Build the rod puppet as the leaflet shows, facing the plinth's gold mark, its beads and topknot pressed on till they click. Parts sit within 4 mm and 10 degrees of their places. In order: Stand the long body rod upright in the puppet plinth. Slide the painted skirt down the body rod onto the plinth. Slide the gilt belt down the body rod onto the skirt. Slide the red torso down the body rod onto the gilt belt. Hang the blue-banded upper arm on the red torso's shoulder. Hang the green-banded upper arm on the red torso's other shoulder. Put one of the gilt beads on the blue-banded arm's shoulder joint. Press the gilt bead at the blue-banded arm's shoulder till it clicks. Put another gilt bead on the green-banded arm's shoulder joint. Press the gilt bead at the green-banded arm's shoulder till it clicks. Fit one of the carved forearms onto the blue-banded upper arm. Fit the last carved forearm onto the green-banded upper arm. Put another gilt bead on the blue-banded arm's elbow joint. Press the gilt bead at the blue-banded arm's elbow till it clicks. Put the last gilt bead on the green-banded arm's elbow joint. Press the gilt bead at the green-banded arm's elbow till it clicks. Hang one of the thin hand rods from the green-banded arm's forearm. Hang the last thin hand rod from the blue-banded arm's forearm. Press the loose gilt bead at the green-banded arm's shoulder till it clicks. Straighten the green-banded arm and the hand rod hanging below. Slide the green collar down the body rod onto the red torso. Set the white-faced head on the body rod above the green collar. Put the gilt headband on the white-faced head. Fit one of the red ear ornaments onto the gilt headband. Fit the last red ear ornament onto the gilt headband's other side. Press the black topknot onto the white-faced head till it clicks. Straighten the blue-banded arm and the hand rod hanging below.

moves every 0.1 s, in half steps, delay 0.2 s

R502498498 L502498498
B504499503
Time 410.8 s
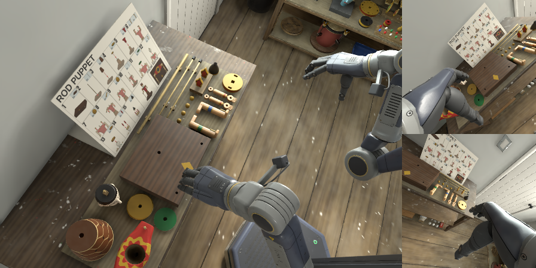C565 R610675373500600500420500559096t515488623i521606624m504606625r487607622l472604602e640687320 L525677295500600500580500441096t515512623i521394624m504394625r487393622l472396602e576685242

B514497512
B527494524
R493504505 B537492533
L491506508 B544490538
B546490539
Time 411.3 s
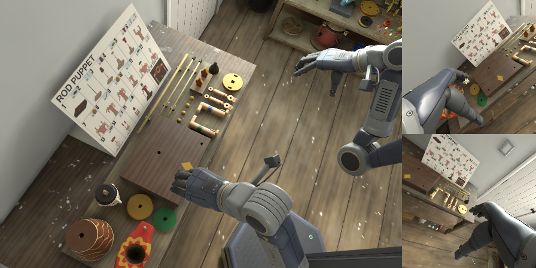C565 R600674377499600500417499555096t515488623i521606624m504606625r487607622l472604602e633687324 L519676295500600500583500445096t515512623i521394624m504394625r487393622l472396602e572685244

B543491537
B535493531
B524495522
B511497510
hold
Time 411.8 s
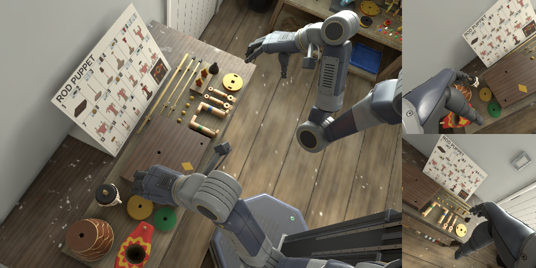C565 R566675388500600499410501543096t515488623i521606624m504606625r487607622l472604602e607687339 L497678296501600500590499456096t515512623i521394624m504394625r487393622l472396602e559685251

hold
hold
hold
hold
hold
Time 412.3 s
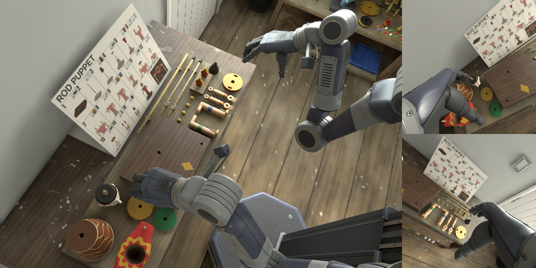C565 R566674387500600500410500543096t515488623i521606624m504606625r487607622l472604602e604687341 L497677294500600500590500457096t515512623i521394624m504394625r487393622l472396602e557685252

hold
hold
hold
hold
R500506500e498506500 L500508500e498506500
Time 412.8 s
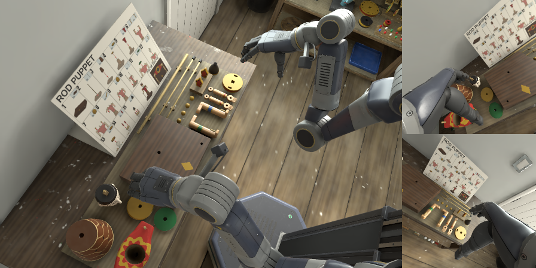C565 R565674387500600500410500543096t515488623i521606624m504606625r487607622l472604602e604687341 L496677295500600500590500457096t515512623i521394624m504394625r487393622l472396602e557685252

R500522498e498522500 L500522500e498522500
R502538498e502538500 L502536498e500536500
R502546500e507544497 L502546498e504544499
R502548500e509544494 L502548498e507544497
R502546498e507542495 L502546498e504542497
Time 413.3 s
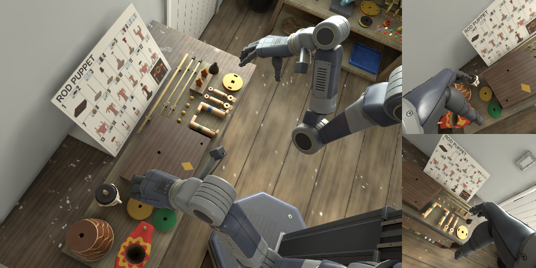C565 R565681387500600500410500543096t515488623i521606624m504606625r487607622l472604602e604691341 L496684295500600500590500457096t515512623i521394624m504394625r487393622l472396602e557690252

R502540498e500540500 L502540500e500540500
R502532500e493538505 L502534500e494538503
R502520500e481530510 L502520498e489532506
hold
hold
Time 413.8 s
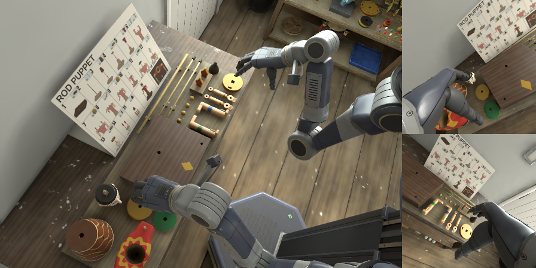C565 R565692388500600500410500543096t515488623i521606624m504606625r487607622l472604602e605703340 L496695295500600500590500457096t515512623i521394624m504394625r487393622l472396602e558702251

hold
hold
L502500500
hold
Ri501500500r500494501l500499500
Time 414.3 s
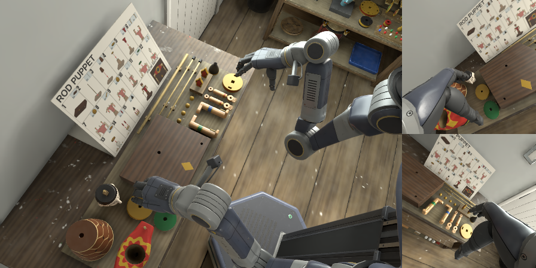C565 R565693387500600500410500543096t515488623i521606624m504606625r487607622l472604602e604705341 L496695295500600500590500457096t515512623i521394624m504394625r487393622l472396602e557703252

Ri502500500m501500500r500467498l502482507
Rm502500500r502439474l505451500
Ri502500500m502500500r502446453l507438474
Rr504472453l505458452
Rl503486463
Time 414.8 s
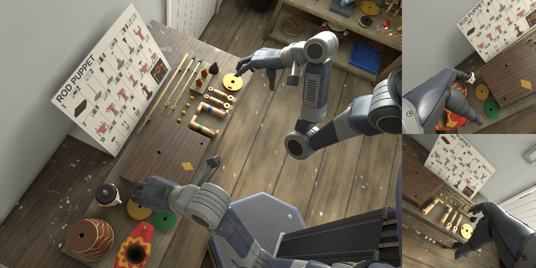C565 R565693388500600500410500543096t515488623i523606624m505606625r487554607l474566607e604705341 L496695295500600500590500457096t515512623i521394624m504394625r487393622l472396602e557703252

Rr500499492l500502483
Rr500500498l500501496
R493504503t500507501i500490501m500492500r500501496l501501497
R472516513t500512501i500485501m500488500
R450526526t500512501i500487500m500488500
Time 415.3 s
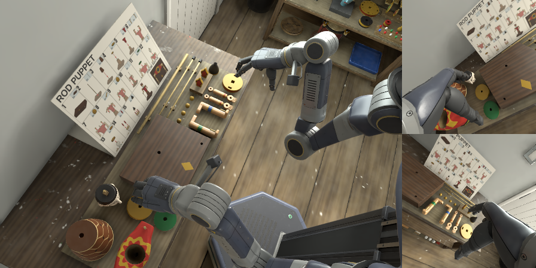C565 R564693388500600500410500543096t515488623i524605625m506606625r490540570l478539562e604705341 L496695295500600500590500457096t515512623i521394624m504394625r487393622l472396602e557703252

R433534535t500512500i500489500m500488500
R424538539t500513500i500488500m500488500
R422540539t500512500i500488500m500488500
R424540541t500512500i500488500m500488500
R424540541t500511500i500488500m500488500
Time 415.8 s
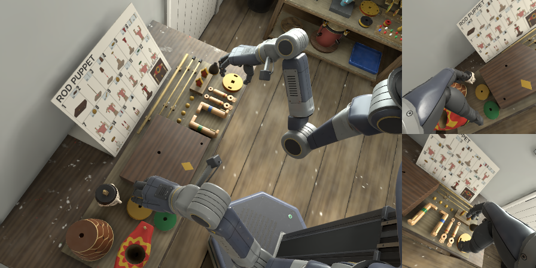C565 R548702396501600499410501543060t515509624i524582625m506585625r490540566l479540560e601704342 L496695295500600500590500457096t515512623i521394624m504394625r487393622l472396602e557703252

R424540541t500510500i500488500m500488500
R422538539502500502500t500509500i500494500m500488500
R422538539t500510500i500495500m500495500
R422540541t500504500m500495500
R424540541t500504500
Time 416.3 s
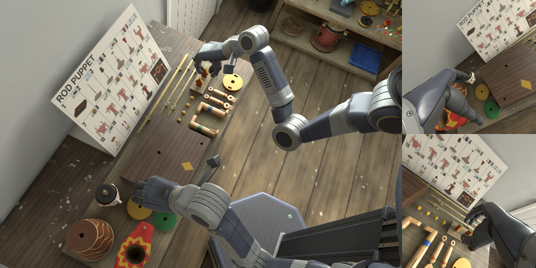C565 R526713408501600499409501542027t515524625i524566626m506566626r490540566l479540560e592700346 L496695295500600500590500457096t515512623i521394624m504394625r487393622l472396602e557703252

R424538541t500503499i499497499m500497499l500500499
R428540538t501511497i499494498m500495498r500500497l500500498
R435544535t500502500i500499500m500498500r500500499l500499500
R452542525t500506498i500497499m500497499r500500499l500500499
R478534512t499496501i500503501m500502501r500500501l500500501
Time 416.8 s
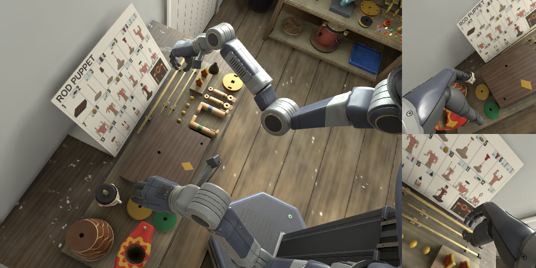C565 R505725419501600499409501542010t516535623i523560624m506561624r490540565l479540559e581691354 L496695295500600500590500457096t515512623i521394624m504394625r487393622l472396602e557703252

R494522503i500503501r500500501
Rm500503501
Rt500498501
hold
hold
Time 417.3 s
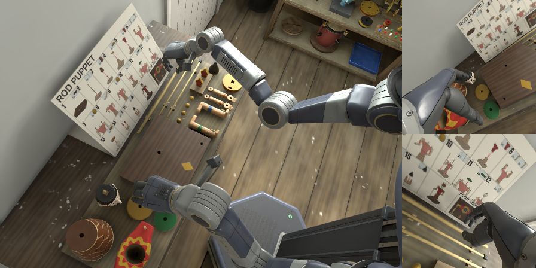C565 R500732422500600500409500542016t515531624i523563626m506563625r490540566l479539560e578687358 L496695295500600500590500457096t515512623i521394624m504394625r487393622l472396602e557703252

hold
hold
hold
R504496497
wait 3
R500508500
R500518500
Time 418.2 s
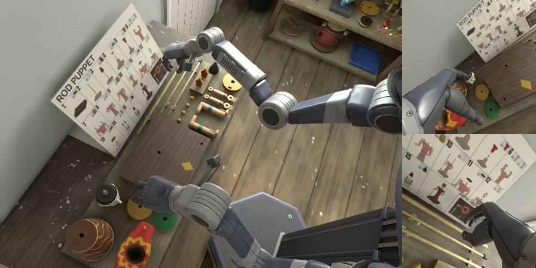C565 R500731421500600500409500543017t515531624i523563626m506563625r490540566l479539560e579687358 L496695295500600500590500457096t515512623i521394624m504394625r487393622l472396602e557703252

R500526500498498500500
R500532500
R502530502
R502526500
R502518498
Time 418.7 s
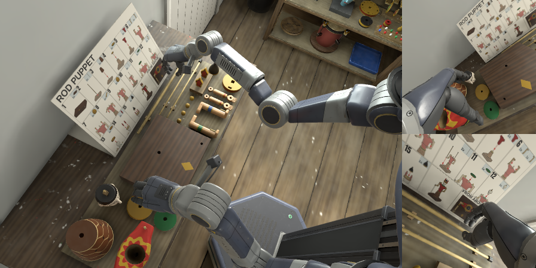C565 R500737422500600499409501542017t515531624i523563626m506563625r490540566l479539560e579687359 L496695295500600500590500457096t515512623i521394624m504394625r487393622l472396602e557703252

R502510498
hold
hold
hold
R502496498t500506500i500494500m500495500
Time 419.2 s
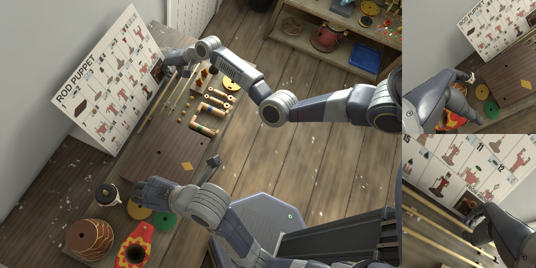C565 R500742422500600499409501542017t515531624i523563626m506563625r490540566l479539560e579687359 L496695295500600500590500457096t515512623i521394624m504394625r487393622l472396602e557703252

R504496497500502502500
Rt500506500i500494500m500495500
Rt500500499i500494500m500495500
Rt500499500i500499500m500495500
Rt501505499i500497499m500499499
Rt501513497i499496498m500498498r500500498l500500498
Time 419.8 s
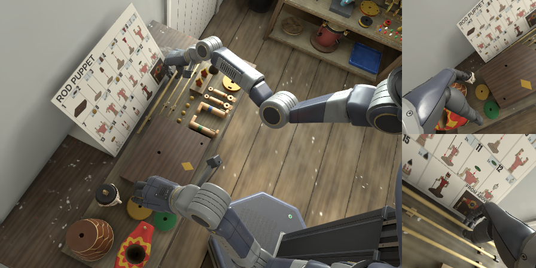C565 R500742422499600499409500543007t515535625i524557626m506557626r490540566l479539560e580688359 L496695295500600500590500457096t515512623i521394624m504394625r487393622l472396602e557703252

Rt502519494i499493497m500496497r500500497
Rt502518494i498492497m500493497r500500497l501500497
Ri498491497r500500497
Rt501513496i498493498m499495498
Rt500504499i500498499m499498499r500500501l500500501
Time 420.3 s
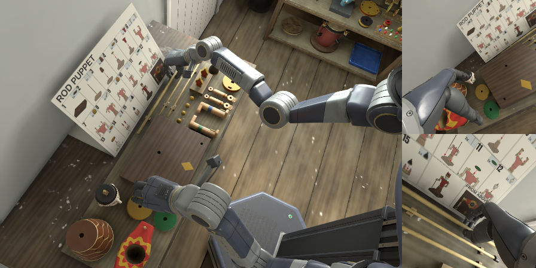C565 R500742422499600499409500543005t515537624i524556626m507556625r490540563l479539557e580688359 L496695295500600500590500457096t515512623i521394624m504394625r487393622l472396602e557703252

Rt500499500i500501500m500501500
Rt500498500i500502500m500502500
Rt500497500i500503500m500504500
Rt500497500i500504500m500504500
hold
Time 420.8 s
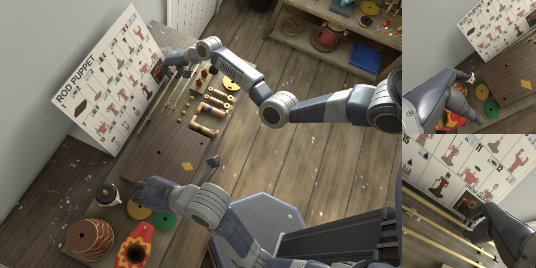C565 R500742422499600499409500543008t515534625i524557626m506558625r490540563l479539557e580688359 L496695295500600500590500457096t515512623i521394624m504394625r487393622l472396602e557703252

Ri500503500r500500501l500500501
Rr500500502l500500502
hold
hold
Rr500500501
Ri500499500
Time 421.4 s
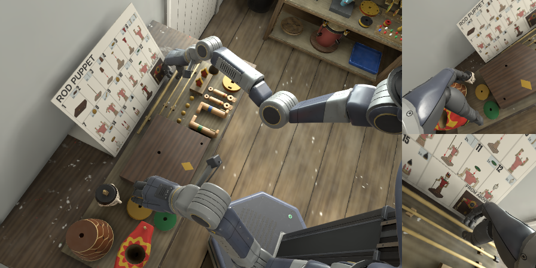C565 R500742422499600499409500542016t515531625i524562626m506562625r490540566l478539559e580688359 L496695295500600500590500457096t515512623i521394624m504394625r487393622l472396602e557703252

hold
hold
R502496498
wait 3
Rt500507500i500493500m500495500
hold
Rt500507499i499493499m500495499
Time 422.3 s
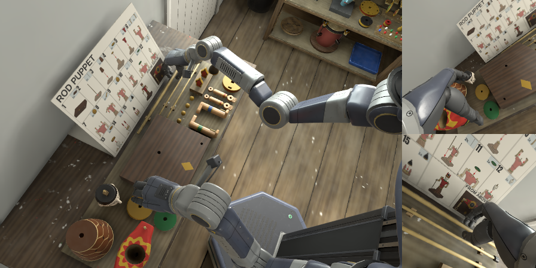C565 R500741422499600499409500542015t515532625i524561626m506561625r490540566l478539559e580688358 L496695295500600500590500457096t515512623i521394624m504394625r487393622l472396602e557703252

Rt500502499i499497499m500494500
Rt501507498i499495498m500498499
Rt501514496i499493498m500496498r500501498l501500498
Rt502520493i498491497m499495496r500500497
Rm499493496r500500497l501500497
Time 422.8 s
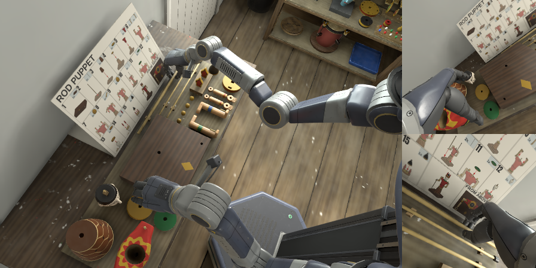C565 R500741422499600499409500543006t515535625i524556626m506556626r490540566l478539559e580688358 L496695295500600500590500457096t515512623i521394624m504394625r487393622l472396602e557703252

Ri497490496r500500497
R500496500r500500497l500500498
Rr500500497l500500498
hold
Rr500501497l500501498
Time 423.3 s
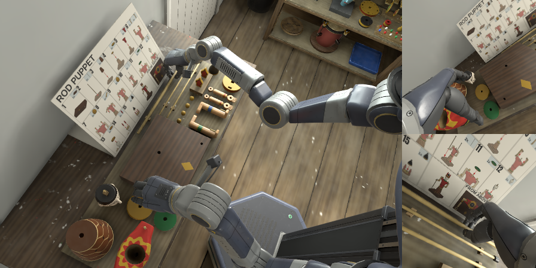C565 R500741422499600499409500543005t514536625i523556626m506556625r490540561l479540555e580687359 L496695295500600500590500457096t515512623i521394624m504394625r487393622l472396602e557703252

Ri499492497l502499500
Rl501499500
hold
Rl501499500
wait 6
R502488498
R502474498
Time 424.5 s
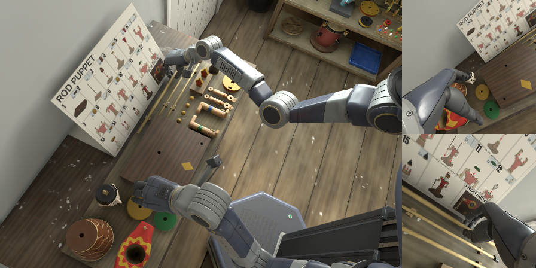C565 R500741422499600499410500543005t515536625i524556626m506556625r491541558l480538554e580687359 L496695295500600500590500457096t515512623i521394624m504394625r487393622l472396602e557703252

R501454496
R502438491496500501500e487492494
R503438473487500507500
R503448453476500511500
R503460442470500512500
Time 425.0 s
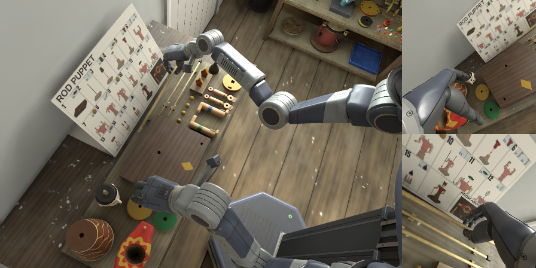C565 R500732421499600498410500543005t515537625i524556626m506557625r491541558l480538554e578687357 L496695295500600500590500457096t515512623i521394624m504394625r487393622l472396602e557703252

R503466440466498515500
R503468440466498515500
R503468440466500515500
R502468438466500515500
R502468438468500514500
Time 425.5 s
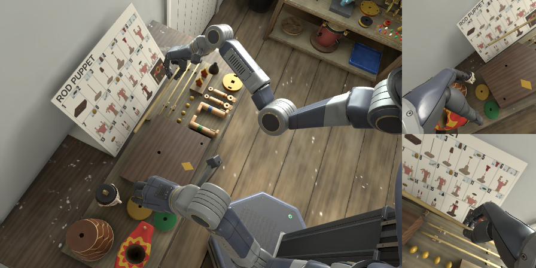C565 R500721406487595472409500542004t514537625i524556626m506557625r491541558l480538554e579689353 L496695295500600500590500457096t515512623i521394624m504394625r487393622l472396602e557703252

R501468439468500514500
R503470440466500515500
R503470440466500515500
R502470438468500514500
R501470439468500514500
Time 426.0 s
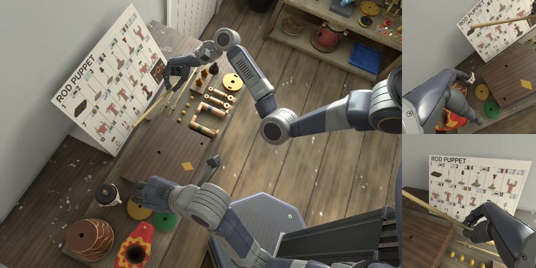C565 R499711388474579445410500543004t514537625i524556626m506557625r491541558l480538554e580692346 L496695295500600500590500457096t515512623i521394624m504394625r487393622l472396602e557703252

R501472439468500514500
R502470438468500516500
R502472438468498516500e512510465
R501474439466498515500
R496474438466500515500
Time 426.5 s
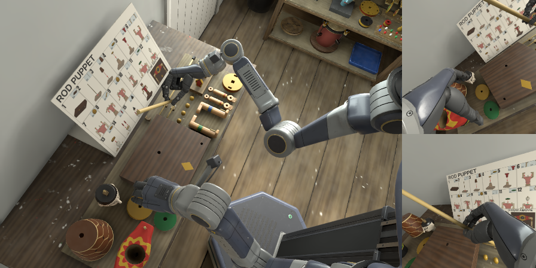C565 R499703370464555424410500543004t514537625i524556626m506557625r491541558l480538554e584696338 L496695295500600500590500457096t515512623i521394624m504394625r487393622l472396602e557703252

R492482438468500514500
R486488438468500514500
R480496437468500514500
R478504437468500516500
R480520447474500513500
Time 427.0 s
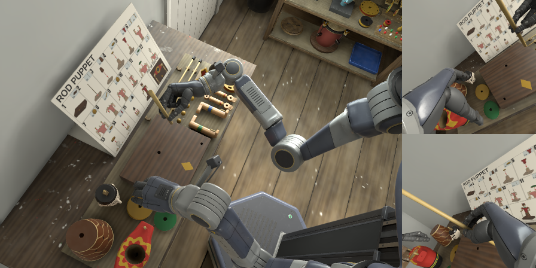C565 R497696352459523412409501542004t514537625i524556626m506557625r491541558l480538554e590699328 L496695295500600500590500457096t515512623i521394624m504394625r487393622l472396602e557703252

R484532460481500508500
R492528479491500504500
R499518494
R502508500
hold
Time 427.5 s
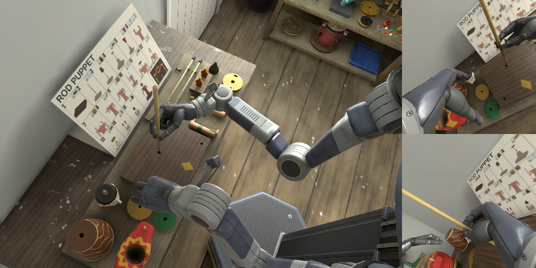C565 R491700340458500409409501542004t514537625i524556626m506557625r491541558l480538554e594701323 L496695295500600500590500457096t515512623i521394624m504394625r487393622l472396602e557703252

hold
hold
R502504498496500501500
R501508496492500500500
R502506498494500499500
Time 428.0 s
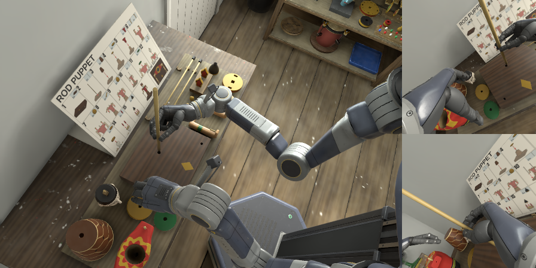C565 R491702340458500409409501542004t514537625i524556626m506557625r491541558l480538554e594701323 L496695295500600500590500457096t515512623i521394624m504394625r487393622l472396602e557703252

hold
hold
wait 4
R502500500
R502502502
R502506502
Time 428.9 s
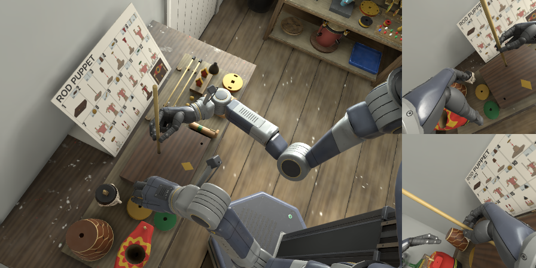C565 R491703340458497409409503542004t514537625i524556626m506557625r491541558l480538554e594701323 L496695295500600500590500457096t515512623i521394624m504394625r487393622l472396602e557703252

R502508500
R502508500
R502508500
R502508498
R502506500
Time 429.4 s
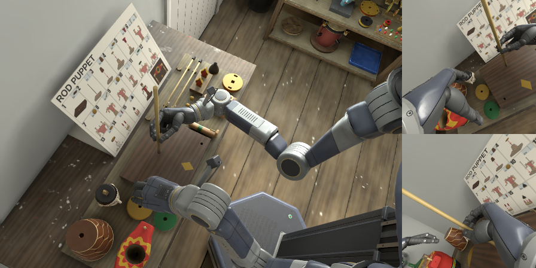C565 R491705340458497409409503542004t514537625i524556626m506557625r491541558l480538554e594701323 L496695295500600500590500457096t515512623i521394624m504394625r487393622l472396602e557703252

R502502500
hold
hold
hold
R502518498
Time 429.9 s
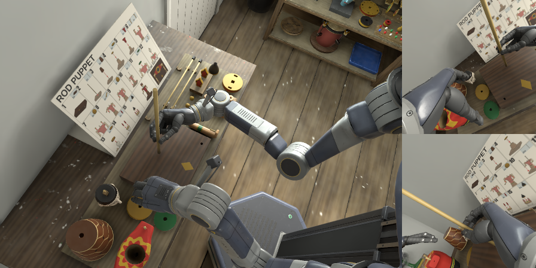C565 R491706340458497409409503542004t514537625i524556626m506557625r491541558l480538554e593701324 L496695295500600500590500457096t515512623i521394624m504394625r487393622l472396602e557703252

R502538498
R502534500
R502522500
R502510500500500498500
hold
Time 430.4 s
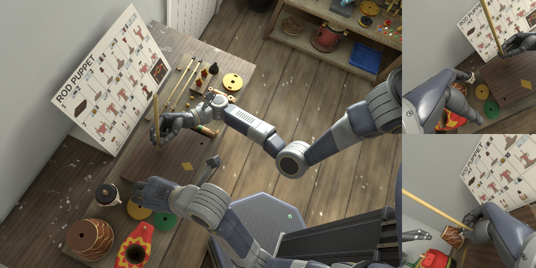C565 R491713340458497409409503542004t514537625i524556626m506557625r491541558l480538554e593701325 L496695295500600500590500457096t515512623i521394624m504394625r487393622l472396602e557703252

hold
Rt502513496i499494498m500494498l500500501
Rt501505499i500498499m500498499l499500500
Rt500499500i500501500m500501500l501500500
Rt500498500i499502500m500502500l501500500
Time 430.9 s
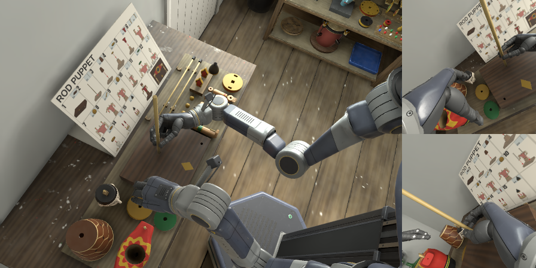C565 R491714340458497409409504542005t514537625i525556626m506557625r491541558l480538554e593700325 L496695295500600500590500457096t515512623i521394624m504394625r487393622l472396602e557703252

Rt500497500i500503500m500503500
Rt500496500i500504500m500504500
Rt500492500i500510500m500509500r500500503l500500503
Rm500507500r500500504
Ri499505500m500504500
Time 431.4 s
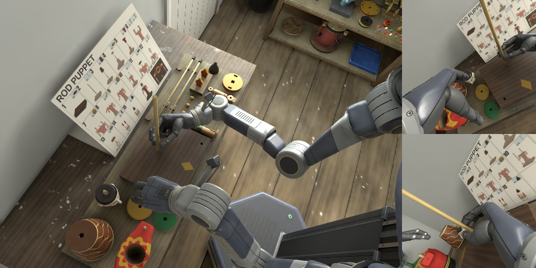C565 R491714340458497409409504542014t514532625i525561626m506562625r491541558l480538554e593700325 L496695295500600500590500457096t515512623i521394624m504394625r487393622l472396602e557703252

Rt501499499i499501499r499500502l500500501
Rr499500502l500500501
Rl500500501
Rr500500502l500500501
Rr500500502l500501501
Rr500500502
Rl500501501
R504500501
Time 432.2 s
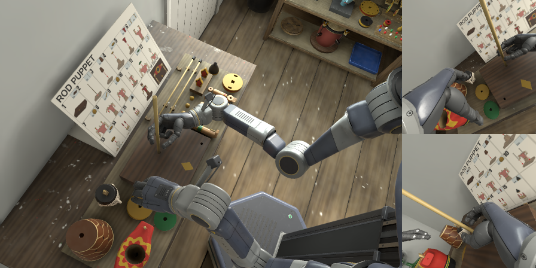C565 R491714340458497409409504542026t515527624i523567625m506567625r490541565l478539559e593700325 L496695295500600500590500457096t515512623i521394624m504394625r487393622l472396602e557703252

R509500513
R515500528e489496508
R520500539
R522500541
R515500526
R506498509
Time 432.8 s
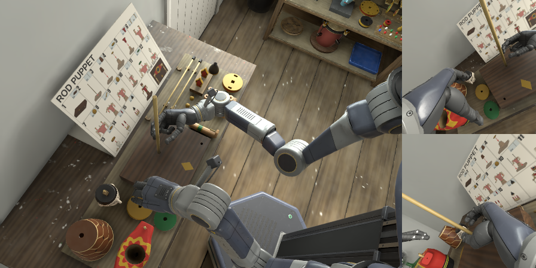C565 R493714345458497409409504542026t515527624i523567625m506567625r490541565l478539559e591700327 L496695295500600500590500457096t515512623i521394624m504394625r487393622l472396602e557703252

hold
R502498498
hold
hold
Lt500501500i500498500
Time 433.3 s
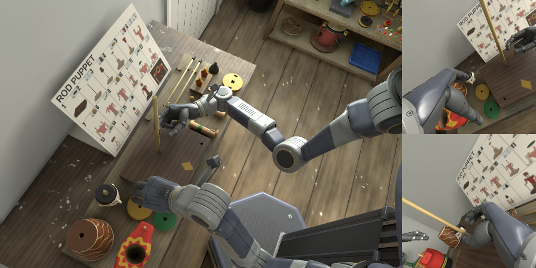C565 R495714349458497409409504542026t515527624i523567625m506567625r490541565l478539559e591700328 L496695295500600500590500457096t515512623i521394624m504394625r487393622l472396602e557703252

Lt500507497i500492496m500495498r500498499
Lt498514492i500486492m500487492r500491495l500495497
Lt500519488i500481487m500484489r500488492l499491494
Lt500517488i500482486m500485489r500481486l498484486
Lt501510490i500489490l498484485
Li500494494m500492494r500490492
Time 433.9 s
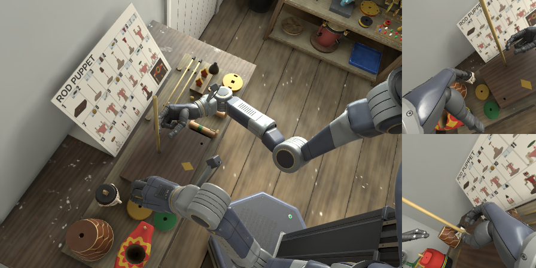C565 R495714349458497409409504542026t515527624i523567625m506567625r490541565l478539559e591700328 L496695295500600500590500457096t514526616i521382618m504382618r487385617l472391599e557703252

Lt500501498
Ll499497497
R507486505504500499500 L494498491506500499500t500494506i500511508m500511508r500509508l502509509
R514462518514498497500 L477498478513498495500t500488509i500513510m500513510r500512510l502510511
R522440528523494494500 L461498465521496494500t500489509i500512509m500512509r500512509l502509509
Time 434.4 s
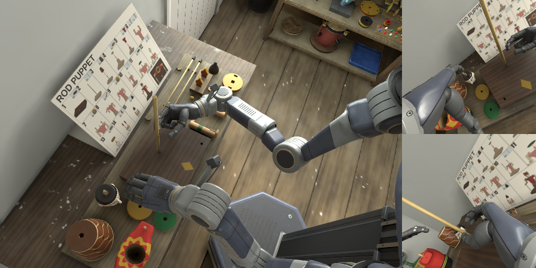C565 R495714349458497409409504542026t515527624i523567625m506567625r490541565l478539559e591700328 L496695295500600500590500457096t515536607i521370607m504369609r487370605l470376585e557703252

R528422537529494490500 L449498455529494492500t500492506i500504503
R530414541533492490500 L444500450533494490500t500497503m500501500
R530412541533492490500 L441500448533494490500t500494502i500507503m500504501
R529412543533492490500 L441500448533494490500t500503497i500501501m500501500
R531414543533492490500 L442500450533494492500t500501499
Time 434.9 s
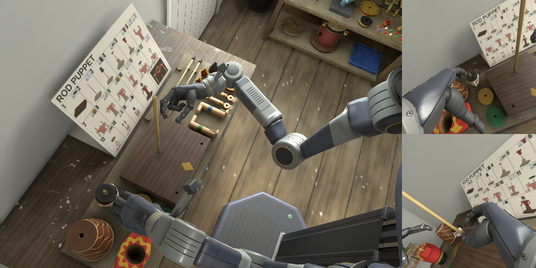C565 R501698357463520409408501538026t515527624i523567625m506567625r490541565l478539559e589699332 L485695286507597522592502461096t515522618i521383617m504384619r487383616l472387596e554703249

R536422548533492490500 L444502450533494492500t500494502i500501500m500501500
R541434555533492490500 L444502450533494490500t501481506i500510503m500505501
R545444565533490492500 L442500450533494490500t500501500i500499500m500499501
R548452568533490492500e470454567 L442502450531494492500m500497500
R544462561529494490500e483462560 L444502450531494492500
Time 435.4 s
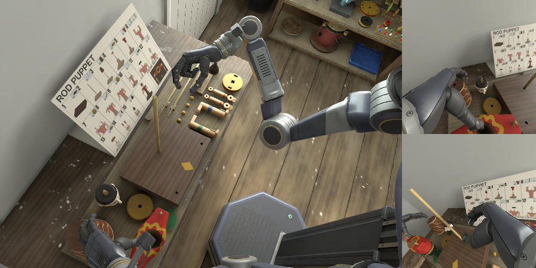C565 R510678371472551419405500532026t515527624i523567625m506567625r490541565l478539559e579691345 L468695273514584552594504467096t515514620i521389620m504387620r487384616l472387596e546700247

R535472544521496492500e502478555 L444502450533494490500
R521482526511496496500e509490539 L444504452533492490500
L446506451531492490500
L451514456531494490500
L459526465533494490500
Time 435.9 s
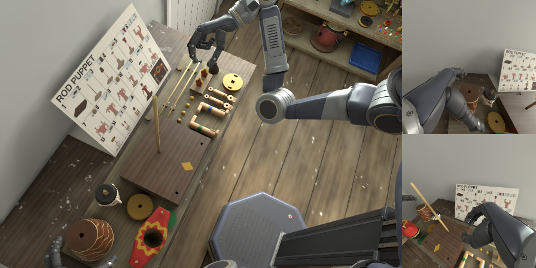C565 R521669386481570431404500526026t515527624i523567625m506567625r490541565l478539559e576683360 L452695260518563576596504473096t515521618i521385619m504384620r487384616l472387596e534692242

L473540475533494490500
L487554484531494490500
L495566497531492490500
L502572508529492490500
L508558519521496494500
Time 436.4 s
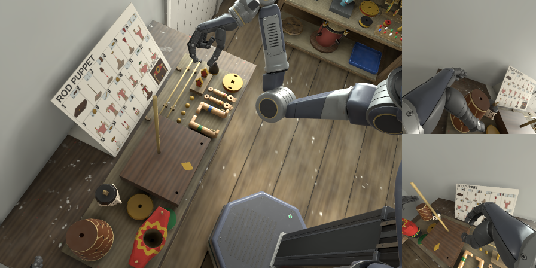C565 R520669386481570431403500526026t515527624i523567625m506567625r490541565l478539559e576683361 L442704252519534592598502479096t515521618i521385619m504384620r487384616l472387596e526684233

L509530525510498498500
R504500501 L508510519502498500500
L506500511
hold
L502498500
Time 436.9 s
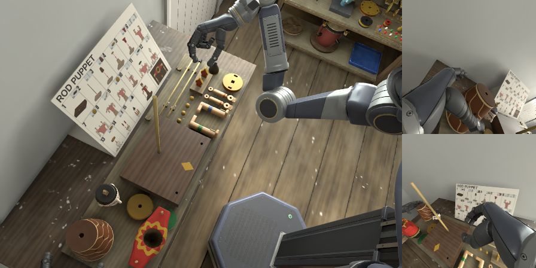C565 R520669386481570431403500526026t515527624i523567625m506567625r490541565l478539559e576683361 L442715256517517597599500483096t515521618i521385619m504384620r487384616l472387596e526684231

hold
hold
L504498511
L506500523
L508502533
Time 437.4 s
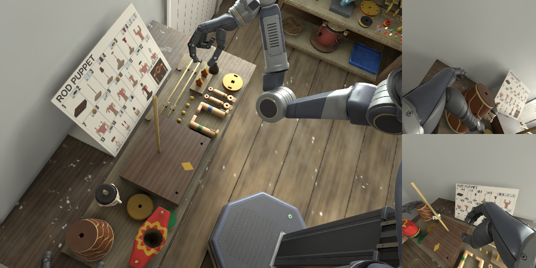C565 R521669386481570431403500526026t515527624i523567625m506567625r490541565l478539559e576683361 L442715257517517597599500483096t515521618i521385619m504384620r487384616l472387596e526684232

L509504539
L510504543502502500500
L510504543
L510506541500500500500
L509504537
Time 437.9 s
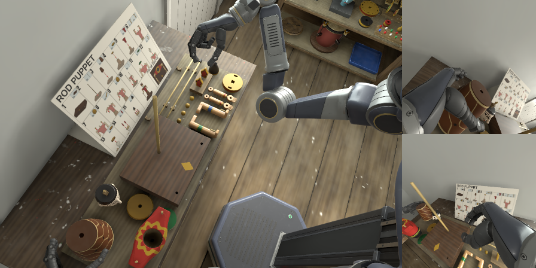C565 R521669386481570431403500526026t515527624i523567625m506567625r490541565l478539559e576683361 L444717266517517597598500482096t515521618i521385619m504384620r487384616l472387596e529688238

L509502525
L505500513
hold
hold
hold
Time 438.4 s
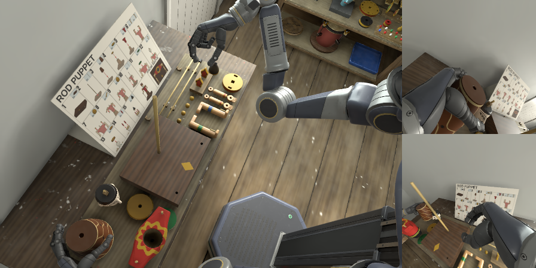C565 R521669386481570431403500526026t515527624i523567625m506567625r490541565l478539559e576683361 L445718274517517597598500482096t515521618i521385619m504384620r487384616l472387596e532690243

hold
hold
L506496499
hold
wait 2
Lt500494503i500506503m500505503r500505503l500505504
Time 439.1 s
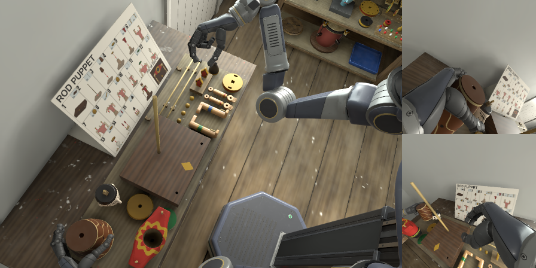C565 R521669386481570431403500526026t515527624i523567625m506567625r490541565l478539559e576683361 L445718274517517597598500482096t515521618i521385619m504384620r487384616l472387596e532691243

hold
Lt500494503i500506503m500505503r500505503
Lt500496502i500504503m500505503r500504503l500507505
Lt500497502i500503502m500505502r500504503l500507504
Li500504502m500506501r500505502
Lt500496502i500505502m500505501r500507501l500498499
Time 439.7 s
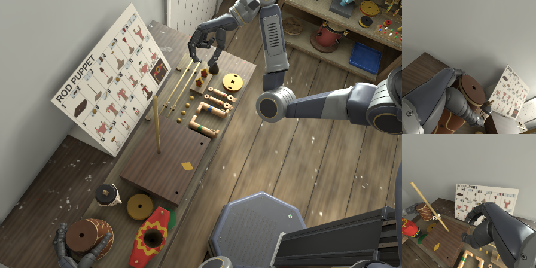C565 R521669386481570431403500526026t515527624i523567625m506567625r490541565l478539559e576683361 L445718274517517597598500482096t515514622i521392623m504391624r487390620l472395602e532691243

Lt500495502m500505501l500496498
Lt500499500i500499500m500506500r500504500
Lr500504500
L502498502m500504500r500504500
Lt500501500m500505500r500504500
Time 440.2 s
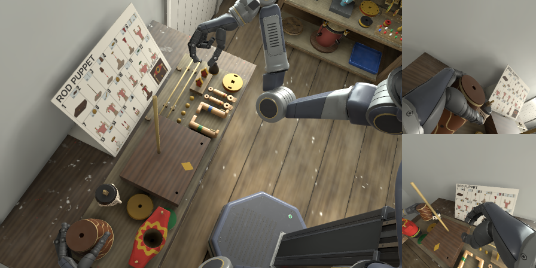C565 R521669386481570431403500526026t515527624i523567625m506567625r490541565l478539559e576683361 L445718274517517597598500482096t515511623i521395624m504400625r488399622l472394601e532691243

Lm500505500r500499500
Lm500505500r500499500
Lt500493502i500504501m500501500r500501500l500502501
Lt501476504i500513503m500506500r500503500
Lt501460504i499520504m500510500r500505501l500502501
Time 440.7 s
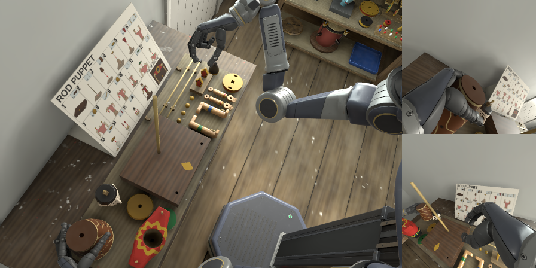C565 R521669386481570431403500526026t515527624i523567625m506567625r490541565l478539559e576683361 L445718274517517597598500482096t515513623i521395625m504405625r488400622l472394601e532691243

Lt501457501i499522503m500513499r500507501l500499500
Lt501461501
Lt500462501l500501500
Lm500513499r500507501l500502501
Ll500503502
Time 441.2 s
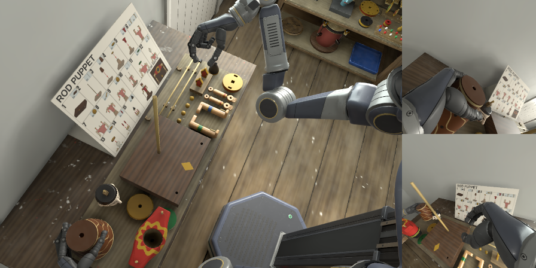C565 R521669386481570431403500526026t515527624i523567625m506567625r490541565l478539559e576683361 L445718274517517597598500483086t516504625i521399626m504407626r487402622l472396602e532691243

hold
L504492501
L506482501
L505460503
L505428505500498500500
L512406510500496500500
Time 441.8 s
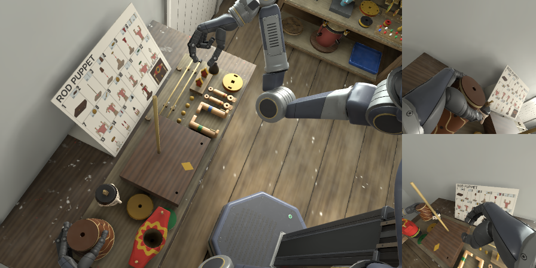C565 R520670386481570431403500526026t515527624i523567625m506567625r490541565l478539559e576683361 L446716274517517597598500482086t515505624i521400626m504408626r487403622l472398604e533691244

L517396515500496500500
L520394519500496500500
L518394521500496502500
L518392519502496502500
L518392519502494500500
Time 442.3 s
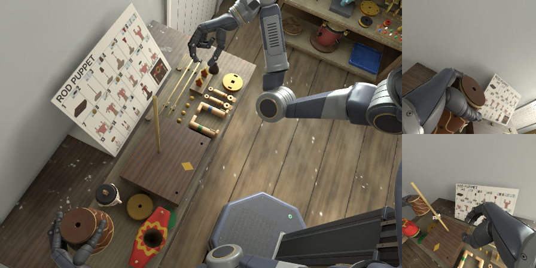C565 R521669386481570431403500526026t515527624i523567625m506567625r490541565l478539559e576683361 L449690278514518597599499486086t515505624i521400626m504408626r487403622l472398604e539695251

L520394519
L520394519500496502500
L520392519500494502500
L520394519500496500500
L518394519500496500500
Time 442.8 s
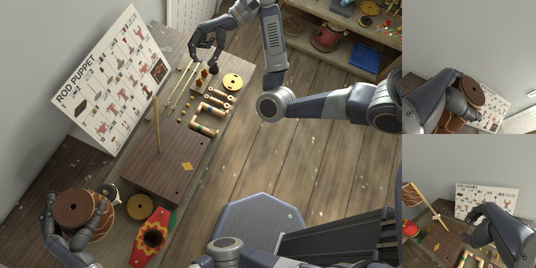C565 R521670386481570431403500526026t515527624i523567625m506567625r490541565l478539559e576683361 L453661284509517598600500491086t515505624i521400626m504408626r487403622l472398604e538693256

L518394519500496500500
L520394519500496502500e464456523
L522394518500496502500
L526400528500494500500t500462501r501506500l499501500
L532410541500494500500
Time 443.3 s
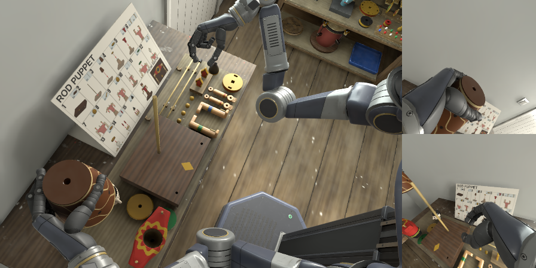C565 R520669386481570431403500526026t515527624i523567625m506567625r490541565l478539559e576683361 L457633289504518598600500496086t515505624i521400626m504408626r487403622l472398604e529684260

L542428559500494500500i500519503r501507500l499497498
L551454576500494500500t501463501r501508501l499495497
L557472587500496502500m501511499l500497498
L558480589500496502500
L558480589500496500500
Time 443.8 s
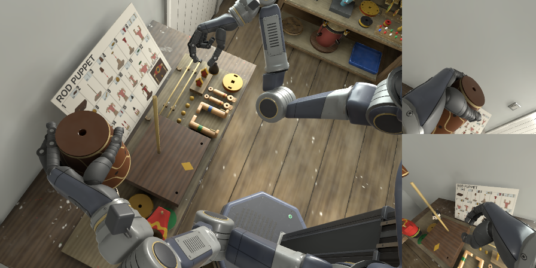C565 R521670386481570431403500526026t515527624i523567625m506567625r490541565l478539559e576683361 L468614305499518598600500501085t513504624i521400626m504408626r488403622l471395601e526675269

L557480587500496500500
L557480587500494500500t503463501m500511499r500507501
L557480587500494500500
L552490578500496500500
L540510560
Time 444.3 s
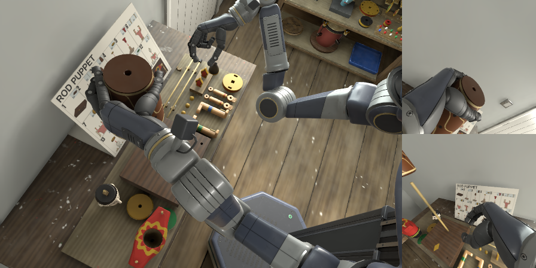C565 R521670386481570431403500526026t515527624i523567625m506567625r490541565l478539559e576683361 L483609330494518598600500506085t513504624i521400626m504408626r488403622l472395601e535676281

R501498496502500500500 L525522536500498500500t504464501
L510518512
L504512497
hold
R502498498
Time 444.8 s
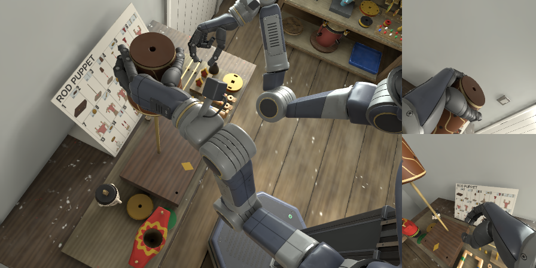C565 R521670386482571432403500526026t515527624i523567625m506567625r490541565l478539559e576683361 L490613342492518598600500509085t515504624i521400626m504408626r487403622l472395601e543679285

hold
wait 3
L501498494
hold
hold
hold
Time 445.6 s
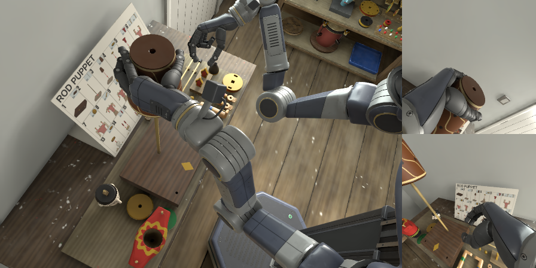C565 R521670386482571432403500526026t515527624i523567625m506567625r490541565l478539559e576683361 L490613342492518598600500508085t515504624i521401626m504408626r487403622l472395601e543680284

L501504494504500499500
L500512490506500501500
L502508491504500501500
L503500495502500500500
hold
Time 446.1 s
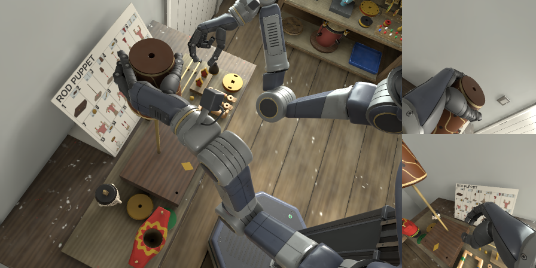C565 R521670386482571432403500526026t515527624i523567625m506567625r490541565l478539559e576683361 L490615341492515599600500508085t515504624i521401626m504408626r487403622l472395601e544682283

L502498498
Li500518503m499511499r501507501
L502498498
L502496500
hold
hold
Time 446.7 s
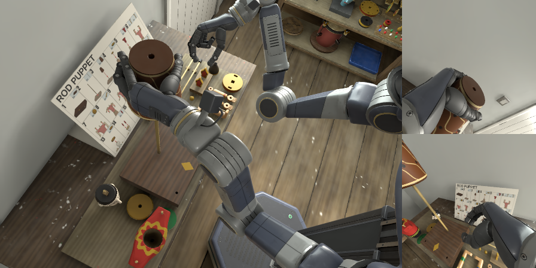C565 R521670386482571432403500526026t515527624i523567625m506567625r490541565l478539559e576683361 L489615341492514599600499508085t515504624i521401626m503408626r488403622l472395601e545682283

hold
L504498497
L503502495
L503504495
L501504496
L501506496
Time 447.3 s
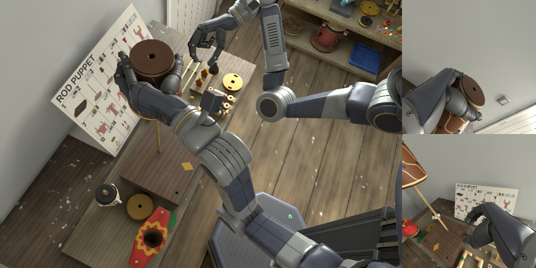C565 R521670386482571432403500526026t515527624i523567625m506567625r490541565l478539559e576683361 L490616341492514599600499508085t515504624i521401626m503408626r488403622l472395601e545683283

L501506496
L501506496t501465501i500517502m501511499
L504506497
L504506497
hold
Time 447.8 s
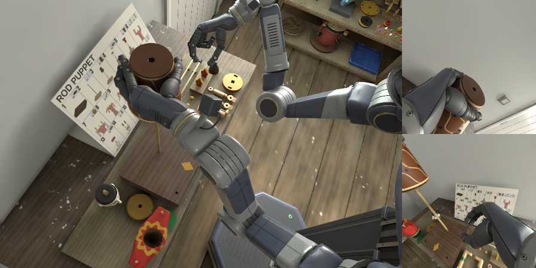C565 R521670386482571432403500526026t515527624i523567625m506567625r490541565l478539559e576683361 L490618341492514599600499508085t514504624i521401626m504408626r488403622l472395601e546684281

L501500496
hold
hold
hold
L503514495502500500500
L503536495504500499500
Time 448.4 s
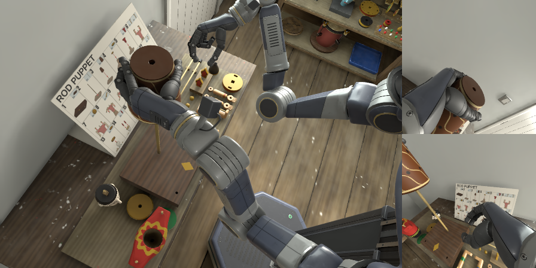C565 R521670386482571432403500526026t515527624i523567625m506567625r490541565l478539559e576683361 L490619341492514599600499508085t514504624i521401626m504408626r488403622l472395601e547686281

L504556497t503465502i499517503r499507501
L504568499
L504576499
L504578497
L502580498
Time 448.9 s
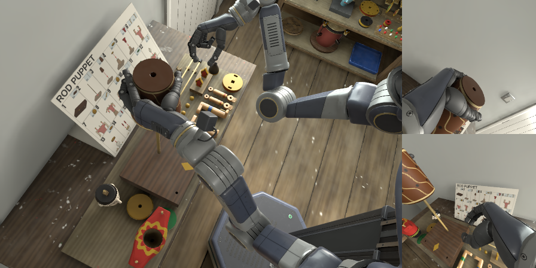C565 R521670386482571432403500526026t515527624i523567625m506567625r490541565l478539559e576683361 L490631341492513599600499508085t514505624i520401626m504408626r487403622l472395601e554694274

L502580498
L502582498
L502582498i500515503m500510500r501506501
L502582498
L502582498
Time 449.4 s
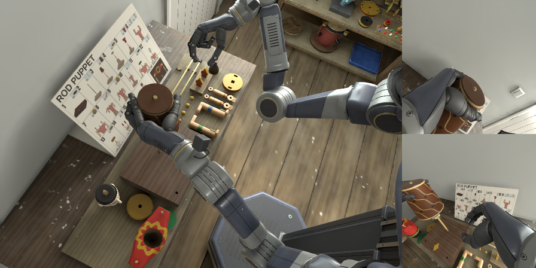C565 R521670386482571432403500526026t515527624i523567625m506567625r490541565l478539559e576683361 L490654341492513599600499508086t514505624i520401626m504408626r487403622l472395601e566704260

L504580497t503466501i500516503m500512499
L502580498
L502580498
L502582498
L502582498
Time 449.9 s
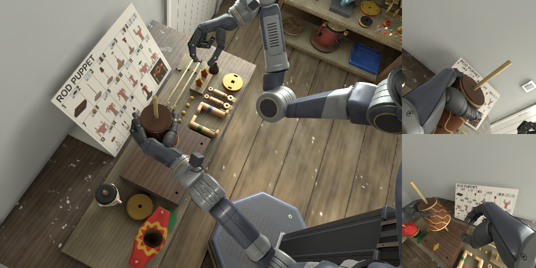C565 R521670386482571432403500526026t515527624i523567625m506567625r490541565l478539559e576683361 L490678341492513599600499508084t515503625i521400626m503407626r487402623l472395601e574707248

L502578498
L502566498
L502552498
L502532498
L502514498
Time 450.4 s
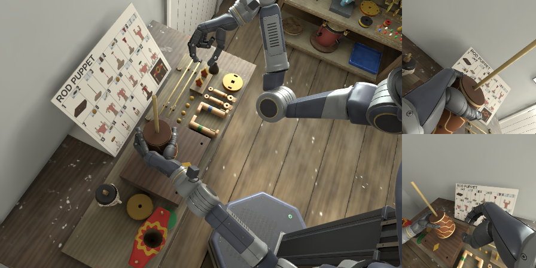C565 R521670386482571432403500526026t515527624i523567625m506567625r490541565l478539559e576683361 L490700341492512599600499508084t515502625i521400626m503407626r487402623l472395601e578708242

L502504498t501468501i500517503m501513499
hold
hold
hold
Lt500484502i500508502m500507500r500504501
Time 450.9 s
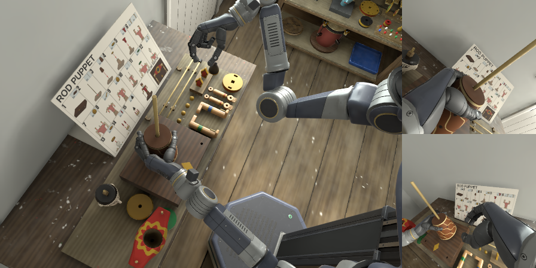C565 R521669386482571432403500526026t515527624i523567625m506567625r490541565l478539559e576683361 L490705341492512599600499509083t515502625i521401626m504407626r488402623l472395601e578708241

Lt499500500i500499500m499500500r499500500
Lt500501500i500499500m500498500r500498500l500498499
Lt500501501i500499500m500497500r500497500l500497498
Lt501500500i500498499m500496500r500496500l500496497
L502500498t501504499i500489495m500488499r500492498l500493494
Lt501514493i499483489m500482494r500485494l499488490
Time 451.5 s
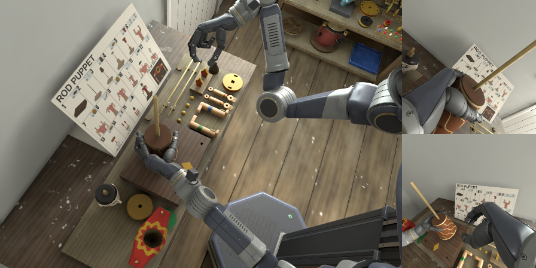C565 R521670386482571432403500526026t515527624i523567625m506567625r490541565l478539559e576683361 L490705341492513599600499509092t515508624i521398626m504405626r487400623l472393600e578708241

Lt500517491i499481488m500484494r500489495
Lt499510494i500490493r500493496l500496497
Lt501501499i501501501l501502502
Li500505504m500499499l501505505
Li500505503l501506505
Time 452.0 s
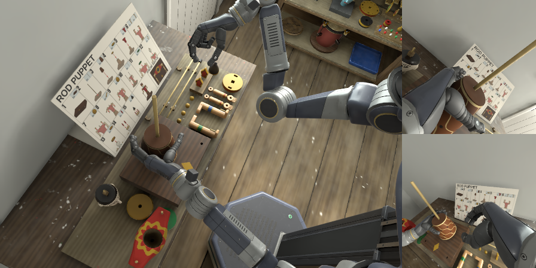C565 R521670386482571432403500526026t515527624i523567625m506567625r490541565l478539559e576683361 L490705341492513599600499509096t515524616i521379615m504385621r487385617l471380590e578708241

Lr500499500
hold
hold
Lt499500500
L501498494
L501496485t499500500
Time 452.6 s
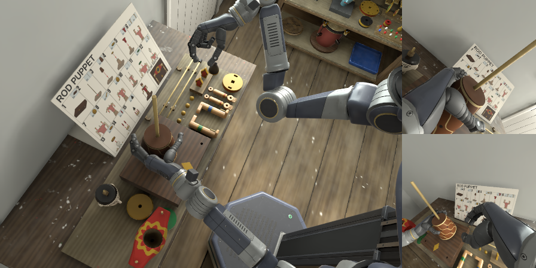C565 R521670386482571432403500526026t515527624i523567625m506567625r490541565l478539559e576683361 L490705341492513599600499508096t517522618i521385619m504384620r487383616l472387596e578708241

L505494473t499500500
L507494460
L507492450
L506492444
L504492448
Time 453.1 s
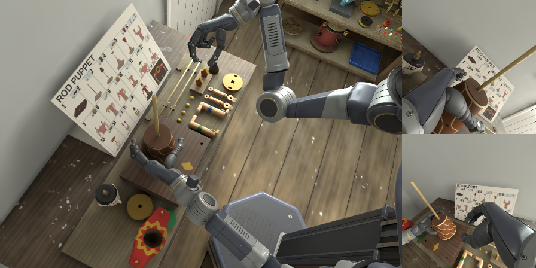C565 R521670386482571432403500526026t515527624i523567625m506567625r490541565l478539559e576683361 L490704336492513599600499509096t515522618i521385619m504384620r487383616l472387596e581708238

L505494460
L503496475
hold
hold
hold
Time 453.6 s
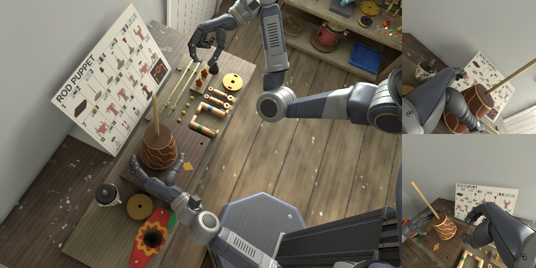C565 R521669386482571432403500526026t515527624i523567625m506567625r490541565l478539559e576683361 L491703324492513599600499508096t515522618i521385619m504384620r487383616l472387596e587708234

hold
hold
hold
L502498500
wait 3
Lm500501500
Lt500498502i498502502m500517502r500508502l500501501
Lt500495504i496506504m500552490r500541501l501520510
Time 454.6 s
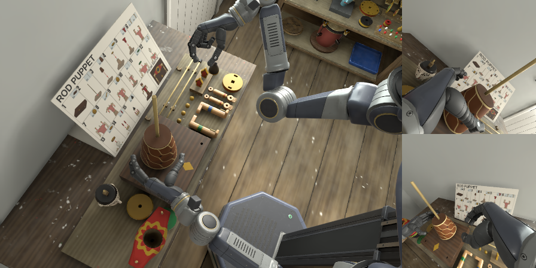C565 R521670386482571432403500526026t515527624i523567625m506567625r490541565l478539559e576683361 L491703324492513599600499508096t515522618i521385619m504384620r487383616l472387596e587708234

Lt500491505i495508505m501562470r501566479l504554506
Li496507503m503547459r503561456l506569478
Lr503531453l506548454
Lm501506487l503518462
Lm500502493l501501483
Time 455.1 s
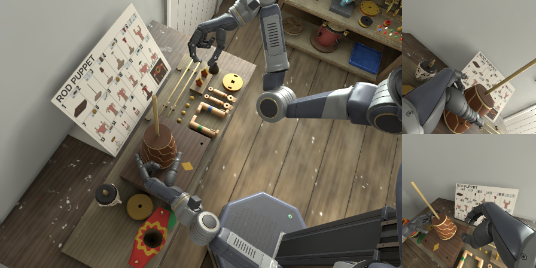C565 R521670386482571432403500526026t515527624i523567625m506567625r490541565l478539559e576683361 L491703324492513599600499508075t515513623i515393623m505453586r489457585l477455589e587708234

Lm500501494r500501497
R500498492500506500500 L499498494496500501500t500495502i500505502r500500498l500499498
R497498482500514500500e516522487 L495496487485498499500
R490498469500524500500e522532477 L491494475477498496500i500504501
R487498462500532500500 L488494468470496493500t500494501i500503501l501500499
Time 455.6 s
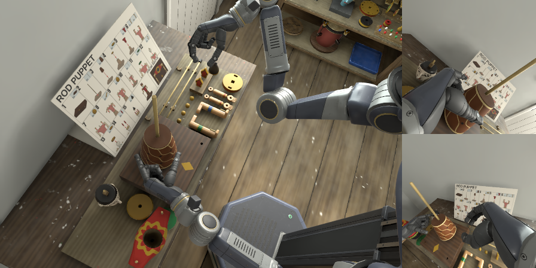C565 R520669385479571432404500529026t515527624i523567625m506567625r490541565l478539559e576684360 L491703324492516598600499509068t515510624i515397624m506457574r490460567l478461560e587708234

R485498456500536500500 L485494466466496494500t500499500i500501500
R485498456500536500500 L483496465464496495500
R489498461500530500500 L483498467464496495500
R492498471500522500500 L486500470464496495500
R497498484500514502500 L487502472464496495500
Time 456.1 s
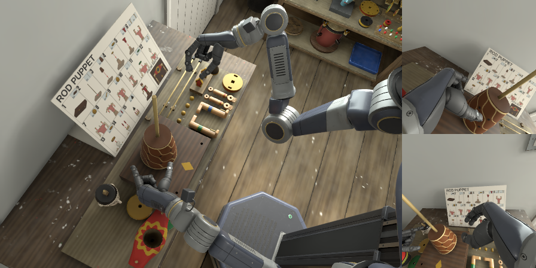C565 R515669375460571442418500557026t515527624i523567625m506567625r490541565l478539559e582693349 L487703315490545589599497513061t515506624i515404626m506457574r490460566l479461559e584708237

R499500494 L487506476464496495500
R502500498 L490510478464496495500
L490516480464496495500
L490520481464496493500
L491522483464498493500
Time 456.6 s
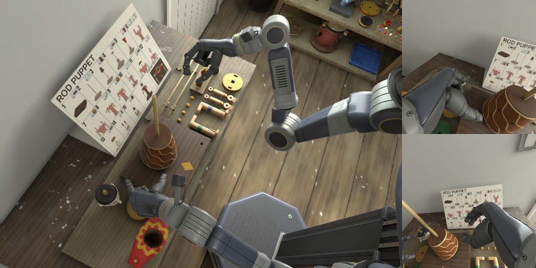C565 R514669372455571446423500564026t515527624i523567625m506567625r490541565l478539559e585695345 L483706307490572569598497518061t515507624i515404627m506457574r490460566l479461559e575708242

L491524483464498495500
L491526483464496495500
L491528483464496495500
L491526483466496494500
L491530483466496494500
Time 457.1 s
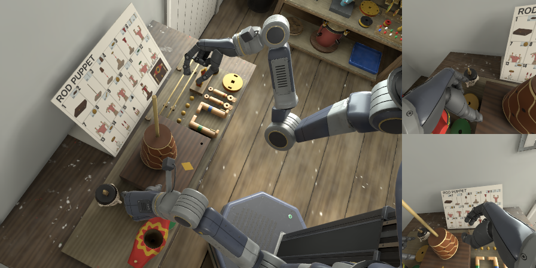C565 R514669372455571446423499564026t515527624i523567625m506567625r490541565l478539559e585695345 L480714301493591540597498523061t515507624i515404627m506457574r490460566l479461559e567707248

L491540485469496496500
L494550489477498496500
L499556494487498498500
L502552498
L502538500
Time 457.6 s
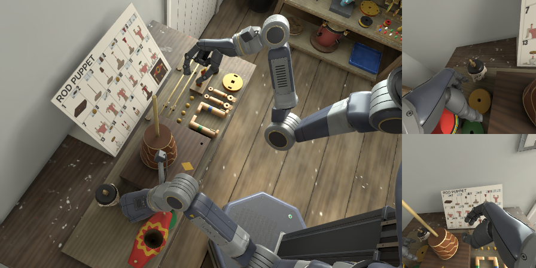C565 R514669372455571446423500564026t515527624i523567625m506567625r490541565l478539559e585695345 L477726296497599514597499526061t515507624i515404627m506457574r490460566l479461559e562705251

L502522498
hold
hold
L500500498
hold
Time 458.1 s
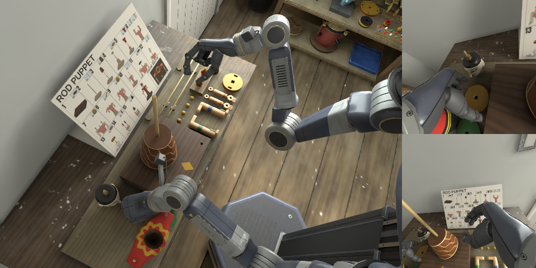C565 R514669372455571446423500564026t515527624i523567625m506567625r490541565l478539559e585695345 L478733296497599512596499527061t515507624i515404627m506457574r490460566l479461559e564706250

hold
hold
L502498500
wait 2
L502508500
R504498499 L502516500500502500500
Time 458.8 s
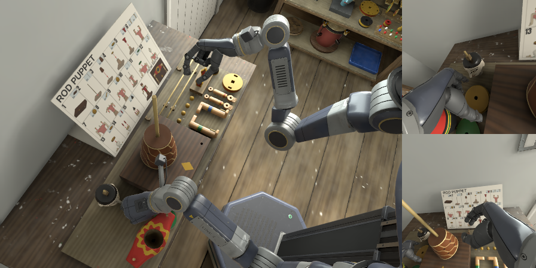C565 R514669372455571446423499564026t515527624i523567625m506567625r490541565l478539559e584695345 L477733296496599513596500526061t515507624i515404627m506457574r490460566l479461559e565706250

L504526499
L504532497
R502500498 L502530498
L502526498
L502518498
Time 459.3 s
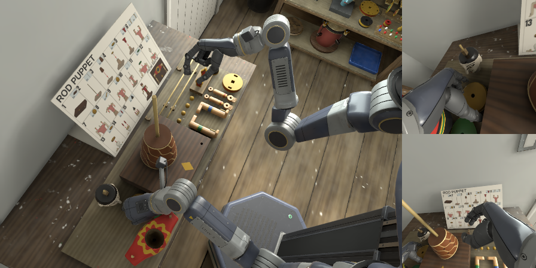C565 R514669372455571446423499564026t515527624i523567625m506567625r490541565l478539559e585695345 L478739296497599513597500526061t515507624i515404627m506457574r490460566l479461559e566706249

L502512498
hold
hold
hold
hold
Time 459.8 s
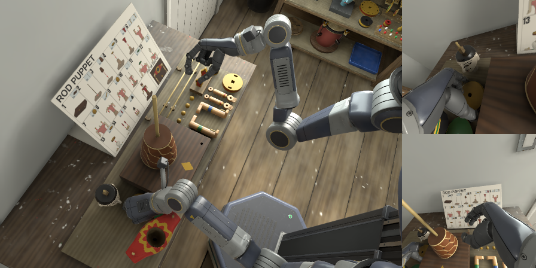C565 R515669373454570446423499564026t515527624i523567625m506567625r490541565l478539559e585695345 L478741297496599514597501525061t515507624i515404627m506457574r490460566l479461559e566706248

Li500495499
Li500494498
Li500494498
hold
Lt500494500i500500499
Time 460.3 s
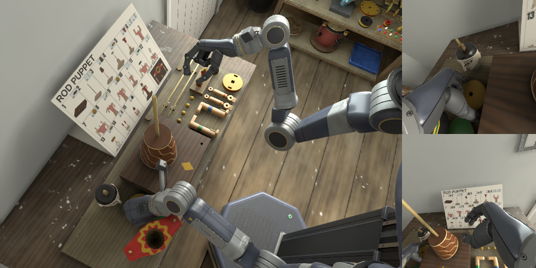C565 R514669372455571446423499564026t515527624i523567625m506567625r490541565l478539559e584695345 L478743296497599513597500526063t515507624i515402626m506457574r490460566l479461559e567707248

Li500500499
Lt500495500i500500499
Lt500495500i500498499
Lt500499500i500495498
Lt500492501i500501500m500500499r500500499
Lt500485501i500509501m500500497r500500497l500500497
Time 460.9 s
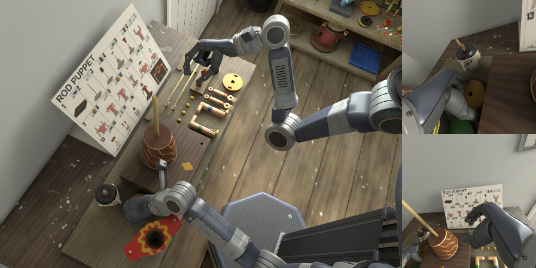C565 R514669372455571446423499564026t515527624i523567625m506567625r490541565l478539559e585695345 L478743296497599513597500526055t515501624i515405627m506457574r490460566l479461559e567707248

Lt500480501i500515502m500500497
Lm500500497r500500497l501500497
Lt501481500m500500497r500500497l501499498
Lm500500497l501499498
Lm500500497r500500497l500500498
Lm500500497l500500498
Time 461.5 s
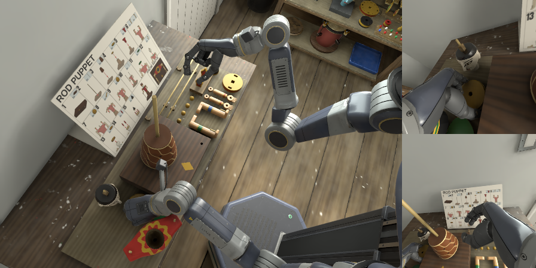C565 R514669372455571446423499564026t515527624i523567625m506567625r490541565l478539559e585695345 L478743296496599513597500526052t515499625i515407627m506457569r490460561l479460555e567707248

Lm500500497r500499497l500500498
hold
L502502498m500499498r500499498l500499498
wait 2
L502492500m500499499r500499499l500499499
L502478500
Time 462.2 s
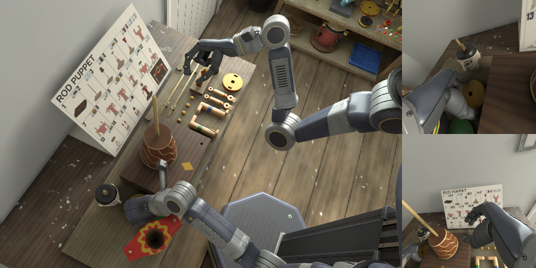C565 R514669372455571446423499564026t515527624i523567625m506567625r490541565l478539559e585695345 L478743296496599513597500526053t515499625i515407627m506456564r490459557l478459551e567707248

L500452500
L500434500
L500424500r499499500
L502422500
L501416506500506500500
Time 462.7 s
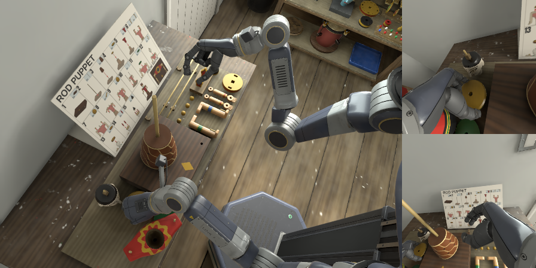C565 R514669372455571446423499564026t515527624i523567625m506567625r490541565l478539559e585695345 L478732296496599513597500526053t515499625i515407627m506455563r490458556l478458551e565706249

L502410512498514500500
L504404520500524500500
L505400528500532498500
L506396529500534498500
L506396531500536500500
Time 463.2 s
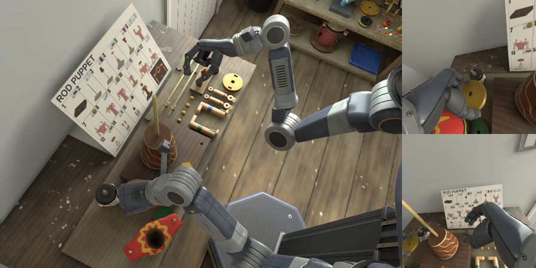C565 R514669372455571446423499564026t515527624i523567625m506567625r490541565l478539559e585695345 L478707300498599514599500512053t515499625i515407627m506455563r489457556l478458551e557703255

L506398531500536500500
L508396531500534500500
L508396531502534500500
L506396531502536500500
L506396529500536498500
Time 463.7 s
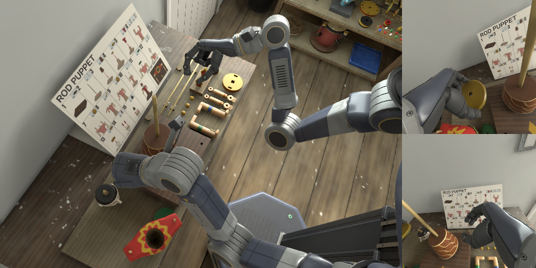C565 R514669372455571446423499564026t515527624i523567625m506567625r490541565l478539559e585695345 L480679309503599513598500479053t515499625i515407627m506455563r489457556l478458551e541691265

L506396531500536498500
L506398531502534500500
L508398533502534500500e449412510
L511402535502536500500e448410496
L512412541502536500500e464414503
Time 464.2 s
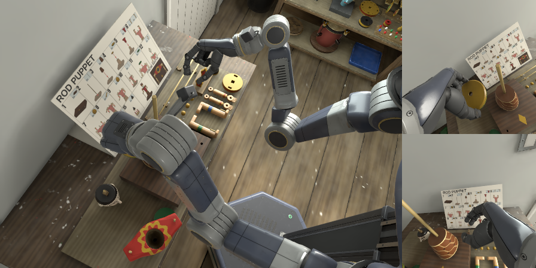C565 R514669372455571446423499564026t515527624i523567625m506567625r490541565l478539559e585696345 L481650318508599511585499447053t515499625i515407627m506455563r489457556l478458551e526670275

L523440559502536500500
L535470575502534500500
L534502571502526500500
L526522552500518502500
L513528526500510502500
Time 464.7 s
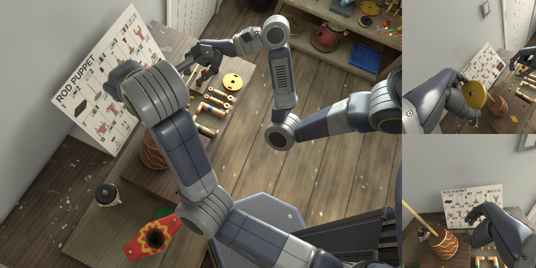C565 R514669372455571446423499564026t515527624i523567625m506567625r490541565l478539559e585696345 L487634334512599508562499422053t515499625i515407627m506455563r489457556l478458551e519650279

L505520505502504500500
L501510496
hold
hold
hold
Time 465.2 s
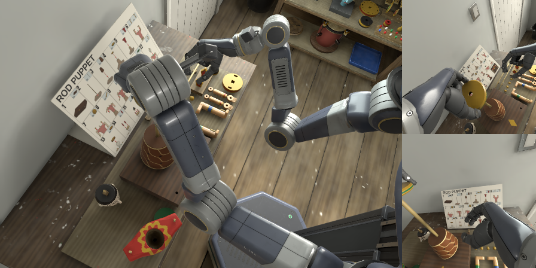C565 R514669372455571446423499564026t515527624i523567625m506567625r490541565l478539559e585696345 L489639339512599508557499418053t515499625i515407627m506455563r489457556l478458551e522653281

hold
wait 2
L501496496
hold
L504498497
hold
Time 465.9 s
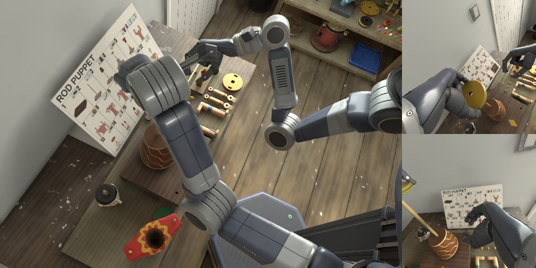C565 R514669372455571446423500564026t515527624i523567625m506567625r490541565l478539559e585696345 L489639339512599508557499418053t515499625i515407627m506455563r489457556l478458551e522653281

hold
L506502499
L508504498
hold
L504500497
hold
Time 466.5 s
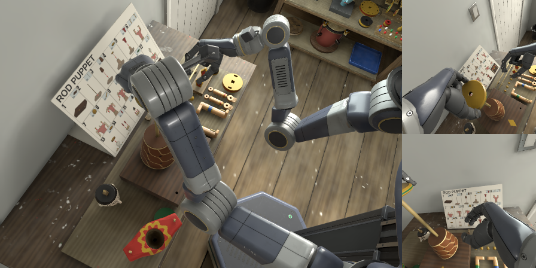C565 R514669372455571446423500564026t515527624i523567625m506567625r490541565l478539559e585696345 L490639339512599508557500418053t515499625i515407627m506455563r489457556l478458551e522654281

hold
L502500498
L502502498
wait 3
L502500498
L501502496
L501506496
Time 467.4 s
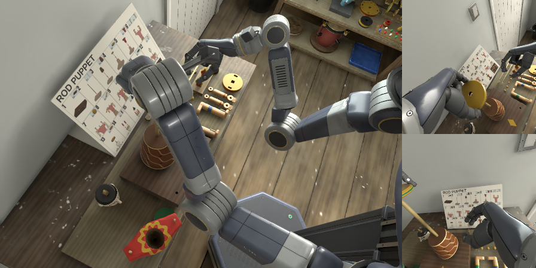C565 R514669372455571446423500564026t515527624i523567625m506567625r490541565l478539559e585696345 L490640339512599508557499418053t515499625i515407627m506455563r489457556l478458551e522654281

L502508498
L502508498
L502506498
L502506498
L502506500
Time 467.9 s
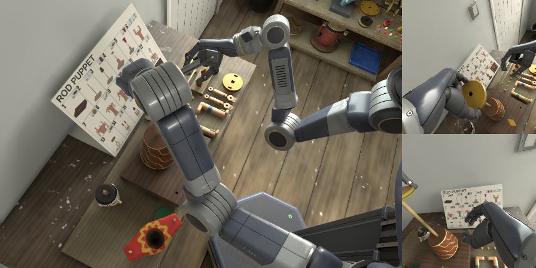C565 R514669372455571446423500564026t515527624i523567625m506567625r490541565l478539559e585696345 L490642339512599508557499418053t515499625i515407627m506455563r489457556l478458551e522656281

hold
L504500497
hold
L502498498
hold
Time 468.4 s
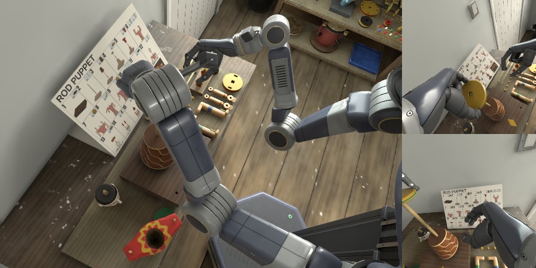C565 R514669372455571446423500564026t515527624i523567625m506567625r490541565l478539559e585696345 L490643339512599508557499418053t515499625i515407627m506455563r489457556l478458551e523657281

L502508498502500500500
L504524497504500499500
L503544495509500494500
L501564494513500485500
L501578494513500481500
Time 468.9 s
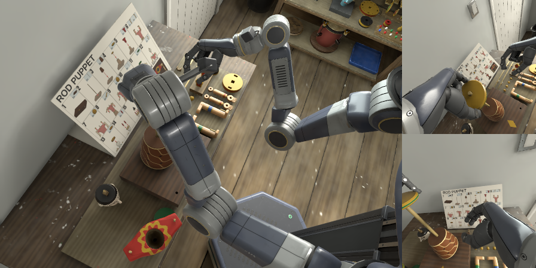C565 R514669372455571446423500564026t515527624i523567625m506567625r490541565l478539559e585696345 L490647339513599510557501418053t515499625i515407627m506455563r489457556l478458551e523660280

L501584496510500486500
L502586498505500493500
L502588498502500498500
L504588497
L504588497
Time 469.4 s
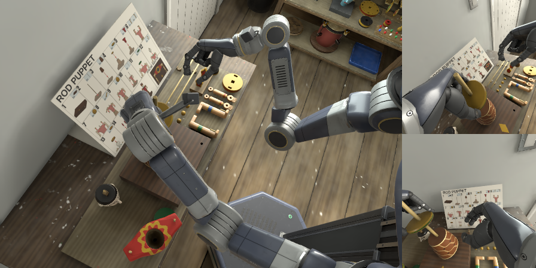C565 R514669372455571446423500564026t515527624i523567625m506567625r490541565l478539559e585696345 L490670338525595518557501418053t515499625i515407627m506455563r489457556l478458551e530677274

L502584498
L502574498
L502554498
L502528498
L502510498
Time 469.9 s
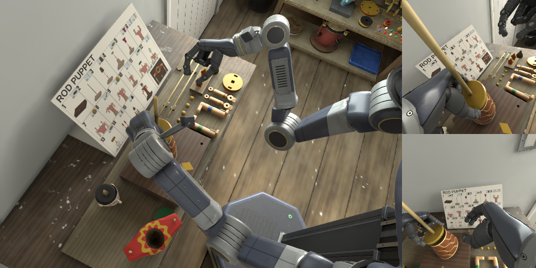C565 R514669372455571446423500564026t515527624i523567625m506567625r490541565l478539559e585696345 L491692338525595518557501418053t515499625i515407627m506455563r489457556l478458551e539689268

hold
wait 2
Lt501491500i500507501
Lt500499500i500499500
Lt500501500i500498500
hold
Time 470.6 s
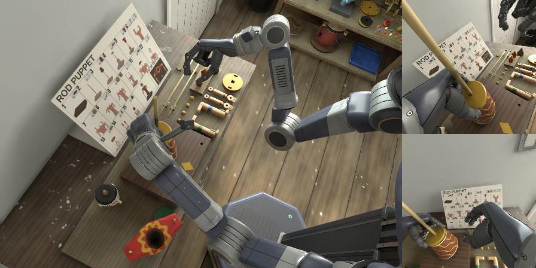C565 R514669372455571446423500564026t515527624i523567625m506567625r490541565l478539559e585696345 L490695338524595518557501418054t515499624i515407627m506455563r489457556l478458551e541691266

L502494498
L499486496
L495472495
L492462491t500505500i500498499m500501503r500501502l500501501
L490454490i500496499m500501506r500501504l501502505
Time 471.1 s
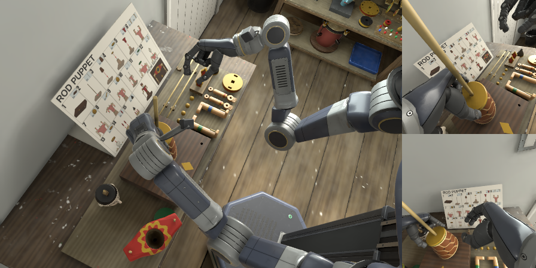C565 R514669372455571446423499564026t515527624i523567625m506567625r490541565l478539559e585696345 L490693338524595518557501418055t515500624i515406627m506455563r489457556l478458551e540690267

L488446488m500502507l500501504
L490448488t500502500i500495499m500500506r500501506l501502504
L494460491i500496499m500500505l501501504
L497476494r500501504l501501504
Li500498499m500500502r500500502
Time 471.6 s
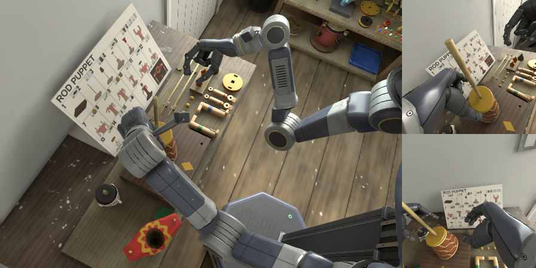C565 R514669372455571446423499564026t515527624i523567625m506567625r490541565l478539559e585696345 L487680335524595518557501418062t515506624i515403626m506456571r490459562l478461556e534684269

Lr500500502
hold
hold
Lm500500501
Lt500501500i501494499m499499512r500500503l500500502
Lt500503499i504491498m498488532r500499525l502504512
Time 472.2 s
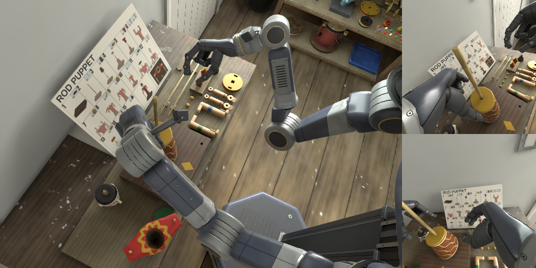C565 R514669372455571446423500564026t515527624i523567625m506567625r490541565l478539559e585696345 L486678335524595518557501418061t515506624i515405627m506456574r490459566l479461559e533682270

Lt500505499i505491498m498459546r497473551l499490538
Li504495499m499446537r497447550l494457546
Lm500457515r497438526l491437528
Lm500475502r501460504l495451505
Lm500488499r501482497l499474493
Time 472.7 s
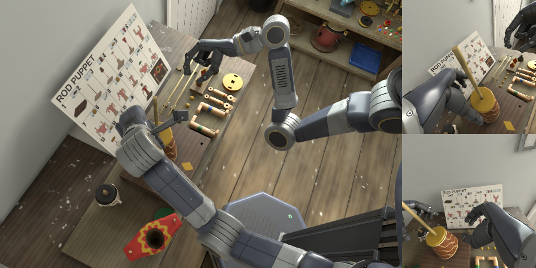C565 R514669372455571446423499564026t515527624i523567625m506567625r490541565l478539559e585696345 L486678335524595518557501418094t515511623i520395624m504411626r487422623l475436608e533682270

Ll500490495
hold
hold
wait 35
R502468500 L498502470500494500500t500499501i500501501m500502500r500502500l500499500
R502440500498502498500 L496508438500488500500
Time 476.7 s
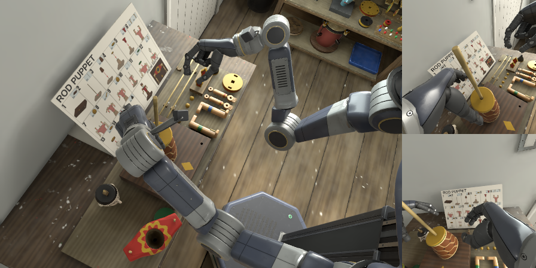C565 R514669372455571446423500564026t515527624i523567625m506567625r490541565l478539559e585696345 L486678335524595518557501418096t515512623i521394624m504393625r488393621l472398603e533682270

R500430498 L494512414502484498500
R499436496 L493514400502480498500
R502460498 L492516396502480498500
R504486499 L493516398500480498500
L493516398500480498500
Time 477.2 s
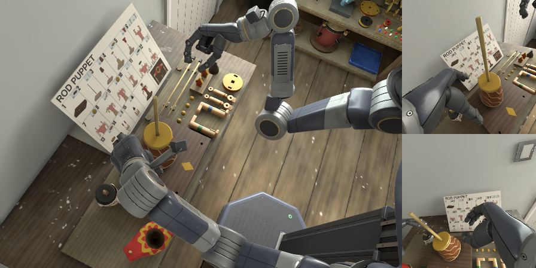C565 R514655372455570445424501564026t515527624i523567625m506567625r490541565l478539559e575687350 L484681315522595523568502427096t515510623i521397625m504395625r488395621l472397603e536689262

R502498500 L492516396500480498500
L490516396500480498500
L491516398500480498500
L493516398500480498500
L493516398500480500500
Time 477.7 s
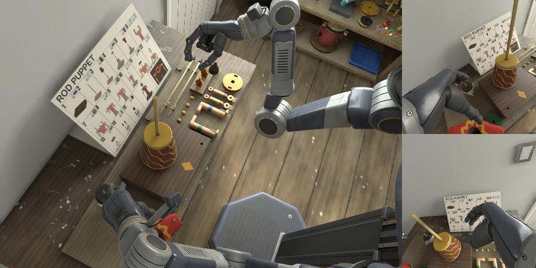C565 R514654372455570445424501564026t515527624i523567625m506567625r490541565l478539559e574686350 L481686287519594528581501442096t515510623i521397625m504395625r488395621l472397603e541696251

L494522403500480500500
L494528418500484498500
L497528450500490498500
L501524482
L502514498
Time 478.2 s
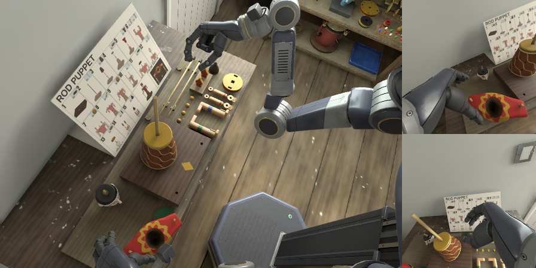C565 R514654372455570445424501564026t515527624i523567625m506567625r490541565l478539559e574686350 L479692261515594531590500457096t515510623i521397625m504395625r488395621l472397603e545699244

L502504502
hold
hold
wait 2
L502498502
hold
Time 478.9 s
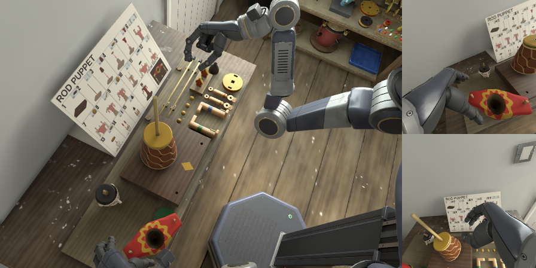C565 R514654372455570445424501564026t515527624i523567625m506567625r490541565l478539559e574686350 L479695261515594531591500458096t515510623i521397625m504395625r488395621l472397603e547701243

L502498502
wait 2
L512488488500510502500
L523478479500520502500
L529476482500528500500
L532478498500534500500e482490469
L531486525500536500500e491494465
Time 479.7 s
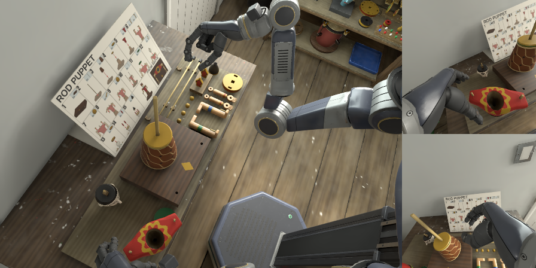C565 R514654372455570445424501564026t515527624i523567625m506567625r490541565l478539559e574686350 L481693259516594530587501451096t515510623i521397625m504395625r488395621l472397603e546700242

L529498547500536500500e496498480
L528506560500536500500e499500486
L527512556500532500500e503500483
L519520533502520500500e509504482
L509524513e514508489
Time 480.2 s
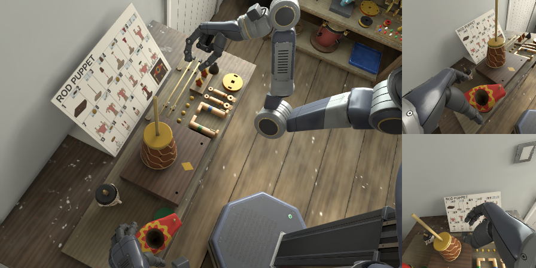C565 R514654372455570445424501564026t515527624i523567625m506567625r490541565l478539559e574686350 L489691266525594522566500425096t515510623i521397625m504395625r488395621l472397603e543699236

L502514502
L502504500500500500500
hold
hold
L502510502
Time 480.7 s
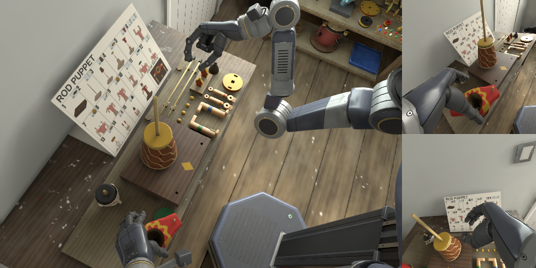C565 R514654372455570445424501564026t515527624i523567625m506567625r490541565l478539559e574686350 L491695271527594520559500419096t515510623i521397625m504395625r488395621l472397603e546700233

L502522502
L504532499
L504538499
L502544500
L502546500
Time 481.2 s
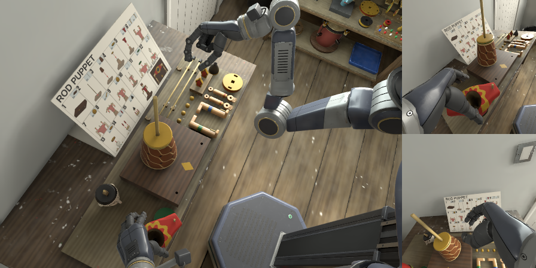C565 R514654372455570445424501564026t515527624i523567625m506567625r490541565l478539559e574686350 L491701271528594520559500419096t515510623i521397625m504395625r488395621l472397603e549701233

L502544500
L502538500
L502526500
L502512500
L502504500
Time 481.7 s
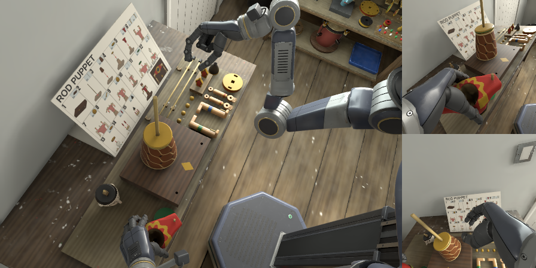C565 R514654372455570445424501564026t515527624i523567625m506567625r490541565l478539559e574686350 L491713271528594520559500419096t515510623i521397625m504395625r488395621l472397603e555704234

hold
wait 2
Lt500493501i500503500m500505500r500506500l500502501
Li500503500
Lt500499501m500505500r500506500
Li501495499m500505500r500506500
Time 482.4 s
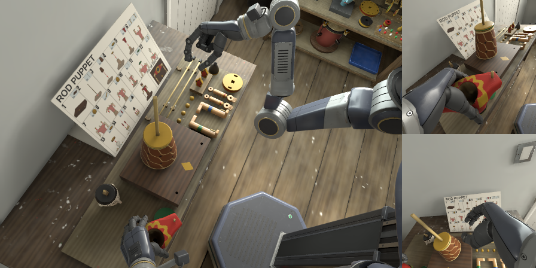C565 R514654372455570445424501564026t515527624i523567625m506567625r490541565l478539559e574686350 L491714271527594520559500419096t515509623i521399626m504397625r488397621l472397603e556704234

Lm500505500r500506500
Lm500505500r500506500l500497498
Lm500505500r500506500
Lm500505500r500506500
Li500498499m500505500r500506500l500499500
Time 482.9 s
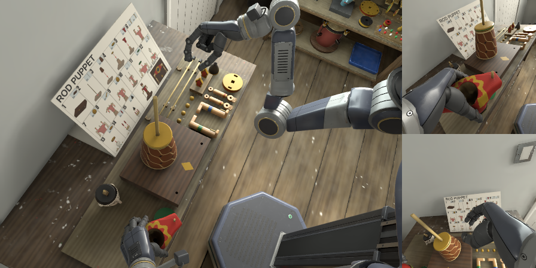C565 R514654372455570445424501564026t515527624i523567625m506567625r490541565l478539559e574686350 L491714271527594520559500419091t515508624i521399626m504405625r488407621l472398603e556704234

Lm500505500r500505500
Lm500505500r500505500
Lt500499500m499500500r500496500
Lt500483503i500504501m500503500r500493500
Lt501467503i499512502m500507499l500501501
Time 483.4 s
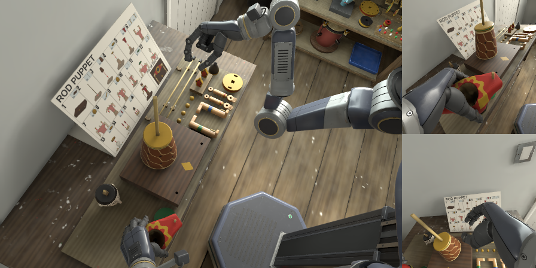C565 R514654372455570445424501564026t515527624i523567625m506567625r490541565l478539559e574686350 L491714271527594520559501419088t515509624i521400626m504412625r488415621l472396602e556704234

Lt502458500i499517503m500512499l500502501
Lm500514498r500502500
Lt501463498i500514501m501515497r500506500
Li500513501
Lm501516498r500498500
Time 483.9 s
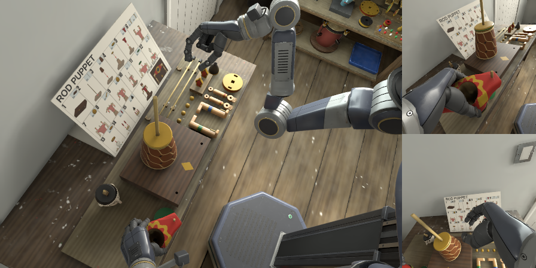C565 R514654372455570445424501564026t515527624i523567625m506567625r490541565l478539559e574686350 L492714271528594520559500419074t516498626i521408628m503411625r488410621l472398603e556704234

hold
Lt499466498m501518497r500498500
L502492502t499467498r500501500
L502482502
L502460502
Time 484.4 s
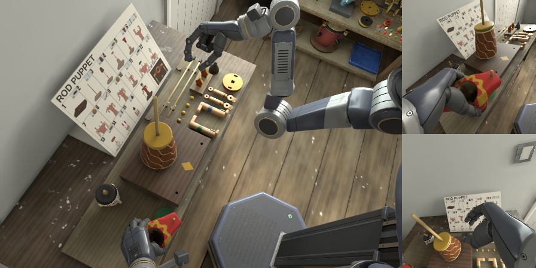C565 R514654372455570445424501564026t515527624i523567625m506567625r490541565l478539559e574686350 L492714271528594520559500419073t516497626i521408628m504410625r488410621l472398603e556704234

L503436504500498500500
L502414512500494500500
L503400526500492500500
L503396536500490500500
L501396538500488500500e433460492
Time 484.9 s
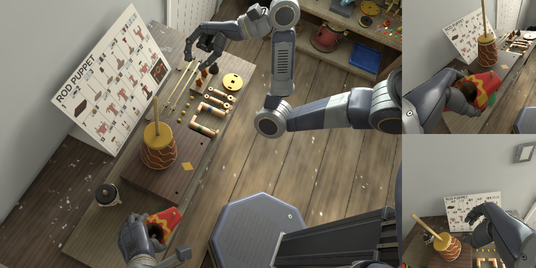C565 R514654372455570445424501564026t515527624i523567625m506567625r490541565l478539559e574686350 L491698273527594521561500421073t515497626i521408628m504410625r488411621l472398603e550702234

L503394536500488500500e430448473
L502394534502488500500e426438465
L503396536502488500500e425428468
L503396536500488500500e425416470
L503396536500488500500e431402468
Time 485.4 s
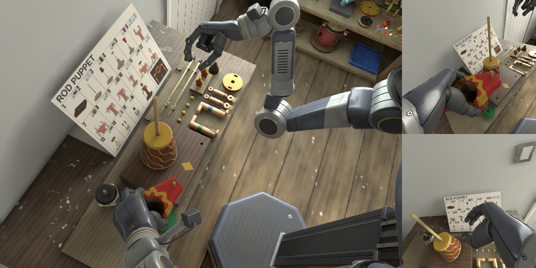C565 R514654372455570445424501564026t515527624i523567625m506567625r490541565l478539559e574686350 L491669284524594524569500428073t515497626i521408628m504410625r488411621l472398603e531689230

L503396536502488500500e437392471
L503394536502488500500e446384474
L503394536502488500500e455374480
L503394538502488500500e468370484
L503396538500486500500e481364487
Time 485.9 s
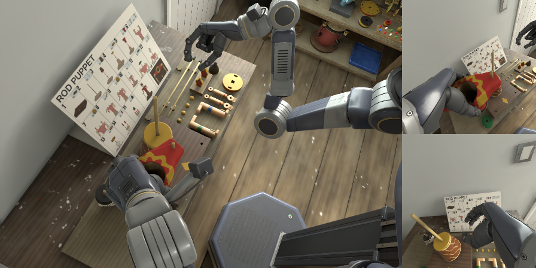C565 R514654372455570445424501564026t515527624i523567625m506567625r490541565l478539559e574686350 L491641294522594526577500436073t515497626i521408628m504410625r488411621l472398603e512661222

Re502498498 L504400544500486500500e492368500
L503408558502488502500e496390531
L502422575502488502500e498414562
L503438589500486500500e501428579
L502454597500486500500e505442589
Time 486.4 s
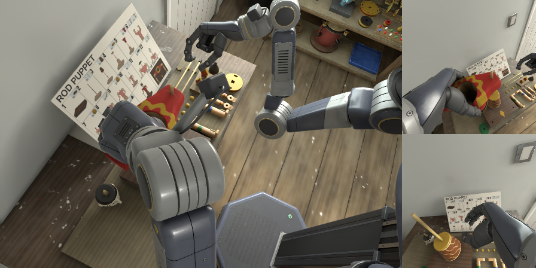C565 R514654372455571445424501564026t515527624i523567625m506567625r490541565l478539559e574686350 L491614308518594529584500446073t515496626i521409628m504409625r488410621l472398603e507625223

L503466603500488502500e510458594
L504482595500490502500e513472587
L502502575500490502500
L501516547
L501518518502498502500
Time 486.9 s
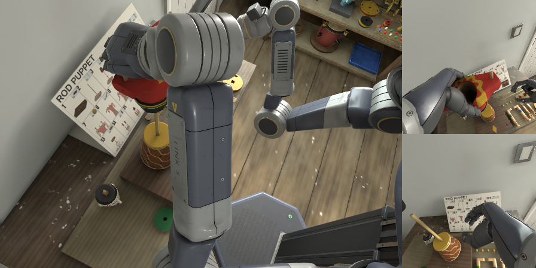C565 R514654372455570445424501565026t515527624i523567625m506567625r490541565l478539559e574686350 L491605334516594530590499456073t515497626i521409628m504409625r488410621l472398603e509610247

L502514500
hold
hold
Lt499468498m500519498
hold
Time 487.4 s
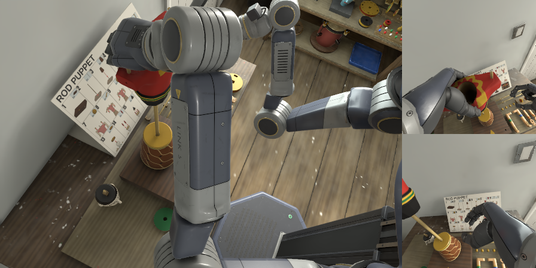C565 R514654372455570445424501564026t515527624i523567625m506567625r490541565l478539559e574686350 L491609338514594531591500458073t515497626i521409628m504409625r488410621l472398603e510611251

hold
hold
hold
L503498495
hold
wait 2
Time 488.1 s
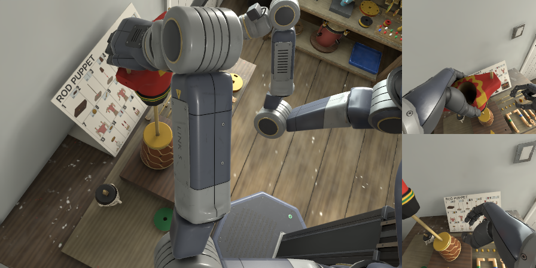C565 R514654372455570445424501564026t515527624i523567625m506567625r490541565l478539559e574686350 L491609338514594531591500458073t514497626i521409628m504409625r487410621l472398603e509612251

L504506501500498500500
L505512505500496498500
L505508503
hold
hold
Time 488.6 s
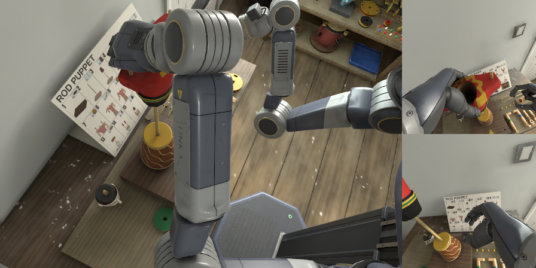C565 R514654372455570445424501564026t515527624i523567625m506567625r490541565l478539559e574686350 L491611339515594531591499459073t514497626i521409628m503409625r487410621l472398603e509612251

hold
hold
L502498498
hold
L502498498
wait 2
L502498498
L502500498
L502504500
L504506499
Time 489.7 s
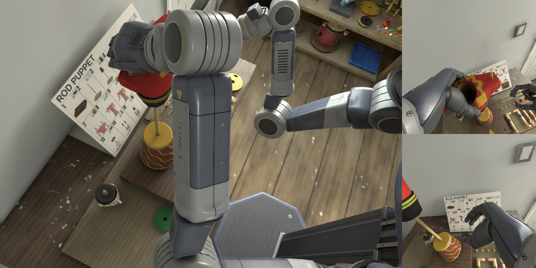C565 R514654372455570445424501564026t515527624i523567625m506567625r490541565l478539559e574686350 L491611339515594531591499459073t514497626i521409628m503409625r487410621l472398603e509613251

L504508497t501468499i499511501r500501501
L502508498
L502506498r500503500
L504502497r501506500
L504500499
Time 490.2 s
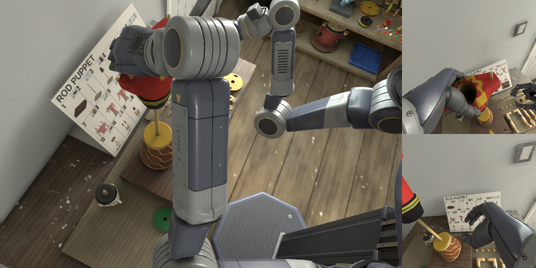C565 R514654372455570445424501564026t515527624i523567625m506567625r490541565l478539559e574686350 L491614339515594531591499459073t514497626i521409628m503409626r487410622l472398603e509614250

Lt500468498i500512501m501519498r500504500
hold
L504498497
Li499511501r500502500
L504506497502500502500
L504520497503502504500
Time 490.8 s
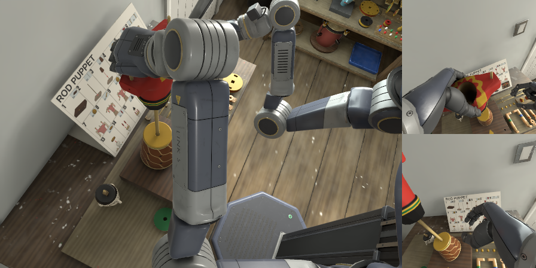C565 R514654372455570445424501564026t515527624i523567625m506567625r490541565l478539559e574686350 L491614339515594531591499459073t515497626i521409628m503410626r487412622l472398603e508615250

L504540497
L502562498e490542481
L502574498e490550480
L502578498e492550481
L504580497t499467498r501503500e495554483
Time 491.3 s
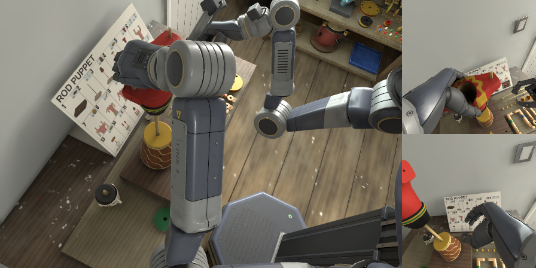C565 R514654372455570445424501564026t515527624i523567625m506567625r490541565l478539559e574686350 L491624339513594532591501459073t515497626i521409628m503410626r487411622l472398603e507622247

L504584497e496554478
L502582500
L502582500
L502574500
L504566497
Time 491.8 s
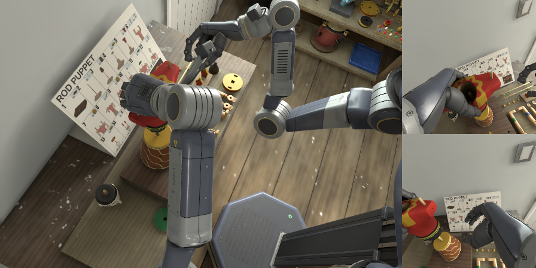C565 R514654372455570445424501564026t515527624i523567625m506567625r490541565l478539559e574686350 L491647339513594532591501459073t515497626i521409628m503410626r488411622l472398603e505636241

L504546497e504526489
L502522498
L502508500
hold
hold
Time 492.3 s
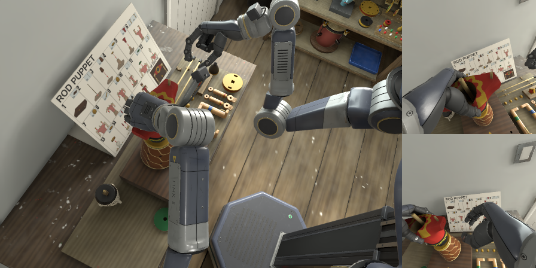C565 R514654372455570445424501564026t515527624i523567625m506567625r490541565l478539559e574686350 L491663339514594532591501459073t515497626i521409628m503410626r488411622l472398603e506646238

hold
Lt499484501i500506501m501510500r500502500
Lt499500500i500501500m500501500r500500501
Lt500502500i500499500m500499500r500498500
Lt500502500i500497500m500497500r500497500
Lt500502500i500497500m500496500r500496500
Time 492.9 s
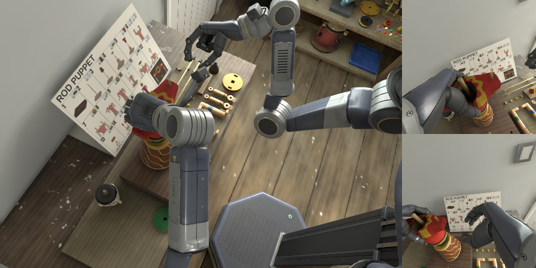C565 R514654372455570445424501564026t515527624i523567625m506567625r490541565l478539559e574686350 L491663339514594532591501459075t515498626i521408628m503409626r488411622l472398603e506646239

Lt500505499i500496499m500491500r500491500l500499500
Lt500508498i500493498m500489499r500487499l500499499
Lt500509498i500490497r500490499l500499499
Lt500504499i500493498m501496499
Li500498499l500498499
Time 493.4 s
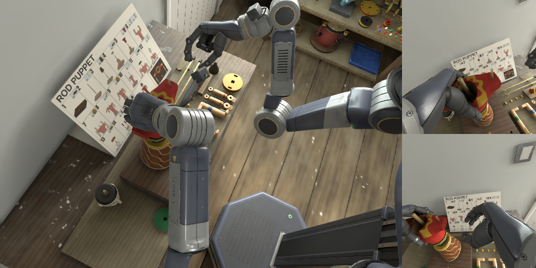C565 R514654372455570445424501564026t515527624i523567625m506567625r490541565l478539559e574686350 L491663339514594532591501459091t515506625i521401626m503399626r487400622l472397603e506646239

Li500501500
hold
L502494500t500501500
L504484499
L504470497
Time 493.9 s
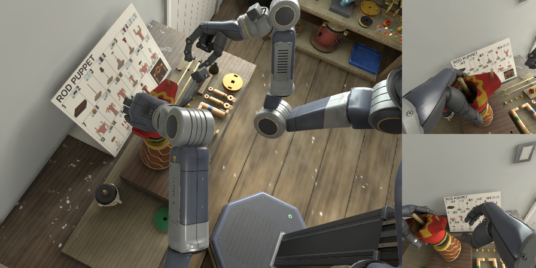C565 R514654372455570445424501564026t515527624i523567625m506567625r490541565l478539559e574686350 L491663339514594532591501459096t515510624i521396625m504395625r487395621l472397603e506646238

L502458498
L502448500
L502438500e496460513
L502444500e498464509
L502456498e499476506
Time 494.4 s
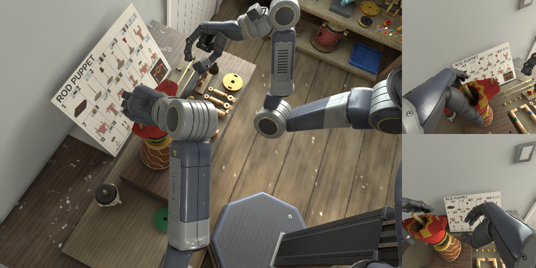C565 R514654372455570445424501564026t515527624i523567625m506567625r490541565l478539559e574686350 L491654339513594532591501459096t515511623i521396624m504395625r487395621l472397603e506641240

L504474499e500482508
L502488500
hold
L502498498
hold
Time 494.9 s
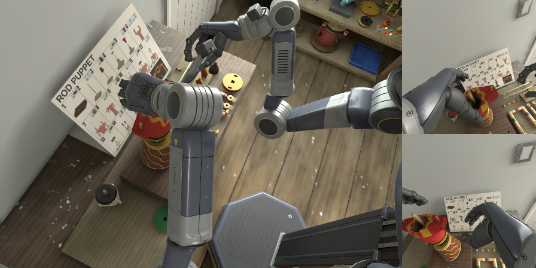C565 R514654372455570445424501564026t515527624i523567625m506567625r490541565l478539559e574686350 L491644339514594532591501459096t515511623i521396624m504395625r487395621l472397603e505635242

hold
Li501499500r500508501l500501501
Lt500501500m501499500r500537496l501520506
Li502499500m502499500r502561469l505551497
Lt500502499m502499500r503550450l507560470
Lm501499500r502523456l504537454
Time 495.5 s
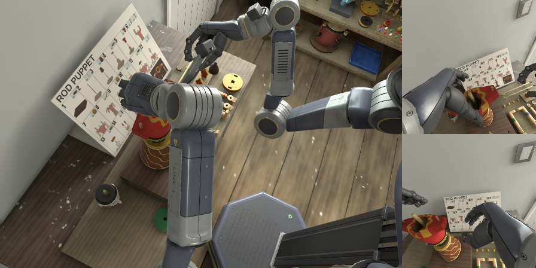C565 R514654372455570445424501564026t515527624i523567625m506567625r490541565l478539559e574686350 L491644339514594532591501459096t515511624i522395624m504395625r487410622l473403606e505635242

Lt500501500l501511464
Ll500500484
Lr500499495l501500494
Ll501500498
R515498501506500497500 L504486489500504502500t500488501i500508501m500509500l501499499
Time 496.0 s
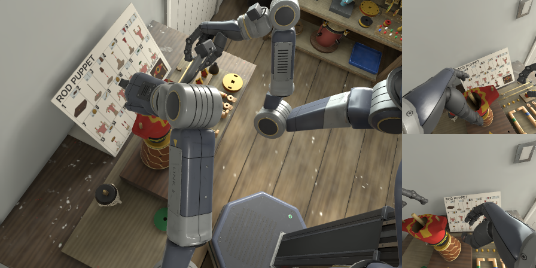C565 R514654372455570445424501564026t515527624i523567625m506567625r490541565l478539559e574686350 L491644339514594532591501459096t515513623i523394624m506394625r490460570l478461562e505635242

R534496506512500490500 L507464470501512506500i500512501m500512500
R547492509516500487500e512494542 L511452459502516508500t500487500i500513500m500512500
R547492511518500488500e545502585 L514452459500518508500t500488500i500511500m500512500
R547496511518498486500e573502616 L515454461500518508500t500489500i500512500m500512500
R549500511517498484500e584488618 L516458464500520508500t500490500i500512500m500512500
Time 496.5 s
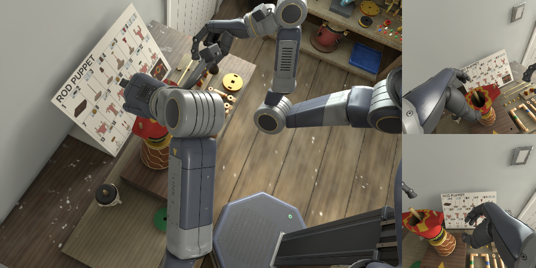C565 R520654374459577451424500565026t515527624i523567625m506567625r490541565l478539559e575685355 L492638334512594532588505452079t515500624i523407625m506405625r490459566l479461560e505633238

R555504512521500482500e589472615 L523468469500526510500t500491500i500511500m500512500
R555510510523500479500e587462602 L532484476500530512500t500490500i500512500m500512500
R538518505519498482500e565470565 L540512494501532514500t500490500i500507500m500511500
R515522501514498487500e538486529 L543540514501532514500t500491500i500506500m500505500
R504514499e516496511 L545564532500532512500t500498500m500503500
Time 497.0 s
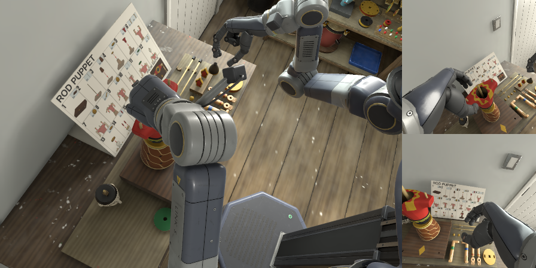C565 R534655378473591468424500565026t515527624i523567625m506567625r490541565l478539559e597680385 L497629325510595529574512434043t515484624i523426626m506425625r490459566l479461560e506632230

L545578544500530512500t500497500
L546582548500528512500i500503499m500503499l500500499
L548580548502526512500t501489497i500506498m500506498r500500497l500500498
R502498498 L548580548502526512500t501497500i500502500m500501500r500501500l500501500e508546519
L548582548500526512500t500502501i500497501m500498501l500500501
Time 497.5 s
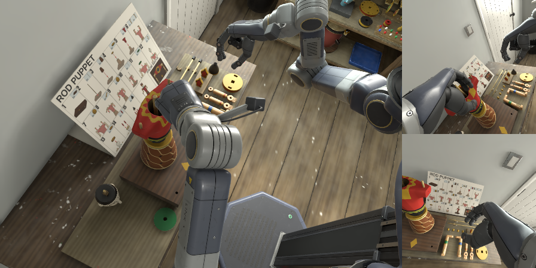C565 R536658378478594474423500564026t515527624i523567625m506567625r490541565l478539559e603678389 L509646334506596527549520415029t515475624i523432625m506432625r490459566l479461560e506645233

L546582546500526512500r500500501
L546582546502528512500
L546582546502526512500e515540526
L546582548500526512500e513532528
L546582548500526512500e516532532
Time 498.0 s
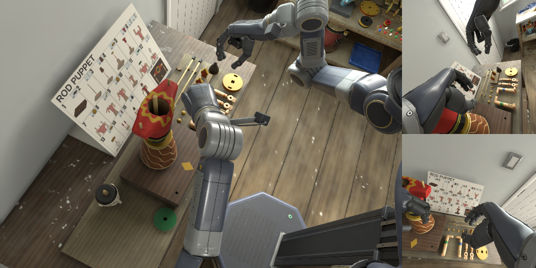C565 R536658378478594474423500564026t515527624i523567625m506567625r490541565l478539559e602678389 L522670348502596526523525406028t515474625i523432625m506432625r490460566l478461560e509658239

L546582546502526512500e519534533
L546582546502526512500e517528533
L546582546502526512500e516520540
L546582546502526512500
L546580546500526512500
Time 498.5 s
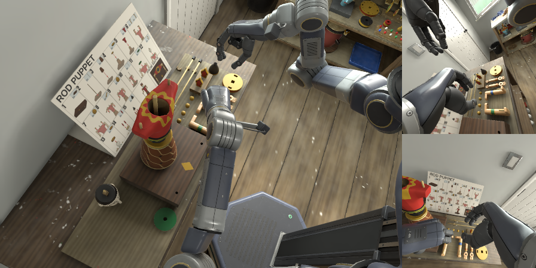C565 R536658378478594474423500564026t515527624i523567625m506567625r490541565l478539559e602678389 L534693362497596527496527404028t515474625i523431625m506432625r490460566l479461560e514667249

L546580546500526512500
L543582545502526512500
L537580542502524510500
L529574533502518508500
L514554520501510504500e517506527
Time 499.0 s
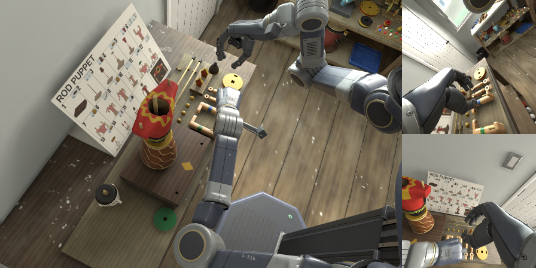C565 R536658378478594474423500564026t515527624i523567625m506567625r490541565l478539559e602678389 L546716375493596528468525408028t515474625i523431625m506432625r490460566l479461560e520671262

L501530506
L498510498
L502502498502500500500
L500498498
hold
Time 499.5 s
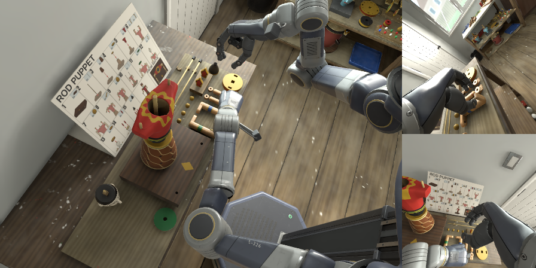C565 R536658378478594474423500564026t515527624i523567625m506567625r490541565l478539559e602678389 L550729381492595529459523412028t515474625i523431625m506432625r490460566l479461560e524673269

hold
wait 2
L501496496
R499500494
hold
hold
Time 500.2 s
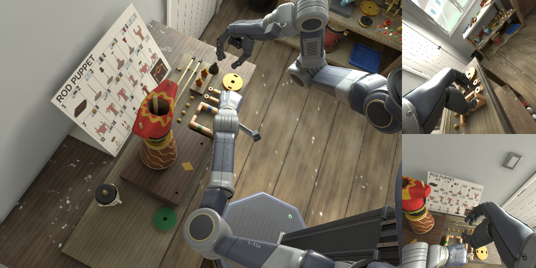C565 R536658378478594474423500564026t515527624i523567625m506567625r490541565l478539559e602678389 L549729381493595529459524412028t515474625i523431625m506432625r490460566l479461560e524673269

L502500498
L500508498
L500520500
L498530500
L496536501
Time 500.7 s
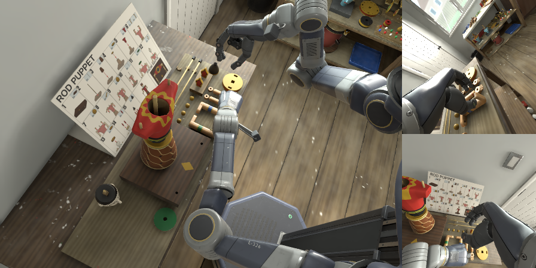C565 R536659378478594474423500564026t515527624i523567625m506567625r490541565l478539559e602679389 L549730381493595529459524412028t515474625i523431625m506432625r490460566l479461560e524673269

L494536501500500502500
L496534501
L498522498
L500512498
hold
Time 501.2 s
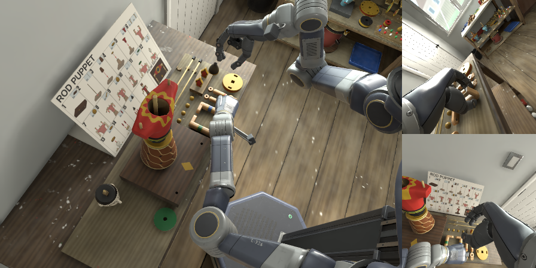C565 R536659378478594474423500564026t515527624i523567625m506567625r490541565l478539559e602679389 L548740382492595529459524412028t515474625i523431625m506432625r490460566l479461560e528677270

hold
hold
L500504498500498500500t500494500i500504500m500504500
Li500505500m500505500
Lt500493500i500505500m500505500
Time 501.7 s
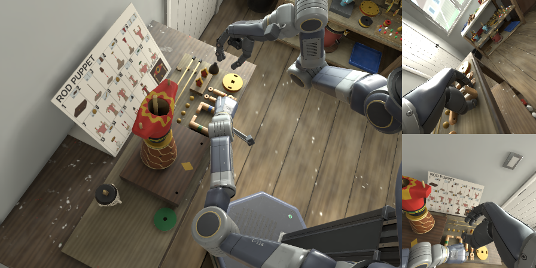C565 R536659378478594474423500564026t515527624i523567625m506567625r490541565l478539559e602679389 L548741382492595529459524412028t515475625i523432625m506432625r490460566l479461560e529678271

L502504498500500498500t500494500i500505500m500505500
L502504498t500499500i500506500m500500499
Lt500495498i500501499m500502499
Lt501491498i500502499m500503499r500500499l500500499
Lt501486496i499504498m500505498r500500497l501500497
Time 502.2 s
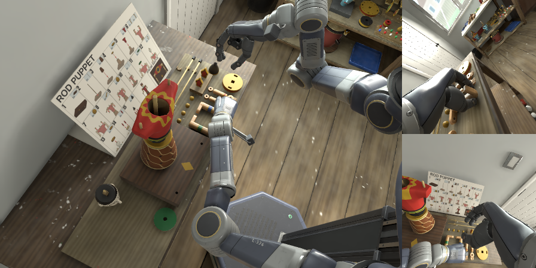C565 R536659378478594474423500564026t515527624i523567625m506567625r490541565l478539559e602679389 L547741382492595529460524411020t515472625i524438626m506436625r490460566l479461560e529678271

L502504498t501486496i499505498m500506498
Lr500500497l501499497
L502502498r500500497
L502492498l500500498
L502478498r500500497l500500498e488484500
L502452498500500502500t501489497m500505498l500500498
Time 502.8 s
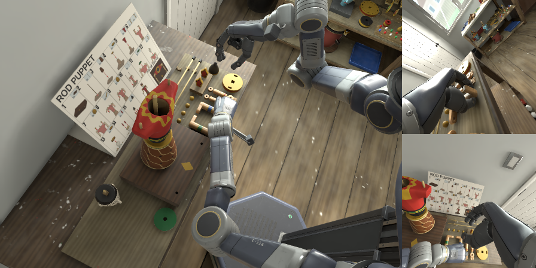C565 R536659378478594474423500564026t515527624i523567625m506567625r490541565l478539559e602679389 L547741382492595529460523411018t515470624i523438625m506437625r490460562l479460556e529678271

L499430494503500506500t501491498i500504499m500504498r500499497l500499498
L493426487509500515500l500499498
L486434482513500524500m499504499
L484440479514500530500r500499499
R502498498 L484444479515502534500
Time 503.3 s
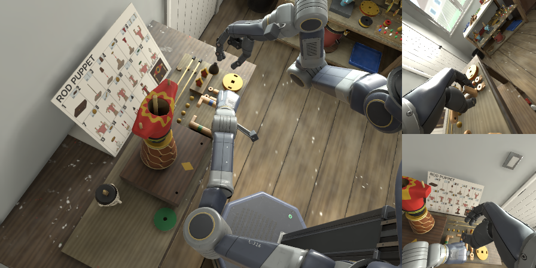C565 R536659378478594474423500564026t515527624i523567625m506567625r490541565l478539559e602678389 L546728381487594532458524412019t515471624i524438625m507437625r490459558l478459553e523672268

L482444481515502534500t501490497m500505498r500498499
L480444481517500533500t501491498m500504498
L480446479517500533500
L480446479515500534500t501490497m500505498
L480448479515500534500t500490498m500504499
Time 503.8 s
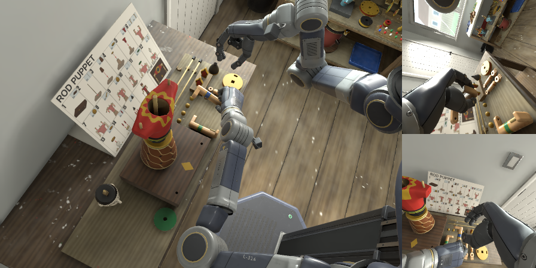C565 R536659378478594473423500564026t515527624i523567625m506567625r490541565l478539559e602678389 L540712377460580545451522416019t515471624i524438625m506437625r490457557l478459552e521675259

L480448479517500533500
L480448481516500532500t500491498
L480448481516500532500e497504476
L480450479515500534500e499504474
L477452478515502534500
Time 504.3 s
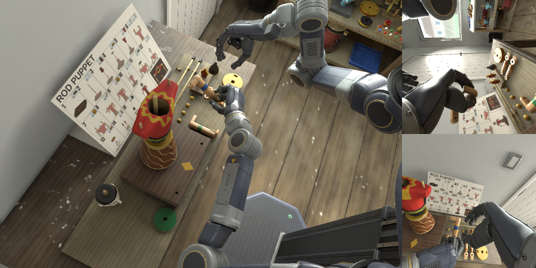C565 R536659378478594473423500564026t515527624i523567625m506567625r490541565l478539559e602678389 L533696372439557555444518419019t515470625i524438625m506437625r490457556l478459552e522679251

L471456475517502533500
L466460472517500533500
L464462472516500532500
L462464471516500532500
L460466471515500534500
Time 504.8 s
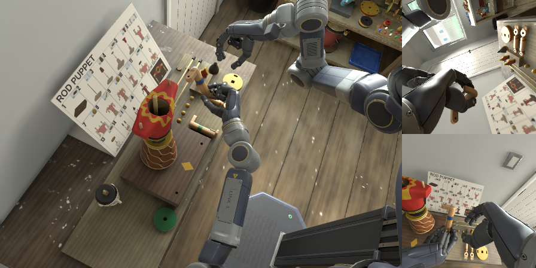C565 R536659378478594474423500564026t515527624i523567625m506567625r490541565l478539559e602678389 L525683366426526562439511422019t515471625i524438625m506437625r490457556l478459552e524682241

L460464471515500534500
L458464471517500533500
L457466476516500532500
L455478486510500520500
L453490497504500509500
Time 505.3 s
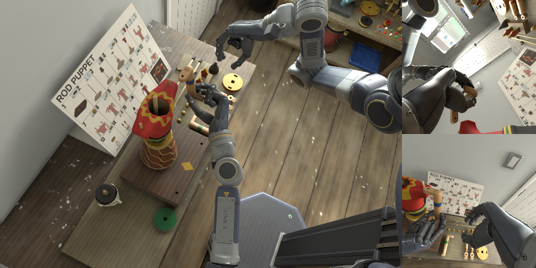C565 R536659378478594474423500564026t515527624i523567625m506567625r490541565l478539559e602678389 L513671359423492563436503423019t515471625i524438625m506437625r490457556l478459552e530689230

L464496503503500504500
L480498504
L494498499
hold
L502498498
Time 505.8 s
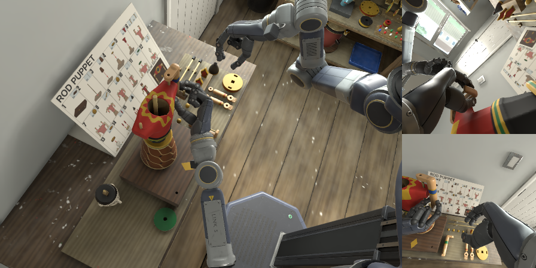C565 R536659378478594474423500564026t515527624i523567625m506567625r490541565l478539559e602678389 L503668358425481563436501423019t515471625i524438625m506437625r490457556l478459552e533691230

hold
hold
L503502504503494504500
L503504507503488506500
L505504505503490504500
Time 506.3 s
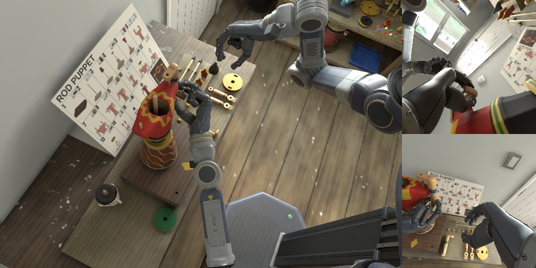C565 R536659378478594474423500564026t515527624i523567625m506567625r490541565l478539559e602678389 L502668358424481562436501423019t515471625i524438625m506437625r490457556l478459552e533691230

hold
hold
hold
L501500496
L501502496
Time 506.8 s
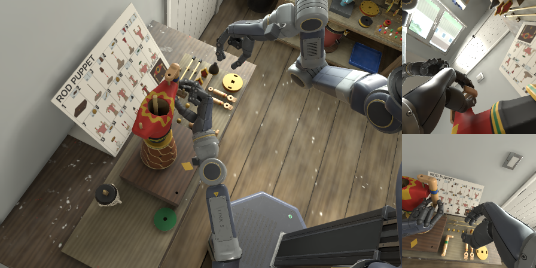C565 R536659378478594474423500564026t515527624i523567625m506567625r490541565l478539559e602678389 L503669359421478558441501419019t515471625i524438625m506437625r490457556l478459552e539696234

hold
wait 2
L502500498
L502504498
L502506498t502491497
L502506498
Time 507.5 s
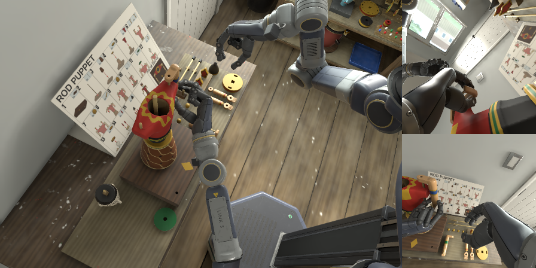C565 R536659378478594474423500564026t515527624i523567625m506567625r490541565l478539559e602678389 L503669359421478558441501419019t515471625i524438625m506437625r490457556l478459552e540696234

L502504498
hold
hold
L502508498
L502518498500502500500
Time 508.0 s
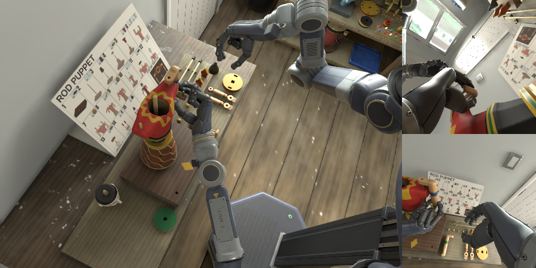C565 R536659378478594474423500564026t515527624i523567625m506567625r490541565l478539559e602678389 L503671359421478558441501419019t516471624i524438625m506437625r490457556l478459552e542697234

L502518498
L501514496500498500500
hold
hold
hold
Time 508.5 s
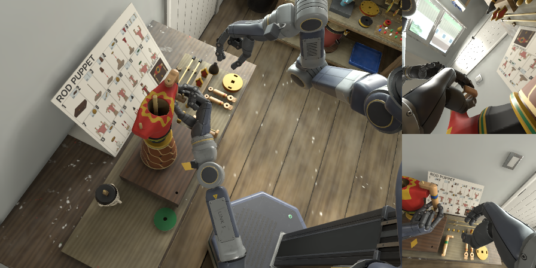C565 R536659378478594474423500564026t515527624i523567625m506567625r490541565l478539559e602678389 L503675359421478558441500419019t516471624i524438625m506437625r490457556l478459552e546700235

Lt500493499i499503500
Lt500498500i500501500m500501500
Lt500501500i500499500m500499500
Lt500502500i500498500m500498500
Lt500503500i500496500m500496500
Lt500504500i500496500m500495500
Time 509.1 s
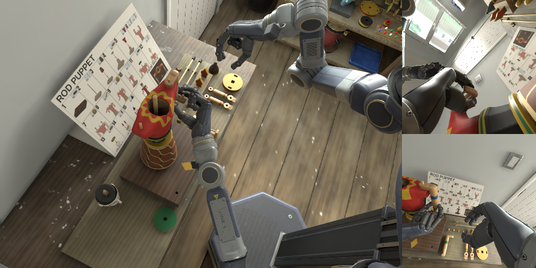C565 R536659378478594474423500564026t515527624i523567625m506567625r490541565l478539559e602678389 L503675359421478558441500419021t515472625i524437625m506436626r490457556l478459552e547700235

Lt500505500i500494500m500494500r500501502l500500502
Lt500503500r500502506l500501503
Lr500501505
Ll501503504
Lr500500502l501502503
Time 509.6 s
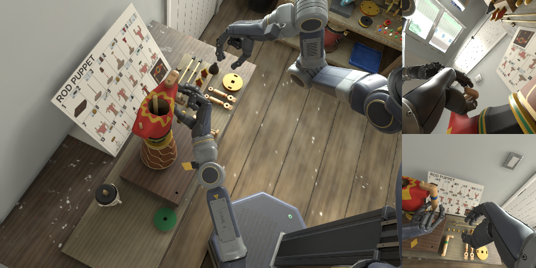C565 R536659378478594474423500564026t515527624i523567625m506567625r490541565l478539559e602678389 L503675359421478558441500419033t515477625i524430625m507429626r490458559l478459554e547700235

L499498496l501501503
L499498494r500500502
L499498494r500500502
Ll500499501
L507500495
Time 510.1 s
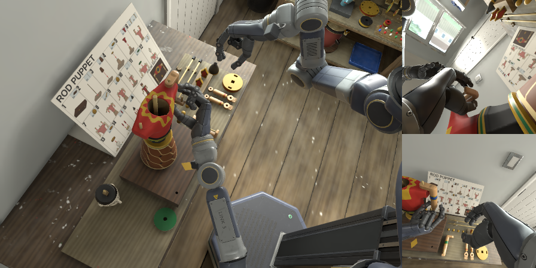C565 R536659378478594474423500564026t515527624i523567625m506567625r490541565l478539559e602678389 L502675359421478558441500419034t515478625i524429625m507428626r490459564l479462558e546700234

L517502491r500501501
L528506487
L535508483
L543508480
L545508479
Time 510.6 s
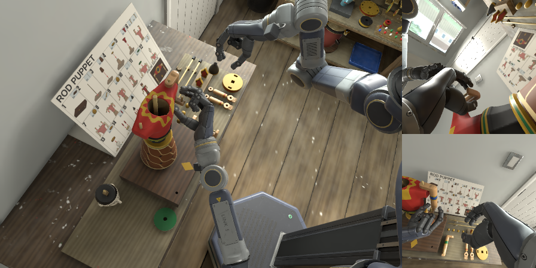C565 R536659378478594474423500564026t515527624i523567625m506567625r490541565l478539559e602678389 L505676357421478558441500419034t515478625i524429625m507428626r490460566l479461559e549701233

L536508485
L524504489
L513502493
hold
hold
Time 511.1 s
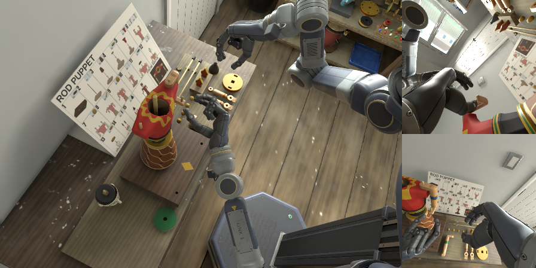C565 R536658378478594474423500564026t515527624i523567625m506567625r490541565l478539559e602678389 L515678353421478558441500419034t515478625i524429625m507428626r490460566l479461559e558704229

L502498498
R502500498t500499500i500501500m500501500 L501498496
R503510493505492503500e521510502 L499494486502496491500
R504524491507480507500e545518502 L497490474504492481500
R506536489508472509500e562526496 L495486464505490473500
R508542486510468510500e562536484 L494484460504488469500
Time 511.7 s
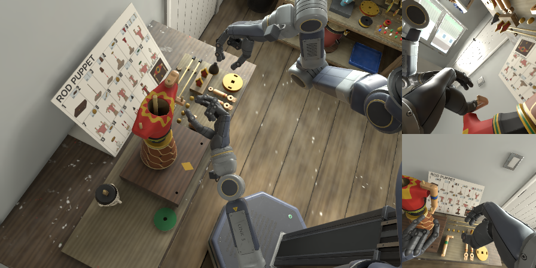C565 R536660378478594474421499562027t515526624i523568625m506568625r490541565l478539559e604679389 L515678352420480556442502419034t515478625i524429625m507428626r490460566l479461559e559704228

R507544484510466510500e551544468 L494486458506486466500
R505544485510466510500e541546458 L492486457505486464500
R506544487510466512500 L492484457505486464500
R506546487510466510500 L492484457506486466500
R506546487510466510500 L492484457506486466500
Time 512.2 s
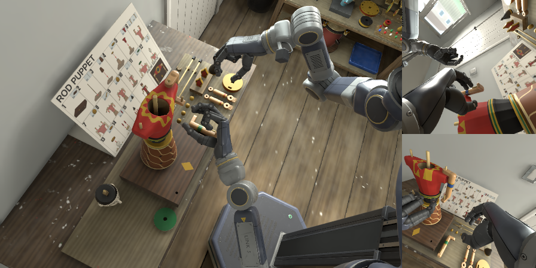C565 R537671375477594476407487535027t515526624i523568625m506568625r490541565l478539559e619689383 L513675341411503546456522413034t515478625i524429625m507428626r490460566l479461559e557702222

R506544487510466510500 L492484459506486466500
R506544487510466510500 L490484459506486466500
R506546487510466512500 L490484457506486466500
R506546487510466510500 L490484457506486466500e488496502
R505544485512466510500 L490484457506486466500
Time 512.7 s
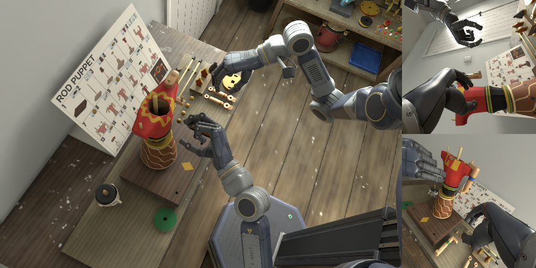C565 R538684371475594477403475502027t515526624i523568625m506568625r490541565l478539559e626699370 L510672329412531535477538410034t515478625i524429625m507428626r490460566l479461559e556702220

R506544487512466510500 L488484459506486466500
R508546486510466510500 L484484460506486466500
R508546486510466510500 L481484463506486466500
R506544487510464510500 L479486463506486466500
R506544489512464510500 L475486464504486467500
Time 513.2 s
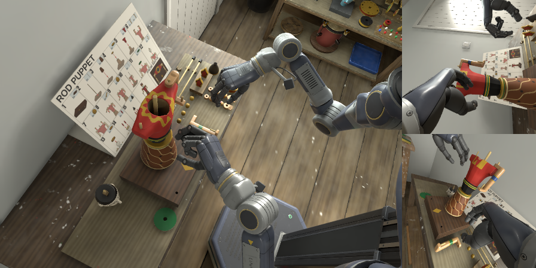C565 R539697368473594478411467468027t515526624i523568625m506568625r490541565l478539559e629703361 L507669318422557527503547412034t515478625i524429625m507428626r490460566l479461559e552700221

R506546489512466510500e506500501 L473486466504486467500
R506546487510466510500 L469486467506486466500
R506544487510466510500 L467486468506486466500
R506544487510466510500 L466486470506486466500
R506546489510466510500 L466486470506486466500
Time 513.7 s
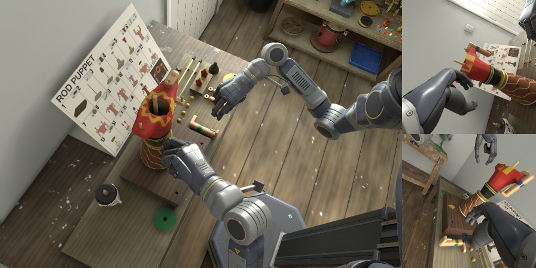C565 R540710365471593479431464438027t515526624i523568625m506568625r490541565l478539559e630704359 L500666308441578521530546416034t515478625i524429625m507428626r490460566l479461559e540694222

R504550489510468510500 L466486470506486466500
R504552489510470508500 L466486470506486466500e466466492
R501544494507482505500 L464486470506488466500
R498532500503494504500 L463488468506486466500
R500516500 L466488470506486466500
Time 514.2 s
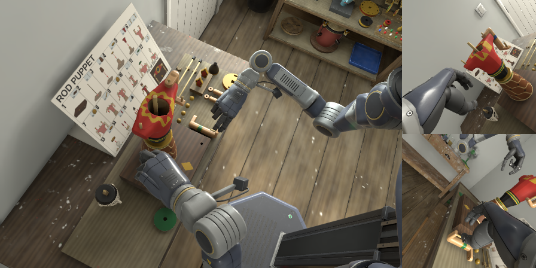C565 R541724362469592478457465416027t515526624i523568625m506568625r490541565l478539559e629703361 L491663300467592520554536424034t515478625i524429625m507428626r490460566l479461559e530686221

L466488470504486467500
L464490470504486467500
L464490470506488468500
L465490468506488468500
L467490468504486469500
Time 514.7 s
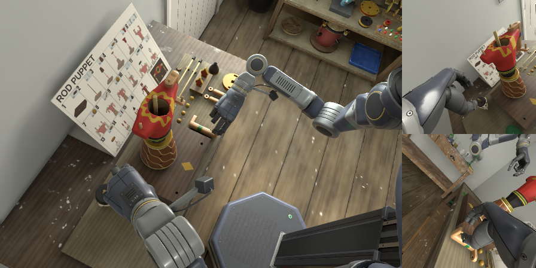C565 R541728362468592478460466415027t515526624i523568625m506568625r490541565l478539559e629703360 L482661292496597523573518434034t515478625i524429625m507428626r490460566l479461559e523678221

L473492477503488475500
L483494485503492483500
L494496491502496491500
hold
hold
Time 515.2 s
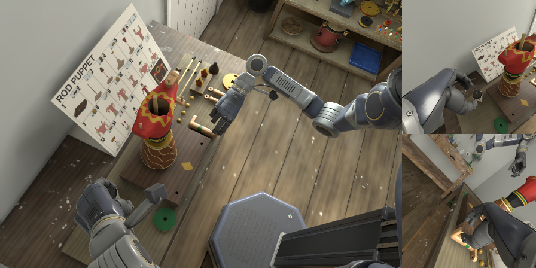C565 R541728362468592478460466415027t515526624i523568625m506568625r490541565l478539559e629703360 L474659285519594528582501442034t515478625i524429625m507428626r490460566l479461559e519672221

L502498500498500500500
hold
hold
L502500500
hold
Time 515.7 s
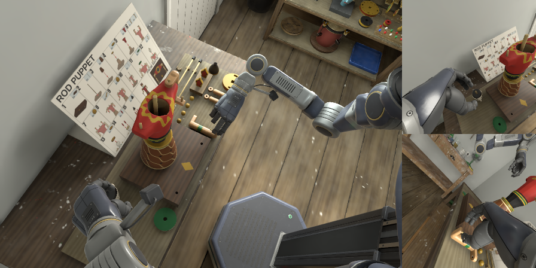C565 R541728362468592478460466415027t515526624i523568625m506568625r490541565l478539559e629703360 L474658285520594528582500443034t515478625i524429625m507428626r490460566l479461559e518671221

hold
R502500502 L504500501
hold
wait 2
R500510498
R498524498
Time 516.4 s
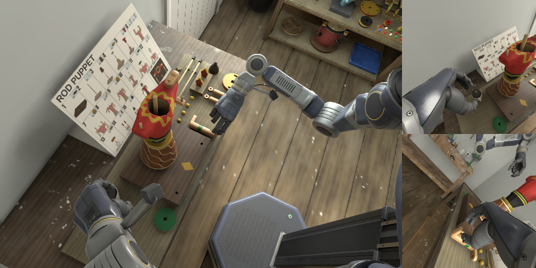C565 R541728362468592478460466415027t515526624i523568625m506568625r490541565l478539559e629703360 L474659285520594528582500443034t515478625i524429625m507428626r490460566l479461559e518672221

R496538499
R494544501500498500500
R494540501
R497530505504500497500
R502518508515502493500e502496512
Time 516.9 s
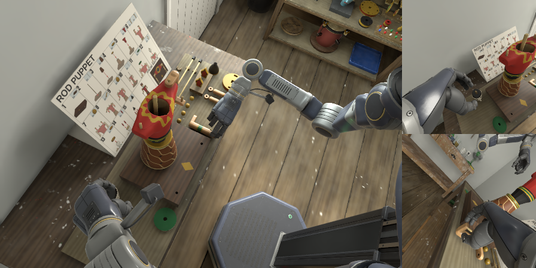C565 R540736362469592477461466415027t515526624i523568625m506568625r490541565l478539559e628704360 L474659285520594528582500443034t515478625i524429625m507428626r490460566l479461559e518672221

R504508511526500489500
R506504509524500489500 L502498500
R505502505517500493500
R503500504509500496500
Rt500499501
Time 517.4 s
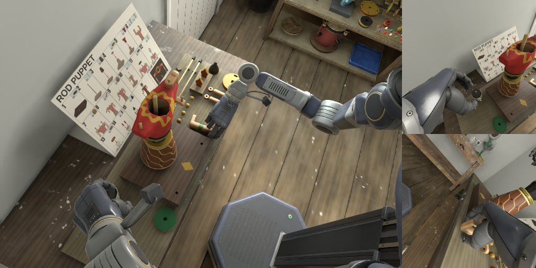C565 R540741365475596491459481411027t515526624i523568625m506568625r490541565l478539559e628703362 L474659285520594528582500443034t515478625i524429625m507428626r490460566l479461559e518672221

hold
hold
Rt500504500i500497500m500496500
Rt500506500i500496500m500495500
Ri500496500m500495500
Rt500500499i500496501m500499500
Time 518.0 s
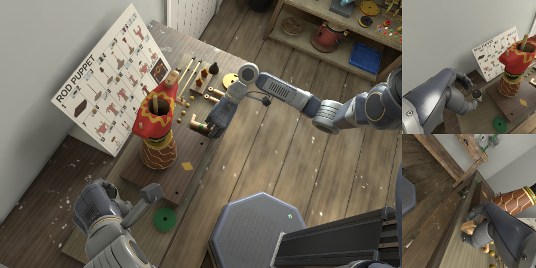C565 R540742365477597495459486410026t515526625i523568625m506568625r490541565l478539559e628703362 L474659285520594528582500443034t515478625i524429625m507428626r490460566l479461559e518672221

Rt500500499i500496500
Ri500495500m500500499
Ri500494499
Rt501503499i500498499m500497499
Rt501508498i499498499m500495499r500500499l501500499
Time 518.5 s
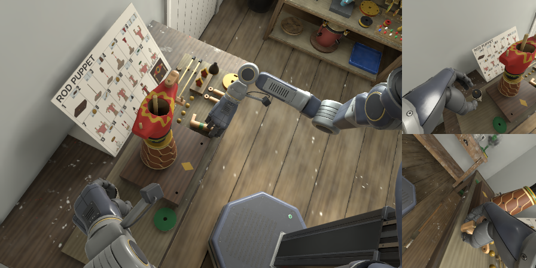C565 R540742365477597495459486410021t515528624i524562626m506565626r490541565l478539559e628703362 L474659285520594528582500443034t515478625i524429625m507428626r490460566l479461559e518672221

Rt501513497i499496498m500494498r500500497l501500497
Rt501512498
Rr500500497l501500497
Rt501510498r500500497
Rt501510497l501501498
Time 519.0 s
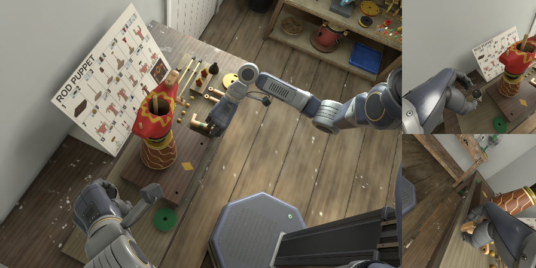C565 R540742365477597495459486410018t515529624i524561625m507563625r490541563l479539557e628703362 L474659285520594528582500443034t515478625i524429625m507428626r490460566l479461559e518672221

Rr500500497l500500498
R502498500
R502488500r500501497l500500498
R502474500
R502452498
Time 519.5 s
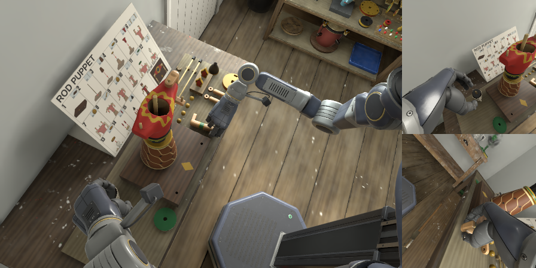C565 R540741365477597495459486410018t515529624i524561625m507563625r490540559l479539554e628703362 L474659285520594528582500443034t515478625i524429625m507428626r490460566l479461559e518672221

R500434492503500504500r500501499l500501499
R493426475507500515500
R485426456511500526500
R481428445514500532500r499501499l500501499
R481430445516500532500
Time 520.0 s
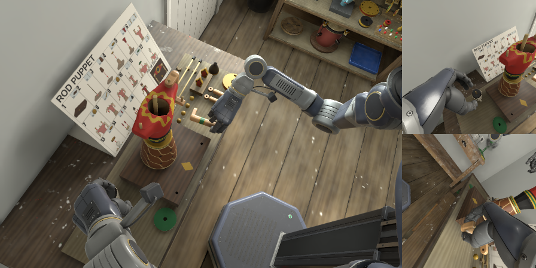C565 R538726362469595499460486410018t515529624i524561625m507563625r490542557l478541552e628703363 L474659286520594528582500443034t515478625i524429625m507428626r490460566l479461559e518672221

R481432445517500533500
R481434445515500534500e504510456
R481434445515500534500e503508461
R481434445517500533500e501508461
R481434445515500534500e499506464
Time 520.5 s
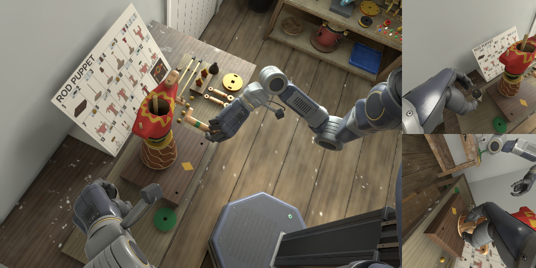C565 R531706347442580512464488408018t515529624i524561625m507563625r489543556l478542551e630706350 L474659285520594528582500443034t515478625i524429625m507428626r490460566l479461559e518671221

R481436445515500534500e498504470
R479436445517500533500e498504478
R480434447517500533500e496502489
R480436447515500534500t499510497e494500503
R478438447515500534500e490498522
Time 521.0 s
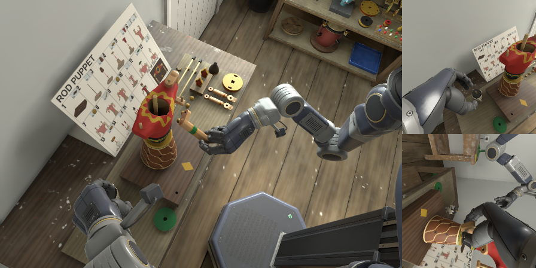C565 R524687332420555523467491406018t515529624i524561625m507563625r489543556l478542551e629708341 L474659285520594528582500443034t515478625i524429625m507428626r490460566l479461559e518672221

R473444452515500534500e482496536
R463454456515498534500
R450468463517498533500
R437478469517500535500
R426490475515500536500
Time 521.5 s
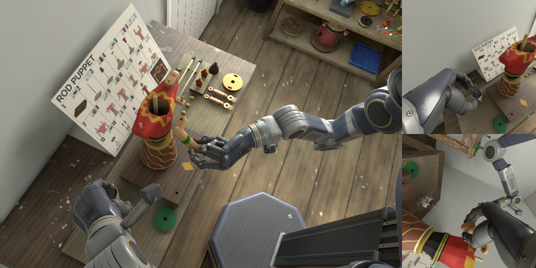C565 R515671319407524529469495405018t515529624i524561625m507563625r489543556l478542551e625707348 L474659285520594528582500443034t515478625i524429625m507428626r490460566l479461559e518672221

R419500483515500534500
R415506490517500533500
R416508496514500530500
R430506509508500521500
R451502522504500511500
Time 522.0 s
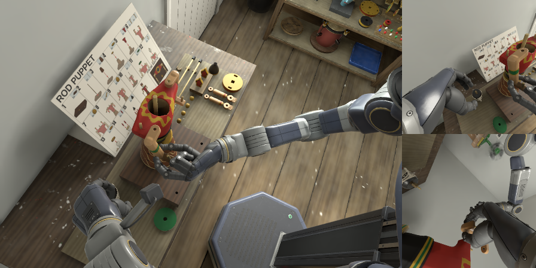C565 R492668313405489530470500405018t515529624i524561625m507563625r489543556l478542551e612704355 L474659285520594528582500443034t515478625i524429625m507428626r490460566l479461559e518672221

R470502526
R486500521
R496500511
hold
hold
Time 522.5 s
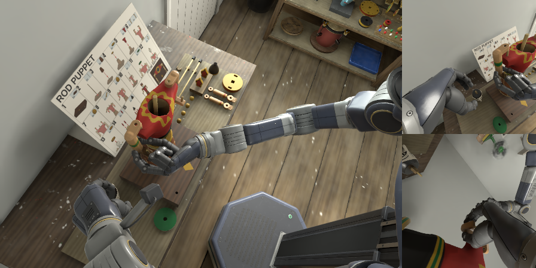C565 R482668317406481530470500405018t515529624i524561625m507563625r489543556l478542551e604701358 L474659285520594528582500443034t515478625i524429625m507428626r490460566l479461559e518672221

hold
R500498502493500505500
R500498502486502511500
R502502502484502511500
R504504499487502509500t501510497i500496499
hold
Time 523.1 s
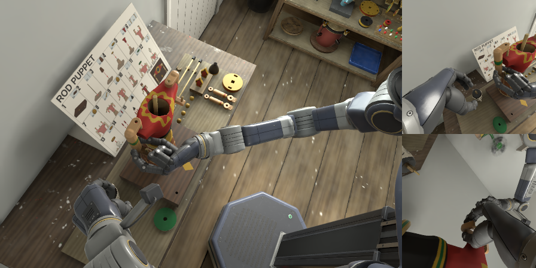C565 R481668317407479531469494405018t515529624i524561625m507563625r489543556l478542551e605702355 L474659285520594528582500443034t515478625i524429625m507428626r490460566l479461559e518672221

R502500502498500500500
R503500504498500500500
hold
hold
hold
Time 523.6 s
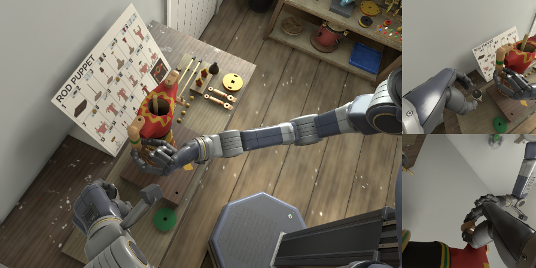C565 R482669317408478533469487406018t515529624i524561625m507563625r489543556l478542551e607704351 L474659285520594528582500443034t515478625i524429625m507428626r490460566l479461559e518672221

hold
R502498500
R504496497
hold
hold
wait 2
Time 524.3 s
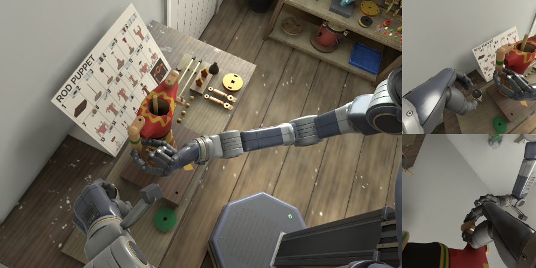C565 R482669317408478533469487406018t515529624i524561625m507563625r489543556l478542551e607704350 L474659285520594528582500443034t515478625i524429625m507428626r490460566l479461559e518672221

hold
R503498504
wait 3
R504500499
R506504499
R506506499
R504508499
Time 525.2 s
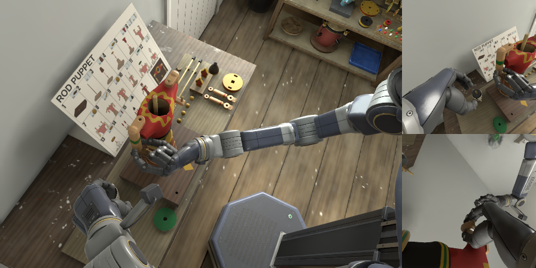C565 R482669317408478533469487406018t515529624i524561625m507563625r489543556l478542551e607704350 L474659285520594528582500443034t515478625i524429625m507428626r490460566l479461559e518672221

R502508500
R502506500
R504504501
R504502501t503510498i499497499m499493497
hold
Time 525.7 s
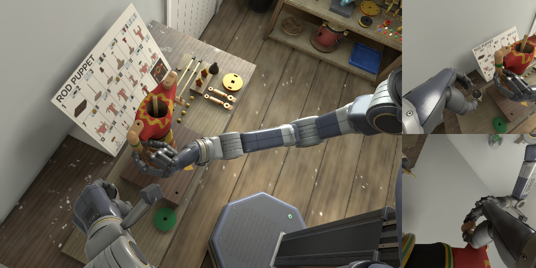C565 R482671317408478533469487406018t513529624i524560625m507564625r489543556l478542551e608705349 L474659285520594528582500443034t515478625i524429625m507428626r490460566l479461559e518672221

hold
R502496502t505511498
R502490502
hold
hold
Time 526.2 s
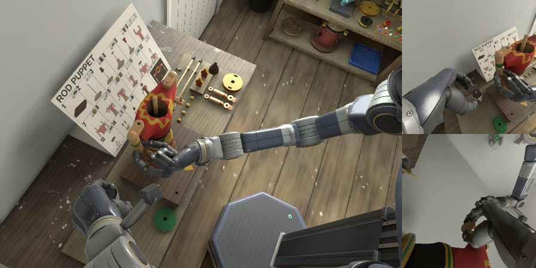C565 R482671317408478533469487406018t514529624i524561625m506564625r489543556l478542551e608705350 L474659285520594528582500443034t515478625i524429625m507428626r490460566l479461559e518672221

Rt500510497i499495499m500495499
hold
hold
R505492503504502499500
R505488505507506497500
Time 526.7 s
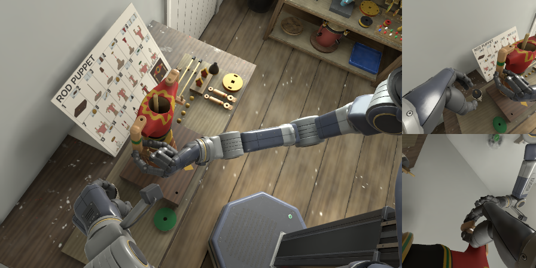C565 R482670317408478533469487406018t516529624i524561625m506563625r489543556l478542551e608705350 L474659285520594528582500443034t515478625i524429625m507428626r490460566l479461559e518672221

R503488506507508495500
R505490505505506495500
R505492505504504497500
hold
Rt499510498m500495498
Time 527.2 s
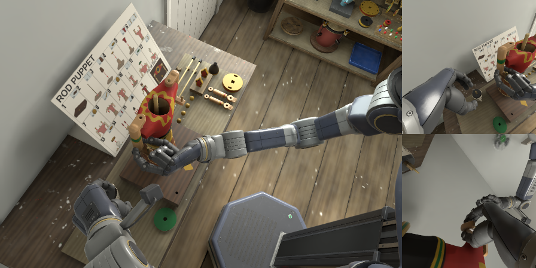C565 R483668318409480537464494407018t516529624i524561625m506563625r489543556l478542551e607705348 L474659285520594528582500443034t515478625i524429625m507428626r490460566l479461559e518672221

hold
R502500500
R503502493500494502500
R504506489501490504500
R503506495500494502500
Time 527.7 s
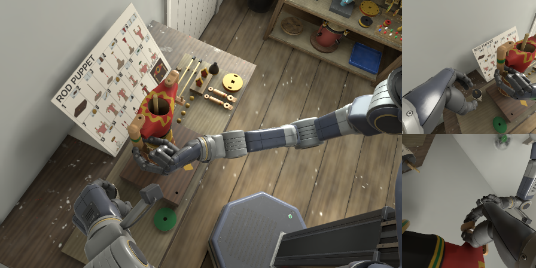C565 R483668318409479536464494407018t515529625i524561625m507563625r489543556l478542551e607705348 L474659285520594528582500443034t515478625i524429625m507428626r490460566l479461559e518672221

hold
hold
hold
R499498504498502500500
R497502507496506501500
R501504504496506501500
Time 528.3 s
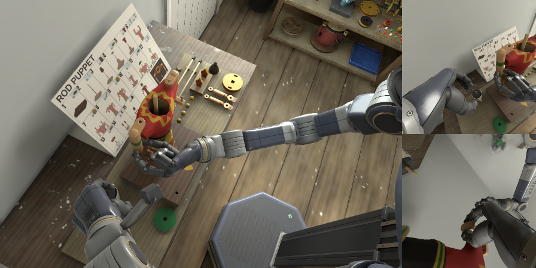C565 R483669316408478533468494406018t515529625i524561625m507563625r489543556l478542551e607704351 L474659285520594528582500443034t515478625i524429625m507428626r490460566l479461559e518672221

R502502502498502500500
hold
hold
R504496501t499511497i499496499
hold
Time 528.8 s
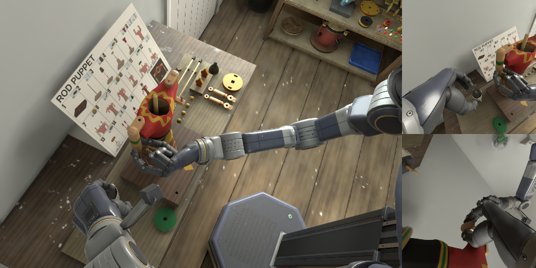C565 R482670317409479536465491407018t515529625i524561625m507563625r489543556l478542551e607705348 L474659285520594528582500443034t515478625i524429625m507428626r490460566l479461559e518672221

hold
hold
R504500501
R502502502
R502506502
R502506502
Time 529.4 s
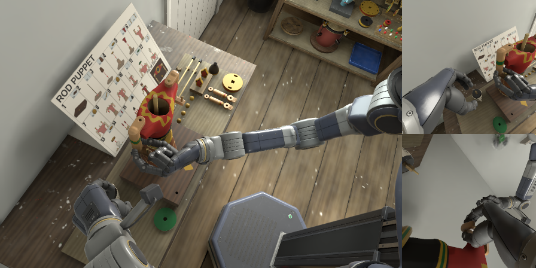C565 R482669317409479536465491407018t515529624i523561626m507563625r489543556l478542551e607705348 L474659285520594528582500443034t515478625i524429625m507428626r490460566l479461559e518672221

R504506501
hold
hold
R502498502
hold
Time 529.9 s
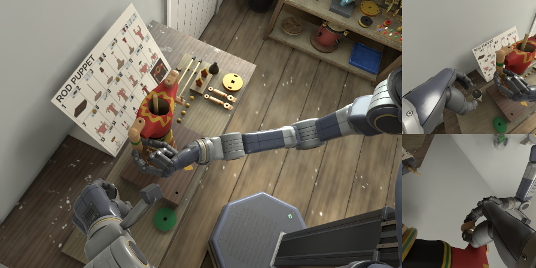C565 R482671317409479536465491407018t515529624i523561626m507563625r489543556l478542551e608705348 L474659285520594528582500443034t515478625i524429625m507428626r490460566l479461559e518672221

R502504500
R502516500498500500500
R504520499
R504516501
R502510502502500500500
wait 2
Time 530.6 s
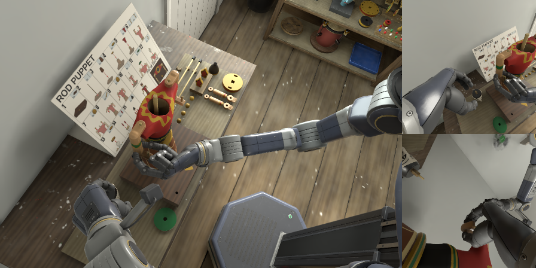C565 R482675317409479536465491407018t514529624i523561626m507563625r489543556l478542551e609706346 L474659285520594528582500443034t515478625i524429625m507428626r490460566l479461559e518672221

hold
Rt500505499i500498500m500497499
Rt499500500i500499500m500499500
Rt500498500i500501500m500501500
Rt500498500i500503500m500503500
Rt500497500i500505500m500504500
Rt500494500i500509500m500507500r500499502l500499501
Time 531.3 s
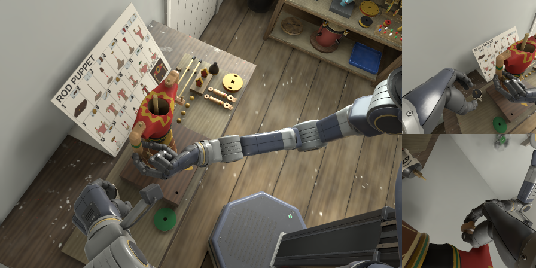C565 R482676317409479536465492407020t514527625i523562626m507564625r489543556l478542551e609706347 L474659285520594528582500443034t515478625i524429625m507428626r490460566l479461559e518672221

Rm500505500r501497503l501497503
Rt501498500r500498506l501498505
Rr500499504
Rr500500503
Rr500500502l500501503
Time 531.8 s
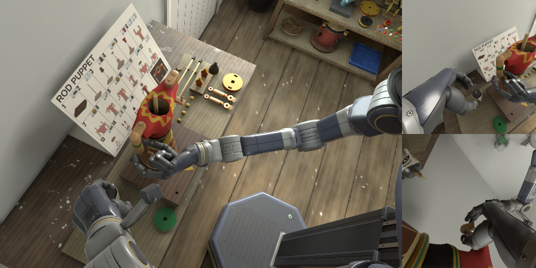C565 R482675317409479536465492407035t514522625i523571626m507571625r490540560l478539554e609706347 L474659285520594528582500443034t515478625i524429625m507428626r490460566l479461559e518672221

R505498503r500500502l500500504
Rr500500502l500500502
R505498503r500500502l501500501
R508500500r500500502
R513502495
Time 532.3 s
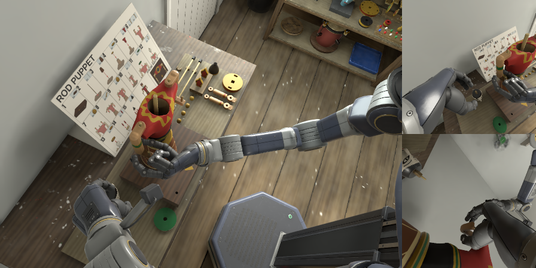C565 R482675318409479536465492407034t515522625i523572626m507571625r490540564l478539559e610706347 L474659285520594528582500443034t515478625i524429625m507428626r490460566l479461559e518672221

R522502490
R532504484
R539508480
R543508478
R541506480
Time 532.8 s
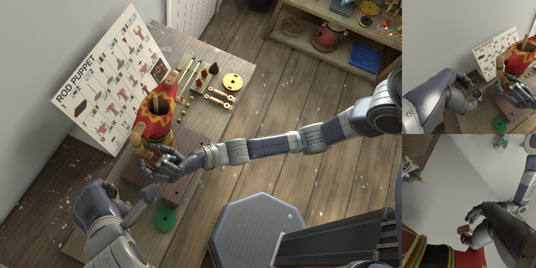C565 R487677315409479536465492407034t515522625i523572626m507571625r490540566l479539559e614707345 L474659285520594528582500443034t515478625i524429625m507428626r490460566l479461559e518672221

R532504486
R519502492
hold
R504500501
hold
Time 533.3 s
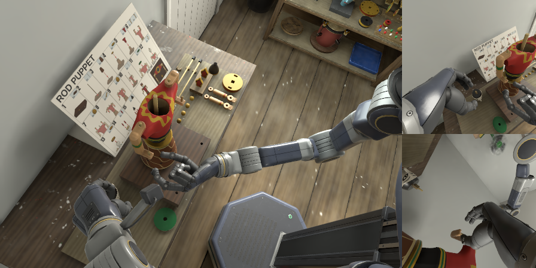C565 R495678310409479536465492407034t515522625i523572626m507571625r490540566l479539559e623708339 L474659285520594528582500443034t515478625i524429625m507428626r490460566l479461559e518672221

hold
R510506512493504495500t500503500i500497500m500499500
R519514527486508489500t500507499i500495499m500497499r500500499l500500499
R528520537479510484500t500502500i500498500m500499500r500500501l500499500
R529524547476512480500t500505499i500497499m500497499r500500499
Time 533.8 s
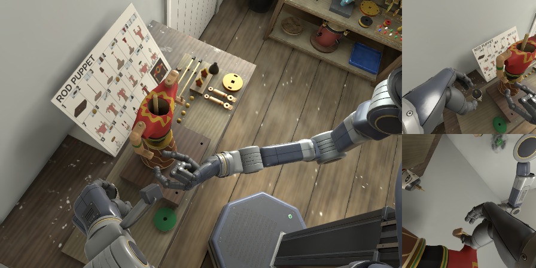C565 R496680313409483538463489408031t515524625i523570626m507571625r490540566l479539559e624708338 L474659285520594528582500443034t515478625i524429625m507428626r490460566l479461559e518672221

R530526549474514481500t500499500i500499500m500498500r500500501l500500501
R532526549474512481500t500503500i500498500m500499500r500501500
R532526551475512478500t500506499i500497500m499498500r500501498l500501498
R530526549475514478500t500499500i500501500m500500501r500500501l501500500
R530526551474514481500r500500501l500500501
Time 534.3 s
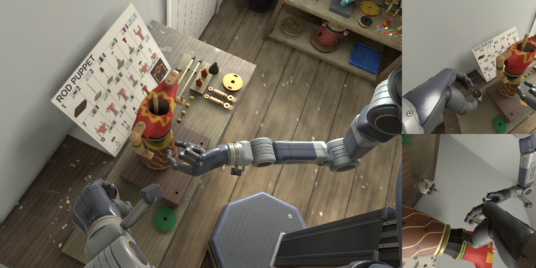C565 R504688325414510549450477417024t515528624i523566625m507568625r490540566l479539560e634708332 L474659285520594528582500443034t515478625i524429625m507428626r490460566l479461559e518672221

R530526551474514481500
R530526549476514480500
R528526552475514478500
R524526552474512479500
R520526553474512481500
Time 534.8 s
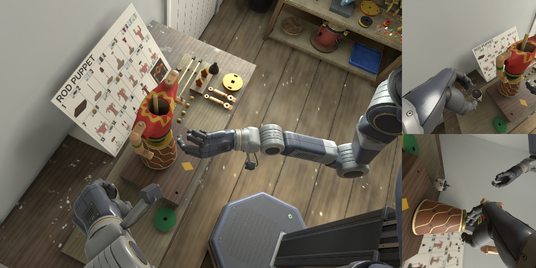C565 R512697339425539554435470431026t515527624i523568625m507568626r490541566l478539560e640707327 L474659285520594528582500443034t515478625i524429625m507428626r490460566l479461559e518672221

R518526554476514480500
R515524556475514478500
R509524557475514478500
R505526558475512478500
R503526560474512481500
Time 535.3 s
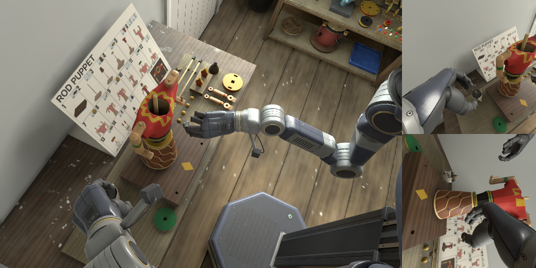C565 R517705354442565549421469447026t515527624i523568625m507568626r490541566l478539560e637707327 L474659285520594528582500443034t515478625i524429625m507428626r490460566l479461559e518672221

R501524561474514481500
R499526561475514478500
R499526561475512478500
R499524559474512481500
R499524561474514481500
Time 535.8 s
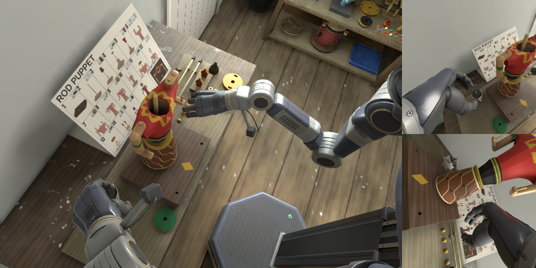C565 R518714370463586536410476465026t515527624i523568625m507568626r490541566l478539560e625708336 L474659285520594528582500443034t515478625i524429625m507428626r490460566l479461559e518672221

R498526562476514480500
R498526562476512480500
R499526561475512478500
R499528561475512478500
R499534559476512482500
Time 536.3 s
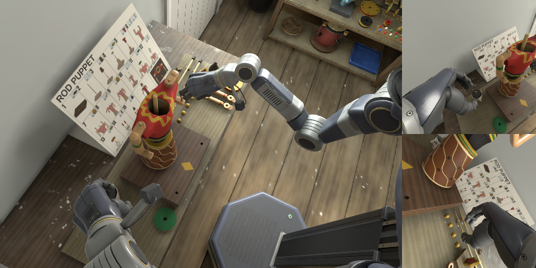C565 R518722386484597517403488481026t515527624i523568625m507568626r490541566l478539560e613706349 L474659285520594528582500443034t515478625i524429625m507428626r490460566l479461559e518672221

R500538553479512484500
R502534532488508490500
R502526512497502496500
R502516500
hold
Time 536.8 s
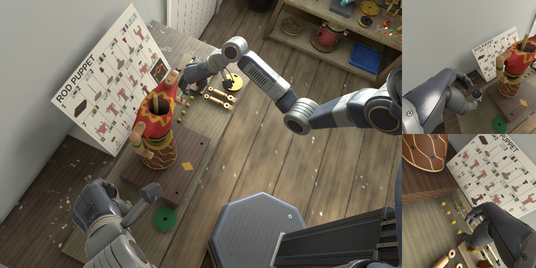C565 R518731399500600499400500491026t515527624i523568625m507568626r490541566l478539560e604700360 L474659286520594528582500443034t515478625i524429625m507428626r490460566l479461559e518672221

hold
hold
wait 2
R500498498
hold
hold
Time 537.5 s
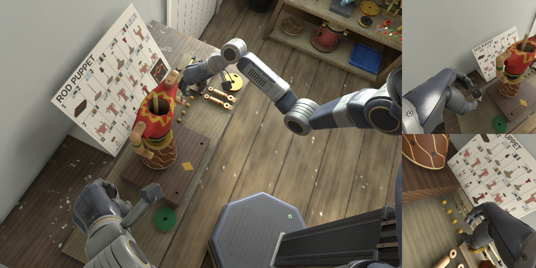C565 R518733398500600500400500491026t515527624i523568625m507568626r490541566l478539560e604700360 L474659285520594528582500443034t515478625i524429625m507428626r490460566l479461559e518672221

hold
R502508500
R504518501500502500500
R504526501
R502530500
R502528500
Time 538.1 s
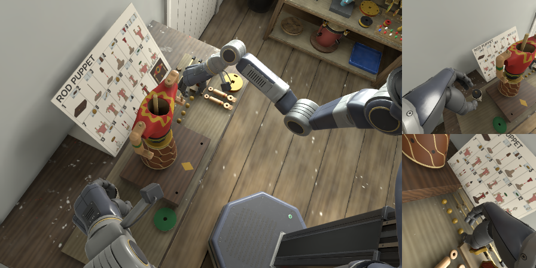C565 R517735398500600500400500491026t515527624i523568625m507568626r490541566l478539560e604700360 L474659285520594528582500443034t515478625i524429625m507428626r490460566l479461559e518672221

R502524500500500500500
R502516500
R502508500
hold
hold
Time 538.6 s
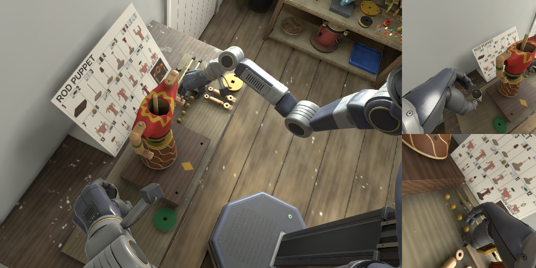C565 R518742399500600500400500492026t515527624i523568625m507568626r490541566l478539560e605701359 L474659285520594528582500443034t515478625i524429625m507428626r490460566l479461559e518672221

hold
Rt500504500i500495500m500494499
hold
Rt500504500i500495500m500495500
Rt500503500i500495500m500496500
Rt500503500i500495500m500496500
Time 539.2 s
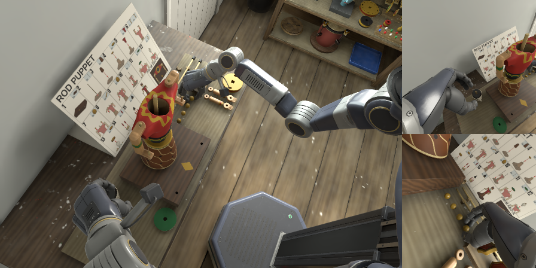C565 R518742399500600500400500492018t515530624i523563625m507562625r490541566l478539560e605701359 L474659285520594528582500443034t515478625i524429625m507428626r490460566l479461559e518672221

Rt500503500i500495500m500495500
Rt500504500i500495500m500495500
Rt500499500i500499500m500498500
Rt500504499i500498499m499499499r500500499l501500499
R502500500t500507498r500500497l501500497
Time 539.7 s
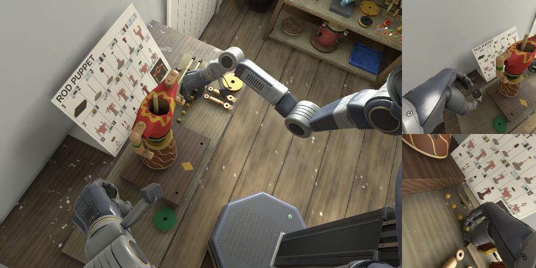C565 R518742399500600500400500492010t515532625i524557626m507557626r490541566l478539560e605701359 L474659285520594528582500443034t515478625i524429625m507428626r490460566l479461559e518672221

Rt501508498i499497499m500498499
Rt501506499i499496499r500500497l500500497
Rm500497499r500500497
Rr500500497l500500498
Rl500501498
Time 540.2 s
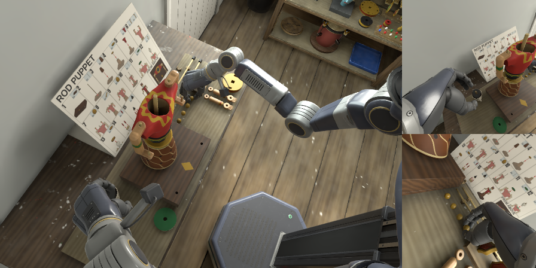C565 R518742399500600500400500492008t515534624i524557626m506557625r490540563l479539556e605701359 L474659285520594528582500443034t515478625i524429625m507428626r490460566l479461559e518672221

R502494500
R502482500r500501498l500501499
R502462500
R502440498
R499420494500498500500
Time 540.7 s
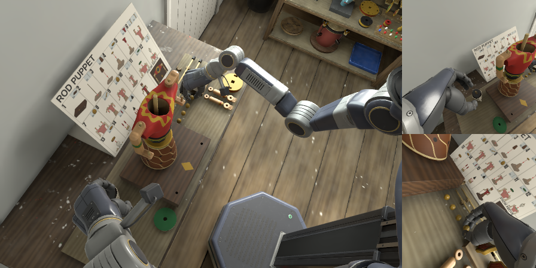C565 R518740398500600500400500492008t515534625i524557626m506557625r490541559l478541554e605701359 L474659285520594528582500443034t515478625i524429625m507428626r490460566l479461559e518672221

R495406485500496500500e484484525
R492398477498494502500
R491394475498492502500
R489394474498492502500
R489394474498494502500
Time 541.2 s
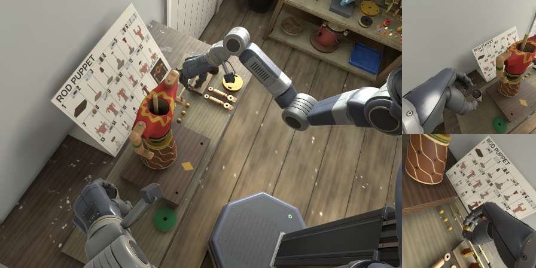C565 R516716395499600500401499488008t515534625i524557626m506557625r490541559l478541554e601698363 L474659285520594528582500443034t515478625i524429625m507428626r490460566l479461559e518672221

R491394473498494500500
R491394473498492500500
R491394473500492502500
R491396473500492502500
R491394473498492502500
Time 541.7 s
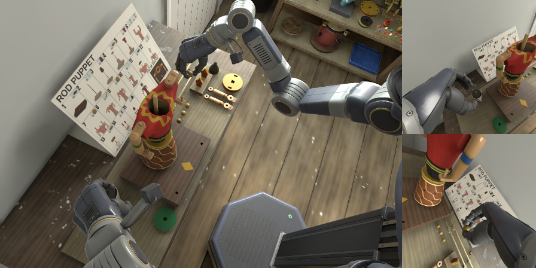C565 R513686388497600499402497482008t515534625i524557626m506557625r490541559l478541554e591689371 L474659285520594528582500443034t515478625i524429625m507428626r490460566l479461559e518672221

R491394475498494502500
R491396473498494502500
R488396472498492502500
R485400462498492502500e468422524
R480412447500492502500e484422534
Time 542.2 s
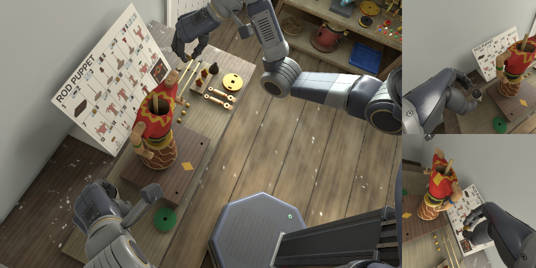C565 R509657380495600498403495475008t515534625i524557626m506557625r490541559l478541554e578673377 L474659285520594528582500443034t515478625i524429625m507428626r490460566l479461559e518672221

R472432430500492502500e486434521
R465456415498494502500e474454493
R465482415498494502500e470482473
R472508428498494502500e478506470
R483520454e490516480
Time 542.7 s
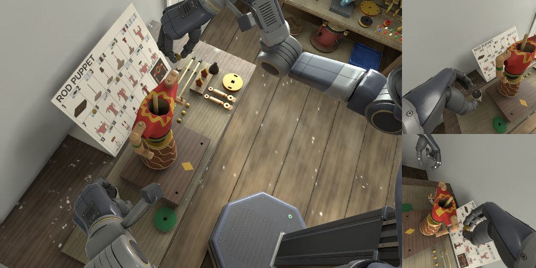C565 R501639362494600498405494468008t515534625i524557626m506557625r490541559l478541554e570654381 L474659285520594528582500443034t515478625i524429625m507428626r490460566l479461559e518672221

R495520483
R502514498
R504506501t501506498m500499500 L504498501
R504500501500500502500
hold
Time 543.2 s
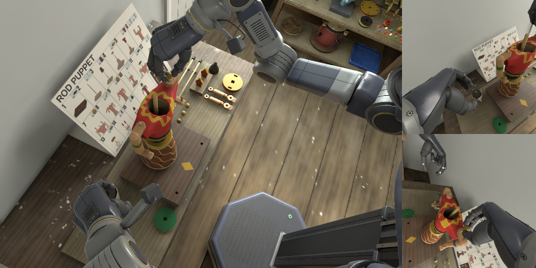C565 R497643354493600497406493466008t515534625i524557626m506557625r490541559l478541554e568656376 L474659285520594528582500443034t515478625i524429625m507428626r490460566l479461559e518672221

Rt501504499m500498499
R502502502r500500501
R504506501
R504506501l501500501
hold
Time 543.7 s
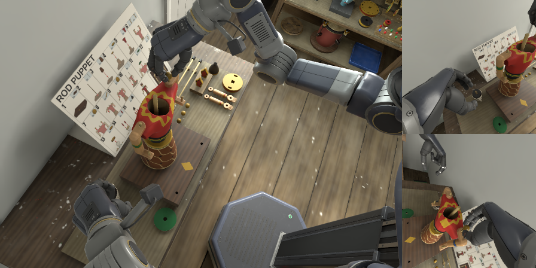C565 R498643354493600497406492466008t515534624i524557626m506557625r490541559l478541554e568657376 L474659285520594528582500443034t515478625i524429625m507428626r490460566l479461559e518672221

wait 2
R502500502
R502502502
R502504502
R502506502
R504508501
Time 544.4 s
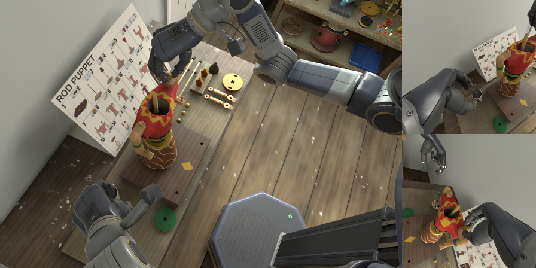C565 R498644354493600497406492466008t515534624i524557626m506557625r490541560l479541555e568658376 L474659285520594528582500443034t515478625i524429625m507428626r490460566l479461559e518672221

R504508499
R502506500
R502504502
hold
hold
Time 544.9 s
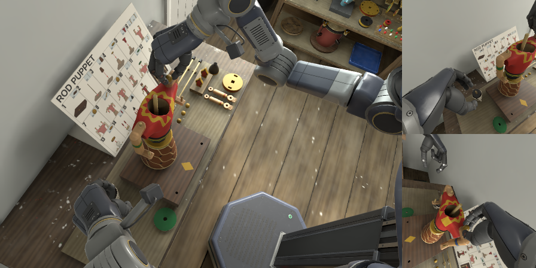C565 R498646354493600497406492466008t515534624i524557626m506557625r490541560l479541555e569659376 L474659285520594528582500443034t515478625i524429625m507428626r490460566l479461559e518672221

R504500499
hold
hold
hold
hold
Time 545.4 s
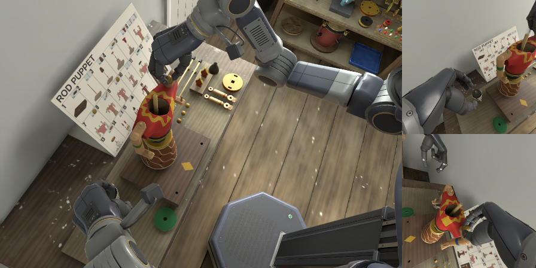C565 R498647354493600497406492466008t515534624i524557626m506557625r490541560l479541555e569660376 L474659285520594528582500443034t515478625i524429625m507428626r490460566l479461559e518672221

R504498501
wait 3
Rt500502500i500498500m500499500
Rt500501500i500499500m500499500
Rt500499500i500502500m500502500
Rt500497500i500503500m500503500
Ri500503500m500503500
Rm500502500
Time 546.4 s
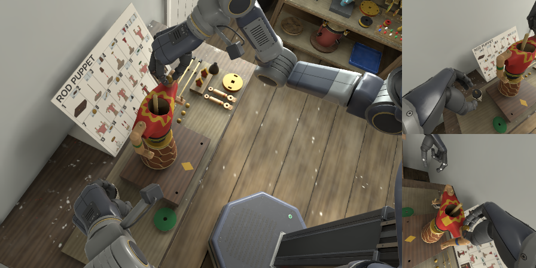C565 R498647354493600497406492466010t515533625i524558626m506557626r490541560l479541555e569660376 L474659285520594528582500443034t515478625i524429625m507428626r490460566l479461559e518672221

Rt500501500i500503500m500503500r500500502l500500502
Rt500501500r500499503l500498503
Rr500498503
Ri499500500r500499503l500499502
R502494500l500500502
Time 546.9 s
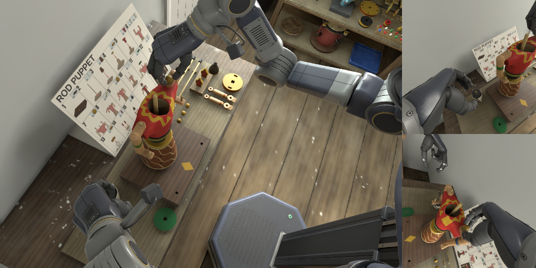C565 R498647354493600497406492466016t515531625i524562626m506562626r490541562l479540556e569660376 L474659285520594528582500443034t515478625i524429625m507428626r490460566l479461559e518672221

R502488500
R502484500501500496500r500500501
R501482496504500487500
R501484496506500487500
R502490498
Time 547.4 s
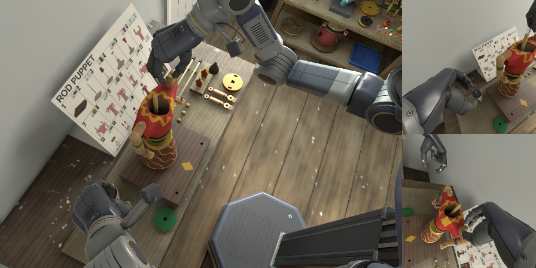C565 R498645354494600498406494466016t515531625i523563626m506563626r490540565l479539559e568657376 L474659285520594528582500443034t515478625i524429625m507428626r490460566l479461559e518672221

hold
hold
hold
Rt500506500i500493500m500494500
R502500500
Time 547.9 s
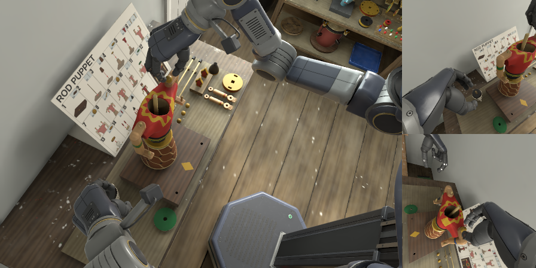C565 R498643354500600500406500466016t515531625i523563626m506563626r490540565l479539559e566653376 L474659285520594528582500443034t515478625i524429625m507428626r490460566l479461559e518672221

Rt500506500i500492499m500494500
Rt500506500i500493499m500494500
R504504501t500505500m500494500
R504510501t500502499i500498499m500498499
R504512499t500507498i499496499m500496498
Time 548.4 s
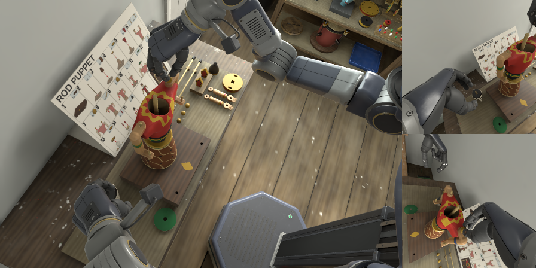C565 R497643354500600500406500466001t515538625i523553626m506555626r490540565l479539559e566653376 L474659285520594528582500443034t515478625i524429625m507428626r490460566l479461559e518672221

R504514499t501508497i499496499r500501498l500501498
R502516500r500500497
R502518500l501500497
R502520498r500501498l500500498
R500520498l500500498
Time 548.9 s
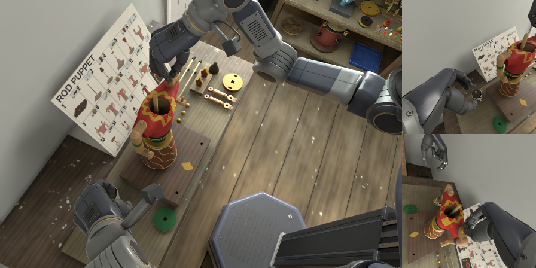C565 R498644354499600500406499466000t515541624i523550625m506552625r490540564l478540558e567654376 L474658285520594528582500443034t515478625i524429625m507428626r490460566l479461559e518672221

R500522498
hold
hold
R500502498500500498500t501506498i500499499m500498499r499500499
R502502498499498496500t500499499i501506500m500504500r500499501l500500502
R502486498t500491500i501513501m500510500r500500502l500499504
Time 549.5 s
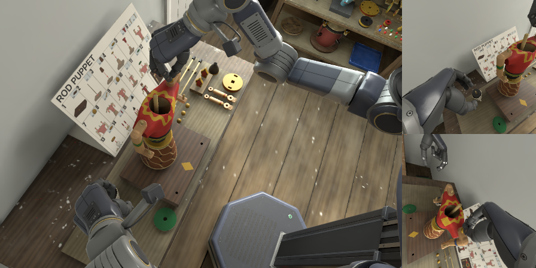C565 R498645354499600500406499467000t515540624i523550625m506552625r490541562l478540555e567655376 L474659285520594528582500443034t515478625i524429625m507428626r490460566l479461559e518672221

R504466499t500488501i501513501m500512501r500501503
R506458499t500490501i500509500r500500502
R506466499r500500502
R504482499t500499500
R502494500r500499501
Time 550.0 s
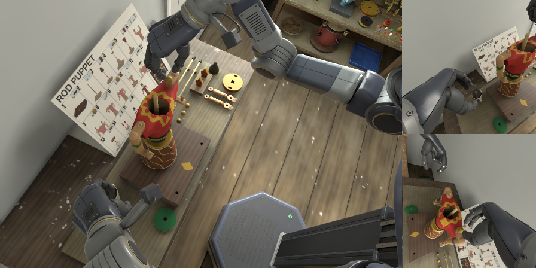C565 R498639354500600500406500466018t515531624i524563626m507563625r490541564l478539559e565650375 L474659285520594528582500443034t515478625i524429625m507428626r490460566l479461559e518672221

Rr500499501
hold
R505498503500502500500t500497500i500503500m500503500
R515498526500508500500
R524502552500516502500e527504536
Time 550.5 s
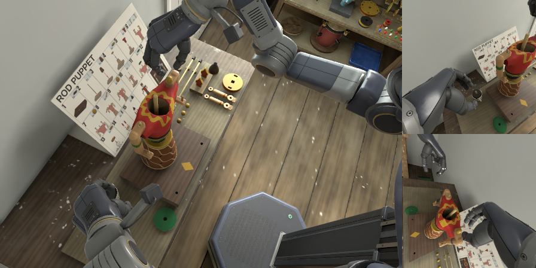C565 R498637354500600500406500466020t515529624i524565625m507564625r490540566l478539559e564648375 L474659285520594528582500443034t515478625i524429625m507428626r490460566l479461559e518672221

R532516573500524502500e544514551
R537532578500532500500e547530544
R530558563500534500500
R520580541500532500500
R510592519500530500500
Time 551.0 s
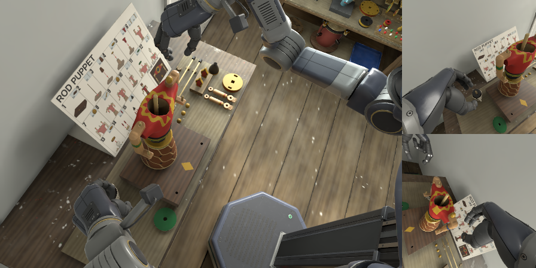C565 R504641368500600500401500484026t515526624i524567625m507567625r490540566l478539559e573651384 L474659285520594528582500443034t515478625i524429625m507428626r490460566l479461559e518672221

R505598503500530500500
R502600500500528500500
R502602500500528500500
R502602500500528500500
R502602500502526500500e540556474
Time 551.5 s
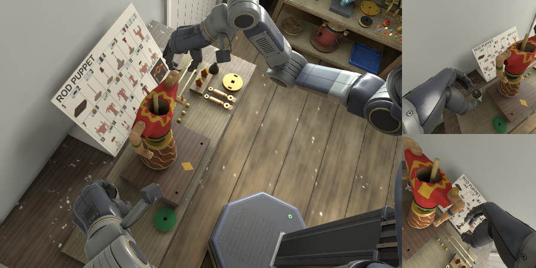C565 R506666374500600500401500513026t515526624i524567625m507567625r490540566l478539559e583672382 L474659285520594528582500443034t515478625i524429625m507428626r490460566l479461559e518672221

R502600500502526500500e536556465
R502600500500528500500
R502602498500528500500
R502602498500526500500
R504602499500526500500
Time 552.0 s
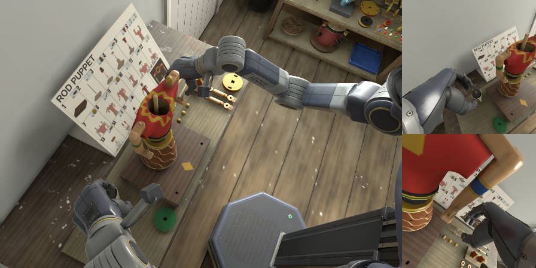C565 R506695374500600500408500539026t515526624i524567625m507567625r490540566l478539559e593689373 L474659285520594528582500443034t515478625i524429625m507428626r490460566l479461559e518672221

R504600499500528502500
R502594500502524502500
R502586500502518500500
R502562500500512500500
R502536500
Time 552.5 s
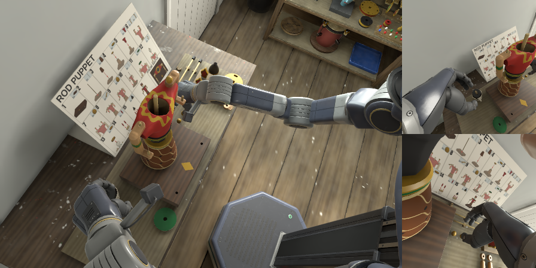C565 R506723374500600500420500560026t515526624i524567625m507567625r490540566l478539559e601699362 L474659285520594528582500443034t515478625i524429625m507428626r490460566l479461559e518672221

R502514500
hold
hold
R504506501
R504516501
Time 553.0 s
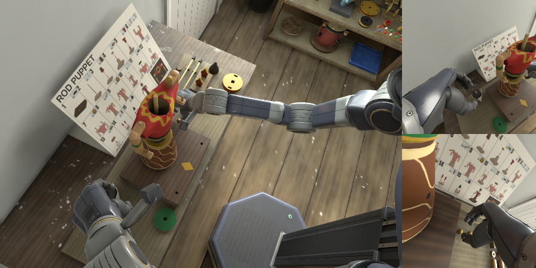C565 R506732374500600500424500564026t515526624i524567625m507567625r490540566l478539559e603700359 L474659285520594528582500443034t515478625i524429625m507428626r490460566l479461559e518672221

R504526501
R504532501
R504530501e505500503
R502524500
R502516502
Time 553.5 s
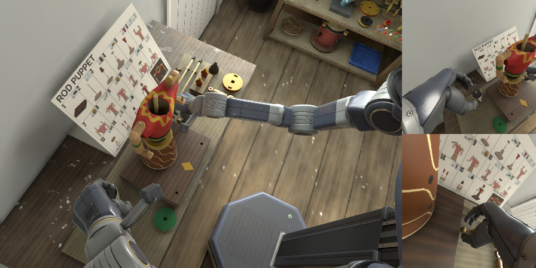C565 R506739374500600500423500564026t515526624i524567625m507567625r490540566l478539559e605701358 L474659285520594528582500443034t515478625i524429625m507428626r490460566l479461559e518672221

R502508500
R502502500
R502500500
hold
hold
Rt500506500i500495500m500495500
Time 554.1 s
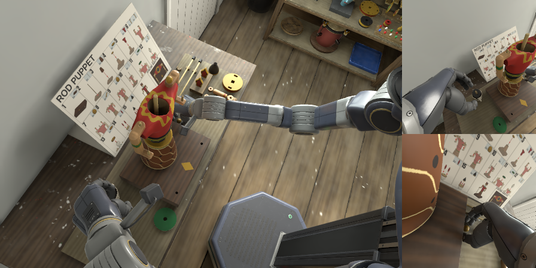C565 R506742374500600500423500564026t515526624i524567625m507567625r490540566l478539559e606702358 L474659285520594528582500443034t515478625i524429625m507428626r490460566l479461559e518672221

hold
Rt500506500i500495500m500495500
Rt500505500i500495500m500494500
Rt500505500i500495500m500495500
Rt500505500i500495500m500494500
Rt500502499i499499499m500499499
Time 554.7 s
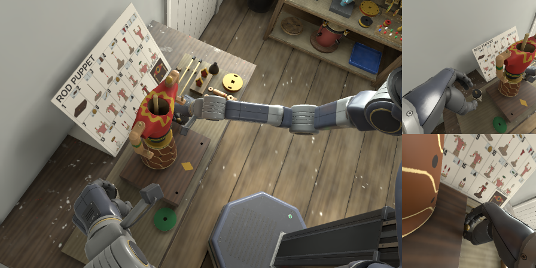C565 R506742374500600500423500564011t515534625i524560626m507560626r490540566l478539559e606702358 L474659285520594528582500443034t515478625i524429625m507428626r490460566l479461559e518672221

Rt500506498i499498499m500497498r500500499
Rt501507497r500500497l501501498
Ri500497499
Rr500500497l501501497
Rt500506499r500500497
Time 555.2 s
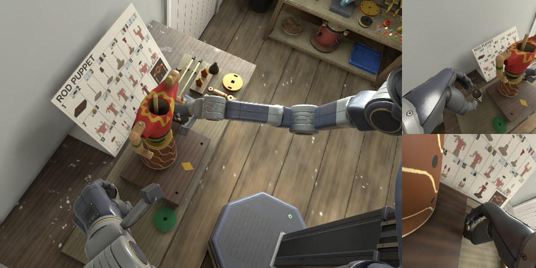C565 R506742374500600500423500564008t515535624i524559625m507558625r490540564l479539558e605702358 L474659285520594528582500443034t515478625i524429625m507428626r490460566l479461559e518672221

hold
R502494500r500501498l500500498
R502484500
R502462500500498500500
R502436500500496500500r499501499l500501499
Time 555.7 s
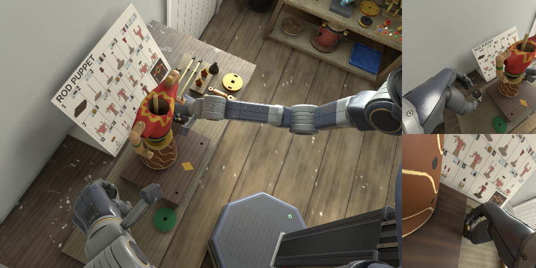C565 R506741374500600500424500564008t515535625i524559625m507558625r490541560l479540555e605702358 L474659285520594528582500443034t515478625i524429625m507428626r490460566l479461559e518672221

R502414502500490500500
R502400502500480502500
R502394500500474502500
R502392500500474500500
R502392500500474500500e468462545
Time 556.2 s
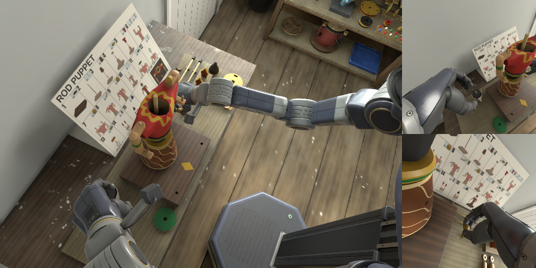C565 R506720374499600500417499555008t515535625i524559625m507558625r490542559l478541553e603699362 L474659285520594528582500443034t515478625i524429625m507428626r490460566l479461559e518672221

R502392500500472502500e466458547
R502392500498472502500e464454544
R502390502498474502500
R502390502500474500500
R502392500500472500500
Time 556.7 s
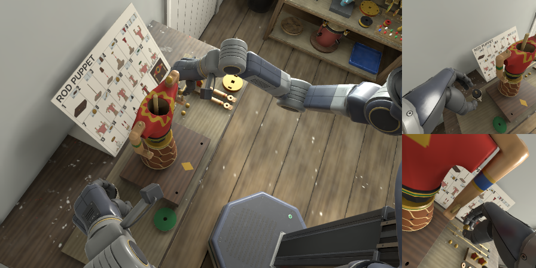C565 R506690374497600500405498532008t515535625i524559625m507558625r490542559l478541553e594689373 L474659285520594528582500443034t515478625i524429625m507428626r490460566l479461559e518672221

R502392500498472502500
R502392500498474502500
R502392500500474502500
R502392500500474502500
R497398486498472502500e464418515
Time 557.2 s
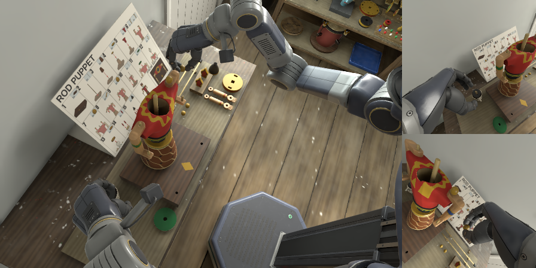C565 R506660374496600499400496507008t515535625i524559625m507558625r490542559l478541553e583672382 L474659285520594528582500443034t515478625i524429625m507428626r490460566l479461559e518672221

R487408466498468502500
R477434443500468502500
R466468419500470502500
R457490404500472502500
R457498400500474502500
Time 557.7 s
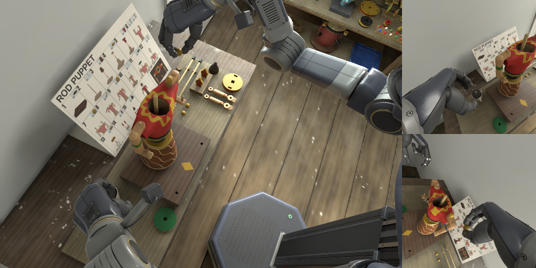C565 R502637365495600498403495478008t515535625i524559625m507558625r490542559l478541553e572652383 L474659285520594528582500443034t515478625i524429625m507428626r490460566l479461559e518672221

R459500402498474502500
R459500404498474502500
R459498404501474504500
R459500404501474504500
R469508424498480502500e481486463
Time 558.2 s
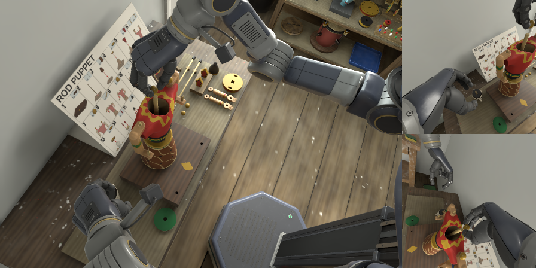C565 R489637337495600496412494454008t515535625i524559625m507558625r490542559l478541553e561647370 L474659285520594528582500443034t515478625i524429625m507428626r490460566l479461559e518672221

R484524460498488502500
R498528490
R505524503
R505514505
R502506502
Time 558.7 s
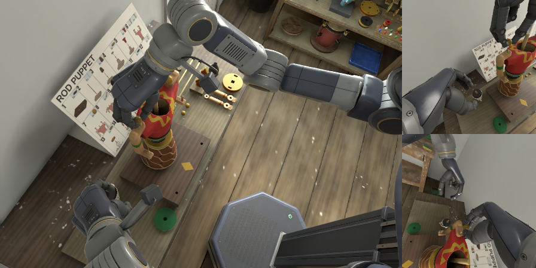C565 R483642324494600496419493442008t515535625i524559625m507558625r490542559l478541553e557646362 L474659285520594528582500443034t515478625i524429625m507428626r490460566l479461559e518672221

hold
hold
R504498501
R505500503t501507498
R507504507
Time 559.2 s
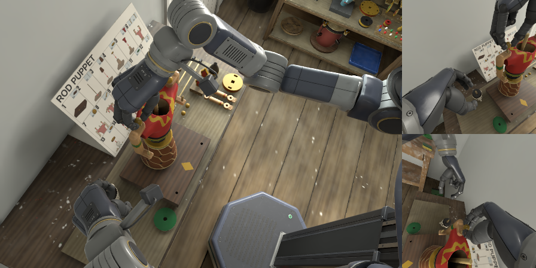C565 R483643324494600496419492442008t515535625i524559625m507558625r490542559l478541553e557648362 L474659285520594528582500443034t515478625i524429625m507428626r490460566l479461559e518672221

R507504507
hold
hold
hold
R504502499
R504504499
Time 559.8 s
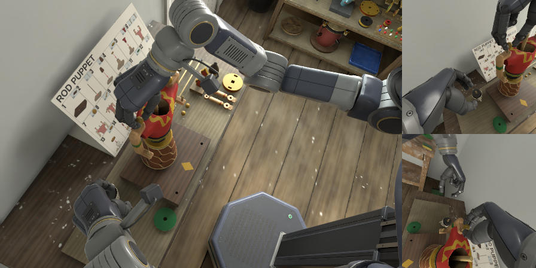C565 R484644325494600495419492443008t515535625i524559625m507558625r490542559l478541553e558649363 L474659285520594528582500443034t515478625i524429625m507428626r490460566l479461559e518672221

R502504502
R502506502
R504508501
R504508501
R502506502
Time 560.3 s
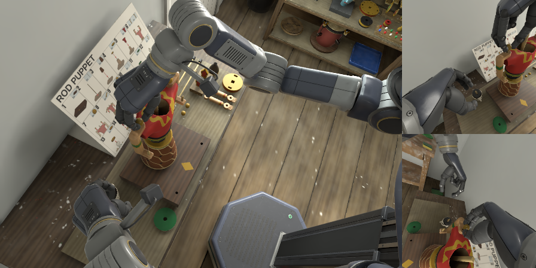C565 R483645324494600495419492443008t515535625i524559625m507558625r490542559l478541553e558650363 L474659285520594528582500443034t515478625i524429625m507428626r490460566l479461559e518672221

R502504502
R504502499
hold
hold
Rt501505499i499498500
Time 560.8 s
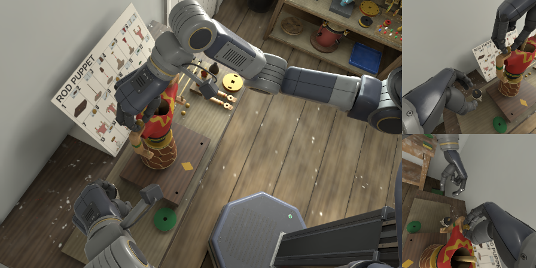C565 R483647325494600495418492443008t515535625i524559625m507558625r490542559l478541553e559651363 L474659285520594528582500443034t515478625i524429625m507428626r490460566l479461559e518672221

Rt500502500i500499500m500499500
Rt500499500i500501500m500501500
Rt500498500i500502500m500502500
Rt500497500i500504500m500504500
Rm500503500
Ri500501500r500500501l500499501
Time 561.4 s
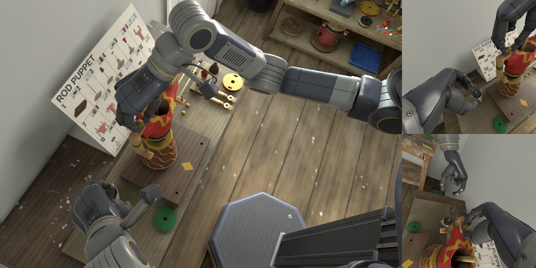C565 R483647324494600495419492443011t515534625i524560625m507559625r490542559l478541553e558651363 L474659285520594528582500443034t515478625i524429625m507428626r490460566l479461559e518672221

Rr500500502
Rr500500503l500500503
R504492501r500501503
R502484502502500498500r500500502l500500503
R502480498505500493500i499500500r500500502
R501480494508500488500t500500499
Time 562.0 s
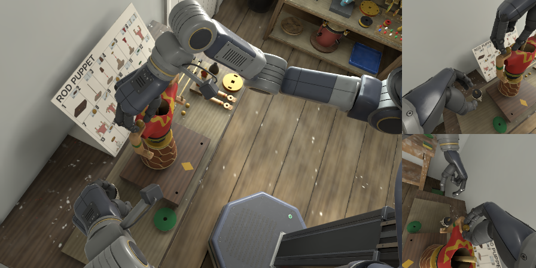C565 R484647324494600495419492443016t515531625i524562625m507562625r490542562l478541556e558651363 L474659285520594528582500443034t515478625i524429625m507428626r490460566l479461559e518672221

R501486496506500491500r500500502l501500501
Rr500499501
Rr500499501
Rr500499501l500499501
hold
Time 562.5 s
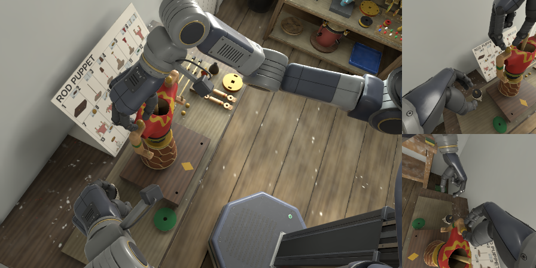C565 R483643324501600500418501442016t515532624i523563625m507562625r490541565l478540559e556643360 L474659285520594528582500443034t515478625i524429625m507428626r490460566l479461559e518672221

hold
Rt500504500i500495500m500494500l501500500
R504498499
R504498501500500502500i500494500m499494500
R504498501t500503501i500494500m499494500
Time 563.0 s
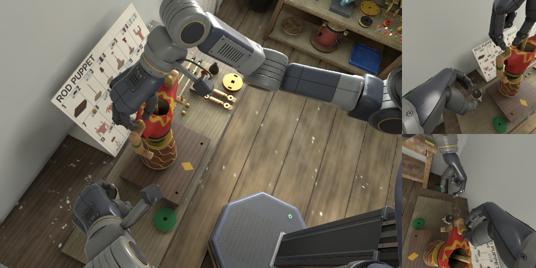C565 R483643324501600500418500442011t515533624i523560626m507559626r490540566l479539559e556644361 L474659285520594528582500443034t515478625i524429625m507428626r490460566l479461559e518672221

Rt500503501i500494500m500494500
Rt500505500i500495500
R504504501t500507499
R504510501i500497499m500498499
R502512502t500509497i499495498m499496498r500500498l500500499
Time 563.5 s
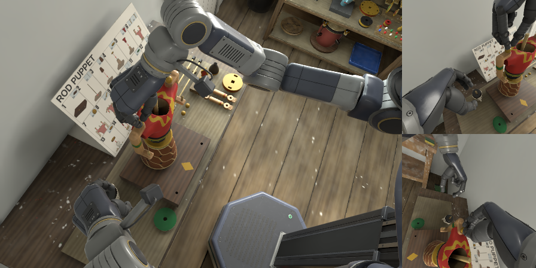C565 R483643324500600500418500442000t515539625i524552626m507551626r490540566l479539559e556644361 L474659285520594528582500443034t515478625i524429625m507428626r490460566l479461559e518672221

R502514502t500507498r500500497l500500497
Ri499497499r500500497
R505516503t501507498i499496499m500496500r500500497l500500498
R503518506l500501498
Rr500501498
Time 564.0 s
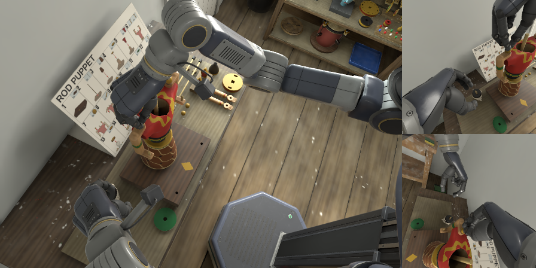C565 R483644323499600500418499442000t515541624i524550625m506549624r490540563l479539557e556645361 L474659285520594528582500443034t515478625i524429625m507428626r490460566l479461559e518672221

Rm500497499
hold
Rt500505498i499499499m500501500
Rt500508497i499496498m500497499
R505514503
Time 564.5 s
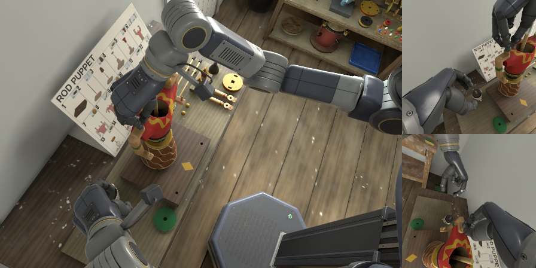C565 R483645323499600500418499442000t516541625i524550626m506548624r490541561l478540555e556646361 L474659285520594528582500443034t515478625i524429625m507428626r490460566l479461559e518672221

R505520503
R503524506
R503526506
R503528507
R504530509
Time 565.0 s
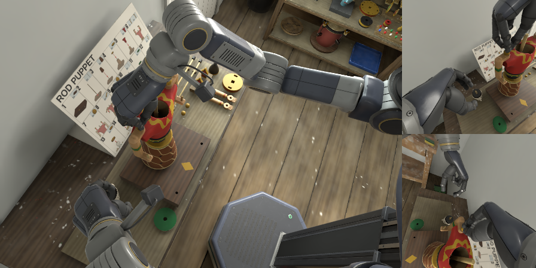C565 R483645323498600499418498442000t516541625i524549625m506547624r490541561l478540555e557646361 L474659285520594528582500443034t515478625i524429625m507428626r490460566l479461559e518672221

R502532510
hold
hold
hold
hold
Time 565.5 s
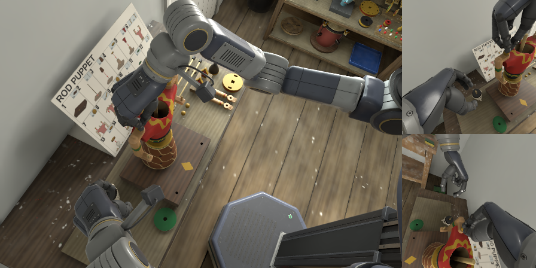C565 R483645323498600499419497442000t516541624i524549625m506547624r490541561l478540555e557647361 L474659285520594528582500443034t515478625i524429625m507428626r490460566l479461559e518672221

hold
R503510506502500498500t500504499i499498500m500499500
R503516507503502495500t499500500i500501500m500500501
R503512506t500498500i500501500m500501500
R507502503t500497500i500501501m500503500
R504484501t500497500i500502501m500505500
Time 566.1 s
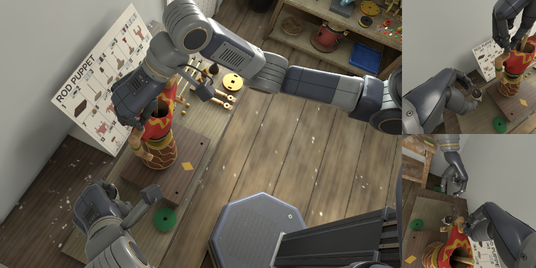C565 R483645323498600499418498443000t516540625i525551626m506547625r490541561l478540555e556647361 L474659285520594528582500443034t515478625i524429625m507428626r490460566l479461559e518672221

R502466502t499493500i500508500m500511500r500500501l500500501
R504462499t499490500i500514500m500514501r500500502l500499502
R506472499t500494499i500513500r500499503l501498503
R504486499i499506499r500499503l501499503
Rm500502500r500500502
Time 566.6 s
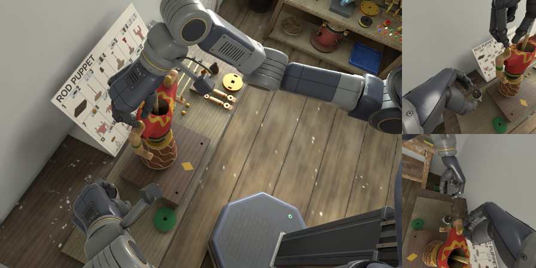C565 R483640323500600500418500443011t515532625i525559626m506558625r490541562l478540556e555641360 L474659285520594528582500443034t515478625i524429625m507428626r490460566l479461559e518672221

Rr500500502
Rl500500501
Rt499500501
hold
R508498509496502499500t500493500i500507500m500507500
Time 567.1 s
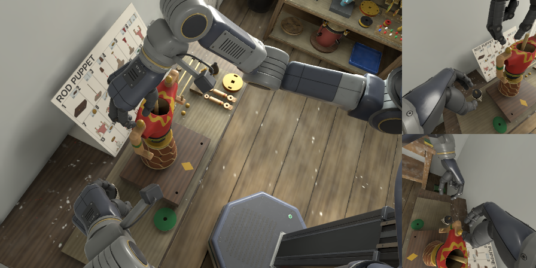C565 R483638323500600500418500443020t516530624i524564625m506564625r490540566l479539559e555640359 L474659285520594528582500443034t515478625i524429625m507428626r490460566l479461559e518672221

R512494522487508498500t500493500
R517492537479514498500
R524492548473518499500
R526492550471520497500
R526492550471520497500
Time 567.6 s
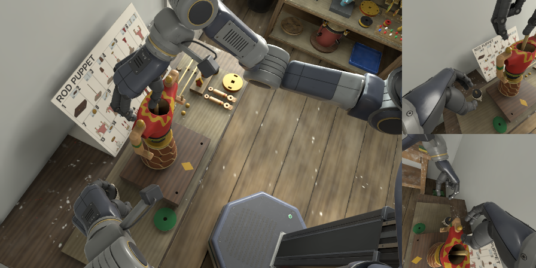C565 R485637328501599489414495449033t515523624i524571625m506571625r490540566l479539559e556643362 L474659285520594528582500443034t515478625i524429625m507428626r490460566l479461559e518672221

R524492550471520497500
R524492550469520498500
R524494550469520498500
R526498550471520495500e525530524
R525502548471518495500e526532521
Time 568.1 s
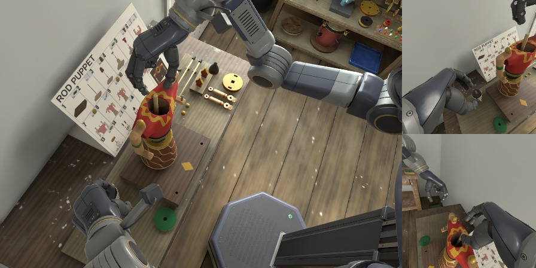C565 R491635341497592461406485471034t515523625i524571625m506571625r490540566l479539559e562653370 L474659285520594528582500443034t515478625i524429625m507428626r490460566l479461559e518672221

R523506546471518497500
R523512545471520497500
R525516544471520497500
R524522542471520497500
R522526541471520497500
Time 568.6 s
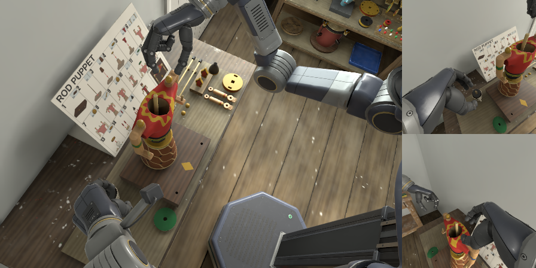C565 R497636354490578438402483494034t515523625i524571625m506571625r490540566l479539559e570663375 L474659285520594528582500443034t515478625i524429625m507428626r490460566l479461559e518672221

R522530541471520497500
R522530541471520497500
R522530541471520497500
R524532540471518497500
R524532540469518498500
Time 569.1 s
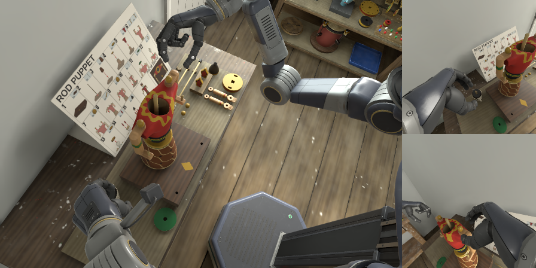C565 R502643365478558421403486518034t515523625i524571625m506571625r490540566l479539559e579677373 L474659285520594528582500443034t515478625i524429625m507428626r490460566l479461559e518672221

R524530538469520498500
R520532531471520497500
R514534520473518497500
R505530503481514497500
R497518486492506500500
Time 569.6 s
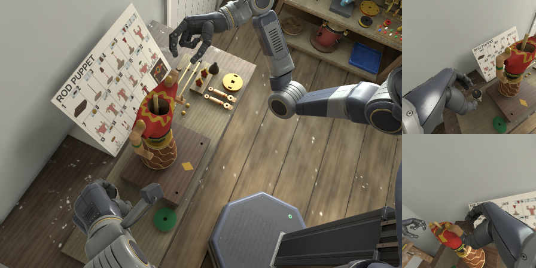C565 R507651374463534414408497538034t515523625i524571625m506571625r490540566l479539559e588689368 L474659285520594528582500443034t515478625i524429625m507428626r490460566l479461559e518672221

R495508483
hold
hold
R502498500
hold
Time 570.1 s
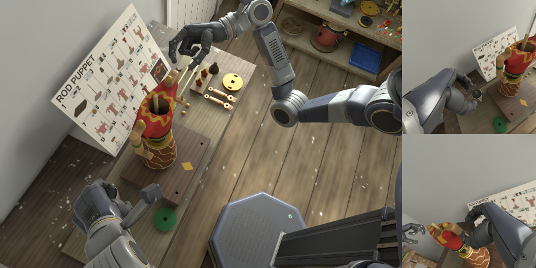C565 R506655372460529413409500542034t515523625i524571625m506571625r490540566l479539559e591693363 L474659285520594528582500443034t515478625i524429625m507428626r490460566l479461559e518672221

R501500494
R495504487
R490508478500500498500
R486510470
R485510464
R487510466
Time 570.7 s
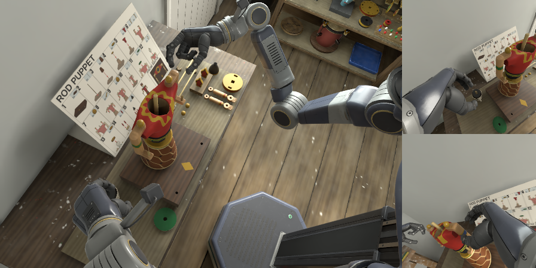C565 R504656369460529413409501542034t515523625i524571625m506571625r490540566l479539559e591694362 L474659285520594528582500443034t515478625i524429625m507428626r490460566l479461559e518672221

R491508473
R495504485
R500502492
hold
hold
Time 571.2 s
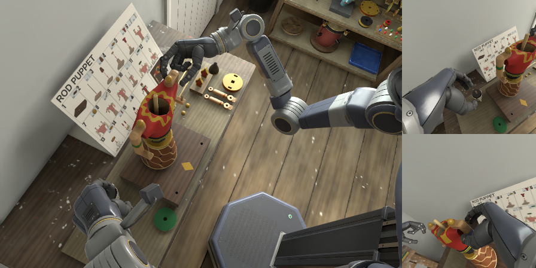C565 R501659362460529413409501542034t515523625i524571625m506571625r490540566l479539559e591696358 L474659285520594528582500443034t515478625i524429625m507428626r490460566l479461559e518672221

hold
Rt500506500i500495500m500495500
hold
Rt500506500i500495500m500495500
Rt500505500i500495500m500495500
Rt500504500i500495500m500495500
Rt500500499i500495500m500497500
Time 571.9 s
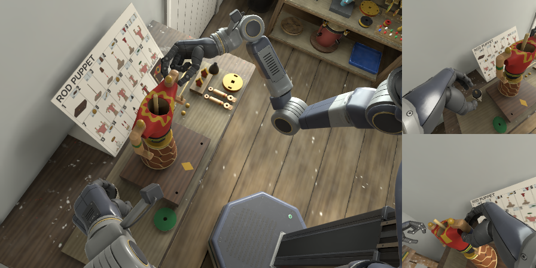C565 R501659362460529413409501542023t515528625i524566625m506566625r490540566l479539559e591696358 L474659285520594528582500443034t515478625i524429625m507428626r490460566l479461559e518672221

Rt500504499i500499500
Rt501509497i499498499m500497498r500500498l500500499
Rt501514497i499497499m500496498r500500497l501500497
Rr500500497
Ri499495498m499494498r500500497l501501497
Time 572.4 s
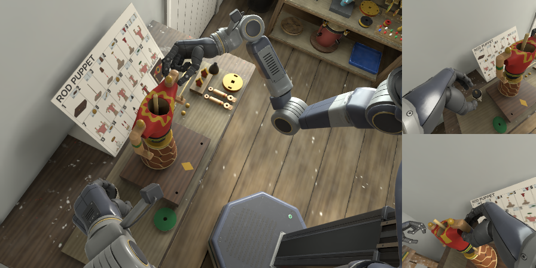C565 R501659362460529413409501542019t515529624i524563626m506563626r490540565l479539559e591696358 L474659285520594528582500443034t515478625i524429625m507428626r490460566l479461559e518672221

Ri499494498r500500497
Rr500500497l500500498
Rr500500497l500500498
hold
R500498500500498500500r500501498l500501498
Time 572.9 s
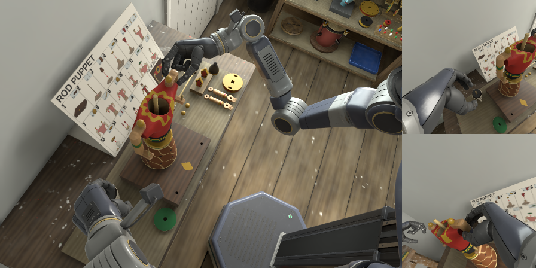C565 R501659362460529413409501542018t515531624i523563625m506564626r490540560l479540555e591696358 L474659285520594528582500443034t515478625i524429625m507428626r490460566l479461559e518672221

R500498498500494500500
R500498498500494502500
R502498500500496502500r499501498l500501499
hold
hold
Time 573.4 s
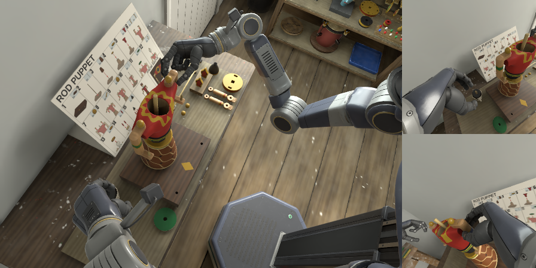C565 R501659362463529412408500539017t515531624i523563625m506564625r490541558l479541552e591695359 L474659285520594528582500443034t515478625i524429625m507428626r490460566l479461559e518672221

Rr500502499l500501499
R502498498
R502498498500496500500
R502498498
hold
R502498498
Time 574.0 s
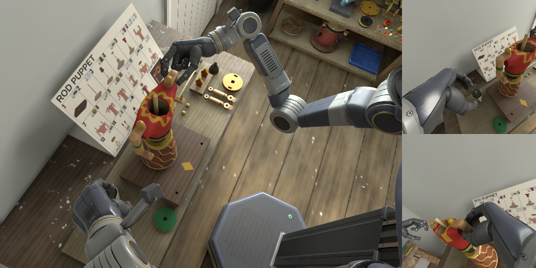C565 R501658361465529411407500537018t515531624i523563625m506564625r490543556l478542551e590695359 L474659285520594528582500443034t515478625i524429625m507428626r490460566l479461559e518672221

hold
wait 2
R504500499498498500500
R504500501496496501500
hold
hold
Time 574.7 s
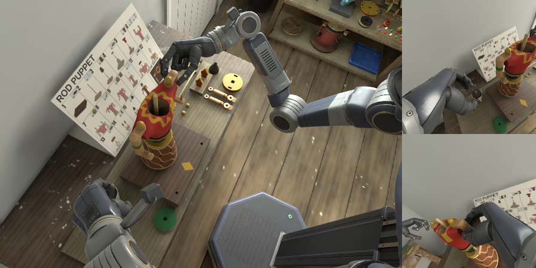C565 R501658361466528411407500536018t515531624i523563625m506563625r490543556l478542551e590694359 L474659285520594528582500443034t515478625i524429625m507428626r490460566l479461559e518672221

hold
Rt500506498i500497499m500497499
Rt501500500i500499500m500499500
Rt500499500i500502500m500502500
Rt500498500i500503500m500503500
Rt500497500i500504500m500504500
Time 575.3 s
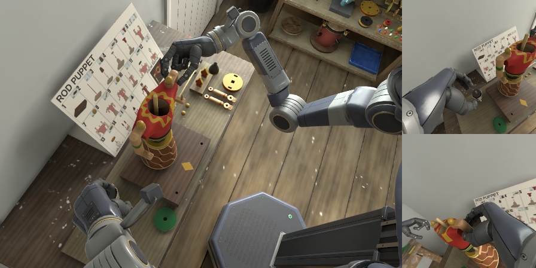C565 R501658361466528410407501535019t515529625i524564625m506564626r490543556l478542551e590694359 L474659285520594528582500443034t515478625i524429625m507428626r490460566l479461559e518672221

Rt500493500i500507500m500506500r500499502l500499501
Ri500505500r500496504l501497503
Rr500499505l501497504
Rt500499500r500499503l501499505
Rr500501505l500500503
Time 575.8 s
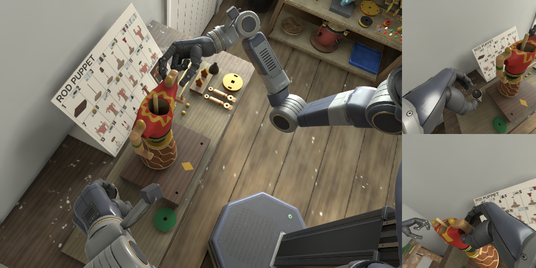C565 R501658361466528410406501535033t515523625i524571625m506571626r490540559l478540553e590694359 L474659285520594528582500443034t515478625i524429625m507428626r490460566l479461559e518672221

Rl500500502
Rl500500502
R503498504r500500502
R506496511l500500502
R510492520r500499501
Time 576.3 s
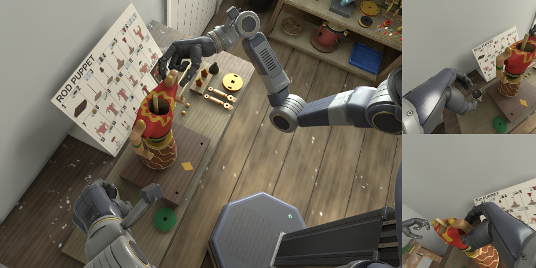C565 R501658361466528410406501535034t515522625i524571625m506571626r490541564l478539558e590694359 L474659285520594528582500443034t515478625i524429625m507428626r490460566l479461559e518672221

R514488530r500499501l501500501
R518486539
R520486543
R518486539
R514488530
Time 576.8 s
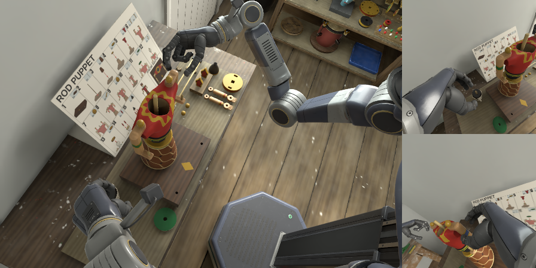C565 R504656369466528410407501535034t515522625i524571625m506571626r490540566l479539559e589692363 L474659285520594528582500443034t515478625i524429625m507428626r490460566l479461559e518672221

R509492517
R505496505
hold
hold
R507510503509496502500t500505500i500496500m500495500 L522490510
R511520506520492506500i500495500 L541480525
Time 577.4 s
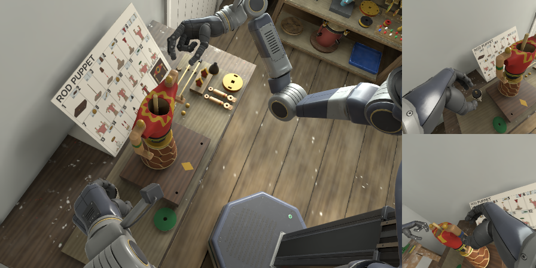C565 R506654375466528410406501535034t515522625i524571625m506571626r490540566l479539559e588690367 L474659285520594528582500443034t515478625i524429625m507428626r490460566l479461559e518672221

R518524509526488509500t500502500i500499500m500499500 L557472534e491486504
R520530508531486510500t501507499i500498500m500497499r500500499l500500499 L567466540e485466485
R520532508532488510500t500501500m500499500r499500500l500499500 L569466540e482456481
R520532508532488510500r500500501 L566468538e481454485
R520532508532486510500r500500501l500500501 L552476529e485464495
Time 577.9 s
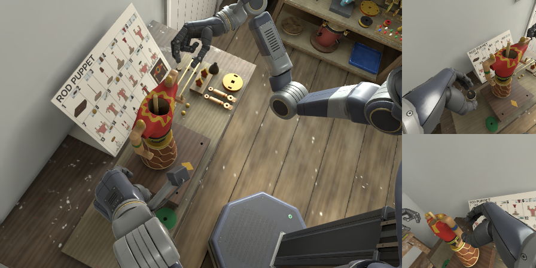C565 R509660377471542414404489527025t515527625i524568625m506567625r490540566l479539559e590690368 L485653292519594528582500443034t515478625i524429625m507428626r490460566l479461559e516668221

R520534508532484510500t500499500 L536486520e491484504
R520534508531484510500 L518492511
R522534508530484508500
R522536506532484508500
R522536506532484508500
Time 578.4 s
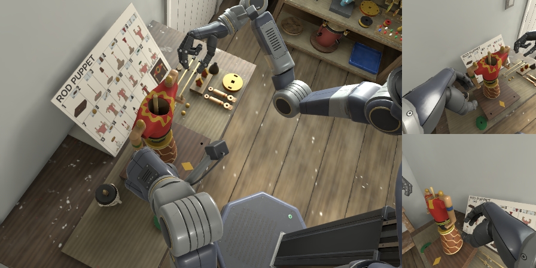C565 R514671380477564427404474508024t515527625i524566625m506566626r490540567l479539560e593690370 L497648300519594528582500443034t515478625i524429625m507428626r490460566l479461559e513660220

R522536508530482508500
R522538508530482508500
R522540508530482508500
R524540510530480507500
R524540510530480507500
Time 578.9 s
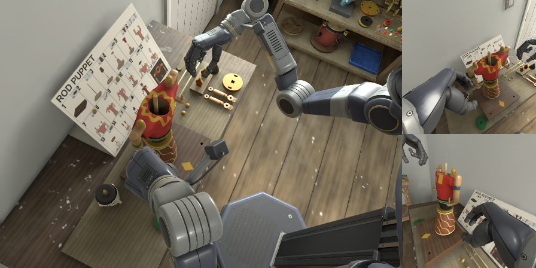C565 R520682383481582446407467483024t515527625i524566625m506566626r490540567l479539560e596692371 L497648299520594528582500443034t515478625i524429625m507428626r490460566l479461559e513660220

R524540508528480507500
R524542508527478505500
R524544510527476505500
R527546511527476505500
R527546511527476505500
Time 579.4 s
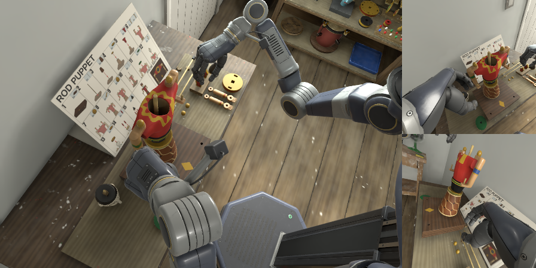C565 R526694387484593467415470457024t515527625i524566625m506566626r490540567l479539560e600694371 L497648299520594528582500443034t515478625i524429625m507428626r490460566l479461559e513660220

R527546511525474503500
R529550511525474503500
R529552511523474504500
R529552511523472502500
R529552513523470502500
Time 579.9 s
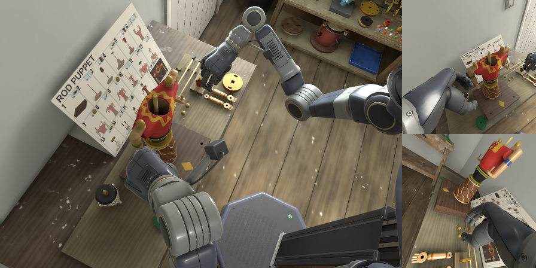C565 R533708391486598487430481431024t515527625i524566625m506566626r490540567l479539560e605696370 L497648299520594528582500443034t515478625i524429625m507428626r490460566l479461559e513660220

R531556514521470502500
R529560513518472501500
R525560512516476501500
R515548505510484500500
R508534500
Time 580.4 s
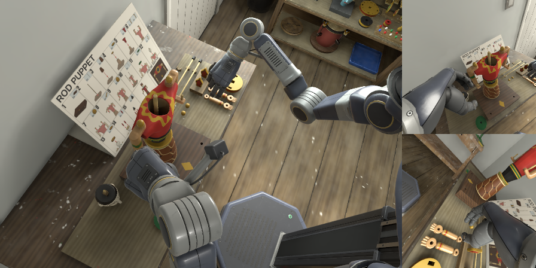C565 R541724395485599503452496412024t515527625i524566625m506566626r490540567l479539560e610698369 L497648299520594528582500443034t515478625i524429625m507428626r490460566l479461559e513660220

R502516500502500500500
hold
hold
hold
R502498500
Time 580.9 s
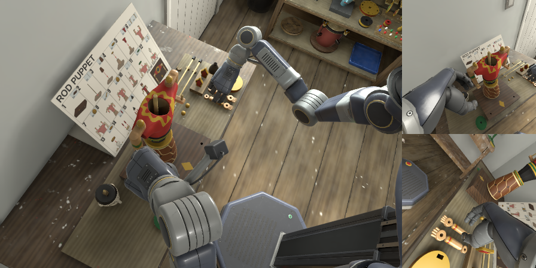C565 R543732396485599507458500409024t515527625i524566625m506566626r490540567l479539560e611699368 L497648300520594528582500443034t515478625i524429625m507428626r490460566l479461559e513660220

R502500500
R502506498
R503516495500500502500
R503526495
R501530496
R502530498
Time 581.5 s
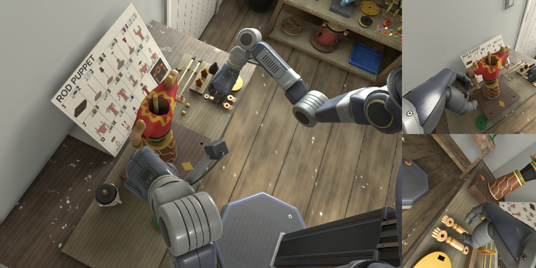C565 R543735396484598507458500409024t515527625i524566625m506566626r490540567l479539560e611699367 L497648300520594528582500443034t515478625i524429625m507428626r490460566l479461559e513660220

R502526498
R502516500
R502508500
hold
R502500498
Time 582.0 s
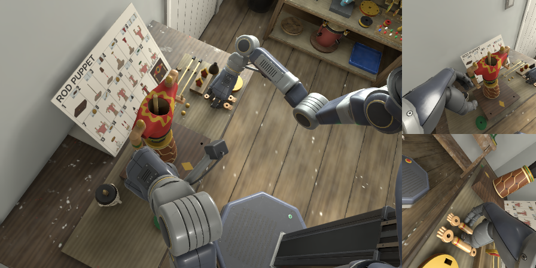C565 R543742396484598507458500409024t515527625i524566625m506566626r490540567l479539560e612700366 L497648300520594528582500443034t515478625i524429625m507428626r490460566l479461559e513660220

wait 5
R500498498
hold
hold
hold
Rt500506500i500495500m500495500
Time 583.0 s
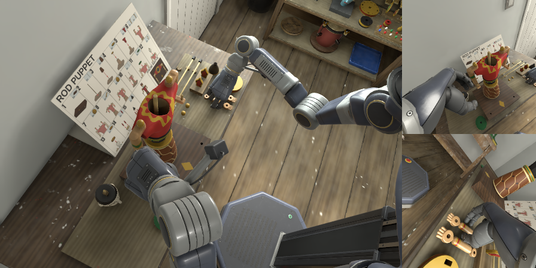C565 R542742396484598507458500409024t515527625i524566625m506566626r490540567l479539560e612700365 L497648299520594528582500443034t515478625i524429625m507428626r490460566l479461559e513660220

hold
Rt500505500i500495500m500494500
Rt500505500i500495500m500494500
Rt500500499i500495500m500499500
R502500500t500505498i500499499m500498498r500500499l500500499
Rt501510497i499498499m500497498r500500497l500500498
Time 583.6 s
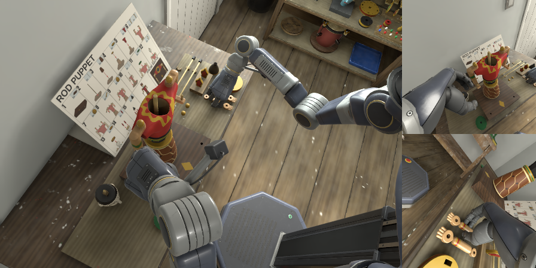C565 R542742395484598507458500409013t515532625i524560626m506560626r490540567l479539560e612700365 L497648299520594528582500443034t515478625i524429625m507428626r490460566l479461559e513660220

Rt501514496i499497498m500495497l501500497
Rt501512497i499495499m500495498r500500497
Ri499494498m500494498r500500497l501501497
Rr500500497
Rr500500497l500501498
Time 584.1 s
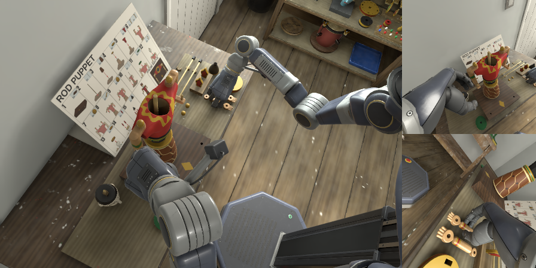C565 R543742396484598507458500409012t515534624i524560626m506560625r490540563l479539557e612700365 L497648300520594528582500443034t515478625i524429625m507428626r490460566l479461559e513660220

Ri499495498r500500497l500500498
R502494498
R502482498r500501497l500501498
R502462498
R501436494e501492514
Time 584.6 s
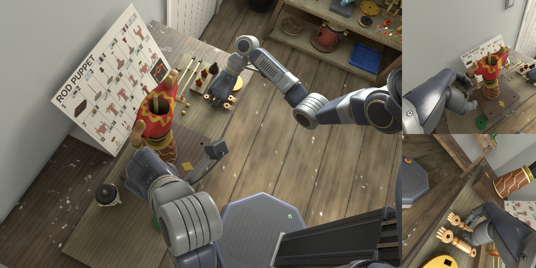C565 R543741395484598507458500409012t515533624i523560625m506560625r490540559l479540553e612700365 L497648300520594528582500443034t515478625i524429625m507428626r490460566l479461559e513660220

R501416484r500501499l500501499
R502404469498500500500
R500400457
R500398455498500500500r499501499e489490518
R500398457e497480535
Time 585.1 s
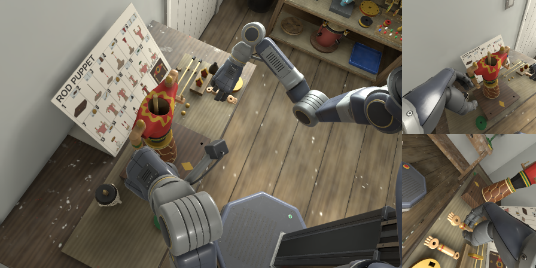C565 R543720391484598507458499409012t515533624i523560625m506560625r490542557l478542551e612699367 L497648300520594528582500443034t515478625i524429625m507428626r490460566l479461559e513660220

R502400459498500500500e503470548
R502400457496500501500e503462557
R502400457e500454563 L504500499
R500400457e496444566
R498400456e495432568
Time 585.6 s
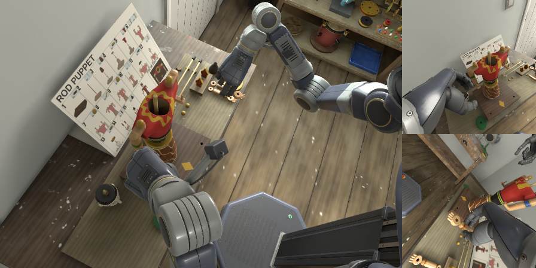C565 R542692379483598506458498409012t515533624i523560625m506560625r490542556l478542551e611693377 L497648300520594528582500443034t515478625i524429625m507428626r490460566l479461559e513660220

R485404452496502501500e486420566
R467416447e479412559
R446430443496500501500e459416542
R430442442e434434517
R424456443496500503500e424450494
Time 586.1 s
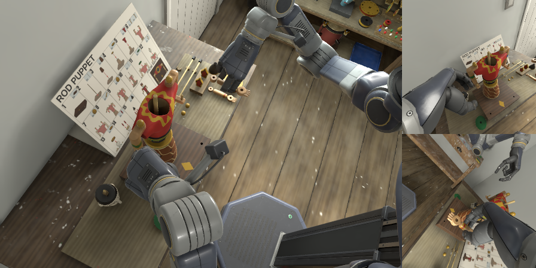C565 R537667365483598505457497410012t515534624i523560625m506560625r490542556l478542551e608672395 L497648300520594528582500443034t515478625i524429625m507428626r490460566l479461559e513660220

R425468447e430462485
R441490460
R470518479
R489530496
R498526502
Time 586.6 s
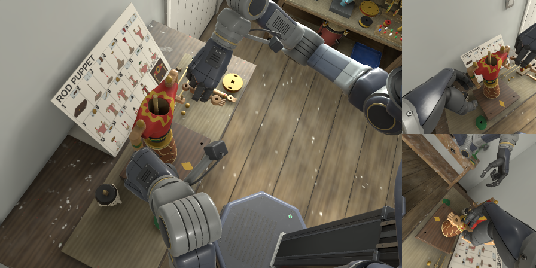C565 R518659352483599503457496410012t515534624i523560625m506560625r490542556l478542551e590659395 L497648299520594528582500443034t515478625i524429625m507428626r490460566l479461559e513660220

R500516502
hold
hold
hold
hold
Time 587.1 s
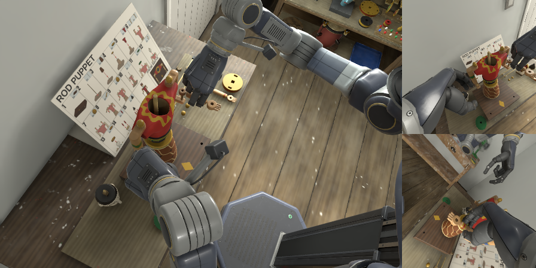C565 R517664352482598503457495410012t515534624i523560625m506560625r490542556l478542551e591662394 L497648299520594528582500443034t515478625i524429625m507428626r490460566l479461559e513660220

R504504501
R504508501
R504506501
hold
hold
hold
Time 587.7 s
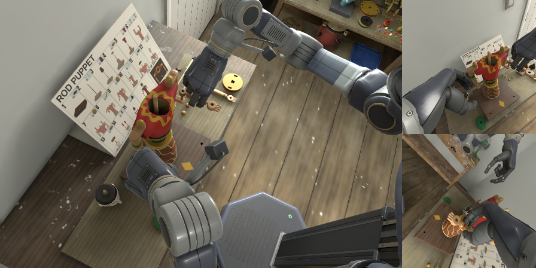C565 R517666352482598503457495410012t515533624i523560625m506560625r490542556l478542551e592663394 L497648299520594528582500443034t515478625i524429625m507428626r490460566l479461559e513660220

R502500498
hold
R502500498
R502500498
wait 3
R502502500
R502506500
R502508500
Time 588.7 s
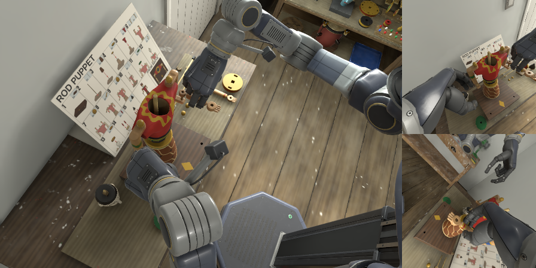C565 R517666352482598503457495410012t515533624i523560625m506560625r490542556l478542551e592664394 L497648299520594528582500443034t515478625i524429625m507428626r490460566l479461559e513660220

R502506500
hold
R504500499
hold
hold
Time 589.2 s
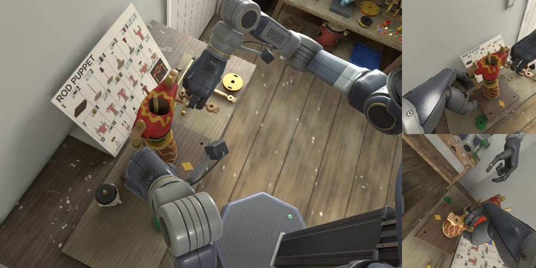C565 R517668352482598503457495410012t515534624i523560625m506560625r490542556l478542551e592665393 L497648299520594528582500443034t515478625i524429625m507428626r490460566l479461559e513660220

R502510500
R502520498500500502500t502511496i500496499m499494497r500501500
R502520498
R502514500500500500500
R502508500
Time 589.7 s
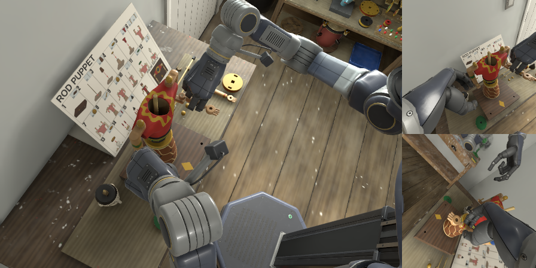C565 R517671352482598503457495410011t516534624i524560625m506560625r490543556l478542551e593667393 L497648299520594528582500443034t515478625i524429625m507428626r490460566l479461559e513660220

hold
hold
hold
Rt500506499i500497499m500497499
Rt499500500i500499500m500499500
Rt500499500i500502500m500502500
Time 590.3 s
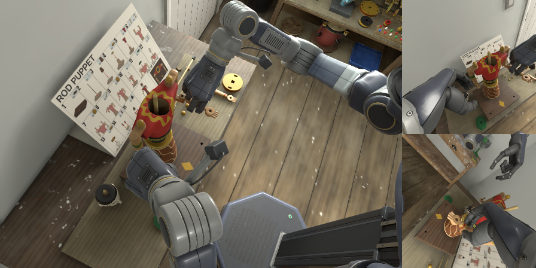C565 R517673352482598503457495410011t516534624i524561625m506560625r490543556l478542551e594668392 L497648299520594528582500443034t515478625i524429625m507428626r490460566l479461559e513660220

Rt500498500i500503500m500503500
Rt501497500i500504500m500504500
Rt500495500i500505500m500505500r500499502l500499501
Rr500500504l501497503
Rr500499504l500499503
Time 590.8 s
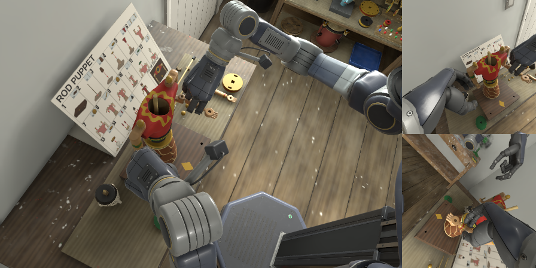C565 R517673352482598503457495410019t516530624i524564625m506564625r490543556l478542551e594668392 L497648299520594528582500443034t515478625i524429625m507428626r490460566l479461559e513660220

Rr500497504l501499505
Rr500498504l501499504
Rr500499505l501499504
Rl500500502
R502494500
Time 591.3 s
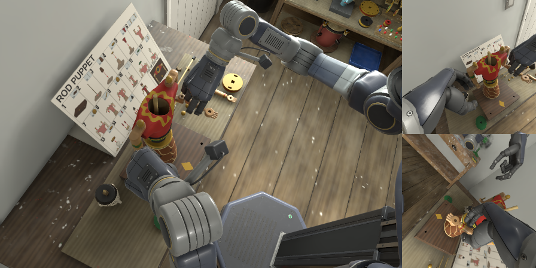C565 R517673352482598503457495410025t516527624i524567625m506567625r490540563l479539557e594668392 L497648299520594528582500443034t515478625i524429625m507428626r490460566l479461559e513660220

R502486500l500500501
R502476500
R504466499e489474508
R504458497e487468509
R502452500e483466507
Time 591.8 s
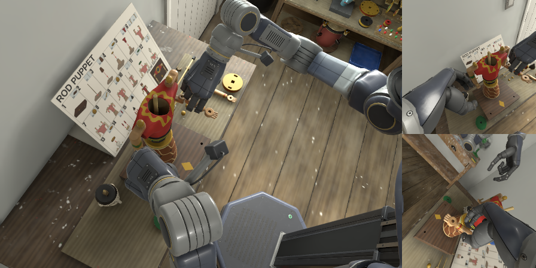C565 R517669352482598503457495410025t516527624i524567625m506567625r490540566l478539560e593666393 L497648299520594528582500443034t515478625i524429625m507428626r490460566l479461559e513660220

R502454500
R502464500
R502478500
hold
hold
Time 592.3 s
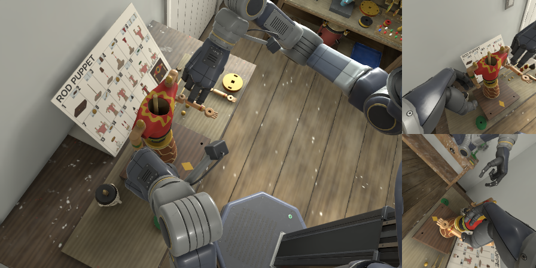C565 R517658352482598503457495410025t516527624i524567625m506567625r490540566l478539560e589658395 L497648299520594528582500443034t515478625i524429625m507428626r490460566l479461559e513660220

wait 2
R514516518i499499500 L494522499505506495500
R524534540500500498500t499501500 L483548497510514490500
R531548557 L475568499512518488500
R537556566502500500500 L471578497513520485500
R540558572e558534507 L469584498515522485500
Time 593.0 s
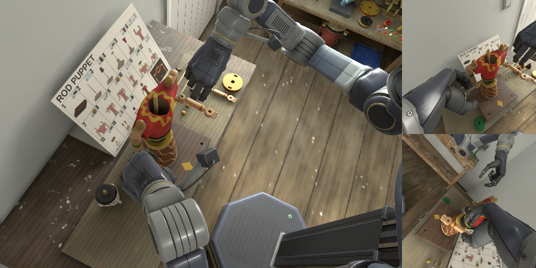C565 R519661356482598503457495410025t515527624i524567625m506567625r490540566l478539560e593661395 L495653299525592530579499439034t515478625i524429625m507428626r490460566l479461559e516666219

R540558572502500500500 L469584498515520485500
R539562568502500498500 L469584498515520485500
R536566562 L469584498515522485500e520524508
R531572555502500500500 L469584498515522485500
R527580548504500499500 L469582498515520485500
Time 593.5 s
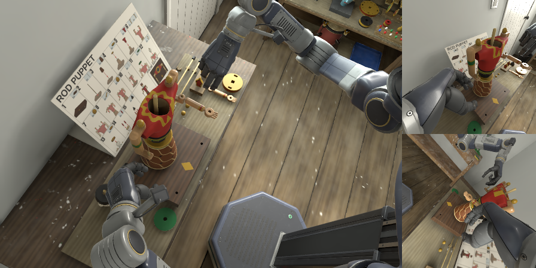C565 R530678376483598504457496410024t515528624i523566625m506567625r490540566l478539560e608672396 L487676299545582535565498424034t515478625i524429625m507428626r490460566l479461559e526681220

R527584546 L477564498512516488500
R527582546e530524486 L485542499507510493500
R527582546502498498500e528518488 L494520499504506497500
R527582548
R527582546502500500500
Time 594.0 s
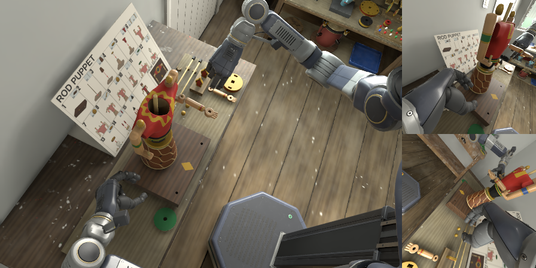C565 R537700390484599505457498410024t515528624i523566625m506567625r490540566l478539560e619681391 L480695299561571536550500414034t515478625i524429625m507428626r490460566l479461559e526683224

R527582544
R522580539502500500500
R518574531
R512554518
R505532505502500500500
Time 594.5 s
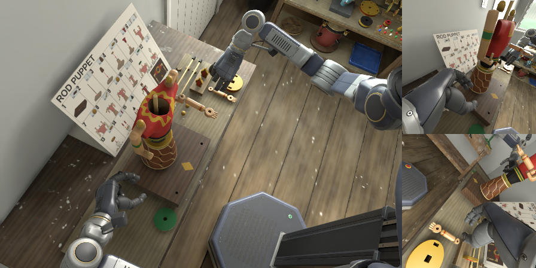C565 R544724403484599506458499409024t515528624i523566625m506567625r490540566l478539560e624686387 L480695299562570535550500413034t515478625i524429625m507428626r490460566l479461559e526683224

R502514500
hold
hold
hold
hold
R500506498
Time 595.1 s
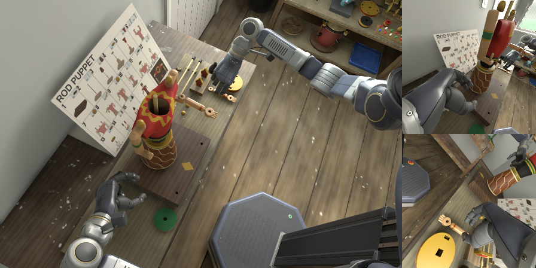C565 R545732405485599507458500409024t515528624i523566625m506567625r490540566l478539560e624687386 L480695299562570535550500413034t515478625i524429625m507428626r490460566l479461559e526683224

R500516498e500498502
R500524498
R500528498502502502500
R500530498
R502526500
R502516498
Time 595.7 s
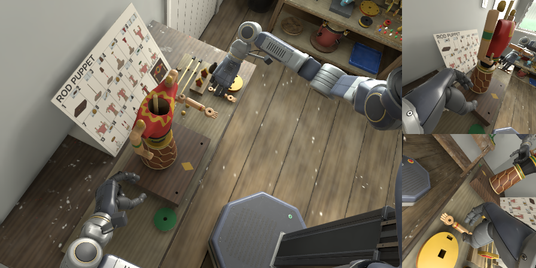C565 R545738405485599507457500410024t515528624i523566625m506567625r490540566l478539560e624688385 L480695299562570535550500413034t515478625i524429625m507428626r490460566l479461559e526683224

R502508498
hold
hold
hold
Rt500504500i500495500m501495500
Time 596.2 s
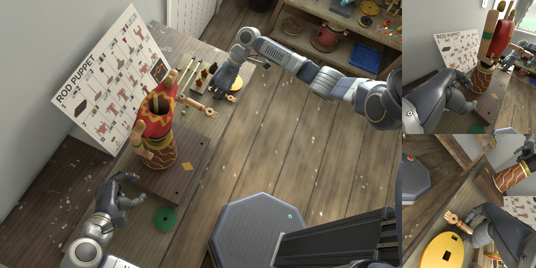C565 R545742405484598508457500410024t515528624i523566625m506567625r490540566l478539560e623689384 L480695299562570535550500413034t515478625i524429625m507428626r490460566l479461559e526683224

hold
Rt500504500i500495500m500495500
Rt500504500i500495500m500495500
Rt500504500i500495500m500495500
Rt500501500i500499500m500499500
Rt501505498i500498498m500498498r500500499l500500499
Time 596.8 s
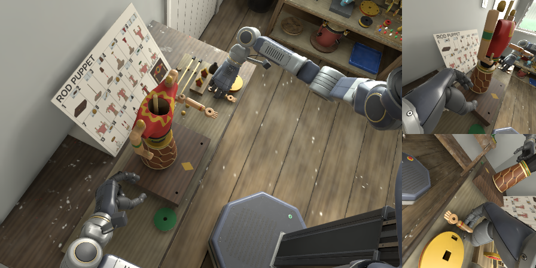C565 R545742405484598508457500410014t515532625i524560626m507560626r490540566l478539560e623689384 L480695299562570535550500413034t515478625i524429625m507428626r490460566l479461559e526683224

Rt501510497i499496498m499496498r500500497l501500497
Rt501512496i499495498m499495497
Rr500500497l501501497
Ri499494498m500495498r500500497l501501497
hold
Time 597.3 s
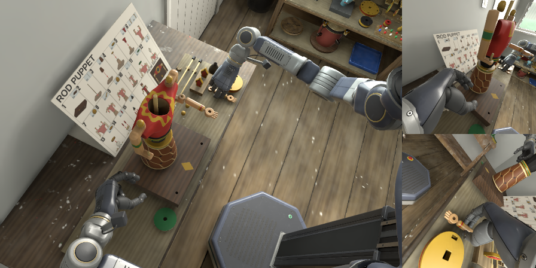C565 R545742405484598508457500410012t515533624i523560625m506560625r490540563l479539557e623689384 L480695299562570535550500413034t515478625i524429625m507428626r490460566l479461559e526683224

Rr500500497l500500498
hold
Rr500501497l500500498
R502492498
R502482498
R501462496r500501499l500501499
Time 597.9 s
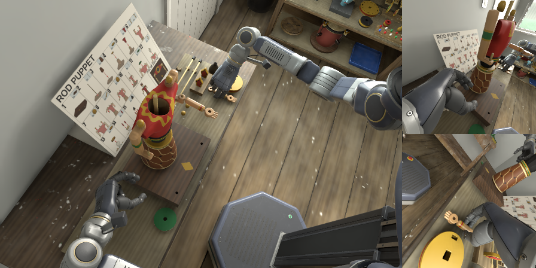C565 R545742405484598508457500410012t515533624i523560625m506560625r490540559l479540553e623689384 L480695299562570535550500413034t515478625i524429625m507428626r490460566l479461559e526683224

R500440490
R500424469
R500418445t501510497r500501499l500501499e512498500
R501420429e512500498
R500420425500502498500
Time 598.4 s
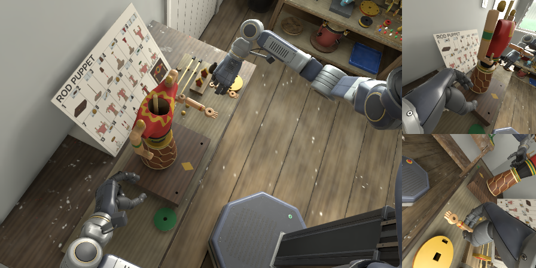C565 R544729402484598508457501410012t515533624i523560625m506560625r490541557l478541552e625688385 L480695299562570535550500413034t515478625i524429625m507428626r490460566l479461559e526683224

R500420425
R500420425500500500500
R500420425502500500500
R500420427
R500420425e470476522
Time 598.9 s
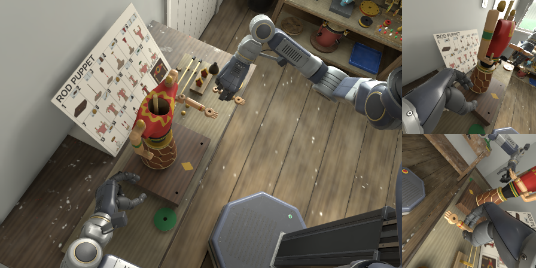C565 R544707382485598509456501410012t515533624i523560625m506560625r490542556l478542551e626689384 L480695299562570535550500413034t515478625i524429625m507428626r490460566l479461559e526683224

R498420425500502500500e463470528
R500420427e454466527
R500420427e454450535
R494420426e449432540
R488426425500502498500e434432529
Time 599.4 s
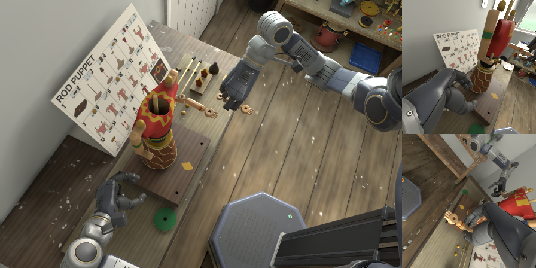C565 R544685362485598511456503410012t515533624i523560625m506560625r490542556l478542551e617682390 L480695299562570535550500413034t515478625i524429625m507428626r490460566l479461559e526683224

R469438424e418440510
R443458427e409448493
R426470431500502500500e407452481
R420474434e409452473
R418476434
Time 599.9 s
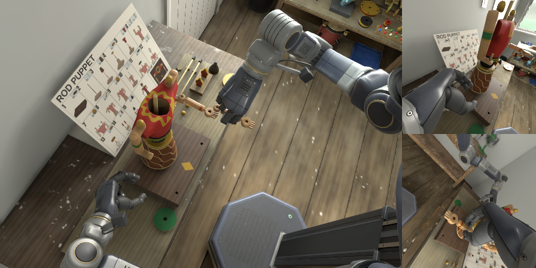C565 R536667341486598511455504411012t515533624i523560625m506560625r490542556l478542551e597665396 L480695299562570535550500413034t515478625i524429625m507428626r490460566l479461559e526683224

R420476434502500502500 L504498499
R420476434
R418476434500502502500
R421482438
R426492445
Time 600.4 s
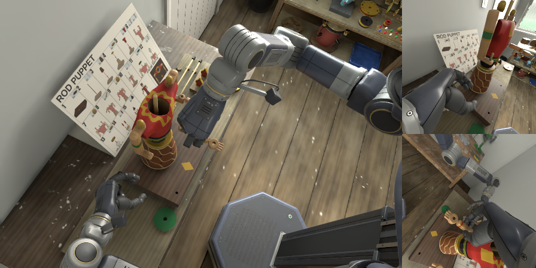C565 R513660322487598512454505411012t515533624i523560625m506560625r490542556l478542551e573651385 L480695299562570535550500413034t515478625i524429625m507428626r490460566l479461559e526683224

R444508464502500502500
R471528487
R491534504
R498528509
R501516506
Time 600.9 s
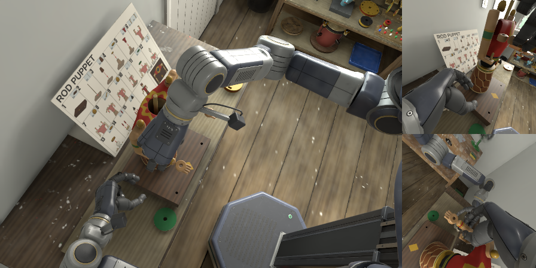C565 R496660310488598514454506412012t515533624i523560625m506560625r490542556l478542551e562646372 L480696299562570535550500413034t515478625i524429625m507428626r490460566l479461559e526683224

hold
hold
hold
hold
hold
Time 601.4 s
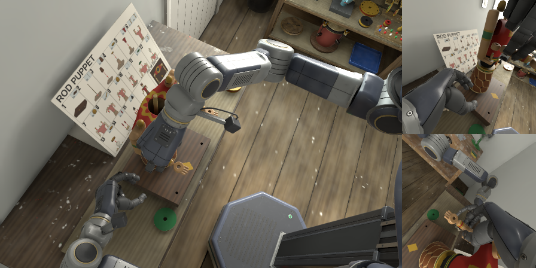C565 R495664310487598513454506412012t515533624i523560625m506560625r490542556l478542551e562649372 L480695299562570535550500413034t515478625i524429625m507428626r490460566l479461559e526683224

hold
R505498503
hold
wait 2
R504506501
R504512501
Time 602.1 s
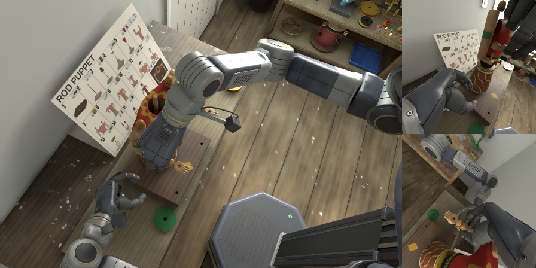C565 R495664311487598513453506412012t515533624i523560625m506560625r490542556l478542551e563649372 L480695299562570535550500413034t515478625i524429625m507428626r490460566l479461559e526683224

R504510501
hold
hold
hold
hold
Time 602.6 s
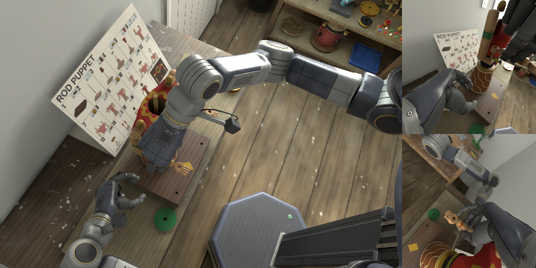C565 R496666311487598513453506412012t515533624i523560625m506560625r490542556l478542551e563650373 L480695299562570535550500413034t515478625i524429625m507428626r490460566l479461559e526683224

R504504501
R504508501
R502508502
R502504502
hold
R504500499
hold
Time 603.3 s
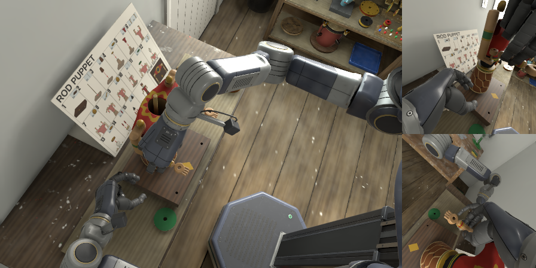C565 R496668311487598513453506412012t515533624i523560625m506560625r490542556l478542551e564651373 L480695299562570535550500413034t515478625i524429625m507428626r490460566l479461559e526683224

hold
hold
R502510502498500500500
R505520503
R505520503
R502514502
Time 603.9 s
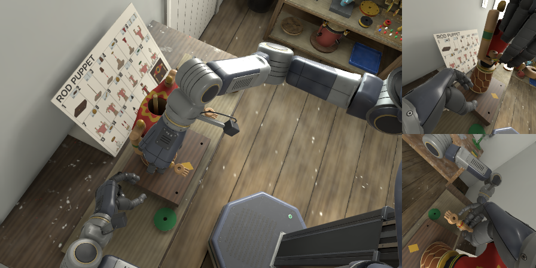C565 R496670311487598513453505412012t515533624i523560625m506560625r490542556l478542551e564652373 L480695299562570535550500413034t515478625i524429625m507428626r490460566l479461559e526683224

R502506502
hold
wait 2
Rt500505499i500497499m500497499
Rt499500500i500499500m500499500
Rt500499500i500502500m500502500
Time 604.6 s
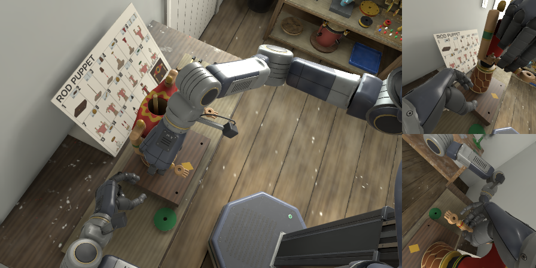C565 R496673311487598513453505412012t515533624i523560625m506560625r490542556l478542551e565655373 L480695299562570535550500413034t515478625i524429625m507428626r490460566l479461559e526683224

Rt500498500i500503500m500503500
Rt500497500i500504500m500504500
Rt500496500i500505500m500505500r500499502l500499501
Ri500504500m500504500r500497503l501497503
Rr500499506l500499504
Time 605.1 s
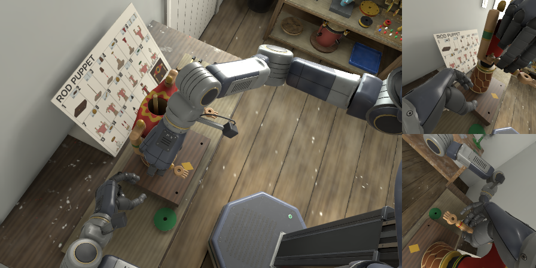C565 R496673311487598513453505412019t514529624i524563625m506564625r490542556l478542551e565655373 L480695299562570535550500413034t515478625i524429625m507428626r490460566l479461559e526683224

Rr500500504l500499503
Rt501499500i500501500r500499503l500501504
Rr500500502
Rt500499500r500500502
R504494499r500500502l500500501
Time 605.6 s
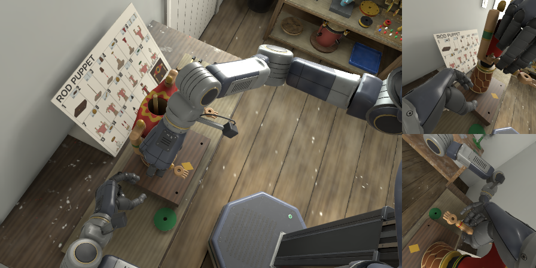C565 R496673311487598513453505412025t515527624i524567625m506567625r490540562l478540556e565655373 L480695299562570535550500413034t515478625i524429625m507428626r490460566l479461559e526683224

R504484499r500500502
R502472502r500500502l501499502
R502460502
R504450499
R504444499
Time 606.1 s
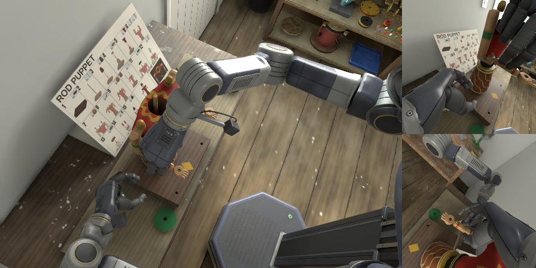C565 R496668311487598513453505412026t515526624i524567625m506567625r491540566l479540559e564653373 L480695299562570535550500413034t515478625i524429625m507428626r490460566l479461559e526683224

R502448500e489462496
R502460502
R504474501
hold
hold
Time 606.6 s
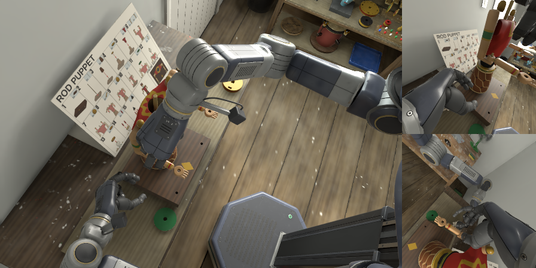C565 R496656311487598513453505412026t515526624i524567625m506567625r491540566l479539560e561644372 L480695299562570535550500413034t515478625i524429625m507428626r490460566l479461559e526683224

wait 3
Rt500496501i500506501m499497498
Rt500484503i498518503m499484486
Rt500472501i497530501m499477468
Rt500469497i493528497m500482457
Rt500477496i494519495m501494467
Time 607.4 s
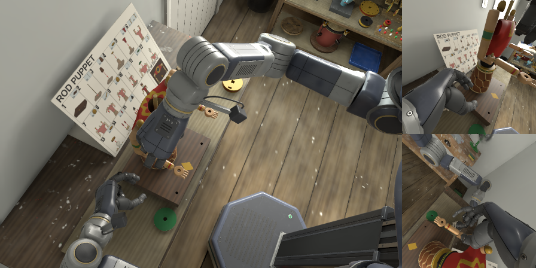C565 R496655311487598513453505412033t515520626i523576627m506560621r491540566l479539560e561643372 L480695299562570535550500413034t515478625i524429625m507428626r490460566l479461559e526683224

Ri495508497
Rm500501494
Rm500500498
hold
hold
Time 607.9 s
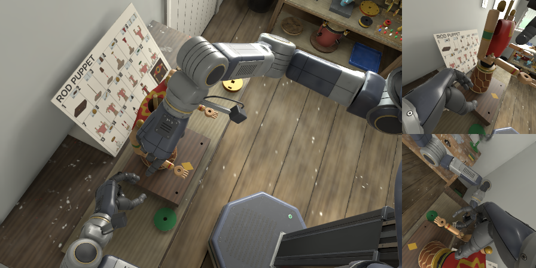C565 R496655311487598513453505412071t515488623i515604624m506544575r491540566l479539560e561643372 L480695299562570535550500413034t515478625i524429625m507428626r490460566l479461559e526683224

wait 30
R515504526505506503500t500507502i500498501 L504486501495494507500
R528510552507512505500t501516501i500489501 L504472501488490512500
R540514572507518507500t501516501i500488501 L506462501483488518500
R546518583510520508500t500511500i500487500 L509458502482486522500
R547520589512520508500t500511500i500488500e560524560 L507456503482484522500
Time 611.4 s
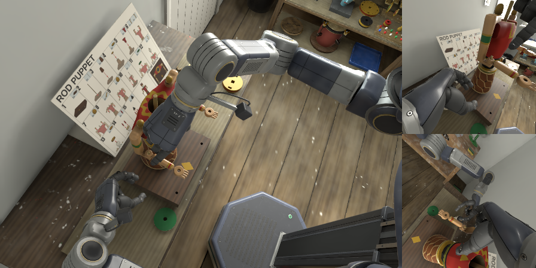C565 R499657318486597517448507415056t515499625i515597626m506544574r491540566l479539560e564645376 L480692299555576534554498416034t515478625i524429625m507428626r490460566l479461559e526683223

R547520587512520508500t500512500i500487500e563520555 L507454503479484520500
R545520587512520508500t500512500i500488500e564526547 L507456503479486520500
R545520587512520508500t500510500i500488500e567526542 L506456501480486522500e476468492
R547520585512520508500t500509500i500488500e570524537 L507456503480486522500e474464493
R547522585512520508500t500509500i500495500e573526533 L507456503482486522500
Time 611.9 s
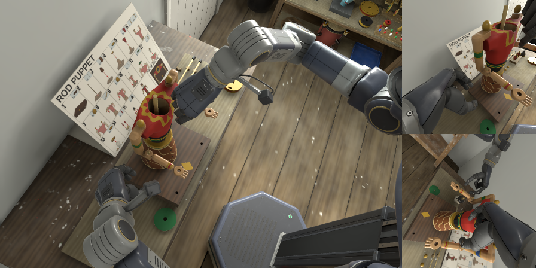C565 R512663343482594530432510428029t515517625i515577625m506544574r491540566l479539560e581653391 L480681299534591525566496425034t515478625i524429625m507428626r490460566l479461559e524679220

R542532584512522508500t500503500i500496500 L507458503481486520500
R535544579512524510500t500503500 L507458503479484520500
R525560568514526510500t500503499i500494499 L505456503480484522500
R517574556514526510500t500502500i500499500 L505458503481486520500
R506586540514524510500 L504468501485490515500
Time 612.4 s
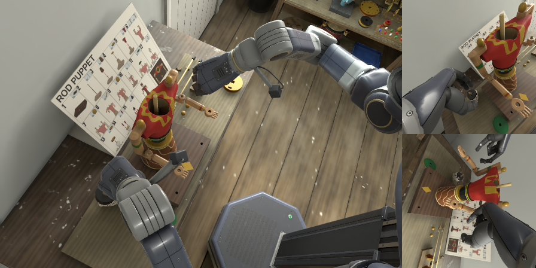C565 R522672367482588544417510445015t515525625i515568626m506544574r491540566l479539560e602662399 L480669299511599510577498437034t515478625i524429625m507428626r490460566l479461559e517668220

R495594525514522510500e538556474 L504478499490492512500
R488598512512522510500e527552468
R485598507512522510500 L502496498
R483598505512520508500
R482600503512520508500
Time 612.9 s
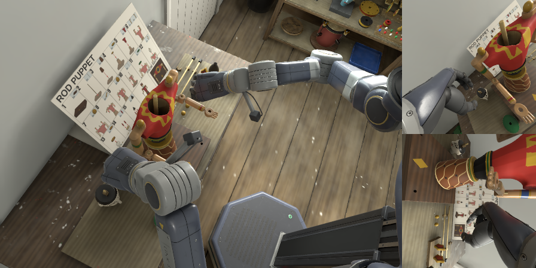C565 R522697376486580558406507467013t515527625i516567626m506544574r491540566l479539560e615678393 L480663300500600500582501443034t515478625i524429625m507428626r490460566l479461559e512660223

R482600503512520510500
R483600505512518510500e502538457
R484594511510516508500e497528464
R487584517507514507500e494522469
R493558518505508503500
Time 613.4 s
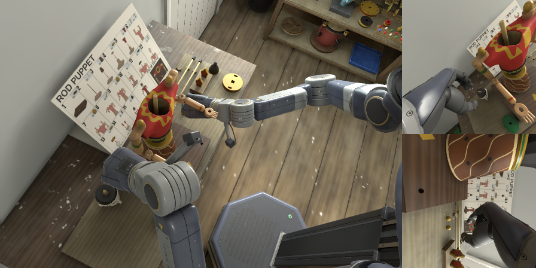C565 R517724379492572568401502486013t515527625i516567626m506544574r491540566l479539560e618692381 L480663299500600501582500443034t515478625i524429625m507428626r490460566l479461559e512660223

R497532517
R500512510500500502500
hold
hold
hold
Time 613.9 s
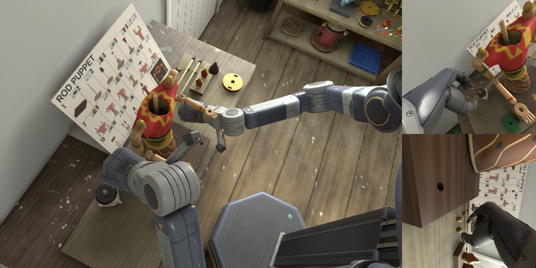C565 R515736383494570571400500491013t515527625i516567626m506544574r491540566l479539560e618695376 L480663299500600501582500443034t515478625i524429625m507428626r490460566l479461559e512660223

hold
hold
R500498498
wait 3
R501506504
R500514510
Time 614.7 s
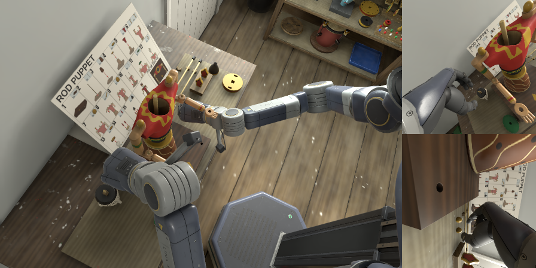C565 R515735382494570571400500491013t515527625i516567626m506544574r491540566l479539560e617695376 L480663299500600501582500443034t515478625i524429625m507428626r490460566l479461559e512660223

R501520518
R500522522498502500500
R500520520
R499518516
R503512514
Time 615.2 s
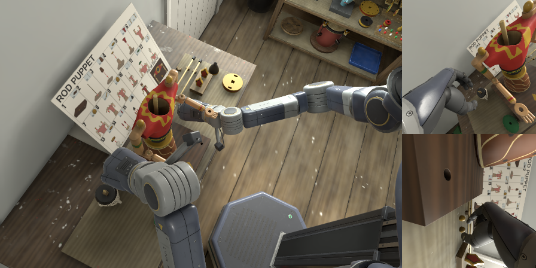C565 R514740386494571570400500492013t515527625i516567626m506544574r491540566l479539560e618695376 L480663299500600501582500443034t515478625i524429625m507428626r490460566l479461559e512660223

R502506508
hold
hold
hold
Rt500505500i500495500
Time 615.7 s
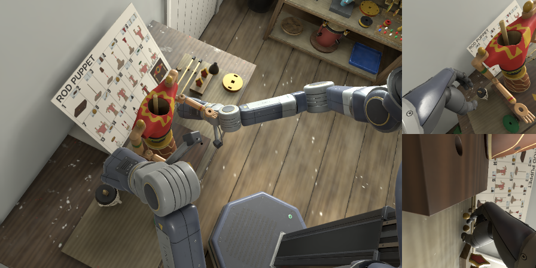C565 R514743389494571570400500492013t515527625i516567626m506544574r491540566l479539560e618695376 L480663299500600501582500443034t515478625i524429625m507428626r490460566l479461559e512660223

hold
Rt500505500i500494500
Rt500505500i500494500
Rt499505500i500494500
Rt500501499i500498499
Rt501505498i501494498m500500499r500501499l500500499
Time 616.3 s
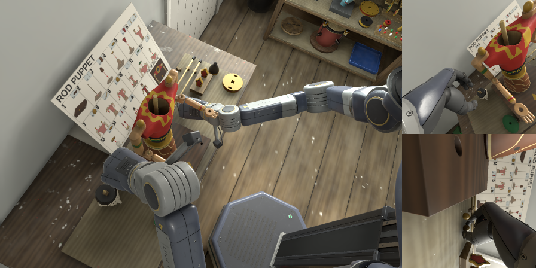C565 R514743389494571570400500492004t515533625i515560626m506544574r491540566l479539560e618695376 L480663299500600501582500443034t515478625i524429625m507428626r490460566l479461559e512660223

Rt501507498m500500497r500500497l500500497
Ri501494498
Rm500500497r500500497l500500497
Rm500500497r500500497
Rm500500497l500501498
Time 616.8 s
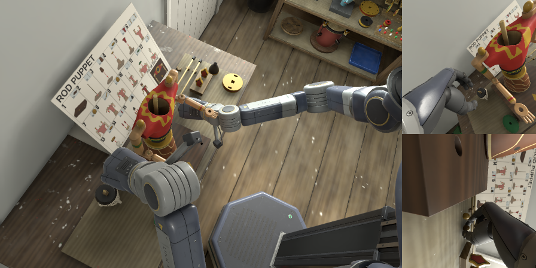C565 R514743389494571570400500492003t515533625i516559625m506544572r491540563l479540557e618695376 L480663299500600501582500443034t515478625i524429625m507428626r490460566l479461559e512660223

Rm500500497r499501498l500501498
R502492500
R502482500
R504462497500496500500m500500499r500501499
R505438495500492500500e505482526
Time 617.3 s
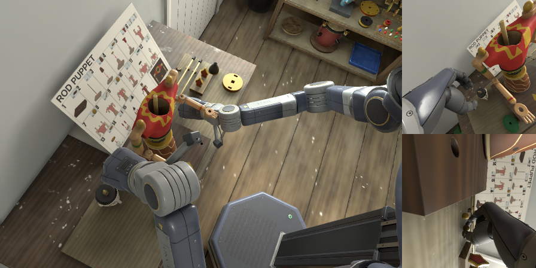C565 R514742389494571570400500492003t515533625i516559625m506544568r490541560l478541554e618695376 L480663299500600501582500443034t515478625i524429625m507428626r490460566l479461559e512660223

R508426490500484500500e511474537
R511428484500474500500e522468541
R514432479500466500500
R516432479500462500500
R516432479500462500500
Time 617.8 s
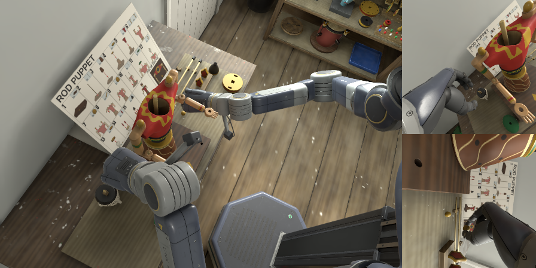C565 R515725386483571568403500476004t515533625i516559625m506544567r490541559l478541554e622690383 L480663299500600501582500443034t515478625i524429625m507428626r490460566l479461559e512660223

R514434479500464500500
R514434479500464498500
R514432479500462498500
R514432477500462500500e512392553
R512432479498464500500e509380547
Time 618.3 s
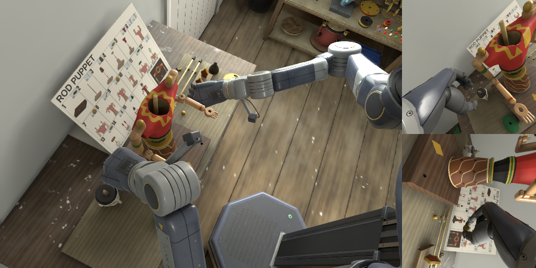C565 R518706380460571558418501443004t515533625i516559625m506544567r490541559l478541554e629673397 L480663299500600501582500443034t515478625i524429625m507428626r490460566l479461559e512660223

R512434479498462500500
R512434479500462500500
R513436481500466500500e500360510 Le500500502
R509440484500470500500e504412499
R505444485498470500500e512472498
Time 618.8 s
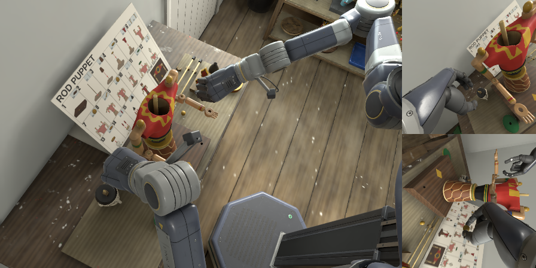C565 R521688373442571541443501418004t515533625i516559625m506544567r490541559l478541554e632639408 L480663300500600500582500443034t515478625i524429625m507428626r490460566l479461559e512660223

R501444482498468500500e506520501 Le500500498
R495442476500464500500e491542504
R487444472500462500500e470540504
R476450470500462500500e450528503
R465456468500462500500t502507498i501495499m500500499e435520502
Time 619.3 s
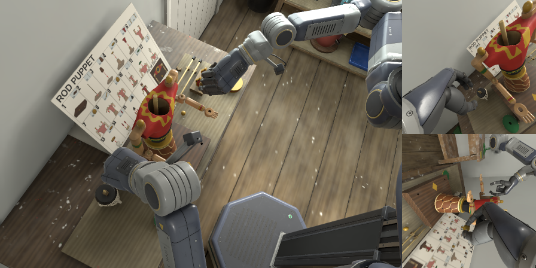C565 R521673368433571521471501404004t515533625i516559625m506544567r490541559l478541554e634632408 L480663300500600500582500443034t515478625i524429625m507428626r490460566l479461559e512660223

R459460467500464500500e418510497
R458478469500468500500e422512495
R458496473500474500500e429510491
R473508485500486500500
R489514494500496500500
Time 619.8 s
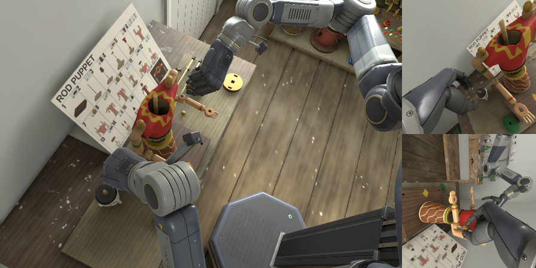C565 R510664359430571497504501400003t516534624i516560626m506544566r490541559l478541554e617637408 L480663299500600501582500443034t515478625i524429625m507428626r490460566l479461559e512660223

R500510498
hold
hold
hold
R500502500
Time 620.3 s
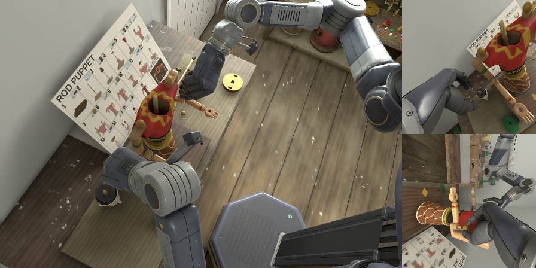C565 R507666357430571495508500400003t516534624i516560626m506544566r490541559l478541554e611639407 L480663299500600501582500443034t515478625i524429625m507428626r490460566l479461559e512660223

R500504502
R502504500
hold
hold
R502498500
hold
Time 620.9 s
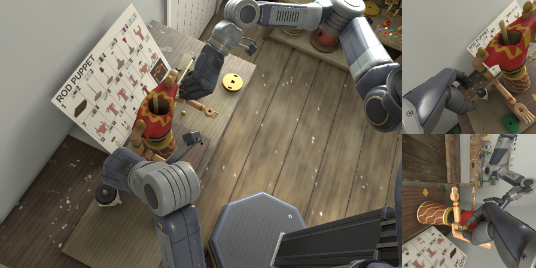C565 R507667357430571495508500400003t516534624i516560626m506544566r490541559l478541554e611639407 L480663299500600501582500443034t515478625i524429625m507428626r490460566l479461559e512660223

R502500500
R504504497
R504506497
R504506499
R502508500
R502508500
R502506500
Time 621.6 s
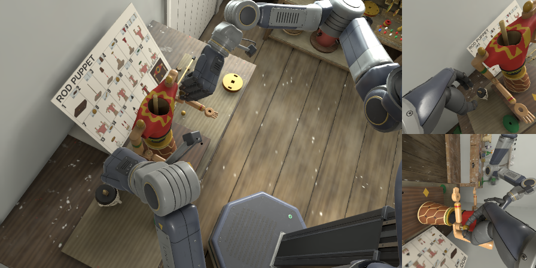C565 R507668357430571495508500400003t516534624i516560626m506544566r490541559l478541554e611640407 L480663299500600501582500443034t515478625i524429625m507428626r490460566l479461559e512660223

hold
R502500498
Rt500505499i501493498
hold
hold
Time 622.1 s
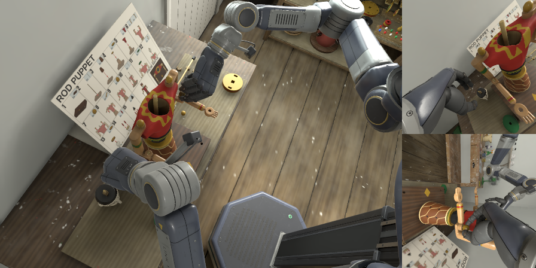C565 R507670358430571495508500400003t516534624i516560626m506544566r490541559l478541554e611641407 L480663299500600501582500443034t515478625i524429625m507428626r490460566l479461559e512660223

hold
Rt500505499i500496499
Rt500502500i500499500
Rt500499500i500501500
Rt500498500i500502500
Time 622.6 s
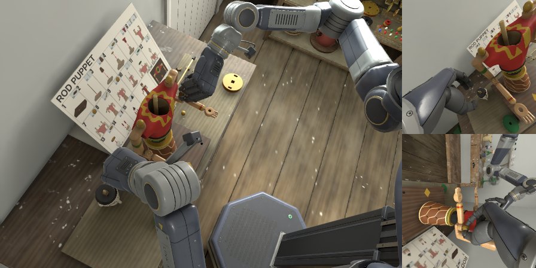C565 R507670357430571495508500400004t515533625i516559626m506544566r490541559l478541554e611641407 L480663299500600501582500443034t515478625i524429625m507428626r490460566l479461559e512660223

Rt500496500i500503500
Rt500496500i499504500
Ri499505500m500499503r500500502l500499502
Ri499503499m500499505l500499504
Rm500500505
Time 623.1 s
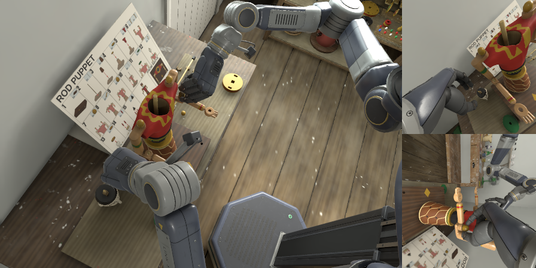C565 R507670357430571495508500400009t515529625i516563626m506544566r490541559l478541554e611641407 L480663299500600501582500443034t515478625i524429625m507428626r490460566l479461559e512660223

Rm500500505r500500502l501499503
Rt500500499m500500502l501500502
Rm500500502r500500502
R504498499r500500502l500500501
R514488499r500500502
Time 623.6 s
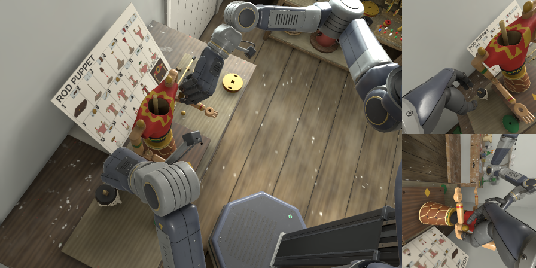C565 R507670357430571495508500400012t515528624i515566625m506543573r490541563l479539559e611641407 L480663299500600501582500443034t515478625i524429625m507428626r490460566l479461559e512660223

R524476499
R533468502r500499501e525484505
R535466501r500499501e525480505
R524478499e517490503
Re500496500
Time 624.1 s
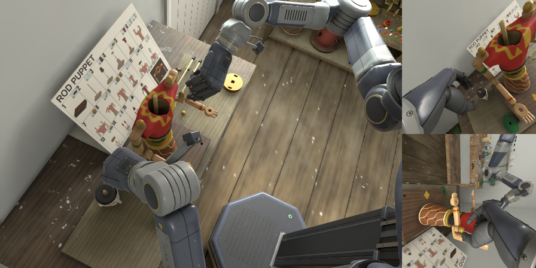C565 R513664358430571495508501400012t515528624i515566625m507543574r490541565l478539559e615639408 L480663299500600501582500443034t515478625i524429625m507428626r490460566l479461559e512660223

hold
hold
Li500499500
Lt500504500i499494501m499504498
Lt500514501i497483502m499517487
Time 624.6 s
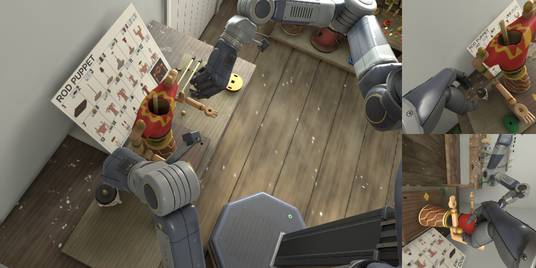C565 R514663358430571495508500400012t515528624i515566625m507543574r490540566l478539559e617637408 L480663300500600500582500443034t515478625i524429625m507428626r490460566l479461559e512660223

Lt500526500i495474500m499526469
Lt500528498i493475497m500522460
Lt500521497i494483496m501509469
Lm501501482
Lt500504499m500500492
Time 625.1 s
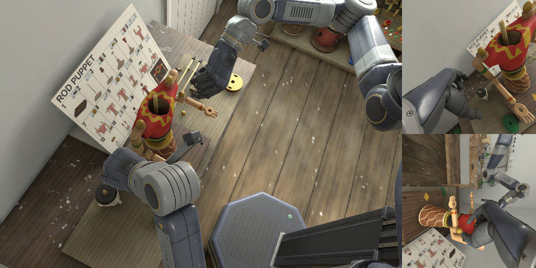C565 R514663358430571495508500400012t515528624i515566625m507543574r490540566l478539559e617637408 L480663299500600501582500443063t515506624i517399625m505456587r490460566l479461559e512660223

Lm500500496
hold
hold
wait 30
R501494504495504495500 L518494499505502507500t500492502i500508502
R500492508490510488500 L536490497513504516500t500483502i500518502
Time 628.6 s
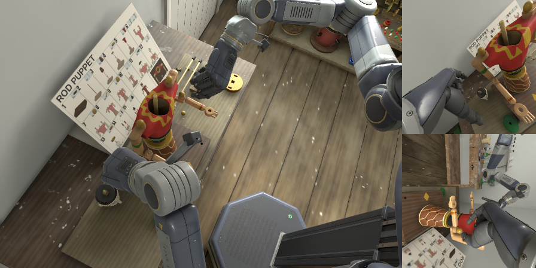C565 R514663358430571495508500400012t515528624i515566625m507543574r490540566l478539559e617637408 L480663299500600501582500443072t515512623i515394623m506456575r490460566l479461559e512660223

R500490510486516482500 L550486497518504521500t500484501i500517501
R500488512484520479500 L558482497521504524500t500489500i500512500e525536473
R501488514481520477500 L560482497523504526500t500490500e531538472
R499490515481518477500 L558486497523506526500t500494500i500505500
R498494513483518477500 L555490502521506526500t500496500i500504500
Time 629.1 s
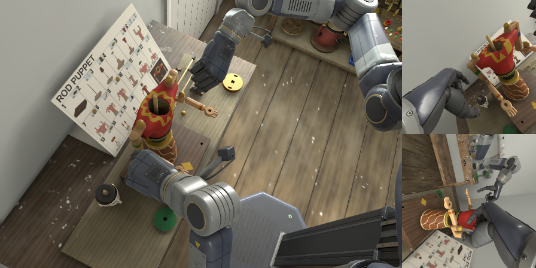C565 R514661361441580494494488401012t515528624i515566625m507543574r490540566l478539559e617635408 L491659300482597516578524442044t515494625i515414625m506456575r490460566l479461559e516667218

R498498513483520477500e494480499 L550492507523506526500
R498500513483520477500 L544500516523506526500t500494500i500506500m500500498r500500499l500500499
R498502511483520477500 L535510526523506526500t500500499i500502500m500500499r499500500l500500501
R500508508481520477500 L529516537523506526500t500496500i500505500m500500499r500500499l500500499
R499510506482520479500 L524520542523506526500t500502500i500497500m500500501r500500501l500500501e596572504
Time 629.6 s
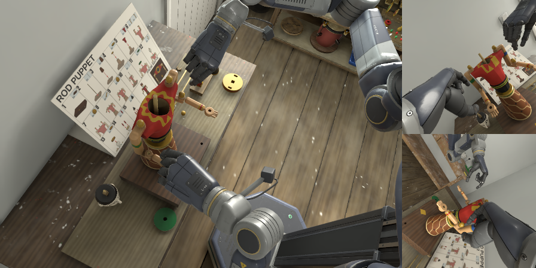C565 R514661365459590489472476407012t515528624i515566625m507543574r490540566l478539559e615630408 L504658303460584538565555447033t515486625i515421625m506456574r490460565l479461559e528681214

R499512506484520479500 L523524545523504526500e611566503
R499514506483520477500 L521526545523504526500
R499516506483520477500 L521524545524506528500
R499516506484518479500 L521522545524506528500
R499514504484516483500e492496500 L520520541521506524500
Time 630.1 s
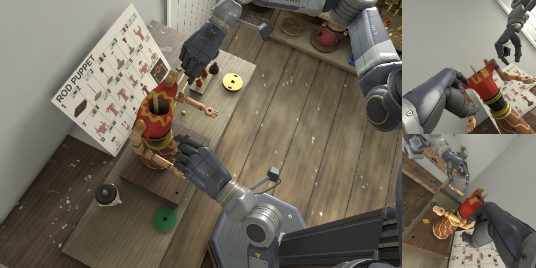C565 R514664367476595479449469420012t515528624i515566625m507543574r490540566l478539559e613630408 L509663316444561556546579459035t515487624i515419625m506456574r490460566l478461560e556700216

R498512502487514484500e494500499 L517518535518506521500e525506503
R498510502489514484500e494512499 L514518532516504519500e541506511
R498508502491512485500e494518499 L513516528513504516500e542504518
R500508502491510487500e494516499 L513514524513504514500e517504513
R500508502491510487500 L513516524513504514500e495502505
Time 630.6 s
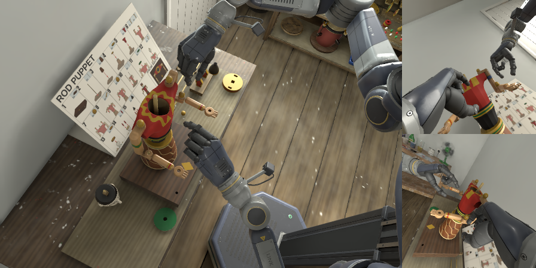C565 R514668368489594469433470433012t515528624i515566625m507543574r490540566l478539559e612631408 L513667327436537567526593473035t515488624i515419625m506456574r490460566l478461560e575705218

R500510502489512486500 L513516528514504518500e479502508
R501512504486516482500 L515518536519504523500e473502517
R499514504486516482500 L515516538521506523500
R501510504490512488500 L512510530515506515500
R502506502492508491500 L504506522510502510500
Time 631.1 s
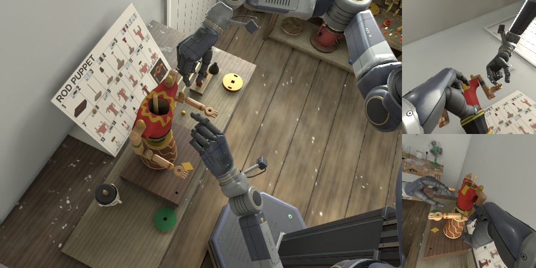C565 R514671369498591459421474445012t515528624i515566625m507543574r490540566l478539559e611633407 L516672337434517573509599486035t515488624i515419625m506456574r490460566l478461560e573706221

R502504500494508491500e496514499 L499504516508502509500
R500504498495506493500 L501508516505502507500
R500506500495506493500 L501510516505502505500e483500518
R500508502492510489500 L497506517505502505500e453496509
R498512502488516482500 L489500516e449494512
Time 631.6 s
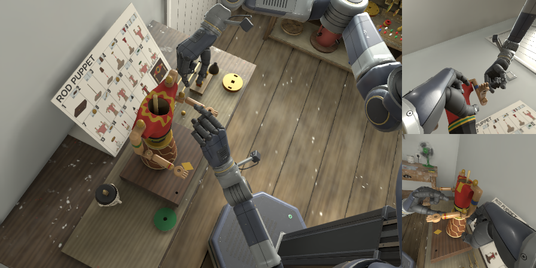C565 R514673370503588452415477453012t515528624i515566625m507543574r490540566l478539559e610636407 L517674344435505576500600494035t515488624i515419625m506456574r490460566l478461560e575708230

R499516504484518479500 L488496512
R501518506483518477500 L495496505
R501518506483520477500e493520497
R501516504484520479500e495532497
R503514504484516481500
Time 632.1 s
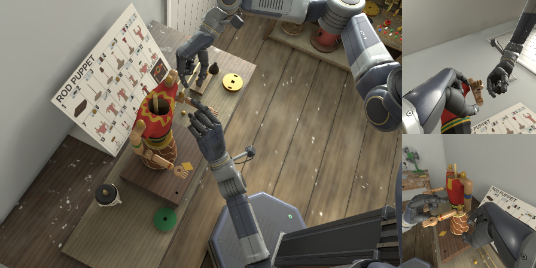C565 R514678371510579440405489469012t515528624i515566625m507543574r490540566l478539559e610637407 L514674348436502576498600496035t515488624i515419625m506456574r490460566l479461560e566706232

R500512502489512486500
R500506500494508491500
R502502498
hold
hold
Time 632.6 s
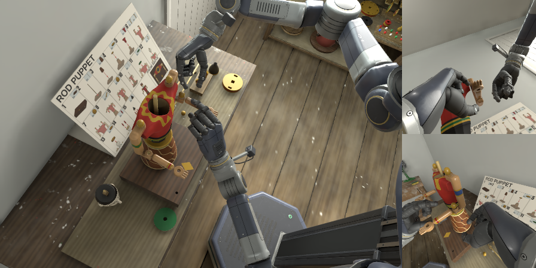C565 R514681372513570430402500482012t515528624i515566625m507543574r490540566l478539559e610642407 L514674348436502576498600496035t515488624i515419625m506456574r490460566l478461560e566706232

hold
hold
R501498494 L501498494
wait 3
L493498503
L486498513
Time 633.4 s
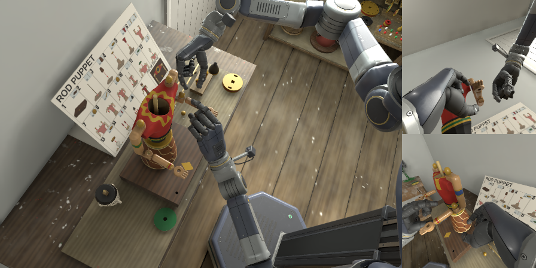C565 R514681372513571430402500482012t515528624i515566625m507543574r490540566l478539559e610642407 L514674347435502576498600496035t515488624i515419625m506456574r490460566l478461560e566706232

L482498522500498502500
L480498524
L480498524
L480498522502500500500
L486498513
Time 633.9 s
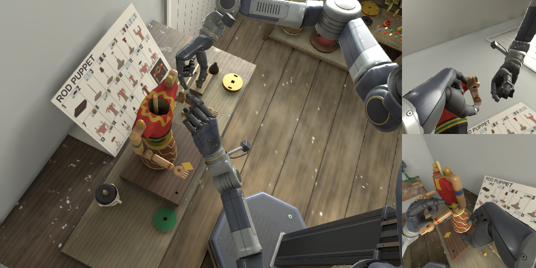C565 R514681372513571430402500482012t515528624i515566625m507543574r490540566l478539559e610642407 L510674352435501576497600496035t515488624i515419625m506456574r490460566l478461560e558705235

L493498505
hold
hold
hold
L502500498498500500500t500494500i500505500
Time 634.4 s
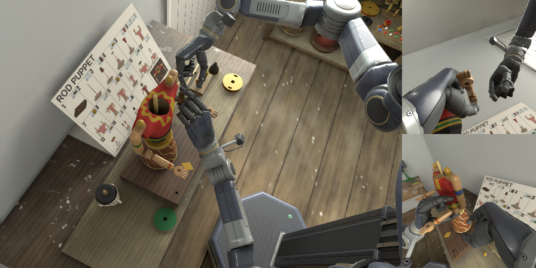C565 R514681372513571430402500482012t515528624i515566625m507543574r490540566l478539559e610642407 L507674356435501576497600496035t515488624i515419625m506456574r490460566l478461560e552703239

hold
L504500497i500505500
Lt500496500i500505500
Lt500496500i500505500
Lt500496500i500505500
Lt500501500i500505500
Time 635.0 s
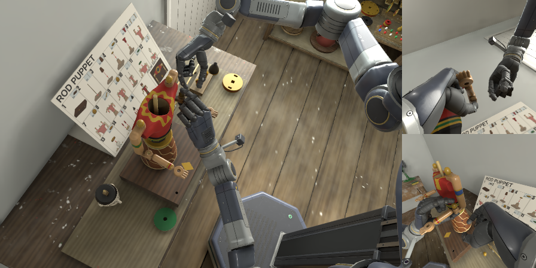C565 R514681372513571430402500482012t515528624i515566625m507543574r490540566l478539559e610642407 L507674356435502576497600495026t515482624i515425625m506456574r490460566l478461560e553703239

Lt500496499i500504499
Lt501484496i502515496m500500498r500500498l500500498
Lt502471492i503526492m500500497r500500497l501500497
Lt504464487i505534487m500500497r500500497
Lt503465488m500500497r500500497l501499497
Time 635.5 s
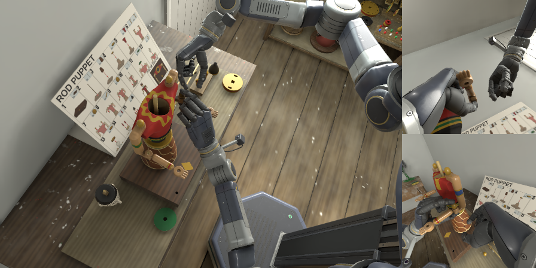C565 R514681372513571430402500482012t515528624i515566625m507543574r490540566l478539559e610642407 L507674356435502576497600496022t515480624i515429625m506456574r490460566l478461559e553703239

Lt504464487i506534486m500500497r500500497
Lt504464487m500500497r500500497l500500498
Lm500500497r500500497l500500498
Lm500500497l500500498
Lm500500497r500499497l500499498
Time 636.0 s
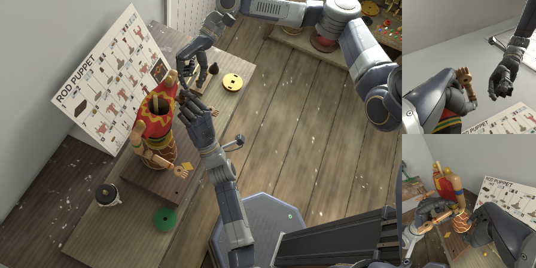C565 R514681372513571430402500482012t515528624i515566625m507543574r490540566l478539559e610642407 L507674356435502576497600495020t516478624i516430625m506456569r490460561l479460555e553703239

Lm500500497l500499498
hold
Lm500499498r499499499l500499499
Ll500499499
Lr500499499
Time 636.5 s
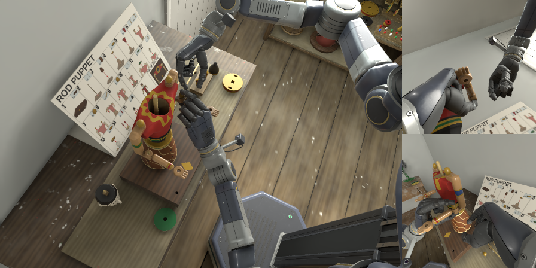C565 R514681372513571430402500482012t515528624i515566625m507543574r490540566l478539559e610642407 L507674356435502576497600496020t516478624i516430625m506455563r490459557l478459551e553703239

Lt502470491i503528490r500499499
Lt501488498i501511498r500499500
Lt500501500i500499500r500501501
Lt500502500i500498500
Lt500502500i500497500
Lt500503500i500496500
Lt500510499i500490500m500501505r500500503l501502502
Lt499508500i499492500m500501506r500501504l500501503
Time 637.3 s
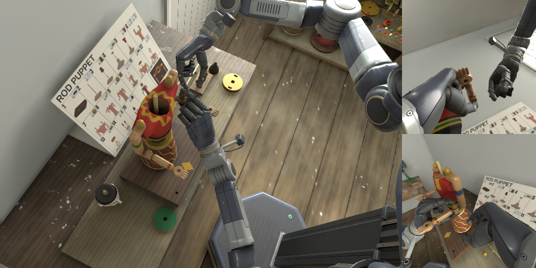C565 R514681372513571430402500482012t515528624i515566625m507543574r490540566l478539559e610642407 L507674356435502576497600496026t516481624i516427625m506455563r490459557l478458551e553703239

Lm500500506l500502506
Lt500501500m500500506r500500505l500501504
Lm500501505r500500504l500500502
Lt500499500r500499503l501500502
L501498496m500500502r500500502
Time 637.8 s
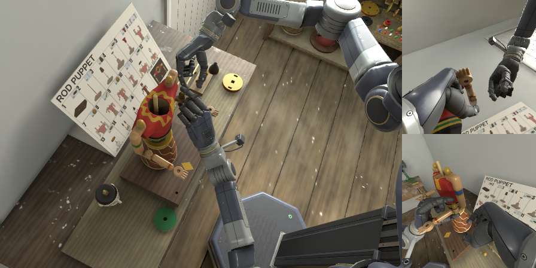C565 R514681372513571430402500482012t515528624i515566625m507543574r490540566l478539559e610642407 L507674356435502576497600496037t515489624i515418625m506456572r490460563l478461557e553703239

L508498488500502498500l500500502
L516496479
L529496462l500500501
L541498449
L538496454e552512466
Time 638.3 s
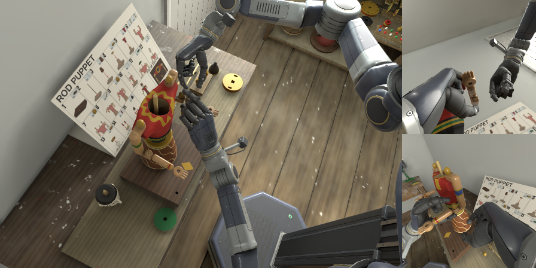C565 R514681372513571430402500482012t515528624i515566625m507543574r490540566l478539559e610642407 L510674353436502576498600495036t515489624i515418625m506456574r490460566l478460559e555704237

L526496466e525504473
L515500481
L505500493
hold
hold
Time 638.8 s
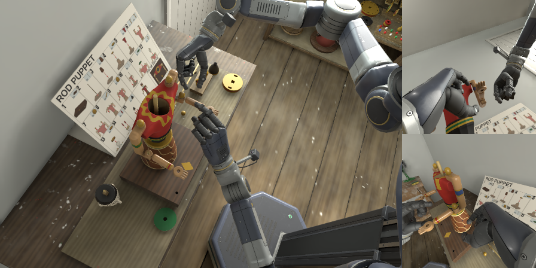C565 R514680372513571430402500482012t515528624i515566625m507543574r490540566l478539559e610642407 L517673345436502576498600495037t515489624i515418625m506456574r490460566l479461559e567706229

R504508497509498504500t500499500i500501500 L496490478498498492500e510500486
R504518497516494509500 L490480459495496483500e517498470
R505524495523490514500 L485472444493494475500e513494459
R505528495527490515500 L482472438490494469500e514494459
R505530495525490516500 L482474440490494469500
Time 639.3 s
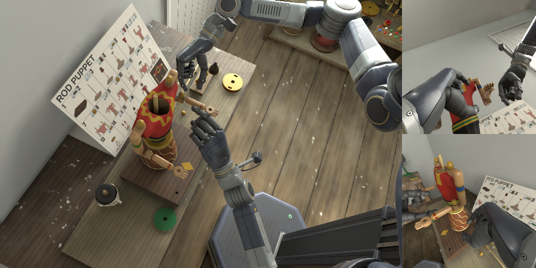C565 R514684372511577437402497479013t515527624i515567625m507543574r490540566l478539559e610642407 L515671339435510575507599493037t515489624i515418625m506456574r490460566l479461559e569706226

R506528497523490514500 L486474446491494473500
R506526497523492514500 L486474450491494475500
R506524497523492514500 L486474450491494475500
R506526497523492512500e511496502 L484476450491494475500
R506530497525490514500e511494502 L481476445491494473500
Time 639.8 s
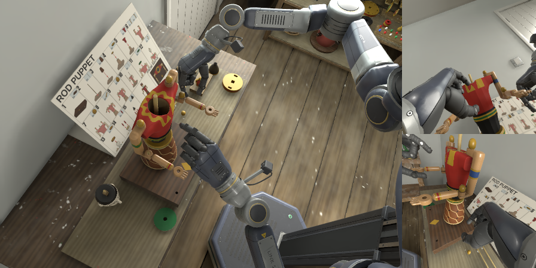C565 R515692372505590457406490468013t515527624i515567625m506543574r490540566l478539559e613643407 L510665324436534569534593486037t515489624i515418625m506456574r490460566l479461559e573705217

R506532497527490515500 L479476441490494469500
R507534495528490517500 L476480439490494467500
R507534497528490517500 L473484442488494468500
R507534497530488517500 L469486445488494468500
R507536497530488517500 L466488448490494467500
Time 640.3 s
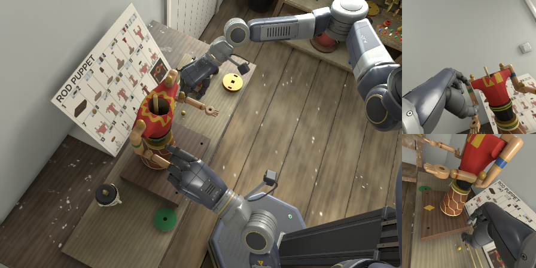C565 R516702373494598481411486456013t515527624i515567625m506543574r490540566l478539559e616643408 L504659308445557562559578480037t515489624i515418625m506456574r490460566l479461559e564702212

R507536497528490517500e506496501 L460494449490492467500e416444467
R507536497527490515500 L456498449490492467500e426438465
R507536497529488515500 L450500451490492467500e441442469
R507536497530488517500 L448504453490494467500e452446473
R508536498528490517500 L447506455490494467500e459450477
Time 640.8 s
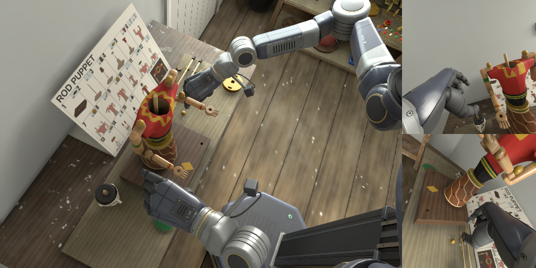C565 R517712374479598507419487443013t515527624i515567625m506543574r490540566l478539559e618643408 L493658294463577552581554477037t515489624i515418625m506456574r490460566l479461559e543689205

R510536498528490517500 L446508453490492469500e466452480
R509536496528488517500 L447508455490492469500
R509538496528488517500 L446508453488494468500
R508538498530488517500 L447508455488494468500
R506538501530490517500 L447508457490492469500
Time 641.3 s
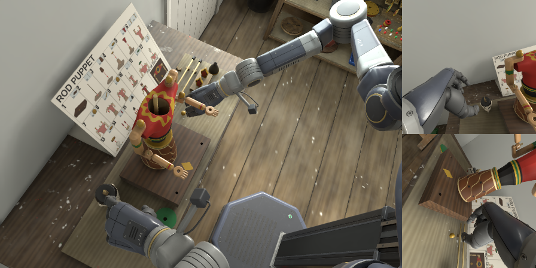C565 R518722374462588529427491432013t515527624i515567625m506543574r490540566l478539559e619645408 L479661281486590542595524479037t515489624i515418625m506456574r490460566l479461559e533676199

R503542504530490517500 L459506465492494477500
R500544508527490515500 L471504475495496485500
R496536509516494509500 L485502485497498493500
R492524510507498503500
R493512507502498502500 L504500499500500500500
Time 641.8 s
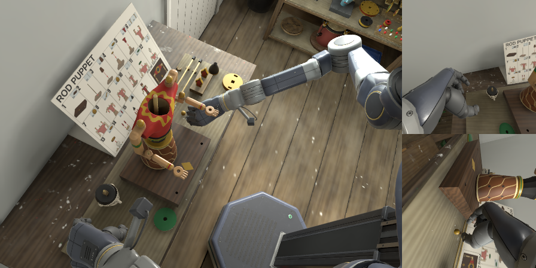C565 R518733375447572545435500424013t515527624i515567625m506543574r490540566l478539559e629669399 L468663271506594535598500483037t515489624i515418625m506456574r490460566l479461559e526666199

hold
L502498500
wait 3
L502500502
R502500502 L503500504
hold
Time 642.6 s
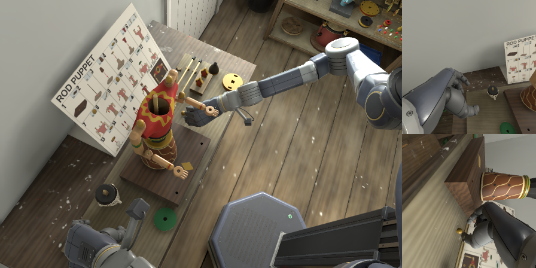C565 R516736377446571545436500423013t515527624i515567625m506543574r490540566l478539559e628671398 L467663271506594534598500483037t515489624i515418625m506456574r490460566l479461559e525665199

hold
hold
R493508505
R486518511
R481524516
R479526518
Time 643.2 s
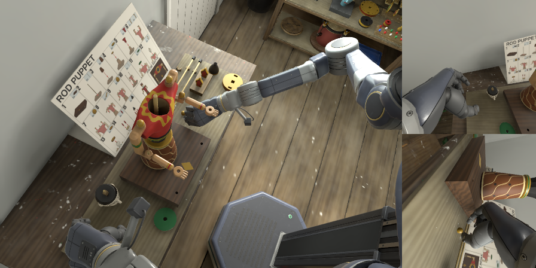C565 R516737378446571546436500423013t515527624i515567625m506543574r490540566l478539559e627671399 L468663272506594534598500483037t515489624i515418625m506456574r490460566l479461559e525665199

R486520513
R493510505
hold
R502500500
hold
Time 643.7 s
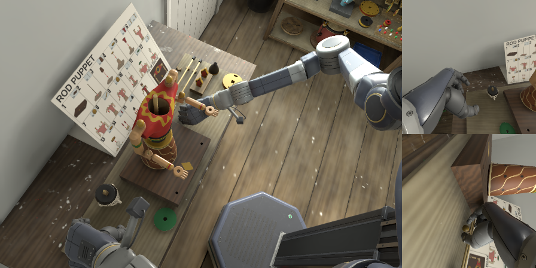C565 R511743381446571545436500423013t515527624i515567625m506543574r490540566l478539559e621671399 L467664272506594534598500483037t515489624i515418625m506456574r490460566l479461559e525665199

hold
Rt500503500i500497500
Rt500504500i500496500
Ri500496500
Rt500503500i500496500
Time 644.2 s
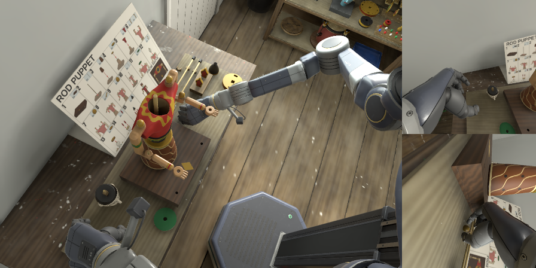C565 R511743381446571545436500423011t515528624i515566625m507543574r490540566l478539559e621671399 L467663272506594534598500483037t515489624i515418625m506456574r490460566l479461559e525665199

Rt500503500i500496500
Rt500503500i501496500
Rt500503500i501496500
Rt500501500i500498500
Rt500505498i500495498m500500498r500500498l501500498
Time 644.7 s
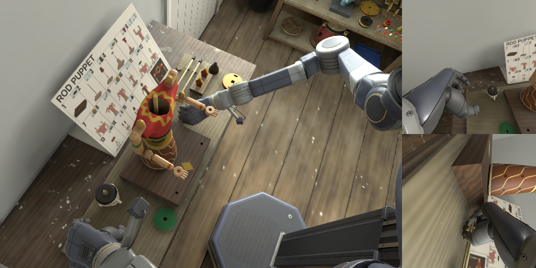C565 R511743381446571545436500423005t515532624i516561626m506543574r490540566l478539559e621671399 L467663272506594534598500483037t515489624i515418625m506456574r490460566l479461559e525665199

Rm500500497r500500497
Rt500507498i501494498m500500497r500500497l501500497
Rt501506499m500500497r500500497
Rm500500497r500500497l500500498
Rm500500497l500501498
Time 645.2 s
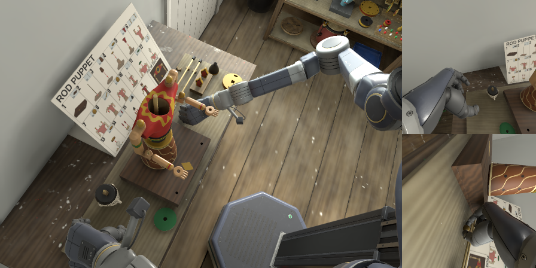C565 R511743381446571545436500423003t515533624i516559625m507544571r490540563l479539557e621671399 L467663272506594534598500483037t515489624i515418625m506456574r490460566l479461559e525665199

hold
R502496500m500500498r500501499l500501499
R502488500
R502476500
R505454493
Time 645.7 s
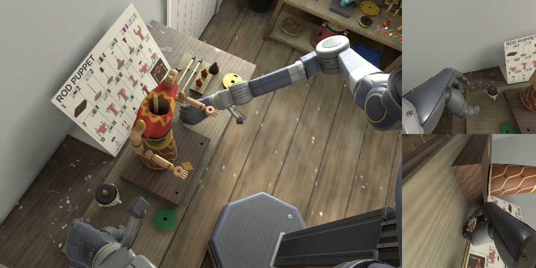C565 R511742381446571545436500423003t515533624i516559625m507544567r490541560l479540554e621671399 L467663272506594534598500483037t515489624i515418625m506456574r490460566l479461559e525665199

R511436482
R524432455500496500500
R538436432500494500500
R542440423500494500500
R542442421500494500500
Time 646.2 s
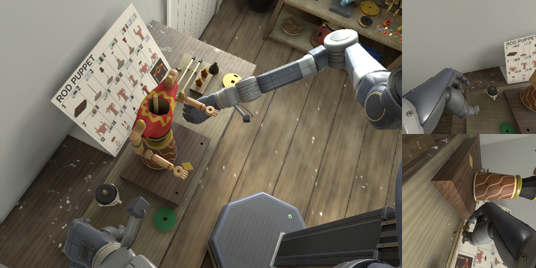C565 R515728374445571544437500422003t515533624i516559625m507544567r490541560l479540554e625666401 L467663272506594534598500483037t515489624i515418625m506456574r490460566l479461559e525665199

R542442421500494500500
R540442421500494500500
R540442421500494500500
R538440421500494500500
R530436421500494500500
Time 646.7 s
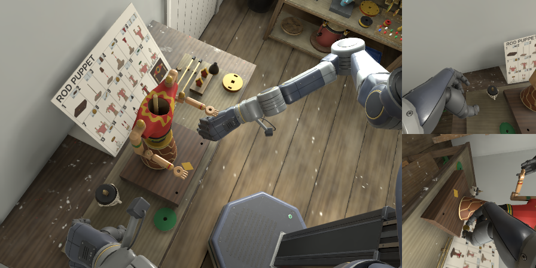C565 R526712352442571541442500419003t515533624i516559625m507544567r490541560l479540554e632671398 L467663272506594534598500483037t515489624i515418625m506456574r490460566l479461559e525665199

R516432424500494500500
R493428430500492498500
R470426439500492498500
R451428448500492500500
R437430457500494502500
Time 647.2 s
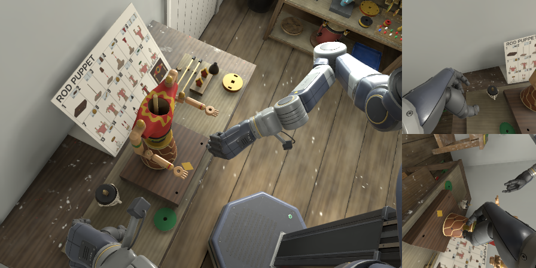C565 R529693332440571537448500415003t515533624i516559625m507544567r490541560l479540554e619674396 L468663272506594534598500483037t515489624i515418625m506456574r490460566l479461559e525665199

R428432465500494502500e398444487
R425434470500494500500
R424434474500494500500
R423436472498492502500
R423436472498492502500
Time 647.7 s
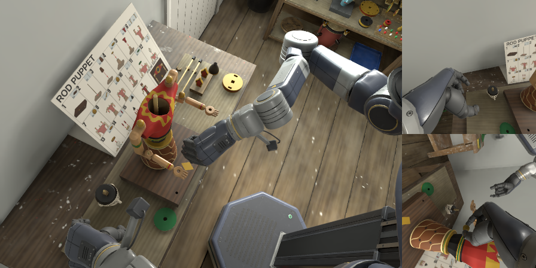C565 R509674321439571534452501412003t515533624i516559625m507544567r490541560l479540554e588661393 L467664272506594534598500483037t515489624i515418625m506456574r490460566l479461559e525665199

R428442475500494502500
R442476487500496502500
R461510497
R480522504
R493518505
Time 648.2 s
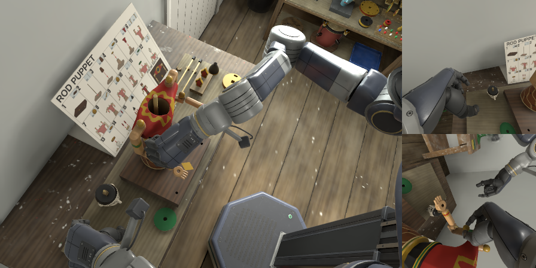C565 R490663315437571531457501410003t515533624i516559625m507544567r490541560l479540554e572650384 L467664271506594534598500483037t515489624i515418625m506456574r490460566l479461559e525665199

hold
hold
hold
R504500501
hold
R505502503
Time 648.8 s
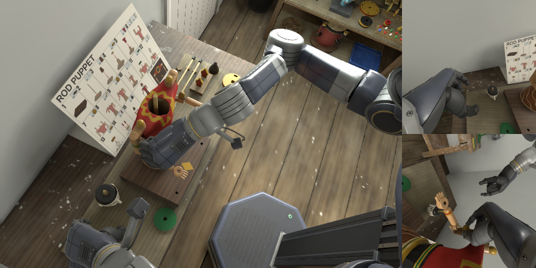C565 R487666315436571530457500410003t515533624i516559625m507544567r490541560l479540554e572652383 L467663271506594534598500483037t515489624i515418625m506456574r490460566l479461559e525665199

R507504503
hold
hold
R502500500
hold
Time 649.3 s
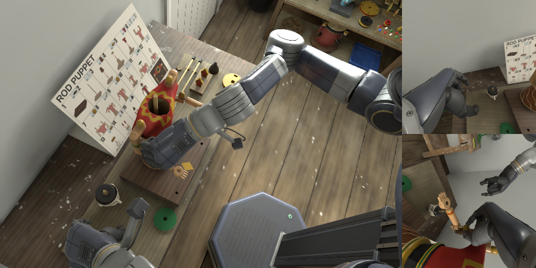C565 R488667315436571530457500410003t515533624i516559625m507544567r490541560l479540554e573653384 L467664272506594534598500483037t515489624i515418625m506456574r490460566l479461559e525665199

hold
R502500502t502506498i501495499r499501499l500500499
R502504502
R502506502
R504508501e503500504
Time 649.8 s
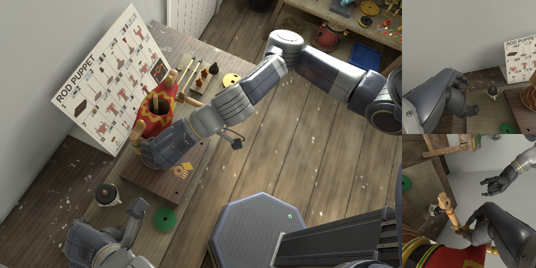C565 R488667315436571530457500410003t516534624i516560625m507544567r490541559l478540554e573653384 L467664272506594534598500483037t515489624i515418625m506456574r490460566l479461559e525665199

R504508499 Le499494496
R504508499
R502506502
R502504502
hold
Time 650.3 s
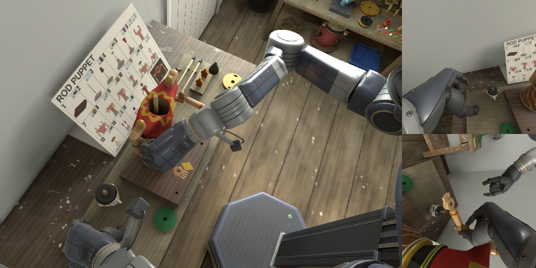C565 R488670315436571530457500410003t517534624i516560626m507544567r490542559l478540553e573653384 L467664271506594534598500483037t515489624i515418625m506456574r490460566l479461559e525665198

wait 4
R504498501
hold
hold
Rt500504500i500495499
Rt500501500i500498500
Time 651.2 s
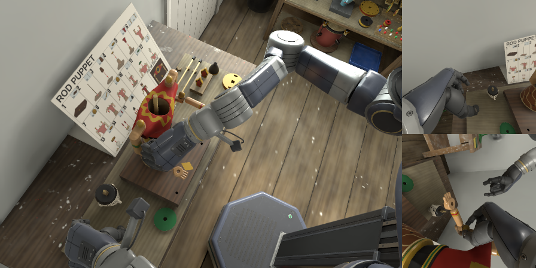C565 R488670315436571530457500410003t516534624i516560626m507544567r490542559l478540553e573654384 L467664272506594534598500483037t515489624i515418625m506456574r490460566l479461559e525665198

Rt500499500i500501500
Rt500498500i500502500
Rt501497500i500503500
Rt501497500i500504500
Rt500498500i500504500m500500502r500500502l500500502
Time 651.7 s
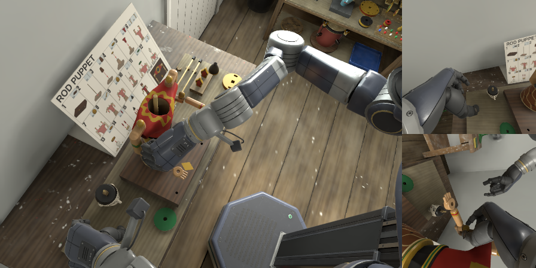C565 R488670315436571530457500410006t516532624i516562626m507544567r490542559l478540553e573654384 L467664271506594534598500483037t515489624i515418625m506456574r490460566l479461559e525665198

Rm500501503r500498503l501498503
Rt498499500m500501504r500498504l501498503
Rt499499500i499500499m499501503r500498503l501499503
Rt499499500r500500502
Rm500500502r500500502
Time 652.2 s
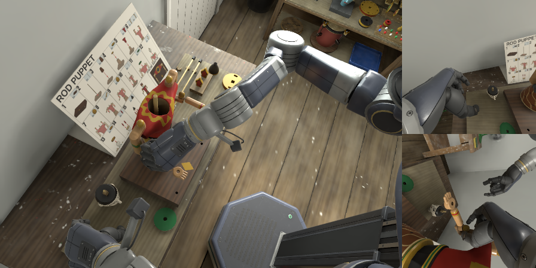C565 R488670315436571530457500410011t516529624i516566626m507544570r490540563l479538557e573654384 L467664271506594534598500483037t515489624i515418625m506456574r490460566l479461559e525665198

R504498501m500500502l500500501
R514488497r500500502l500500501
R523476492m500500501l500500501
R530468488m500499501
R534466485
R523478492m500499501
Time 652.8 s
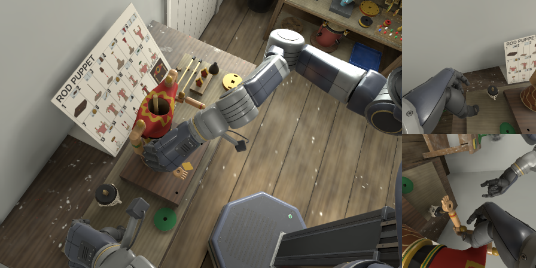C565 R491667314436571530457500410012t515528624i515566625m506544573r490540566l478539559e573653384 L467664272506594534598500483037t515489624i515418625m506456574r490460566l479461559e525665198

R510492498m500500501
hold
hold
R511498516496508499500 L505500505502496491500t500499500
R522498532489518496500 L506502509505492483500
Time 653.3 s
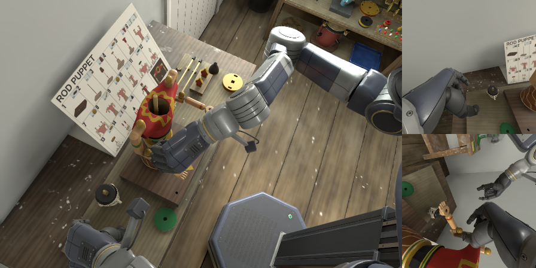C565 R494663312436571530457500410011t515528624i515566625m506543574r490540566l478539559e573651384 L467664272506594534598500483037t515489624i515418625m506456574r490460566l479461559e525665198

R531498547484524493500 L507504515508488476500
R535496554484528493500e531510525 L508506519509486472500
R536496558482530491500e533508524 L508508519508486470500
R535498556482532491500e533514522 L507508515508488470500
R537498556482532491500e532514518 L507508515510488469500
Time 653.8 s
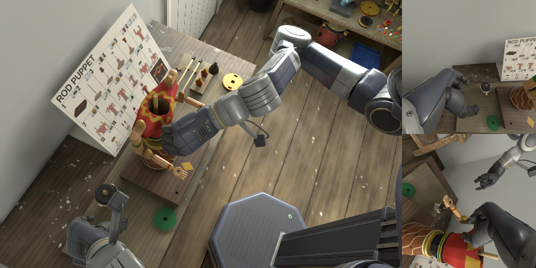C565 R501663323446578533440493420011t515528624i515566625m506544574r490540566l478539559e578653389 L469665275521589541598481492036t515488624i515418625m506456574r490460566l479461559e522663202

R537496556482530491500e534514518 L509508517510486469500
R535498556482530491500e534512518 L509508517508486470500
R536498558484530491500 L507508517509486472500
R536498558484530491500 L507508517511486471500
R535498556482532491500 L509508517510486469500
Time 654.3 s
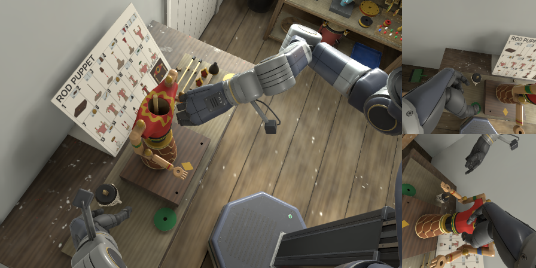C565 R511663339463587532419486443011t515528624i515566625m506544574r490540566l478539559e588657394 L471667280539575553588453500036t515488624i515418625m506456574r490460566l479461559e519663207

R535498556482532491500 L509508515508486470500
R536498558484530491500 L509510515508488470500
R536498558484530491500 L509510517510488469500
R533498555482530491500e532502510 L509510517510486469500
R522498551482530491500 L509510517509486472500
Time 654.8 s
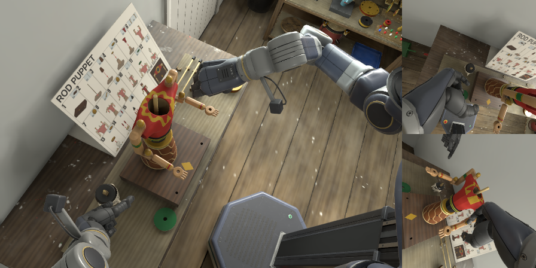C565 R521663355479595525405486472011t515528624i515566625m506544574r490540566l478539559e598661398 L473669285551556565571429505036t515488624i515418625m506456574r490460566l479461559e518665212

R509498547484532491500 L509510517509486472500
R494498542484532491500 L509510515510486469500
R480498534482530491500 L509510515510486469500
R466500527482530491500 L509510515510488469500e504512509
R455498521484530493500 L511510516510488469500e503512507
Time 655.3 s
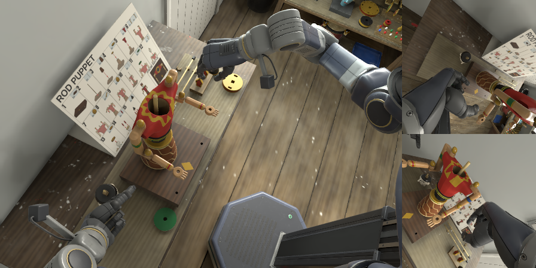C565 R524663368493599512400492504011t515528624i515566625m506544574r490540566l478539559e603662400 L475671290554534577546412506036t515488624i515418625m506456574r490460566l479461559e518669216

R458498514489524494500 L511510516508486470500
R471500508491516496500 L511508516509486472500
R486498503 L513508516511486471500
R498498500 L514510518510486469500
L517508525509488472500
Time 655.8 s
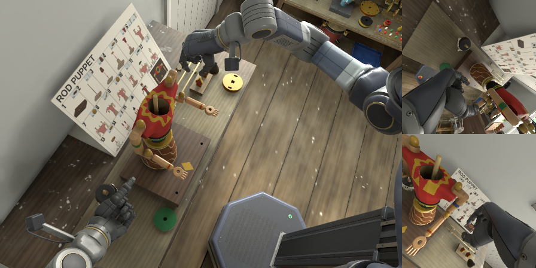C565 R514663372501600500403501525011t515528624i515566625m506544574r490540566l478539559e594658398 L477673295550511586519402501036t515488624i515418625m506456574r490460566l479461559e520674219

L521506535508490476500
L519502533
L515500526501498496500
hold
L505498503
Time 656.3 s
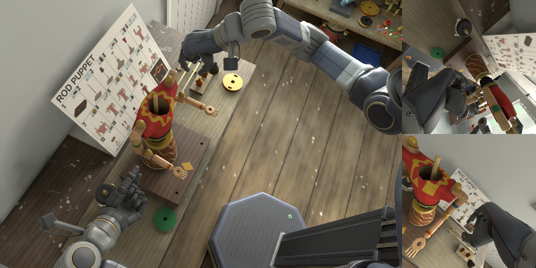C565 R514663372500600500403500525011t515528624i515566625m506544574r490540566l478539559e594658397 L481675303543496590499400496036t515488624i515418625m506456574r490460566l479461559e524680223

hold
hold
L505500507
L510500519500502502500
L513500528
L516498530
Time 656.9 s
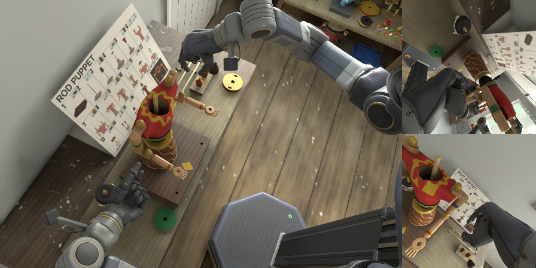C565 R514663372500600500403500525011t515528624i515566625m506544574r490540566l478539559e594658397 L482675305543495590498400495036t515488624i515418625m506456574r490460566l479461559e524681224

L516498530
L515498528
L514498518
L508498509
hold
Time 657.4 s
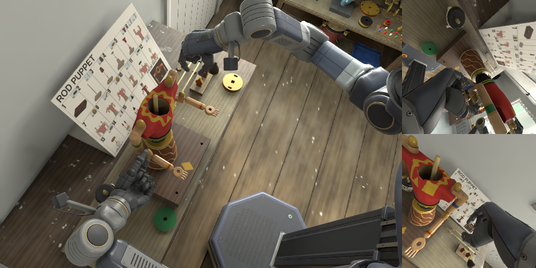C565 R514663372500600500403500525011t515528624i515566625m506544574r490540566l478539559e594658397 L486675313544496590499400496036t515488624i515418625m506456574r490460566l479461559e524682227

hold
hold
L502498500502502500500t500495500i500505500
L504498499
Li500505500
Lt500496500i500505500
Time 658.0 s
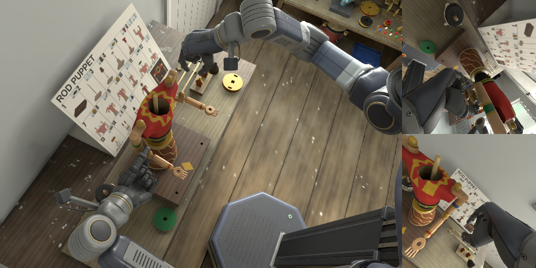C565 R514663372500600500403500525011t515528624i515566625m506544574r490540566l478539559e594658397 L486675314544495590499400495034t515487624i515419625m506456574r490460566l479461559e524682228

Li500505500
Lt500496500i500505500
Lt500496500i500505500
Lt500499500i500501500
Lt500491498i501509498m500500499r500500499l500500499
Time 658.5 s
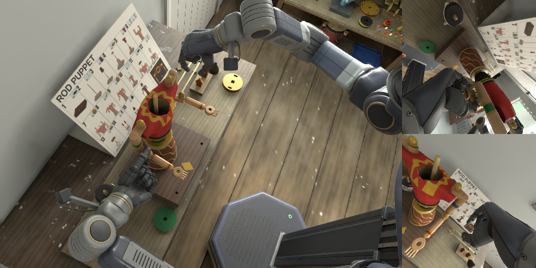C565 R514663372500600500403500525011t515528624i515566625m506544574r490540566l478539559e594658397 L486675314545495589499400495024t515481624i515427626m506456574r490460566l479461559e524682228

Lt502478495i503522494m500500497r500500497l500500498
Lt503467489i505533488l501500497
Lt503465488i505534486m500500497r500500497
Lt503465487i502535485m500500497r500500497l501499498
L502498500500500500500t504466488m500500497r500500497l500500498
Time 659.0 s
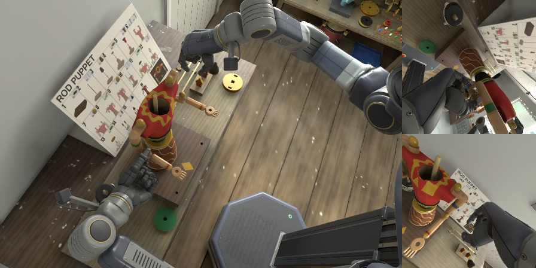C565 R514663372500600500403500525011t515528624i515566625m506544574r490540566l478539559e594658397 L487675314545495589499400495020t516478624i521430626m506456572r490460563l479461557e524682228

Li505534486m500500497r500500497l500500498
Lt505465487m500500497r500500497l500500498
Lm500500497l500499498
Lm500500497r499499498l500499498
Lm500500497l500499498
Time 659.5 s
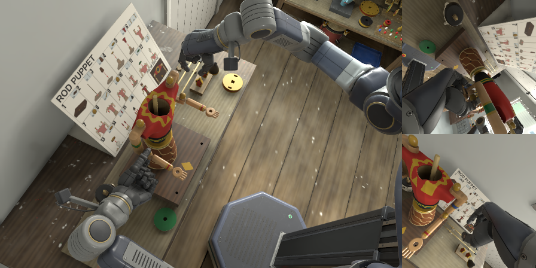C565 R514663372500600500403500525011t515528624i515566625m506544574r490540566l478539559e594658397 L486675314545495589498400495020t515478624i515430625m506456567r491460558l479460553e524682228

Lm500499498r500499499
Lr500499499l500499499
Lm500499499r500498499
Lt504467489i505533487r500499499
Lt502483496i502517496
Lt500500499i501500500m500500501r500501501
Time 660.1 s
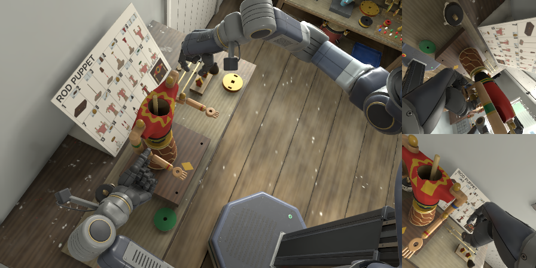C565 R514663372500600500403500525011t515528624i515566625m506544574r490540566l478539559e594658397 L486675314545495589498400495020t515478624i515430625m506455563r490458556l478458551e524682228

Lt500502500i501499500
Lt500503500i500498500
Lt500503500i500497500
Lt500508500i500491500m500501503r500500502l500501501
Lt500508500i500490500m500502506l501503503
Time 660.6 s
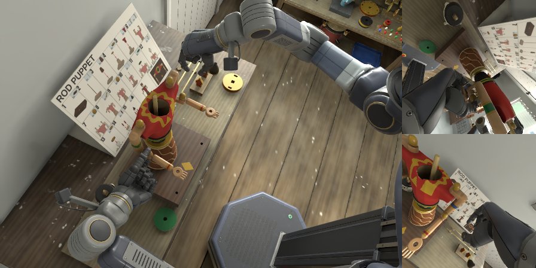C565 R514663372500600500403500525011t515528624i515566625m506544574r490540566l478539559e594658397 L486675314545495589498400495025t515481624i515427625m506455564r490459557l478458551e524682228

Li500494500m500501507r500501505l501502506
Lm500500506l500501504
Lm500500504l500500502
Lm500500503r500500502l500500502
Lr500500502
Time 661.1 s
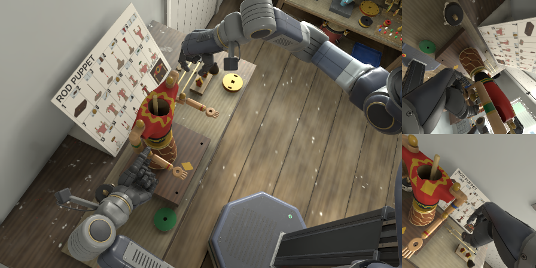C565 R514663372500600500403500525011t515528624i515566625m506544574r490540566l478539559e594658397 L486675314545495589498400495037t515489624i515418625m506457572r490460562l478461556e524682228

L498498492r500500502
L494498481r500500502l500500502
L485500464r500500502e497490482
L476502448
L475502446l501500500
L482502457
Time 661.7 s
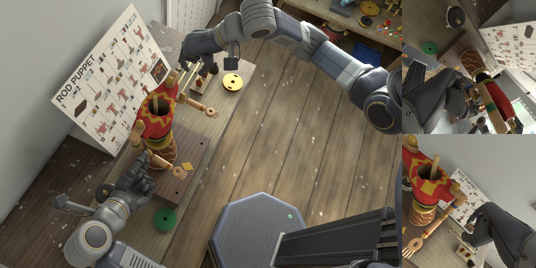C565 R514663372500600500403500525011t515528624i515566625m506544574r490540566l478539559e594658397 L484675310544495589498400495037t515489624i515418625m506457574r490460565l478461559e524681226

L491500475
hold
L502498500
hold
hold
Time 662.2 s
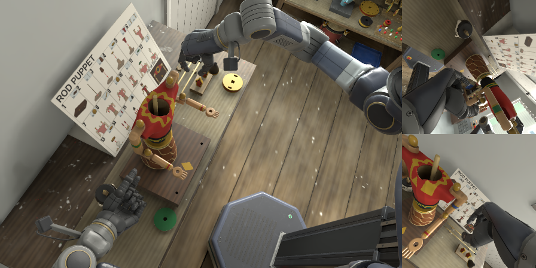C565 R514663372500600500403500525011t515528624i515566625m506544574r490540566l478539559e594658397 L480675301545495589498400495037t515489624i515418625m506457574r490460566l479461559e523679223

Rt500498500i500503501m500500501
Rt500489502i500513502m499499511r500500504l501500502
Rt500475502i501525502m498513534r500500526l502497515
Rt500467500i504532499m497543547r497526551l499513540
Rt500471496i503522497m498554535r497559548l494545545
Rt500483497i505514497m500543514r497558526l491565524
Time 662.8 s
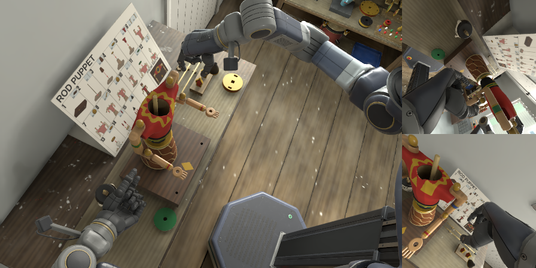C565 R514663372500600500403500525031t515516626i515580627m505544590r490538575l480537564e594658397 L480675301545495589498400495037t515489624i515418625m506457574r490460566l479461559e523679223

Rm501525501r501535504l494547503
Rr501516498l499522494
Rm500506500r501509498l500508496
Rr500506499
hold
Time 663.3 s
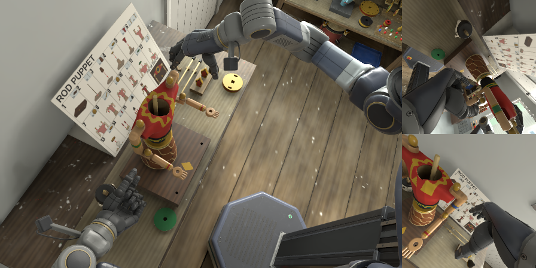C565 R514663372500600500403500525096t515488623i521605625m504604625r488601623l472600605e594658397 L480675301545495589498400495037t515489624i515418625m506457574r490460566l479461559e523679223

hold
hold
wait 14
R489478486496504503500t500502501i500499501m500498500r500498500l501499501
R474456472493508503500
R464440460491510504500e446452484
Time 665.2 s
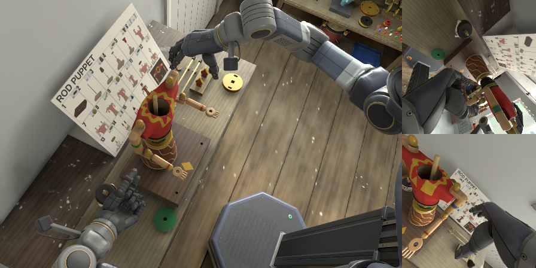C565 R513663372500600499403500526096t515488623i521605624m504606625r488607622l471604602e594658397 L480675301545495589498400495037t515489624i515418625m506457574r490460566l479461559e523679223

R458432453491512504500e441442479
R458428449489512504500
R457428447489512506500
R458442441489512506500
R458460431489512506500
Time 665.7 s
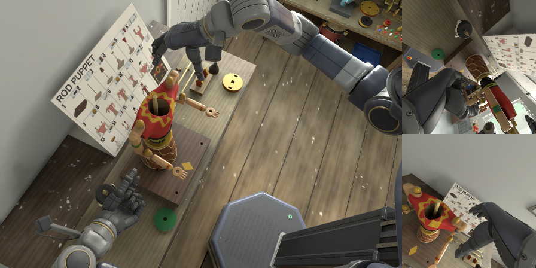C565 R502645359496599490407500536096t515490624i521604625m504605625r488605622l472603603e580645392 L480675301545495589498400495037t515489624i515418625m506457574r490460566l479461559e523679223

R461486424489512504500
R465508425489510504500e466498460
R480532449493506503500
R494548481
R501554496
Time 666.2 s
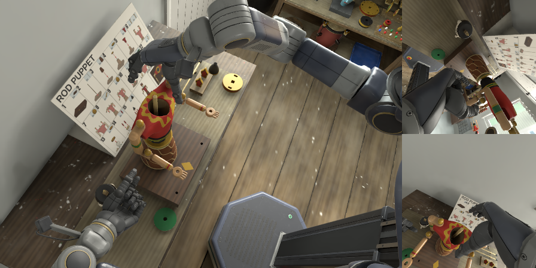C565 R490640340491598480411500545096t515490624i521604625m504605625r488605622l472603603e566638380 L480675301545495589498400495037t515489624i515418625m506457574r490460566l479461559e523679223

R504554501
R504552501
R502548502
R502544500e514526508
R502538500
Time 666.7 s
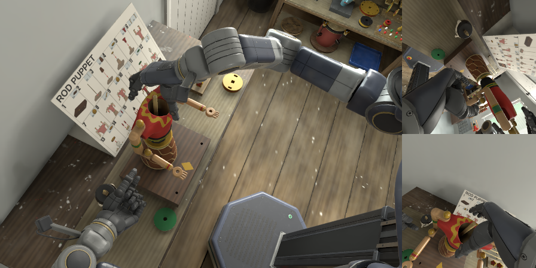C565 R490655339490597480411500545096t515490624i521604625m504605625r488605622l472603603e568648380 L480675301545495589498400495037t515489624i515418625m506457574r490460566l479461559e523679223

R504526501
R504514501
hold
hold
hold
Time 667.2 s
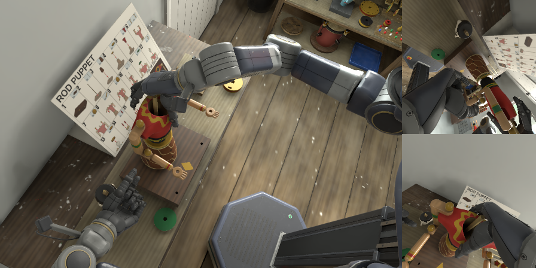C565 R490663338490597480411500545096t515490624i521604625m504605625r488605622l472603603e570653381 L480675301545495589498400495037t515489624i515418625m506457574r490460566l479461559e523679223

Rt500505501i500492501m500495500r500495500l500498501
hold
Rt500506500i500494500m500495500r500495500
Rt500504500i500496500m500495500r500495500
Rt500504500i500496500m500495500r500495500
Rt500504500i500495500m500495500r500495500l500503498
Rt500499500i500495500m500495500r500495500
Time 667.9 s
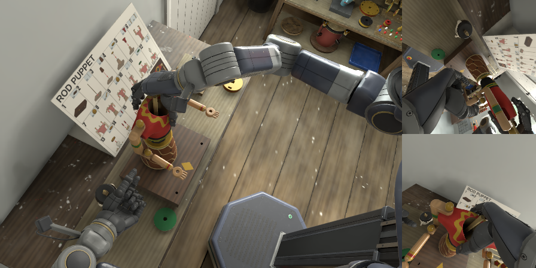C565 R490663338490598480411500545084t515497625i521595625m504598625r488598622l472601604e570653381 L480675301545495589498400495037t515489624i515418625m506457574r490460566l479461559e523679223

Rt500499500i500495500m500495500r500495500
Ri500495500m500495500r500495500
Ri500495500m500495500r500495500
Ri500501500m500495500r500495500
Rt500506501i500498500m500499500r500494500
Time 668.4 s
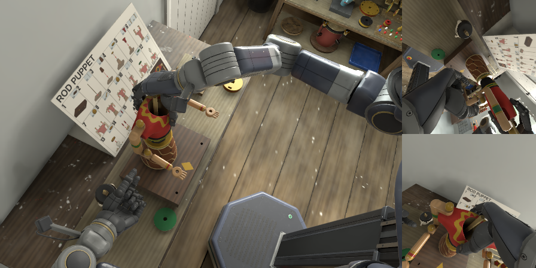C565 R490663338490598480411500546077t515497624i521588625m504590625r488590621l472604602e570653381 L480675301545495589498400495037t515489624i515418625m506457574r490460566l479461559e523679223

Rt500518501i500492500m500498500l500500501
Rt501529500i499486499m500494499l500499501
Rt501531499i499484499m500492499r500496500
Ri499483499m500490499
Rt500529499r500495500
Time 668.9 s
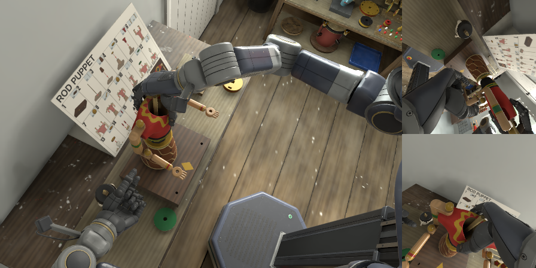C565 R490663338490598480411500545073t516500625i521587625m504589625r488585622l472604602e570653381 L480675301545495589498400495037t515489624i515418625m506457574r490460566l479461559e523679223

hold
hold
R504498499500498500500
R506498499500496500500
hold
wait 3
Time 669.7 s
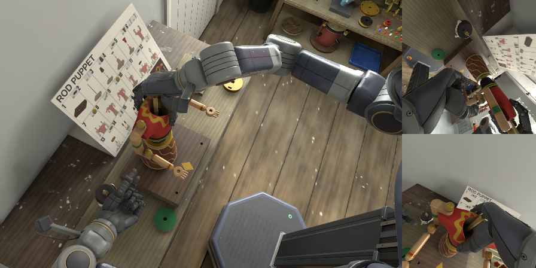C565 R490663338490598480410500544072t516500625i521586625m504589625r487584622l472603603e571654381 L480675301545495589498400495037t515489624i515418625m506457574r490460566l479461559e523679223

hold
R504498499500498500500
Rt499529499
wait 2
Rt499515501i500492500m500495500r500498500
Rt501500500i500500501m500499500r500499500
Rt500499500i500502500m500501500r500501500
Rt500498500i500503500m500503500r500503500
Rt500497501i500503500m500504500r500504500
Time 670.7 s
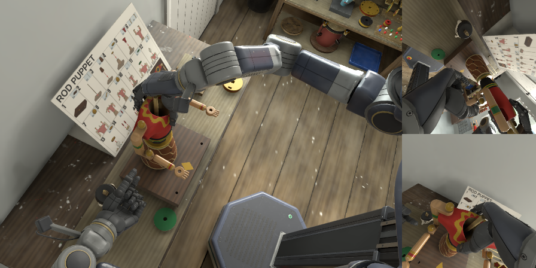C565 R490663338491598480410500543075t516499625i521587626m504589626r487585622l472603603e571654381 L480675301545495589498400495037t515489624i515418625m506457574r490460566l479461559e523679223

R502498500t500493499i500511500m500510500r500512500
Rt500492498i500514499m500512500r500517500l500501500
Rt500495499
hold
hold
Rl500502499
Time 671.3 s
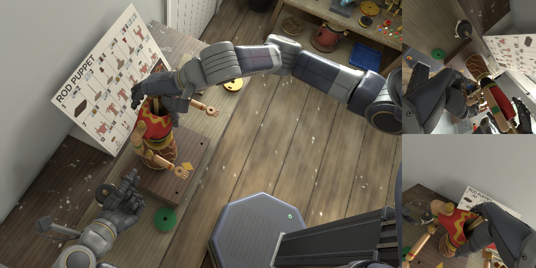C565 R490663338491598480410500543096t515490623i521603625m504603626r487603622l472603603e570654381 L480675301545495589498400495037t515489624i515418625m506457574r490460566l479461559e523679223

hold
hold
Rl500499500
hold
hold
R504492501l500499501
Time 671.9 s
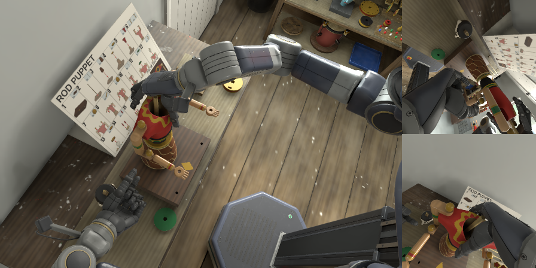C565 R490663338491598480410500543096t515489624i521604625m504604626r487604622l472603603e570654381 L480675301545495589498400495037t515489624i515418625m506457574r490460566l479461559e523679223

R504482499
R502468500l500499501
R502452502l500501500
R504440501
R504430499e485452495
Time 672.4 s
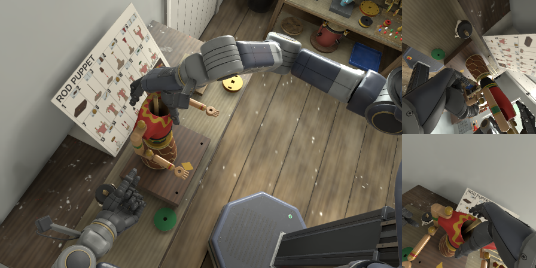C565 R490658338491598480410500543096t515489624i521604625m504604626r487604622l472602604e569651381 L480675301545495589498400495037t515489624i515418625m506457574r490460566l479461559e523679223

R502436500e487454494
R504450499e491464496
R504470501
R502488502
hold
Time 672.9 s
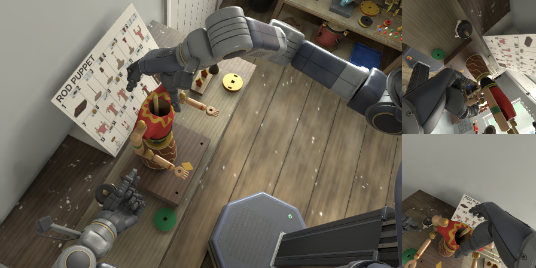C565 R490642338491598480410500543096t515489624i521604625m504604626r487604622l473601604e566640379 L480675301545495589498400495037t515489624i515418625m506457574r490460566l479461559e523679223

hold
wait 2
Ri501501500m501501500r500493501l499500500
Rt500499500i502501500r501463495l501481506
Ri502501500m502502500r502443473l505451496
Rt500499500i502501500r502450449l507442469
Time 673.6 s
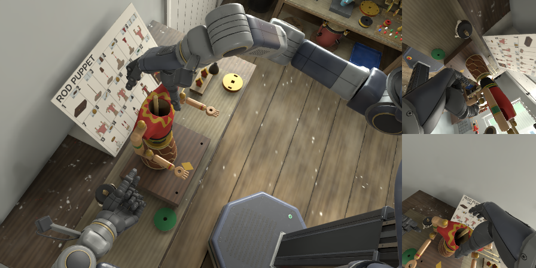C565 R490641338491598480410500543096t515489624i522605625m504604626r487599623l472599605e566639379 L480675301545495589498400495037t515489624i515418625m506457574r490460566l479461559e523679223

Rt500499500r504475456l504463451
Rr501495477l502491462
Rr500499495l500502486
Rr500500495l501501495
R511498514t499512502i500491501m500492500 L504500499499502504500
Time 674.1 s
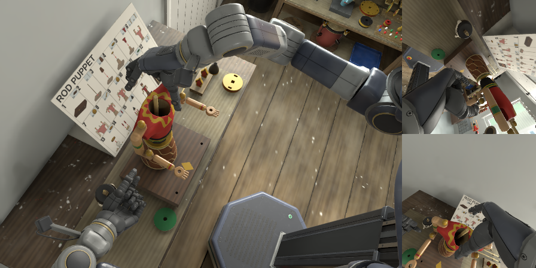C565 R490641338491598480410500543096t515488623i524605625m506606626r490540571l478538563e566639379 L480675301545495589498400495037t515489624i515418625m506457574r490460566l479461559e523679223

R522498541t499516502i500488501m500489500 L506502499498506513500
R533500565502500500500t500514501i500488500m500489500 L510504498498512521500
R542500584504500499500t500509499i500491499m501489499 L512504498497516529500
R544504593504500497500t500508500i500490500m501489500 L511506496496518531500
R543514596504500497500t500511500i500488500m500488500e556516546 L509506496496520531500
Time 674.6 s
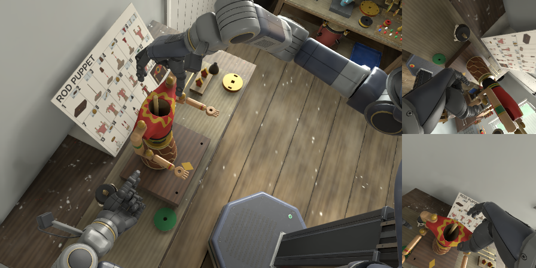C565 R495642348491598481410500543073t515504625i524591626m506594626r490540567l479539560e570641384 L481677300551501586510401496037t515489624i515418625m506457574r490460566l479461559e523679222

R538526591506500497500t500511500i500488500m500488500 L509506496496520531500
R535540587506500497500t500509500i500488500m500488500 L511506496498518531500
R528554580504498499500t500509500i500488500m500488500 L511506496498518531500
R521564575504500499500t500509500i500489500m500488500 L511506496496518531500
R517572570506500497500t500511500i500494500m500495500 L511506496496518531500e502496487
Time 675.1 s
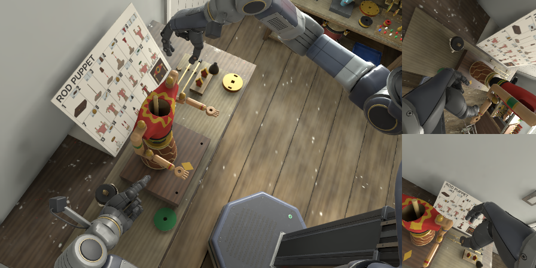C565 R505649374493599485410500543040t515518625i524573626m507574625r490540567l479539560e585648395 L484679299562521576538408494037t515489624i515418625m506457574r490460566l479461559e523678221

R514578564506500497500t500505500i500496500m500495500 L513506495498520531500e502496487
R512580563504500499500i500499500m500499500 L513506493498520531500
R512578563504500499500t501506498i499496499m500495499r500501499l500500499e543540500 L511506496498518531500
R512578563506500499500t500502500i500499500m500498500l500500499 L513506495498518531500
R512578563506500499500t500501500m500499500l500499500 L513506495498520531500
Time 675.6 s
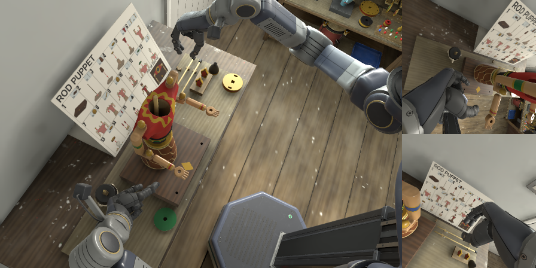C565 R509670393495599489409500542021t515528625i524563626m506565625r490540567l479539560e599662398 L487682297565543563562423487037t515489624i515418625m506457574r490460566l479461559e524678218

R512578563504500499500i500502500l500500501 L513508495498518531500
R514578562504500497500i500501500 L513506495496518531500
R514580564506500497500e523522492 L513506495496518531500
R512578565e519520492 L515506495498520531500
R512578563504500499500e513518491 L515508495498520531500
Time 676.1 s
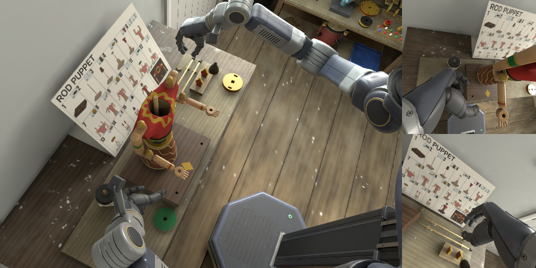C565 R512692411497600493409501542018t515531624i524563625m506563625r490541566l479539560e608672396 L489685295559563550579444477037t515489624i515418625m506457574r490460566l479461559e526680215

R512578561506500499500e508516490 L513508495498518531500
R512578563e502512491 L515506493498518531500
R512578563506500499500e497508493 L515508493498518531500
R511576559e491506494 L515508495498520531500
R510576551504500499500e484504493 L515508495498520531500
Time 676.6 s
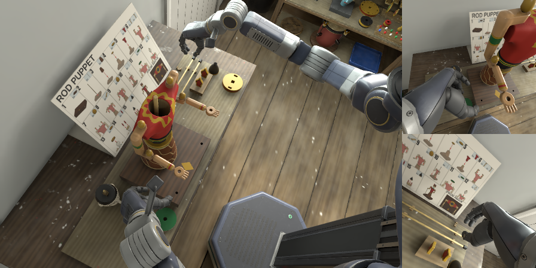C565 R515715430499600497409501542018t515531624i524563625m506563625r490541566l479539560e611677394 L492688294545580538587469462037t515489624i515418625m506457574r490460566l479461559e531683212

R507564535504502499500e482504493 L515508495498518531500
R503542516e489502494 L515508493498518531500
R500520502e493502495 L515506493497516527500
R502506498 L511504494498512521500
L507504497498508513500
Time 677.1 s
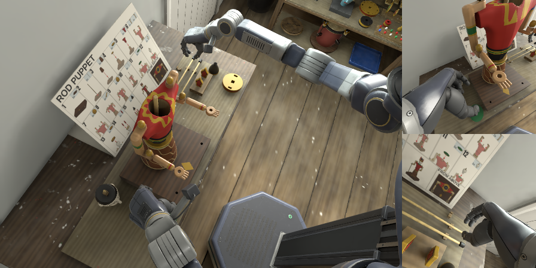C565 R517732440500600499409500542018t515531624i524563625m506563625r490541566l479539560e608678392 L495691292526592529585493447037t515489624i515418625m506457574r490460566l479461559e538687209

hold
hold
hold
hold
L502498498
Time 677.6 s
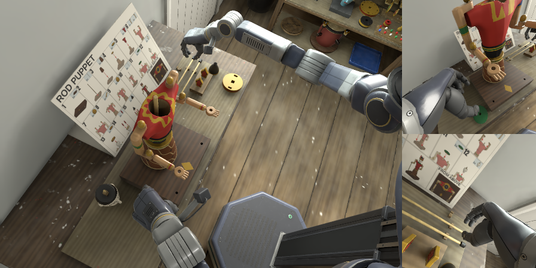C565 R517733440500600500409500543018t515531624i524563625m506563625r490541566l479539560e608678392 L496692292520594527582499443037t515489624i515418625m506457574r490460566l479461559e541689208

R501496496
R499496496 L501500496
hold
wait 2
R502506500
R504516501
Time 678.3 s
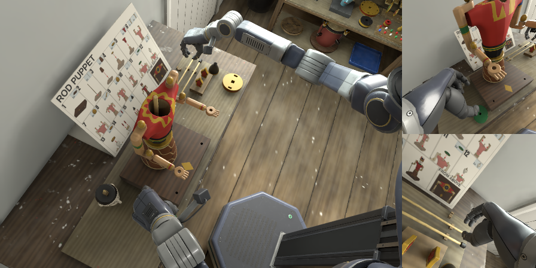C565 R516732440500600500409500543018t515531624i524563625m506563625r490541566l479539560e608678392 L496692291520594527582499443037t515489624i515418625m506457574r490460566l479461559e541689208

R504526501500498500500
R502530500
R502530500
R502526500
R502516498
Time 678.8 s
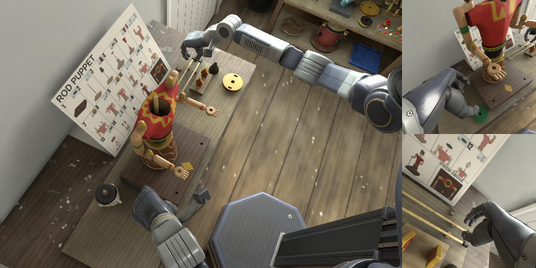C565 R517738440500600499409500542018t515531624i524563625m506563625r490541566l479539560e607679390 L496692292520594527582499443037t515489624i515418625m506457574r490460566l479461559e541689208

R502508498
hold
hold
hold
R502498498502500500500t500505500i500495500m500495500
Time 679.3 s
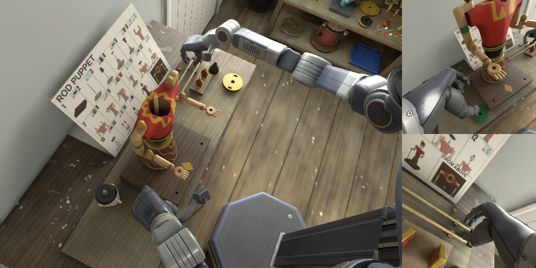C565 R517742440500600499409500542018t515531624i524563625m506563625r490541566l479539560e606680389 L496692291520594527582499443037t515489624i515418625m506457574r490460566l479461559e541689208

R502496498502502500500
Rt500505500i500494500m500495500
R502498498t500505500i500494500m500495500
Rt500505500i500494500m500495500
Rt500500499i500494500m500495500
Rt500503499i499498499m500499499
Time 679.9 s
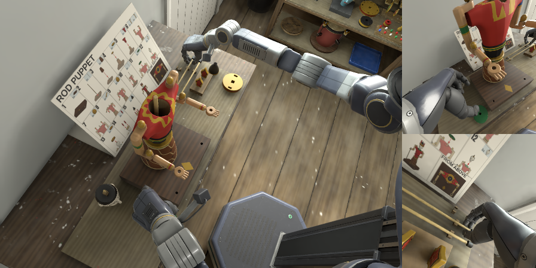C565 R517742440500600500410500543006t515536625i524557626m506557625r490541566l479539560e606680389 L496692291520594527582499443037t515489624i515418625m506457574r490460566l479461559e541689208

Rt500508497i499497498m499498498r500500499l500500498
Rt501512497i499497498m499498498r500500497l501500497
Rt501510497
Rm500497499r500500497l501501497
Rr500500497
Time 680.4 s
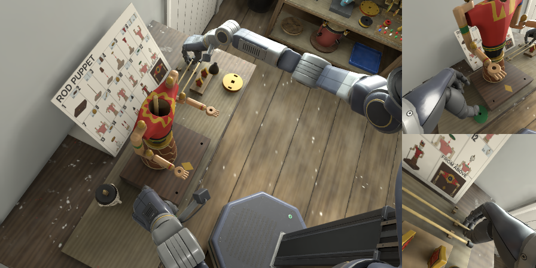C565 R517742440500600500410500543002t515537624i524554625m506555625r490541564l479539558e606680389 L496692292520594527582499443037t515489624i515418625m506457574r490460566l479461559e541689208

Rl501499499
hold
Rl501499500
Rl501499500
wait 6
R500488498
R502472498
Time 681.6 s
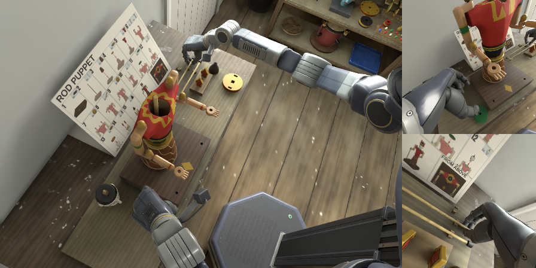C565 R517742440500600500410500543002t515538624i524554626m506555625r490540561l480538555e606680389 L496692291520594527582499443037t515489624i515418625m506457574r490460566l479461559e541689208

R502450498
R503432495500498500500
R505420485504494501500e523488516
R510416468507488505500
R516420446511480506500
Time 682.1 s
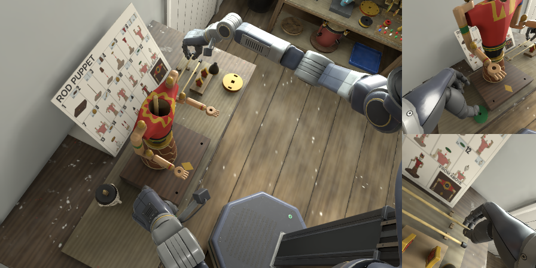C565 R516732440500600501409500542002t515538624i524554626m506555625r490540561l480538555e608679391 L496692292520594527582499443037t515489624i515418625m506457574r490460566l479461559e541689208

R519424429516472507500
R520428423518468509500
R519430421518468509500e541512492
R519428421518468509500e536506495
R522428423518470509500e530504496
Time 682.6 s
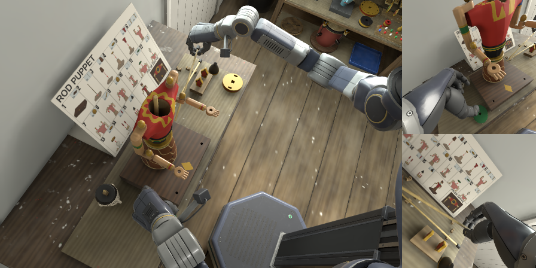C565 R520710426492599513403489522002t515538624i524554626m506555625r490540561l480538555e621682391 L496692291520594527582499443037t515489624i515418625m506457574r490460566l479461559e541689208

R521430421518470511500
R521428421518470511500
R519428421520470510500
R520428423520472510500
R522428423521472512500e512488510
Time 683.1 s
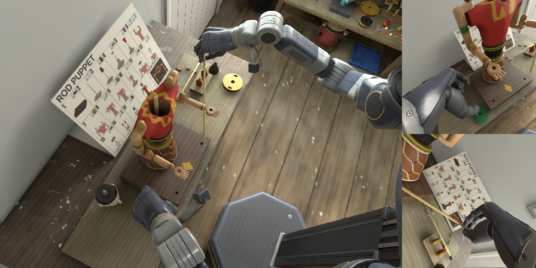C565 R525690405477593527403478491002t515538624i524554626m506555625r490540561l480538555e630684389 L496692291520594527582499443037t515489624i515418625m506457574r490460566l479461559e541689208

R522428423521472512500e510484512
R522428423521472512500e501482514 L502498500
R522428423523474514500e496478519
R520430423523474514500
R518430423521474514500
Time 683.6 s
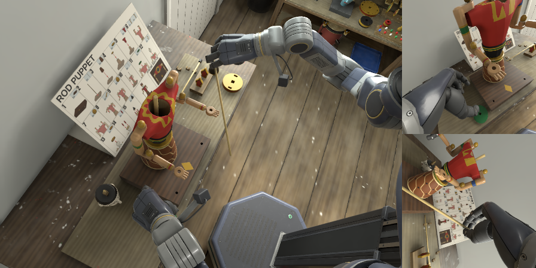C565 R530670384458583537412473461002t515538624i524554626m506555625r490540561l480538555e633681391 L496692291520594527582499443037t515489624i515418625m506457574r490460566l479461559e541689208

R512430424521474514500
R506430424523474514500
R496432423523476516500
R488434425521476516500
R479434425522476518500e430436519
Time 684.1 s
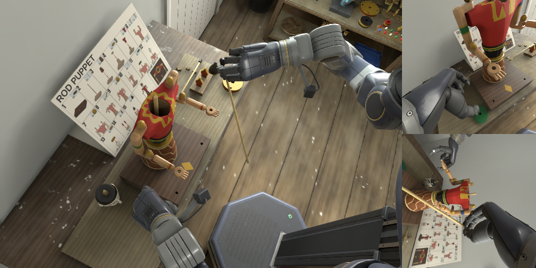C565 R533650363438567541429474435002t515538624i524554626m506555625r490540561l480538555e626671399 L496692292520594527582499443037t515489624i515418625m506457574r490460566l479461559e541689208

R473434424522476518500
R469434424522478520500
R467434423522480520500
R467434423523480522500
R469434424521480524500
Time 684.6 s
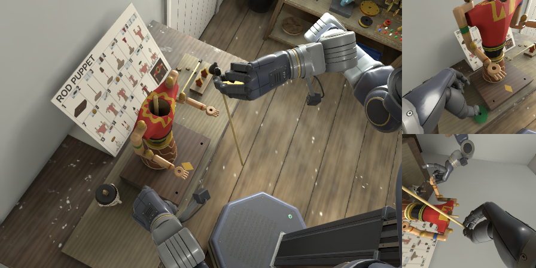C565 R525631342420546537449480416002t515538624i524554626m506555625r490540561l480538555e605654403 L496692292520594527582499443037t515489624i515418625m506457574r490460566l479461559e541689208

R469436424521480524500e439448477
R469436424521482524500
R468436427521482524500
R468438427521482524500
R471458434519484523500
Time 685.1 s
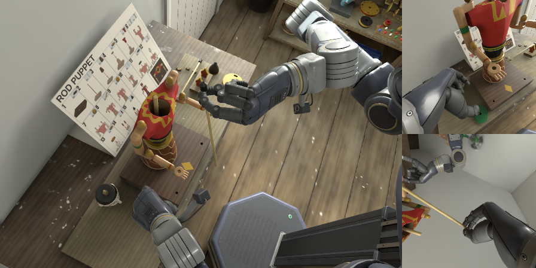C565 R515612320406520529469490405002t515538624i524554626m506555625r490540561l480538555e585637397 L496692291520594527582499443037t515489624i515418625m506457574r490460566l479461559e541689208

R478482447514486518500
R490500471508490511500
R500512492
hold
hold
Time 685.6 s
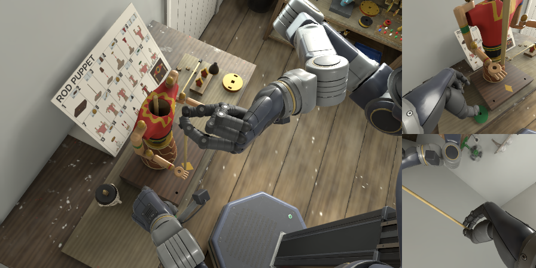C565 R507603304401500517483501401002t515538624i524554626m506555625r490540561l480538555e575632390 L496692291520594527582499443037t515489624i515418625m506457574r490460566l479461559e541689208

hold
hold
hold
R502500502
R505502503
hold
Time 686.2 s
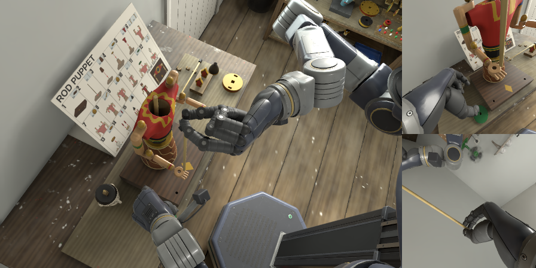C565 R507604304401500517483500401002t515538624i524554626m506555625r490540561l480538555e575633390 L496692291520594527582499443037t515489624i515418625m506457574r490460566l479461559e541689208

hold
hold
R500504502499500504500
R500508502498500509500
R502506502
hold
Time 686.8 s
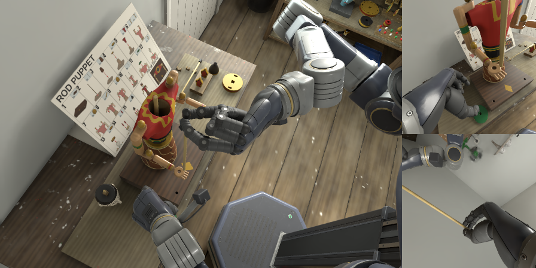C565 R507604305401499517483500401002t515538624i524554626m506555625r490540561l480538555e576635390 L496692291520594527582499443037t515489624i515418625m506457574r490460566l479461559e541689208

R504498499500500502500
hold
hold
hold
R502502502
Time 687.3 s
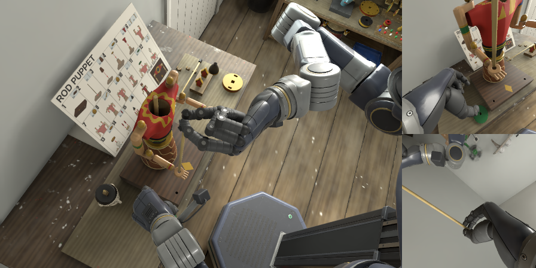C565 R507605305402496517483499401002t515538624i524554626m506555625r490540561l480538555e576637390 L496692291520594527582499443037t515489624i515418625m506457574r490460566l479461559e541689208

R504504501
R504506499
R504508499
R504508499
R502508502
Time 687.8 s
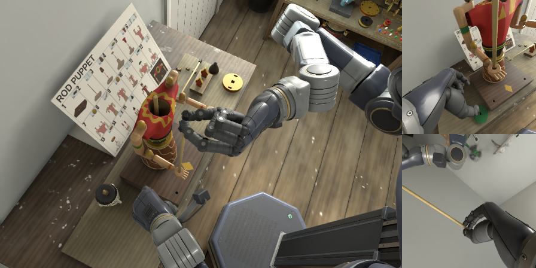C565 R507606305402496517483499401002t515538624i524554626m506555625r490540561l480538555e576638390 L496692291520594527582499443037t515489624i515418625m506457574r490460566l479461559e541689208

R502508502
R504508499
R504506499
hold
hold
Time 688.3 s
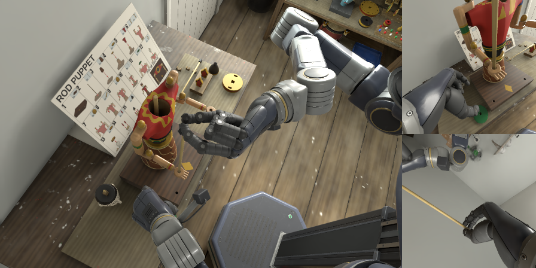C565 R507609305402496517483499401002t515538624i524554626m506555625r490540561l480538555e576641390 L496692291520594527582499443037t515489624i515418625m506457574r490460566l479461559e541689208

hold
R502514500e505506503
R502530500
R502550502
R504570501
R504580501
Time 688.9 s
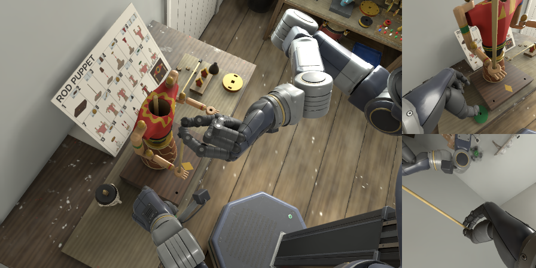C565 R507613305402496517483499401002t515538624i524554626m506555625r490540561l480538555e577643391 L496692291520594527582499443037t515489624i515418625m506457574r490460566l479461559e541689208

R504582501
R504582499
R504582499
R502582502
R502580502
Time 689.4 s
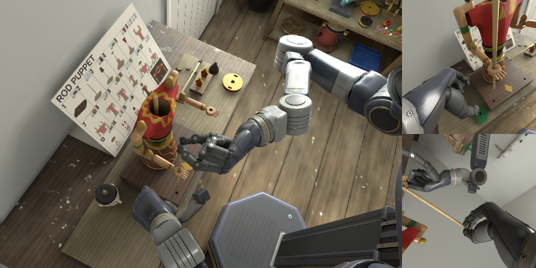C565 R507634305402495517483499401002t515538624i524554626m506555625r490540561l480538555e585665389 L496692291520594527582499443037t515489624i515418625m506457574r490460566l479461559e541689208

R502576500
R504570499
R504556499
R502540500
R500526502
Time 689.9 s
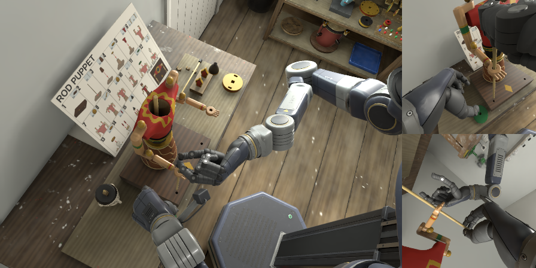C565 R508656305402495517483499401002t515538624i524554626m506555625r490540561l480538555e600684383 L496692291520594527582499443037t515489624i515418625m506457574r490460566l479461559e541689208

R502516502
hold
hold
hold
R502506500
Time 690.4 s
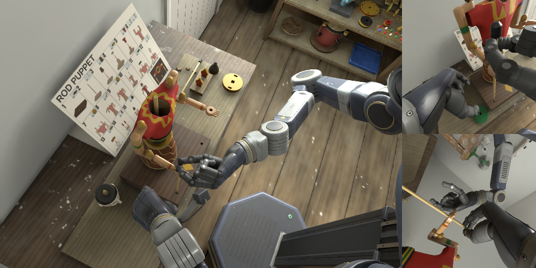C565 R508663305402495517483499401002t515538624i524554626m506555625r490540561l480538555e606689381 L496692291520594527582499443037t515489624i515418625m506457574r490460566l479461559e541689208

R502510500
hold
hold
hold
R502504500
R502508500
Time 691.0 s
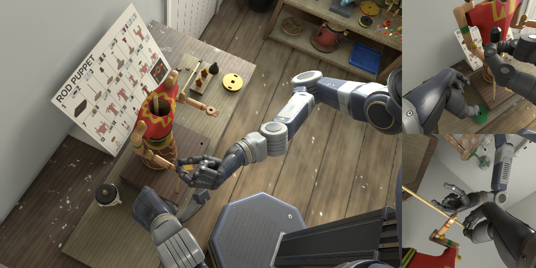C565 R508664305402496517483499401002t515538624i524554626m506555625r490540561l480538555e607689380 L496692291520594527582499443037t515489624i515418625m506457574r490460566l479461559e541689208

R504508501
R504506501
hold
hold
R502500500
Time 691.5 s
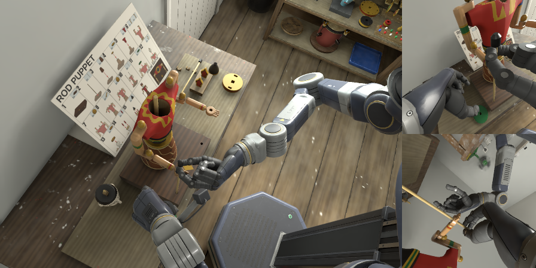C565 R508666305402496517483499401002t515538624i524554626m506555625r490540561l480538555e609690379 L496692291520594527582499443037t515489624i515418625m506457574r490460566l479461559e541689208

hold
hold
R504504499
R502510500
R502512502
R502510502
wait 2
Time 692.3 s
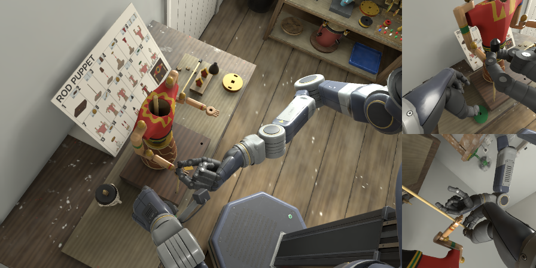C565 R508668305402496517483499401002t515538624i524554626m506555625r490540561l480538555e610692378 L496692291520594527582499443037t515489624i515418625m506457574r490460566l479461559e541689208

hold
Rt500504498i500498499m500498499
Rt501500500i500499500m500499500
Rt500499500i500502500m500502500
Rt500498500i500503500m500503500
Rt500497500i500504500m500504500
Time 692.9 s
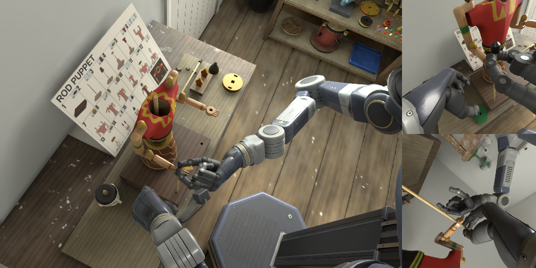C565 R508669305402496517483499401004t515536624i524555626m506555626r490540561l480538555e611692378 L496692291520594527582499443037t515489624i515418625m506457574r490460566l479461559e541689208

Rt500494500i500508500m500507500r500500501l500500501
Rr500500502
Rt500497500i499504500l500500501
Rm500501500r500500502l500500501
Rr500500502l500500501
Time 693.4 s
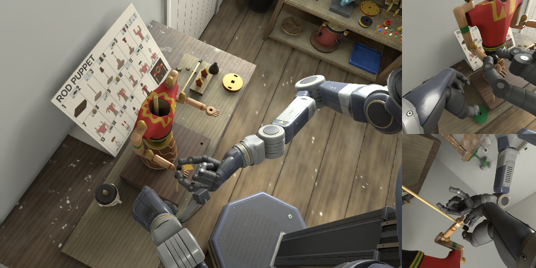C565 R508669305402496517483499401017t515531624i524563626m506563625r490540562l479538556e611692378 L496692291520594527582499443037t515489624i515418625m506457574r490460566l479461559e541689208

Rr500500502l500500501
Rr500500502l500500501
R514500497
R531502494r500500502l500501501
R549502493
R561500490l500501501
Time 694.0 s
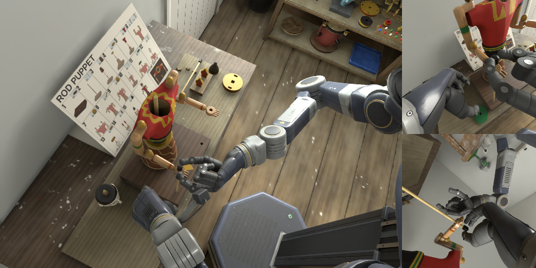C565 R509669305402496517483499401018t515530624i523564626m506564626r491540565l479538558e611692378 L496692291520594527582499443037t515489624i515418625m506457574r490460566l479461559e541689208

R551500492
R524500497
R506500499
hold
hold
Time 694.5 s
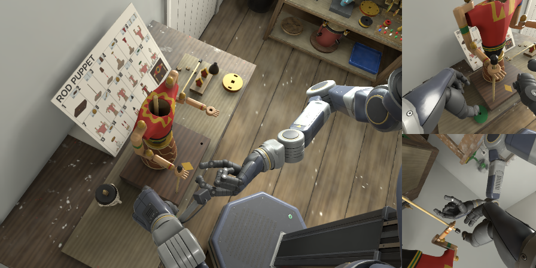C565 R520670303402495517483499401018t515530624i523564626m506564626r491540566l479539559e622695376 L496692291520594527582499443037t515489624i515418625m506457574r490460566l479461559e541689208

R503492524493506495500 L492468489e480478490
R505486550486514492500 L482438479e460458483
R505482570480518490500 L479428476e455452486
R503480581477520488500 L479432477e461456489
R504478585475522486500 L487458486e477472494
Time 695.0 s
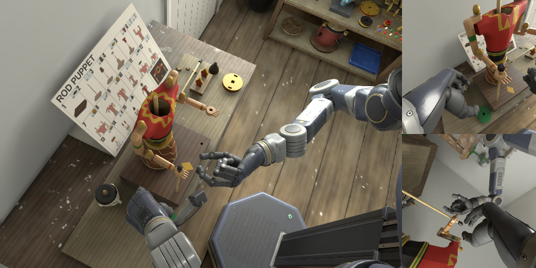C565 R520668310403501524476493403018t515530624i523564626m506564626r491540566l479539559e624695377 L493683288520594527582499443037t515489624i515418625m506457574r490460566l479461559e537684206

R504478587475522486500 L497486496
R504478587475522488500
R504478587475522488500
R504478587475522486500
R502478585475522486500
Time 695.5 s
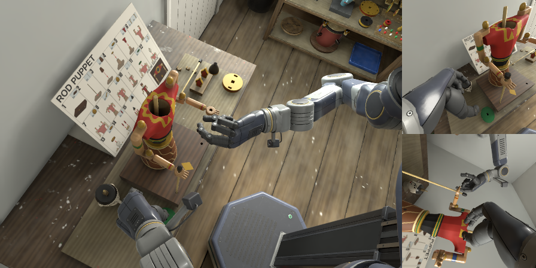C565 R521663335411521540456475414018t515530624i523564626m506564626r491540566l479539559e631690382 L490676286520594527582499443037t515489624i515418625m506457574r490460566l479461559e531678204

R502478585475524486500
R502478587475524486500
R502482585475522488500e504462534
R502490583475522488500e507466527
R502510577477522486500
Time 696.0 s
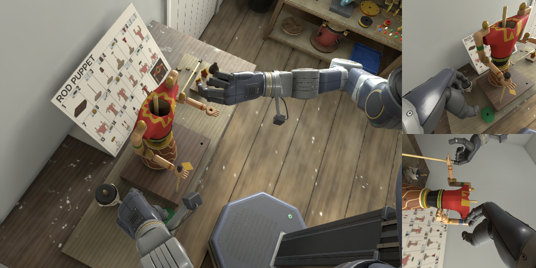C565 R522658360424543550435463433018t515530624i523564626m506564626r491540566l479539559e633682390 L490676286520594527582499443037t515489624i515418625m506457574r490460566l479461559e531678204

R503532571477522486500
R502548565475522488500
R502558563475522488500
R501562561475522486500
R501562561475522486500
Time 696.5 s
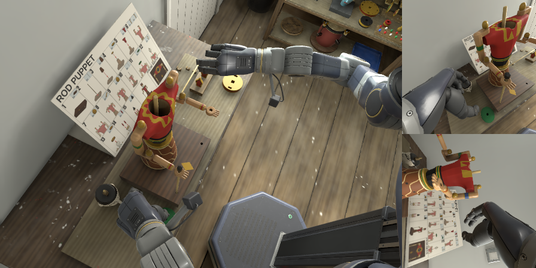C565 R522667380442563551419459458018t515530624i523564626m506564626r491540566l479539559e637680392 L490676286520594527582499443037t515489624i515418625m506457574r490460566l479461559e531678204

R499562561475522486500
R500562563477522486500
R502560563477522486500
R501560561475522488500e493500503
R502562563475522488500
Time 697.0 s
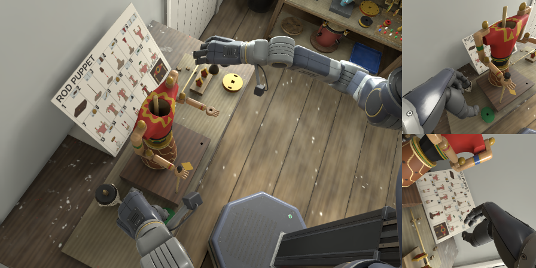C565 R523685398462581544408464486018t515530624i523564626m506564626r491540566l479539559e637684388 L490676286520594527582499443037t515489624i515418625m506457574r490460566l479461559e531678204

R502562563475522486500
R502562563475520486500
R502562563477520488500
R502562565477522488500
R500562565475522486500
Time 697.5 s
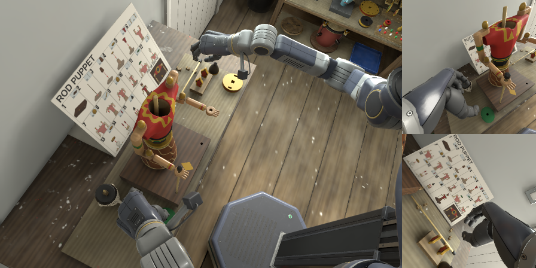C565 R523703415480594528404476513018t515530624i523564626m506564626r491540566l479539559e634683389 L490676286520594527582499443037t515489624i515418625m506457574r490460566l479461559e531678204

R500562563475522486500
R502562563477522488500e461478518
R503564558480520490500
R503564550482516491500
R503550528489510494500
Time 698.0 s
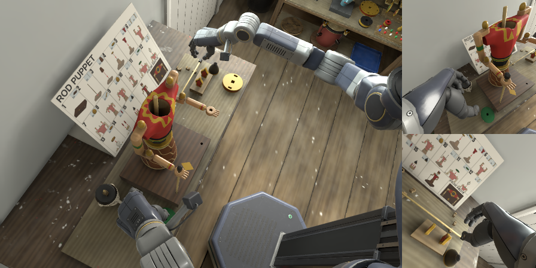C565 R524722432496600507407494537018t515530624i523564626m506564626r491540566l479539559e625679393 L490676286520594527582499443037t515489624i515418625m506457574r490460566l479461559e531678204

R502532510
R502514502
hold
R502498498
hold
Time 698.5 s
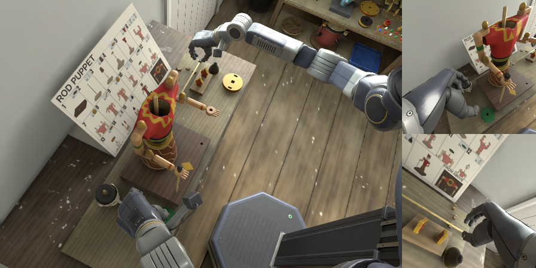C565 R524732437500600500409500542018t515530624i523564626m506564626r491540566l479539559e618678393 L491676286520594527582499443037t515489624i515418625m506457574r490460566l479461559e531678204

hold
hold
R502498498
hold
R502498498
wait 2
R500506498
R498516498
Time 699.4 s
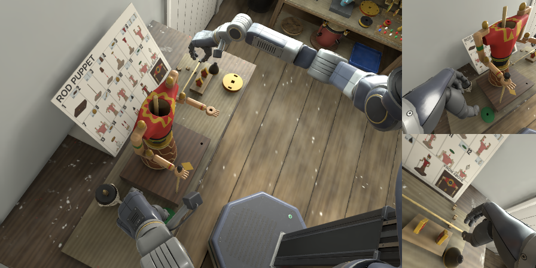C565 R524732437500600500409500542018t515530624i523564626m506564626r491540566l479539559e619678393 L491676286520594527582499443037t515489624i515418625m506457574r490460566l479461559e531678204

R498526498
R500532498
R500532498
R500526500500500500500
R502516500
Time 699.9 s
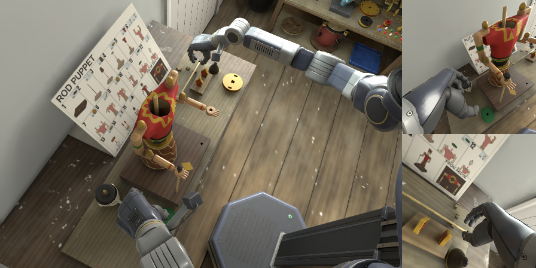C565 R523738437500600500409500542018t515530624i523564626m506564626r491540566l479539559e617680392 L490676286520594527582499443037t515489624i515418625m506457574r490460566l479461559e531678204

R502508498
R502502498
hold
hold
R504500499t500505500i500494500m500495500
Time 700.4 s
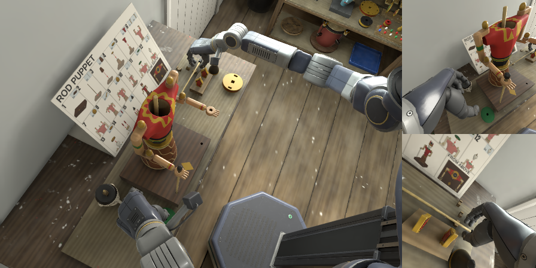C565 R523742437500600500409500542018t515530624i523564626m506564626r491540566l479539559e616681391 L491676286520594527582499443037t515489624i515418625m506457574r490460566l479461559e531678204

hold
Rt500505500i500494500m500494500
R502498500t500504500i500494500m500494500
Rt500504500i500494500m500494500
Rt500505500i500494499m500494499
Rt500503499i500497499m500499499
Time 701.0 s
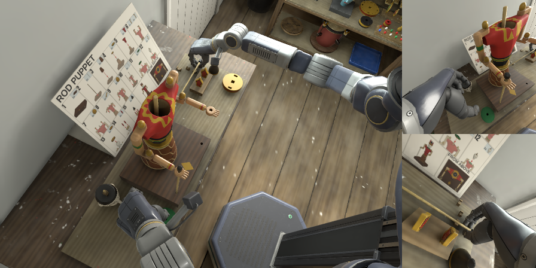C565 R523742437500600500409500542006t515536624i523556626m506557626r491540566l479539559e616681391 L490676286520594527582499443037t515489624i515418625m506457574r490460566l479461559e531678204

Rt501508497i499497498m500498498r500500498l500500499
Rt501509496i499497498r500500497l501500497
Rt501509497i499495498m500496498
Rr500500497l501501497
Rr500500497
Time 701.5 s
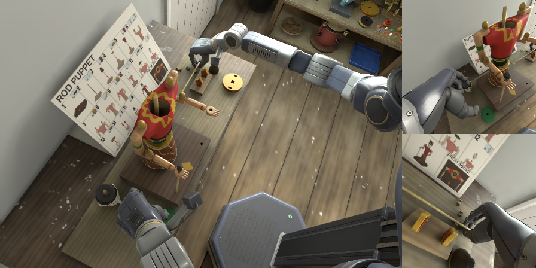C565 R523742437500600500409500542001t515537624i524554625m507554625r491540565l479539558e616681391 L490676286520594527582499443037t515489624i515418625m506457574r490460566l479461559e531678204

Rl501499499
Rm499496499
hold
hold
hold
hold
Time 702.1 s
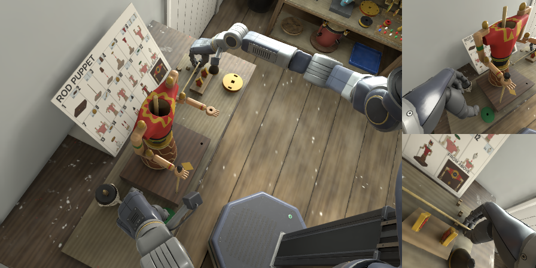C565 R523742437500600500409500542001t515537624i524553625m506553626r491540561l480538555e616681391 L490676286520594527582499443037t515489624i515418625m506457574r490460566l479461559e531678204

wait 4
R502488498
R502474498
R502450500e507482515
R502430498e512476520
R506418489502494502500e519482517
R512414477507488505500l500499501e531490510
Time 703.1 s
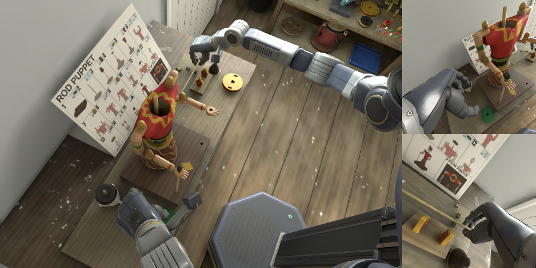C565 R523737437500600500409500542001t515538624i524553625m506553625r491540561l480538555e617679392 L490676286520594527582499443037t515489624i515418625m506457574r490460566l479461559e531678204

R518414466510480508500e542496504
R515448471507484507500e529500501
R506484489
Rl500499500
R500500500500500500500
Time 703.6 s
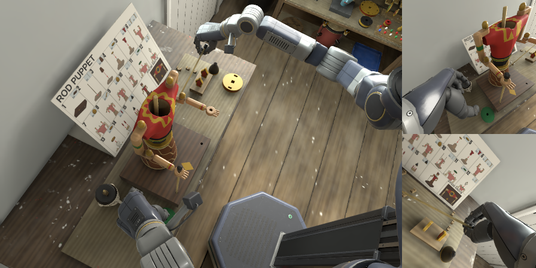C565 R526716432495600506405493532000t516542623i524551625m506551625r491540561l479538556e626677395 L491676286520594527582499443037t515489624i515418625m506457574r490460566l479461559e531678204

Rl501499501
R504498497
hold
hold
hold
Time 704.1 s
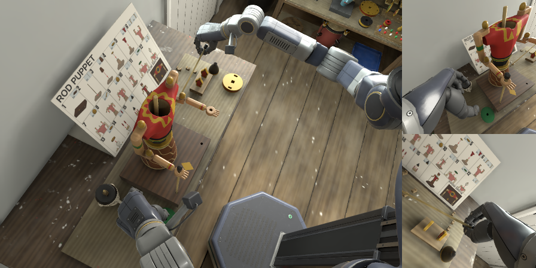C565 R526716432495600506405493532000t516542623i524551625m506551625r491540561l480536557e626677395 L490676286520594527582499443037t515489624i515418625m506457574r490460566l479461559e531678204

hold
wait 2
R493512516498500498500t499496501i500503500m500505500r499500504l499502502
R484528534493498497500t499489501i500513501m500512501r499501504
R478540547491496498500
R476546554491496496500i500508501r500500502l500501501
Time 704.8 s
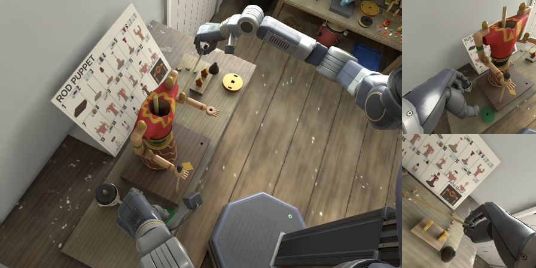C565 R525717433496600506405494532000t516541623i524552625m506552624r490540562l480537557e625677395 L491676286520594527582499443037t515489624i515418625m506457574r490460566l479461559e531678204

R476550547491498496500i500502500
R482548536m500501500
R494536520498500500500
R501524506
R502510500
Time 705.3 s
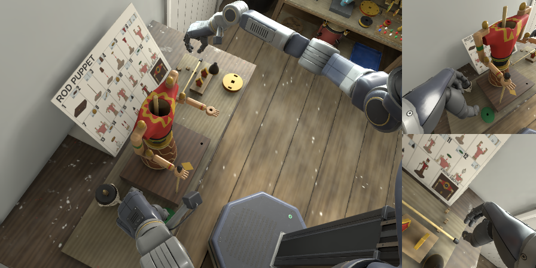C565 R519731445499600497404500529017t515531624i524563626m506563626r490540566l478539559e608671396 L490676286520594527582499443037t515489624i515418625m506457574r490460566l479461559e531678204

hold
hold
hold
R526502485500510498500
R543504471500520498500
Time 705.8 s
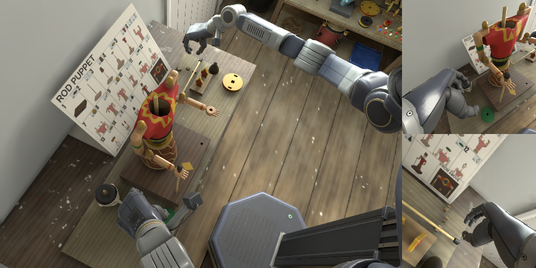C565 R519734446499600497404500529017t515531624i524563625m506563625r490540566l478539559e605672395 L491676286520594527582499443037t515489624i515418625m506457574r490460566l479461559e531678204

R532502478500516500500e548520497
R512498490
R502498498
hold
hold
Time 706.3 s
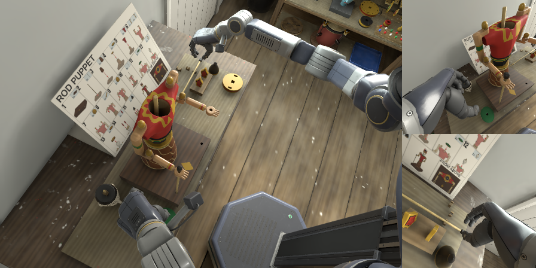C565 R525735442499600497408501539017t515531624i524563625m506563626r490540566l478539559e616676395 L491676286520594527582499443037t515489624i515418625m506457574r490460566l479461559e531678204

hold
hold
R504496499
hold
hold
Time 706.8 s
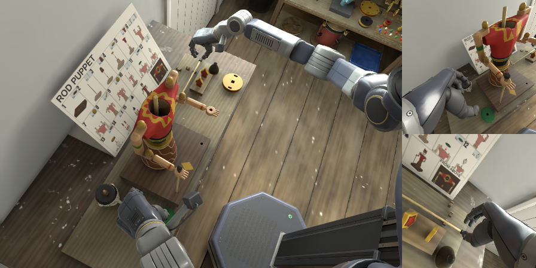C565 R525735442499600496408501539017t515531624i524563625m506563626r490540566l478539559e615676395 L491676286520594527582499443037t515489624i515418625m506457574r490460566l479461559e531678204

hold
R500506498
R499516496
R499526496498500502500
R500530498
R502530498
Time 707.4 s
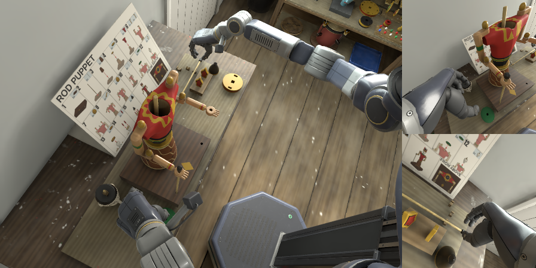C565 R525737442500600496408501539017t515531624i524563625m506563626r490540566l478539559e615676394 L491676286520594527582499443037t515489624i515418625m506457574r490460566l479461559e531678204

R502526498
R502518498
R504514497
hold
Rt501499501m501502501
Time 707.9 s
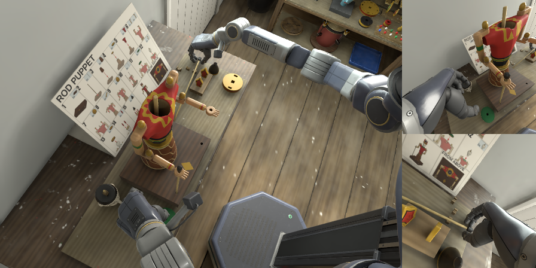C565 R524743442498600496408500539017t515531624i524563625m506562625r490540566l478539559e613678393 L491676286520594527582499443037t515489624i515418625m506457574r490460566l479461559e531678204

Ri500501500
R504514497
R504512497m500503501
R505496495500500498500
R505478495
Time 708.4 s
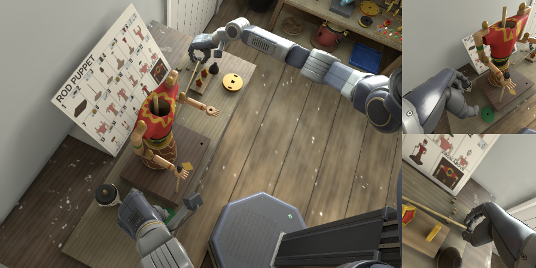C565 R524743442498600496408500539017t515531624i524564625m507562625r490540566l478539559e612678393 L491676286520594527582499443037t515489624i515418625m506457574r490460566l479461559e531678204

R504462497
R506456499502500500500m500499500
R506470497e506486511
hold
Rt500501500
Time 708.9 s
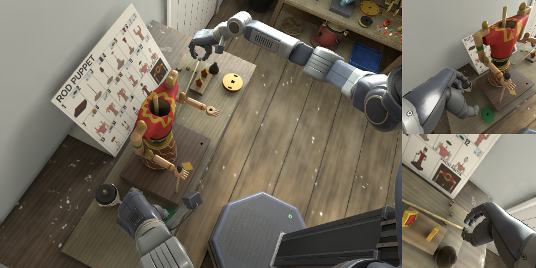C565 R525736442499600496408501539019t515530625i524564625m507564626r490540566l478539559e615677394 L491676286520594527582499443037t515489624i515418625m506457574r490460566l479461559e531678204

hold
hold
hold
R495482485508492498500
R489472474514484497500
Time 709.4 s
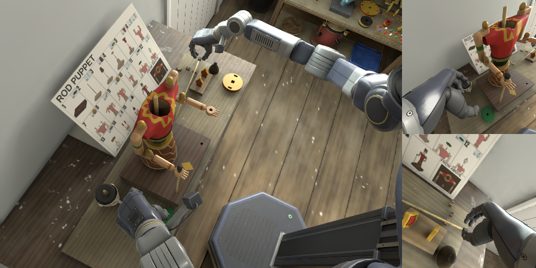C565 R525735442500600496408501539018t516531625i524564625m506564626r490540566l478539559e616676395 L490676286520594527582499443037t515489624i515418625m506457574r490460566l479461559e531678204

R492480479510488498500
hold
hold
hold
hold
R502498498502500500500
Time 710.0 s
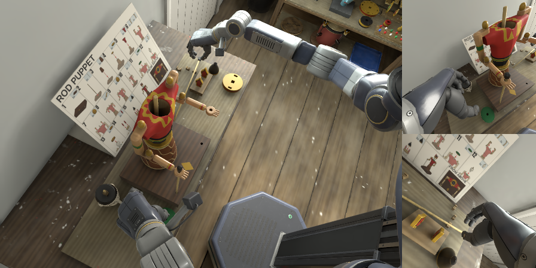C565 R523732439501600503405500532018t516531625i524564625m506564626r490540566l478539559e617676395 L490676286520594527582499443037t515489624i515418625m506457574r490460566l479461559e531678204

R502502498
R502510498
R502522498
R500530498
R500530498
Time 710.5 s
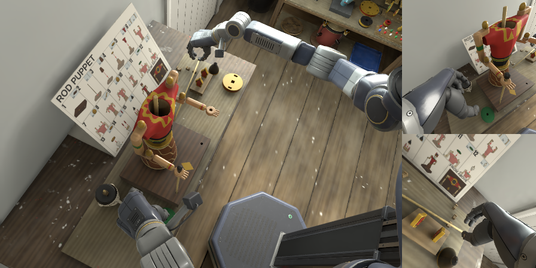C565 R523733439501600504405500532018t516531625i524564625m506564626r490540566l478539559e617676395 L491676286520594527582499443037t515489624i515418625m506457574r490460566l479461559e531678204

R502528498
R504522499
R502512500
R502504498
R502500498
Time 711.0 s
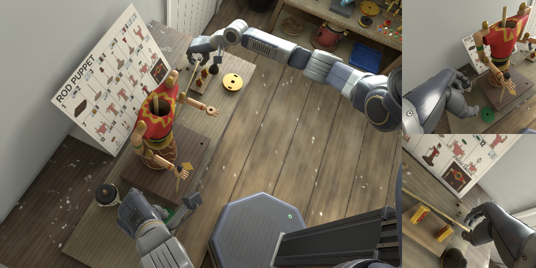C565 R523741439501600503405500532018t516531625i524564625m506564626r490540566l478539559e615679393 L490676286520594527582499443037t515489624i515418625m506457574r490460566l479461559e531678204

hold
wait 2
Rt499506500i500495500m500494500
hold
Rt500506500i500495500m500494500
Rt500506500i500495500m500494500
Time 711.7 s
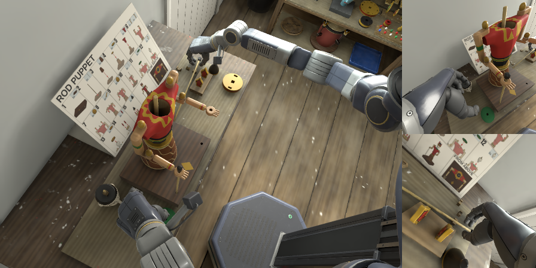C565 R523742439501600504405500532012t515533625i524561625m507561626r490540566l478539559e615679392 L490676286520594527582499443037t515489624i515418625m506457574r490460566l479461559e531678204

Rt500501500i500495500m500494500
Rt500500499i500495500m500494499
Rt500503499i500496500m500498499
R502498500500500498500t501511497i499498499m499498498r500500499
Rt501515496i499498498m499497498r500500497l501501498
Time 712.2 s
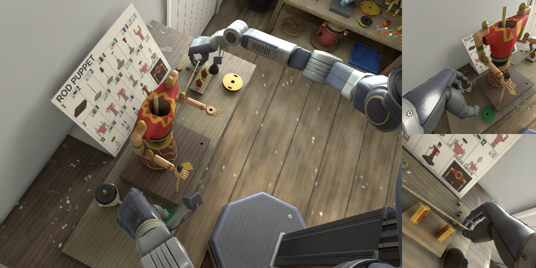C565 R523742439501600504405500532003t515535625i524554626m507553626r490540566l478539559e615679392 L491676286520594527582499443037t515489624i515418625m506457574r490460566l479461559e531678204

R502498498
Rt501511497m500495498r500500497l501501497
Rt501508498i499496499m500496498l501499500
Rl501499500
Rl501499499
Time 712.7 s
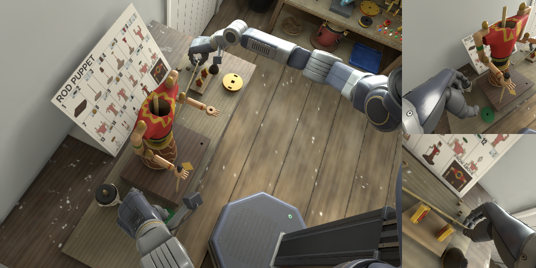C565 R523742439502600503405501532002t515538625i524555625m506555626r490540563l479540557e614679393 L491676286520594527582499443037t515489624i515418625m506457574r490460566l479461559e531678204

Rl501499499
hold
hold
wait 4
R502488498
R502474498
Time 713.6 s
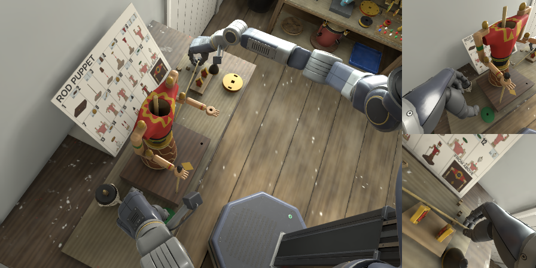C565 R523741439502600503405501532002t515538625i523554625m506554626r490540562l480538556e614678393 L491676286520594527582499443037t515489624i515418625m506457574r490460566l479461559e531678204

R502452500
R502434498e511480516
R506422491503496504500e522478520
R510418480505488505500
R518414464510480508500
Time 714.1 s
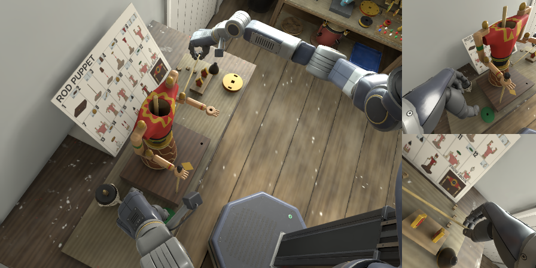C565 R523730438502600504405500531002t515538625i523555625m506554626r490540562l480538556e617676395 L490676286520594527582499443037t515489624i515418625m506457574r490460566l479461559e531678204

R523414451514474511500
R528418446514472511500
R528420444514470511500e548500497
R526418444515470513500e546496497
R526418446515472513500e540494496
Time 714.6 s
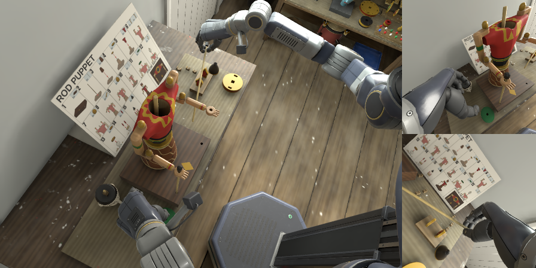C565 R528707427490598515401488510002t515538625i523555625m506554626r490540562l480538556e630676395 L491676286520594527582499443037t515489624i515418625m506457574r490460566l479461559e531678204

R526420446517472513500e536494497
R526420446519472513500e534494498
R526420446519472515500e530492498
R526420446519474515500
R526420446521476514500
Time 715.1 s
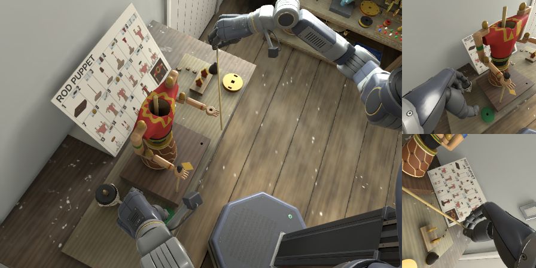C565 R535684413472592527405477480002t515538625i523555625m506554626r490540562l480538556e642675394 L491676286520594527582499443037t515489624i515418625m506457574r490460566l479461559e531678204

R526420446521476514500
R527422448521476514500
R527422448523476514500e517480505
R527422448523478516500e515478505
R527422448523480516500e512478508
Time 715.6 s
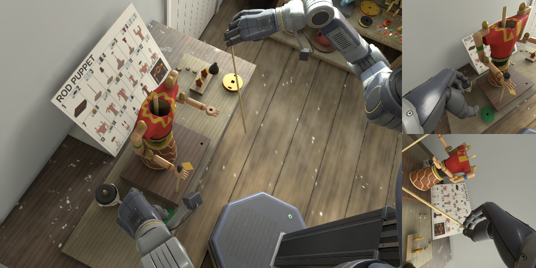C565 R541662399452580536416471454002t515538625i523555625m506554626r490540562l480538556e648672394 L491676286520594527582499443037t515489624i515418625m506457574r490460566l479461559e531678204

R524422446525480516500e508476511
R522424447526482517500e504476511
R514428446526484517500e495474515
R502430445526484517500e482466522
R485432442528482517500e471458530
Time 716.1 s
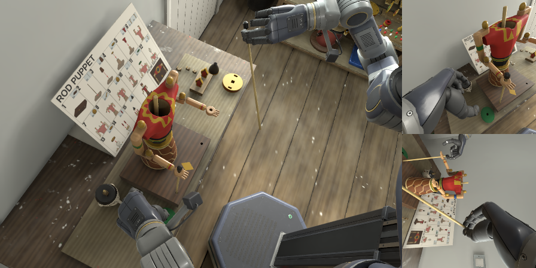C565 R547640384434561543431474432002t515538625i523555625m506554626r490540562l480538556e652666396 L491676286520594527582499443037t515489624i515418625m506457574r490460566l479461559e531678204

R474434440528484517500
R470436439526486519500
R468436439526488521500
R468436439526490521500
R468436437528492521500
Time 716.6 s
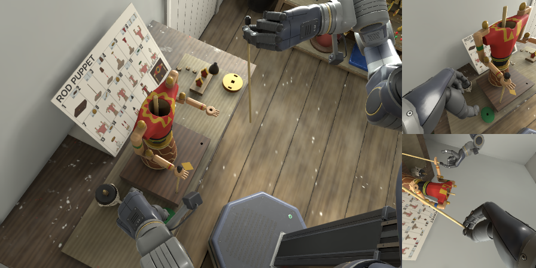C565 R540621368419537546446483418002t515538625i523555625m506554626r490540562l480538556e643653404 L490676286520594527582499443037t515489624i515418625m506457574r490460566l479461559e531678204

R468436437529492523500e436434514
R468440439526490521500e440438507
R471460446524492520500
R478482457519494517500
R489500476512496510500
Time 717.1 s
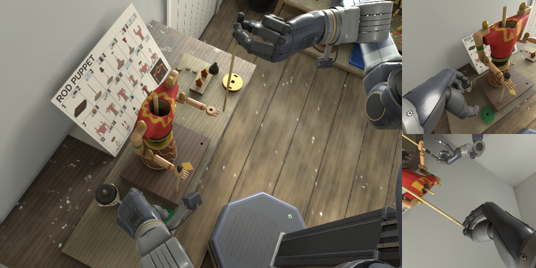C565 R530603352411508545455496411002t515538625i523555625m506554626r490540562l480538556e625635409 L490676286520594527582499443037t515489624i515418625m506457574r490460566l479461559e531678204

R500510492
R504508499
hold
hold
hold
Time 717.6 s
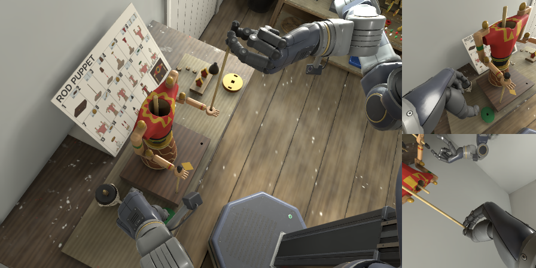C565 R528603347410499543457500410002t515538625i523555625m506554626r490540562l480538556e619634409 L491676286520594527582499443037t515489624i515418625m506457574r490460566l479461559e531678204

hold
R504500499
R504502501
R505502505
R505504505
R505508503
R504508501
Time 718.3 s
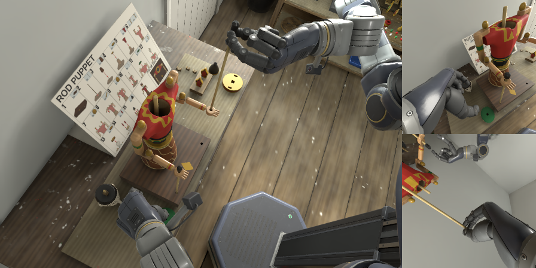C565 R528603348410500543457500410002t515538625i523555625m506554626r490540562l480538556e620635409 L490676286520594527582499443037t515489624i515418625m506457574r490460566l479461559e531678204

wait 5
R502500500
hold
hold
hold
R504500497
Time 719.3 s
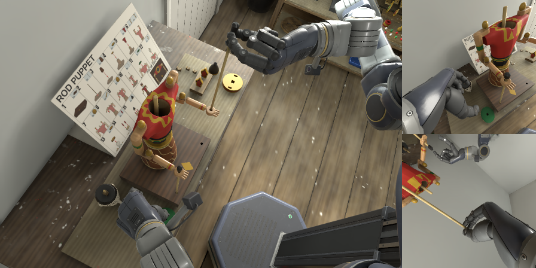C565 R528605349410500543457500410002t515538625i523555625m506554626r490540562l480538556e621637409 L490676286520594527582499443037t515489624i515418625m506457574r490460566l479461559e531678204

R504504497
R502506498
R502508498
R502510498
R504510497
R504508499
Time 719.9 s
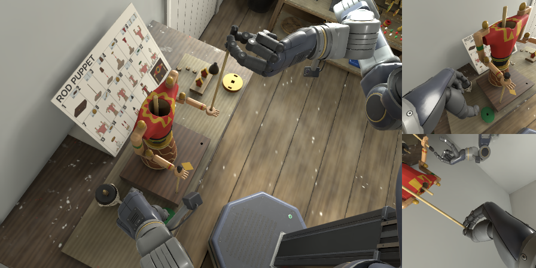C565 R528607348410500543457500410002t515538625i523555625m506554626r490540562l480538556e621638409 L490676286520594527582499443037t515489624i515418625m506457574r490460566l479461559e531678204

R502506500
hold
hold
hold
R502512500
R502528498
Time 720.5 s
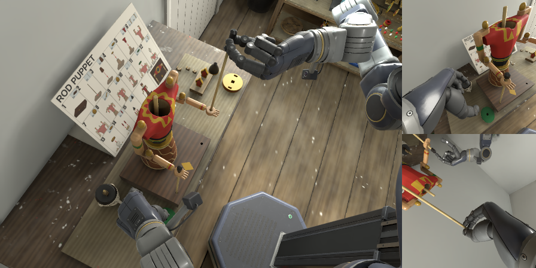C565 R528609348410500543457500410002t515538625i523555625m506554626r490540562l480538556e621640408 L490676286520594527582499443037t515489624i515418625m506457574r490460566l479461559e531678204

R502550498502500500500
R502570500
R502580500
R504582497
R504584499
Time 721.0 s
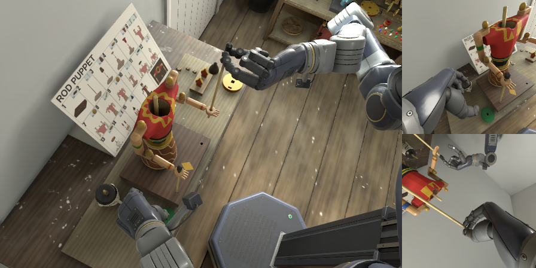C565 R528620348410500543457501410002t515538625i523555625m506554626r490540562l480538556e623651407 L490676286520594527582499443037t515489624i515418625m506457574r490460566l479461559e531678204

R504584499
R504584497
R502584498
R502582498
R502576498
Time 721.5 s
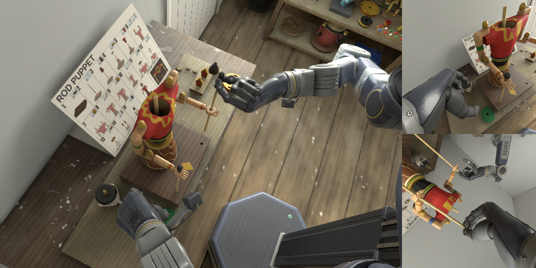C565 R528643348410499543457501410002t515538625i523555625m506554626r490540562l480538556e636676394 L490676286520594527582499443037t515489624i515418625m506457574r490460566l479461559e531678204

R502560498
R504544497
R502530500
R502516500
R502508500
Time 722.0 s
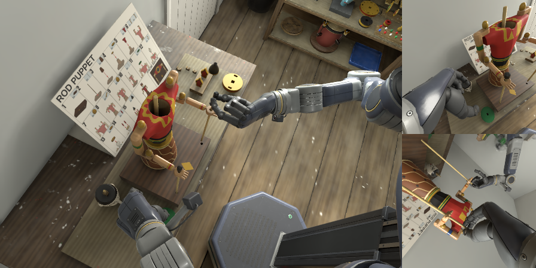C565 R528661347410499543457501410002t515538625i523555625m506554626r490540562l480538556e649685382 L490676286520594527582499443037t515489624i515418625m506457574r490460566l479461559e531678204

hold
hold
hold
hold
R502500502500500498500
hold
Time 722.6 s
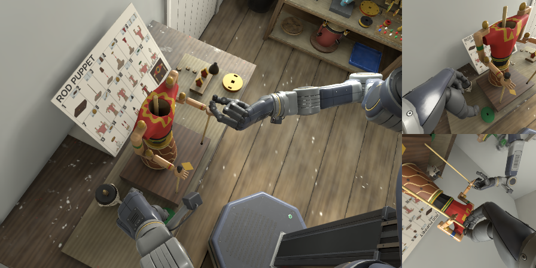C565 R528664347410500543457501410002t515538625i523555625m506554626r490540562l480538556e651686381 L490676286520594527582499443037t515489624i515418625m506457574r490460566l479461559e531678204

R502498500
hold
hold
R504500499498500502500
hold
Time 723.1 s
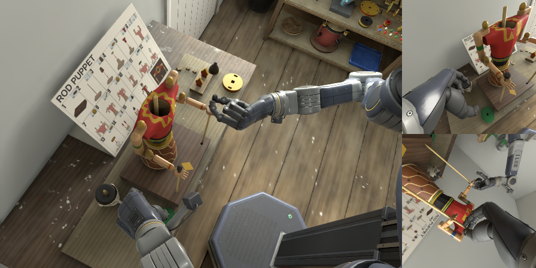C565 R528664348410501543457501410002t515538625i523555625m506554626r490540562l480538556e650685382 L490676286520594527582499443037t515489624i515418625m506457574r490460566l479461559e531678204

hold
hold
hold
R502500500
hold
R502500500500500498500
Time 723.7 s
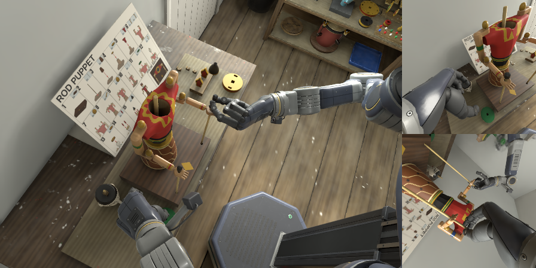C565 R528664348410500543457500410002t515538625i523555625m506554626r490540562l480538556e651685381 L490676286520594527582499443037t515489624i515418625m506457574r490460566l479461559e531678204

hold
hold
R502502500
R502506500
R502508500
R502506500
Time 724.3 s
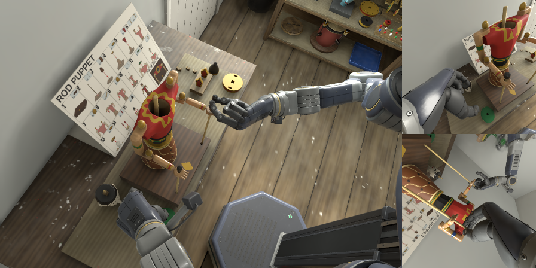C565 R528664348410501543457500410002t515538625i523555625m506554626r490540562l480538556e651685382 L490676286520594527582499443037t515489624i515418625m506457574r490460566l479461559e531678204

R502504500
hold
hold
hold
R504504499
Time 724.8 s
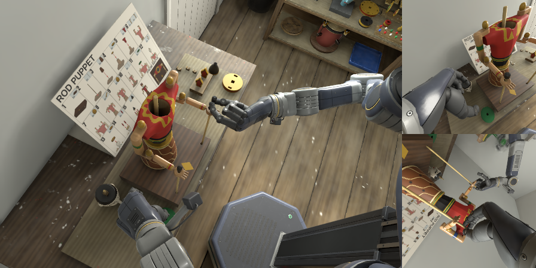C565 R528666348410501543457500410002t515538625i523555625m506554626r490540562l480538556e652686381 L490676286520594527582499443037t515489624i515418625m506457574r490460566l479461559e531678204

R504508499
R502510500
R502510498
R502506498
hold
hold
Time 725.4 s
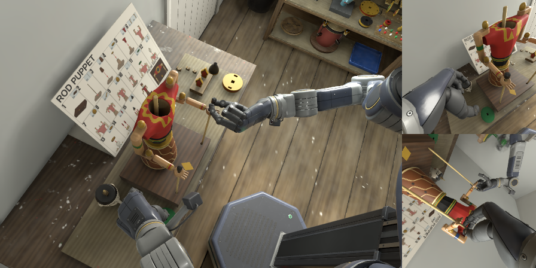C565 R528668348410501543457500410002t515538625i523555625m506554626r490540562l480538556e653686379 L490676286520594527582499443037t515489624i515418625m506457574r490460566l479461559e531678204

Rt500504499i500498499m500498499
Rt500499500i500499500m500499500
Rt500499500i500502500m500502500
Rt500498500i500503500m500503500
Rt500497500i500504500m500504500
Rt500493500i500508500m500507500r500500501l500500501
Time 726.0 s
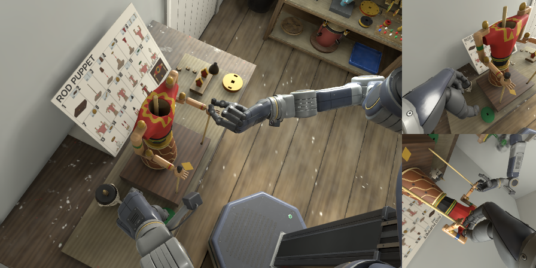C565 R528668348410501543457500410004t515536625i524555626m507555626r490540562l480538556e653686379 L490676286520594527582499443037t515489624i515418625m506457574r490460566l479461559e531678204

Rt500494499i500506500r500500502
Rt500497499l499501503
Rr500500502
Rr500500502
hold
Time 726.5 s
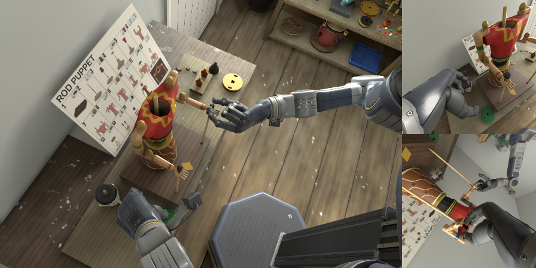C565 R528668348410501543457500410018t515530625i524563625m507563626r490540564l479538558e653686379 L490676286520594527582499443037t515489624i515418625m506457574r490460566l479461559e531678204

hold
R511500496
R530500488
R547500479
R556498473
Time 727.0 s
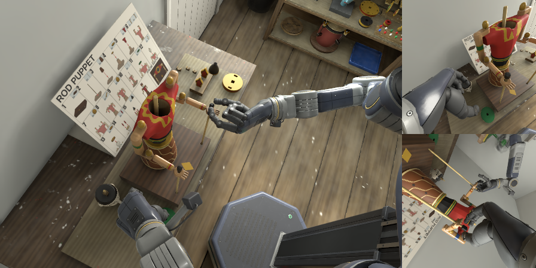C565 R529669347410501543457500410019t515530624i524564626m507563626r490540565l478539559e654686379 L490676286520594527582499443037t515489624i515418625m506457574r490460566l479461559e531678204

R546496477e547482481
R522498490e520486498
Re503496506
hold
hold
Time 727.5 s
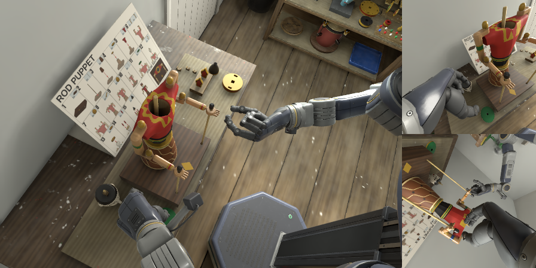C565 R539668342410501543457500410019t515530624i524564626m507563626r490540565l478539559e666683373 L491676286520594527582499443037t515489624i515418625m506457574r490460566l479461559e531678204

hold
hold
Lt500502501i501496501m500500505
Lt500509501i503488501m499495522
Lt500517500i505482499m498472543
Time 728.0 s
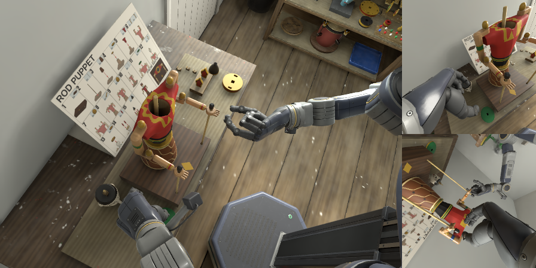C565 R539668342410501543457500410019t515530624i524564626m507563626r490540565l478539559e665683373 L491676286520594527582499443037t515489624i515418625m506457574r490460566l479461559e531678204

Lt500519498i506483498m499448542
Li505489498m500446525
Lt500507499m502467506
Lm502485500
Li501499500
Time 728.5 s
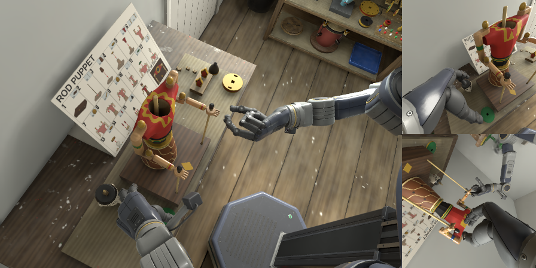C565 R539668342410501543457500410019t515530624i524564626m507563626r490540565l478539559e665683373 L490676286520594527582499443096t515511623i523395624m505403626r490460566l479461559e531678204

hold
Lm500499500
hold
L500494500t500491501i500504501m500505500
R502496508493502495500 L490472502497508505500t500483501i500512501m500512500
R499492516484504489500e479482541 L477446506495516507500t500485501i500513501m500512500
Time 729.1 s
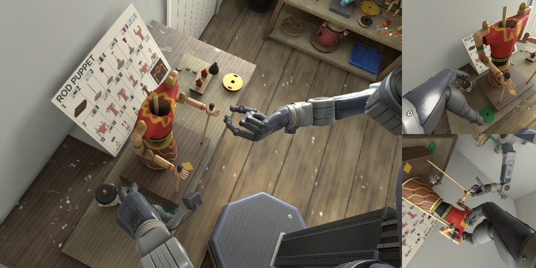C565 R539668342410501543457500410019t515530624i524564626m507563626r490540565l478539559e665683373 L490676286520594527582499443096t515512623i524394624m506394625r490460566l479461559e531678204

R498488523476506482500e470474557 L465422511492522510500t500487500i500511500m500512500
R497486527474506479500e466472555 L461408518490526512500t500486500i500511500m500512500
R497484527472506479500e467468551 L472408534490528514500t500486500i500511500m500512500
R497484527472508479500e467462549 L486416554492530514500t500487500i500511500m500512500
R497484529472508479500 L499428571490530514500t500490500i500511500m500512500
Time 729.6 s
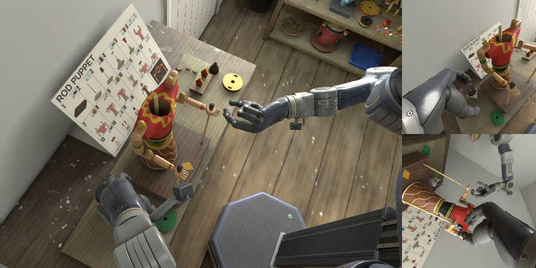C565 R538667347413520544453491412019t515530624i524564626m507563626r490540565l478539559e660678384 L483660288517597518572501430063t515490624i524412626m506412625r490460566l479461559e519663208

R497486529472508479500 L510436584490528514500t500492500i500512500m500512500
R495486529472508479500e476456535 L515440591492526514500t500491500i500513500m500512500
R495486529472508479500e479456530 L515442591492526514500t500499499i500503499m500502499
R495486527472508479500e486446531 L514454585492526514500t501487496i499507498m500507498r500500498l500500499
R495484527472506479500e489442527 L512470575492524512500t500498500i500503500m500502500r499500500l500500501
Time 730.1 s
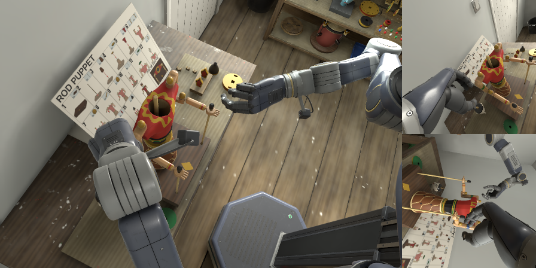C565 R537664355423549541444479420019t515530624i524564626m507563626r490540565l478539559e652665396 L482641308508600506550502413027t515474625i524431626m506431625r490460566l479461559e507641226

R495484527472506479500e490446520 L508496543495514507500t501489498i499508499m500507499r500500499l500500499
R495486527472506479500 L505516513t502480493i499512497m499511496r500500497l500500497
R495486525471508477500 Lt500501500i500501500m500501500r500500501l500501500
R493486526471508477500 L499504494t500495498i500503499m500503499r500499500l501500500
R493488526472506479500 Lt499513505i501495502m500495503r500500502l500500502
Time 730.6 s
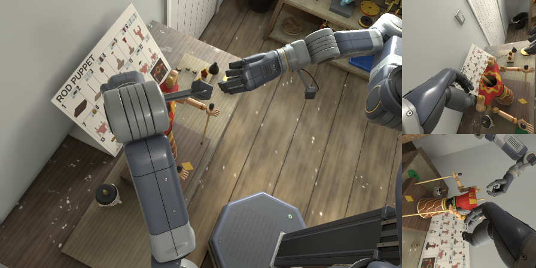C565 R536661363438573528434471431019t515530624i524564626m507563626r490540565l478539559e650650403 L484636324500600499534499406003t516459621i523442624m506441623r490460564l479461558e505632240

R491492526472506479500 L502500498m500497502
R490494524472508479500
R488498521472508479500 Lr500500501
R485502515474506479500e469486510 Li500499500
R482506512473506477500
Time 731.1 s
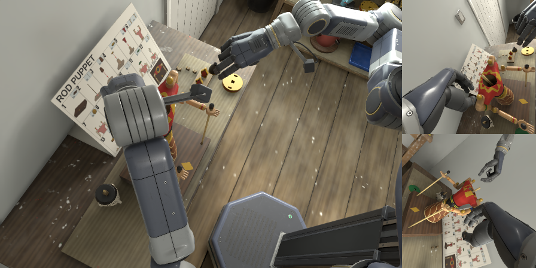C565 R534659370457590508423468445019t515530624i524564626m507563626r490540565l478539559e644645406 L484637324500600500535500406014t515467624i524439625m506438625r490460566l479461559e505633240

R479508508471508477500
R478512504472508479500
R476516503472508479500
R476516503472508479500
R476516501474506479500e456500502
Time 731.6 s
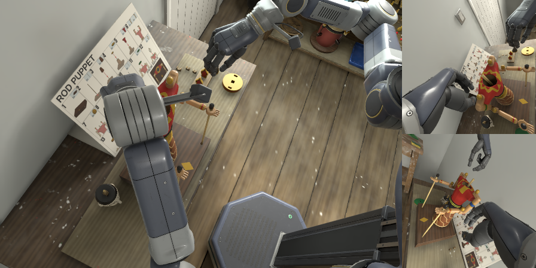C565 R529662373477596485413473458019t515530624i524564626m507563626r490540565l478539559e635643408 L484637324500600500535500406016t515468625i524438625m506438625r490460566l478461559e505633240

R475518499474506479500e460498502
R476518501472508479500
R476518501472508479500
R476520501471508477500
R476520501471508477500
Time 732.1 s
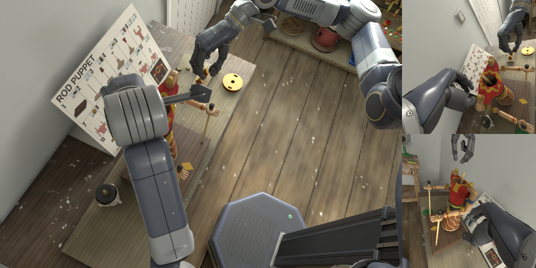C565 R522667373495591459406482471019t515530624i524564626m507563626r490540565l478539559e624644408 L484637324500600500535500406016t515468625i524438625m506438625r490460566l478461559e505633240

R476520501472506479500
R476520501474506481500
R482514499481506483500
R489508498486504489500
R495504497e487496498
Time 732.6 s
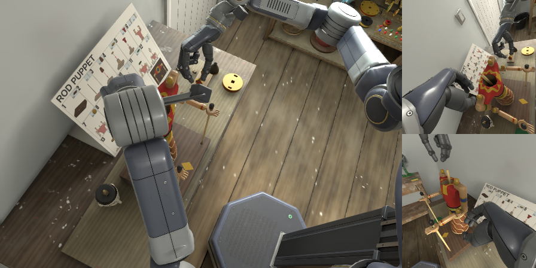C565 R515672373510576436402496480019t515530624i524564626m507563626r490540565l478539559e612649406 L484637324500600500535500406016t515468625i524438625m506438625r490460566l478461559e505633240

Re496492501
hold
hold
L504514497
L504528497
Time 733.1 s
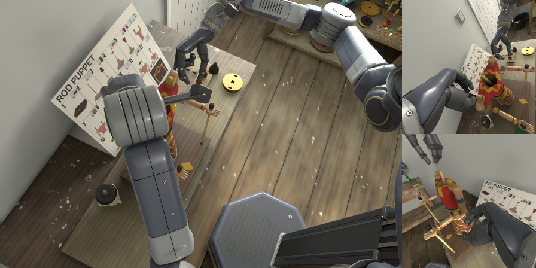C565 R514673372512571431402500482019t515530624i524564626m507563626r490540565l478539559e610648406 L484637324500600500535500406016t515468625i524438625m506438625r490460566l478461559e505633240

L504528497500502500500
L502520498
L502512498
hold
hold
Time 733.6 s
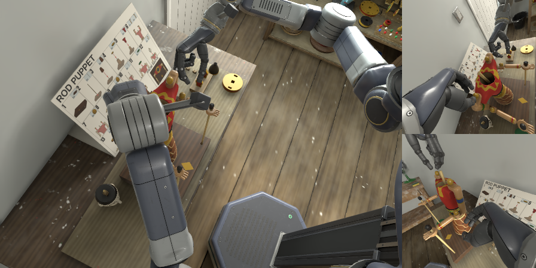C565 R514673372512571431402500482019t515530624i524564626m507563626r490540565l478539559e610648406 L484642324500600500534500406016t515468625i524438625m506438625r490460566l478461559e505637239

hold
Lt500494500i500504500m500504500
L502498498502498502500
Lt500494500i500505500m500505500
Lt500494500i500505500m500505500
Lt500495500i500505500m500505500
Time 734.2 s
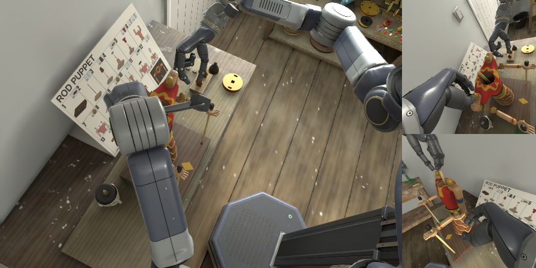C565 R514673372512571431402500482019t515530624i524564626m507563626r490540565l478539559e610648406 L484643324500600501535501406007t515463625i524441625m506441625r490460566l478461559e505638238

L504504497t500495500i500505500m500505500
L504510497t500498499i500501500m500501500
L502512498t500493498i499502499m500502499r500500499l500500499
L502510498t500488496i499505498m500504498r500500497l501500497
L502514498t501484494i498507497m500507497
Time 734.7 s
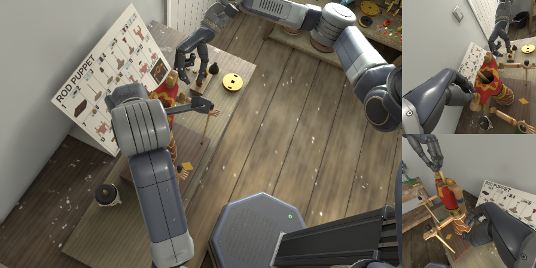C565 R514673372512571431402500482019t515530624i524564626m507563626r490540565l478539559e610648406 L484644324499600501535501406000t516458625i524447626m506447625r490460566l478461559e505639238

L502516500t500489496i499504498m500505498r500500497l501499497
L502518500498500498500t500493497i499502499m500503498r500500497
Ll500499498
L502518502r500499498
hold
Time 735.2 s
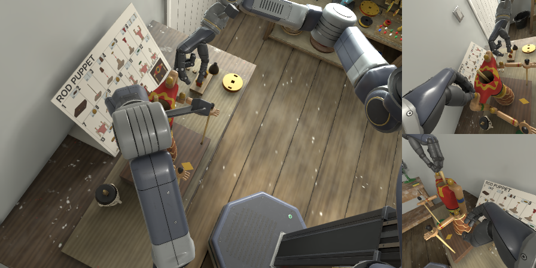C565 R514673372512571431402500482019t515530624i524564626m507563626r490540565l478539559e609648406 L484645323499600501535501406000t516457624i523448625m507447625r490460561l479460555e506640238

L502516500
hold
L500500500500500500500t500494499i500501500m499502500r499500501l500500501
L500500500500500498500t500502499i500496500m500497500r500500502l500500502
L502492500t500511500i501491500m500491500r500500503l501502503
L504472497t500514500i501490500m500489501r500499503l500502503
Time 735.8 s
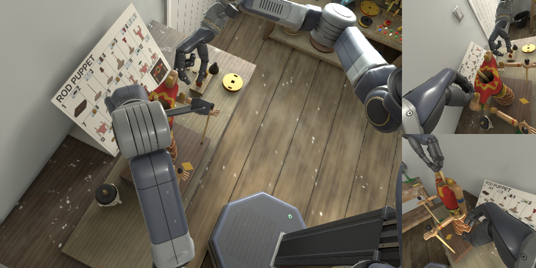C565 R514673372512571431402500482019t515530624i524564626m507563626r490540565l478539559e609648406 L484644324499600501535501406000t515456624i523447625m506446625r490459561l479460555e506640238

L503458495t500512501i500492501r500500502l500501503
L504462497r500500502
L502474498t500502500
Lr500501501
Lr500501501
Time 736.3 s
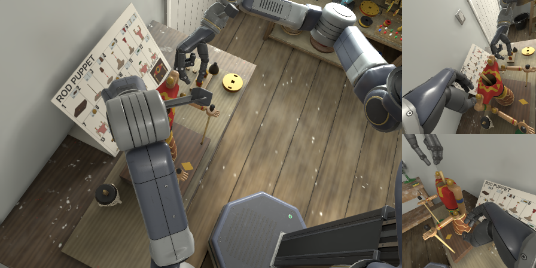C565 R514673372512571431402500482019t515530624i524564626m507563626r490540565l478539559e610648406 L484637324500600501535501406020t515471624i523436626m506436625r490459565l479461559e505635240

L502500498
hold
L501500494502498498500t500507500i500493500m500493500
L496504489508494490500
L492510481515490483500
L489512476519486480500
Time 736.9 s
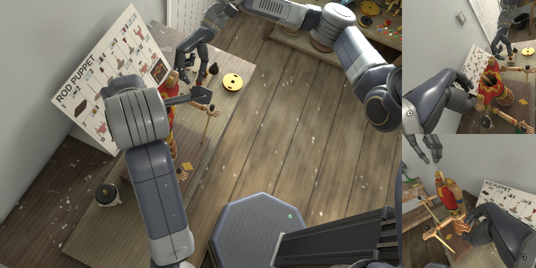C565 R514673372512571431402500482019t515530624i524564626m507563626r490540565l478539559e610648406 L484636323501600501535501406024t515472624i523434626m506434625r490460566l479461559e505635240

L487514474520484478500
L489514476522484477500e508544468
L491516475522484475500
L491514473522484475500
L489514474522484477500
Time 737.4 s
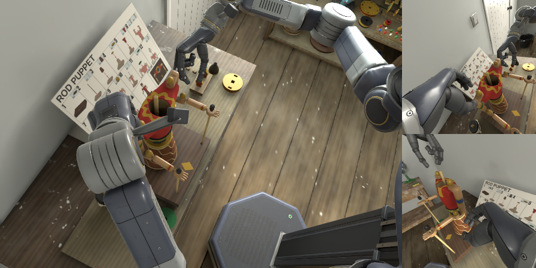C565 R514673372512571431402500482019t515530624i524564626m507563626r490540565l478539559e610648406 L481640319518596520548509413034t515477624i523429626m506429625r490460566l479461559e506645232

L489516476522484477500
L491518475520484476500
L489516476520484476500
L491516475522484477500
L491516475522484477500
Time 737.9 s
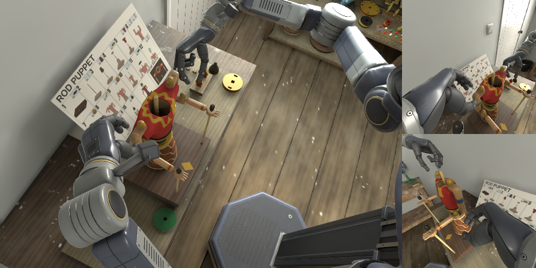C565 R514673372512571431402500482019t515530624i524564626m507563626r490540565l478539559e610648406 L478644313534584543564513424034t515477624i523429626m506429625r490460566l479461559e511659226

L491516475520484476500
L492516477522484477500e528542487
L494518477522486477500
L493518475520486476500
L491516475520484476500
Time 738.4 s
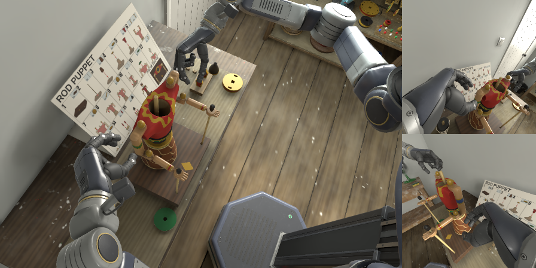C565 R514673372512571431402500482019t515530624i524564626m507563626r490540565l478539559e610648406 L476648307542564565577512438034t515477624i523429626m506429625r490460566l479461559e519672222

L492518477522484477500
L497520484522484477500
L503522495520486478500
L507518507513490485500
L511512516507494493500
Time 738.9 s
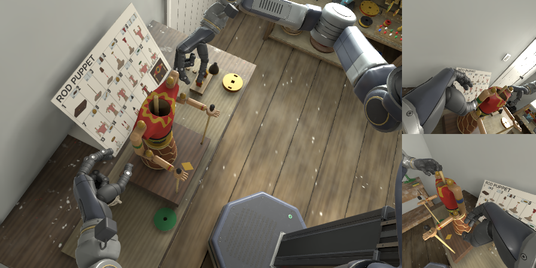C565 R514673372512571431402500482019t515530624i524564626m507563626r490540565l478539559e610648406 L473652302543538582587504452034t515477624i523429626m506429625r490460566l479461559e529684221

L512506518
hold
hold
hold
L507502507
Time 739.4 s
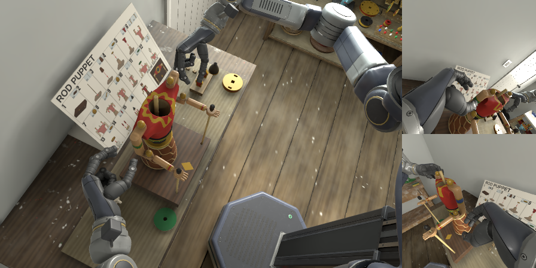C565 R514673372512571431402500482019t515530624i524564626m507563626r490540565l478539559e610648406 L475655306541529586590500457034t515477624i523429626m506429625r490460566l479461559e533689223

L512506518
L515510528498500500500
L519510533
L519510533
L515510528
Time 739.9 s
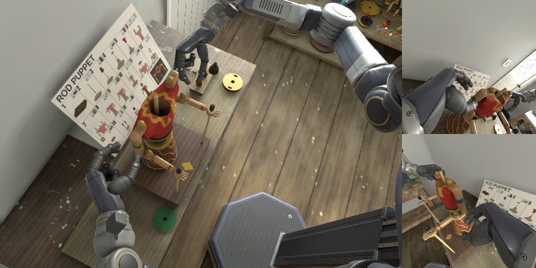C565 R514673372512571431402500482019t515530624i524564626m507563626r490540565l478539559e610648406 L476657309541530586590500457034t515478624i523429626m506429625r490460566l479461559e534690224

L512506520e500502502
L508504509
L504500501
hold
hold
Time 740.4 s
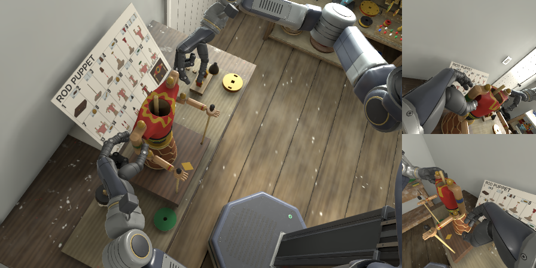C565 R514673372512571431402500482019t515530624i524564626m507563626r490540565l478539559e610648406 L480659316541530586590500457034t515478624i523429626m506429625r490460566l479461559e535692226

hold
Lt500495500i500506500m500505500
L502498498502502500500
Li500506500m500505500
Lt500496501i500506500m500506500
Lt500497501i500506500m500505500
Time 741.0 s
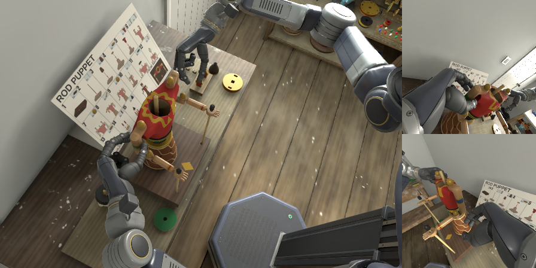C565 R514673372512571431402500482019t515530624i524564626m507563626r490540565l478539559e610648406 L480659316542530586590500456025t515473624i523434626m506433626r490460566l479461559e535692226

Lt500496500i500507500m500506500
L502498500t500500499i500501499m500503499
Lt500492498i500504499
Lt501487497i499505498m500503498r500500498l500499498
Lt501484496i499507498m500504498r500500497l501500497
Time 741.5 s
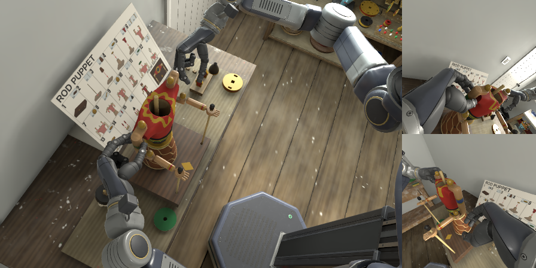C565 R514673372512571431402500482019t515530624i524564626m507563626r490540565l478539559e610648406 L480659316542530586590500456020t515473625i524439626m506439626r490460566l479461559e535692226

Lt501486496l501499497
Lm500505498r500500497l501499497
Lr500500497
Lr500500497l500500498
Lm499506498r500500497l500500498
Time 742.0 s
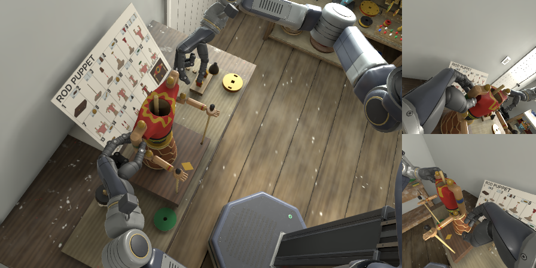C565 R514673372512571431402500482019t515530624i524564626m507563626r490540565l478539559e610648406 L480659316542530586590500456018t515471624i524438626m507438625r490460562l479460555e535692226

hold
Lr500499497l500499498
hold
hold
Lr499499499l500499499
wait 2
L498500498500510498500i498508498r500498499
L494498499500518498500
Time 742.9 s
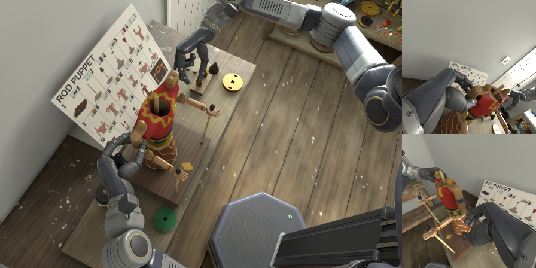C565 R514673372512571431402500482019t515530624i524564626m507563626r490540565l478539559e610648406 L480659316542530586590500456018t515471624i524438626m506438625r490458556l478458551e535692226

L496498499500512500500
L500498498500504500500
hold
L504498499
hold
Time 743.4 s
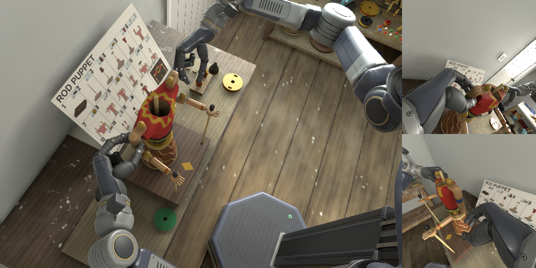C565 R514673372512571431402500482019t515530624i524564626m507563626r490540565l478539559e610648406 L479659316550529582585499448018t515471624i523438626m506438626r490457556l478458551e531689227

hold
hold
L502500498502500498500
L501500496504500497500
hold
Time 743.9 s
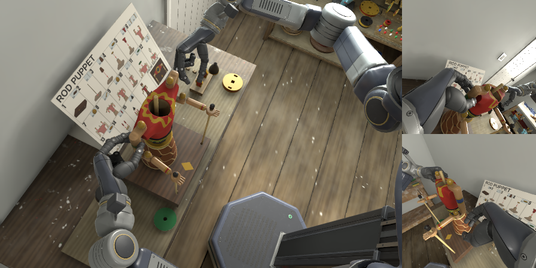C565 R514673372512571431402500482019t515530624i524564626m507563626r490540565l478539559e610648406 L479659316550529582586499448018t515471624i523438626m506438626r490457556l478458551e531689227

L502498498
hold
hold
L502498500502500500500
hold
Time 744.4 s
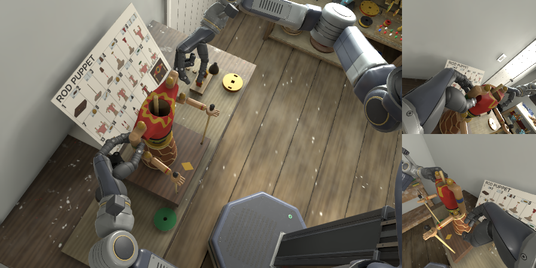C565 R514673372512571431402500482019t515530624i524564626m507563626r490540565l478539559e610648406 L479659316550528582586499448018t515471624i523438626m506438626r490457556l478458551e532689227

L502500500502502500500
hold
hold
hold
Lt501494499i500504499m500503499
Lt499500500i500501500m500501500
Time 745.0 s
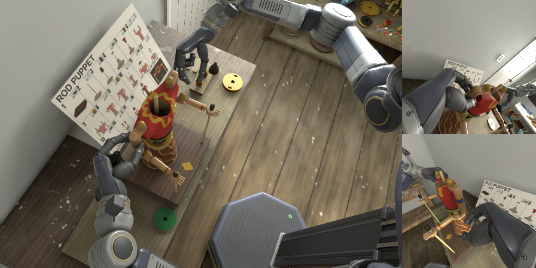C565 R514673372512571431402500482019t515530624i524564626m507563626r490540565l478539559e610648406 L479659316551526582585499447018t515471624i523438626m506438626r490457556l478458551e532690227

Lt500501500i500498500m500498500
Lt500502500i499497500m500497500
Lt500503500i499496500m500496500
Lt500507500i500490500m500493500r500501502l500501501
Lt500505500i501492499m500494500r500504503l500501503
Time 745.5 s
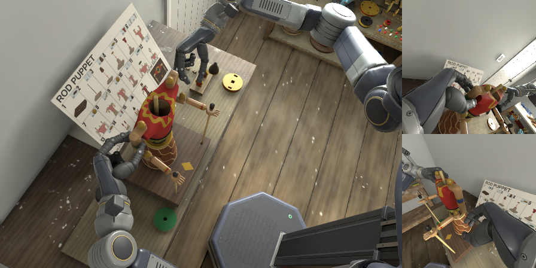C565 R514673372512571431402500482019t515530624i524564626m507563626r490540565l478539559e610648406 L479659316551526582585499447023t515473625i523436626m506436626r490457556l478458551e532690227

L502498498t501502500i501496499r500501505l500501503
Lr500501503l501502506
Lr500499505
Ll500500503
Lr500499503l500500502
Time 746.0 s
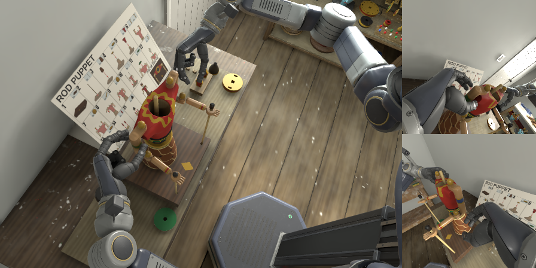C565 R514673372512571431402500482019t515530624i524564626m507563626r490540565l478539559e610648406 L479659316551526582585499447035t515478625i524428626m506429626r490459561l479461556e532690227

L501498496r500500502
L496496489
L490492478r500501501
L484490470r500501501
L481488463
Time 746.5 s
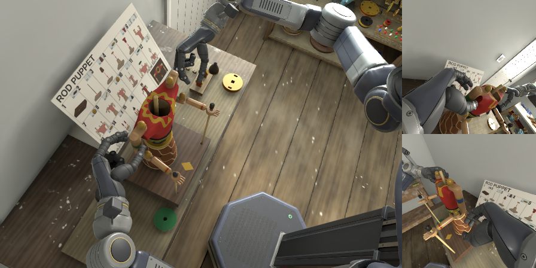C565 R514673372512571431402500482019t515530624i524564626m507563626r490540565l478539559e610648406 L478658315551526582585499447034t515478625i524428626m506429626r490459565l478461559e532689227

L478486459
L481486463
L487490472
L493494483
L498498492
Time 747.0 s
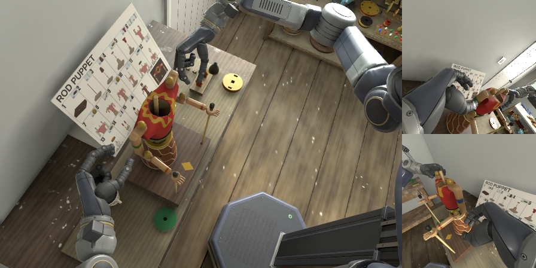C565 R514673372512571431402500482019t515530624i524564626m507563626r490540565l478539559e610648406 L472655305551526582585499448034t515478625i524428626m506429626r490460566l478461559e529686224

hold
L502498498
hold
Rt500499500i500502500m500499499
Rt500491502i499512503m499491493
Rt500476502i498527502m498481476
Rt500465500i494534499m499482460
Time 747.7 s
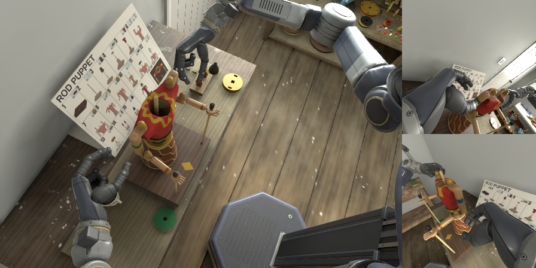C565 R514673372512571431402500482020t515529625i524565626m506562625r490540565l478539559e610648406 L472655304551526582585499447034t515478625i524428626m506429626r490460566l478461559e529686224

Rt501468497i495528496m500494462
Ri496515496m501499479
Rt500492498i496505498m501500490
Rm501499495
hold
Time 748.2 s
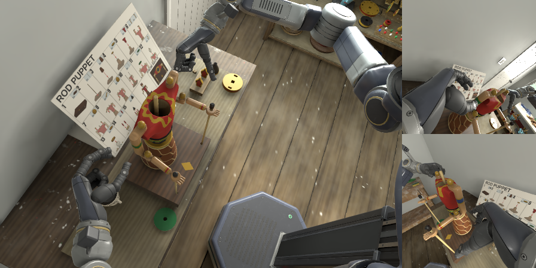C565 R514673372512571431402500482070t515489623i517605624m506544578r490540565l478539559e610648406 L472655304551526582585499447034t515478625i524428626m506429626r490460566l478461559e529686224

R516492501504498497500t500508501i500493501
R542480504509496494500t500511501i500489501
R567470510517494491500t500514501i500487501
R586460512520492488500t500513500i500487500e547450513 L504498499
R588456503524490485500t500513500i500487500e549434511
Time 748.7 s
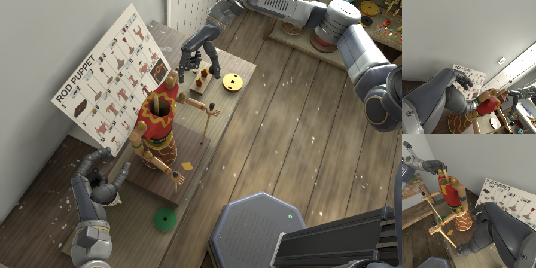C565 R520671373516574435402504480057t515497624i515596625m506543574r490540565l478539559e612646407 L471655304551526582585499447034t515478625i524428626m506429626r490460566l478461559e529686224

R580456491528488485500t500513500i500488500 Le497498496
R548462464530490486500t500513500i500487500
R505470432531492490500t500510500i500489500
R474480407529494494500t500508500i500495500
R457484402526498499500t500502500i500497500e418466485
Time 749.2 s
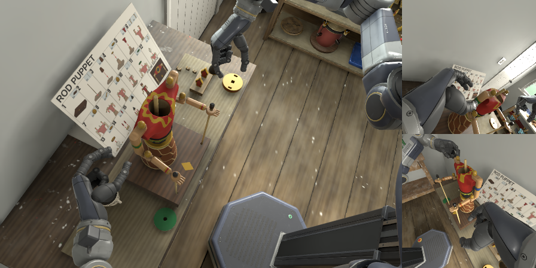C565 R538661370530585457405522476027t515517624i515575625m506543574r490540565l478539559e624629409 L472654304551526582585499447034t515478625i524428626m506429626r490460566l478461559e528685223

R453488401523500502500t500502500e404488480
R453488403522500506500t500502499i500495499e405488473
R455488403522502510500t500501500i500499500e412470464
R455488403521504512500e418454455
R455488403517504515500e425450447
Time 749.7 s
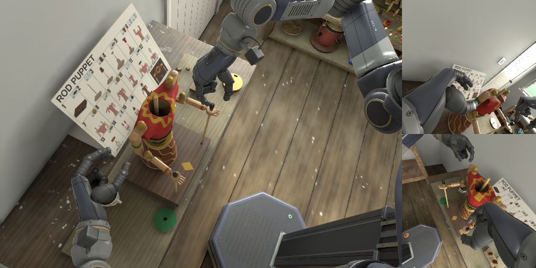C565 R526657344530593479406526480018t515523624i515569625m507543574r490540565l478539559e602620404 L471655304551526582585499447034t515478625i524428626m506429626r490460566l478461559e529685223

R455488405516504517500e426462443
R455488405514504520500e421488440
R456490407512506522500e425496437
R458494408510506522500e428508434
R461500412508506523500e436508433
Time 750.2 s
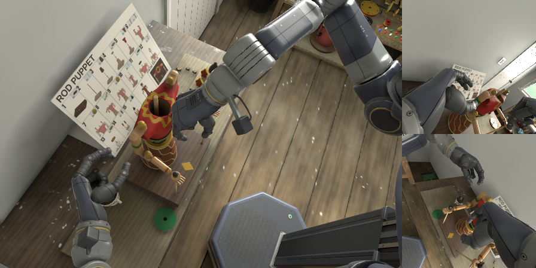C565 R512654318515599494402514487019t515523624i515570625m507543574r490540565l478539559e580610389 L472655304551526582585499447034t515478625i524428626m506429626r490460566l478461559e529685223

R471510434507504517500
R488520468504502509500
R499520494
R505510503
hold
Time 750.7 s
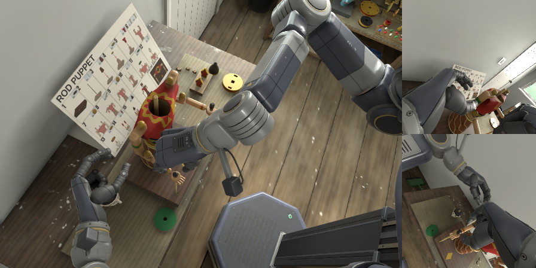C565 R503657301501600500400501492019t515523624i515570625m507543574r490540565l478539559e566610374 L471655303551526582585499447034t515478625i524428626m506429626r490460566l478461559e529685223

hold
hold
L507500507
L514502518498500502500
L517506527
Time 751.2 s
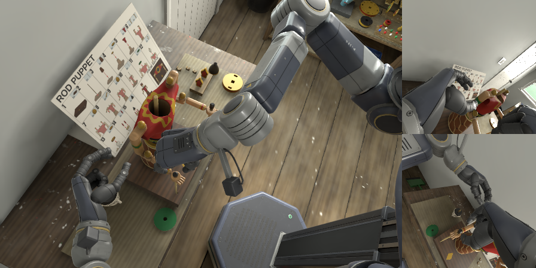C565 R503658301501600500400501492019t515523624i515570625m507543574r490540565l478539559e566611374 L472655304551526582585499447034t515478625i524428626m506429626r490460566l478461559e529685223

L520506531498500502500
L522508532498502502500
L524508532498502502500
L522508530
L519508525
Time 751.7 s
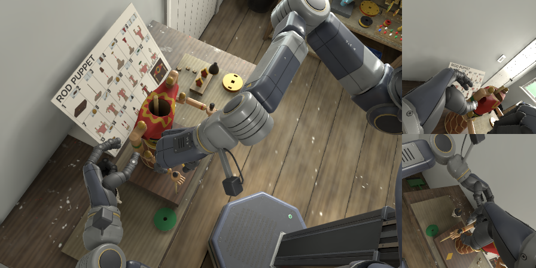C565 R503658301501600500400501492019t515523624i515570625m507543574r490540565l478539559e566611374 L476657311551528581585500447034t515478625i524428626m506429626r490460566l478461559e530687225

L514504518
L508502511
hold
hold
hold
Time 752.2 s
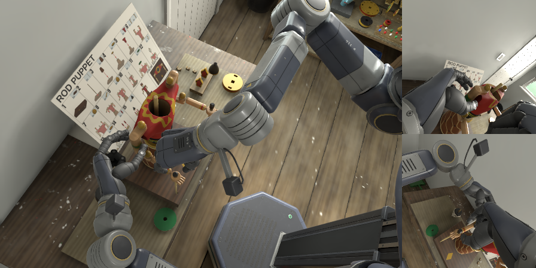C565 R503658301501600500400501492019t515523624i515570625m507543574r490540565l478539559e566611374 L479659316551529581585500447034t515478625i524428626m506429626r490460566l478461559e531689227

hold
L504498501
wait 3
L502498502t500493500i500506500m500506500
hold
Lt500494500i500506500m500506500
Lt500494500i500506500m500506500
Li500506500m500506500
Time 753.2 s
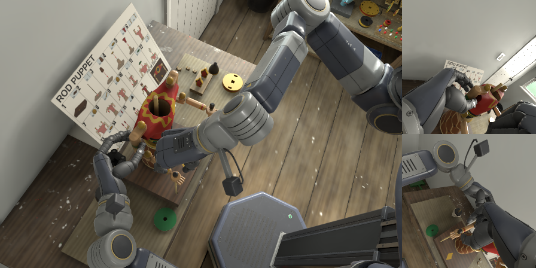C565 R503658301501600500400501492019t515523624i515570625m507543574r490540565l478539559e566611374 L479659317551529581585500447024t515472625i524434626m506434626r490460566l478461559e531689228

Lt500500499i500506499m500501499
L504498501t500494498i499502499m500503498
Lt501488497i499503499m500504498r500500498l500500498
Lt501484496i499504498m500506498r500500497l501500497
Li499505498r500500497
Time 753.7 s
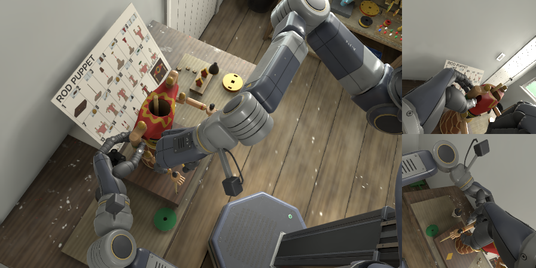C565 R503658301501600500400501492019t515523624i515570625m507543574r490540565l478539559e566611374 L479659317551529581585500447019t515471625i524438626m506438625r490460566l478461559e531689228

Lt501487496i499506498r500500497l501499497
Lr500500497
Lr500500497l500500498
Lr500500497l500500498
hold
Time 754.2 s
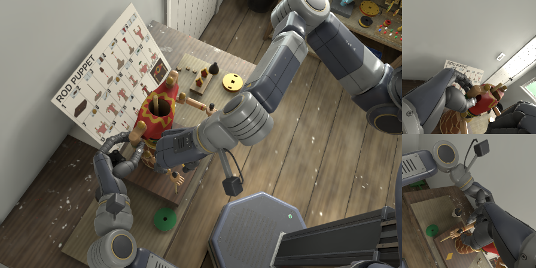C565 R503658301501600500400501492019t515523624i515570625m507543574r490540565l478539559e566611374 L479659317551529581585500447018t515470624i523437625m506437626r490460561l479460555e532689228

R502504502 Lr500499498l500499498
R502512502
R503522504500500502500
R503530504 Lr499499498l500499499
R504530501
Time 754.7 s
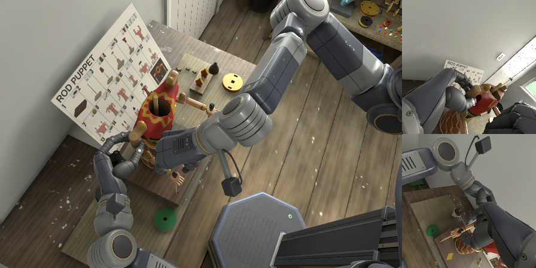C565 R503660302501600500400501492019t515523624i515570625m507543574r490540565l478539559e566612374 L479659317551529581585500447018t515470624i523437625m506437626r491459558l479459552e532689228

R502528502e498510502
R502522502500498502500 Lr500498499
R504512501
R504506499500500500500
hold
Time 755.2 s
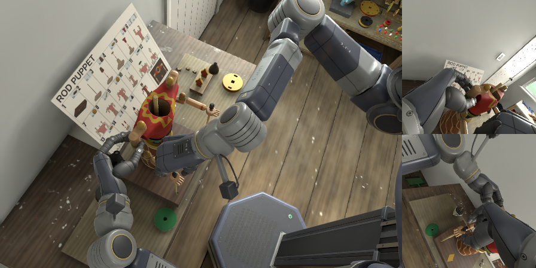C565 R503667302500600500400500491019t515523624i515570625m507543574r490540565l478539559e565615375 L479659317551529581585500447018t515470624i523437625m506437626r490457556l478458551e532689228

hold
hold
Rt500505500i500495500
hold
Rt500505500i500495500
Rt500505500i500495500
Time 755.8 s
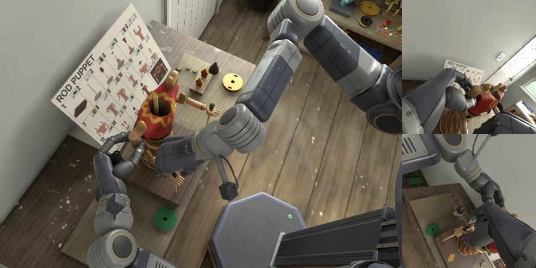C565 R503668302500600500400500491015t515525624i515568625m507543574r490540565l478539559e565616375 L479659317551529581585500447018t515470624i523437625m506437626r490457556l478458551e532689228

Rt500504500i500495500
Rt500504500i500495500
Rt500505500i501495500
Rt500505500i501495500
Rt500503500i501494500
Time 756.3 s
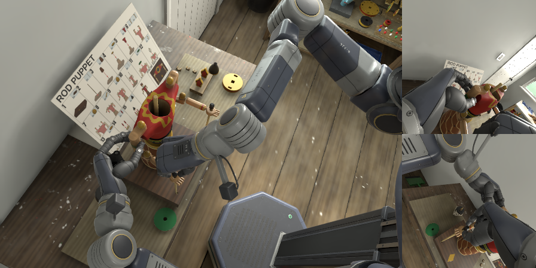C565 R503668302500600500400500491004t515532624i516560626m507543574r490540565l478539559e565616375 L479659317551529581585500447018t515470624i523437625m506437626r490457556l478458551e532689228

Rt500503498i500495498
Rt501507497i501492497m500500497r500501498l501501498
Rt501508497i501494497r500500497
Rt501510498i501493498m500500497r500500497l501500497
Rm500500497r500500497l500500498
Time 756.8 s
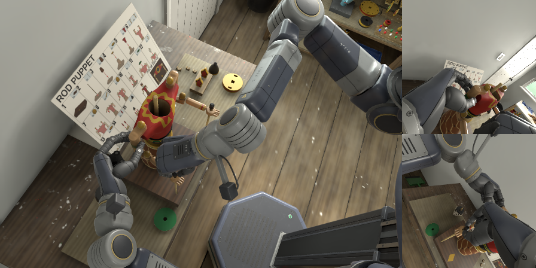C565 R503668302500600500400500491002t515533624i516557625m507543572r490540564l479540558e565616375 L479659317551529581585500447018t515470624i523437625m506437626r490457556l478458551e532689228

Rt500508498m500500497r500500497l500500498
R505498503
R507498507i501491497m500500497r500501497l500501498
R508498511
R509498513
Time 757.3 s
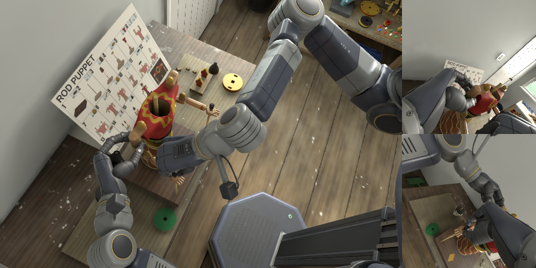C565 R503668302500600500400500491001t515534624i516558626m507544568r490540560l479540555e565616376 L479659317551529581585500447018t515470624i523437625m506437626r490457556l478458551e532689228

R510500510t501508498m500501498r499501499l500501498
R510500510
R508498509
R505498507
hold
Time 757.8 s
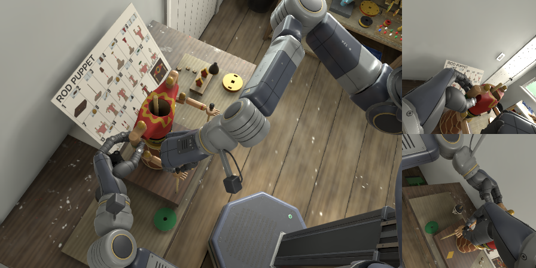C565 R505668305500600500400500491002t515534624i516557626m507545565r490542558l478542552e567616378 L479659317551529581585500447018t515470624i523437625m506437626r490457556l478458551e532689228

hold
R504500499
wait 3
R504498499 L504498499
hold
hold
R504498501
hold
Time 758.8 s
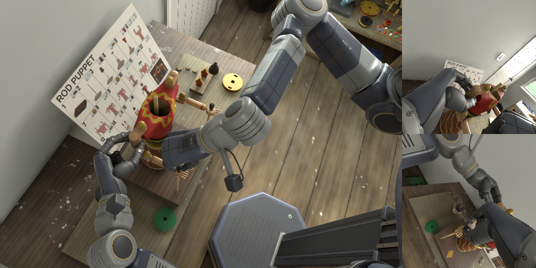C565 R506668305500600500400500491002t515534625i516557626m507545565r490542558l478542552e568616379 L479659316551529581585500447018t515470624i523437625m506437626r490457556l478458551e532689228

hold
Rt501506498i501494498 Lt501491498i500505499m500505498
Rt500502500i500498500 Lt500497499i500502499m500502499
Rt500499500i500501500 Lt500501500i500499500m500499500
Rt500498500i500502500 Lt500502500i500497500m500498500
Rt500497500i500503500 Lt500503500i500496500m500496500
Rt500496500i499504500 Lt500504500i500496500m500496500
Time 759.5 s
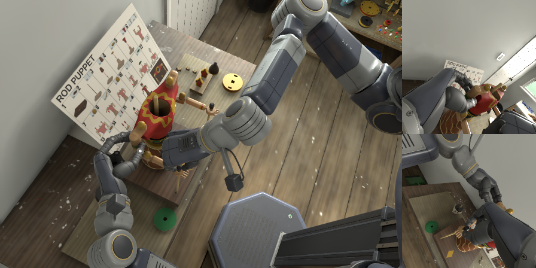C565 R506668306500600500400500491004t515532625i516558626m507545565r490542558l478542552e568616379 L479659316551529581585500447020t515471625i524436625m506436626r490457556l478458551e532689228

Rt500491500i499511500m500499503r500500502l500499501 Lt500506500i500494500m500493500r500502504l500502504
Rt500493500m500499505l501497503 L504500501t500504500m500495500l500501503
Rm500501504r500499506l500499503 Lr500502506l501502506
Rm499501504l500500502
Rr500499505l500500502 Lr500500504l501501504
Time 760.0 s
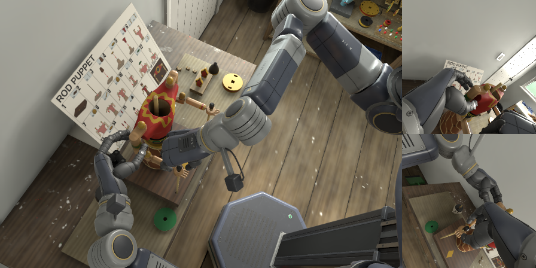C565 R506668306500600500400500491018t515524625i515569626m507544569r490541560l479539554e568616379 L480659317551529581585500447034t515477625i524429625m506429626r490459559l478460554e532689228

Rr500500502 Lr500500502
Rm500500502r500500502l500500502 Lr500500502
Rl501500502 Lr500500502l500500501
hold
Rm500500501l501500502
L502498498
R504490499m500499501 L498496492
R504480499 L493492487
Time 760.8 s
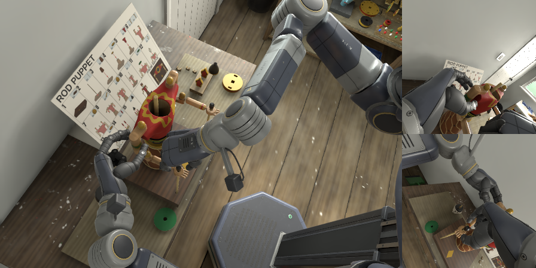C565 R506668306500600500400500491020t515523625i515571626m506544573r490540566l479539559e568616379 L480659317551529581585500447035t515478625i524429625m506428626r490459566l479461560e532689228

R502468500e504484497 L490490478
R502456502e506478497 L484488468
R502446502e505476495 L481484463
R502442500e505476495 L478484461
R502452500 L482488469
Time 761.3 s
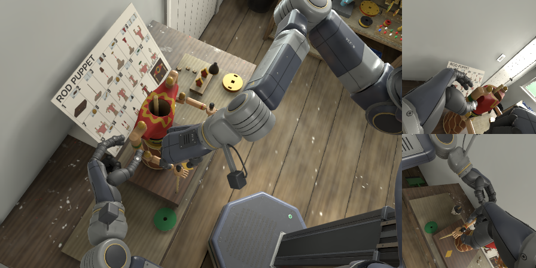C565 R506661306500600500400500491019t515523625i515571626m506543574r490540566l479539559e569612379 L477657312551529581585500447035t515478625i524429625m506428626r490459566l479461560e530688226

R502466500e497500496 L490490480
R504482501e496510499 L498494490
hold
L502498502
hold
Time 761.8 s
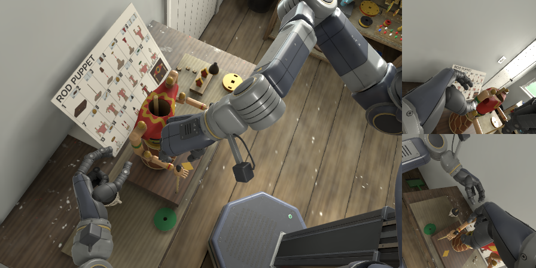C565 R506650305500600500400500491019t515523625i515571626m506543574r490540566l479539559e569609377 L472654304551529581585500447035t515478625i524429625m506428626r490459566l479461560e528685224

hold
hold
R502494502 L502494502e499492494
R502484502e498486500 L502484502e499480494
R504468501e498470500 L504468499e500466500
R504454499e500460500 L504454499e498456502
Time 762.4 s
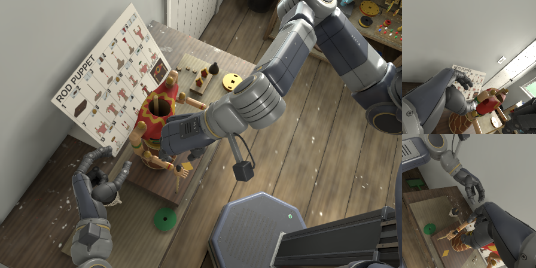C565 R505650306500600500400500491019t515523625i515571626m506543574r490540566l479539559e569609377 L472653304551529581585500447035t515478625i524428625m506428626r490459566l479461560e528684223

R504446501e500456498 L504446501e494452501
R504450501e500458498 L504450501e494454501
R502456502e500460500 L504456501e496458503
R502460502e498462500 L502458502e498460502
R502460502e498464500 L502458502e498458500
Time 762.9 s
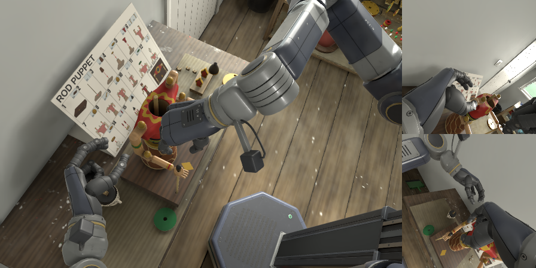C565 R506637305500600500400500491019t515523625i515571626m506543574r490540566l479539559e569598377 L472641304551529581585500447035t515478625i524428625m506428626r490459566l479461560e527673223

R504462499e498464500 L502460502e500460500
R504470499e498466500 L504470499e504464501
Re498480502 L504486499e504480501
hold
R502498502
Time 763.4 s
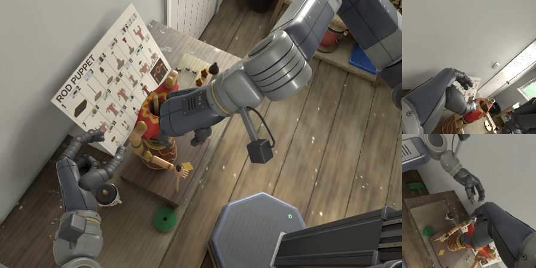C565 R506627305500600500400500491019t515523625i515571626m506543574r490540566l479539559e569587377 L472631304551529581585500447035t515478625i524428625m506428626r490459566l479461560e528662223

hold
hold
R511508524492506502500 L513520495491496504500t500503500i500497500m500498500
R518518552484514503500 L524546489481494508500t500511500i500489500m500489500
R522526571479520506500 L534564485474494511500t500519500i500481500m500481500
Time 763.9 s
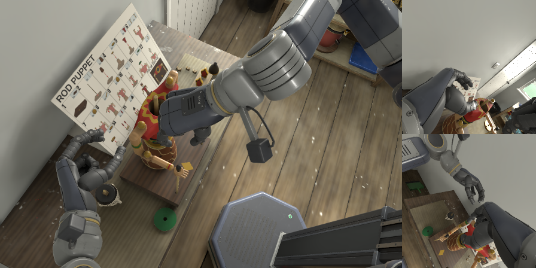C565 R505628306500600499400500491019t515523625i515571626m506543574r490540566l479539559e569587377 L472632304551530581585500447035t515478625i524428625m506428626r490459566l479461560e528662223

R524530583477522508500e567540573 L538574485468492512500t500519500i500482500m500481500
R525534587477524508500e579544572 L537580483466490513500
R524536585475524507500e584556565 L537582479466490515500m500495499
R524534583475524507500e586562555 L535582479468492514500
R524534583477524506500e588562544 L533582481468492512500i500499500
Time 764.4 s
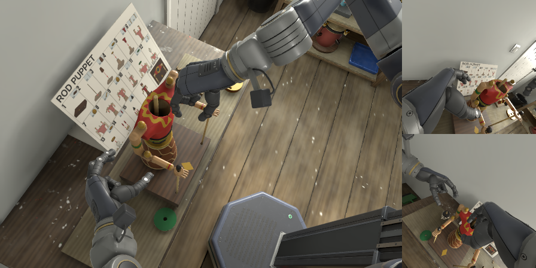C565 R511636326491598480401494513019t515523625i515571626m506543574r490540566l479539559e585597396 L480653299539556573589496455078t515500625i524407626m506406626r490459566l479461560e538669219

R524536583477524506500e594564535 L530584484466492513500e525512501
R524536583475524509500e597566526 L528586488466492513500e551524511
R521540579475524509500e592568513 L526588489468490514500e559528523
R517544576477524506500e582570503 L527588491466490515500
R507556568477524506500e568574493 L524588489466490513500
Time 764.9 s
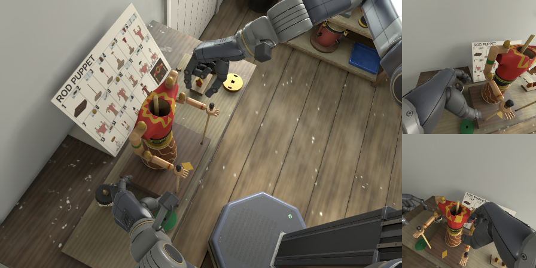C565 R516646349477589461407492537019t515523625i515571626m506543574r490540566l479539559e611614407 L488678294526580554593494464080t515501625i524406626m506405625r490459566l479461560e552677219

R498564562475524509500e556574483 L522588488466492513500
R495568558475524507500 L520590488466492513500
R494568556477522506500 L522592490466490515500
R496554544483518505500 L524592489466490515500
R499536529489514504500 L524590489468490512500
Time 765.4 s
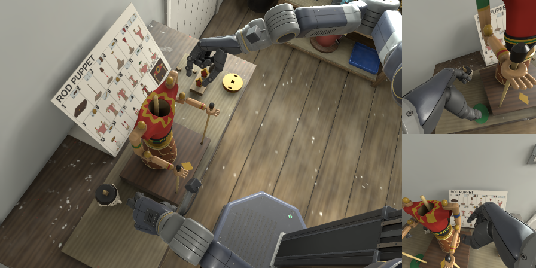C565 R516662367461576448418498558019t515523625i515571626m506543574r490540566l479539559e630635405 L493704290511596527597497474080t515501625i524406626m506405625r490459566l479461560e571684227

R500518512 L520588490470492512500
L519584490474494511500
L511564492485496507500
L505538495494498503500
L501516496
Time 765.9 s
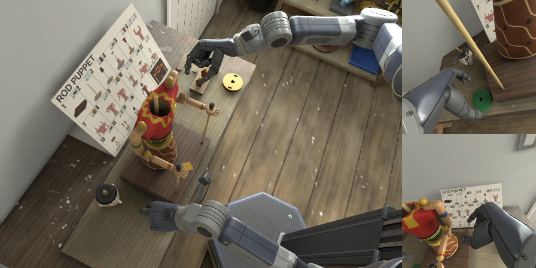C565 R515669372455571445423501564019t515523625i515571626m506543574r490540566l479539559e635644401 L498728287499600501598501482080t515501625i524406626m506405625r490459566l479461560e590685240

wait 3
L502500498
hold
R500498498
hold
R499498496
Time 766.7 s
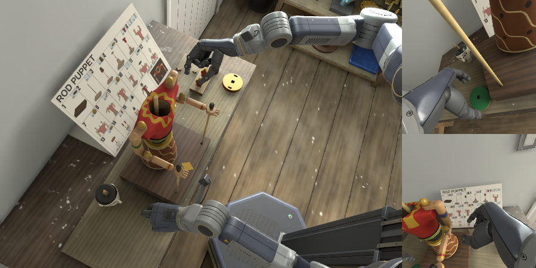C565 R515669372455571446423501564019t515523625i515571626m506543574r490540566l479539559e635644401 L498732287498600500598502482080t515501625i524406626m506405625r490459566l479461560e592685241

hold
R502498498
L500500498
L500508498
L499518496
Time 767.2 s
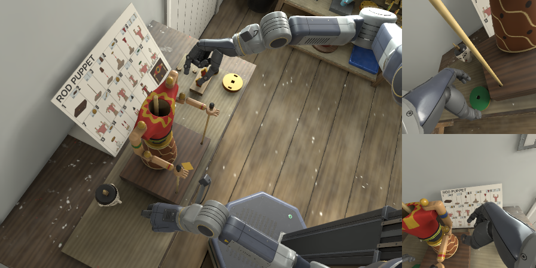C565 R514669372455571446423501564019t515523625i515571626m506543574r490540566l479539559e634644401 L498732287498600500598502483080t515501625i524406626m506405625r490459566l479461560e592685241

L499526496
L501532496
L502530498
L502526498
L502518498
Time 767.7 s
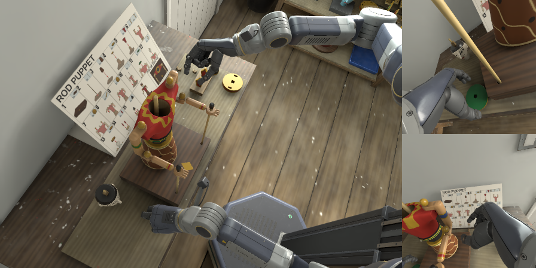C565 R514669372455571446423501564019t515523625i515571626m506543574r490540566l479539559e634643401 L498738287498600500598502483080t515501625i524406626m506405625r490459566l479461560e592685241

L502510498
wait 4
L502500498
L499500496
hold
hold
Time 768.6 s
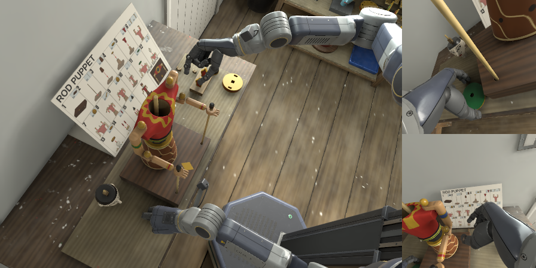C565 R514669372455571446423501564019t515523625i515571626m506543574r490540566l479539559e634643401 L498742287498600500598502483080t515501625i524406626m506405625r490459566l479461560e591685240

hold
Lt500496500i500504500m500505500
hold
Li500504500m500505500
Lt500497500i500504500m500505500
Lt500497500i500504500m500505500
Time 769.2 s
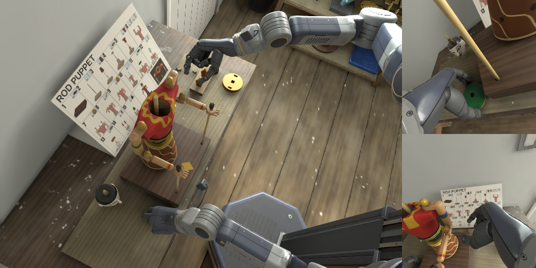C565 R514669372455571446423501564019t515523625i515571626m506543574r490540566l479539559e634643401 L498742287498600500598502483073t515497625i524409626m506410625r490459566l479461560e591685240

Lt500497500i500504500m500505500
Lt500497500i500504500m500505500
Lt500497500i500504500m500505500
Lt500501500i500505500m500505500
L502500498500498500500i500505500m500505500
Li500505500m500505500
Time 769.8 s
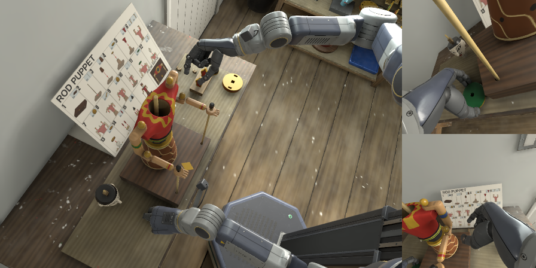C565 R514669372455571446423501564019t515523625i515571626m506543574r490540566l479539559e634643401 L498742287498600500598502483063t515494625i524416626m506417625r490459566l479461560e591685240

Li500505500m500499500
Li500505500m500499500
Li500506500
hold
Li500501500
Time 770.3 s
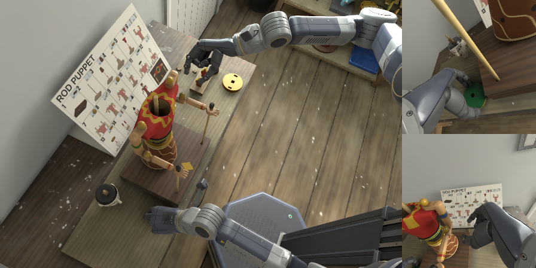C565 R514669372455571446423501564019t515523625i515571626m506543574r490540566l479539559e634643401 L497742287498600500599502483060t515496625i524423626m506419625r490459566l479461560e591685240

Lt500492500i499504499m500504499r500500499l500500499
Lr500500498l500499498
Lr500500497
Lt501493500i499505499m500504500l500499498
Lt501492500i499506499r500500498l500500498
Lt501492500m500504499r500499498l501500498
Lt501492500i500506500m500504499r500499498l501500498
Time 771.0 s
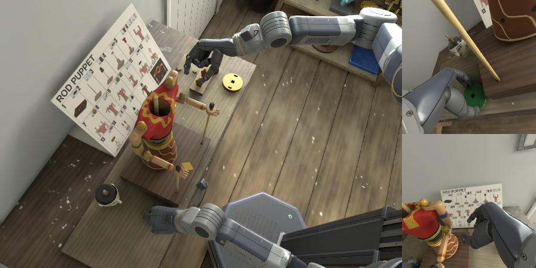C565 R514669372455571446423501564019t515523625i515571626m506543574r490540566l479539559e634643401 L497742287498600500599502483054t515491625i524424625m506421625r490459563l478460557e591685240

Lt501491500i500506499r500499498
Lt501489500i500507499m500505499l500499498
Lt501488499r500500498
hold
Lt501486499i499508499m499507499l500500499
Lt501485498i499509498m499507498r499499499
Lt501483498m499508498r499499498
hold
Lt502481498i499511498m500509498l500499499
L502496498
L502486498
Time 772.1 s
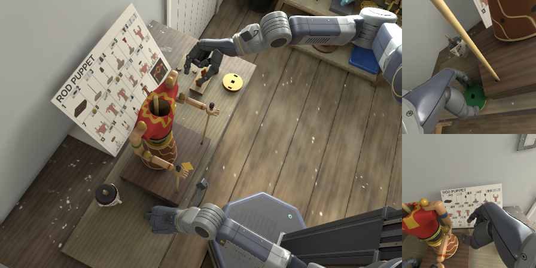C565 R514669372455571446423501564019t515523625i515571626m506543574r490540566l479539559e634643401 L498742287498600500599502483052t514490624i524425625m506422625r490458558l478459553e591685240

L502466498
L502442498
L500426498500502500500t502480498r500499499l500500499
L498416500500504500500
L494408503500510500500
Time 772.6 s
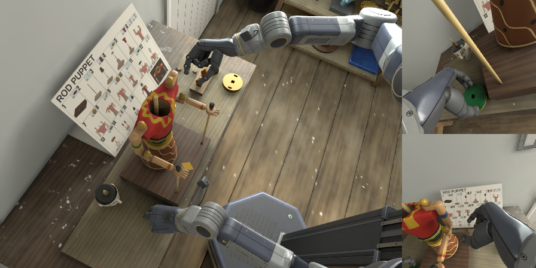C565 R514669372455571446423501564019t515523625i515571626m506543574r490540566l479539559e634643401 L498734287498600500599502483052t514490624i524425625m507422625r490458557l478458552e592685240

L489400506502514500500
L487394509502516500500e393494439
L486394511500518500500e376482438
L485396509500518498500
L488392512500520498500
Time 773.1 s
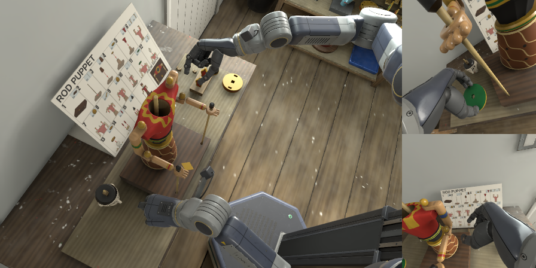C565 R514669372455571446423501564019t515523625i515571626m506543574r490540566l479539559e634643401 L495708289498600501596503474052t514490624i524425625m507422625r490457556l478458551e576685231

L488392512500518500500
L488392512502518500500
L488392510502518500500e396440500
L486392511500518500500
L486394511500518500500
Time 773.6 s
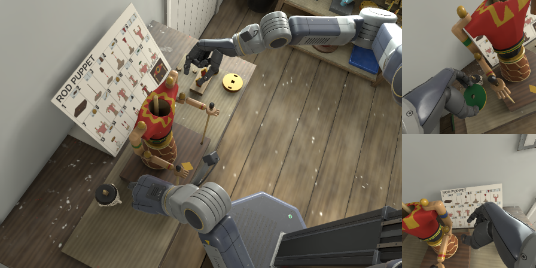C565 R514669372455571446423501564019t515523625i515571626m506543574r490540566l479539559e634643401 L492679292498600501590502457052t514490624i524425625m507422625r490457556l478458551e545675224

L488394510500518500500
L489396516500520498500
L490398524502520500500e436418527
L492412544502520500500
L497438572500520500500
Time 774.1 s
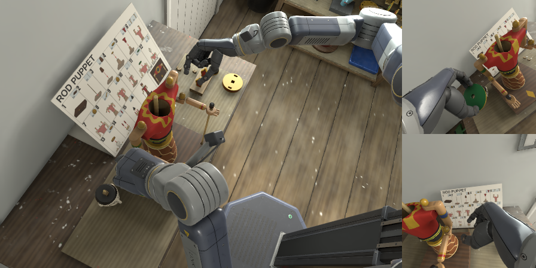C565 R514669372455571446423501564019t515523625i515571626m506543574r490540566l479539559e634644401 L488649296499600501581501442052t514490624i524425625m507422625r490457556l478458551e521655229

L504462593500520500500
L509478602500520500500
L510486606502518502500
L510490604502518502500
L507500590500516502500
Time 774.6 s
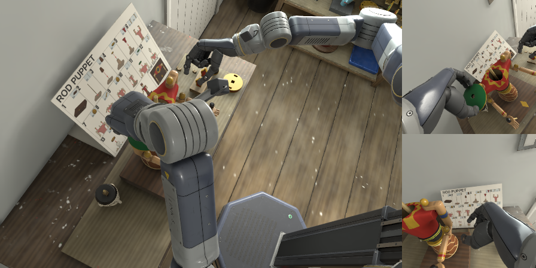C565 R514669372455571446423501564019t515523625i515571626m506543574r490540566l479539559e634644401 L487634317500600501568501427052t514490624i524425625m507422625r490457556l478458551e511639244

L505516570500512502500e506488540
L504524544502506502500e506502519
L503522516
L500516498502500500500
hold
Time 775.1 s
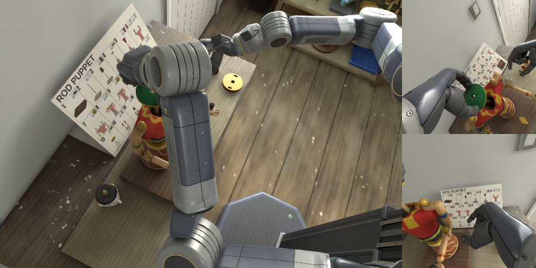C565 R514669372455571446423501564019t515523625i515571626m506543574r490540566l479539559e635643401 L489635340499600501558501419052t514490624i524425625m507422625r490457556l478458551e512634258

hold
hold
L507504497
L513506493
L509504492
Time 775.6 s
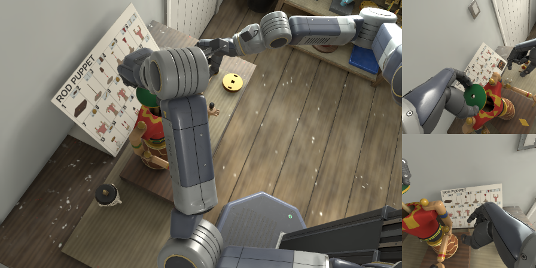C565 R514669372455571446423501564019t515523625i515571626m506543574r490540566l479539559e635643401 L489638340499600501558502419052t514490624i524425625m507422625r490457556l478458551e512635257

hold
hold
hold
hold
L502502498
L502504498
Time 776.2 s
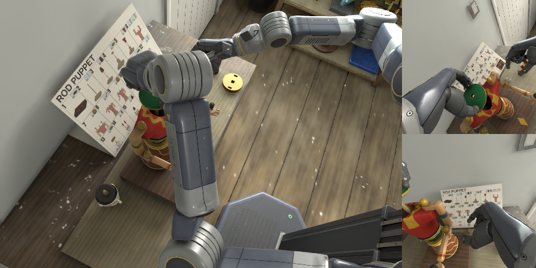C565 R514669372455571446423501564019t515523625i515571626m506543574r490540566l479539559e635643401 L490639340499600501558502419052t514490624i524425625m507422625r490457556l478458551e512637257

L502508498
L502510498
L502510498
L501508496
L501506496
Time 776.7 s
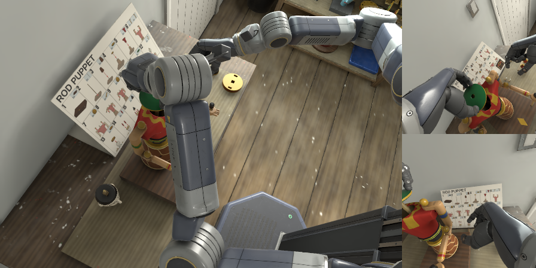C565 R514669372455571446423501564019t515523625i515571626m506543574r490540566l479539559e635643401 L490641340499600501558502419052t514490624i524425625m507422625r490457556l478458551e513638257

L502504498
hold
hold
hold
L501518496
L499536494
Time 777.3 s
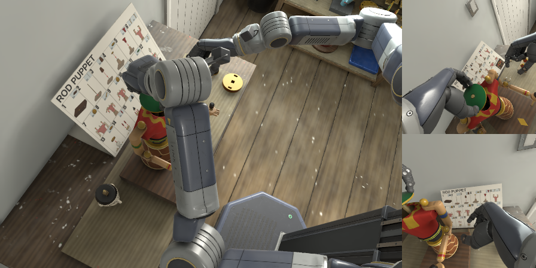C565 R514669372455571446423501564019t515523625i515571626m506543574r490540566l479539559e635643401 L490642340499600501558502419052t514490624i524425625m507422625r490457556l478458551e513639256

L499534494
L499522494
L501510496
hold
hold
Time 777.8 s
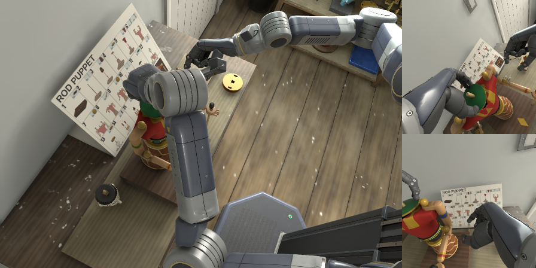C565 R514669372455571446423501564019t515523625i515571626m506543574r490540566l479539559e634643401 L490649339499600502558502419052t514490624i524425625m507422625r490457556l478458551e515644254

hold
Lt502486499i499505499m499504499r500501501l501500501
Lt501496500i500494500m500496500r500501504l501502503
Lt501504500i500487500m500490500r500502505l501502507
Lt501506500i500487500m500490500l500501504
Lt501507500i500492500r500502504l500500502
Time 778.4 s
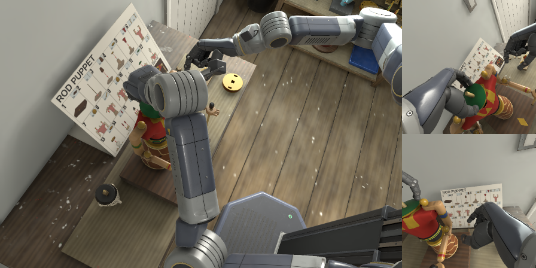C565 R514669372455571446423501564019t515523625i515571626m506543574r490540566l479539559e634643401 L490650339499600501558502419053t514489624i524422625m506420625r490458559l478460553e515644254

Lt501505500m500498500r500502504l500500502
Lt500501500
Lr500500502
Lr500499501l501500501
Lt500499500
hold
L500496498
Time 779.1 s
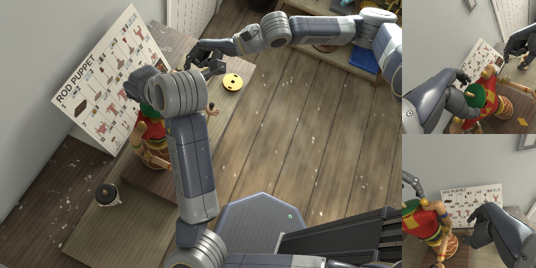C565 R514669372455571446423501564019t515523625i515571626m506543574r490540566l479539559e634643401 L490650339499600501558502419069t515495624i524412625m506411625r490460566l479460559e515644254

L500484498
L502468498
L504456497
L501450496
L501468496
L502490498
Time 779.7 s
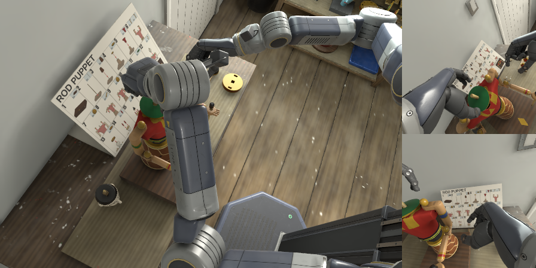C565 R514669372455571446423501564019t515523625i515571626m506543574r490540566l479539559e634643401 L490642339499600501558502419069t515495624i524412625m506412625r490460566l479460559e514640256

hold
hold
L485504474500502500500t500504500i500496500m500496500e495502476
L466512448500506500500t500506500i500494500m500494500
L450516428500506498500t500505500
L441520418500506498500
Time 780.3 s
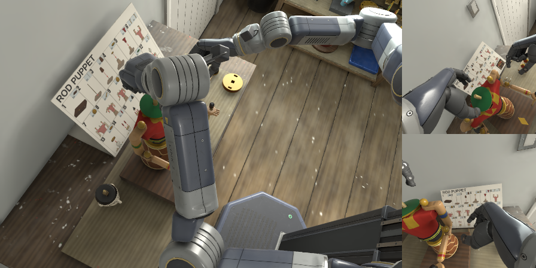C565 R514669372455571446423501564019t515523625i515571626m506543574r490540566l479539559e634643401 L488640338499600501558501418071t515496624i524410625m506411625r490460566l479460559e512638255

L439526416500508500500
L441532418500508500500
L445544425500508500500
L449560434498510500500e514524457
L455574447498510500500e518528466
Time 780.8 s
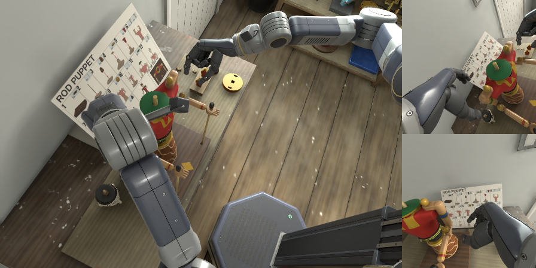C565 R514669372455571446423501564019t515523625i515571626m506543574r490540566l479539559e635643401 L472647317500600501552501414080t515501624i524406625m506406625r490460566l479460559e513644240

L462586460500508500500e522534477
L473596477500508500500e524536487
L479600486500508500500e524534495
L482602491500508502500e523530502
L485602495498506502500e519526504
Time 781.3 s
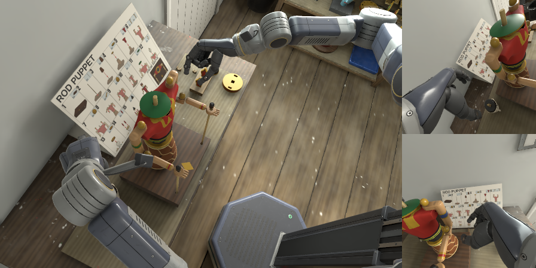C565 R514669372455571446423501564019t515523625i515571626m506543574r490540566l479539559e634644401 L461669304501600501544500410080t515501624i524406625m506406625r490460566l479460559e519653232

L485602495498506500500
L482600493500508500500
L484596493500506502500
L491588496500504502500
L495562497
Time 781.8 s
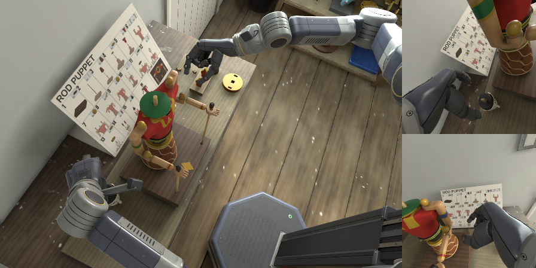C565 R514669372455571446423501564019t515523625i515571626m506543574r490540566l479539559e634644401 L455698302501600500537499407080t515501624i524406625m506406625r490460566l479460559e524659233

L500536498
L502514498
hold
L502498498
hold
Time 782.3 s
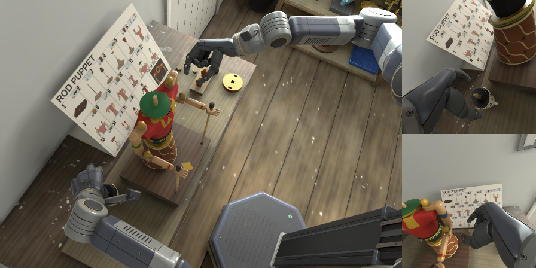C565 R514669372455571446423501564019t515523625i515571626m506543574r490540566l479539559e635644401 L453713302500600500535500406080t515501624i524406625m506406625r490460566l479460559e525662236

L502500500500502500500
L504510499
L504520499
L504532501500502500500
L502540502
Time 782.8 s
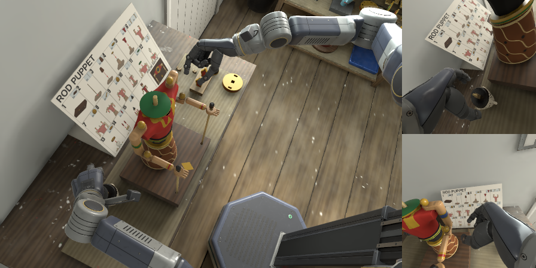C565 R514669372455571446423501564019t515523625i515571626m506543574r490540566l479539559e634644401 L453715302500600500535499406080t515501624i524406625m506406625r490460566l479460559e525662236

L502542502
L502538500
L504526499
L504512497
L502504498
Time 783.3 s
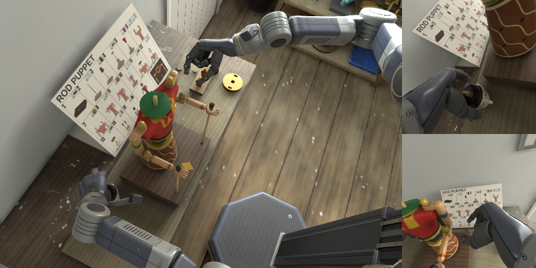C565 R514669372455571446423501564019t515523625i515571626m506543574r490540566l479539559e634644401 L454726303501600499534499406080t515501624i524406625m506406625r490460566l479460559e526662240

hold
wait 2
Lt500495500i500505500m500505500
hold
Lt500495500i500505500m500505500
Lt500495500i500505500m500505500
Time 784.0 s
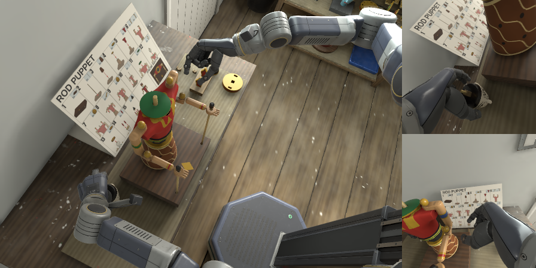C565 R514669372455571446423501564019t515523625i515571626m506543574r490540566l479539559e634644401 L454727302500600500534500406075t515498624i524409625m506408625r490460566l479460559e526662240

Lt500495500i500505500m500505500
Lt500496500i500505500m500505500
Lt500496500i500505500m500505500
Lt500496500i500505500m500505500
Lt500496500i500505500m500505500
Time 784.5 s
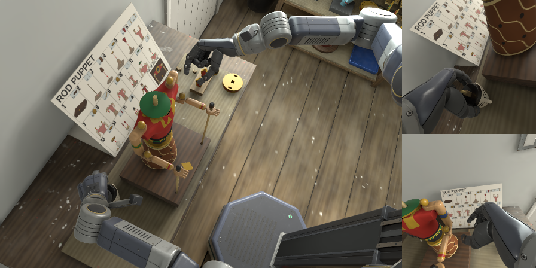C565 R514669372455571446423501564019t515523625i515571626m506543574r490540566l479539559e634644401 L454727302500600500534500406061t515492624i524416625m506416625r490460566l479460559e526662240

Lt500496500i500505500m500505500
Lt500496500i500505500m500505500
Lt500501500i500501500m500500501
Lt500492499i500502499m500502499r500500499
Lt501484498i499506499m500506498r500500497l500500498
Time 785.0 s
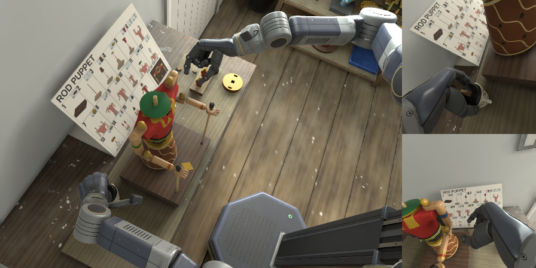C565 R514669372455571446423501564019t515523625i515571626m506543574r490540566l479539559e634644401 L454727302500600500534500406051t515489625i524423626m506422625r490460566l479460559e526662240

Lt501478497i499509499m500509497
Lt501480497i499510499r500500497l501500497
Lt501479497i499512499m500511498r500500497
Ll501499498
Li499511498r500500497l500500498
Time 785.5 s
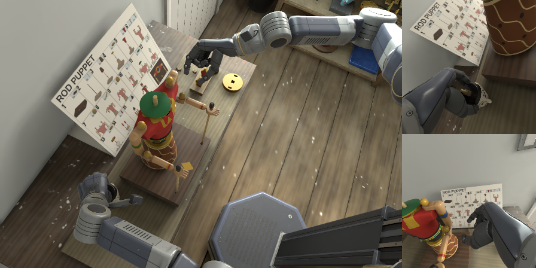C565 R514669372455571446423501564019t515523625i515571626m506543574r490540566l479539559e634644401 L454727302500600500534499406049t515486624i524423625m506422625r490460562l479460556e526662240

hold
Lr500499497l500500498
L504492497
L504482497
L502464498r500499498l500499498
L502442500e493490483
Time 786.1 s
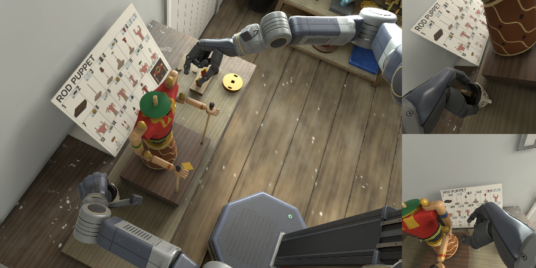C565 R514669372455571446423501564019t515523625i515571626m506543574r490540566l479539559e635644401 L454726302500600500534499406049t515487624i524424625m507423625r490459558l479460553e526663240

L506420501
L510404500m499510497r499498499l500499499
L512396500
L515396501
L515396501
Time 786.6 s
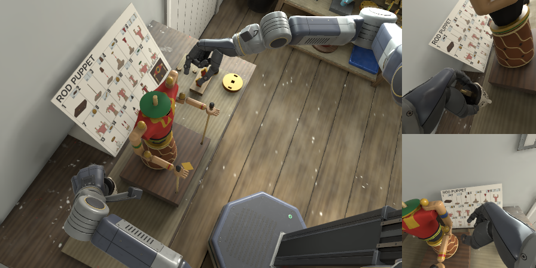C565 R514669372455571446423501564019t515523625i515571626m506543574r490540566l479539559e635643401 L455706303500600500534500406048t515487624i524424625m506423625r490458556l478458551e525661235

L513396502e474468493
L513396502e472464493
L513396502e471460499
L515396501
L515396501
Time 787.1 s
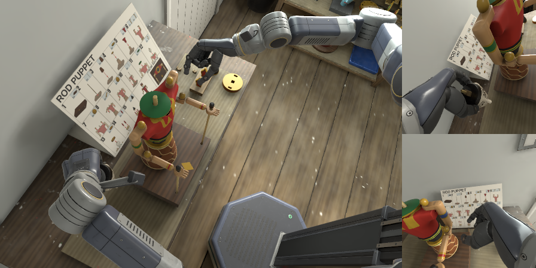C565 R514669372455571446423501564019t515523625i515571626m506543574r490540566l479539559e634644401 L458677303500600500534500406048t515487624i523424625m506423625r490457556l478458550e520655232

L515396501
L515396501
L513396502
L513396502e473436509
L518398507e476434513
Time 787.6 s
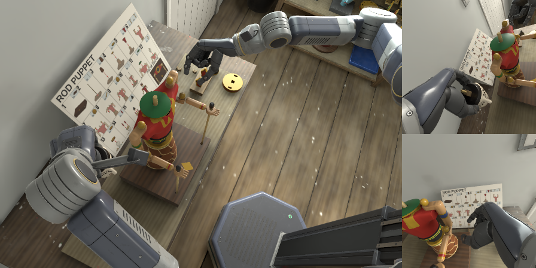C565 R514669372455571446423501564019t515523625i515571626m506543574r490540566l479539559e634643401 L461649304500600500534500406048t515487624i523424625m506423625r490457556l478458550e513643233

L528404517e481438520
L540420537
L550442558
L557460573
L562472578
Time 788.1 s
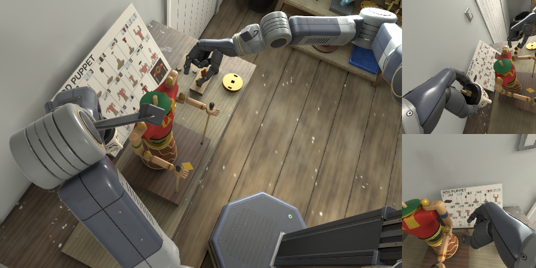C565 R514669372455571446423501564019t515523625i515571626m506543574r490540566l479539559e635643401 L469624310500600500534500406048t515487624i523424625m506423625r490457556l478458550e507626238

L564478579
L564478579502500500500
L556490569
L543508553e508500531
L528518531
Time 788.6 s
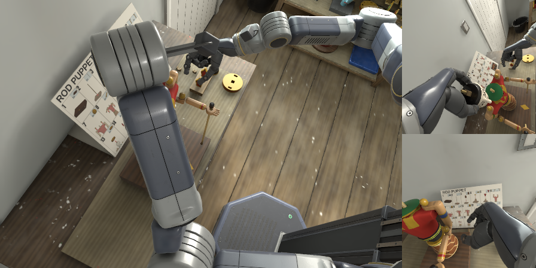C565 R514669372455571446423501564019t515523625i515571626m506543574r490540566l479539559e635644401 L485617333501600500534500406048t515487624i523424625m506423625r490457556l478458550e507620254

L512520510
L504514497
hold
hold
L502498498
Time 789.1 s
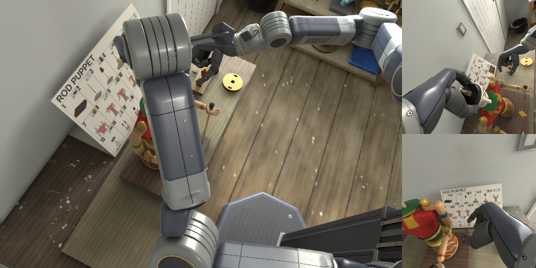C565 R514669372455571446423501564019t515523625i515571626m506543574r490540566l479539559e635643401 L490622339501600500534500406048t515487624i523424625m506423625r490457556l478458550e509622258

hold
L502504498
L504512497
L504512497
L504506497
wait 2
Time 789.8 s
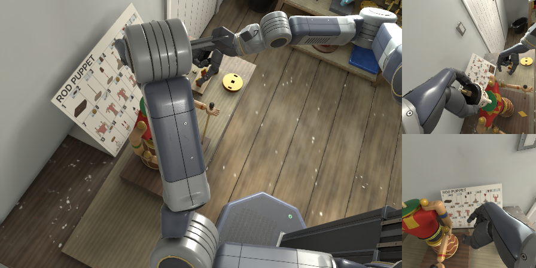C565 R514669372455571446423501564019t515523625i515571626m506543574r490540566l479539559e635643401 L490624339501600500534500406048t515487624i523424625m506423625r490457556l478458550e509624258

L501498496
hold
L501500496
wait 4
L502502498
L502506498
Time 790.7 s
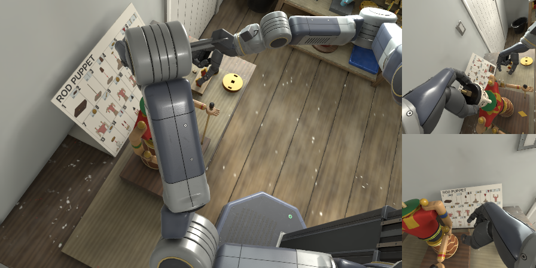C565 R514669372455571446423501564019t515523625i515571626m506543574r490540566l479539559e635643401 L490624339501600500534500406048t515487624i523424625m506423625r490457556l478458550e509624258

L501508496
L501508496
L502508498
L502506498
L503504495
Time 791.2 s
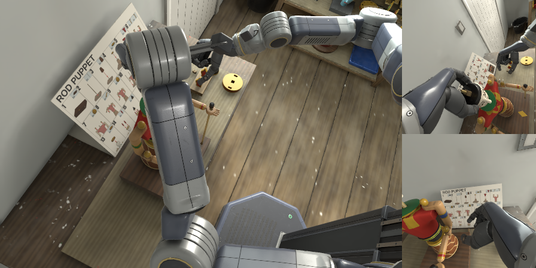C565 R514669372455571446423501564019t515523625i515571626m506543574r490540566l479539559e635643401 L490626339501600500534500406048t515487624i523424625m506423625r490457556l478458550e509626257

L501502496
hold
L502498498
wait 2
L502510498
L499522496500502498500
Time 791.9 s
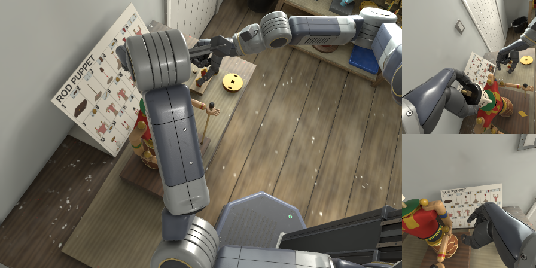C565 R514669372455571446423501564019t515523625i515571626m506543574r490540566l479539559e635643401 L490628339501600500534500406048t515487624i523424625m506423625r490457556l478458550e509627257

L499524496
L499518496
L501508496
L501502496
hold
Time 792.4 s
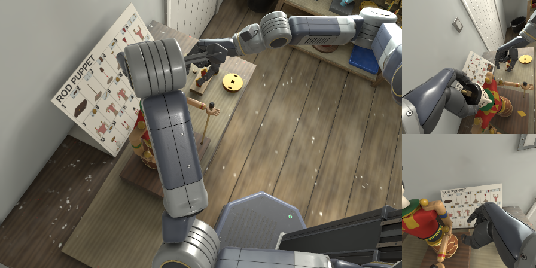C565 R514669372455571446423501564019t515523625i515571626m506543574r490540566l479539559e635643401 L490632339502600500533499406048t515487624i523424625m506423625r490457556l478458550e510630256

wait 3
L501500496
hold
hold
Lt500489499i500505500m500505499
Lt501500500i500501500m500501500
Lt500501500i500499500m500499500
Lt500502500i500497500m500497500
Lt500503500i500496500m500496500
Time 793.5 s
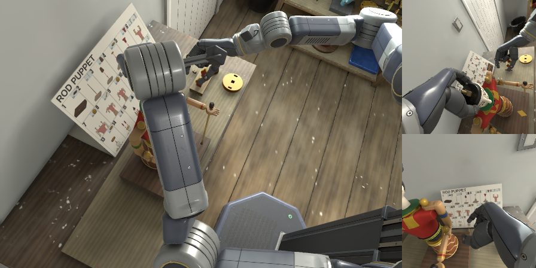C565 R514669372455571446423501564019t515523625i515571626m506543574r490540566l479539559e635643401 L490633339502600500533499406051t516489624i524423625m506423625r490457556l478458550e510630256

Lt500507500i500491500m500492500r500501502l500501501
Lt500511500i500486500m500487500r501503503l501503503
Lt500508500i500489500m500489500r500502506l500501504
Lr500501504l500500505
Ll501501505
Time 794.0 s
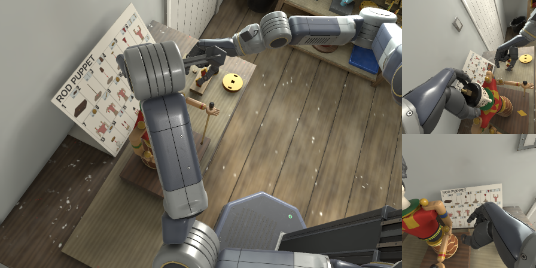C565 R514669372455571446423501564019t515523625i515571626m506543574r490540566l479539559e634643401 L490633339502600500533499406073t515498625i524410626m506411625r490459558l478460553e510631256

Lr500500502
Lr500500502l501501503
Lr500500502
Lr500500502
Lr500500502
Lr500500502
hold
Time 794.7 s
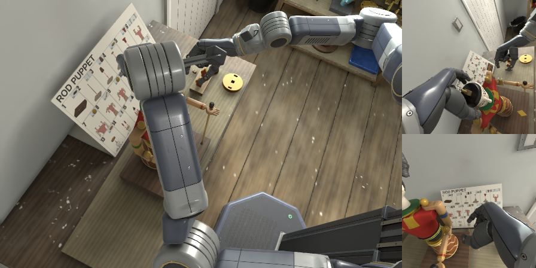C565 R514669372455571446423501564019t515523625i515571626m506543574r490540566l479539559e635643401 L490633339502600500533499406078t515500624i524407626m506407625r490460565l479461560e510631256

hold
L502494498
L502482498
L503464495
L503446495
L502444498
L502456498e496464509
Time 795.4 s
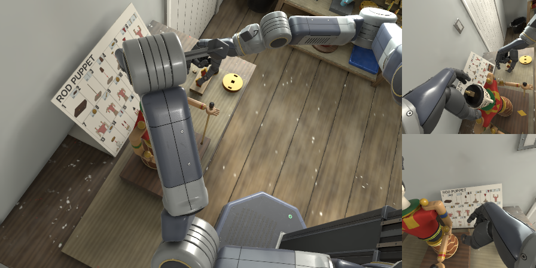C565 R514669372455571446423501564019t515523625i515571626m506543574r490540566l479539559e635643401 L490627339501600500533499406078t515500624i524407626m506407625r490460566l479461560e510628257

L502472498e496474503
hold
hold
L501498496
hold
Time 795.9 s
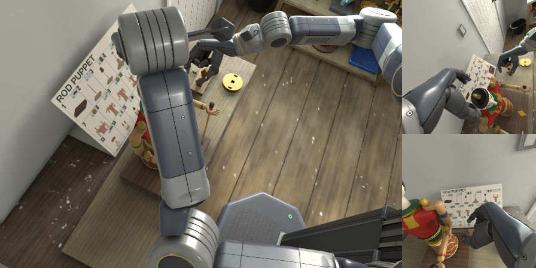C565 R514669372455571446423501564019t515523625i515571626m506543574r490540566l479539559e635643401 L490619339502600500533499406078t515500624i524407626m506407625r490460566l479461560e509620258

Rt500499500i500501500m500500501 L502498498
Rt500492501i501510501m499501510
Rt500480501i502522501m498515535
Rt500471499i505528499m498537547
Rt501474497i507522497m499557536
Ri506513497m502543515
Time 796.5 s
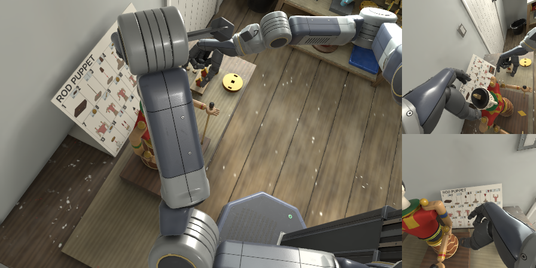C565 R514669372455571446423501564045t515509626i517588627m505550600r490540566l479539559e635643401 L490619339502600500533499406078t515500624i524407626m506407625r490460566l479461560e509620259

Rm502526501
Rm502511499
hold
hold
hold
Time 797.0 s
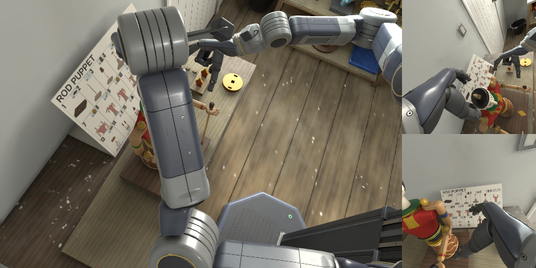C565 R514669372455571446423501564096t516488623i523606624m506605625r490540566l479539559e635643401 L490619339502600500533499406078t515500624i524407626m506407625r490460566l479461560e509620259

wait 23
R515518513504492499500t499504501i500495501m500495500e513484506 L491498475501496496500
R530538529510484498500e528472509 L481498453504494491500
R543552543515480495500 L471500434506492489500
R548562550517476495500 L469502424507492484500
R551566553519474494500 L475514423507492484500
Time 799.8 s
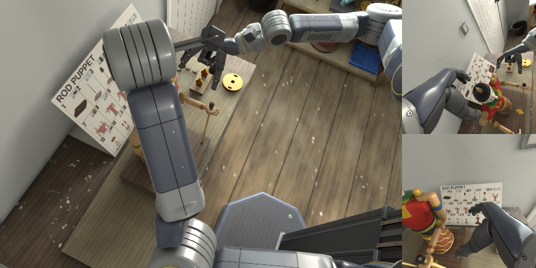C565 R519675377460574446418499558095t515491624i523601625m507602625r490540566l479539559e638640401 L487619333506600502536500407078t515500625i524407626m506407625r490460566l479461560e508621255

R551566553519472494500 L482530426507490484500
R551566551519472494500 L488540427507490484500
R551566551520472496500 L492544428507490484500
R551568551519472494500 L495546430507490484500
R553568551519472494500e498522488 L495546432507492484500e522546453
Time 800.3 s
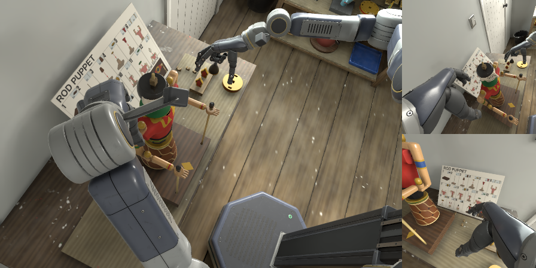C565 R533694392477585452407495535094t515492624i523601625m507602625r490540566l479539559e646642399 L481626313520597510544501410078t515500625i524407626m506407625r490460566l479461560e509633242

R551566551521472494500e493516493 L496536446504494489500
R551566553521472494500e489516494 L497524464502496491500
R551568553519472494500e483516495 L499510482501498496500
R551568551519474494500e479514498 L501502494
R546568546517476495500e475514499
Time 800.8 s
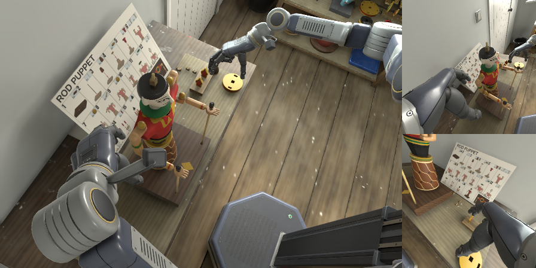C565 R548714408493593464400496509094t515492624i523601625m507602625r490540566l479539559e646649395 L480636299530594517550500413078t515500625i524407626m506407625r490460566l479461560e514644231

R538566538516480497500e471516497
R525550522510488498500
R511532506
R502514500
R500502498502500500500
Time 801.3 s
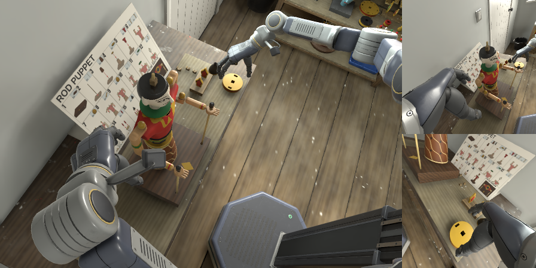C565 R558731418502597475400499491094t515492624i523601625m507602625r490540566l479539559e640653394 L480636299530594517550500413078t515500625i524407626m506407625r490460566l479461560e514644230

hold
hold
hold
hold
R502506500
R502516500
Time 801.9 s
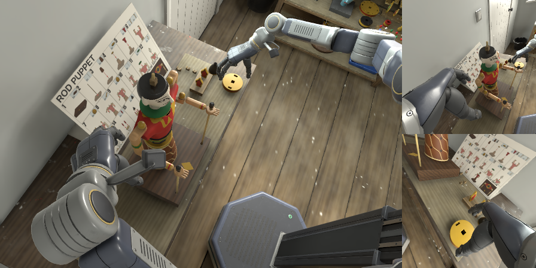C565 R558732418502597476400500491094t515492624i523601625m507602625r490540566l479539559e639654393 L480636299530594517550500413078t515500625i524407626m506407625r490460566l479461560e514644230

R500526498
R500530500
R502528500
R502524498
R502516498
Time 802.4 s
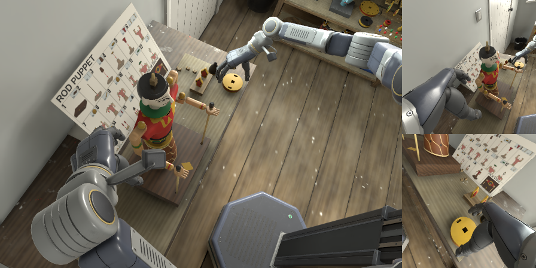C565 R558738419502597476400500491094t515492624i523601625m507602625r490540566l479539559e636656392 L480636299530594517550500413078t515500625i524407626m506407625r490460566l479461560e514644230

R502508498
hold
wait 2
Rt500507500i500494500m500494500
hold
Rt500506500i500494500m500494500
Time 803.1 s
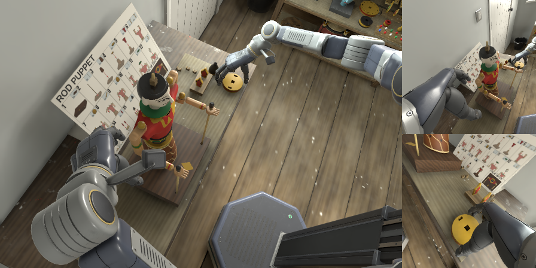C565 R558742419502597476400500491094t515492624i523601625m507602625r490540566l479539559e634658391 L480636299530594517550500413078t515500625i524407626m506407625r490460566l479461560e514644230

Rt500506500i500494500m500494500
Rt500507500i500494500m500494500
Rt500502500i500499500m500495500
Rt501506501i500497501m500498501
Rt501516501i500493501m500495500r500500498l500500498
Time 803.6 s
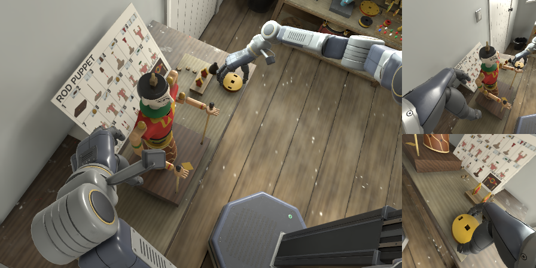C565 R558742419502597476400500491076t515501624i523592625m506592625r490540566l479539559e634658391 L480636299530594517550500413078t515500625i524407626m506407625r490460566l479461560e514644230

Rt501525499i500488500m500490499r500500497
Rt501527499i499486500m500488499r500500497l501500497
Rr500500497
Rt501525499r500500497l501501498
Rr500500497l500500498
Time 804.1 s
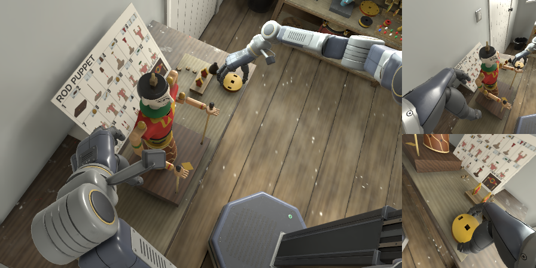C565 R558742419502597476400500491073t515503624i524591625m507591625r490540563l479540557e634658391 L480636299530594517550500413078t515500625i524407626m506407625r490460566l479461560e514644230

Rr500500497l500500498
hold
R502492498r500501497l500501498
R502482498
R499462496e517480513
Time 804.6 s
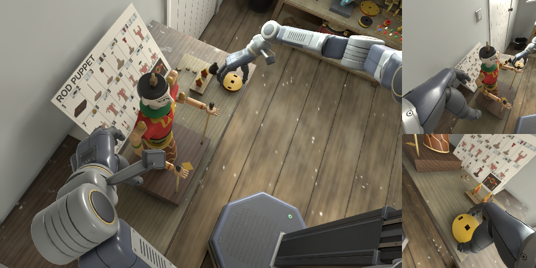C565 R558742419502597476400500491073t515503624i524591625m507591625r490540559l479540554e634658391 L480636299530594517550500413078t515500625i524407626m506407625r490460566l479461560e514644230

R496438491r500501498l500501498
R489422476
R479416453
R472414438r500502499e528462517
R471414434
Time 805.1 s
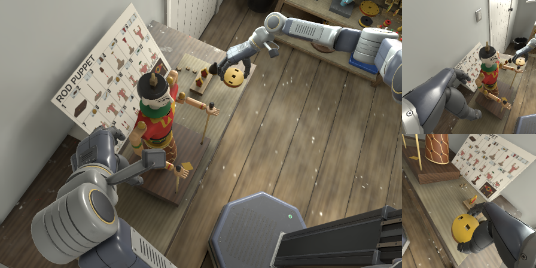C565 R555727415502597476400500491073t515503624i524591625m507591625r490542556l478542551e641653394 L480636299530594517550499413078t515500625i524407626m506407625r490460566l479461560e514644230

R471416434
R470416437
R470416437e491452526
R469416435
R471416434
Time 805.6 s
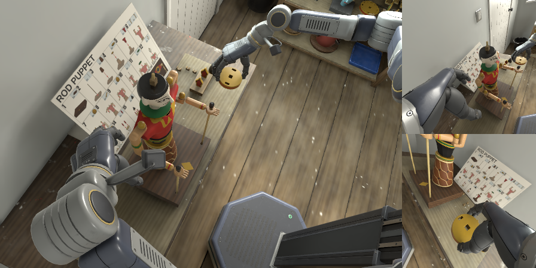C565 R547704398502597476400500491073t515503624i524591625m507591625r490543555l478542551e647643398 L480636299530594517550500413078t515500625i524407626m506407625r490460566l479461560e514644230

R470414437
R472414436e466450523
R471416434e462442524
R470416437500500500500e453448519
R470416437e450452516
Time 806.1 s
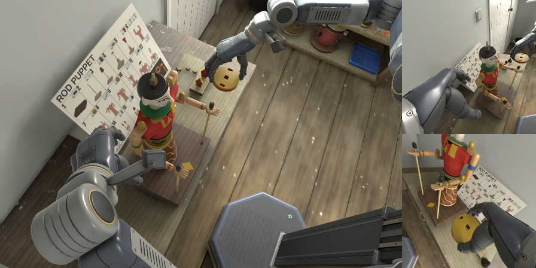C565 R538680380502597476400500491073t515503624i524591625m507591625r490543555l478542551e642629405 L480636299530594517550500413078t515500625i524407626m506407625r490460566l479461560e514644230

R470416437e445446512
R471416434
R472416436
R472416436
R472416436e433442492
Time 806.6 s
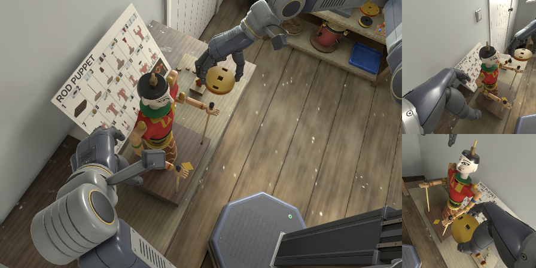C565 R530657363502597476400500491073t515503624i524591625m507591625r490543555l478542551e628613409 L480636299530594517550500413078t515500625i524407626m506407625r490460566l479461560e514645230

R472416436e437436488
R472416436e430458483
R472416436e425476480
R470416437e420482475
R470416437e418476467
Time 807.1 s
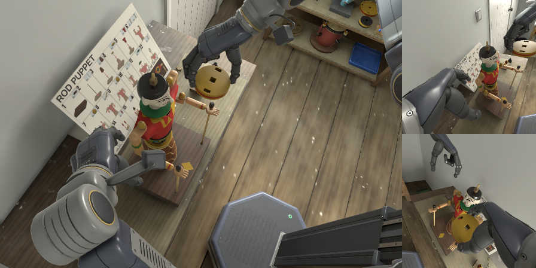C565 R521634345502597476400500491073t515503624i524591625m507591625r490543555l478542551e611599407 L480636299530594517550500413078t515500625i524407626m506407625r490460566l479461560e514645230

R459420447
R442430464
R425450490
R410474519500500500500
R415500533e451506469
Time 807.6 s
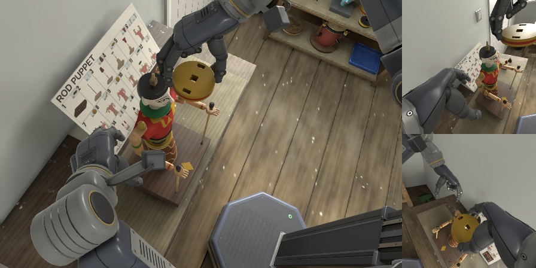C565 R508613332502597476400500491073t515503624i524591625m507591625r490543555l478542551e590590397 L480636299530594517550500413078t515500625i524407626m506407625r490460566l479461560e514645230

R437522530e468514480
R463528521e482518491
R488524510
R502514502
hold
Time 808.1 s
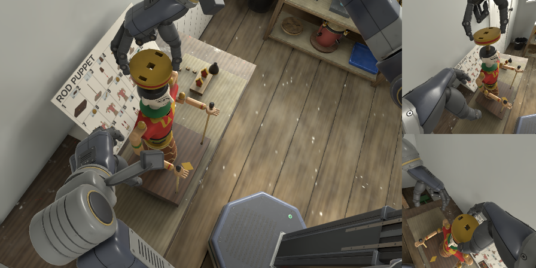C565 R489616338503597476400501491073t515503624i524591625m507591625r490543555l478542551e579592390 L480636299530594517550500413078t515500625i524407626m506407625r490460566l479461560e514645230

hold
hold
hold
R502500500
R504500501
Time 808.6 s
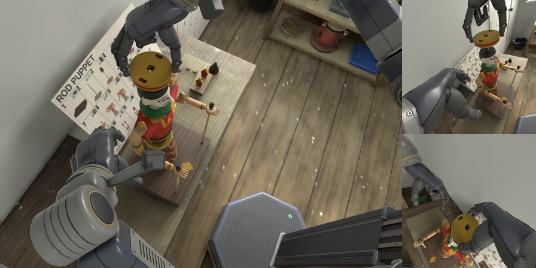C565 R490617338502597476400500491073t515503624i524591625m507591625r490543555l478542551e579593391 L480636299530594517550500413078t515500625i524407626m506407625r490460566l479461560e514645230

R505500503
hold
hold
Rt502525499
hold
R504502499
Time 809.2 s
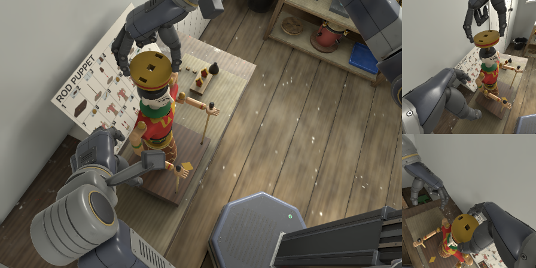C565 R490617339502597476400500491073t515503624i524591625m507591625r490543555l478542551e579594391 L480636299530594517550500413078t515500625i524407626m506407625r490460566l479461560e514645230

R508508500
R509514502
R507516503
R504514501
hold
hold
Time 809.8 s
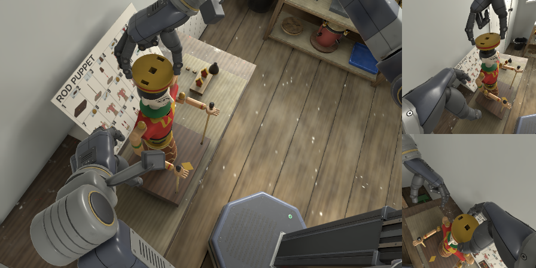C565 R491620339502597476400500491073t515503624i524591625m507591625r490543555l478542551e580595392 L480636299530594517550500413078t515500625i524407626m506407625r490460566l479461560e514645230

hold
hold
hold
R504496499
hold
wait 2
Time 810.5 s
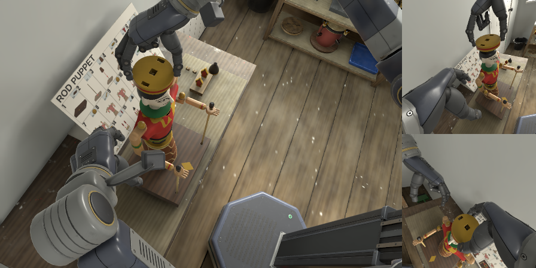C565 R491621339502597476400500491073t515503624i524591625m507591625r490543555l478542551e580596392 L480636299530594517550500413078t515500625i524407626m506407625r490460566l479461560e514645230

R502500500
R502502500
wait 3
R504500501
R505502503
hold
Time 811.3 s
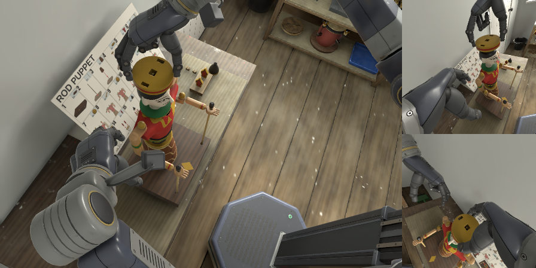C565 R490621339502597476400500491073t515503624i524591625m507591625r490543555l478542551e580596392 L480636299530594517550500413078t515500625i524407626m506407625r490460566l479461560e514645230

hold
R502498500
hold
hold
R504498497
R502496498
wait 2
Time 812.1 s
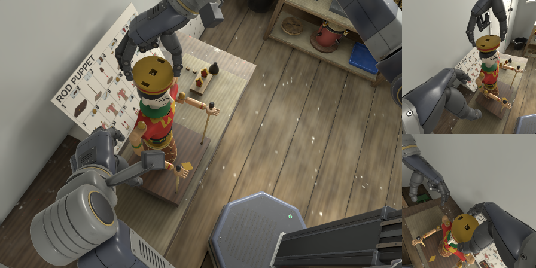C565 R491622339502597476400500491073t515503624i524591625m507591625r490543555l478542551e580596392 L480636299530594517550500413078t515500625i524407626m506407625r490460566l479461560e514645230

hold
R504500499
R506500499
hold
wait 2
R502500500
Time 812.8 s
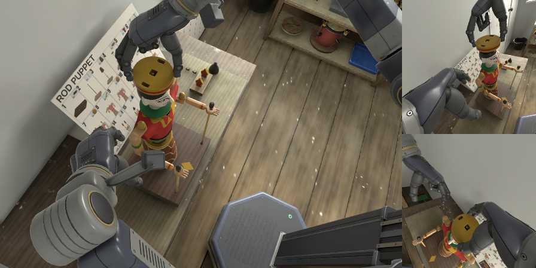C565 R491622339502597476400500491073t515503624i524591625m507591625r490543555l478542551e580596392 L480636299530594517550500413078t515500625i524407626m506407625r490460566l479461560e514645230

R502504500
R502506500
R502508502
R504508501
R504510499
R504510499
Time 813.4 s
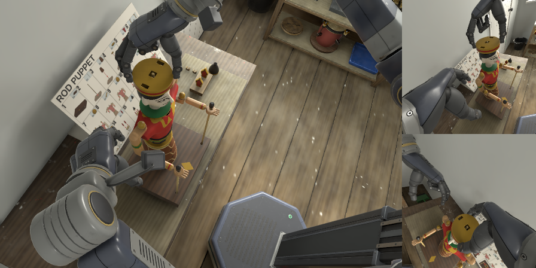C565 R490623339502597476400500491073t515503624i524591625m507591625r490543555l478542551e580597392 L480636299530594517550500413078t515500625i524407626m506407625r490460566l479461560e514645230

R504510499
R502508500
R502506500
hold
hold
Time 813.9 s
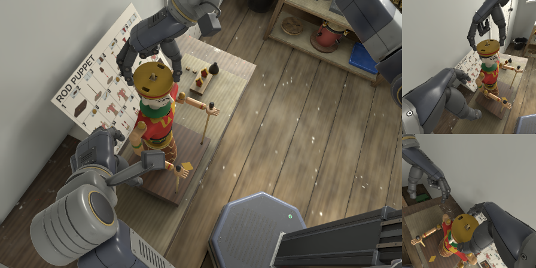C565 R490626339502597476400500491073t515503624i524591625m507591625r490543555l478542551e580599393 L480636299530594517550500413078t515500625i524407626m506407625r490460566l479461560e514645230

Rt501519499i498490500m500491499
Rt500506500i499496500m500497500
Rt500499500i500501500m500501500
Rt500498500i501502500m500502500
Rt500497500i500503500m500503500
Rt500497500i500504500m500504500
R504500499t500493500i500508500m500508500r500498504l500499504
Rl500499503
Rr500498507l501498505
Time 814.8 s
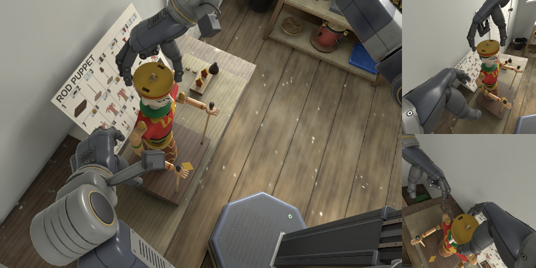C565 R490626339502597476400500491084t515497624i524596625m507596625r490543556l478542551e581599393 L480636299530594517550500413078t515500625i524407626m506407625r490460566l479461560e514645230

Rr500500504l500500503
Rr500500504l500500503
Rl500500502
Rr500500502
Rr500500502l500500501
R502496500l500500501
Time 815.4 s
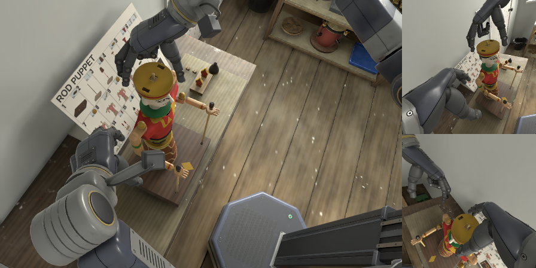C565 R490627339502597476400500491094t515492624i524602625m507601625r490541564l478540558e581599393 L480636299530594517550500413078t515500625i524407626m506407625r490460566l479461560e514645230

R502482500r500499501e497484494
R504468499l501499501
R504456499l501499501
R504450499
R504468499
hold
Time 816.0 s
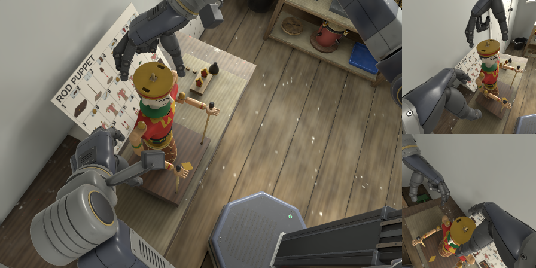C565 R490620339502597476400500491094t515492624i524601625m507601625r490540566l479539559e580595392 L480636299530594517550500413078t515500625i524407626m506407625r490460566l479461560e514645230

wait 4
R502500500
hold
hold
hold
Rm500499500
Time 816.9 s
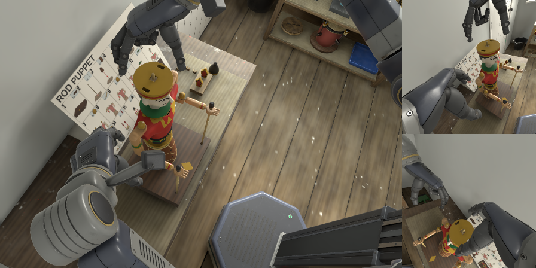C565 R490617339502597476400500491094t515492624i524601625m507601625r490540566l479539559e580594391 L480636299530594517550500413078t515500625i524407626m506407625r490460566l479461560e514645230

Rt500499500i497501500m499485499
Rt500497499i494503499m498458484
Rt500497499i493503499m499448461
Rt500497499i494503499m501464455
Rm501486468
Ri499500500
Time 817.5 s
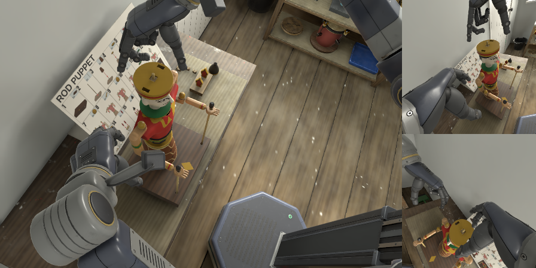C565 R490617339502597476400500491073t515489623i517605624m505550597r490540566l479539559e580594391 L480636299530594517550500413078t515500625i524407626m506407625r490460566l479461560e514645230

hold
hold
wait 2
R517498527500502500500t501513502i500492502
R531498557500506500500t501517502i500489502e538506529
R540500580498510500500t500514501i500488501e552508537
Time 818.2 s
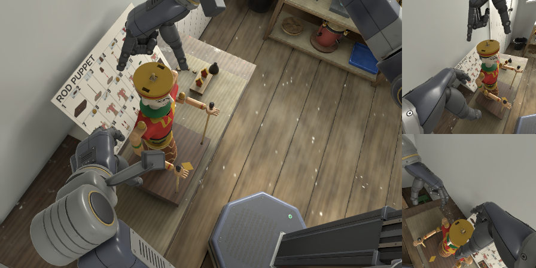C565 R490617339502597476400500491071t515488623i515605624m506544575r490540566l479539559e580594391 L480636299530594517550500413078t515500625i524407626m506407625r490460566l479461560e514645230

R546502591496510501500t500510500i500489500e560514539
R549512595496510501500t500509499i500490499e564524539
R546526593498512500500t500512500i500490500e561530533
R542544584498512500500t500511500i500488500e556540528
R537558574498512500500t500499500i500499500m500500499e557542524
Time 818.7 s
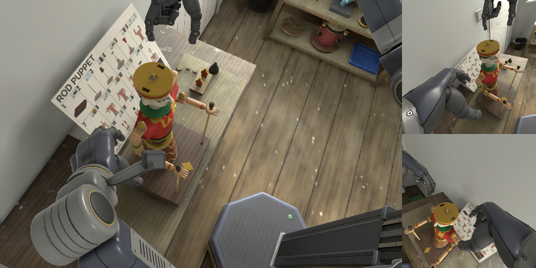C565 R500618361500597474400500500041t515509625i515587626m506544575r490540566l479539559e595597401 L480636299530594517550500413078t515500625i524407626m506407625r490460566l479461560e514645230

R533572565498512500500t500505499i500493499m500500498r500500499l500500499
R529584556498510498500t500501500i500496500m501500500r499500500l500500501
R528590550498510498500t500503500l500500501
R525590546498512500500m500500501e542552504
R525590544500512502500t501510498i501490498m500500498r500500499l500500498e539548501
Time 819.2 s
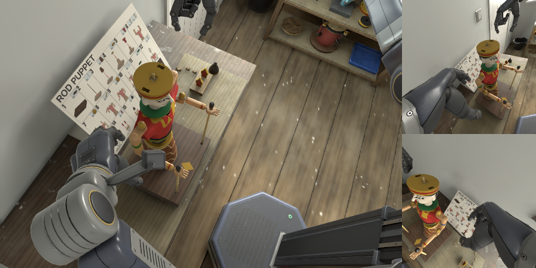C565 R510636381497596472401500511026t515518624i515575625m506544574r490540566l479539559e611610408 L480636299530594517550500413078t515500625i524407626m506407625r490460566l479461560e514645230

R525590544500510500500t500503500i500498500m499500500r501500500l500500499e536550497
R525590546498510500500t500506499i500493499m500500499r500500499e533552494
R525590546498512500500t499497501i499503501m500500501r500500501l500500501e531554490
R525592544498512500500e524554487
R525592544498510500500e524550485
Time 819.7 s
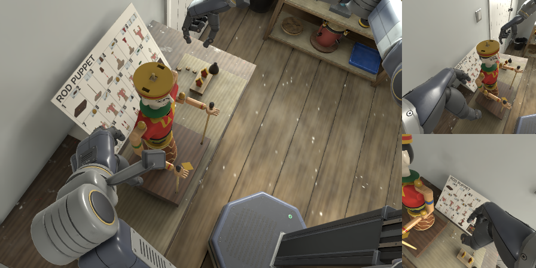C565 R516661394493595471402500521018t516524624i516570625m506543574r490540566l478539559e623625407 L480636299530594517550500413078t515500625i524407626m506407625r490460566l479461560e514645230

R525590546500510500500l501500500e519546484
R525590546500512500500e515546483
R523590546498512500500e510546480
R523590546498512502500e506546478
R525590544498512502500e502542479
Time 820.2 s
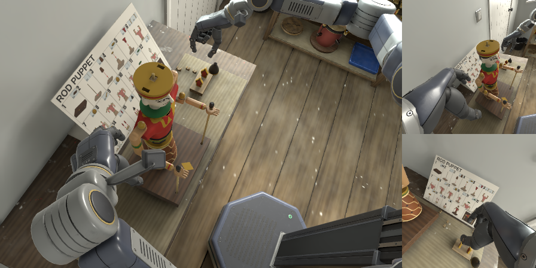C565 R522687407490595470405500531021t515521625i515572626m506544574r490540566l479539560e630639403 L480636299530594517550500413078t515500625i524407626m506407625r490460566l479461560e514645230

R525590544498510500500 L502500498
R522586541500510500500
R518580531500508500500
R511558516
R505534505502502500500
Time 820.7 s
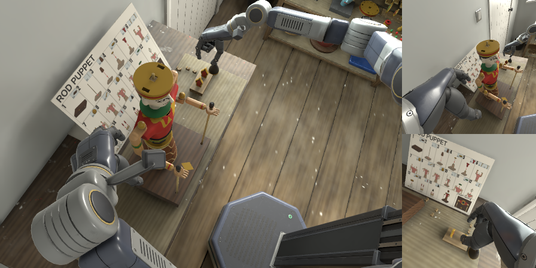C565 R528713420486594469409500541021t515521625i515572626m506544574r490540566l479539560e631651397 L480636299530594517550500413078t515500625i524407626m506407625r490460566l479461560e514645230

R500514500
hold
R502498498
hold
hold
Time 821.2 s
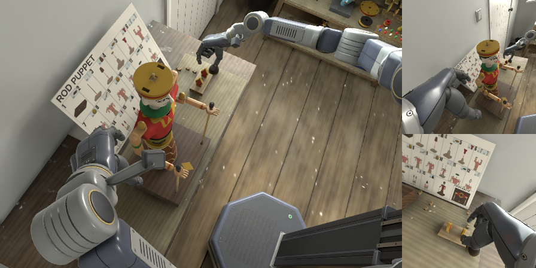C565 R529722423486594469410500543021t515521625i515572626m506544574r490540566l479539560e628655394 L480636299530594517550500413078t515500625i524407626m506407625r490460566l479461560e514645230

hold
R501496496
R499496496
hold
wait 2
R502510498
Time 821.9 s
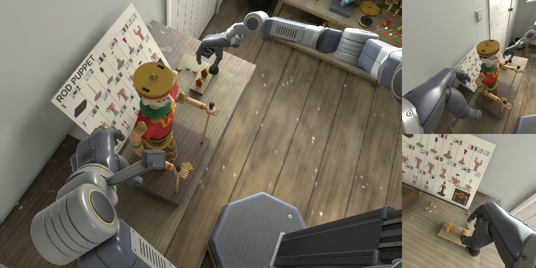C565 R529722422486594469410500543021t515521625i515572626m506544574r490540566l479539560e628655394 L480636299530594517550500413078t515500625i524407626m506407625r490460566l479461560e514645230

R502524498
R501536496498500502500e482512491
R500544498
R502548498
R502544498
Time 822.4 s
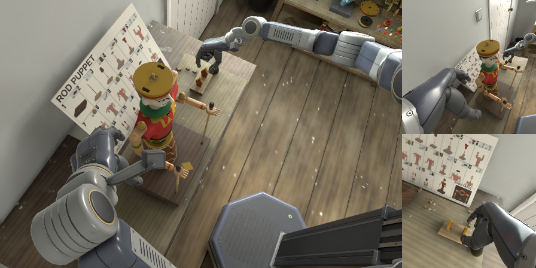C565 R529728422485594469410500543021t515521625i515572626m506544574r490540566l479539560e626657393 L480636299530594517550500413078t515500625i524407626m506407625r490460566l479461560e514644230

R502528498
R502512498
R502504498
hold
hold
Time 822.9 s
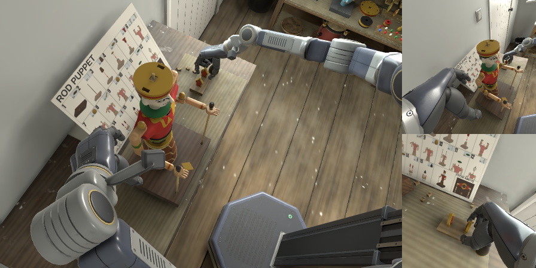C565 R529737422485594469410500543021t515521625i515572626m506544574r490540566l479539560e622661389 L480636299530594517550500413078t515500625i524407626m506407625r490460566l479461560e514645230

Rt500505500i500495500
Rt500506500i500494500
Rt500506500i500494500
Rt500505500i500494500
Rt500505500i500494500
Rt500505500i501494500
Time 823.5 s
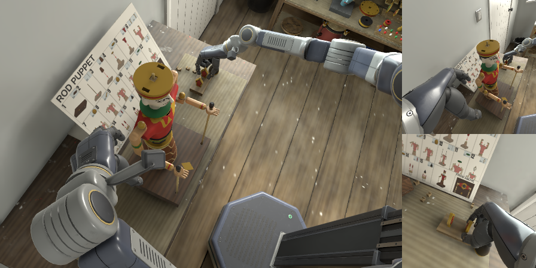C565 R529737422485594469410500543012t515527625i515566626m506543574r490540566l479539560e622661389 L480636299530594517550500413078t515500625i524407626m506407625r490460566l479461560e514645230

Rt500503499i500496499
Rt500507497i501492497m500500498r500500498l500500499
Rt501512496i502488496m500500497r500500497l500500497
Rm500500497r500500497l501500497
Rt501512497m500500497r500500497
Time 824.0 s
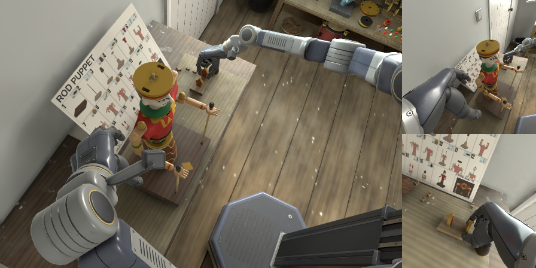C565 R529737422485594469410500543009t515528624i515562625m506544573r490540565l479539559e622661389 L480636299530594517550500413078t515500625i524407626m506407625r490460566l479461560e514645230

Rm500500497r500500497l501501497
Rm500500497r500500497
hold
Rm500500497r500501497l500500498
Rl501499500
Rl501499500
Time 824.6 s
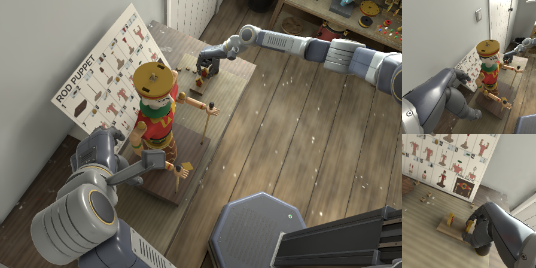C565 R529737422485594469410500543009t515529624i516562626m506544568r490540560l479540554e622661389 L480636299530594517550500413078t515500625i524407626m506407625r490460566l479461560e514645230

Rr500500499
Rl501499501
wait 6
R502486498
R502472498
R501448494
R499426486e532470527
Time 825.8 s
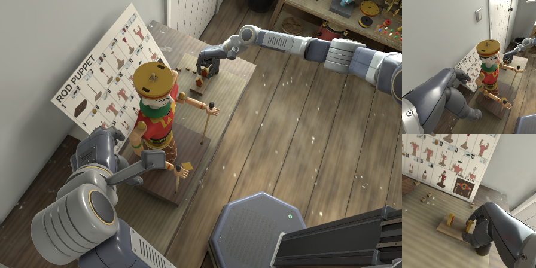C565 R529736422485594469410500543009t515529624i516562626m507544566r491540558l480538554e622660390 L480636299530594517550500413078t515500625i524407626m506407625r490460566l479461560e514645230

R494410471e534460530
R491406453e530460527
R488404445e523460524
R488404445e515460524
R488402447e506460523
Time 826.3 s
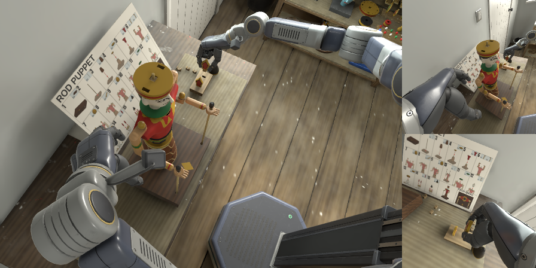C565 R527716416485594469410499543009t515529624i516562626m507544566r491540558l480538554e631652396 L480636299530594517550500413078t515500625i524407626m506407625r490460566l479461560e514644230

R488402447e500460522
R488404445e494458522
R488404445e488458521
R488404445e481456520
R488404445e477454519
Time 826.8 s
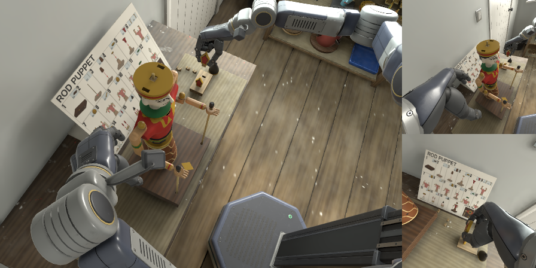C565 R524689402485594469410499543009t515529624i516562626m507544566r491540558l480538554e634641402 L480636299530594517550499413078t515500625i524407626m506407625r490460566l479461560e514645230

R488404445e473452517
R488404447e468448516
R488404447
R490404447
R489404445e459444508
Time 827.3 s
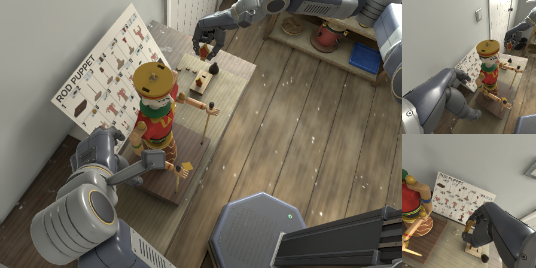C565 R520663387485594469410500543009t515529624i516562626m507544566r491540558l480538554e629628407 L480636299530594517550500413078t515500625i524407626m506407625r490460566l479461560e514645230

R488404445e454438505
R488404445e451436501
R488404445e448436494
R486406446500498500500e449434489
R481410443
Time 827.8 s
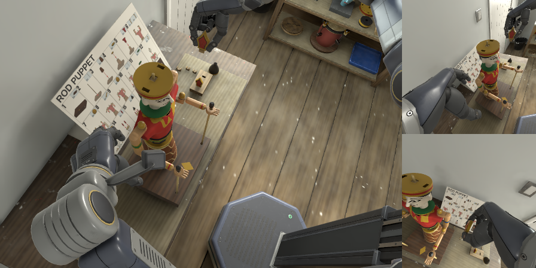C565 R516636372485594469410500543009t515529624i516562626m507544566r491540558l480538554e617611408 L480636299530594517550500413078t515500625i524407626m506407625r490460566l479461560e514645230

R469420435
R455436425e408470467
R442458421e400482458
R432476421e407478451
R428488420e414478443
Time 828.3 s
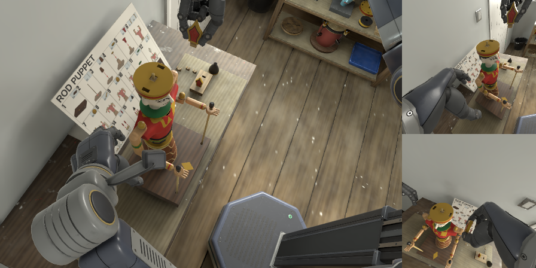C565 R508614355485594469409500542009t515529624i516562626m507544566r491540558l480538554e599596403 L480636299530594517550500413078t515500625i524407626m506407625r490460566l479461560e514644230

R430498424e422486442
R446514439e440498452
R461528457e459508467
R482528479
R497520494
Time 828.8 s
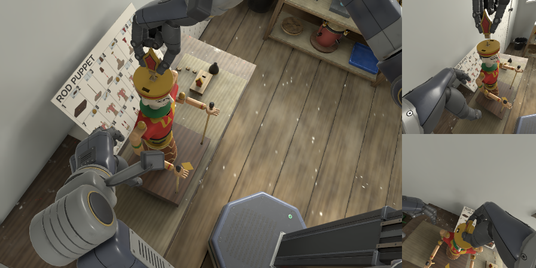C565 R489612335486594469409500542009t515529624i516562626m507544566r491540558l480538554e577592388 L480636299530594517550500413078t515500625i524407626m506407625r490460566l479461560e514645230

hold
R505502503
hold
hold
hold
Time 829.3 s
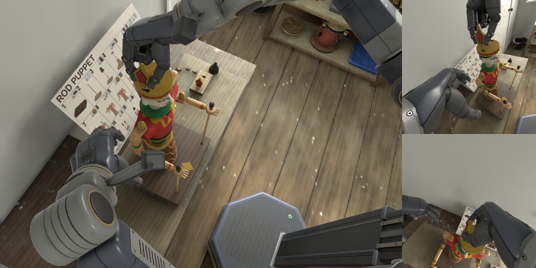C565 R486616332485594469409500542009t515529624i516562626m507544566r491540558l480538554e575594387 L480636299530594517550500413078t515500625i524407626m506407625r490460566l479461560e514645230

hold
R504500501
R505500503
R505500503
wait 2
R506504497500504502500
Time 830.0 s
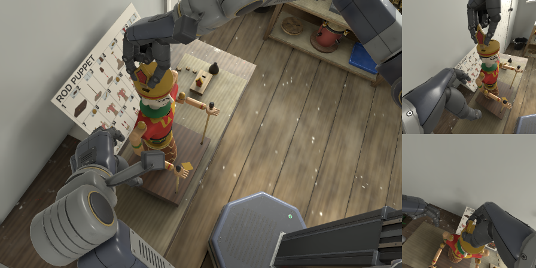C565 R487617332485594469409500542009t515529624i516562626m507544566r491540558l480538554e575594387 L480636299530594517550500413078t515500625i524407626m506407625r490460566l479461560e514645230

R507508497500506502500
R508506498500504502500
hold
hold
hold
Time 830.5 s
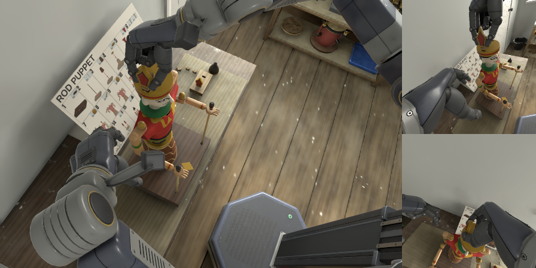C565 R487618332483594469411499545009t515529624i516562626m507544566r491540558l480538554e575594387 L480636299530594517550500413078t515500625i524407626m506407625r490460566l479461560e514645230

R502498500
R500498502
hold
hold
R504500499
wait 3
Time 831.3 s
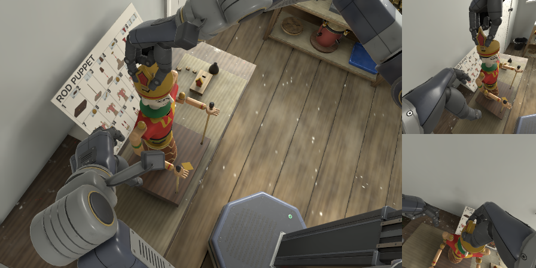C565 R487618332483594469411499545009t515529624i516562626m507544566r491540558l480538554e575594387 L480636299530594517550500413078t515500625i524407626m506407625r490460566l479461560e514645230

hold
R504500499
hold
hold
R504498501
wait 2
R504502499
R504504499
R504506501
R502506502
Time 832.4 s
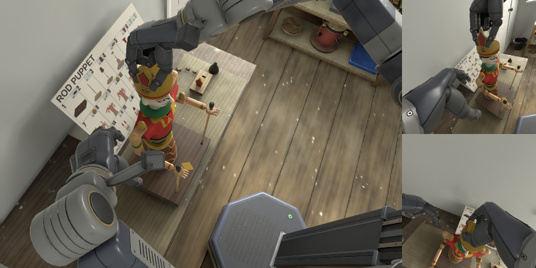C565 R487619332483594470411499545009t515529624i516562626m507544566r491540558l480538554e575595388 L480636299530594517550500413078t515500625i524407626m506407625r490460566l479461560e514645230

R502506500
R504508499
R504508499
R504508499
R504506499
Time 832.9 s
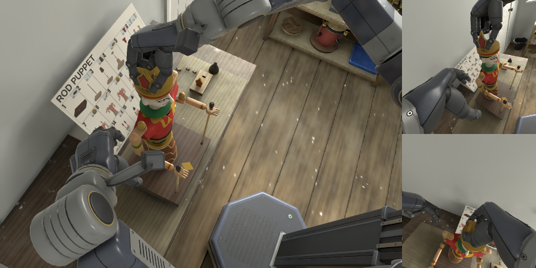C565 R487621332483594470411498545009t515529624i516562626m507544566r491540558l480538554e576596388 L480636299530594517550500413078t515500625i524407626m506407625r490460566l479461560e514645230

hold
R502500502
hold
hold
hold
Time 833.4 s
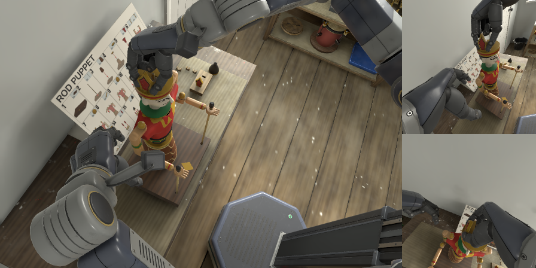C565 R487622332483594469411499545009t515529624i516562626m507544566r491540558l480538554e576597388 L480636299530594517550500413078t515500625i524407626m506407625r490460566l479461560e514645230

Rt501506499i501494499l499500500
Rt500501500i500499500l500500501
Rt500498500i500501500l501500500
Rt500497500i500503500l501500500
R504500499t500496500i500504500
Rt500493500i500509500m500500502r500500502l500500501
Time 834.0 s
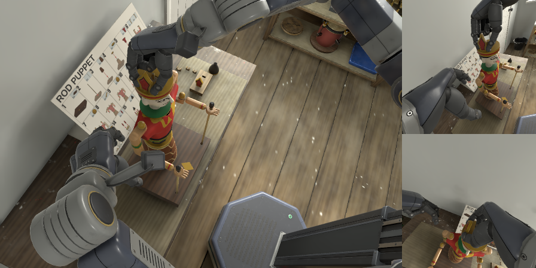C565 R487622332483594470411499545012t515527624i516564626m507544566r491540558l480538554e576597388 L480636299530594517550500413078t515500625i524407626m506407625r490460566l479461560e514645230

Ri499509500m500501503r500500504l500500503
Rm500500506r500499503
Rm500500505
Ri500501499m500499504r500500502l500500501
Rr500500502l500500501
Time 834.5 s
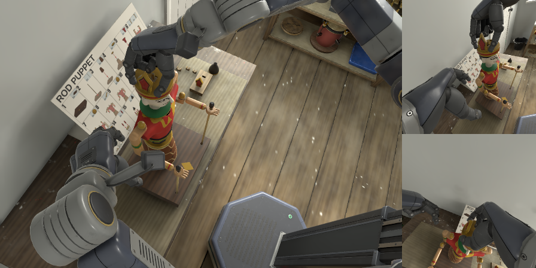C565 R487622332483594470411499545024t515520624i515574626m507544571r491540562l479538557e576597388 L480636299530594517550500413078t515500625i524407626m506407625r490460566l479461560e514645230

Rm500500502l500500501
Rr499500502l500501501
hold
Rr500500502l500501501
Rr500501502
R504494501
R505486503
R507478507e504488501
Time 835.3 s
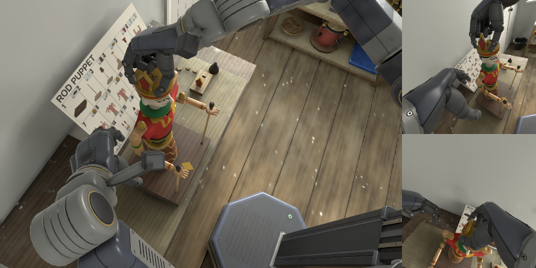C565 R487622332483594470411499545025t515520624i515575625m507544574r490540566l478539559e576597388 L480636299530594517550500413078t515500625i524407626m506407625r490460566l479461560e514645230

R508468511e506482501
R511460514e506482501
R511454514e508480500
R511458514
R510466510
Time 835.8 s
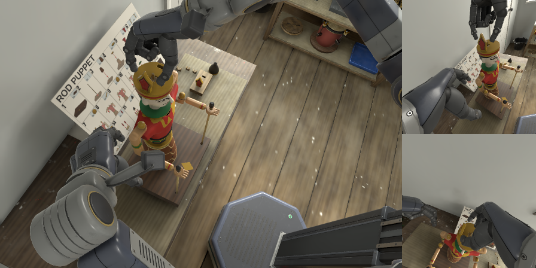C565 R489614335483594470411499545025t515520624i515575625m507544574r490540566l478539559e577593389 L480636299530594517550500413078t515500625i524407626m506407625r490460566l479461560e514645230

R505480507
hold
R504496499
hold
hold
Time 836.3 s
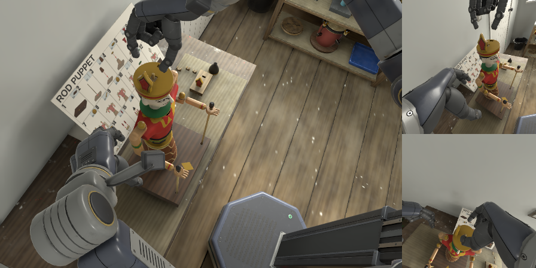C565 R490608337483594470411499545025t515520624i515575625m507544574r490540566l478539559e579590389 L480636299530594517550500413078t515500625i524407626m506407625r490460566l479461560e514645230

R514518522t500502500
R525538546498500500500t500506499i500495500m500500499r500500498l500500499
R534552569496500501500t500501500i500500501m499500500r500500499l501500500
R538558580t500505499i500496499m500500499r500500499e563552551
R540562582496500501500t500498500i499500500m500500501r500500501l500500501e570554548
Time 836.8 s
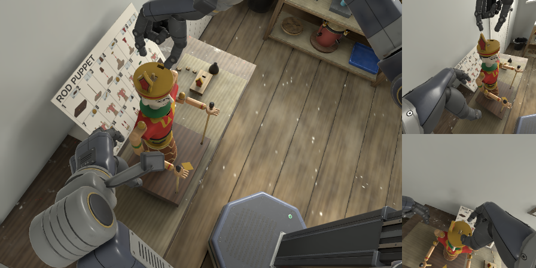C565 R493614343483593469411499545020t515523624i515572625m506544574r490540565l478539559e582593393 L480636298530594517550500413078t515500625i524407626m506407625r490460566l479461560e514645230

R542564580e573556541
R540564580498498502500i500501501e573558533
R539564578498498502500
R536572571496500501500
R532580563
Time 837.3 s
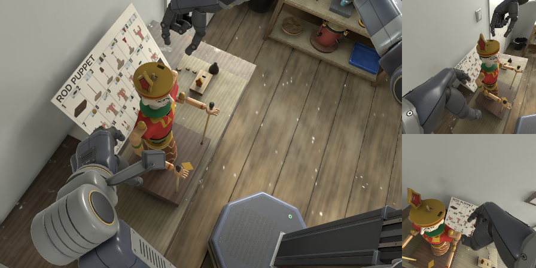C565 R503632366482592466410499544022t515522624i515573626m506543575r490540566l478539560e602608405 L480636299530594517550500413078t515500625i524407626m506407625r490460566l479461560e514645230

R529588556498500500500e555562502
R525594548498500500500e550558497
R523596545496500501500e541560490
R523596545e538560487
R523596545498500500500e535556483
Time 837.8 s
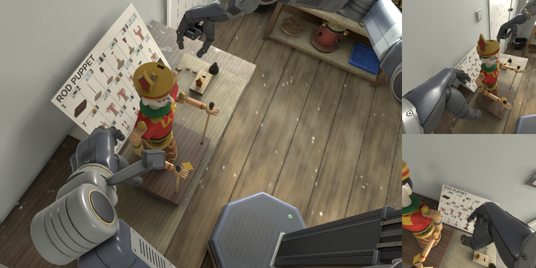C565 R511656382481591463410500544022t515521624i515573626m506543575r490540566l478539560e619626407 L480636299530594517550500413078t515500625i524407626m506407625r490460566l479461560e514645230

R523596545e531554480
R523596545498500502500e528550478
R523594545496500503500
R525594544
R525596544498500500500
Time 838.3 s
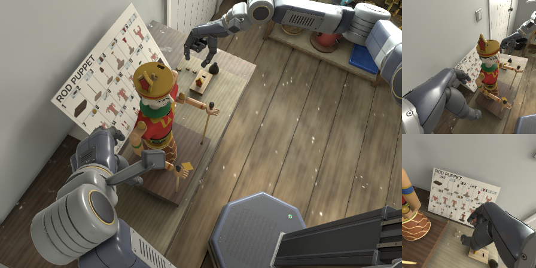C565 R517683395481590461410500544022t515521624i515573626m506543575r490540566l478539560e629642402 L480636299530594517550500413078t515500625i524407626m506407625r490460566l479461560e514645230

R523596545e499540476
R522596543498500500500e492536477
R520592539e485534476
R516584532498500502500e479532476
R512562518e480522481
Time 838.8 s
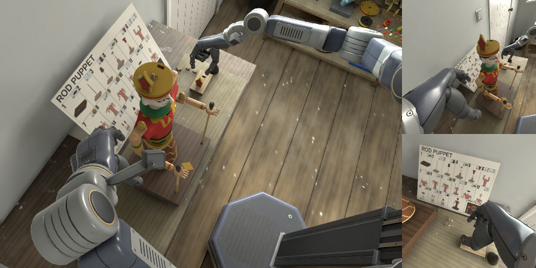C565 R523710408480588458410501544022t515521624i515573626m506543575r490540566l478539560e631654395 L480636299530594517550500413078t515500625i524407626m506407625r490460566l479461560e514645230

R507538505e486512490
R502516500e491506496
hold
hold
hold
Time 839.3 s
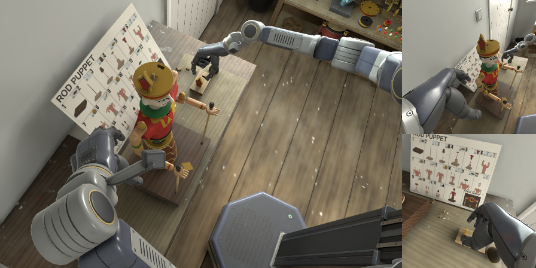C565 R525723411479588457410500543022t515521624i515573626m506543575r490540566l478539560e628660390 L480636299530594517550500413078t515500625i524407626m506407625r490460566l479461560e514645230

hold
hold
hold
R499496496
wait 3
R502510500502498500500
R502524500
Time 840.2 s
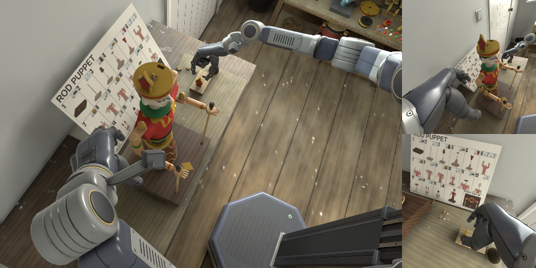C565 R524722411480588457410500544022t515521624i515573626m506543575r490540566l478539560e628660390 L480636299530594517550500413078t515500625i524407626m506407625r490460566l479461560e514645230

R500536500
R500544500500498500500
R502546500
R502542500
R502530498
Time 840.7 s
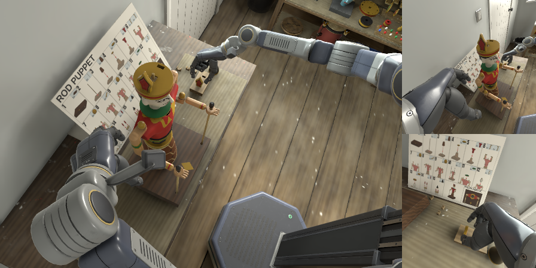C565 R524730412481588458409500542022t515521624i515573626m506543575r490540566l478539560e624662388 L480636299530594517550500413078t515500625i524407626m506407625r490460566l479461560e514645230

R502514498
R502504498
hold
hold
Rt500504501i500494500
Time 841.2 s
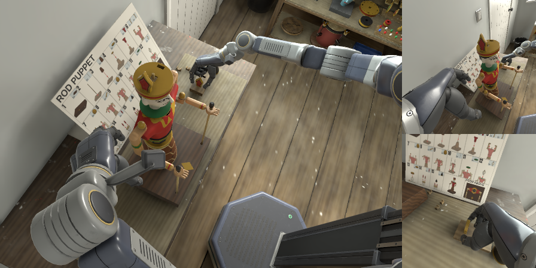C565 R524737412481588458409500542022t515521624i515573626m506543575r490540566l478539560e620664386 L480636299530594517550500413078t515500625i524407626m506407625r490460566l479461560e514645230

hold
Rt500505500i500493499
Rt500506500i500493500
Rt500506500
Rt500505500i500495500
Rt500503499i500496499m500500499
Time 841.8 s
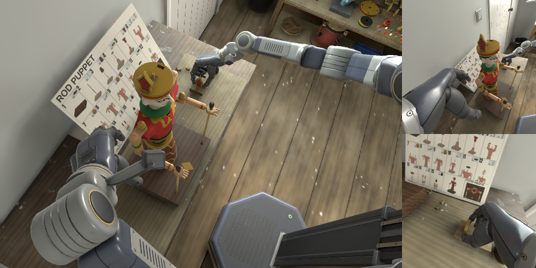C565 R524737412481589458409500542012t515527625i515564626m506544575r490540566l478539560e620664386 L480636299530594517550500413078t515500625i524407626m506407625r490460566l479461560e514645230

Rt500507498i501492497m500500498r500500498l501500498
Rt501511497i502488496m500500497r500500497
Rt501512496m500500497r500500497l501500497
Rt501513496i502488496m500500497r500500497
Rm500500497r500500497l501500498
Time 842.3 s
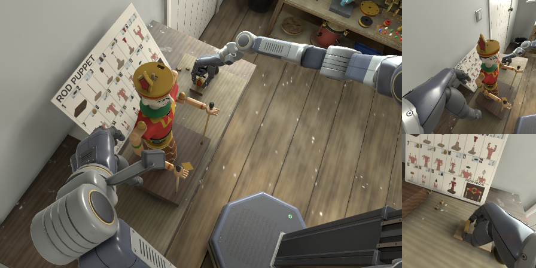C565 R524737412481589458409500542009t515528625i515562625m506544572r490540564l479539558e620664386 L480636299530594517550500413078t515500625i524407626m506407625r490460566l479461560e514645230

Rm500500497r500500497l500500498
Rt501512497m500500497r500500497l500500498
hold
Rm500500497r500501498l501499500
Ri502488497m500500498
hold
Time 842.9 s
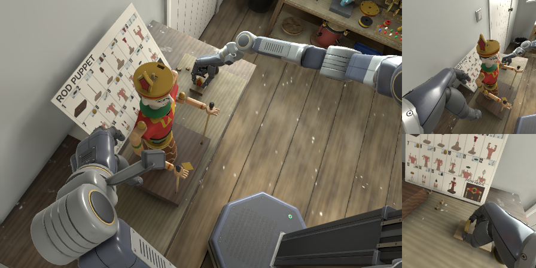C565 R524737412481589458409500542009t515529624i515561625m507544567r490540559l479539554e620664386 L480636299530594517550500413078t515500625i524407626m506407625r490460566l479461560e514645230

hold
hold
hold
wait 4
R502488498
R502472498
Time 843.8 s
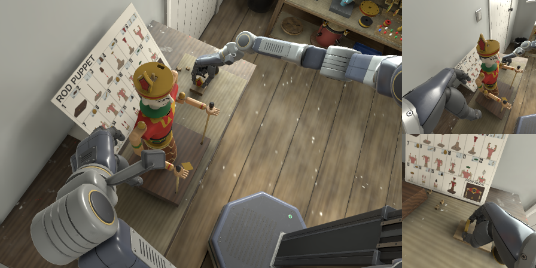C565 R524737412481589458409500542009t515529624i516562626m507544566r490541559l479539554e620664386 L480636299530594517550500413078t515500625i524407626m506407625r490460566l479461560e514645230

R501448496e522482520
R498428490e530474527
R492414479e527472525
R487406466e523468526
R484402460e517464527
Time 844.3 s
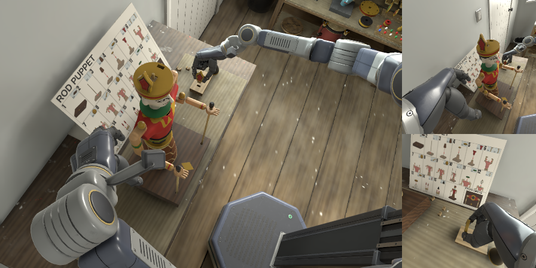C565 R523725410480589458409500542009t515529624i516562626m507544566r490541559l479539554e625661389 L480636299530594517550500413078t515500625i524407626m506407625r490460566l479461560e514645230

R484402460e510462529
R484402460e501460528
R484402460e495458527
R482400461e488458525
R482402459e484456523
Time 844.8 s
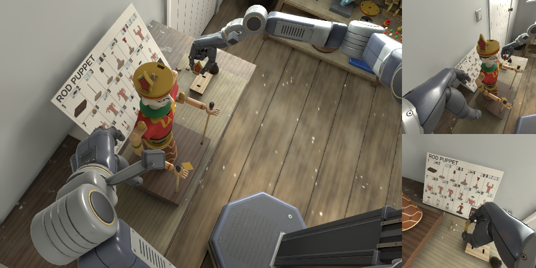C565 R519698400481589458409500542009t515529624i516562626m507544566r490541559l479539554e630651397 L480636299530594517550500413078t515500625i524407626m506407625r490460566l479461560e514645230

R484402460e480454524
R484402460e476456521
R482402461e471452520
R484402460e467446519
R484402458e464446515
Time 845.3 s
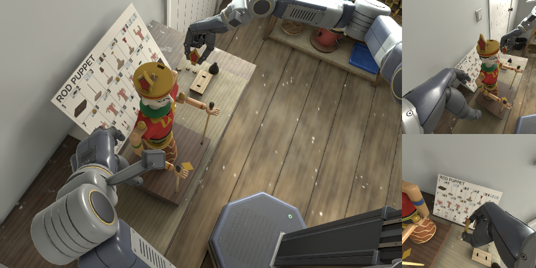C565 R514671389481589458409500542009t515529624i516562626m507544566r490541559l479539554e627639403 L480636299530594517550500413078t515500625i524407626m506407625r490460566l479461560e514645230

R482402459e459444512
R481408453e457446508
R477412445e450448503
R474418438e445446498
R471424432e440444493
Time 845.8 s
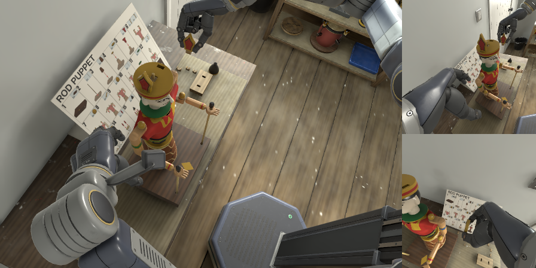C565 R508645378481589458409500542009t515529624i516562626m507544566r490541559l479539554e617623407 L480636299530594517550500413078t515500625i524407626m506407625r490460566l479461560e514645230

R470426430e437446488
R470426428e433446480
R470426428e436442476
R470432430498500500500e439446471
R474452438e448460471
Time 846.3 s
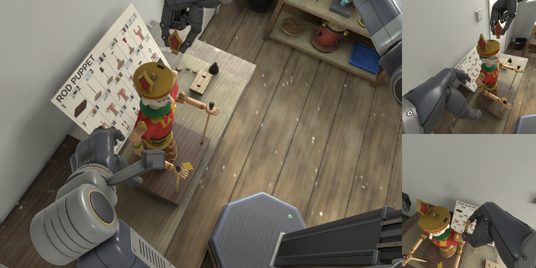C565 R500624359481589458409500542009t515529624i516562626m507544566r490541559l479539554e601608405 L480636299530594517550500413078t515500625i524407626m506407625r490460566l479461560e514644230

R480476449e457480476
R488496472
R498510492
hold
R504502501
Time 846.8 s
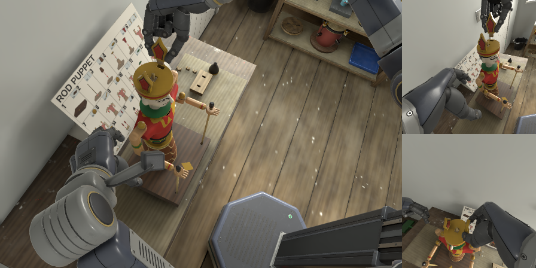C565 R493616346481588457409501542009t515529624i516562626m507544566r490541559l479539554e589599399 L480636298530594517550500413078t515500625i524407626m506407625r490460566l479461560e514644230

R504500499
hold
hold
hold
hold
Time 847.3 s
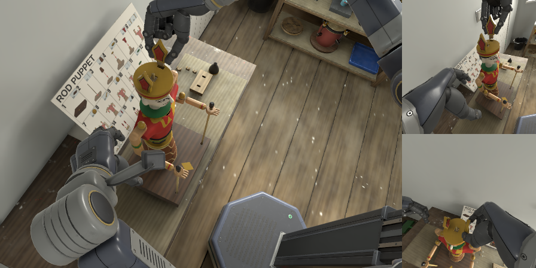C565 R494617346481588457409500542009t515529624i516562626m507544566r490541559l479539554e589599399 L480636299530594517550500413078t515500625i524407626m506407625r490460566l479461560e514645230

R504500501
hold
hold
hold
R502504500500498502500
R502508500501498504500
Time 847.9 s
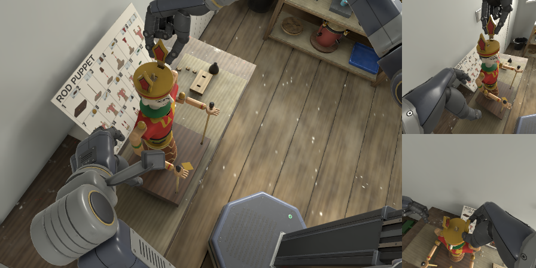C565 R494617346481588457409500542009t515529624i516562626m507544566r490541559l479539554e590600399 L480636299530594517550500413078t515500625i524407626m506407625r490460566l479461560e514645230

R502506500
hold
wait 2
R504500499
R502504500
R502508500500498500500
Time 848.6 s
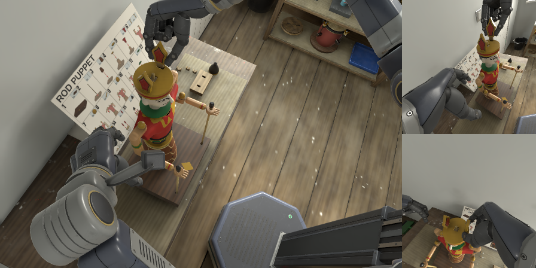C565 R494618346480588457409499541009t515529624i516562626m507544566r490541559l479539554e590601399 L480636299530594517550500413078t515500625i524407626m506407625r490460566l479461560e514645230

R502508500
R504508499
R504510499
R502514500
R502512498
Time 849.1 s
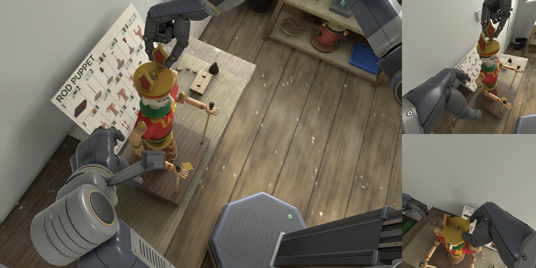C565 R494620346480588457408499540009t515529624i516562626m507544566r490541559l479539554e590602400 L480636299530594517550500413078t515500625i524407626m506407625r490460566l479461560e514644230

R502506498
R504502499
hold
hold
R502500500
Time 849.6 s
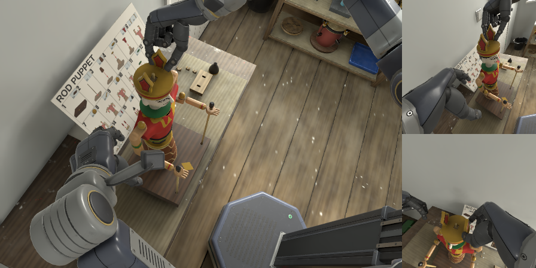C565 R493622346480588457408499540009t515529624i516562626m507544566r490541559l479539554e590604400 L480636299530594517550500413078t515500625i524407626m506407625r490460566l479461560e514645230

hold
hold
hold
Rt501506499i501494499
Rt501500500i500499500
Rt500498500i500501500
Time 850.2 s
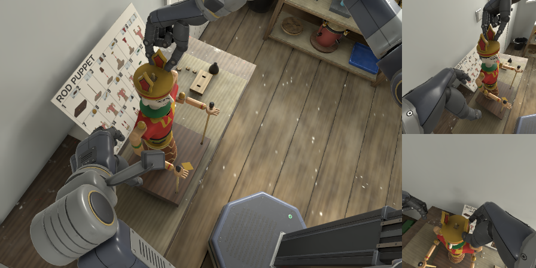C565 R493623346480588457408499540009t515529624i516562626m507544566r490541559l479539554e590604400 L480636299530594517550500413078t515500625i524407626m506407625r490460566l479461560e514645230

Rt500497500i500502500
Rt500497500i500504500
Rt500493500i500510499m500500502r500500502l500500501
Rt500491500i499510499m500498504l500500502
Rm500500506
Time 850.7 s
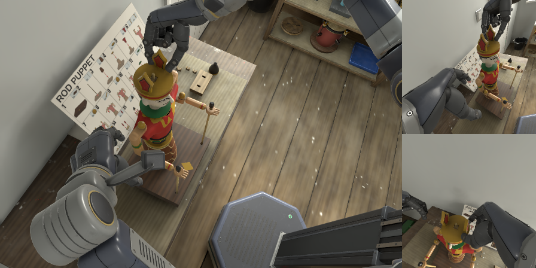C565 R493623346480588457408499540014t515525624i516565626m507544566r490541559l479539554e590604400 L480636299530594517550500413078t515500625i524407626m506407625r490460566l479461560e514645230

Rt500498500m500500506r500500502l500500502
Rt500501500l500500502
Rr500500502
Rr499500502l500500502
hold
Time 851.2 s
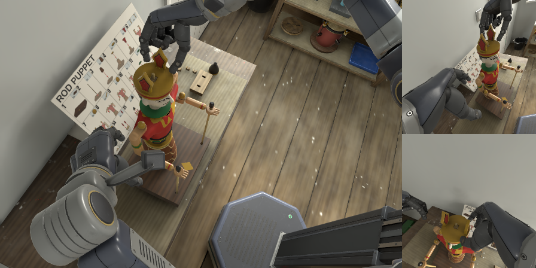C565 R493623346480588457408499540026t515518624i515575625m507543573r491541562l479538557e590604400 L480636299530594517550500413078t515500625i524407626m506407625r490460566l479461560e514645230

Rm500500501r500500502
R504494501r500500502l500501501
R505488505
R508478511
R511470514
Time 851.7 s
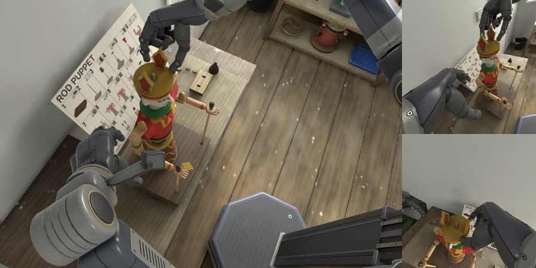C565 R494622346480588457408499540025t515519624i515575625m507543574r490541565l478539559e590604400 L480636299530594517550500413078t515500625i524407626m506407625r490460566l479461560e514645230

R511462516e511478502
R512456518e508476500
R512458518
R511470514
R508482509
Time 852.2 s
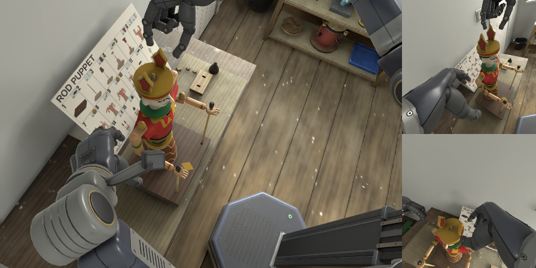C565 R495614351480588457408499540025t515519624i515575625m507543574r490541566l478539560e593599401 L480636299530594517550500413078t515500625i524407626m506407625r490460566l479461560e514645230

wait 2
R502498498
hold
Ri500501500
Rt500493501i501509501m499501511r500500503l501499501
Rt500482501i503520501m498512532r499501525l502496512
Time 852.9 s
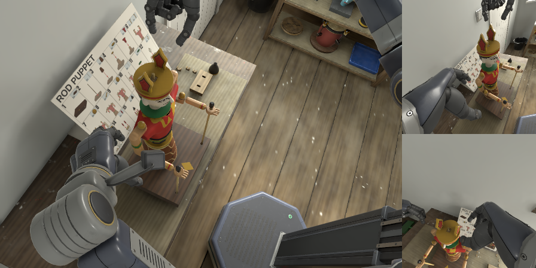C565 R497609353480588457408499540025t515519624i515575625m507543574r490541566l478539560e594598401 L480636299530594517550500413078t515500625i524407626m506407625r490460566l479461560e514645230

Rt500474499i505523500m498542546r497526551l499510538
Rt500477498i505520498m498554537r495559549l493542546
Ri503512498m500543516r499558527l491562528
Rm500525502r501533506l495549504
Rm500512499r502514498l499523494
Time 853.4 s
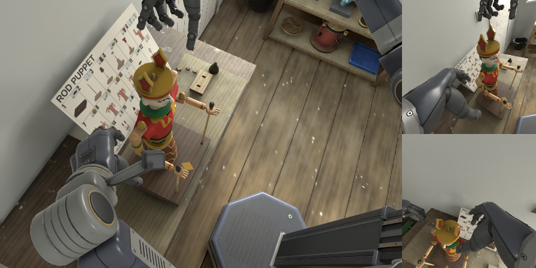C565 R497609353480588457408499540082t515493624i520601626m504580623r487566618l477550601e594598401 L480636299530594517550500413078t515500625i524407626m506407625r490460566l479461560e514645230

Rt500499500r500508498l501509495
hold
hold
R511522514502506500500t500508501i500491501m500491500r500491500l500490504
R521546533506510497500t500512501i500488501m500488500r500488500l499488505
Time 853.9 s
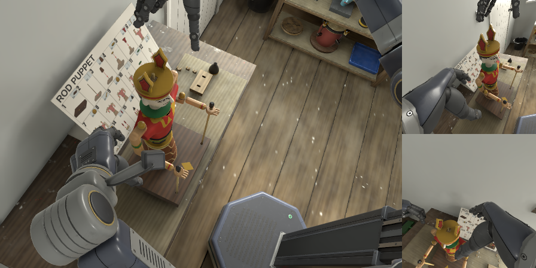C565 R497609353480588457408499540096t515488623i521604625m504606625r488606622l473599605e594598401 L480636299530594517550500413078t515500625i524407626m506407625r490460566l479461560e514645230

R529562545505514493500t500515501i500488500m500488500r500488500l499488503e536518518
R533572553507516493500t500513500i500490499m500488500r500488500l499497500
R535578556509516492500t500512500i500489500m500488500r500488500l500500499
R535578554507516493500t500506500i500495500m500494500r500495500l500503498
R533578555507516493500t500504500i500496500m500495500r500495500l499503498e537528511
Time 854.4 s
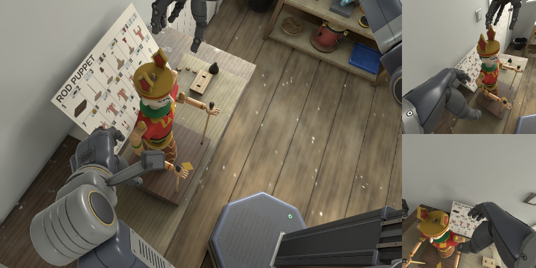C565 R502623362480591463413501549071t515504624i521589625m504591625r488591622l473583611e601602404 L480636299530594517550500413078t515500625i524407626m506407625r490460566l479461560e514645230

R533578555509516492500t500503500m500499500l499502498e536522509
R533578553509516492500t500507500i500496500m500498500e532522508
R533576553507516493500t500501500i500499500e529526505 Le498498502
R533576555507518493500m500498500e527526503
R533578555509518492500e525530501
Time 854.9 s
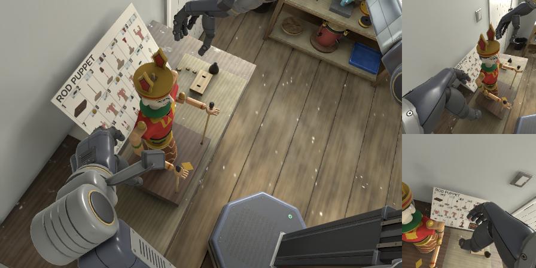C565 R510645378481594472422503562054t515513624i521581625m504583625r488582622l473583610e613610408 L480636299530594517550500413078t515500625i524407626m506407625r490460566l479461560e514645230

R533578555509516492500e522530500
R533578555507516493500e522524500
R533578553507516493500
R531576553509518492500
R531576555509518492500
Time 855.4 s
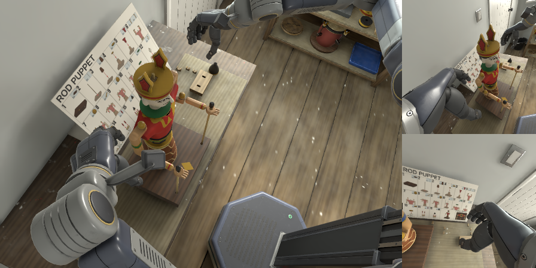C565 R519667394484597481433503574053t515513624i521581625m504581625r488582622l473584609e621618408 L480636299530594517550500413078t515500625i524407626m506407625r490460566l479461560e514645230

R533578555509516492500e511528496
R533578553509516492500e505526495
R533576555509516492500e503530493
R531576555507518493500e498532492
R531578553507518493500e494534491
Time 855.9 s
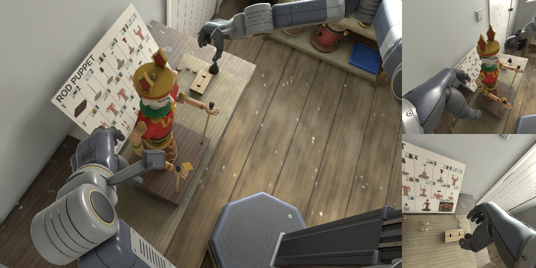C565 R528689410490599491446502584053t515513624i521581625m504581625r488582622l473584609e625626407 L480636299530594517550500413078t515500625i524407626m506407625r490460566l479461560e514645230

R531578553509516492500e492534489
R531576553509516492500e490534488
R529574547507514493500e483536487
R523572536505512495500e483534487
R514554520504508497500e484526489
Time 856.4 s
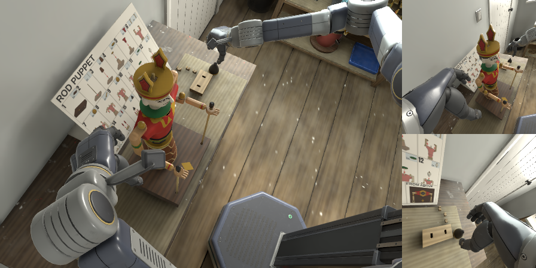C565 R536711426496600499460500592053t515513624i521581625m504581625r488582622l473584609e625635405 L480636299530594517550500413078t515500625i524407626m506407625r490460566l479461560e514644230

R507532507
R502512502
hold
R502498498
hold
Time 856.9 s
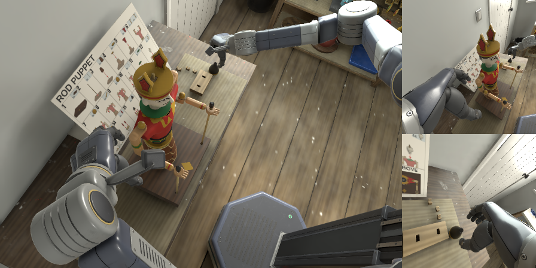C565 R540724432499600501466499594053t515513624i521581625m504581625r488582622l473584609e622641402 L480636299530594517550500413078t515500625i524407626m506407625r490460566l479461560e514645230

hold
hold
hold
R500496498
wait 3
R502510500
R504522499
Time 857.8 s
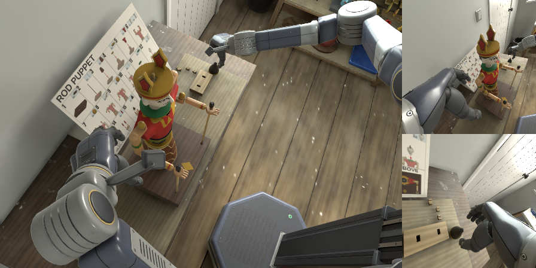C565 R539724432499600501466499594053t515513624i521581625m504581625r488582622l473584609e622641402 L480636299530594517550500413078t515500625i524407626m506407625r490460566l479461560e514645230

R504530497502500500500
R502536498
R502540498e484518489
R502542500e482516489
R502540500
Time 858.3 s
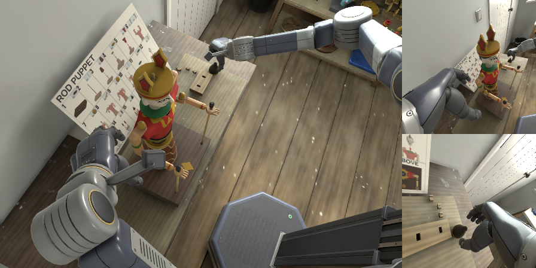C565 R540731432500600502466498594053t515513624i521581625m504581625r488582622l473584609e620645400 L480636299530594517550500413078t515500625i524407626m506407625r490460566l479461560e514645230

R502536500
R502522498
R504510497
hold
hold
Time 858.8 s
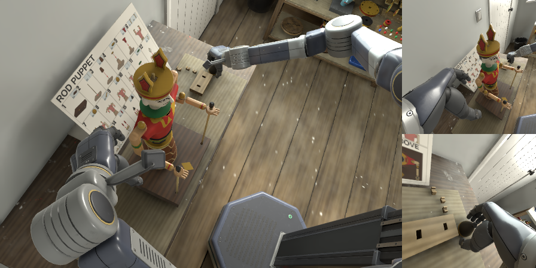C565 R540741432500600502466498594053t515513624i521581625m504581625r488582622l473584609e617650397 L480636299530594517550500413078t515500625i524407626m506407625r490460566l479461560e514645230

R500498498
hold
Rt500504500i500496500m500496500r500496500l500495500
Rt500512500i500488500m500488500r500488500l500487500
R502500500498498500500i500488500m500488500r500488500l500487500
Rt500511500i500489500m500489500r500489500l500493500
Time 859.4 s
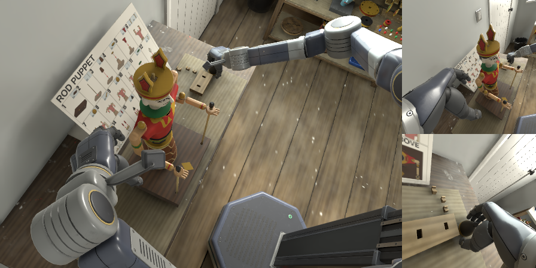C565 R540742432499600502466498594049t515515624i521579625m504579625r488579622l473581609e617650397 L480636299530594517550500413078t515500625i524407626m506407625r490460566l479461560e514645230

Rt500498500i501500500m500495500r500495500l500495500
Rt501514497i500493498m500497499r500497500
Rt503530491i499485496m500494497
Rt503533489i499484495m500493496
Rt502528491i499485496m500493497
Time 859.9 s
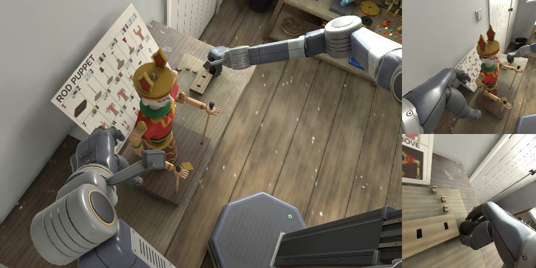C565 R540742432499600501465499594033t515521625i521570625m504569626r488566622l472568609e617650397 L480636299530594517550500413078t515500625i524407626m506407625r490460566l479461560e514645230

R502496498t502529490i499481495m501489497r500497500l500497500
R502486498t503529490i499480494
R502474500t503530490i499479494m501488496
R502452498t503531489e511478514
R498430492i500478494m501487496e514464522
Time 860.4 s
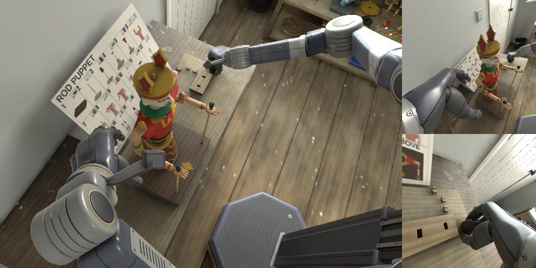C565 R540740432499600501465499594032t515524624i521571625m504571626r488563622l472565609e617650397 L480636299530594517550500413078t515500625i524407626m506407625r490460566l479461560e514645230

R490416478502496500500t503534487e510462520
R480410461502494500500t504537485i499476492m501486495e503462518
R476408452502492500500m500486495e495458517
R473408446502490498500t504535486i498477493e489458516
R473408446502490498500t504533487i498478493e482460514
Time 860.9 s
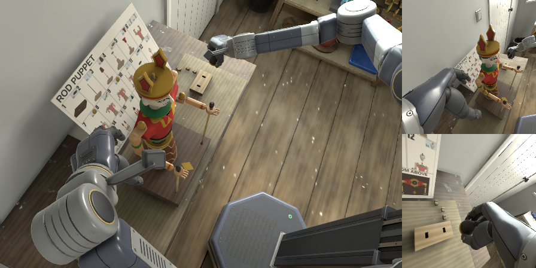C565 R537719426499600502462497593031t515524624i522571626m504571626r488563622l472565609e621641402 L480636299530594517550500413078t515500625i524407626m506407625r490460566l479461560e514645230

R473408446500490500500t504531489i498479494m501487495e480458512
R473408446500490500500t503529491i499481495m501488496e473458509
R473408446500488498500t503527491e471458508
R473408446500486498500t503526492i499482495m501489496e471458506
R473408446498486498500t503525492i499483495e470456504
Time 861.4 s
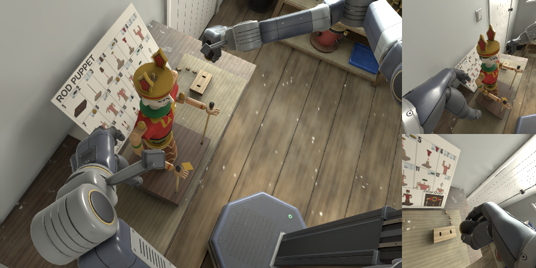C565 R529694412500600504454497588031t515524624i521571626m504570626r488563622l472565609e618629406 L480636299530594517550500413078t515500625i524407626m506407625r490460566l479461560e514645230

R474408448498484500500e467456500
R474408448498484500500t503527491i499482495e469454500
R474408448498482498500t503531489i499480494m500488496e469458498
R474408448498482498500t503529490i499481494m500489496e469458496
R474408448496480501500t503527491i499482495e468456492 Le498498502
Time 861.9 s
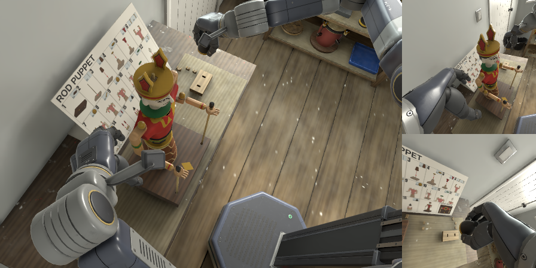C565 R521668397500600502441498581031t515524624i522570626m504570626r488563622l472565609e611617407 L480636299530594517550500413078t515500625i524407626m506407625r490460566l479461560e514645230

R474408448496478501500t503524493i498484496m501490497e465456488
R476408448498478500500e465458486
R476408448498476500500e464460484
R474408448498476500500e464462482
R474410448498474498500e466458480
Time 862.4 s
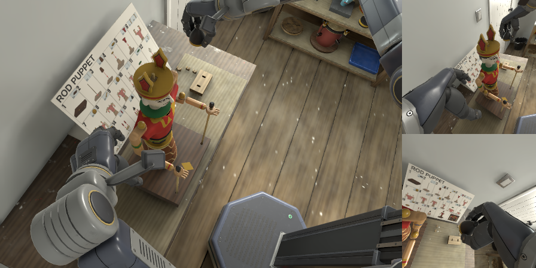C565 R513643383500600500426500567032t515523624i521571626m504570626r488563622l472565609e602604405 L480636299530594517550500413078t515500625i524407626m506407625r490460566l479461560e514645230

R474410448498474500500
R476408448496474501500
R476408448498470500500
R476408450500468502500e453480468
R476410448500468502500e452480464
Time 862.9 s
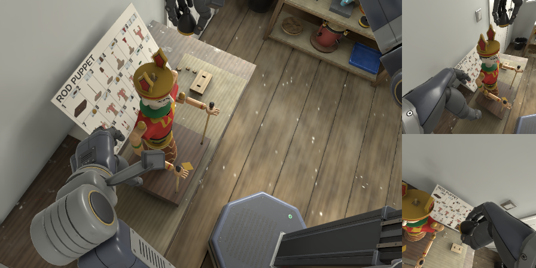C565 R506618368501600498411502546032t515523624i521571626m504570626r488563622l472565609e593593399 L480636299530594517550500413078t515500625i524407626m506407625r490460566l479461560e514645230

R475418446500466502500
R472440440500466502500
R471470434500464502500
R468510429503464504500t502527492i499482495m500489496
R468542429503466504500e463530479
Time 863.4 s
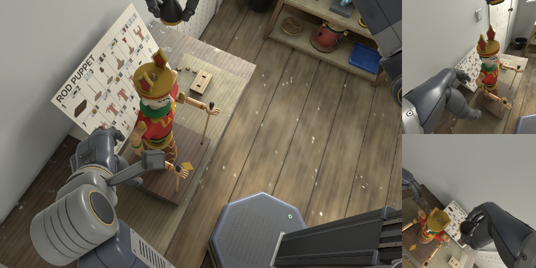C565 R498597353500600499401500515032t515523624i521571626m504570626r488563622l472565609e581586389 L480636299530594517550500413078t515500625i524407626m506407625r490460566l479461560e514645230

R477556445500476502500e475532488
R487556466500486502500t502529491i500481495
R497548484500492502500t503532489i500479494m501488496
R504540497
R504528501i499480494
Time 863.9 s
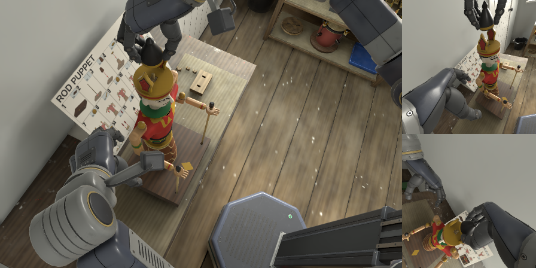C565 R490610338499600500400499491031t515524624i521570626m503570625r488563622l472565609e573593384 L480636299530594517550500413078t515500625i524407626m506407625r490460566l479461560e514645230

R504518501t502524493i498484496m501490497
R502510502
Ri499485496
Rt502523494
R504498499
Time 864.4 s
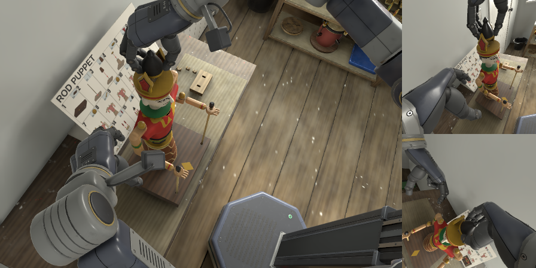C565 R491616338498600500400498491032t515523624i521570626m504570626r488563622l472565609e573598386 L480636299530594517550500413078t515500625i524407626m506407625r490460566l479461560e514645230

hold
hold
hold
R506498501t503525493m500491497
hold
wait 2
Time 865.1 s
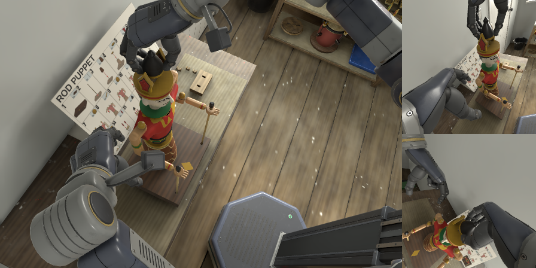C565 R491616338498600500400498491032t515523624i522570626m504570626r488563622l472565609e573598386 L480636299530594517550500413078t515500625i524407626m506407625r490460566l479461560e514645230

R502504498
R501510496
hold
hold
hold
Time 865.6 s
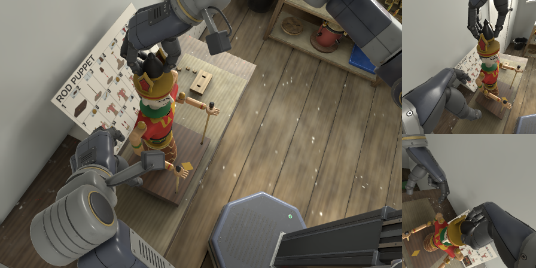C565 R491617338498600500400498491032t515523624i522570626m504570626r488563622l472565609e573598386 L480636299530594517550500413078t515500625i524407626m506407625r490460566l479461560e514645230

R504500499
hold
R504500499
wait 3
R504502499
R504504499
R502506500
R502508500
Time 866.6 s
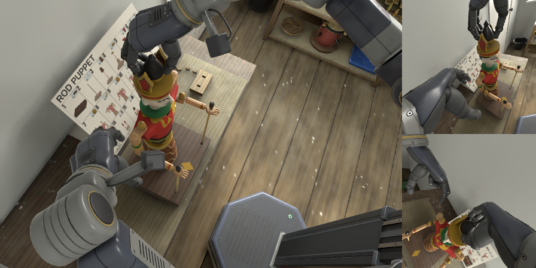C565 R491618338498600500400498491032t515523624i522570626m504570626r488563622l472565609e573599386 L480636299530594517550500413078t515500625i524407626m506407625r490460566l479461560e514645230

R504508499i498484496
R504508501
R504508501
R504508499e503502504
R502506500
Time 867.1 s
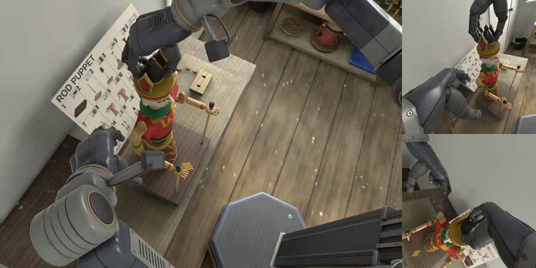C565 R491620338498600500400498491032t515523624i520570626m504570626r488563622l472565609e573600387 L480636299530594517550500413078t515500625i524407626m506407625r490460566l479461560e514645230

hold
hold
R504500499
hold
hold
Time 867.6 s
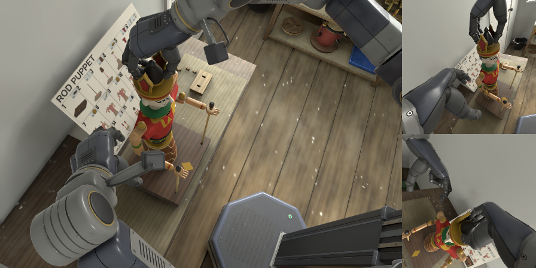C565 R491621338498600500400498491032t515523624i520570626m504570626r488563622l472565609e573601387 L480636299530594517550500413078t515500625i524407626m506407625r490460566l479461560e514645230

hold
R504504499
R502510500
R502514502t503526492m501490496
R504518501t503529491i500482495m501489496
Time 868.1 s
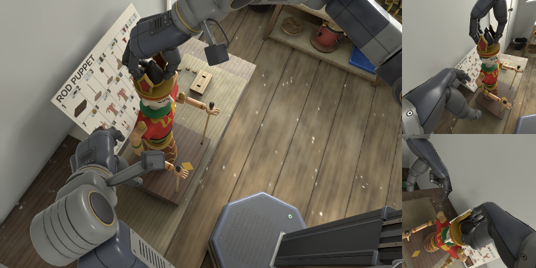C565 R491622337498600500400498491032t515523624i520570626m503570626r488563622l472565609e573601387 L480636299530594517550500413078t515500625i524407626m506407625r490460566l479461560e514644230

R504518501500500498500t503533489i500480494m501488496
R502520500t504536486i499478492m501487495
R502522500
R502522502t504536486i499478493
R502522502t504538484m501488496
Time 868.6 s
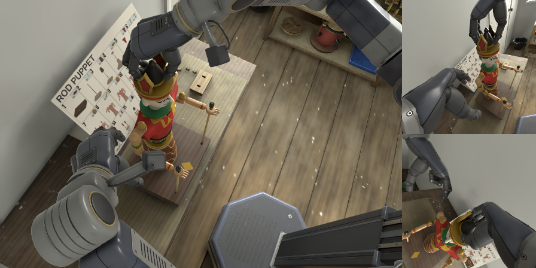C565 R491622337497600500400497491031t515524624i520569625m504569625r488563622l472565609e574602388 L480636299530594517550500413078t515500625i524407626m506407625r490460566l479461560e514644230

R502522502t504539484
Rt504538484
hold
Rt504536485i500478493
Rt503535487m501488497
R500500500500500500500t503533487i499479494
R502504500500500498500t503533488i499480494
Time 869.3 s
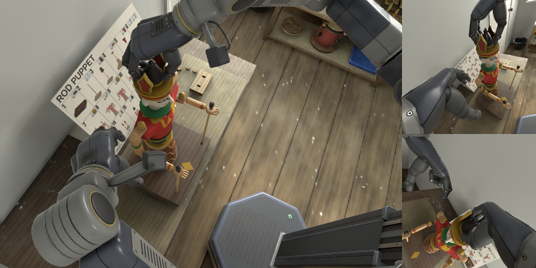C565 R491623337497600500400497491030t516525624i521570625m503570625r488563622l472565609e574602388 L480636299530594517550500413078t515500625i524407626m506407625r490460566l479461560e514644230

R504512499t503531489
R508510500t502527491i499483495m501490497
R507506503t502529490i499482495m501489497
R505506503t502528490
hold
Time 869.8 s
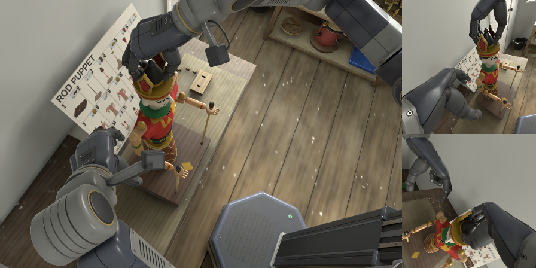C565 R491622338497600500400497491031t516525624i522570625m504570625r488563622l472565609e574602388 L480636299530594517550500413078t515500625i524407626m506407625r490460566l479461560e514644230

Rt503530490i498481495
Rt503533488i498480494m501488496
Rt502526492i499484496m500491498 L506498497
R504504501t501509498i500494499m500497499 L510490480e501496484
R504502499t500499500i501501500m500501500r500501500l500501500 L515480461e500488459
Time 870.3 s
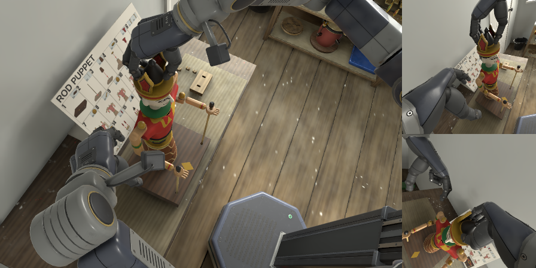C565 R491622338497600500400497491031t516525624i521570626m504571625r488563622l472565609e574602388 L480636299530594517550500413078t515500625i524407626m506407625r490460566l479461560e514644230

Rt500498500i500502500m500502500r500503500l500503500 L519476452e501478441
R504502499502500498500t500497500i500503500m500503500r500504500l500504500 L520478453e504476438
Rt500496500i500504500m500504500r500505500l500505500 L513486471e503484465
R504496499t500489500i500509500m501510500r500512500l501513500
R502488502t500492500i499507500m501508500r500512500
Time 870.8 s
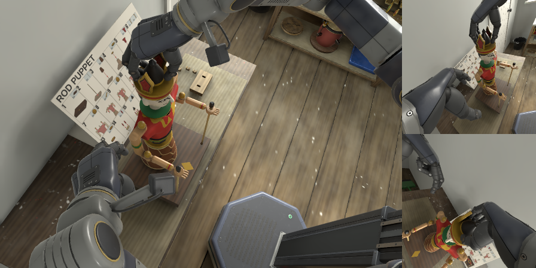C565 R491623338498600500400498491036t516522624i522573626m503573625r488565622l472568609e574602388 L483632289529594517550500414078t515500625i524407626m506407625r490460566l479461560e515641219

R503478504i499503500m500503500r500510500l500509500
R504464501m500499500r500505500l500504500
R504450499
R502440500l500501500
R504434499e495460483
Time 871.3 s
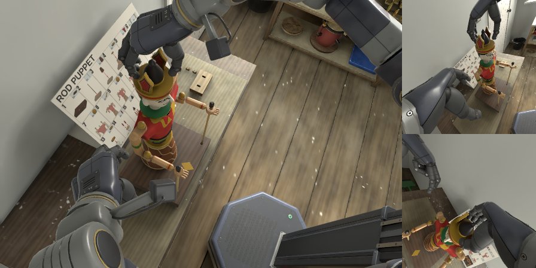C565 R491618338498600500400498491053t516513624i521581626m504581626r488580622l473582609e573600387 L484631288530594517550500413078t515500625i524407626m506407625r490460566l479461560e515640217

R505430507t499501501e499456484
R509426513e499458484
R510422519t500501500e501460484 L504498501
R512424520e496468480
R511440516e490486480
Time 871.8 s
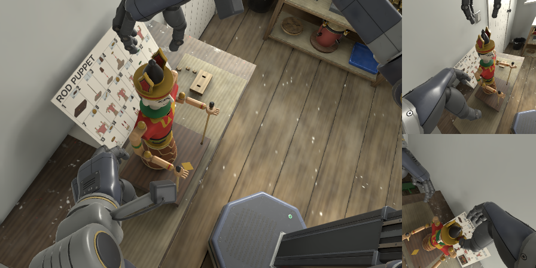C565 R492600339498600500400498491052t515513625i521580626m504580626r488581622l473583609e572589383 L484631288530594517550500413078t515500625i524407626m506407625r490460566l479461560e515640217

R508460511e486496482
R505480505e492498489
R503494504500500500500e495502495
hold
hold
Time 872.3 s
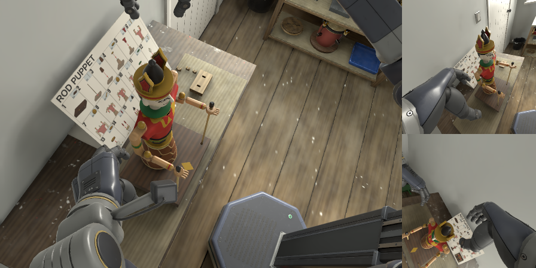C565 R493586343498600500400498491052t515514624i521580626m504580626r488581622l473583609e571584379 L484631288530594517550500413078t515500625i524407626m506407625r490460566l479461560e515640217

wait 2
L504498501
L505498503
L505498503
L505498503
hold
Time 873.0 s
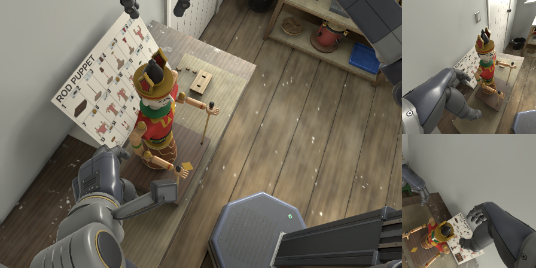C565 R493586343498600500400498491052t515514624i521580626m504580626r488581622l473583609e571584379 L484631288530594517550500413078t515500625i524407626m506407625r490460566l479461560e515640218

hold
hold
R504498499t500496501i499505501m500493497r500498499
Rt499487501i497514501m500478485r500482492l501490499
Rt500480500i496520499m501467467r501466475l505467489
Rt500480498i495518497m502475460r502465454l507458468
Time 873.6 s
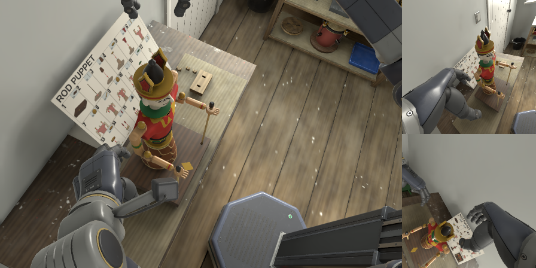C565 R493586343498600500400498491054t515511625i520584627m504575623r488578621l473582609e571584379 L484631288530594517550500413078t515500625i524407626m506407625r490460566l479461560e515640218

Rm502487471r503481458l504472457
Rm501496487r501495476l501492466
Rt500498499m500498493l500500483
Rm500500495r500500495
R509506502500498500500t500505501i500495501l501500497 L506506501498498500500
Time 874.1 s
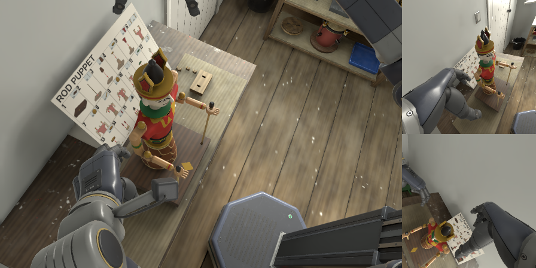C565 R493586343498600500400498491070t515489623i515605624m506543579r490540570l478539564e571584378 L484631288530594517550500413078t515500625i524407626m506407625r490460566l479461560e515640218

R523524504500488500500t500513501i500489501 L513524502495490505500
R538542507500478500500t500516501i500487501m500500499 L520544506492482510500
R549558513500470500500t500513500i500487500 L528562509489478514500
R556568516500466500500t500513500i500487500 L532572510485474517500
R558572513500464498500t500514500i500488500e533572545 L532576510485474517500e535546491
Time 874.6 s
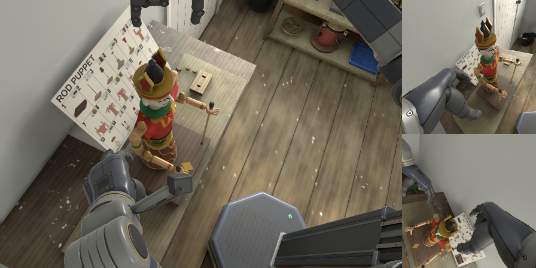C565 R498593344498600500402498479050t515503624i515592625m506544574r490540566l479539559e573590383 L487638289524596515558498419078t515500625i524407626m506407625r490460566l479461560e517644217

R555572510500464498500t500513500i500488500e533570536 L532576510485474515500e536542495
R546576507500464498500t500510500i500489500e530574527 L530576508485472515500e535542501
R538582507500462498500t501504500i501494500e528578519 L528570509487474517500
R532584506500464498500t500497500i500499500e525572512 L524552508490482512500
R531584504500464498500t500500499i500499500e526568507 L515534505493488507500
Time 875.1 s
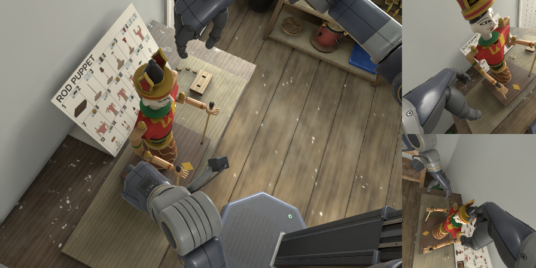C565 R512614347499600500415499447022t515521624i515573625m506543574r490540566l479539559e582610395 L494660291506600505577498437078t515500625i524407626m506407625r490460566l479461560e528658215

R532584506500464498500t501516497i502483496m500500498r500500499l500500499 L508516500
R534584506500464500500t500504500i500498500m500500501r500500501l500499500
R533584504500464500500t501511499i501490498m500500499r500500499l500500499 L502498498498500500500
R531584504502464498500t499494502i498507502m500500501r500500501l500500501
R527584505502468498500e527548493
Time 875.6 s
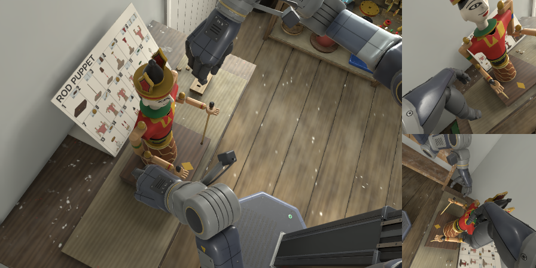C565 R520638349499600499438499421011t516528623i516565624m506543574r490540566l479539559e590630397 L496666292501600501582500443078t515500625i524407626m506407625r490460566l479461560e532662216

R523578504500474500500t499494501i499507501e527542493
R515554501500486500500
R506530501500496500500
R502512500
hold
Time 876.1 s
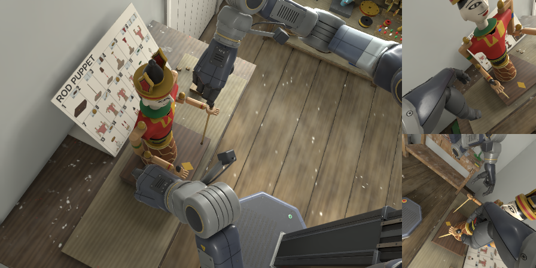C565 R526657350500600500458500409018t515524625i515570625m506543574r490540566l478539560e597643395 L496666292501600500582499443078t515500625i524407626m506407625r490460566l479461560e531662216

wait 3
L502500500
L500500498
hold
L502500498
hold
hold
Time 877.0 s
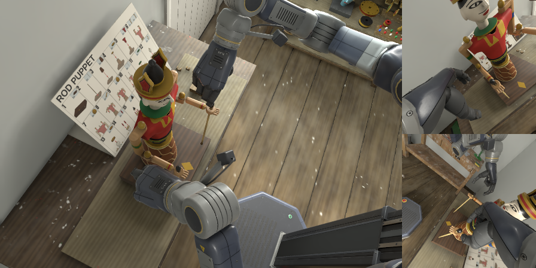C565 R526658350500600500458500409018t515524625i515570625m506543574r490540566l478539560e597644394 L496666292501600500582499443078t515500625i524407626m506407625r490460566l479461560e531662216

R504508497
R504520497
R502528500
R502530500
R504528497
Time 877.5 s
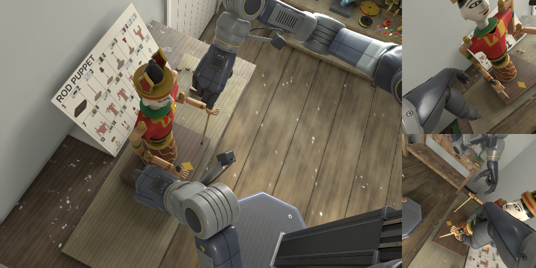C565 R526661350500600500458500409018t515524625i515570625m506543574r490540566l478539560e598646394 L496667292501600500582499443078t515500625i524407626m506407625r490460566l479461560e532662216

R504524497
R502518498
R502510500502500500500
R502504500
hold
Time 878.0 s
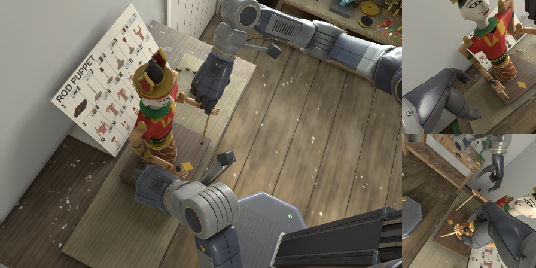C565 R526668350500600500458500409018t515524625i515570625m506543574r490540566l478539560e600650392 L496667292501600500582499443078t515500625i524407626m506407625r490460566l479461560e532662216

hold
Rt500505500i500496500
R502496500t500506500
Rt500506500i500496500
Rt500505500i500495500
Rt500504500
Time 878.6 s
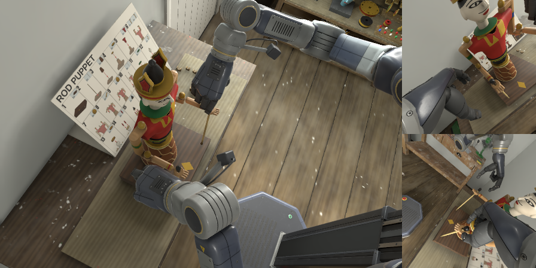C565 R526668350500600500458500409012t515528625i515567625m506543574r490540566l478539560e600650392 L496667292501600500582499443078t515500625i524407626m506407625r490460566l479461560e532662216

Rt500505500i500495500
Rt500505500i500495500
Rt500505500i500495500
hold
Rt501504498i501496498m500500499r500500499l500500499
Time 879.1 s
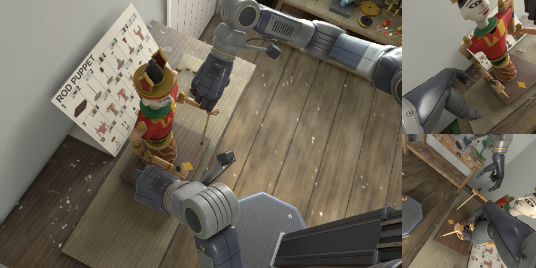C565 R526668350500600500458500409002t515535625i515561626m506543574r490540566l478539560e600650392 L496667292501600500582499443078t515500625i524407626m506407625r490460566l479461560e532662216

Rt500507497i501492497m500500497r500500497l501500497
hold
Rt500508498m500500497r500500497l501501497
Rt501508498m500500497r500500497
Rm500500497r500500497l500500498
R501500494m500500497r500500497l500500498
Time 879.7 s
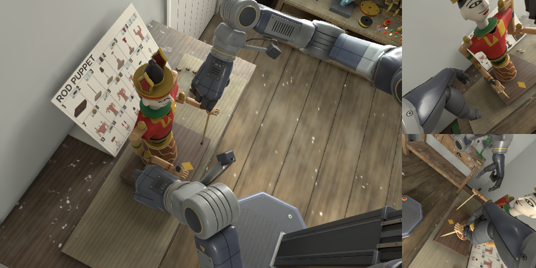C565 R526668350500600500458500409001t515536624i516559625m506544571r490540563l479539557e600650392 L496667292501600500582499443078t515500625i524407626m506407625r490460566l479461560e532662216

R498500490
Rm500500497r500501498l500501498
hold
R502498500498500502500
Rm500501498r500501499l500501499
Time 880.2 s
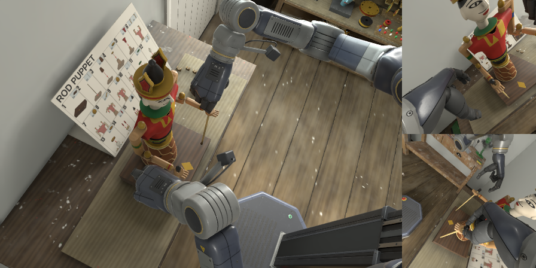C565 R525668348500600500458501409001t515536624i516559625m506544567r490540559l479540554e599650392 L496667292501600500582499443078t515500625i524407626m506407625r490460566l479461560e532662216

hold
Rt501506499i501495499
Rt500502500i500498500m500499501l500499500
Rt500499500i500501500r500499501l500499501
Rt500498500i500502500
Rt500497499i500503499
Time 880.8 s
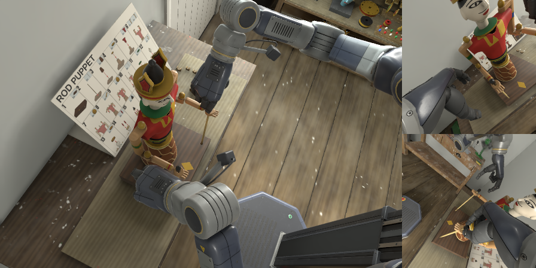C565 R525668349499600500458499409002t515536625i516560626m507544565r490541558l478541552e600650392 L496667292501600500582499443078t515500625i524407626m506407625r490460566l479461560e532662216

Rt500496500i499504500
Rt500490500i499508500m500500502r500500502l501499502
Rt500491500r500500504l501499504
Rm500500507r500500504
Rr500500504l500500504
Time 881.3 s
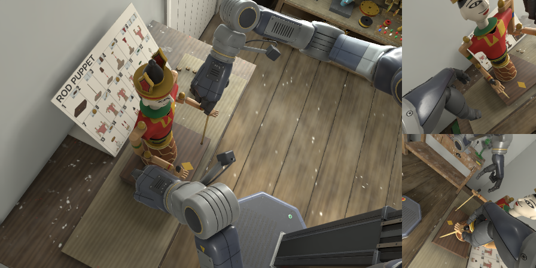C565 R525668349500600500458499409013t515528625i515567625m507544566r490540560l479540554e600650392 L496667292501600500582499443078t515500625i524407626m506407625r490460566l479461560e532662216

Rm500500505l500500502
Rr500500502l500500502
Rm500500502
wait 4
R502490498
R504480497
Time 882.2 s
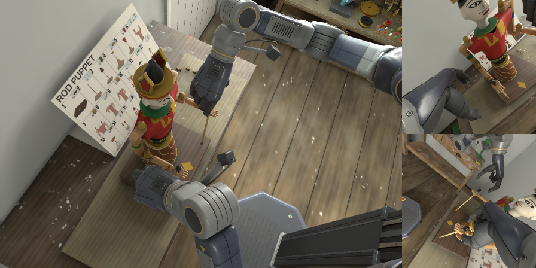C565 R525668349500600500458499409018t515524624i515570625m507543574r491540566l479539559e600650392 L496667292501600500582499443078t515500625i524407626m506407625r490460566l479461560e532662216

R504468499e488476510
R502456500
R502446500
R502442498
R502452498
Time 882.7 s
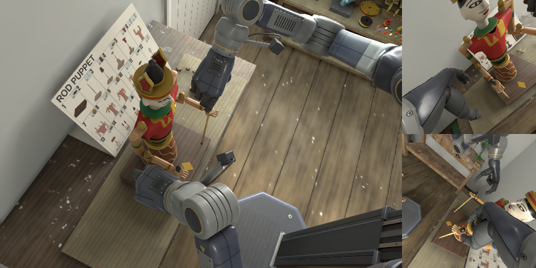C565 R525661348499600500458500409018t515524624i515570625m507543574r491540566l479539559e598646394 L496667292501600500582499443078t515500625i524407626m506407625r490460566l479461560e532662216

R502466500
R502482500
hold
hold
hold
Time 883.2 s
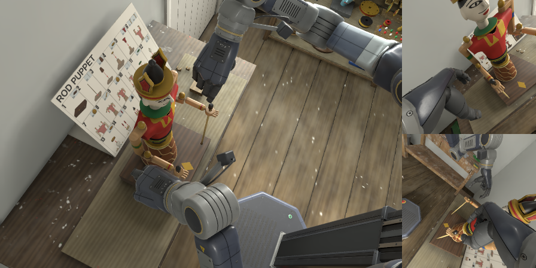C565 R525650348499600500458500409018t515524624i515570625m507543574r491540566l479539559e594640395 L496667292501600500582499443078t515500625i524407626m506407625r490460566l479461560e532662216

hold
hold
R502502498
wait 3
Li500499500m500501500
Lt500503500i498496500m499512499
Lt500507500i495492500m499533484
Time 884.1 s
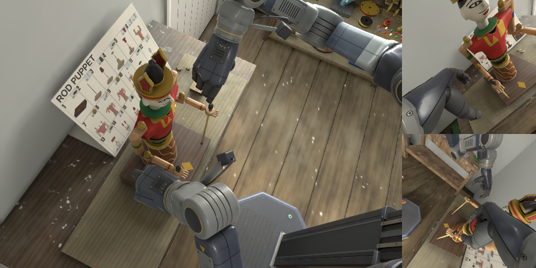C565 R525651348500600500458499409018t515524624i515570625m507543574r491540566l479539559e594640395 L496667292501600500582499443078t515500625i524407626m506407625r490460566l479461560e532662216

Lt500510499i493490499m500544462
Lt500508498i494493498m501533458
Lt500505499
hold
Lm500501494
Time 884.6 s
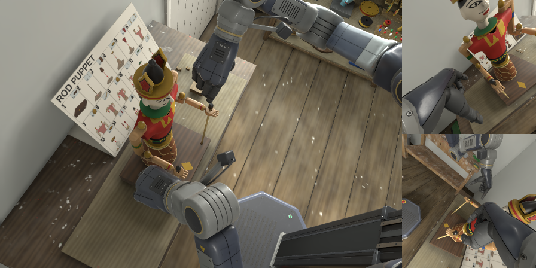C565 R525651348500600500458499409018t515524624i515570625m507543574r491540566l479539559e594640395 L496667292501600500582499443070t515510623i516396624m506455584r490460566l479461560e532662216

Lm500500495
Rt500499500i500502500
Rt500491502i501511502m499501512
Rt500479502i504523502m498512533
Rt500471499i504525499m497543546
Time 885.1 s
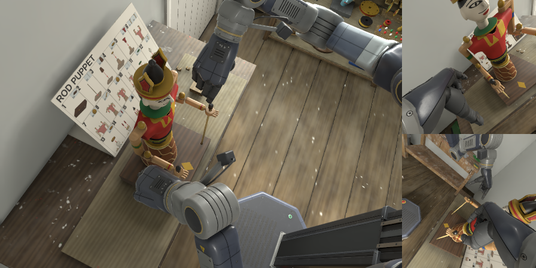C565 R525651348500600500458499409019t515523624i515572626m507543575r491540566l479539559e594640395 L496667292501600500582499443072t515512623i516395624m506457575r490460566l479461560e532662216

Rt501474497i506523496m500553536
Ri506513497m502546516
Rm502526502
Rm501511499
hold
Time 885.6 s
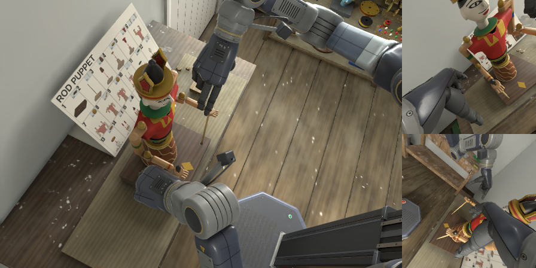C565 R525651348500600500458499409096t515489623i523605624m506599627r491540566l479539559e594640395 L496667292501600500582499443072t515512623i516395624m506457575r490460566l479461560e532662216

hold
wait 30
R499494506493506497500t500512501i500489501m500493500
R494490513486512492500t500516501i500485501m500488500
R490486520482518491500t499514501i500487500m500488500
R488484523478522490500t499512500i500489500m500488500
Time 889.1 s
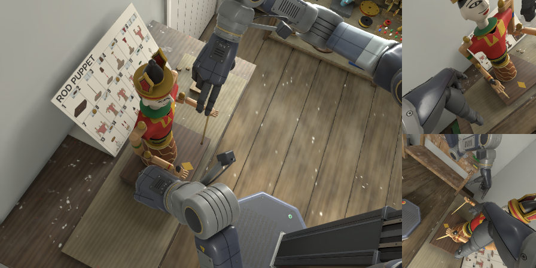C565 R525650349500600498456498410096t516491624i524602625m506604625r491540566l479539559e594641395 L496667292501600500582499443072t515512623i516395624m506457575r490460566l479461560e532662216

R488484523476524490500t500513500i500488500m500488500
R488484523476524490500t500512500i500488500m500488500e509502502
R488484523478524490500t500511500i500488500m500488500
R488484525478524490500t500508500i500495500m500488500
R488486523476524490500t500502500i500495500m500495500
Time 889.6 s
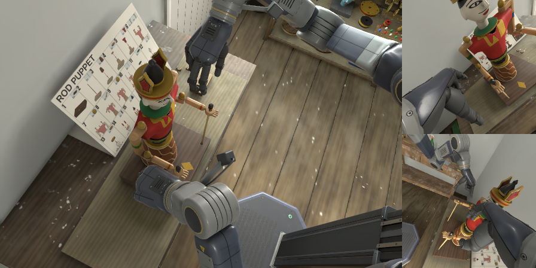C565 R521646354507597476438485423052t515514625i524579625m506584625r491540566l479539559e596642395 L496667292501600500582499443072t515512623i516395624m506457575r490460566l479461560e532662216

R488486523476524490500t500502500m500496500
R490488522478524490500t500502499m500498499
R490490522477524488500t500502500m500498500
R490494522476522490500t500503500i500498500m500498500
R490498522476522490500t500499500i499500500m500501500
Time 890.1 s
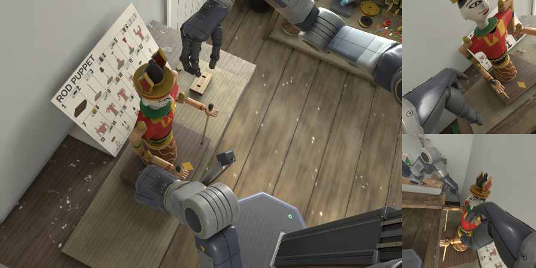C565 R517642360508588453421477443035t515521624i524571625m506572625r491540566l479539559e598644395 L496667292501600500582499443072t515512623i516395624m506457575r490460566l479461560e532662216

R490502520478524490500t500499500i500501500m501500500
R490506520478524490500t500499500i500501500
R492512520478524490500m500499500
R492516520476524490500e517520495
R492518520476524490500
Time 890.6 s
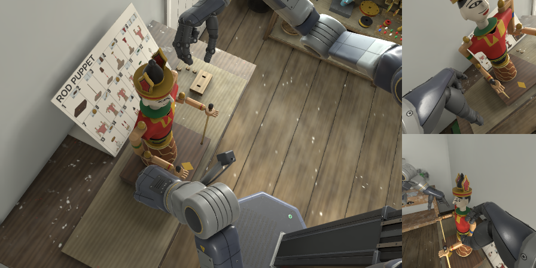C565 R514642366504574433408476468035t515522624i524571625m507572625r491540566l479539559e601648393 L496667292501600500582499443072t515512623i516395624m506457575r490460566l479461560e532662216

R492518520478524490500
R492518520478524490500
R491520518475522488500
R491520518475522488500
R491520518478524490500
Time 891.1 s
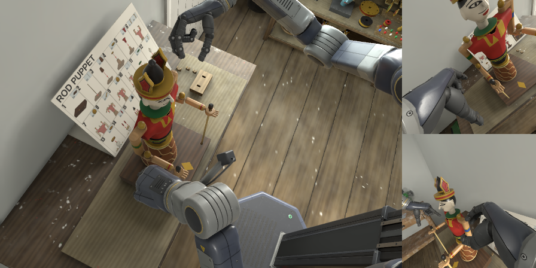C565 R510646371493557418402481495034t515522624i524571625m506571625r491540566l479539559e606655391 L496667292501600500582499443072t515512623i516395624m506457575r490460566l479461560e532662216

R494520520478524490500
R493518516478524490500
R489520504478522490500
R486522492480520492500
R488518482489512496500
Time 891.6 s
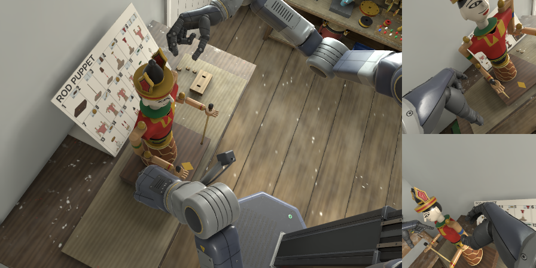C565 R507651376479538410402493521034t515522624i524571625m506571625r491540566l479539559e610662386 L496667292501600500582499443072t515512623i516395624m506457575r490460566l479461560e532662216

R494510477
R499504484
R501500494
hold
hold
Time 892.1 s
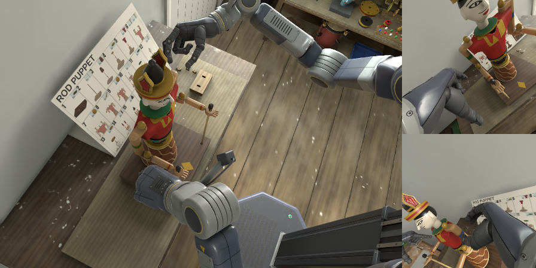C565 R504655373471531409405500530034t515522624i524571625m506571625r491540566l479539559e611666381 L496667292501600500582499443072t515512623i516395624m506457575r490460566l479461560e532662216

L521486516500504500500t500491501i500504501
L541470533500508500500t500483502i500511502
L553460545500510502500t500485501i500512501
L561454553500512500500t499488500i499513500
L566452559500514500500t499489500i499511500
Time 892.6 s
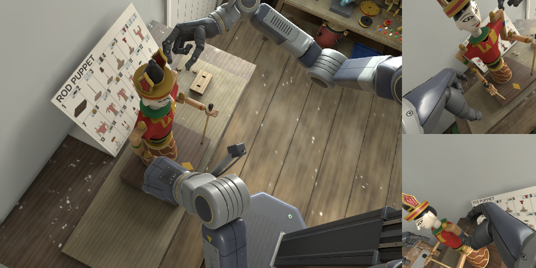C565 R503655373471531409405499530034t515522624i524571625m506571625r491540566l479539559e611666382 L502662297500600500580500440056t515500625i516403626m506457575r490460566l479461560e528661219

L565456563500514500500t500487500i500512500e450446560
L558462568500514500500t500488500i500512500e445422551
L551472576500516500500t500490500i500512500e454424556
L540484584502516500500t500501500i500502500e474450568
L532494592502514500500t501494499i501508499m500500498r500500499l500500499e492474575
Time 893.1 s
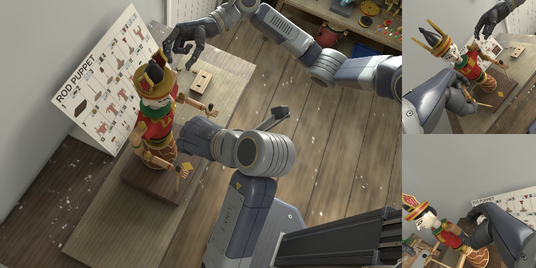C565 R504655373471531409405499530034t515522624i524571625m506571625r491540566l479539559e611666381 L518651315499600499571500430027t515482625i515423626m506457575r490460566l479461560e515647235

L522506594500514500500t500497500i500504500m500500499r500500501l501500500e501484571
L514514593502514500500t500494499i500508499r500500499l500500499e505486560
L508522586502512500500t500499500i499500500m500500501r500500501l500500501e510496553
L508528572502510500500i500499500e512502542
L504530542502506500500e510510520
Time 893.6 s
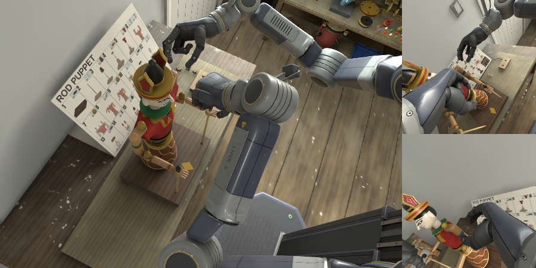C565 R504655373471531409405499530034t515522624i524571625m506571625r491540566l479539559e611666382 L525652341500600500561500421017t515476624i515432625m506457573r490460566l479461559e512637254

L500526512t500501500
L500516498502502502500
hold
hold
hold
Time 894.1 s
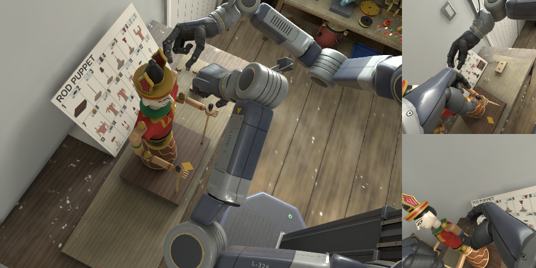C565 R504655373471531409405499530034t515522624i524571625m506571625r491540566l479539559e611666382 L525658349500600500557500418019t515477624i515430625m506457574r490460567l479461560e514639260

hold
hold
L501498496
L501498494
hold
hold
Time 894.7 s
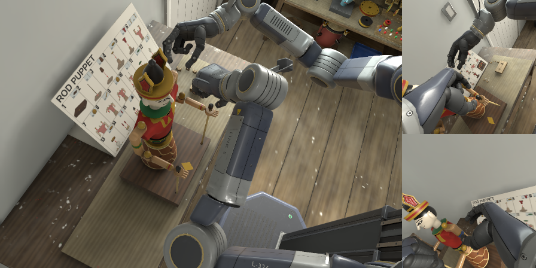C565 R504655373471531409405499530034t515522624i524571625m506571625r491540566l479539559e611666382 L525658349500600500557500418019t515477624i515430625m506457574r490460567l479461560e514639260

hold
R498502488 L502508498
R495506476500498500500e498500500 L502518498
R491508465 L502526498500498498500
R489508461 L501530496
R490512459 L501530496
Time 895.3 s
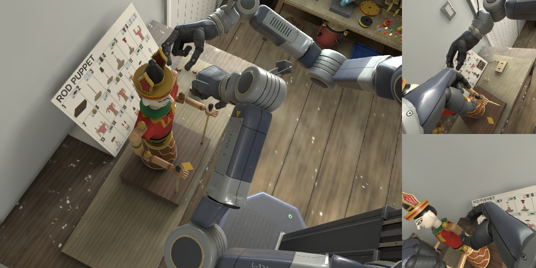C565 R503656371472531409404500529034t515522624i524571625m506571625r491540566l479539559e611667381 L525660349500600500557500418019t515477624i515430625m506457574r490460567l479461560e515640259

R493512463 L502526498
R495506474 L502518498
R497502484 L502510498
hold
hold
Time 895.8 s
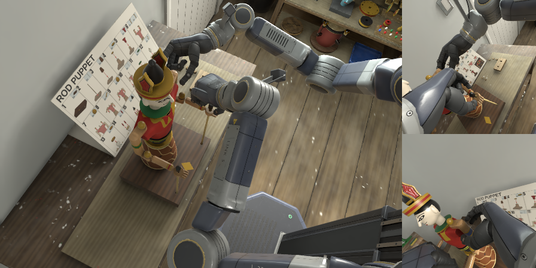C565 R500659362472531409404499529034t515522624i524571625m506571625r491540566l479539559e610669378 L525667349501600500558500418019t515477624i515430625m506457574r490460567l479461560e516645257

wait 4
R501498496
hold
R502498498500498500500
R502498498
Rt500504500i500496500m500496500 Lt500496500i500503500
Rt500505500i500495500m500495500 Li500504500
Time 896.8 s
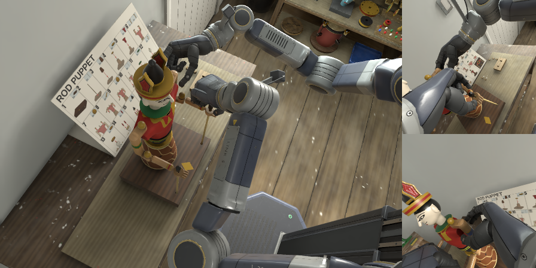C565 R500659361473531409404500528034t515522624i524571625m506571625r491540566l479539559e610669378 L525668349501600500558500418019t515477624i515430625m506457574r490460567l479461560e516645257

Rt500505500i500495500m500495500 L500498498498502502500t500496500i500504500
Rt500504500i500495500m500495500 Lt500496500i500504500
R502498500t500504500i500495500m500495500 L502500498500500500500i500504500
Rt500504500i500495500m500495500 Lt500497500i500504500
R502498498t500499500i500494500m500498500 Lt500497500i500504500
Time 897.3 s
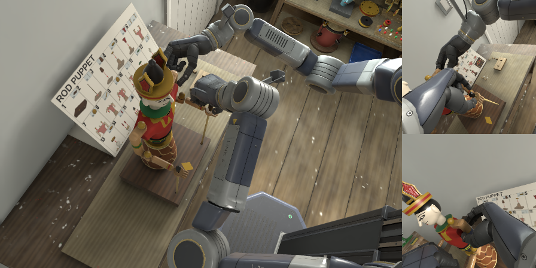C565 R500659361473531409404500528023t515527624i524565626m506565625r491540566l479539559e610669378 L525668349500600499557500418012t515472624i516434625m506457574r490460567l479461560e516644258

Rt500503499i500498499m500499499 Lt500497500i500505500
Rt501509498i499497499m500497499r500500499l500500499 Lt499496500i500505500
Rt501514496i499497498m500496498r500500497l501500497 Li500505500
Ri499495498m500495498 Lt500496500
Ri499494498m499494498r500500497l501500497 Lt501497499i501504499r500500499l500500499
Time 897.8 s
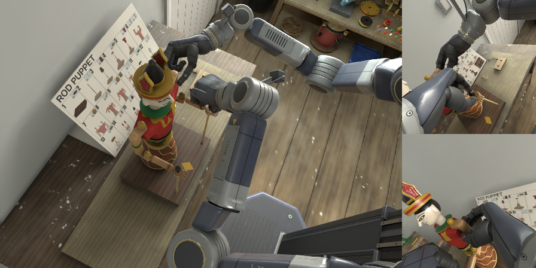C565 R500659361473531409404500528019t515528624i524562626m506562625r491540565l479539559e610669378 L525668349500600499557500418004t515467624i516441626m506457574r490460567l479461560e516645257

Rt501511497r499500497 Lt501493498i501508497m500500498r500500497l500500498
Rl500500498 Lt501489496i502511495m500500497l501500497
Rr500500497l500500498 Li502510496m500500497r500500497
Lt501488496i502511496m500500497r500500497l501499497
Rr500501497l500501498 Lm500500497r500500497
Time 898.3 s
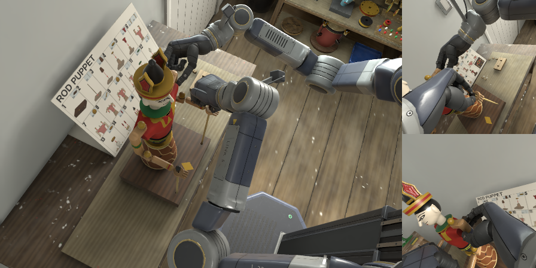C565 R500659361473531409404500528017t515529624i523562625m506562625r490540561l479540555e610669378 L525668349500600499557500418002t515466624i516443625m506456572r490460564l479461558e516645257

Lm500500497r500500497l501500498
R506500497502506500500 L503498495m500500497r500500497l500500498
R507498497502510500500r500501499l500501499 L505498495
R506498497500508500500 Lt502489497m500500497r500499497l500500498
hold
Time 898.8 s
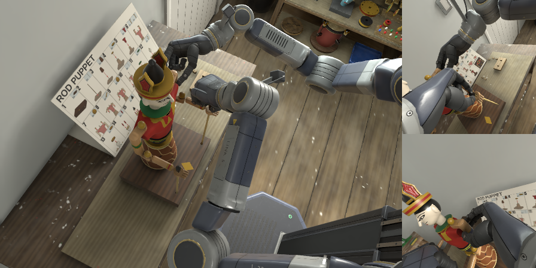C565 R500659361471531409405500530017t515529624i523562625m506562625r490541557l479541552e611669378 L525668349500600499557500418001t515465624i516443625m506456568r490460560l479460554e516645257

Rr499501499l500501499 Lm500500497l500499498
R502498498
Lm500499498r499499499
R502498498
Lr500498499l500499499
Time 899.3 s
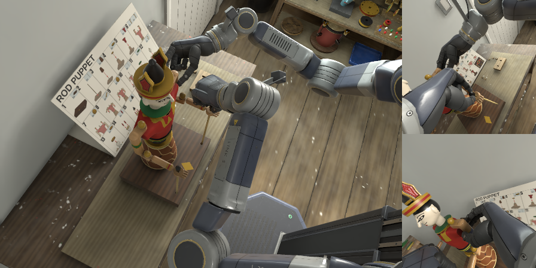C565 R500659361468531410406500533017t515529624i523562625m506562625r490542556l478542551e612671376 L525668349500600499557500418001t515466624i516443625m507456564r490459557l478459552e516645257

R500498498 L501498496
hold
hold
hold
R504500497500504500500 L501500496
R503498495500508500500
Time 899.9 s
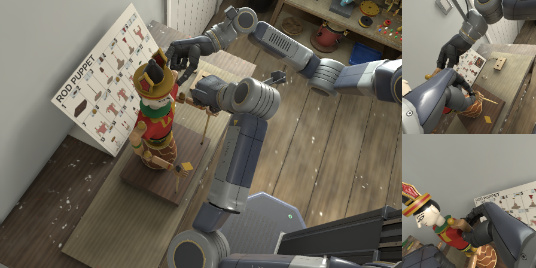C565 R500659361468531410406500533017t515529624i523562625m506562625r490542556l478542551e612670377 L525668348500600499557500418002t515466624i516443625m507455563r490457556l478458551e516645257

R503498495 L501498496
hold
hold
hold
hold
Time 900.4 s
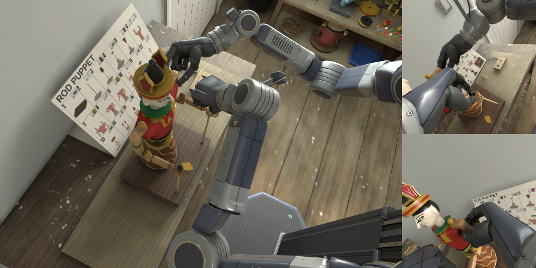C565 R500659361465531412407500537017t515529624i523562625m506562625r489542556l478542551e613672375 L525668348500600499557500418002t515466624i516443625m507455563r490457556l478458551e516645257

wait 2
Rt500506499i500497499m500497499 Lt501494499i501505499
Rt500499500i500499500m500499500 Lt500501500i500501500
Rt500499500i500502500m500502500 Lt500502500i500499500
Rt500498500i500503500m500503500 Lt500503500i500498500
Rt500497500i500504500m500504500 Lt500503500i499496500
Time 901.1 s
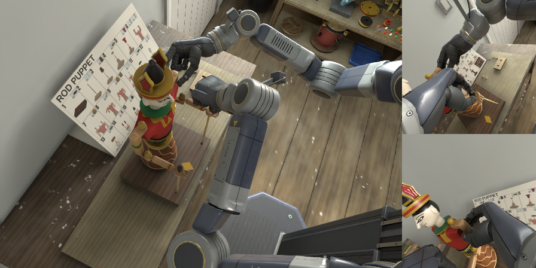C565 R500659361465531412407500536019t515528624i524562625m506562626r489542556l478542551e613671375 L525668348500600499557500418003t515466624i516442626m507455563r490457556l478458551e516645257

Rt500494500i500507500m500508500r500499502l500499501 Lt500507500i499491500m500500502r500501502l500501501
Rt500496500i500506500r501497503l501498505 Lt500507500i499490500m500503504r500503503l501502505
Rr500499506l500499503 Lm500500505r500502506l500501504
Rr500499504l501499505 Lt500503500m500500504r500501504l501502504
Rr500500503l500500503 Lm500500506l501501504
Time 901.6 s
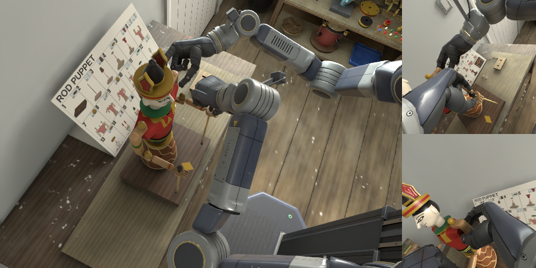C565 R500659361465531412407500536032t515523624i524570625m506571626r490541558l478541553e613671375 L525668348500600499557500418014t515474624i515433626m507456565r490459558l478460552e516645257

Rr500500502l500500502 Lm500500502r500500502l501500504
Rr500500502l500500502 Lm500500502
Rr500500502 Lm500500502r500500502l500500502
Rr500500502 Lr500500502
Rr500500502l501499501 Lm500500502r500500502
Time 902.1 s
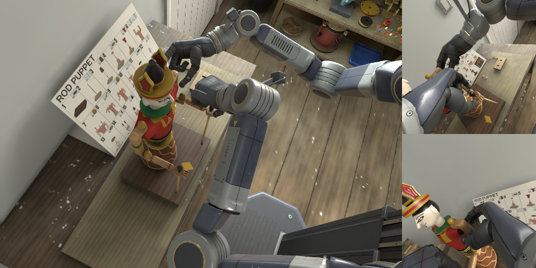C565 R500659361465531412407500536034t515522624i524571625m506572626r490540564l478540558e613672375 L525668348500600499557500418019t515477624i515430626m507457571r490460563l479461559e516645257

Lm500500502r500500502
R502496502 L502494498
R506494511 L502484498
R512490522 L502470498
R517486533e507488517 L502456498e490472510
R520482543 L507446495e488466512
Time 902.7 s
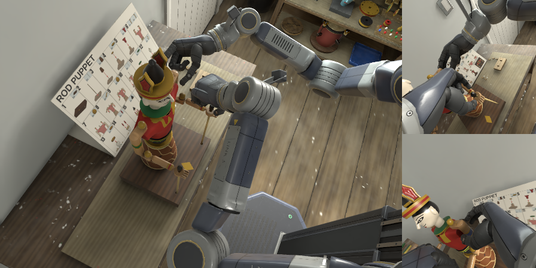C565 R501658363465531412407500536034t515522624i524571625m506572626r490540566l479539559e613671376 L525666348500600500557500418019t515477624i515430626m507457574r490460566l479461560e516644257

R521480547 L515438491
R522480551 L533444483
R524480552 L554458473
R521480545 L558472471
R517484533 L546482477
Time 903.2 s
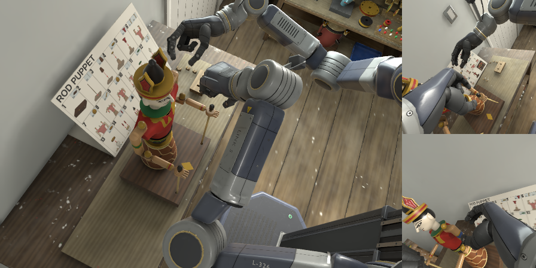C565 R506654376465531412407500536034t515522624i524571625m506572626r490540566l479539559e615668381 L531651346500600500557500418019t515477624i515430626m507457574r490460566l479461560e514637261

R510490519 L528490485
L511496492
L503498495
hold
hold
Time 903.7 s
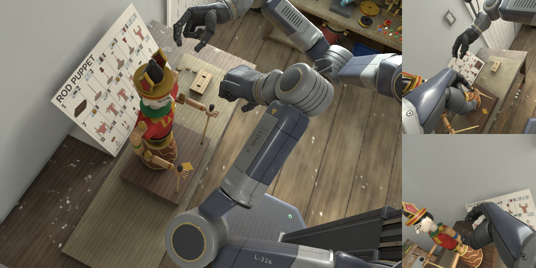C565 R509651383465531412407500536034t515522624i524571625m506572626r490540566l479539559e615665384 L539648342500600500557500418019t515477624i515430626m507457574r490460566l479461560e515635264

hold
hold
hold
hold
hold
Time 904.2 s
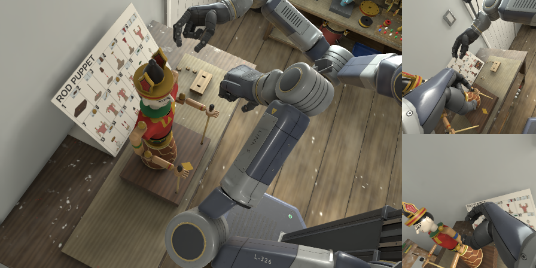C565 R509651383465531412407500536034t515522624i524571625m506572626r490540566l479539559e615665384 L539648342500600499557500418019t515477624i515430626m507457574r490460566l479461560e515635265

R502498498
hold
hold
hold
hold
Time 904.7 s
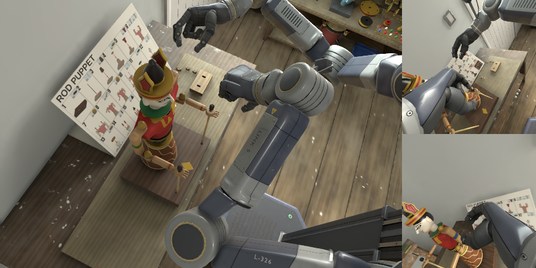C565 R509651383465531412407500536034t515522624i524571625m506572626r490540566l479539559e615665384 L539648342500600499557500418019t515477624i515430626m507457574r490460566l479461560e515635265

done
